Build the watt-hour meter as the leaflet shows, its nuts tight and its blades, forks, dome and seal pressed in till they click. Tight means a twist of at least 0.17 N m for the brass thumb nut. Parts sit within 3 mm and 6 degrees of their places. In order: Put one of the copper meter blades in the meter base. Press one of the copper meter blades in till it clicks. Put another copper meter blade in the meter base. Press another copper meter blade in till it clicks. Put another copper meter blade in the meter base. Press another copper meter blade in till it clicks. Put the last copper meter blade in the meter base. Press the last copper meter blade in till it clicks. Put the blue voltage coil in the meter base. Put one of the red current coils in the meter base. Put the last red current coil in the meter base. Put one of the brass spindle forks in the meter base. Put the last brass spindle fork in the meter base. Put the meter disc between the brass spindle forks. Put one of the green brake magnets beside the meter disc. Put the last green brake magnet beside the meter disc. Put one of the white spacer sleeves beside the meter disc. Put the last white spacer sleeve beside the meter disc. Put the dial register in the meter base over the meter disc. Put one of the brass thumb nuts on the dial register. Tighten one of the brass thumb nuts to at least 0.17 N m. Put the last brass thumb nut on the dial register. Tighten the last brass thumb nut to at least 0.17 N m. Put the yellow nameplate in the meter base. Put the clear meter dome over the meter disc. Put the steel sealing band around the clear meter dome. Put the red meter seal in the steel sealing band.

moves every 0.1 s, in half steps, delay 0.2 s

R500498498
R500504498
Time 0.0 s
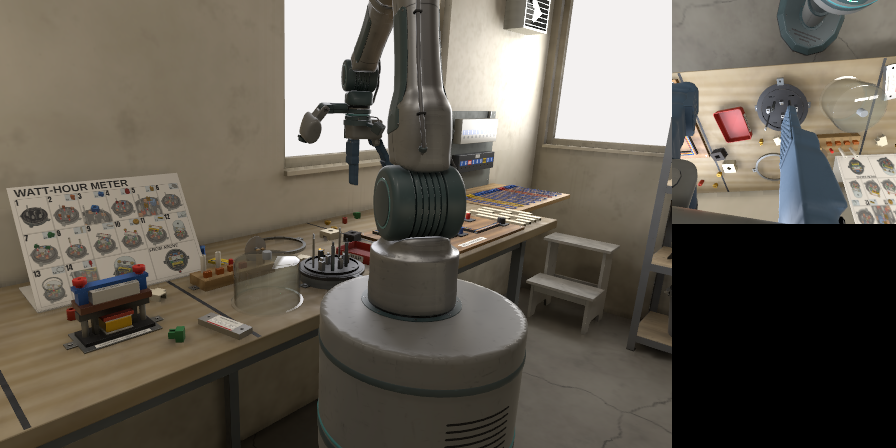C515 R514551547500600501409500459090e531441465

R500516498e498518502
R502534498e500536502
R501546496e498546502
R500548498e499544504
R500544498e499544504
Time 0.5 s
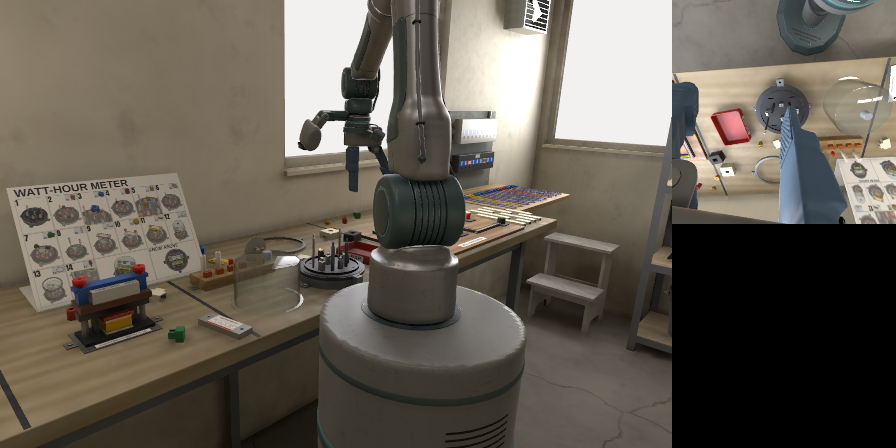C515 R514556547500600501409500459090e531445465

R500534498e500542500
R500518498e501534496
R500504498
hold
hold
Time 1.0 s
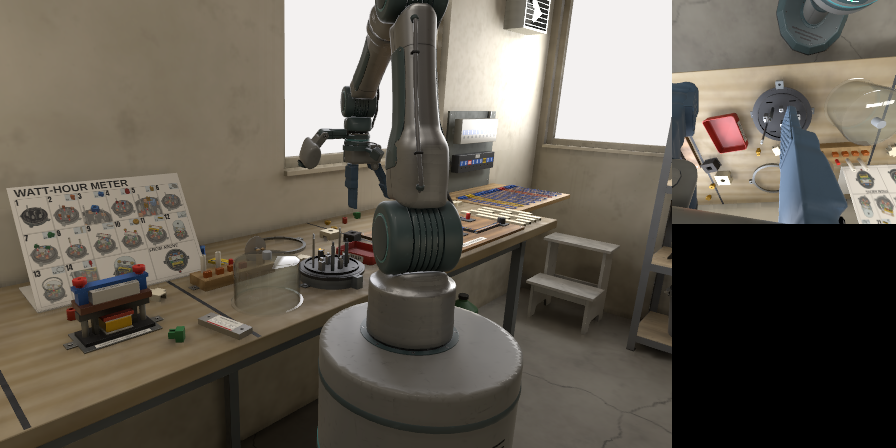C515 R514566547500600501409500459090e531456465

hold
hold
R485504499500506502460
R467510500498514502460
R438520504497526505460
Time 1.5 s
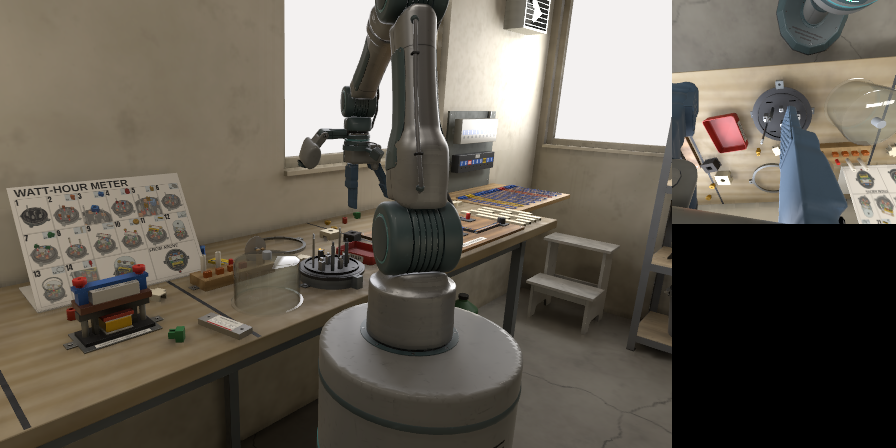C515 R514566547500600501409500459090e531456465

R414530508498536509460
R398536509498542511467
R394536510500544512500
R392536510500546512500
R390536511500546512500
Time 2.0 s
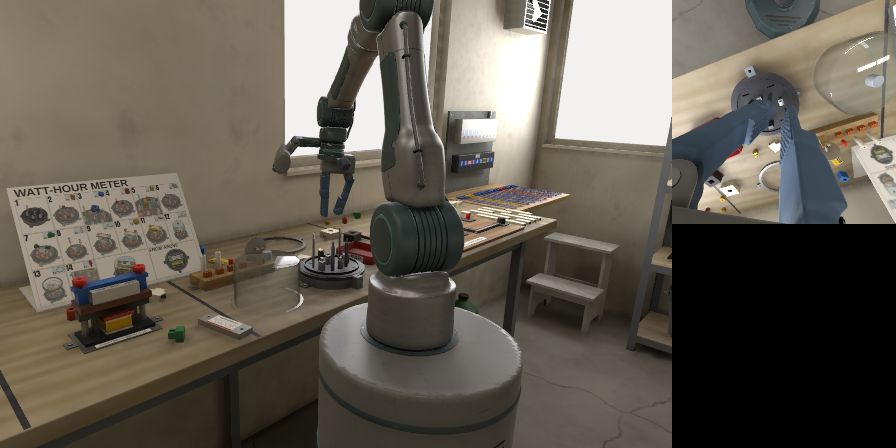C515 R493573550494600499401494487017e526458473

R390536511503544514500
R390536511505544513500
R392536512505546513500
R392538512505546513500
R393538514507546513500
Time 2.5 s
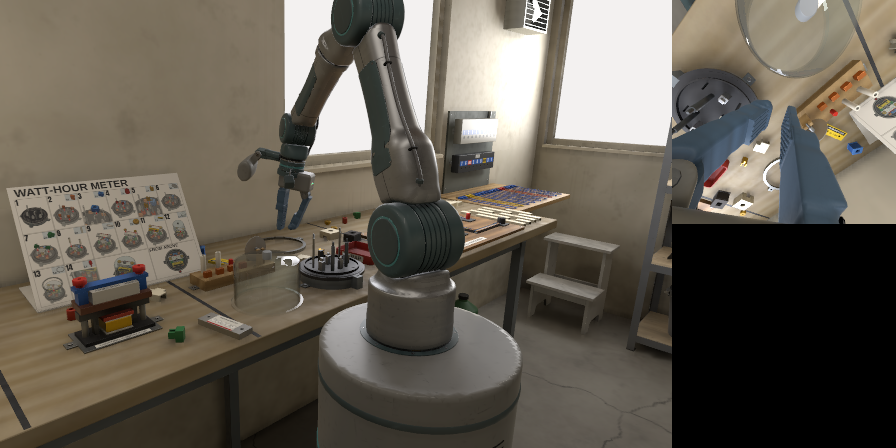C515 R464583553484599505405484528017e514463482

R395536514508544511500
R403538512508540509500
R417540512506536509500
R445548509505524507500
R472550503505512505500
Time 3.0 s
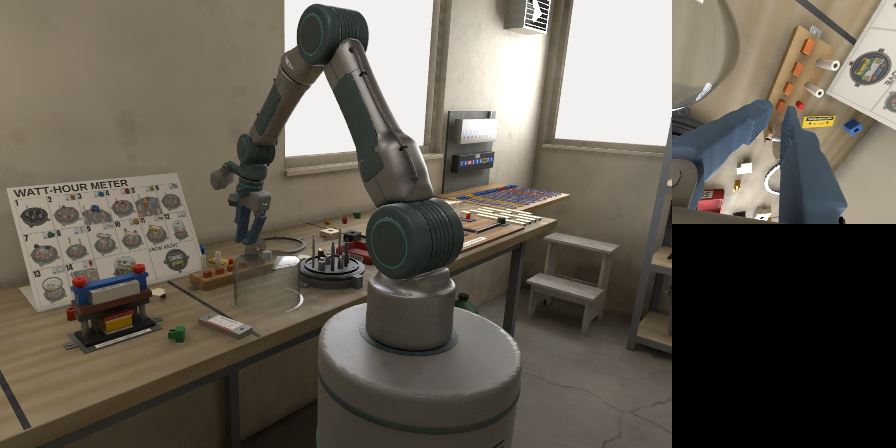C515 R437594557480597517425474561017e499472488

R492540501503506504500
R500524500
R502510500
hold
hold
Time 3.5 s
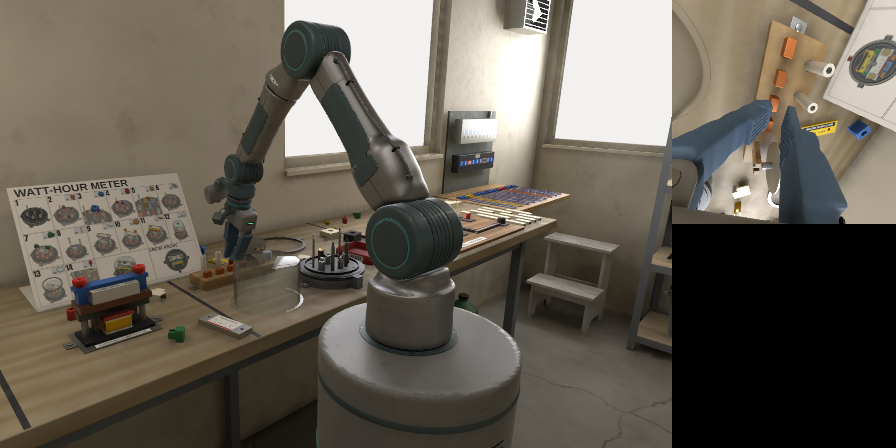C515 R431605558479596521432471567017e491478492

hold
hold
hold
R504494497
hold
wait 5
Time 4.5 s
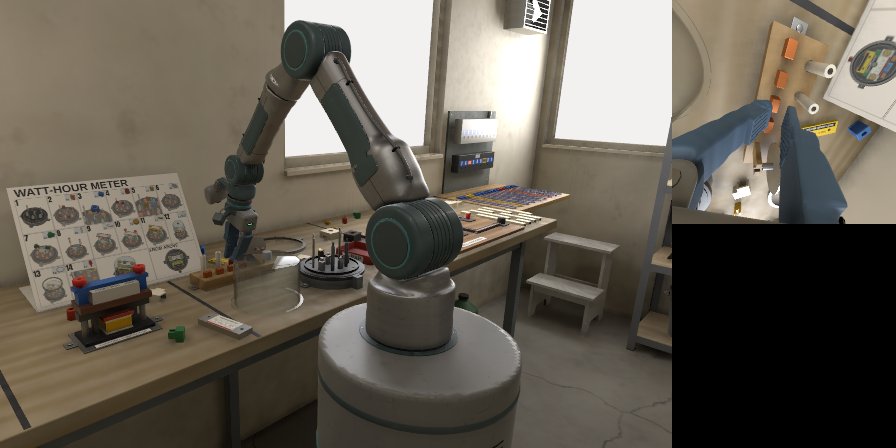C515 R431605558479596521432471567017e491478492

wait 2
R502508502500496500500
R501520506502494500500
R501528506
R502528502500498502500
R504522497500498502500
R506512497
R504504497
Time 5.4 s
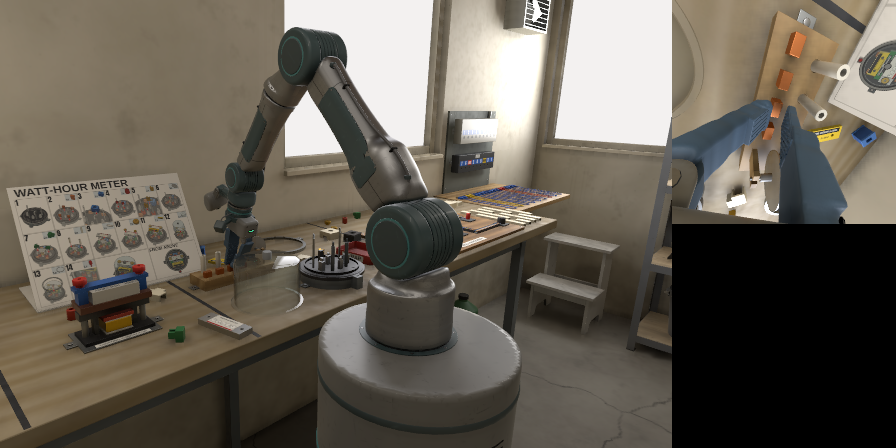C515 R431611559479595521430470565017e489481495

hold
hold
R502496498500500500483
hold
hold
hold
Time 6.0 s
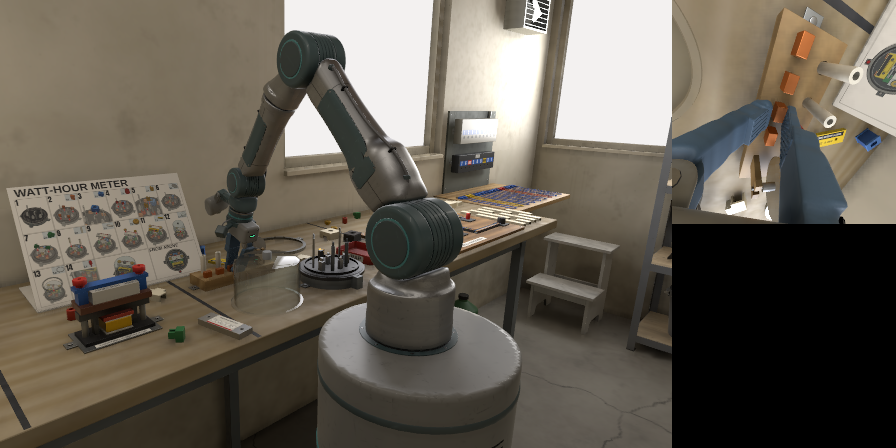C515 R431613559478595521430470565017e489482496

hold
hold
hold
hold
R502482500
R502466500
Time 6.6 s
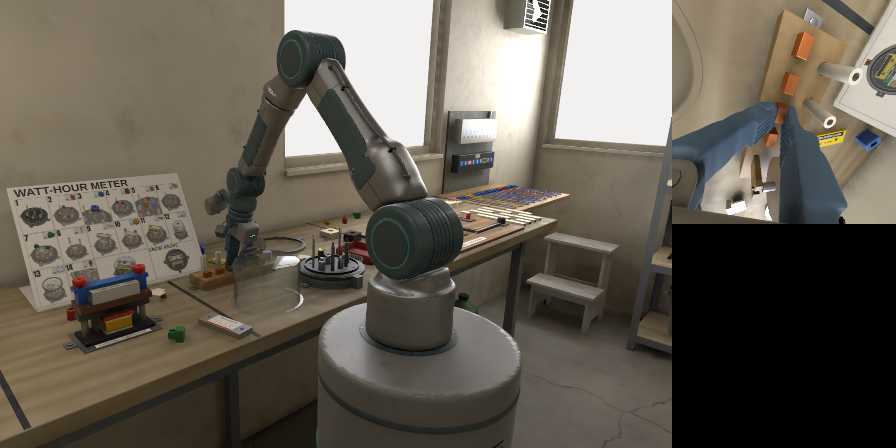C515 R431613559478595521430470565011e489482496

R502442502
R504424501
R523412506
R547414511
R573432519498502500500
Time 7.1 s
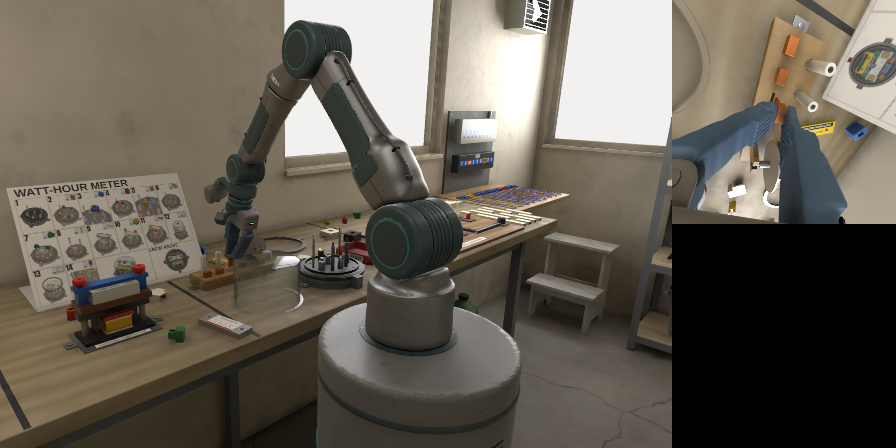C515 R431602559478595521430470565011e492477492

R592452523
R601466528
R605470527500502498500
R605470527
R603474527500502498500
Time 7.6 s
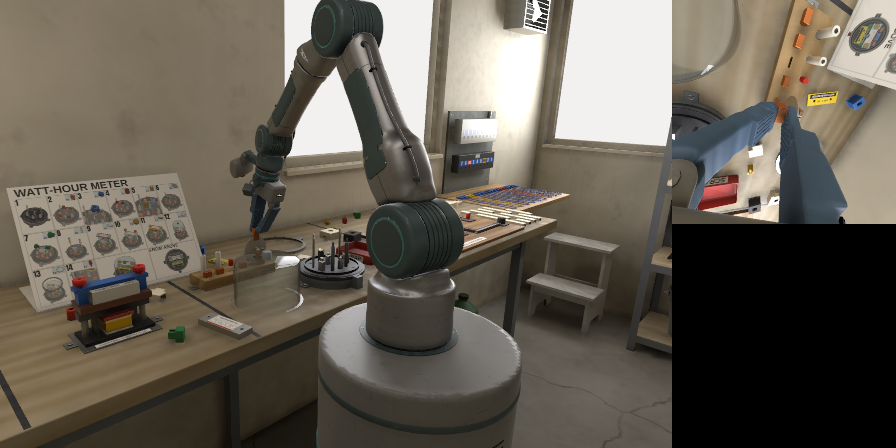C515 R451586564478595520430470565011e507468487

R603488527500502498500
R597512526
R573546519500502500500
R545574512
R521578504
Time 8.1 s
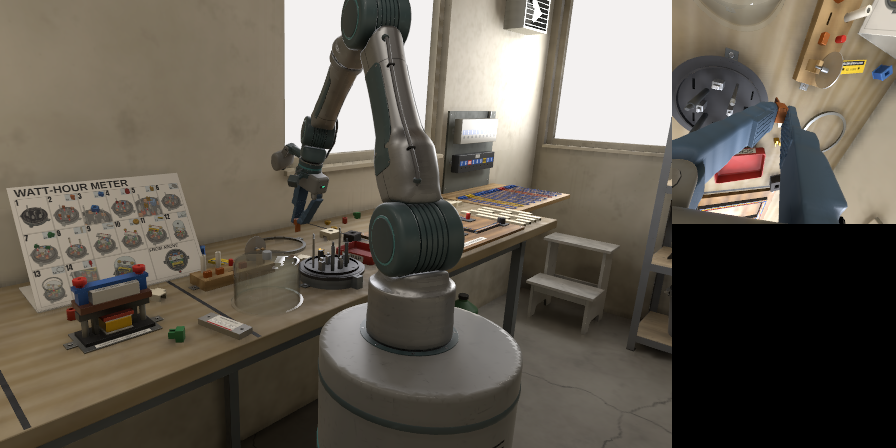C515 R478583571479596520431471566011e519465487

R506562499
R501540496
R501524496
R502510498
hold
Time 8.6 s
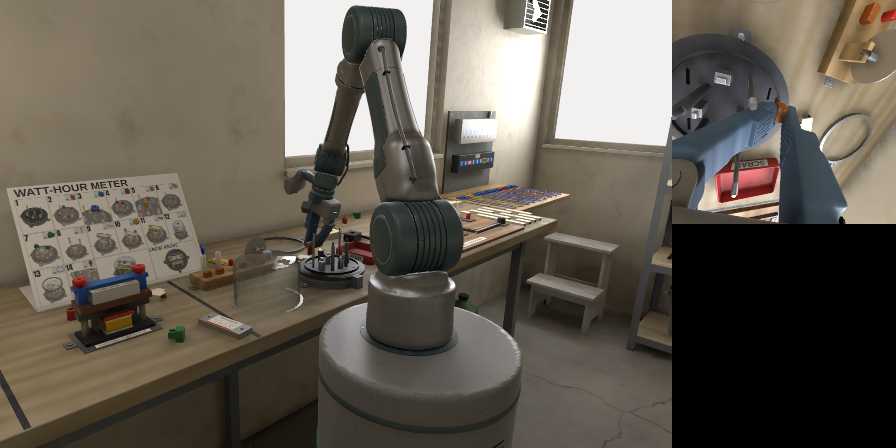C515 R484600573479596520432471567011e518470496

hold
R500496498
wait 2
R498498498
R497498496
hold
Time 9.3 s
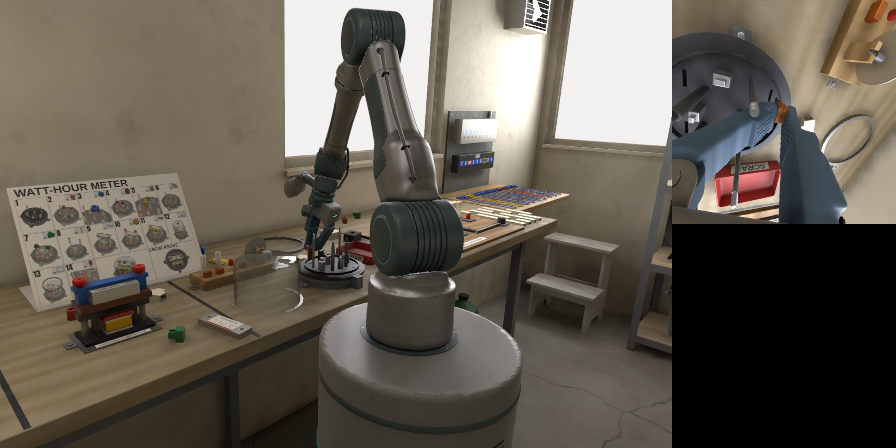C515 R484602573479596520432471567011e518471497

hold
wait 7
R501502496
R503506493
R502508491
R502508491500502498500
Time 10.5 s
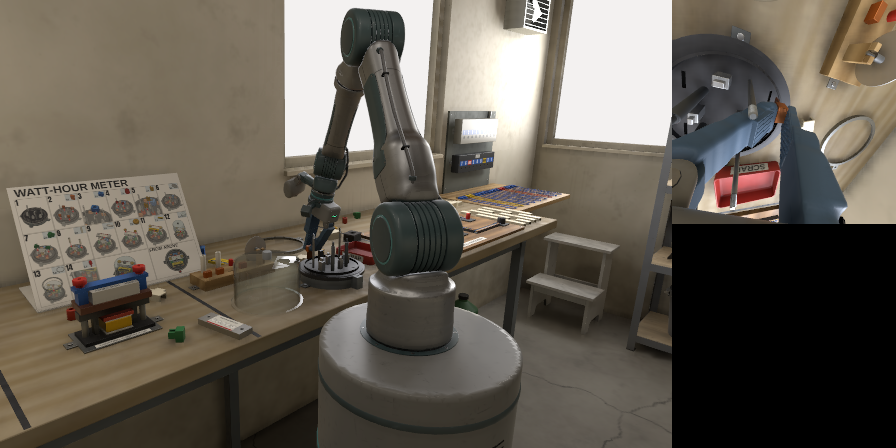C515 R484602573479596520432471567011e518471497

R503506493
R501504496
R502504498
R500506498
R500508498
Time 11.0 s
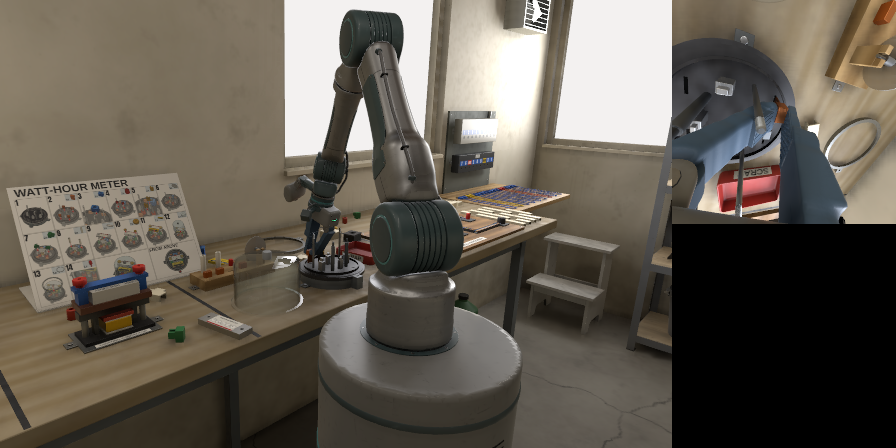C515 R484605571480596520432471568011e517471498

R500510498
R502510498
R502510498
R500506498
hold
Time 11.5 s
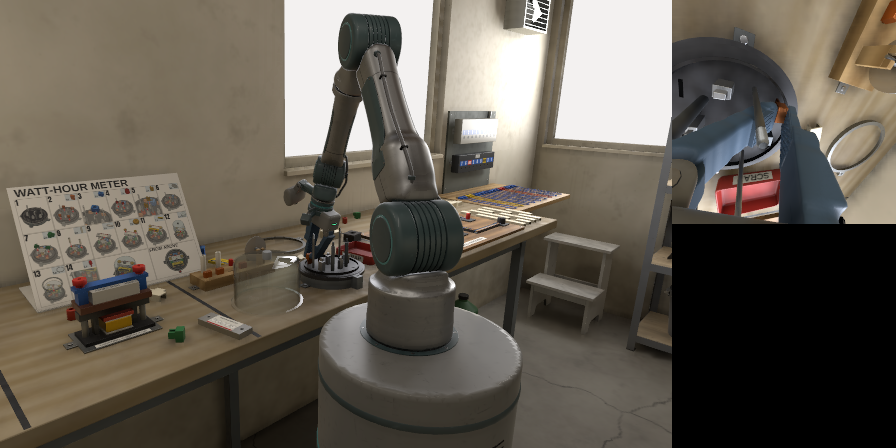C515 R484608571480596520432472567011e516473500

hold
hold
R502498498500500500510
R500496498500500500506
R500486498
R500478498
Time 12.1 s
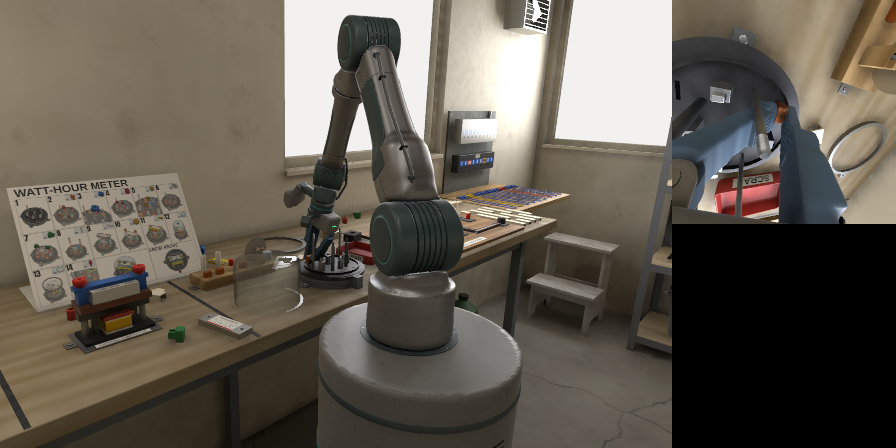C515 R484609571480596520432472568011e516473501

R507478495497500496500
R515488491497500494500
R511504492497500494500
R505518495
R502520498
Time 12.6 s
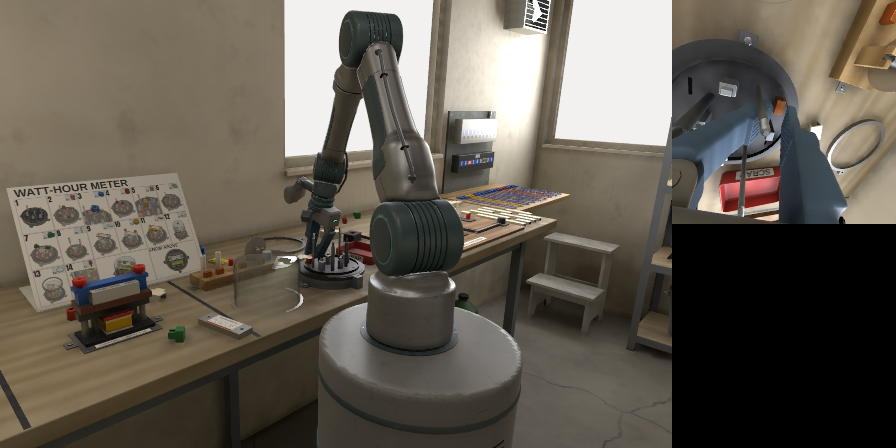C515 R485605571482597519431474568017e517472498

R502516498
hold
hold
hold
R502500498
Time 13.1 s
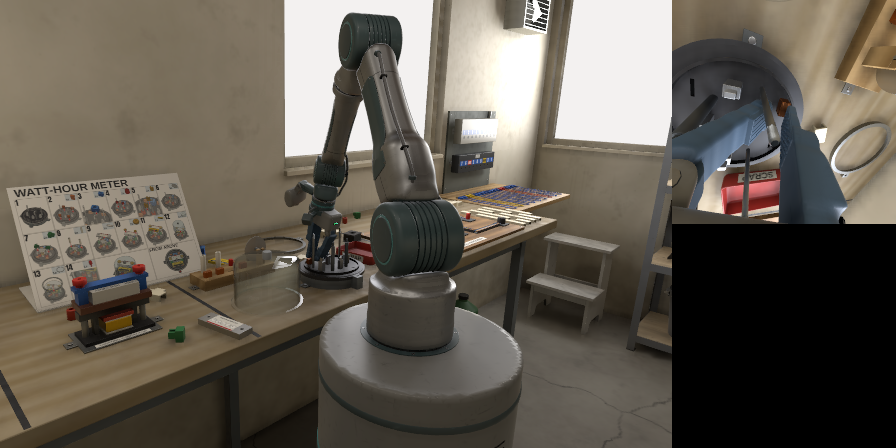C515 R486607570482597518431475568017e516473500

R502478498
R502442498
R501412496
R501408496
R499424496
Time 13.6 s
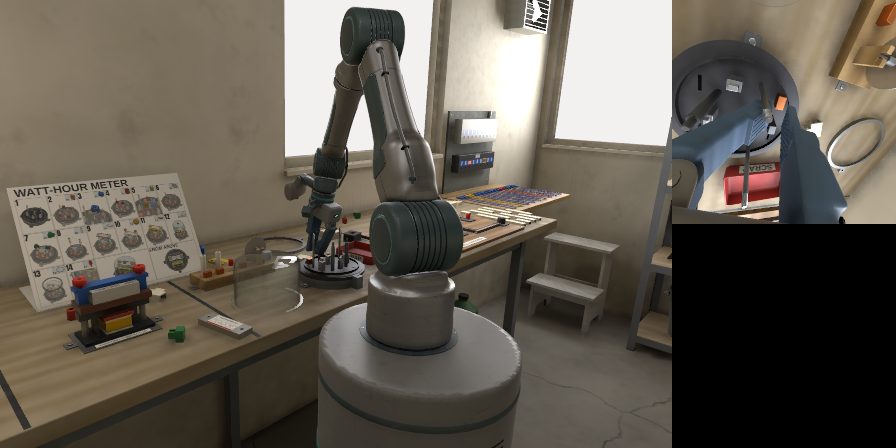C515 R486600570483597518431475568017e518470496

R500448498
R500468500
R500484500
hold
hold
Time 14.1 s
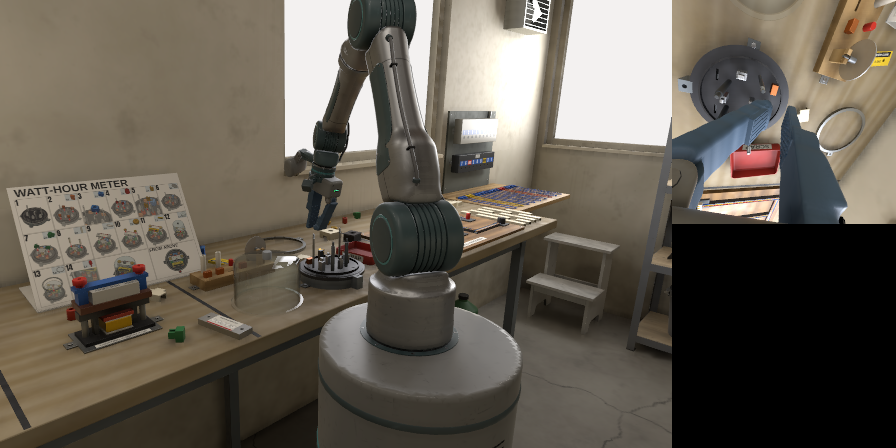C515 R486585570483597518431475568017e521464487

R499482496
R493468495
R463466487502500502500
R429480479
R407506473
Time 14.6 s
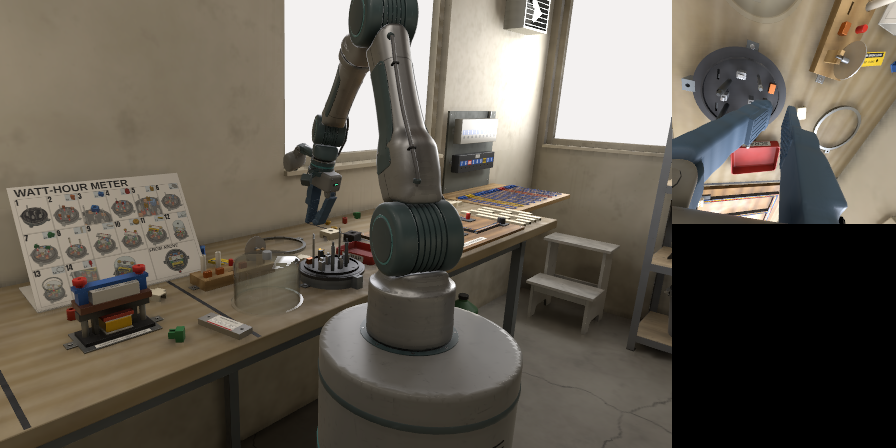C515 R484581570483597518431475568017e521463485

R399532470500500502500
R397542471503500504500
R397542471
R396540469503500504500
R396542469
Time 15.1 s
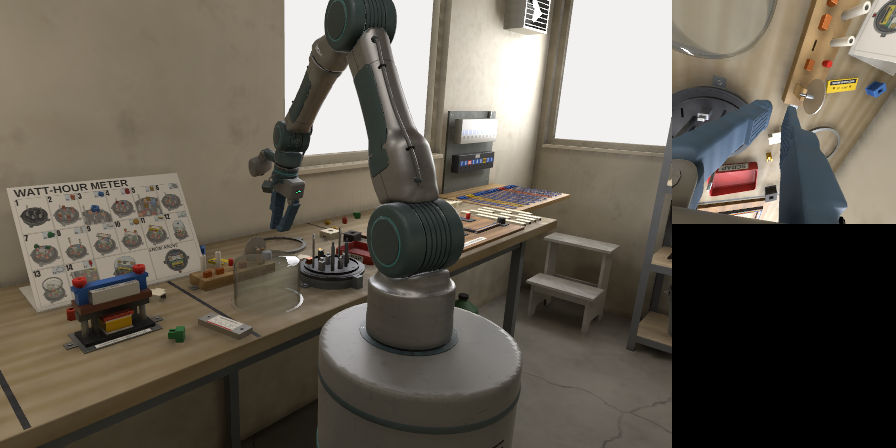C515 R459586563482596520432473568017e511466485

R399540470503500504500
R405540473
R423538478501500504500
R444538484501498504500
R472530491
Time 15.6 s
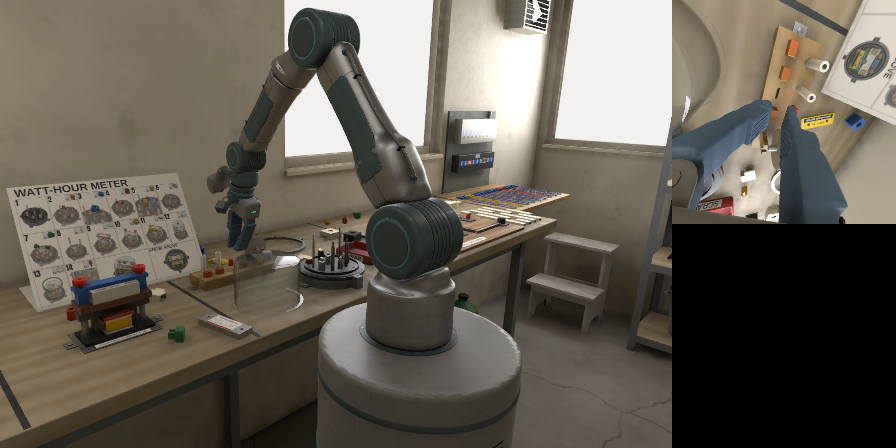C515 R432598556481596521432471568017e495473488

R493522495
R504510499
R504502499
hold
hold
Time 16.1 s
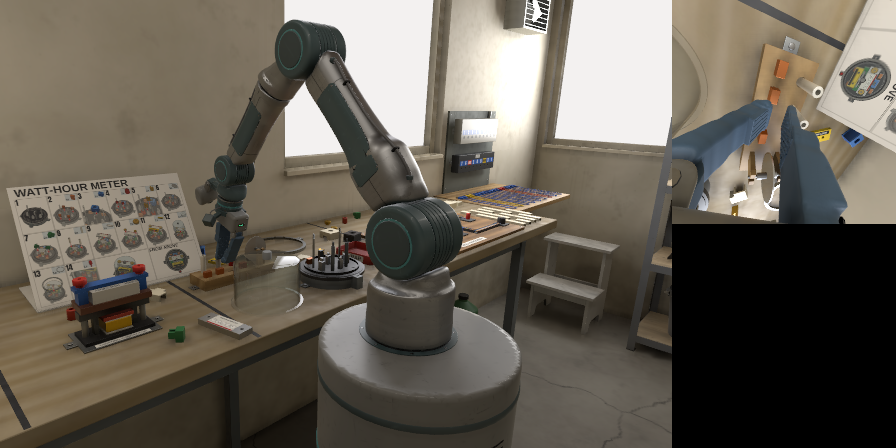C515 R426605554479595521432470567017e489478490

hold
hold
R504498501
R506498501
hold
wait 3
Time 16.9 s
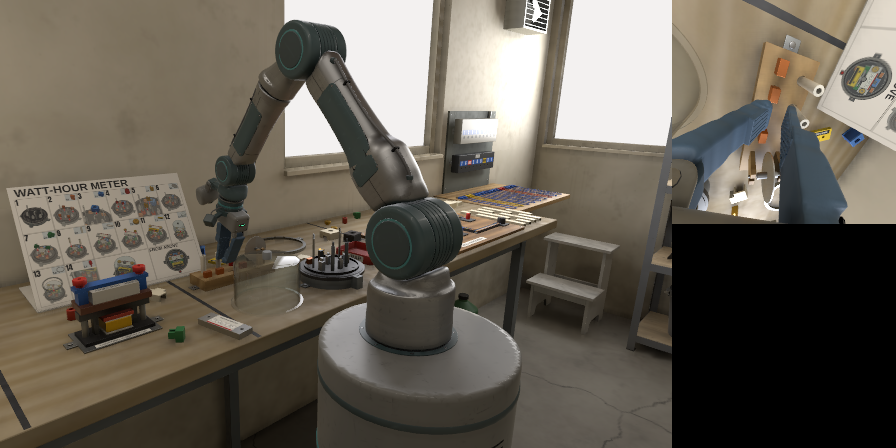C515 R426605555479595521432470567017e489478491

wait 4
R502508498500498502500
R500520498500496502500
R502528498500496500500
R502528498
R504522497
R504514497
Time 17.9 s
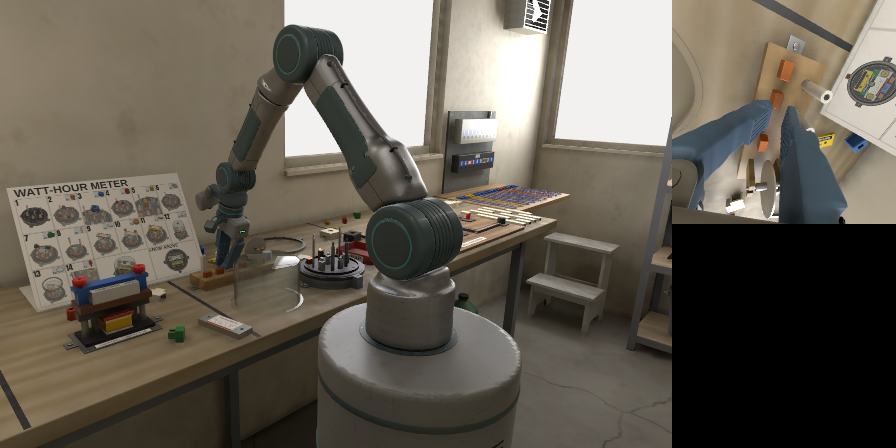C515 R426609555478595521431470565017e487480492

R504504497502498502500
R504500497
R504498497500500500500
R502496500500500500483
R502496500500500500500
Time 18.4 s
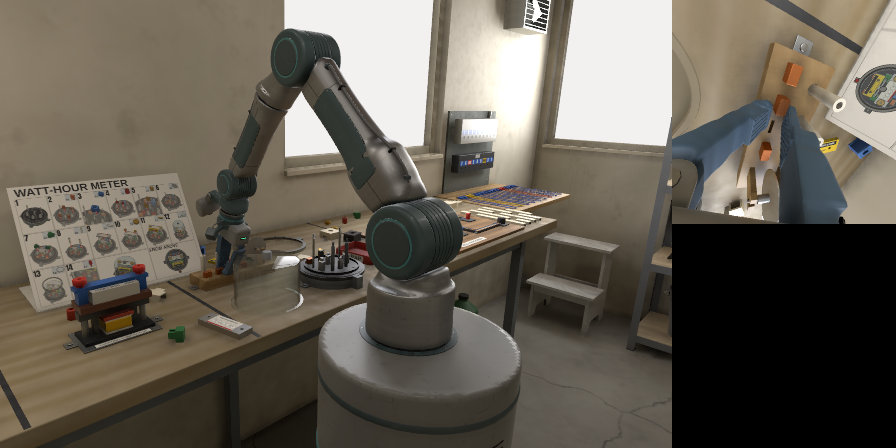C515 R426613554478595522430469564017e486481493

hold
hold
hold
hold
R502482500
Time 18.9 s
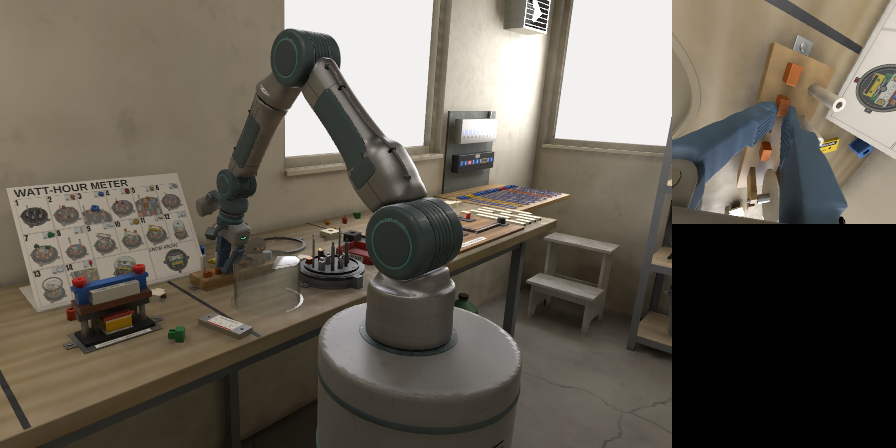C515 R426613554478595521430469565011e486482493

R502462500
R502434500
R502414500
R504394499
R508386499
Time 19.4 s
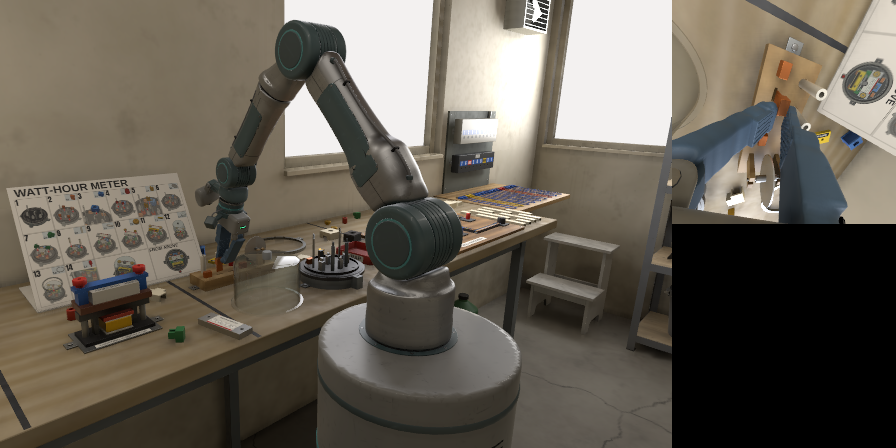C515 R426603554478595522430469565011e489478491

R523386502
R544396506
R575424510
R600454513500502500500
R613480517
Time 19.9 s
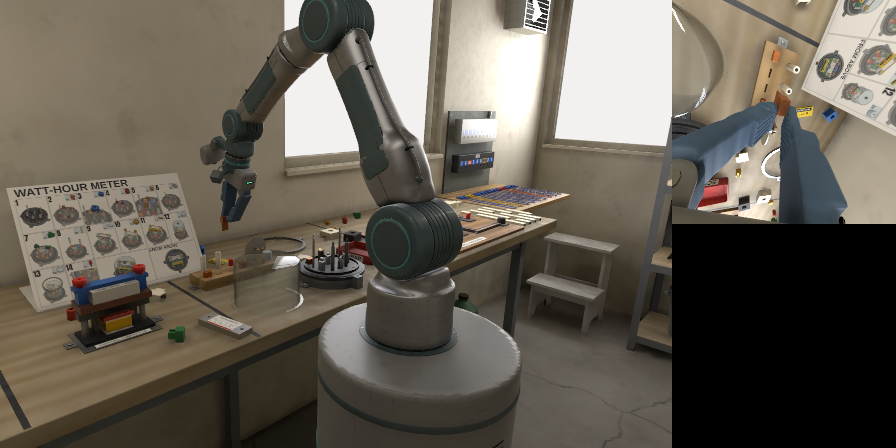C515 R433575555478595522430469564011e501467480

R616494519
R618500518500502498500
R617500516
R617500516
R617500516500502498500
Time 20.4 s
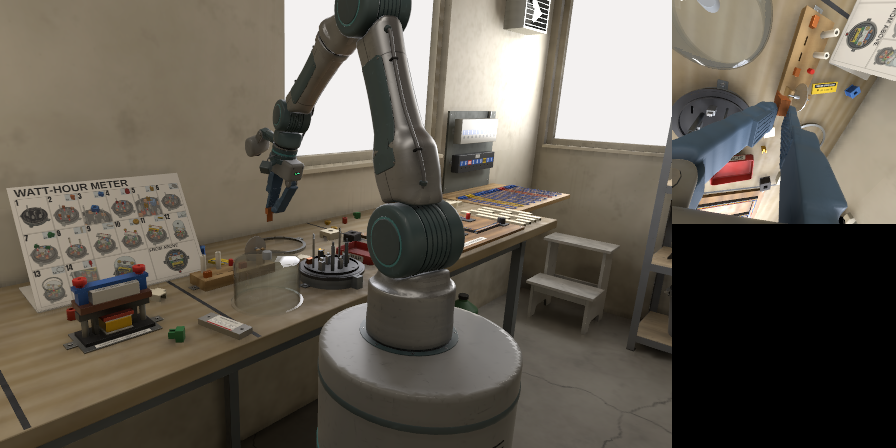C515 R463572559478595522431469565011e516461475

R617500516
R617500516500502498500
R617502516
R615510517
R605532515500502498500
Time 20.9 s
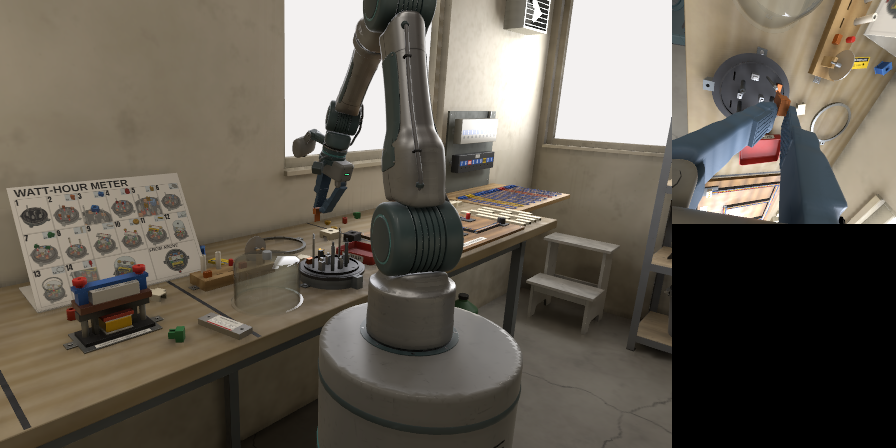C515 R494572564478595522432469566011e527458473

R590558511
R558584507
R531598504
R510592500
R502572498
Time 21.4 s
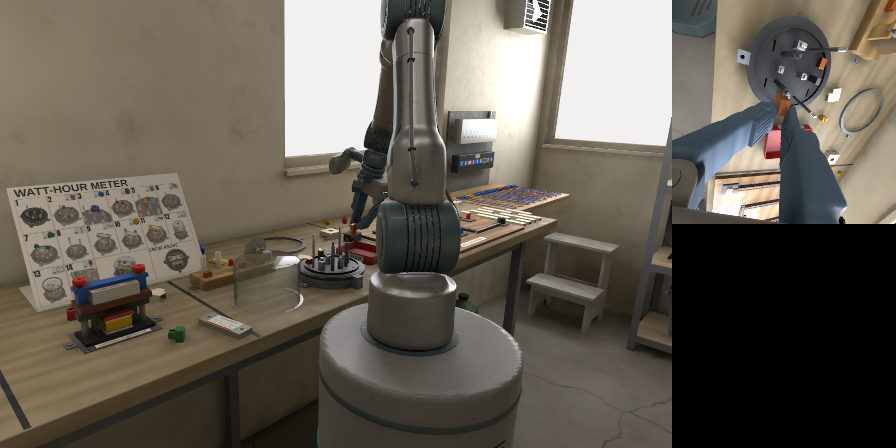C515 R516587567479595522432470567011e533460481

R499548496
R499528496
R499512496
hold
hold
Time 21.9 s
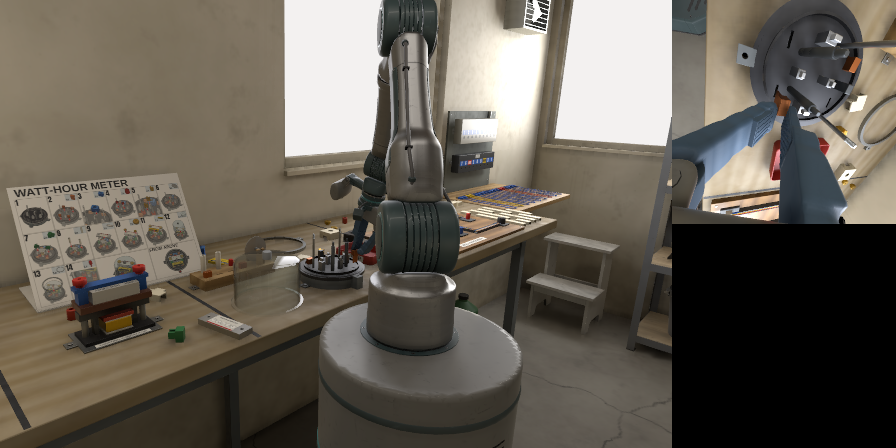C515 R517602567479595522432470567011e533466493

R500496498
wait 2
R498498498
R495498497
hold
R499496496
hold
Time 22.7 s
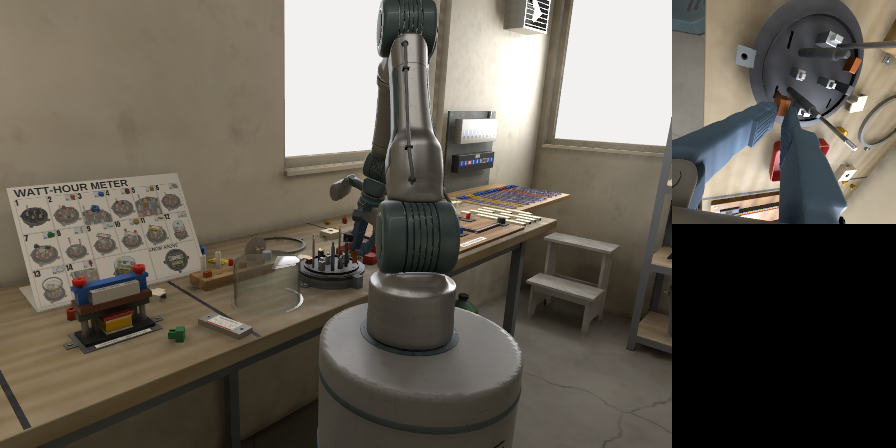C515 R517602567479595522432470567011e533467493

hold
hold
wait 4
R500500498500500502500
R498504498
R498508498500500502500
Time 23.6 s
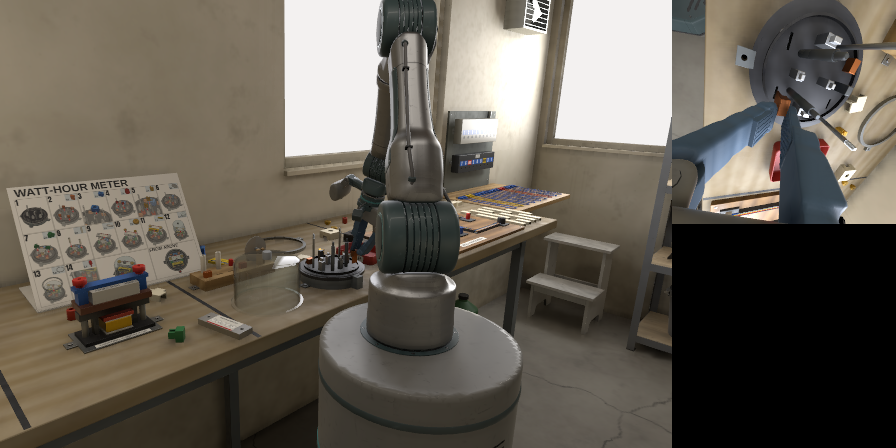C515 R517602567479595522432470567011e533466493

R495508497500500502500
R497508496
R497504496500500502500
R500504498
R500506498
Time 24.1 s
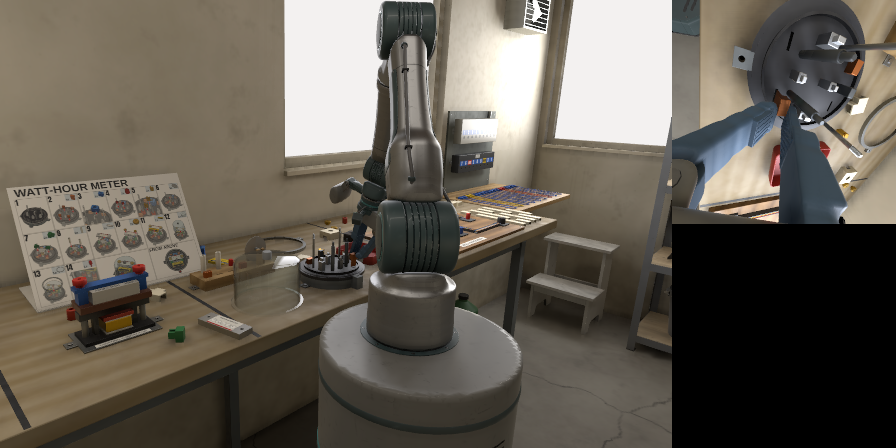C515 R516605567478595522433469567011e533467495

R500508498
R499510496
R499510496
R500510498
R500506498
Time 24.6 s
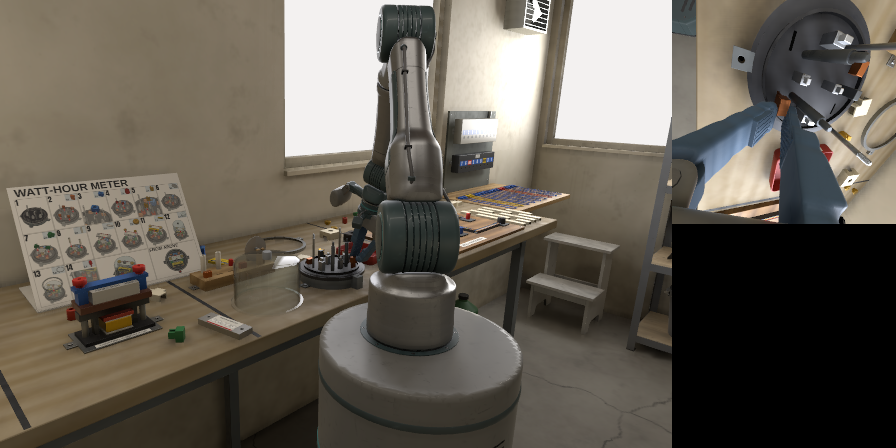C515 R516607567477595522433468567011e533469497

hold
hold
R500496498500500500510
R500498498500500500506
R500498498
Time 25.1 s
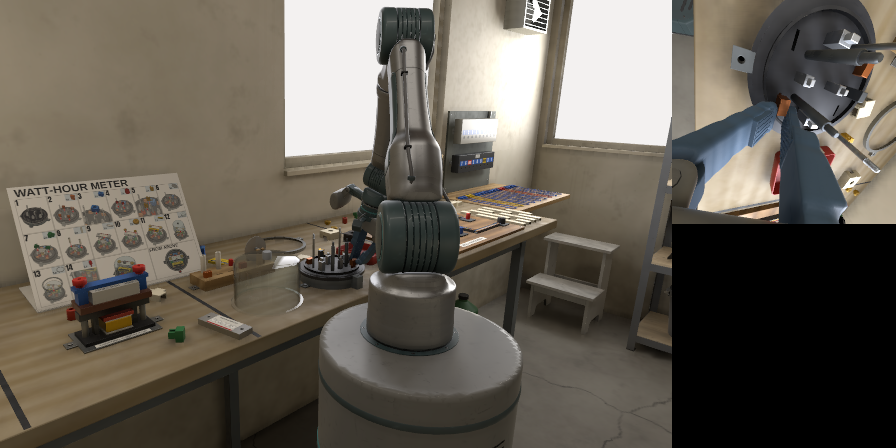C515 R516609567477595522433468567011e533469498

R500488498
R499478496
R500478488497500494500
R502488479494500489500
R503504485494500491500
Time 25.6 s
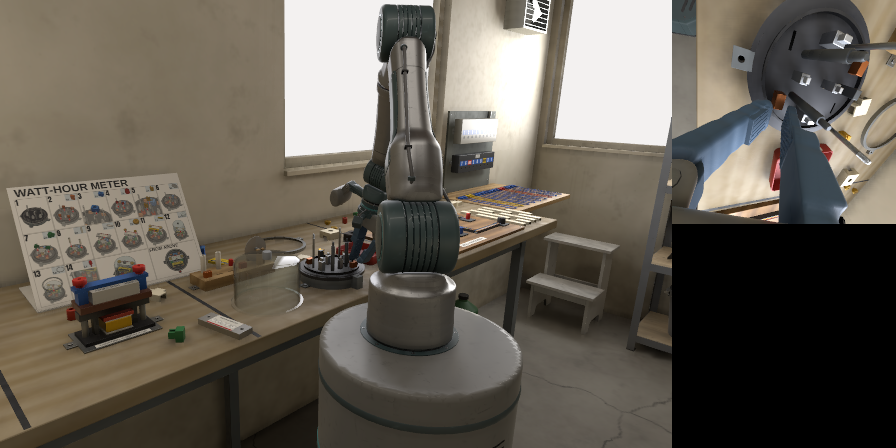C515 R516606567477595522433469567017e533469497

R502516491497500494500
R502520498
R499516496
R500518498
hold
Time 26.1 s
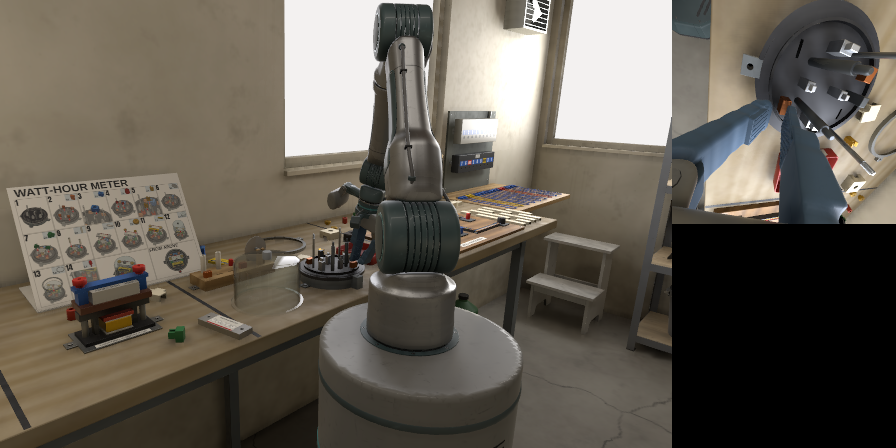C515 R517607565483597519431474568017e532468496

hold
R500502498
R500486498
R499454496
R499426494
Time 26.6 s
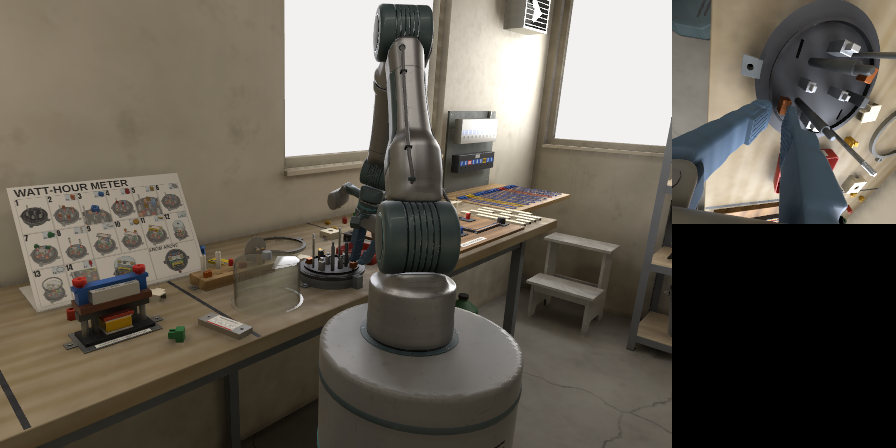C515 R517607565482597518431475568017e532469497

R499422494
R500436498
R500458500
R500474498
R500486498
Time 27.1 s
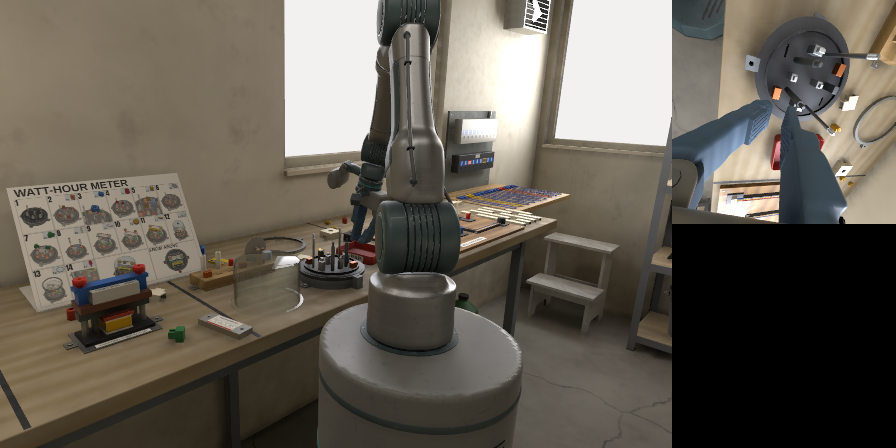C515 R517591564483597519431475568017e532462485

hold
hold
hold
R500486498500500500508
R500472498
R499456496
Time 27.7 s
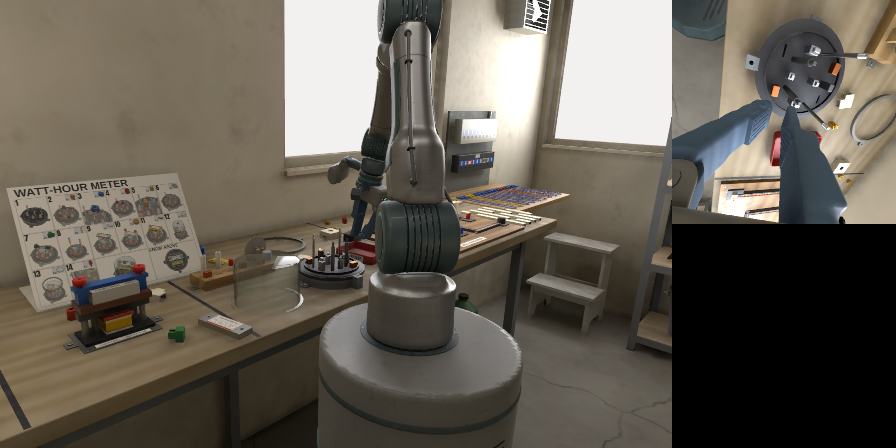C515 R517589564483597518431475568017e533462483

R499450496
R500458498
R500474498
R500488498
hold
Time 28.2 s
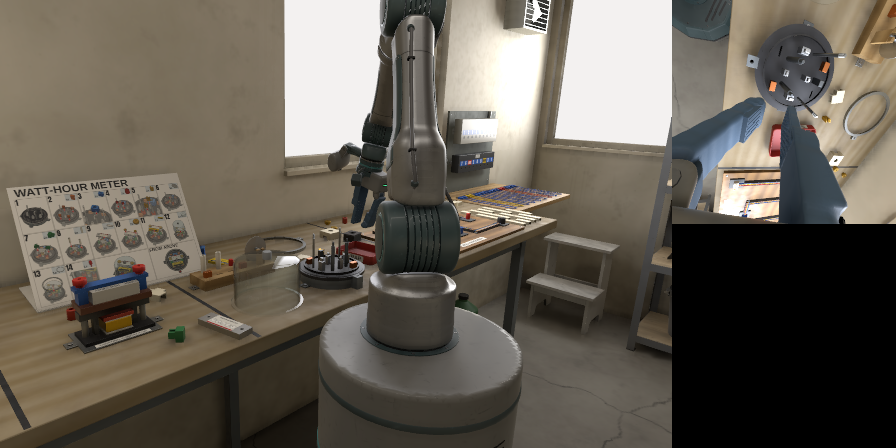C515 R517579564483597518431475568025e533459477

hold
hold
B502494500
B507484500
B512472500
B516462500
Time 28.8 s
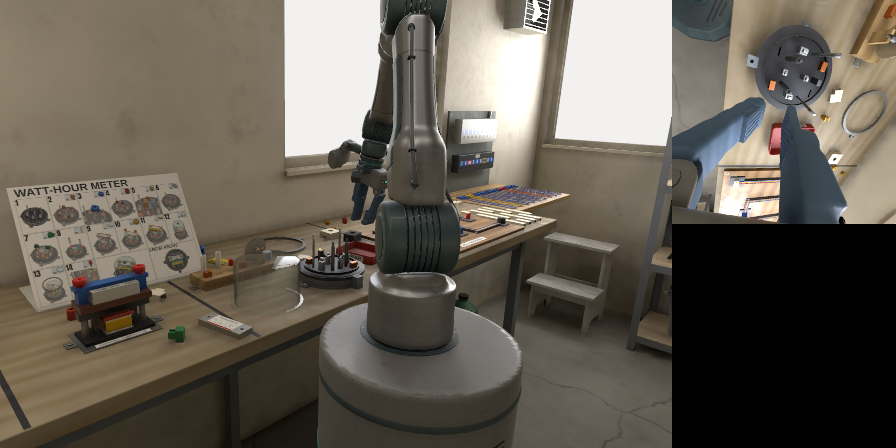C515 R517578564483597518431475568025e534459477

B519453500
B522447500
B525442500
B526439501
B525439501
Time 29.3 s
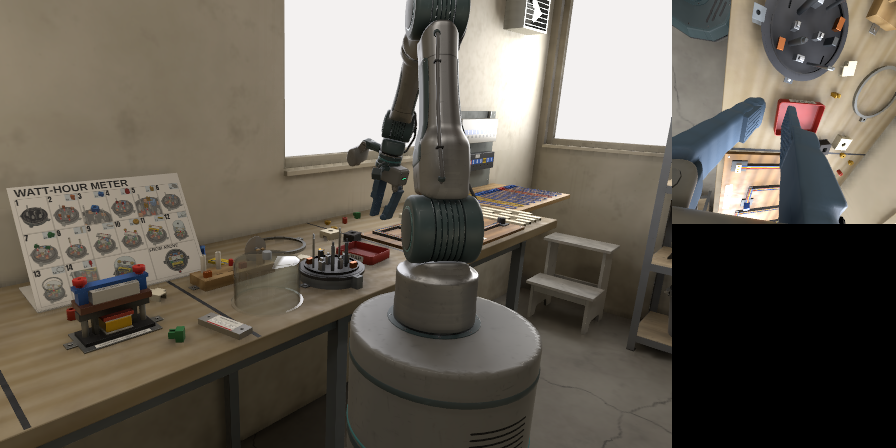C515 R532578581483597518431475568025e549459493

B524442500
B522447500
B519454500
B516463500
B512473500
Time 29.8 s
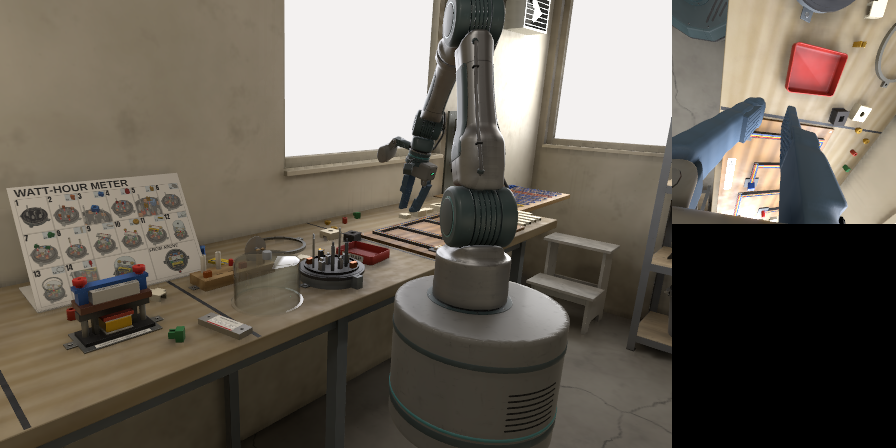C515 R555578606483597518431475568025e572459518

B507484500
hold
hold
hold
hold
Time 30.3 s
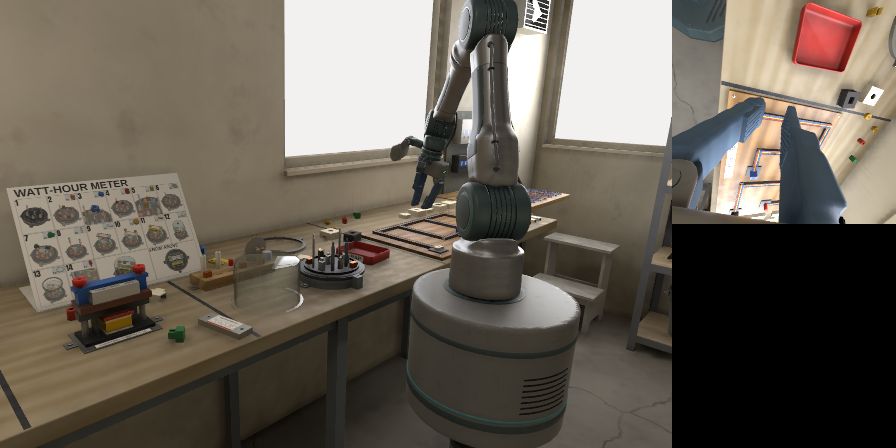C515 R564578616483597518431475568025e581459528

hold
hold
hold
R486498490500496500500
R468500482500490500500
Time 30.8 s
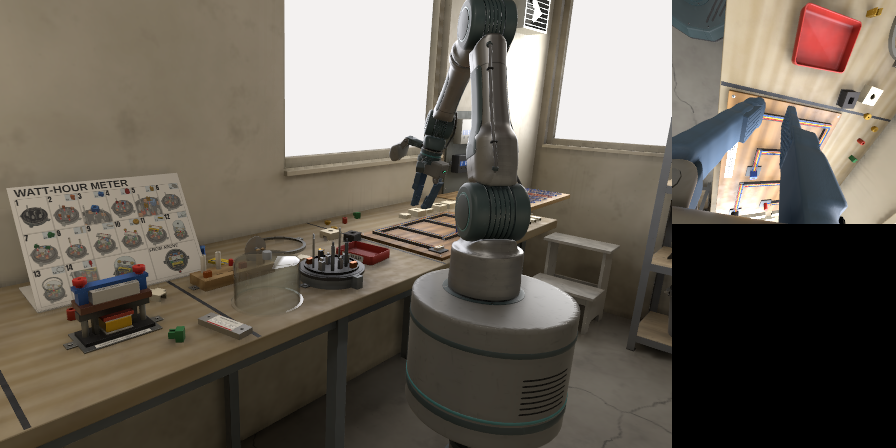C515 R564578616483597518431475568025e581459528

R441500468500482500500
R420500456500476498500
R407500449500472498500
R400502446500470500500
R400502446498470500500
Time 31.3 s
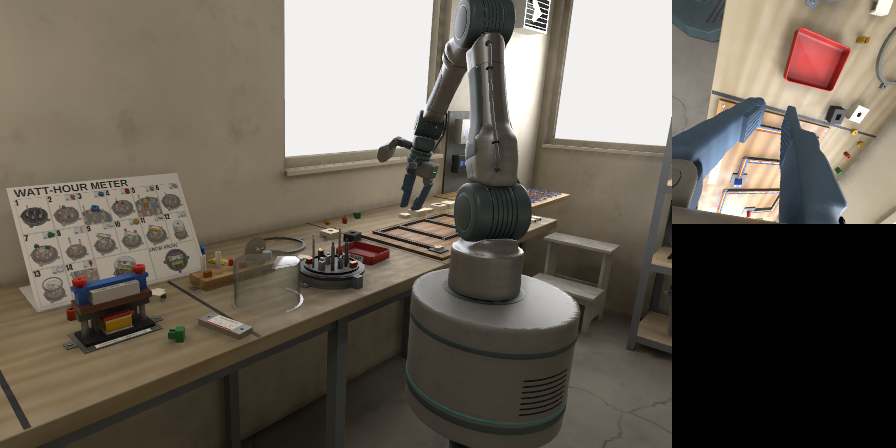C515 R553579611482597516423476559025e578458526

R400504446498470500500
R398502446498468500500
R398502446498468502500
R400502446498468502500
R400504446500470500500
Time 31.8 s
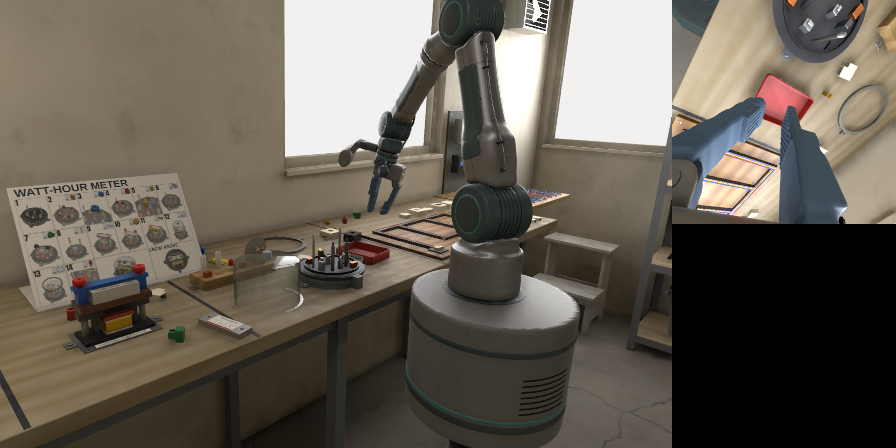C515 R526580597480597510409478536025e570458523

R400502446500470500500
R400502446498468500500
R400502448498468502500
R400502448498470502500
R400502448498470500500
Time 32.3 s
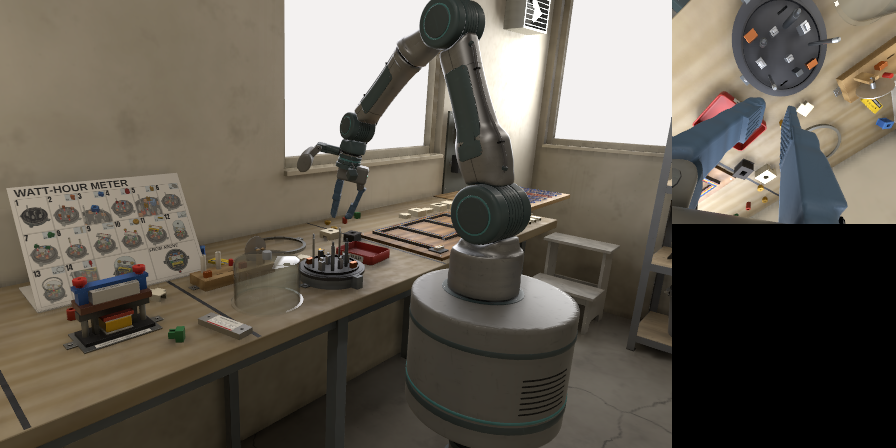C515 R499581583479598504403479509025e560460523

R400502446500468500500
R400502448500468502500
R400502448498470502500
R400502448498470500500
R400502448500470500500
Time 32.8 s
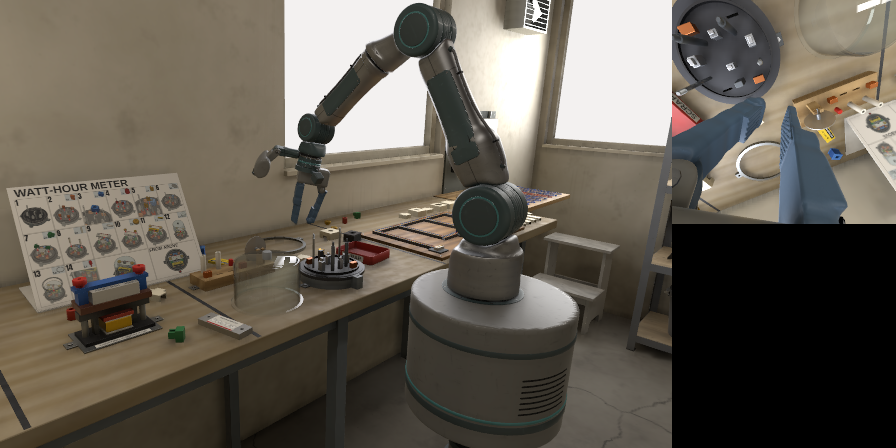C515 R472583570480598498404480481025e546465523

R400502448500470500500
R402502447500468502500
R403502449498468502500
R403502449498470500500
R403510449500470500500
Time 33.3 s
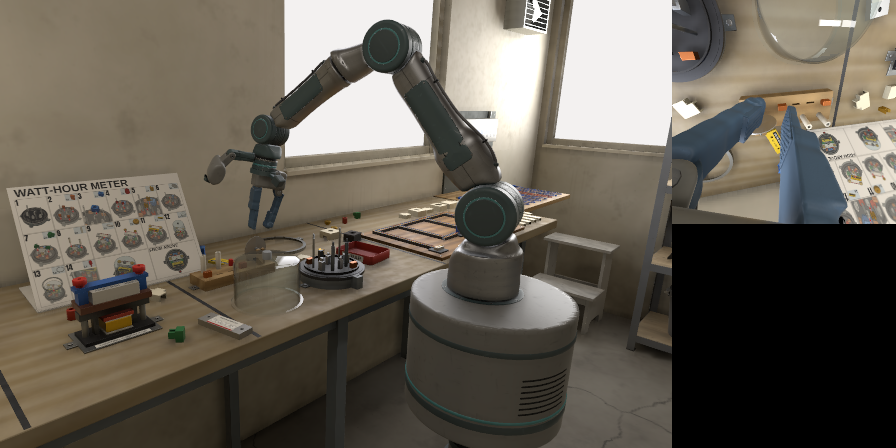C515 R444584556483598493413481454025e529473523

R407520451500472502500
R425544457500476502500
R445564470500482502500
R470572483498490502500
R489562494498496502500
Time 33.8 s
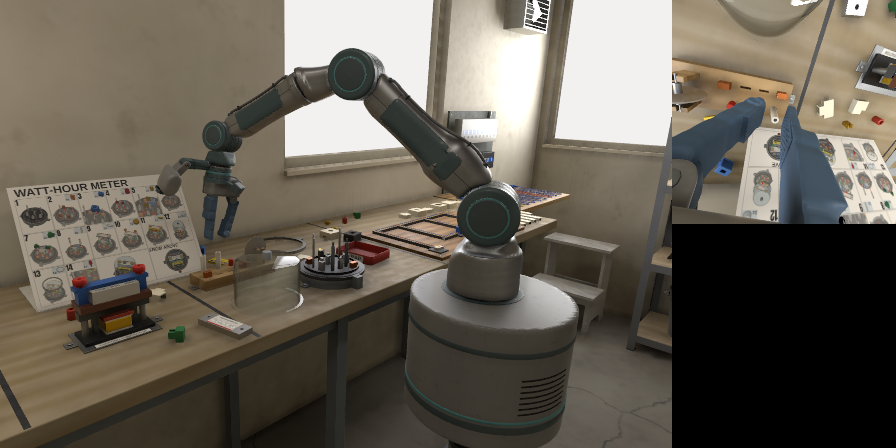C515 R419589544486598489428482433025e511489521

R500542500
R504526499
hold
hold
R502496500
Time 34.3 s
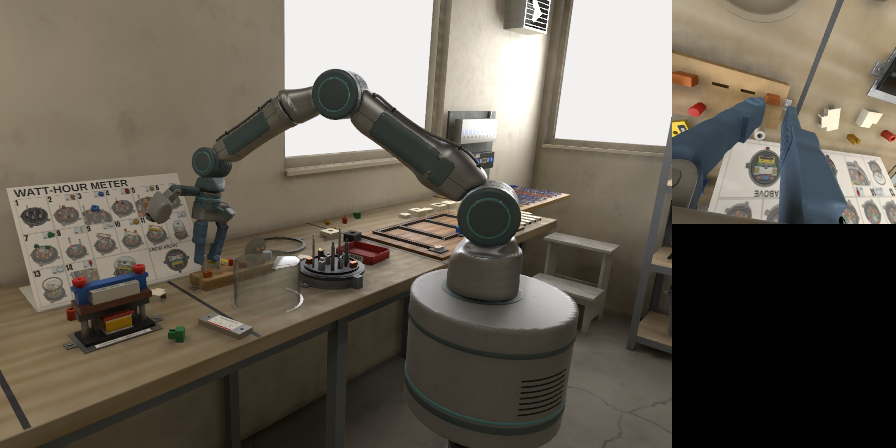C515 R415604542487598487431482430025e504497522

hold
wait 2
R506498499
R506498501
hold
R504496499
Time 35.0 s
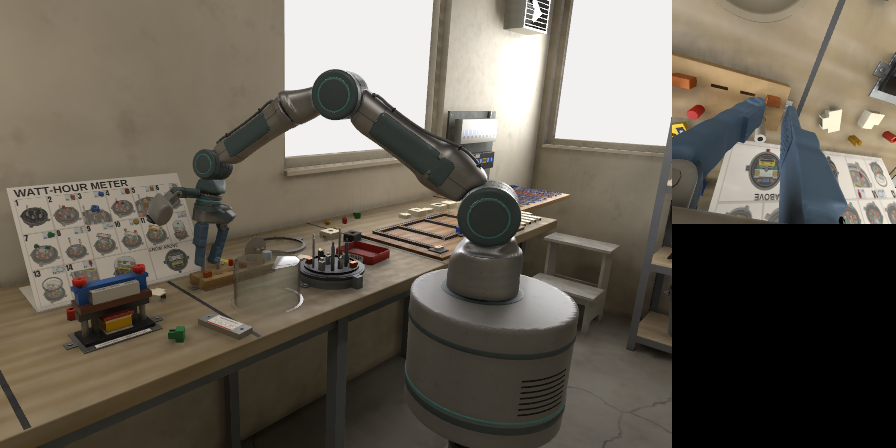C515 R415605542486598488431482430025e504497522

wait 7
R502508498
R500520498500500502500
R500528498
R500528500
R502522502
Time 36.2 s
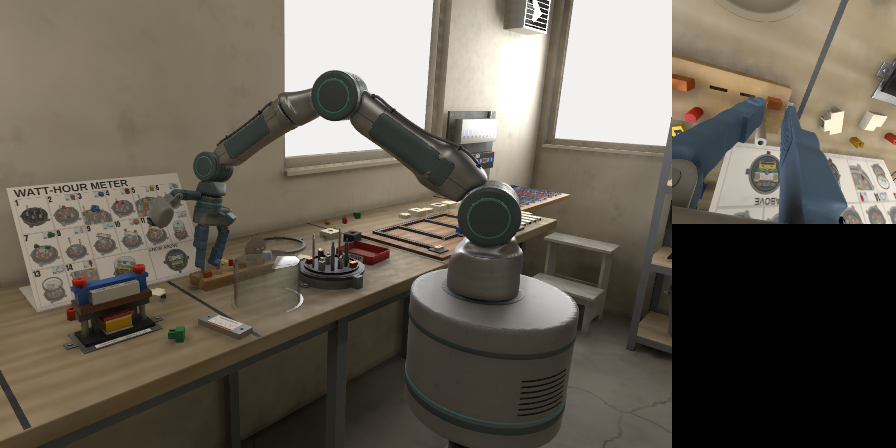C515 R415607542486598488431481430025e504498522

R504514501
hold
R504498499
hold
R502496500498500500475
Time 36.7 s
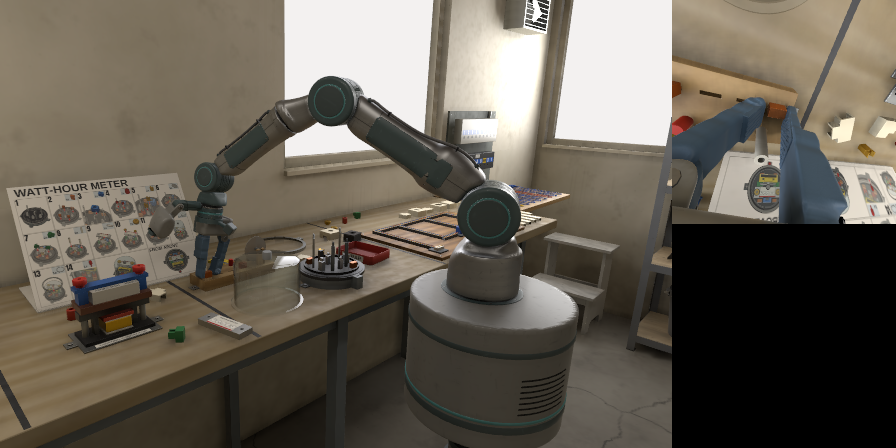C515 R415613542486598488431481430025e502501523

hold
hold
hold
hold
hold
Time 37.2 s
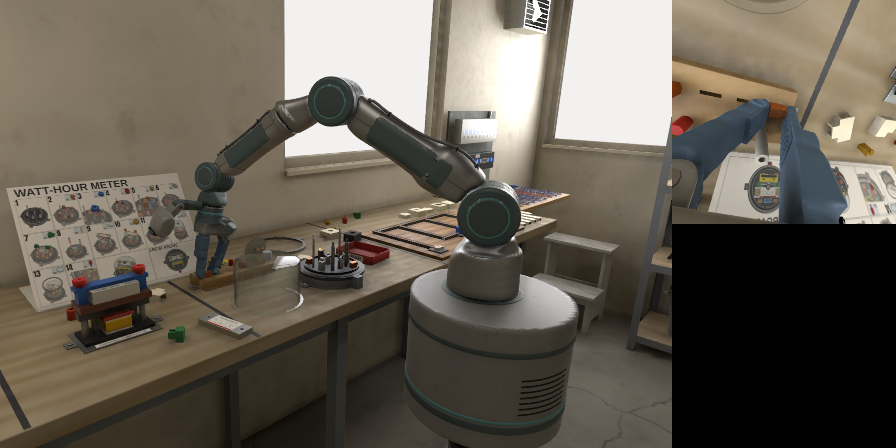C515 R415613542486598487431480430020e502501523

hold
hold
R504482499
R504464499
R504438499
R511424502
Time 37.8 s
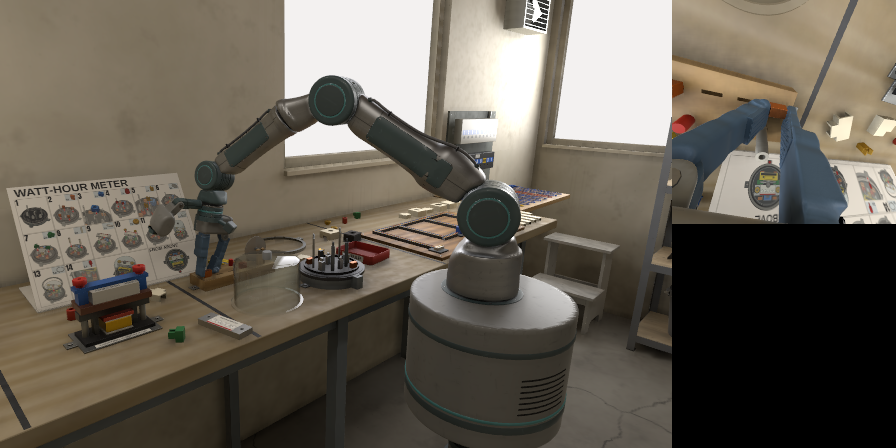C515 R415611542485598487431480430019e502500523

R540424517
R571438533
R592454546
R598466546
R600470546502500498500
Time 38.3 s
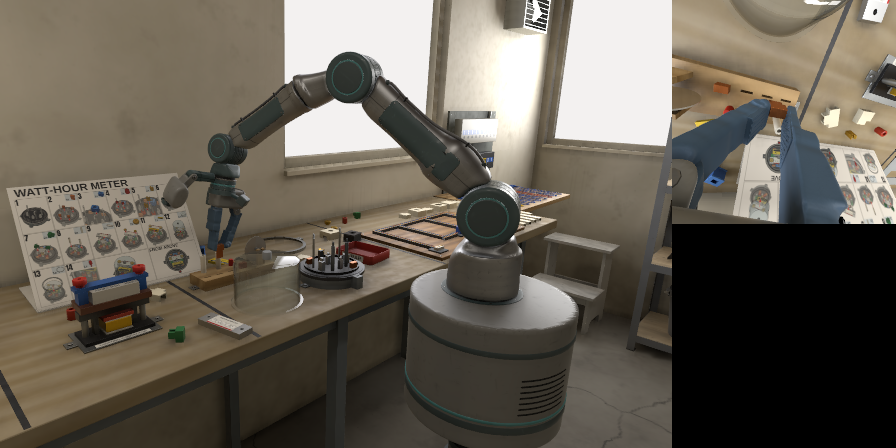C515 R425594547485598487431480430019e512488523

R601470548
R603470548
R601470548
R601470548
R601472548
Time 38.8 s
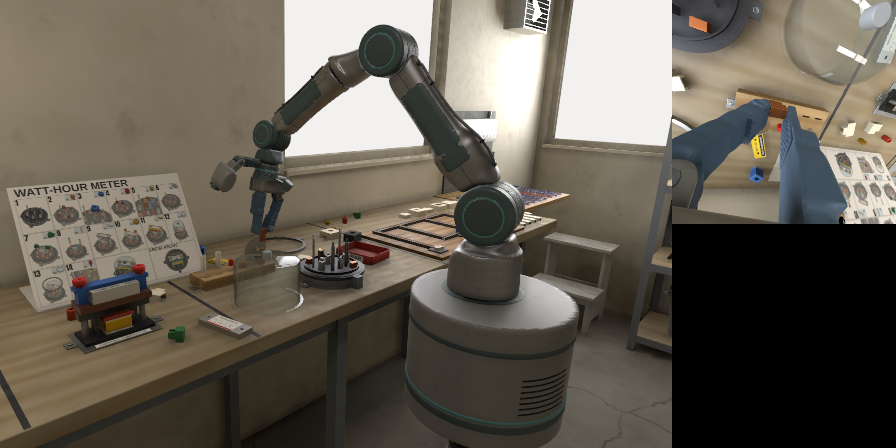C515 R452587559485598487431480430019e529474526

R601472548
R599470548
R596470547501500496500
R592474544
R578486536
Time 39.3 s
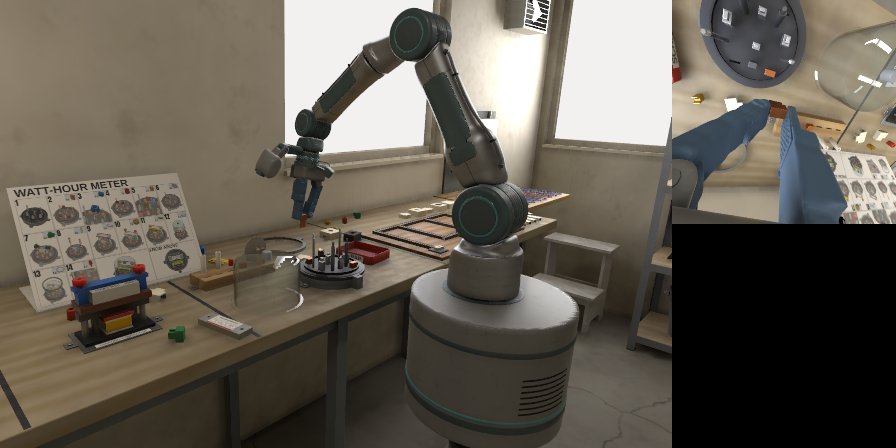C515 R478579572485598488431481430019e546466527

R561498529
R534510516
R513514506
R502510500
R502502498
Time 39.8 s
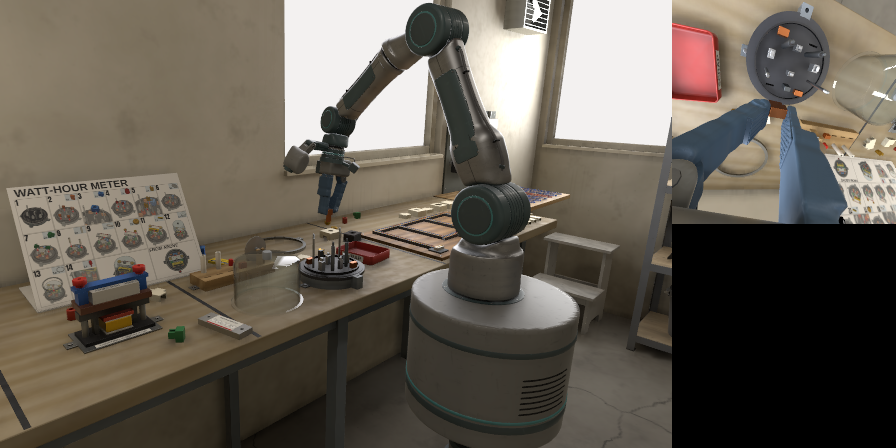C515 R493579580487598488431482430019e555463527

hold
hold
hold
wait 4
R502512500
R500530500
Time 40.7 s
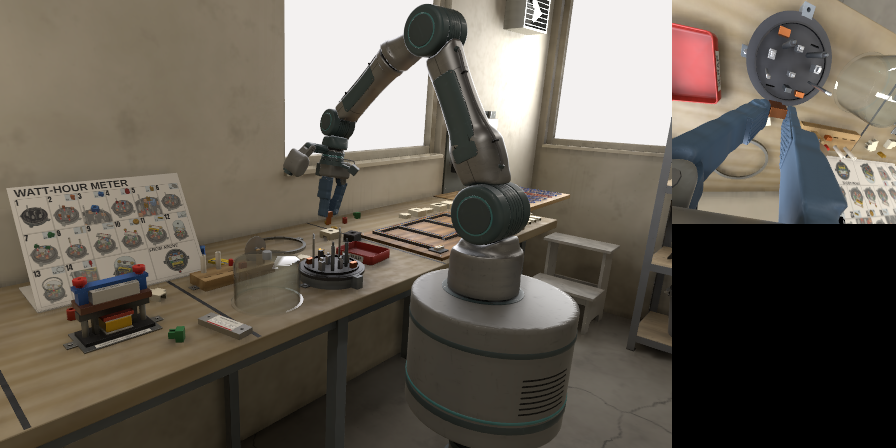C515 R493580579487598488431482430019e554463528

R498556502498500502500
R498574502
R498574502
R500562500500500502500
R502542498
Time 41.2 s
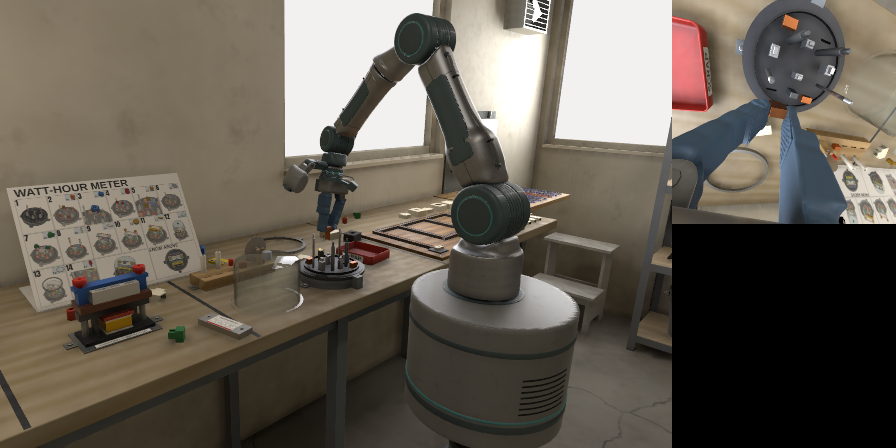C515 R492593580486598487431481430019e550467533

R504524497
R504508497
R502500500
hold
hold
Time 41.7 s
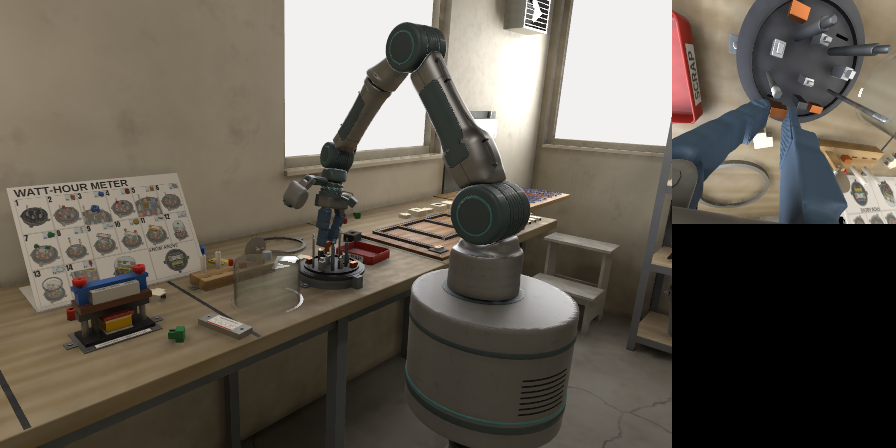C515 R492602580485598487431481430019e546471538

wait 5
R502498498
R504502497
R504506497500500498500
R506508497500502498500
R506508497502502498500
R506508497
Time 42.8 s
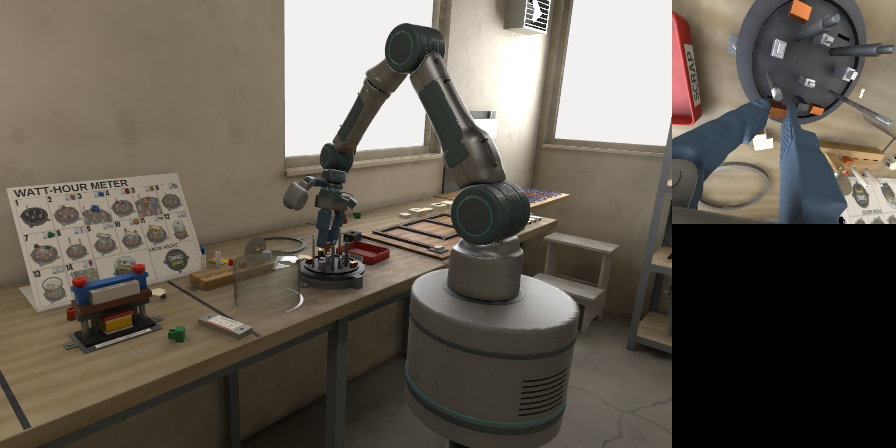C515 R492603580486598487431481430019e545471538

R504504497
R502504500
R502506500
R502510500
R502510500
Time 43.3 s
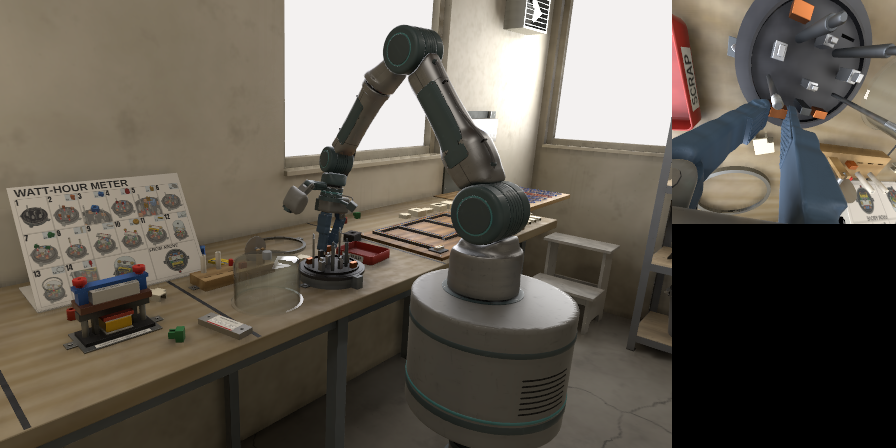C515 R493606580487598488430482430019e544472539

R502508500
R502508498
R502506498
hold
hold
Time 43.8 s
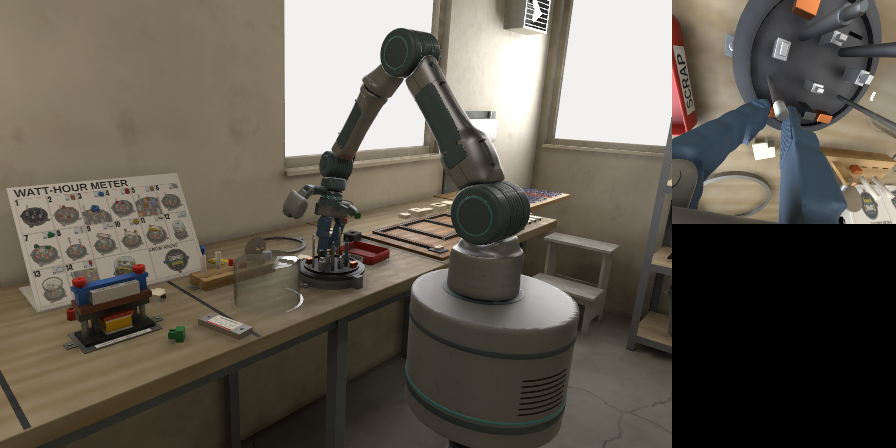C515 R492609580487598488430482430019e543474540

R502496500500500500510
R502498500500500500506
R502496498
R502486498
R504476499
R510478508502500500500
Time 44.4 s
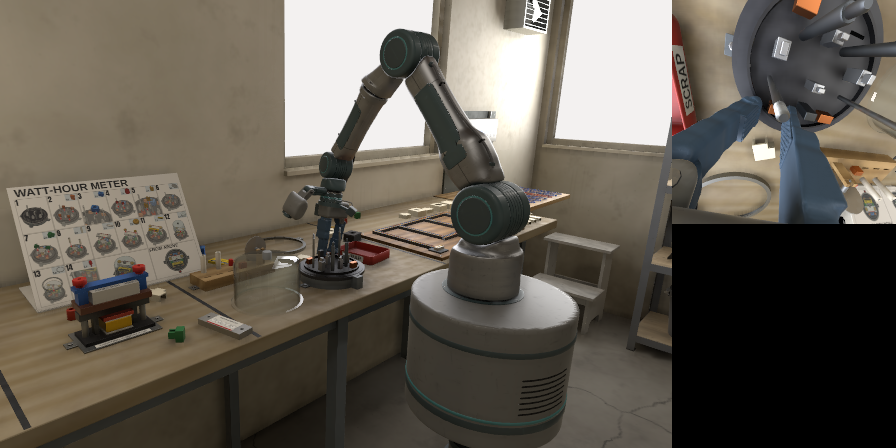C515 R492609580487598488430482430028e542474541

R517488515504498497500
R514504512
R507518505
R502520502
R502516500
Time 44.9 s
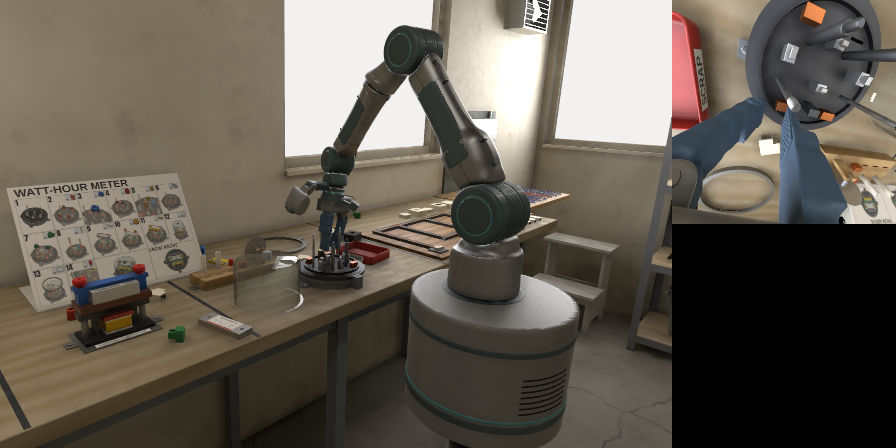C515 R495606582488599489431484430025e544472540

R502516500
hold
hold
R502500500
R502480500
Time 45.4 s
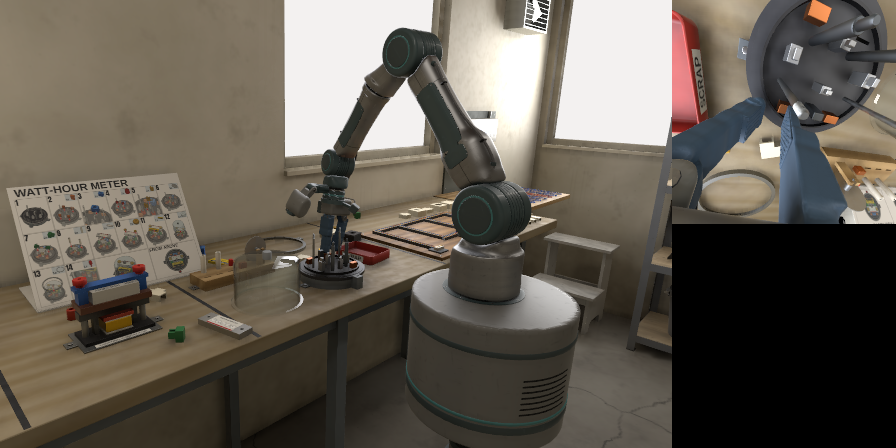C515 R495608582488599489431484430025e544474541

R502444500
R501412496
R503408495
R504424499
R502448502
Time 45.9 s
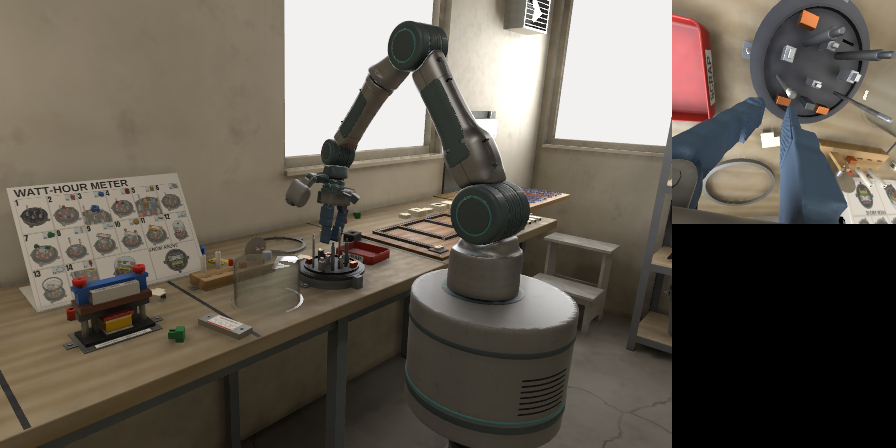C515 R495598582488599489431484430025e548469536

R502468500
R502484498
hold
hold
R502498500
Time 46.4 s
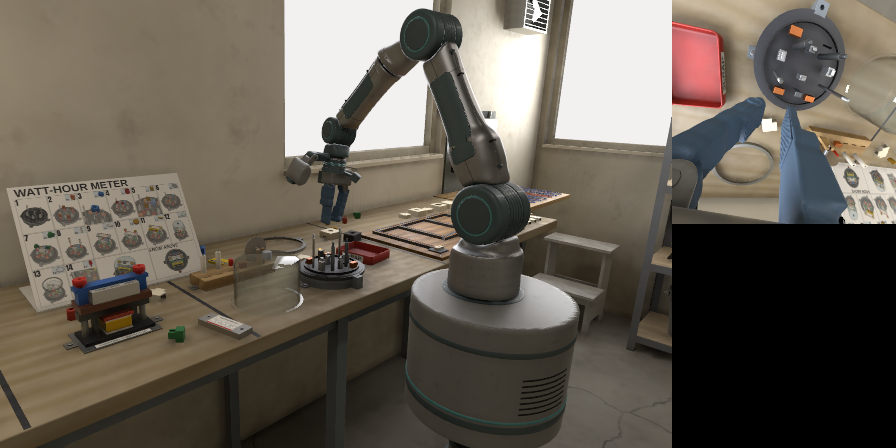C515 R495585582488599489431484430025e552465531

R500498500
R495498497500490502500
R488498492500476502500
R477498486500456500500
R466498484500440500500
R460496481498430500500
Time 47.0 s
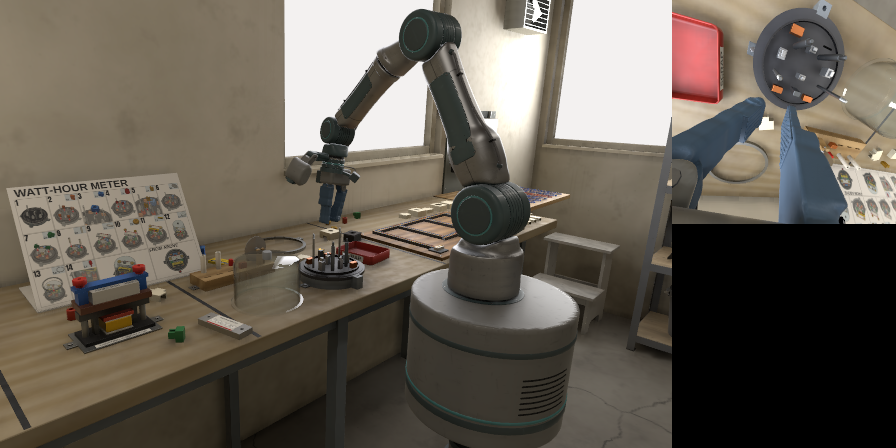C515 R493585582489599488437484424025e552465531

R460496481498426500500
R460498481498426500500
R460498481498426500500
R460498481500426500500
R462498483500426500500
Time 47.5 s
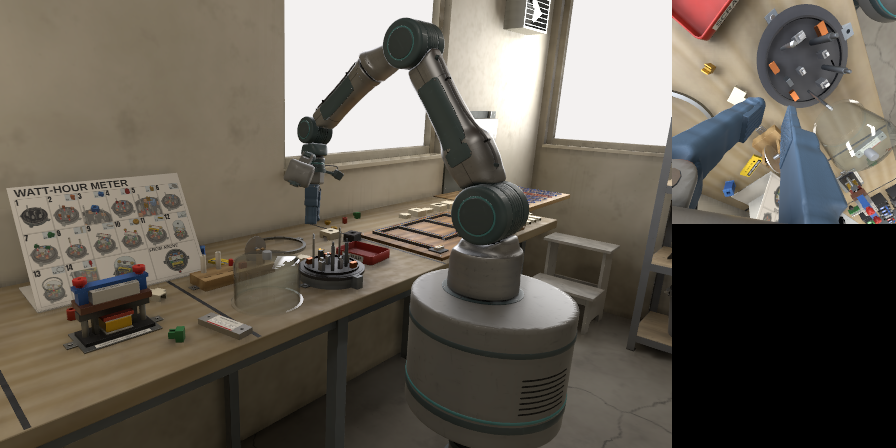C515 R483585577498599483494483402025e542470533

R462498483498426500500
R460496483498426500500
R460498483500426500500
R458498484500426500500
R459498486500426500500
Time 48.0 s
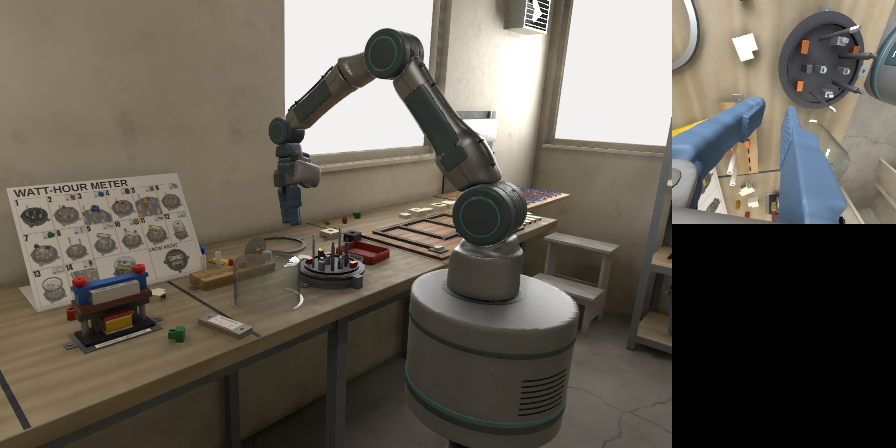C515 R471585573510598486558482421025e532476533

R459496486500426500500
R460496483500428500500
R460498483500428500500
R459500486500426502500
R457502486500426502500
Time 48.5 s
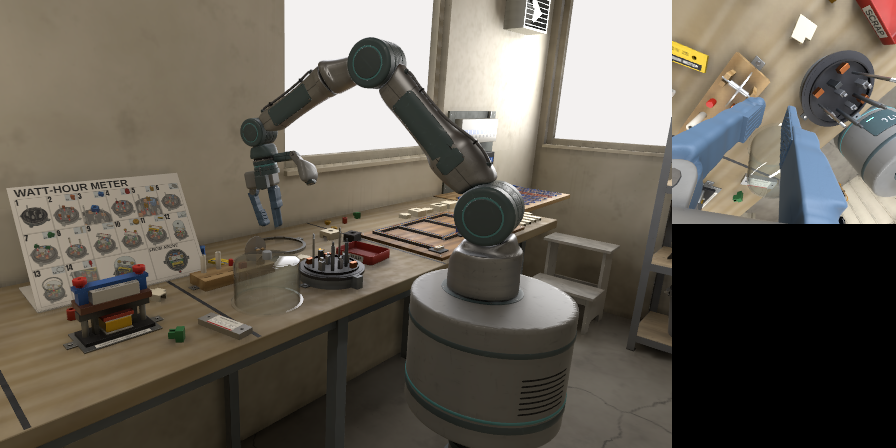C515 R460585569518598495595482476025e523481529

R459508486502426502500
R458518484502426500500
R459536486500428500500
R461554487500436502500
R476564490500456502500
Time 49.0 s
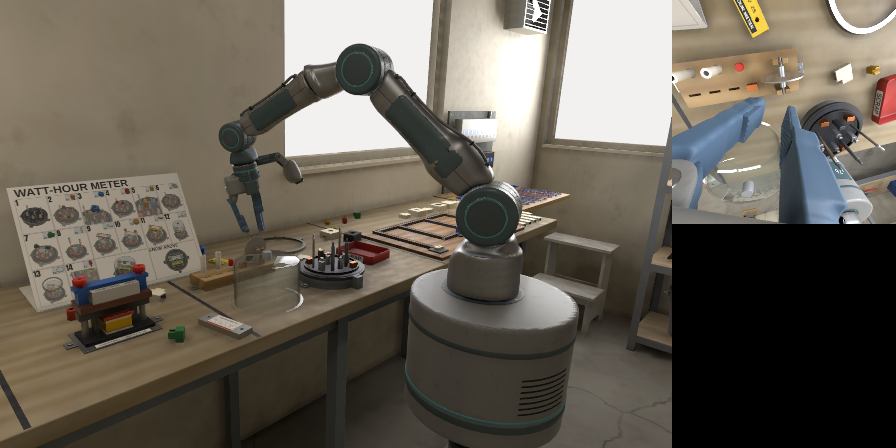C515 R448588565517598509589481542025e516485524

R491562494500478502500
R500546498
R502528500
hold
R504502499
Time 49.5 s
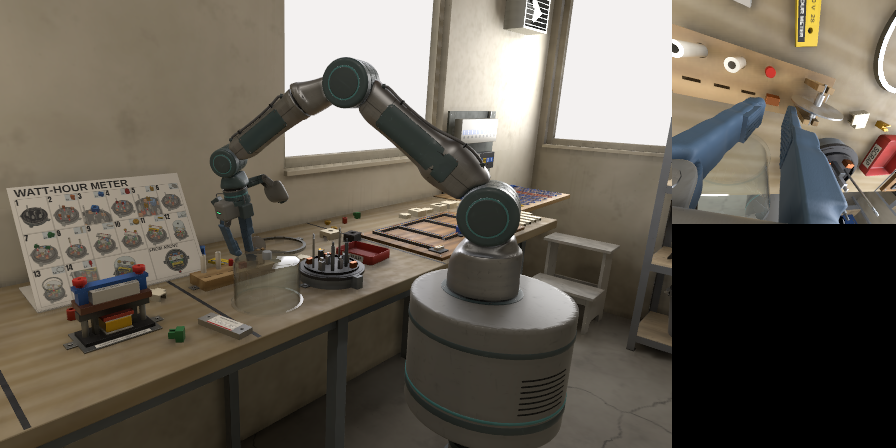C515 R441603563513598514569481570025e510491524

hold
hold
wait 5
R504508497500498500500
R504520499
R504528499502498498500
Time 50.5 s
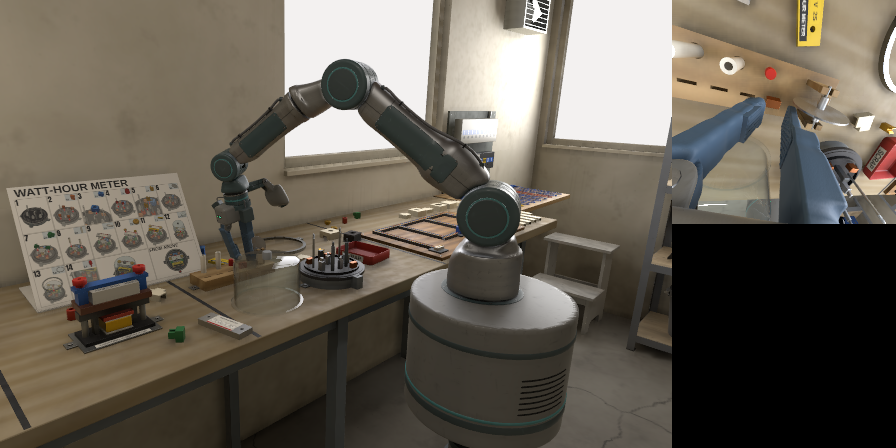C515 R441605563512598514570482569025e509492524

R502528500
R501520496
R501512496
R502504498
hold
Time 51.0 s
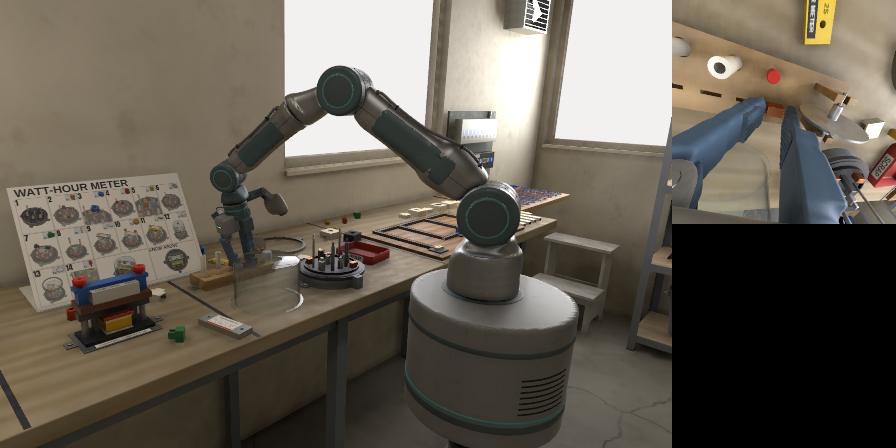C515 R441612563514598514568480570025e507495525

hold
R502496500500500500475
hold
hold
hold
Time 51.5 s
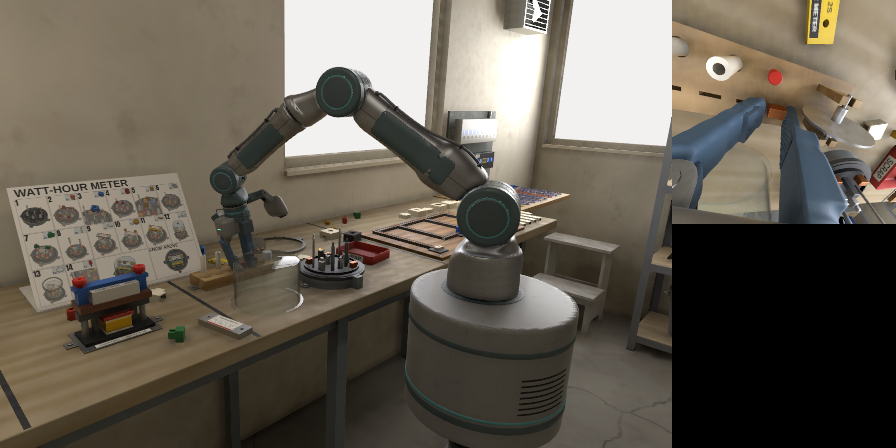C515 R441613563514598514568480570021e506496525

hold
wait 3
R504482497
R504462497
R504436499
R504418499
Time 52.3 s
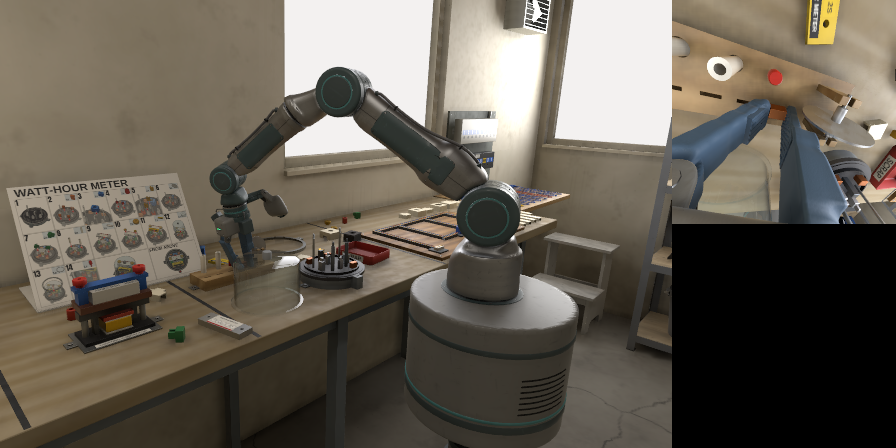C515 R441612563514598514568480570019e506495525

R504400499
R510392498
R531396494
R557408489
R587434485
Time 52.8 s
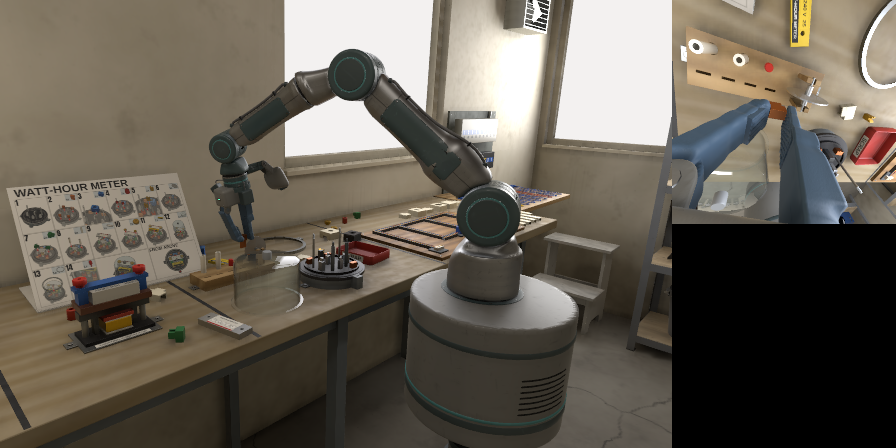C515 R442590563513598515568480570019e514486522

R604462482
R612482481500500500500
R614488480
R614492480
R614492480
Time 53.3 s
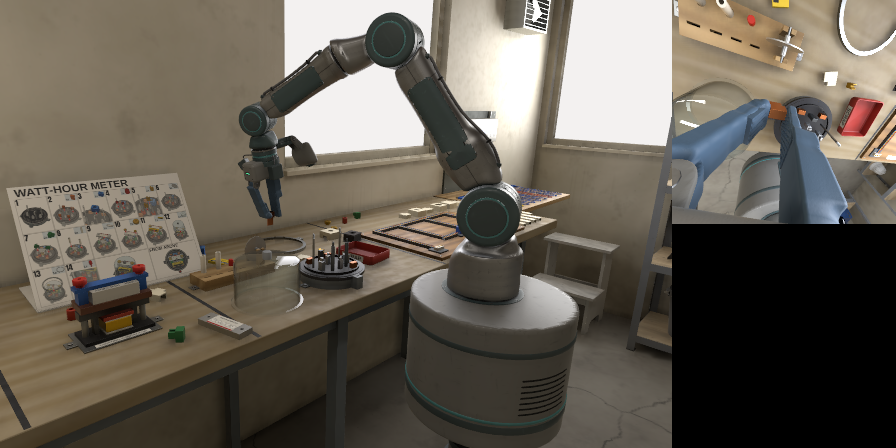C515 R464575559512598515568481570019e534469516

R614494478
R612502479500502500500
R603528482
R587556485
R557580491
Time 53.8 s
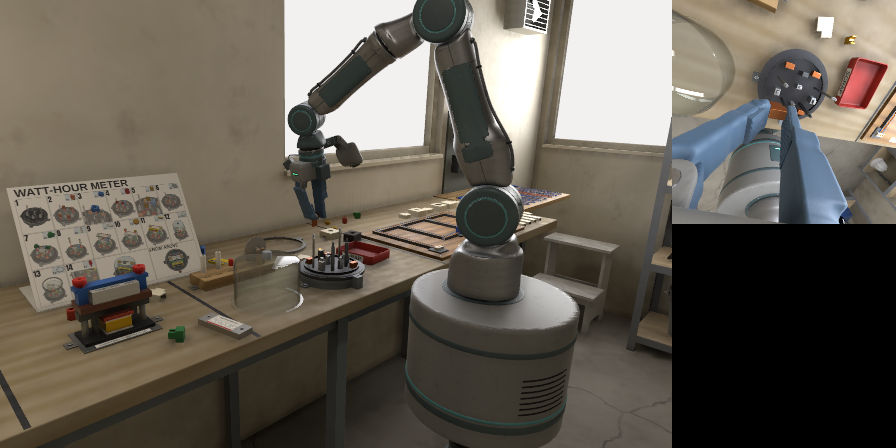C515 R493575553512598515569481570019e556458509

R529592494
R511586496
R504568497
R502544498
R504524497
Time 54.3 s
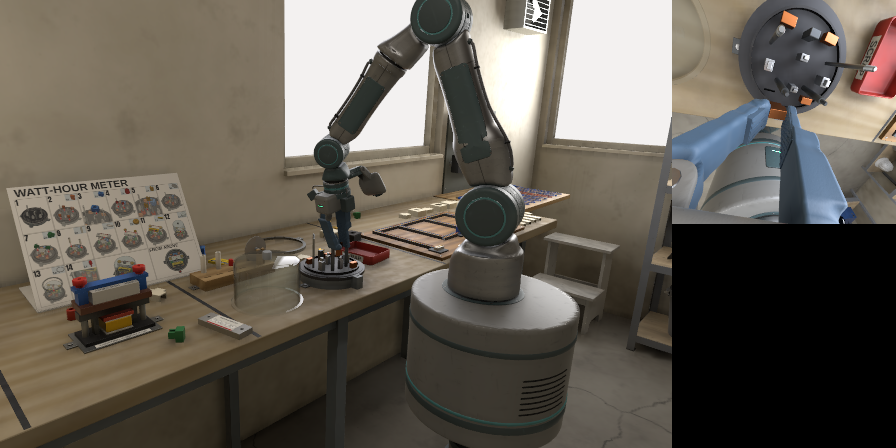C515 R506596551513598514569481570019e552460512

R504510499
R502500500
hold
hold
hold
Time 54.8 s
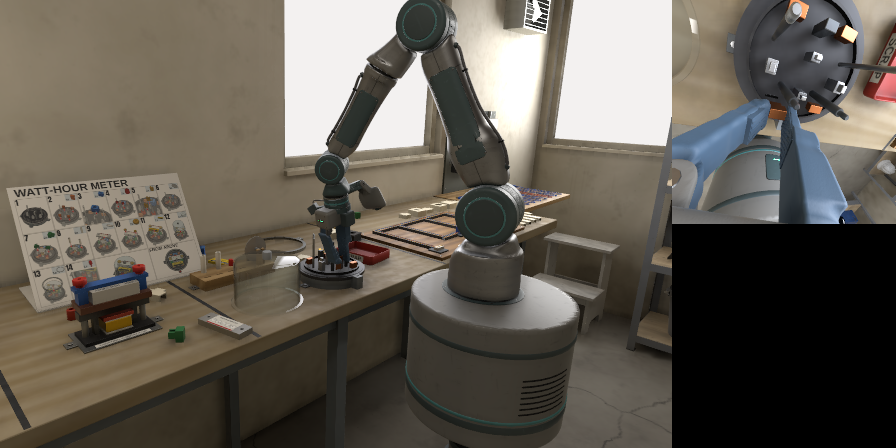C515 R506603551512598515569481570019e547462515

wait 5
R500502500498500500500
R498506500
R496508501498502498500
R496506499
R500504498
R502502498
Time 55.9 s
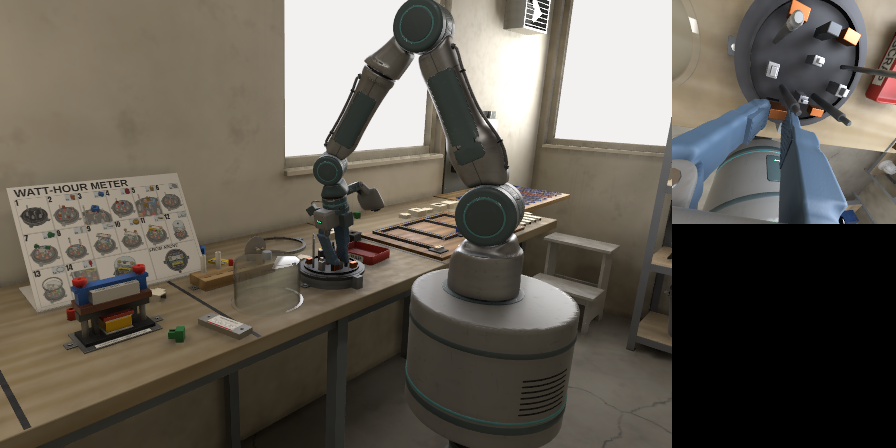C515 R506604551513598513569481570019e545463516

R502504500
R502508500
R502510500
R502510500
R504508499
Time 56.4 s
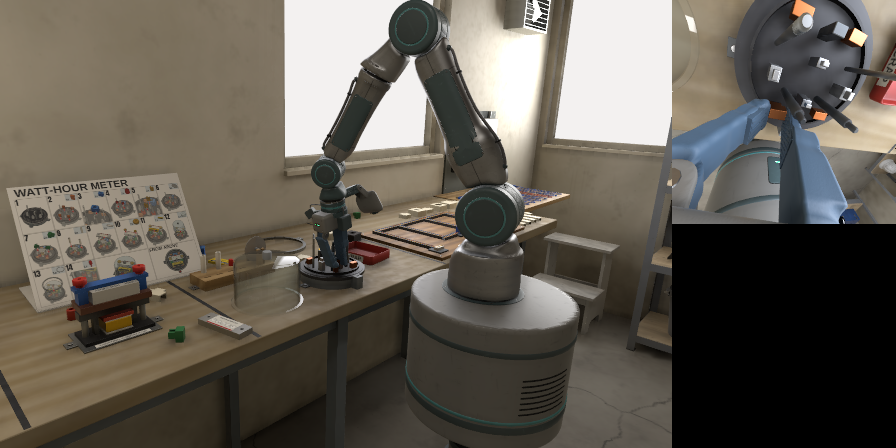C515 R505606551513598513569481570019e543464517

R504508497
hold
R502500500
R502498500
hold
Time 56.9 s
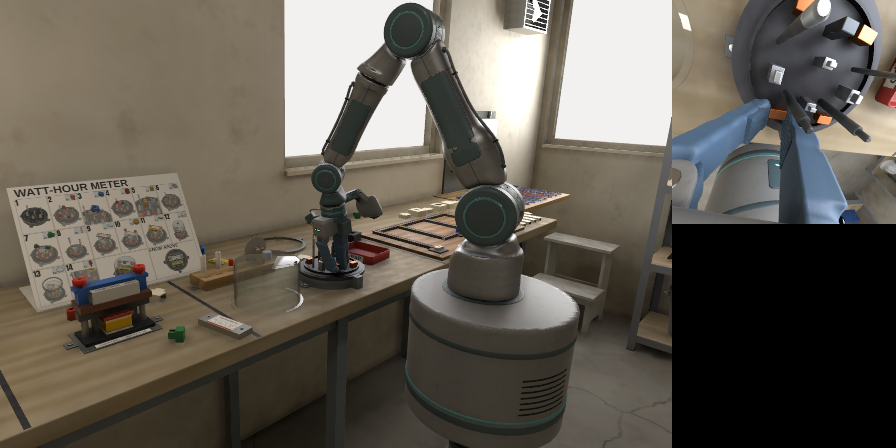C515 R505609551513598513569481569019e541465518

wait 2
R502498500500500500510
R502496500500500500506
R504486499
R504476497
R498478488498500502500
R490488481497498505500
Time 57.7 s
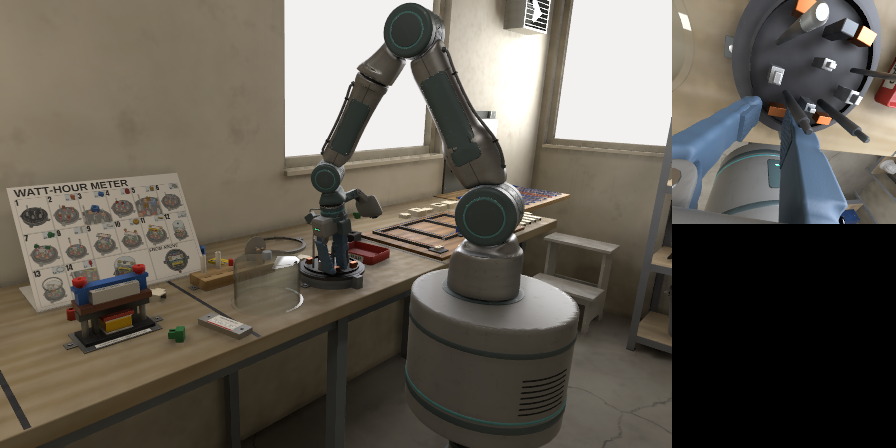C515 R505608551513598513569481570026e542465518

R493506485497498505500
R499518494
R502520500
R502516500
R502516500
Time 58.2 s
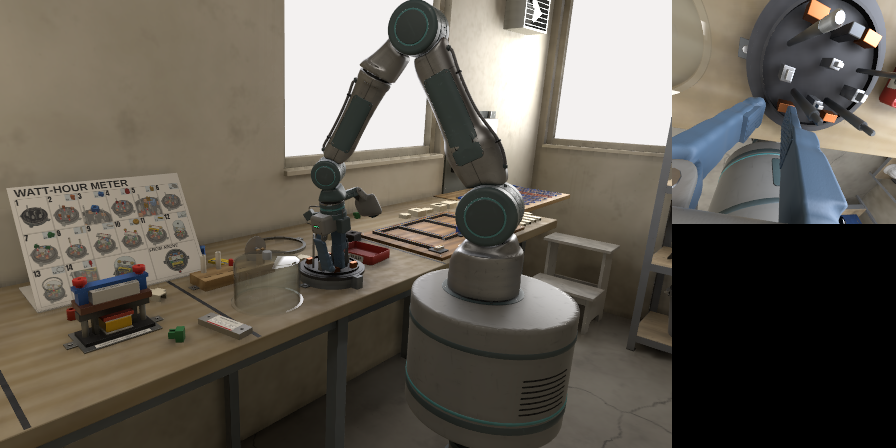C515 R503607548511599511569484570025e543464516

hold
hold
R502502500
R502486500
R502454500
R504426497
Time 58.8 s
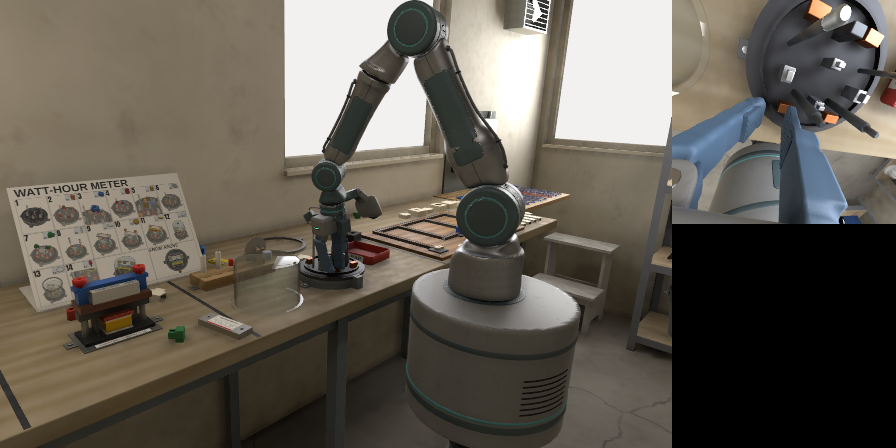C515 R503608548511599512569484570025e543464516

R506424497
R504436499
R500456500
R502472500
hold
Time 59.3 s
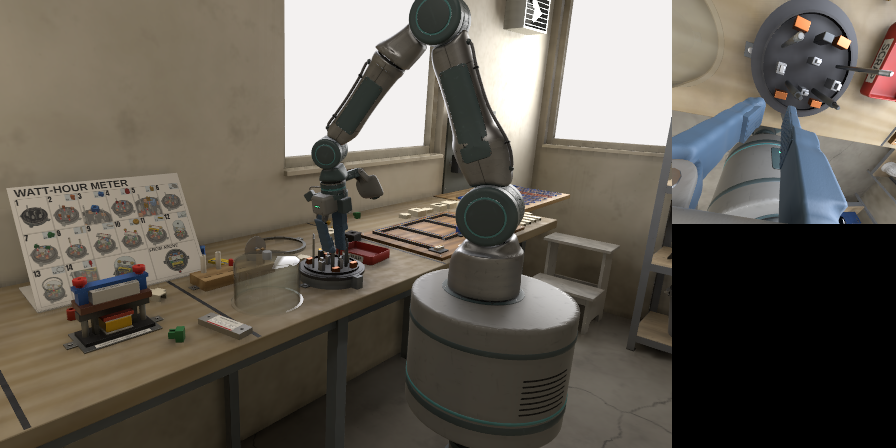C515 R504593548510599511569485570025e554459511

R502494500
hold
hold
R502486500500500500520
R502470500
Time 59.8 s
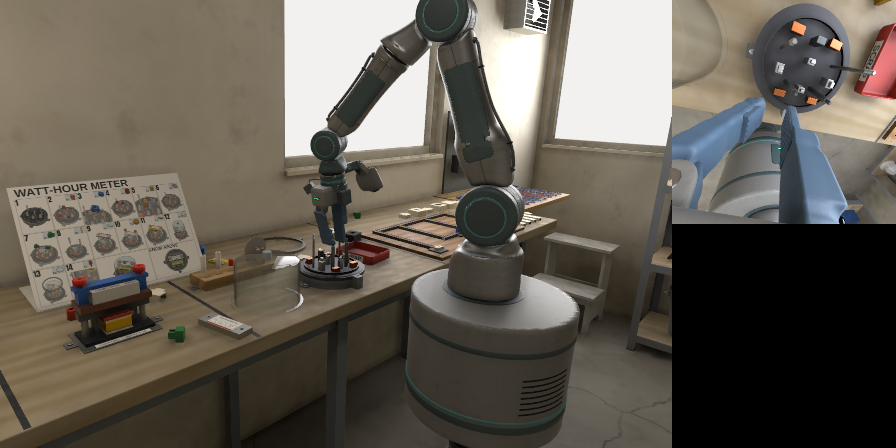C515 R503589548511599511569484570025e556458510

R504456499
R504450497
R504458499
R502472500
hold
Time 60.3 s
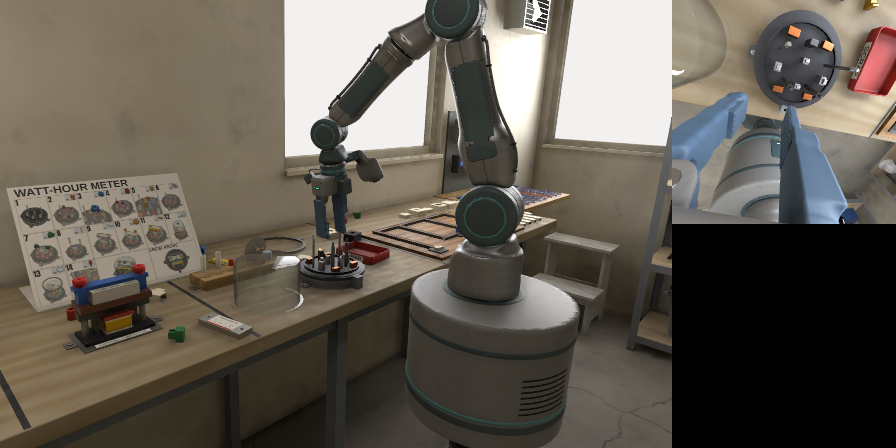C515 R504581548511599511569484570045e561457507

hold
hold
hold
hold
B500507500
B501519500
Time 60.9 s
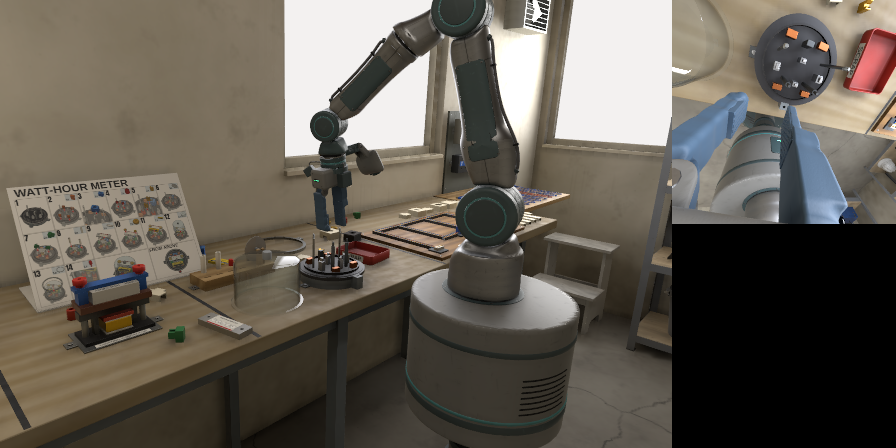C515 R503578548511599511569484570045e563456506

B501533500
R495498497 B502544500
B502554501
B502560501
B502563501
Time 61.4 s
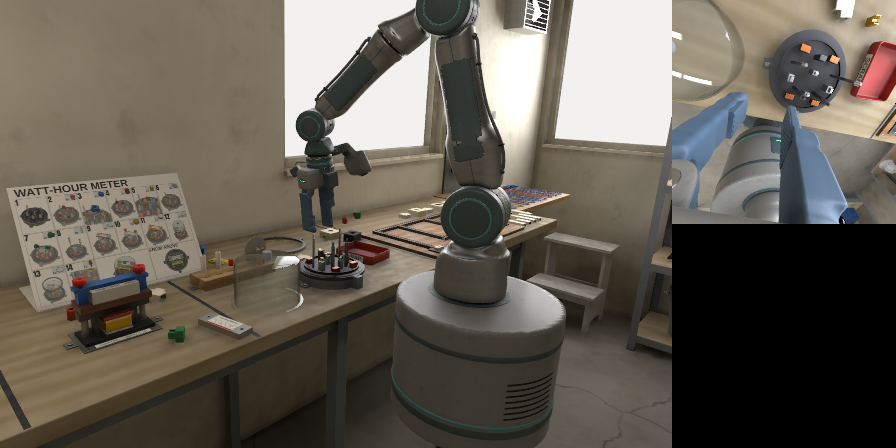C515 R493578544511599511569485570045e551456501

B503563500
B503560500
B502554500
B501544501
B501532501
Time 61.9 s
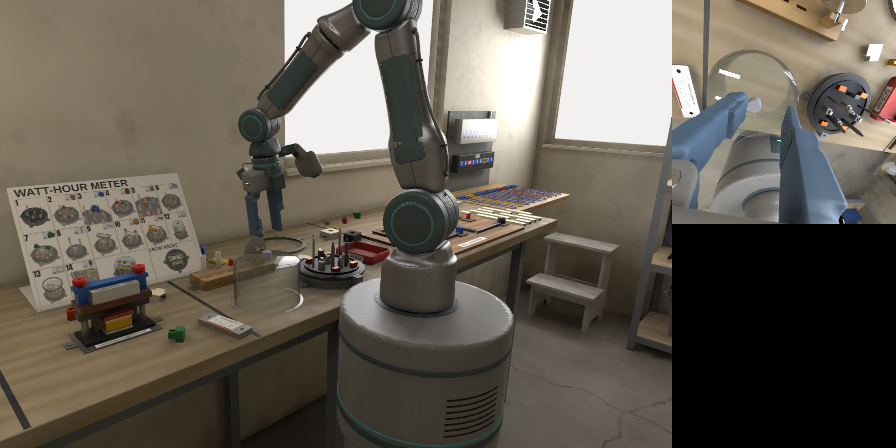C515 R462578531511599511569484571045e521456489

B501519500
hold
hold
hold
hold
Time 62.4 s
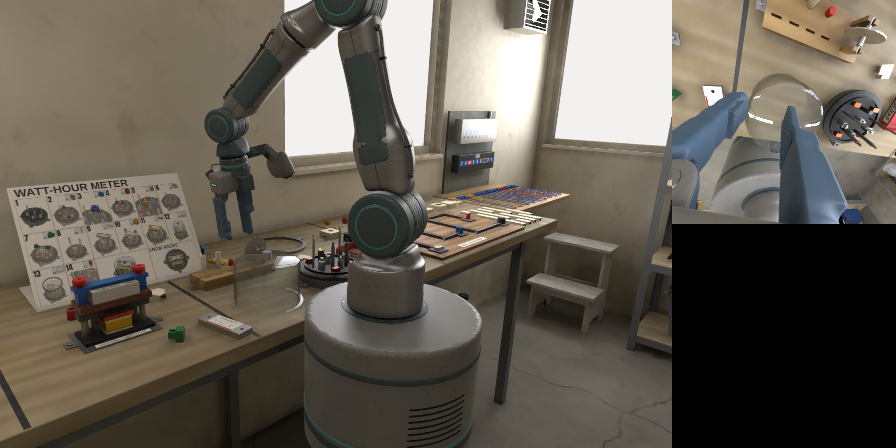C515 R448578525511599511569484571045e508456483

hold
hold
hold
R502484502
R498472511500502500500
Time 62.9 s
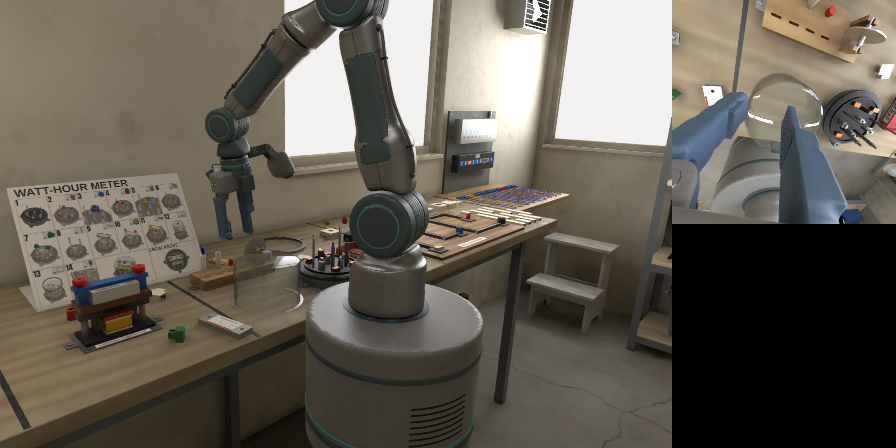C515 R448578525511599511569484571045e508456483

R487476541496508501500
R473492572494516501500
R467510594494520501500
R464520599494520501500
R466522598494520501500
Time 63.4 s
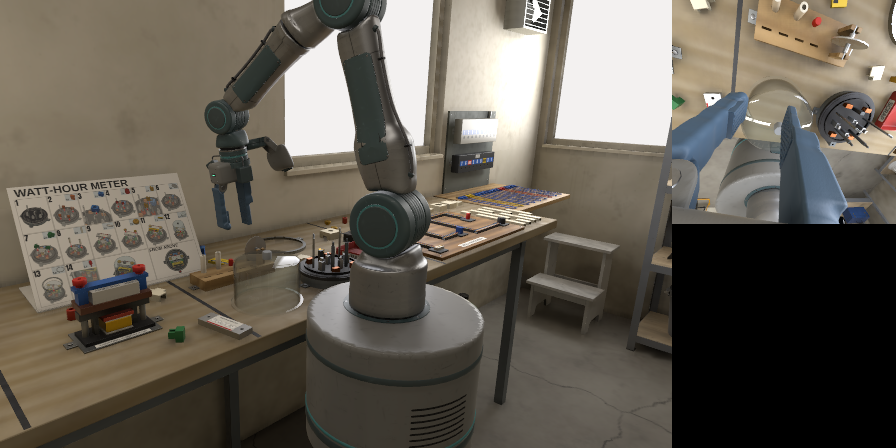C515 R445574534511599508573486567045e505457487

R464524600494522503500
R464524600494522503500
R464524600494520503500
R464524600496520503500
R464524600497522505500
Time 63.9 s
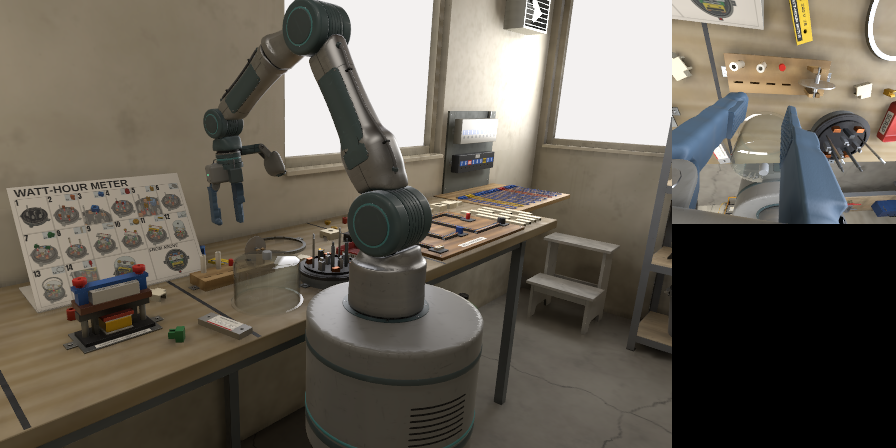C515 R435581561511599499585491552045e489468507

R464522600495522505500
R462522601495520505500
R460524599496520503500
R453526595497520505500
R438528581497520505500
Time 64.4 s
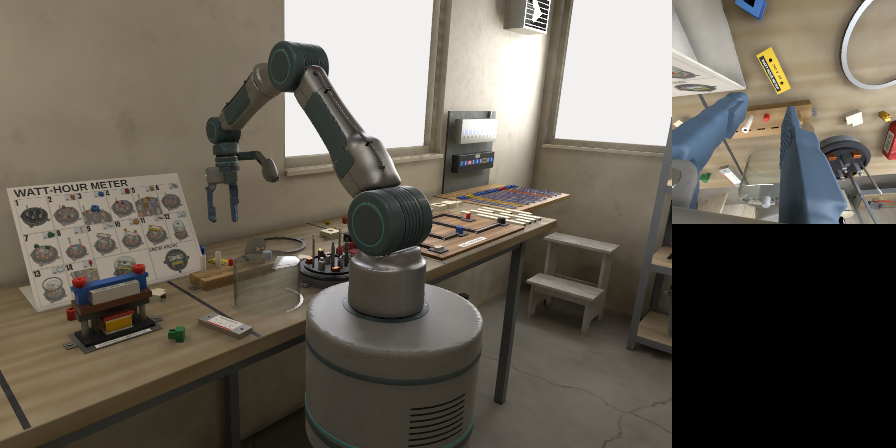C515 R426587588507599492594496535045e479486528

R426530561497518505500
R421532523
R427534490
R447540478
R473548485
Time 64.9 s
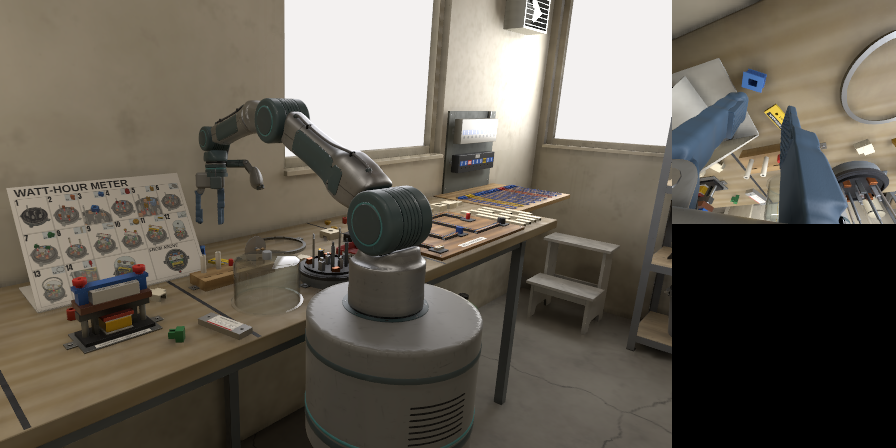C515 R409596607503599487598499520045e467515543

R493540495
R500526498
hold
hold
R504496497
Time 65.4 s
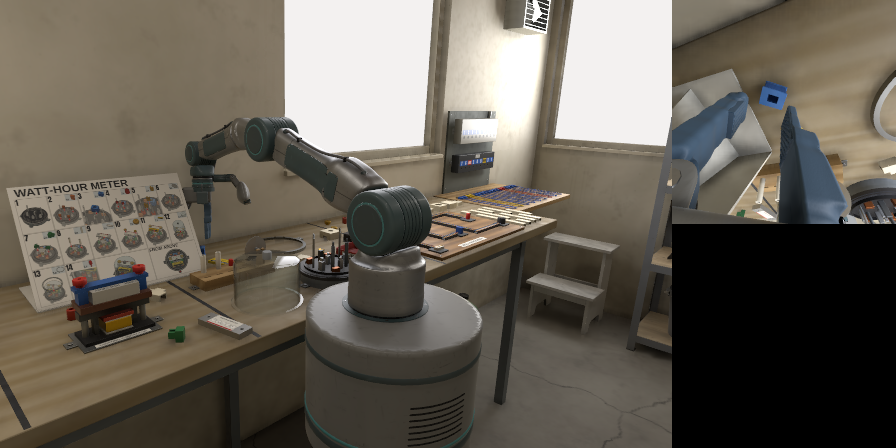C515 R401606605503599487598500520045e462524543

hold
hold
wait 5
R504510499500502500500
R504526499500504500500
R506536499
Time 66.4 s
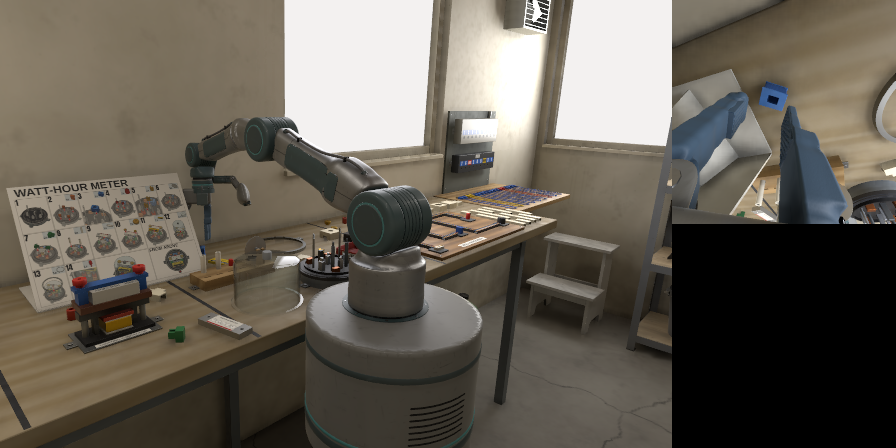C515 R401607604503599487598500520045e462524543

R504536497
R502528498
R500516498
R502504498500502502500
hold
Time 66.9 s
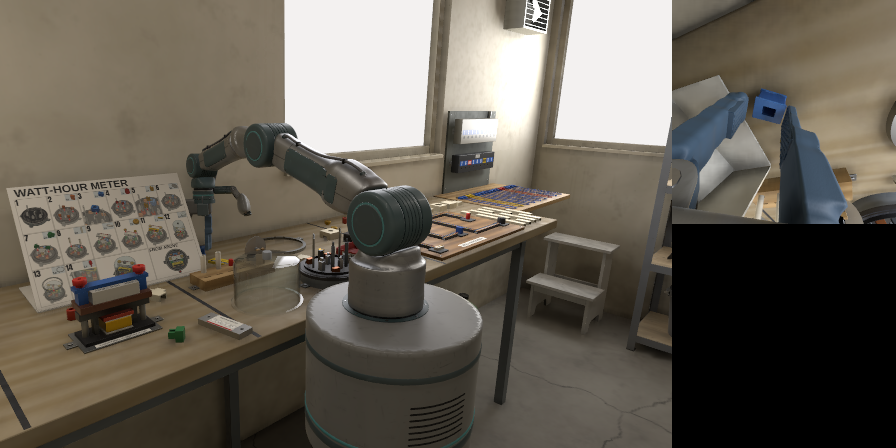C515 R401616605503599487598500519045e462528544

R504496497500500500500
R504498497500500500460
R502498498500500500460
R504496499500500500460
R504496499500500500460
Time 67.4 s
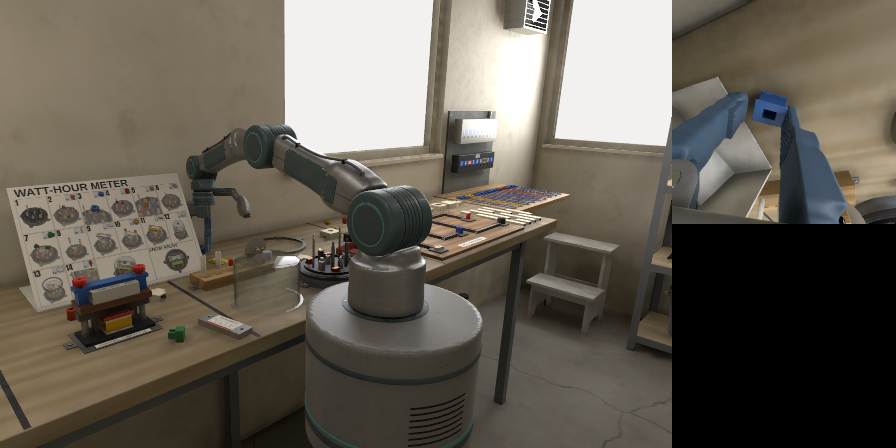C515 R401617604502599487598500518045e462528544

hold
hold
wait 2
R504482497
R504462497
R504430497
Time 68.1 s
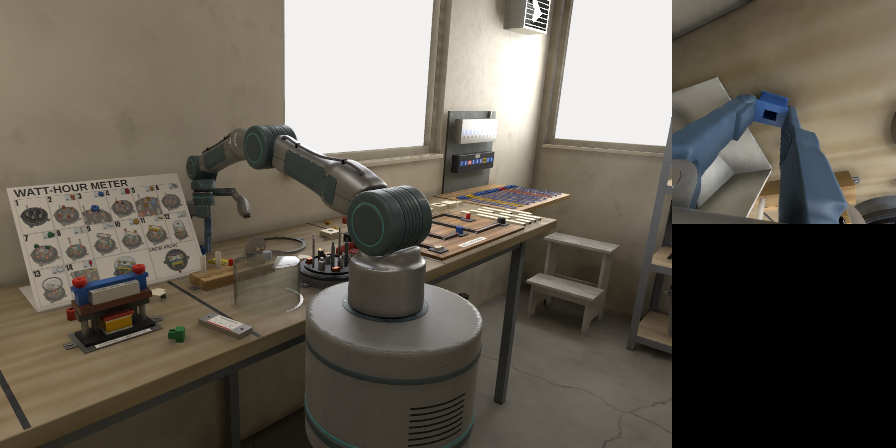C515 R401617605502599487598500518035e461528545

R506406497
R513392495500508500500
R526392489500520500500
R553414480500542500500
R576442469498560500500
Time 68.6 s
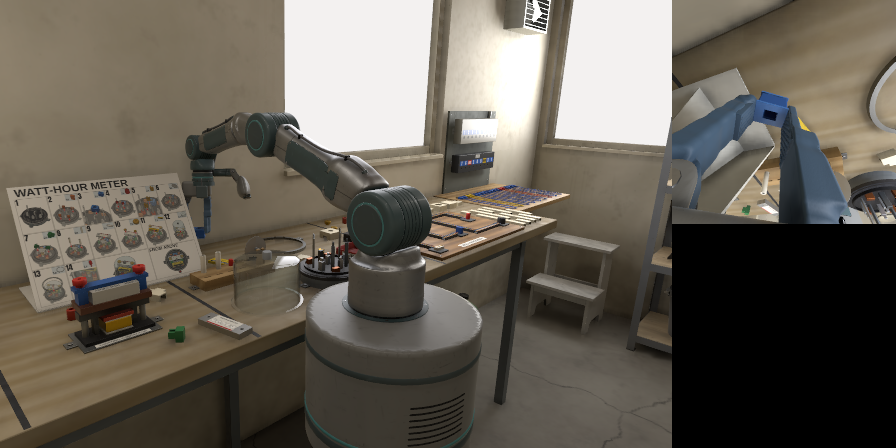C515 R402598604502599487599500516035e464519542

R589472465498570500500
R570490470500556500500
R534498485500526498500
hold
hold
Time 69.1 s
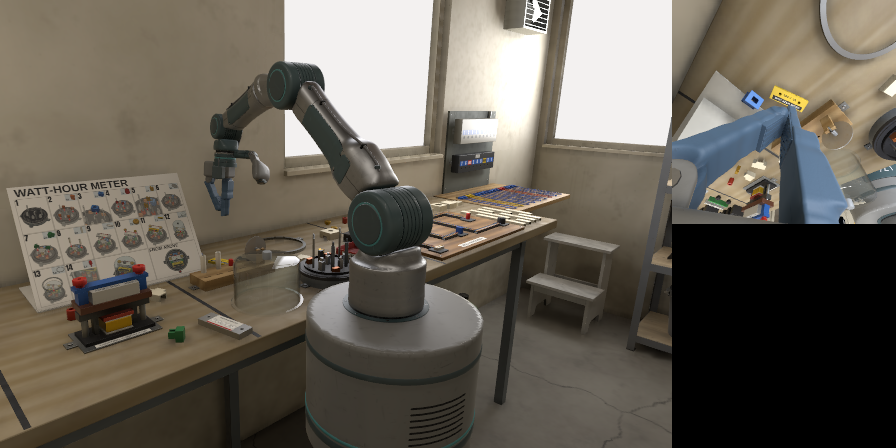C515 R419585597495599488594501467000e478491534

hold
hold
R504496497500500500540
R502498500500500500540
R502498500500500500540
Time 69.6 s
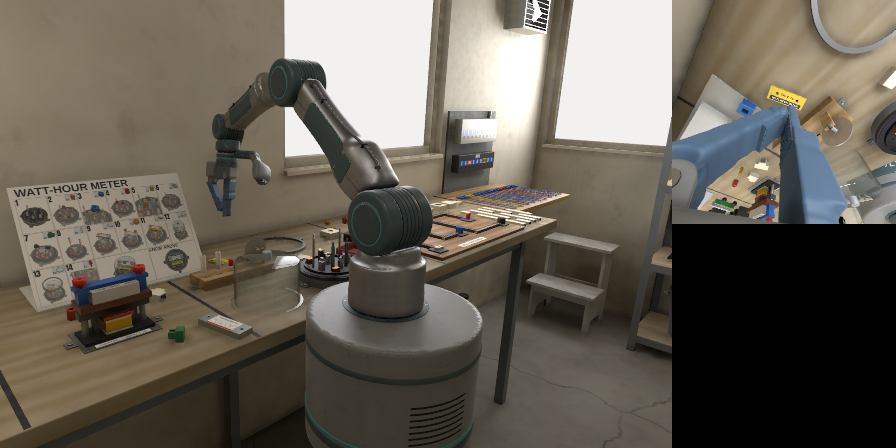C515 R419586597495599488594500465000e478491534

R504498499500500500540
R504496497500500500522
hold
hold
R502498500
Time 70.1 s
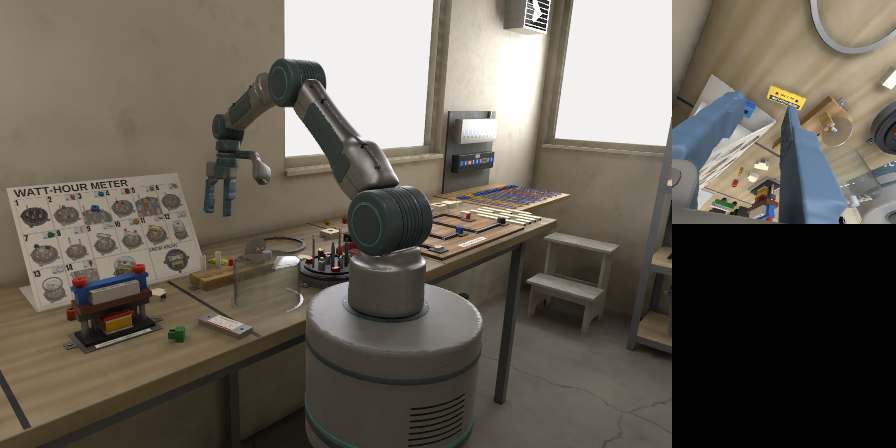C515 R419586597496599488594500465049e478491534

hold
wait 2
R495504493493504503497
R484512489481512510500
R468526482467520517500
R457536476454526523500
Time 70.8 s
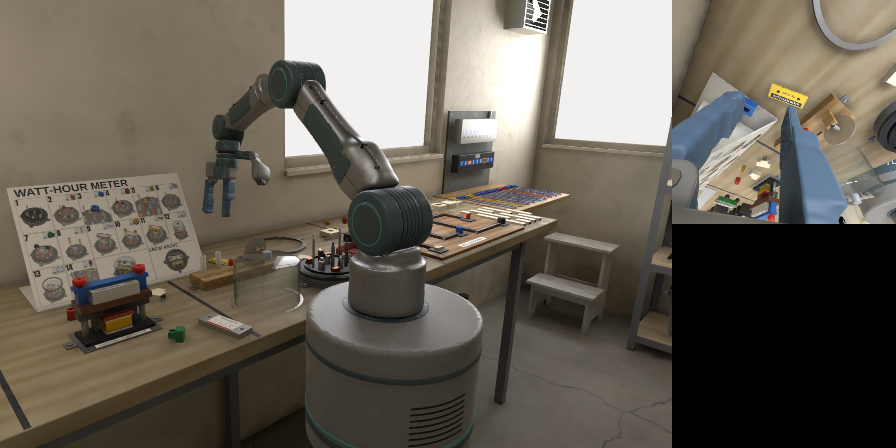C515 R418587596494599484593500463049e478492535

R450544473450528528500
R452546473457526529500
R462546473469518520500
R475546476484510513500
R484536483
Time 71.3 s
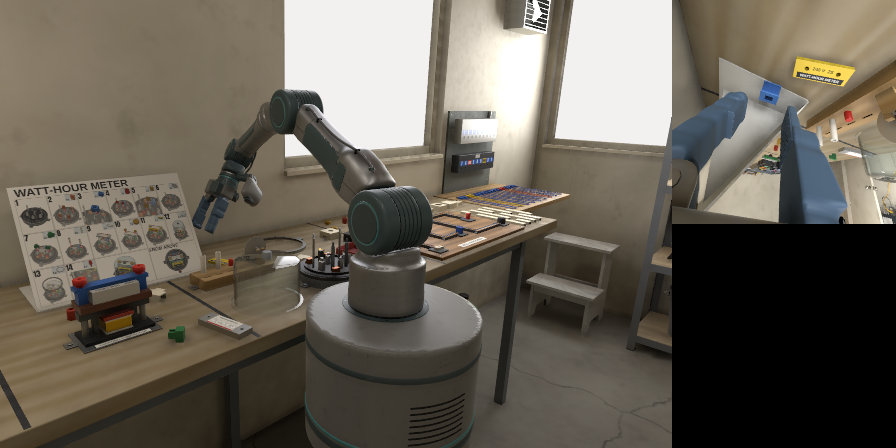C515 R406598590468582454582500443046e477507546

R493522487498502502500
R499508494
hold
hold
hold
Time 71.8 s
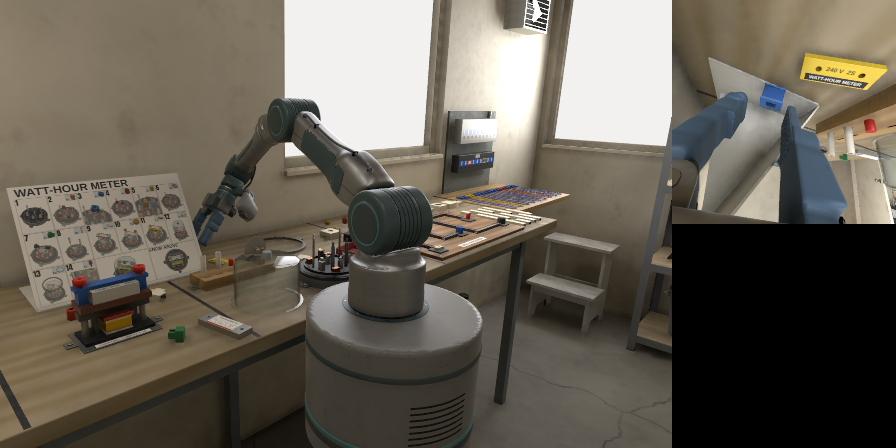C515 R402605587463579451580501441046e475513548

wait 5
R499508492
R493520485
R488528478
R485532474
R485532474498502500500
R488528480
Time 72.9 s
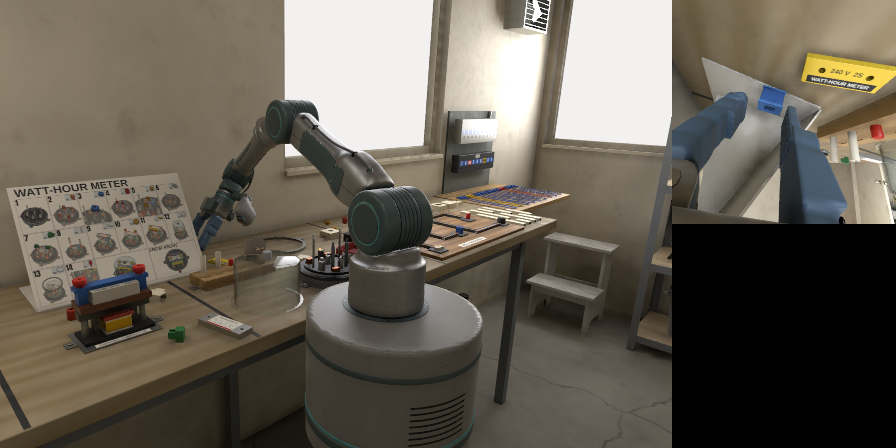C515 R401609585463579451581501441046e474514548

R491518487500500500500
R494510491
R497504496
hold
hold
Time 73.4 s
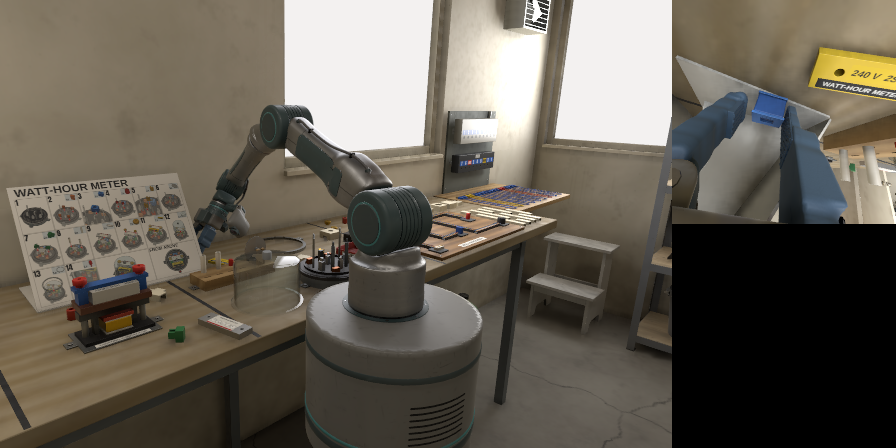C515 R397616581463579451580500440046e471517547

R502496498500500500460
R502496498500500500460
R502496500500500500460
R504496499
R504496499500500500490
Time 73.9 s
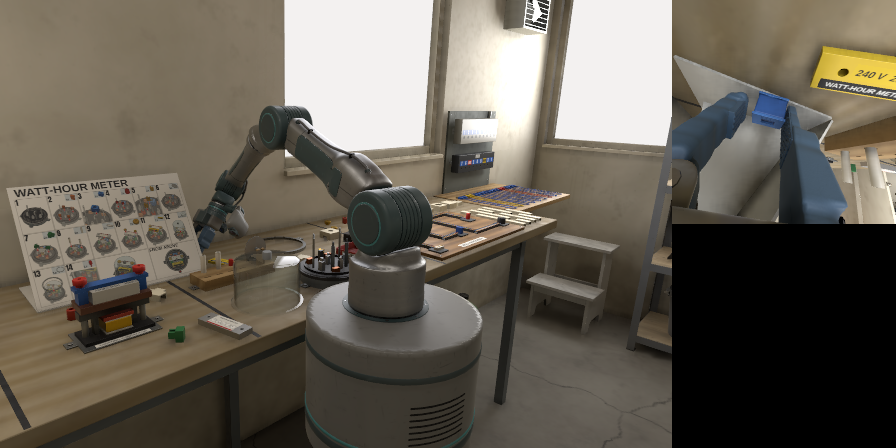C515 R396616580463579451580500440038e470517547

R504496499500500500490
R502496500500500500490
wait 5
R507488505
R513480516
R521478537
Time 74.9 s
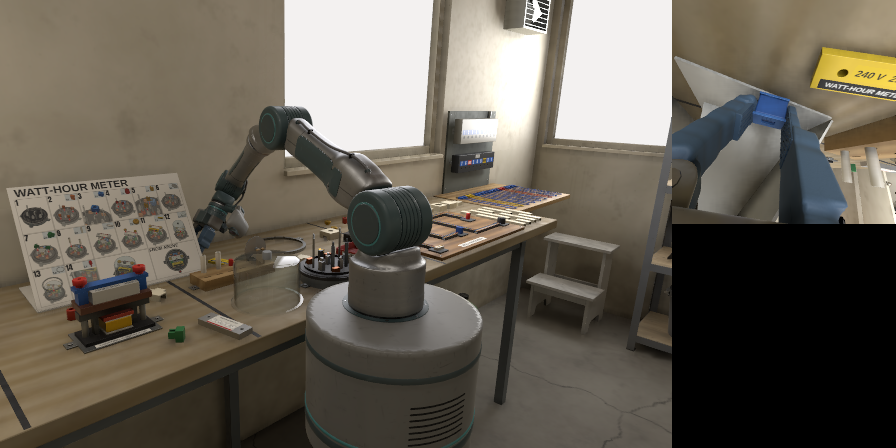C515 R397616581463579450580500440035e470517547

R525486556
R528494572
R531498576
R532504573
R529506568
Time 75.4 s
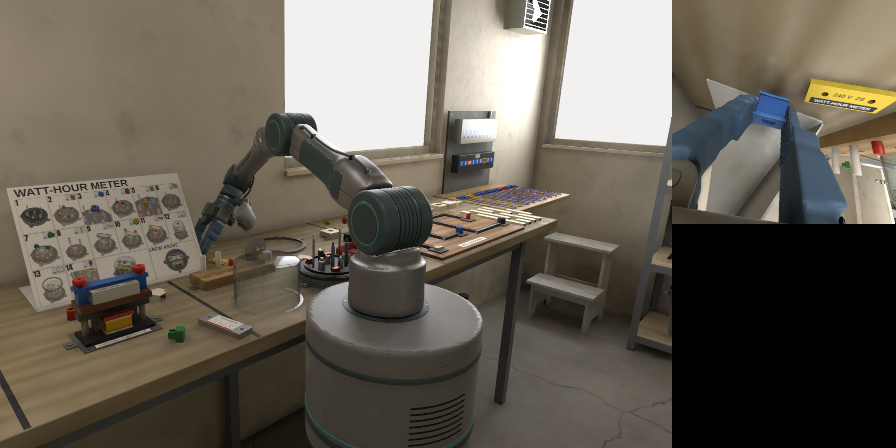C515 R402613592464579450580500441035e474523552

R524508552
R517506535
R510508519
R505510505500500502510
R502506498500500502509
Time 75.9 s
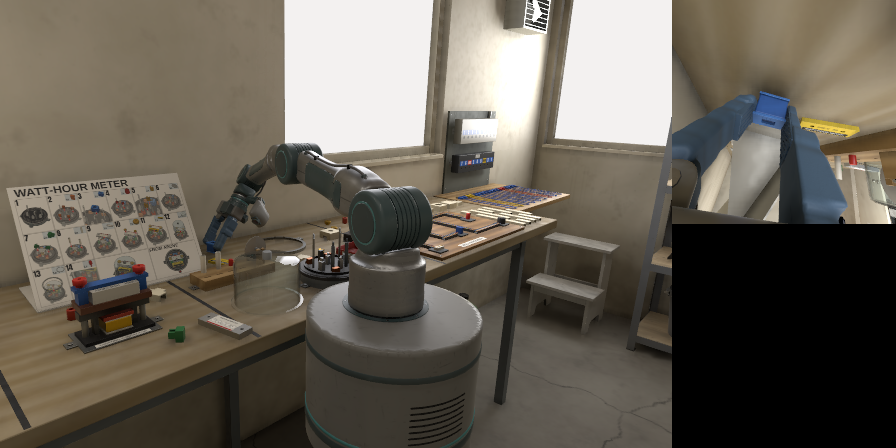C515 R408615609464579450580500440035e478542560

hold
hold
hold
hold
hold
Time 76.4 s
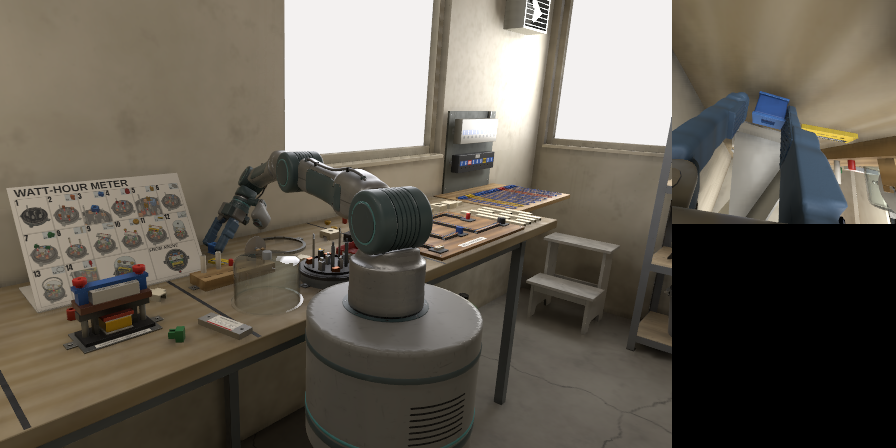C515 R408617610463579450580500440044e478546561

hold
R504496491
hold
hold
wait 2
R503484495
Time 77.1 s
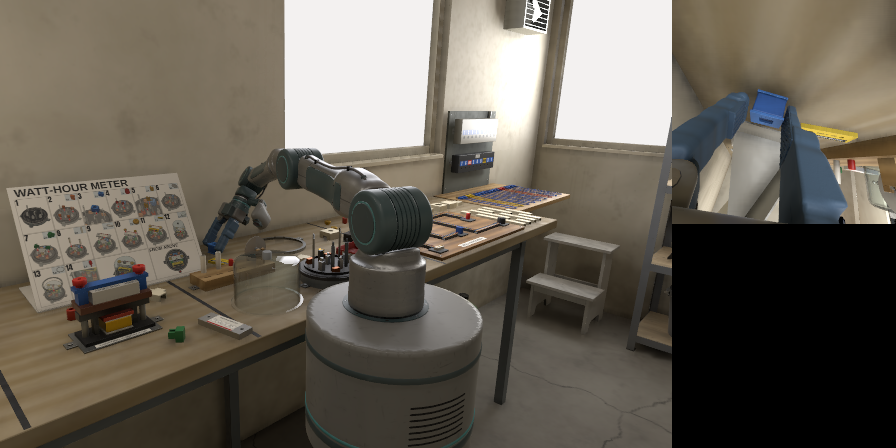C515 R409617609463579450580500440044e478544560

R505468493
R505440495506500497500
R505426495513500491500
R503436495528500478500
R503464495545500467500
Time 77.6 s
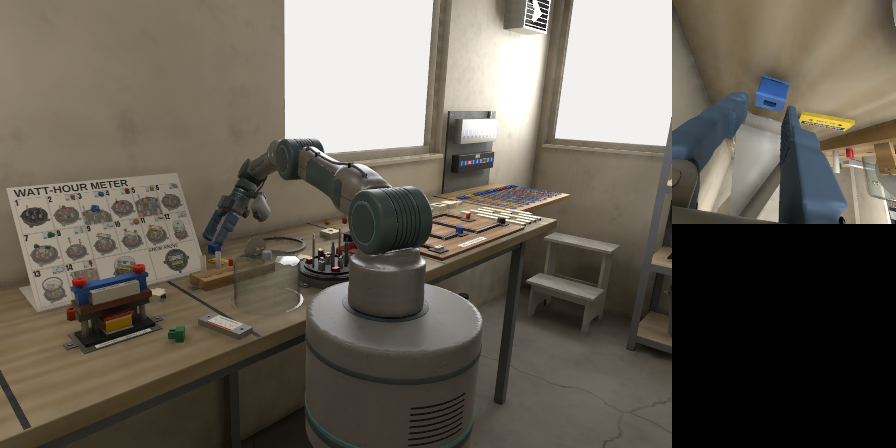C515 R409609609464580453580501440044e478537559

R502484498552500462500
R504496499552500462500
R504510501543500467500
R504516501534500475500
R504520501520500486500
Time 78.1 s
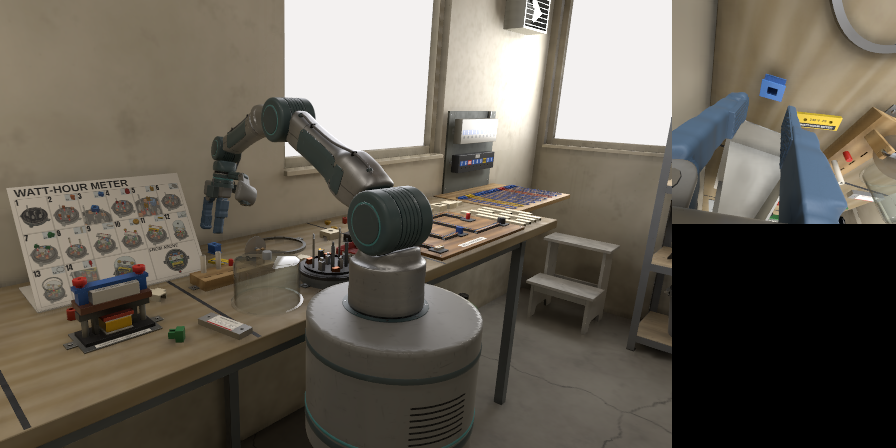C515 R409603609491599488580500440044e472512546

R502516500509500494500
hold
hold
hold
hold
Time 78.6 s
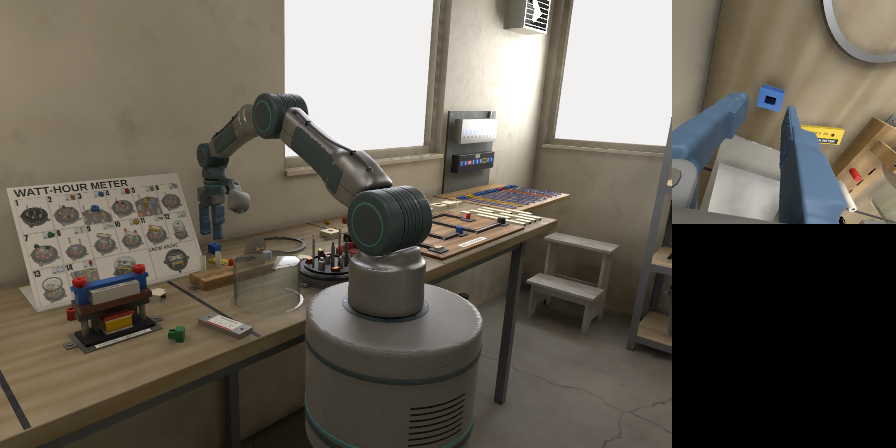C515 R409607609500600500580500440044e468510541

hold
R504498499
R504498501
R504498501
R504498501
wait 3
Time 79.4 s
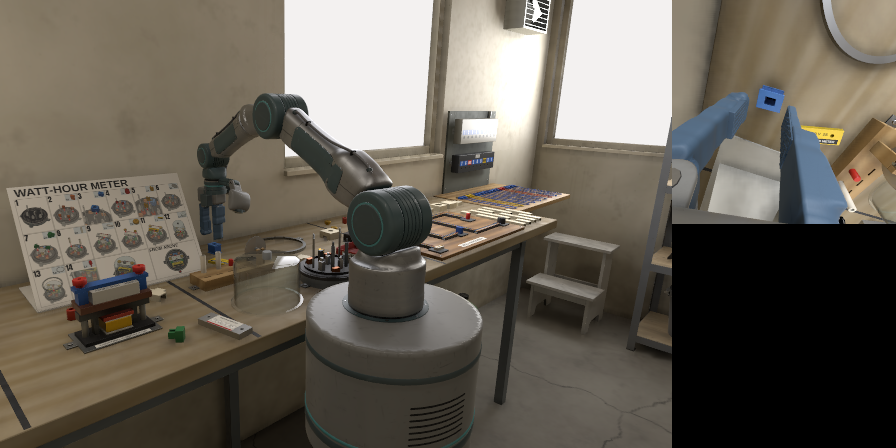C515 R409607609500600500580500440044e468510541

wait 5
R502512500500498500500
R502526502
R502536502500498500500
R502534502
R500526502
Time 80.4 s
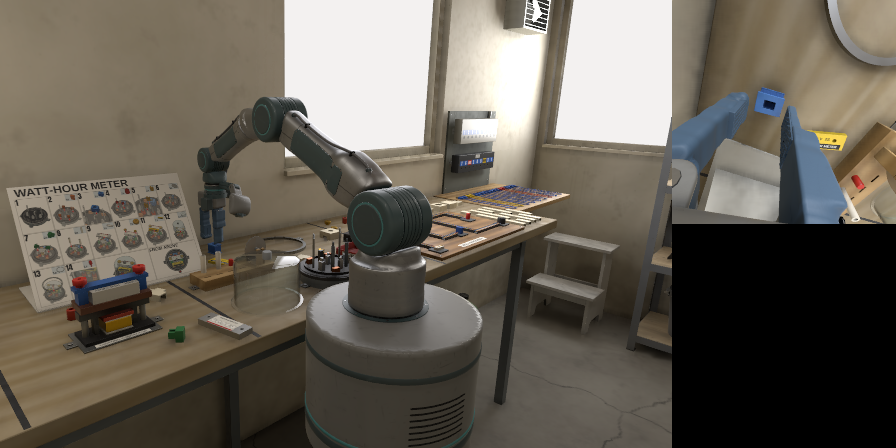C515 R409611610500600500580500441044e467512542

R500516502
R500506500
hold
hold
R502496500500500502460
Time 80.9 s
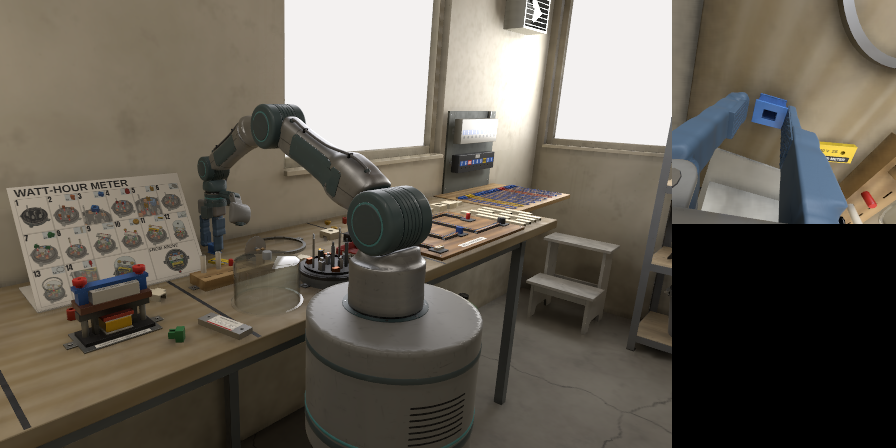C515 R409617610500600500581500441044e466516543

R502496500500500502460
R504496499500500500460
R504496497500500500490
R502496498500500500490
R502496500500500500490
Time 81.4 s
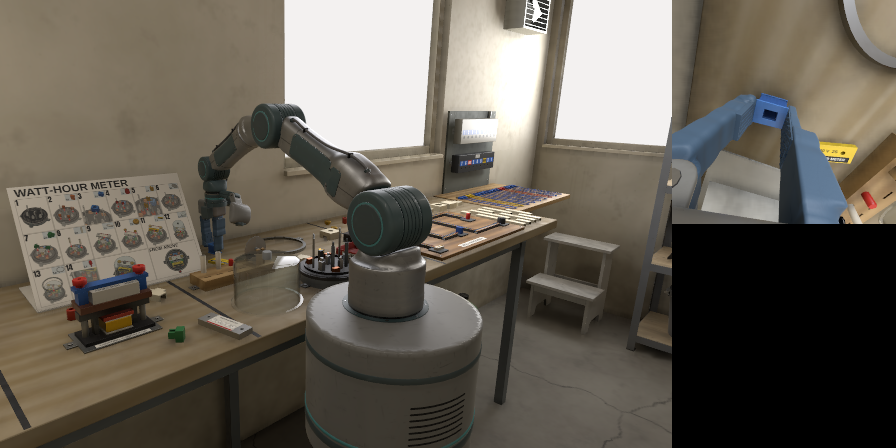C515 R409617610500600500581500441035e466516543

R502496500
hold
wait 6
R502494498
hold
hold
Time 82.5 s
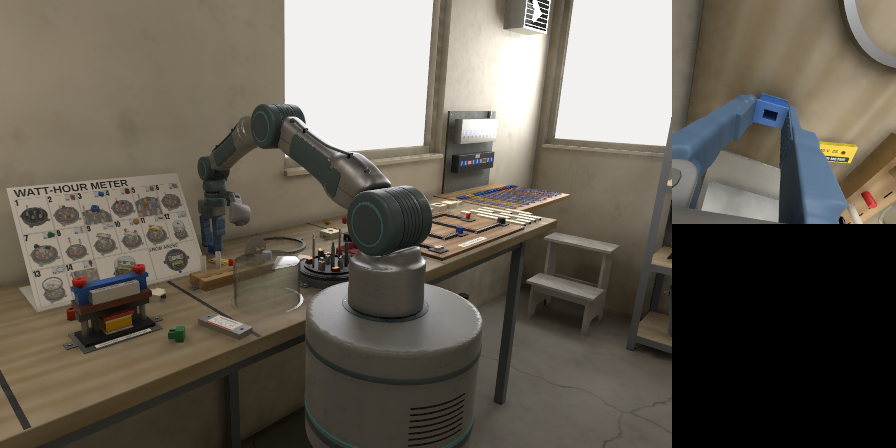C515 R409617610500600500581500441035e466516543

hold
R504482499
R504464499
R509436496500502500500
R520418490500510500500
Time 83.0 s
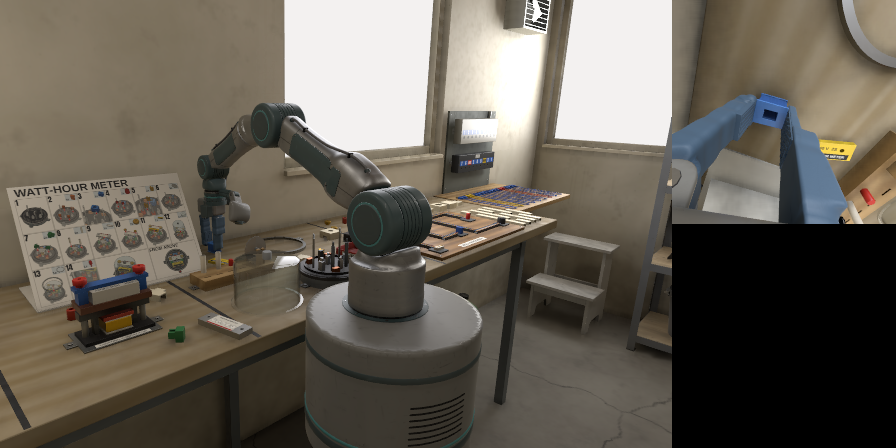C515 R409615610500600500581500441035e466515543

R550424474500530500500
R580448460500548500500
R595470453500556500500
R600480450500560500500
R600486450498562498500
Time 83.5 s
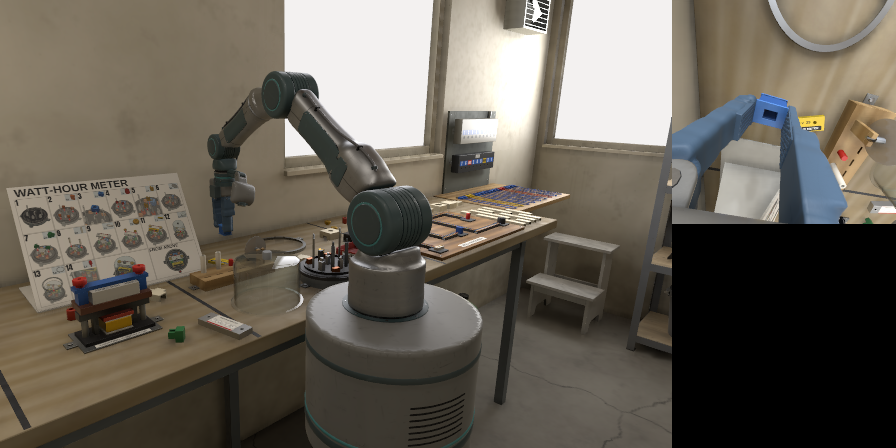C515 R420599604500600501563501422035e474498537

R600488450498562498500
R600488450498562498500
R600486450500562500500
R600486450500560500500
R600488450500560498500
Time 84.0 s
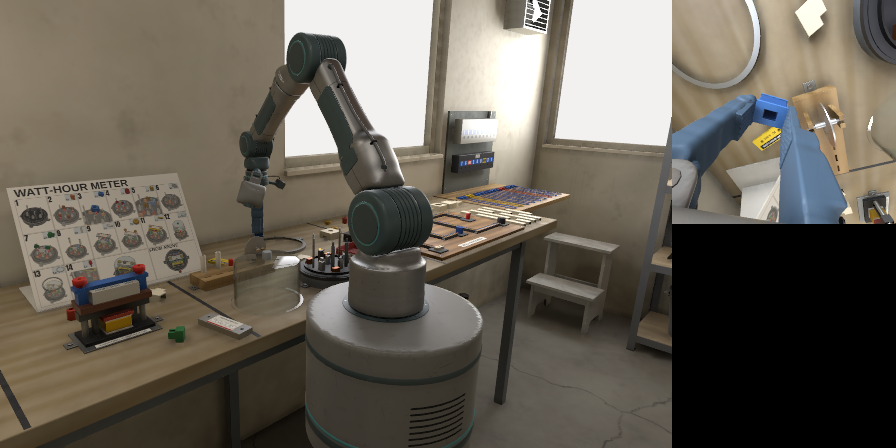C515 R446596591500600501511501401035e490479527

R600488450498560498500
R598486451498560498500
R597486451500560498500
R591490454500556498500
R572500462500546500500
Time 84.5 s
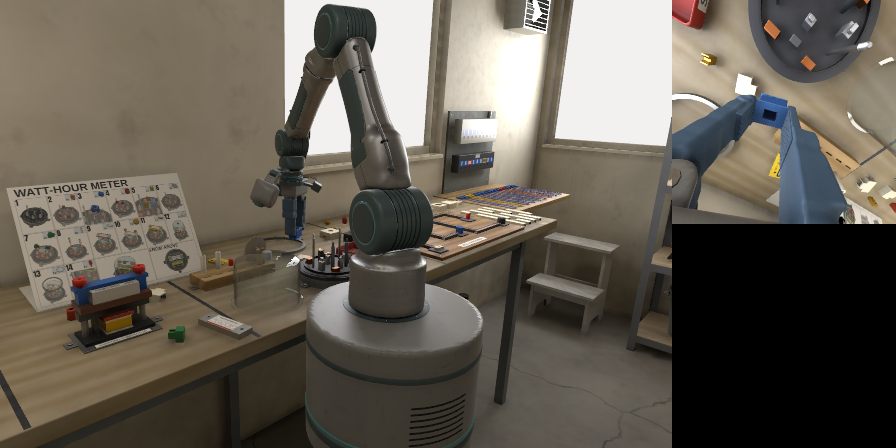C515 R473594578499600500456500410035e505466516

R552508474500532500500
R530516486500518498500
R511516494
R502510498
R500500498
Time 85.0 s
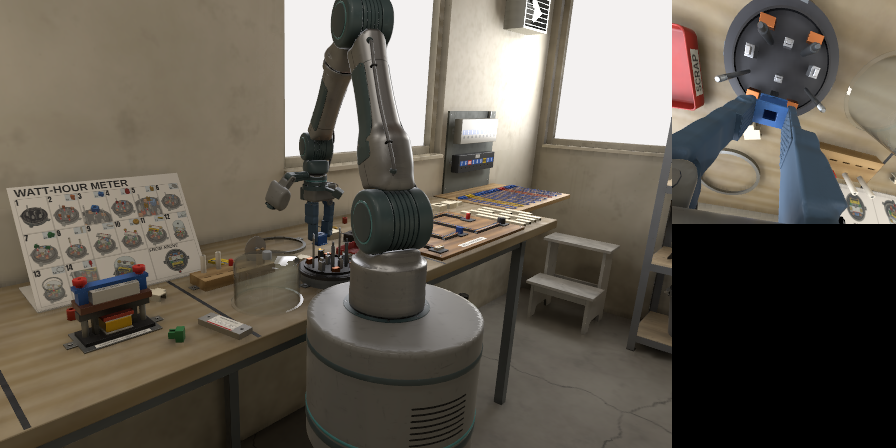C515 R487596571500600500430500429035e513462510

hold
hold
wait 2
R498498498
hold
hold
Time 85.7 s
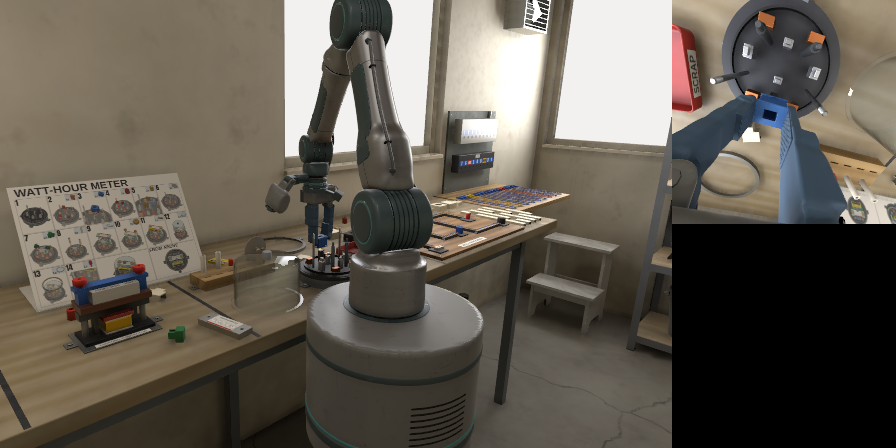C515 R487597571500600500430500429035e512462511

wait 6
R500498500
R504502499
R506504499
R507506497498500502500
R506506497
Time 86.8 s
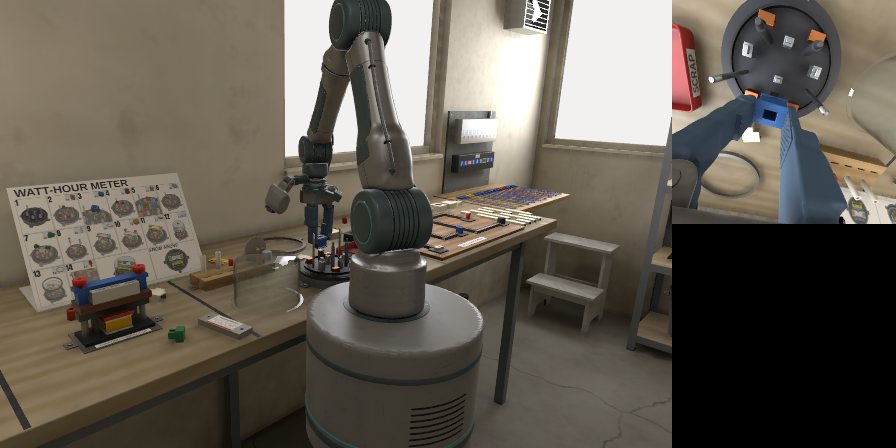C515 R487597571500600500430500429035e512462511

R504508497500500500500
R502508498
R500508498
R500506500
hold
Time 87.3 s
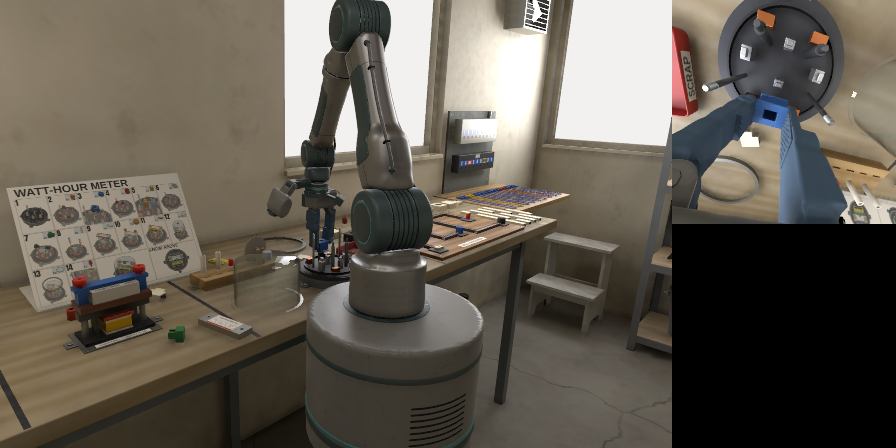C515 R488600571499600500430499429035e512463513

hold
R502506498
R500514498
R500520500
R500520500
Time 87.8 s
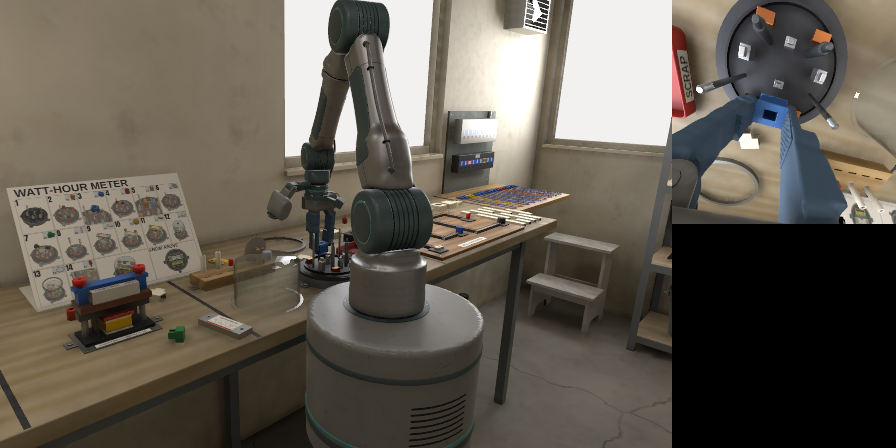C515 R488602571499600500430499429035e511464514

R500516500
R500510498
hold
hold
hold
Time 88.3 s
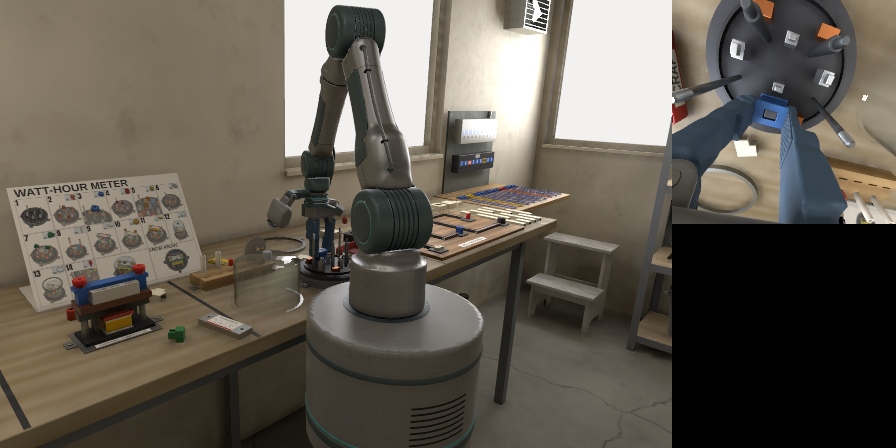C515 R488607571499600500430499429035e510466518

R500498500500500500510
R500498500500500500508
hold
hold
R502490498
R502476498
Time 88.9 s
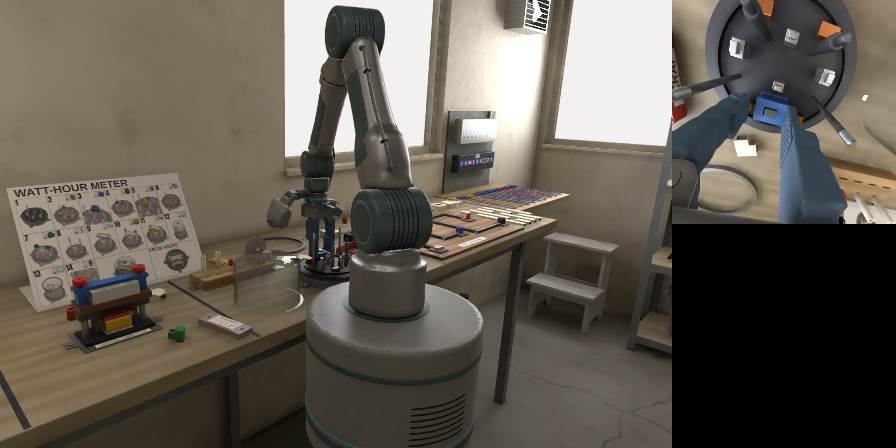C515 R488607571499600500430499429043e510466518

R502454498
R502430498
R502420498
R500428498
R500446498
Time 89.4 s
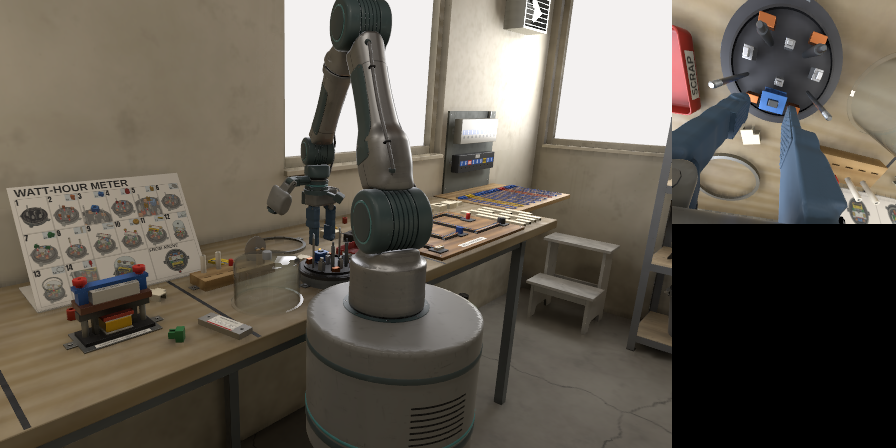C515 R488596571499600500430499429043e512463512

R500464498
R502480498
R502490498
hold
hold
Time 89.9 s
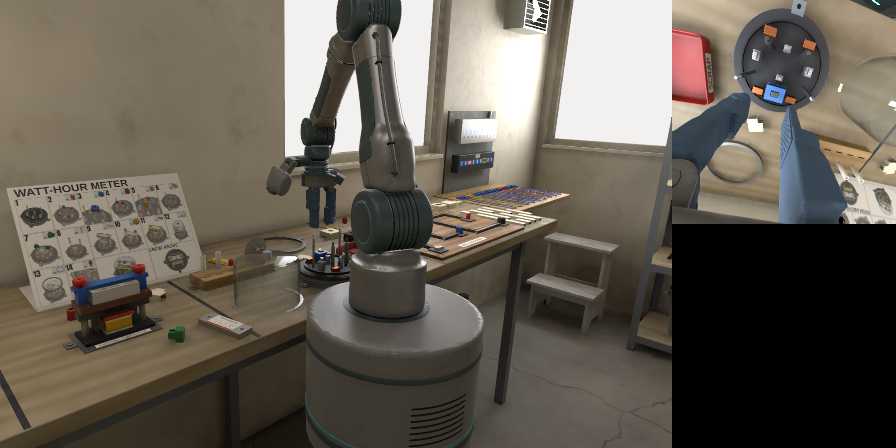C515 R488585571499600500430499429043e516459504

hold
R495484495
R484474489500500500488
R456480470500504500500
R426496453500506500500
R408508442500508500500
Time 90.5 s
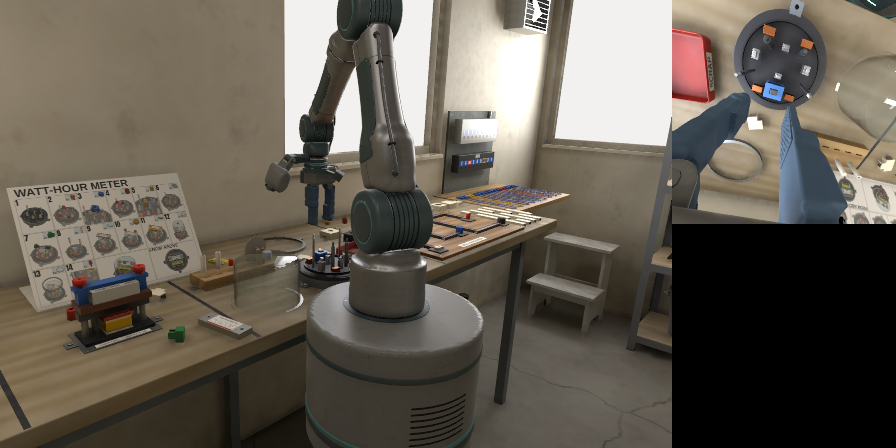C515 R486583570499600500430499429042e516458502

R403514439500508500500
R402516437500508500500
R402516437500508502500
R402516437498508502500
R402516437498508502500
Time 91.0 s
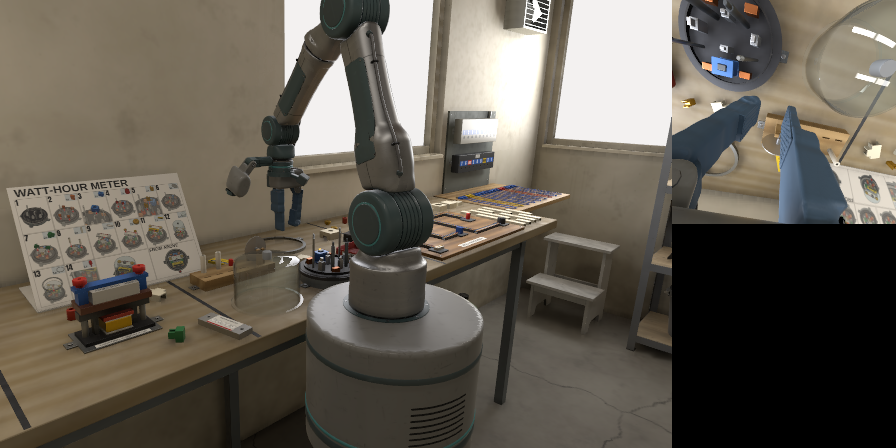C515 R463585556500600500425501434031e508459498

R401516438500508502500
R401516438500508502500
R402516437498506502500
R403516439498506502500
R403516439498508502500
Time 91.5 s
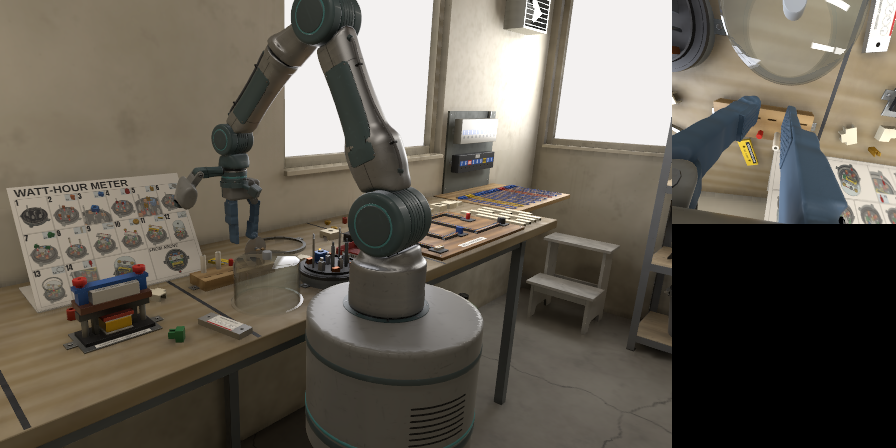C515 R436589540501600501420501440031e494463497

R401516440498508502500
R403516439500508502500
R403516439500508502500
R402516437498508502500
R401516440498508502500
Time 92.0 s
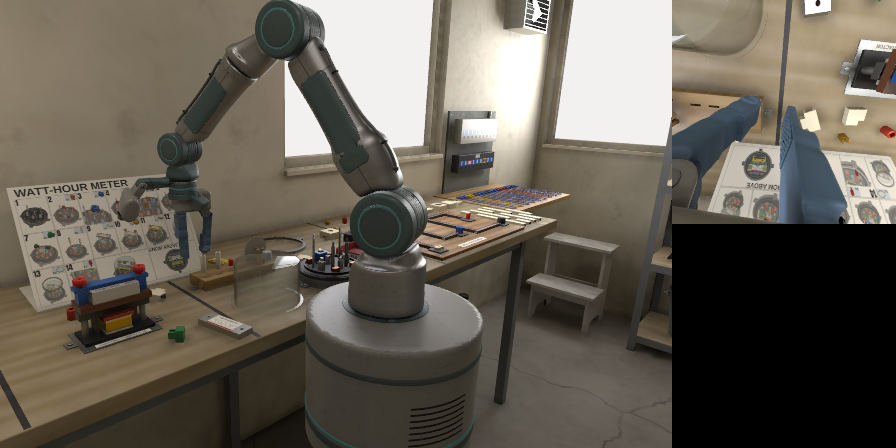C515 R410594524501600500416501445031e477470494

R401516440500508502500
R403516439500508502500
R403516439498508502500
R403516439498508502500
R405516441500508502500
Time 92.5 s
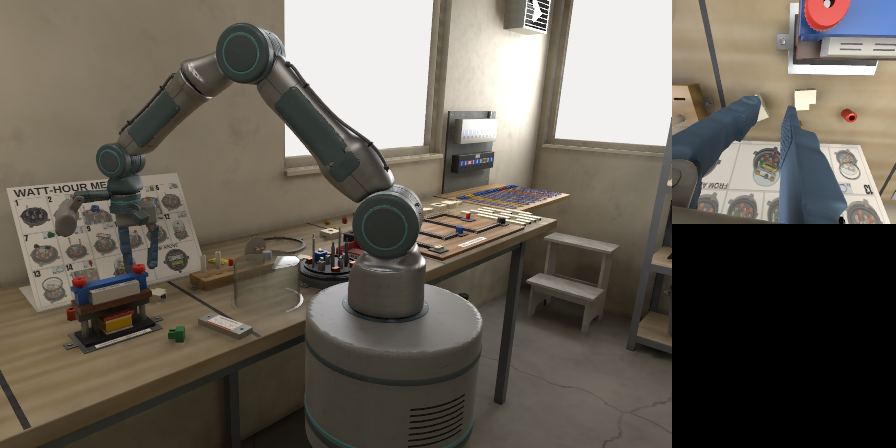C515 R383599508501600501412501452031e460482489

R410516444500506502500
R424520453498506502500
R445524466
R472522481
R492518491
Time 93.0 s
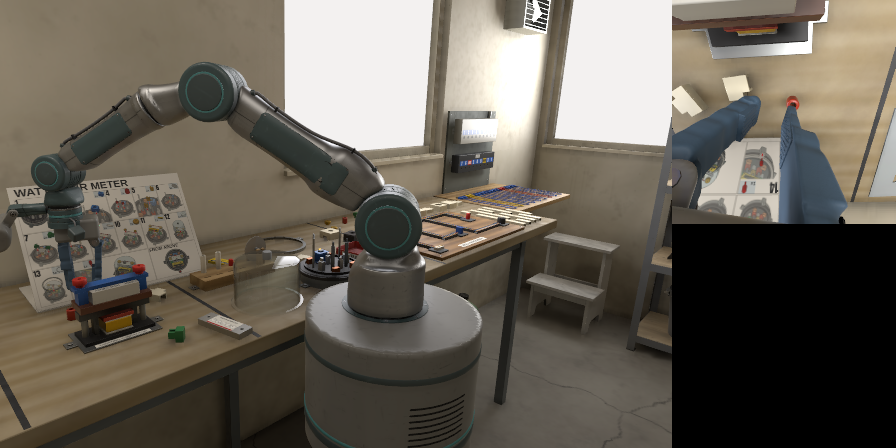C515 R358604493501600500409501458031e444500482

R500510498
R502502500500502502500
hold
hold
hold
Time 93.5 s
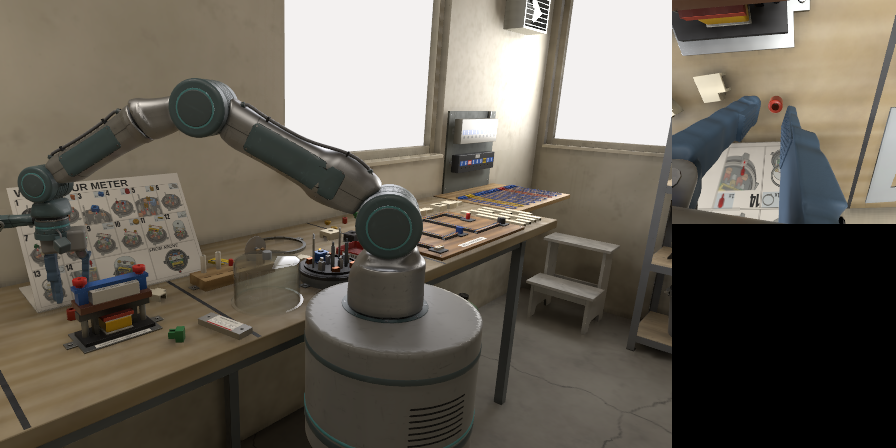C515 R354609491500600500409500459031e440505481

hold
R504496501
hold
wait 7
R502510502
R498526502500498500500
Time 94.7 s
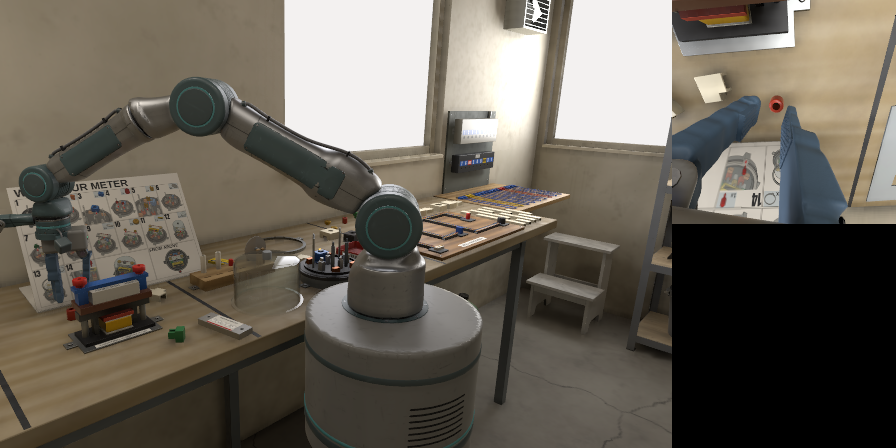C515 R354609491500600500409500459031e441504481

R498536502
R500536502
R504526501
R506516501
R506504501
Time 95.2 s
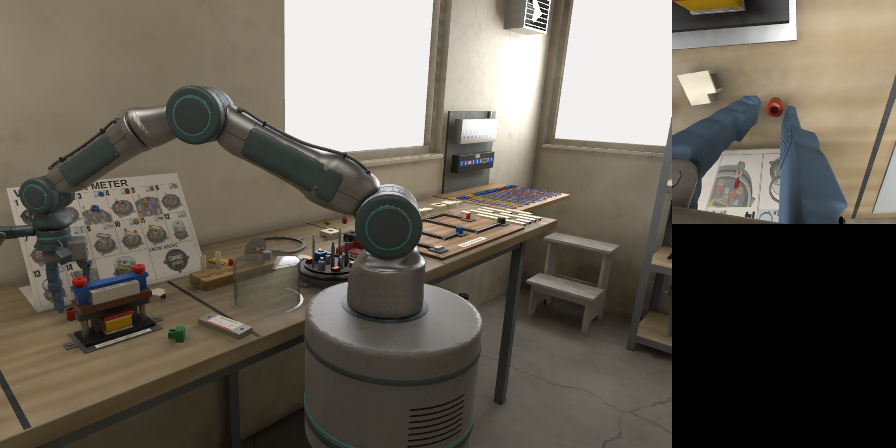C515 R353616492500600500409500458031e438509482

hold
hold
R502498498500500500470
hold
hold
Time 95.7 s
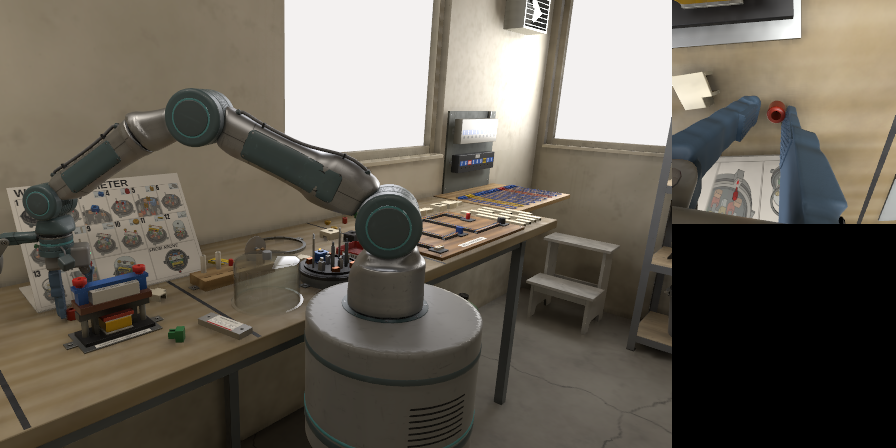C515 R354618492500600500409500458031e438509482

hold
hold
hold
R504482499
R504464499
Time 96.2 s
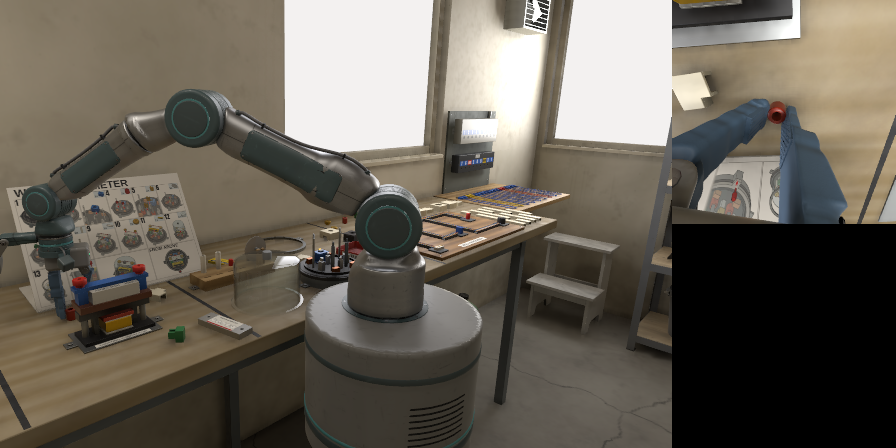C515 R354619492500600500409500458020e438510482

R502434500
R504412499
R502398500
R504402497
R504416497
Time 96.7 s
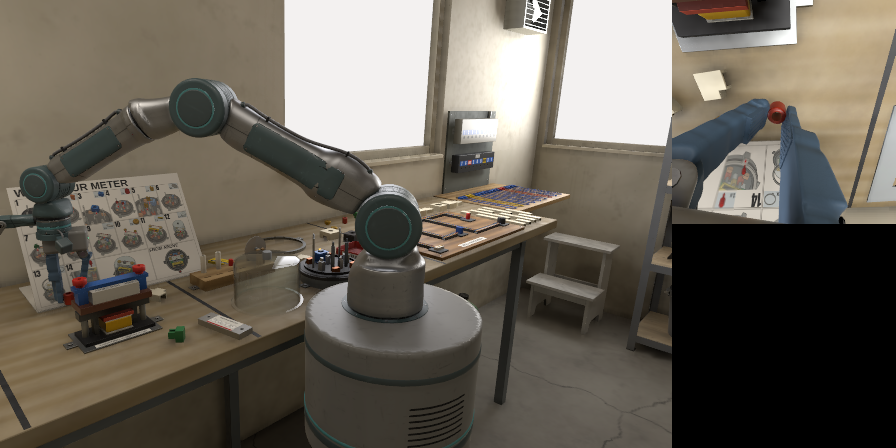C515 R354607492500600500409500458020e441504482

R504432497
R502452500
R502470500
R502486500
R504494499
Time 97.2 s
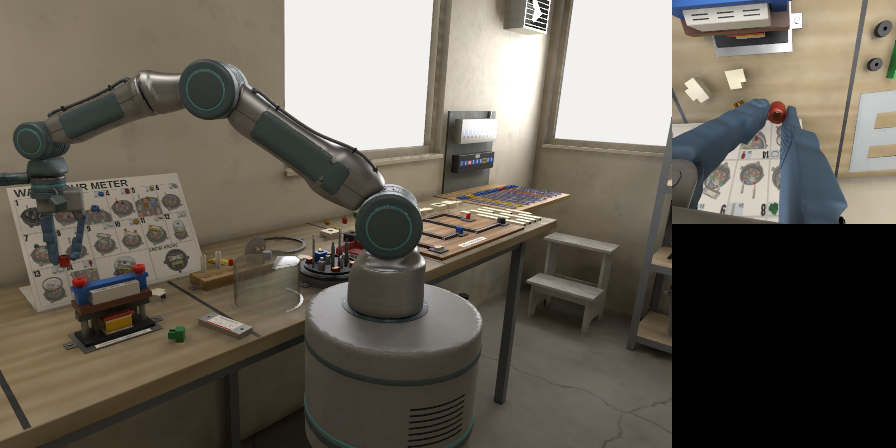C515 R354587492500600500409500458020e445497481

hold
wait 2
B500499500
B501491500
B504477500
R508494500500500502500 B506462500
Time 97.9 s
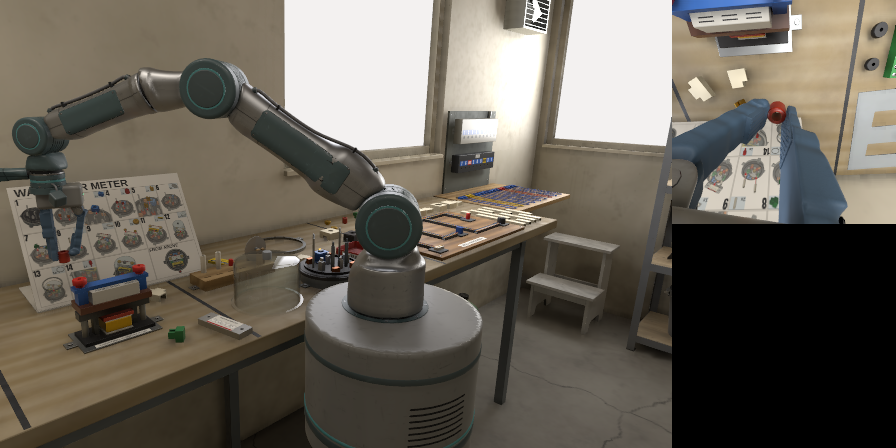C515 R354585492500600500409500458020e446496481

B508452500
B509447500
R500498498 B508448500
B507455500
B505467500
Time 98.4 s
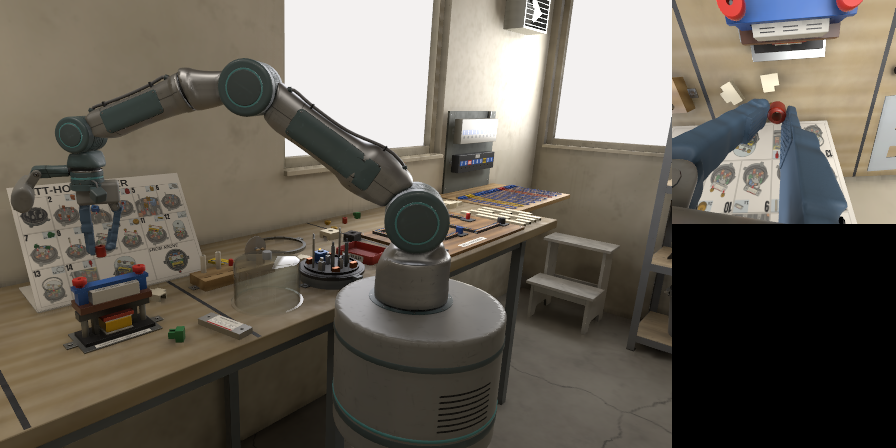C515 R371585504500600500409500458020e463495493

B503483500
B503490499
B506485499
B511471500
B515459500
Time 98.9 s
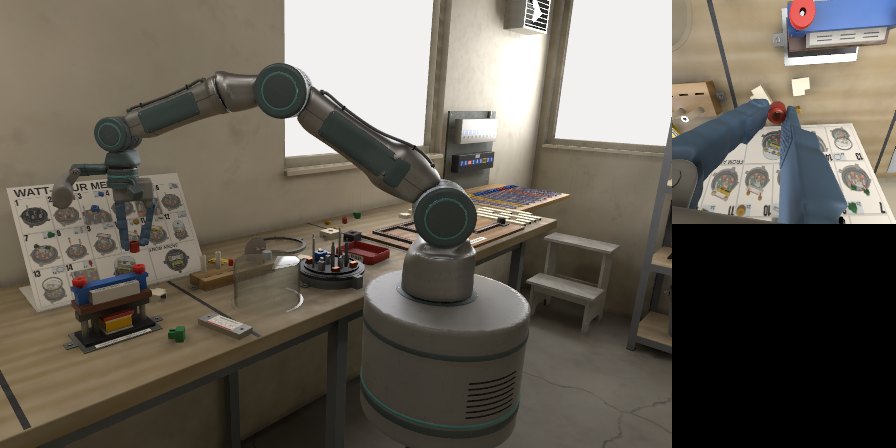C515 R383585512500600500409500458020e475497501

B519450500
B521445499
B521445499
B519449500
B516457500
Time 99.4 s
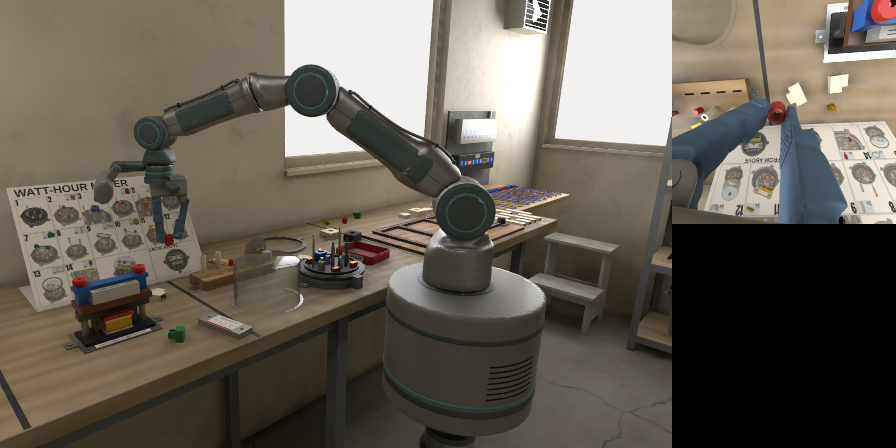C515 R400585529500600500409500458020e492496518

B512469500
B506483499
B504491500
B508487500
B517475500
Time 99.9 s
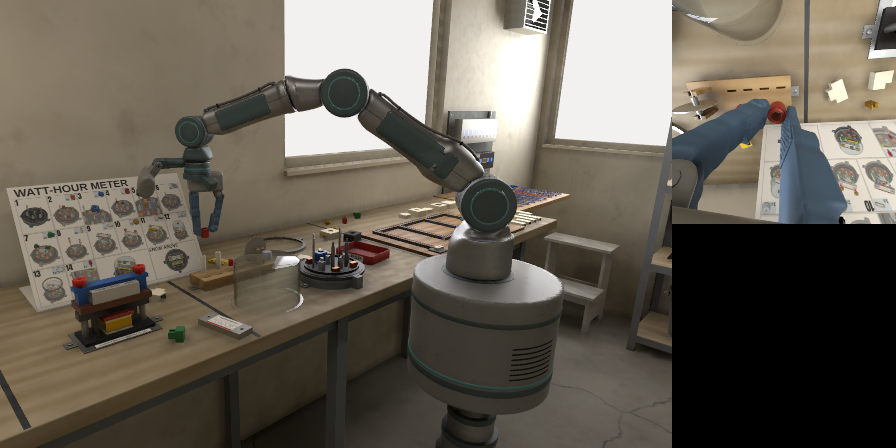C515 R415585545500600500409500459020e507496533

B524463500
B529455500
B530454500
B527458500
B521466500
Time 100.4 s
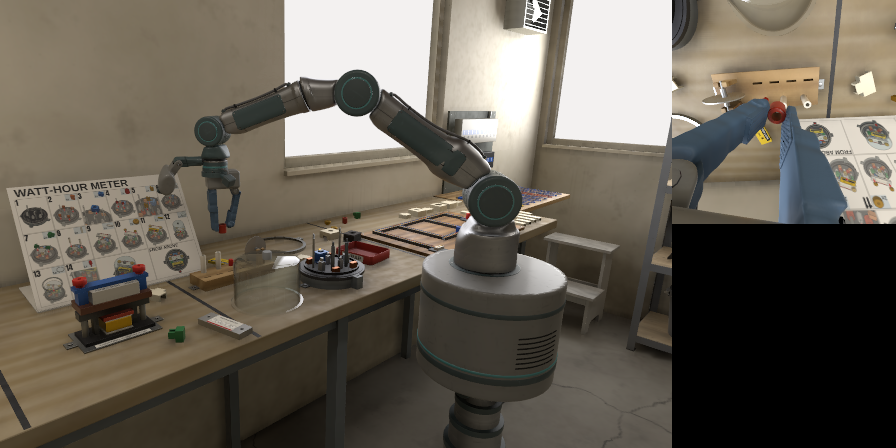C515 R425585560500600500409500459020e517496548

B514478500
hold
hold
hold
hold
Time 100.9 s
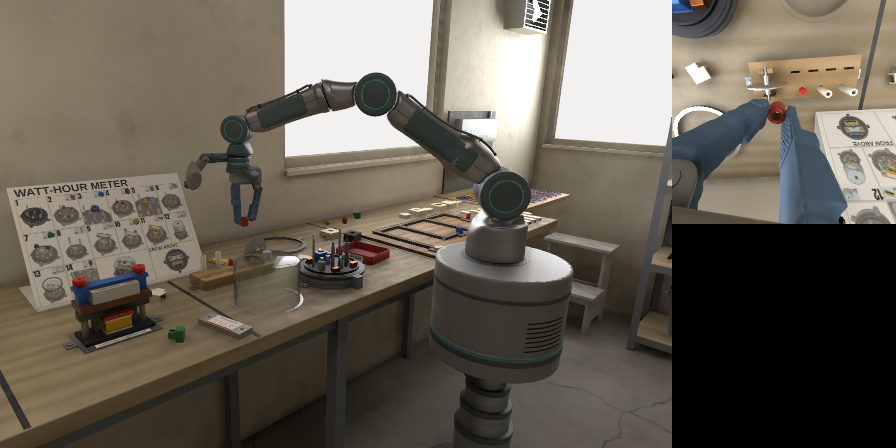C515 R434585575500600500409500459020e526496563

hold
hold
hold
R504482499
R510466498500504500500
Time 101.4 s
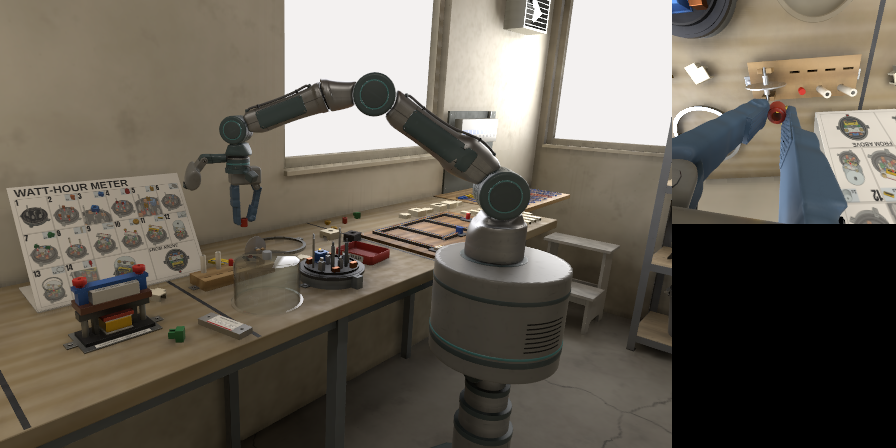C515 R434585574500600500409500459020e526496563

R535450491500518500500
R564450484500534500500
R592464478500548500500
R605488476500558500500
R611500475500562500500
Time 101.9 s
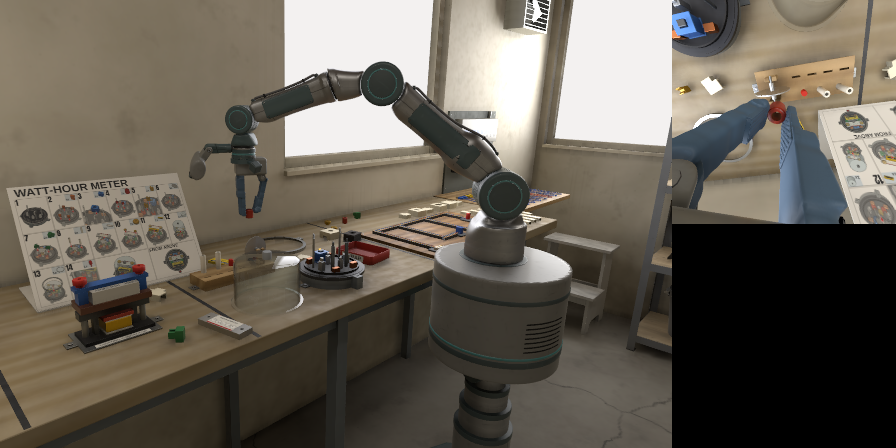C515 R440577572500600500404500471020e532487562

R611502475502562498500
R611500475502562498500
R611500475500562498500
R613500472500560498500
R611502473500560498500
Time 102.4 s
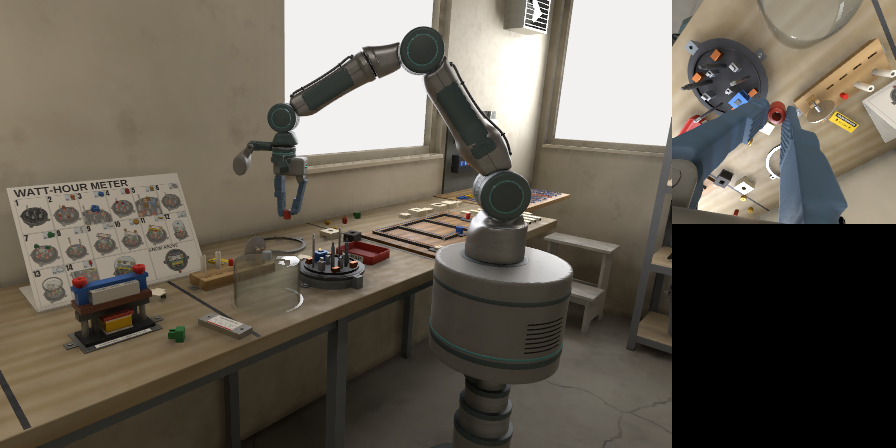C515 R468577566499600501404499526020e554469558

R601506477500556498500
R588514481500550498500
R562530486500534498500
R535542491502518500500
R515538495
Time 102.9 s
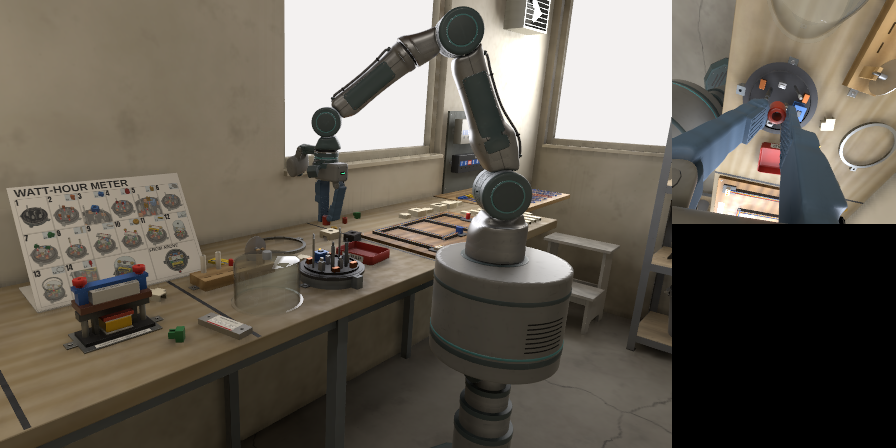C515 R495579559499600500430499572020e574459555

R506524499500502500500
R504508499
hold
R502498500
hold
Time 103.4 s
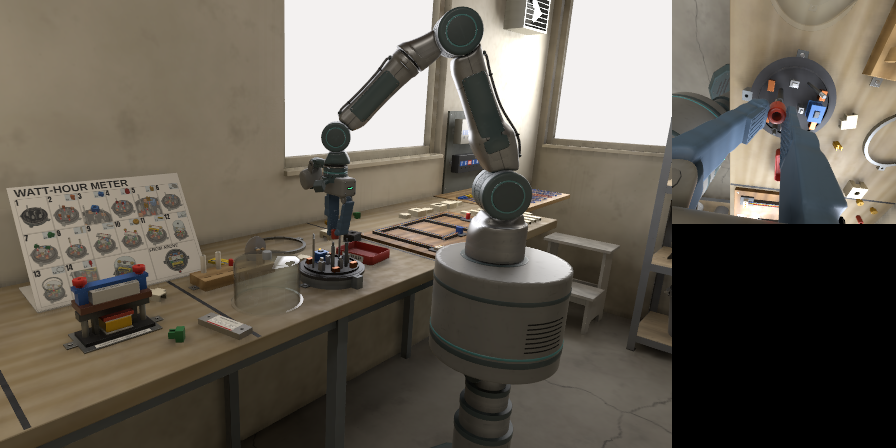C515 R500587558499600501437499577020e572460555

hold
hold
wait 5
R502498498
R497500496
R495504495
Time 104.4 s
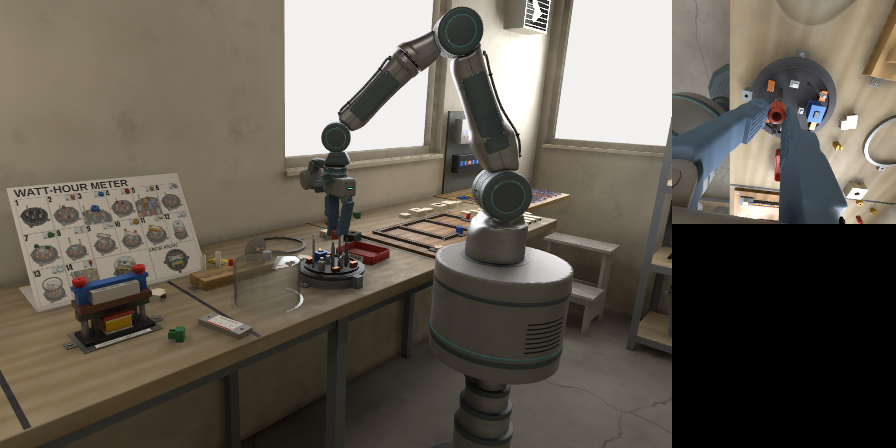C515 R500587558499600501436499577020e572460555

R497508496500500502500
R502508500
R504508499
R504508499
R502508500
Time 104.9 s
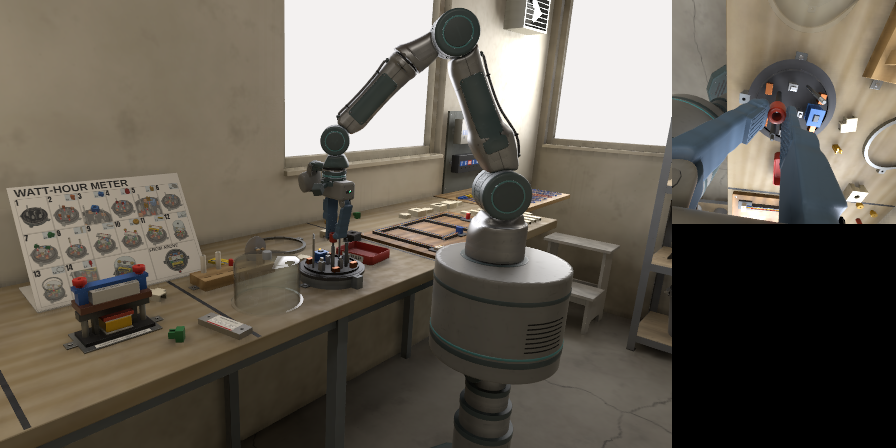C515 R499590558498600501436498577020e570461555

R502508500
R504510499
R504510499
hold
hold
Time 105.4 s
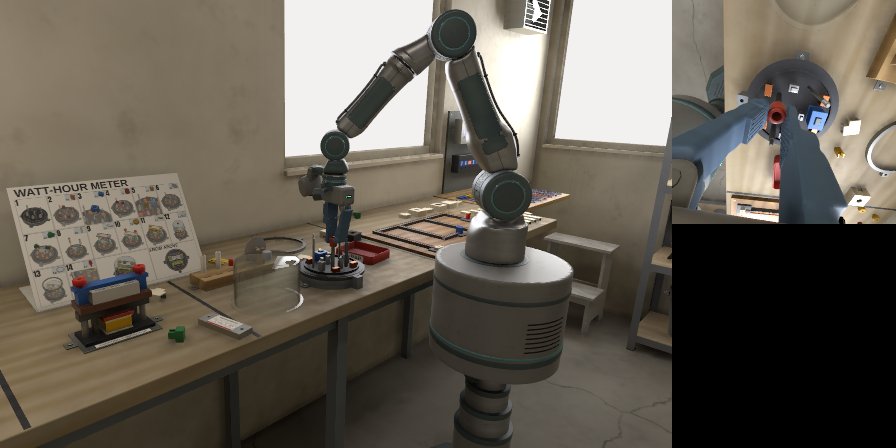C515 R499593558499600501436498577020e568462555

hold
R502510498
R502524498
R502538500
R504542499
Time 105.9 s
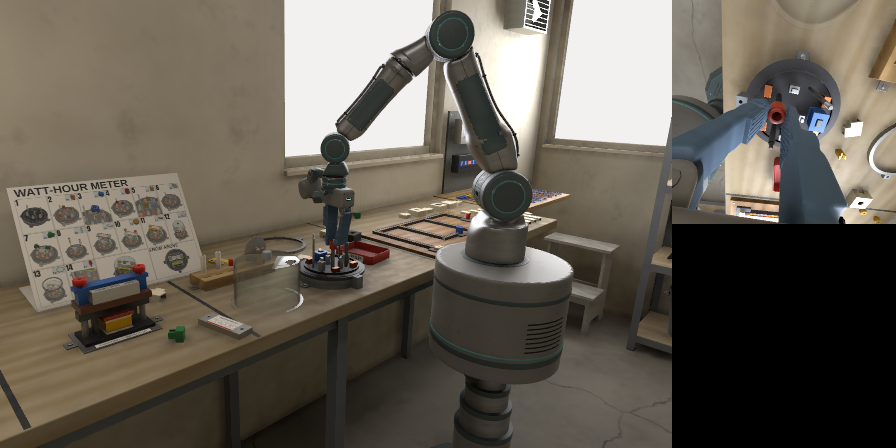C515 R499595557498600501436498577020e567462555

R504544499
R502540500
R502530500
R502516500
R504506499
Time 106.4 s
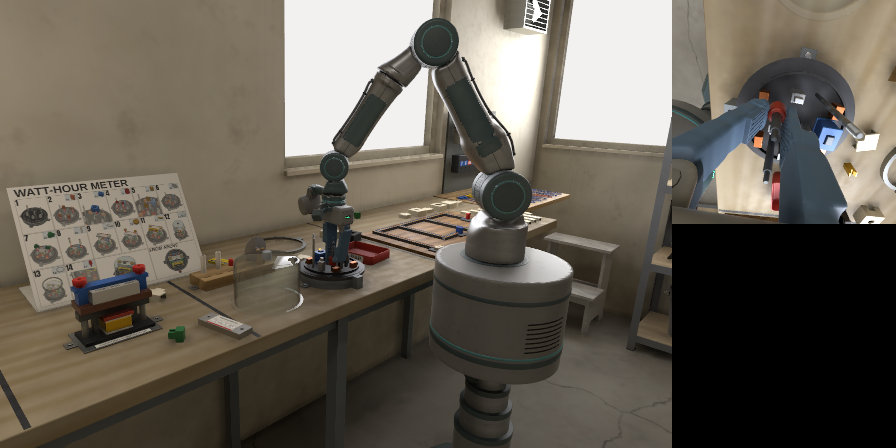C515 R499607558499600501436499577020e558466555

hold
hold
hold
R502496498500500500510
R502498498500500500507
hold
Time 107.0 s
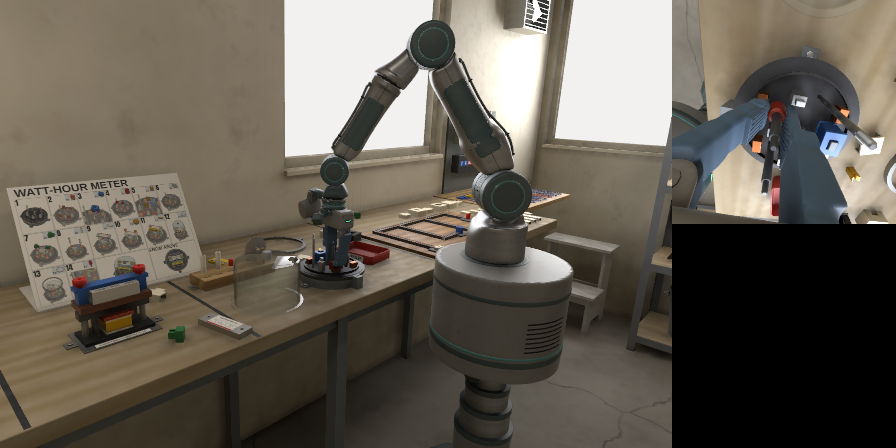C515 R499608558498600501436498577020e557467555

hold
R502488500
R502474502
R502450502
R504426499
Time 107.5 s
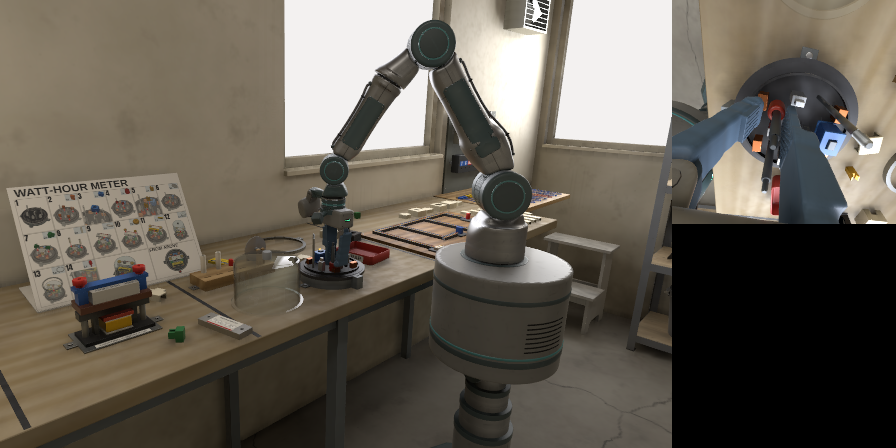C515 R498607557499600501436498577027e557467555

R504416497
R502422498
R502440500
R502460500
R502478500
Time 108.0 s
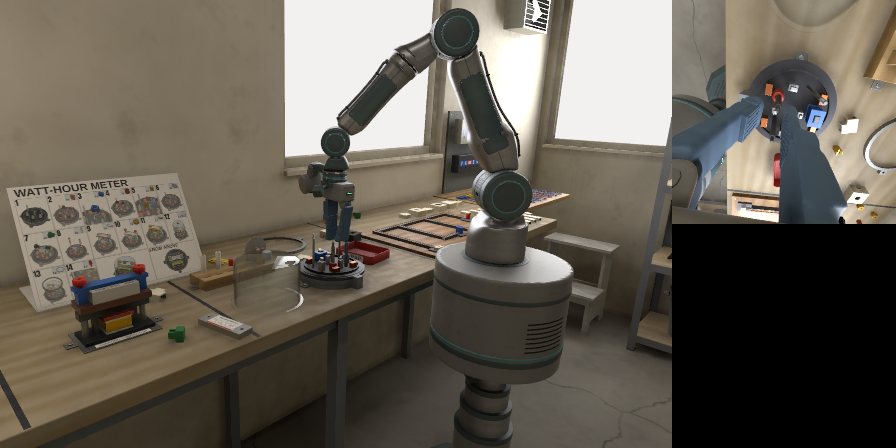C515 R499589557498600501436498577027e569461555

hold
hold
hold
hold
R504482499
R503466506500498500504
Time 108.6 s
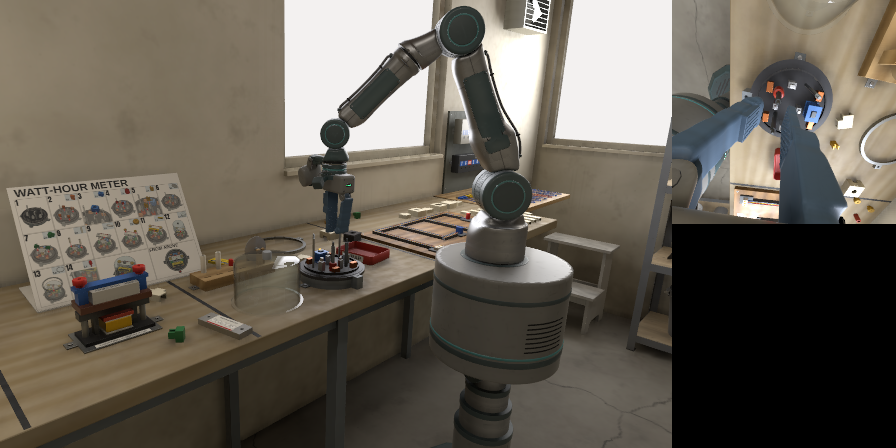C515 R499585558499600501436499577027e573460555

R504456534500486500500
R507462568500474500500
R507482592500466500500
R508506604500462500500
R509518610500460500500
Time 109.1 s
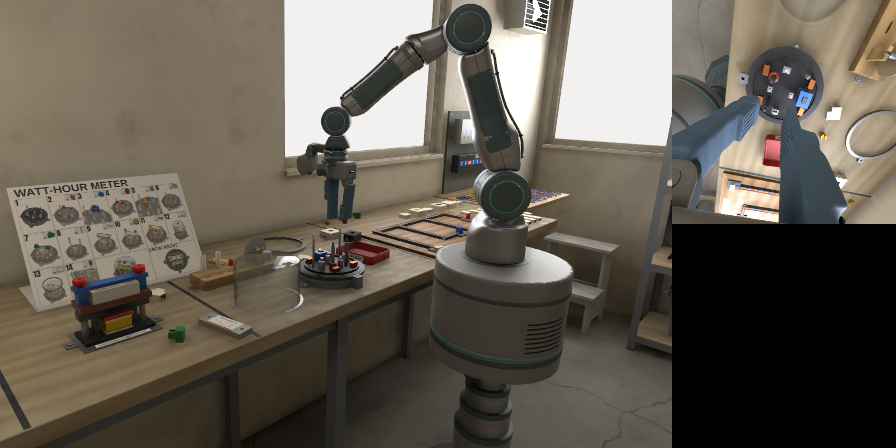C515 R499577568498600500427498568031e577458557

R509520610500458500500
R511518610502458500500
R509518610502458500500
R509520610502458500500
R509520612502458502500
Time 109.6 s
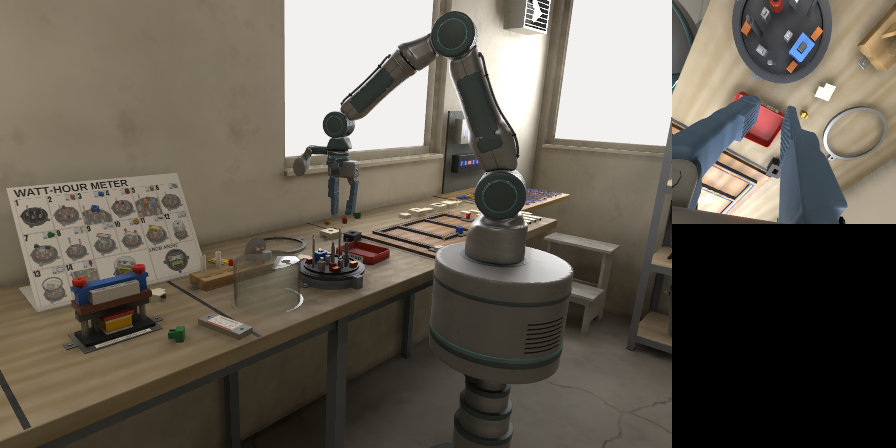C515 R502582597499600499407499536031e574460567

R509518612502458502500
R511518610502460500500
R509520610502460500500
R509520612502458500500
R509518612502458500500
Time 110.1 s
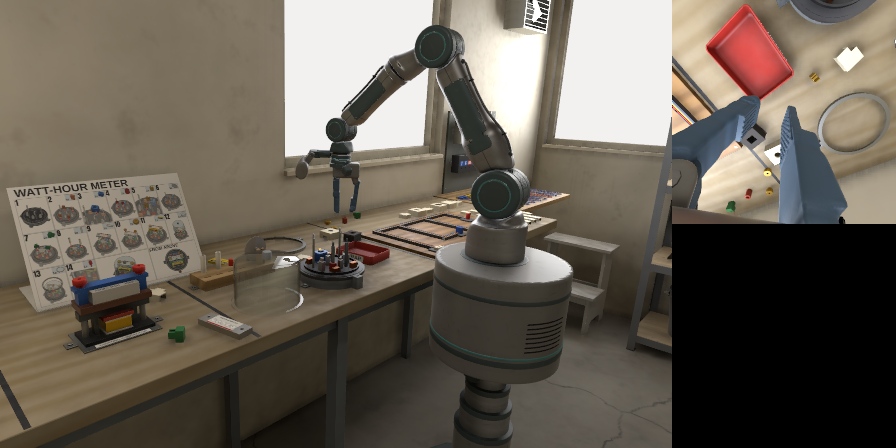C515 R504588627500600499400500499031e568466581

R509518610502458502500
R509520610500458502500
R509518610500460500500
R509518610502460500500
R509518610502458502500
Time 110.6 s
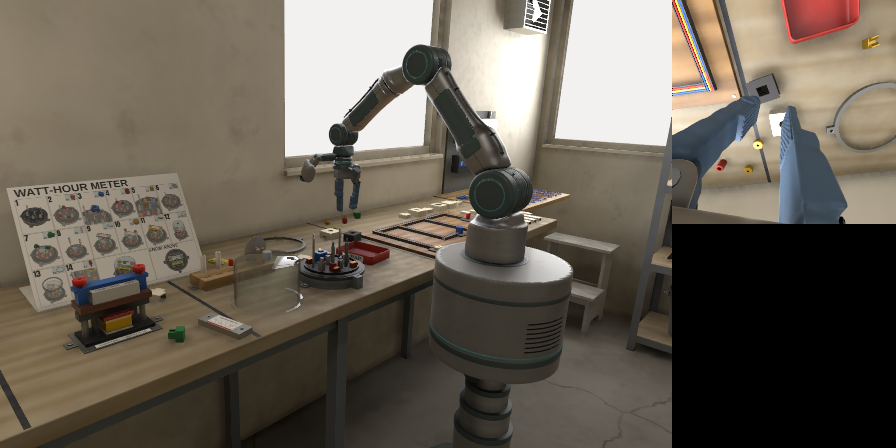C515 R506593657500600499408499461031e563476598

R509518610502458502500
R509518610502460502500
R509518610502460500500
R509518610502458500500
R508518608502460502500
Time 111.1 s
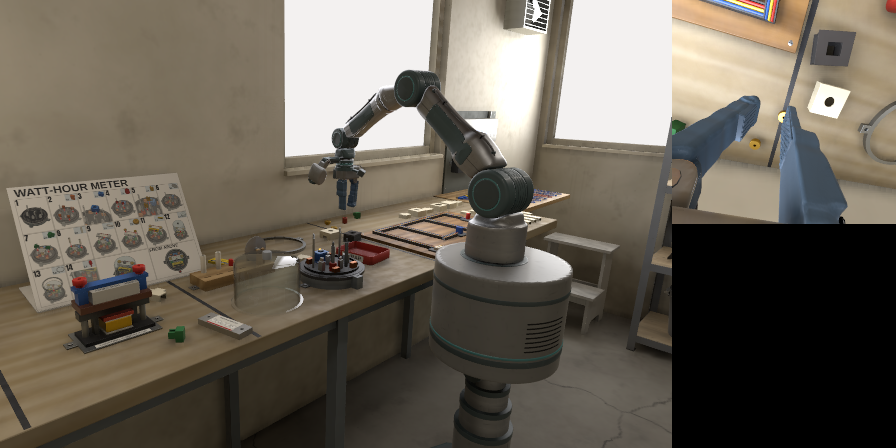C515 R509598687500600499429499429031e560491616

R507518600502462502500
R508522582502468502500
R505526558502478500500
R504524530502488500500
R500520510
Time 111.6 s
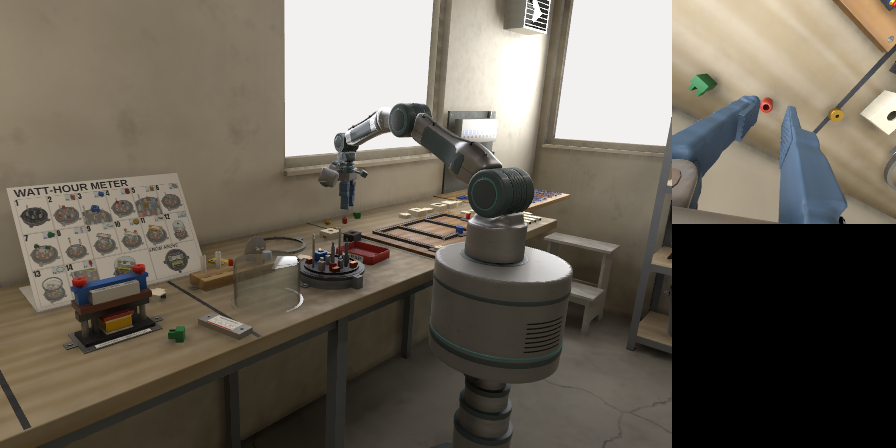C515 R511605713500600499457499410031e559514633

hold
R502502498
hold
hold
R502496498
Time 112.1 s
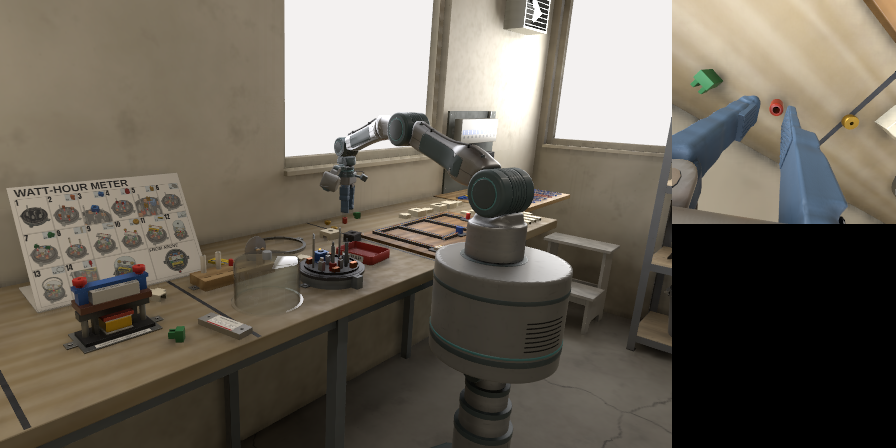C515 R511608715500600500460500408031e558521636

hold
R501496496
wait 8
R501512496
R501526494500500502500
R501538494
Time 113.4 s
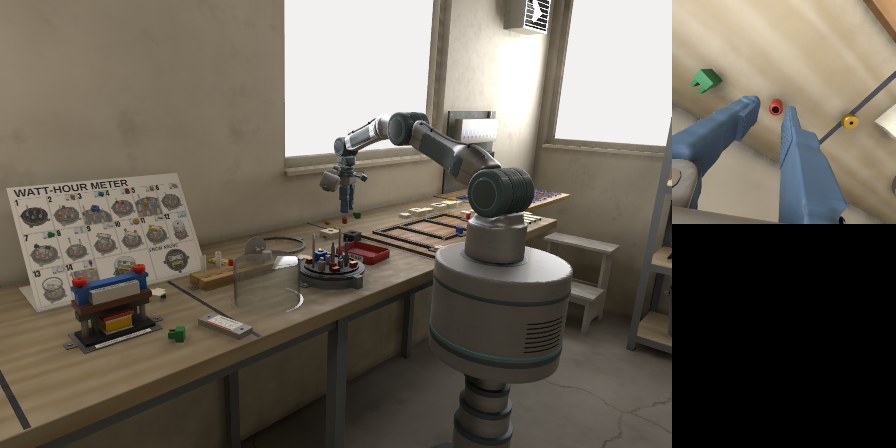C515 R511608715500600500460500408031e558521636

R502536498
R504530499
R504518501
hold
hold
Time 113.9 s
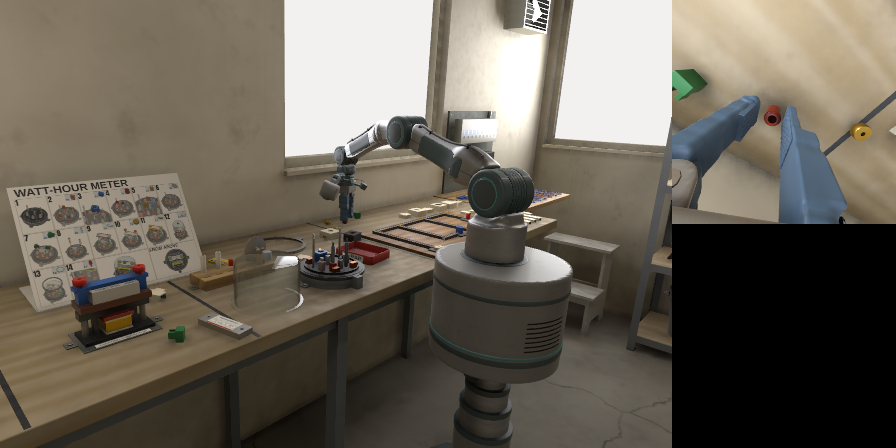C515 R510617715500600500460500408031e557524636

R502496498500500500469
hold
hold
hold
hold
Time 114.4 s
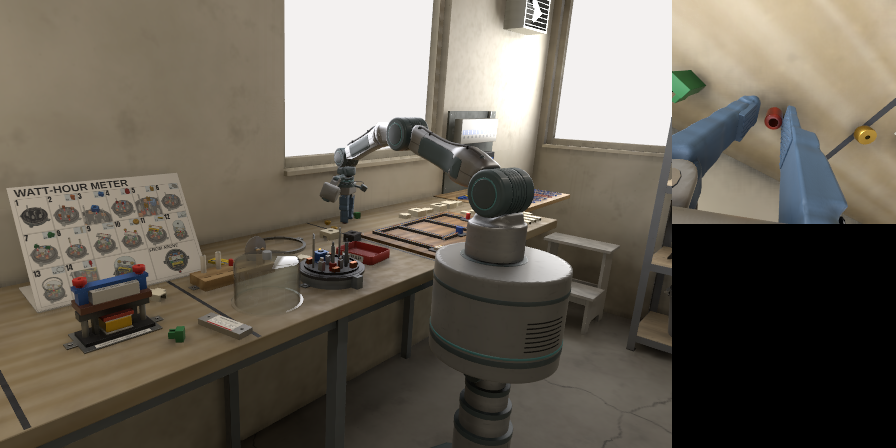C515 R511618715500600500460500408027e557525637

hold
hold
hold
R502482498
R503464493
R502440477500508500500
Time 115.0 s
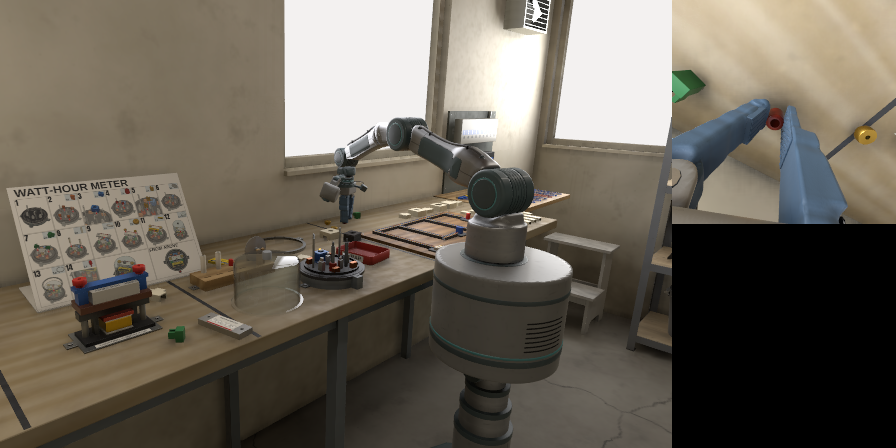C515 R511618715500600500460500408019e557525637

R501430453500516500500
R501440420500526500500
R501460396500534500500
R501472388498538500500
R501476386498538500500
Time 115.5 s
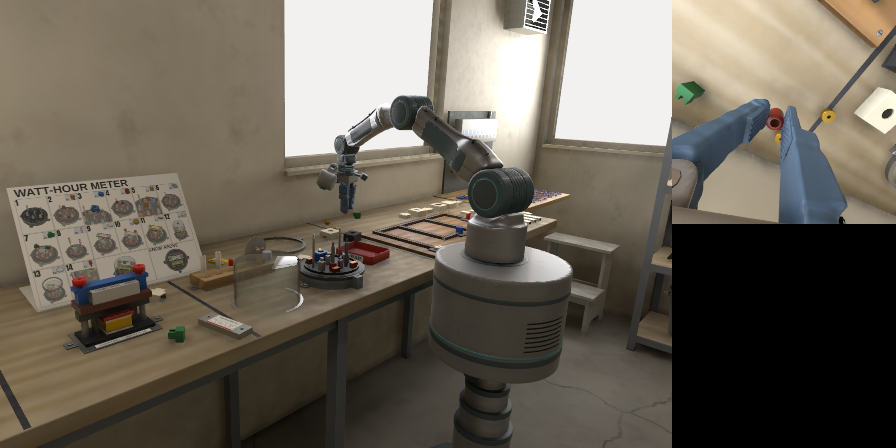C515 R510605703499600501447500415019e559508630

R501476386498540498500
R501474386498540498500
R499474388498538500500
R499476388498538500500
R501476386498538500500
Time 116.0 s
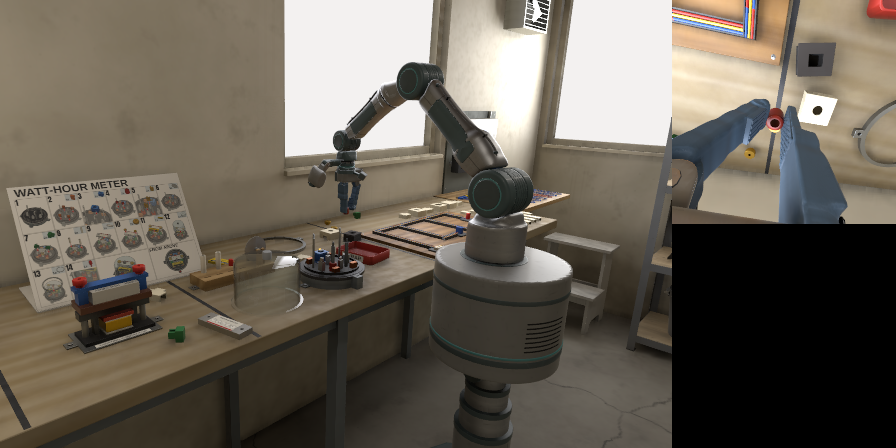C515 R509599673500600500420500440019e561486611

R501474386498538500500
R501474388498540500500
R501474388498540500500
R499476388500538500500
R499476388500538498500
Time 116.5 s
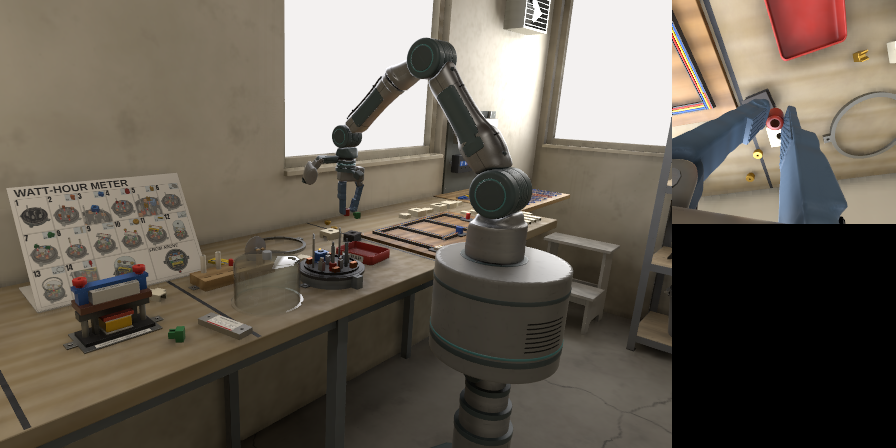C515 R508593643499600500404499473019e565472593

R501476388498538498500
R501474388498540500500
R501474388498540500500
R499474388498538500500
R499476388498538500500
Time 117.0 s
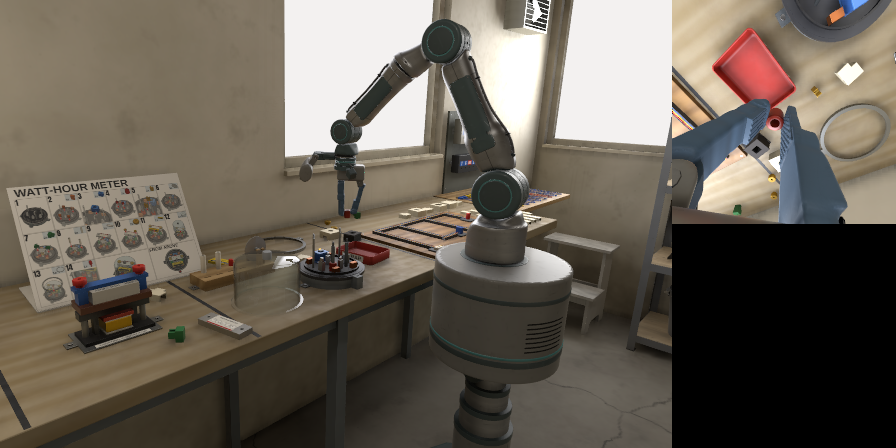C515 R507587613499600501400499509019e571463576

R499476388498540500500
R499476388498540500500
R499476390498538500500
R500480394498536500500
R500490404498532500500
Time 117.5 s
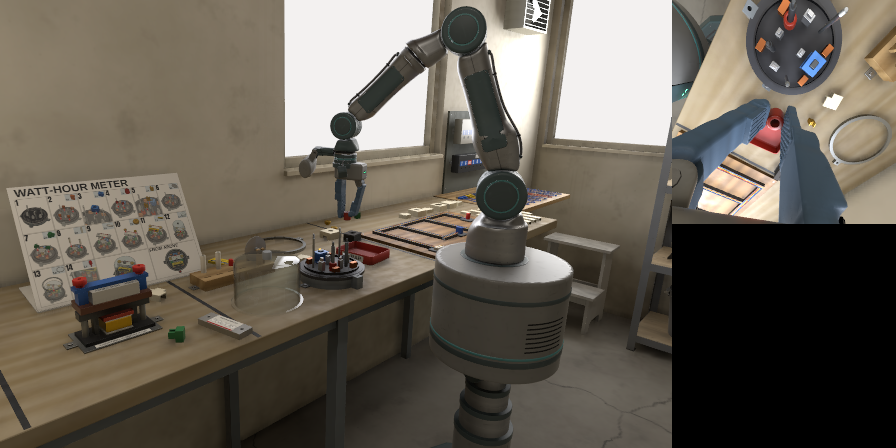C515 R506581583499600501410498543019e578458563

R499512431498524500500
R498534460498514500500
R501536484
R501524494500502500500
R502510500
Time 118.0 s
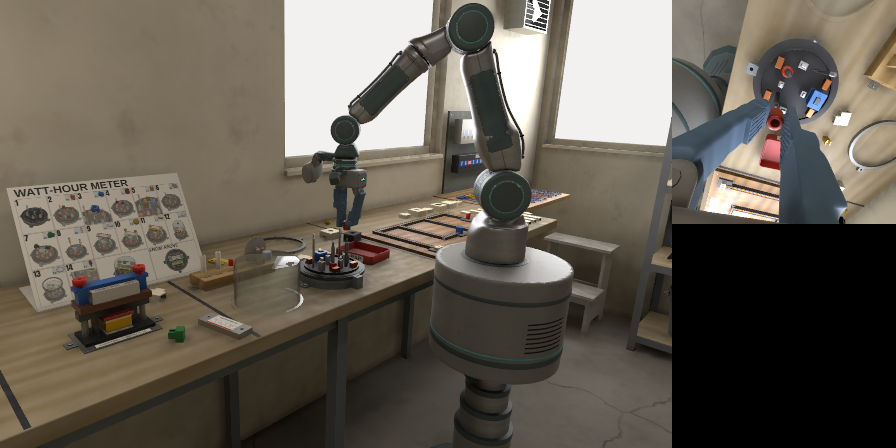C515 R505584565499600501422499562019e579458557

R502502500
hold
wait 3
R502498502
hold
hold
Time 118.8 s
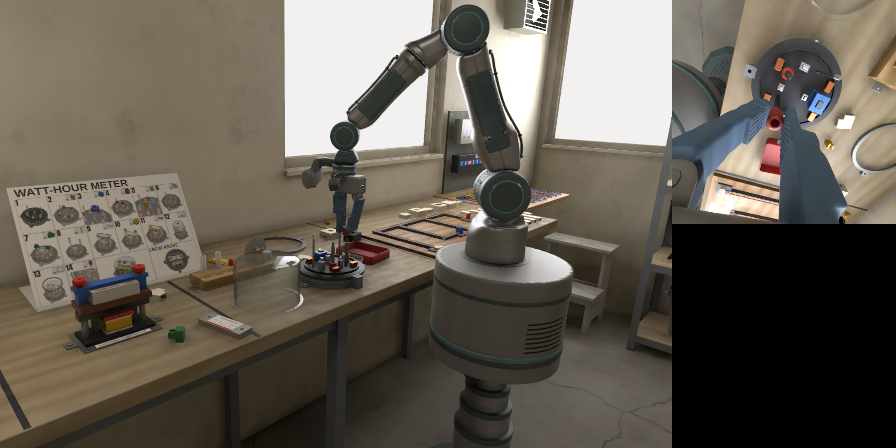C515 R505587565499600501422499562019e576459557

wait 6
R504498499500500502500
R506502499503500504500
R506506499503500504500
R504508497
R504508497
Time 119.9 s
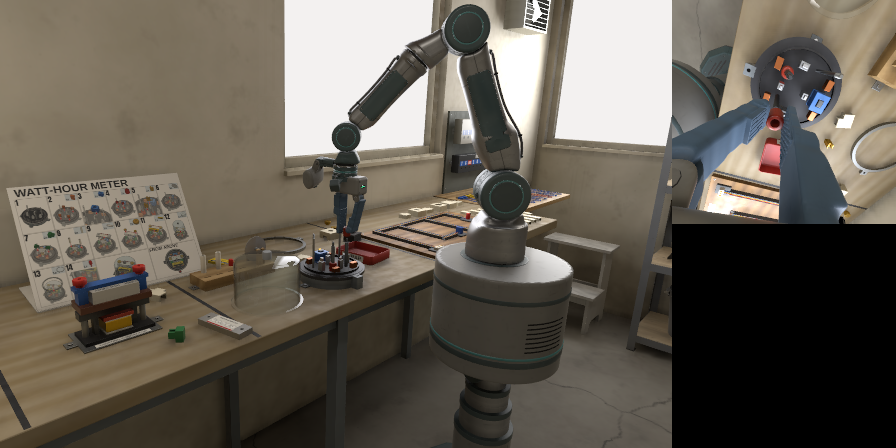C515 R506588565497600502422497563019e577458557

R502510500
R502510500
R502510500
R504508499
R504508499
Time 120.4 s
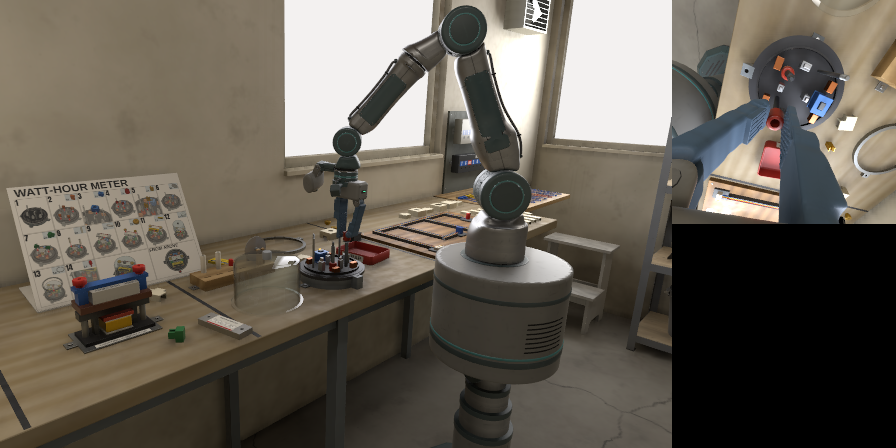C515 R506591565497600502422497562019e575459557

R504508499
hold
hold
hold
R502510498
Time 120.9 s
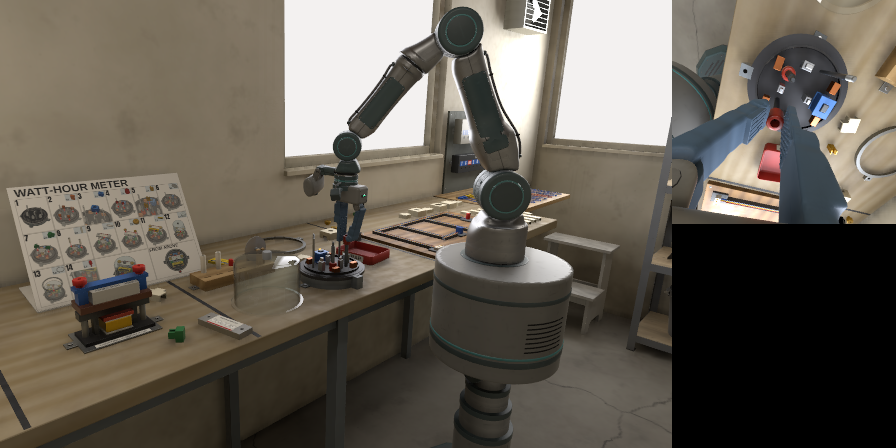C515 R506593565497600502422497562019e573460557

R502524498
R502538500
R502542500
R502544500
R502540500
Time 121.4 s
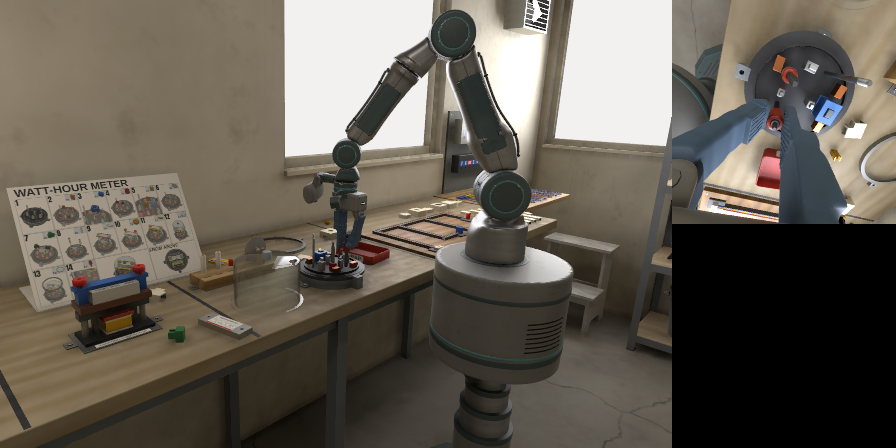C515 R506600565497600502422497562019e569461557

R504528499
R504516499
R504506497
hold
hold
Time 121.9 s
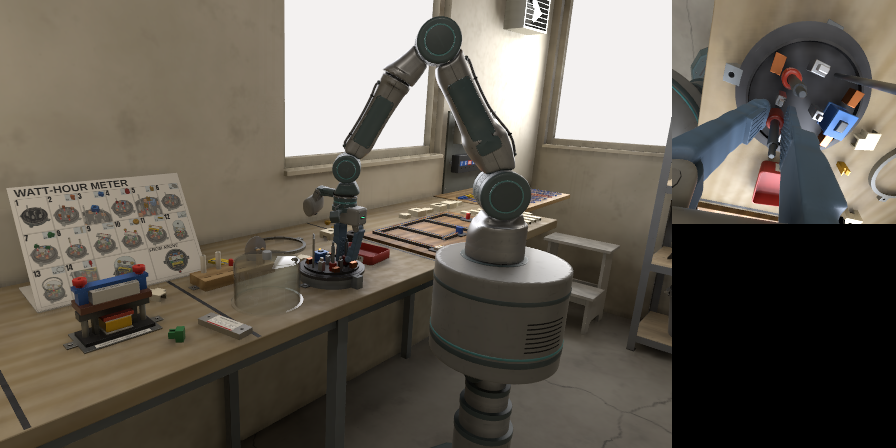C515 R506608565497600502422497562019e561465558

hold
R502498500500500500510
R502498500500500500508
hold
hold
R502488500
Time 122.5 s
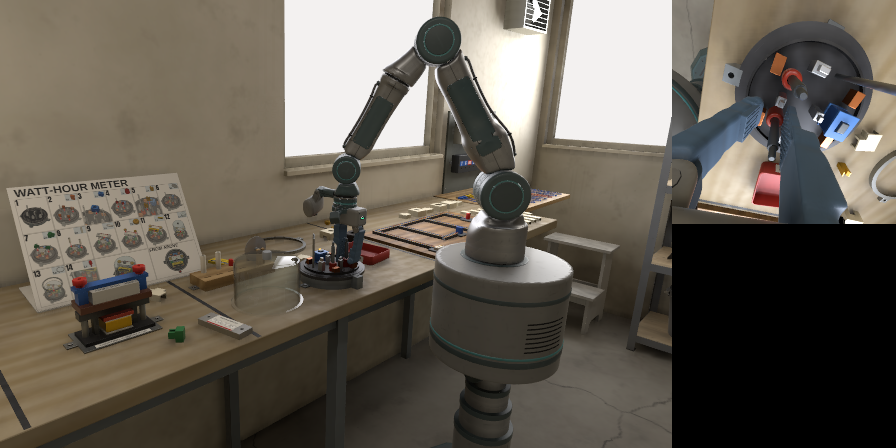C515 R506608565497600502422497562027e561465558

R502474500
R502452500
R502426500
R502416500
R502422500
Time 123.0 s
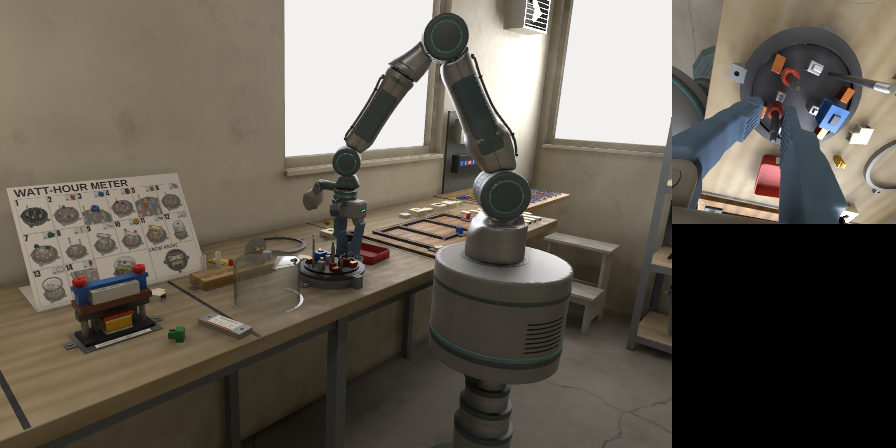C515 R506601565497600502422497562027e565463558

R502442500
R502462500
R502478500
hold
hold
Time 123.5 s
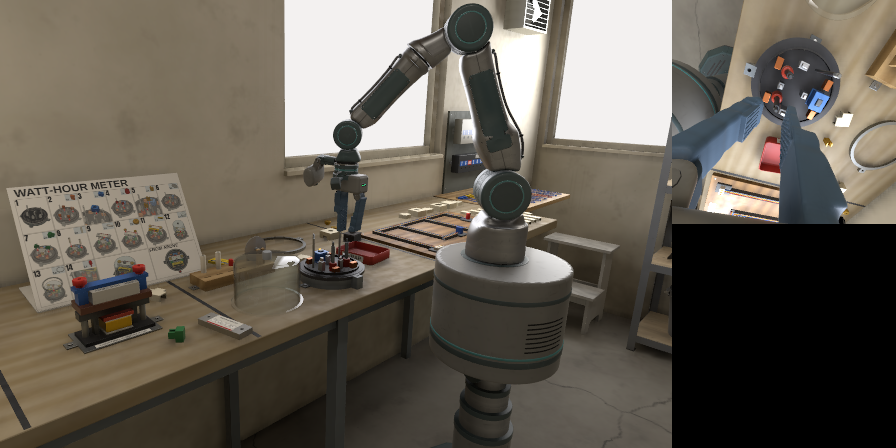C515 R506586565497600502422496562027e578458557

hold
hold
R504482497500500500496
R504470497
R504466499
R502474500
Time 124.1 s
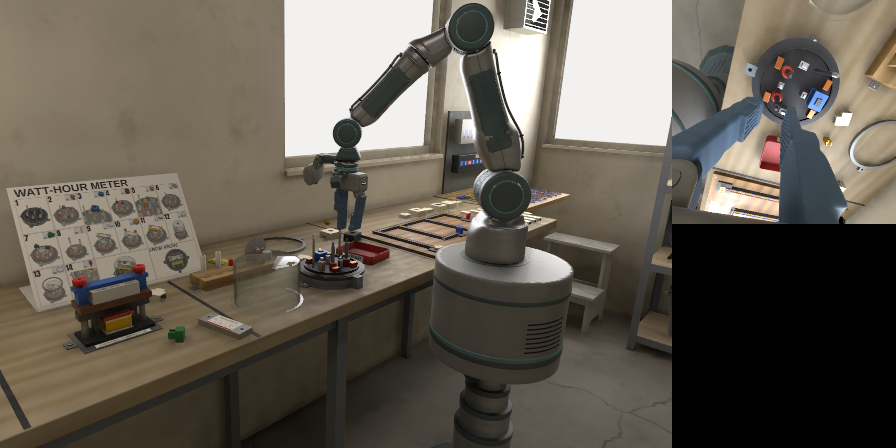C515 R506584565497600502422497562027e579458556

R500484500
hold
hold
hold
B498503500
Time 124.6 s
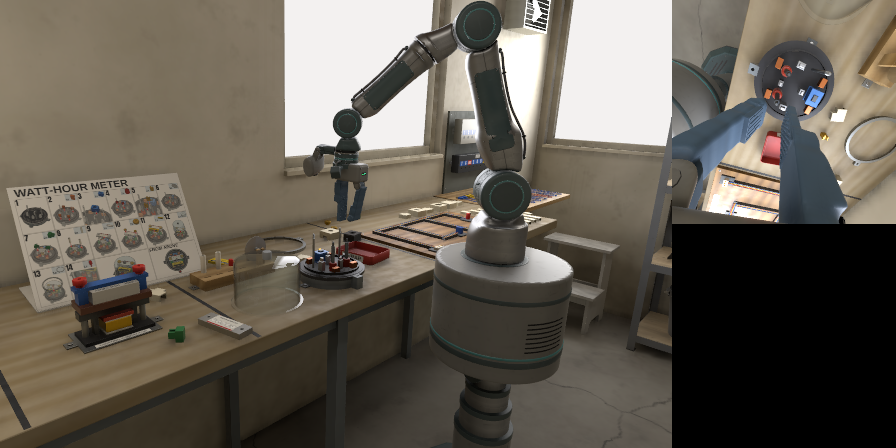C515 R506579565497600502422497562023e583457556

B492510500
B484521500
B476532500
B469541499
B465546499
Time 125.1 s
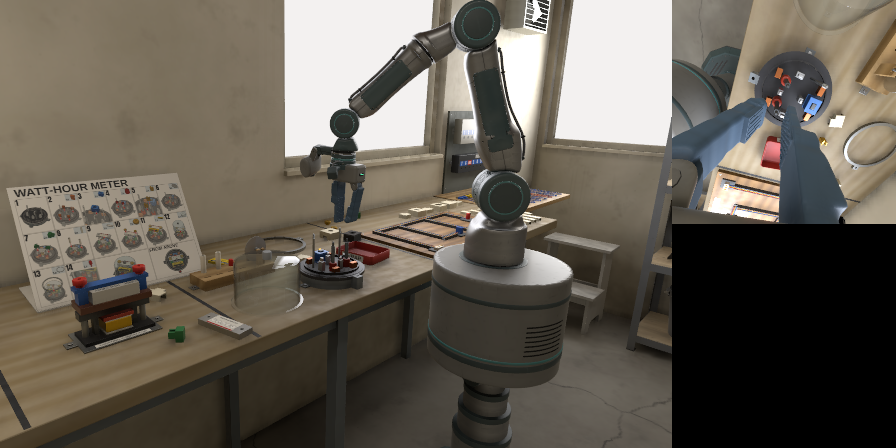C515 R503579558497600501422497563023e580457551

R502498498 B463549500
B462550500
B464548499
B468542499
B474534500
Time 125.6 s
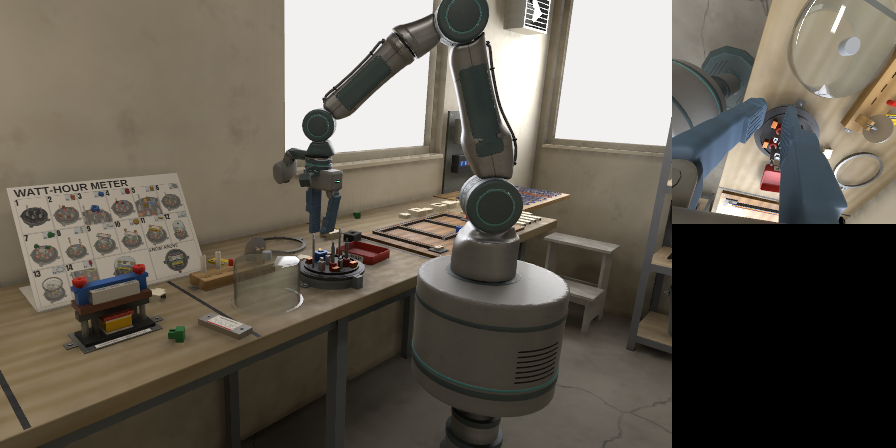C515 R487579530497600502422497563023e566457525

B481524500
B490514500
hold
hold
hold
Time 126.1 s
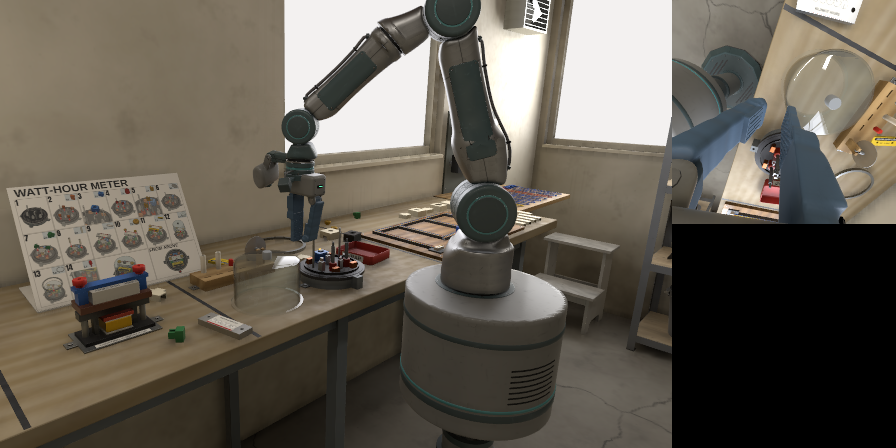C515 R480579515497600502422497563023e557457507

hold
hold
hold
hold
R498484498500494500500
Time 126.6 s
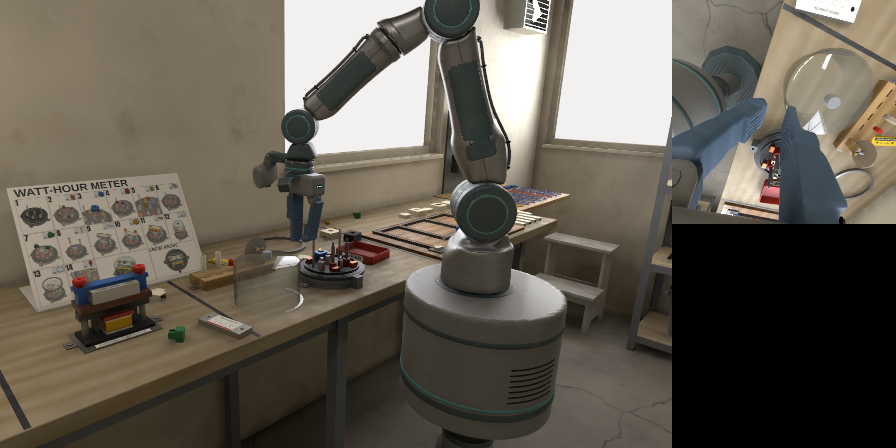C515 R479579516497600502422497563023e556457507

R489474498498484500500
R473480499496462503500
R457494498494442503500
R449506498494432501500
R446512496494428501500
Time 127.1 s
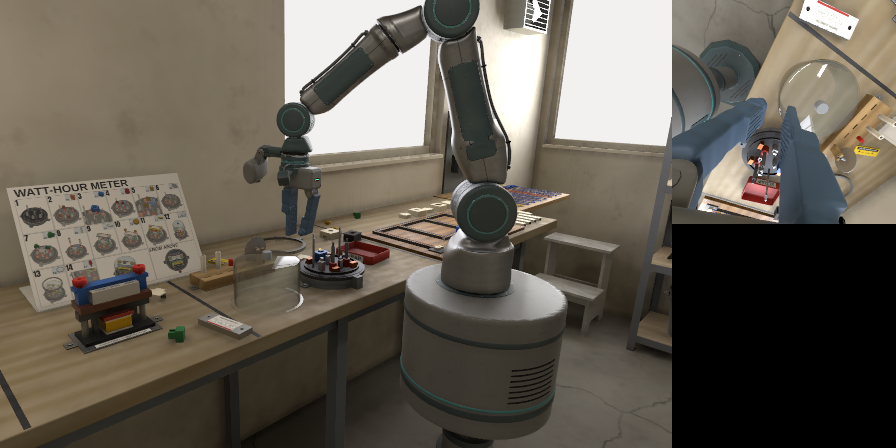C515 R475576516496600500411497546023e556457507

R446514496492426501500
R447512498492426501500
R447512498492426500500
R449512498492426500500
R449514498494426499500
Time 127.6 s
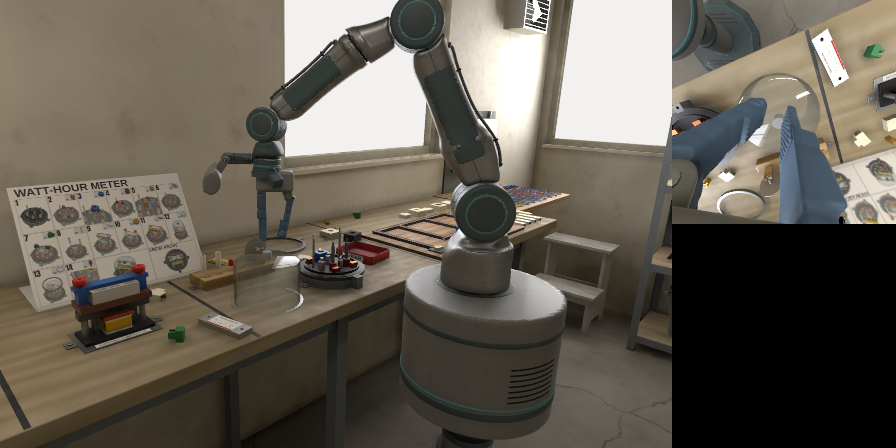C515 R460579515500600492402498481023e541462510

R449514498493426497500
R449514498495426497500
R449512500495426497500
R449512500495426495500
R447512500497428494500
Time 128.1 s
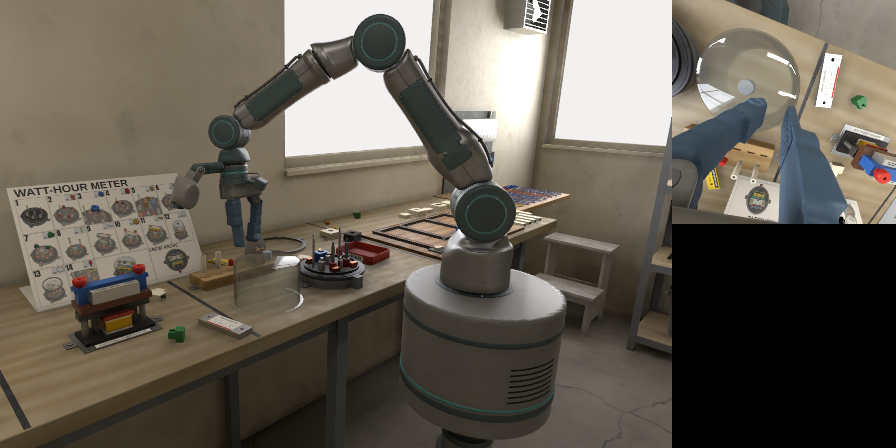C515 R445584515510599490437498423023e523472512

R447514502499428494500
R449514502499426494500
R449514502499426494500
R447512502501426496500
R445512502501426496500
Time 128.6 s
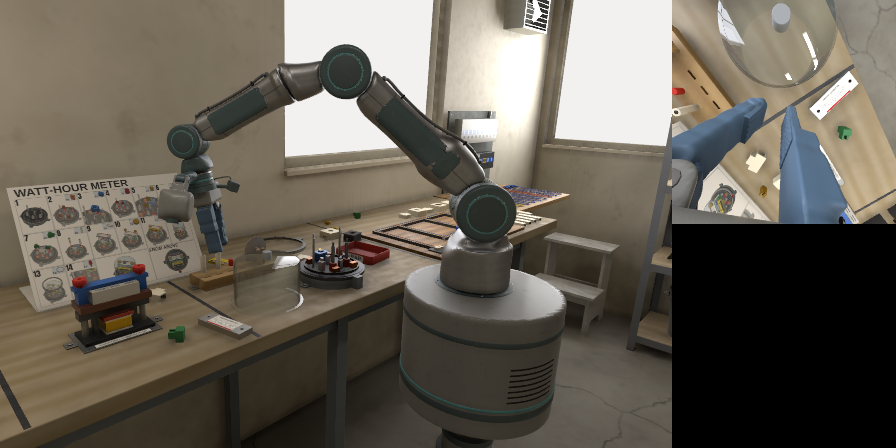C515 R431588516521598498500498400023e507486510

R445514502503426495500
R445514502503428495500
R445512502503428495500
R443512503506426497500
R443514503506426499500
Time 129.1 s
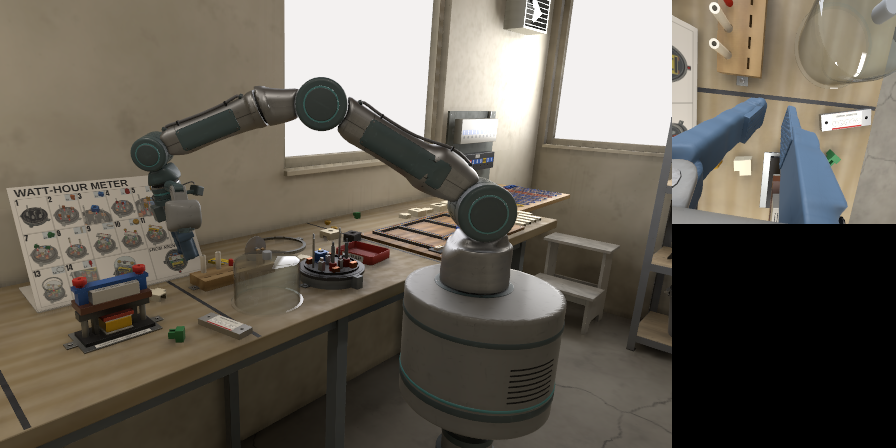C515 R415592517521597515563498422023e495502506

R443514503506426499500
R443512503506426499500
R442512503508426500500
R441512501507426503500
R441512499507426503500
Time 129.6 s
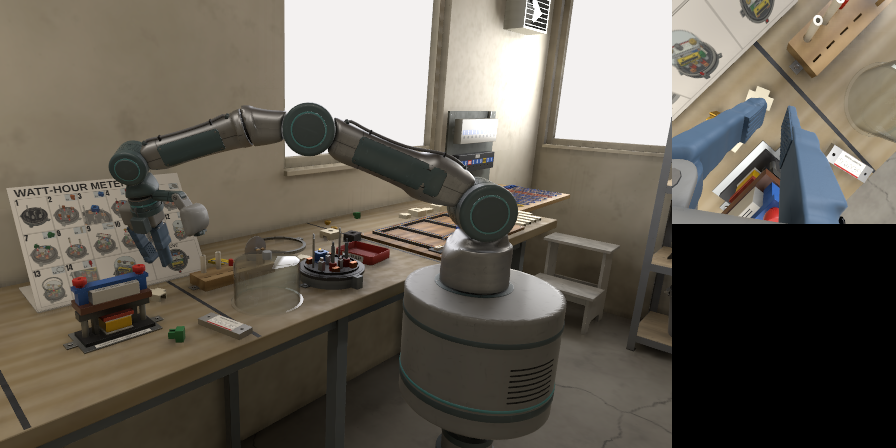C515 R400596518508595531598498480023e488514501

R443512499507426503500
R440514497507426505500
R440512497505426505500
R442512497503428506500
R445512498503430507500
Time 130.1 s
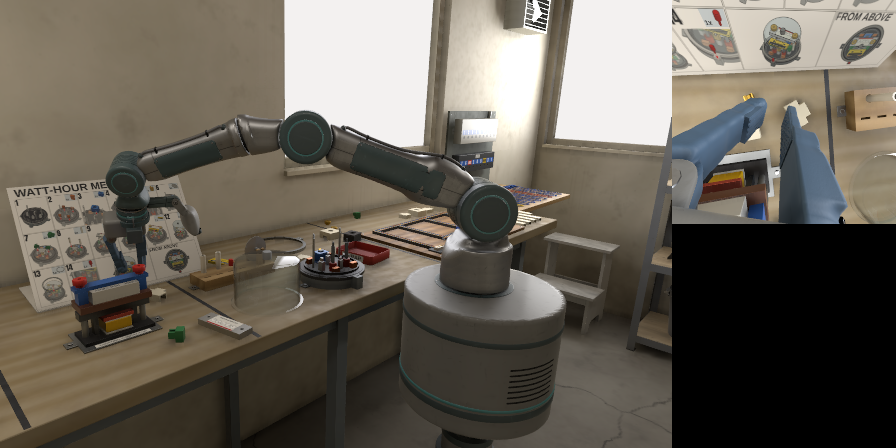C515 R383600518483593534588499547023e487518500

R453518497503440507500
R465522497501452506500
R481522497499472504500
R494516499
R502510498500498502500
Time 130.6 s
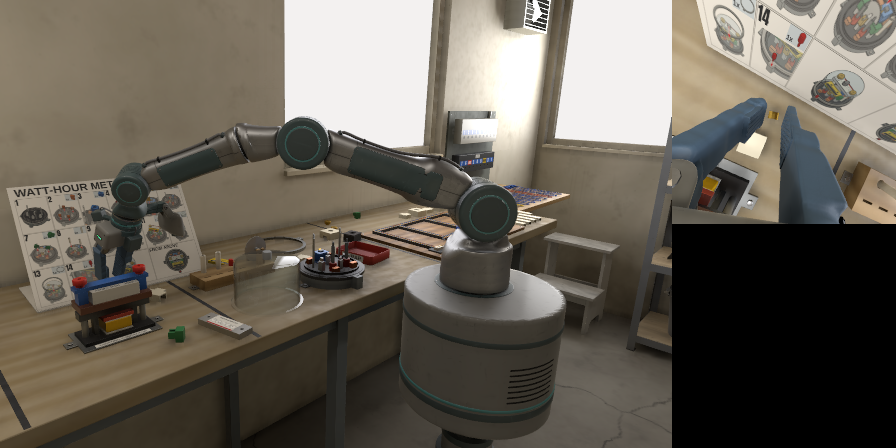C515 R370606518464591522551499586023e485522503

hold
hold
hold
hold
hold
hold
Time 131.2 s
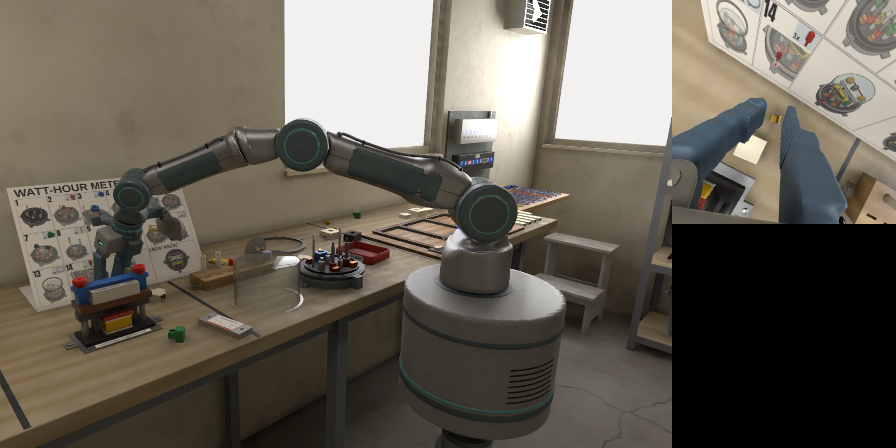C515 R369608518463591521550500587023e485523504

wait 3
R502512502
R501528504500498500500
R501542504
R502540502
R504532499
R502518498
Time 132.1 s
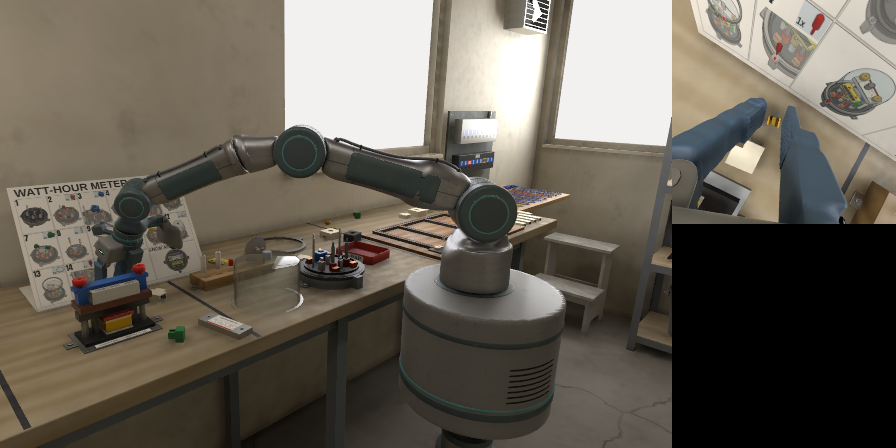C515 R369615518463591521549500587023e484526504

R501506496
hold
hold
R504502497500498500477
hold
hold
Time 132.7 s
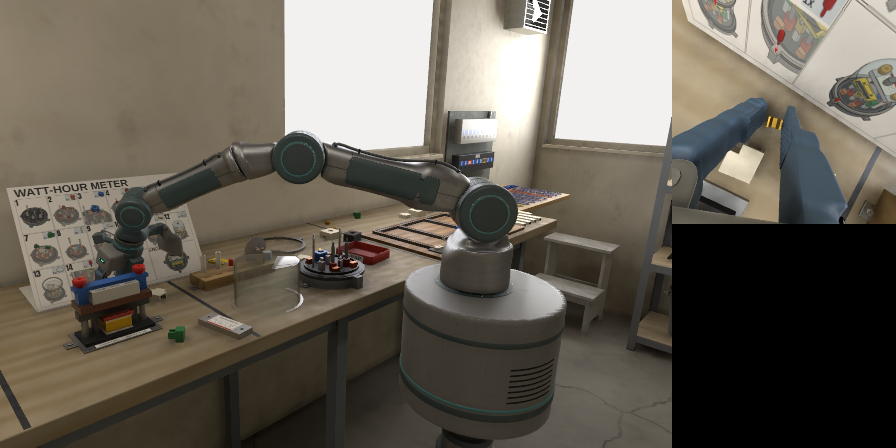C515 R369618518463591521549500587023e483529504

hold
hold
hold
hold
hold
R504486497
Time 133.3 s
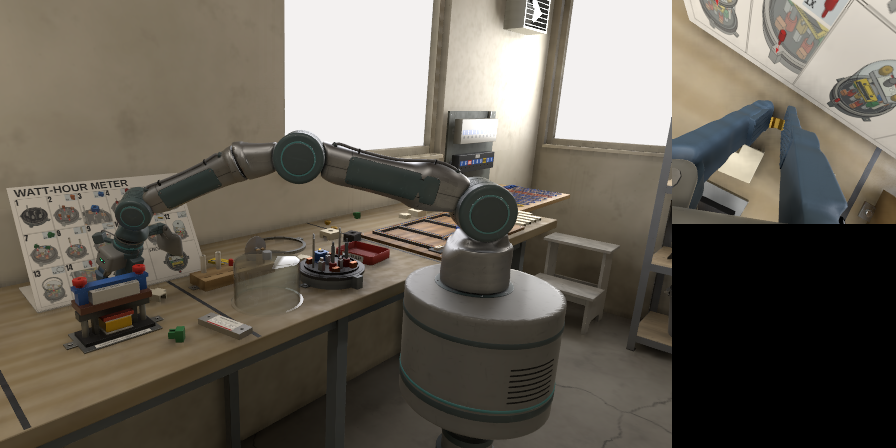C515 R369618518463591521548500588015e483529504

R504466499498502500500
R511430502500506500500
R524408508500516500500
R555414520500538500500
R584440535500560498500
R599462540502570498500
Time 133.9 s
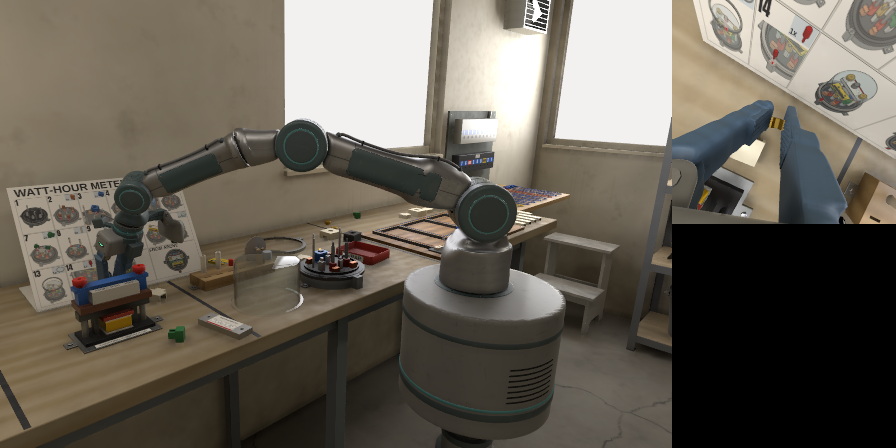C515 R370607519464591522553500585015e486521504

R602472542502574498500
R603476539502576498500
R603476539502576498500
R603476539502576498500
R605476539500576498500
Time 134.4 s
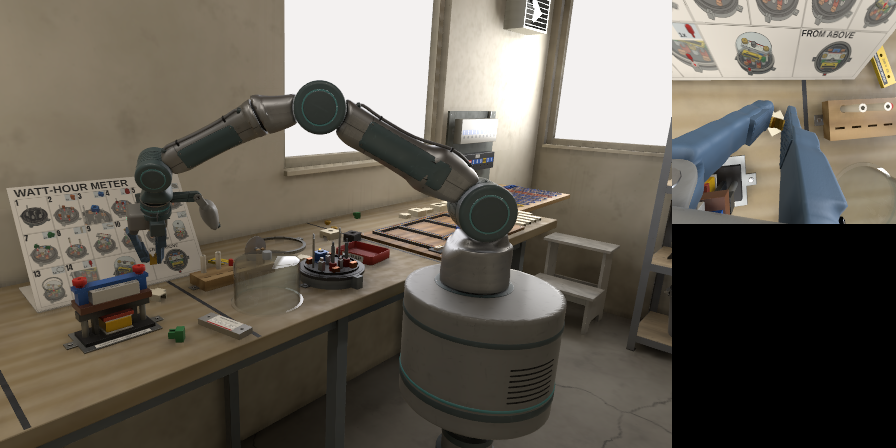C515 R394596529483591538592501538015e494503504

R605478539500576498500
R605476537500576498500
R602476535500576498500
R602476535500576498500
R602478533500576498500
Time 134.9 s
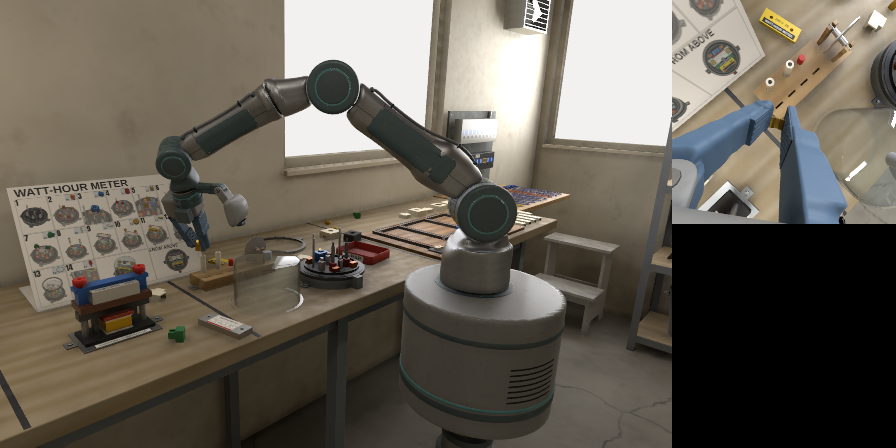C515 R421591539511591540596501471015e501493508

R602476531500576498500
R602476531500576498500
R602476533498576498500
R600478532498574498500
R600476532500574498500
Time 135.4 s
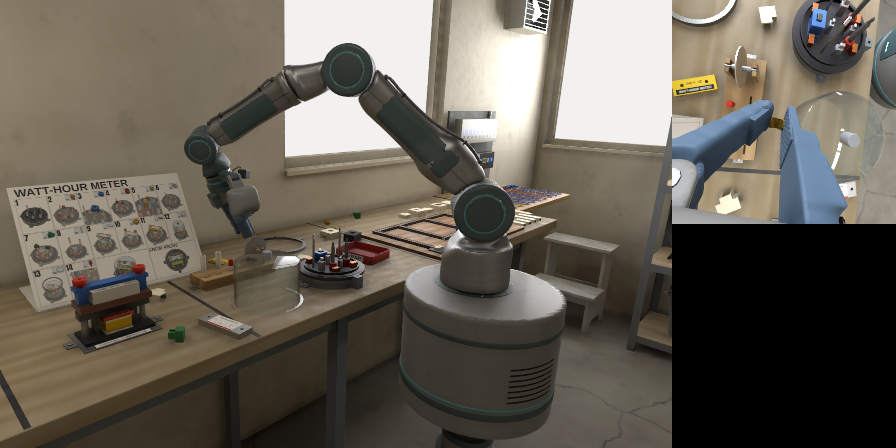C515 R448585547534591523555501416015e510484517

R597476530500576498500
R595476531500576500500
R595476531500574500500
R593476531500572498500
R589480530500570498500
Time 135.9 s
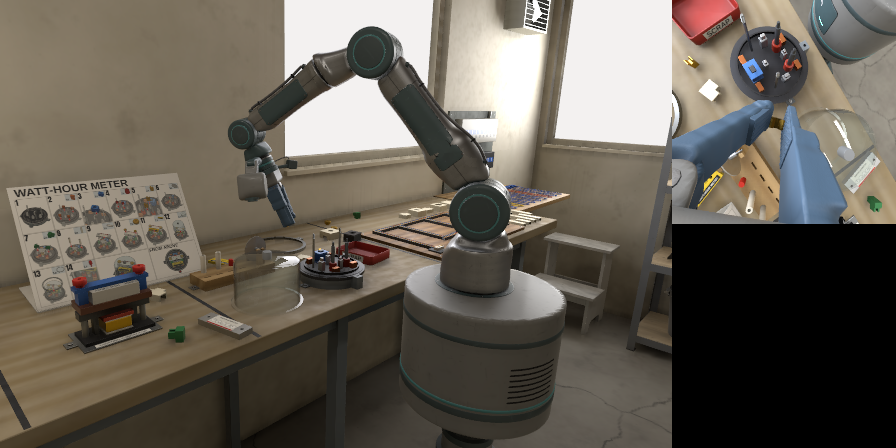C515 R474580556541591495488499401015e524474528

R581490527500564500500
R561512519502548500500
R539534511502530498500
R517536505500512498500
R507526503
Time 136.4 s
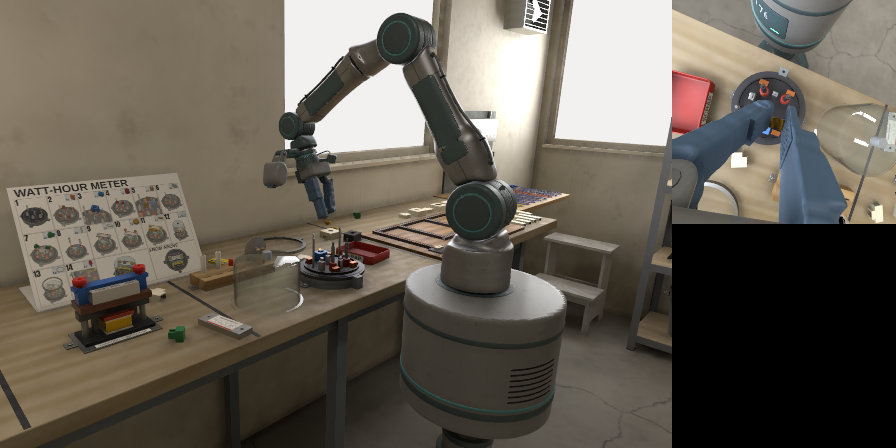C515 R495578563530591472434499425015e540467534

R504510499
R504502497
hold
hold
hold
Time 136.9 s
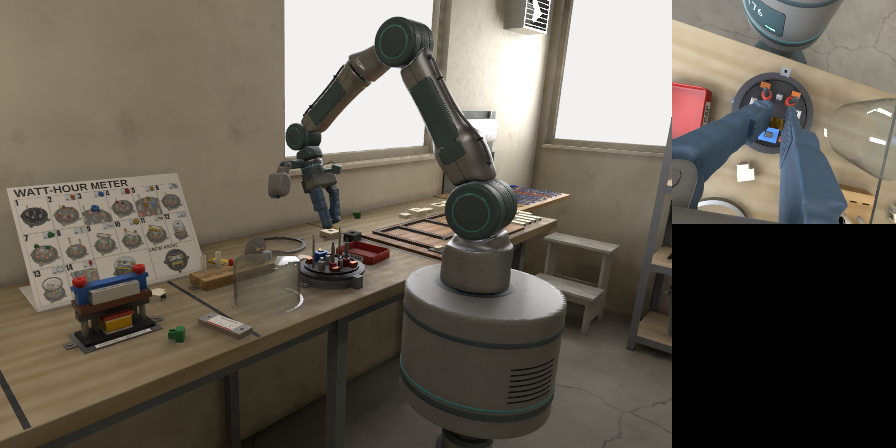C515 R497584564529591470430499429015e539469537

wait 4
R502508500
R500520500
R500538502502500502500
R500550502
R502550502
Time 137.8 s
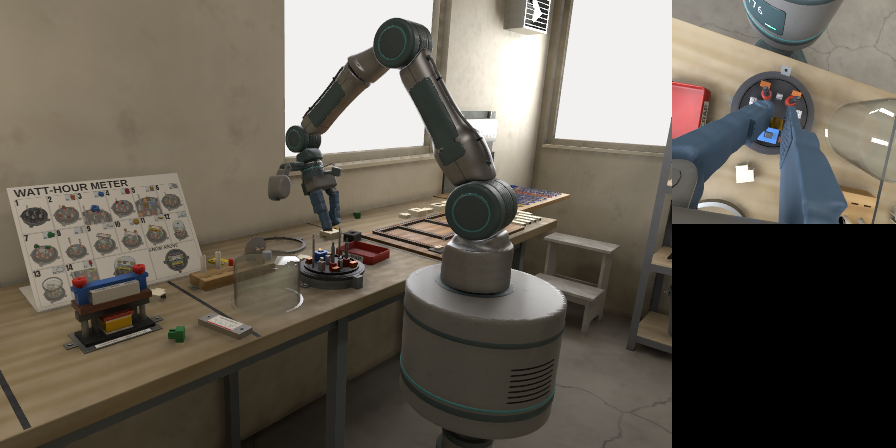C515 R497586564530591470430499429015e538469538

R502540500
R502528500
R502516500
R504506499
hold
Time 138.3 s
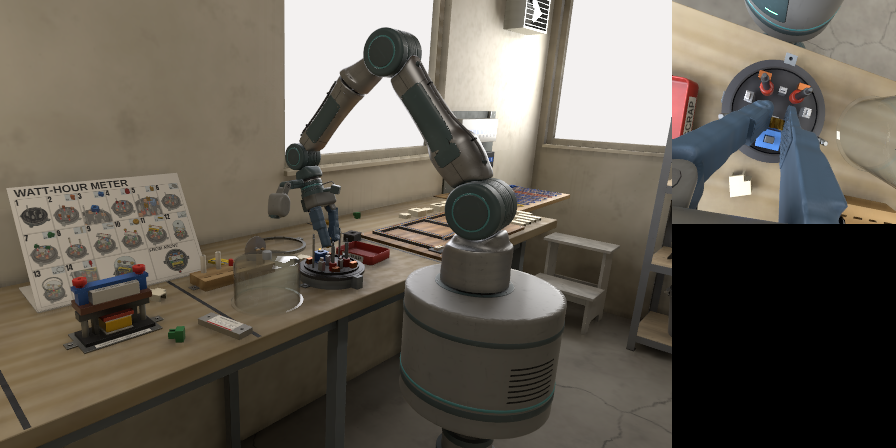C515 R497598565529591471430500429015e533474541

hold
hold
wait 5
R502500498500502500500
R504504497498502500500
R504508497
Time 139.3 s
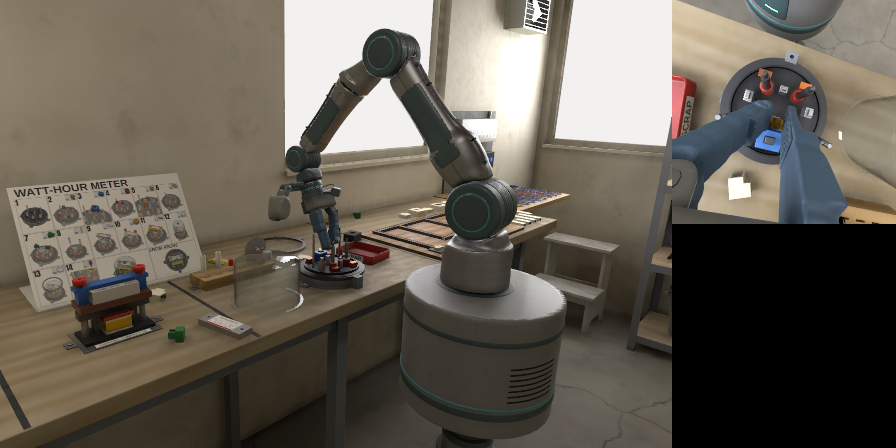C515 R497599565529591471430500429015e532474542

R504508499
R502508500
R502508500
R502506500
hold
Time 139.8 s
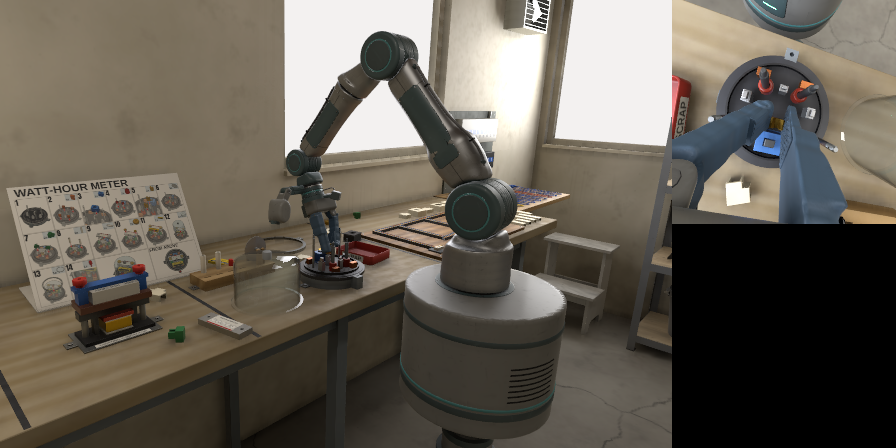C515 R497602564529591470429499429015e531475543

hold
R504498499
R502504500
R502512500
R502514498
R502520498
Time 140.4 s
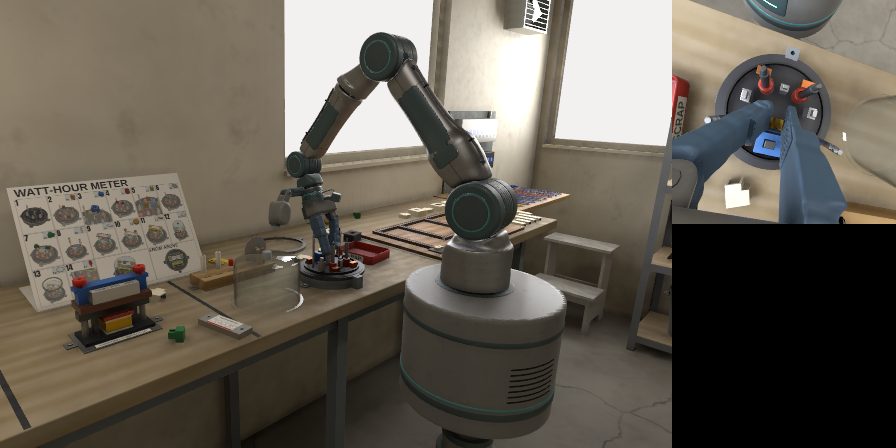C515 R497603565529591470429499429015e531476543

hold
hold
hold
R502512500
R502506500
R502502500
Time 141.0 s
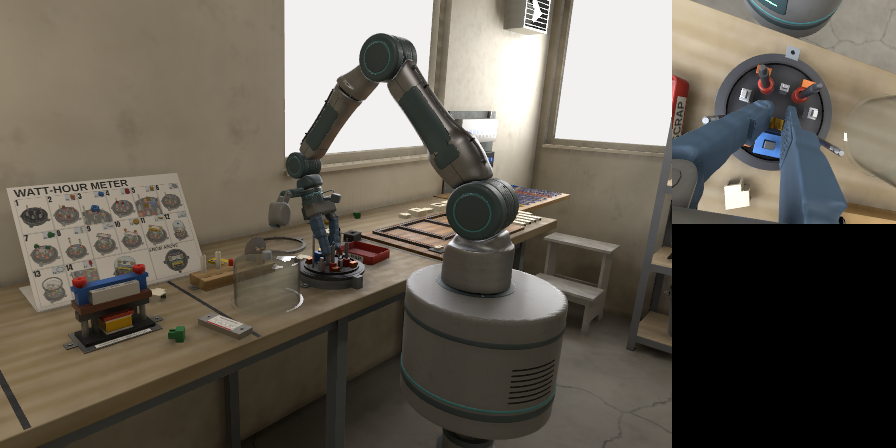C515 R497604564529591470429499429015e530477544

R502498500500500500510
R502498500500500500507
hold
hold
R504494497
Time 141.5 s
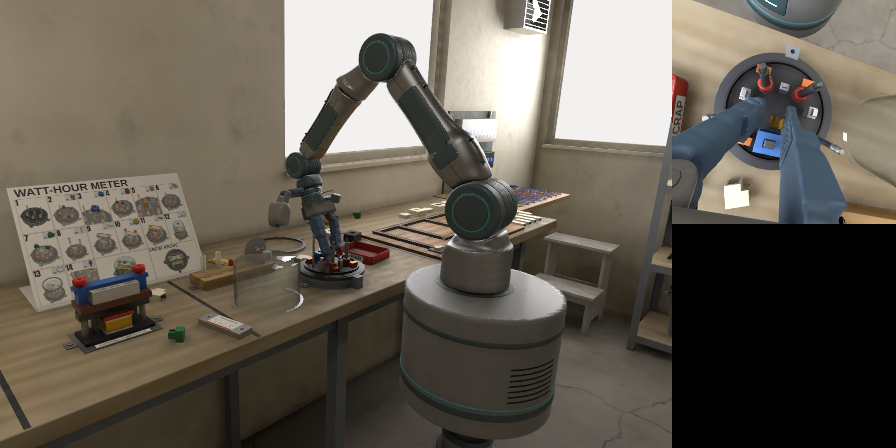C515 R497604565529591470429499429022e530476544

R504484497
R502468498
R502446500
R502430500
R504430499
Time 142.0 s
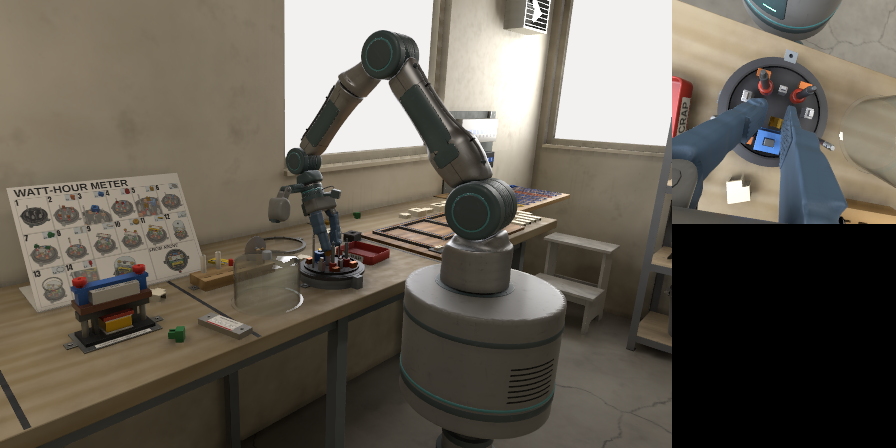C515 R497599564529591470429499429022e532475542

R504440497
R502458500
R502474500
R502488500
R504494497
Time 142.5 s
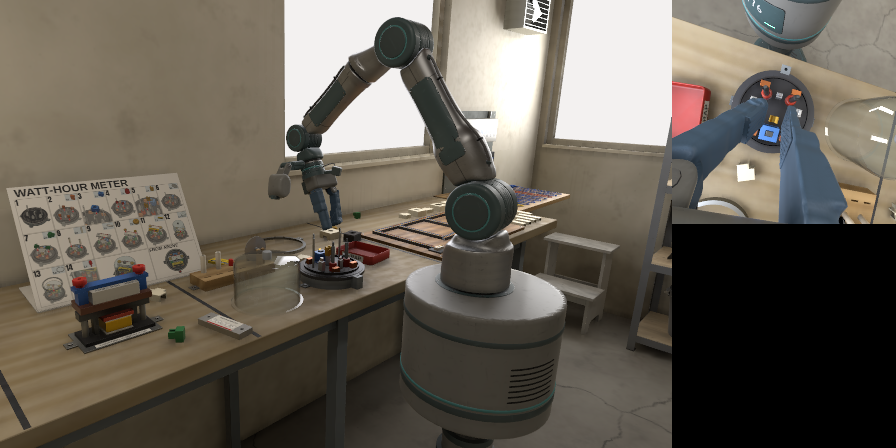C515 R497585564528591470429499429022e539469537

hold
hold
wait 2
R502484502
R501470508500498502497
R497476537508490509500
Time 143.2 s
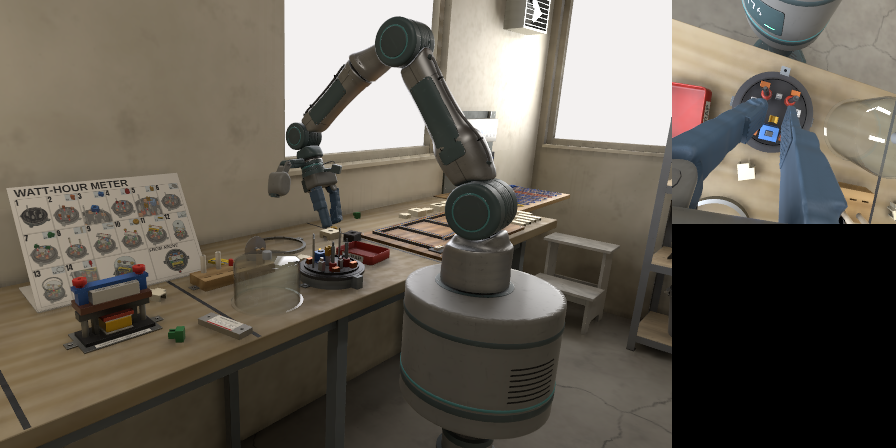C515 R497584564529591470429499429022e539468537

R492496567513480514500
R488526588516474519500
R487552594516470521500
R488562596517470523500
R486564596517470523500
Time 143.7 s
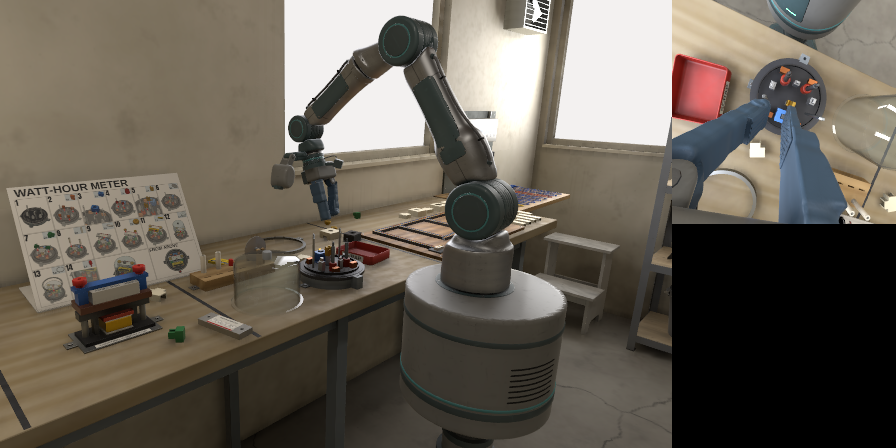C515 R495582577523595480439499421019e541468539

R487562594515472524500
R488558586513474524500
R491554569510478520500
R493548548507484515500
R497536525
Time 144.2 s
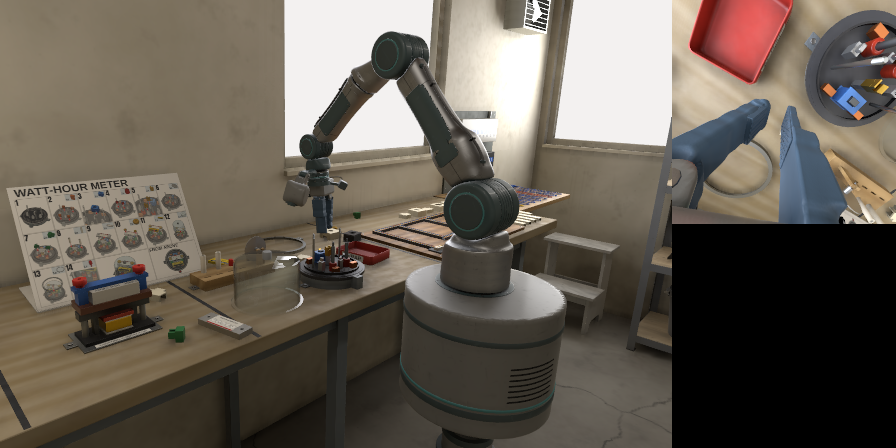C515 R491599602507600496462499408019e538475550

R500522508503498504500
R502510500
hold
hold
hold
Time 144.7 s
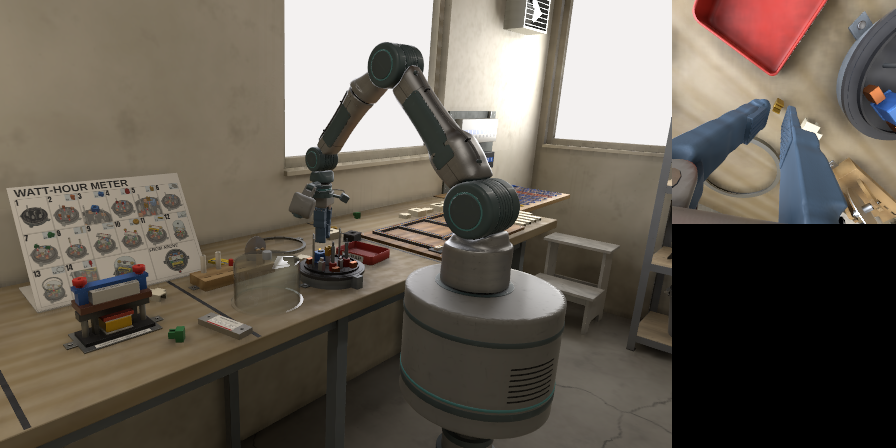C515 R490608609500600499469500405019e537479555

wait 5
R500506500500508500500
R498516500500520500500
R496528501502528500500
R498536500502530502500
R500540500500520502500
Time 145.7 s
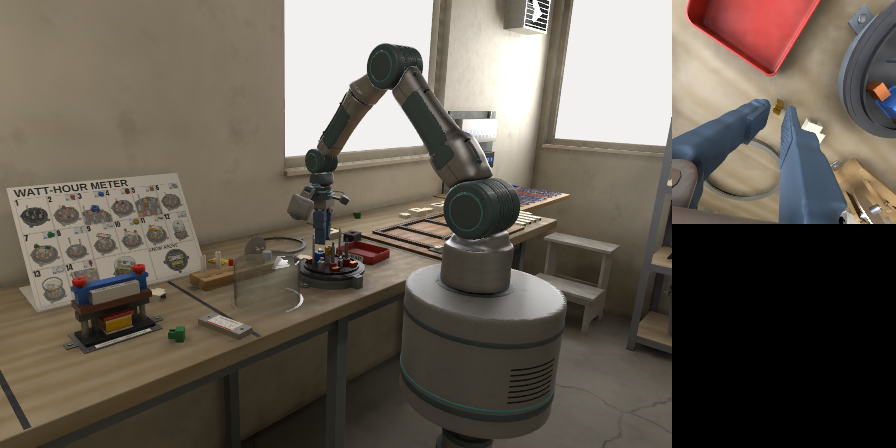C515 R490610609500600500462500407019e536480556

R502538500
R502528502
R502516502
hold
R502502502500500500481
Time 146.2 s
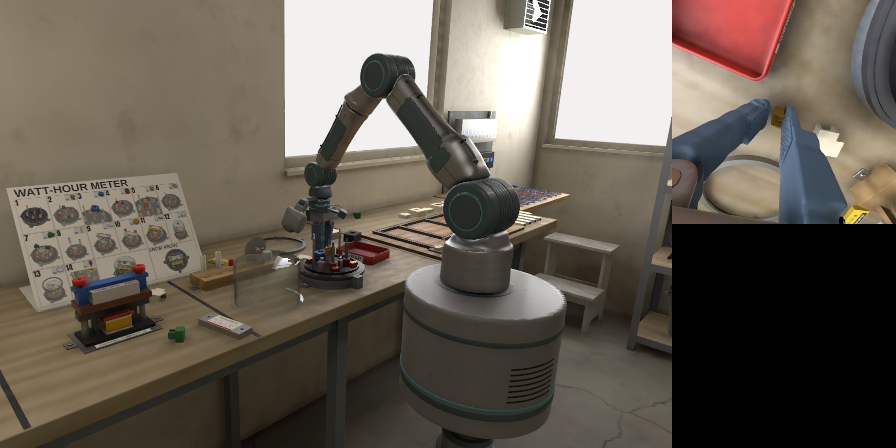C515 R489620609500600500449500414019e532485560

hold
hold
hold
hold
hold
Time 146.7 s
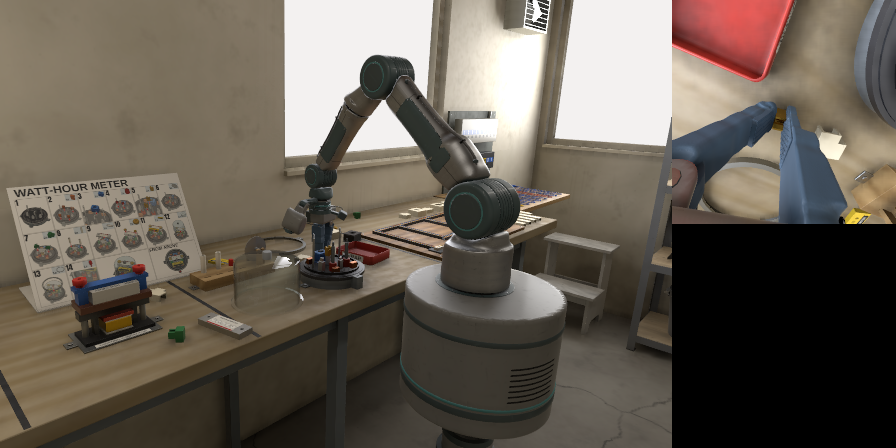C515 R489620609500600500449500414011e532486561

R502486500
R502468500
R504434499
R504408497
R503392495500498500500
R506390489500492500500
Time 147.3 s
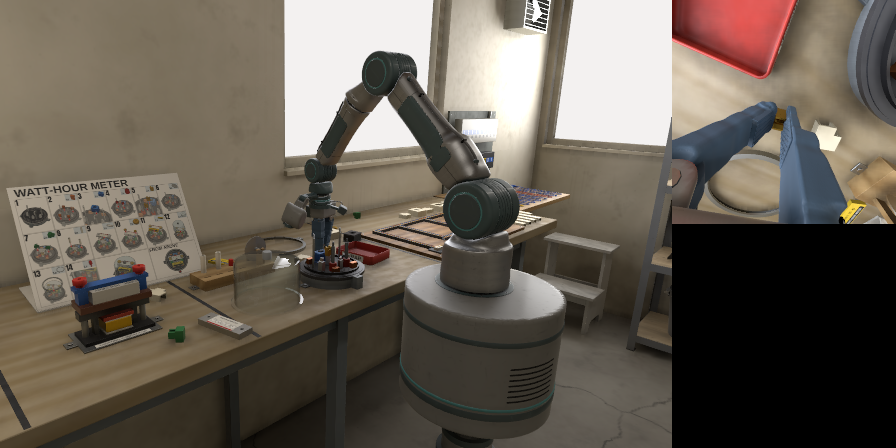C515 R489614610500600500449500414011e534483558

R511396471500478500500
R519408450500464500500
R527430428500448500500
R532454412500436498500
R533472406500430498500
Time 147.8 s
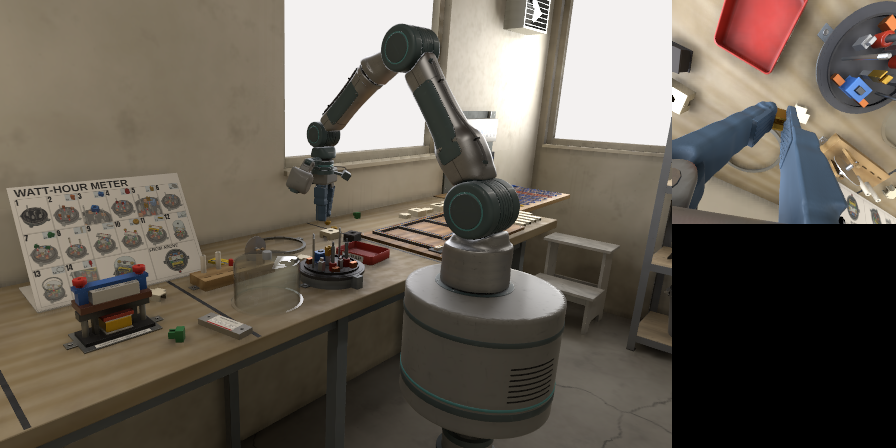C515 R491587604499600501463501407011e545469544

R533482404498428500500
R534486402498428500500
R535490404498430500500
R535504404500430498500
R533524408498434498500
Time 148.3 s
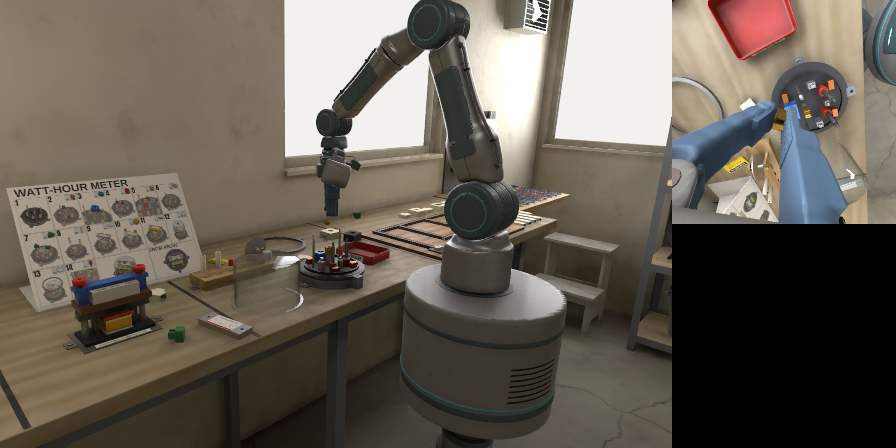C515 R499579579499600501525502403011e557459527

R525554430498450500500
R516578456498468500500
R508580480498484500500
R505564493
R504542497
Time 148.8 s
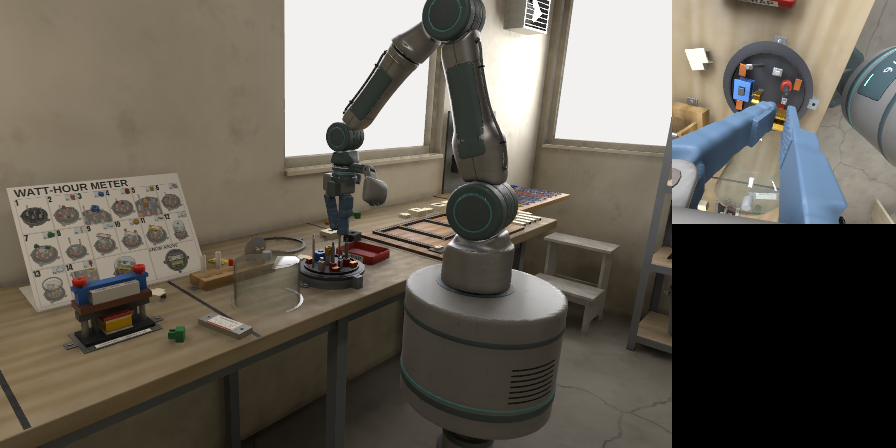C515 R506590559499600501570501428011e560457520

R502524498
R502510498
R504500499
hold
hold
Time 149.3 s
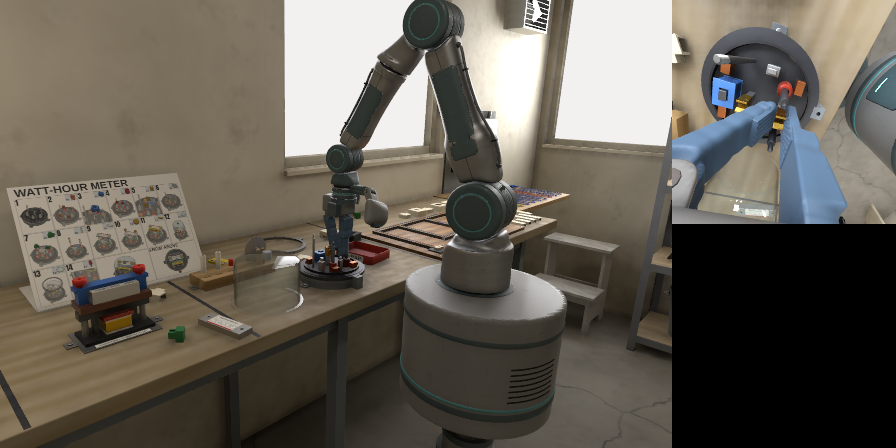C515 R506601558499600500571501430011e552460525

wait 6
R501500496
R499504494500500498500
R499508496
R502510498
R504508499
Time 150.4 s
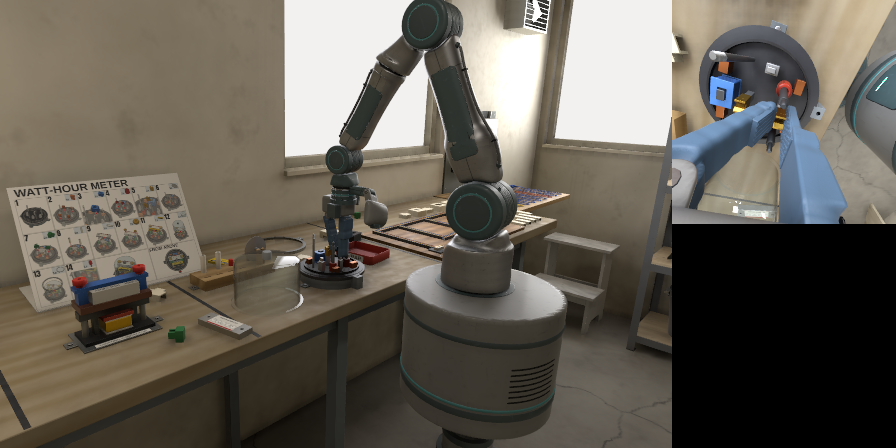C515 R505602558500600500571500430011e552460525

R502498500
hold
R502498500
hold
hold
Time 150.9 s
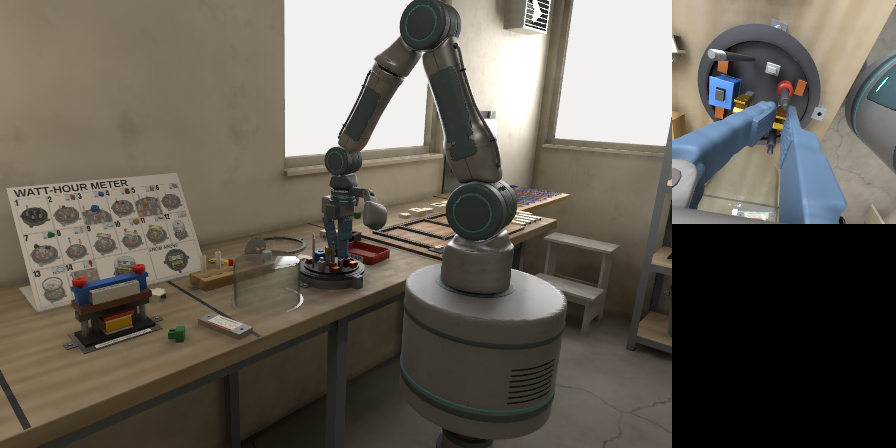C515 R505602558500600500571500430011e551461526

hold
hold
R502490498
R502486498
R504488499
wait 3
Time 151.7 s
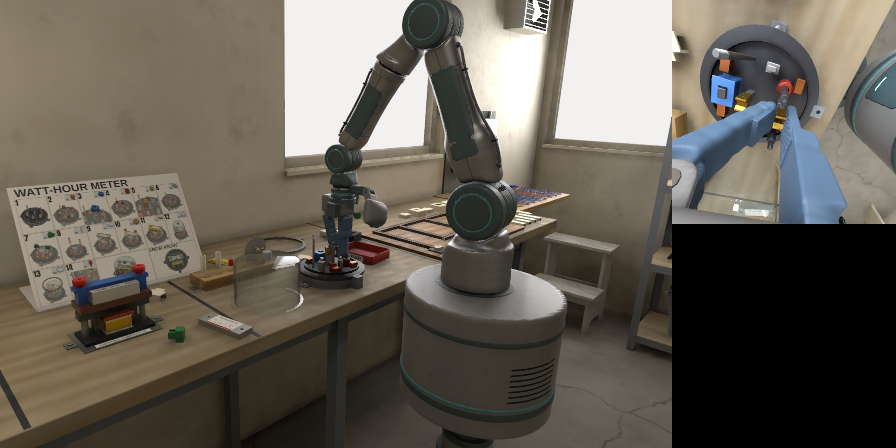C515 R505601558500600500571500430011e552460525

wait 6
R502500500502500500500
R502502500
R504506499
R504508499
R502508500
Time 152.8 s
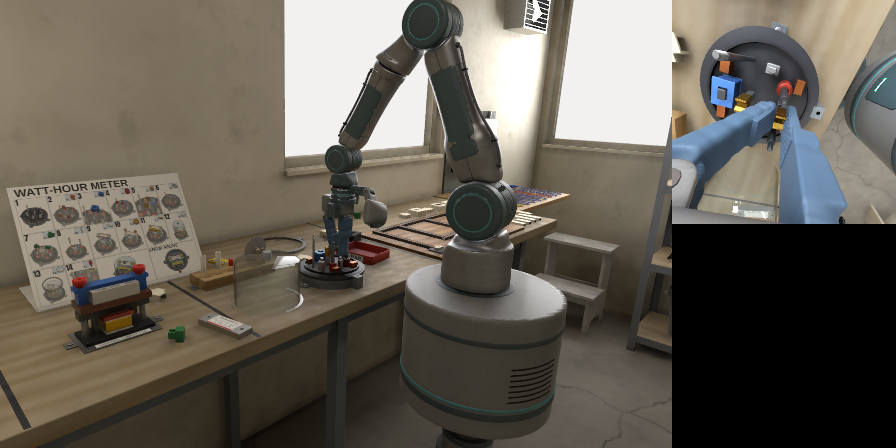C515 R505601558500600501571501430011e552460525

R502508500
hold
hold
hold
R502504500
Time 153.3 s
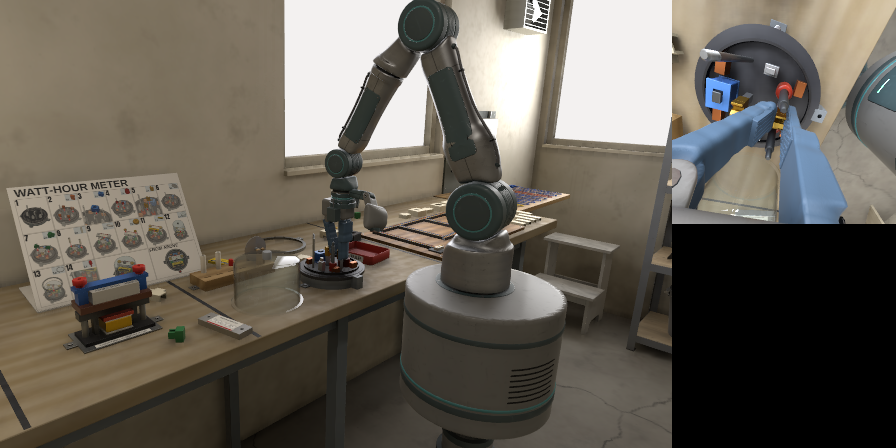C515 R506604558500600501571500430011e550461526

R502512500
R502516500
R502518500
R502520500
hold
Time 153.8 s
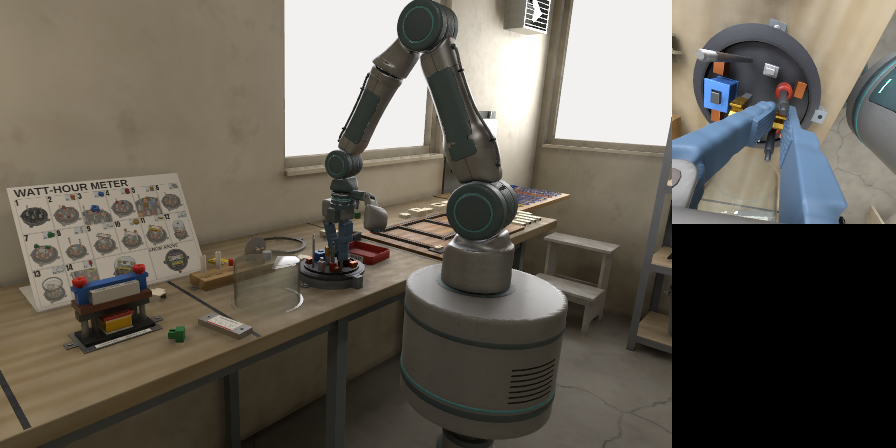C515 R506604558500600501571501430011e549461527

hold
R502514500
R502508500
R502502500
R502498500500500500510
R502498500500500500507
hold
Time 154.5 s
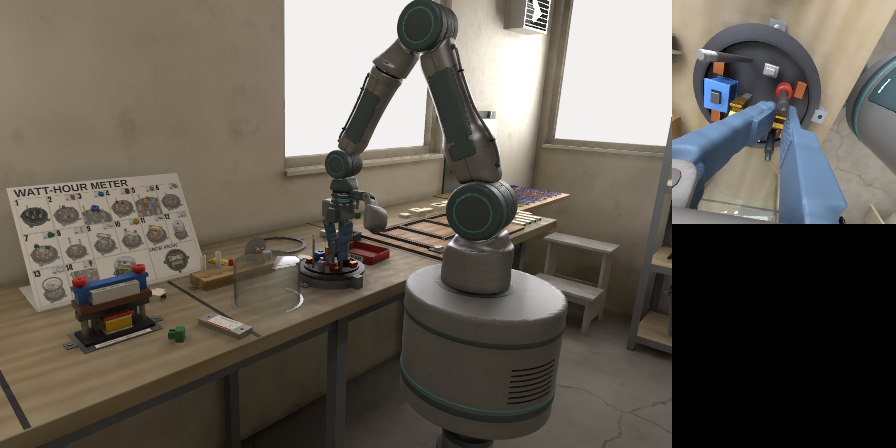C515 R506604558500600500571500430011e549461527

hold
R502496500
R502486500
R502472498
R502452498
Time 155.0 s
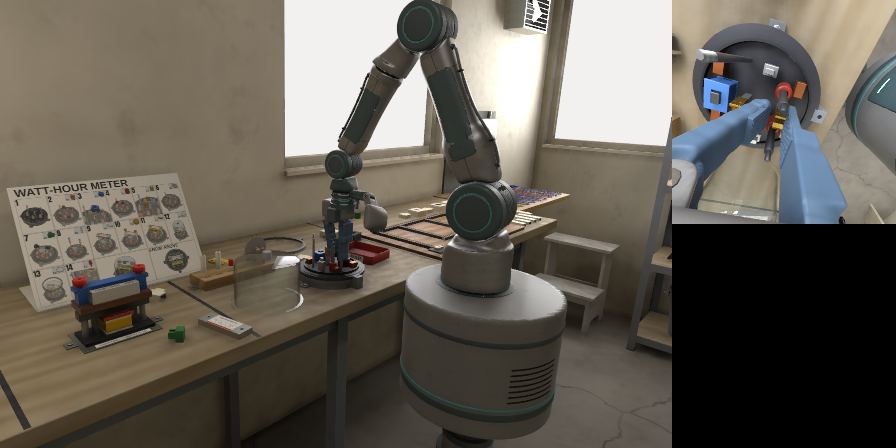C515 R506604558500600500571500430018e549461527

R502438498
R502438500
R502446500
R502462500
R502478500
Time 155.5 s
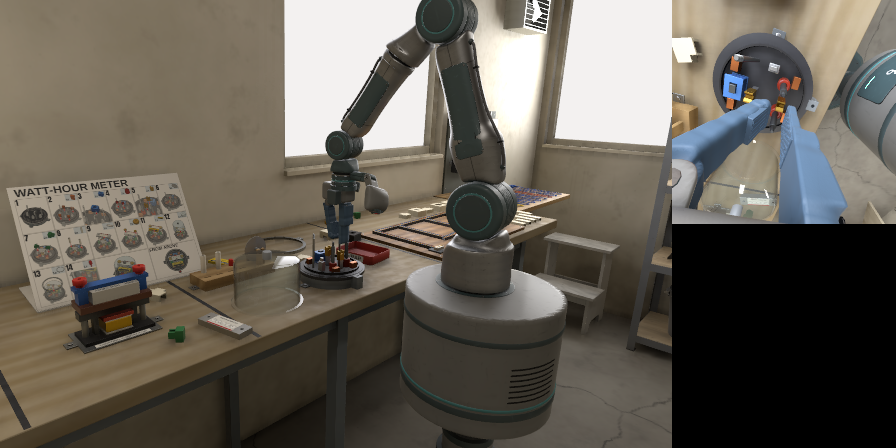C515 R506591558500600500571500430018e558457521

R502490500
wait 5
R502498498
hold
hold
hold
R498484500
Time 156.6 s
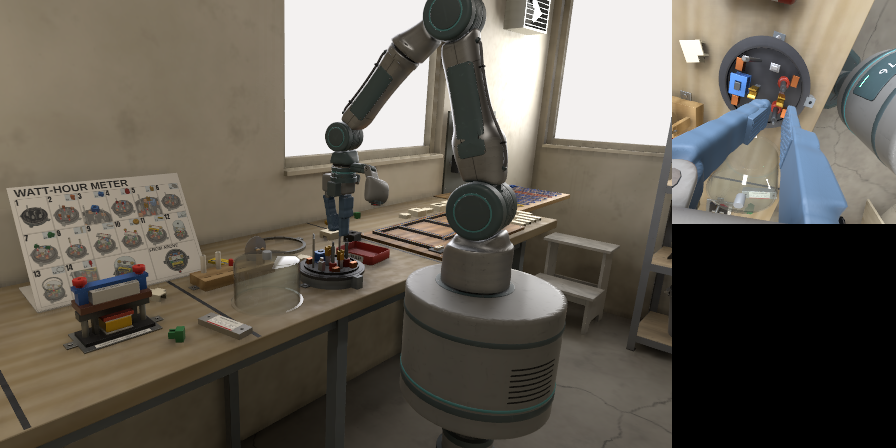C515 R506587558500600500571500430018e562456518

R486472503500500500493
R453470511
R420478519
R397488524
R391494525
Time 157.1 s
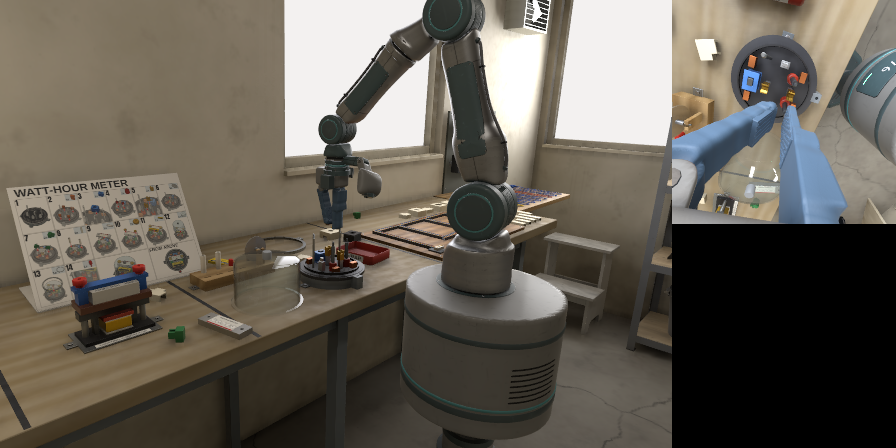C515 R499582560500600500571500430011e561457518

R391494525502500502500
R391494527
R389494527
R391496527
R397498526
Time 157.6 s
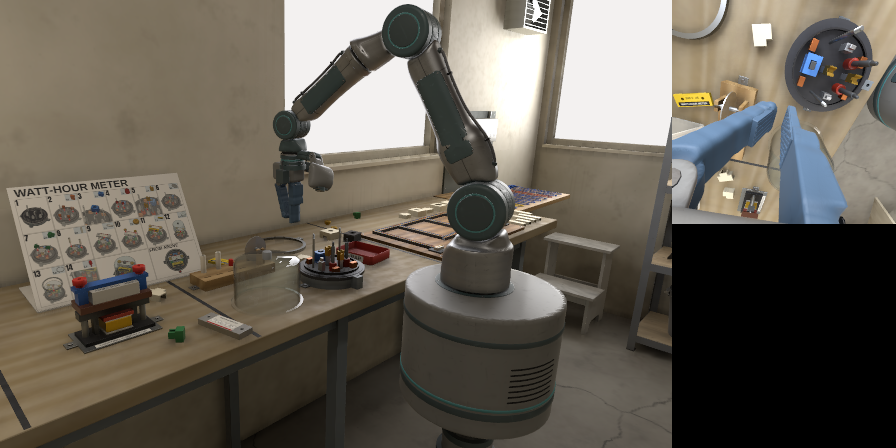C515 R469581567501600501571500430011e541464527

R408504522
R436524516
R465540509
R489538504
R498524500
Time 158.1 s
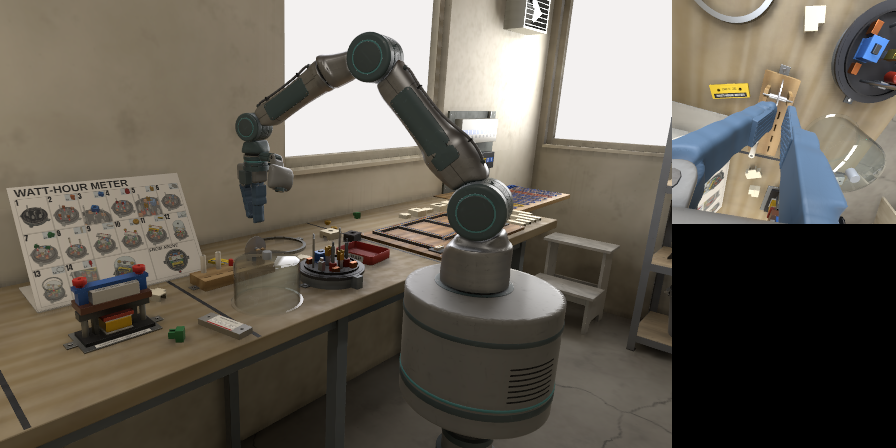C515 R446585573501600501571500430011e523477534

R504510499
hold
hold
hold
hold
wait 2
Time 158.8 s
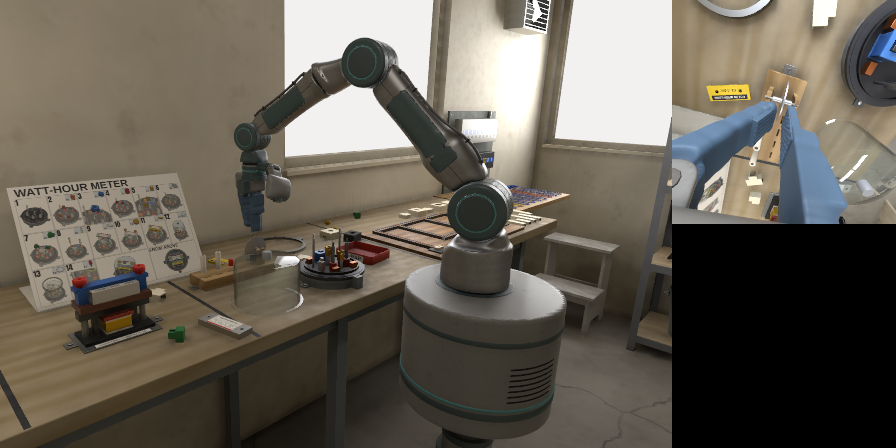C515 R445590574500600501571501430011e520480535

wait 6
R502506500
R504518499498500500500
R504530499
R502534500
R502532498500500502500
R502526498
R502518502
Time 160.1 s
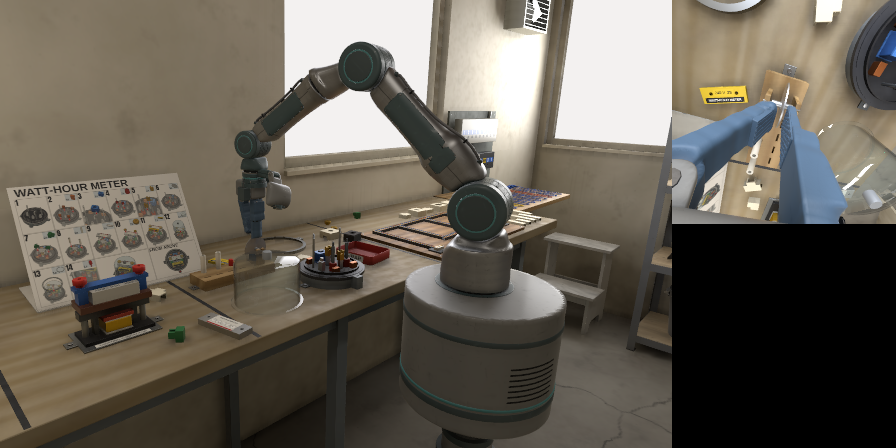C515 R445596574500600500571500430011e518482536

R500510502
R500502502
R500498500
hold
R502498500500500500489
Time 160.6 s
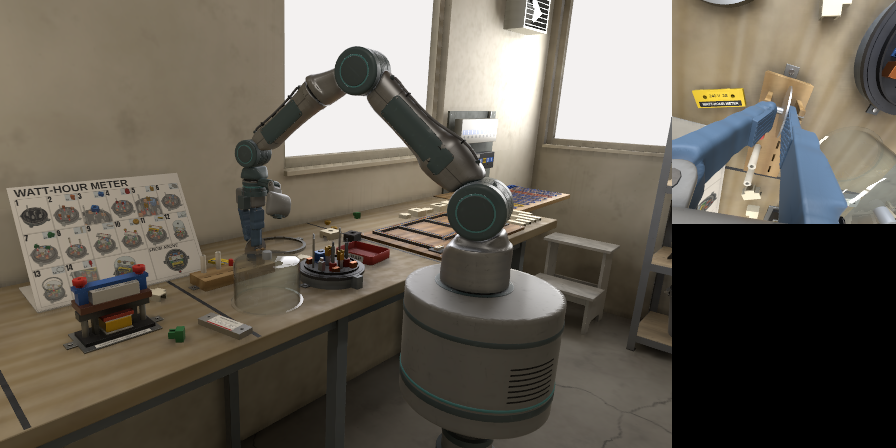C515 R445601574499600500571500430011e516484537

hold
hold
hold
hold
hold
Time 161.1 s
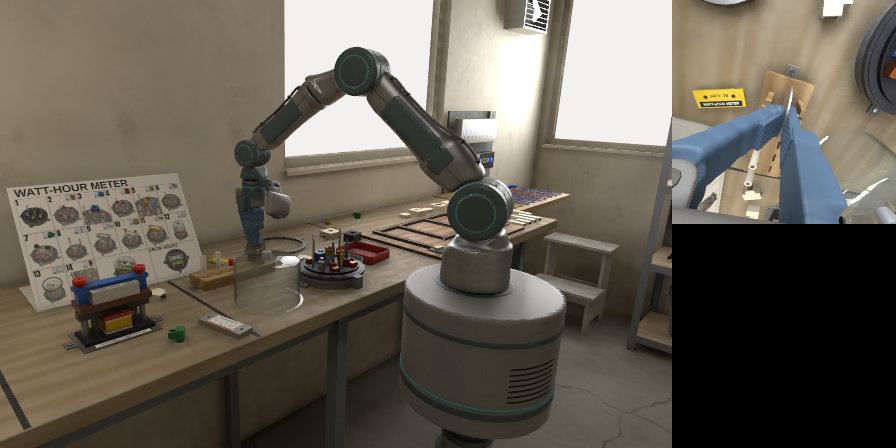C515 R444601574500600500571500430001e516484537

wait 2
R504480497
R504460499
R504428499
R508404499
R533398494
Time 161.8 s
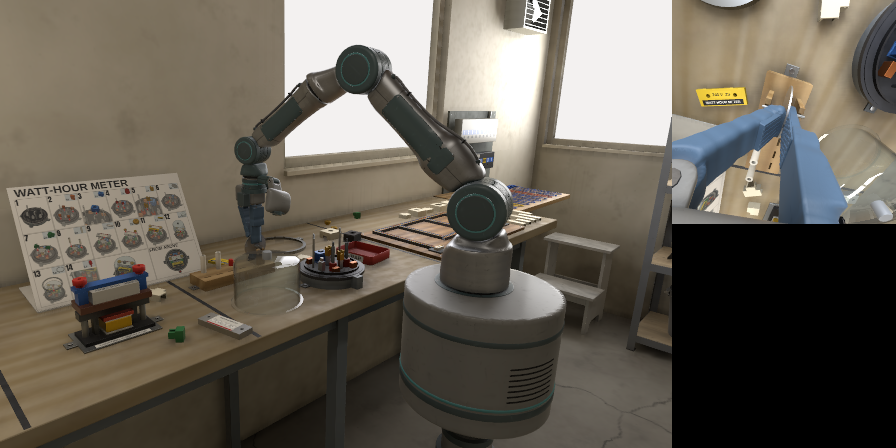C515 R444597574499600500571501430000e518483537

R563410488
R590432483
R606454480
R612466481
R614470480
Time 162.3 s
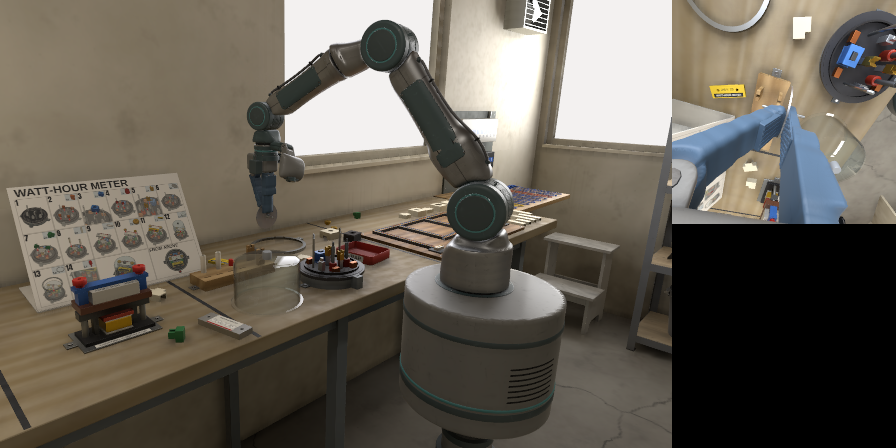C515 R456575572499600500571501430000e533470530

R616472478
R616478478
R610500479
R600530481
R569568487
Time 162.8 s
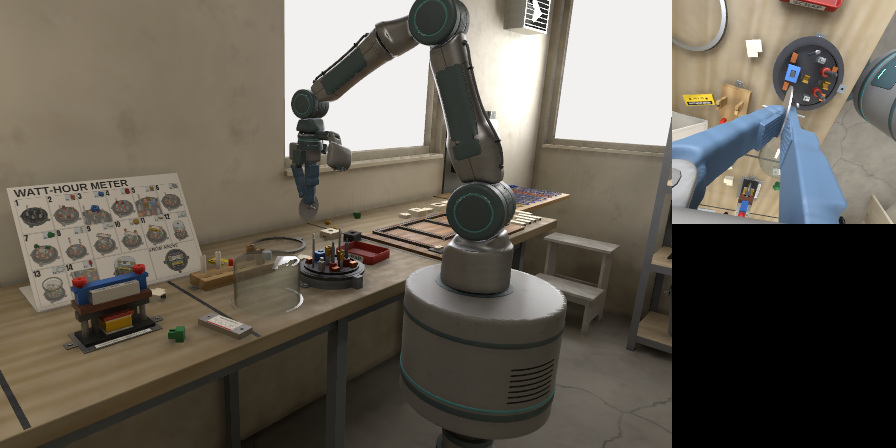C515 R486567566498600500571501430000e557458520

R537592493
R514590497
R506572499
R506546497
R504528497
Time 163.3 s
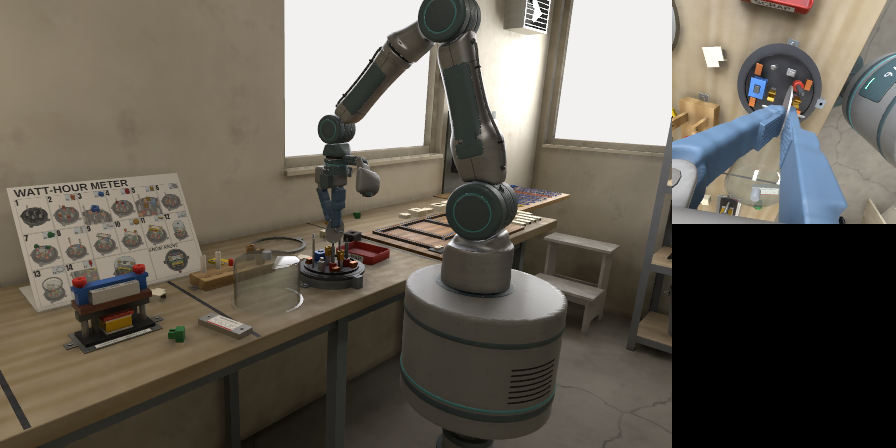C515 R500585564500600500571500430000e558458521

hold
R502502500
hold
hold
hold
hold
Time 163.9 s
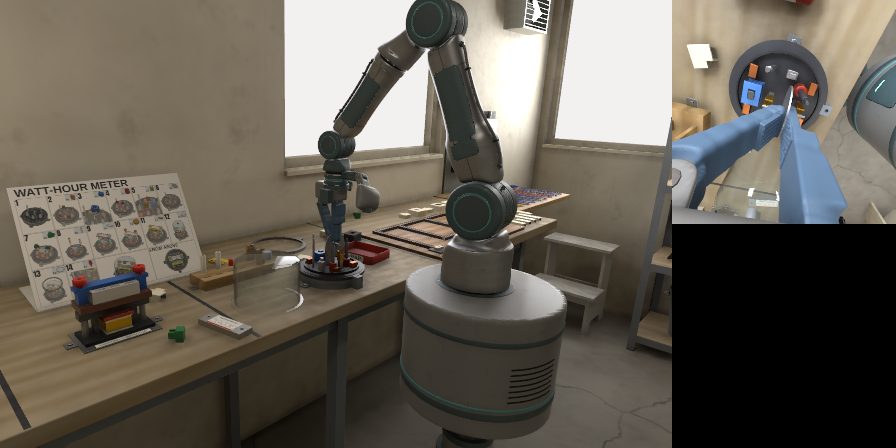C515 R501593563500600500571500430000e554459524

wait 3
R502498498
R501502496
R501508496
R502510498
R502510498
R502508498
R502508500
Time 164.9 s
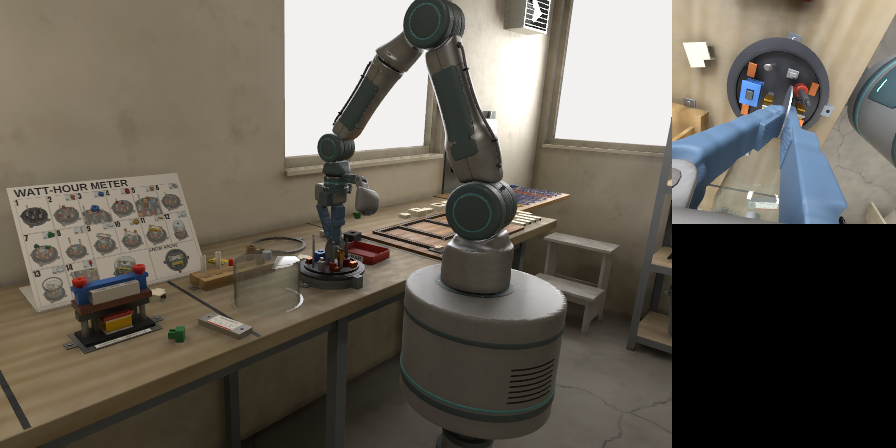C515 R500595563500600500571500430000e553460525

R502508500
hold
hold
hold
R502498498500500500510
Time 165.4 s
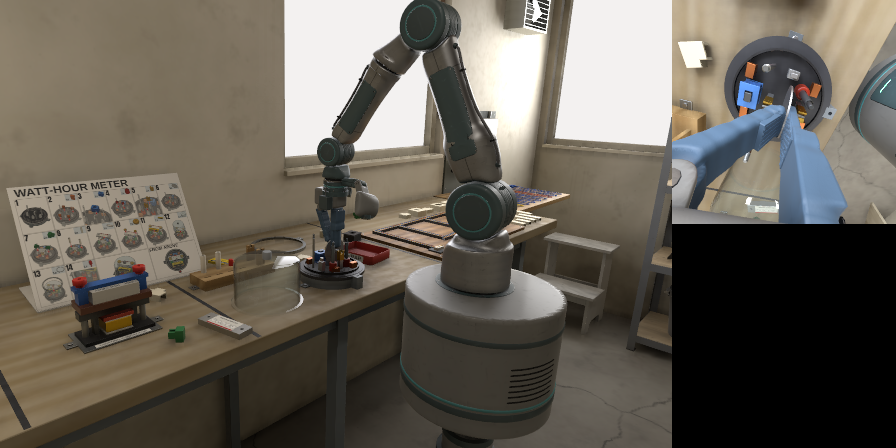C515 R500597563500600500571500430000e551461526

R502494498500500500506
R502484498
R504470497
R504454499
R504446499
R502456500
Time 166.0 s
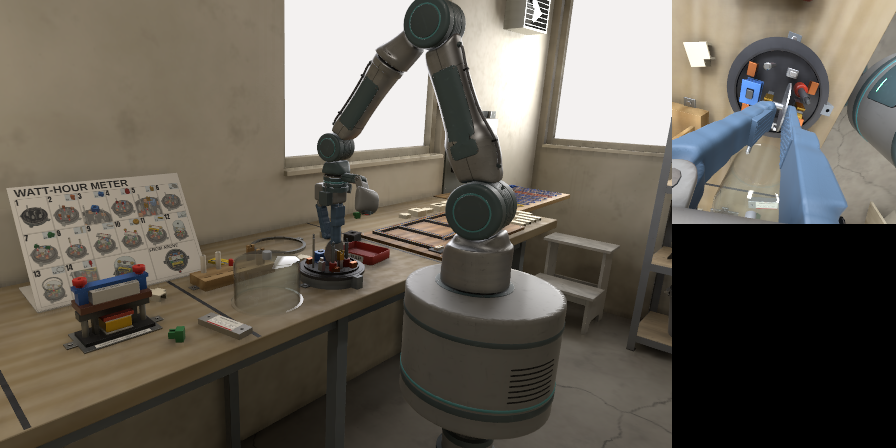C515 R501593563500600500571500430012e553460525

R502472500
R502486500
hold
hold
hold
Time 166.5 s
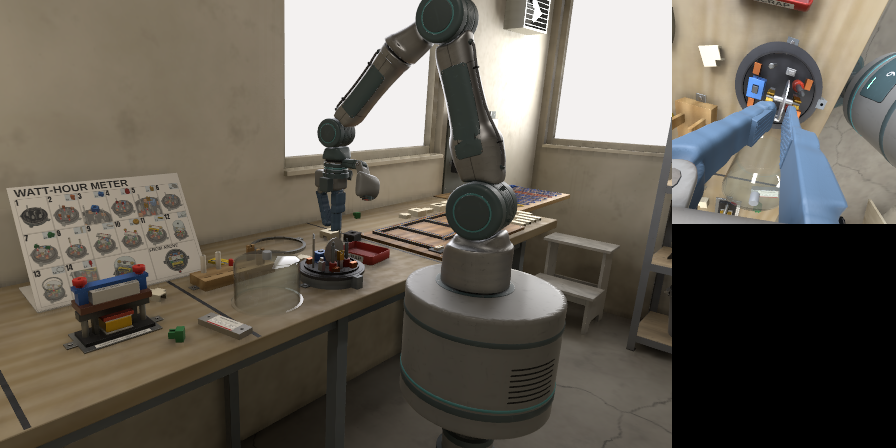C515 R501585563500600500571500430012e558457521

R502484498
R499468494500500502518
R485456472498504502500
R466456449496510503500
R450474428495514505500
R439496416493516505500
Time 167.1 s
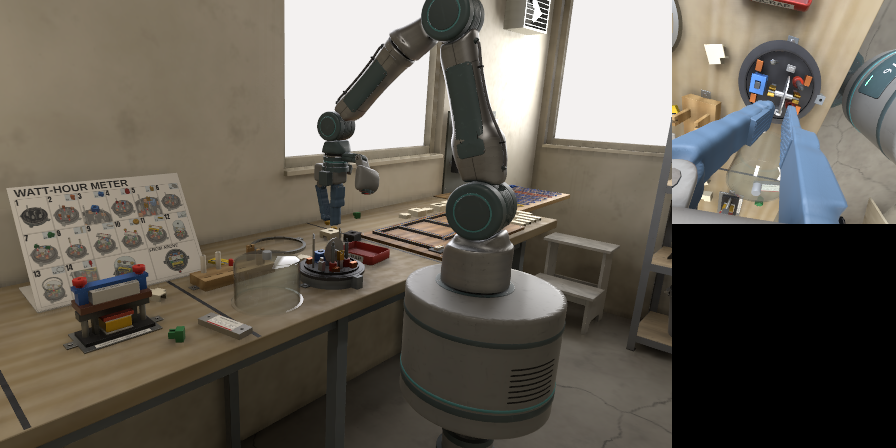C515 R499580561499600500570501429022e561456518

R436510410493516507500
R436512410493518507500
R438510410493518507500
R436510410494518509500
R434512409494516509500
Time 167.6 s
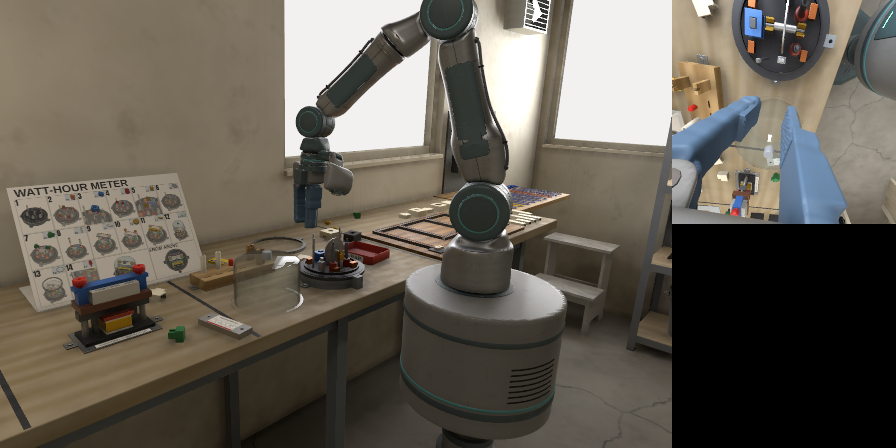C515 R483578539494600496559500419030e557457514

R436512410496516509500
R436510410496518509500
R436510410494518509500
R436510410494518509500
R434510411496518509500
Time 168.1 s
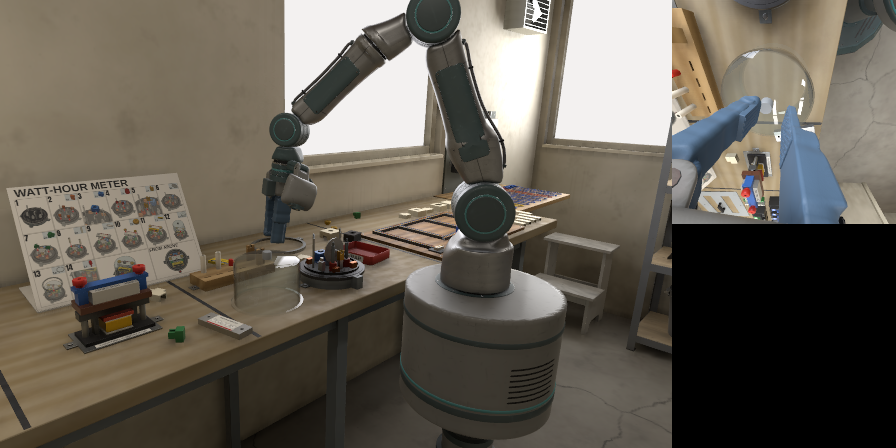C515 R465581516487599494545501411030e548459509

R434510411496516509500
R434512411496516511500
R434512413496518511500
R434512413496518511500
R436518412496516509500
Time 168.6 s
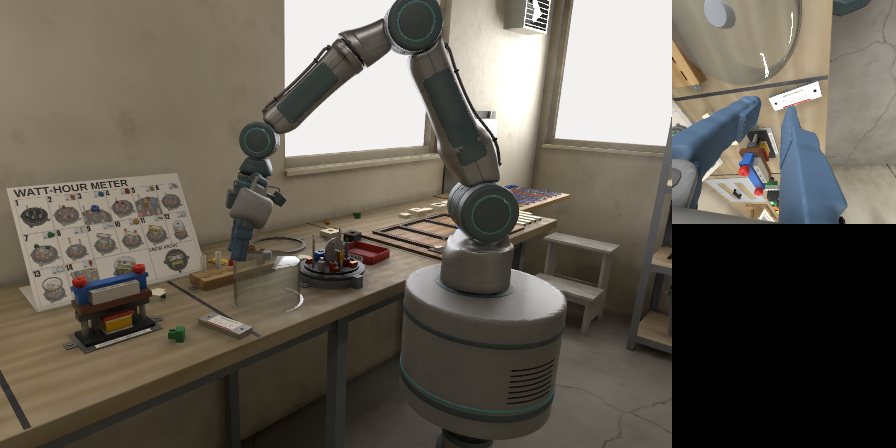C515 R447585492479598494531501405030e536464501

R440530418498516509500
R451552434498512509500
R466572451498508509500
R483574475499506504500
R494564491
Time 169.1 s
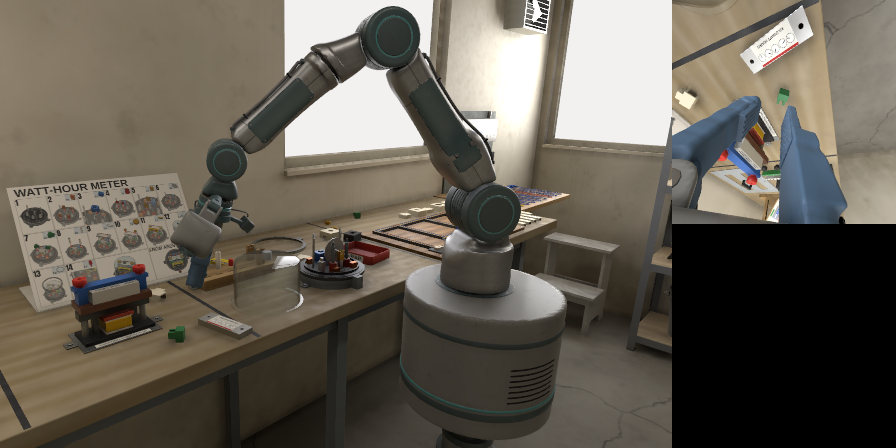C515 R430592471471596496516500401030e523473491

R500544498
R502526500
R502510500
hold
hold
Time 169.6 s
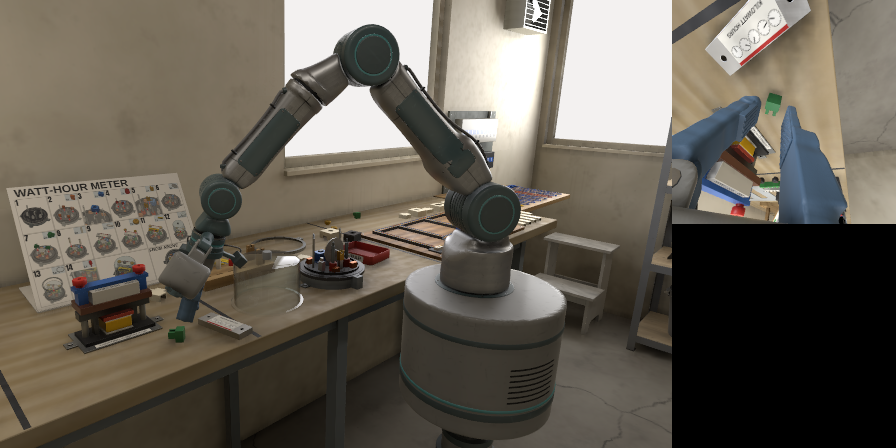C515 R427607468470595496513500401030e515480487

hold
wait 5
R498508500
R496518501
R494530501
R494536503500500502500
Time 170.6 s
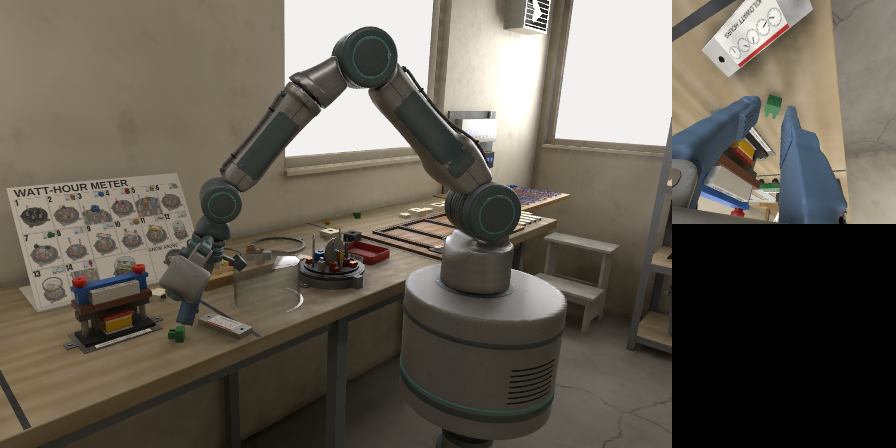C515 R427609468470595496514500401030e514481487

R496536503
R500530502
R502520502
R502512502
R502504502
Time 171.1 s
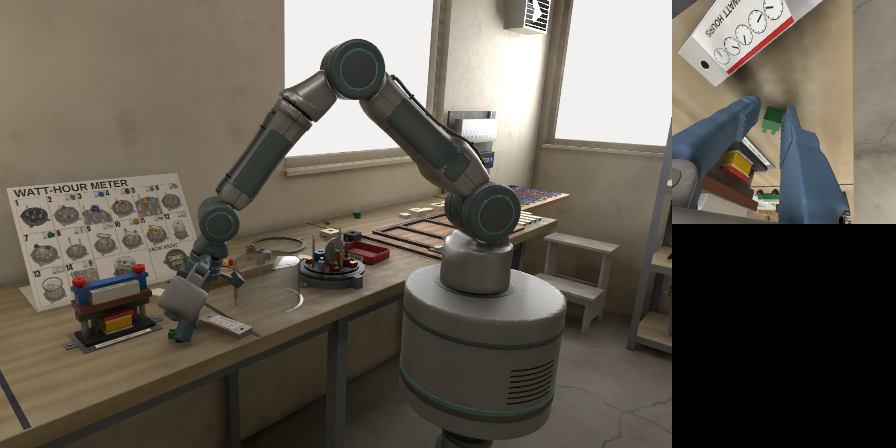C515 R425618468469595496514500401030e509486486

R502502502500500500470
hold
hold
hold
hold
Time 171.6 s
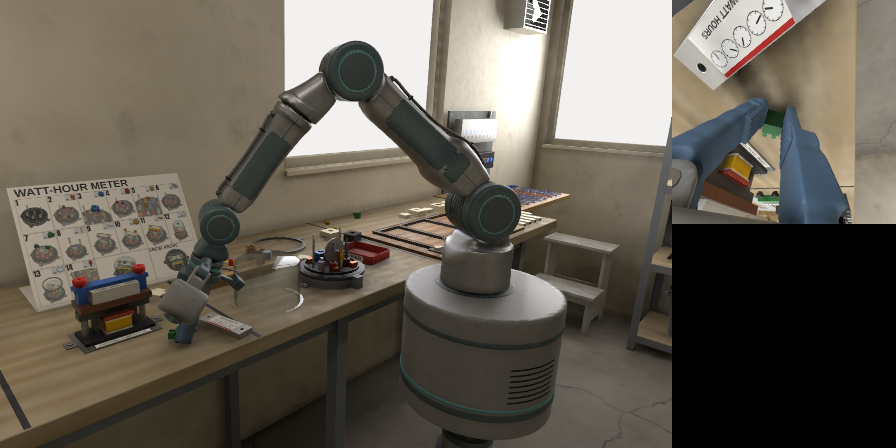C515 R425619469469595496514500401021e508487486

hold
R502486502
R502466502
R502432500
R504404499
R504388497500502500500
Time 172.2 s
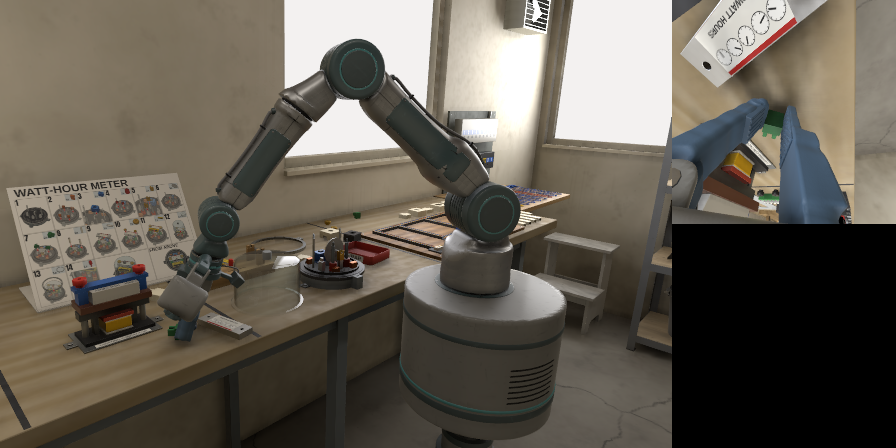C515 R425616469469595496514500401021e509486487

R504384501500504500500
R513388516500514500500
R525398534500528500500
R541424557500546500500
R553452575502562500500
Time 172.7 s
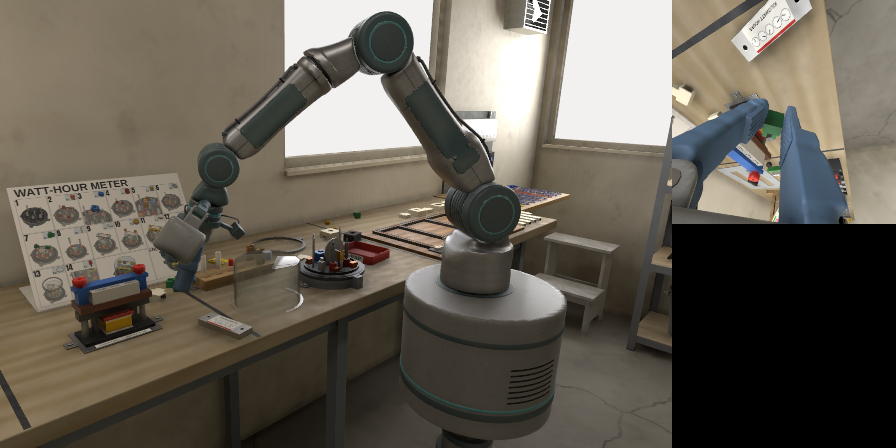C515 R426589470469595497509500400021e523473490

R559478586502572500500
R562494590502574500500
R564500590502574500500
R564500590502574500500
R564502590502574500500
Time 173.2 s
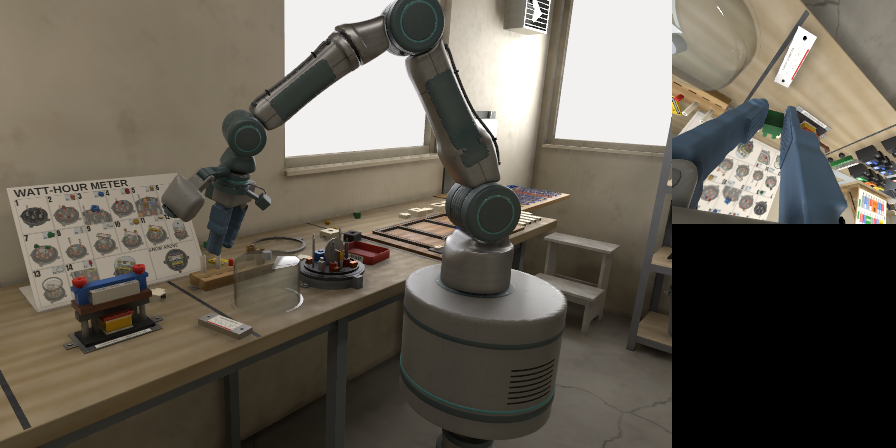C515 R440578490472595513455499411021e536464496

R566502587502574500500
R566500587502574500500
R566500587500574500500
R566502587500574500500
R567502585502574498500
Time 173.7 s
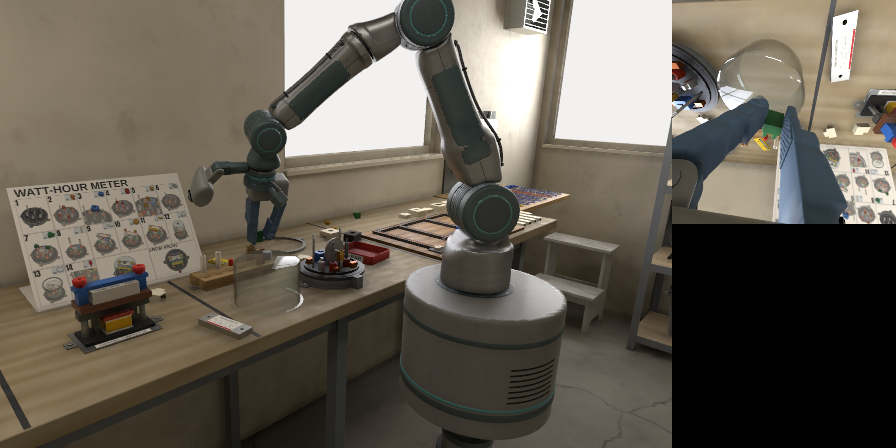C515 R457578513486595528409499459021e543461501

R567500585502574498500
R567500583502574498500
R567506583502574500500
R564516581502572500500
R556542569502562498500
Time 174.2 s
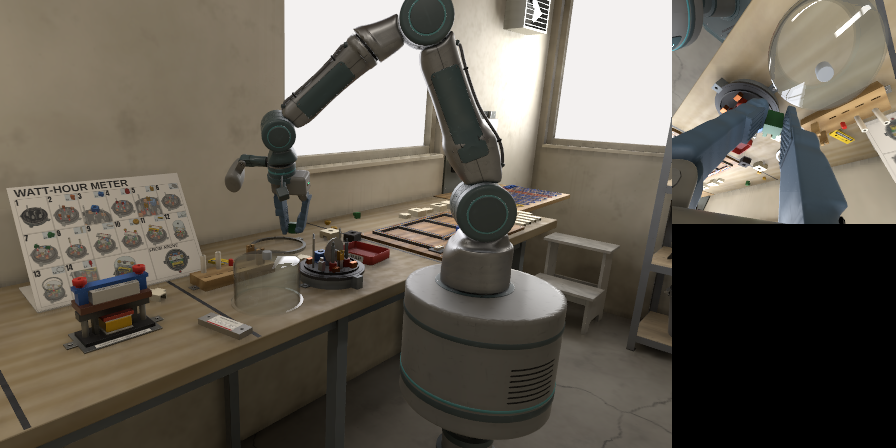C515 R474579536507595529403499526021e545460509

R543566555502548498500
R524574532502528500500
R512566512500512500500
R506546501
R504528499
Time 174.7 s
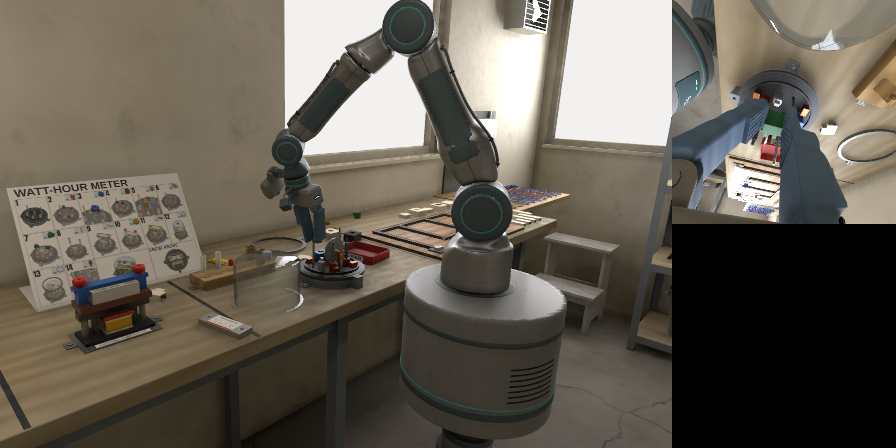C515 R486592553521595522428500569021e538464518

hold
hold
R502498498
hold
R502498500
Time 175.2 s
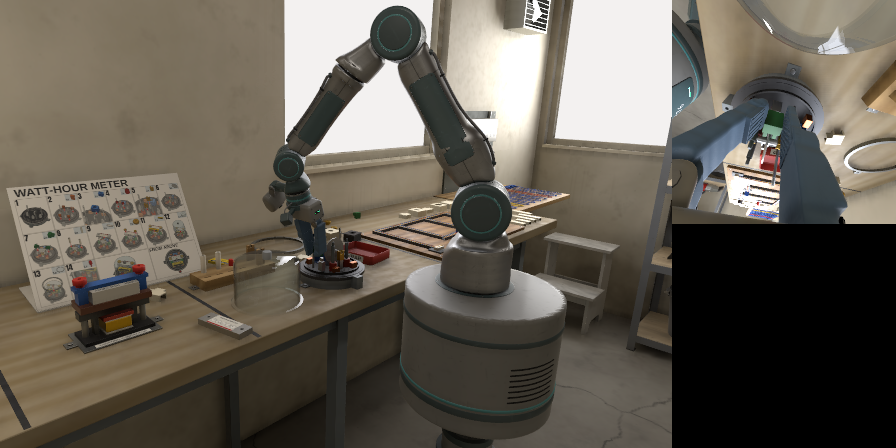C515 R486599553521595522429500570021e534467519

hold
hold
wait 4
R502498500502500500500
hold
R504500501502500502500
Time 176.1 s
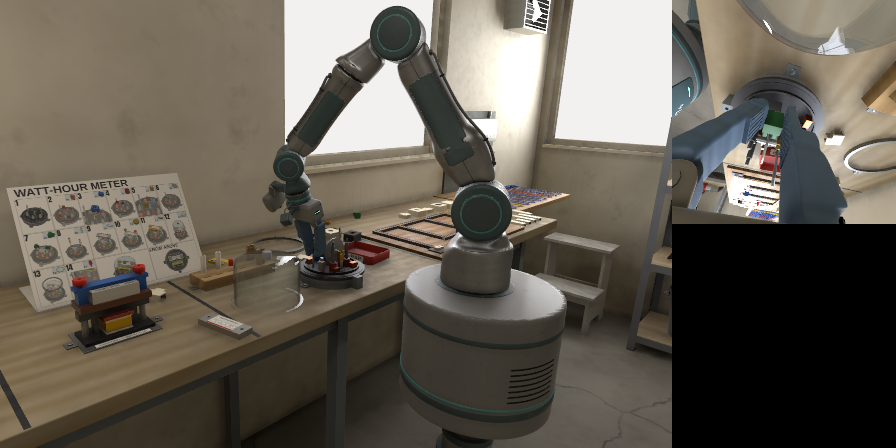C515 R486599553521595522429500570021e533467519

R509500504
R511500506
R510500508
R509500506
R509502504
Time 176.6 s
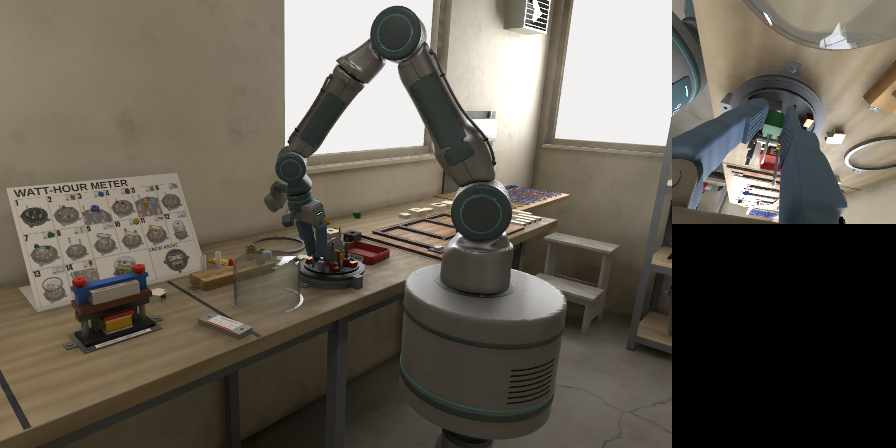C515 R487600554520595523429498570021e534467520

R507502505
R505506503
R502508500
R502508498
R502508498500500500500
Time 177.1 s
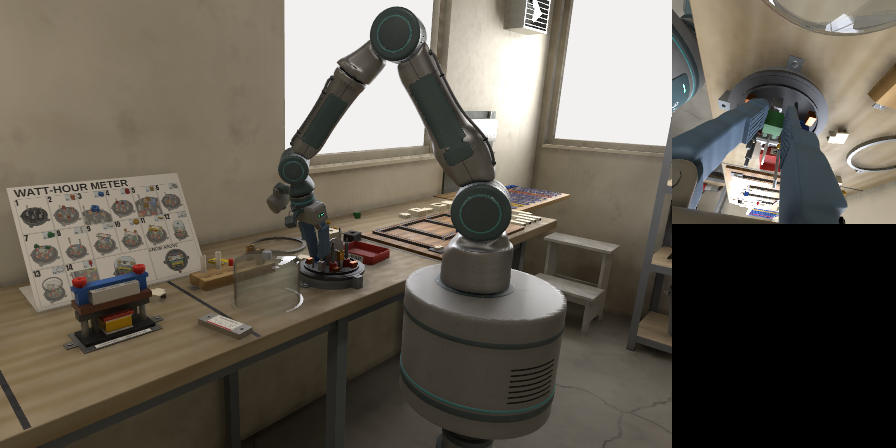C515 R489601555521595523429499570021e533467521

R502506498
hold
R502498498
hold
hold
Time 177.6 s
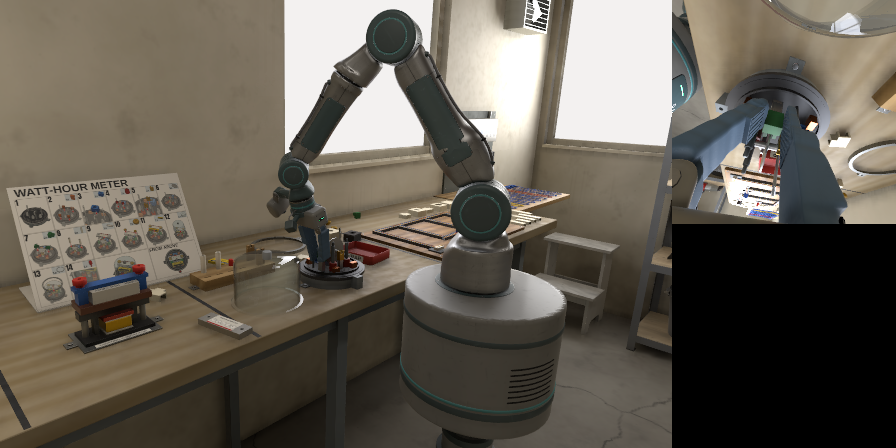C515 R489604555521595523429499570021e532468521

R502498498500500500510
R502494500500500500506
R502484500
R502468500
R502446500
R504430499
R504430497
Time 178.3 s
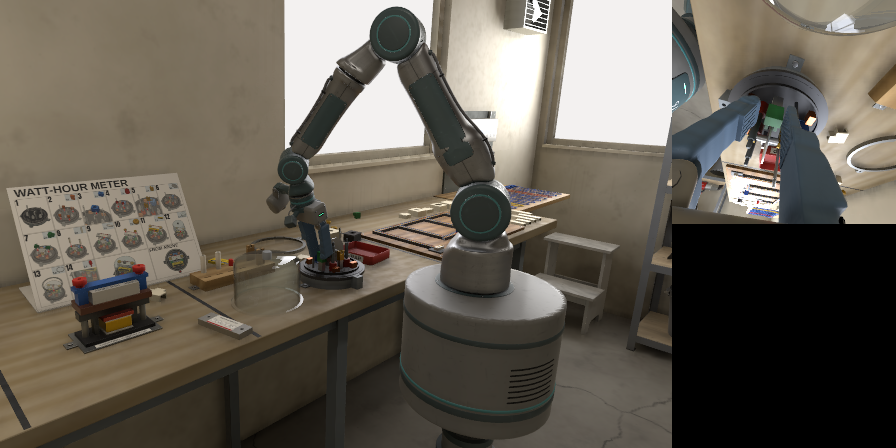C515 R489599555521595523428499570031e534467520

R504442497
R502460498
R502474500
R502486500
hold
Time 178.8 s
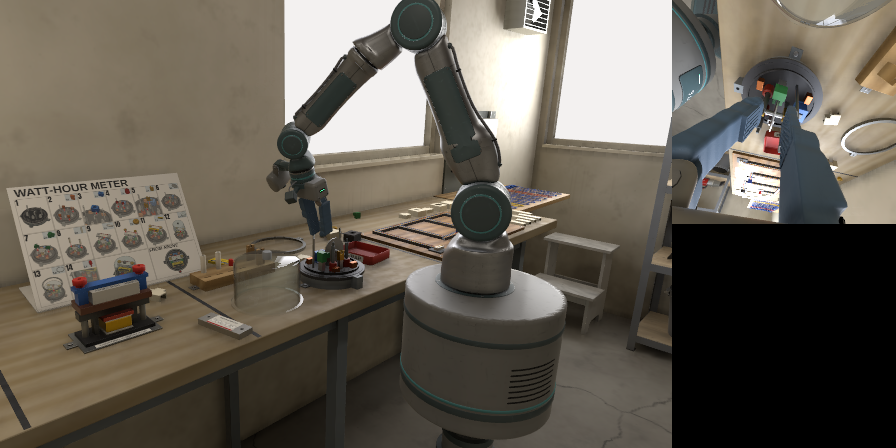C515 R489585555521595523428499570027e543462517

hold
hold
hold
R504484499500500500503
R504470499
R504466499
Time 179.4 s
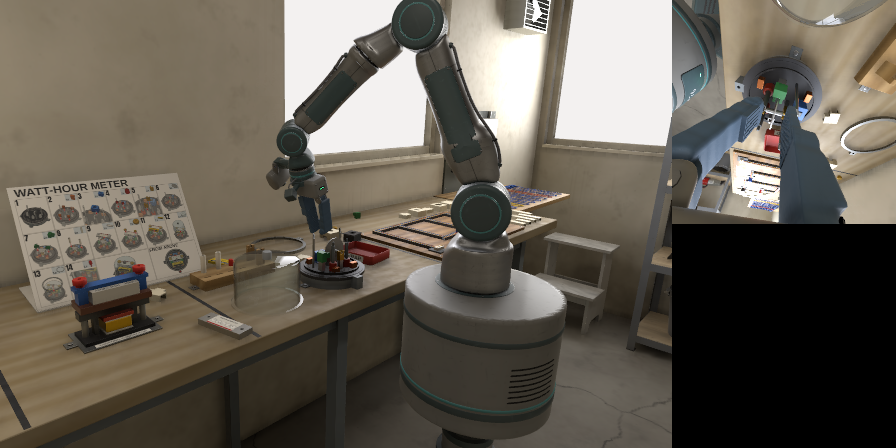C515 R489584555521595523429499570027e544461517

R502474500
R502484500
hold
hold
hold
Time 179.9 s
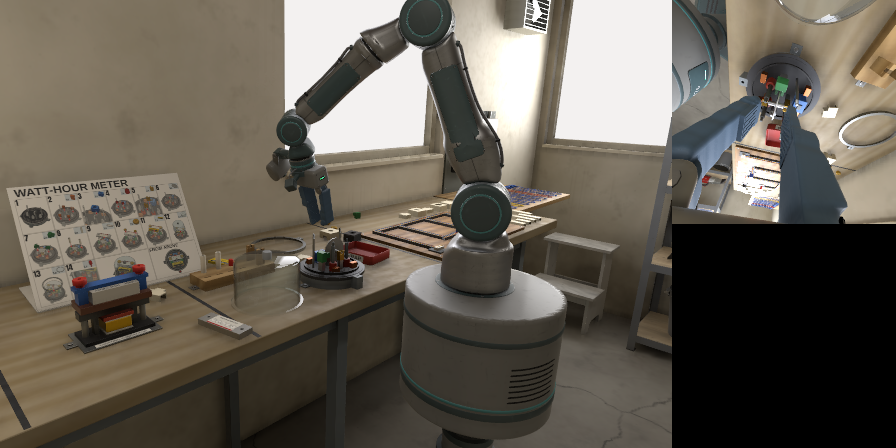C515 R489578555521595523429499570030e548460516

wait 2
B501498500
B503494500
B507487500
B511480500
R504498501500500502500 B514473500
B517467500
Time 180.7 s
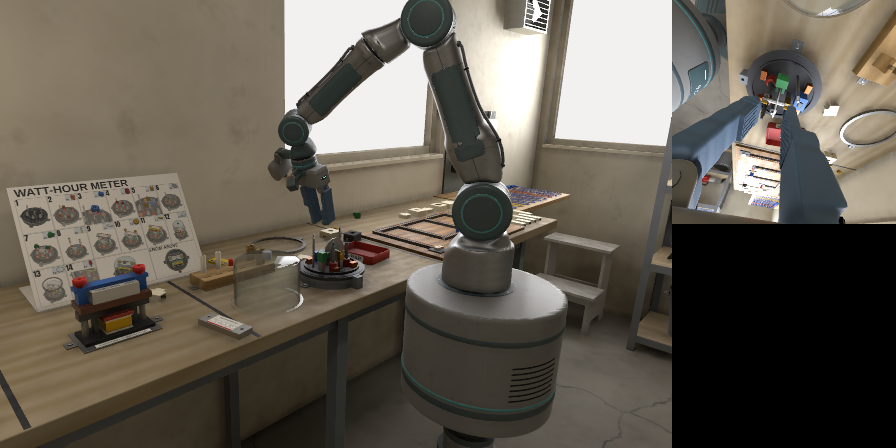C515 R491578557521595523429499570030e550460518

B520461501
B524455501
B526450500
B528446500
B530442500
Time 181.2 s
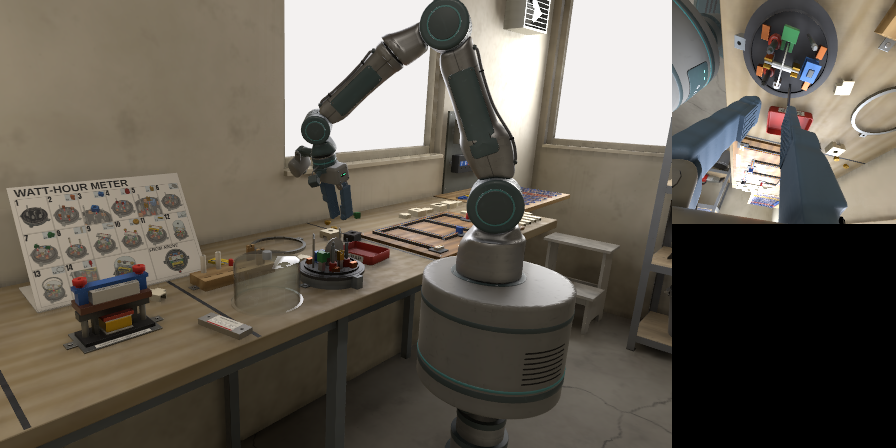C515 R504578574521595523428498570030e563460534

B532439501
B533437501
B534436500
B534435500
B534435501
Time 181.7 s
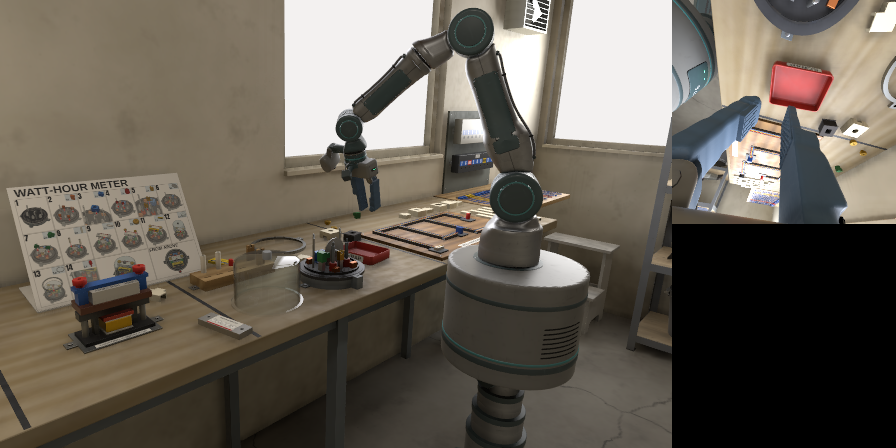C515 R525578601521595523428498570030e584460562

B533436501
B532438500
B531441500
B530444500
B528447501
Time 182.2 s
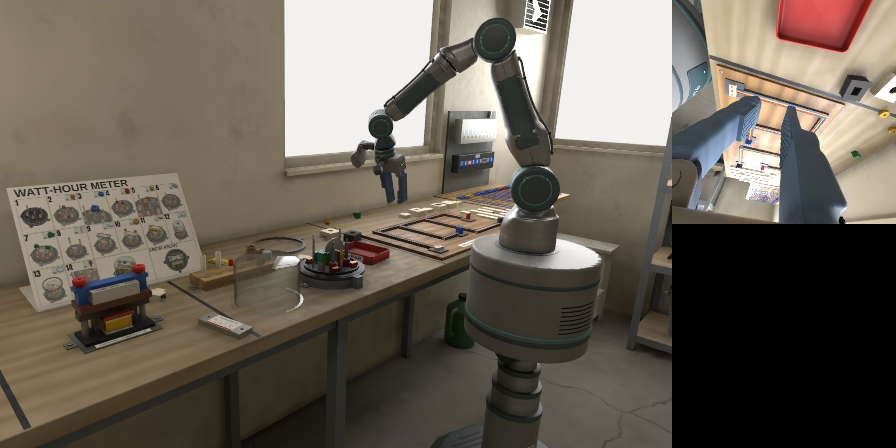C515 R549578632521595523428498570030e608460592

B525452501
B522457500
B519463500
B516469500
B513475500
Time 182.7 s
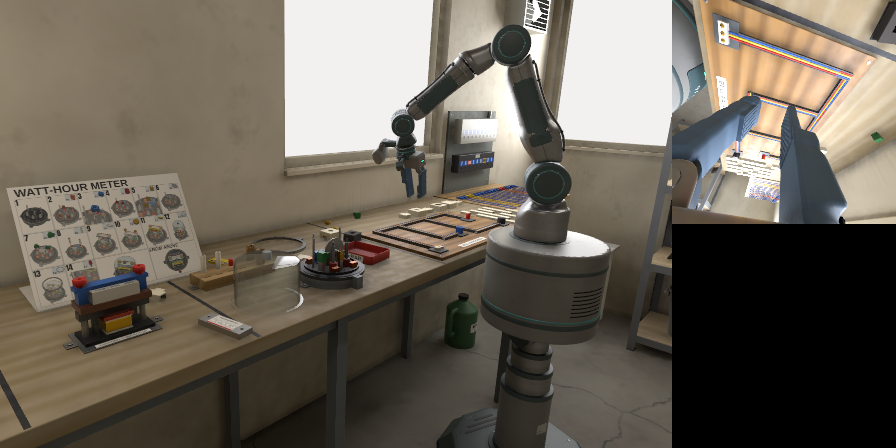C515 R567578656520595523428498569030e626460617

B510482500
B506489500
hold
hold
hold
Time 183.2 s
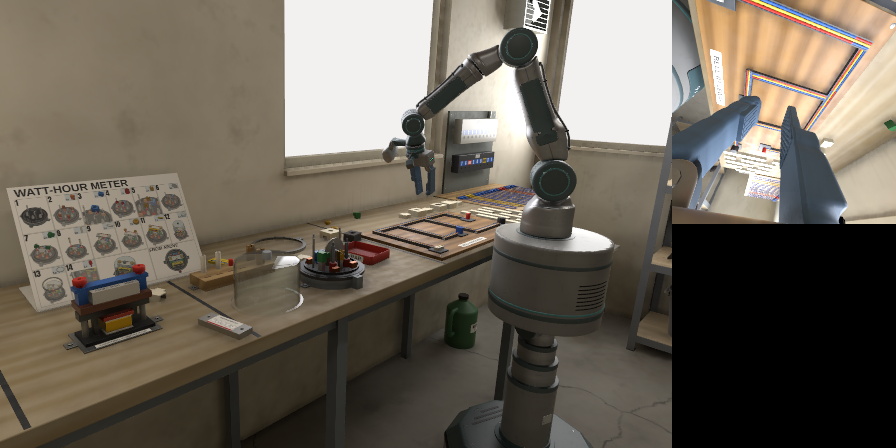C515 R576578667520595523428498569030e635460627

hold
hold
hold
hold
R499500504498490502500
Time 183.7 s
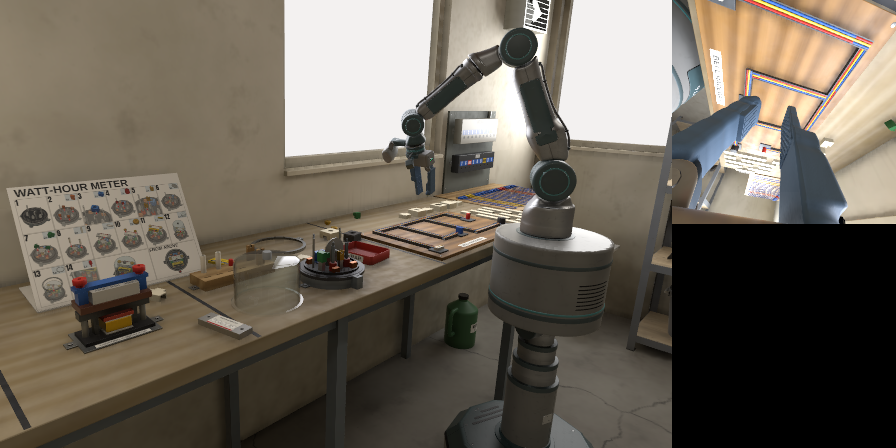C515 R575578667521595523428498569030e635460628

R492502514496476503500
R484506525494456503500
R476510535493440505500
R473514540491430506500
R471514540491426504500
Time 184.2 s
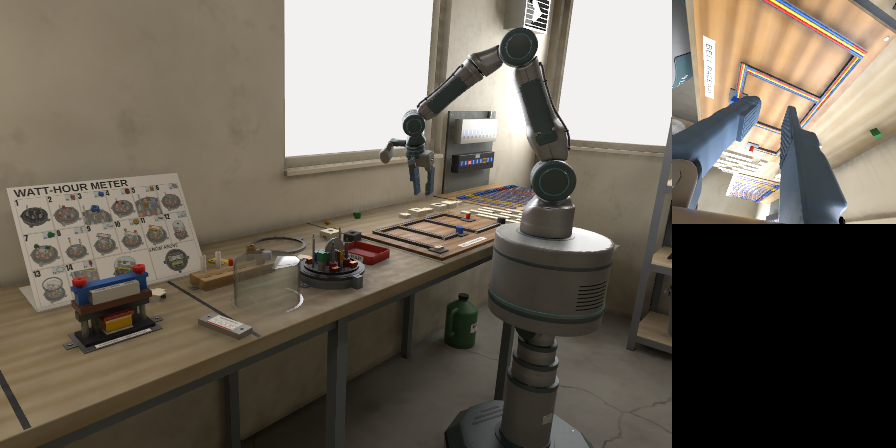C515 R573579670515596524417499556030e635460628

R471512540490426502500
R471512540488426500500
R473512538488426500500
R475512537490426500500
R473512540491424498500
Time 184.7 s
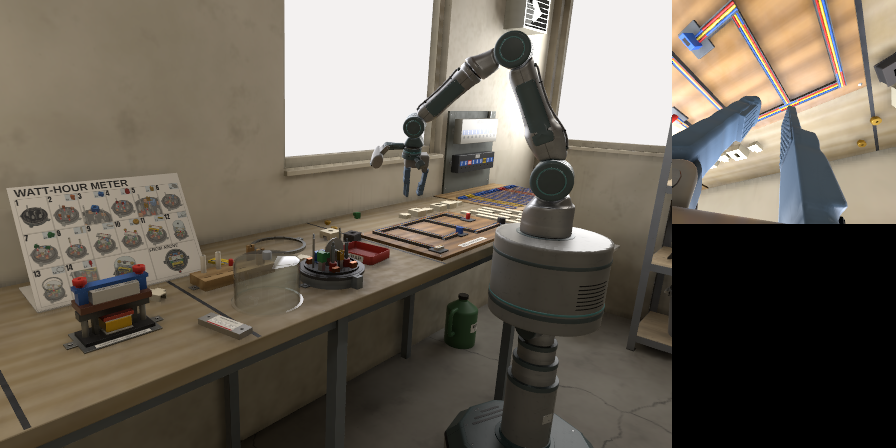C515 R565583681498598519400499493030e633461634

R475512539491424496500
R475512539491426494500
R475512539493426493500
R475512539495424493500
R477512539494424491500
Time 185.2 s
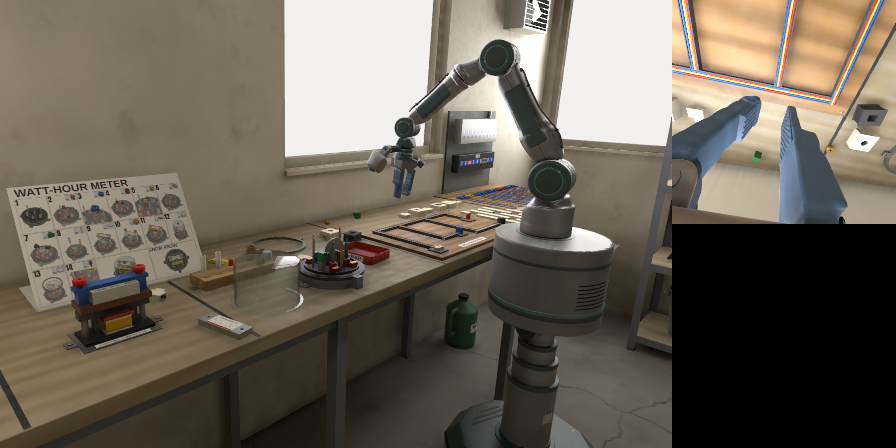C515 R558587692493600506428499431030e626467645

R477512539496426491500
R477514541498426490500
R478512543500426490500
R478512543502426489500
R478512543502426491500
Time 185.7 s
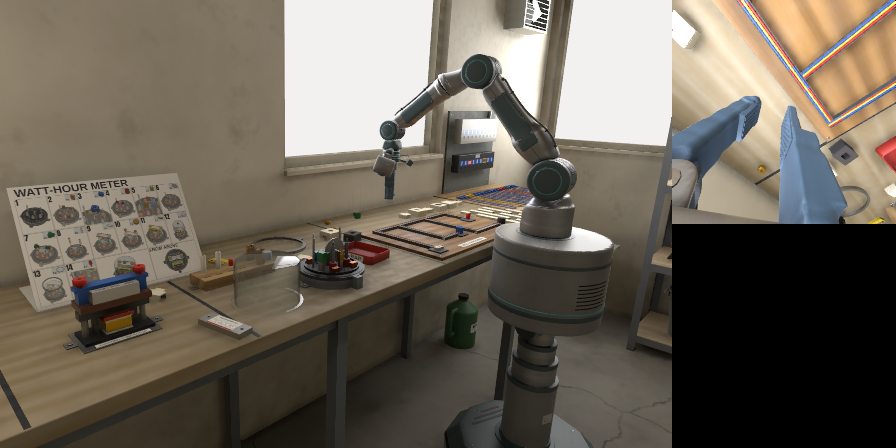C515 R551591703500600499489499401030e616477655

R478512543504426491500
R476512545507426493500
R476512543507426493500
R476512543509426492500
R474512544509426494500
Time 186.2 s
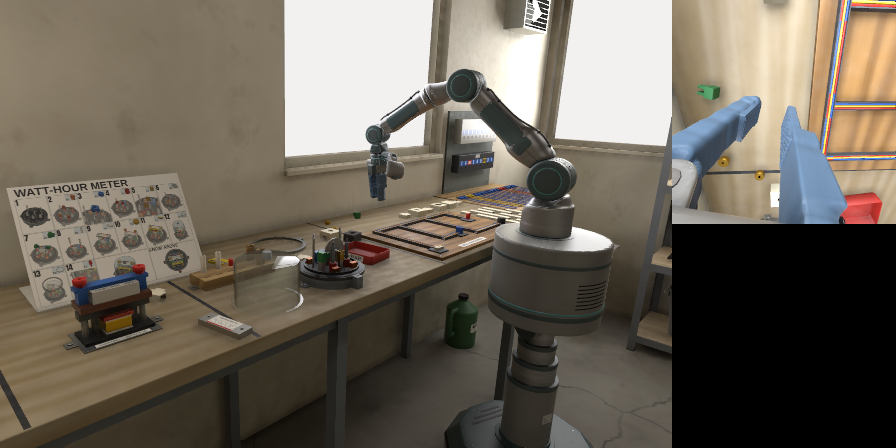C515 R544595715509600505555499416030e607487661

R474512544509426496500
R474512546512426498500
R474510546512426500500
R474512544512426500500
R472512544511428502500
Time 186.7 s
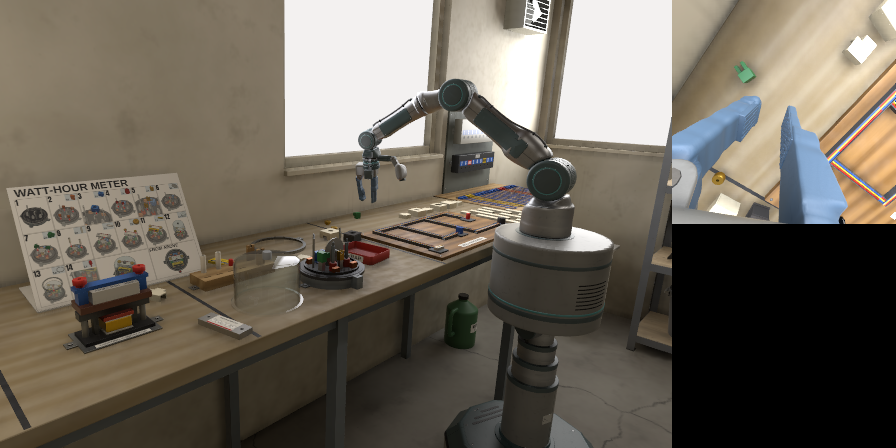C515 R537599727506598519595499470030e602494664

R471512542511430504500
R476516535509440504500
R483520526509452504500
R490522514505472503500
R497518505502490502500
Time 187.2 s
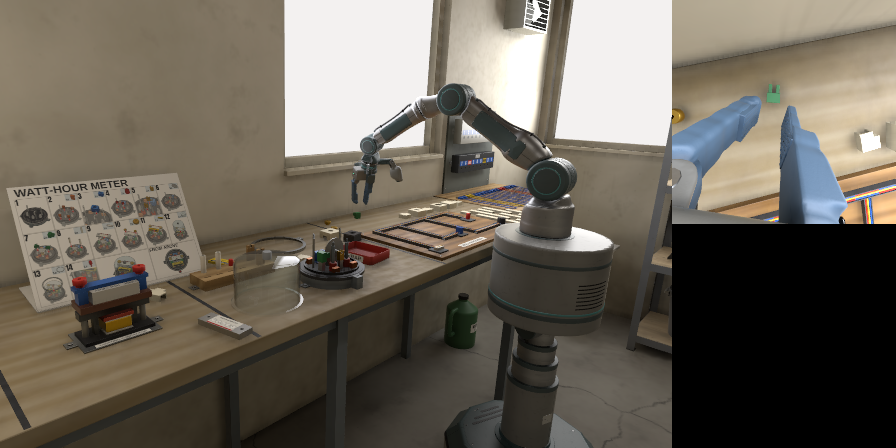C515 R529604739491596527594500533030e602498668

R502510500
hold
hold
hold
hold
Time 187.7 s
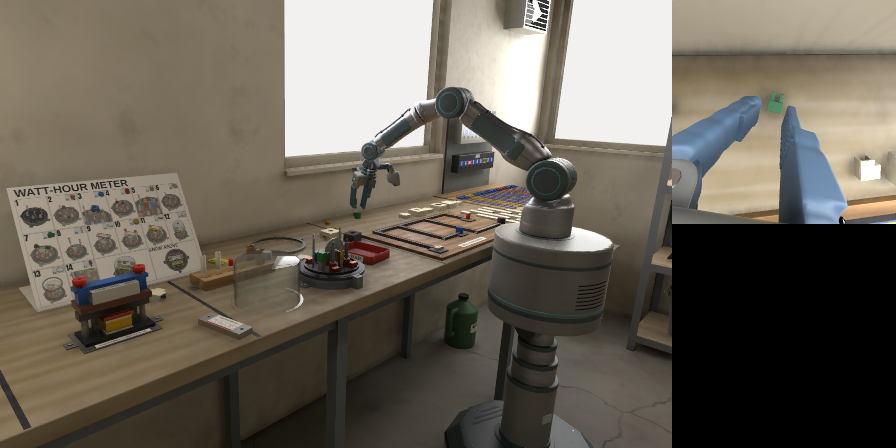C515 R528608741486595528589500545030e601500670

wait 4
R502508498500498500500
R504518497500496500500
R504530497500494500500
R504534499500496502500
R504534499
R502528498
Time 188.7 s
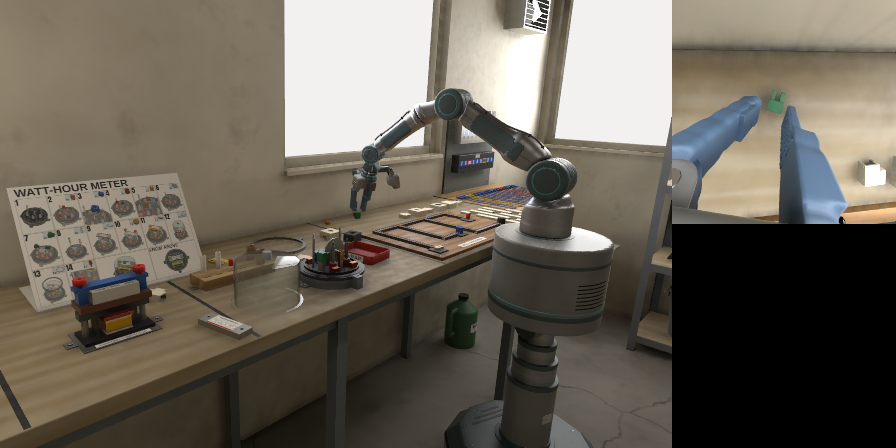C515 R528612740486595527588500547030e601502671

R500518498
R500510498
R500504498
R502502498500500500470
hold
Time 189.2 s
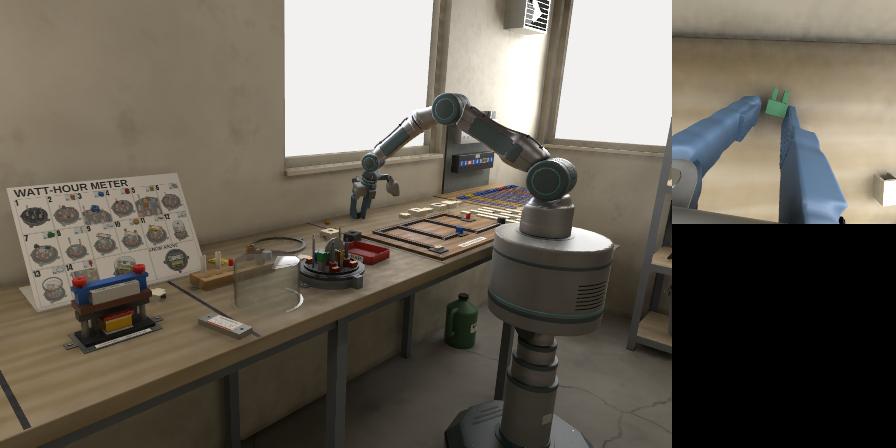C515 R527619740485595527588500548030e599505672

hold
hold
hold
hold
hold
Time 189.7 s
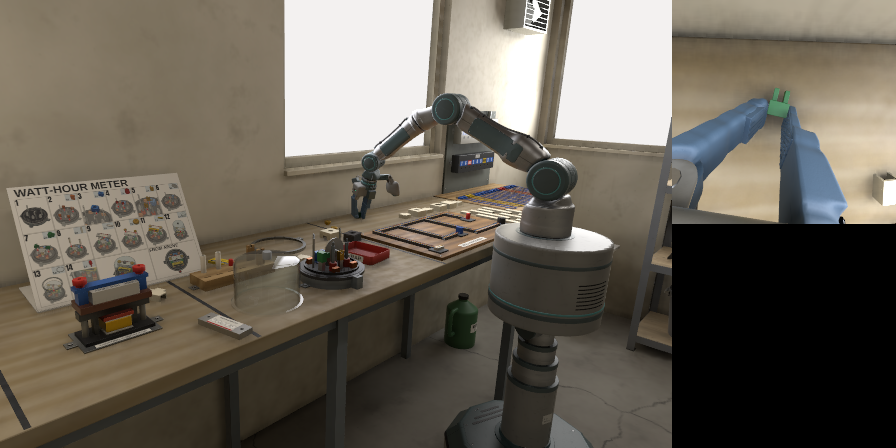C515 R527619740485595527588500548021e599505672

hold
R502486498
R501468494500502500500
R502440479500514500500
R502426459500530500500
R500438435500550500500
R500464416500566498500
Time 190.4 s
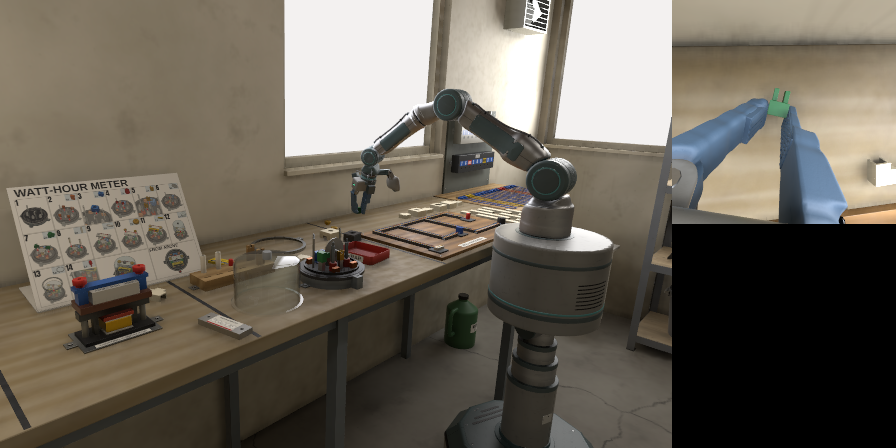C515 R527611737487595528591500541021e600501670

R499480409500574498500
R498482407500574500500
R500480406500574500500
R500480404500574498500
R500482402498574498500
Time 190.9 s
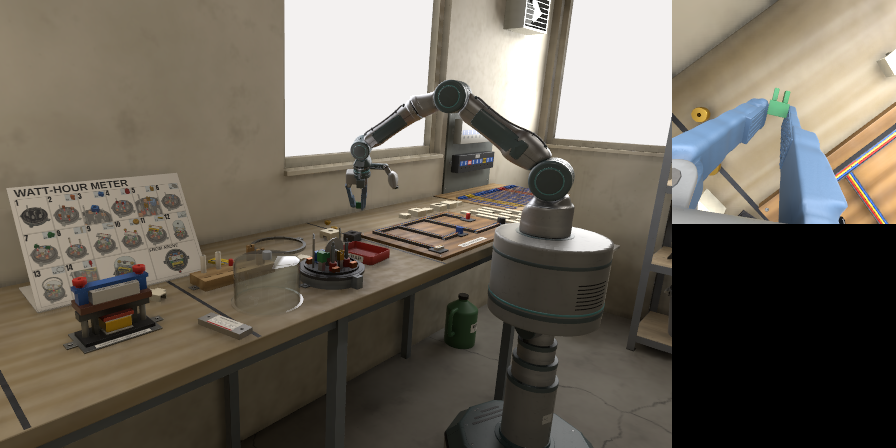C515 R526603715505595531598501481021e596495656

R498484403498574500500
R498482403500574500500
R498482403498574498500
R497482401498574500500
R497482401498576500500
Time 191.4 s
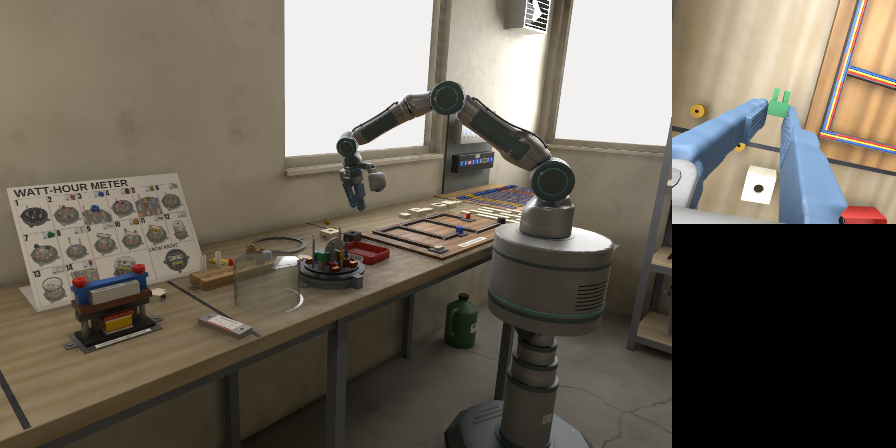C515 R525599690524595521564501423021e591496646

R497482399498576500500
R495482401498574500500
R495482401498574500500
R493482401498574500500
R493482400498574500500
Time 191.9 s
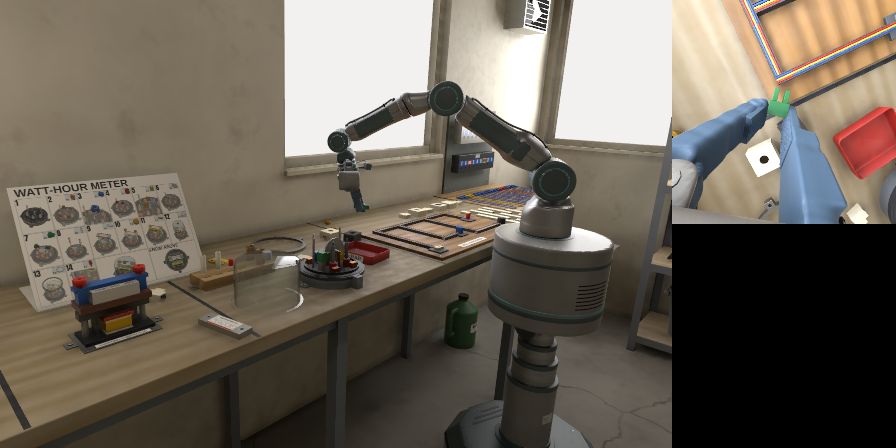C515 R523595664530595501500501400021e588497639

R493480400498574500500
R493480401498574500500
R491482402498576500500
R489482402498576502500
R489480402498574502500
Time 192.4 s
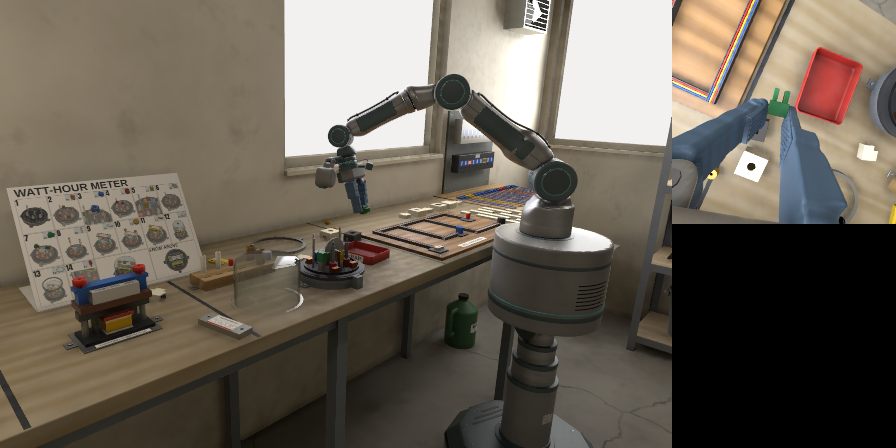C515 R520590638524595481437500422021e590492633

R491480402498574502500
R492482404500574500500
R490482404500574500500
R488480407500574500500
R490480406500574502500
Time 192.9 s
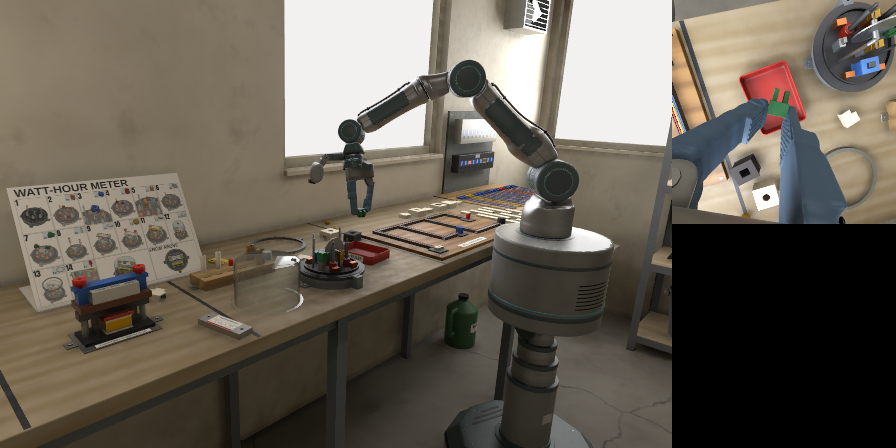C515 R517586612506595470402500481021e597483624

R493480408500574502500
R493480410500574500500
R492482414498570500500
R492494426500558500500
R495502444500546500500
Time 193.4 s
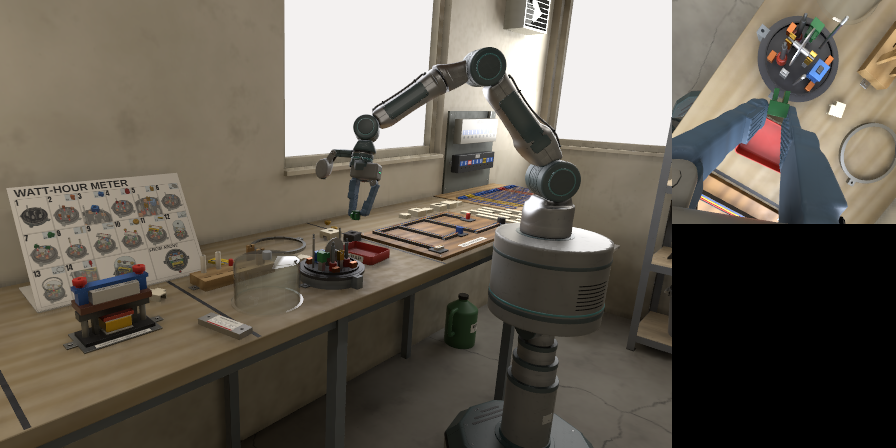C515 R513582588485595473412499547021e606475612

R498512470500526500500
R502516489498510500500
hold
R502500500
hold
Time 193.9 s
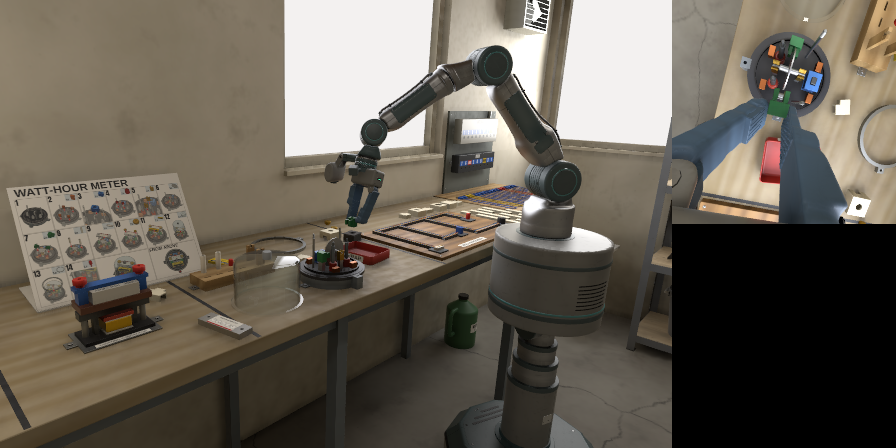C515 R512585578478595478428500570021e607475606

hold
hold
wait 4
R502514500500500502500
R498532500
R498550500502502502500
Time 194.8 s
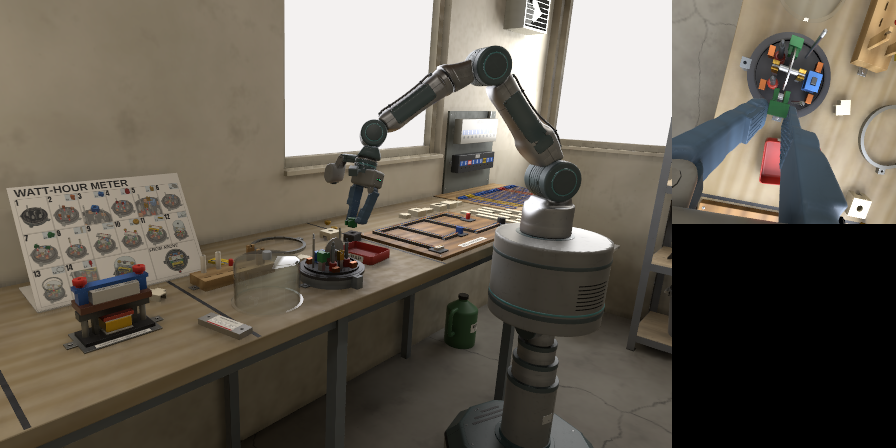C515 R512585578478595478428500570021e607475606

R496558501
R500548500
R502528500
R504508499
R504500499
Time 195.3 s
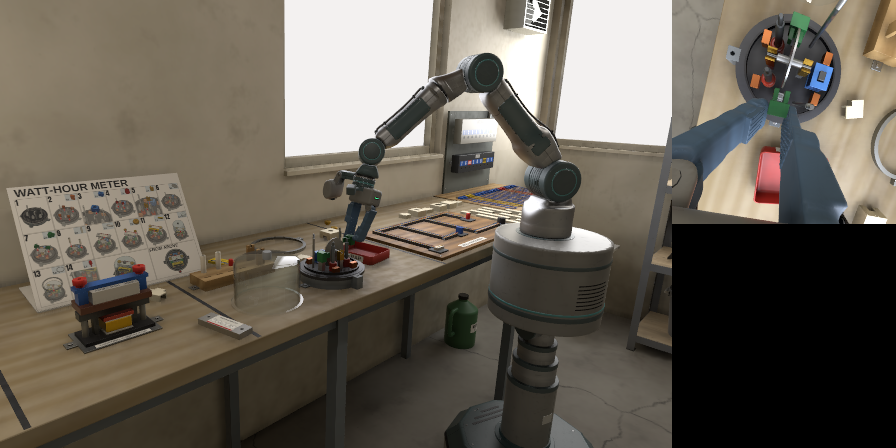C515 R510598578477595479429498570021e601480604

hold
R502498500
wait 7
R502496498500500502500
R501498496503502504500
R499498492503504506500
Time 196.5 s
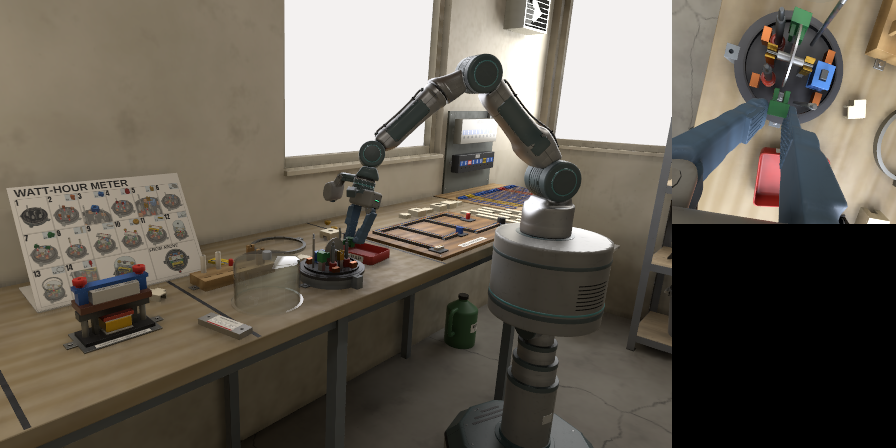C515 R510599578477595479429498570021e601480604

R497498493
R497500493
R497502493
R494502491
R497500493
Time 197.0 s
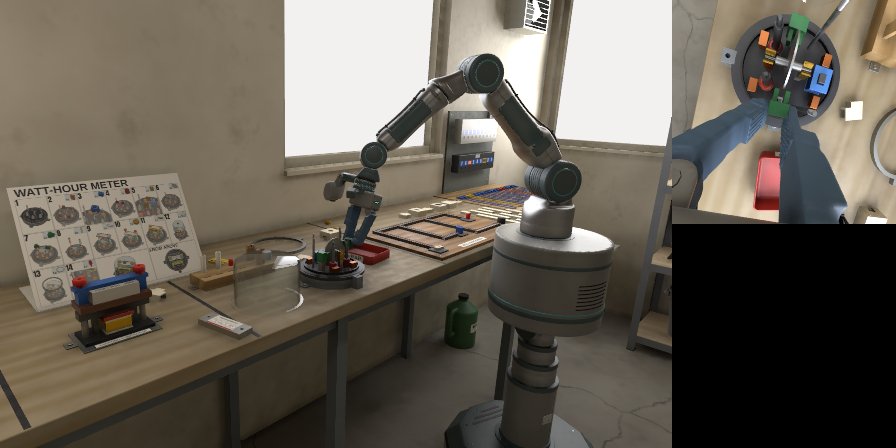C515 R509599576474595481430495572021e601480603

R499502494
R502504498
R502506500
R502508500
R502510500
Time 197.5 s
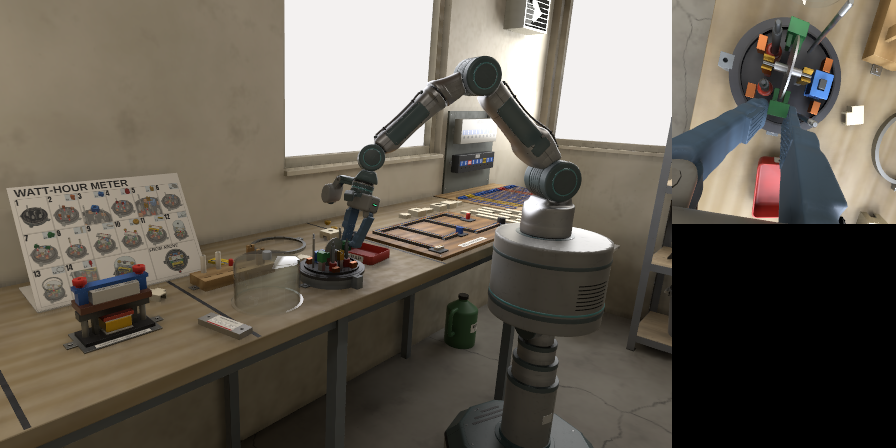C515 R508601575474595481430495572021e599482602

R502508500
hold
hold
hold
R502496500500500500510
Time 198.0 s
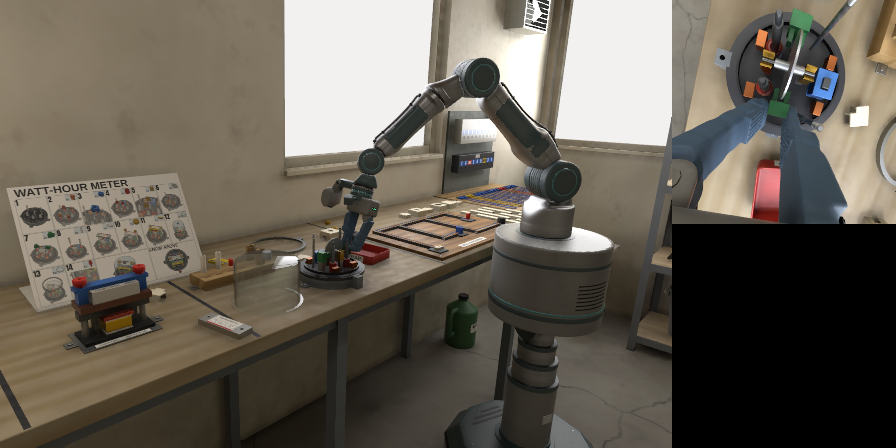C515 R508603575474595481430495572021e598483602

R502494500500500500506
R502484500
R504470499
R504448499
R504430499
R502428500
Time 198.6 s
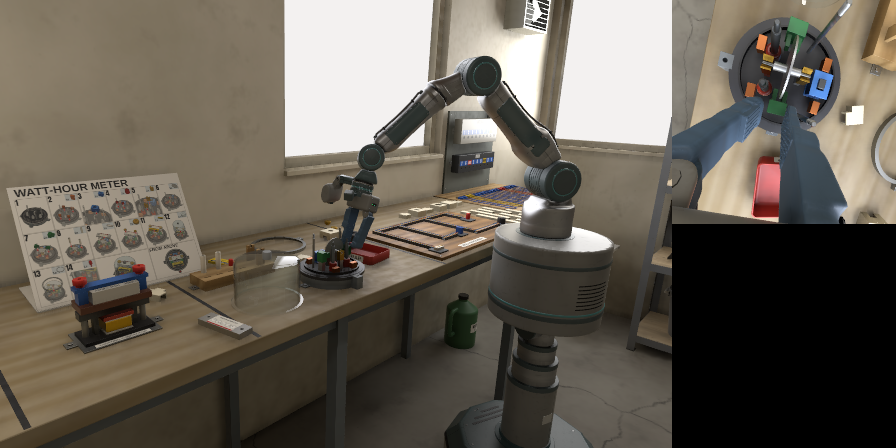C515 R508599575474595481430496572027e599482602

R504440497
R502458498
R502472500
hold
hold
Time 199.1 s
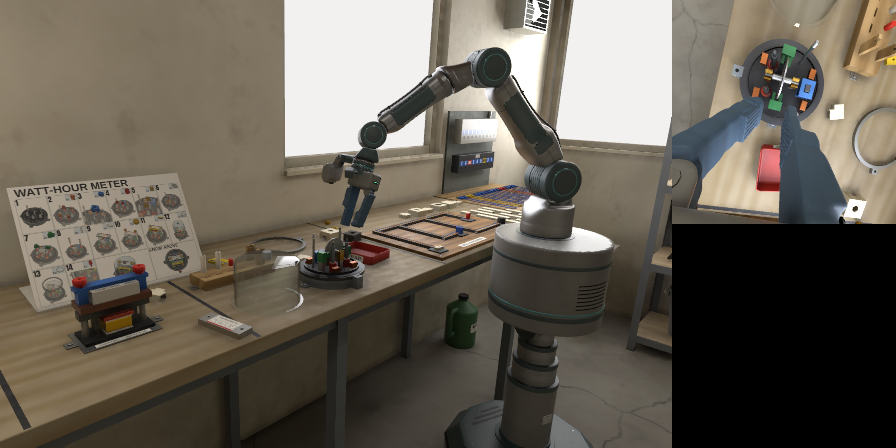C515 R508584575474595481430495571027e606476604

hold
R504482497500500500496
R504468497
R504464499
R504474499
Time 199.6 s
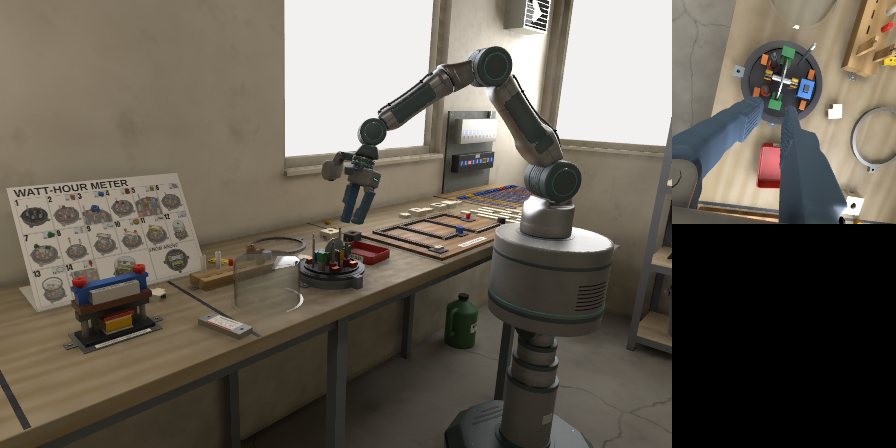C515 R508582575474595481430496572024e607475604

R502484500
hold
hold
hold
B499502500
B497509500
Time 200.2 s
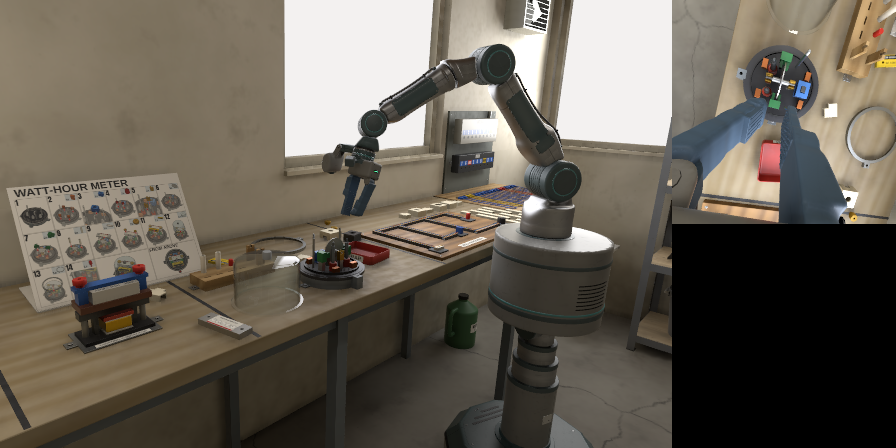C515 R508577575474595481430496572023e608474604

B494519500
B491529500
R499500496500500500500 B488538500
B486546500
B484552500
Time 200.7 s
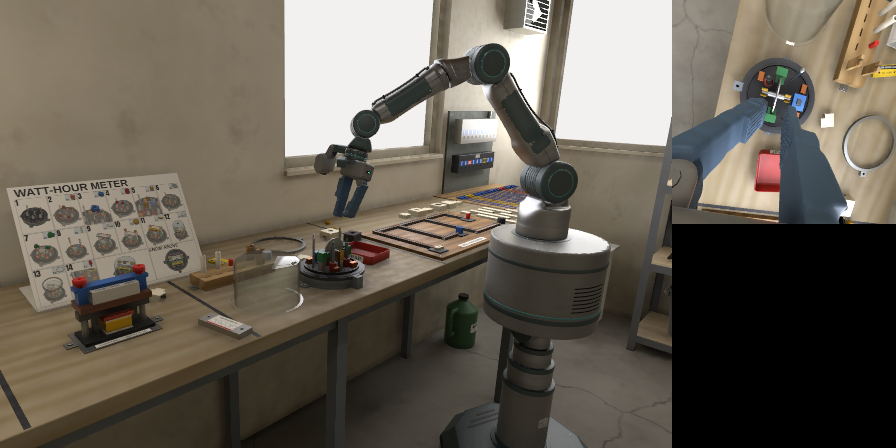C515 R501578569474595481430496572023e603474599

B482558500
B480563500
B479566500
B479566500
B479566500
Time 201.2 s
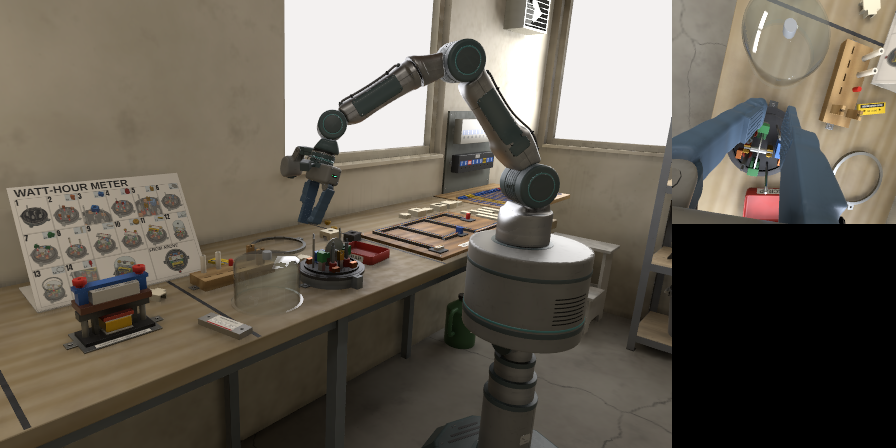C515 R477578547474595481430496572023e581474579

B480564500
B481560499
B483555499
B485549500
B487542500
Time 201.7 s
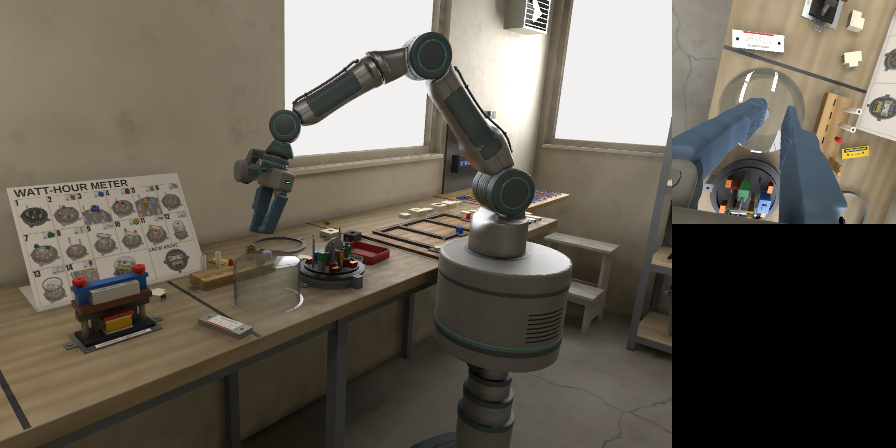C515 R451578524474595481430496572023e554474555

B489533500
B492523500
B496513500
hold
hold
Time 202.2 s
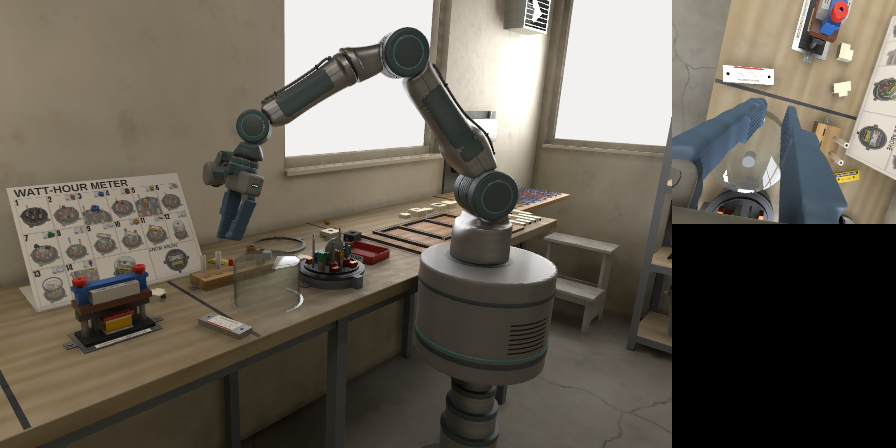C515 R437578511474595481430496572023e539474541

hold
hold
hold
hold
hold
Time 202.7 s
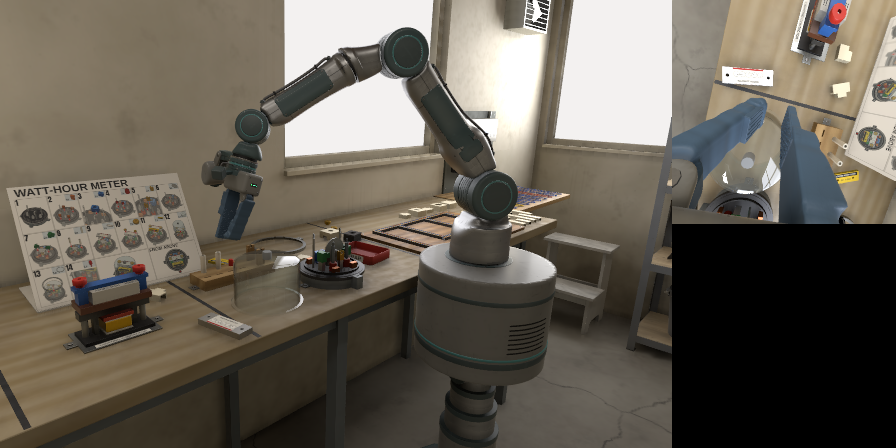C515 R437578511474595481430496572023e537474540

R496502511502490498500
R486506525503476495500
R472516546507456493500
R461520562511440492500
R455526574515430491500
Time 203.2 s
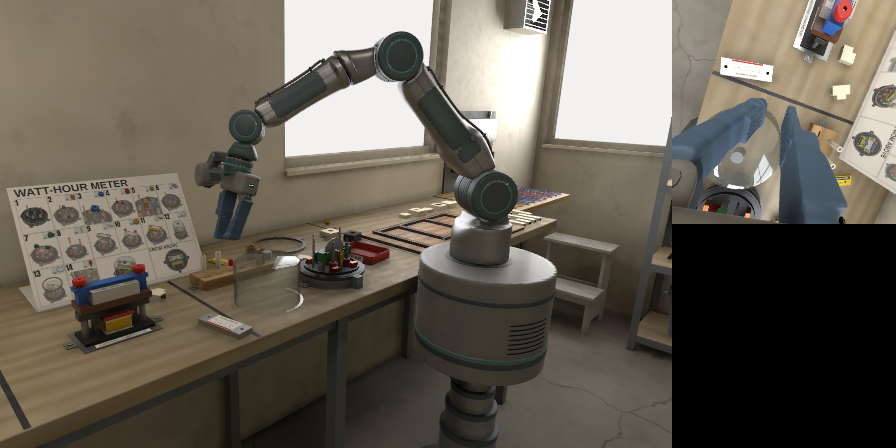C515 R435579515479596480422496563023e535476541

R451526576517428493500
R451526576518428497500
R452526578518426499500
R452524578518428501500
R453526576517430503500
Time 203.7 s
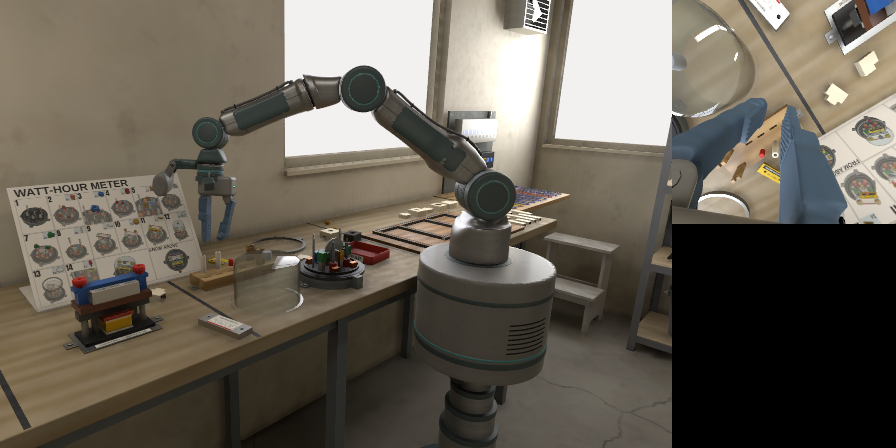C515 R422586535498599487400498502023e517493547

R459528563515442503500
R471530548511456504500
R484526525507474505500
R496520509
R502510500
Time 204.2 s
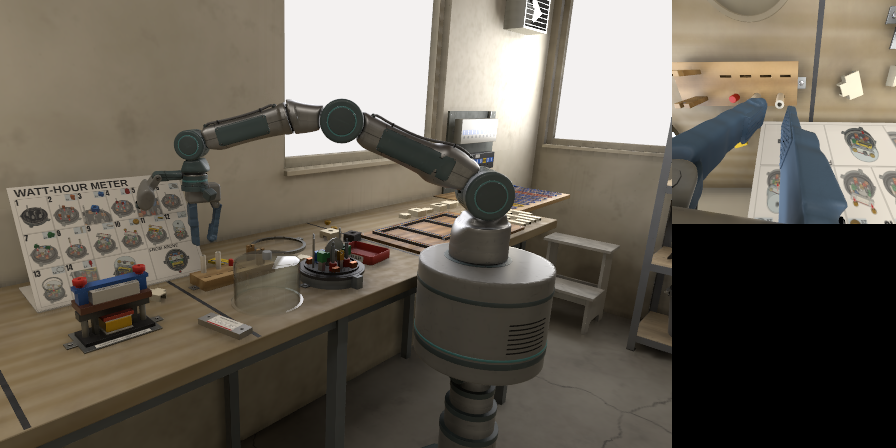C515 R411595552501600499413500451023e505512551

hold
hold
hold
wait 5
R502512498
R500526498498500500500
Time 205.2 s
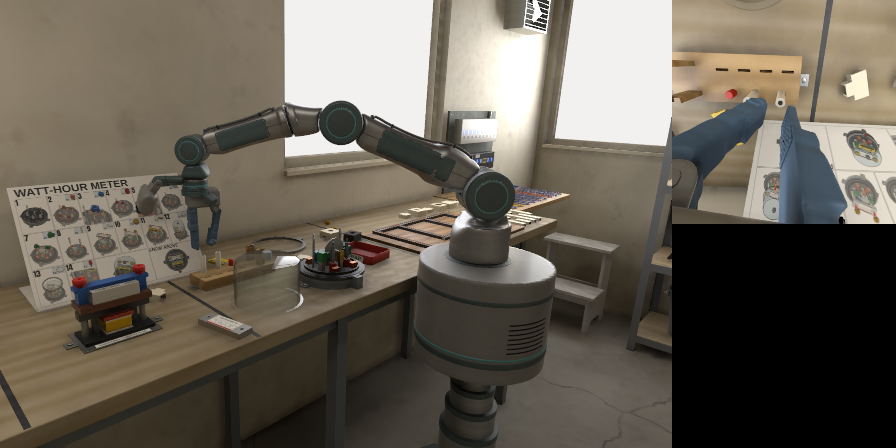C515 R411597552499600500414500450023e505513552

R502538498
R504538501
R506530501
R507516503
R506506501
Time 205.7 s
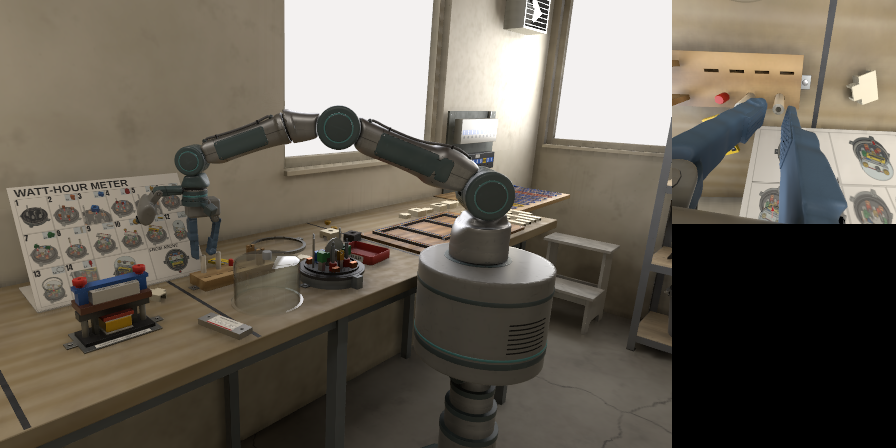C515 R410604552500600499414499450023e503516552

hold
hold
R504496499500500500477
hold
hold
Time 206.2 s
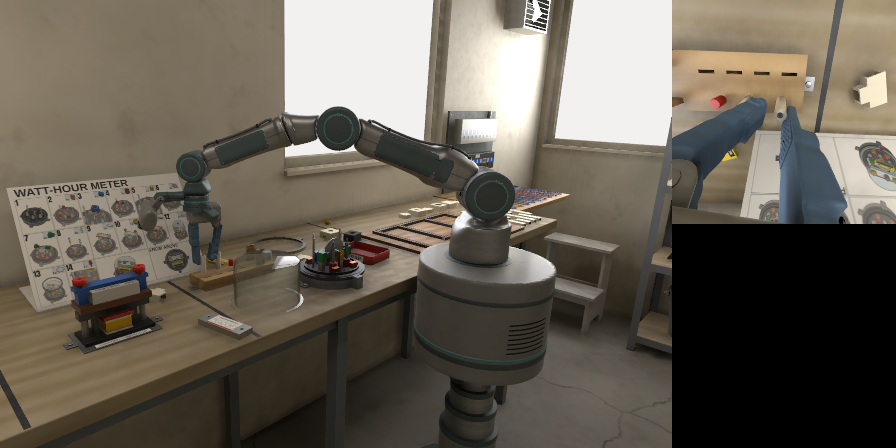C515 R411607552499600499414499450023e503516552

hold
hold
hold
hold
R502480500
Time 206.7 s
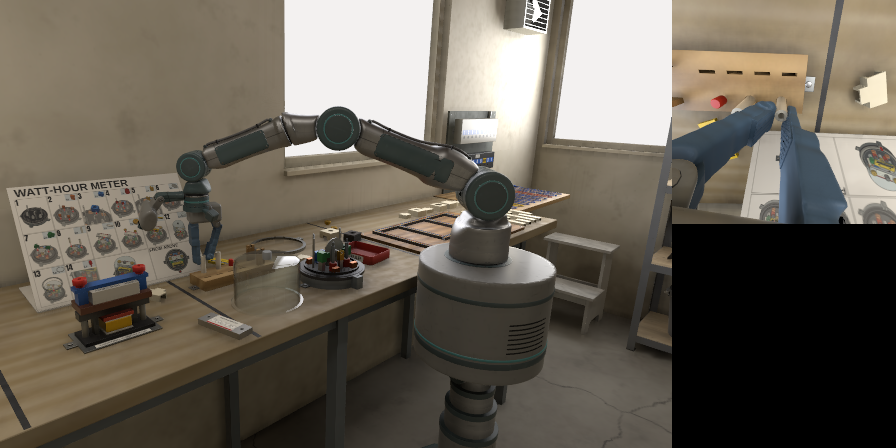C515 R411607552500600499414499450012e503516552

R502462500
R504438499
R508420500
R529408503500496500500
R554412506500494500500
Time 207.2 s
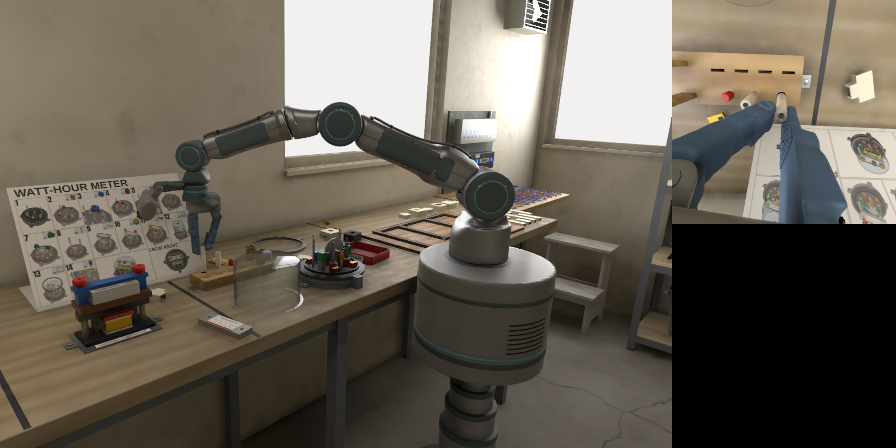C515 R411598552499600499414499450012e504514552

R585430508500492500500
R606454510502490500500
R614468511502488500500
R614470513500488498500
R616470512500488498500
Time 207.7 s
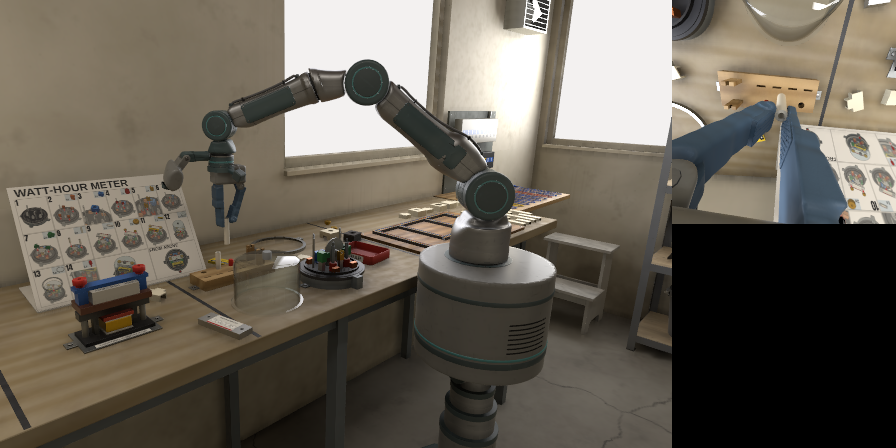C515 R430581555498600500417498444012e519490553

R616470512502490498500
R616470512502490498500
R614472513500488498500
R610472512500488498500
R606474510502490498500
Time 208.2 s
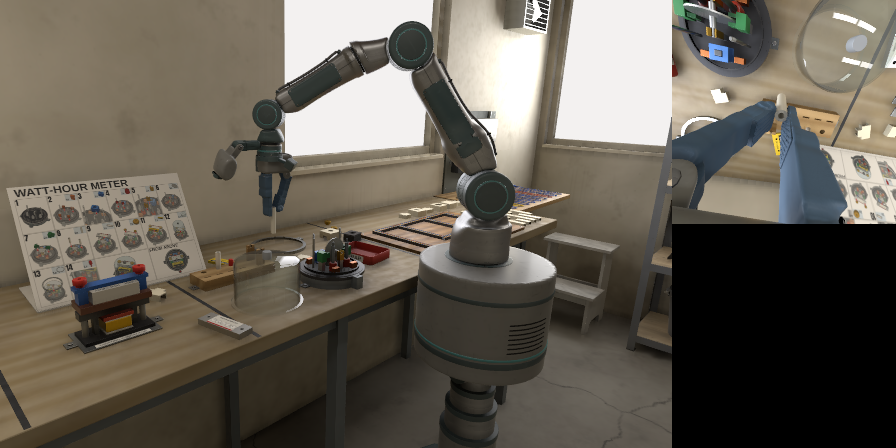C515 R460574558498600500424499435012e544468554

R591484509502492498500
R569496507500492498500
R537510503
R515516501
R504512499
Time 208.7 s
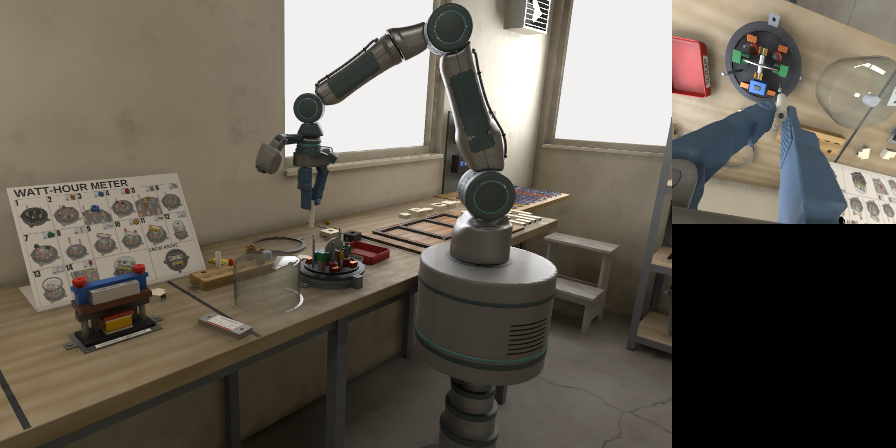C515 R483570560498600500430499429012e565459554

hold
hold
hold
hold
hold
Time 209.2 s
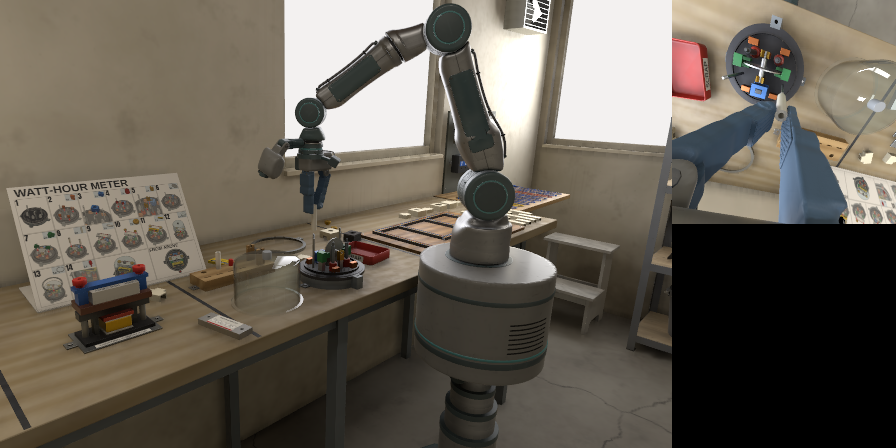C515 R483573560499600500430499429012e565459554

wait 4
R502502500
R502506498498500500500
R504508497
R504508499
R504510499
R502510500
R502510500
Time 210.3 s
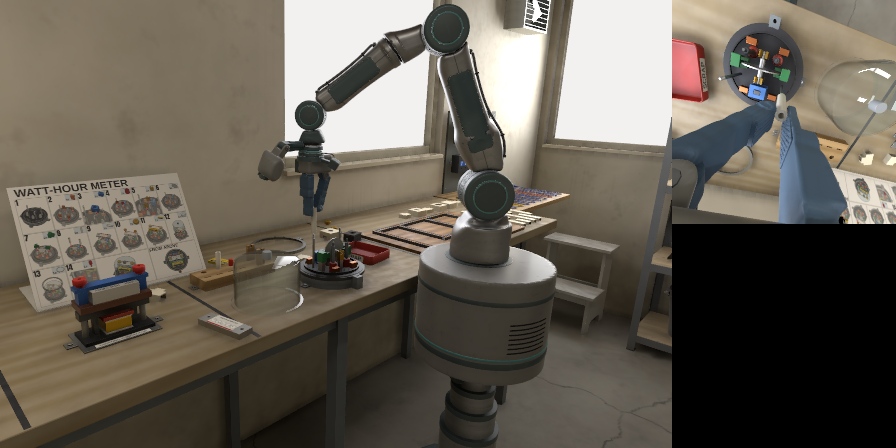C515 R483575560499600499430499429012e564459554

R504508499
R504508499
R502508498
R502510498
R502506500
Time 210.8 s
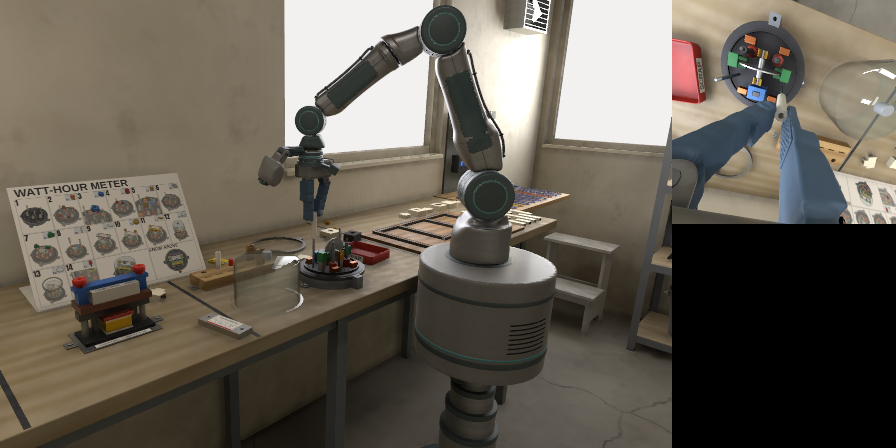C515 R483578560499600499430499429012e562460555

hold
hold
R504500499
R502510500
R502522500
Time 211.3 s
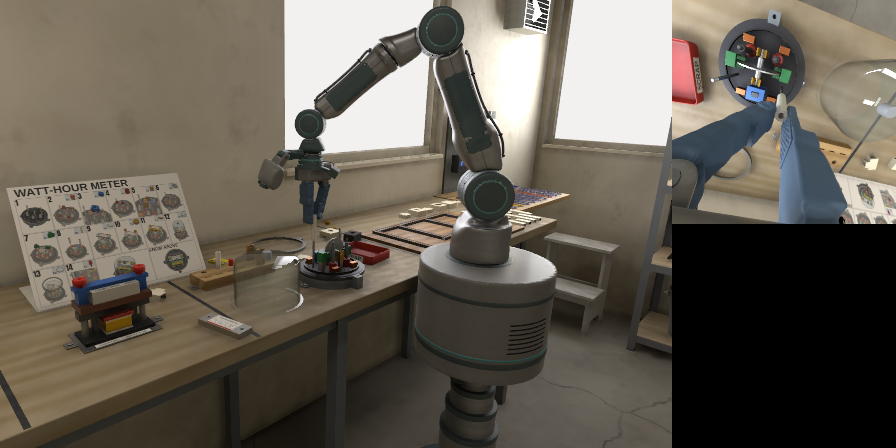C515 R483580560499600499430499429012e561460555

R502534498
R502542498
R502544500
R502544500
R502542500
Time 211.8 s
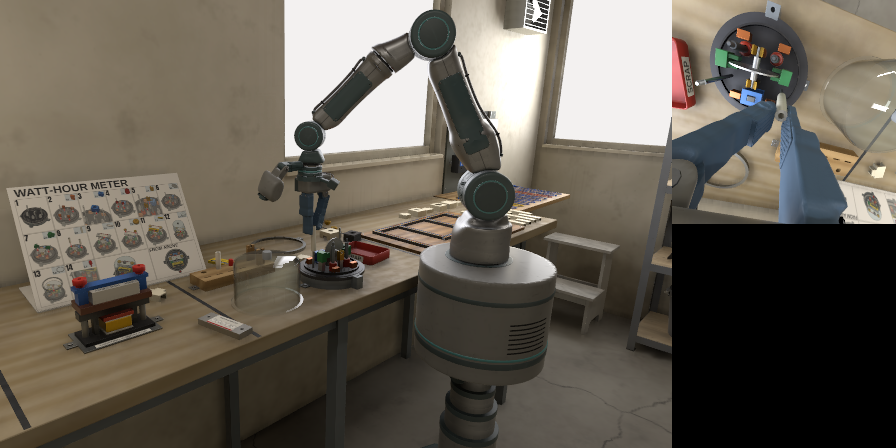C515 R483589560499600499430499429012e557462555

R502538500
R502528500
R502516500
R502506500
hold
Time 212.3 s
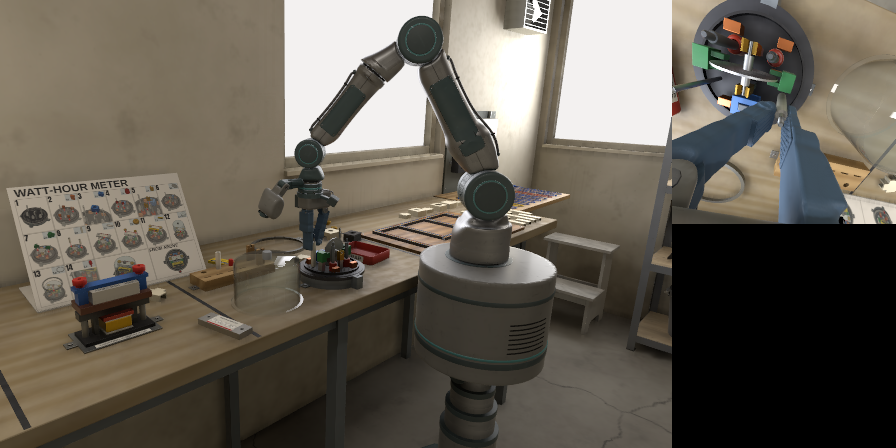C515 R483599560499600499430499429012e550465556

hold
hold
R502496500500500500510
R502496500500500500508
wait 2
R502490498
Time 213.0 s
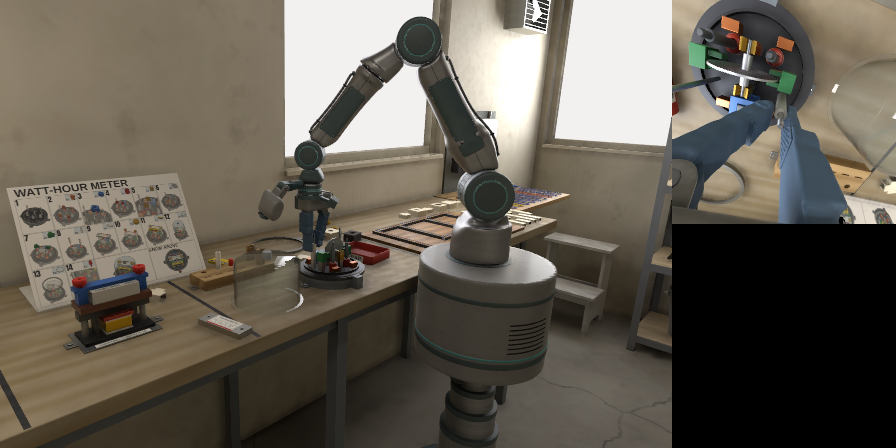C515 R483599560499600499430499429022e549466556

R502474498
R502454498
R504438499
R504440499
R504456499
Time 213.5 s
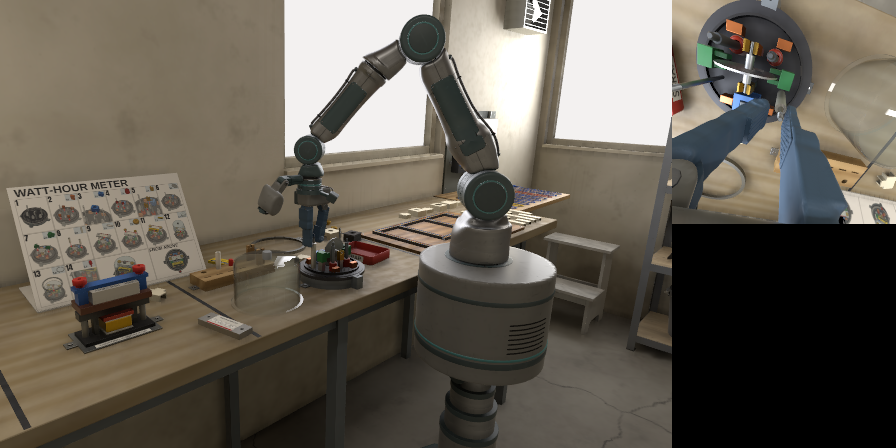C515 R483595560499600499430499429020e552464555

R502476498
hold
hold
R504498499
hold
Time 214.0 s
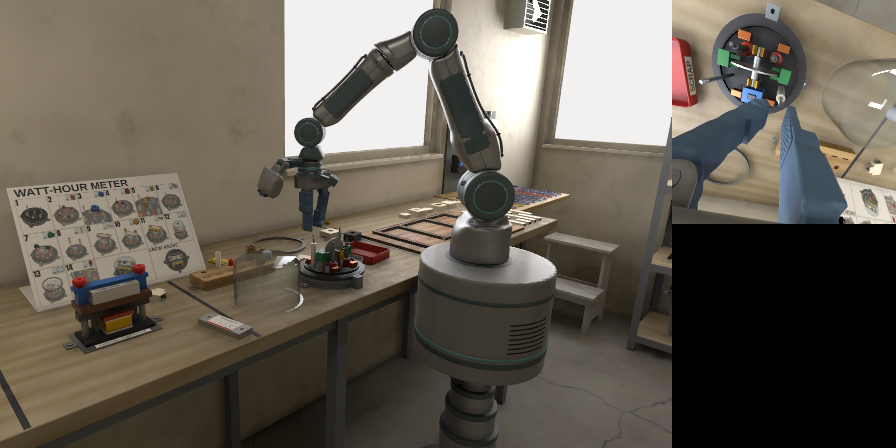C515 R483585560499600499430499429020e558461555

R500490500
R494478499
R471476497500496500503
R436490496500492500500
R406506496502488500500
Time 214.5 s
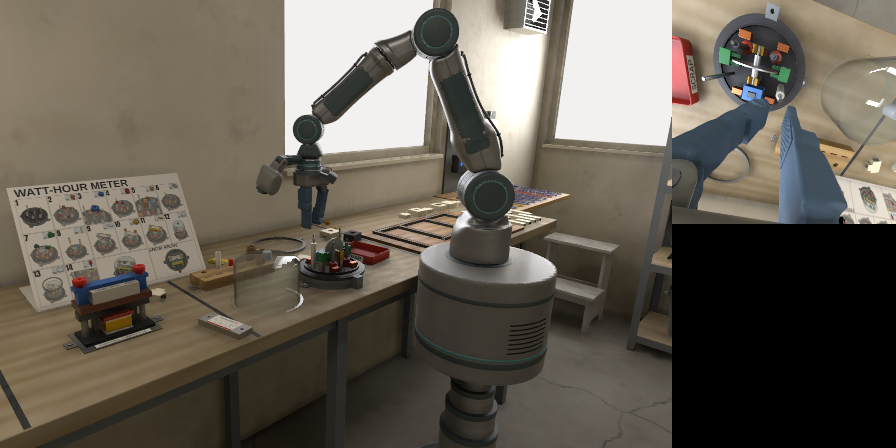C515 R482582560499600499430499429020e558461555

R393516496502488500500
R391518494500488502500
R393518494500488502500
R391516494500486502500
R391518494500486502500
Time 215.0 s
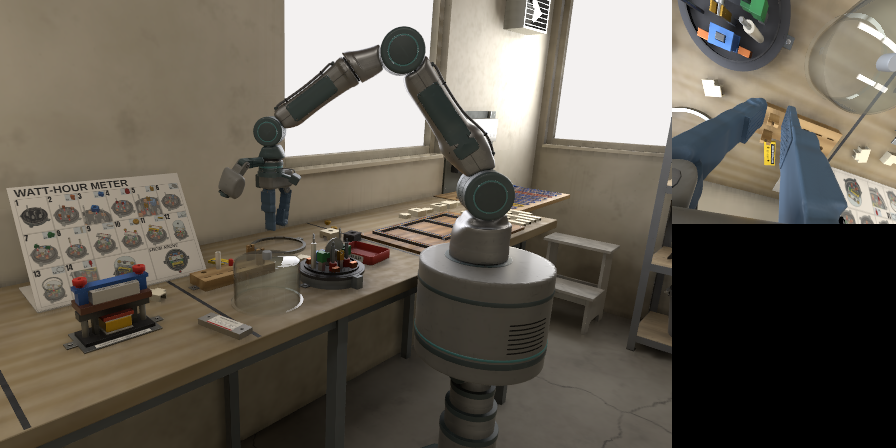C515 R455585559500600500438500422023e540471555

R391518494501488504500
R395518496501488504500
R409520495500490502500
R430524497498492502500
R455524498499494504500
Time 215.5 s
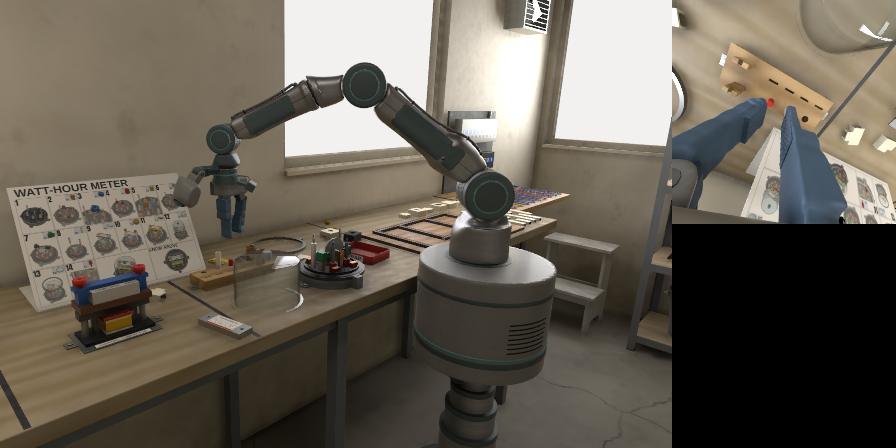C515 R427591559500600501448501415023e518491555

R482520499
R498512498
hold
R502500500500500500500
R502498500
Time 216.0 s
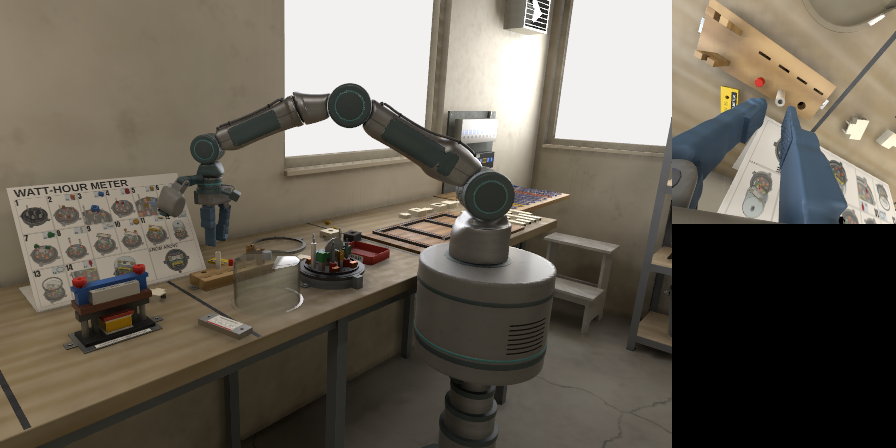C515 R418597559499600500451500413023e510503555

hold
hold
hold
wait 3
R504512497
R504526497
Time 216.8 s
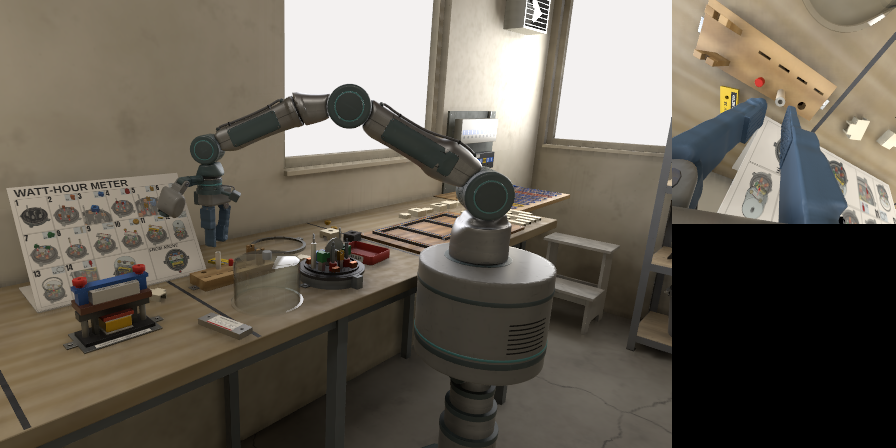C515 R418597559499600500451500413023e510503555

R502538498
R502538500
R504530501
R505516503
R505504503
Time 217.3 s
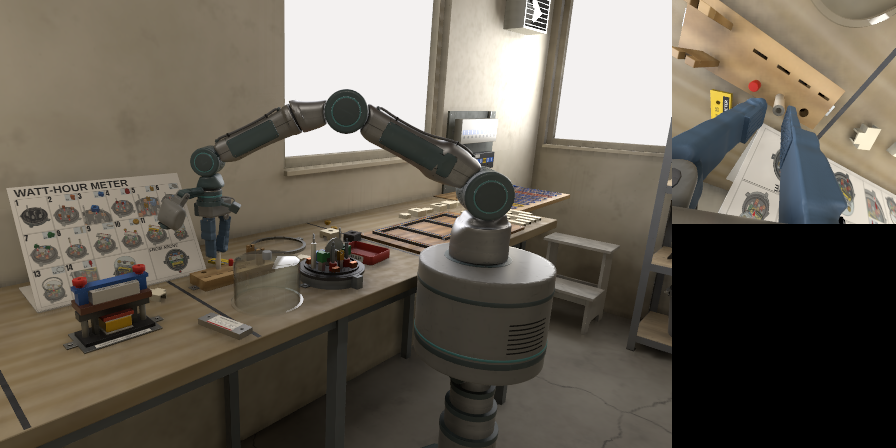C515 R418606558499600500451500413023e508506555

R504500501
hold
R504496499500500500477
hold
hold
hold
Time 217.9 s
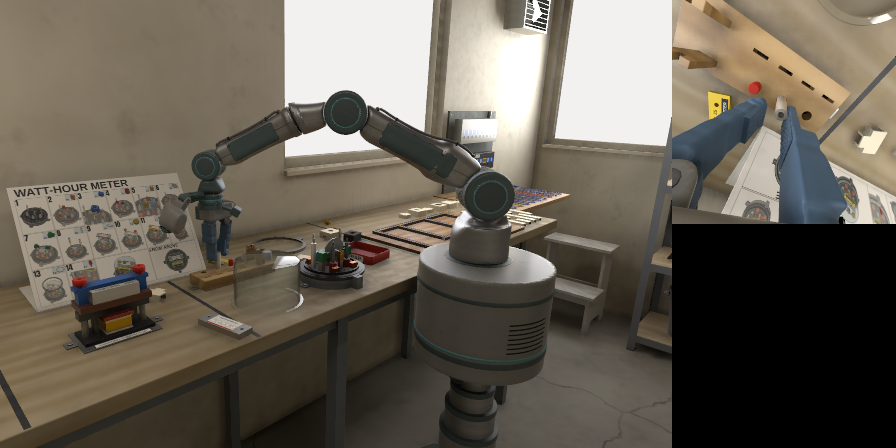C515 R418607559499600500451500413023e508507555

hold
hold
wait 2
R502482500
R502464500
R504440499
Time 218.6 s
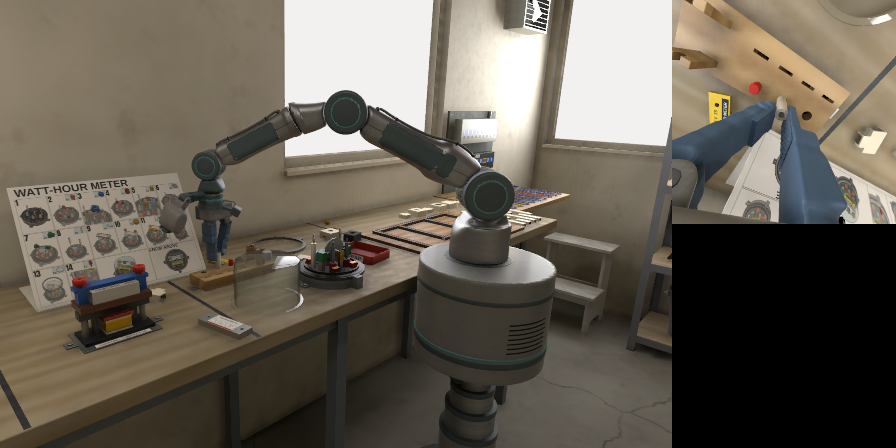C515 R418607559499600500451500413012e508507555

R510426500
R538424507500504500500
R570434515500506500500
R596448520500508500500
R606460523500510498500
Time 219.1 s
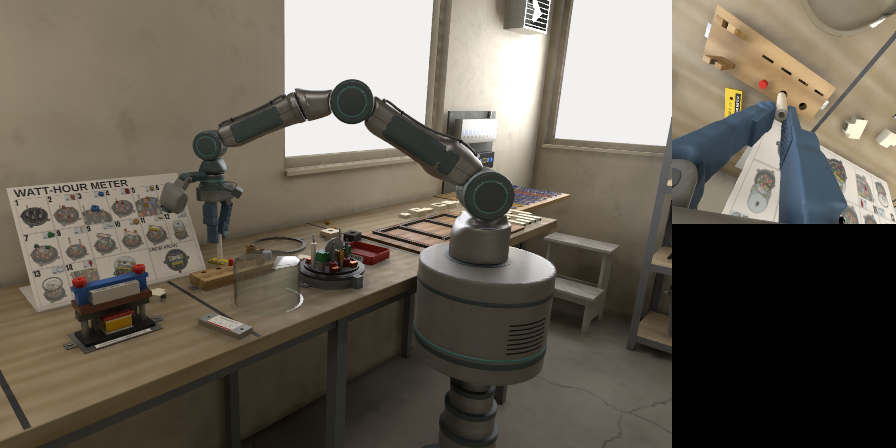C515 R421593560499600500450500414012e513498555

R608468524500510498500
R609470526500510498500
R608470524502510498500
R608470524502510498500
R608470524500510498500
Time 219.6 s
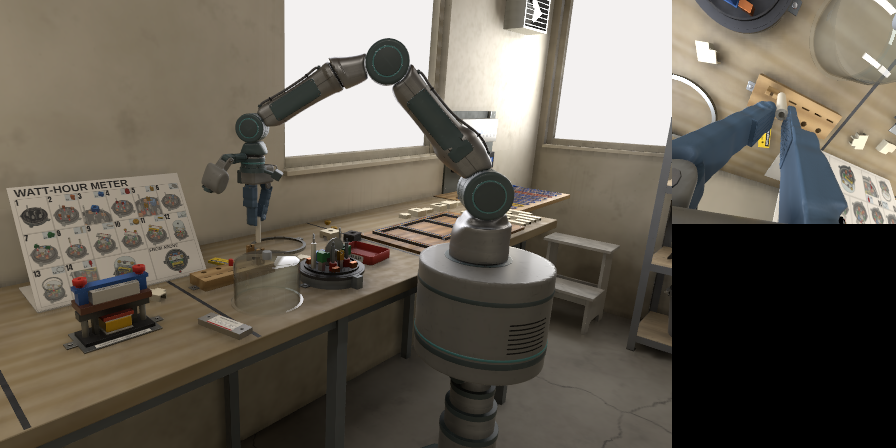C515 R448583566498600500443499418012e534476558

R609470526500510498500
R609470526502508498500
R608470524502508498500
R606470523500510498500
R600472522500510498500
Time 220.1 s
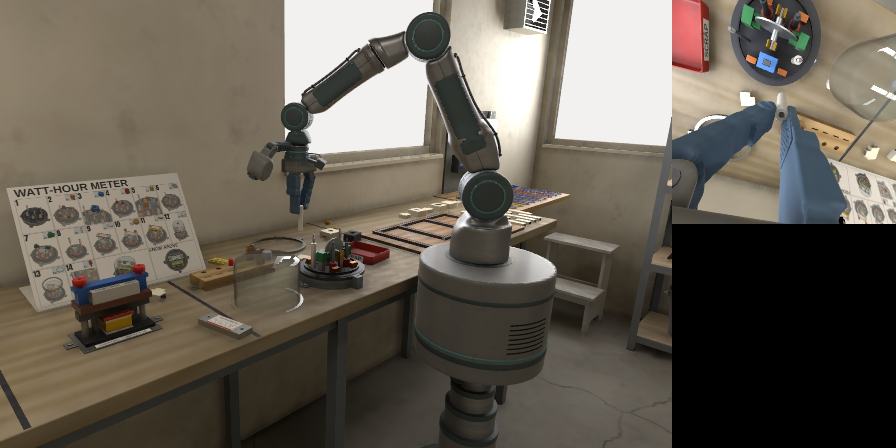C515 R476575572498600500436499424012e558462559

R583484519500508498500
R562498515502506498500
R534510508
R513514504
R502510502500500500500
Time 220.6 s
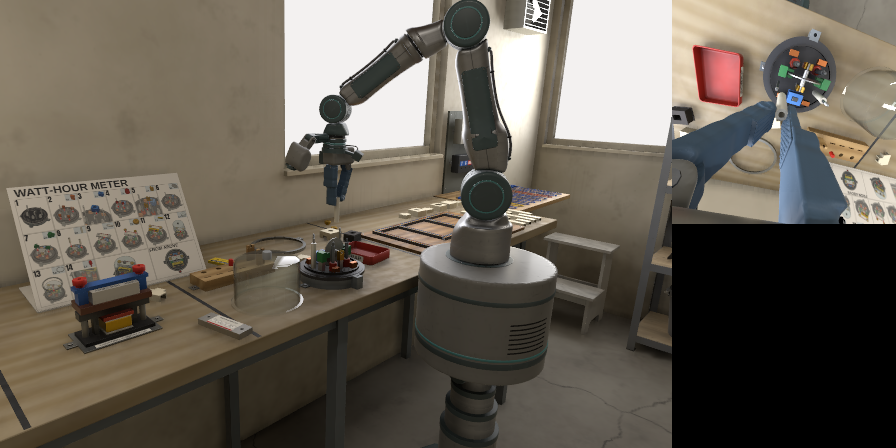C515 R500571577498600500430499429012e578455557

R502502500
hold
hold
hold
hold
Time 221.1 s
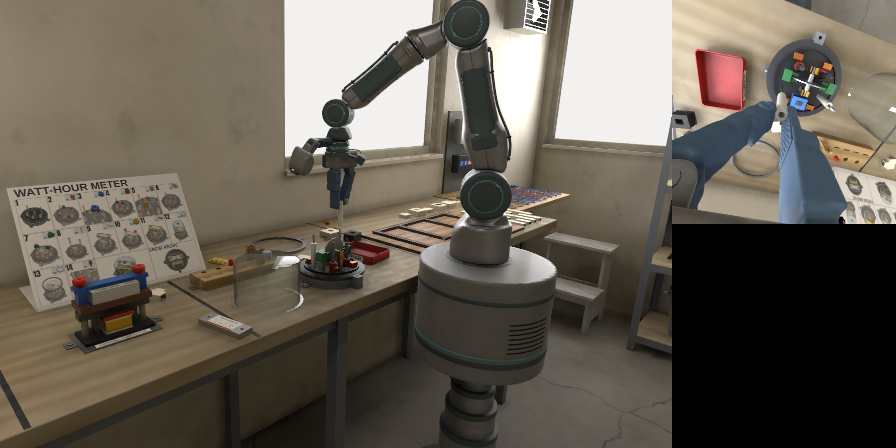C515 R501573578499600500430499429012e578455557

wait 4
R504502499
R502506502498500502500
R502508502
R504508501
R504508499
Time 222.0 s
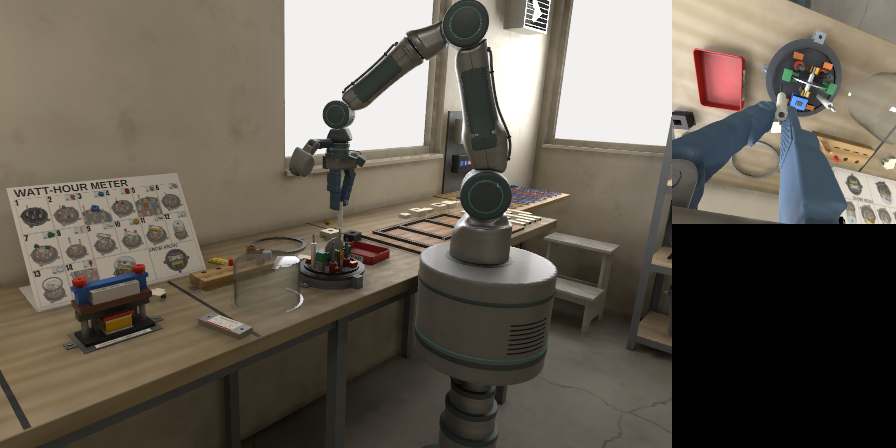C515 R501574578498600499430498429012e577456557

R502508500
R502510498
R502510498
R504508499
R504508499
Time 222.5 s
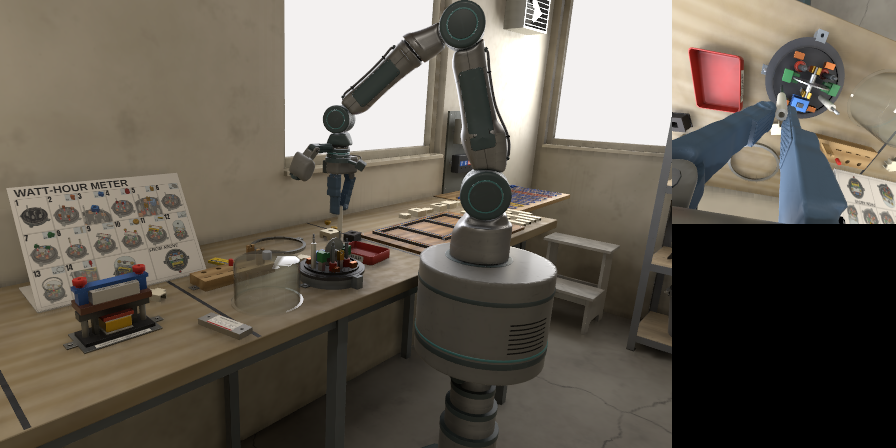C515 R501578578498600499430498429012e576456558

R504508499
R502504500
hold
hold
R504500499
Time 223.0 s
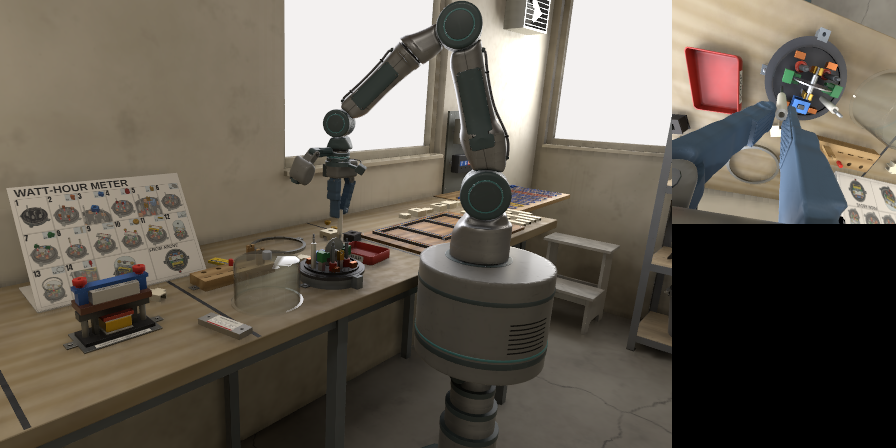C515 R501580578498600499430498429012e574456558

R504510499
R502524500
R502534500
R502540500
R502544498
R502544498
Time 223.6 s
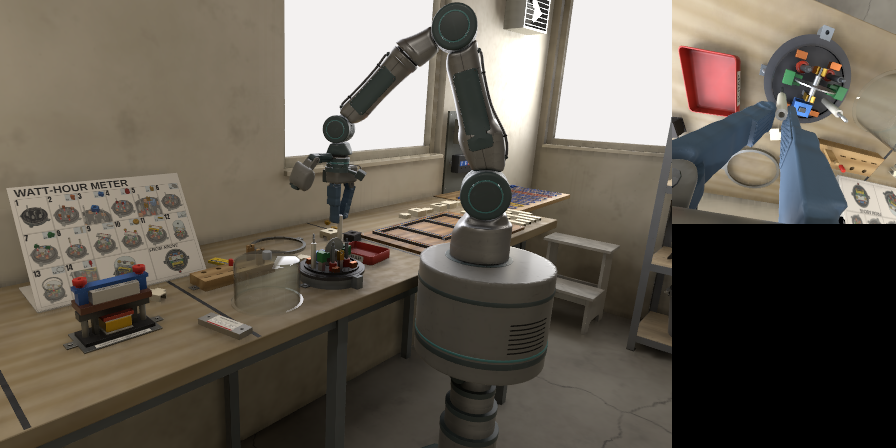C515 R501585578498600499430498429012e571457559

R502542500
R504538499
R504528499
R502516500
R502504500
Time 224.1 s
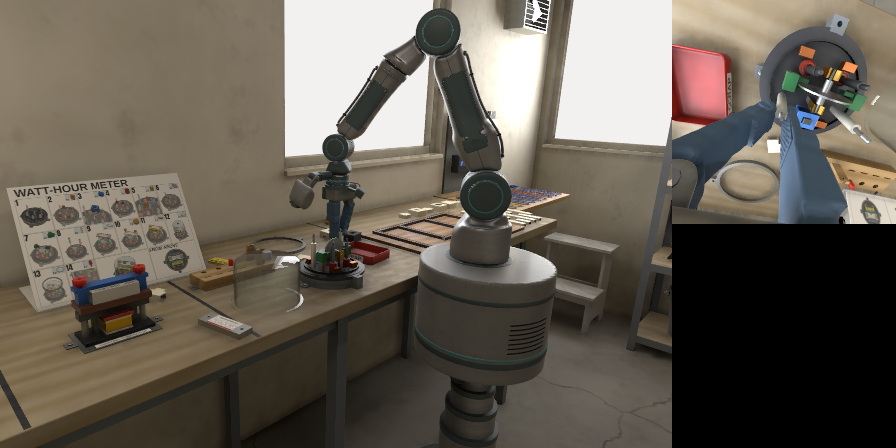C515 R501597578498600499430498429012e562460562

hold
hold
R502498500500500500510
R502498500500500500508
hold
hold
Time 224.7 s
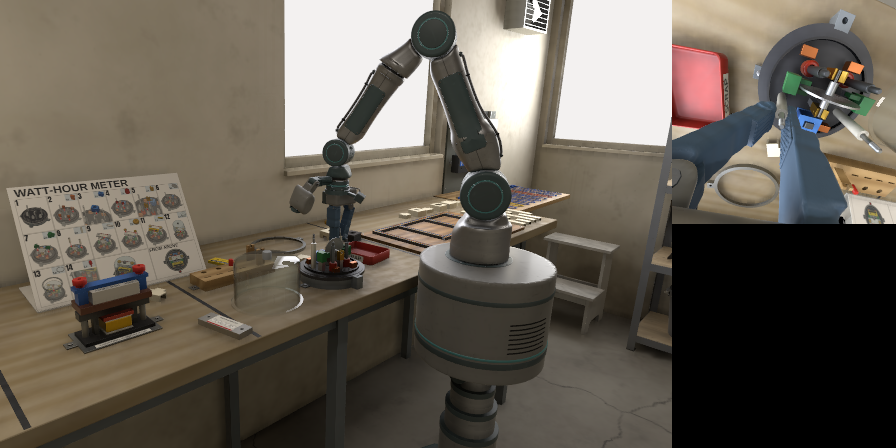C515 R501599578498600499430498429012e560461562

R504490497
R504474497
R502454498
R502438500
R502440500
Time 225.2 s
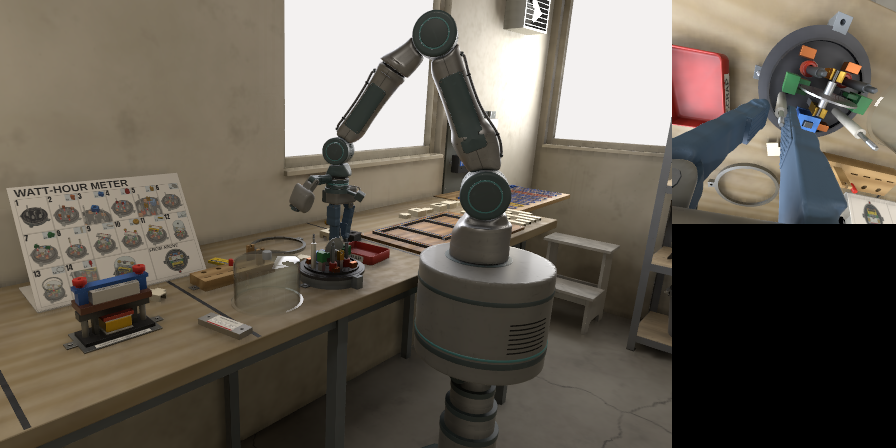C515 R501597578498600499430498429020e562460562

R502456500
R502476500
hold
hold
hold
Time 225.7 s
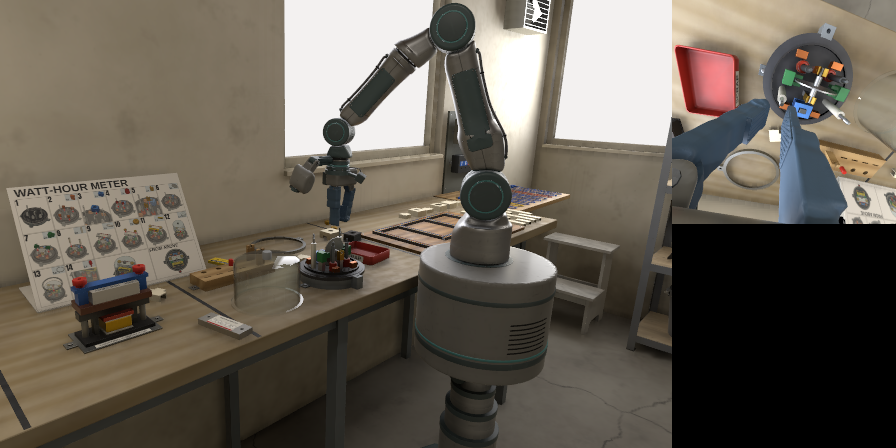C515 R501585578498600499430498429020e570457559

hold
R504484497
R500468492500500500528
R488456470500498502500
R475454444500496500500
R464472419498496500500
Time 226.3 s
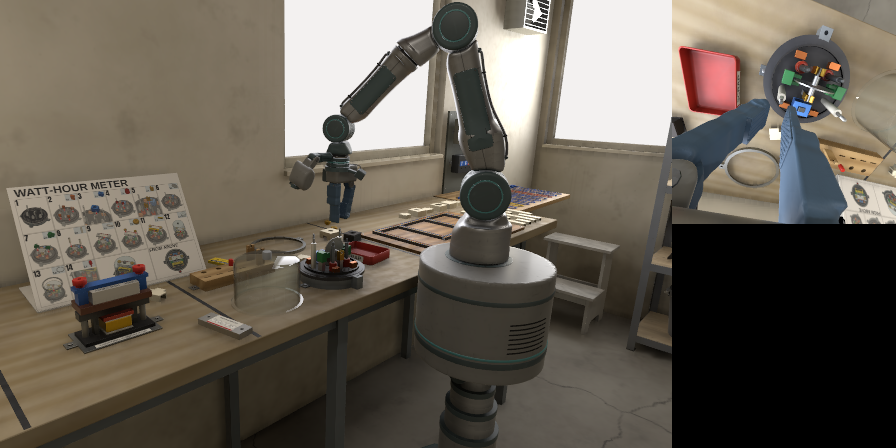C515 R501582578498600499430498429020e572457559

R458496406498494500500
R457510400498494502500
R456510398496494503500
R456508398496494503500
R456510398496494501500
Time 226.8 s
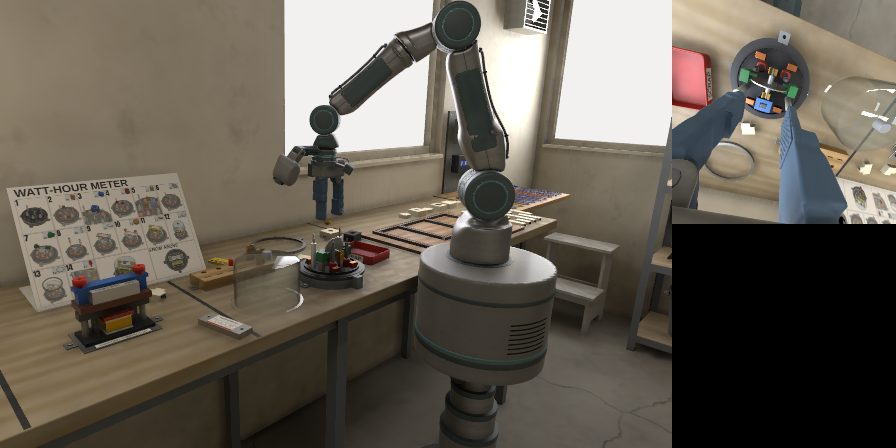C515 R490578557498600499433498426048e569457553

R454510399496494501500
R454510399496494503500
R456510398496494503500
R456510398496494503500
R454510399496494503500
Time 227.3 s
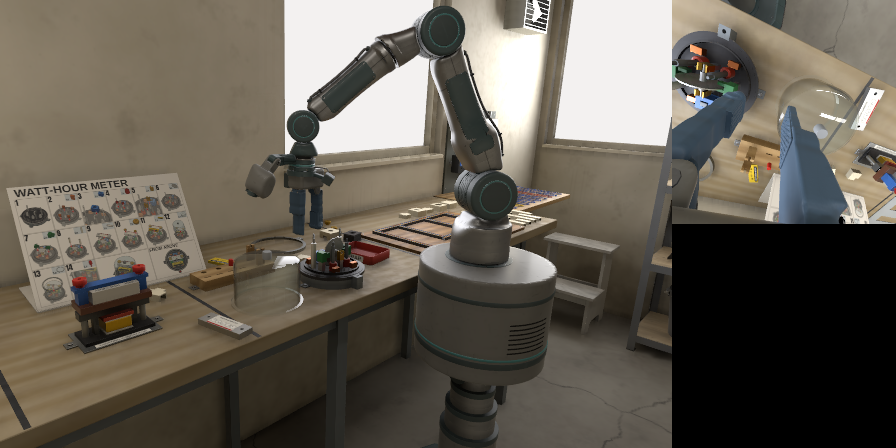C515 R478580530497600498437496422048e557462545

R454510399496494503500
R454510399496494503500
R456510398496494503500
R456510398496494501500
R455514401496494501500
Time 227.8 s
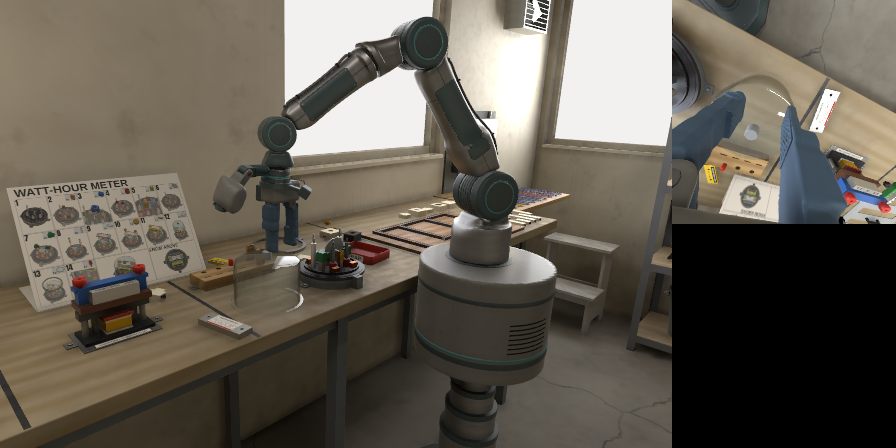C515 R465583504496600496442494419048e545470533

R458532408496494503500
R464550417496496503500
R474572440
R483586465496498503500
R493582487
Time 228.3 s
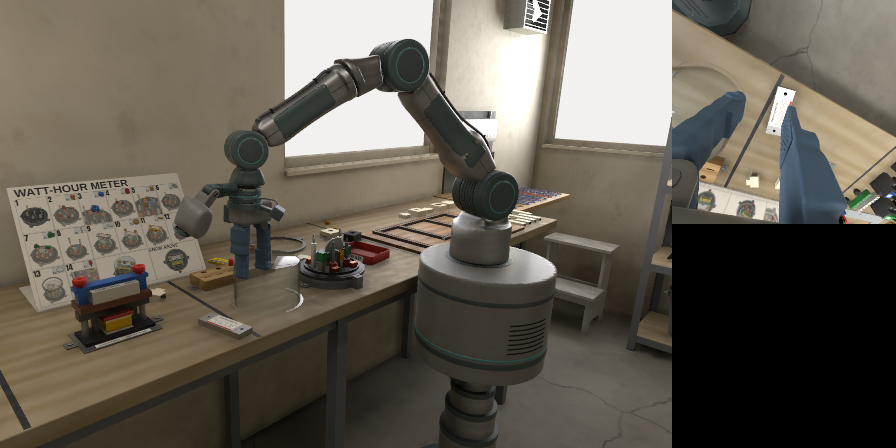C515 R453590479496600494446493416048e533483520

R500566498
R502542502
R502526502500500500500
R500510502
hold
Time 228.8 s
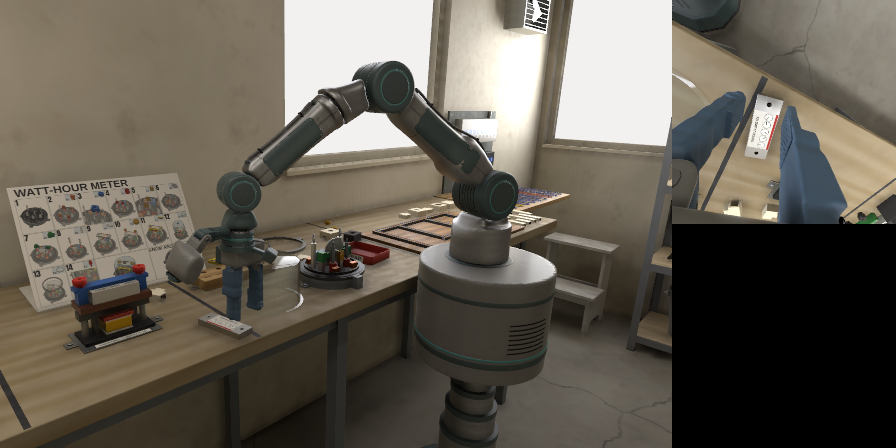C515 R451610474495600493447491416048e526493515

hold
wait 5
R500498502
hold
hold
hold
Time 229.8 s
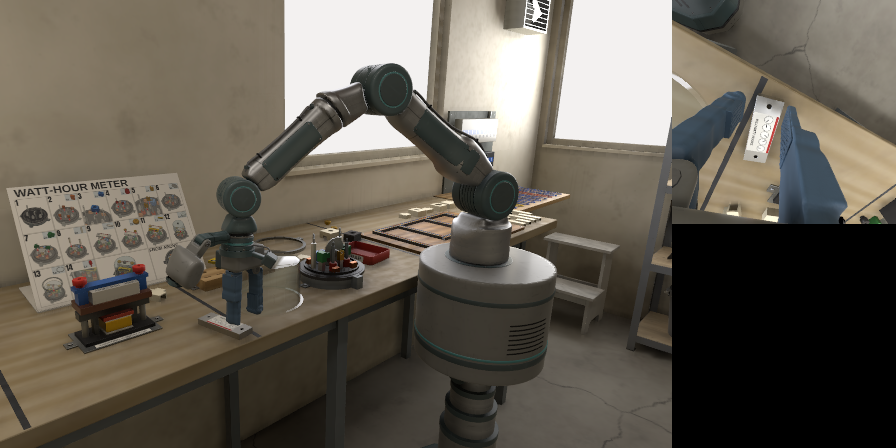C515 R450611474495600493447491416048e525494515

hold
R498510500
R494524499
R494536499
R496536501
R500528502
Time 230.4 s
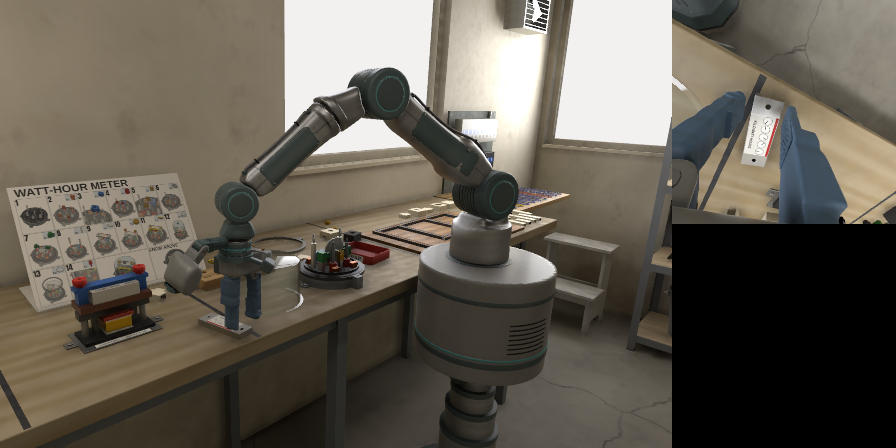C515 R449615474495600493447492416048e523496514

R503514504
R505504503
R502500502
hold
R502500500500500500460
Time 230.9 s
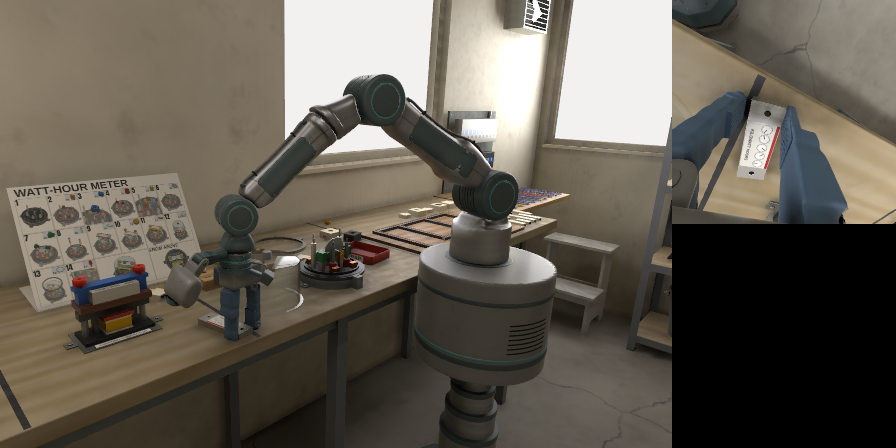C515 R449620474495600493447491416048e521500513

R502500500500500500460
R502500500500500500490
R502500500500500500460
R502500500498500500490
R502500500498500500490
R502500500500500500490
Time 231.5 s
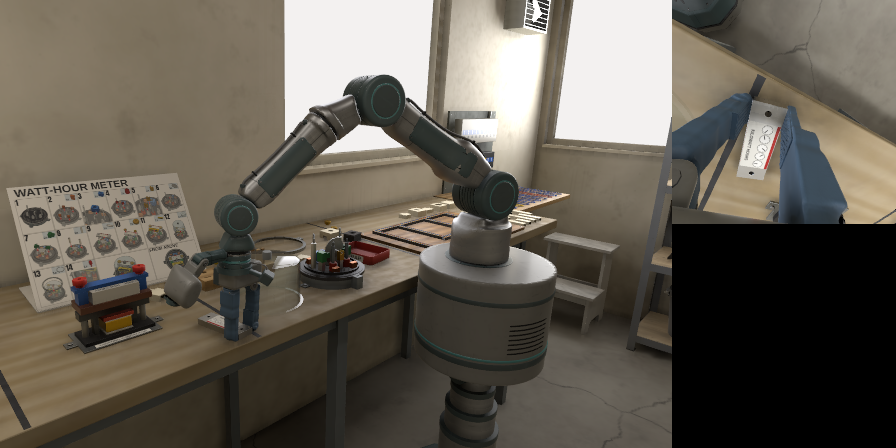C515 R449620474495600493447492416040e521500513

hold
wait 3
R502486500
R502466500
R502434502
R502408502
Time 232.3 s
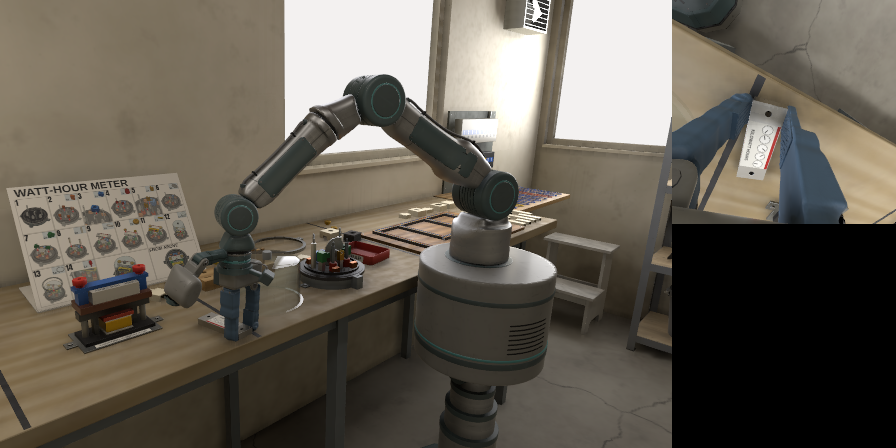C515 R449620474495600493447491416040e521499513

R503392504500502500500
R506388509500504500500
R512396528500516500500
R520410553500530500500
R531438578500544500500
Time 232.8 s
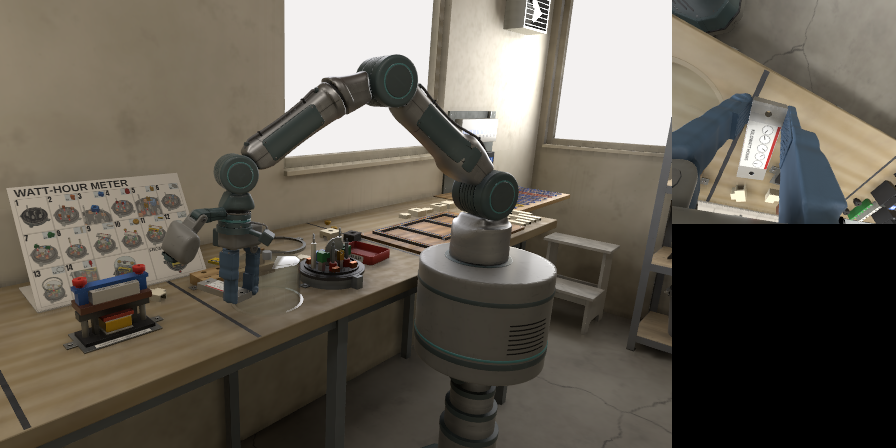C515 R449597475495600492445491417040e529488517

R536462595502552500500
R540482602502556500500
R538490605502558500500
R540494604502560500500
R540496604502560500500
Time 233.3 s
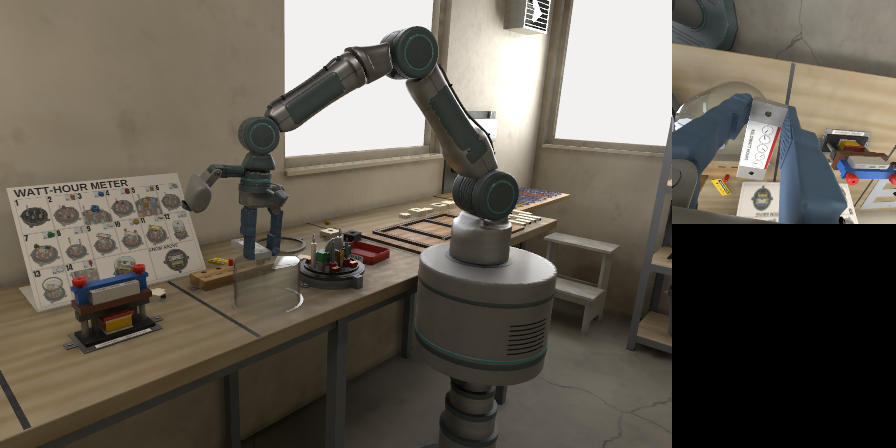C515 R457582495492600494417490445040e541473530

R542496604502560500500
R540494604502560500500
R540494604502558500500
R540494604504558499500
R542494604504560499500
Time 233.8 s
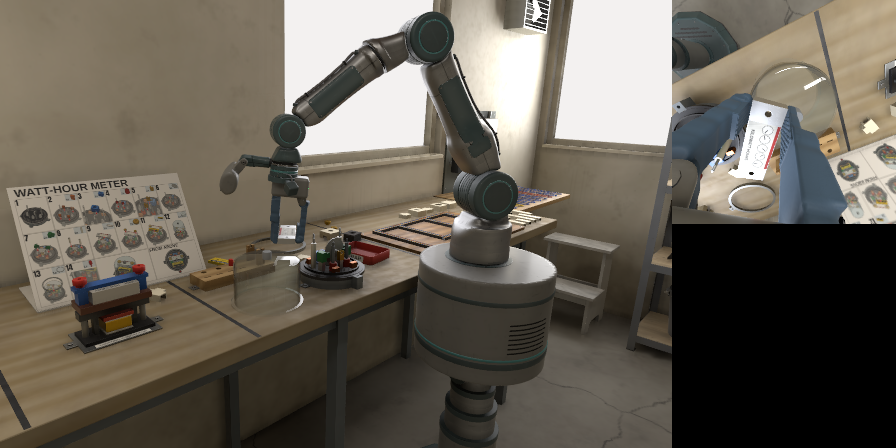C515 R468582523490600498401490498040e552465542

R540494604502560500500
R540494602502558500500
R539496596502554498500
R531502578502544500500
R523512557504532499500
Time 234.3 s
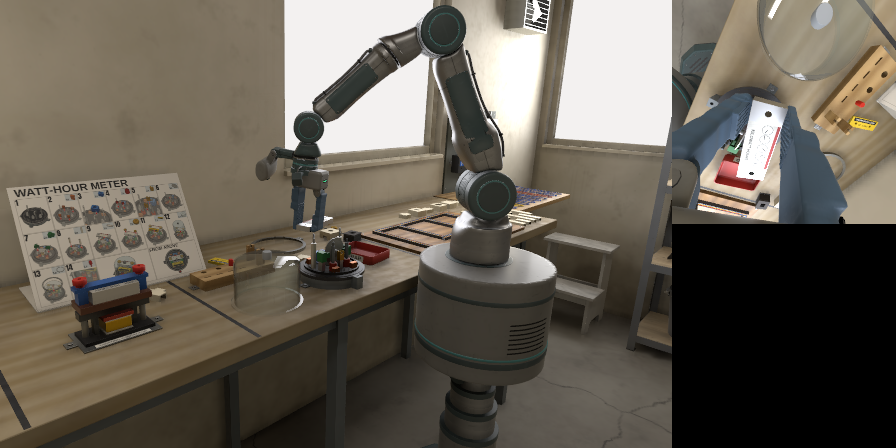C515 R478581551491600503414491550040e561460551

R514518530504518499500
R504518509
hold
hold
R504498499
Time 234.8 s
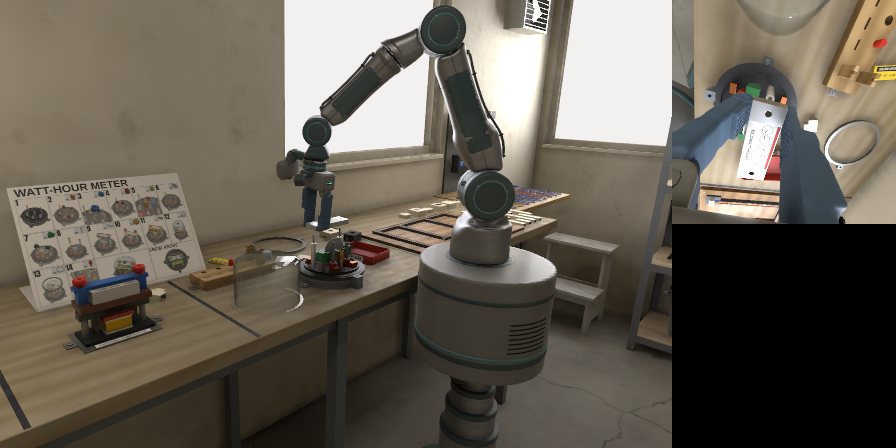C515 R483584564492600506429490570040e562460554

R504498499
hold
hold
hold
R504496497
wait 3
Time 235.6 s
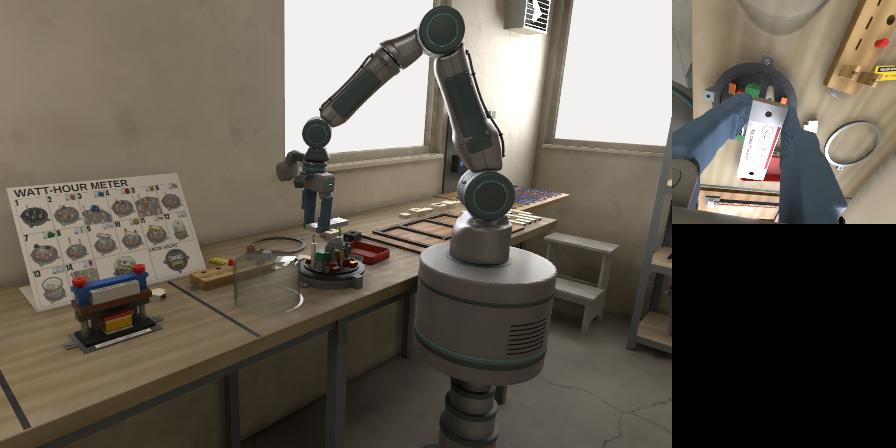C515 R483585564492600506429490570040e562460554

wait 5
R502498500
R502502500500500498500
R502506500497500496500
R500508500
R500508500
R502508500
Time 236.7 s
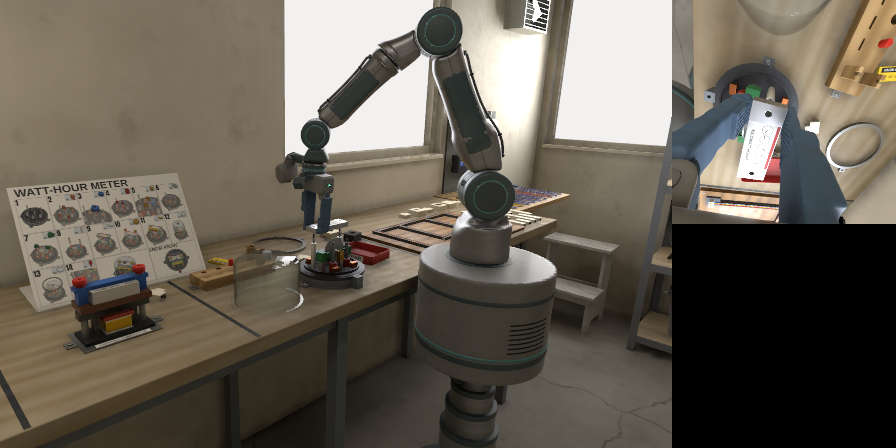C515 R483586564494600505429492570040e560460555

R504508499
R504508499
R504508499
R504508499
R502508500
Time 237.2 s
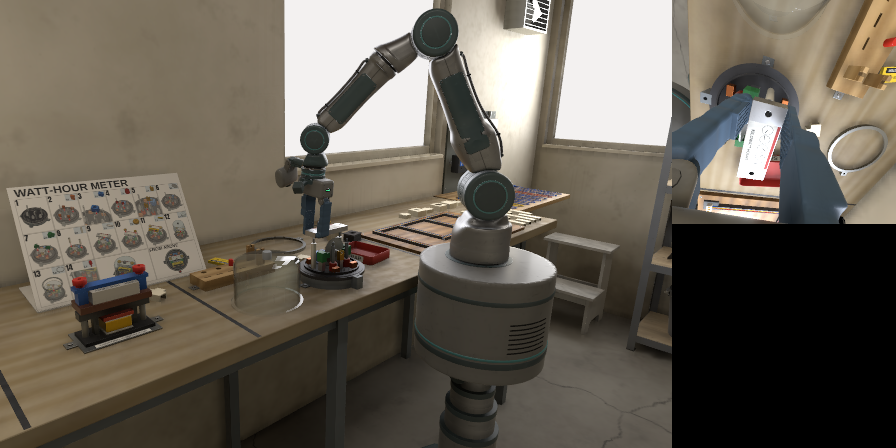C515 R483589564494600505429492570040e558461555

R502508500
R504508497
R504508499
R504508499
R502508500
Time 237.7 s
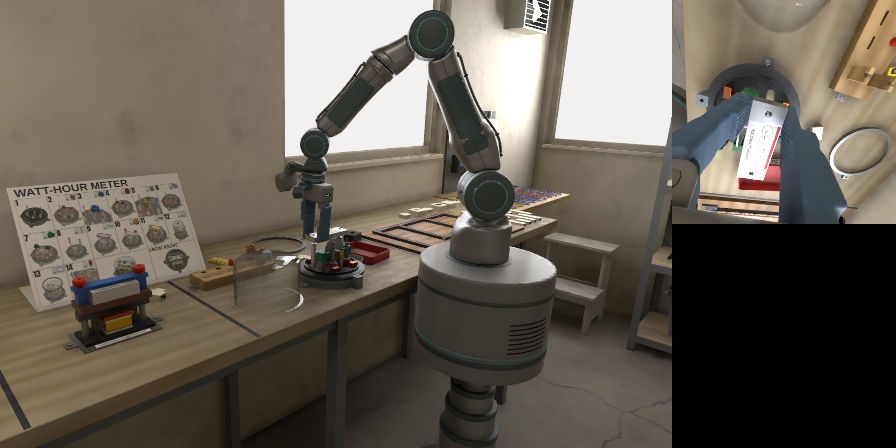C515 R483592564494600505429492570040e556462555

hold
hold
hold
hold
R502498500500500500510
R502496500500500500506
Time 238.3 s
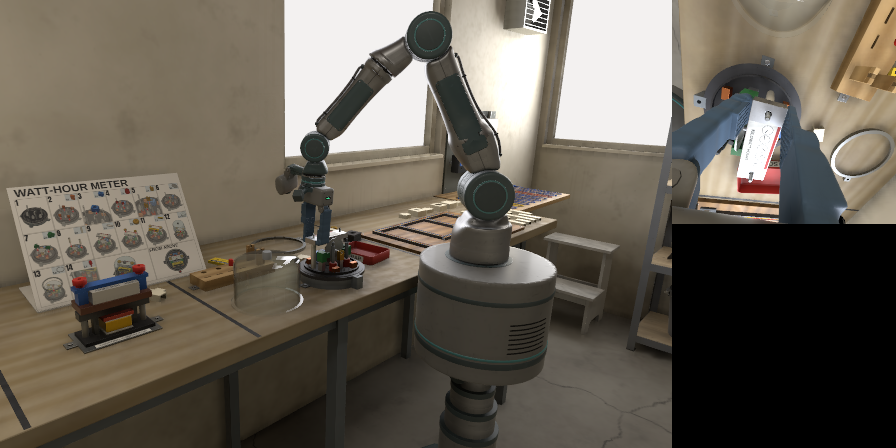C515 R483594564494600505429492570040e555463555

R502488500
R502476500
R502466500
R504460499
R504466497
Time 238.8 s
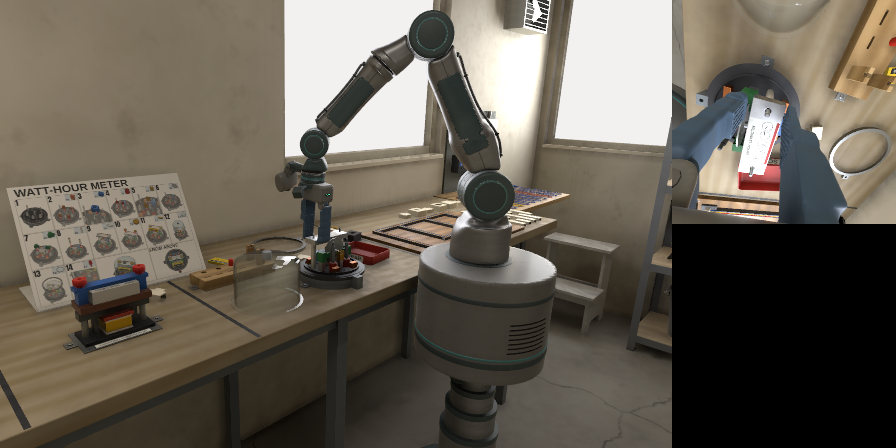C515 R483591564494600505429492570046e556462555

R502478498
hold
R502496500
hold
hold
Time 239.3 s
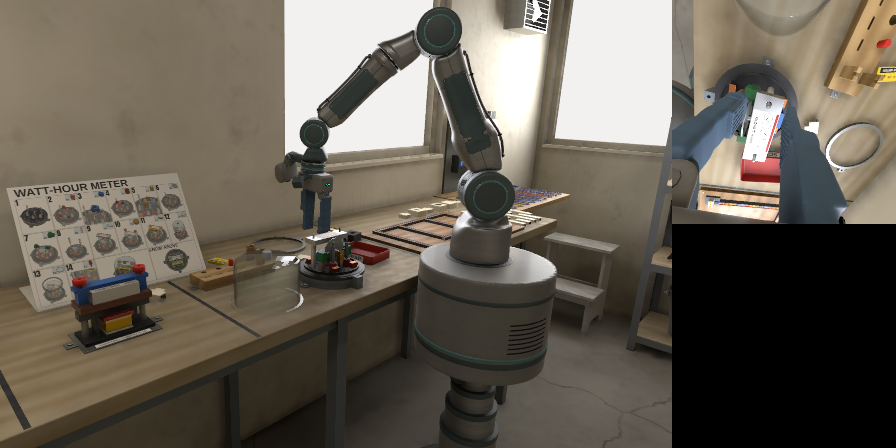C515 R483585564494600505429492570046e560461555

R503484506500498500500
R503474516500496500487
R507482548498486500500
R511500579498474498500
R513512601500468498500
R512518608500468498500
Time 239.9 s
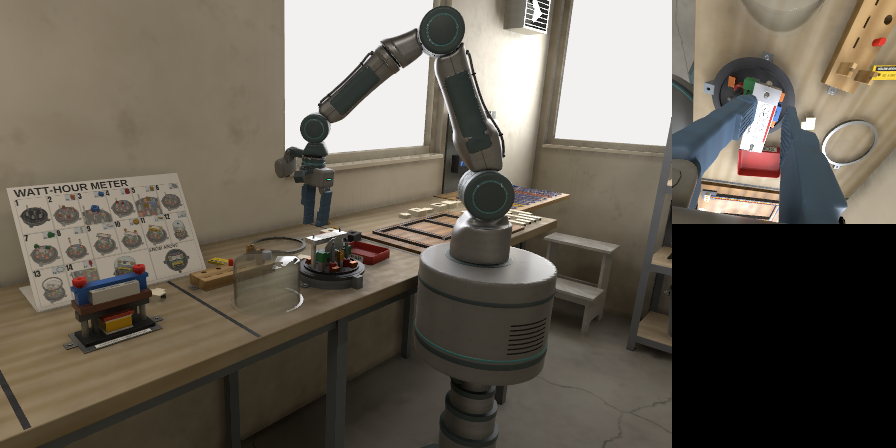C515 R483582569494600504425493566033e562460556

R514520607500468498500
R512520608500466500500
R514520607500466500500
R513520610502466500500
R513522610502466498500
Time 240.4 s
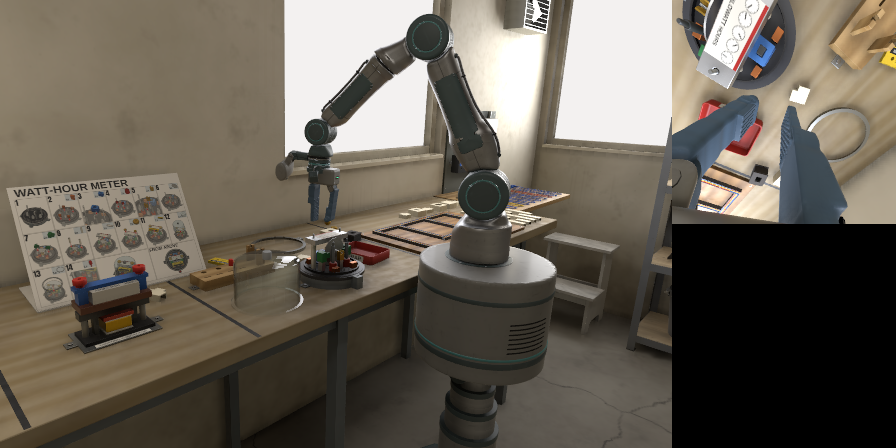C515 R487587597495600501409495541033e558463568

R513522610502468498500
R512522608502468500500
R512520608502466500500
R513520610502466500500
R513520610502466498500
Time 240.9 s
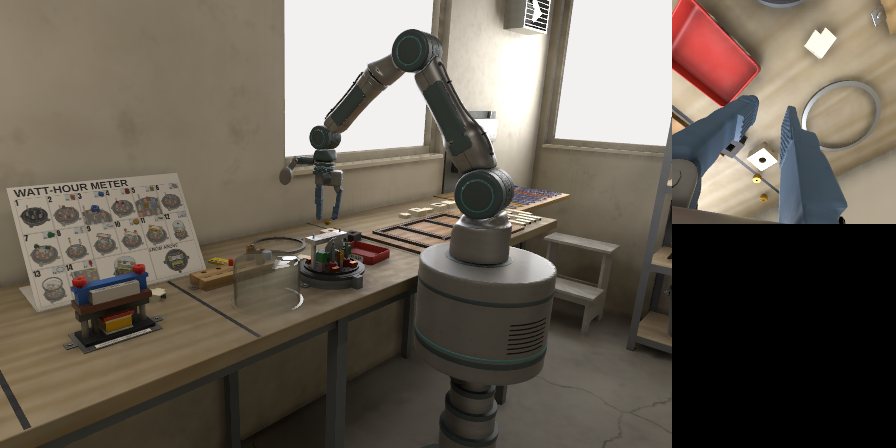C515 R490594626496600499401497511033e553469584

R515520609502466498500
R514522607502468500500
R512522608502468500500
R512520608502466500500
R512520606502468500500
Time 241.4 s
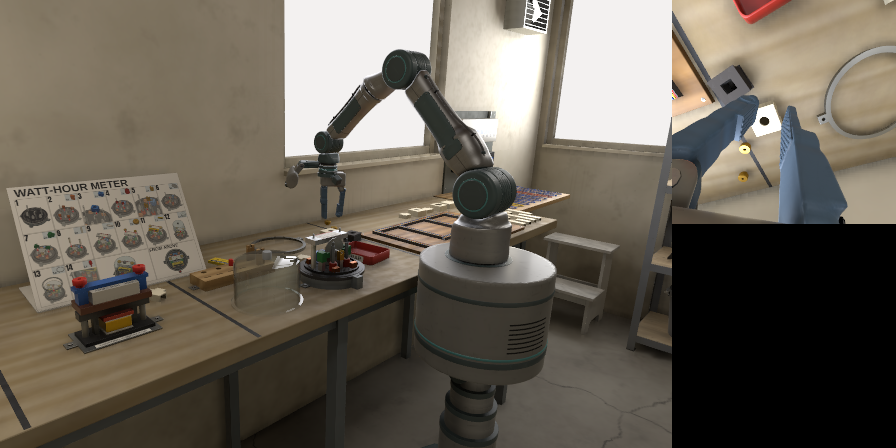C515 R493600656498600499402498480033e549480601

R513520599502470500500
R511524581504476499500
R507526558504482499500
R504524530502490500500
R502518510
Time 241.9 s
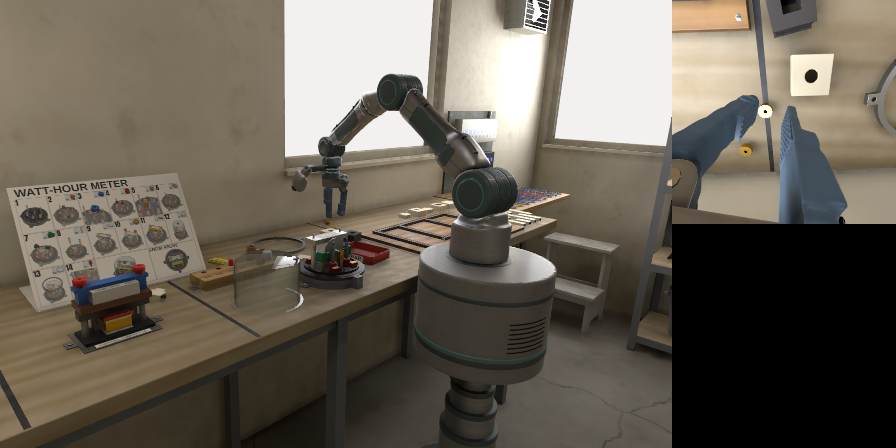C515 R497606683500600499411499454033e547495617

R502508500
hold
R502498498
hold
hold
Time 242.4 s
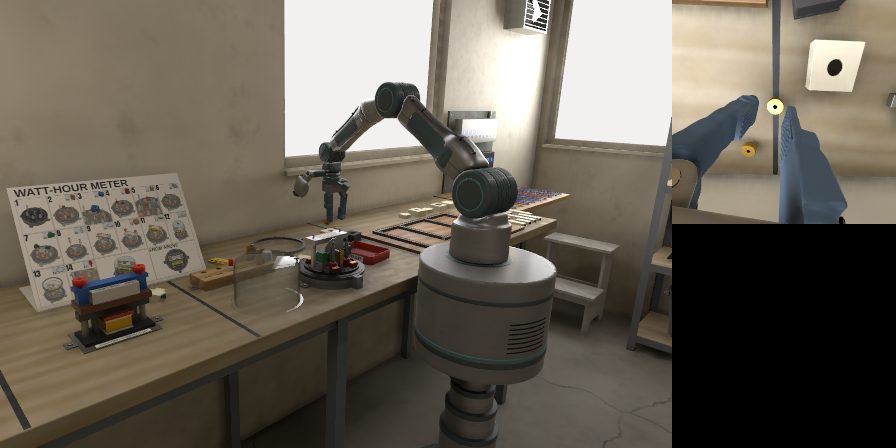C515 R497611687500600500414500450033e546499620

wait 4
R502510498
R502526498
R500538498
R502538498
R504526499
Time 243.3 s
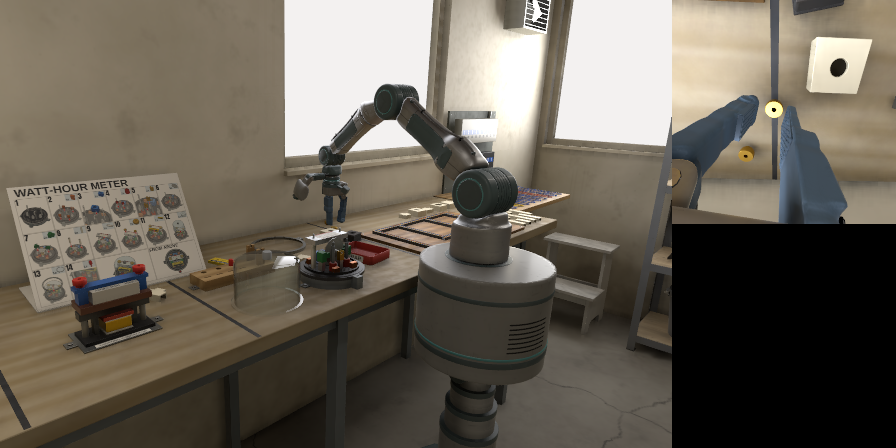C515 R497615687500600500414500450033e546500621

R506516501
hold
R502500500
hold
R502500500500500502467
hold
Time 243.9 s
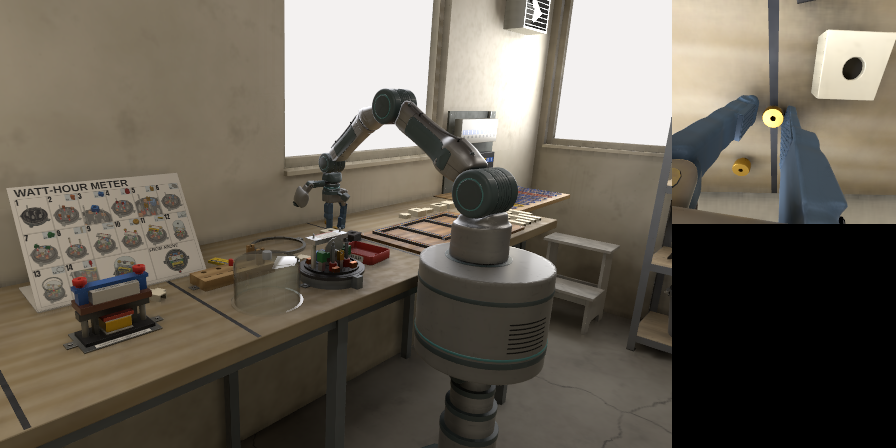C515 R497620687500600500414500450033e544504622

hold
hold
hold
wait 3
R502484500
R502466498
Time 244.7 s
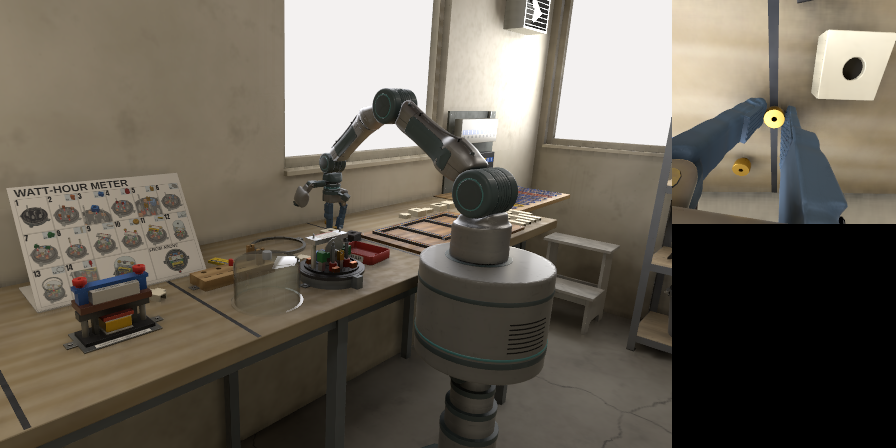C515 R497620687499600500414499450024e545503622

R502432491502494500500
R504412477500486498500
R500418445500466500500
R498442413500446500500
R496462395500432498500
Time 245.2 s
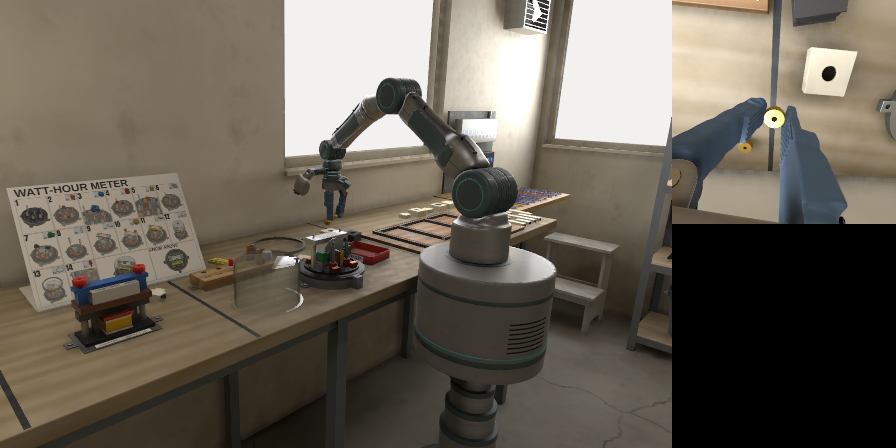C515 R497606684500600500418500443024e547496618

R497472389498428498500
R497478387498426498500
R497476387498426500500
R497476387498428500500
R499478386498428498500
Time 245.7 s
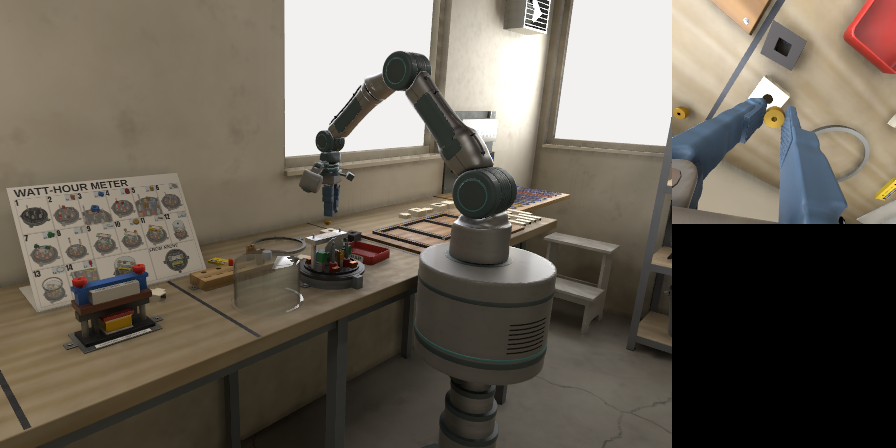C515 R495598655500600501468501405024e550480601

R497478389498426498500
R497476389498426500500
R497476389498428500500
R497478387498428500500
R497478387498426498500
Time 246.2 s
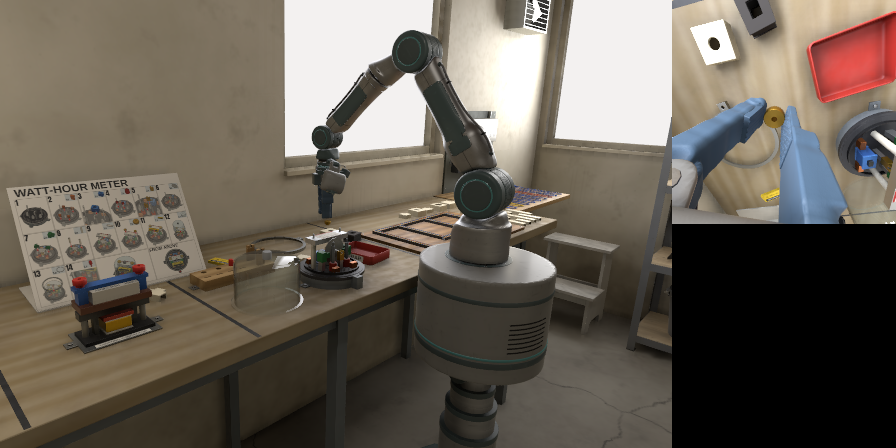C515 R493592626500600501535501406024e554469584

R497478387498426498500
R497476389498428500500
R497476389498428500500
R495476387498426500500
R495478387500426500500
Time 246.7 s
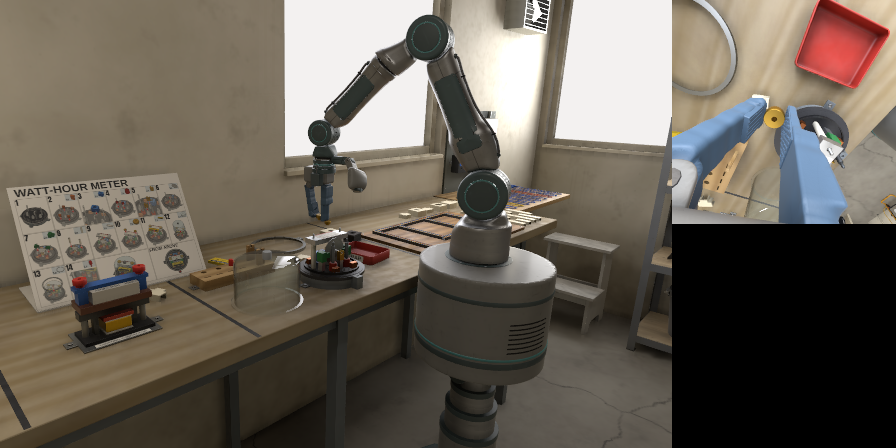C515 R491587596500600501586501449024e559462568

R495478391500430500500
R497480397498434500500
R498490413498444498500
R497502433498456498500
R497512462498476500500
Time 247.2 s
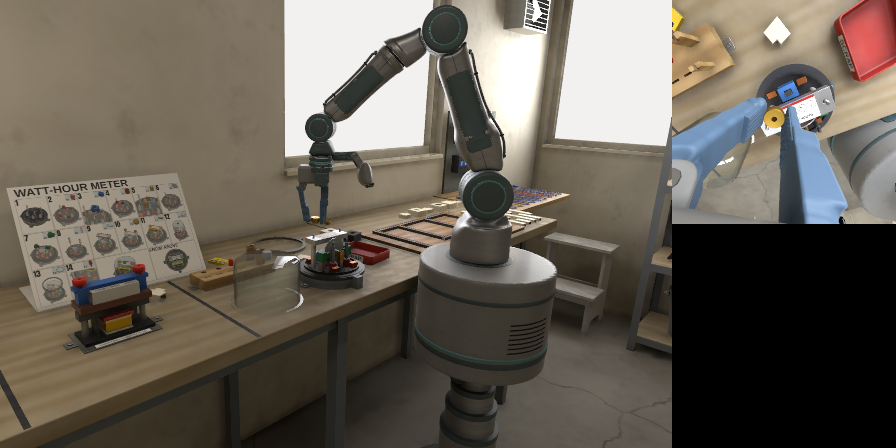C515 R490582567499600502599501511024e564459557

R499516486498492500500
R504510497
hold
hold
hold
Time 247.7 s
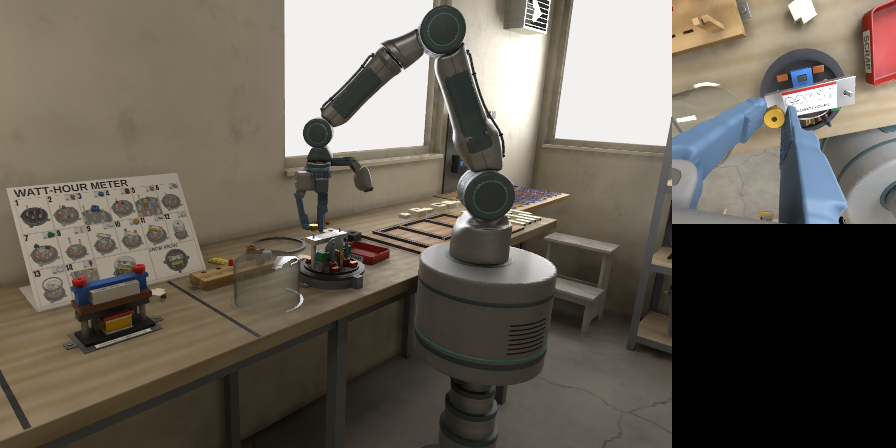C515 R489585560500600501596500527024e562460554

hold
R502498500
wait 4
R502502500
R504506499
R504508499
R504508497
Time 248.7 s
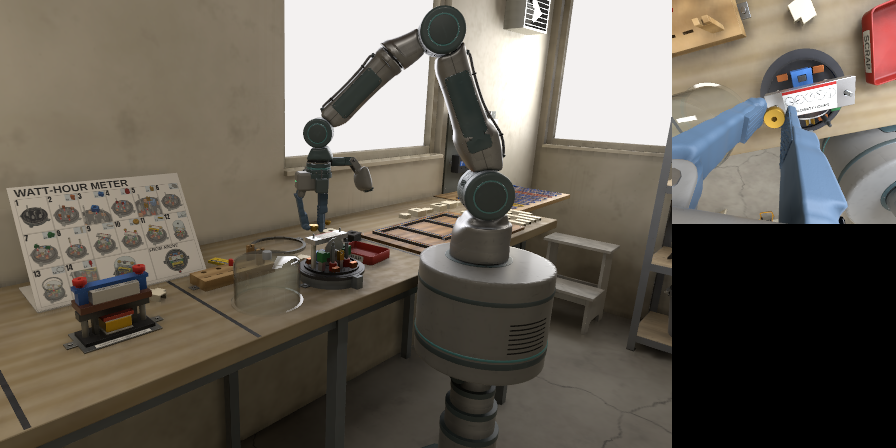C515 R489585560500600501596500527024e562460554

R502510498
R502510500
R502508500
R502506500
hold
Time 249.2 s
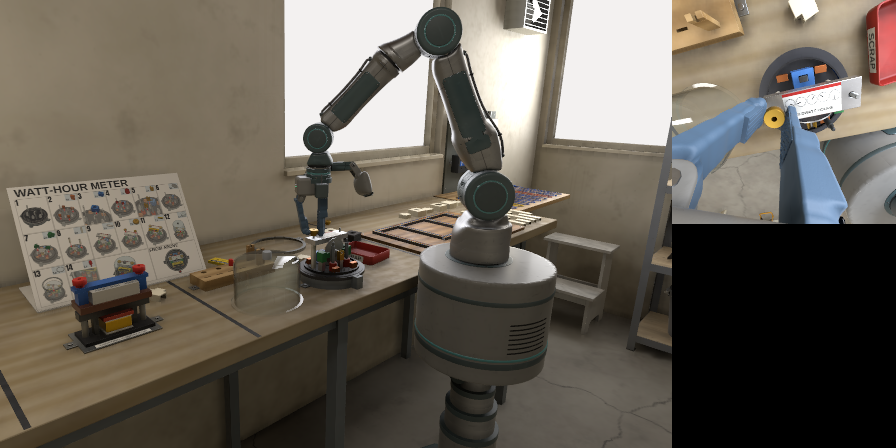C515 R489589560500600501596500527024e560461555

hold
R503500495498548500506
R502500489498596500500
R500500488500616500500
R498500488498612500500
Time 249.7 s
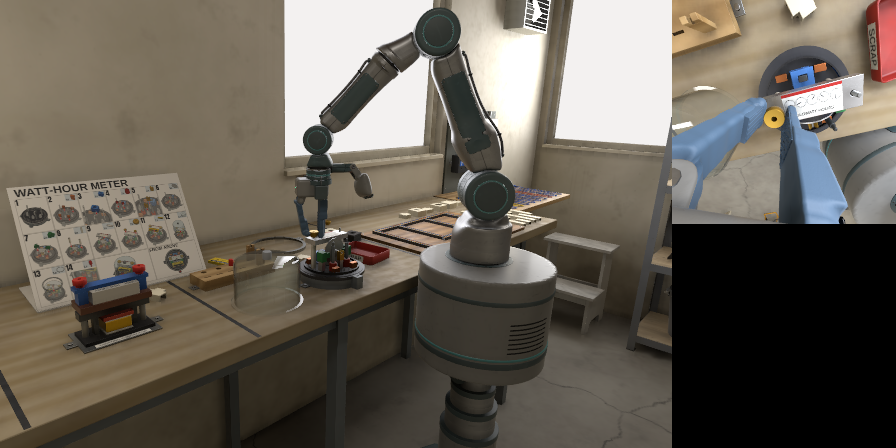C515 R489589560500600500599500514023e559461555

R499500492498586500500
R499500496498556500500
R499500496498542500500
R500500498500540500500
R500500498500540500500
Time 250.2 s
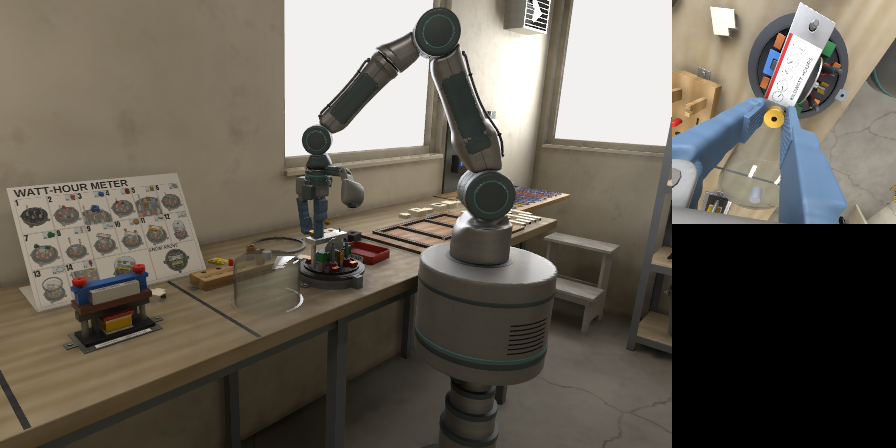C515 R488589558500600500576500435024e559461554

R500500498500544500500
R495500497498572500500
R493500497498600500500
R492500500500614500500
R492500501500612500500
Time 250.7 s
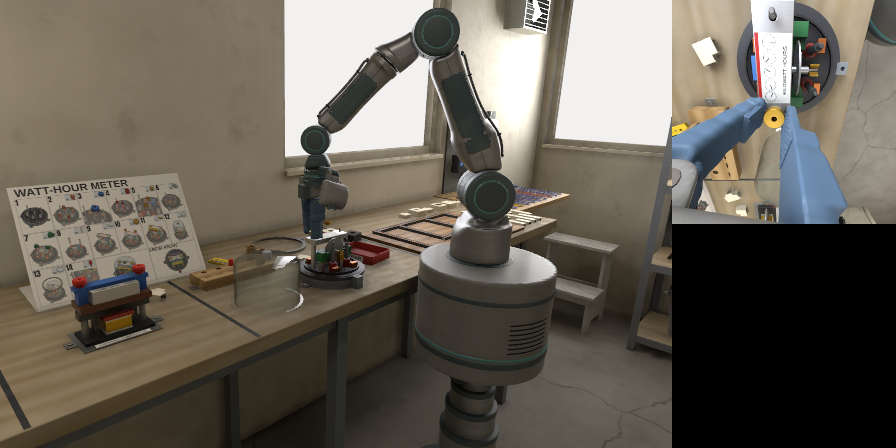C515 R487589557500600499540499408024e558461554

R494500503500586502500
R498500502500556502500
R500500502500542502500
R500500502500540500500
R500500502500540500500
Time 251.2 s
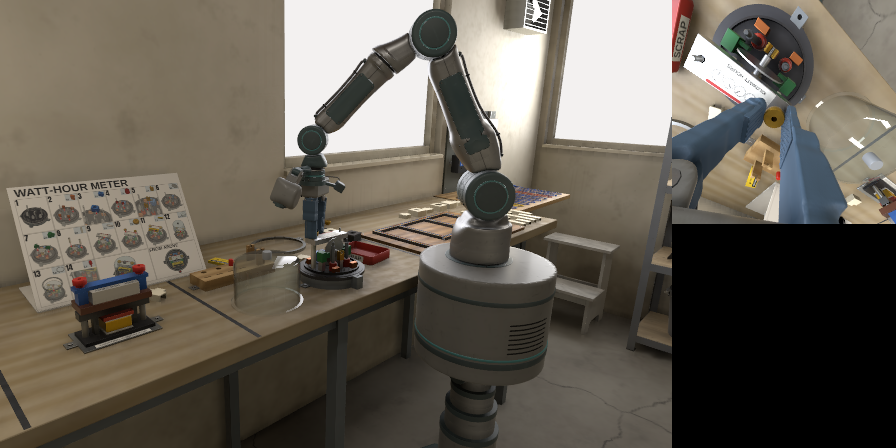C515 R485590557499600499459499409024e557462554

R501500504500544500500
R499500506500570500500
R498500509500600500500
R500500510500616500500
R502500512500618502500
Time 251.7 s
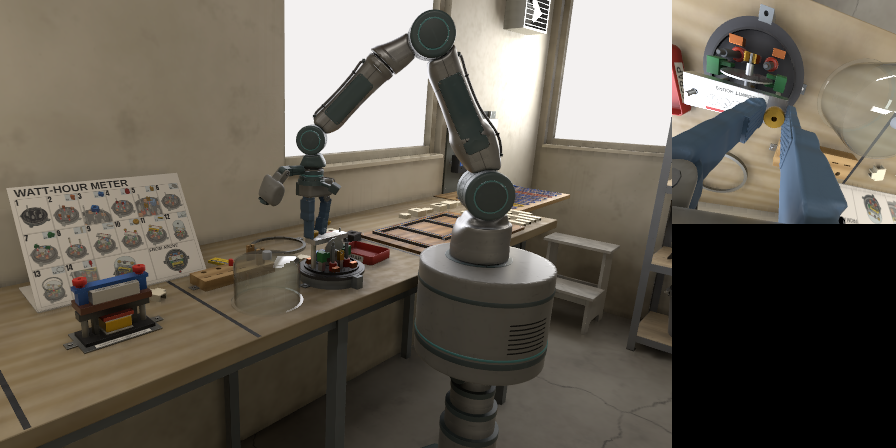C515 R484590558499600499423498436024e556462554

R504500511500616500500
R506500511500616500500
R510500510502618500500
R512500508502618500500
R513500506500618498500
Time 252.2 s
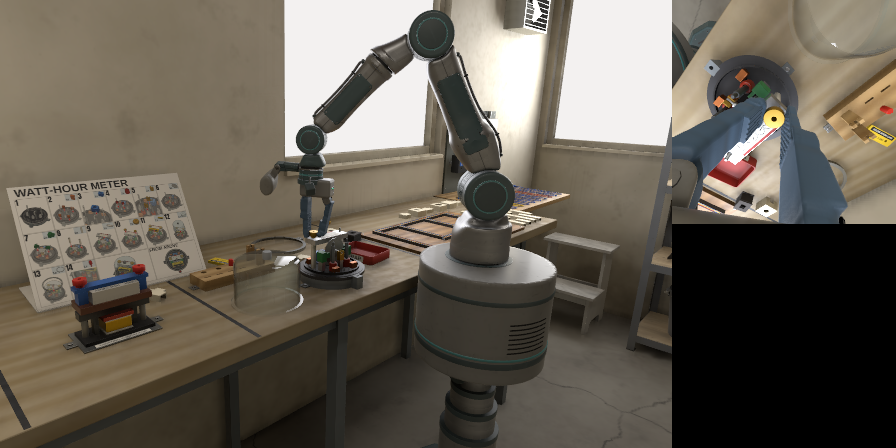C515 R483590561498600499407498537024e556462555

R513500504500610498500
R511500502500568498500
R506500499502526500500
hold
R504500497500500500500
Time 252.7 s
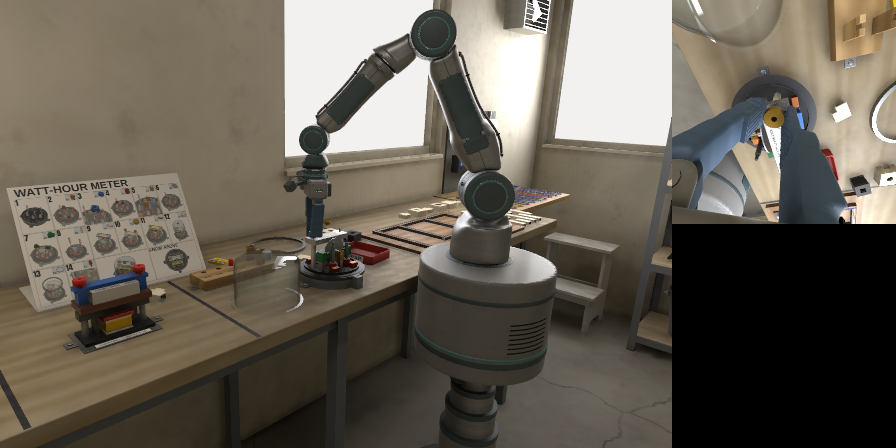C515 R485590563498600501475499597024e557462556

hold
hold
R502498500
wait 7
R502498500500500500511
hold
hold
hold
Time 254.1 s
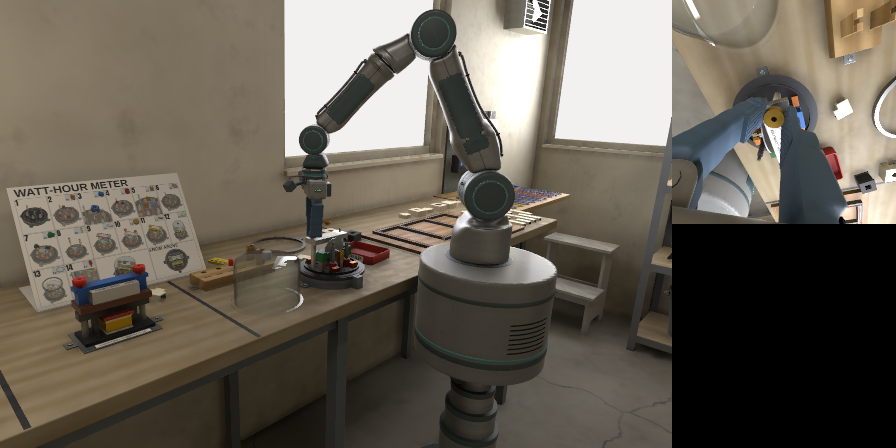C515 R485590563498600501477499597027e557462555

hold
R500496498500470500500
R492494500498422498500
R489494496498392498500
R490496492500384500500
R495496487500382502500
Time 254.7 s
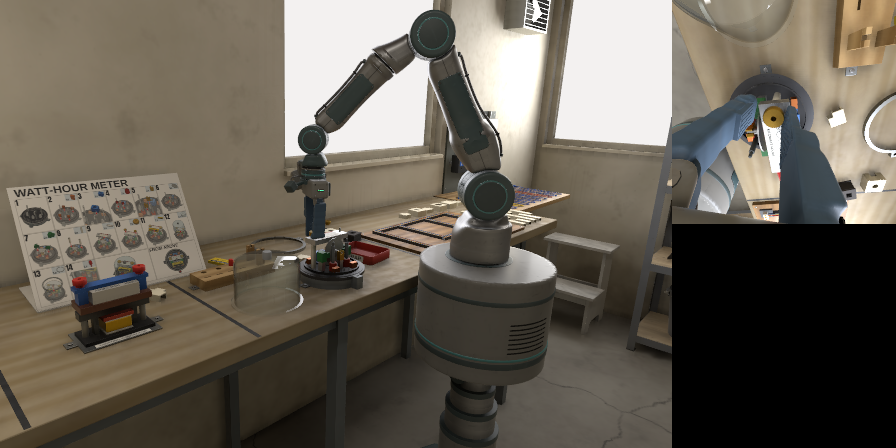C515 R484589563499600500452499588035e556462556

R497496484500382502500
R499498484500382500500
R503498483500384500500
R507498484500384500500
R512496486500382500500
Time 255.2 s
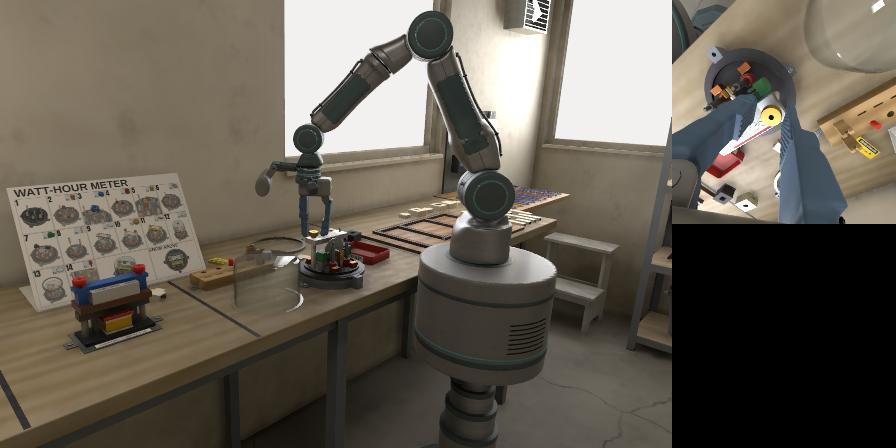C515 R482589560499600500400499499035e555463555

R514498487498382500500
R515498491498384500500
R517498495500384500500
R518496497500382500500
R518496499500382500500
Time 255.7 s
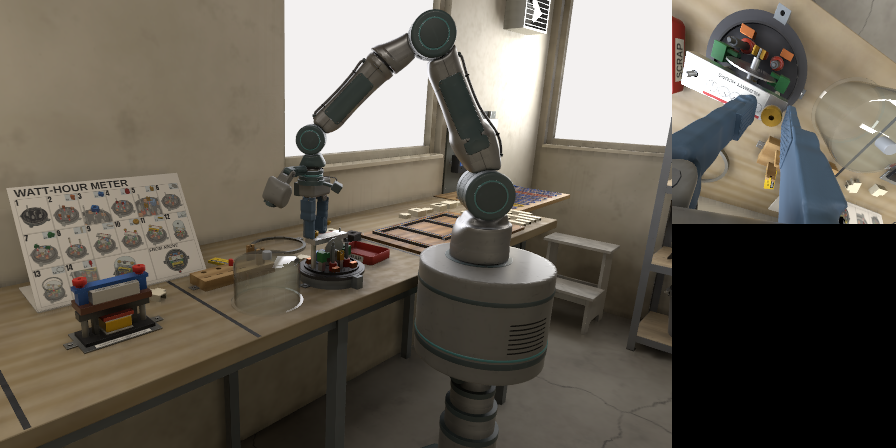C515 R484589556499600500454500411035e557462553

R519498503500384500500
R517498505500384500500
R514498510500382500500
R512498512500382500500
R510498512502382500500
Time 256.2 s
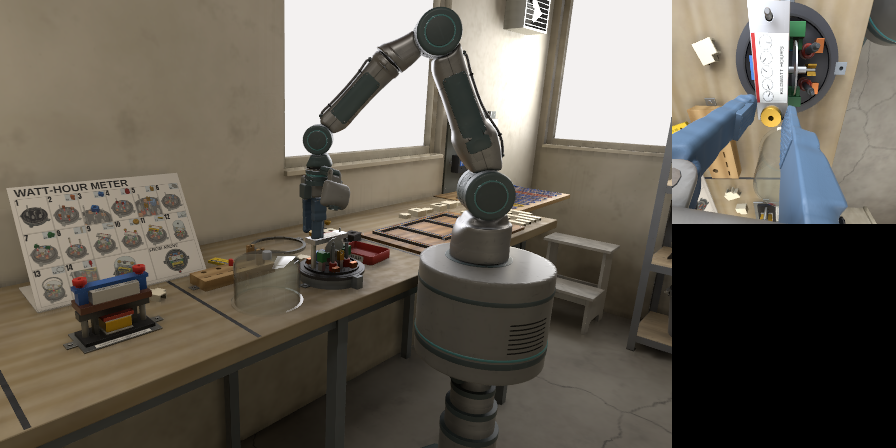C515 R488589556499600500557501418035e560461553

R507498513502382500500
R503498516502384500500
R499498516500384500500
R496498513500382500500
R493498507502382502500
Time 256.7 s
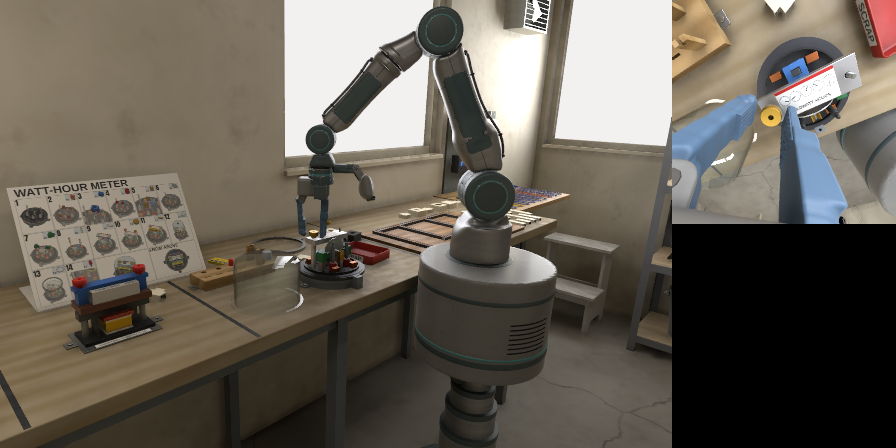C515 R490589560499600500599501513035e561460555

R489500504502384502485
R490500502502414500500
R496500501500460500500
hold
R504498499500500502500
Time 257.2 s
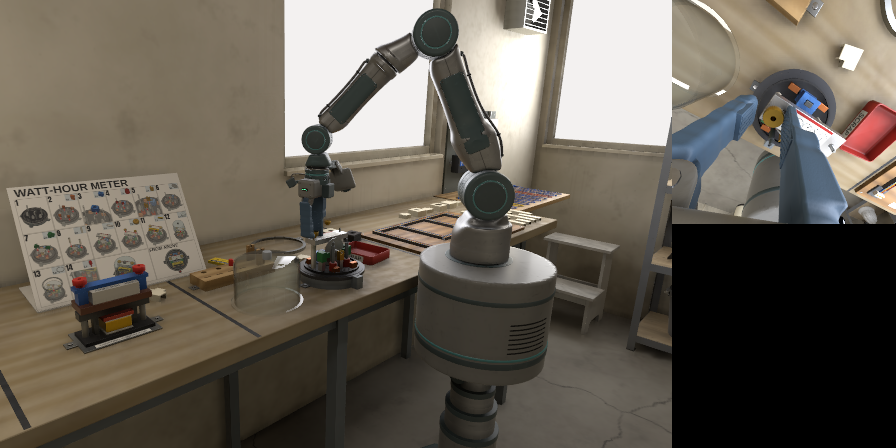C515 R487590563500600500542500591029e558461556

hold
R504498499500500500495
hold
hold
R509498496500550500500
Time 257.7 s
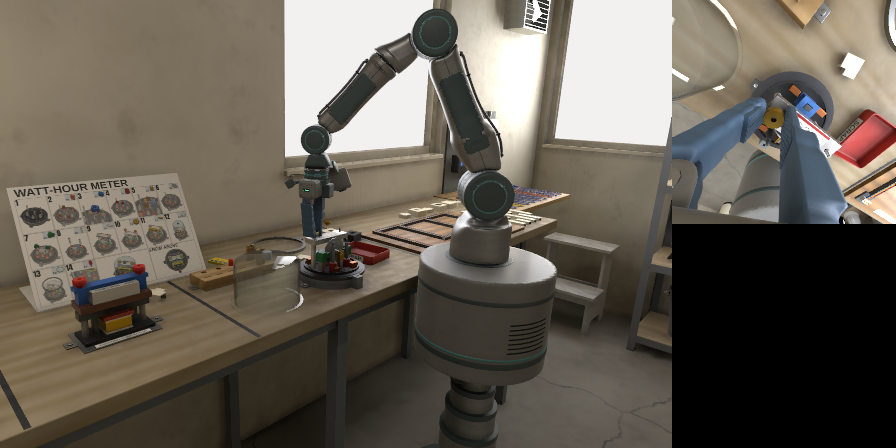C515 R487590562499600500538500593024e558461556

R513498493500598500500
R512498490498618500500
R510498488498618500500
R508498486498618500500
R506498487498616500500
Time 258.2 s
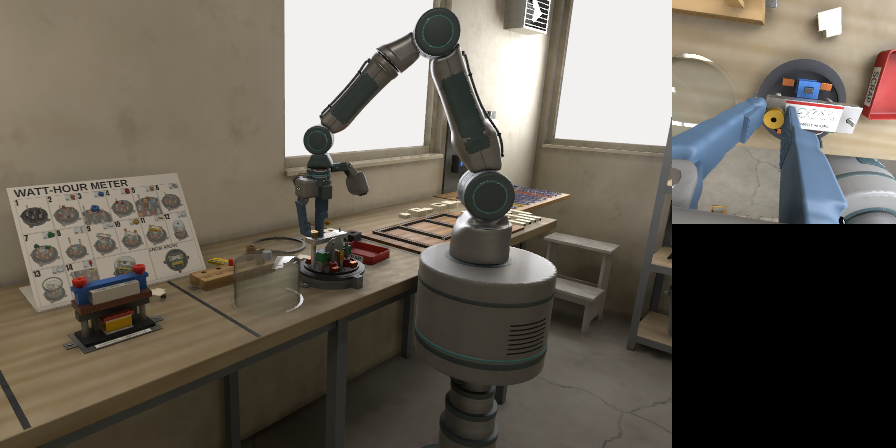C515 R489590561499600501588501548024e559461555

R501498485498616500500
R499498486498618500500
R498498488498618500500
R494498489498618500500
R492498491498618502500
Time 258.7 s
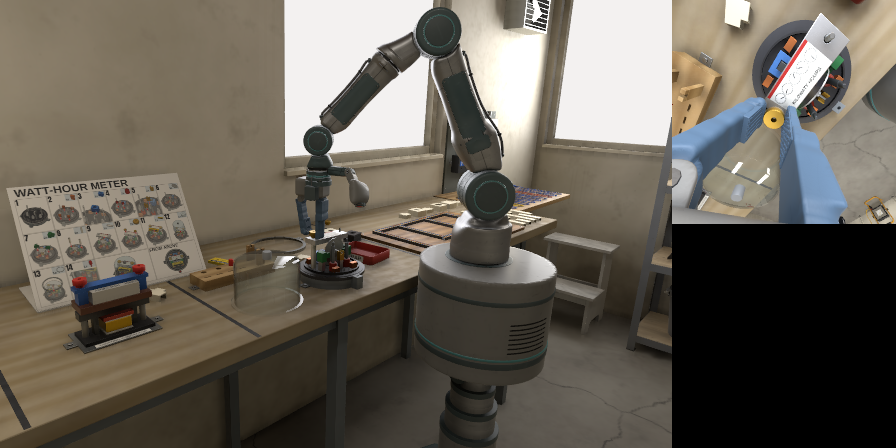C515 R489590558500600501583501444024e559461554

R491498494498618502500
R489498496498618502500
R490498500500618502500
R490498502500618502500
R491498506500618502500
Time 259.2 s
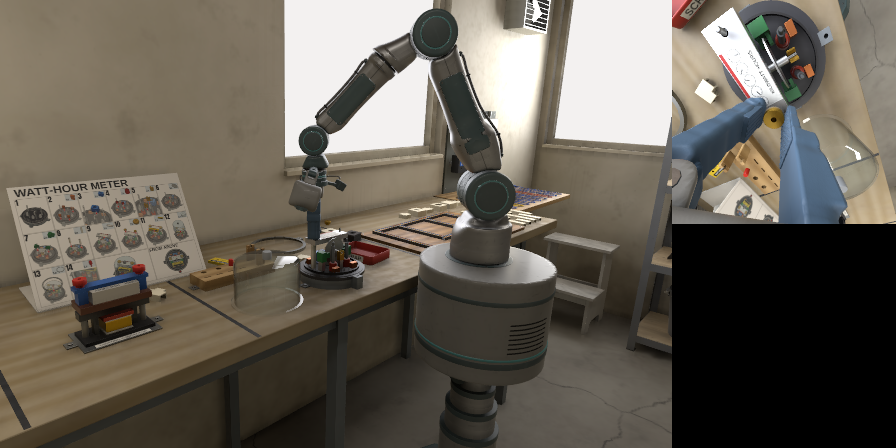C515 R486590557500600500489500401024e557462553

R491498508500618502500
R494498509500618502500
R496498511500618502500
R500498512500618502500
R503498514502618500500
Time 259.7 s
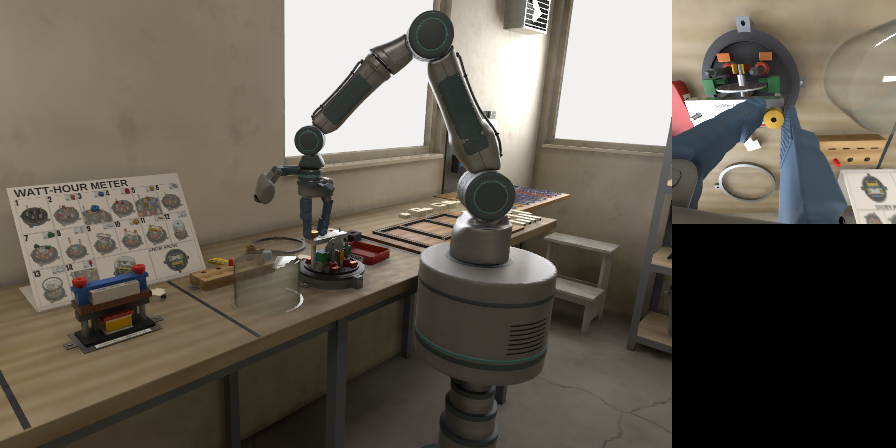C515 R483590558500600499406499465024e555463554

R505498513502618500500
R508498511502616500500
R510498510502616500500
R514498508502618500500
R513498506500610500500
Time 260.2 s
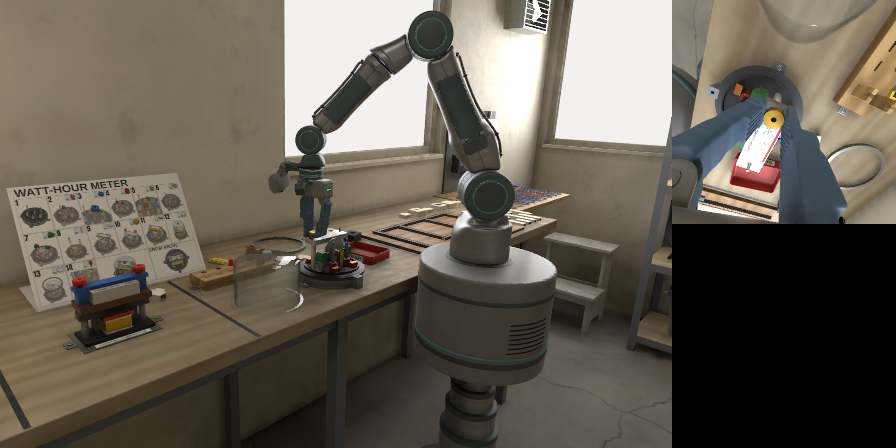C515 R484590561499600500426500567024e556462555

R511498502500570498500
R506498501
hold
hold
R504498499500500500511
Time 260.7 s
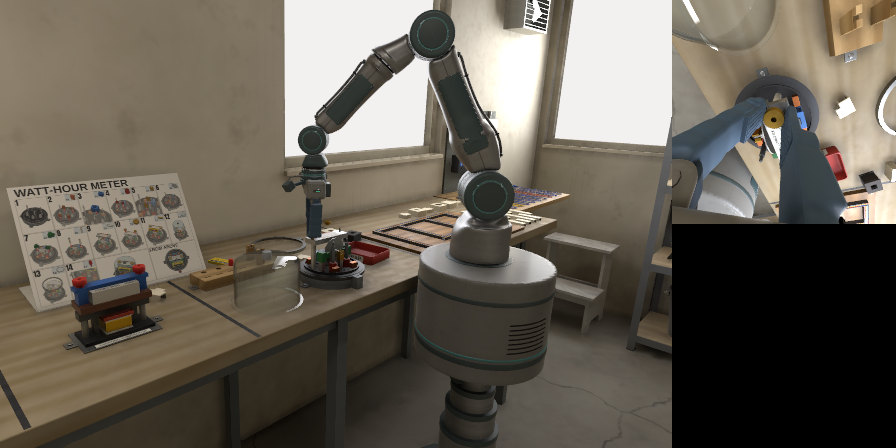C515 R485590563499600500480500598024e557462556

hold
hold
hold
R498496498500474502500
R492492500500428502500
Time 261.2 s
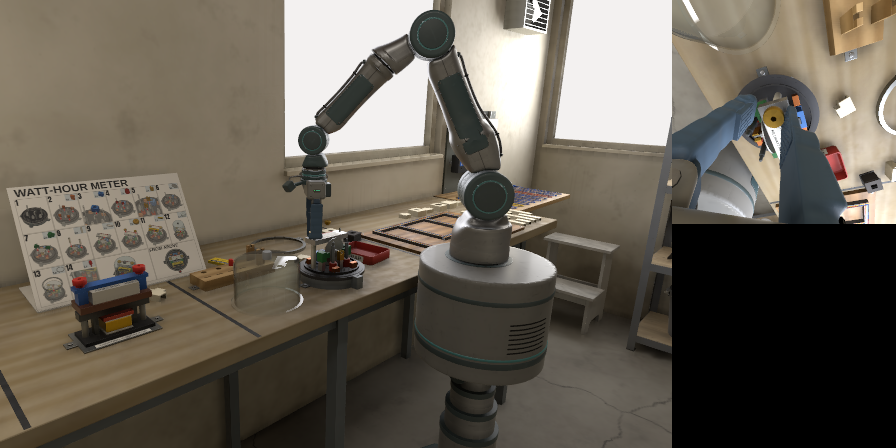C515 R486590563499600500480500598035e557462556

R489492498500394500500
R489494494500382500500
R493498487500380500500
R497498484500382502500
R499498482500382502500
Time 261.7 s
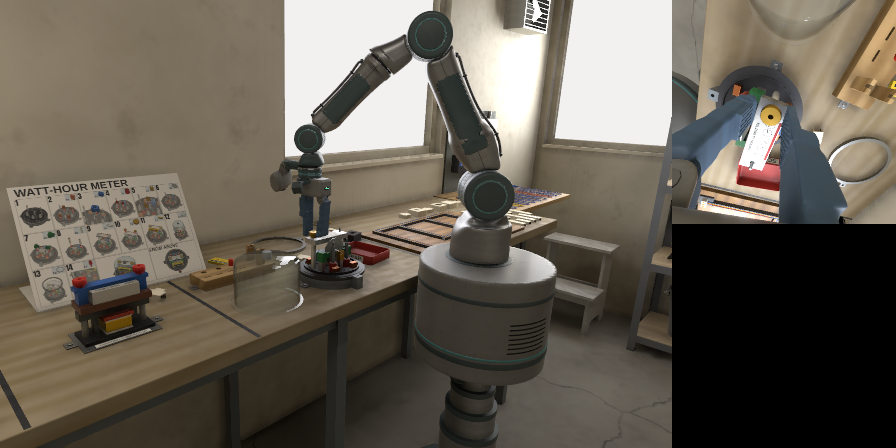C515 R483589562499600500417500555035e555462556

R503496483500382500500
R507498484500382500500
R510498486500382500500
R512498488500382500500
R514496489498382500500
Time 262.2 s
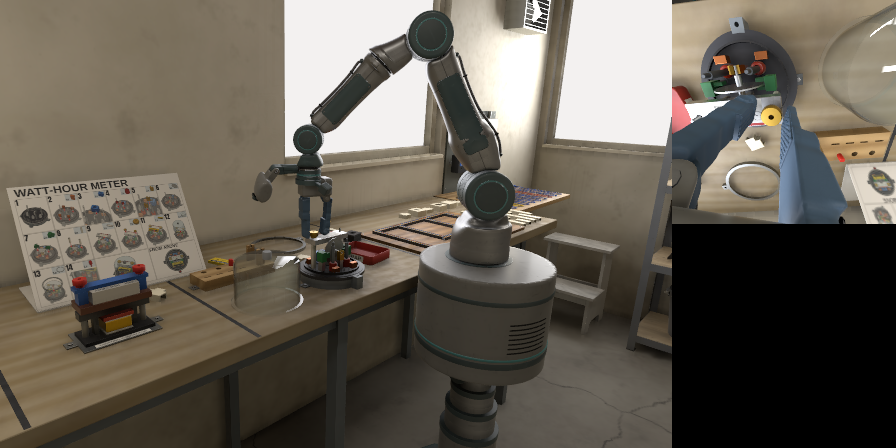C515 R483589558499600500413500451035e555463554

R517498493498382500500
R519498494500382500500
R518498499500382500500
R519496503500384500500
R518498507500384500500
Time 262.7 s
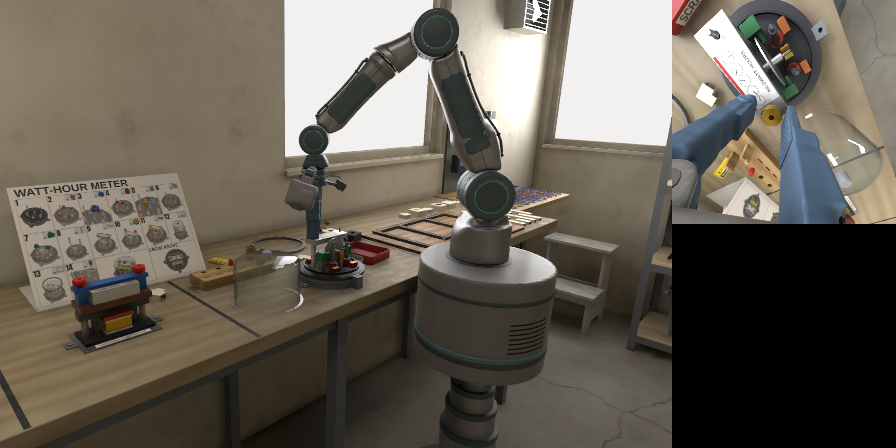C515 R486589556499600500504500400035e558461553

R516498507500382500500
R512498510502382500500
R510496512502382500500
R507498515502382500500
R505498515500382500500
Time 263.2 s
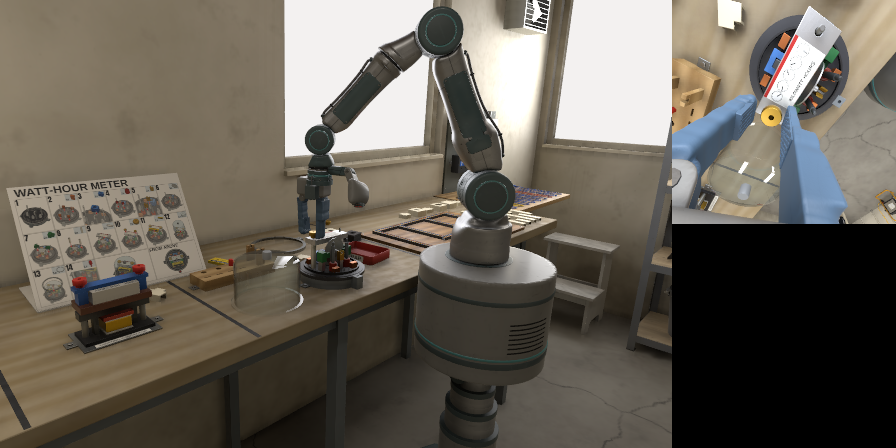C515 R490589558499600500590501457035e560460554

R501498514500382500500
R497496515502382500500
R492498512502382500500
R489502504500382502500
R490502500500408502485
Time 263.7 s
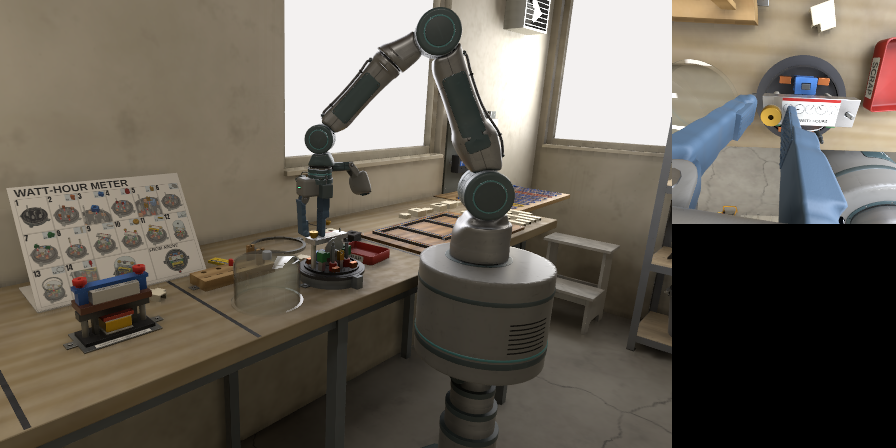C515 R489589562499600500580501560035e560461555

R496500501502454502500
R502498500
hold
hold
R504498499500502500495
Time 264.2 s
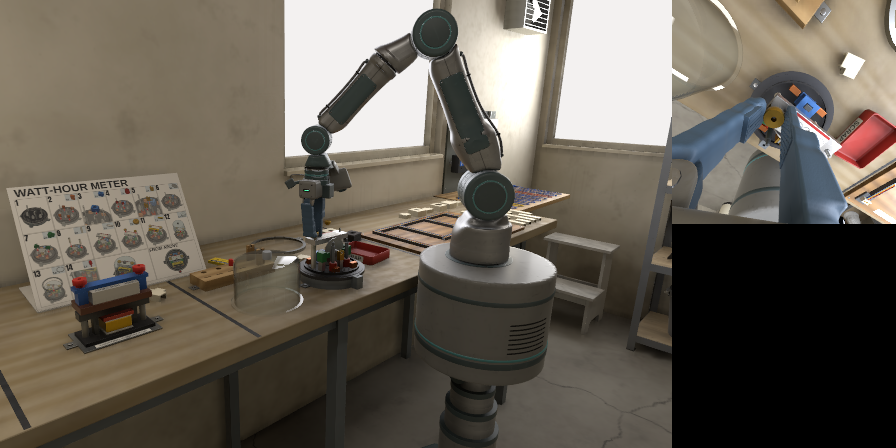C515 R487590562499600500538500593024e558461556

hold
hold
R507498497498548500500
R511498494498596500500
R513498491500616500500
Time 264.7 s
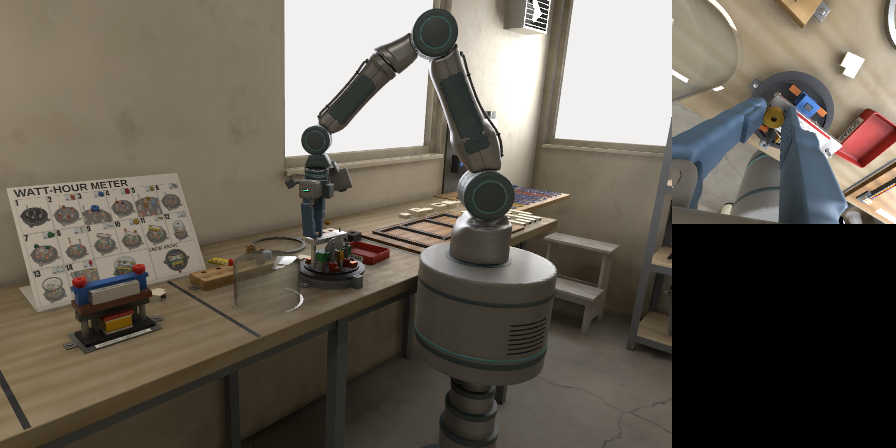C515 R487590562499600500542500591024e558461556

R510498490498618498500
R508498488498618498500
R506498487498618500500
R502498487498618500500
R500498488498618500500
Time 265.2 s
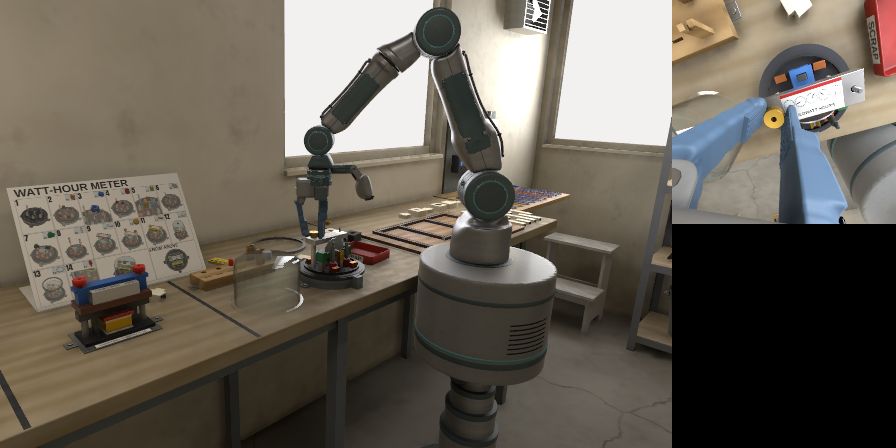C515 R489590560499600500600501507024e559461555

R498498488498618500500
R496498489498618500500
R492498491498618500500
R491498494498618500500
R491498498500618502500
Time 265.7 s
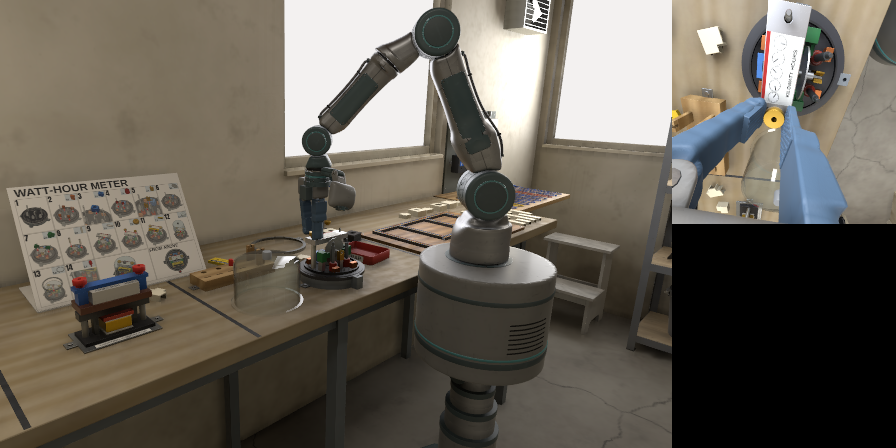C515 R488590557499600500552501414024e559461554

R490498500500616502500
R490498502500616502500
R491498506500618502500
R493498507500618502500
R494498509500618502500
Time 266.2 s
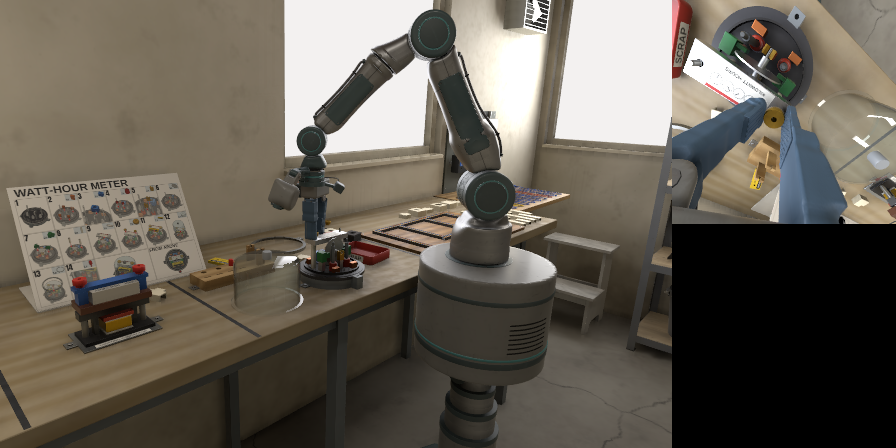C515 R485590557500600500448500414024e556462554

R496498511500618502500
R500498512500618500500
R502498512500616500500
R504498511502616500500
R508498511502618500500
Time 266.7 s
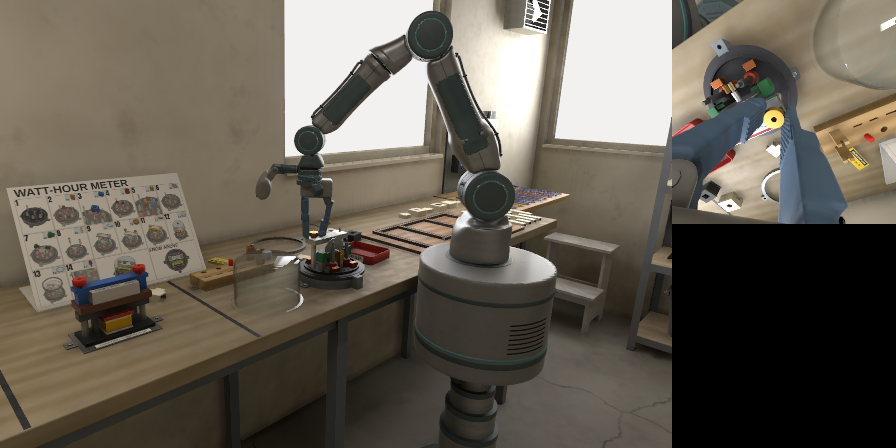C515 R483590560499600499400499507024e555463555

R510498510502618500500
R512498508502618500500
R513498506500610498500
R511498502500568498500
R506498501500524500500
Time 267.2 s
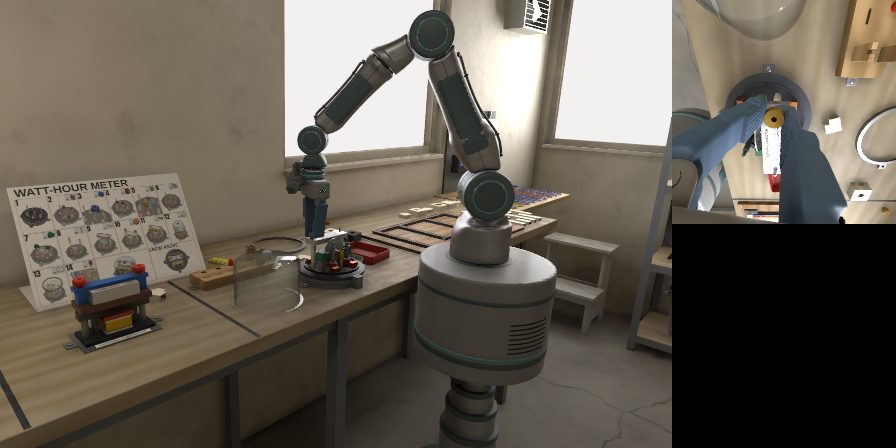C515 R485590562498600500460500592024e556462556

hold
R504498499500500500500
R504498499500500500511
hold
hold
hold
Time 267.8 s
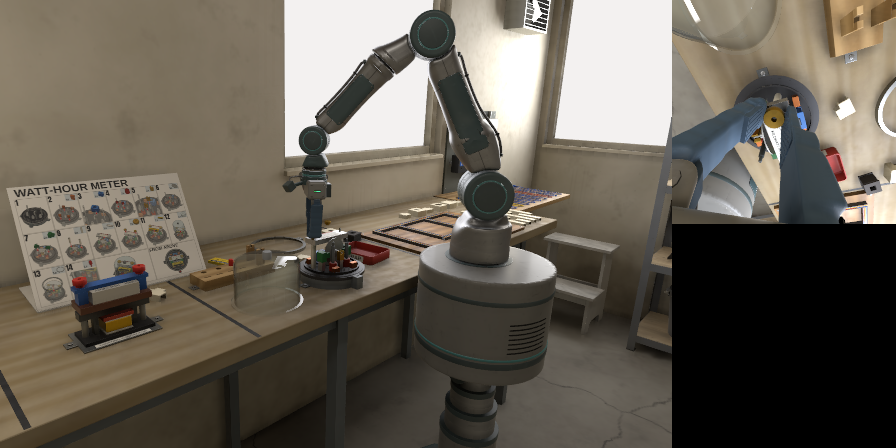C515 R485590562498600500479500598024e557462556

R502496500500492500500
R494494499502452500500
R487492498502408500500
R487494494500386500500
R492496489500382500500
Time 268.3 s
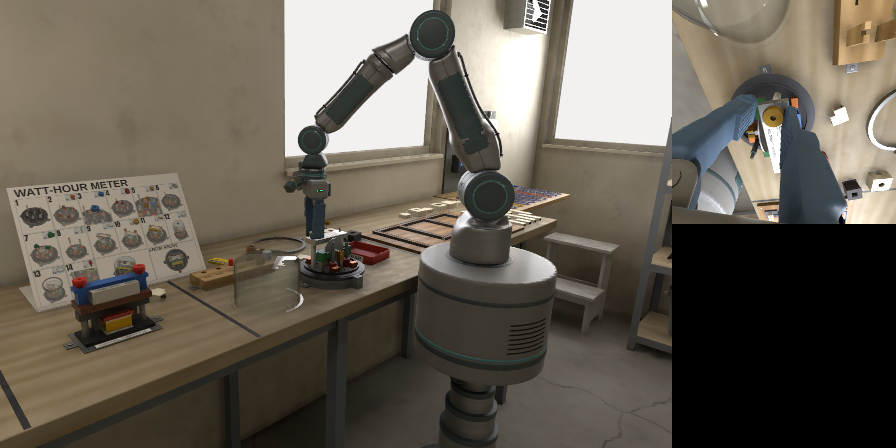C515 R485590563499600500457499590035e557462556

R495496487500382500500
R499496484500382502500
R501498484498382502500
R505498483500382500500
R507498484500382500500
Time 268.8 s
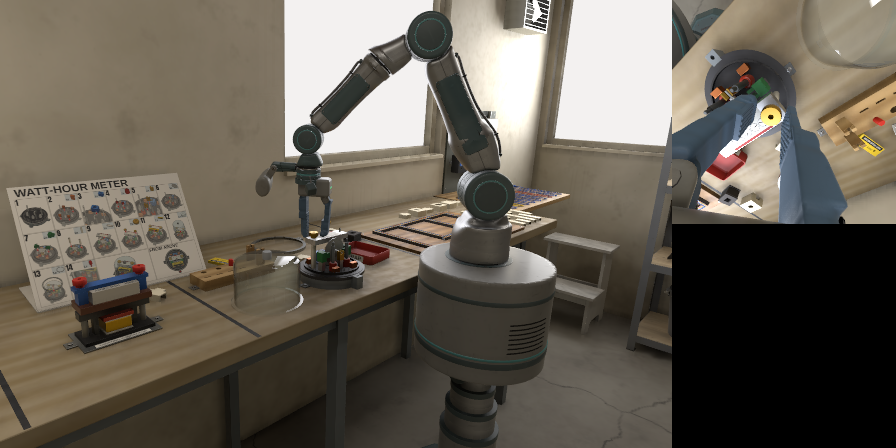C515 R482589560499600500400499503035e555463555

R512498486500382500500
R514496489500384500500
R517496491500384500500
R517498495500382500500
R518498497500382500500
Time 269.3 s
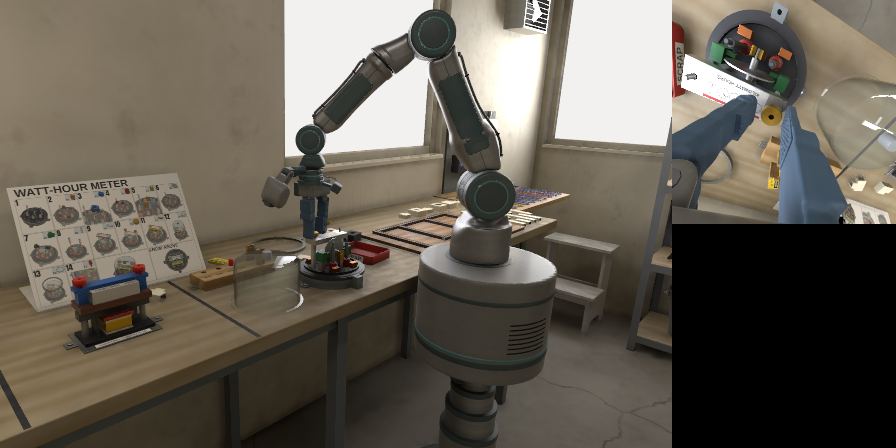C515 R484589556499600501451500413035e556462553

R518498501500382500500
R519498503500382498500
R518498507500382498500
R514498510500384500500
R510498512500384500500
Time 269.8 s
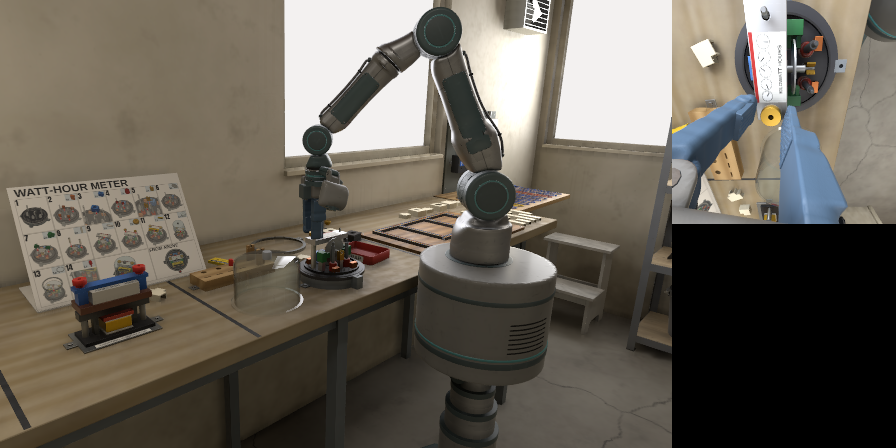C515 R488589556499600500555501417035e559461553

R509496515502382500500
R505496515502382500500
R503498516500382500500
R499498515500382500500
R494498513502382502500
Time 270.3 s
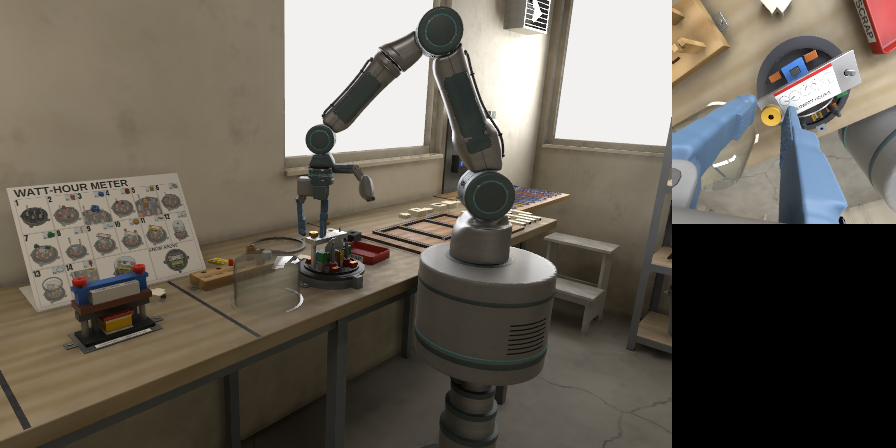C515 R490589560499600500600501510035e561460555

R491500508502382502500
R490502502502390500485
R492500500500432500500
R498498498500476502500
R504498499500496502500
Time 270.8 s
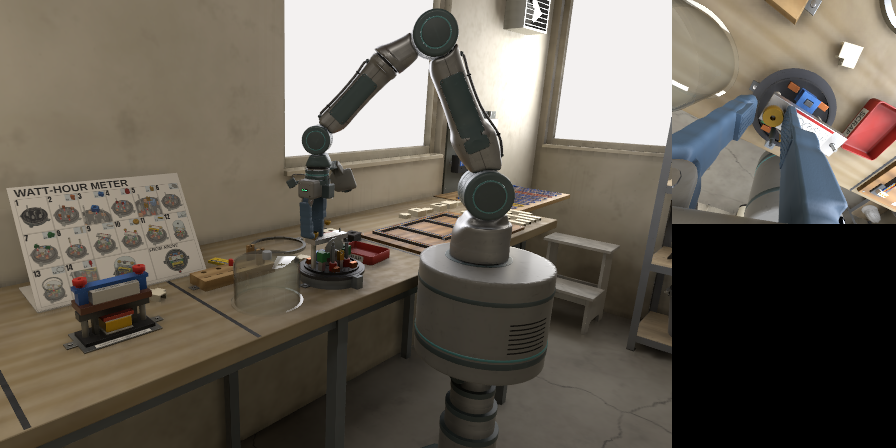C515 R488590562500600500542500591031e558461556

R504498499
R504498499500502500496
hold
hold
R507498497500548500500
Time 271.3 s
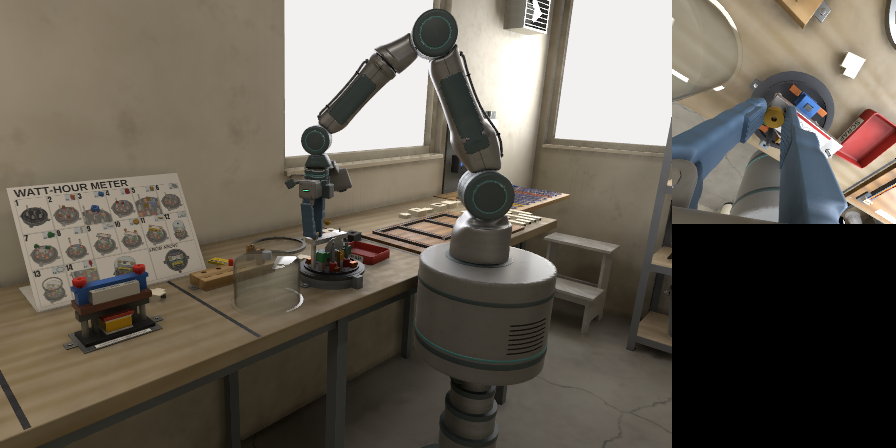C515 R487590562499600500539500592024e558461556

R511498494500596500500
R513498491500616500500
R510498490498618500500
R508498488498618500500
R506498487498618500500
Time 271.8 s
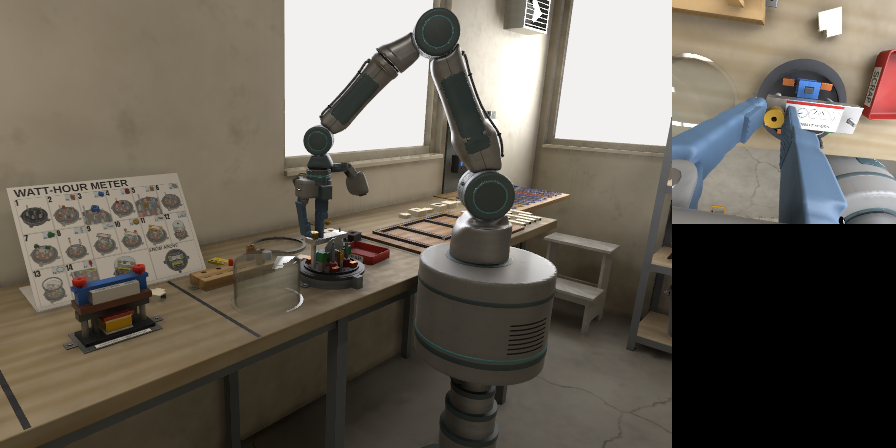C515 R489590561499600501588501548024e559461555

R504498487498618500500
R500498488498618500500
R498498488498618500500
R496498489498618500500
R492498491498618502500
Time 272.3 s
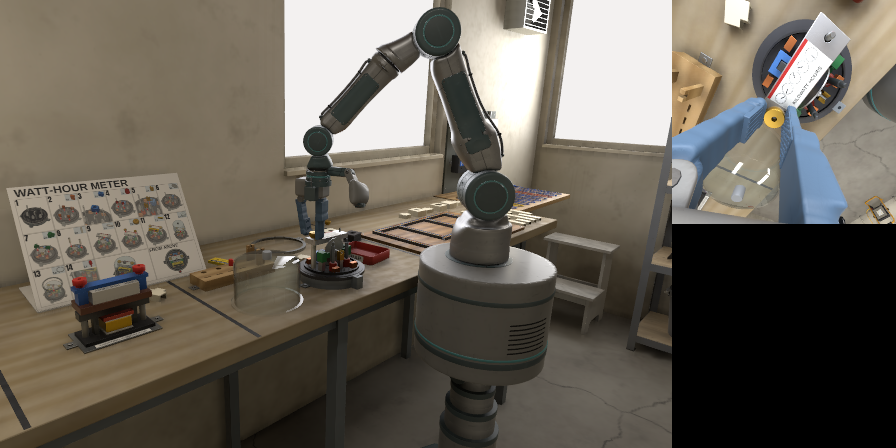C515 R489590558499600501583501444024e559461554

R493498493498612502500
R495498497498586502500
R498498498498556502500
R498498498500542502500
R498498500500538500500
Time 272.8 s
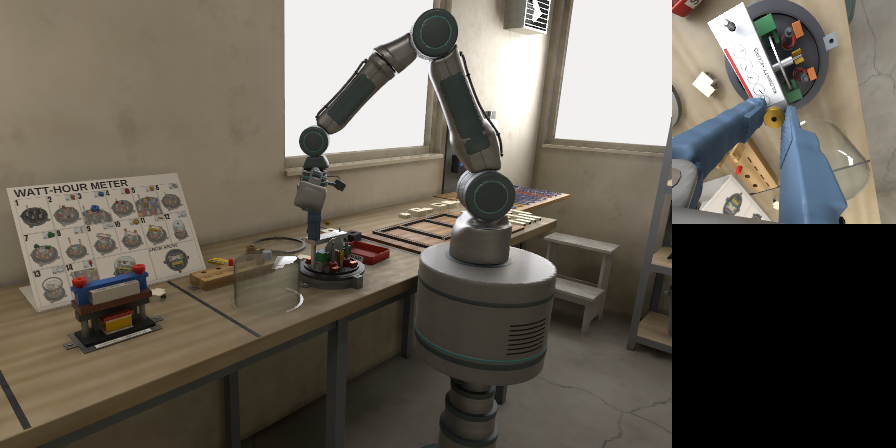C515 R486590557499600500504500400024e557462553

R498498500500538500500
R498498500500544500500
R496498501500572500500
R493498503500600500500
R493498507500614502500
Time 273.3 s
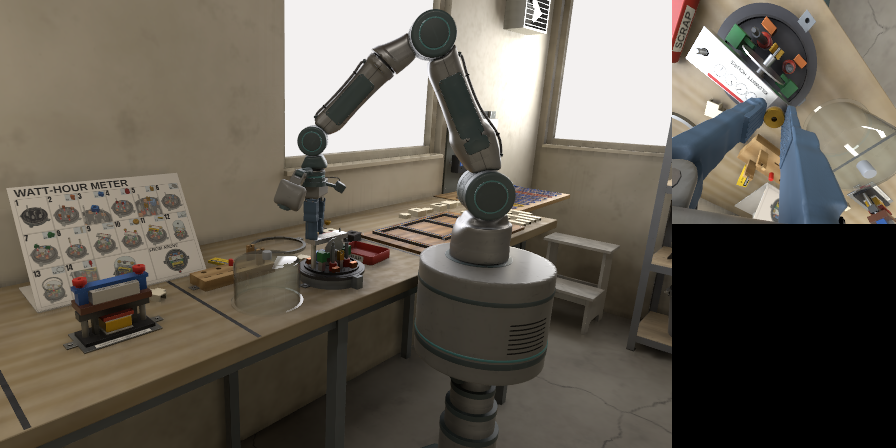C515 R485590557499600500464500407024e557462554

R496498509500618502500
R498498511500618502500
R500498510500618500500
R502498512502616500500
R504498511502616500500
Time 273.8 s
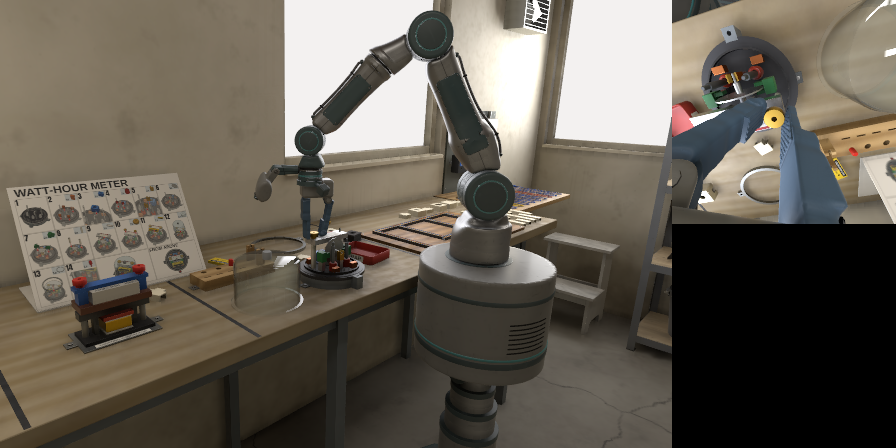C515 R483590559499600499401499486024e555463555

R508498511502618500500
R510498510500618500500
R512498508500618500500
R513498506500610498500
R511498502500570498500
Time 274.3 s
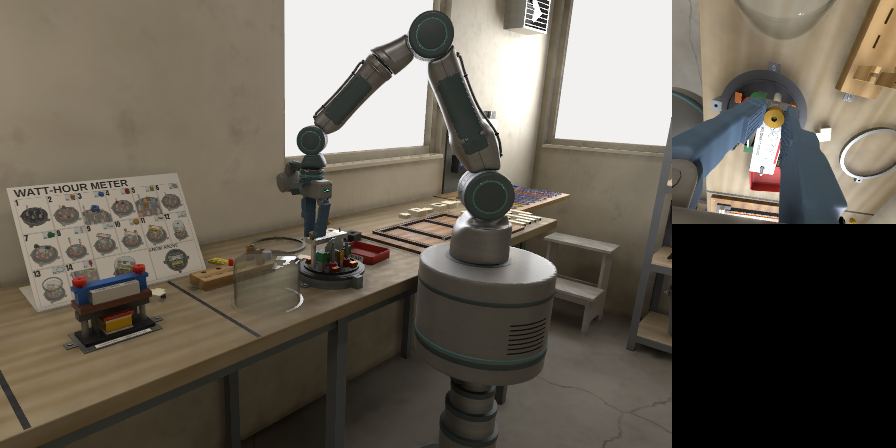C515 R484590562498600500441499581024e556462556

R506498501
hold
hold
R504498499500500500512
hold
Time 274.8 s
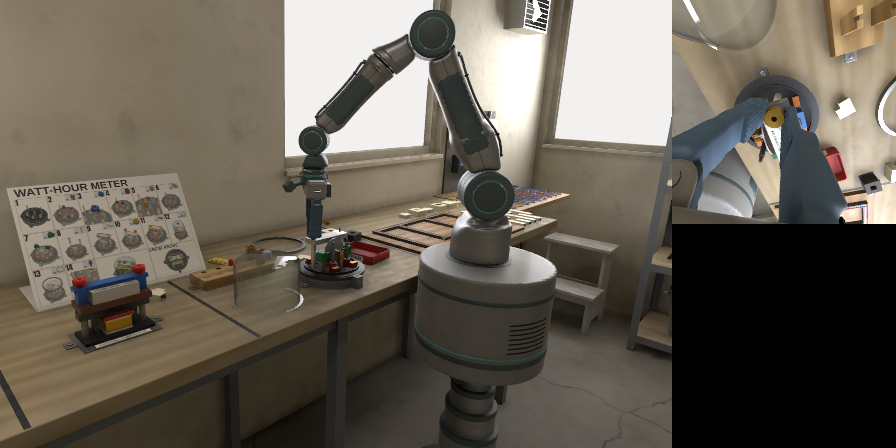C515 R485590562499600500480500598024e557462556

hold
hold
R498496498500472500500
R492492500500426500500
R487492498500392500500
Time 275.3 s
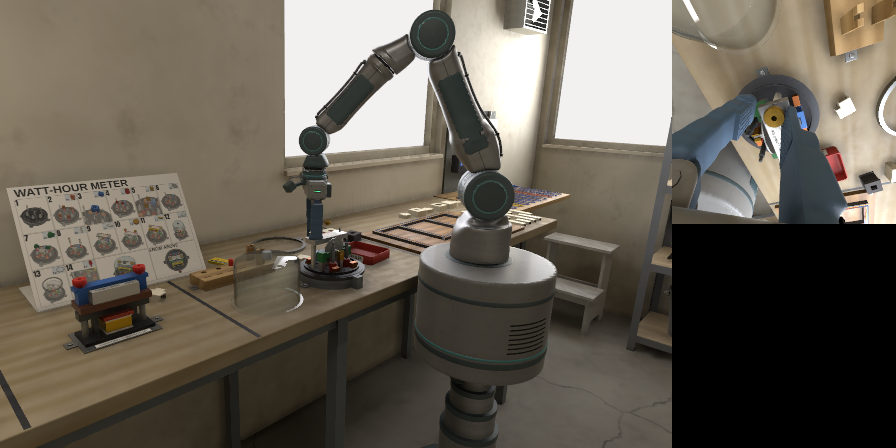C515 R486590563499600500478500598036e557462556

R489494494500382500500
R493498487500382502500
R497498482500380502500
R501498482500380502500
R503498483500382500500
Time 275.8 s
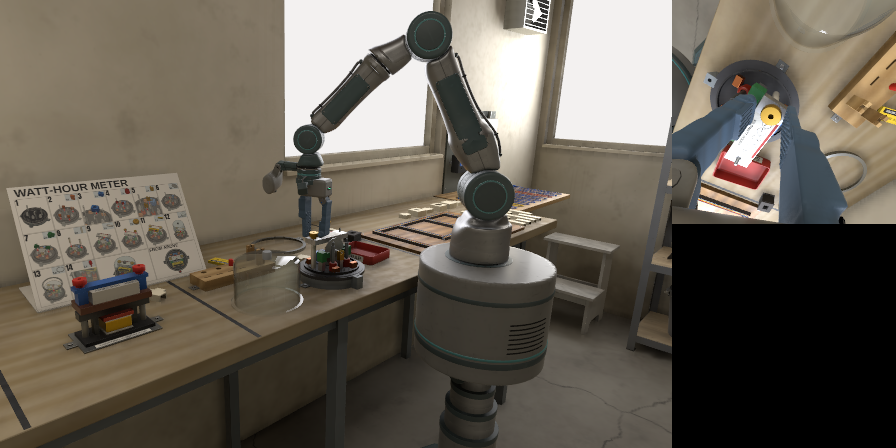C515 R482590561499600500406499535036e555463555

R508498486500382500500
R510496486500380500500
R512496488500380500500
R514498489500382500500
R517498493498382500500
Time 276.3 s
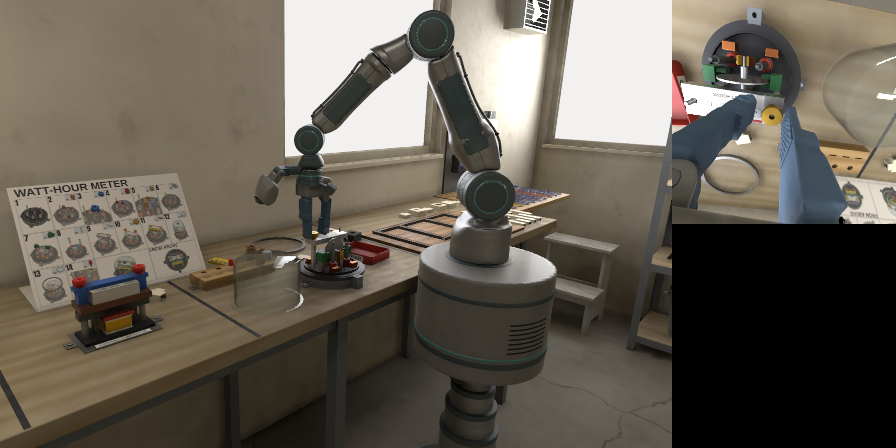C515 R483589557499600501427500431036e556462554

R520498496498382500500
R518496501500382500500
R519498503502380500500
R517498505500380500500
R514498510500382500500
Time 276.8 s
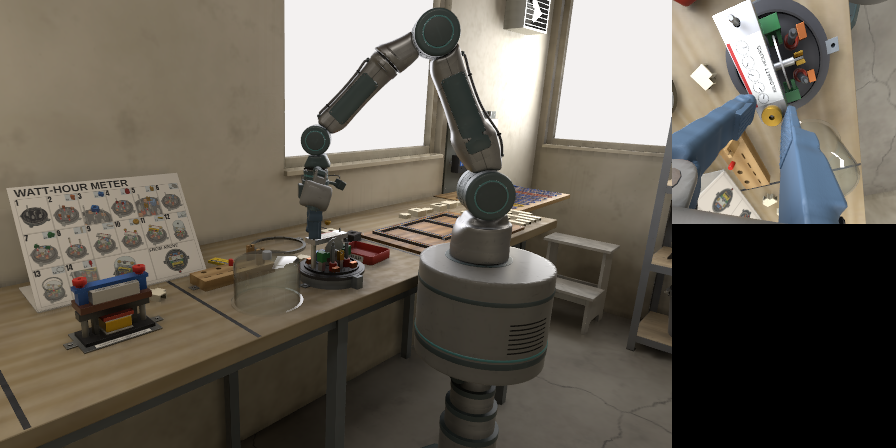C515 R487589556499600500528501404036e558461553

R510498512500382500500
R505500513502380500500
R500502510502406500484
R501500506502454500500
R502498502
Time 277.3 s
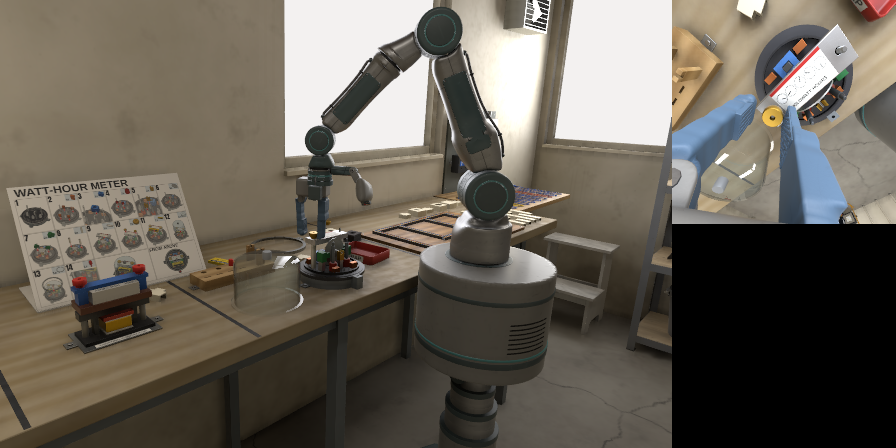C515 R489590559499600500598501480036e560461554

hold
hold
hold
R501498494500550500500
R500498490500598500500
R496498489500618500500
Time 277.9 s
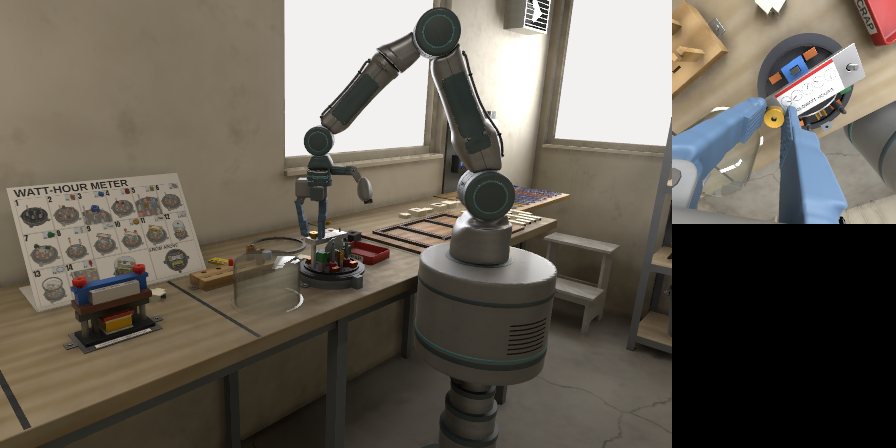C515 R489590559499600500600501491024e559461554

R494498491498618502500
R492498491498618502500
R491498494498618502500
R489498498500618502500
R490498500500618502500
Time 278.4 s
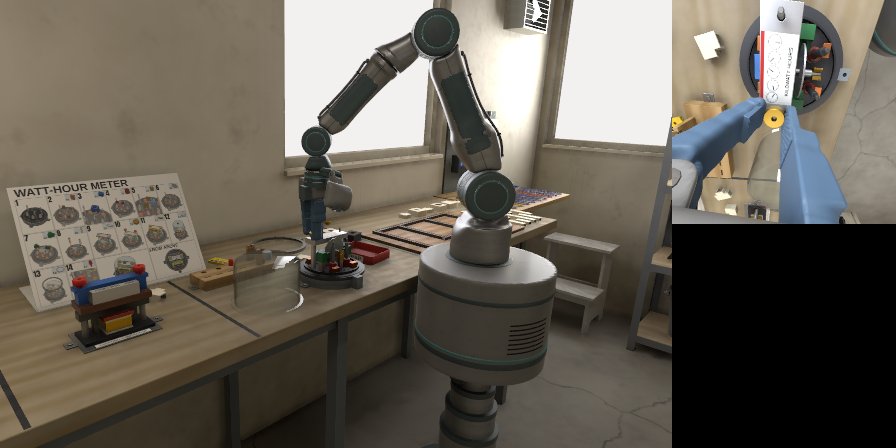C515 R487590557499600500546501411024e558461554

R490498502500620502500
R491498506500620502500
R493498507500618502500
R494498509500618502500
R496498511500618502500
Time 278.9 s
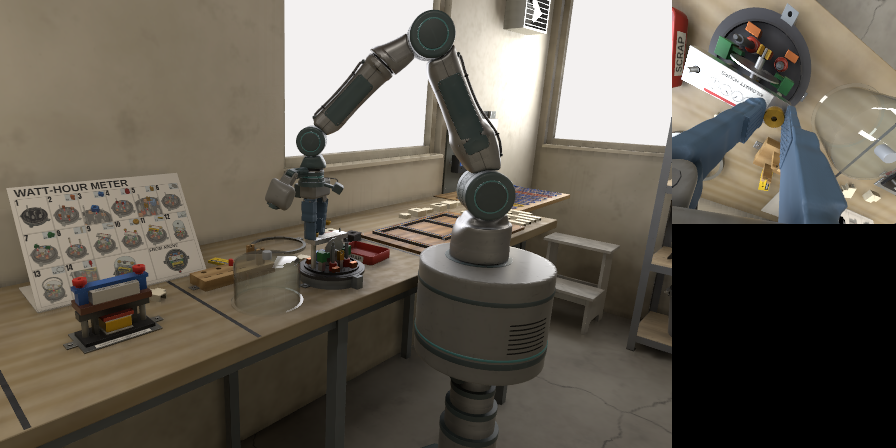C515 R484590557500600500441500419024e556462554

R498498513500618502500
R502498512500618500500
R504498511500618500500
R508498511502618500500
R510498508502614500500
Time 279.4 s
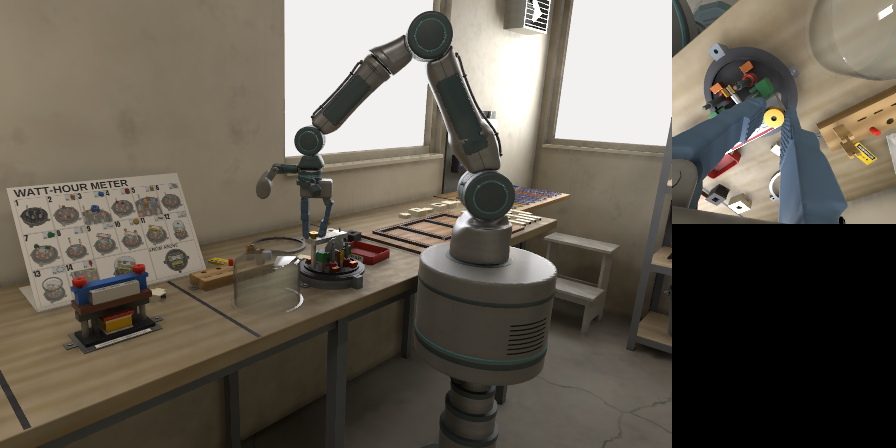C515 R483590560499600499401499515024e555463555

R501498494500460500500
hold
hold
hold
hold
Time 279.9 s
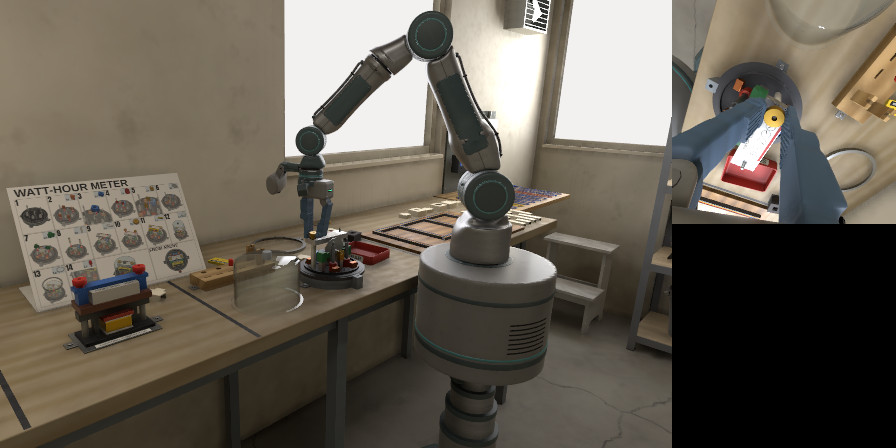C515 R484590561499600500410499544024e555463555

R502496498498502500490
hold
hold
hold
hold
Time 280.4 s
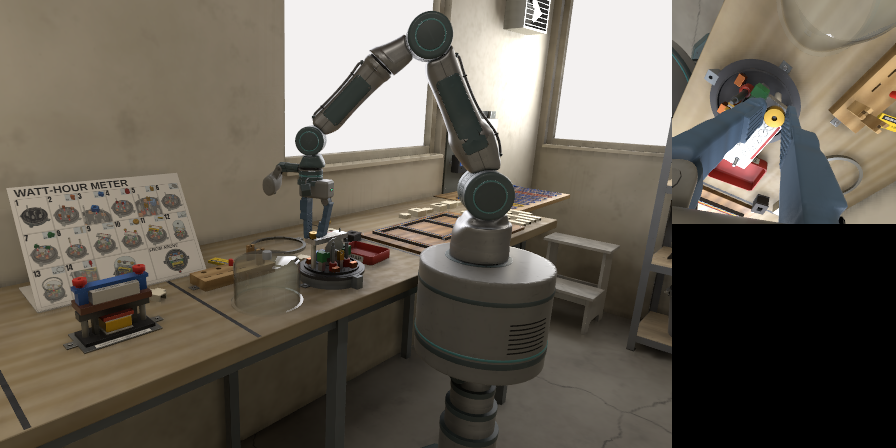C515 R484590561499600499408499540023e555463555

hold
R502496500500508500500
R502494500500514500500
R502494500500512500500
hold
hold
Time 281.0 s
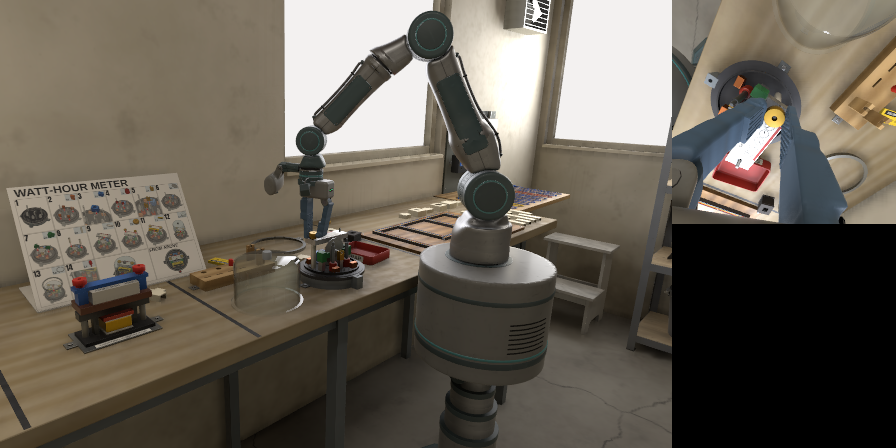C515 R484590561499600499411499545023e555462555

R502494500500508500500
R502494500500516500500
R502494500500518500500
R502494500500518500500
R502494500500518500500
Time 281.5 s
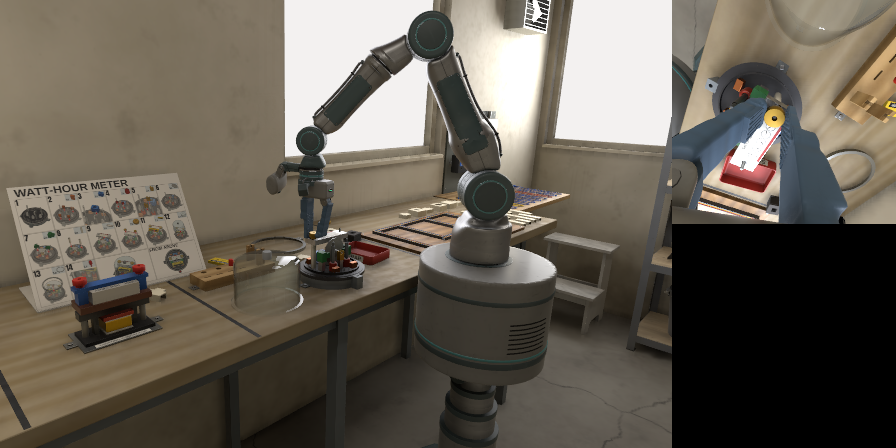C515 R484590561498600500415499552023e556462555

R502494500500516500500
R502494500500510500500
hold
hold
R500494500500510500500
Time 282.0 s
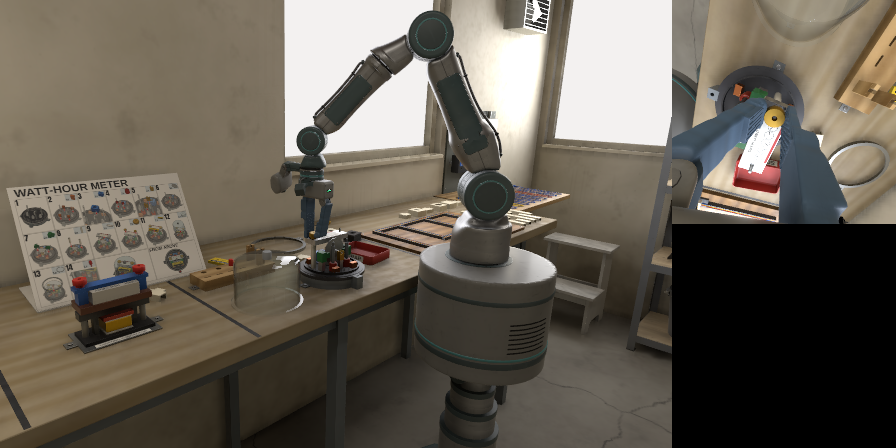C515 R484590562498600500421499562023e556462555

R502494500500516498500
R502494500500518498500
R502494500500518500500
R502494500500520500500
R502494500500518500500
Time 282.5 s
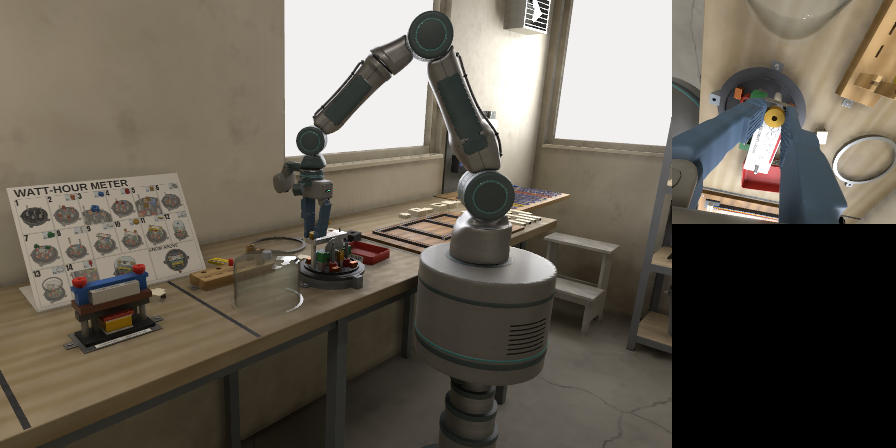C515 R484590562499600500428499569023e556462555

R500494500500512500500
hold
R500494500498504500500
hold
hold
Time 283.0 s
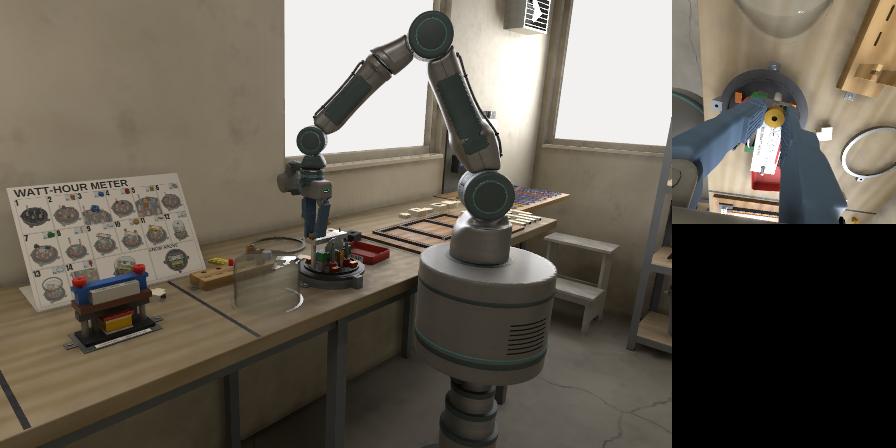C515 R484590562499600500434499575023e556462556

R500494500500508500500
R502494500500512500500
R502494500500514500500
R502494500500514500500
R502494500500512500500
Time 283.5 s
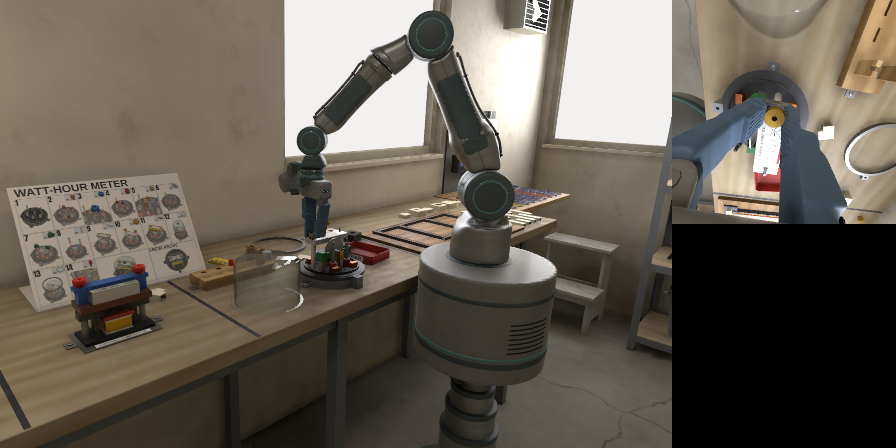C515 R484590562499600500438500578023e556462556

hold
hold
R500494500500500500500
R500494500500498500510
R500494500500498500508
hold
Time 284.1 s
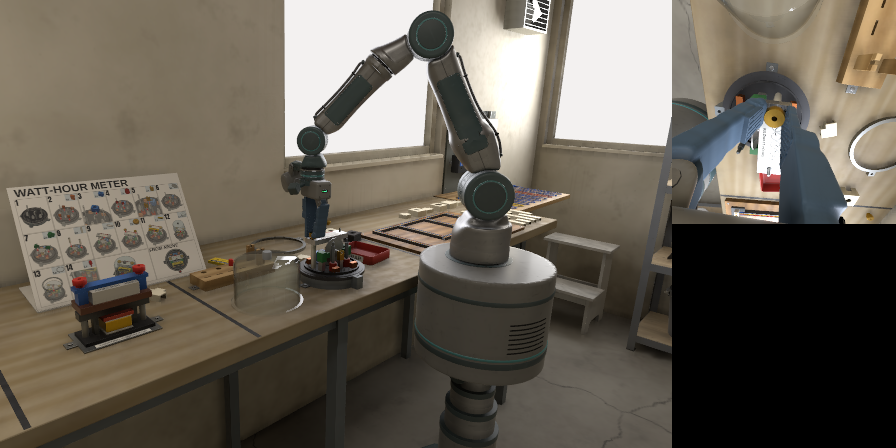C515 R484590562499600500442500581023e556462556

hold
R504496499
R504484499
R502474500
R502472500
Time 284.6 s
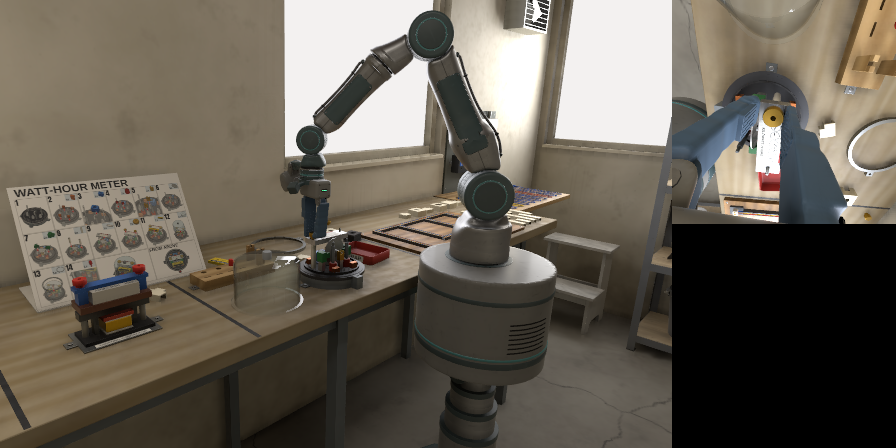C515 R484590562499600500441500581031e556462556

R504476499
hold
R502494500
hold
hold
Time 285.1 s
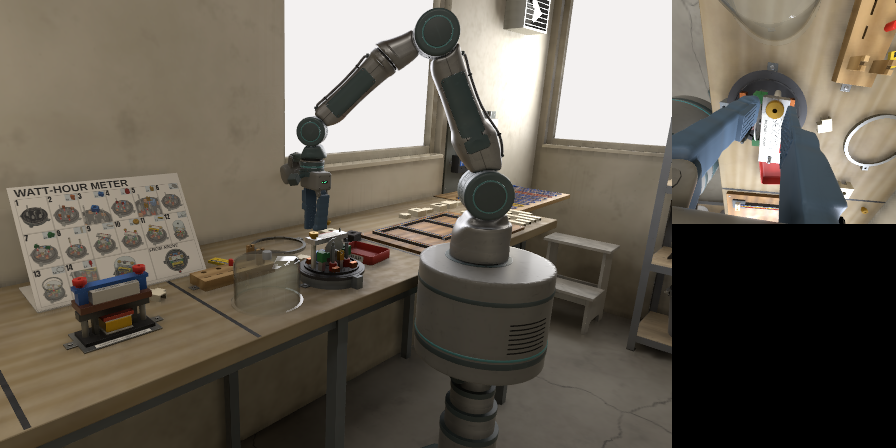C515 R484584562499600500441500581031e559461555

R503484504500496500500
R505472515500490500500
R507480548498470500500
R509496580498448500500
R509510602500434500500
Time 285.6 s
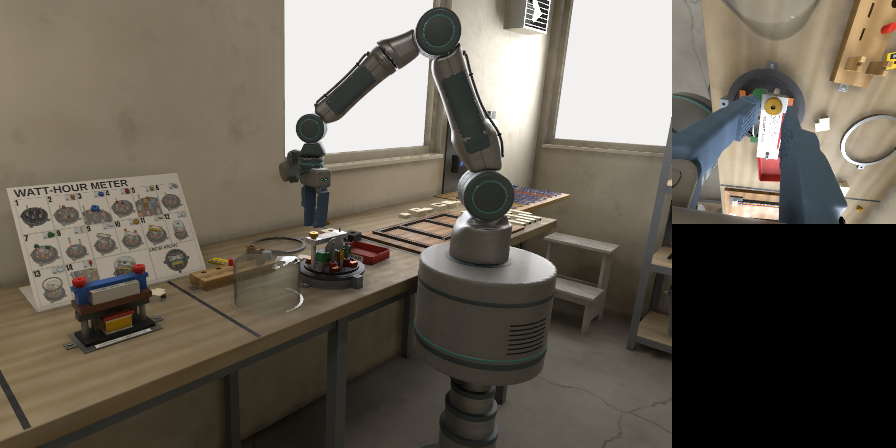C515 R484582564499600500438500578031e561460556

R508516608500430502500
R508518608500428502500
R510518608502428502500
R510518608502428502500
R511518610502428502500
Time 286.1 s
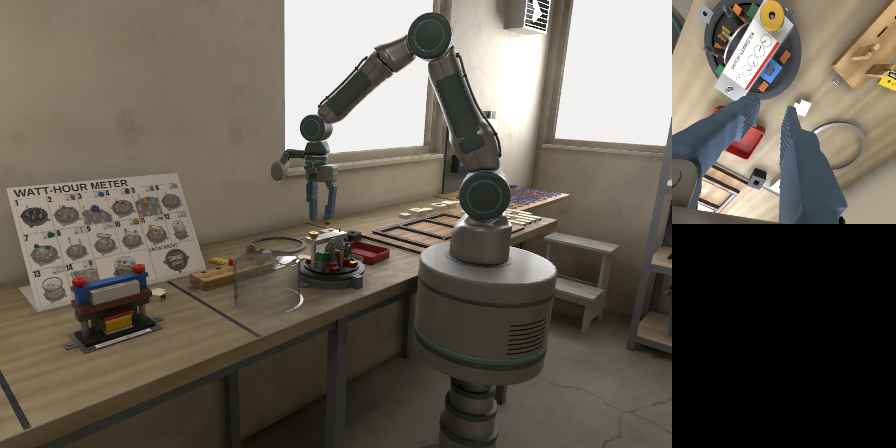C515 R486584590499600498405500532031e558462566

R511518610502430500500
R508518608502430500500
R508518608500428502500
R509518610500428502500
R511518610502428502500
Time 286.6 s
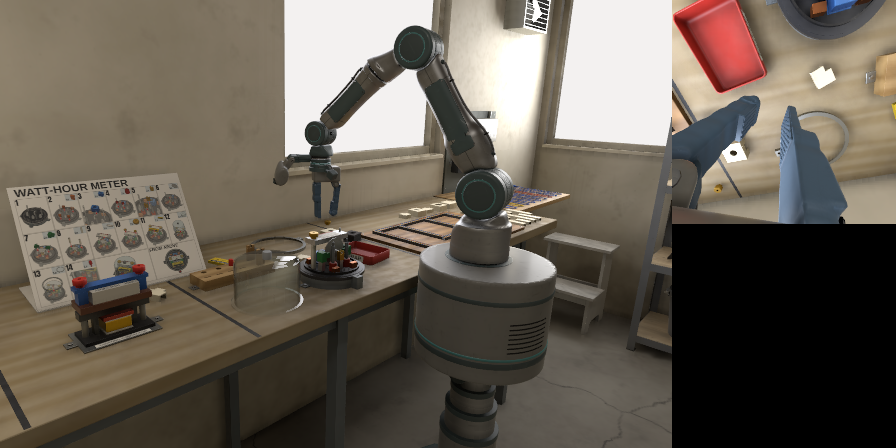C515 R489590619500600499405500467031e553468579

R510518608502428502500
R508518608502428502500
R509518610502428502500
R511518610502428500500
R511516610502430500500
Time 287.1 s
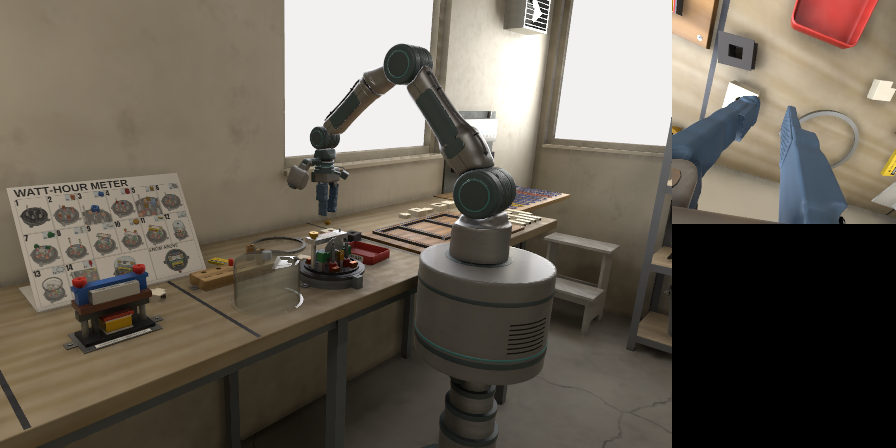C515 R491595649500600499446499416031e549477596

R508518608500430502500
R508518608500428502500
R508518608502428502500
R508518608502430502500
R510518606502432502500
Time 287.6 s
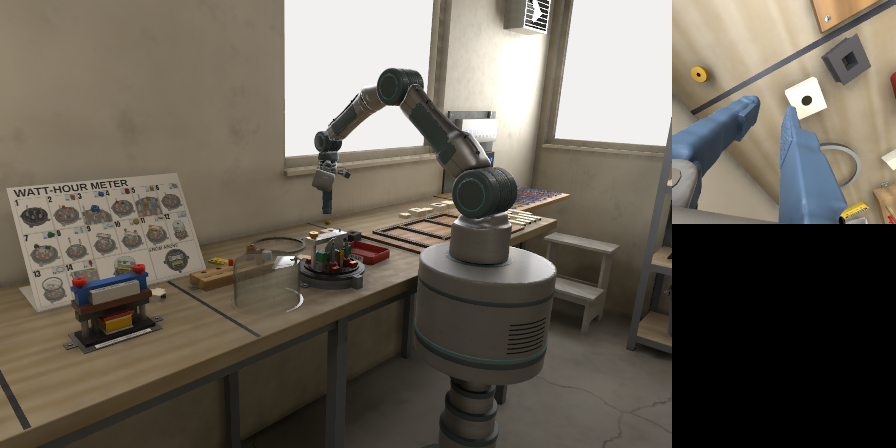C515 R493601678500600498509498400031e547492613

R509518600502434502500
R507520580502446502500
R505524556502462502500
R504524530502480502500
R502520510502492500500
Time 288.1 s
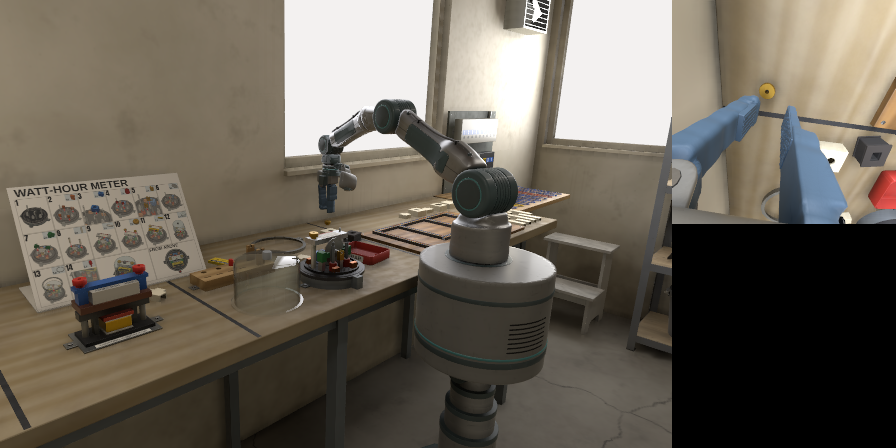C515 R496607705500600499564499423031e546513629

hold
hold
R502498498
hold
hold
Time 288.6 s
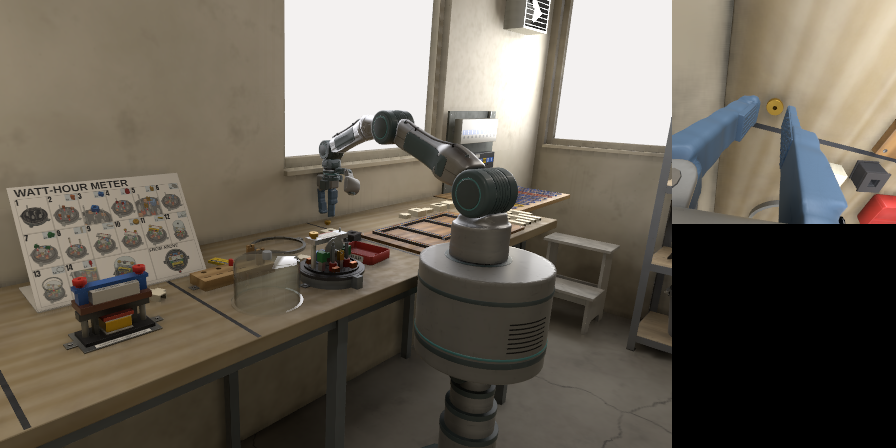C515 R496611709500600499571500430031e545519632

hold
hold
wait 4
R503510495
R503524493
R503536493
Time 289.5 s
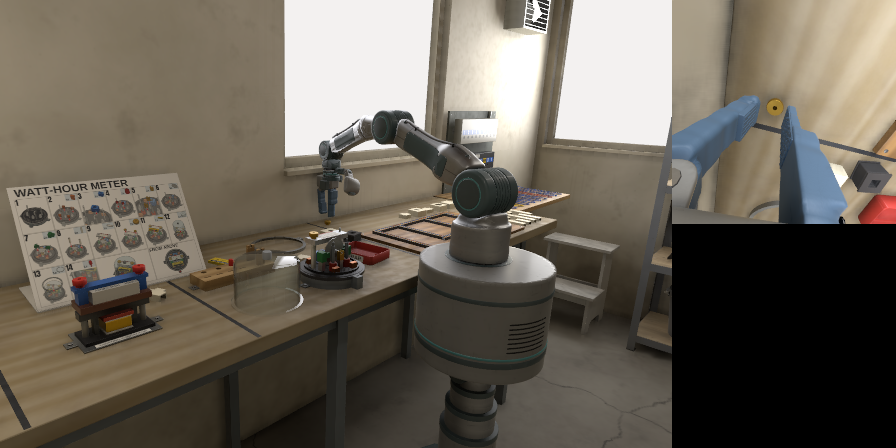C515 R496611709500600500571500430031e545520632

R501536496
R500526498
R498514500502500502500
R500506500
hold
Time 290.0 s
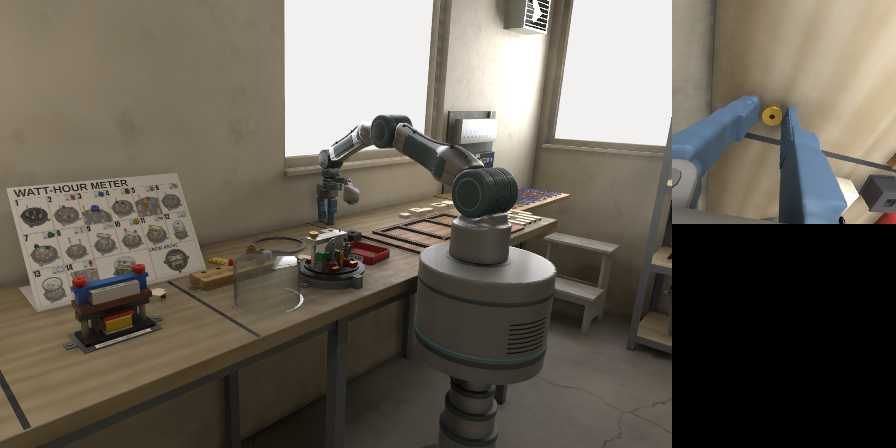C515 R496620709500600500571500430031e544523633

hold
R502500500500500500469
hold
hold
hold
hold
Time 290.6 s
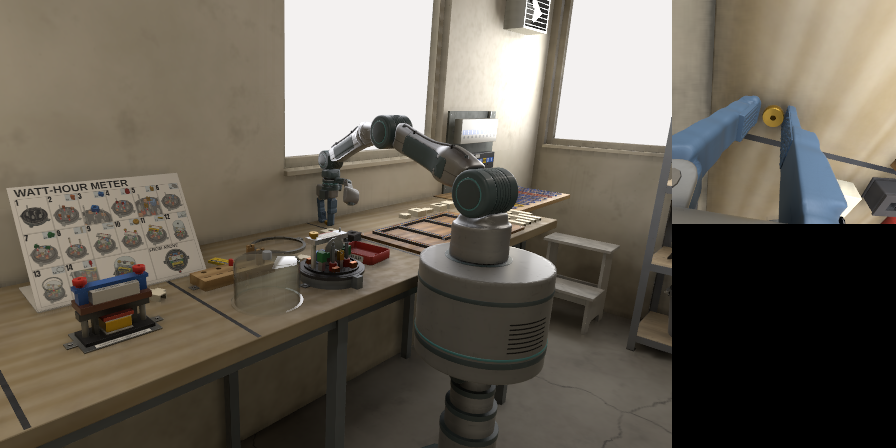C515 R496620709500600500571500430025e544523633

hold
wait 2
R504484497
R503466495
R504438479500496500500
R506424456498490500500
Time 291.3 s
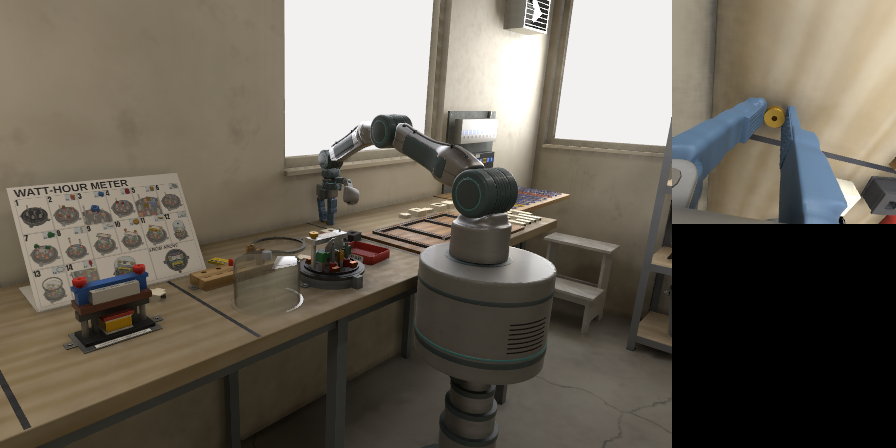C515 R496619709500600500571500430024e544523633

R510434423500482500500
R513458398500478500500
R513470388500476500500
R513472388498474498500
R513474388498474498500
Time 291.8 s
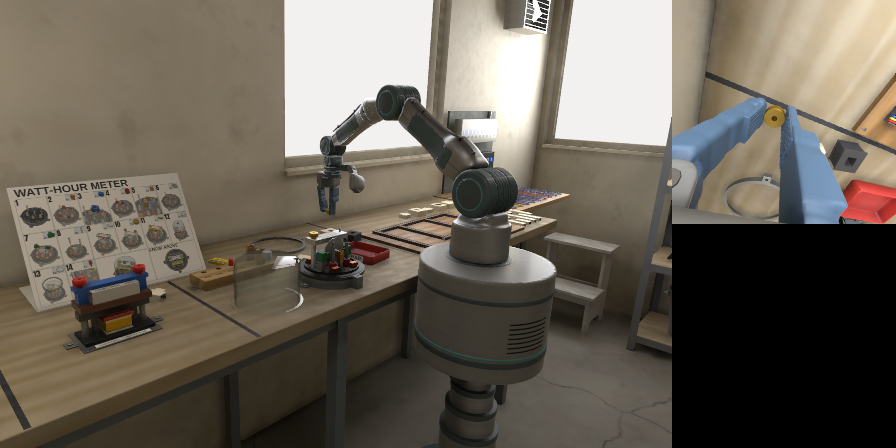C515 R497605691499600501580501440024e547501622

R513474386498474500500
R513472386498474500500
R513472388498474498500
R513474388498474498500
R513474388498474500500
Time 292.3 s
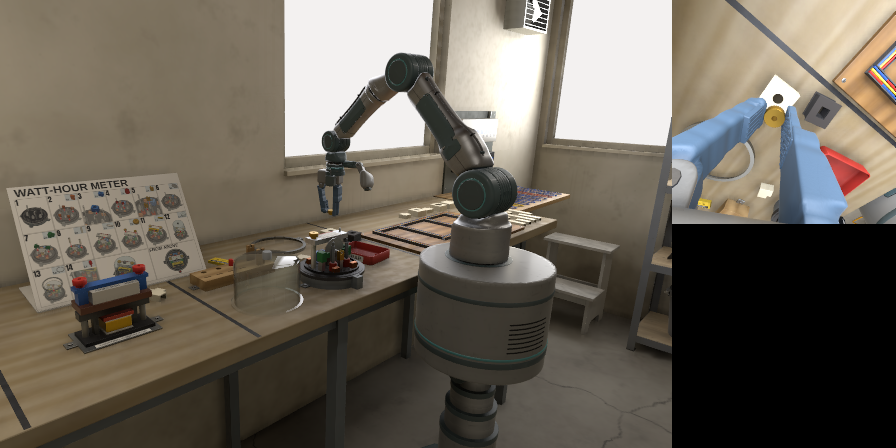C515 R500598661499600501592501461024e552480604

R513472388498474500500
R511472388498476500500
R511474388498476498500
R513474388498474498500
R513472388498474500500
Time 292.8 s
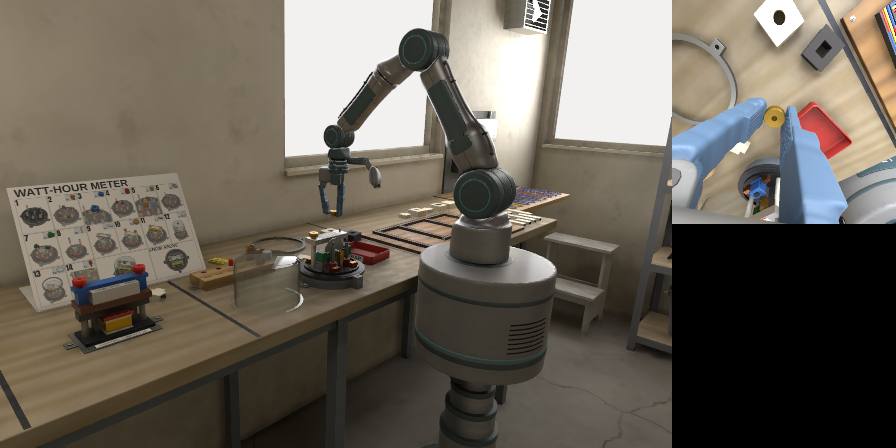C515 R502592631499600501599501484024e558467586

R511472388498474500500
R511474388498474500500
R511474388498474500500
R512474390498474500500
R511476396498476500500
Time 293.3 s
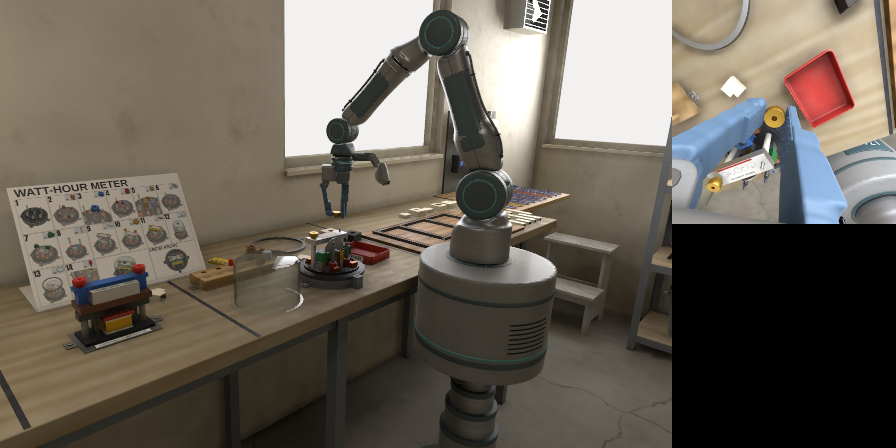C515 R505586601499600501600501508024e567459569

R510486413498480498500
R508498433498486498500
R503510463498492500500
R501514485
R501510496
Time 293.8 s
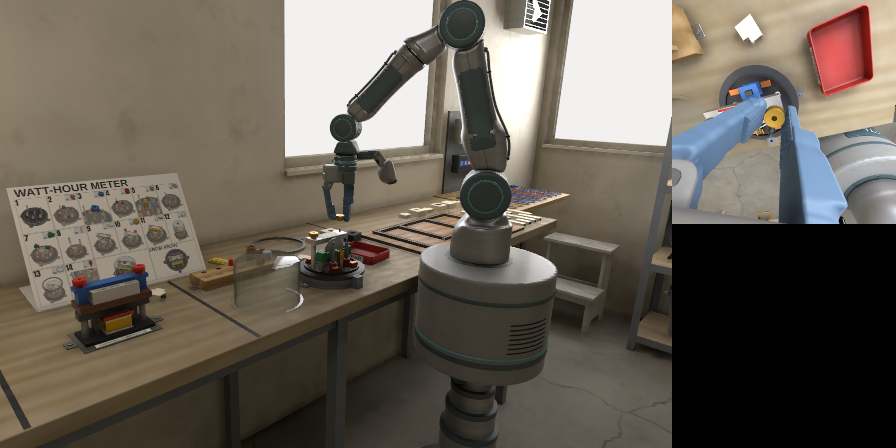C515 R507583579500600501597500526024e576456559

hold
hold
R502496500
hold
hold
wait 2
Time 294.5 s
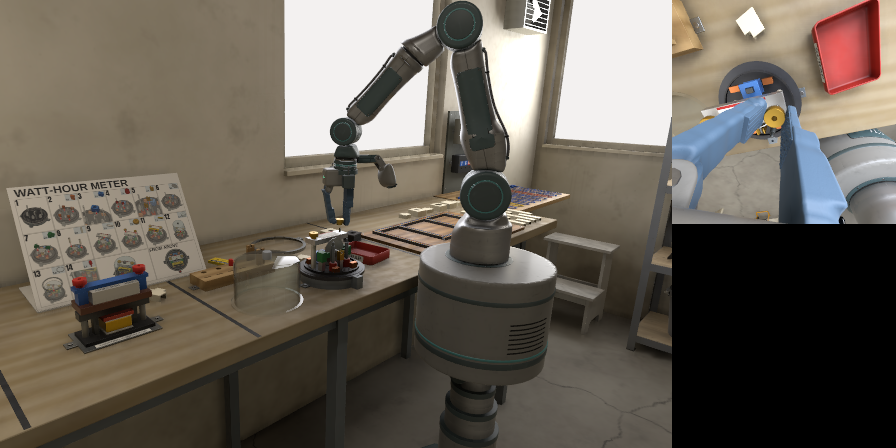C515 R506585578499600500597501526024e574456559

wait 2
R504502499
R506506499502498498500
R506508501
R504508499
R502510500
R502510500
R502508500
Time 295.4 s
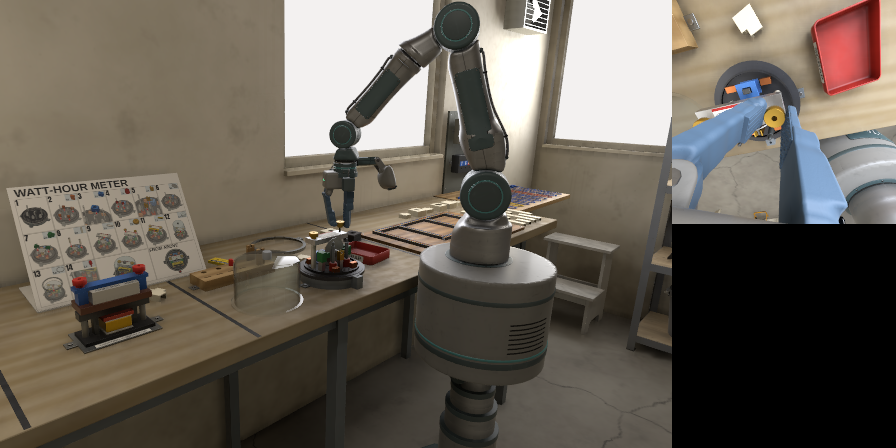C515 R507587578501600501596499527024e573457559

R504508499
hold
R502498500
hold
hold
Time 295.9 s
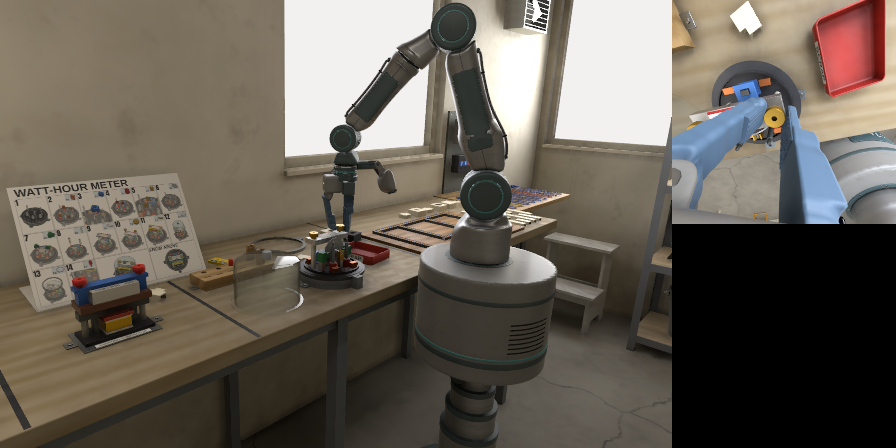C515 R507590578500600501596499527024e571457559

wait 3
R503498495500546500505
R502498489500592500500
R500498488500612500500
R498498490498612500500
R496498491498610500500
R495498493500610500500
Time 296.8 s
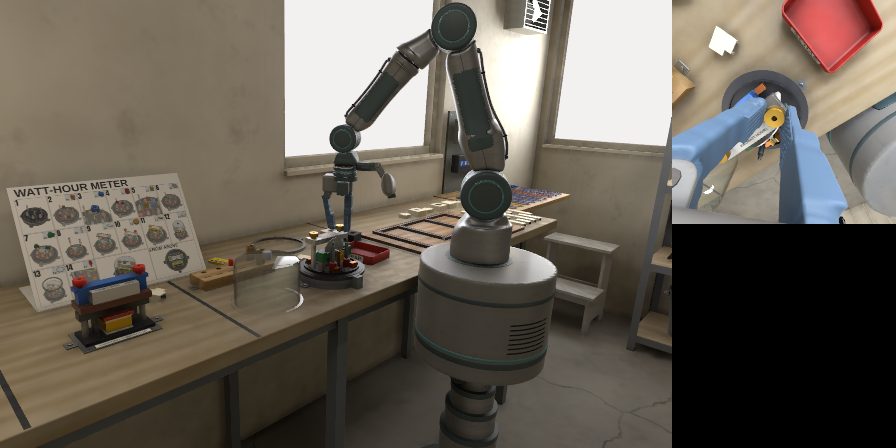C515 R507590576501600501597500474024e571457559

R493498495500612500500
R491498498498612502500
R492498500500612502500
R492498501500612502500
R493496503500612502500
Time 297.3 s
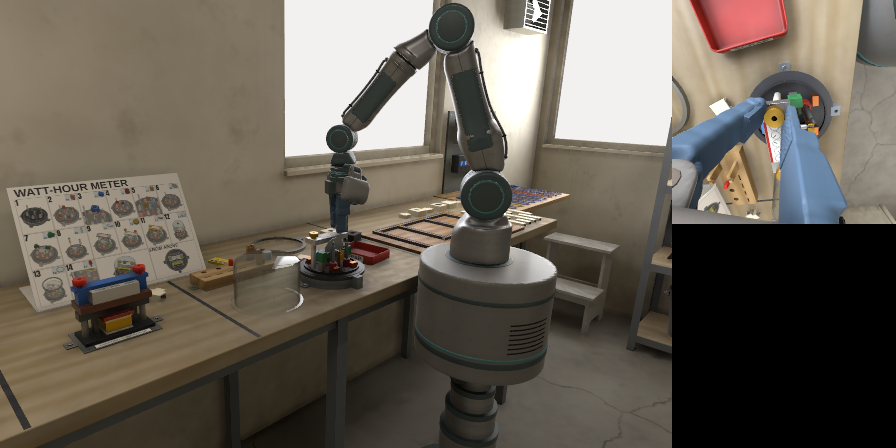C515 R504590574500600499528499404024e569458559

R493496505500610502500
R495496507500610500500
R498496509500612500500
R500496510502612500500
R502496510502612500500
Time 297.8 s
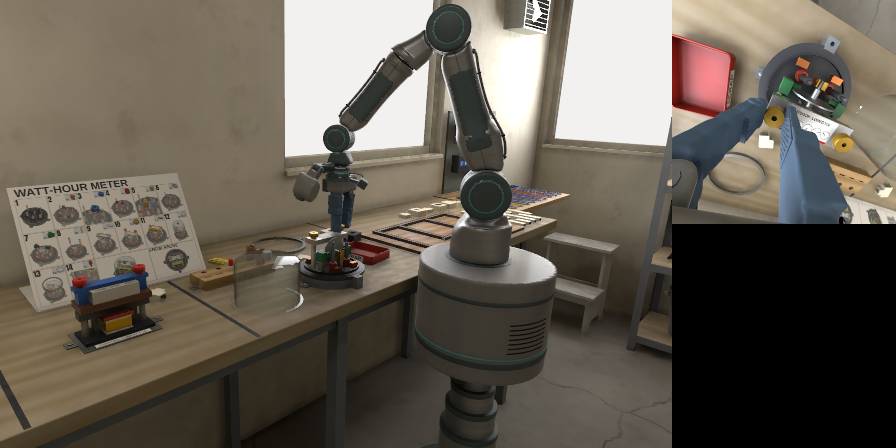C515 R502590575499600499432499427024e568458559

R504496511502612500500
R506496511502612500500
R508496509502610500500
R510496508500610500500
R511496506500612500500
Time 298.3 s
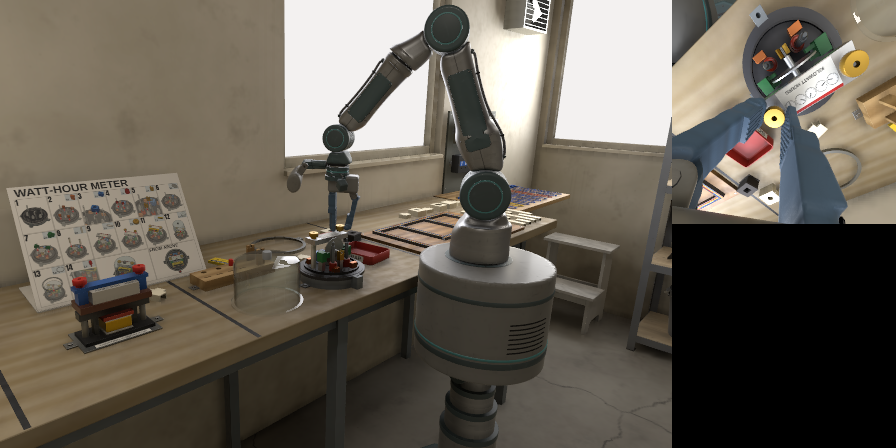C515 R501590578498600500402498522024e568458560

R513496506500612498500
R515496503500610498500
R515496501500604498500
R510496498500566498500
R506496499500524498500
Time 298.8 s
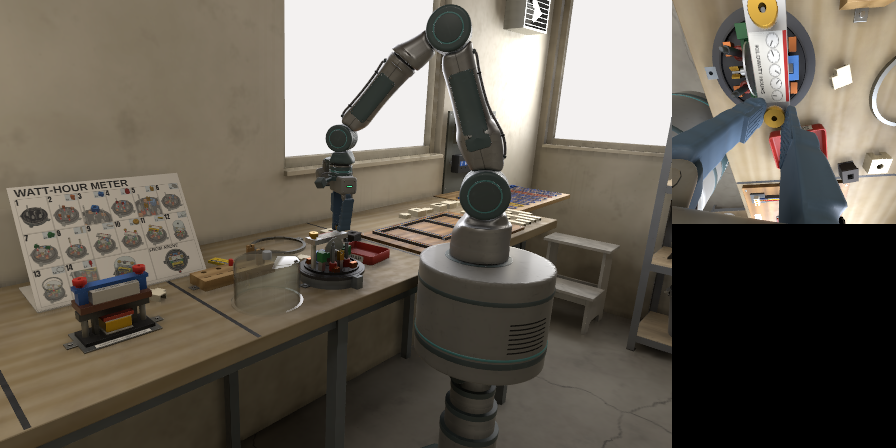C515 R503590580498600501468499595024e569458560

hold
hold
R504496497500500500511
hold
hold
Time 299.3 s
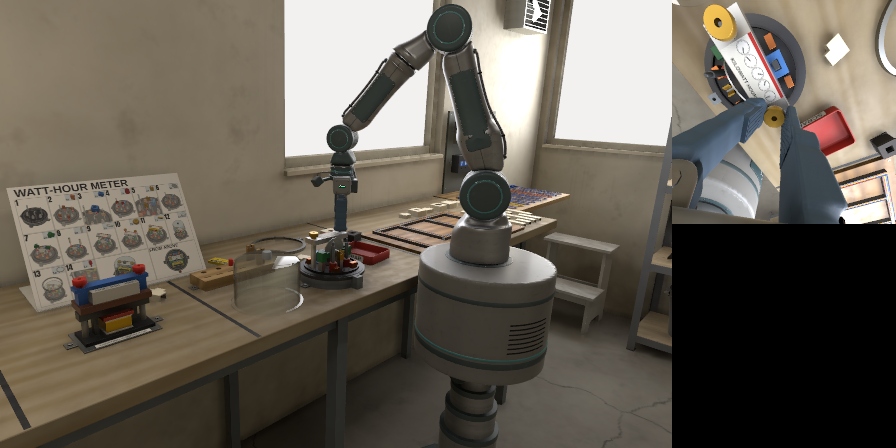C515 R504590580499600501497499600024e569458560

hold
R500496498500474500500
R492494501498428500500
R486492501498394500500
R487496496500382500500
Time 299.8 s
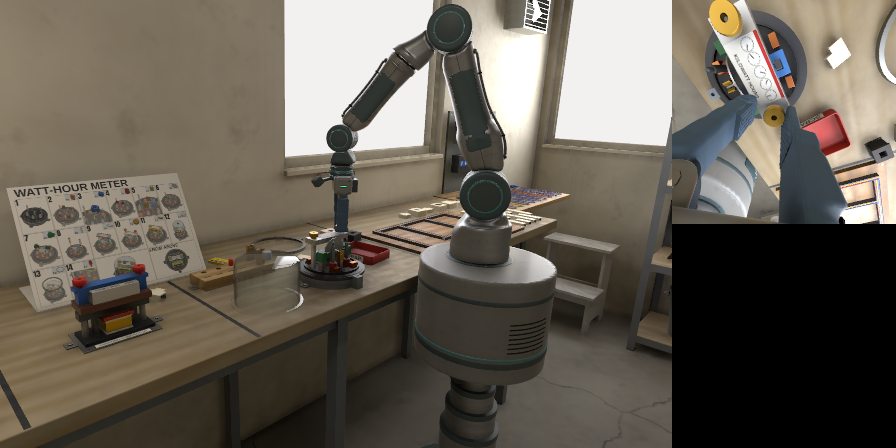C515 R504589581499600501483499599035e569458560

R490498490500382500500
R495498485500382500500
R497496484500382500500
R501496484500382502500
R503496483498384502500
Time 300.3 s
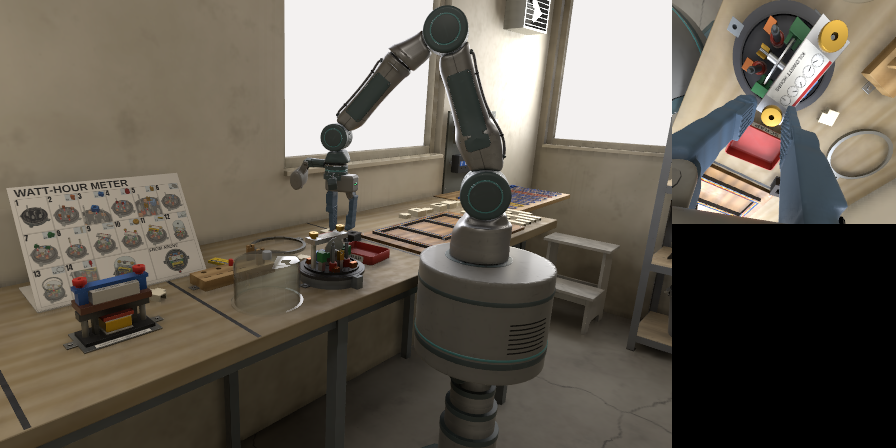C515 R500589579500600500405500532035e567459560

R507498484498384500500
R510498486500382500500
R512498488500382500500
R516498489500382500500
R517498493500384500500
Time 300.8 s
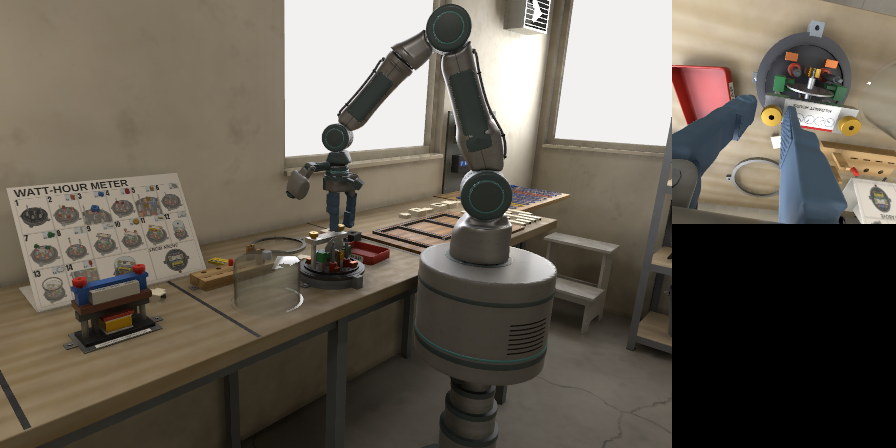C515 R501589575499600501428500430035e568458559

R518498497500384500500
R518498501500382500500
R519498503500382498500
R517498505500384498500
R514498510500384500500
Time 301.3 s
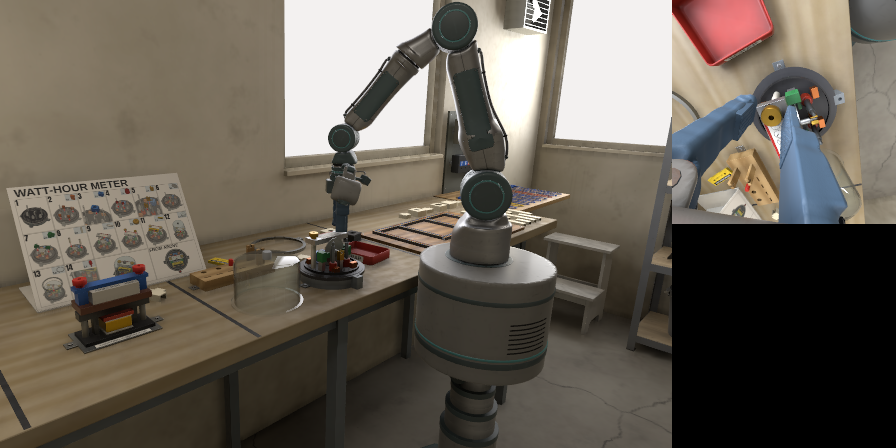C515 R505589574499600500528501404035e571457558

R512496512500382500500
R510496512500382500500
R507498513500382500500
R503498516502382500500
R499498516502382500500
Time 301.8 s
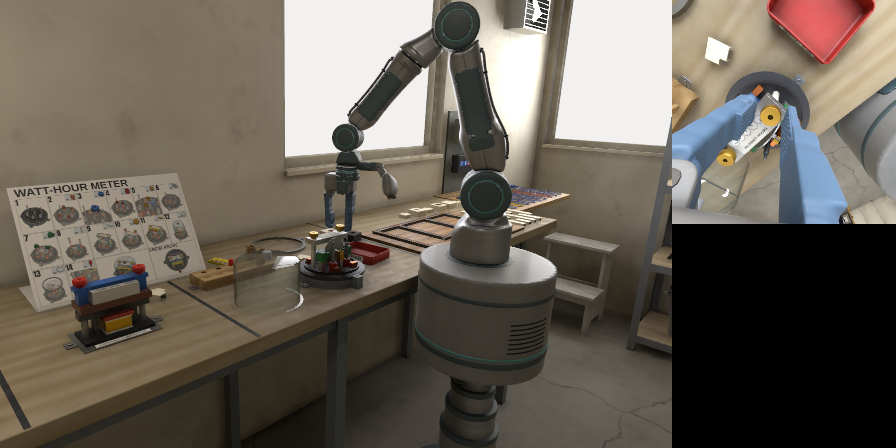C515 R508589577499600499598501480035e573457559

R494498511500384500500
R489500506500384502500
R493502503500408502485
R498500500502454500500
hold
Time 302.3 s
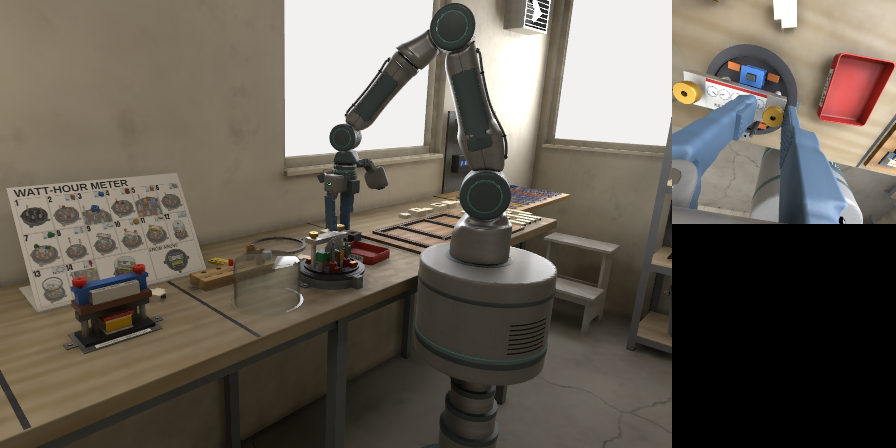C515 R506589580499600500564501576035e571457560

hold
hold
hold
R502498500498500502495
hold
hold
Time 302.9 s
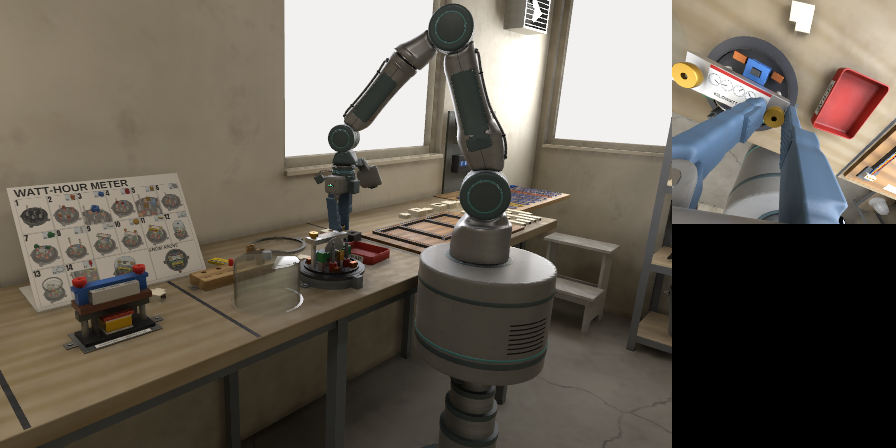C515 R506590580500600501556500583024e570458560

R506498497500548500500
R509498492500598500500
R510498490500618500500
R508498488500618500500
R504498487498618500500
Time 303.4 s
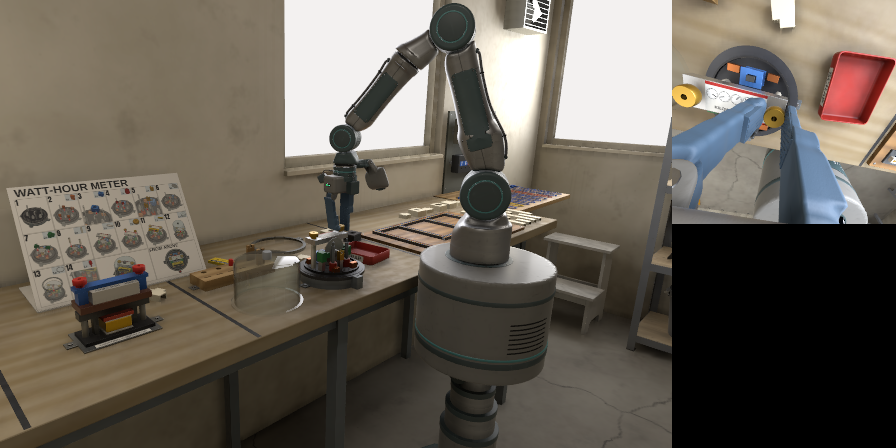C515 R506590579499600500580500560024e571457560

R502498487498614500500
R502498491498586500500
R501498494498556500500
R501498496498542500500
R501498496500540500500
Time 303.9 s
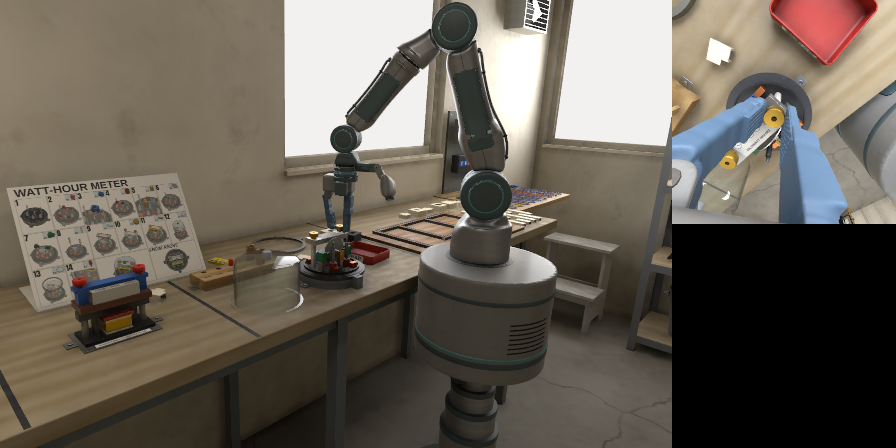C515 R507590576499600501594501465024e571457559

R501498496500540500500
R501498496500544500500
R499498494500570500500
R495498495500600500500
R493498495500616500500
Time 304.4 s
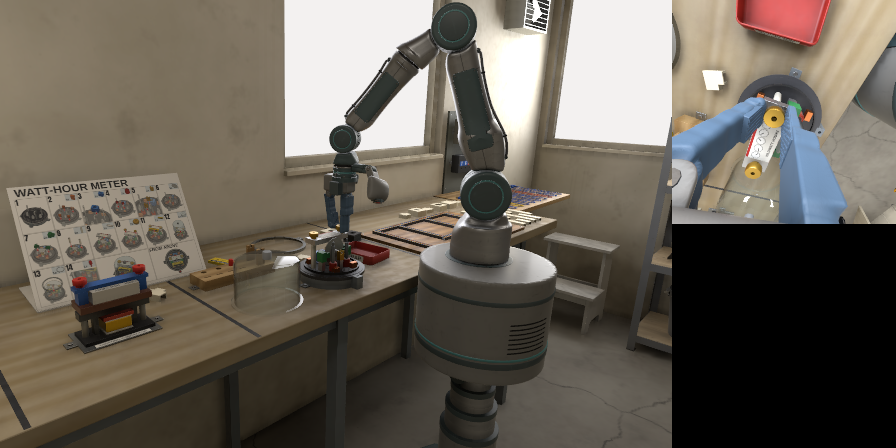C515 R506590575499600500573501431024e571457559

R491498498500612502500
R494498499500586502500
R498498500500556502500
R500498500500542502500
R500498500500540500500
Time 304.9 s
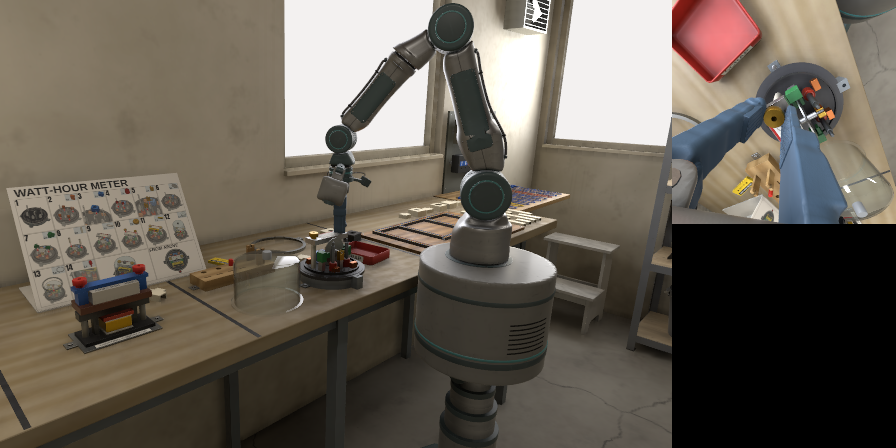C515 R503590574500600500489500401024e569458559

R500498500500540500500
R500498500500544500500
R496498503500570500500
R495498507500600500500
R496498509500614500500
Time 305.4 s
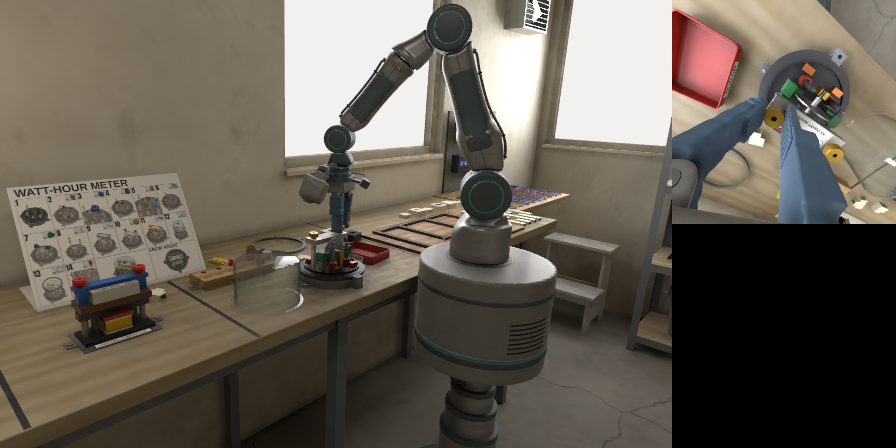C515 R502590575499600500452500412024e568458559

R498498511502618500500
R500498510502618500500
R502498512502618500500
R506498511502618500500
R508498511502618500500
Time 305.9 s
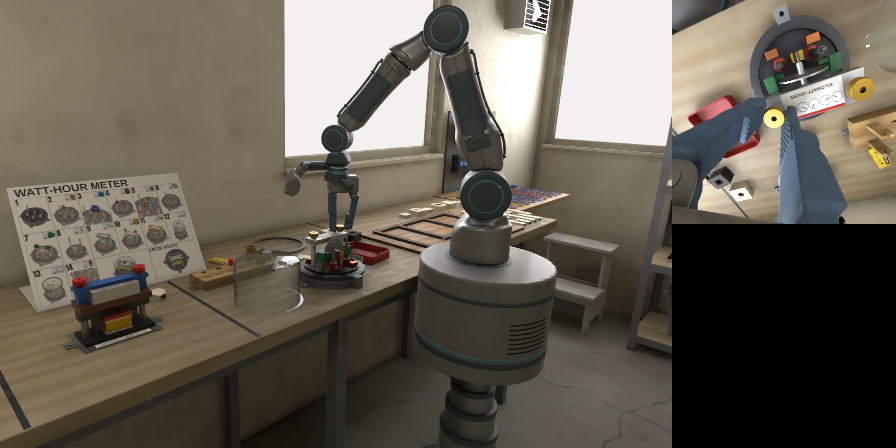C515 R501590577499600499400499495024e567458560

R510498508502618500500
R511498506502618498500
R513498504500618498500
R513498502500610500500
R510498500500570500500
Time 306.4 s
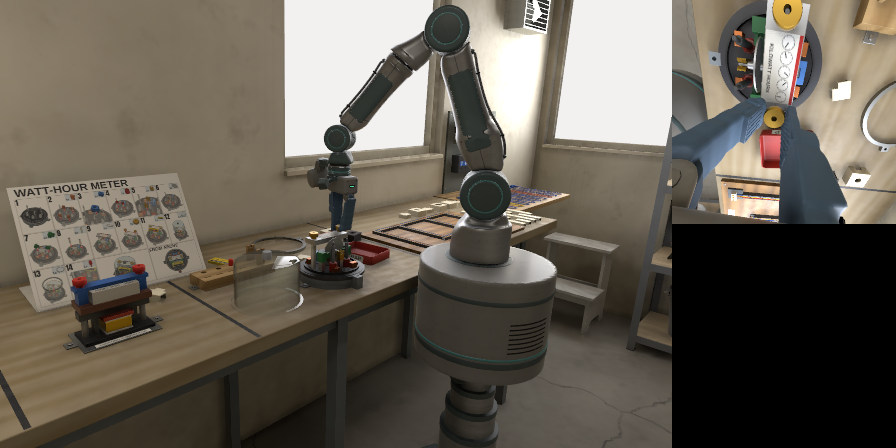C515 R502590580499600500449500586024e568458561

hold
hold
hold
R502498500500500500511
hold
hold
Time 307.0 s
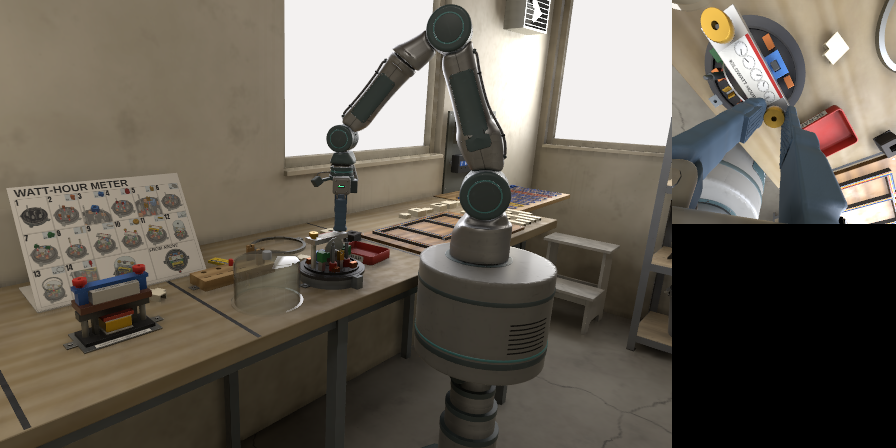C515 R504590580499600500500500600024e569458561

hold
R500496500500474500500
R494492501500428500500
R488492500500394500500
R487494494500382500500
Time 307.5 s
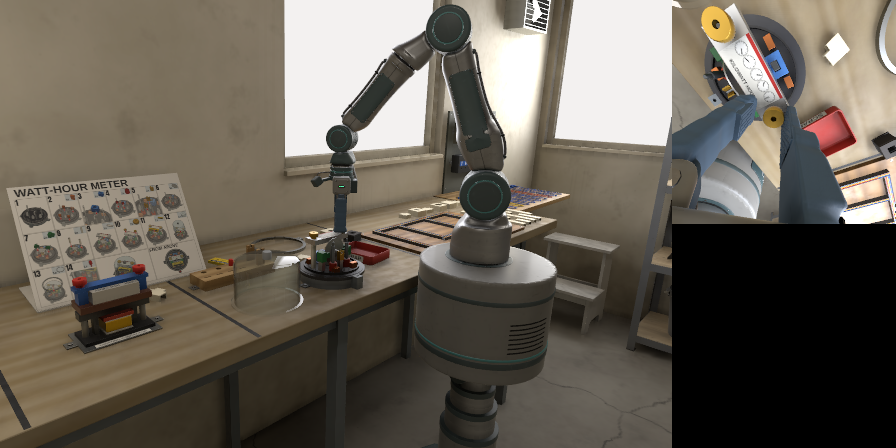C515 R504590581499600500493500600035e568458561

R490496490500382500500
R495498487500382502500
R497498484500382502500
R499496484500382500500
R503496483498382500500
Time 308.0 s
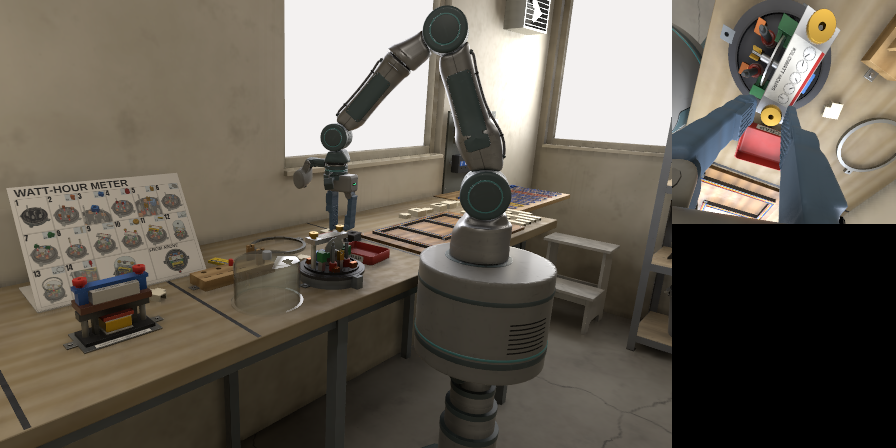C515 R500589579500600500410500544035e567459560

R507498484498382500500
R512498486498382500500
R514498487500382500500
R514498489500382500500
R517498491498382500500
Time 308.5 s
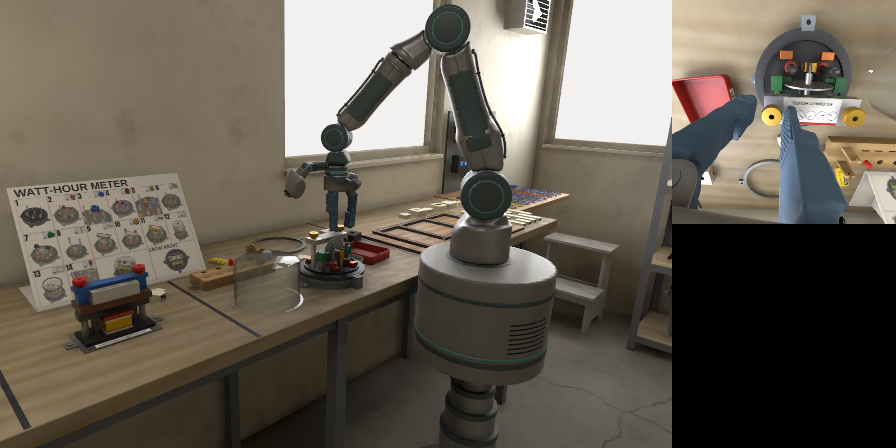C515 R501589575500600500420500440035e567458559

R518498497498382500500
R518498501500382500500
R519496503500382500500
R517498505500382500500
R516498509500384500500
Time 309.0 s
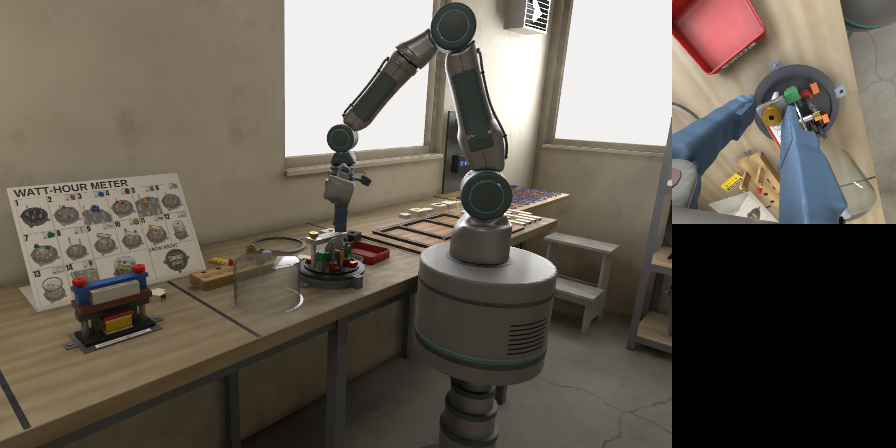C515 R505589574499600500516500401035e570457558

R512498512500382500500
R509498513500382500500
R507498515502382500500
R503496516502382500500
R499496515500382500500
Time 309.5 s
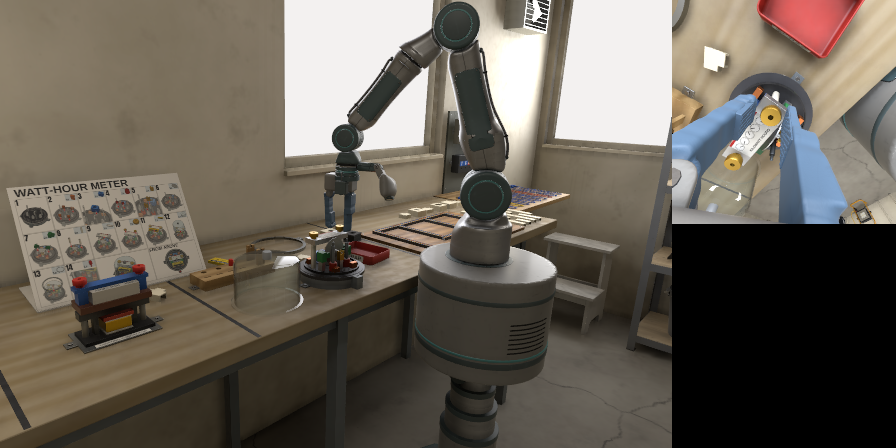C515 R508589576499600499595501469035e572457559

R494500511500382500500
R491502508500382502500
R493502503502408502485
R496500501502454502500
hold
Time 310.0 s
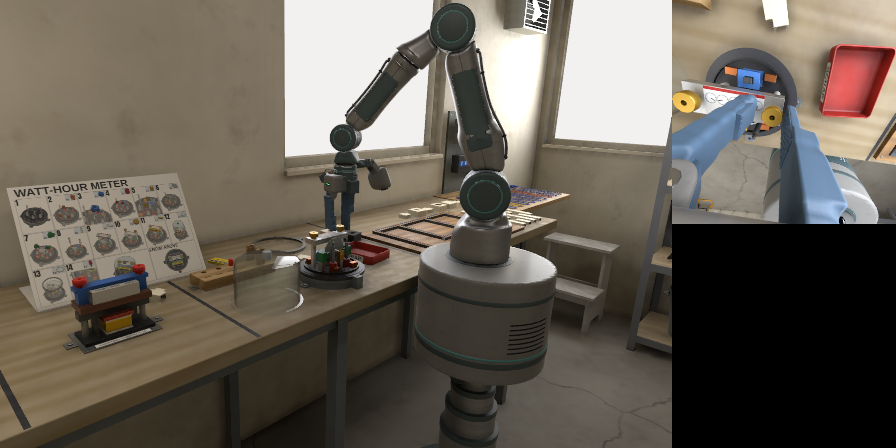C515 R506589580500600499571501570035e571457560

hold
hold
R504496499
R504496499500502500495
hold
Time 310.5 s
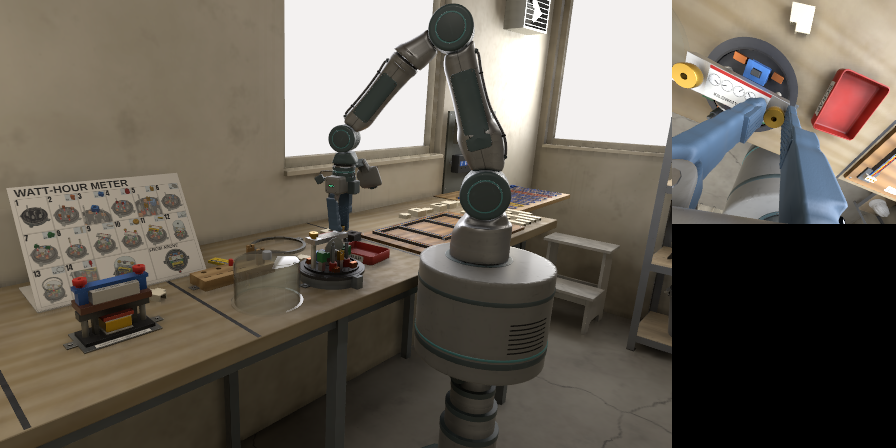C515 R506590580499600500555500583024e570458560

R504496499498500500500
hold
hold
hold
R507496497500548500500
R511496492500596500500
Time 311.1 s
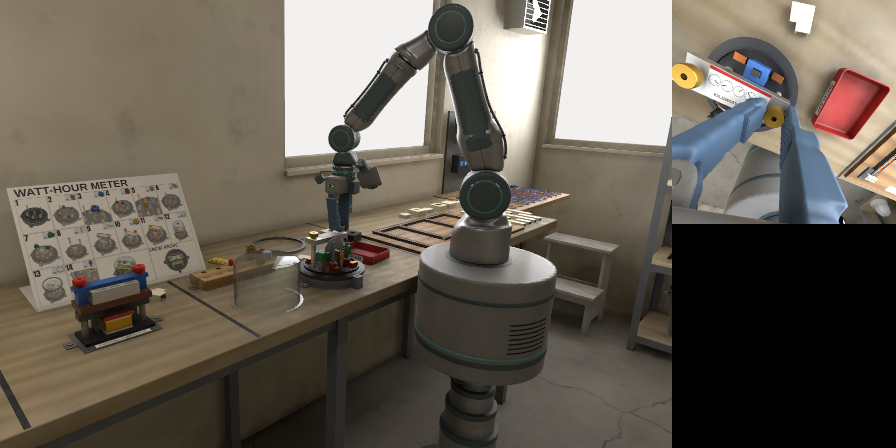C515 R506590580499600500556500583024e570458560

R510496490500618500500
R508496488498618500500
R506496487498618500500
R504496487498618500500
R500496488498618500500
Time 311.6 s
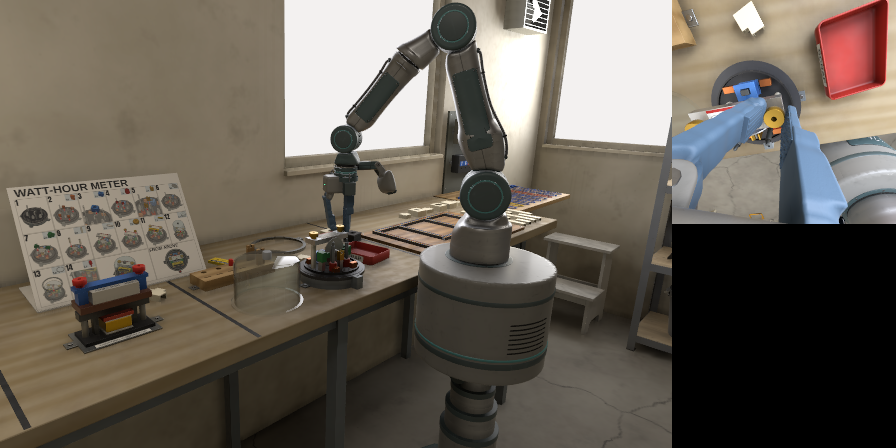C515 R507590578499600501598501520024e571457559

R498496488498618500500
R496496491498618500500
R495496493498614500500
R495496495500586500500
R497496496500556502500
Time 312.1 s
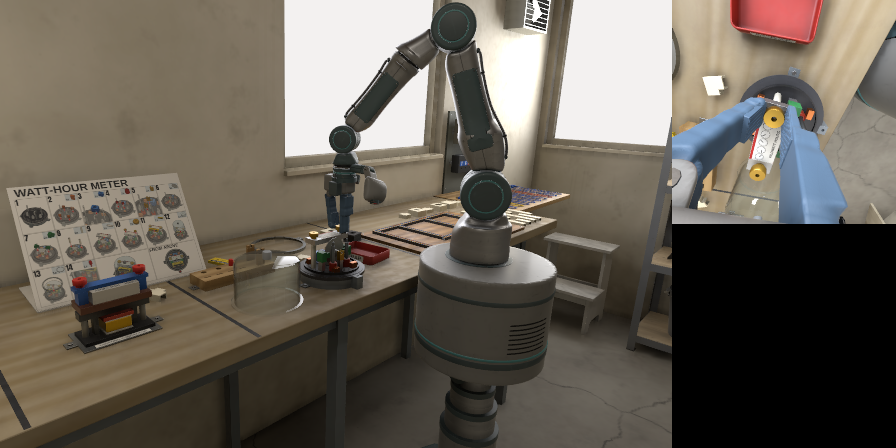C515 R506590575500600500563501422024e571457559

R500496498500542502500
R500496498500540502500
R500496498500540500500
R500496500500544500500
R496496501500570500500
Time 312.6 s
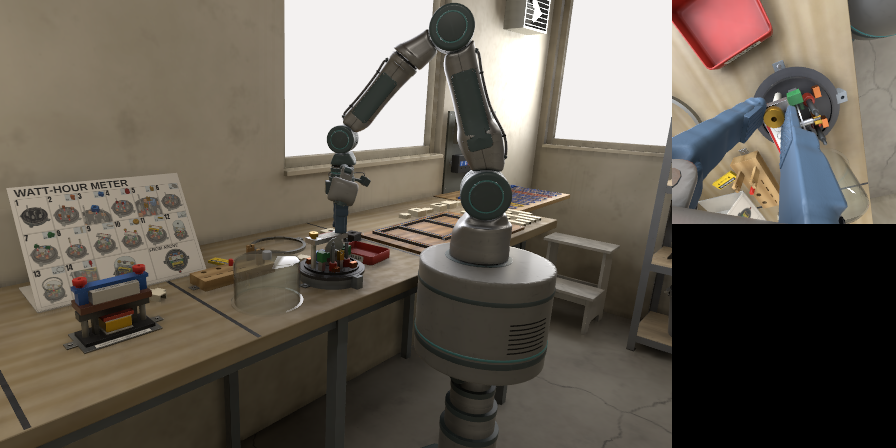C515 R504590574499600500510500400024e570457559

R494496501500594500500
R496496503500582500500
R498496502500556502500
R500496502500542502500
R500496502500540500500
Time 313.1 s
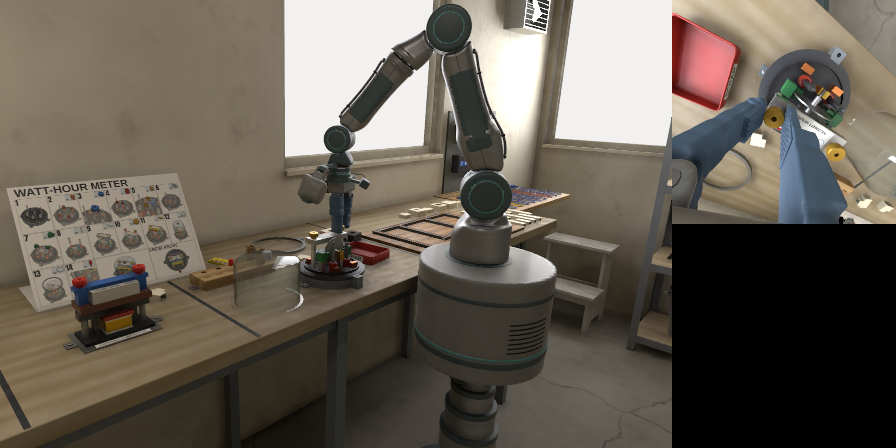C515 R502590575500600500448500414024e568458559

R500496502500540500500
R500496502500544500500
R499496506502570500500
R500498508502600500500
R500498510500614500500
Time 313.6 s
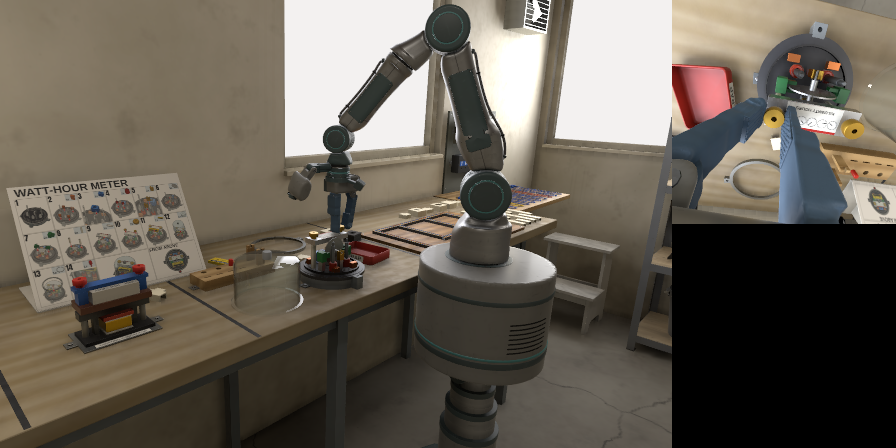C515 R501590576499600500419499441024e567458559

R502498512500618500500
R506498511502618500500
R508498511502618498500
R510498508502618498500
R512498508500618498500
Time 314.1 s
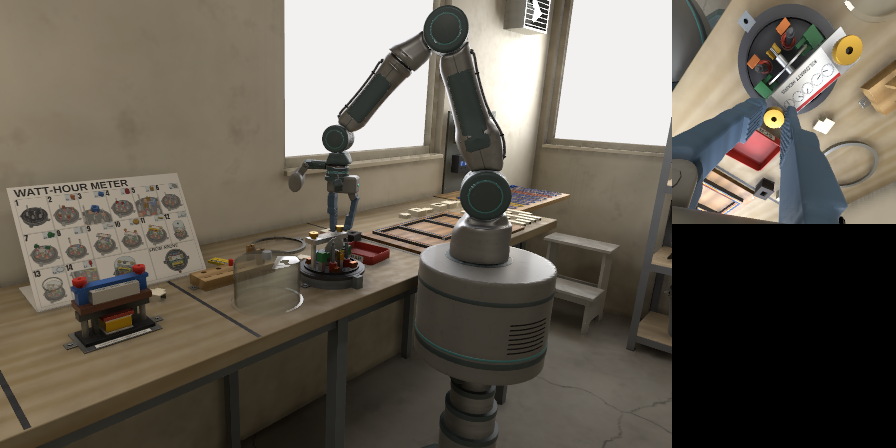C515 R501590578499600500407499537024e567458560

R513498506500618500500
R515498503500610500500
R510498500500568498500
R506498499500524498500
R504498499500504498500
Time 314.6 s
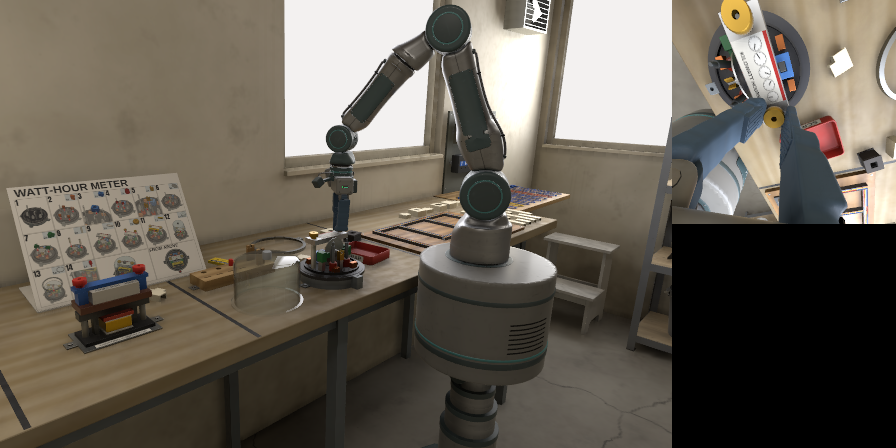C515 R503590580498600500489500599024e569458561

hold
hold
R504498499500500500511
hold
hold
hold
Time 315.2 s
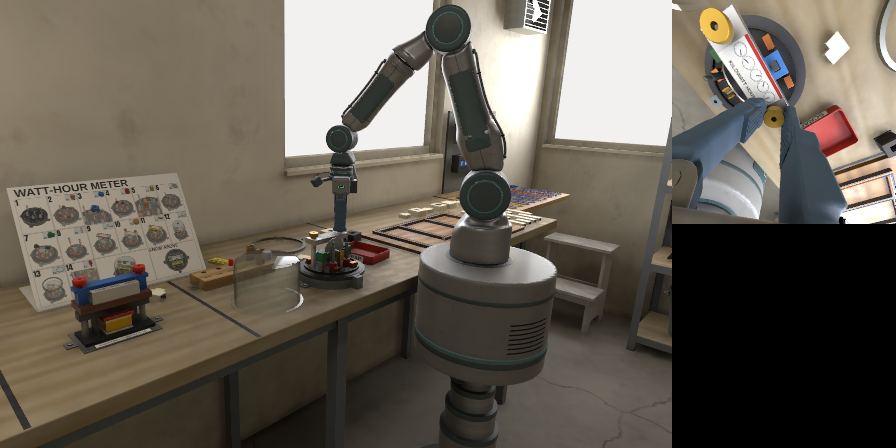C515 R504590580499600500500500600024e568458561

R500496500500492500500
R494494501500450500500
R490492502500408500500
R487492496500386502500
R488494492500382502500
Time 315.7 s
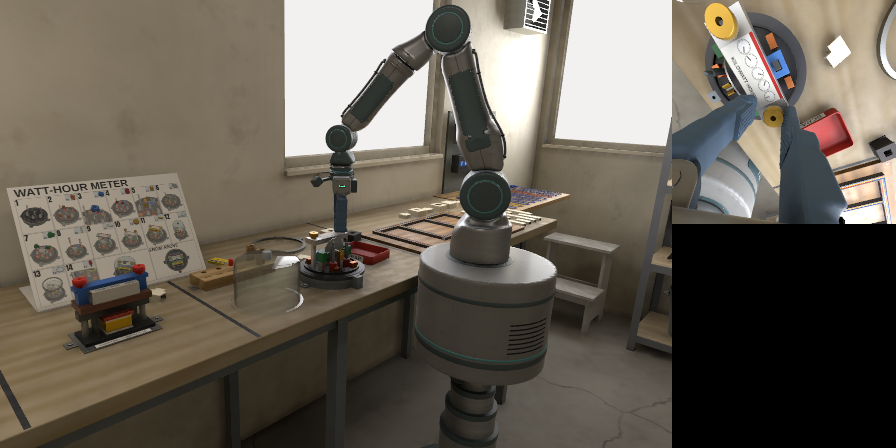C515 R503590581500600500485500599035e568458561

R493496487500382502500
R495498487500382500500
R499498484500382500500
R501498484500382500500
R505496483498382502500
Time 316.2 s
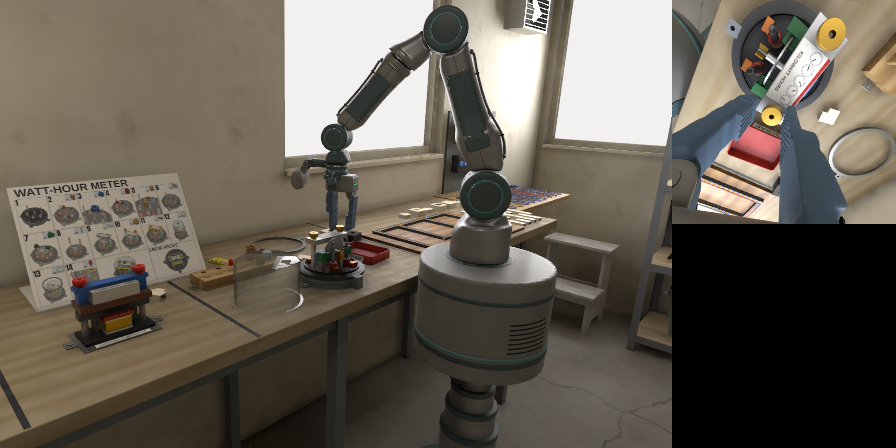C515 R500589579500600500406499534035e567459560

R507496484498382500500
R512498486500382500500
R514498487500382500500
R517498491498382500500
R517498495498382500500
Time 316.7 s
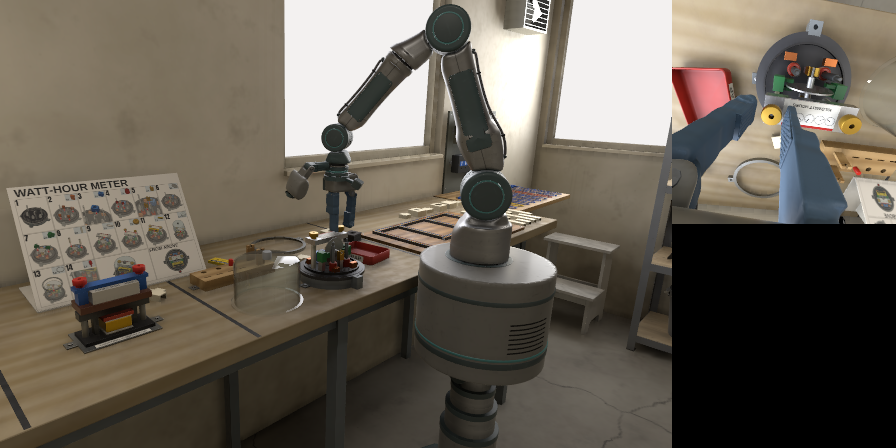C515 R501589575499600501427500432035e568458559

R518498499500382500500
R518498501500382500500
R517498505500384500500
R518498507500384500500
R514498510500382500500
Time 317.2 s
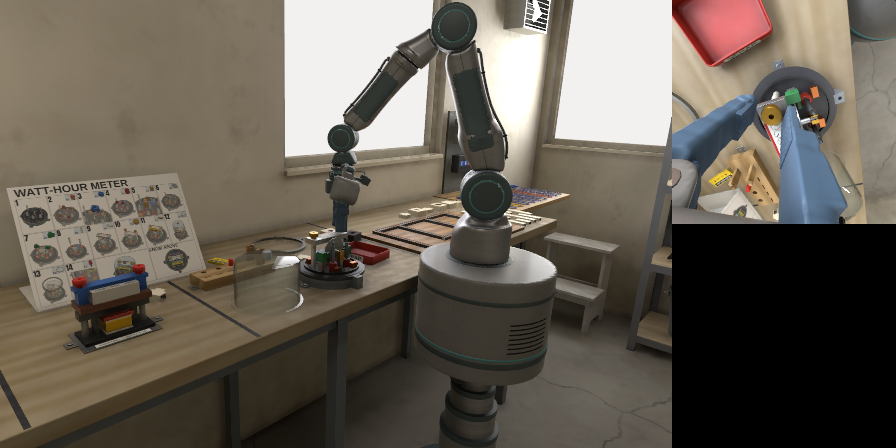C515 R505589574499600500527500404035e571457558

R510498512500382500500
R509498515502382500500
R507496515502382500500
R501496514502382500500
R497498515500382500500
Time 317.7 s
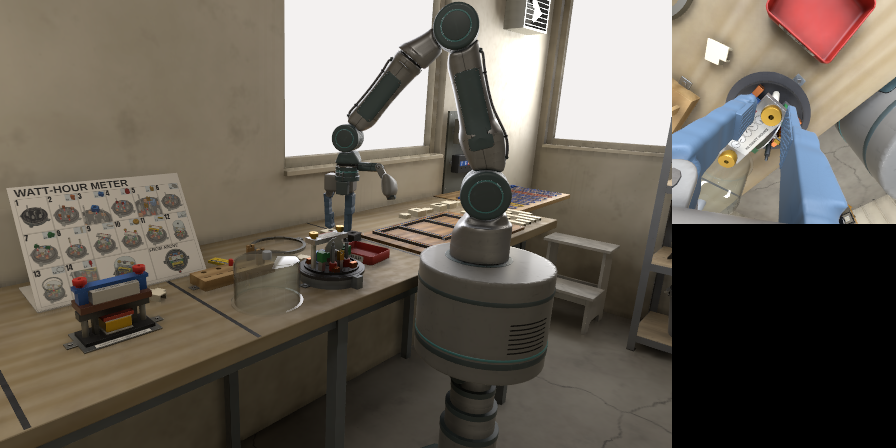C515 R508589577499600500598501479035e572457559

R492500510500382500500
R491502506500390502485
R494502501500430502500
R500498500502474502500
hold
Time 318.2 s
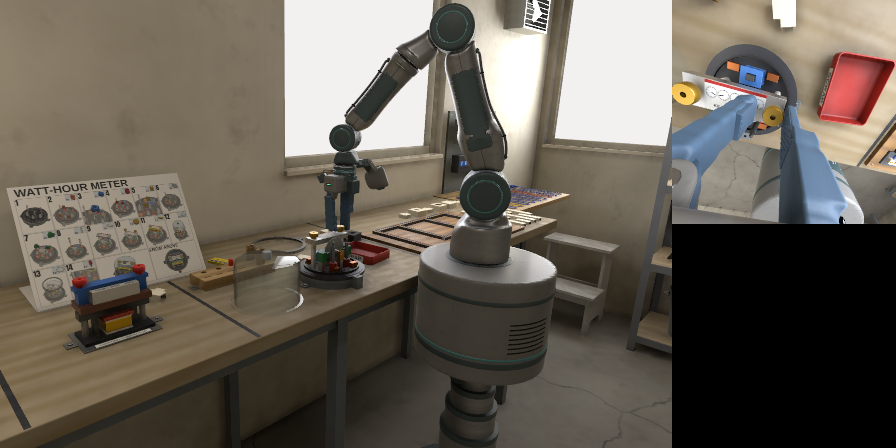C515 R506590580500600499565501576035e570457560

hold
hold
R502496500500502500496
hold
hold
R507496497498548500500
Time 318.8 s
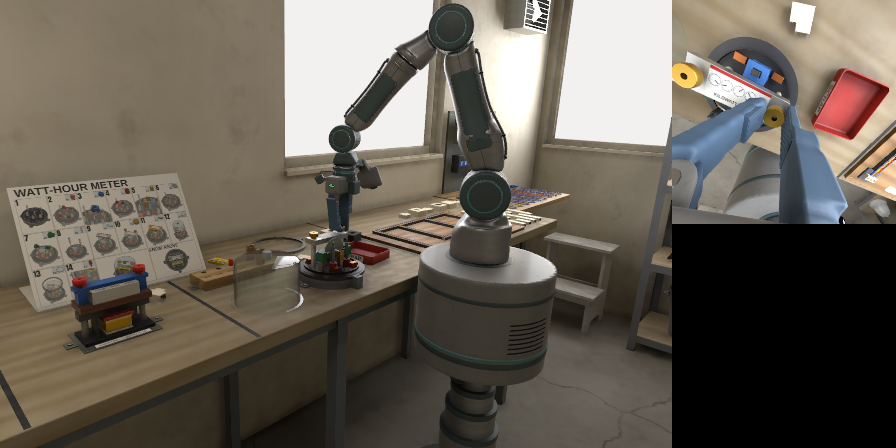C515 R506590580499600501556500583024e570458560

R511496492498596500500
R510498490500618500500
R508498488500618500500
R506498487498618500500
R504498487498618500500
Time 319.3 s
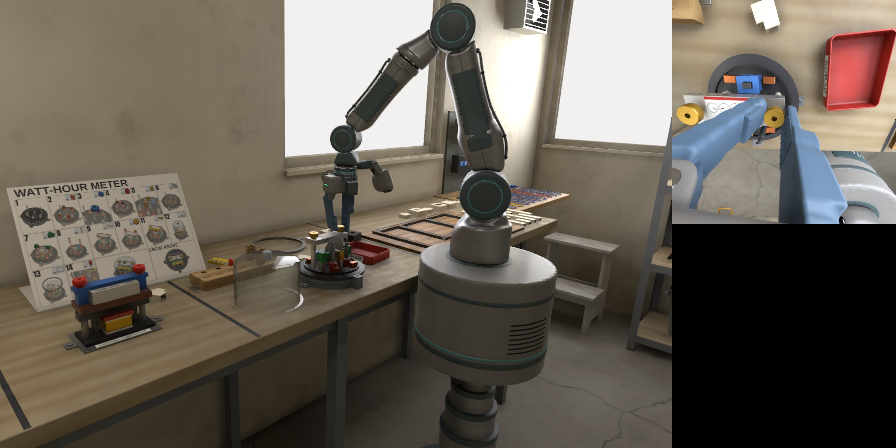C515 R507590579499600501592501540024e571457560

R500498488498618500500
R498498488498618500500
R496498491498618500500
R494498491498618500500
R493498493498618500500
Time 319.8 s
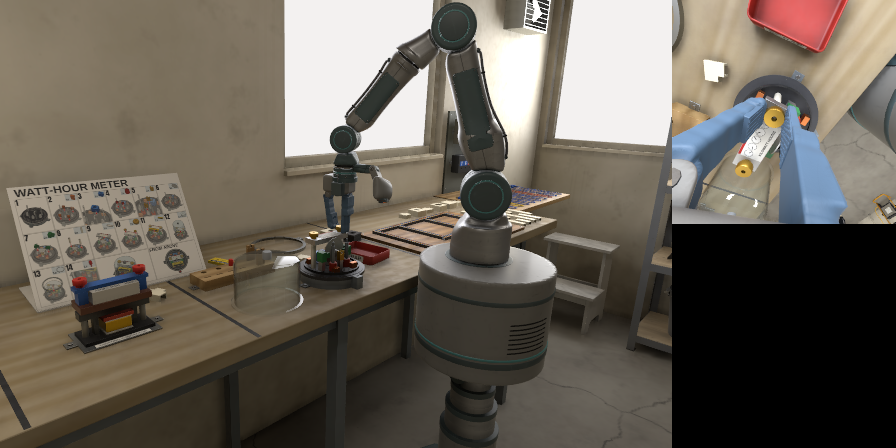C515 R506590576500600501578501437024e571457559

R491498496500618502500
R492498500500618502500
R492498501500618502500
R493498503500618502500
R493498507500618502500
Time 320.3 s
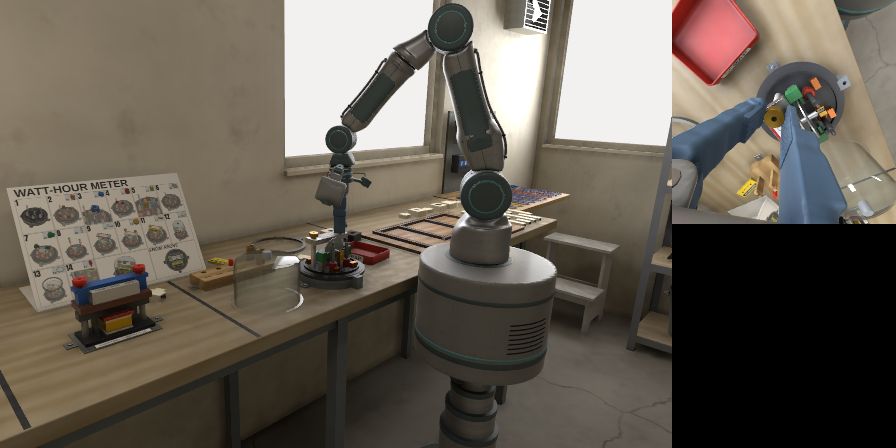C515 R503590574500600500480500402024e569458559

R496498509500618500500
R498498511500618500500
R500498510502618500500
R502498512502618500500
R506498511502618500500
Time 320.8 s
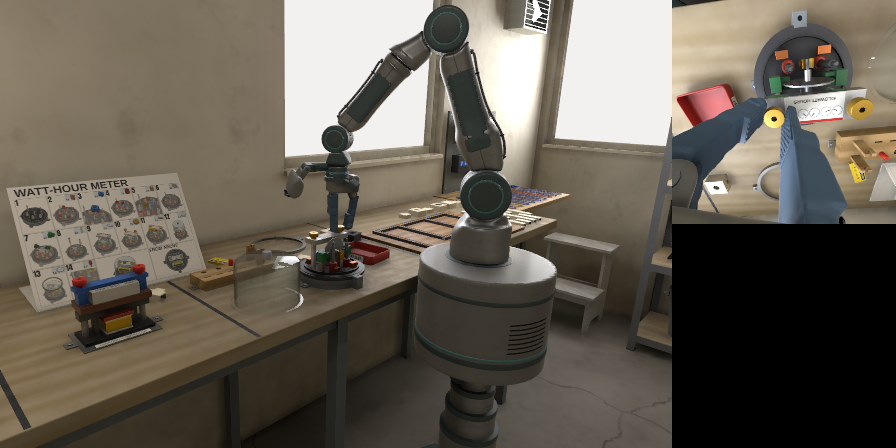C515 R501590577500600499404499473024e567458560

R508498511502616500500
R510498508502616500500
R512498508502618498500
R513498506500618498500
R515498503500610498500
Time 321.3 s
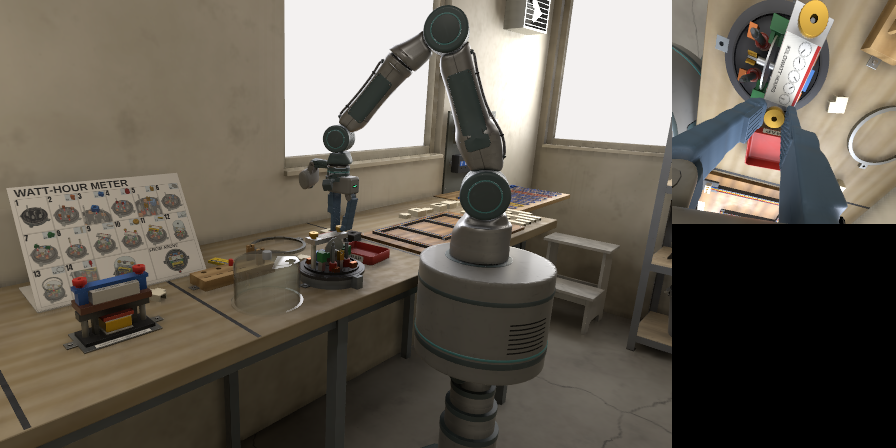C515 R502590580499600500431499573024e567458561

R511498502500570500500
hold
hold
hold
R504498499500500498512
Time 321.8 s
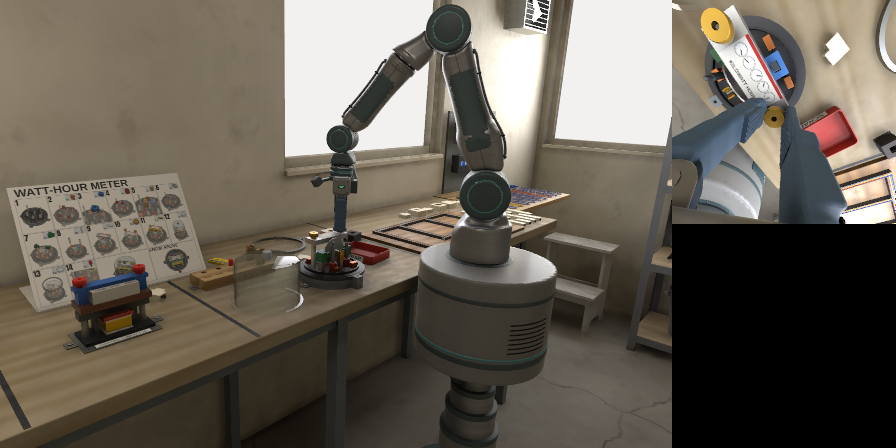C515 R504590580499600500499500600024e569458561

hold
hold
R504498499500498500500
hold
hold
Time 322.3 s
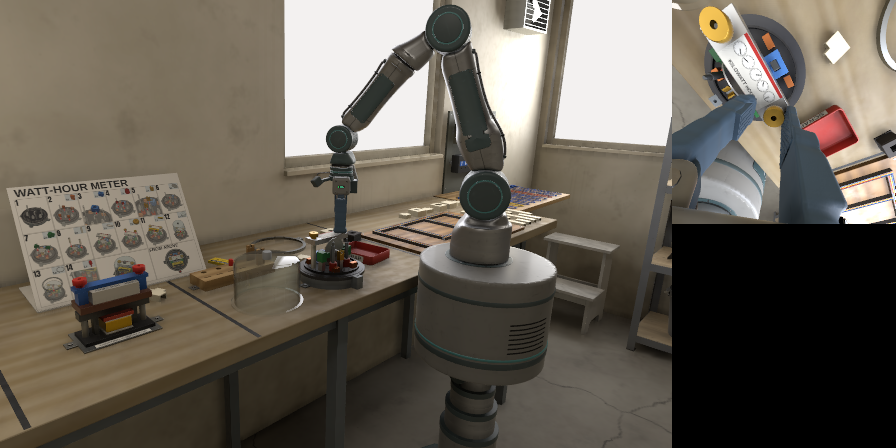C515 R504590581499600500500500600036e568458561

R498496500500474500500
R492492501500430500500
R488492500500398502500
R489494496500386502500
R492496489500386500500
R493498487500386500500
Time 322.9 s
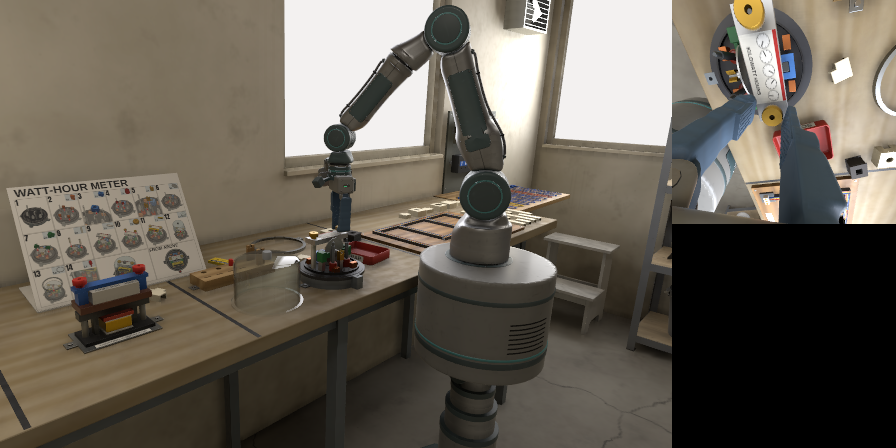C515 R502589581499600500457500590036e568458561

R495498485500386502500
R499496484498386502500
R503496483498386500500
R505498485500386500500
R508498486500386500500
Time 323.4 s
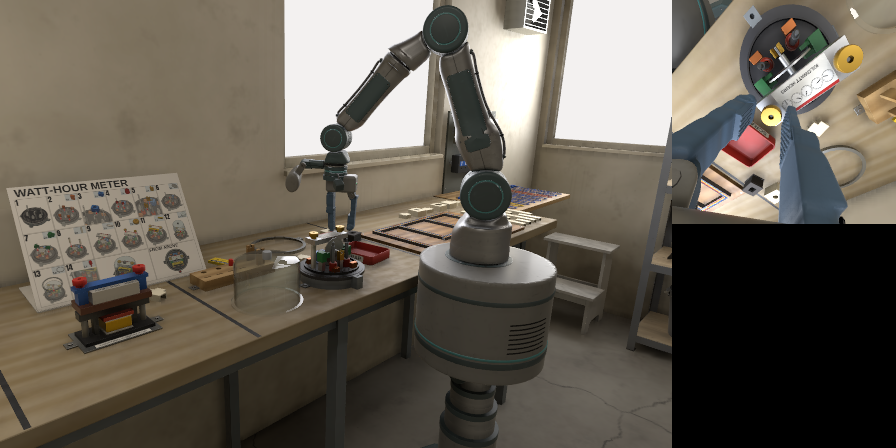C515 R500589578499600500400499506036e567459560

R512498486500386500500
R516498489498388500500
R517498493498388500500
R517498495500386500500
R518498497500386500500
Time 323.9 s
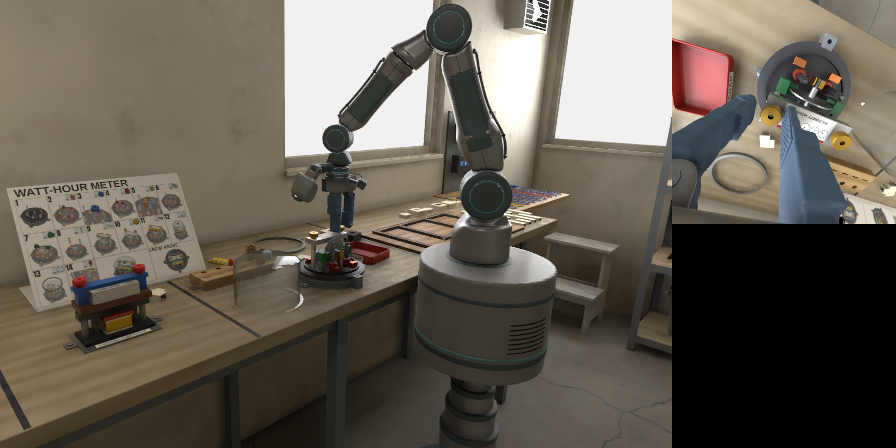C515 R502589574499600500445500416036e568458559

R516496501500386500500
R517496505500386500500
R516498507500386500500
R514498510500386500500
R508500511500386500500
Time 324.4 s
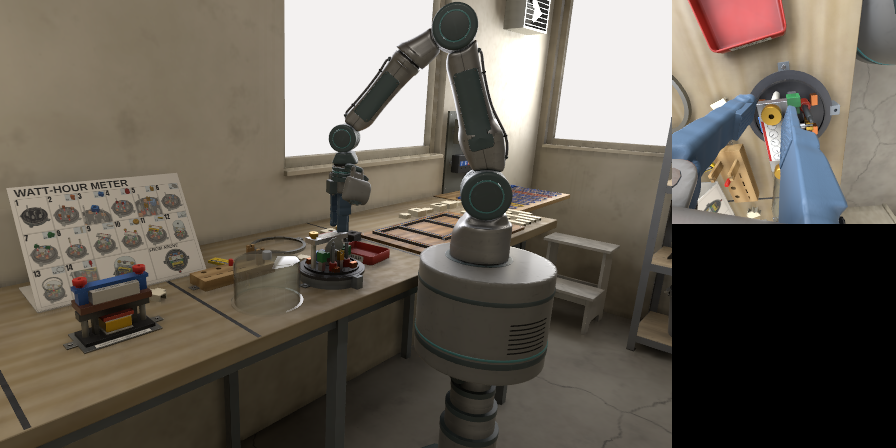C515 R506589574499600500546501411036e571457558

R505502513500386500500
R500502512502412500484
R501500506502456500500
R502498500
hold
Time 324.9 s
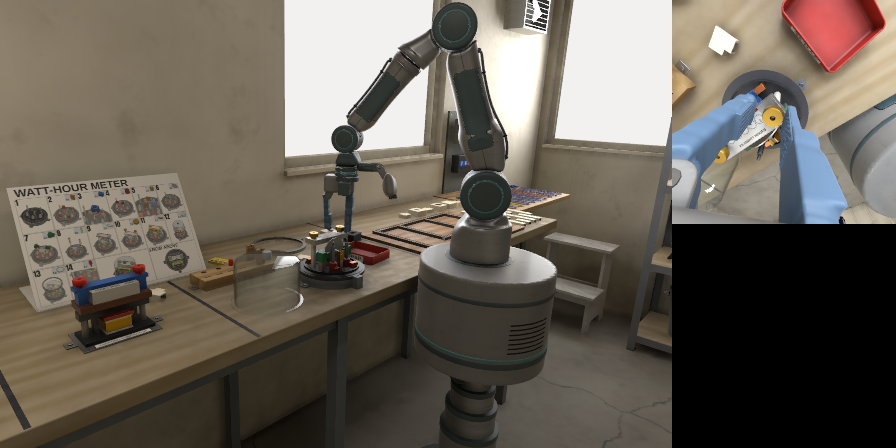C515 R507590577499600500599501490036e571457559

hold
hold
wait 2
R503498493500548500500
R502498487500594500500
R498498488500612500500
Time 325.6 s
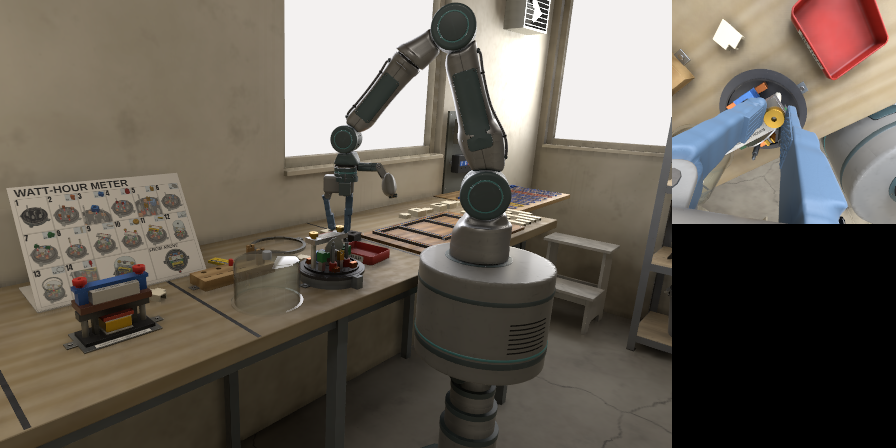C515 R507590577499600500600501495024e571457559

R496498489498614500500
R494498491498614502500
R492498491500614502500
R491498496500614502500
R489498498500614502500
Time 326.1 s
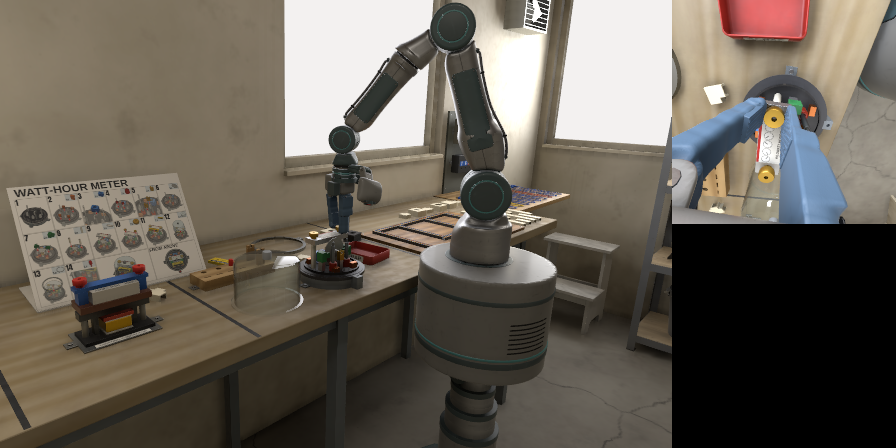C515 R506590575500600500552500415024e570457559

R490498500500612502500
R490498502500612502500
R491498506500614502500
R493498507500614502500
R496498509500614502500
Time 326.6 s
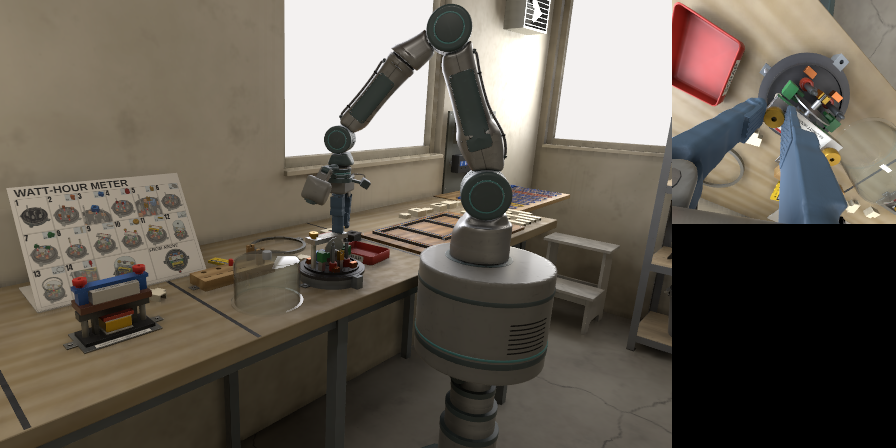C515 R503590575500600500452500412024e568458559

R498498511500614500500
R500498512500612500500
R502498512502614500500
R503498495500476500500
hold
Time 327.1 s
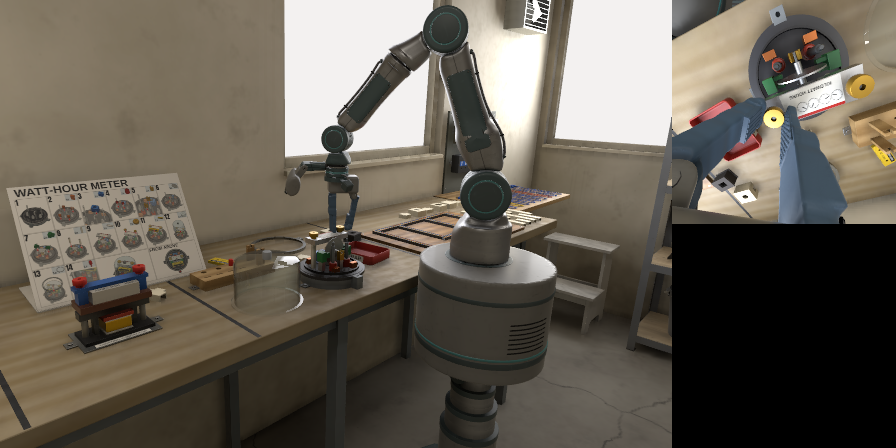C515 R501590577499600499400499498025e566459560

hold
hold
hold
R502498498500502500490
hold
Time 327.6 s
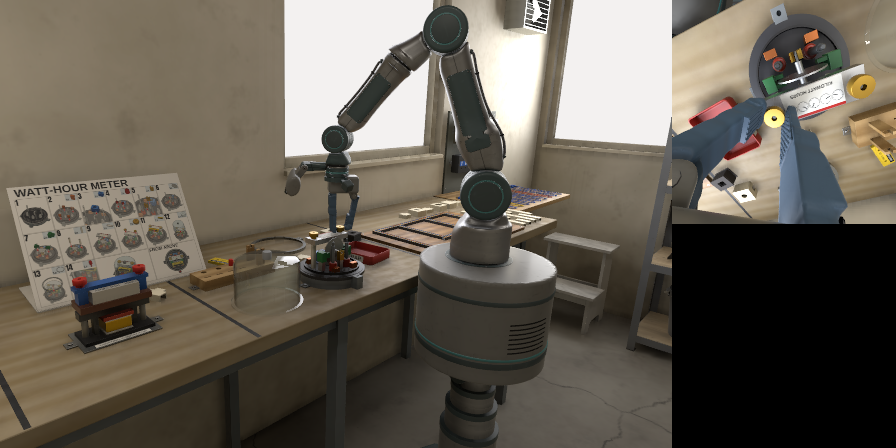C515 R501590577499600499401499487024e566459560

hold
hold
hold
hold
R502496498500510500500
R502494500500516500500
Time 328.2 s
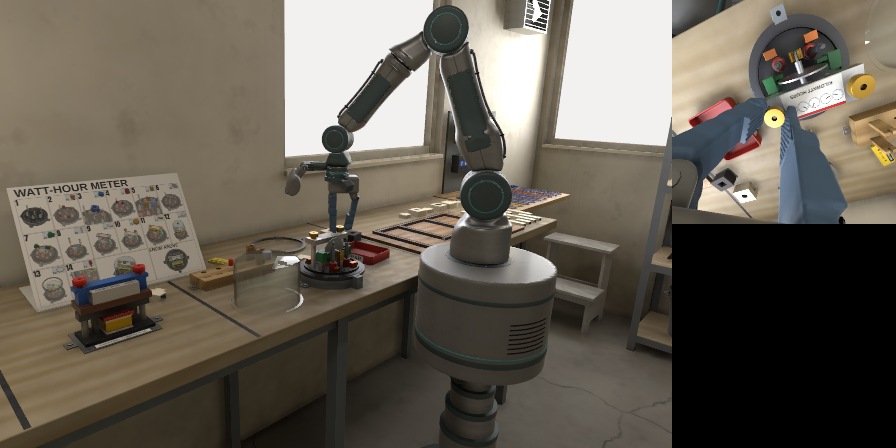C515 R501590577499600499401499487023e567459560

R502494498500512500500
R502494498
hold
hold
R502494498500508500500
R502494500500516500500
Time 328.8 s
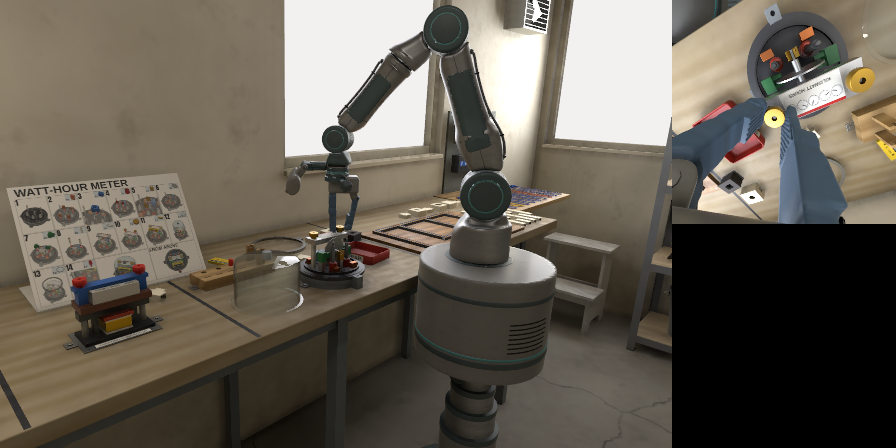C515 R501590577499600499400499494023e567458560

R502494500500520500500
R502494500500520500500
R502494500500518498500
R502494500500518498500
R502494500500512500500
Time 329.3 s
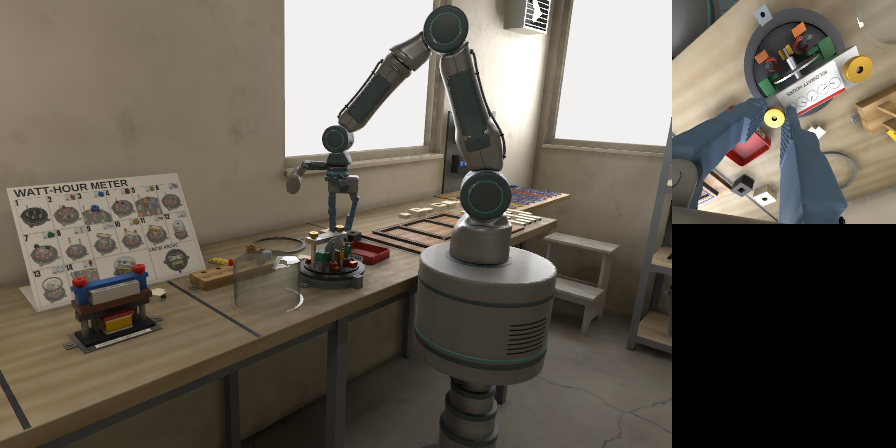C515 R501590578499600499400499507023e567458560

hold
hold
R502494500500510500500
R502494500500520500500
R502494500500524500500
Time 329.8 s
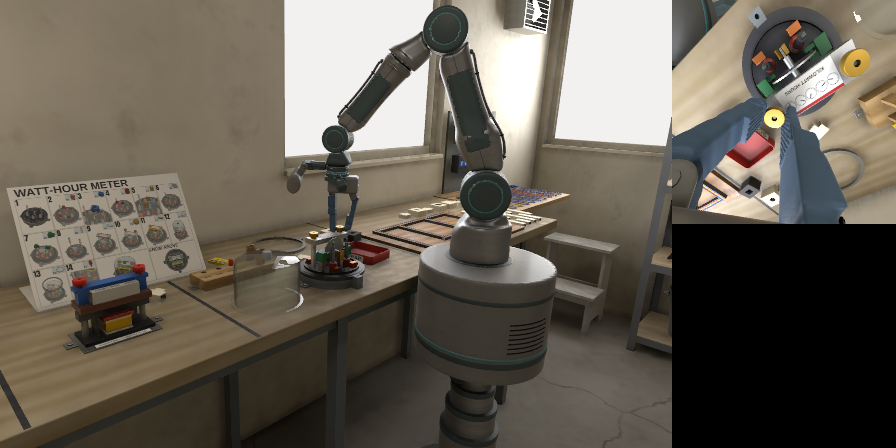C515 R501590578499600499401499514023e567458560

R502494500500522500500
R502494500500514500500
hold
hold
R502494500500500500500
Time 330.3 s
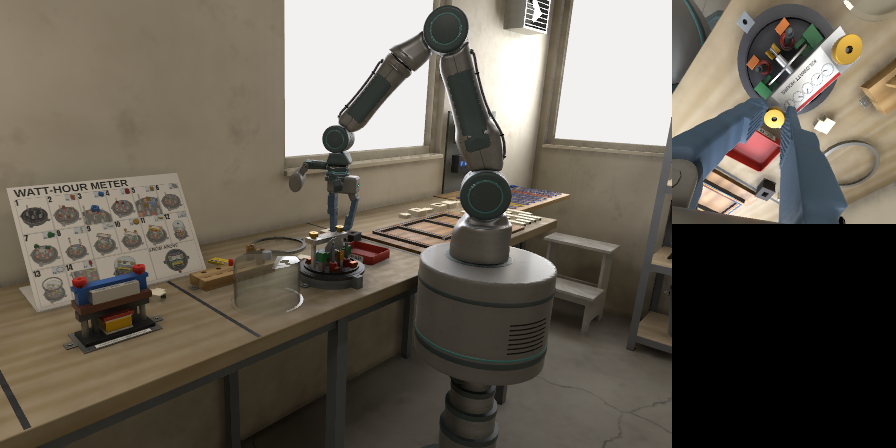C515 R501590578499600499404499529023e567458560

R502494500500498500510
R502494500500498500508
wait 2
R504496497
R502486498
R502476500
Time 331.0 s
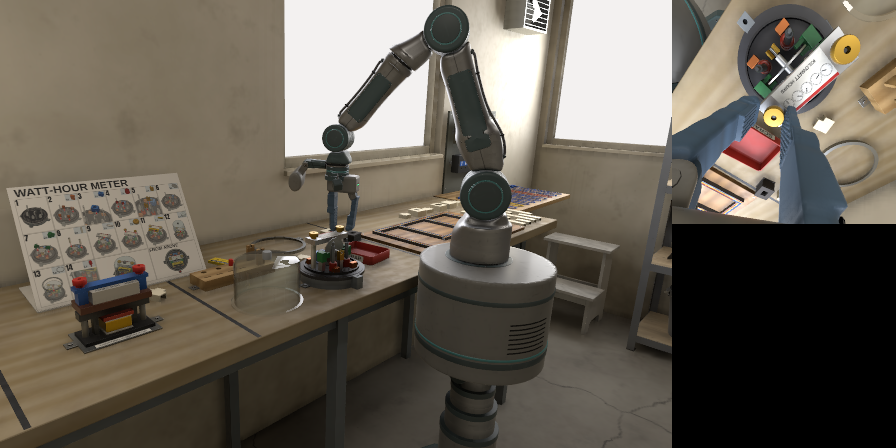C515 R501590578499600499404499528031e567458560

R504472499
R504476499
hold
hold
hold
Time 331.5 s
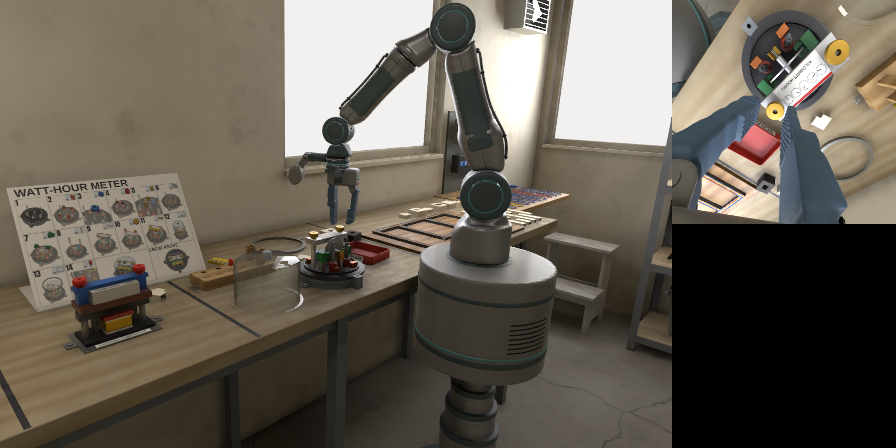C515 R501584578499600499404499528031e570457559

hold
R502482500500498500500
R498466498500492500510
R486460501500470500500
R474466503500448502500
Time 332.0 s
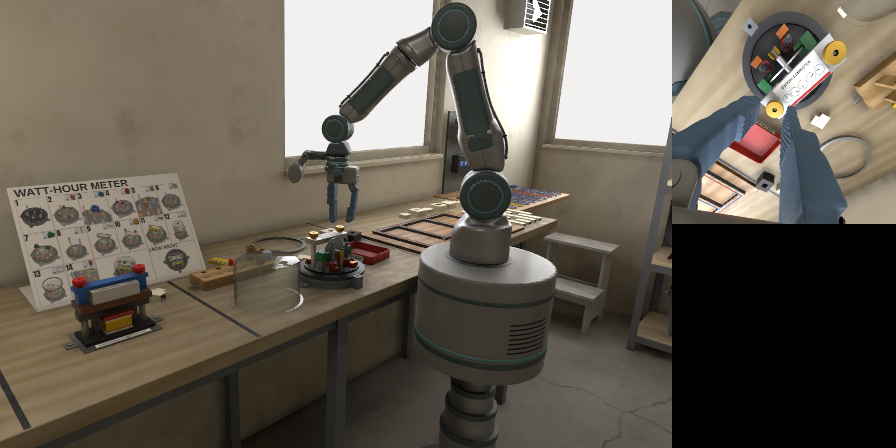C515 R501582578499600499404499527031e571457559

R464480505500434502500
R462494503498430502500
R462506503498428502500
R464508505499428504500
R464510503499428504500
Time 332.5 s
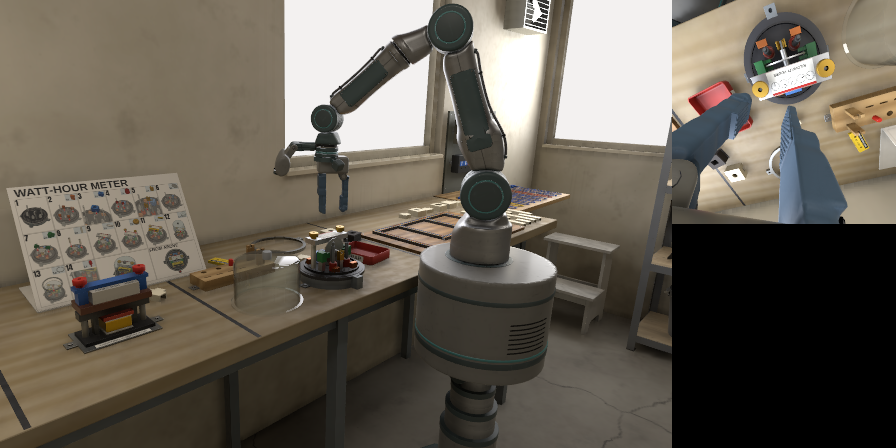C515 R492577579498600498403498475041e569458560

R464510503498428502500
R462512503498428502500
R462510505496428503500
R464510505496428503500
R464510503496430503500
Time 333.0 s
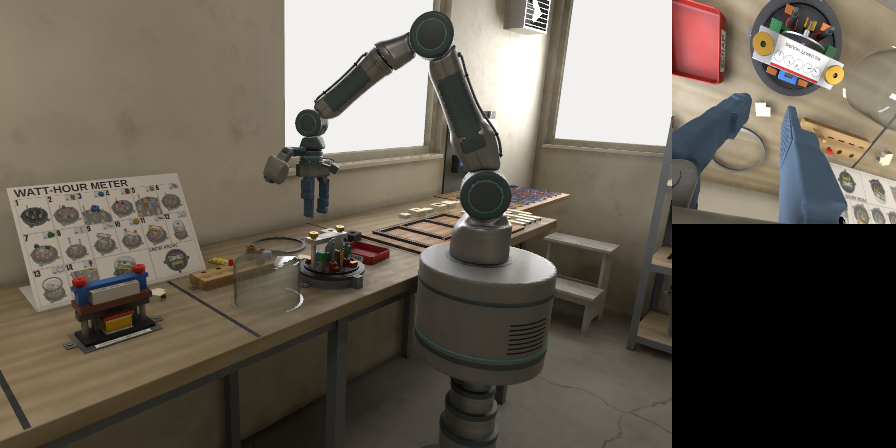C515 R481581581498600496440496420041e559461562

R464510503498430502500
R464510503498428502500
R464510505498428500500
R464510505496428501500
R464510505496428501500
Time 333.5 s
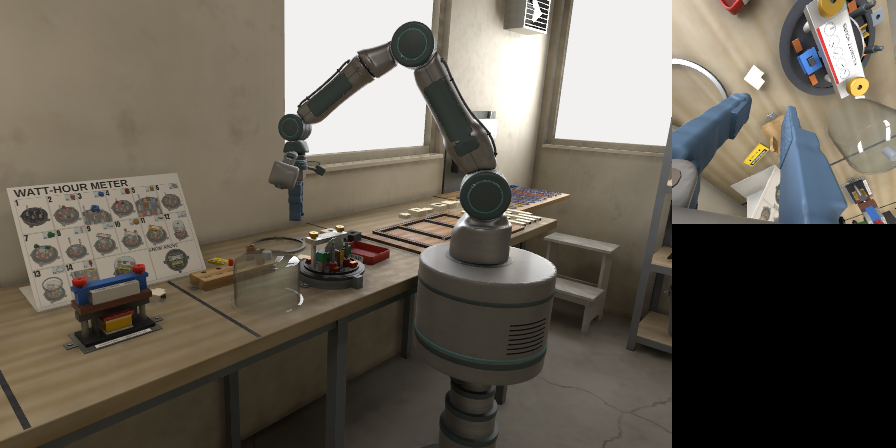C515 R471584582501600494503494400041e549467565

R464510505498428500500
R464510503498428500500
R464512503498428500500
R464510505498428500500
R464510505498428500500
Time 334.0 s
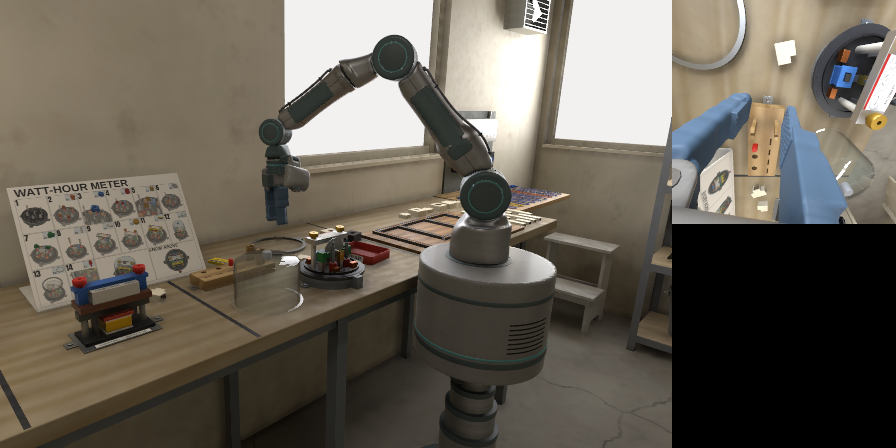C515 R461588583506600493564491424041e538474567

R464510505500428500500
R464510505500430500500
R462510505500430498500
R463510507500428498500
R463512507500428500500
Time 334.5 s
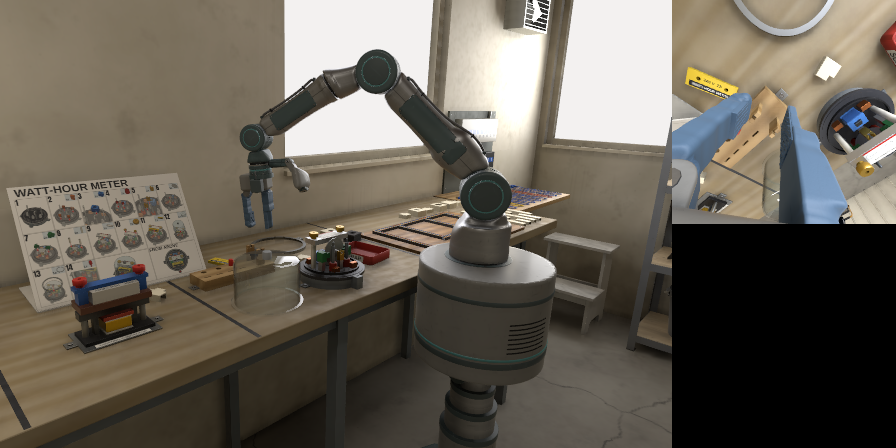C515 R450591585510599498597490480041e528483568

R465510507500428500500
R464510505500428500500
R462512505502428500500
R462518505502430500500
R463524507502430500500
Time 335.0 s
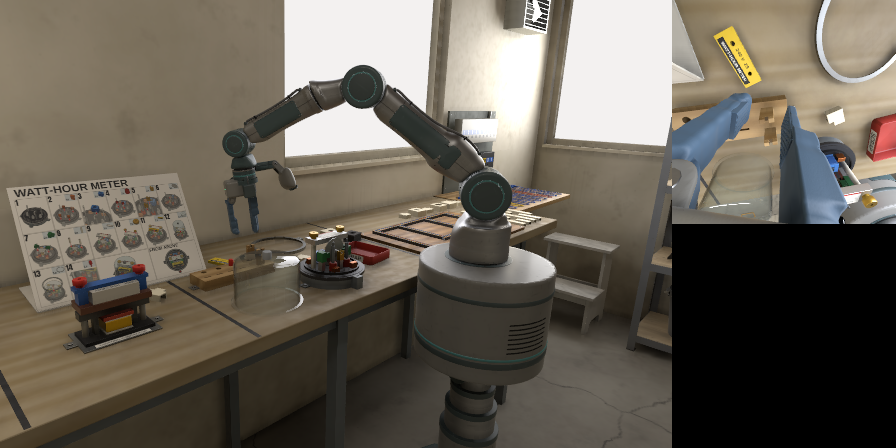C515 R440595587511599505588488545041e519492567

R467534506500436500500
R472542503500444502500
R482550501500462502500
R492552500502478502500
R498542500
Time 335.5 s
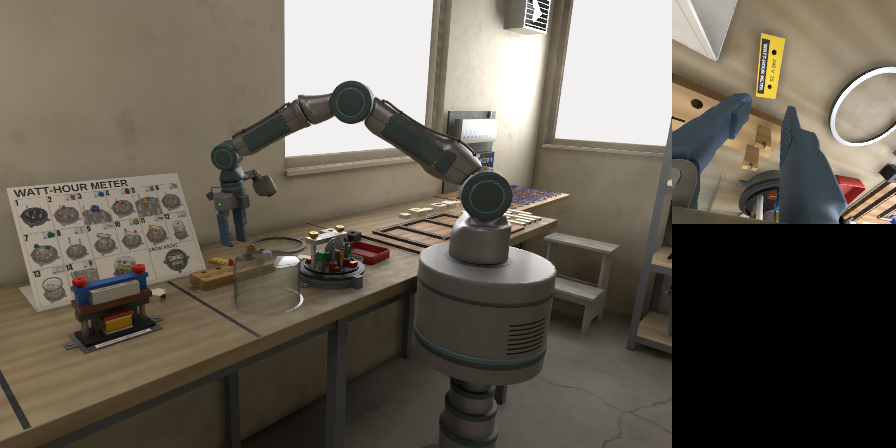C515 R430604589507599511549487586041e512501566

R502524500
R502508500
hold
hold
hold
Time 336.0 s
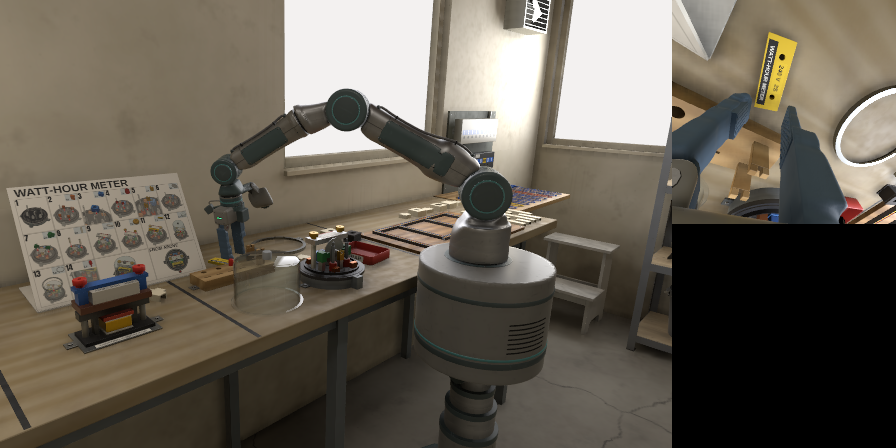C515 R429613589507599512544486589041e509506566

hold
R504498499
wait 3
R504506497500498500500
R506518497
R505528495500498500500
R503528495500498502500
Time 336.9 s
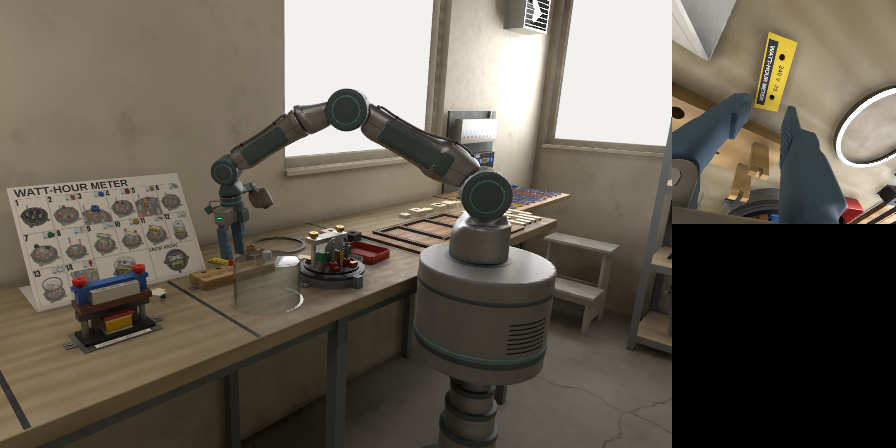C515 R429613589506599512544486589041e509506566

R503522495
R501512496
R502504498
hold
hold
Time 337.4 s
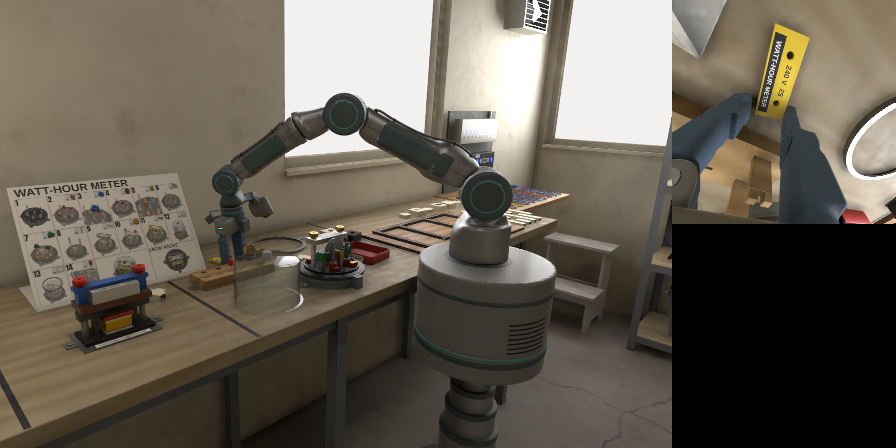C515 R430620588506599513543486589041e508508566

R502502500500500500460
hold
hold
R504500499
hold
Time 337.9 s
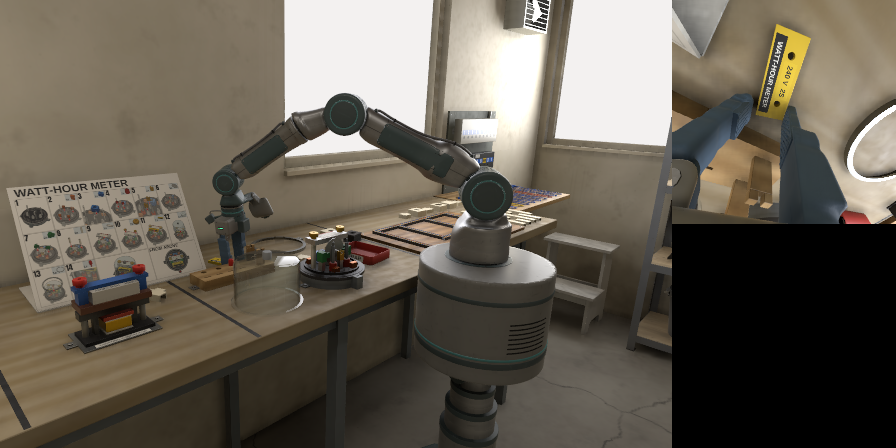C515 R429620588505599512542487590033e508509566

hold
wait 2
R504484499
R504466499
R504434499
R504408499
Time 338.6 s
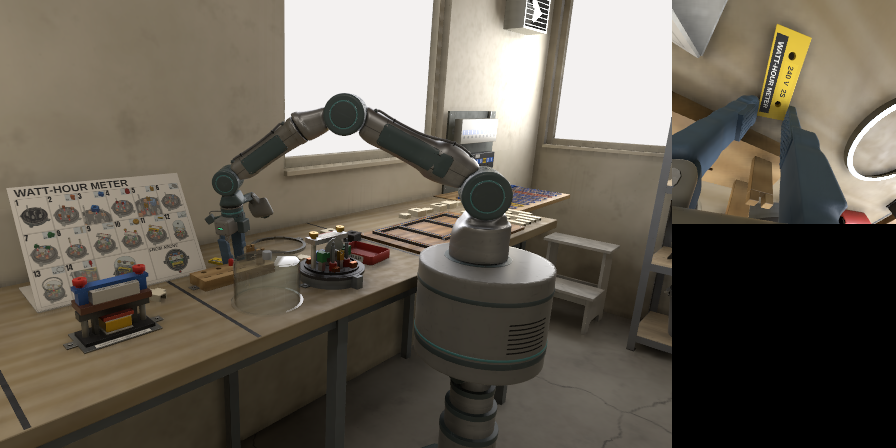C515 R430619588506599512542487590032e508508566

R502394500
R502396500
R502410500
R502428500
R504452499
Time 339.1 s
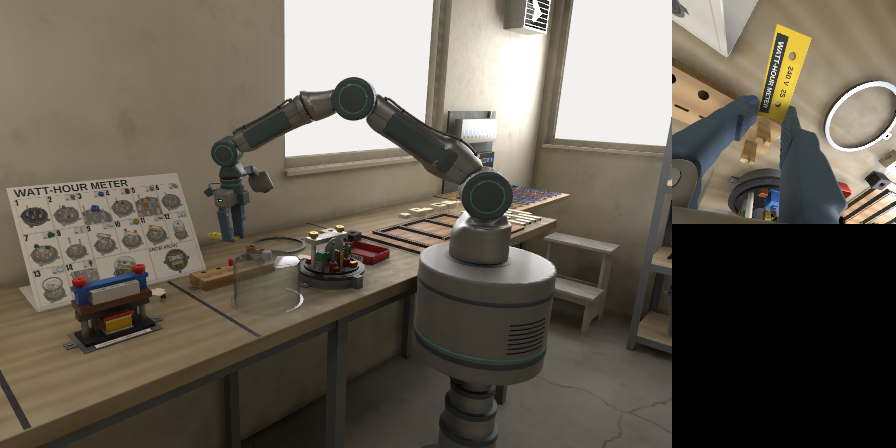C515 R430597588505599512543487590032e514498565

R504470499
R504484499
hold
hold
R502498500
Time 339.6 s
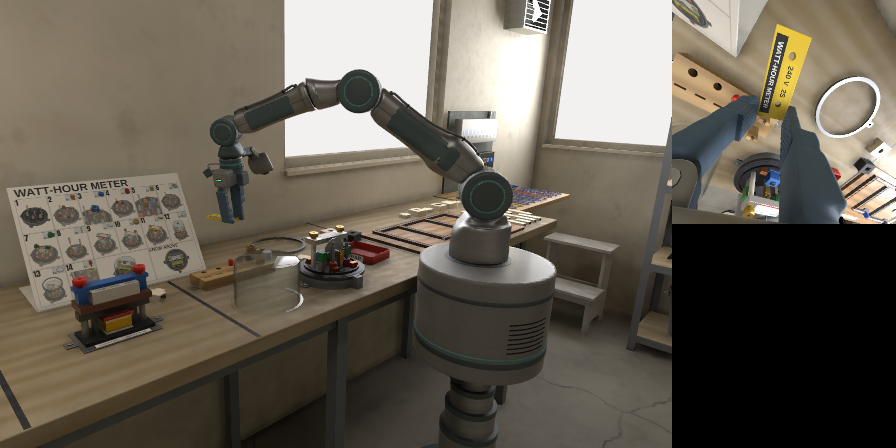C515 R430586588506599512542487590032e517494565

B499499500
B492495500
B480486500
B468477500
B460471500
B458470500
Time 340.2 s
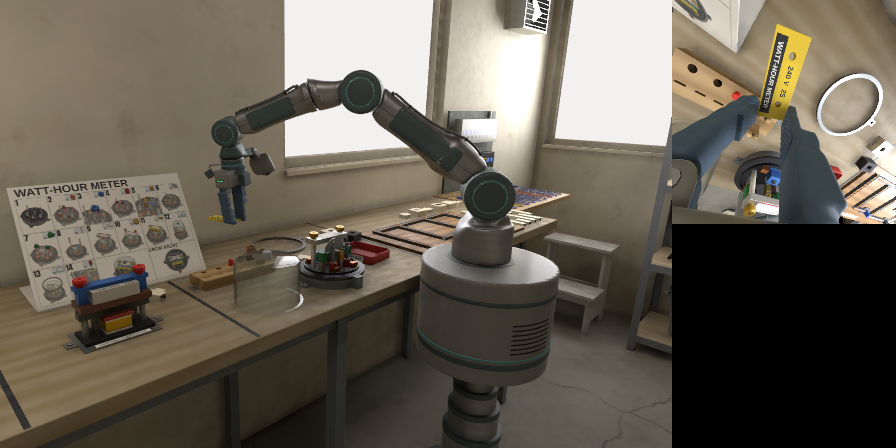C515 R433586586506599512543487590032e520494562

B462473500
B471480500
B484489500
hold
hold
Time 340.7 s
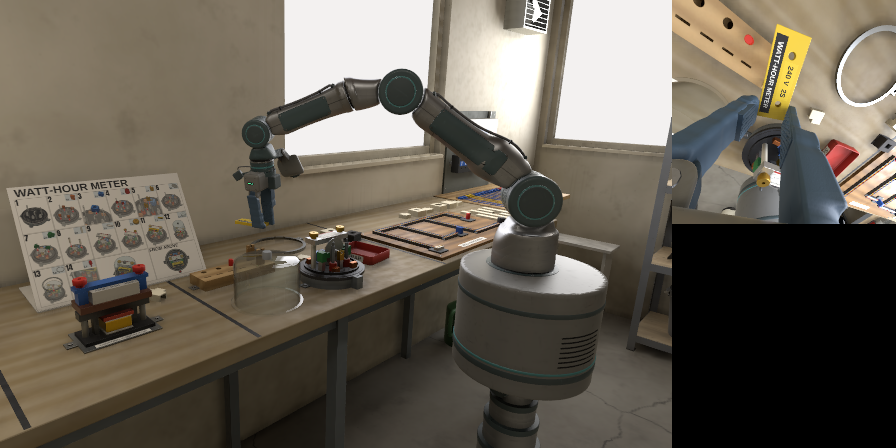C515 R455585573505599512543486589032e541495551

hold
hold
hold
hold
hold
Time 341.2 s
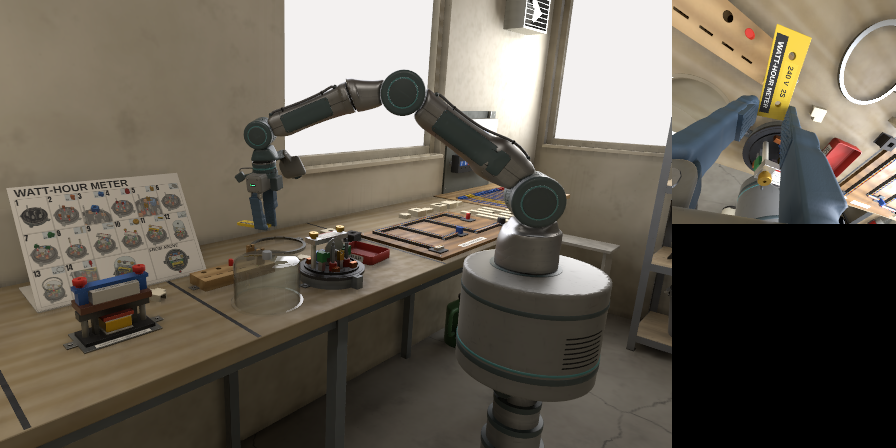C515 R456586573506599512543487589032e542495550

R506484499500506500500
R510472498500516500500
R518470499500538500500
R526478497500558500500
R530486496500568500500
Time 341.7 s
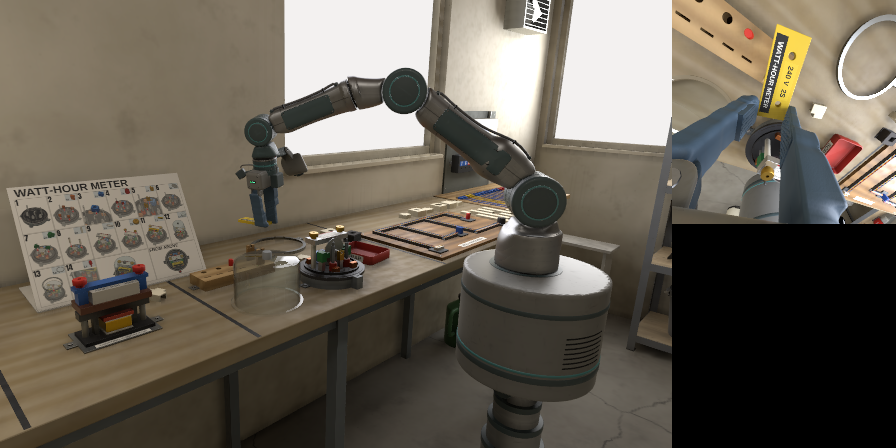C515 R456583573506599512547487587032e543494550

R532490496500570500500
R532496496500572498500
R532496496500572498500
R532496496500572500500
R532494496500574500500
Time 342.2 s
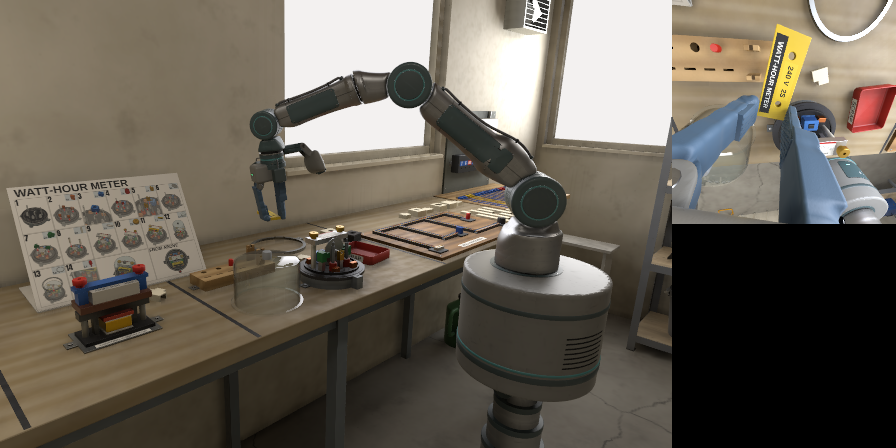C515 R463580572512599506589487544032e546490551

R531494494500574500500
R529496494500572500500
R529496494500572498500
R530494496500572498500
R530496496500572500500
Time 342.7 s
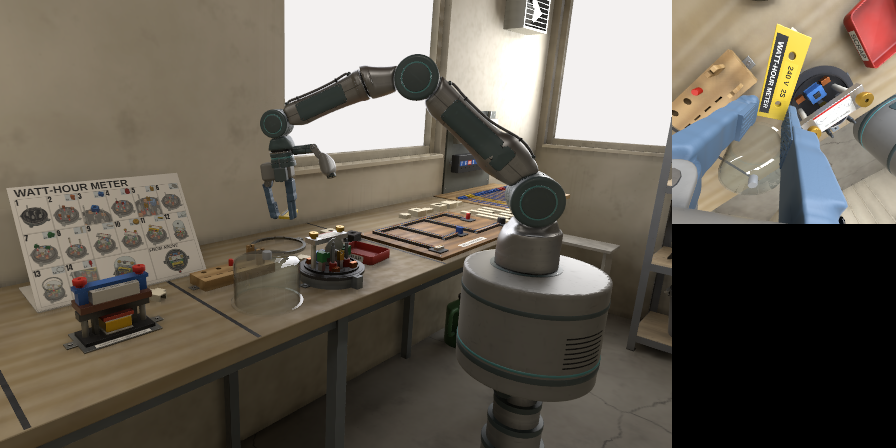C515 R471580571513599498597487479032e551486553

R530496496500572500500
R530496496500572500500
R528494497500574500500
R528496497500574500500
R528496497500572500500
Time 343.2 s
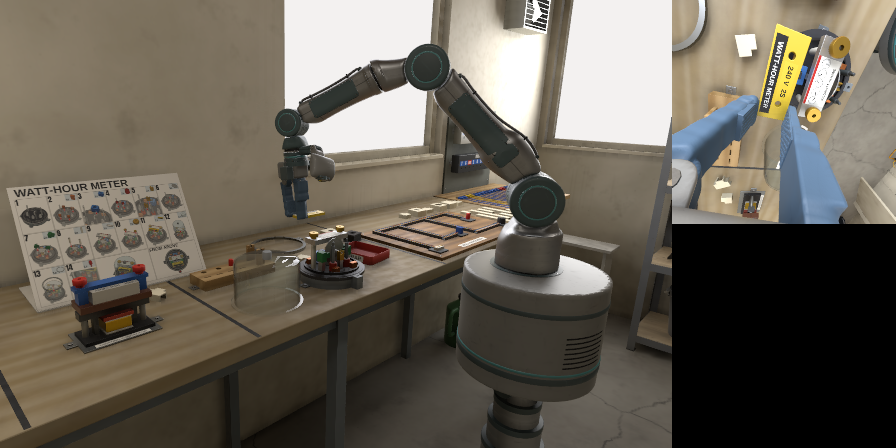C515 R478580570509599489562486423032e557479554

R528496497500572500500
R528494497500572500500
R528494499500572500500
R528496499500572500500
R530496496502572500500
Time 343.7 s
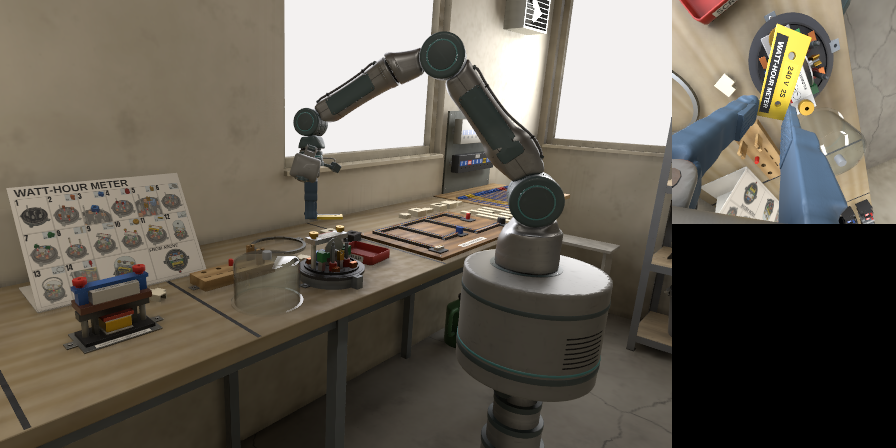C515 R485579570500599486500486401032e566473554

R530496496502572500500
R528496499500572500500
R529496501500572500500
R529496501502572500500
R528496499502572500500
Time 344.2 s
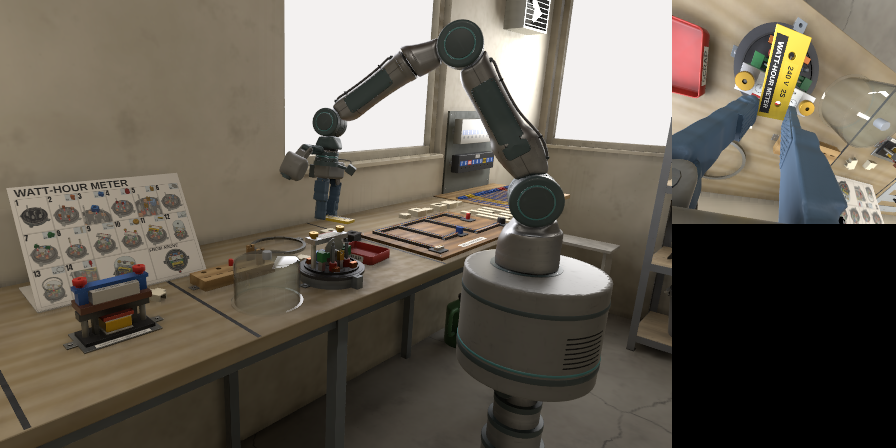C515 R492579569491599489438486423032e575467552

R528496499500572500500
R530496498500572500500
R530494498502574500500
R531496500502574500500
R531496500502572500500
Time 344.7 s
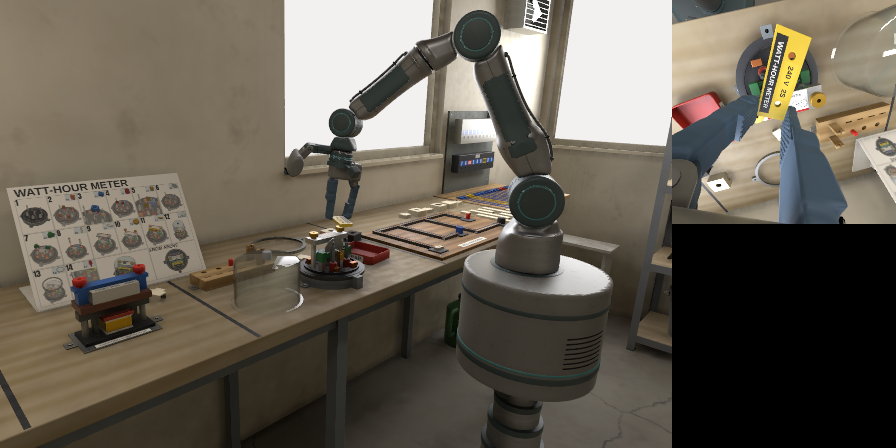C515 R499579569486599496403486479032e584462549

R531498500502572500500
R530504498502572500500
R528512499500568500500
R524526499500556500500
R518536501500540500500
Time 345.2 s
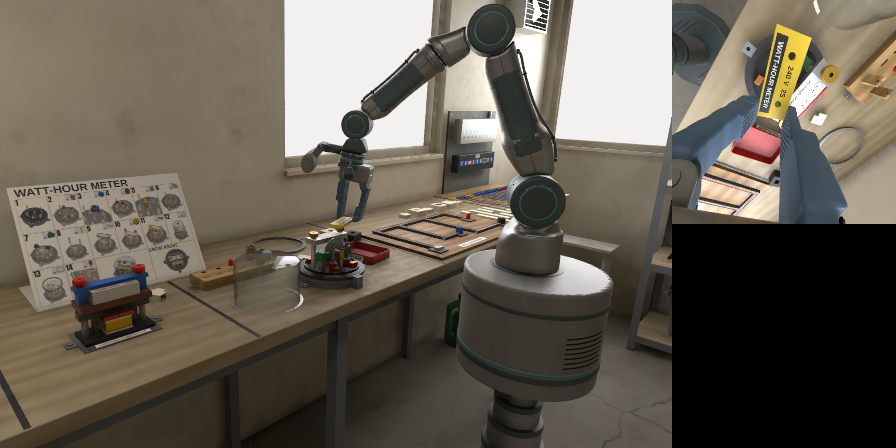C515 R506579569487599507411485544032e589460546

R510534500500522498500
R506524499
R504510497
R504502497500500502500
hold
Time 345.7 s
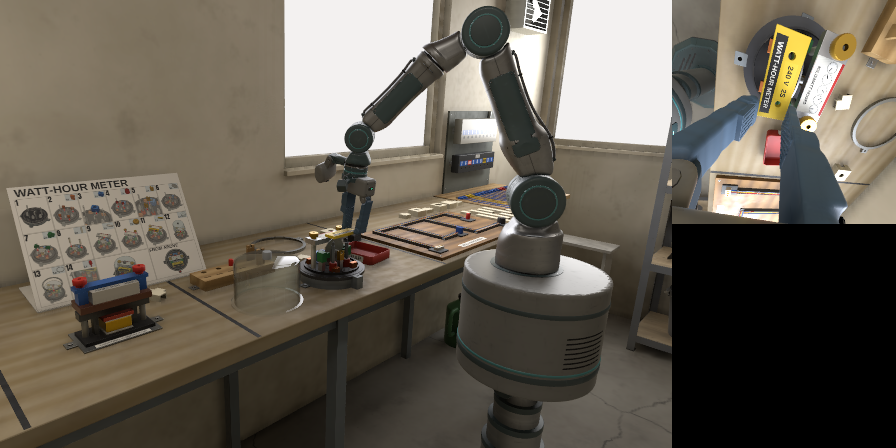C515 R509587570490599510429486569032e586461546

hold
R502496500
hold
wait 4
R502502500502502502500
R502506500506502501500
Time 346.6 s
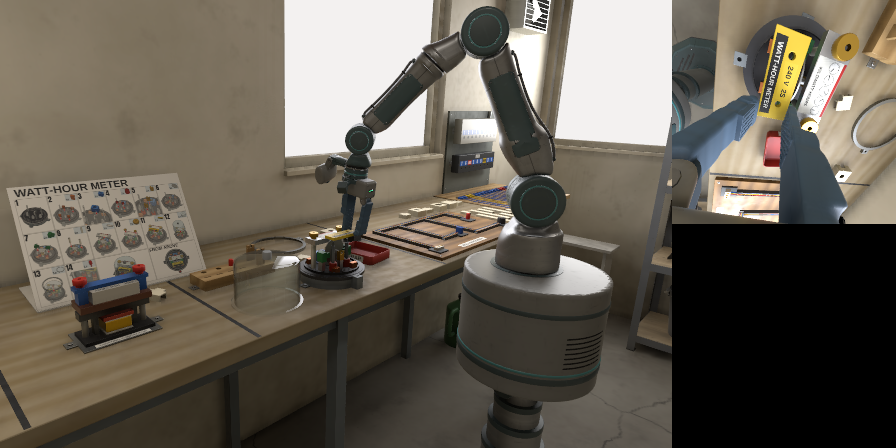C515 R509588569490599510429486569032e586461546

R502508500506502501500
R502508500
R502510500
R502510500
R502508500
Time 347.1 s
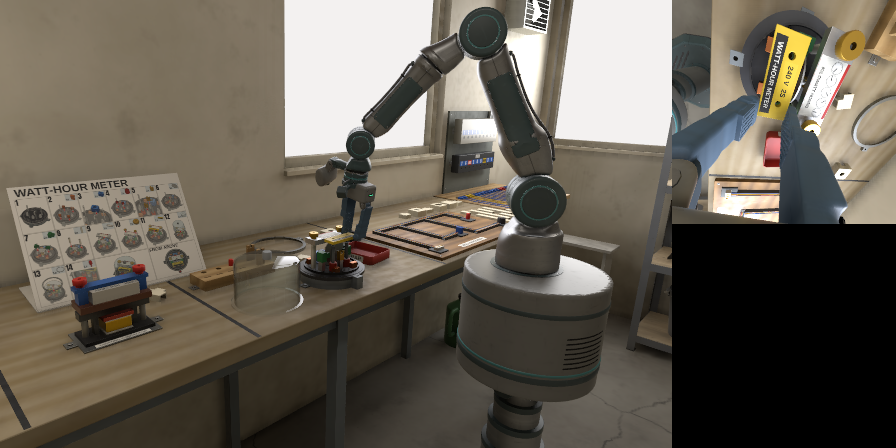C515 R509590569489599513430483570032e584462546

R502508500
R502506500
hold
R504498499
hold
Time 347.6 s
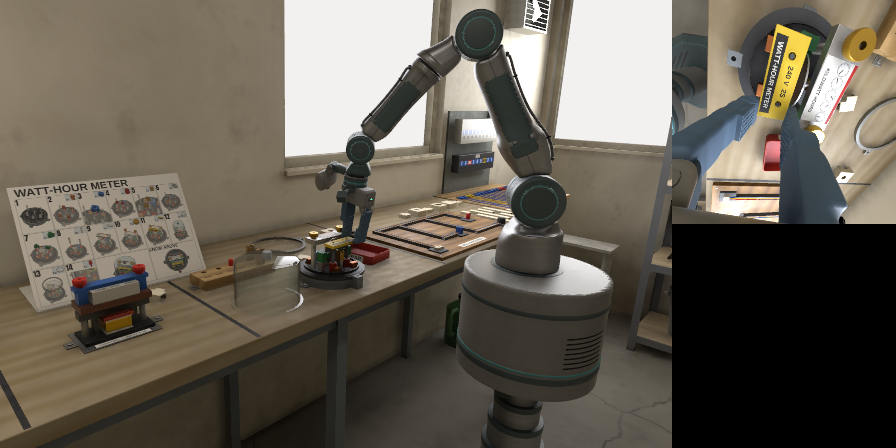C515 R509593569489599513430483569032e582463546

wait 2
R502498500500500500510
R502496500500500500507
R502488500
R502476500
R502464500
R502460500
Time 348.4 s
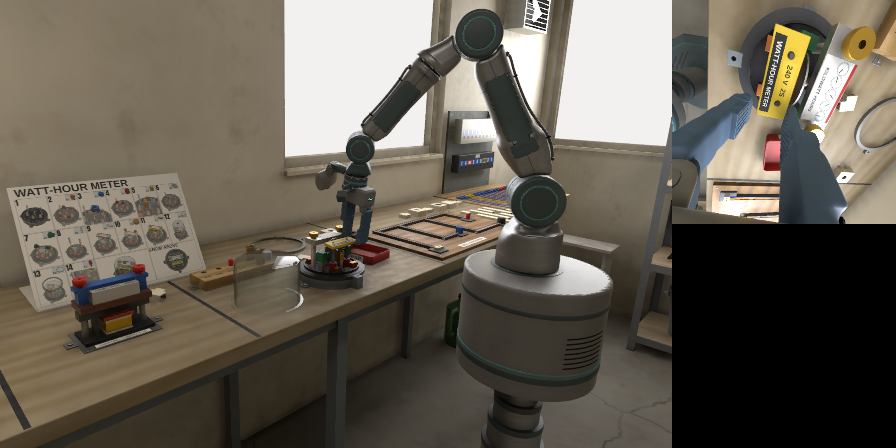C515 R509592570489599513430483570039e583462546

R504466499
R504478497
R502488498
R502496500
hold
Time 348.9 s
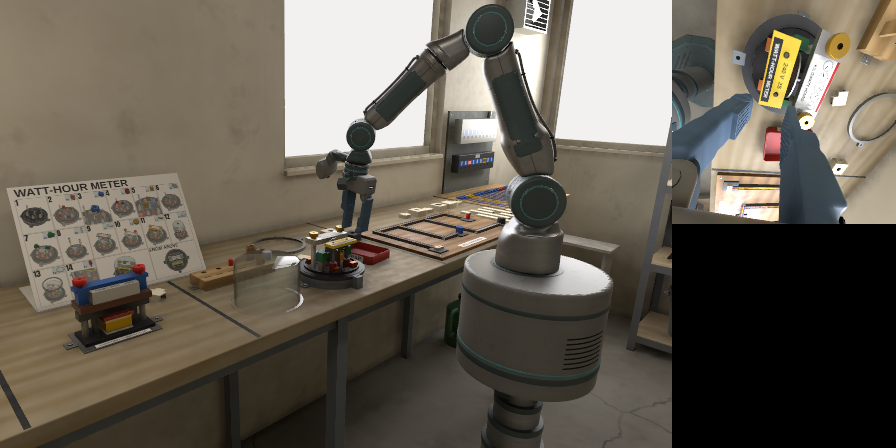C515 R509585570489599513430483570039e588460545

hold
R499482494
R490470488500498500492
R465470466498494498500
R440480442495490497500
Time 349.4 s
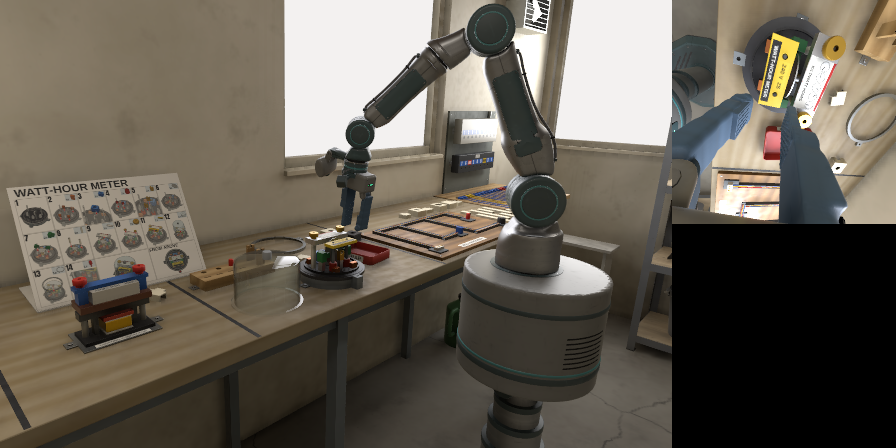C515 R509582569489599513430483570039e588460545

R421490426495488495500
R416494420493488495500
R418494420493488495500
R418494422493486495500
R418496422493486495500
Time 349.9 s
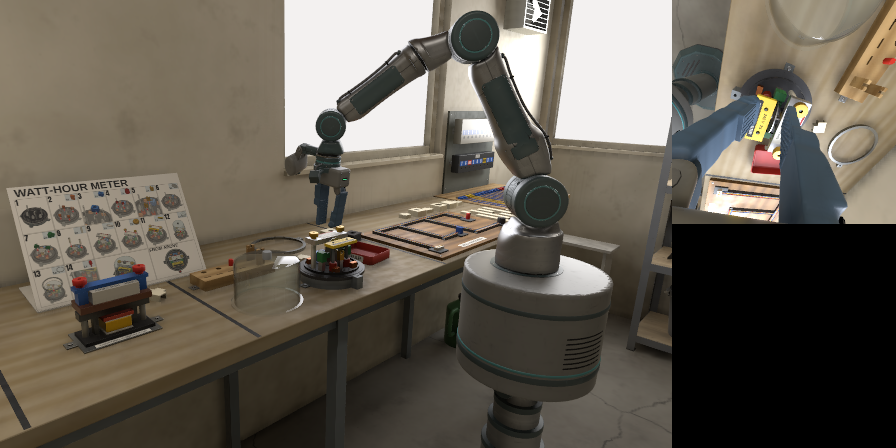C515 R490579553493599508423489563031e578464541

R416496422493486495500
R418496424493488495500
R423496427495488495500
R437504439495490497500
R455512454496492499500
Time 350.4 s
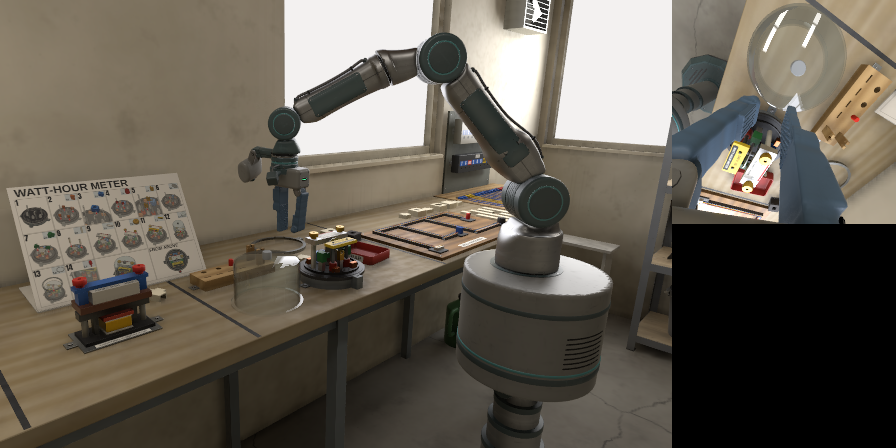C515 R467578532498600502416497554031e559477535

R477516476
R492516491
R502508498
R504502499
hold
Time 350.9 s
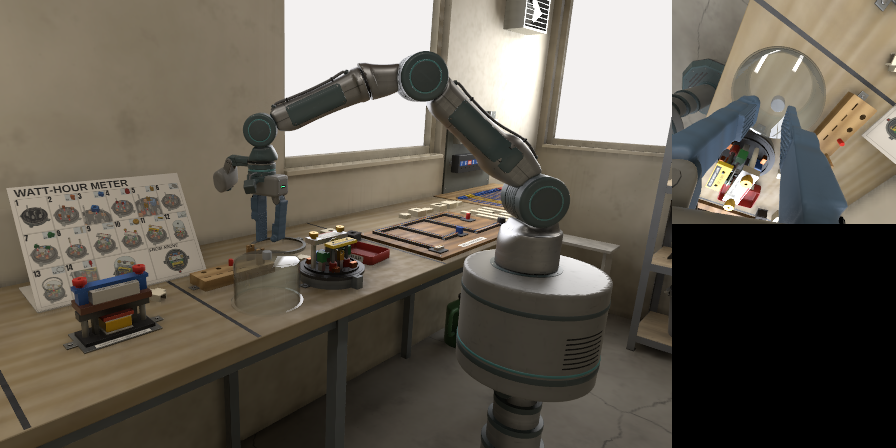C515 R458582524500600500413500550031e548487531

hold
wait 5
R498512500
R494528501
R494540501
R498538500
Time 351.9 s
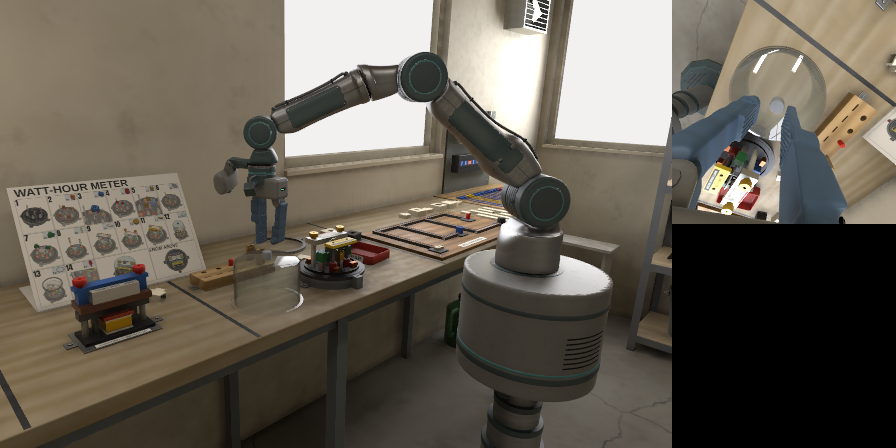C515 R458584524500600500413500550031e548487531

R504530499
R508518499
R506506497
hold
R504498497500498500469
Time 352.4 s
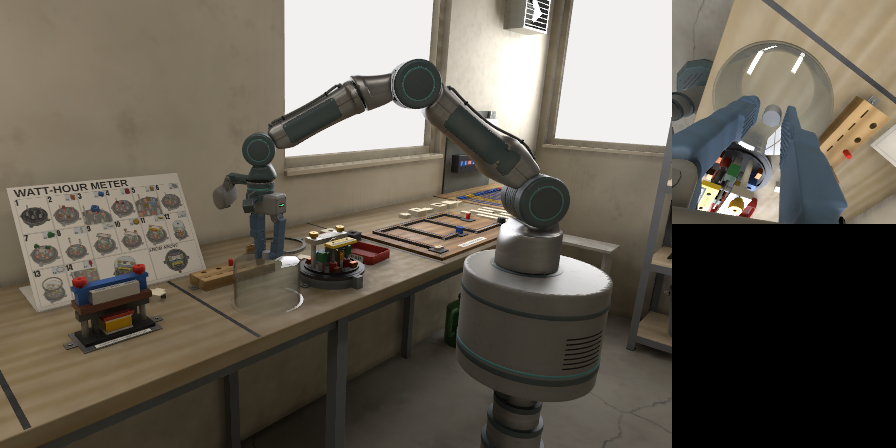C515 R457593525500600500413500550031e545490531

hold
hold
R502500500
hold
hold
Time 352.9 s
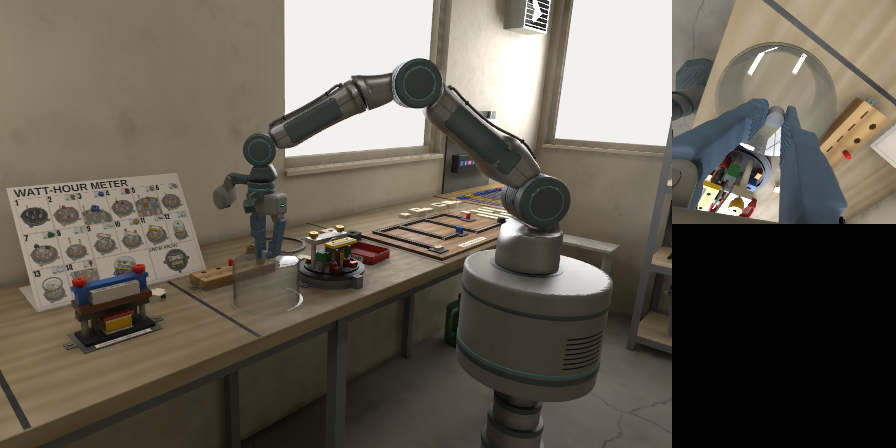C515 R457593524499600500413499549021e545490531

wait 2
R502484500
R502464500
R502430500
R504404499
R504386499
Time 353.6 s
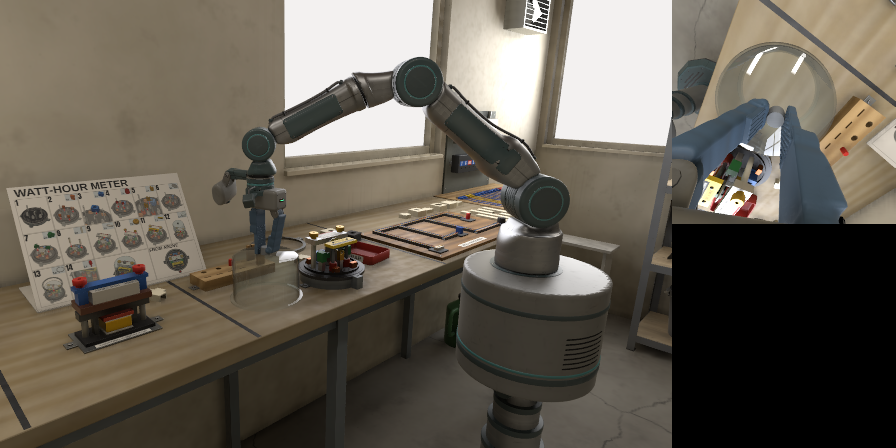C515 R457588524500600500413500549020e546489531

R505386503500502500500
R515388513500504500500
R530398529500506500500
R550422549500508500500
R566450569500512500500
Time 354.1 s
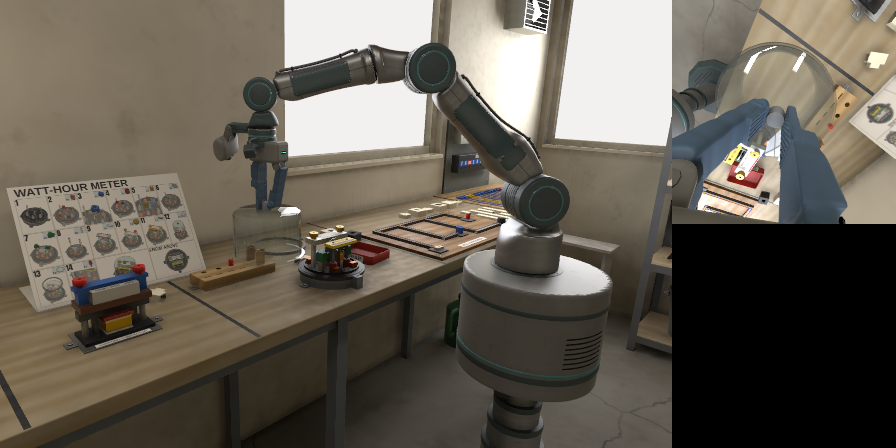C515 R459560526499600500414500551020e553482532

R576476579500514500500
R579488583502514500500
R579496583502514498500
R579496581502514498500
R576496579502514500500
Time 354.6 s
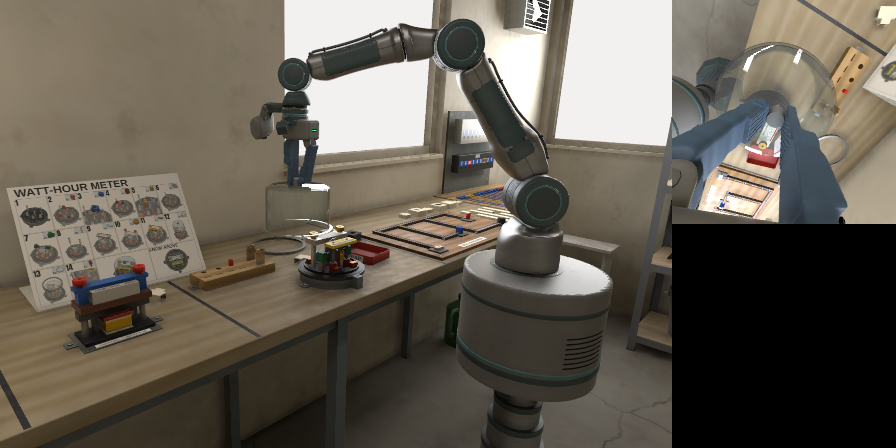C515 R477551546499600500420499560020e569469539

R573496576502514500500
R561504562502510500500
R545512544500508500500
R525518524
R512518508
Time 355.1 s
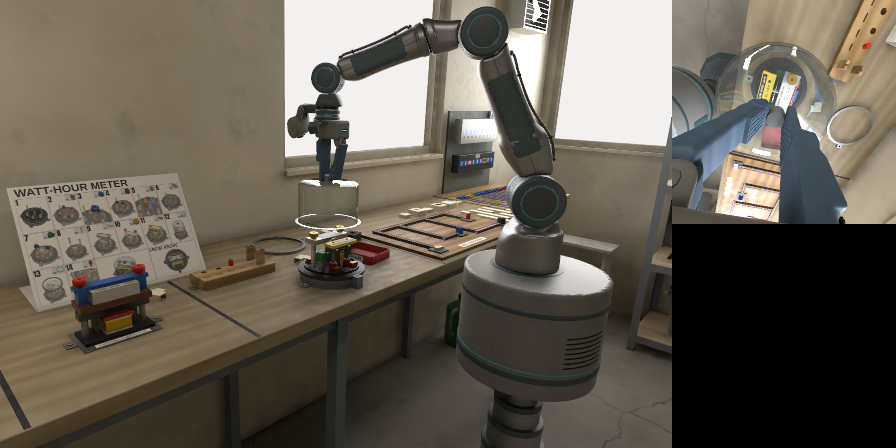C515 R495552565499600500428499569020e584461545

hold
R502500498502500500500
hold
hold
R504496499
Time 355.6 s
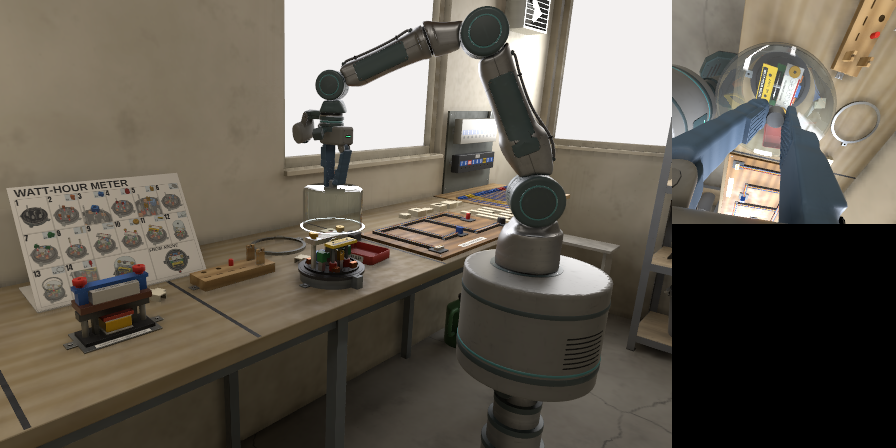C515 R497556567499600501429499570020e585461546

hold
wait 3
R502510500
R502524500
R504542499
R504550499
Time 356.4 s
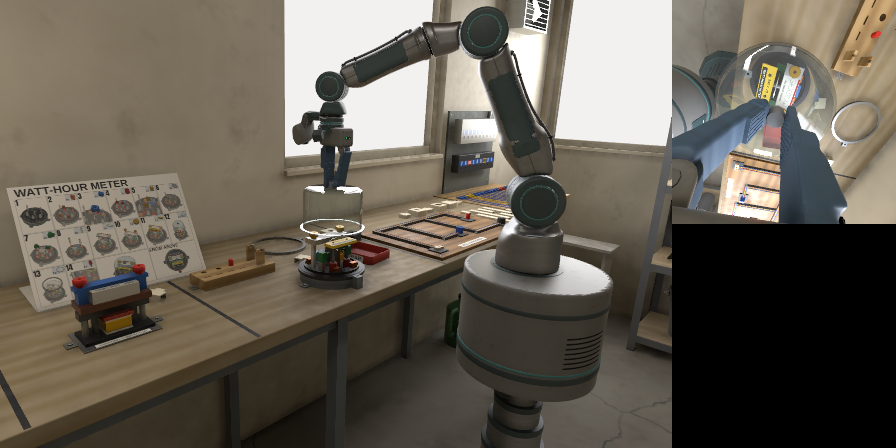C515 R497558567499600501429499570020e585461546

R504556499
R502554500
R504554499
R504548499
R504536499
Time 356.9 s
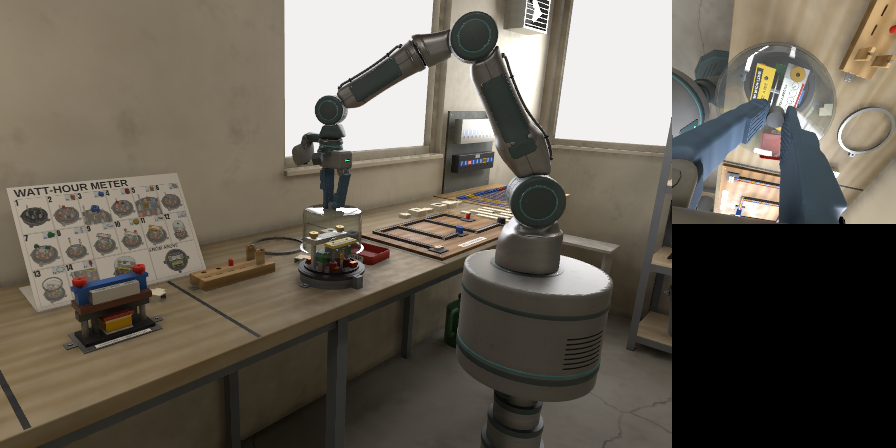C515 R497573567499600501429499570020e580464547

R502520498
hold
R504500499
R504496499
hold
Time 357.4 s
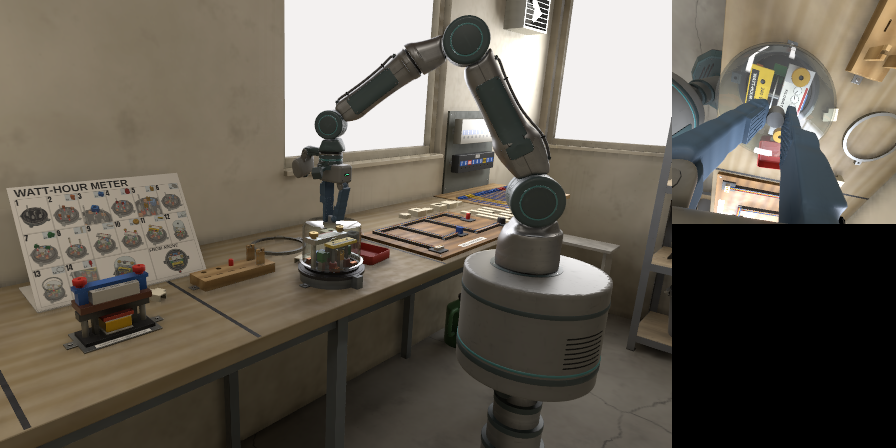C515 R497580567499600501429499570020e576466548

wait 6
R504498499
R504502499500502502500
R504506499
R502506500
R502508500
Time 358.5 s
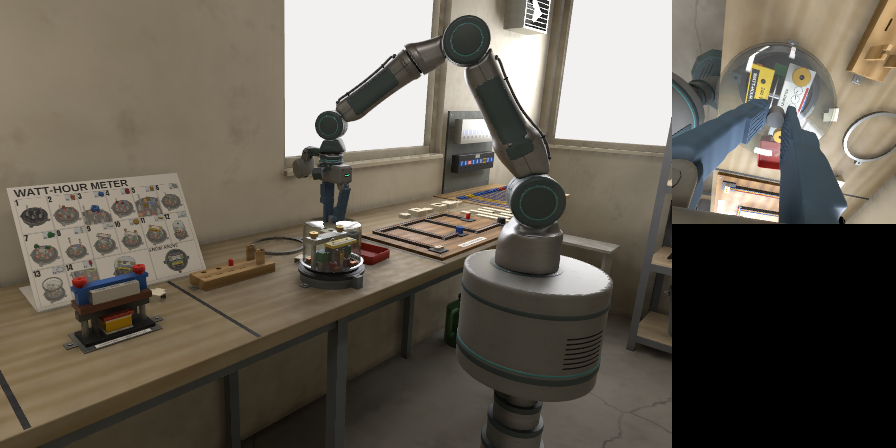C515 R497581567499600501429498570020e576466548

R502506500
hold
hold
hold
R504502499
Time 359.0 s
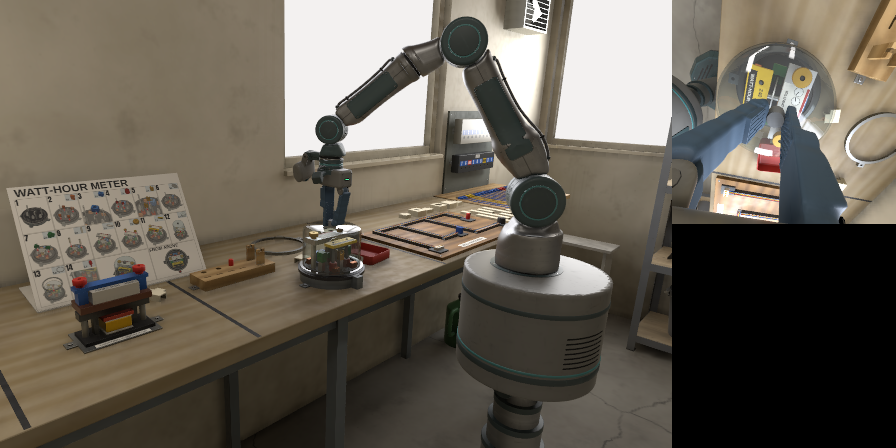C515 R497583567499600501429498571020e575466548

R504510499
R502514500
R502518498
hold
hold
R504520499
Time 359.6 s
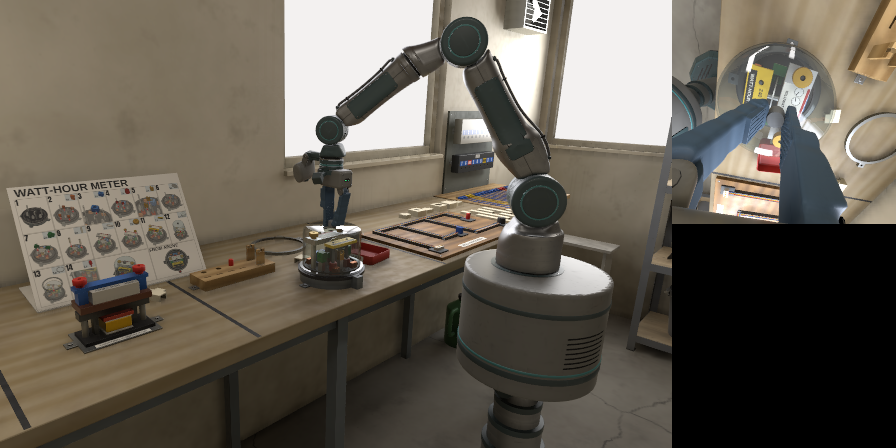C515 R497584567499600501429498571020e574466548

hold
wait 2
R502512500
R502504500
R502500500
R502498500500500500510
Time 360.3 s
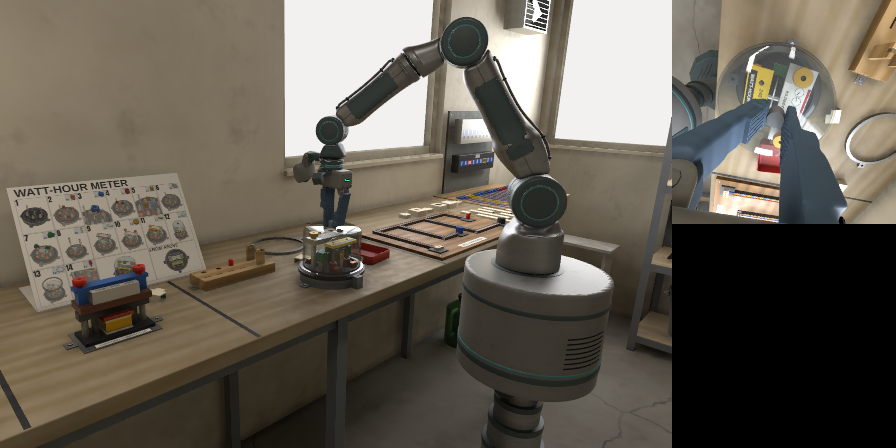C515 R497584567499600501429498571020e574467548

R502496500500500500508
hold
hold
R504496497
R504482497
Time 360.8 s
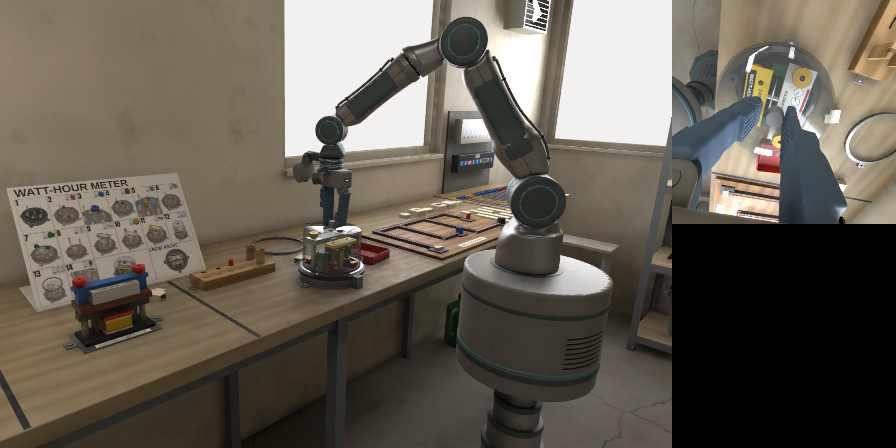C515 R497584567499600501429498571029e575466548

R504470499
R504466499
R502472500
R502482500
hold
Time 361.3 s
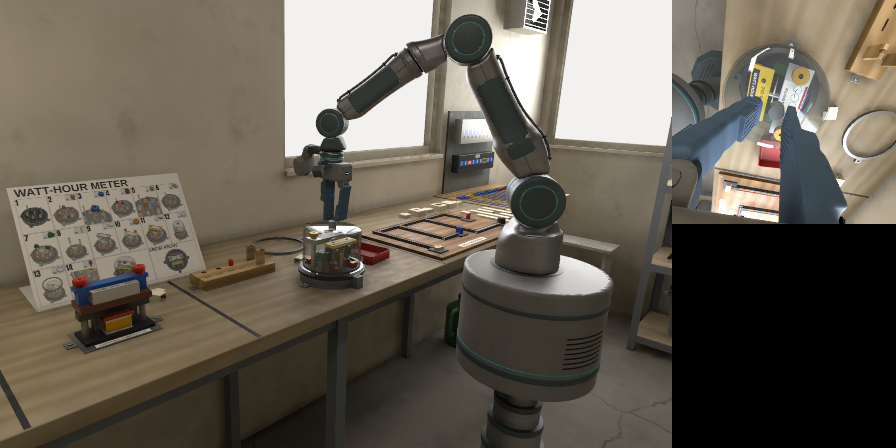C515 R497578567499600501429498571029e577465548

hold
R502484500
R501470504
R493464530502498502500
R483472560503498504500
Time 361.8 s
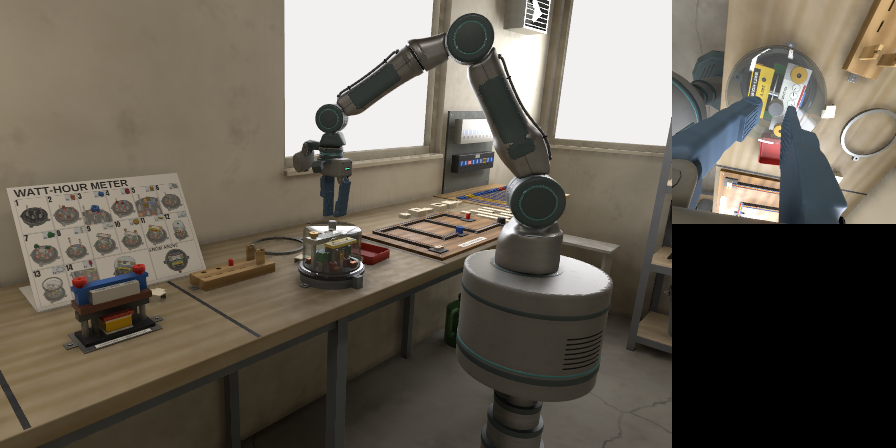C515 R497575567499600501429498571029e578465547

R475498582503498504500
R471522593503498504500
R469536595505496505500
R472536597505496505500
R472536597505496505500
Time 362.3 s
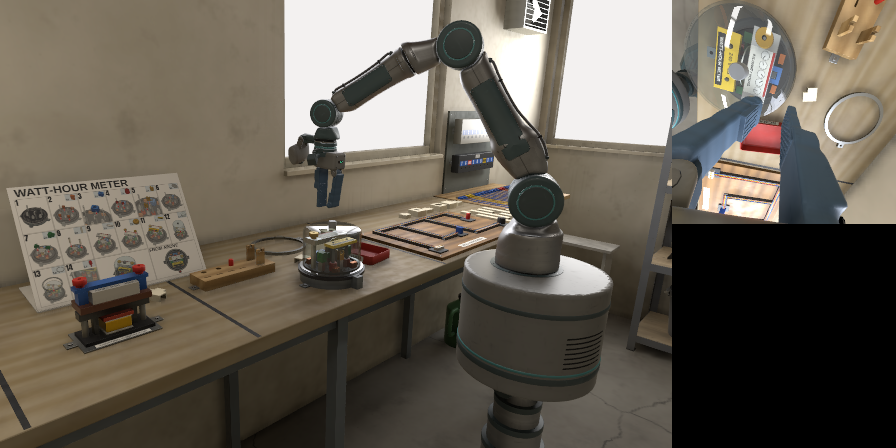C515 R491575586496600503428495569029e575467554

R472536597505498505500
R471536595505498507500
R471536595505498507500
R470536597505496505500
R470536597505496505500
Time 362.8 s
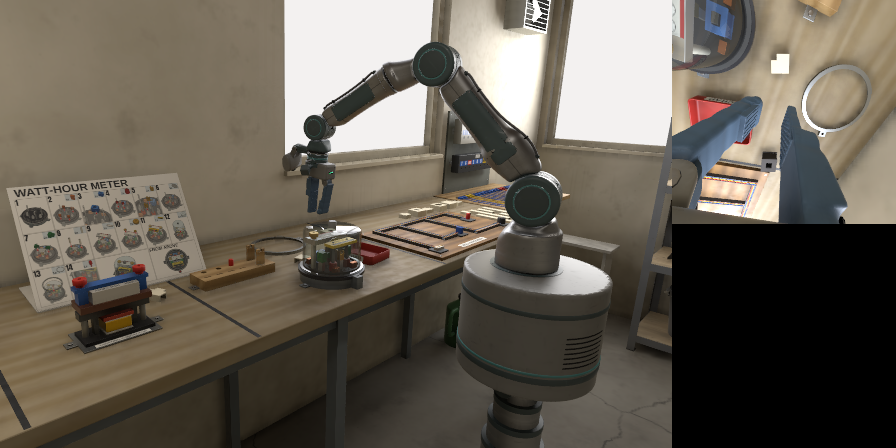C515 R483585612492599506426490567029e565477567

R469536595507496507500
R469536595
R469536595505498505500
R471538595505498507500
R475538584505498507500
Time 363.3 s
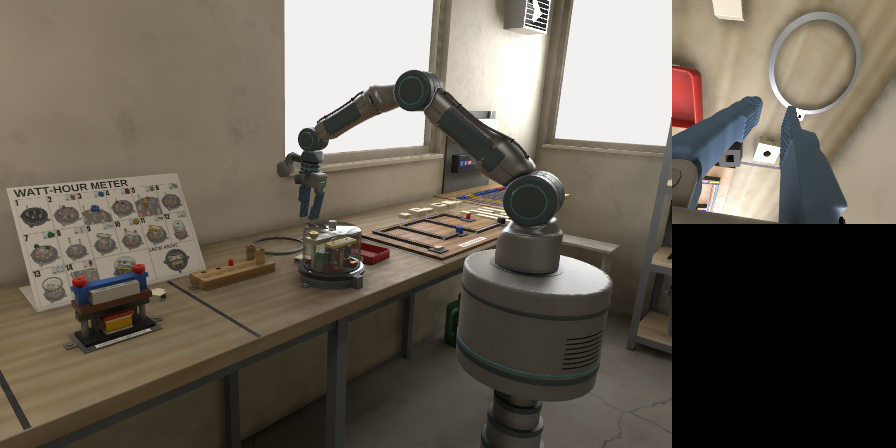C515 R474595639489599509425485564029e556493581

R480540567505498505500
R486546543503498504500
R492548520
R499536506
R502522500502500502500
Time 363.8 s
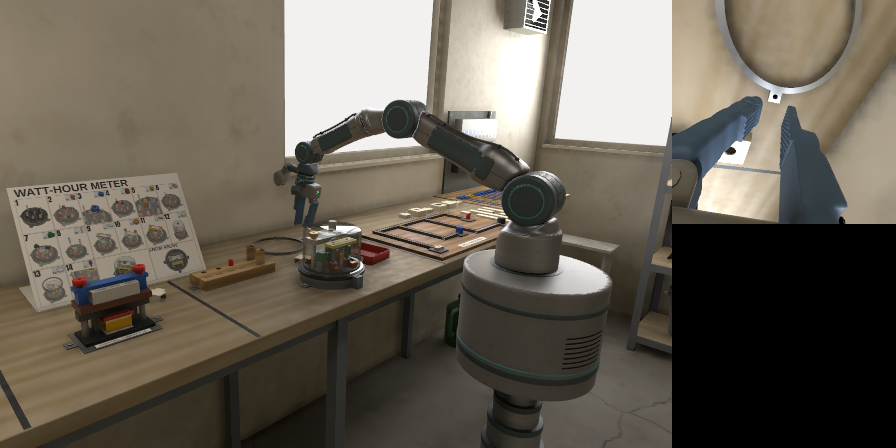C515 R469608657485598511424481562029e550512593

hold
R502500498
hold
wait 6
R502508500
R502520500
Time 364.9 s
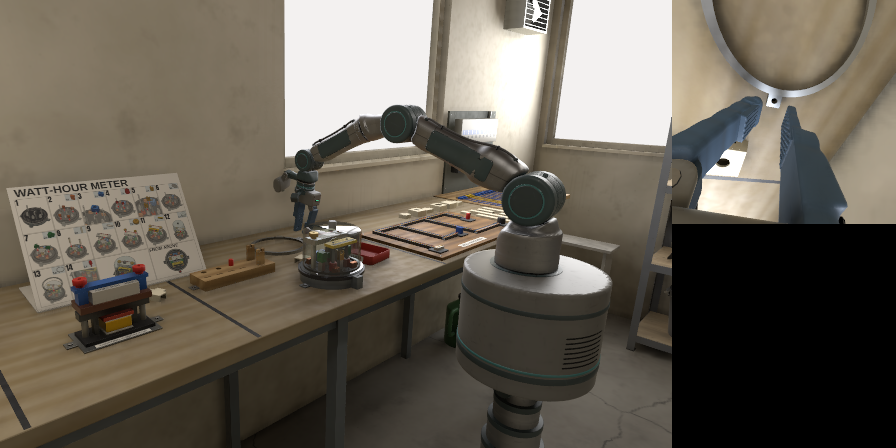C515 R469612657485598512424480562029e549515594

R502530500
R502530500
R504522499
R506512497
hold
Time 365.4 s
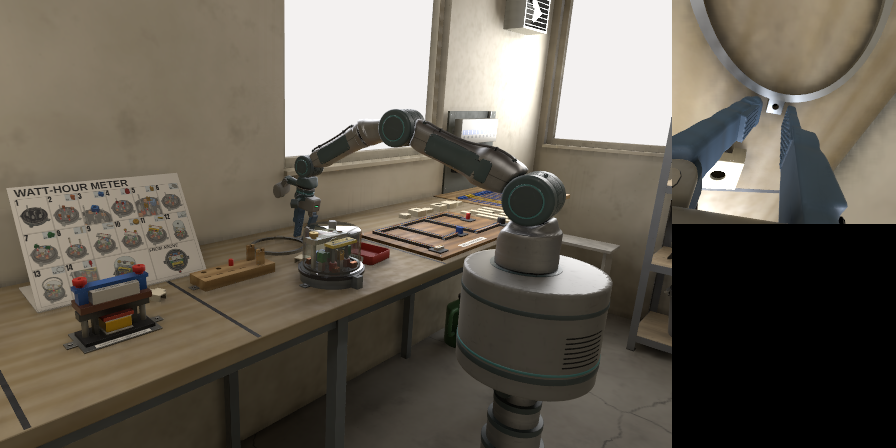C515 R468618657485598512424480562029e548518595

hold
R504502497500500500473
hold
hold
hold
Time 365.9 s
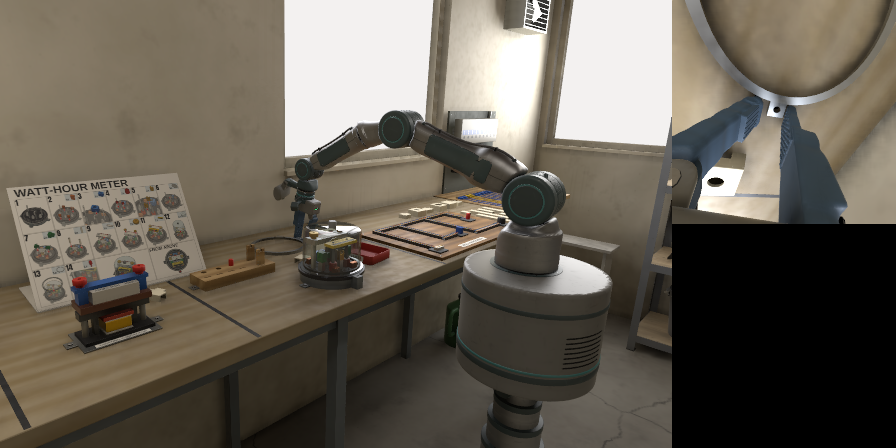C515 R469620657485598512424480562026e548519595

hold
hold
R504484499
R504464499
R502430500
R504404497
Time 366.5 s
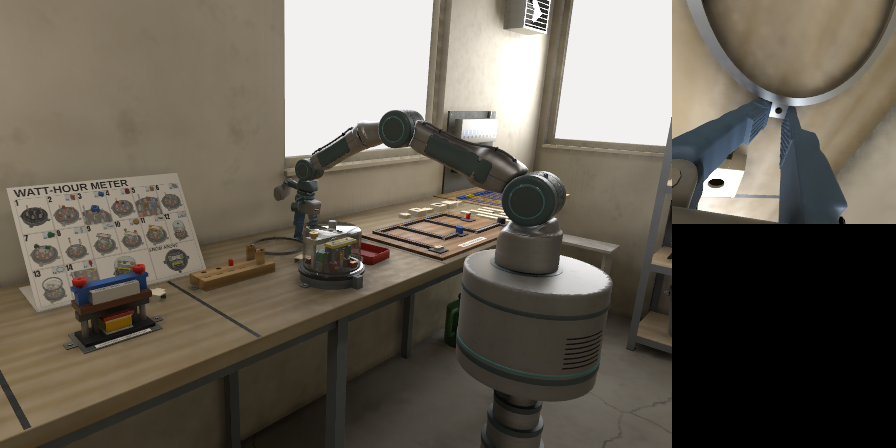C515 R469620657485598513424480562019e548518595

R504388497
R505386495500496500500
R509388484498482500500
R515396471498466500500
R524418453498448502500
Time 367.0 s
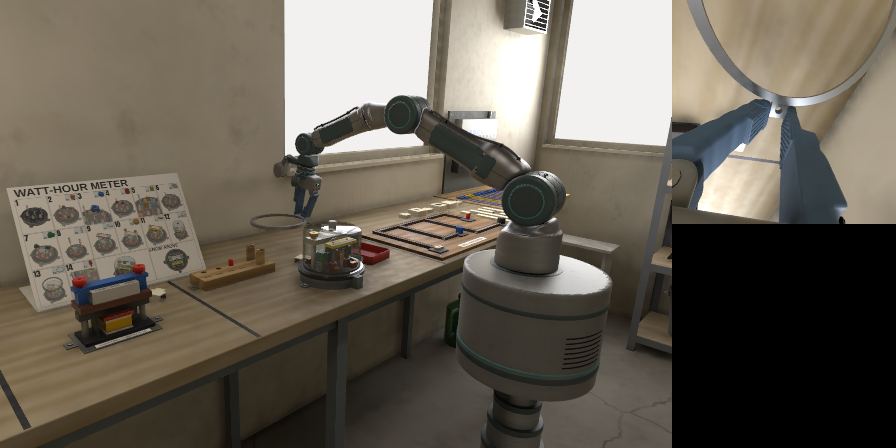C515 R469596657484598513423480561019e552507592

R528446442498434502500
R531468437498430500500
R529482437498428500500
R530490435498428500500
R532494435498428500500
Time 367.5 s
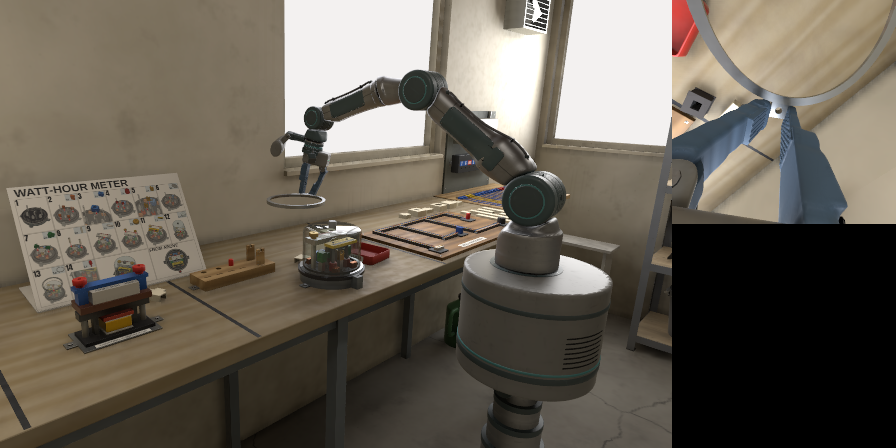C515 R474578645480598504404480517019e560491585

R532494435498428498500
R531494437498428498500
R531496437498428498500
R533494437498428500500
R533494437498428500500
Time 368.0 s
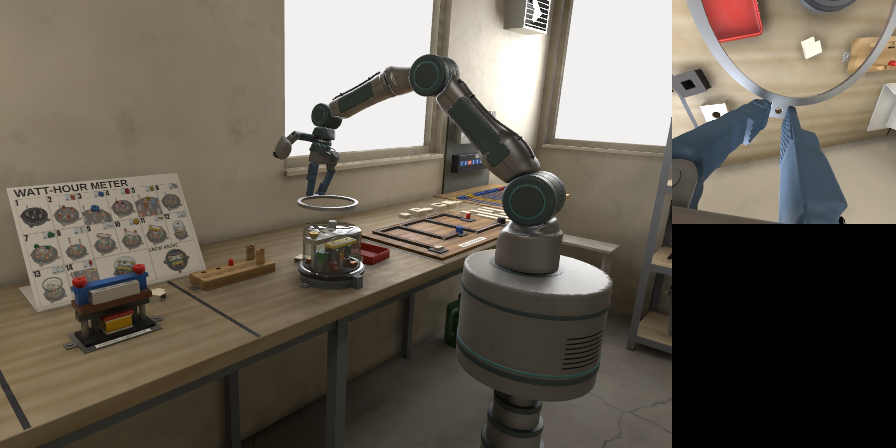C515 R481576628482598491414480453019e566483579

R533492439498428498500
R533494439498428498500
R533494439498430498500
R535494438500430498500
R535492438500428498500
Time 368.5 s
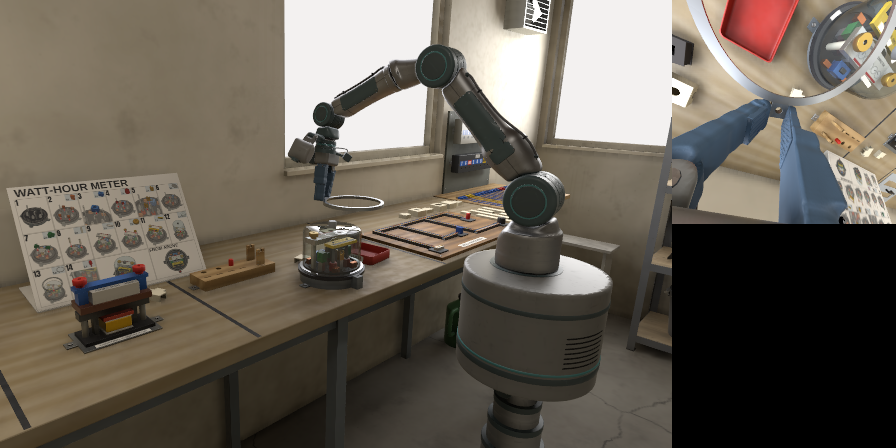C515 R489576612492598482462480409019e568478574

R535492440500428498500
R533492441500428498500
R533494441500428498500
R533494441500428498500
R534494443500428498500
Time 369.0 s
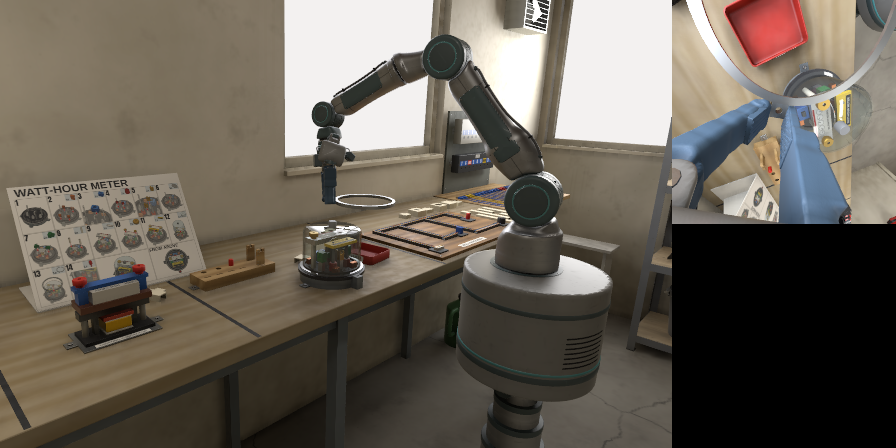C515 R497575596505598482527481406019e571473565

R532492443500430498500
R532494443500430498500
R532494443500428500500
R534494443500428500500
R532492443500430500500
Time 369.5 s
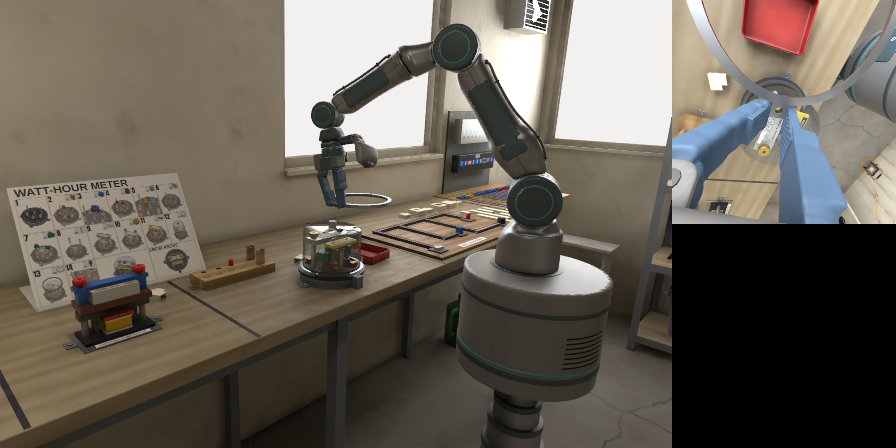C515 R505574580516598489580481443019e574468556

R530492443500430500500
R530492443502428498500
R532492443502428500500
R530494443500430500500
R530494445500432500500
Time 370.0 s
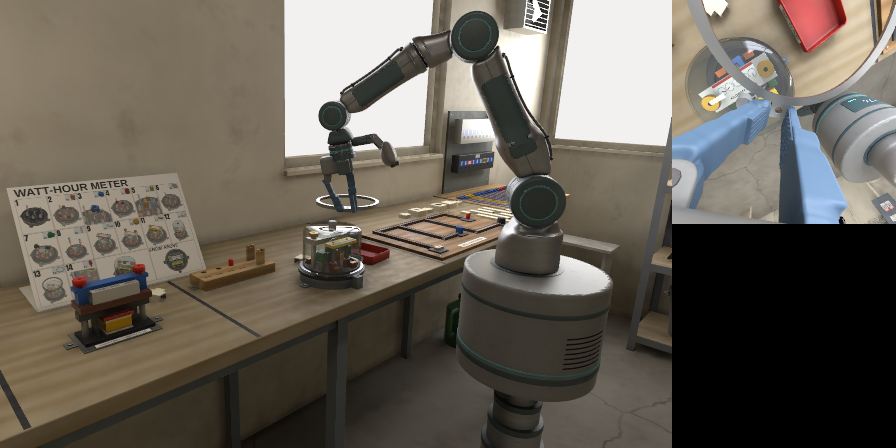C515 R513573565519598502598480505019e581463546

R527496448500434500500
R524502453500444500500
R518510464500456500500
R510516480500476500500
R507516493500492500500
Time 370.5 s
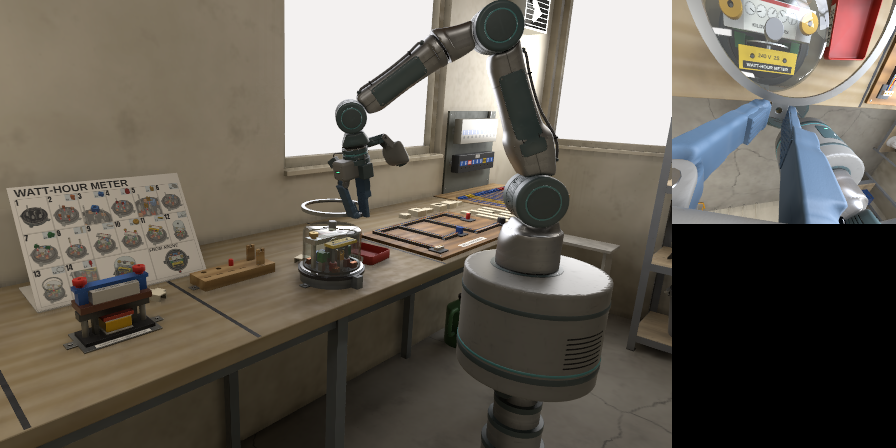C515 R519573551515598513577480561019e590459538

R504510497
R502502500500500502500
hold
R504496499
hold
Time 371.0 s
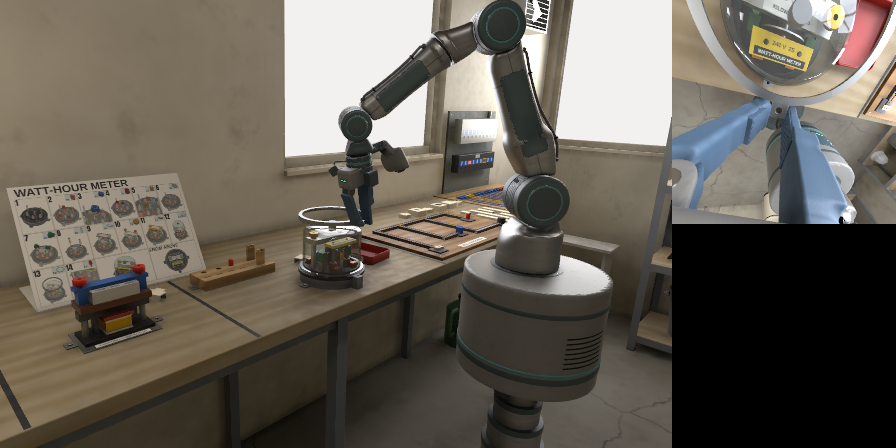C515 R520577548513598515569480570019e590459537

hold
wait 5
R502512500
R502528498
R502538498498502500500
R500536498
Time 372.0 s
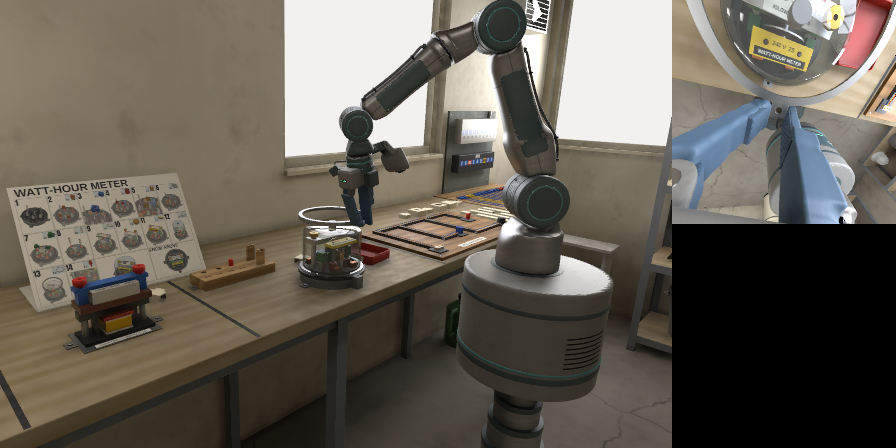C515 R520578548513598515569480570019e589459537

R502532500
R504528497
R504528497
R502532500
R502544500
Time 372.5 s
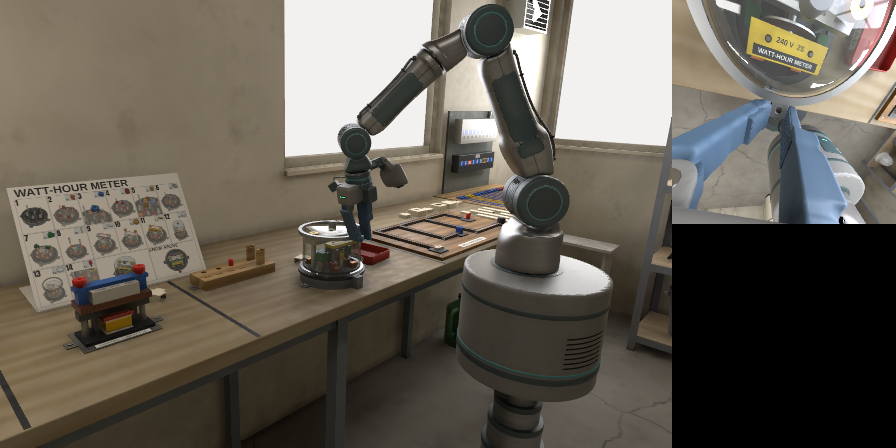C515 R520588548514598513570481569019e583462538

R502556500
R502560500
R502556500
R502542500
R504526497
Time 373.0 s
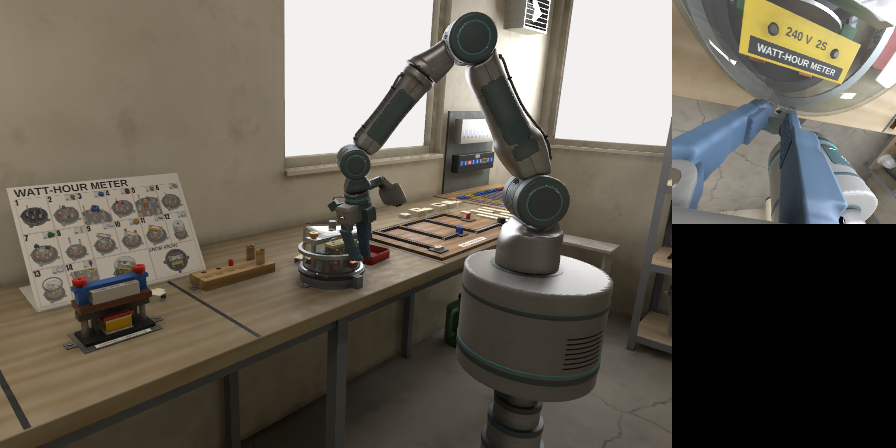C515 R520601548514598513570481569019e574466538

R504510497
hold
hold
hold
hold
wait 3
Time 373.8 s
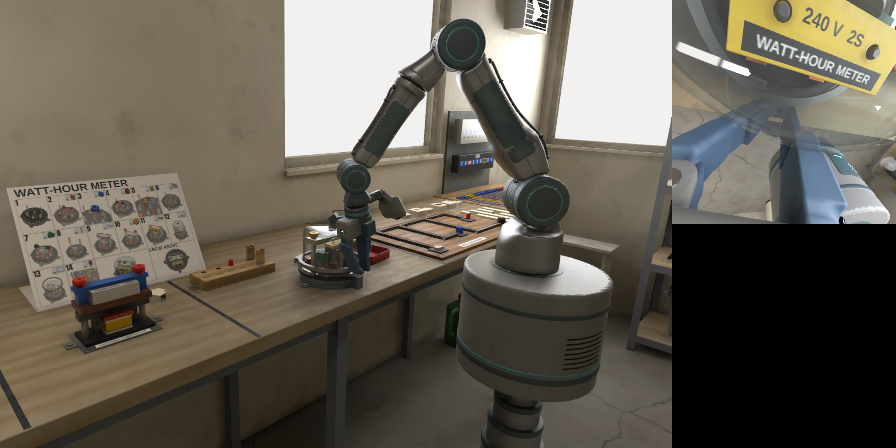C515 R520608548513598513570481569019e569469538

hold
R502500500
R504502499
R504506499
R504506497500500502500
R502508498
R502508500
hold
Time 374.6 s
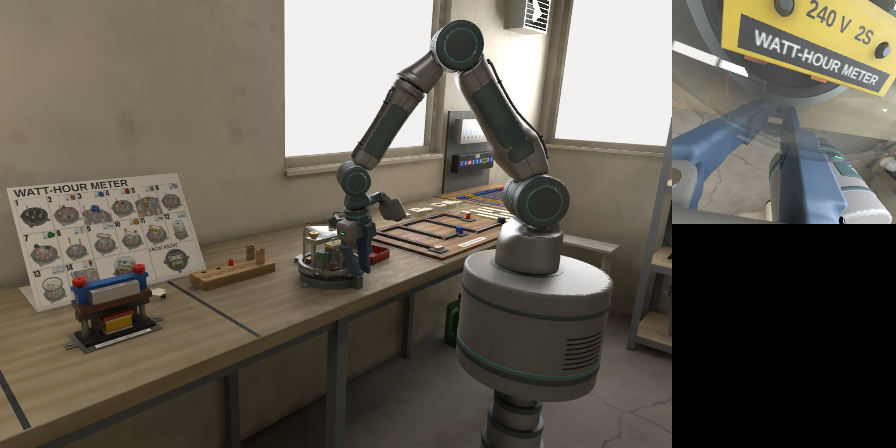C515 R520610547513598513570481569019e568470538

hold
hold
R502498500500500500510
R502496500500500500507
R502486500
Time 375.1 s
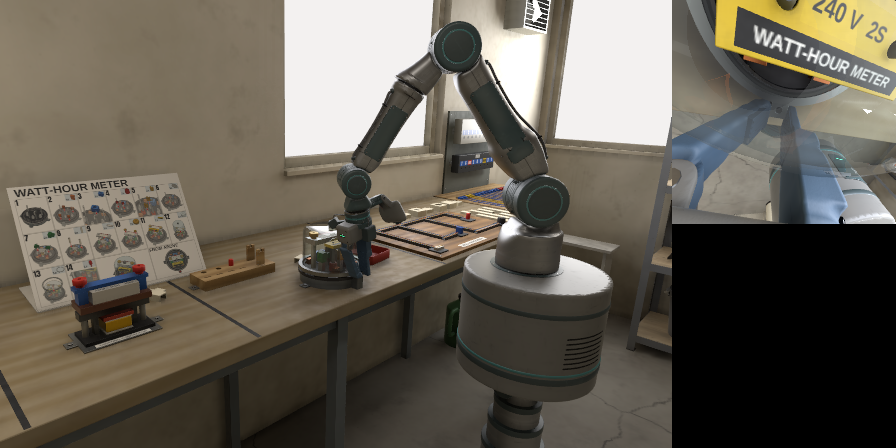C515 R520611547513598513570481569019e567470538

R504470499
R504444499
R502422500
R502412500
R502414500
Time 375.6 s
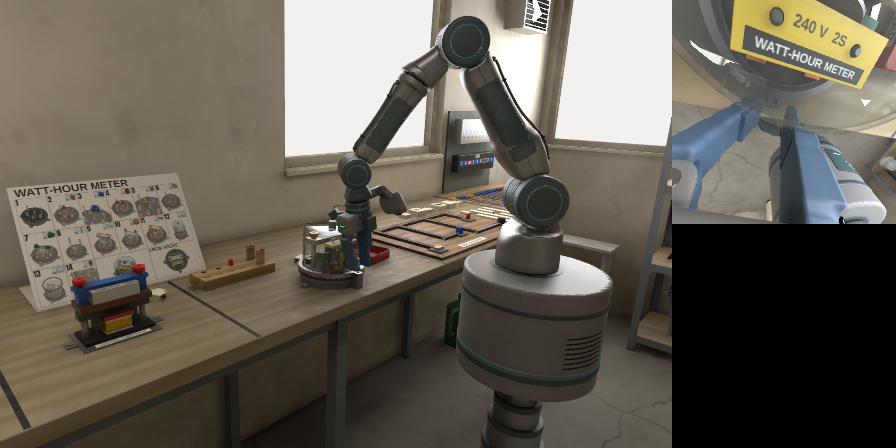C515 R520603548513598513570481569029e571468538

R502424500
R502440500
R502460500
R502476500
R502488500
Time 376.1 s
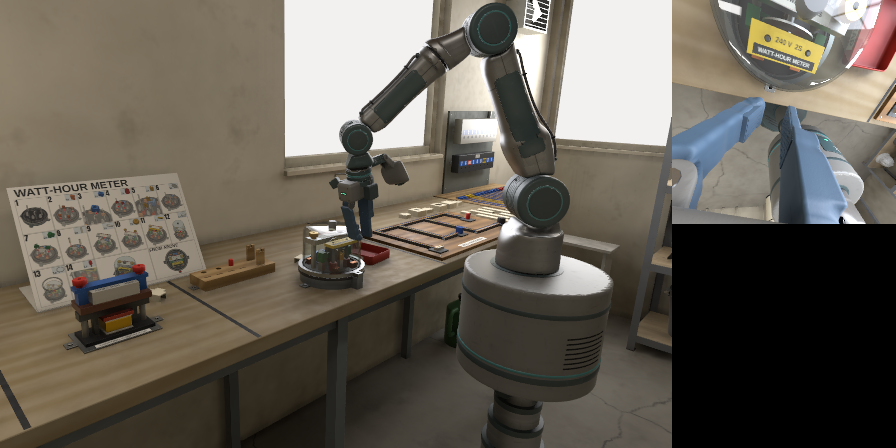C515 R520584548513598513570482569026e585461538

hold
hold
R502482500
R498466498500506500497
R478456502500526502500
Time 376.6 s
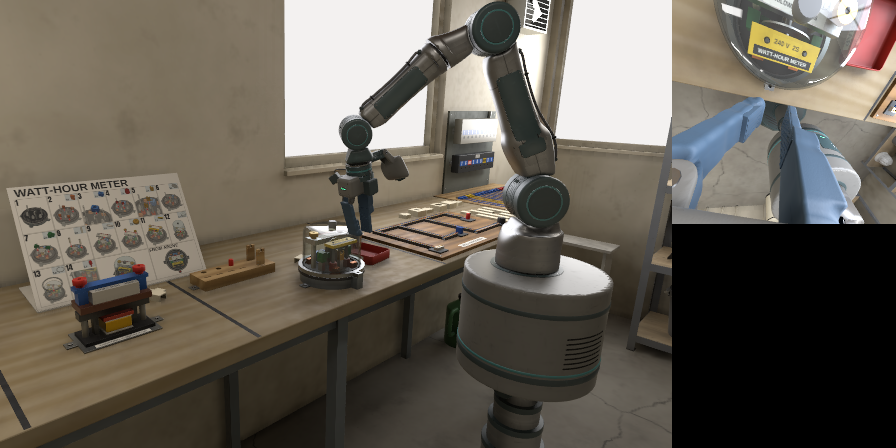C515 R520582548513598513570481569026e587460538

R458458506500548500500
R442476507500564500500
R436496508500570500500
R436506508500572500500
R436506508500572500500
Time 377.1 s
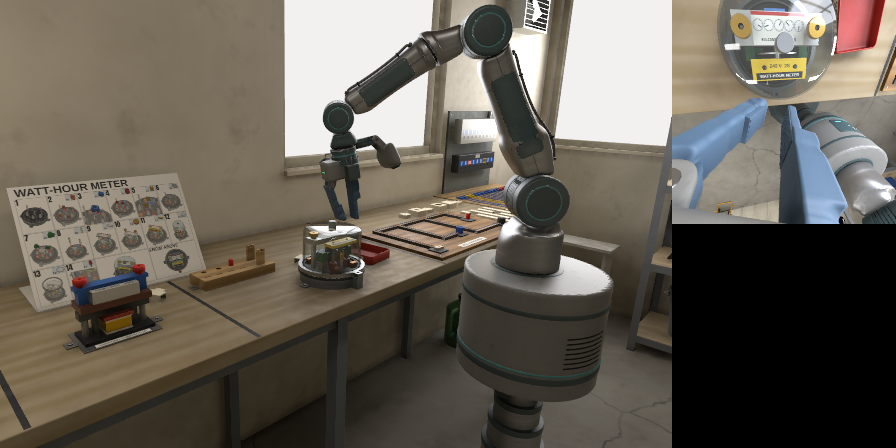C515 R510574549517598508590481539023e583462539

R436506508500572500500
R434506506500572500500
R434508508500572502500
R434508508500570502500
R434506508500570502500
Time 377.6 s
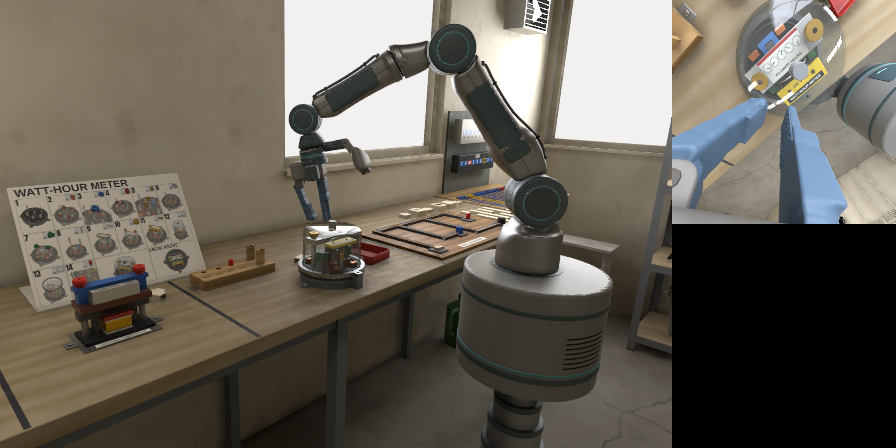C515 R492576552519598495595480474023e567471544

R434506506498572502500
R434508506498572502500
R434508508500572502500
R432506509500572502500
R432506509500572502500
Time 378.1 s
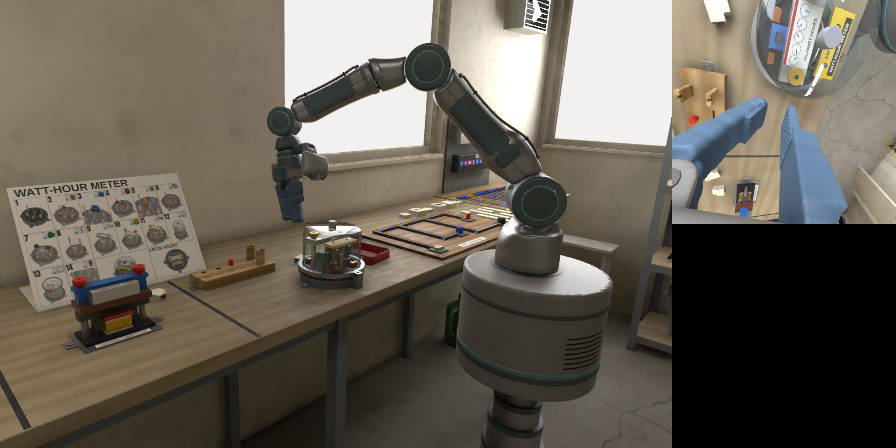C515 R474578555512598484558480421023e555480549

R432506509500572502500
R433506511500572502500
R433506511500572502500
R433508511500570502500
R431508511501570504500
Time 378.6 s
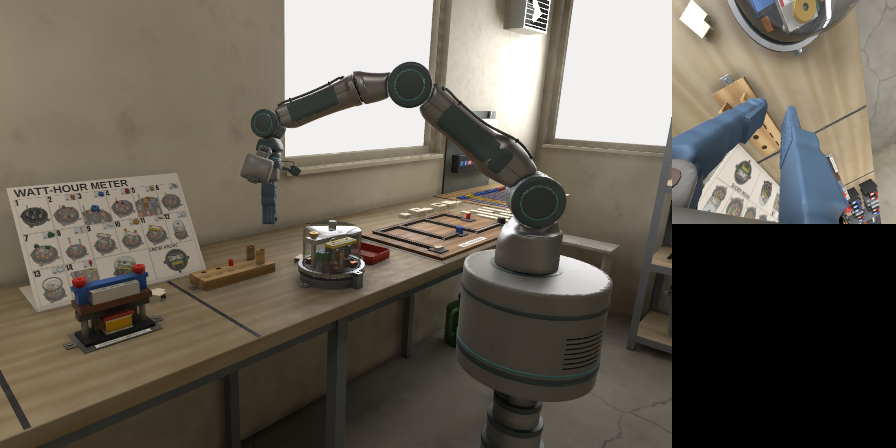C515 R455581558500598481496481402023e546490552

R431508511501572504500
R433514511500572502500
R435526512500570502500
R441550511500564502500
R451568509503554504500
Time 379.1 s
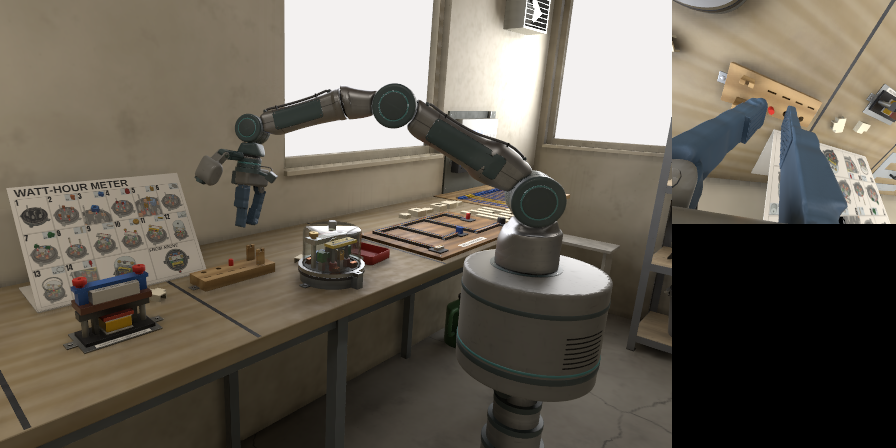C515 R436584561488598485437480425023e538503553

R470572504502534502500
R488562500500514502500
R500544500
R504526499
R504510497
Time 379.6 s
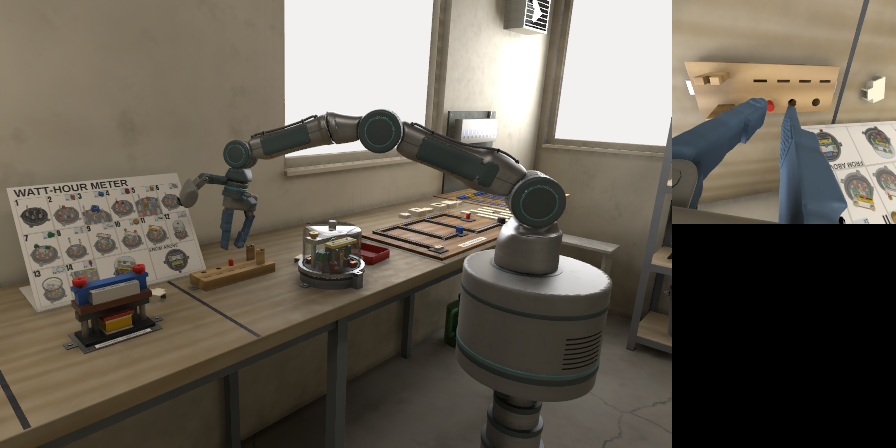C515 R427602563483598490415480450023e530517553

hold
hold
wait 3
R504494499
hold
hold
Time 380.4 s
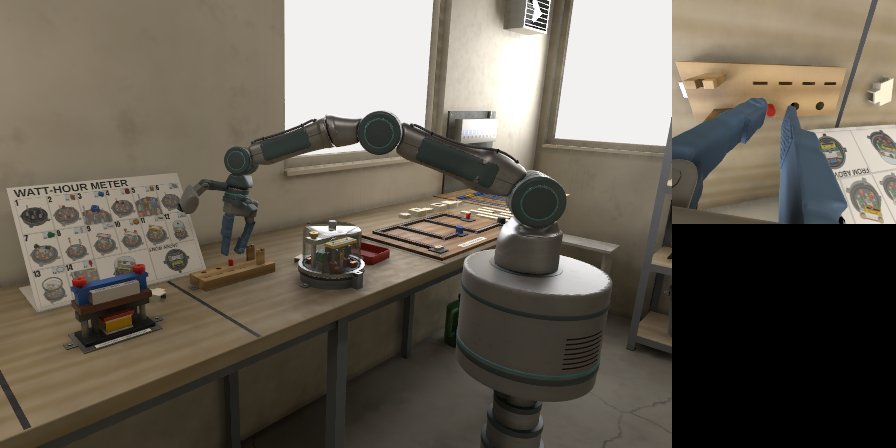C515 R427604563482598490416480450023e530518553

hold
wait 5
R504510499502502502500
R504524501
R504532499
R504532501
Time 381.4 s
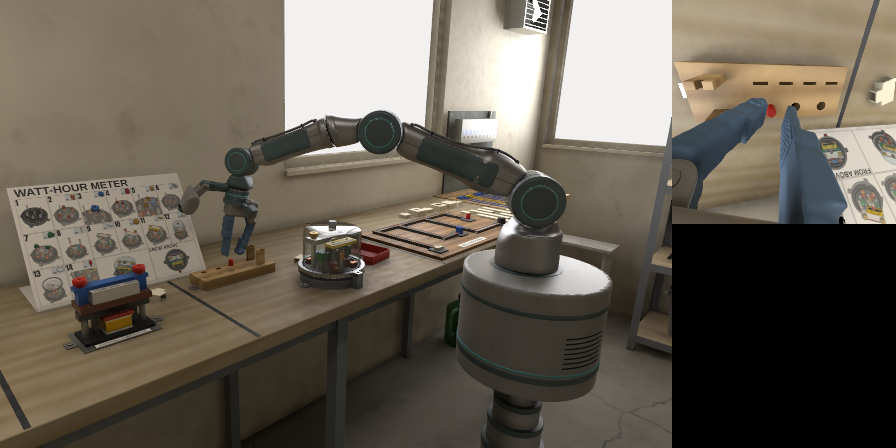C515 R427606563482598491416480450023e530518553

R506524501
R509514502
hold
hold
hold
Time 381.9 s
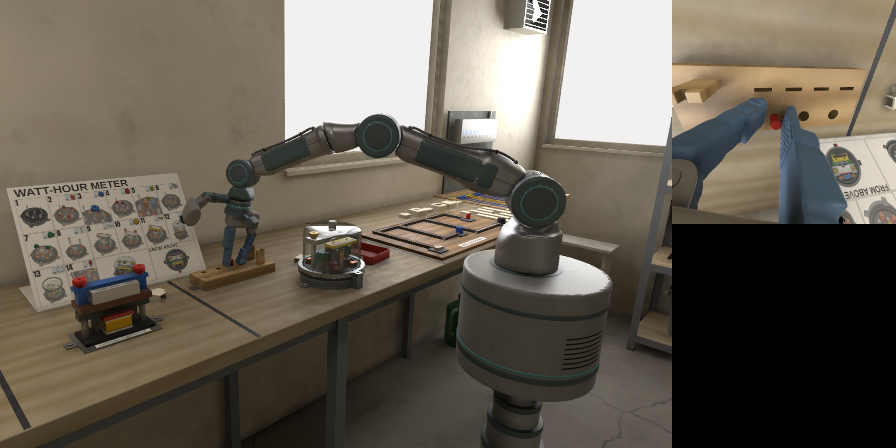C515 R427613564482598491416480450023e529520553

R504498499500500500478
hold
hold
hold
hold
hold
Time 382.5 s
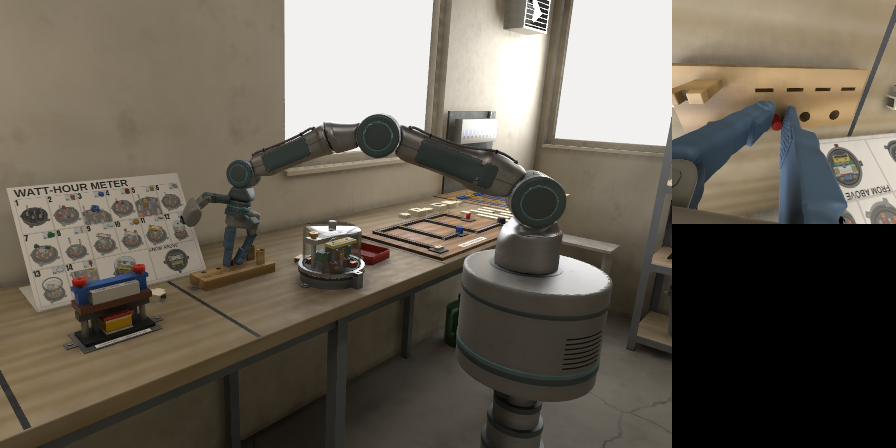C515 R428613564482598491416480450013e529520553

hold
hold
R504482499
R504464499
R504438497
R502420498
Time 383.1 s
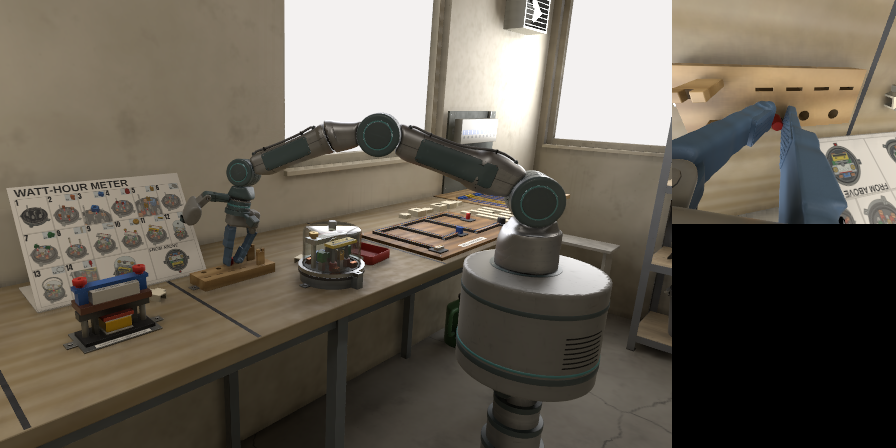C515 R428611564482598491416480450013e529520553

R504400499
R506392499
R518386497
R533394492500498500500
R562414484500494500500
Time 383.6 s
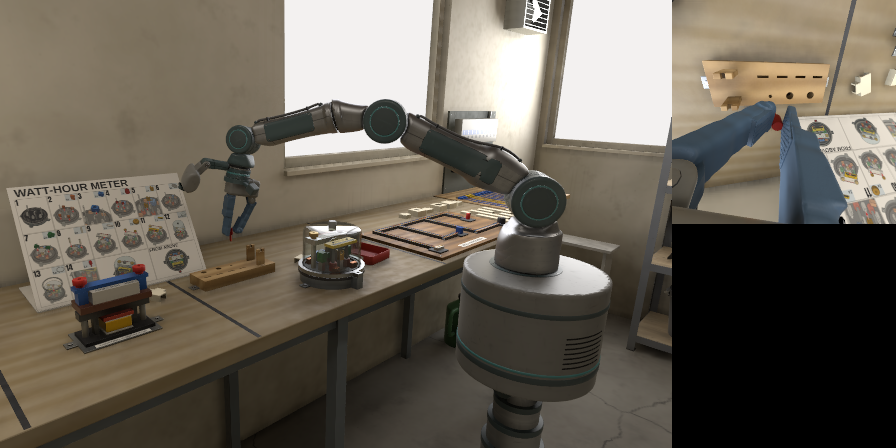C515 R428588564482598491416480450012e533512553

R588438479500492498500
R606462478500492498500
R612480477500492498500
R614492476500490498500
R614492476500490498500
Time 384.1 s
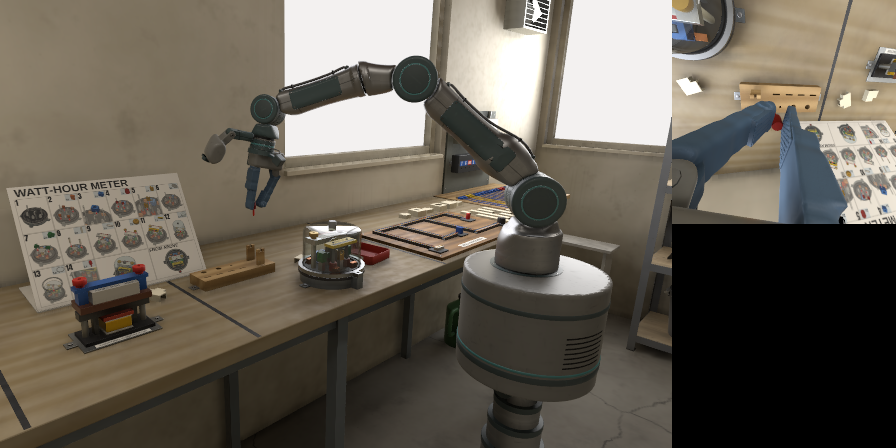C515 R448571559482598490418479446012e549487550

R612492477500490498500
R612492477499490496500
R614494476499490496500
R611492475500492498500
R613492474500492498500
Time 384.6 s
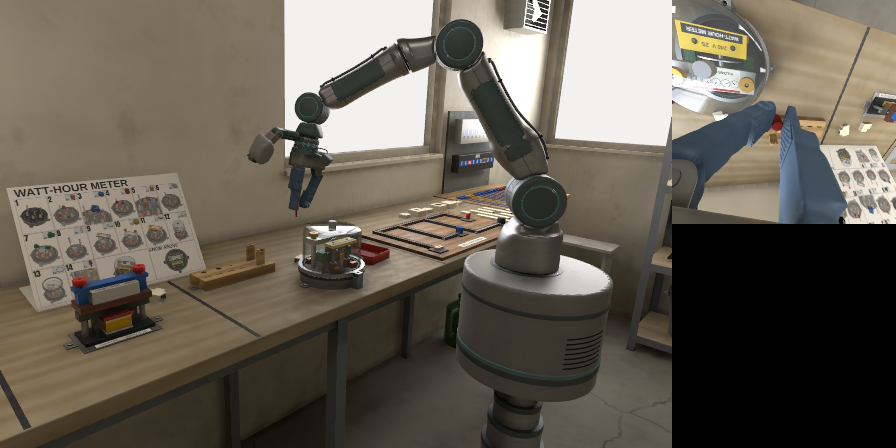C515 R477569553484598488424480439012e571468546

R612494477500490498500
R610506477500490498500
R604524478500492498500
R582554482500494498500
R557580489500494498500
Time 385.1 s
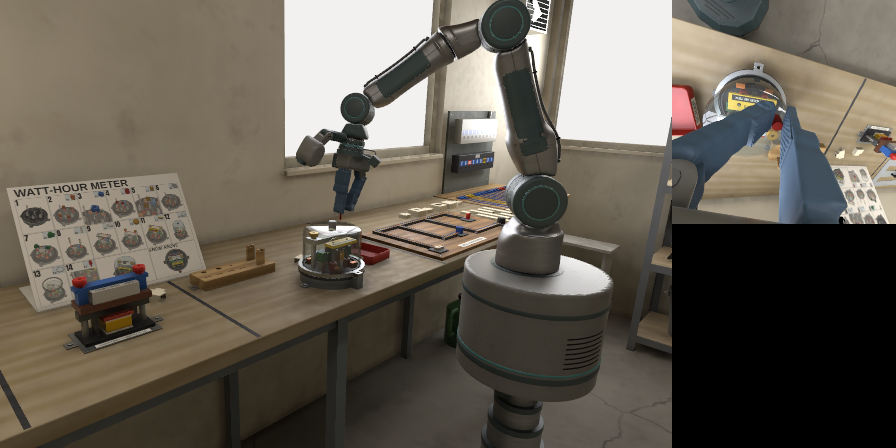C515 R506570546485598487429480433012e594458542

R529598494
R512598498
R504584499
R504564499
R504542499
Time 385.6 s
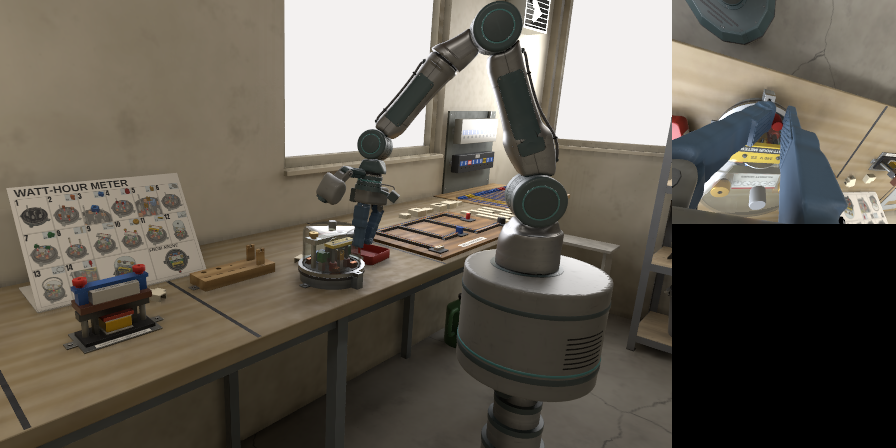C515 R516593544486598486431481430012e590459542

R504524499
R504510499
hold
hold
hold
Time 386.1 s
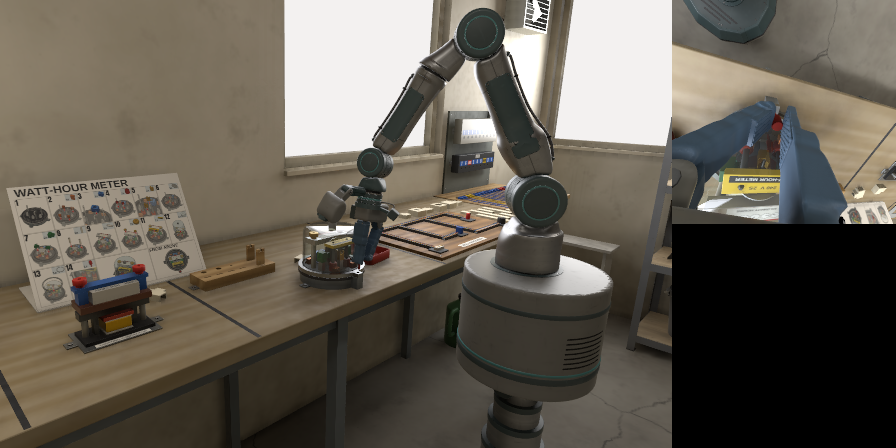C515 R516602544486598486431480430012e582463544

hold
hold
R500498500
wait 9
R500500500
R500504502498500502500
R501508504
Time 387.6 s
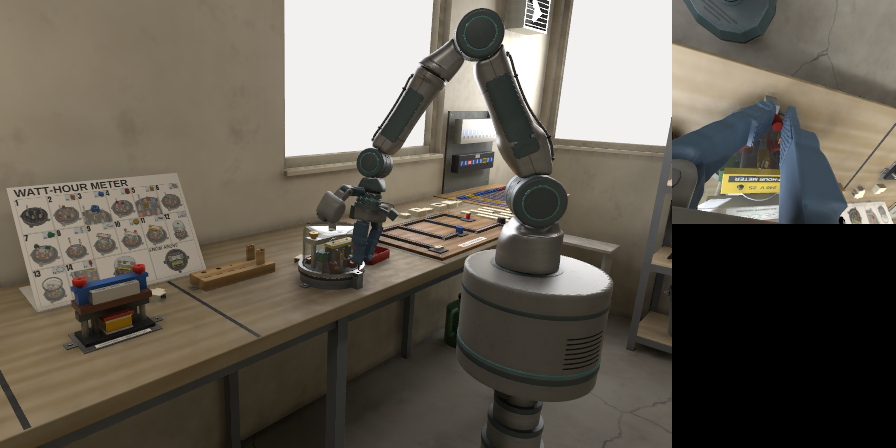C515 R516602544486598486431480430012e581463544

R502508502498502502500
R502508498
R504510497
R504510499
R502508500
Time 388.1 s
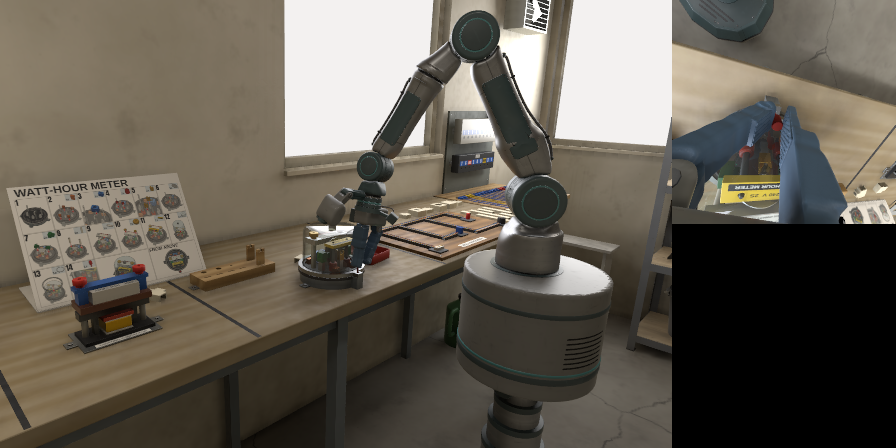C515 R515605544484598485431479431012e580464544

R502506500
hold
hold
hold
R502506500
R502512500
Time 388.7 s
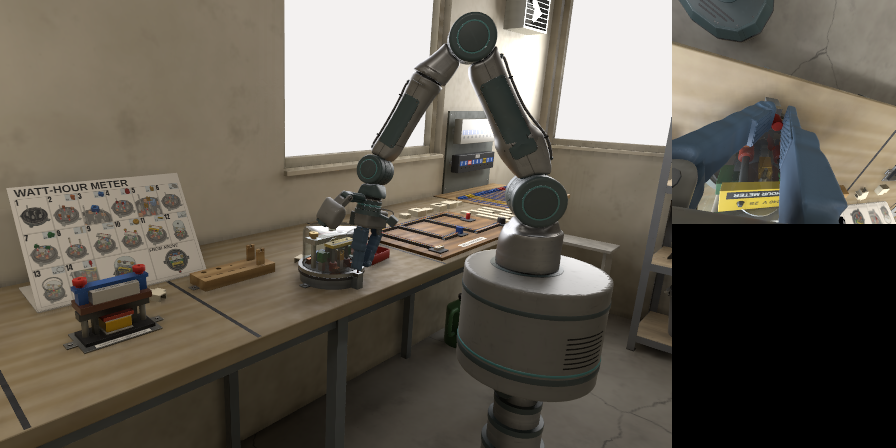C515 R516606544484598485431479431012e578464545

R502518500
R502522500
R502524500
R502524500
R502520498
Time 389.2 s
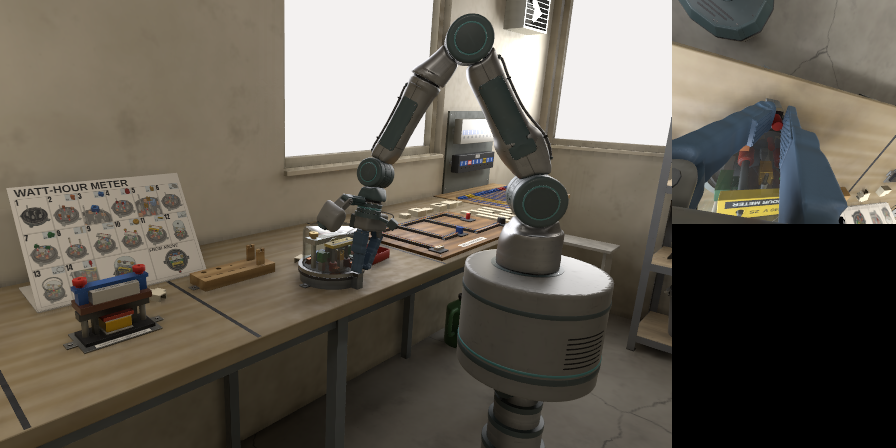C515 R516609545484598486431478431012e576465545

hold
hold
R502514498
R502508498
R502502498
R502498498498498498510
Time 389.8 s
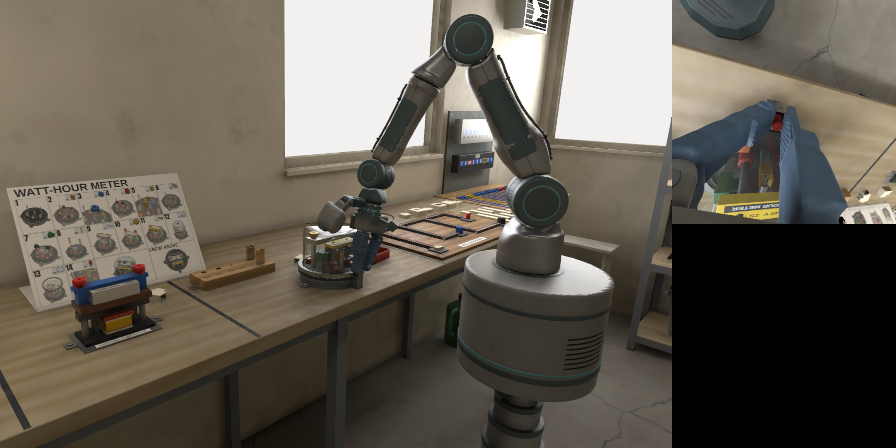C515 R516609545484598486431479431012e576466545

R502498498500500500507
R502498498500500500500
hold
R504494499
R504486499
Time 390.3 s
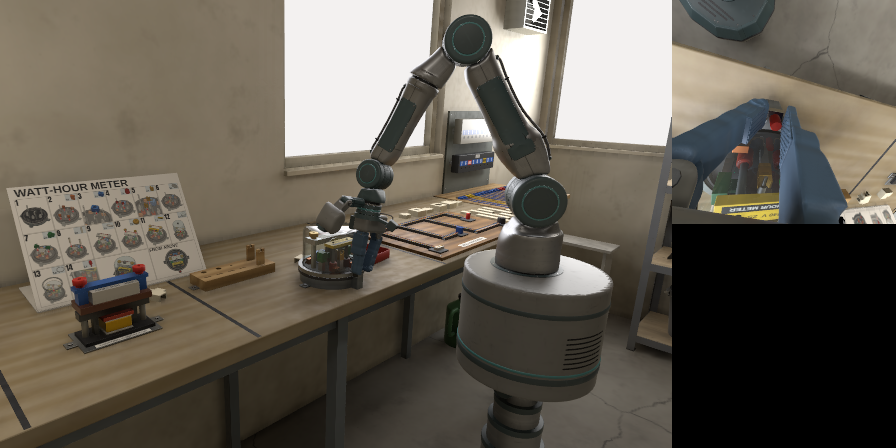C515 R515609544485598486431479431020e576466545

R502472500
R502450500
R502428500
R502418498
R502420498
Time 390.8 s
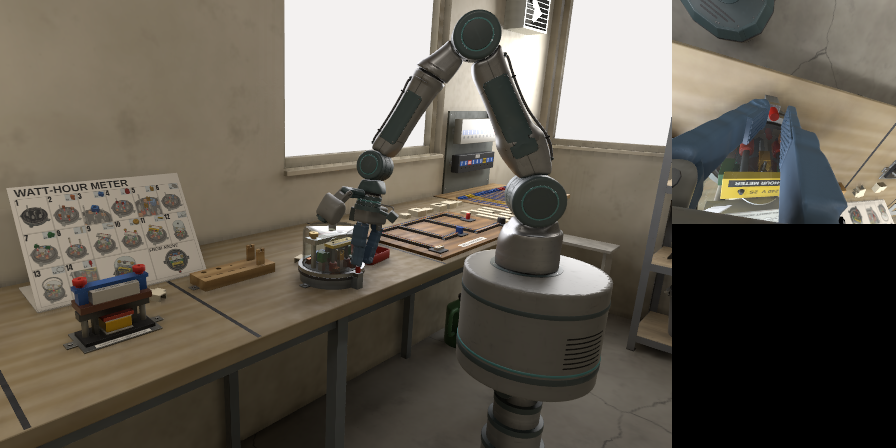C515 R516602544485598485431479431020e580463544

R502432498
R502446500
R502464500
R502478500
R502488500
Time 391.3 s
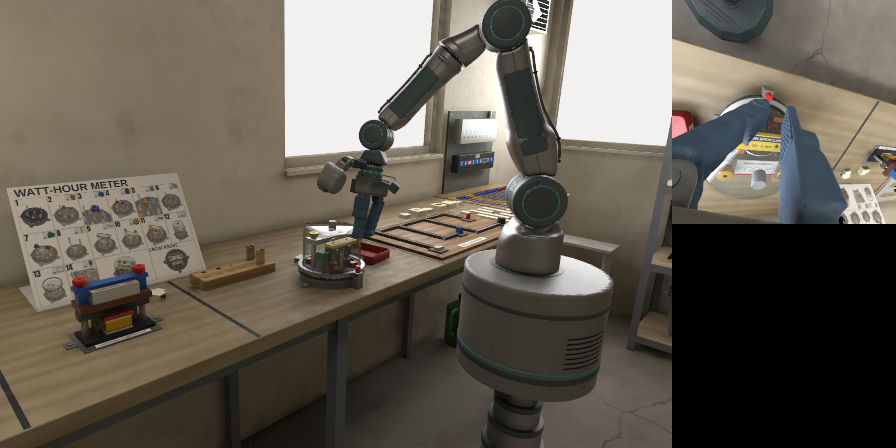C515 R516584544484598486431479431020e595458542

hold
hold
R504482497
R507464493500500500540
R523444479500500500540
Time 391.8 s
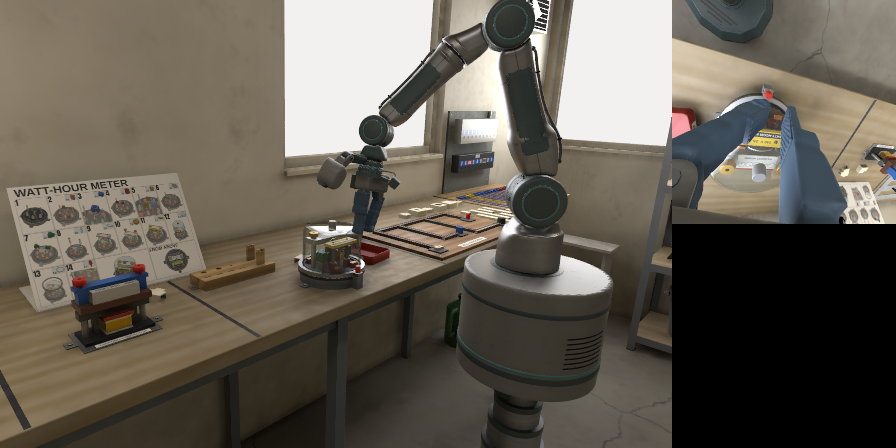C515 R516582544485598485431479431020e597457542

R538434464500500500540
R545440459500500500536
R543454459
R531470470
R521482482
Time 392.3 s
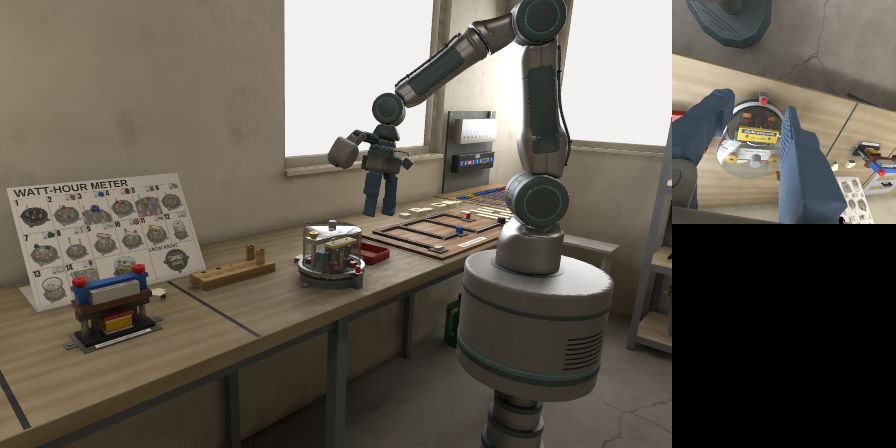C515 R523568537484598486431479431060e611454538

R511492492
hold
hold
hold
hold
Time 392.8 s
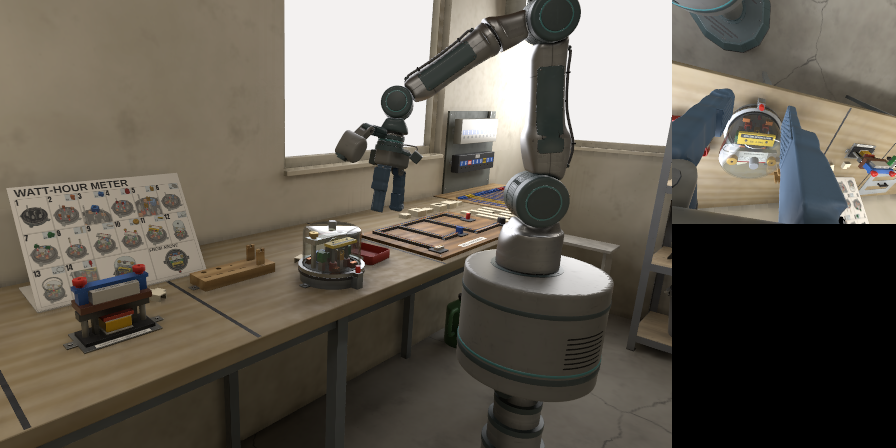C515 R526565534485598485431479431060e618454538

hold
hold
hold
hold
hold
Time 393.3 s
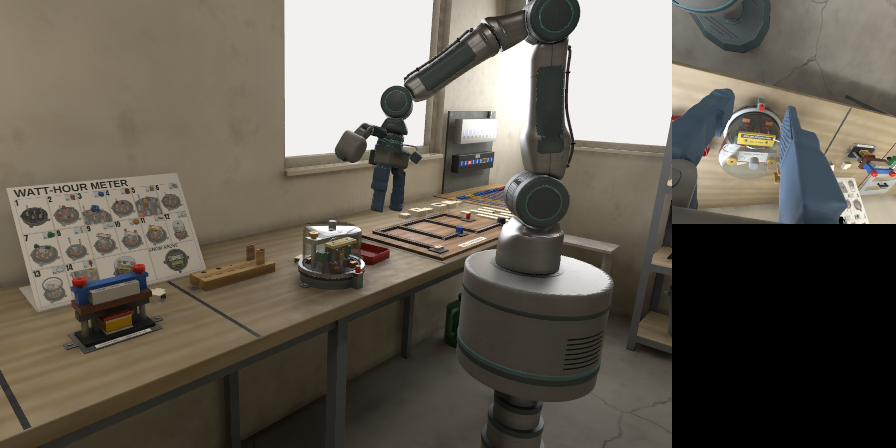C515 R526565534485598485431479431060e618454538

hold
hold
hold
hold
hold
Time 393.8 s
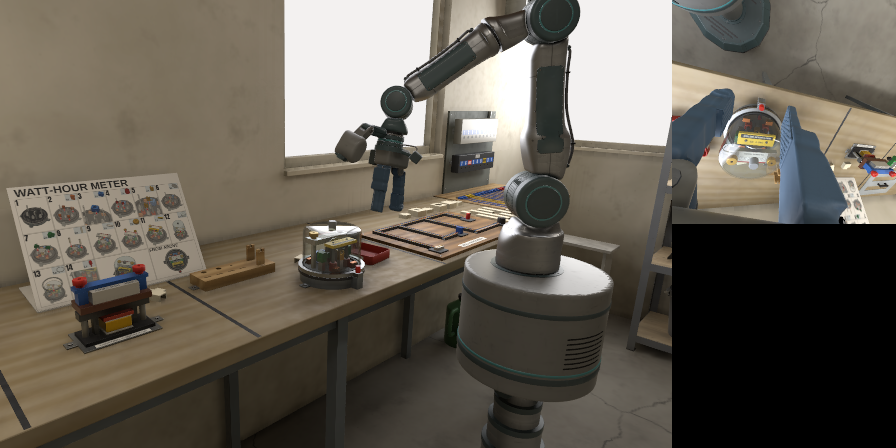C515 R526565534485598485431479431060e618454538

done
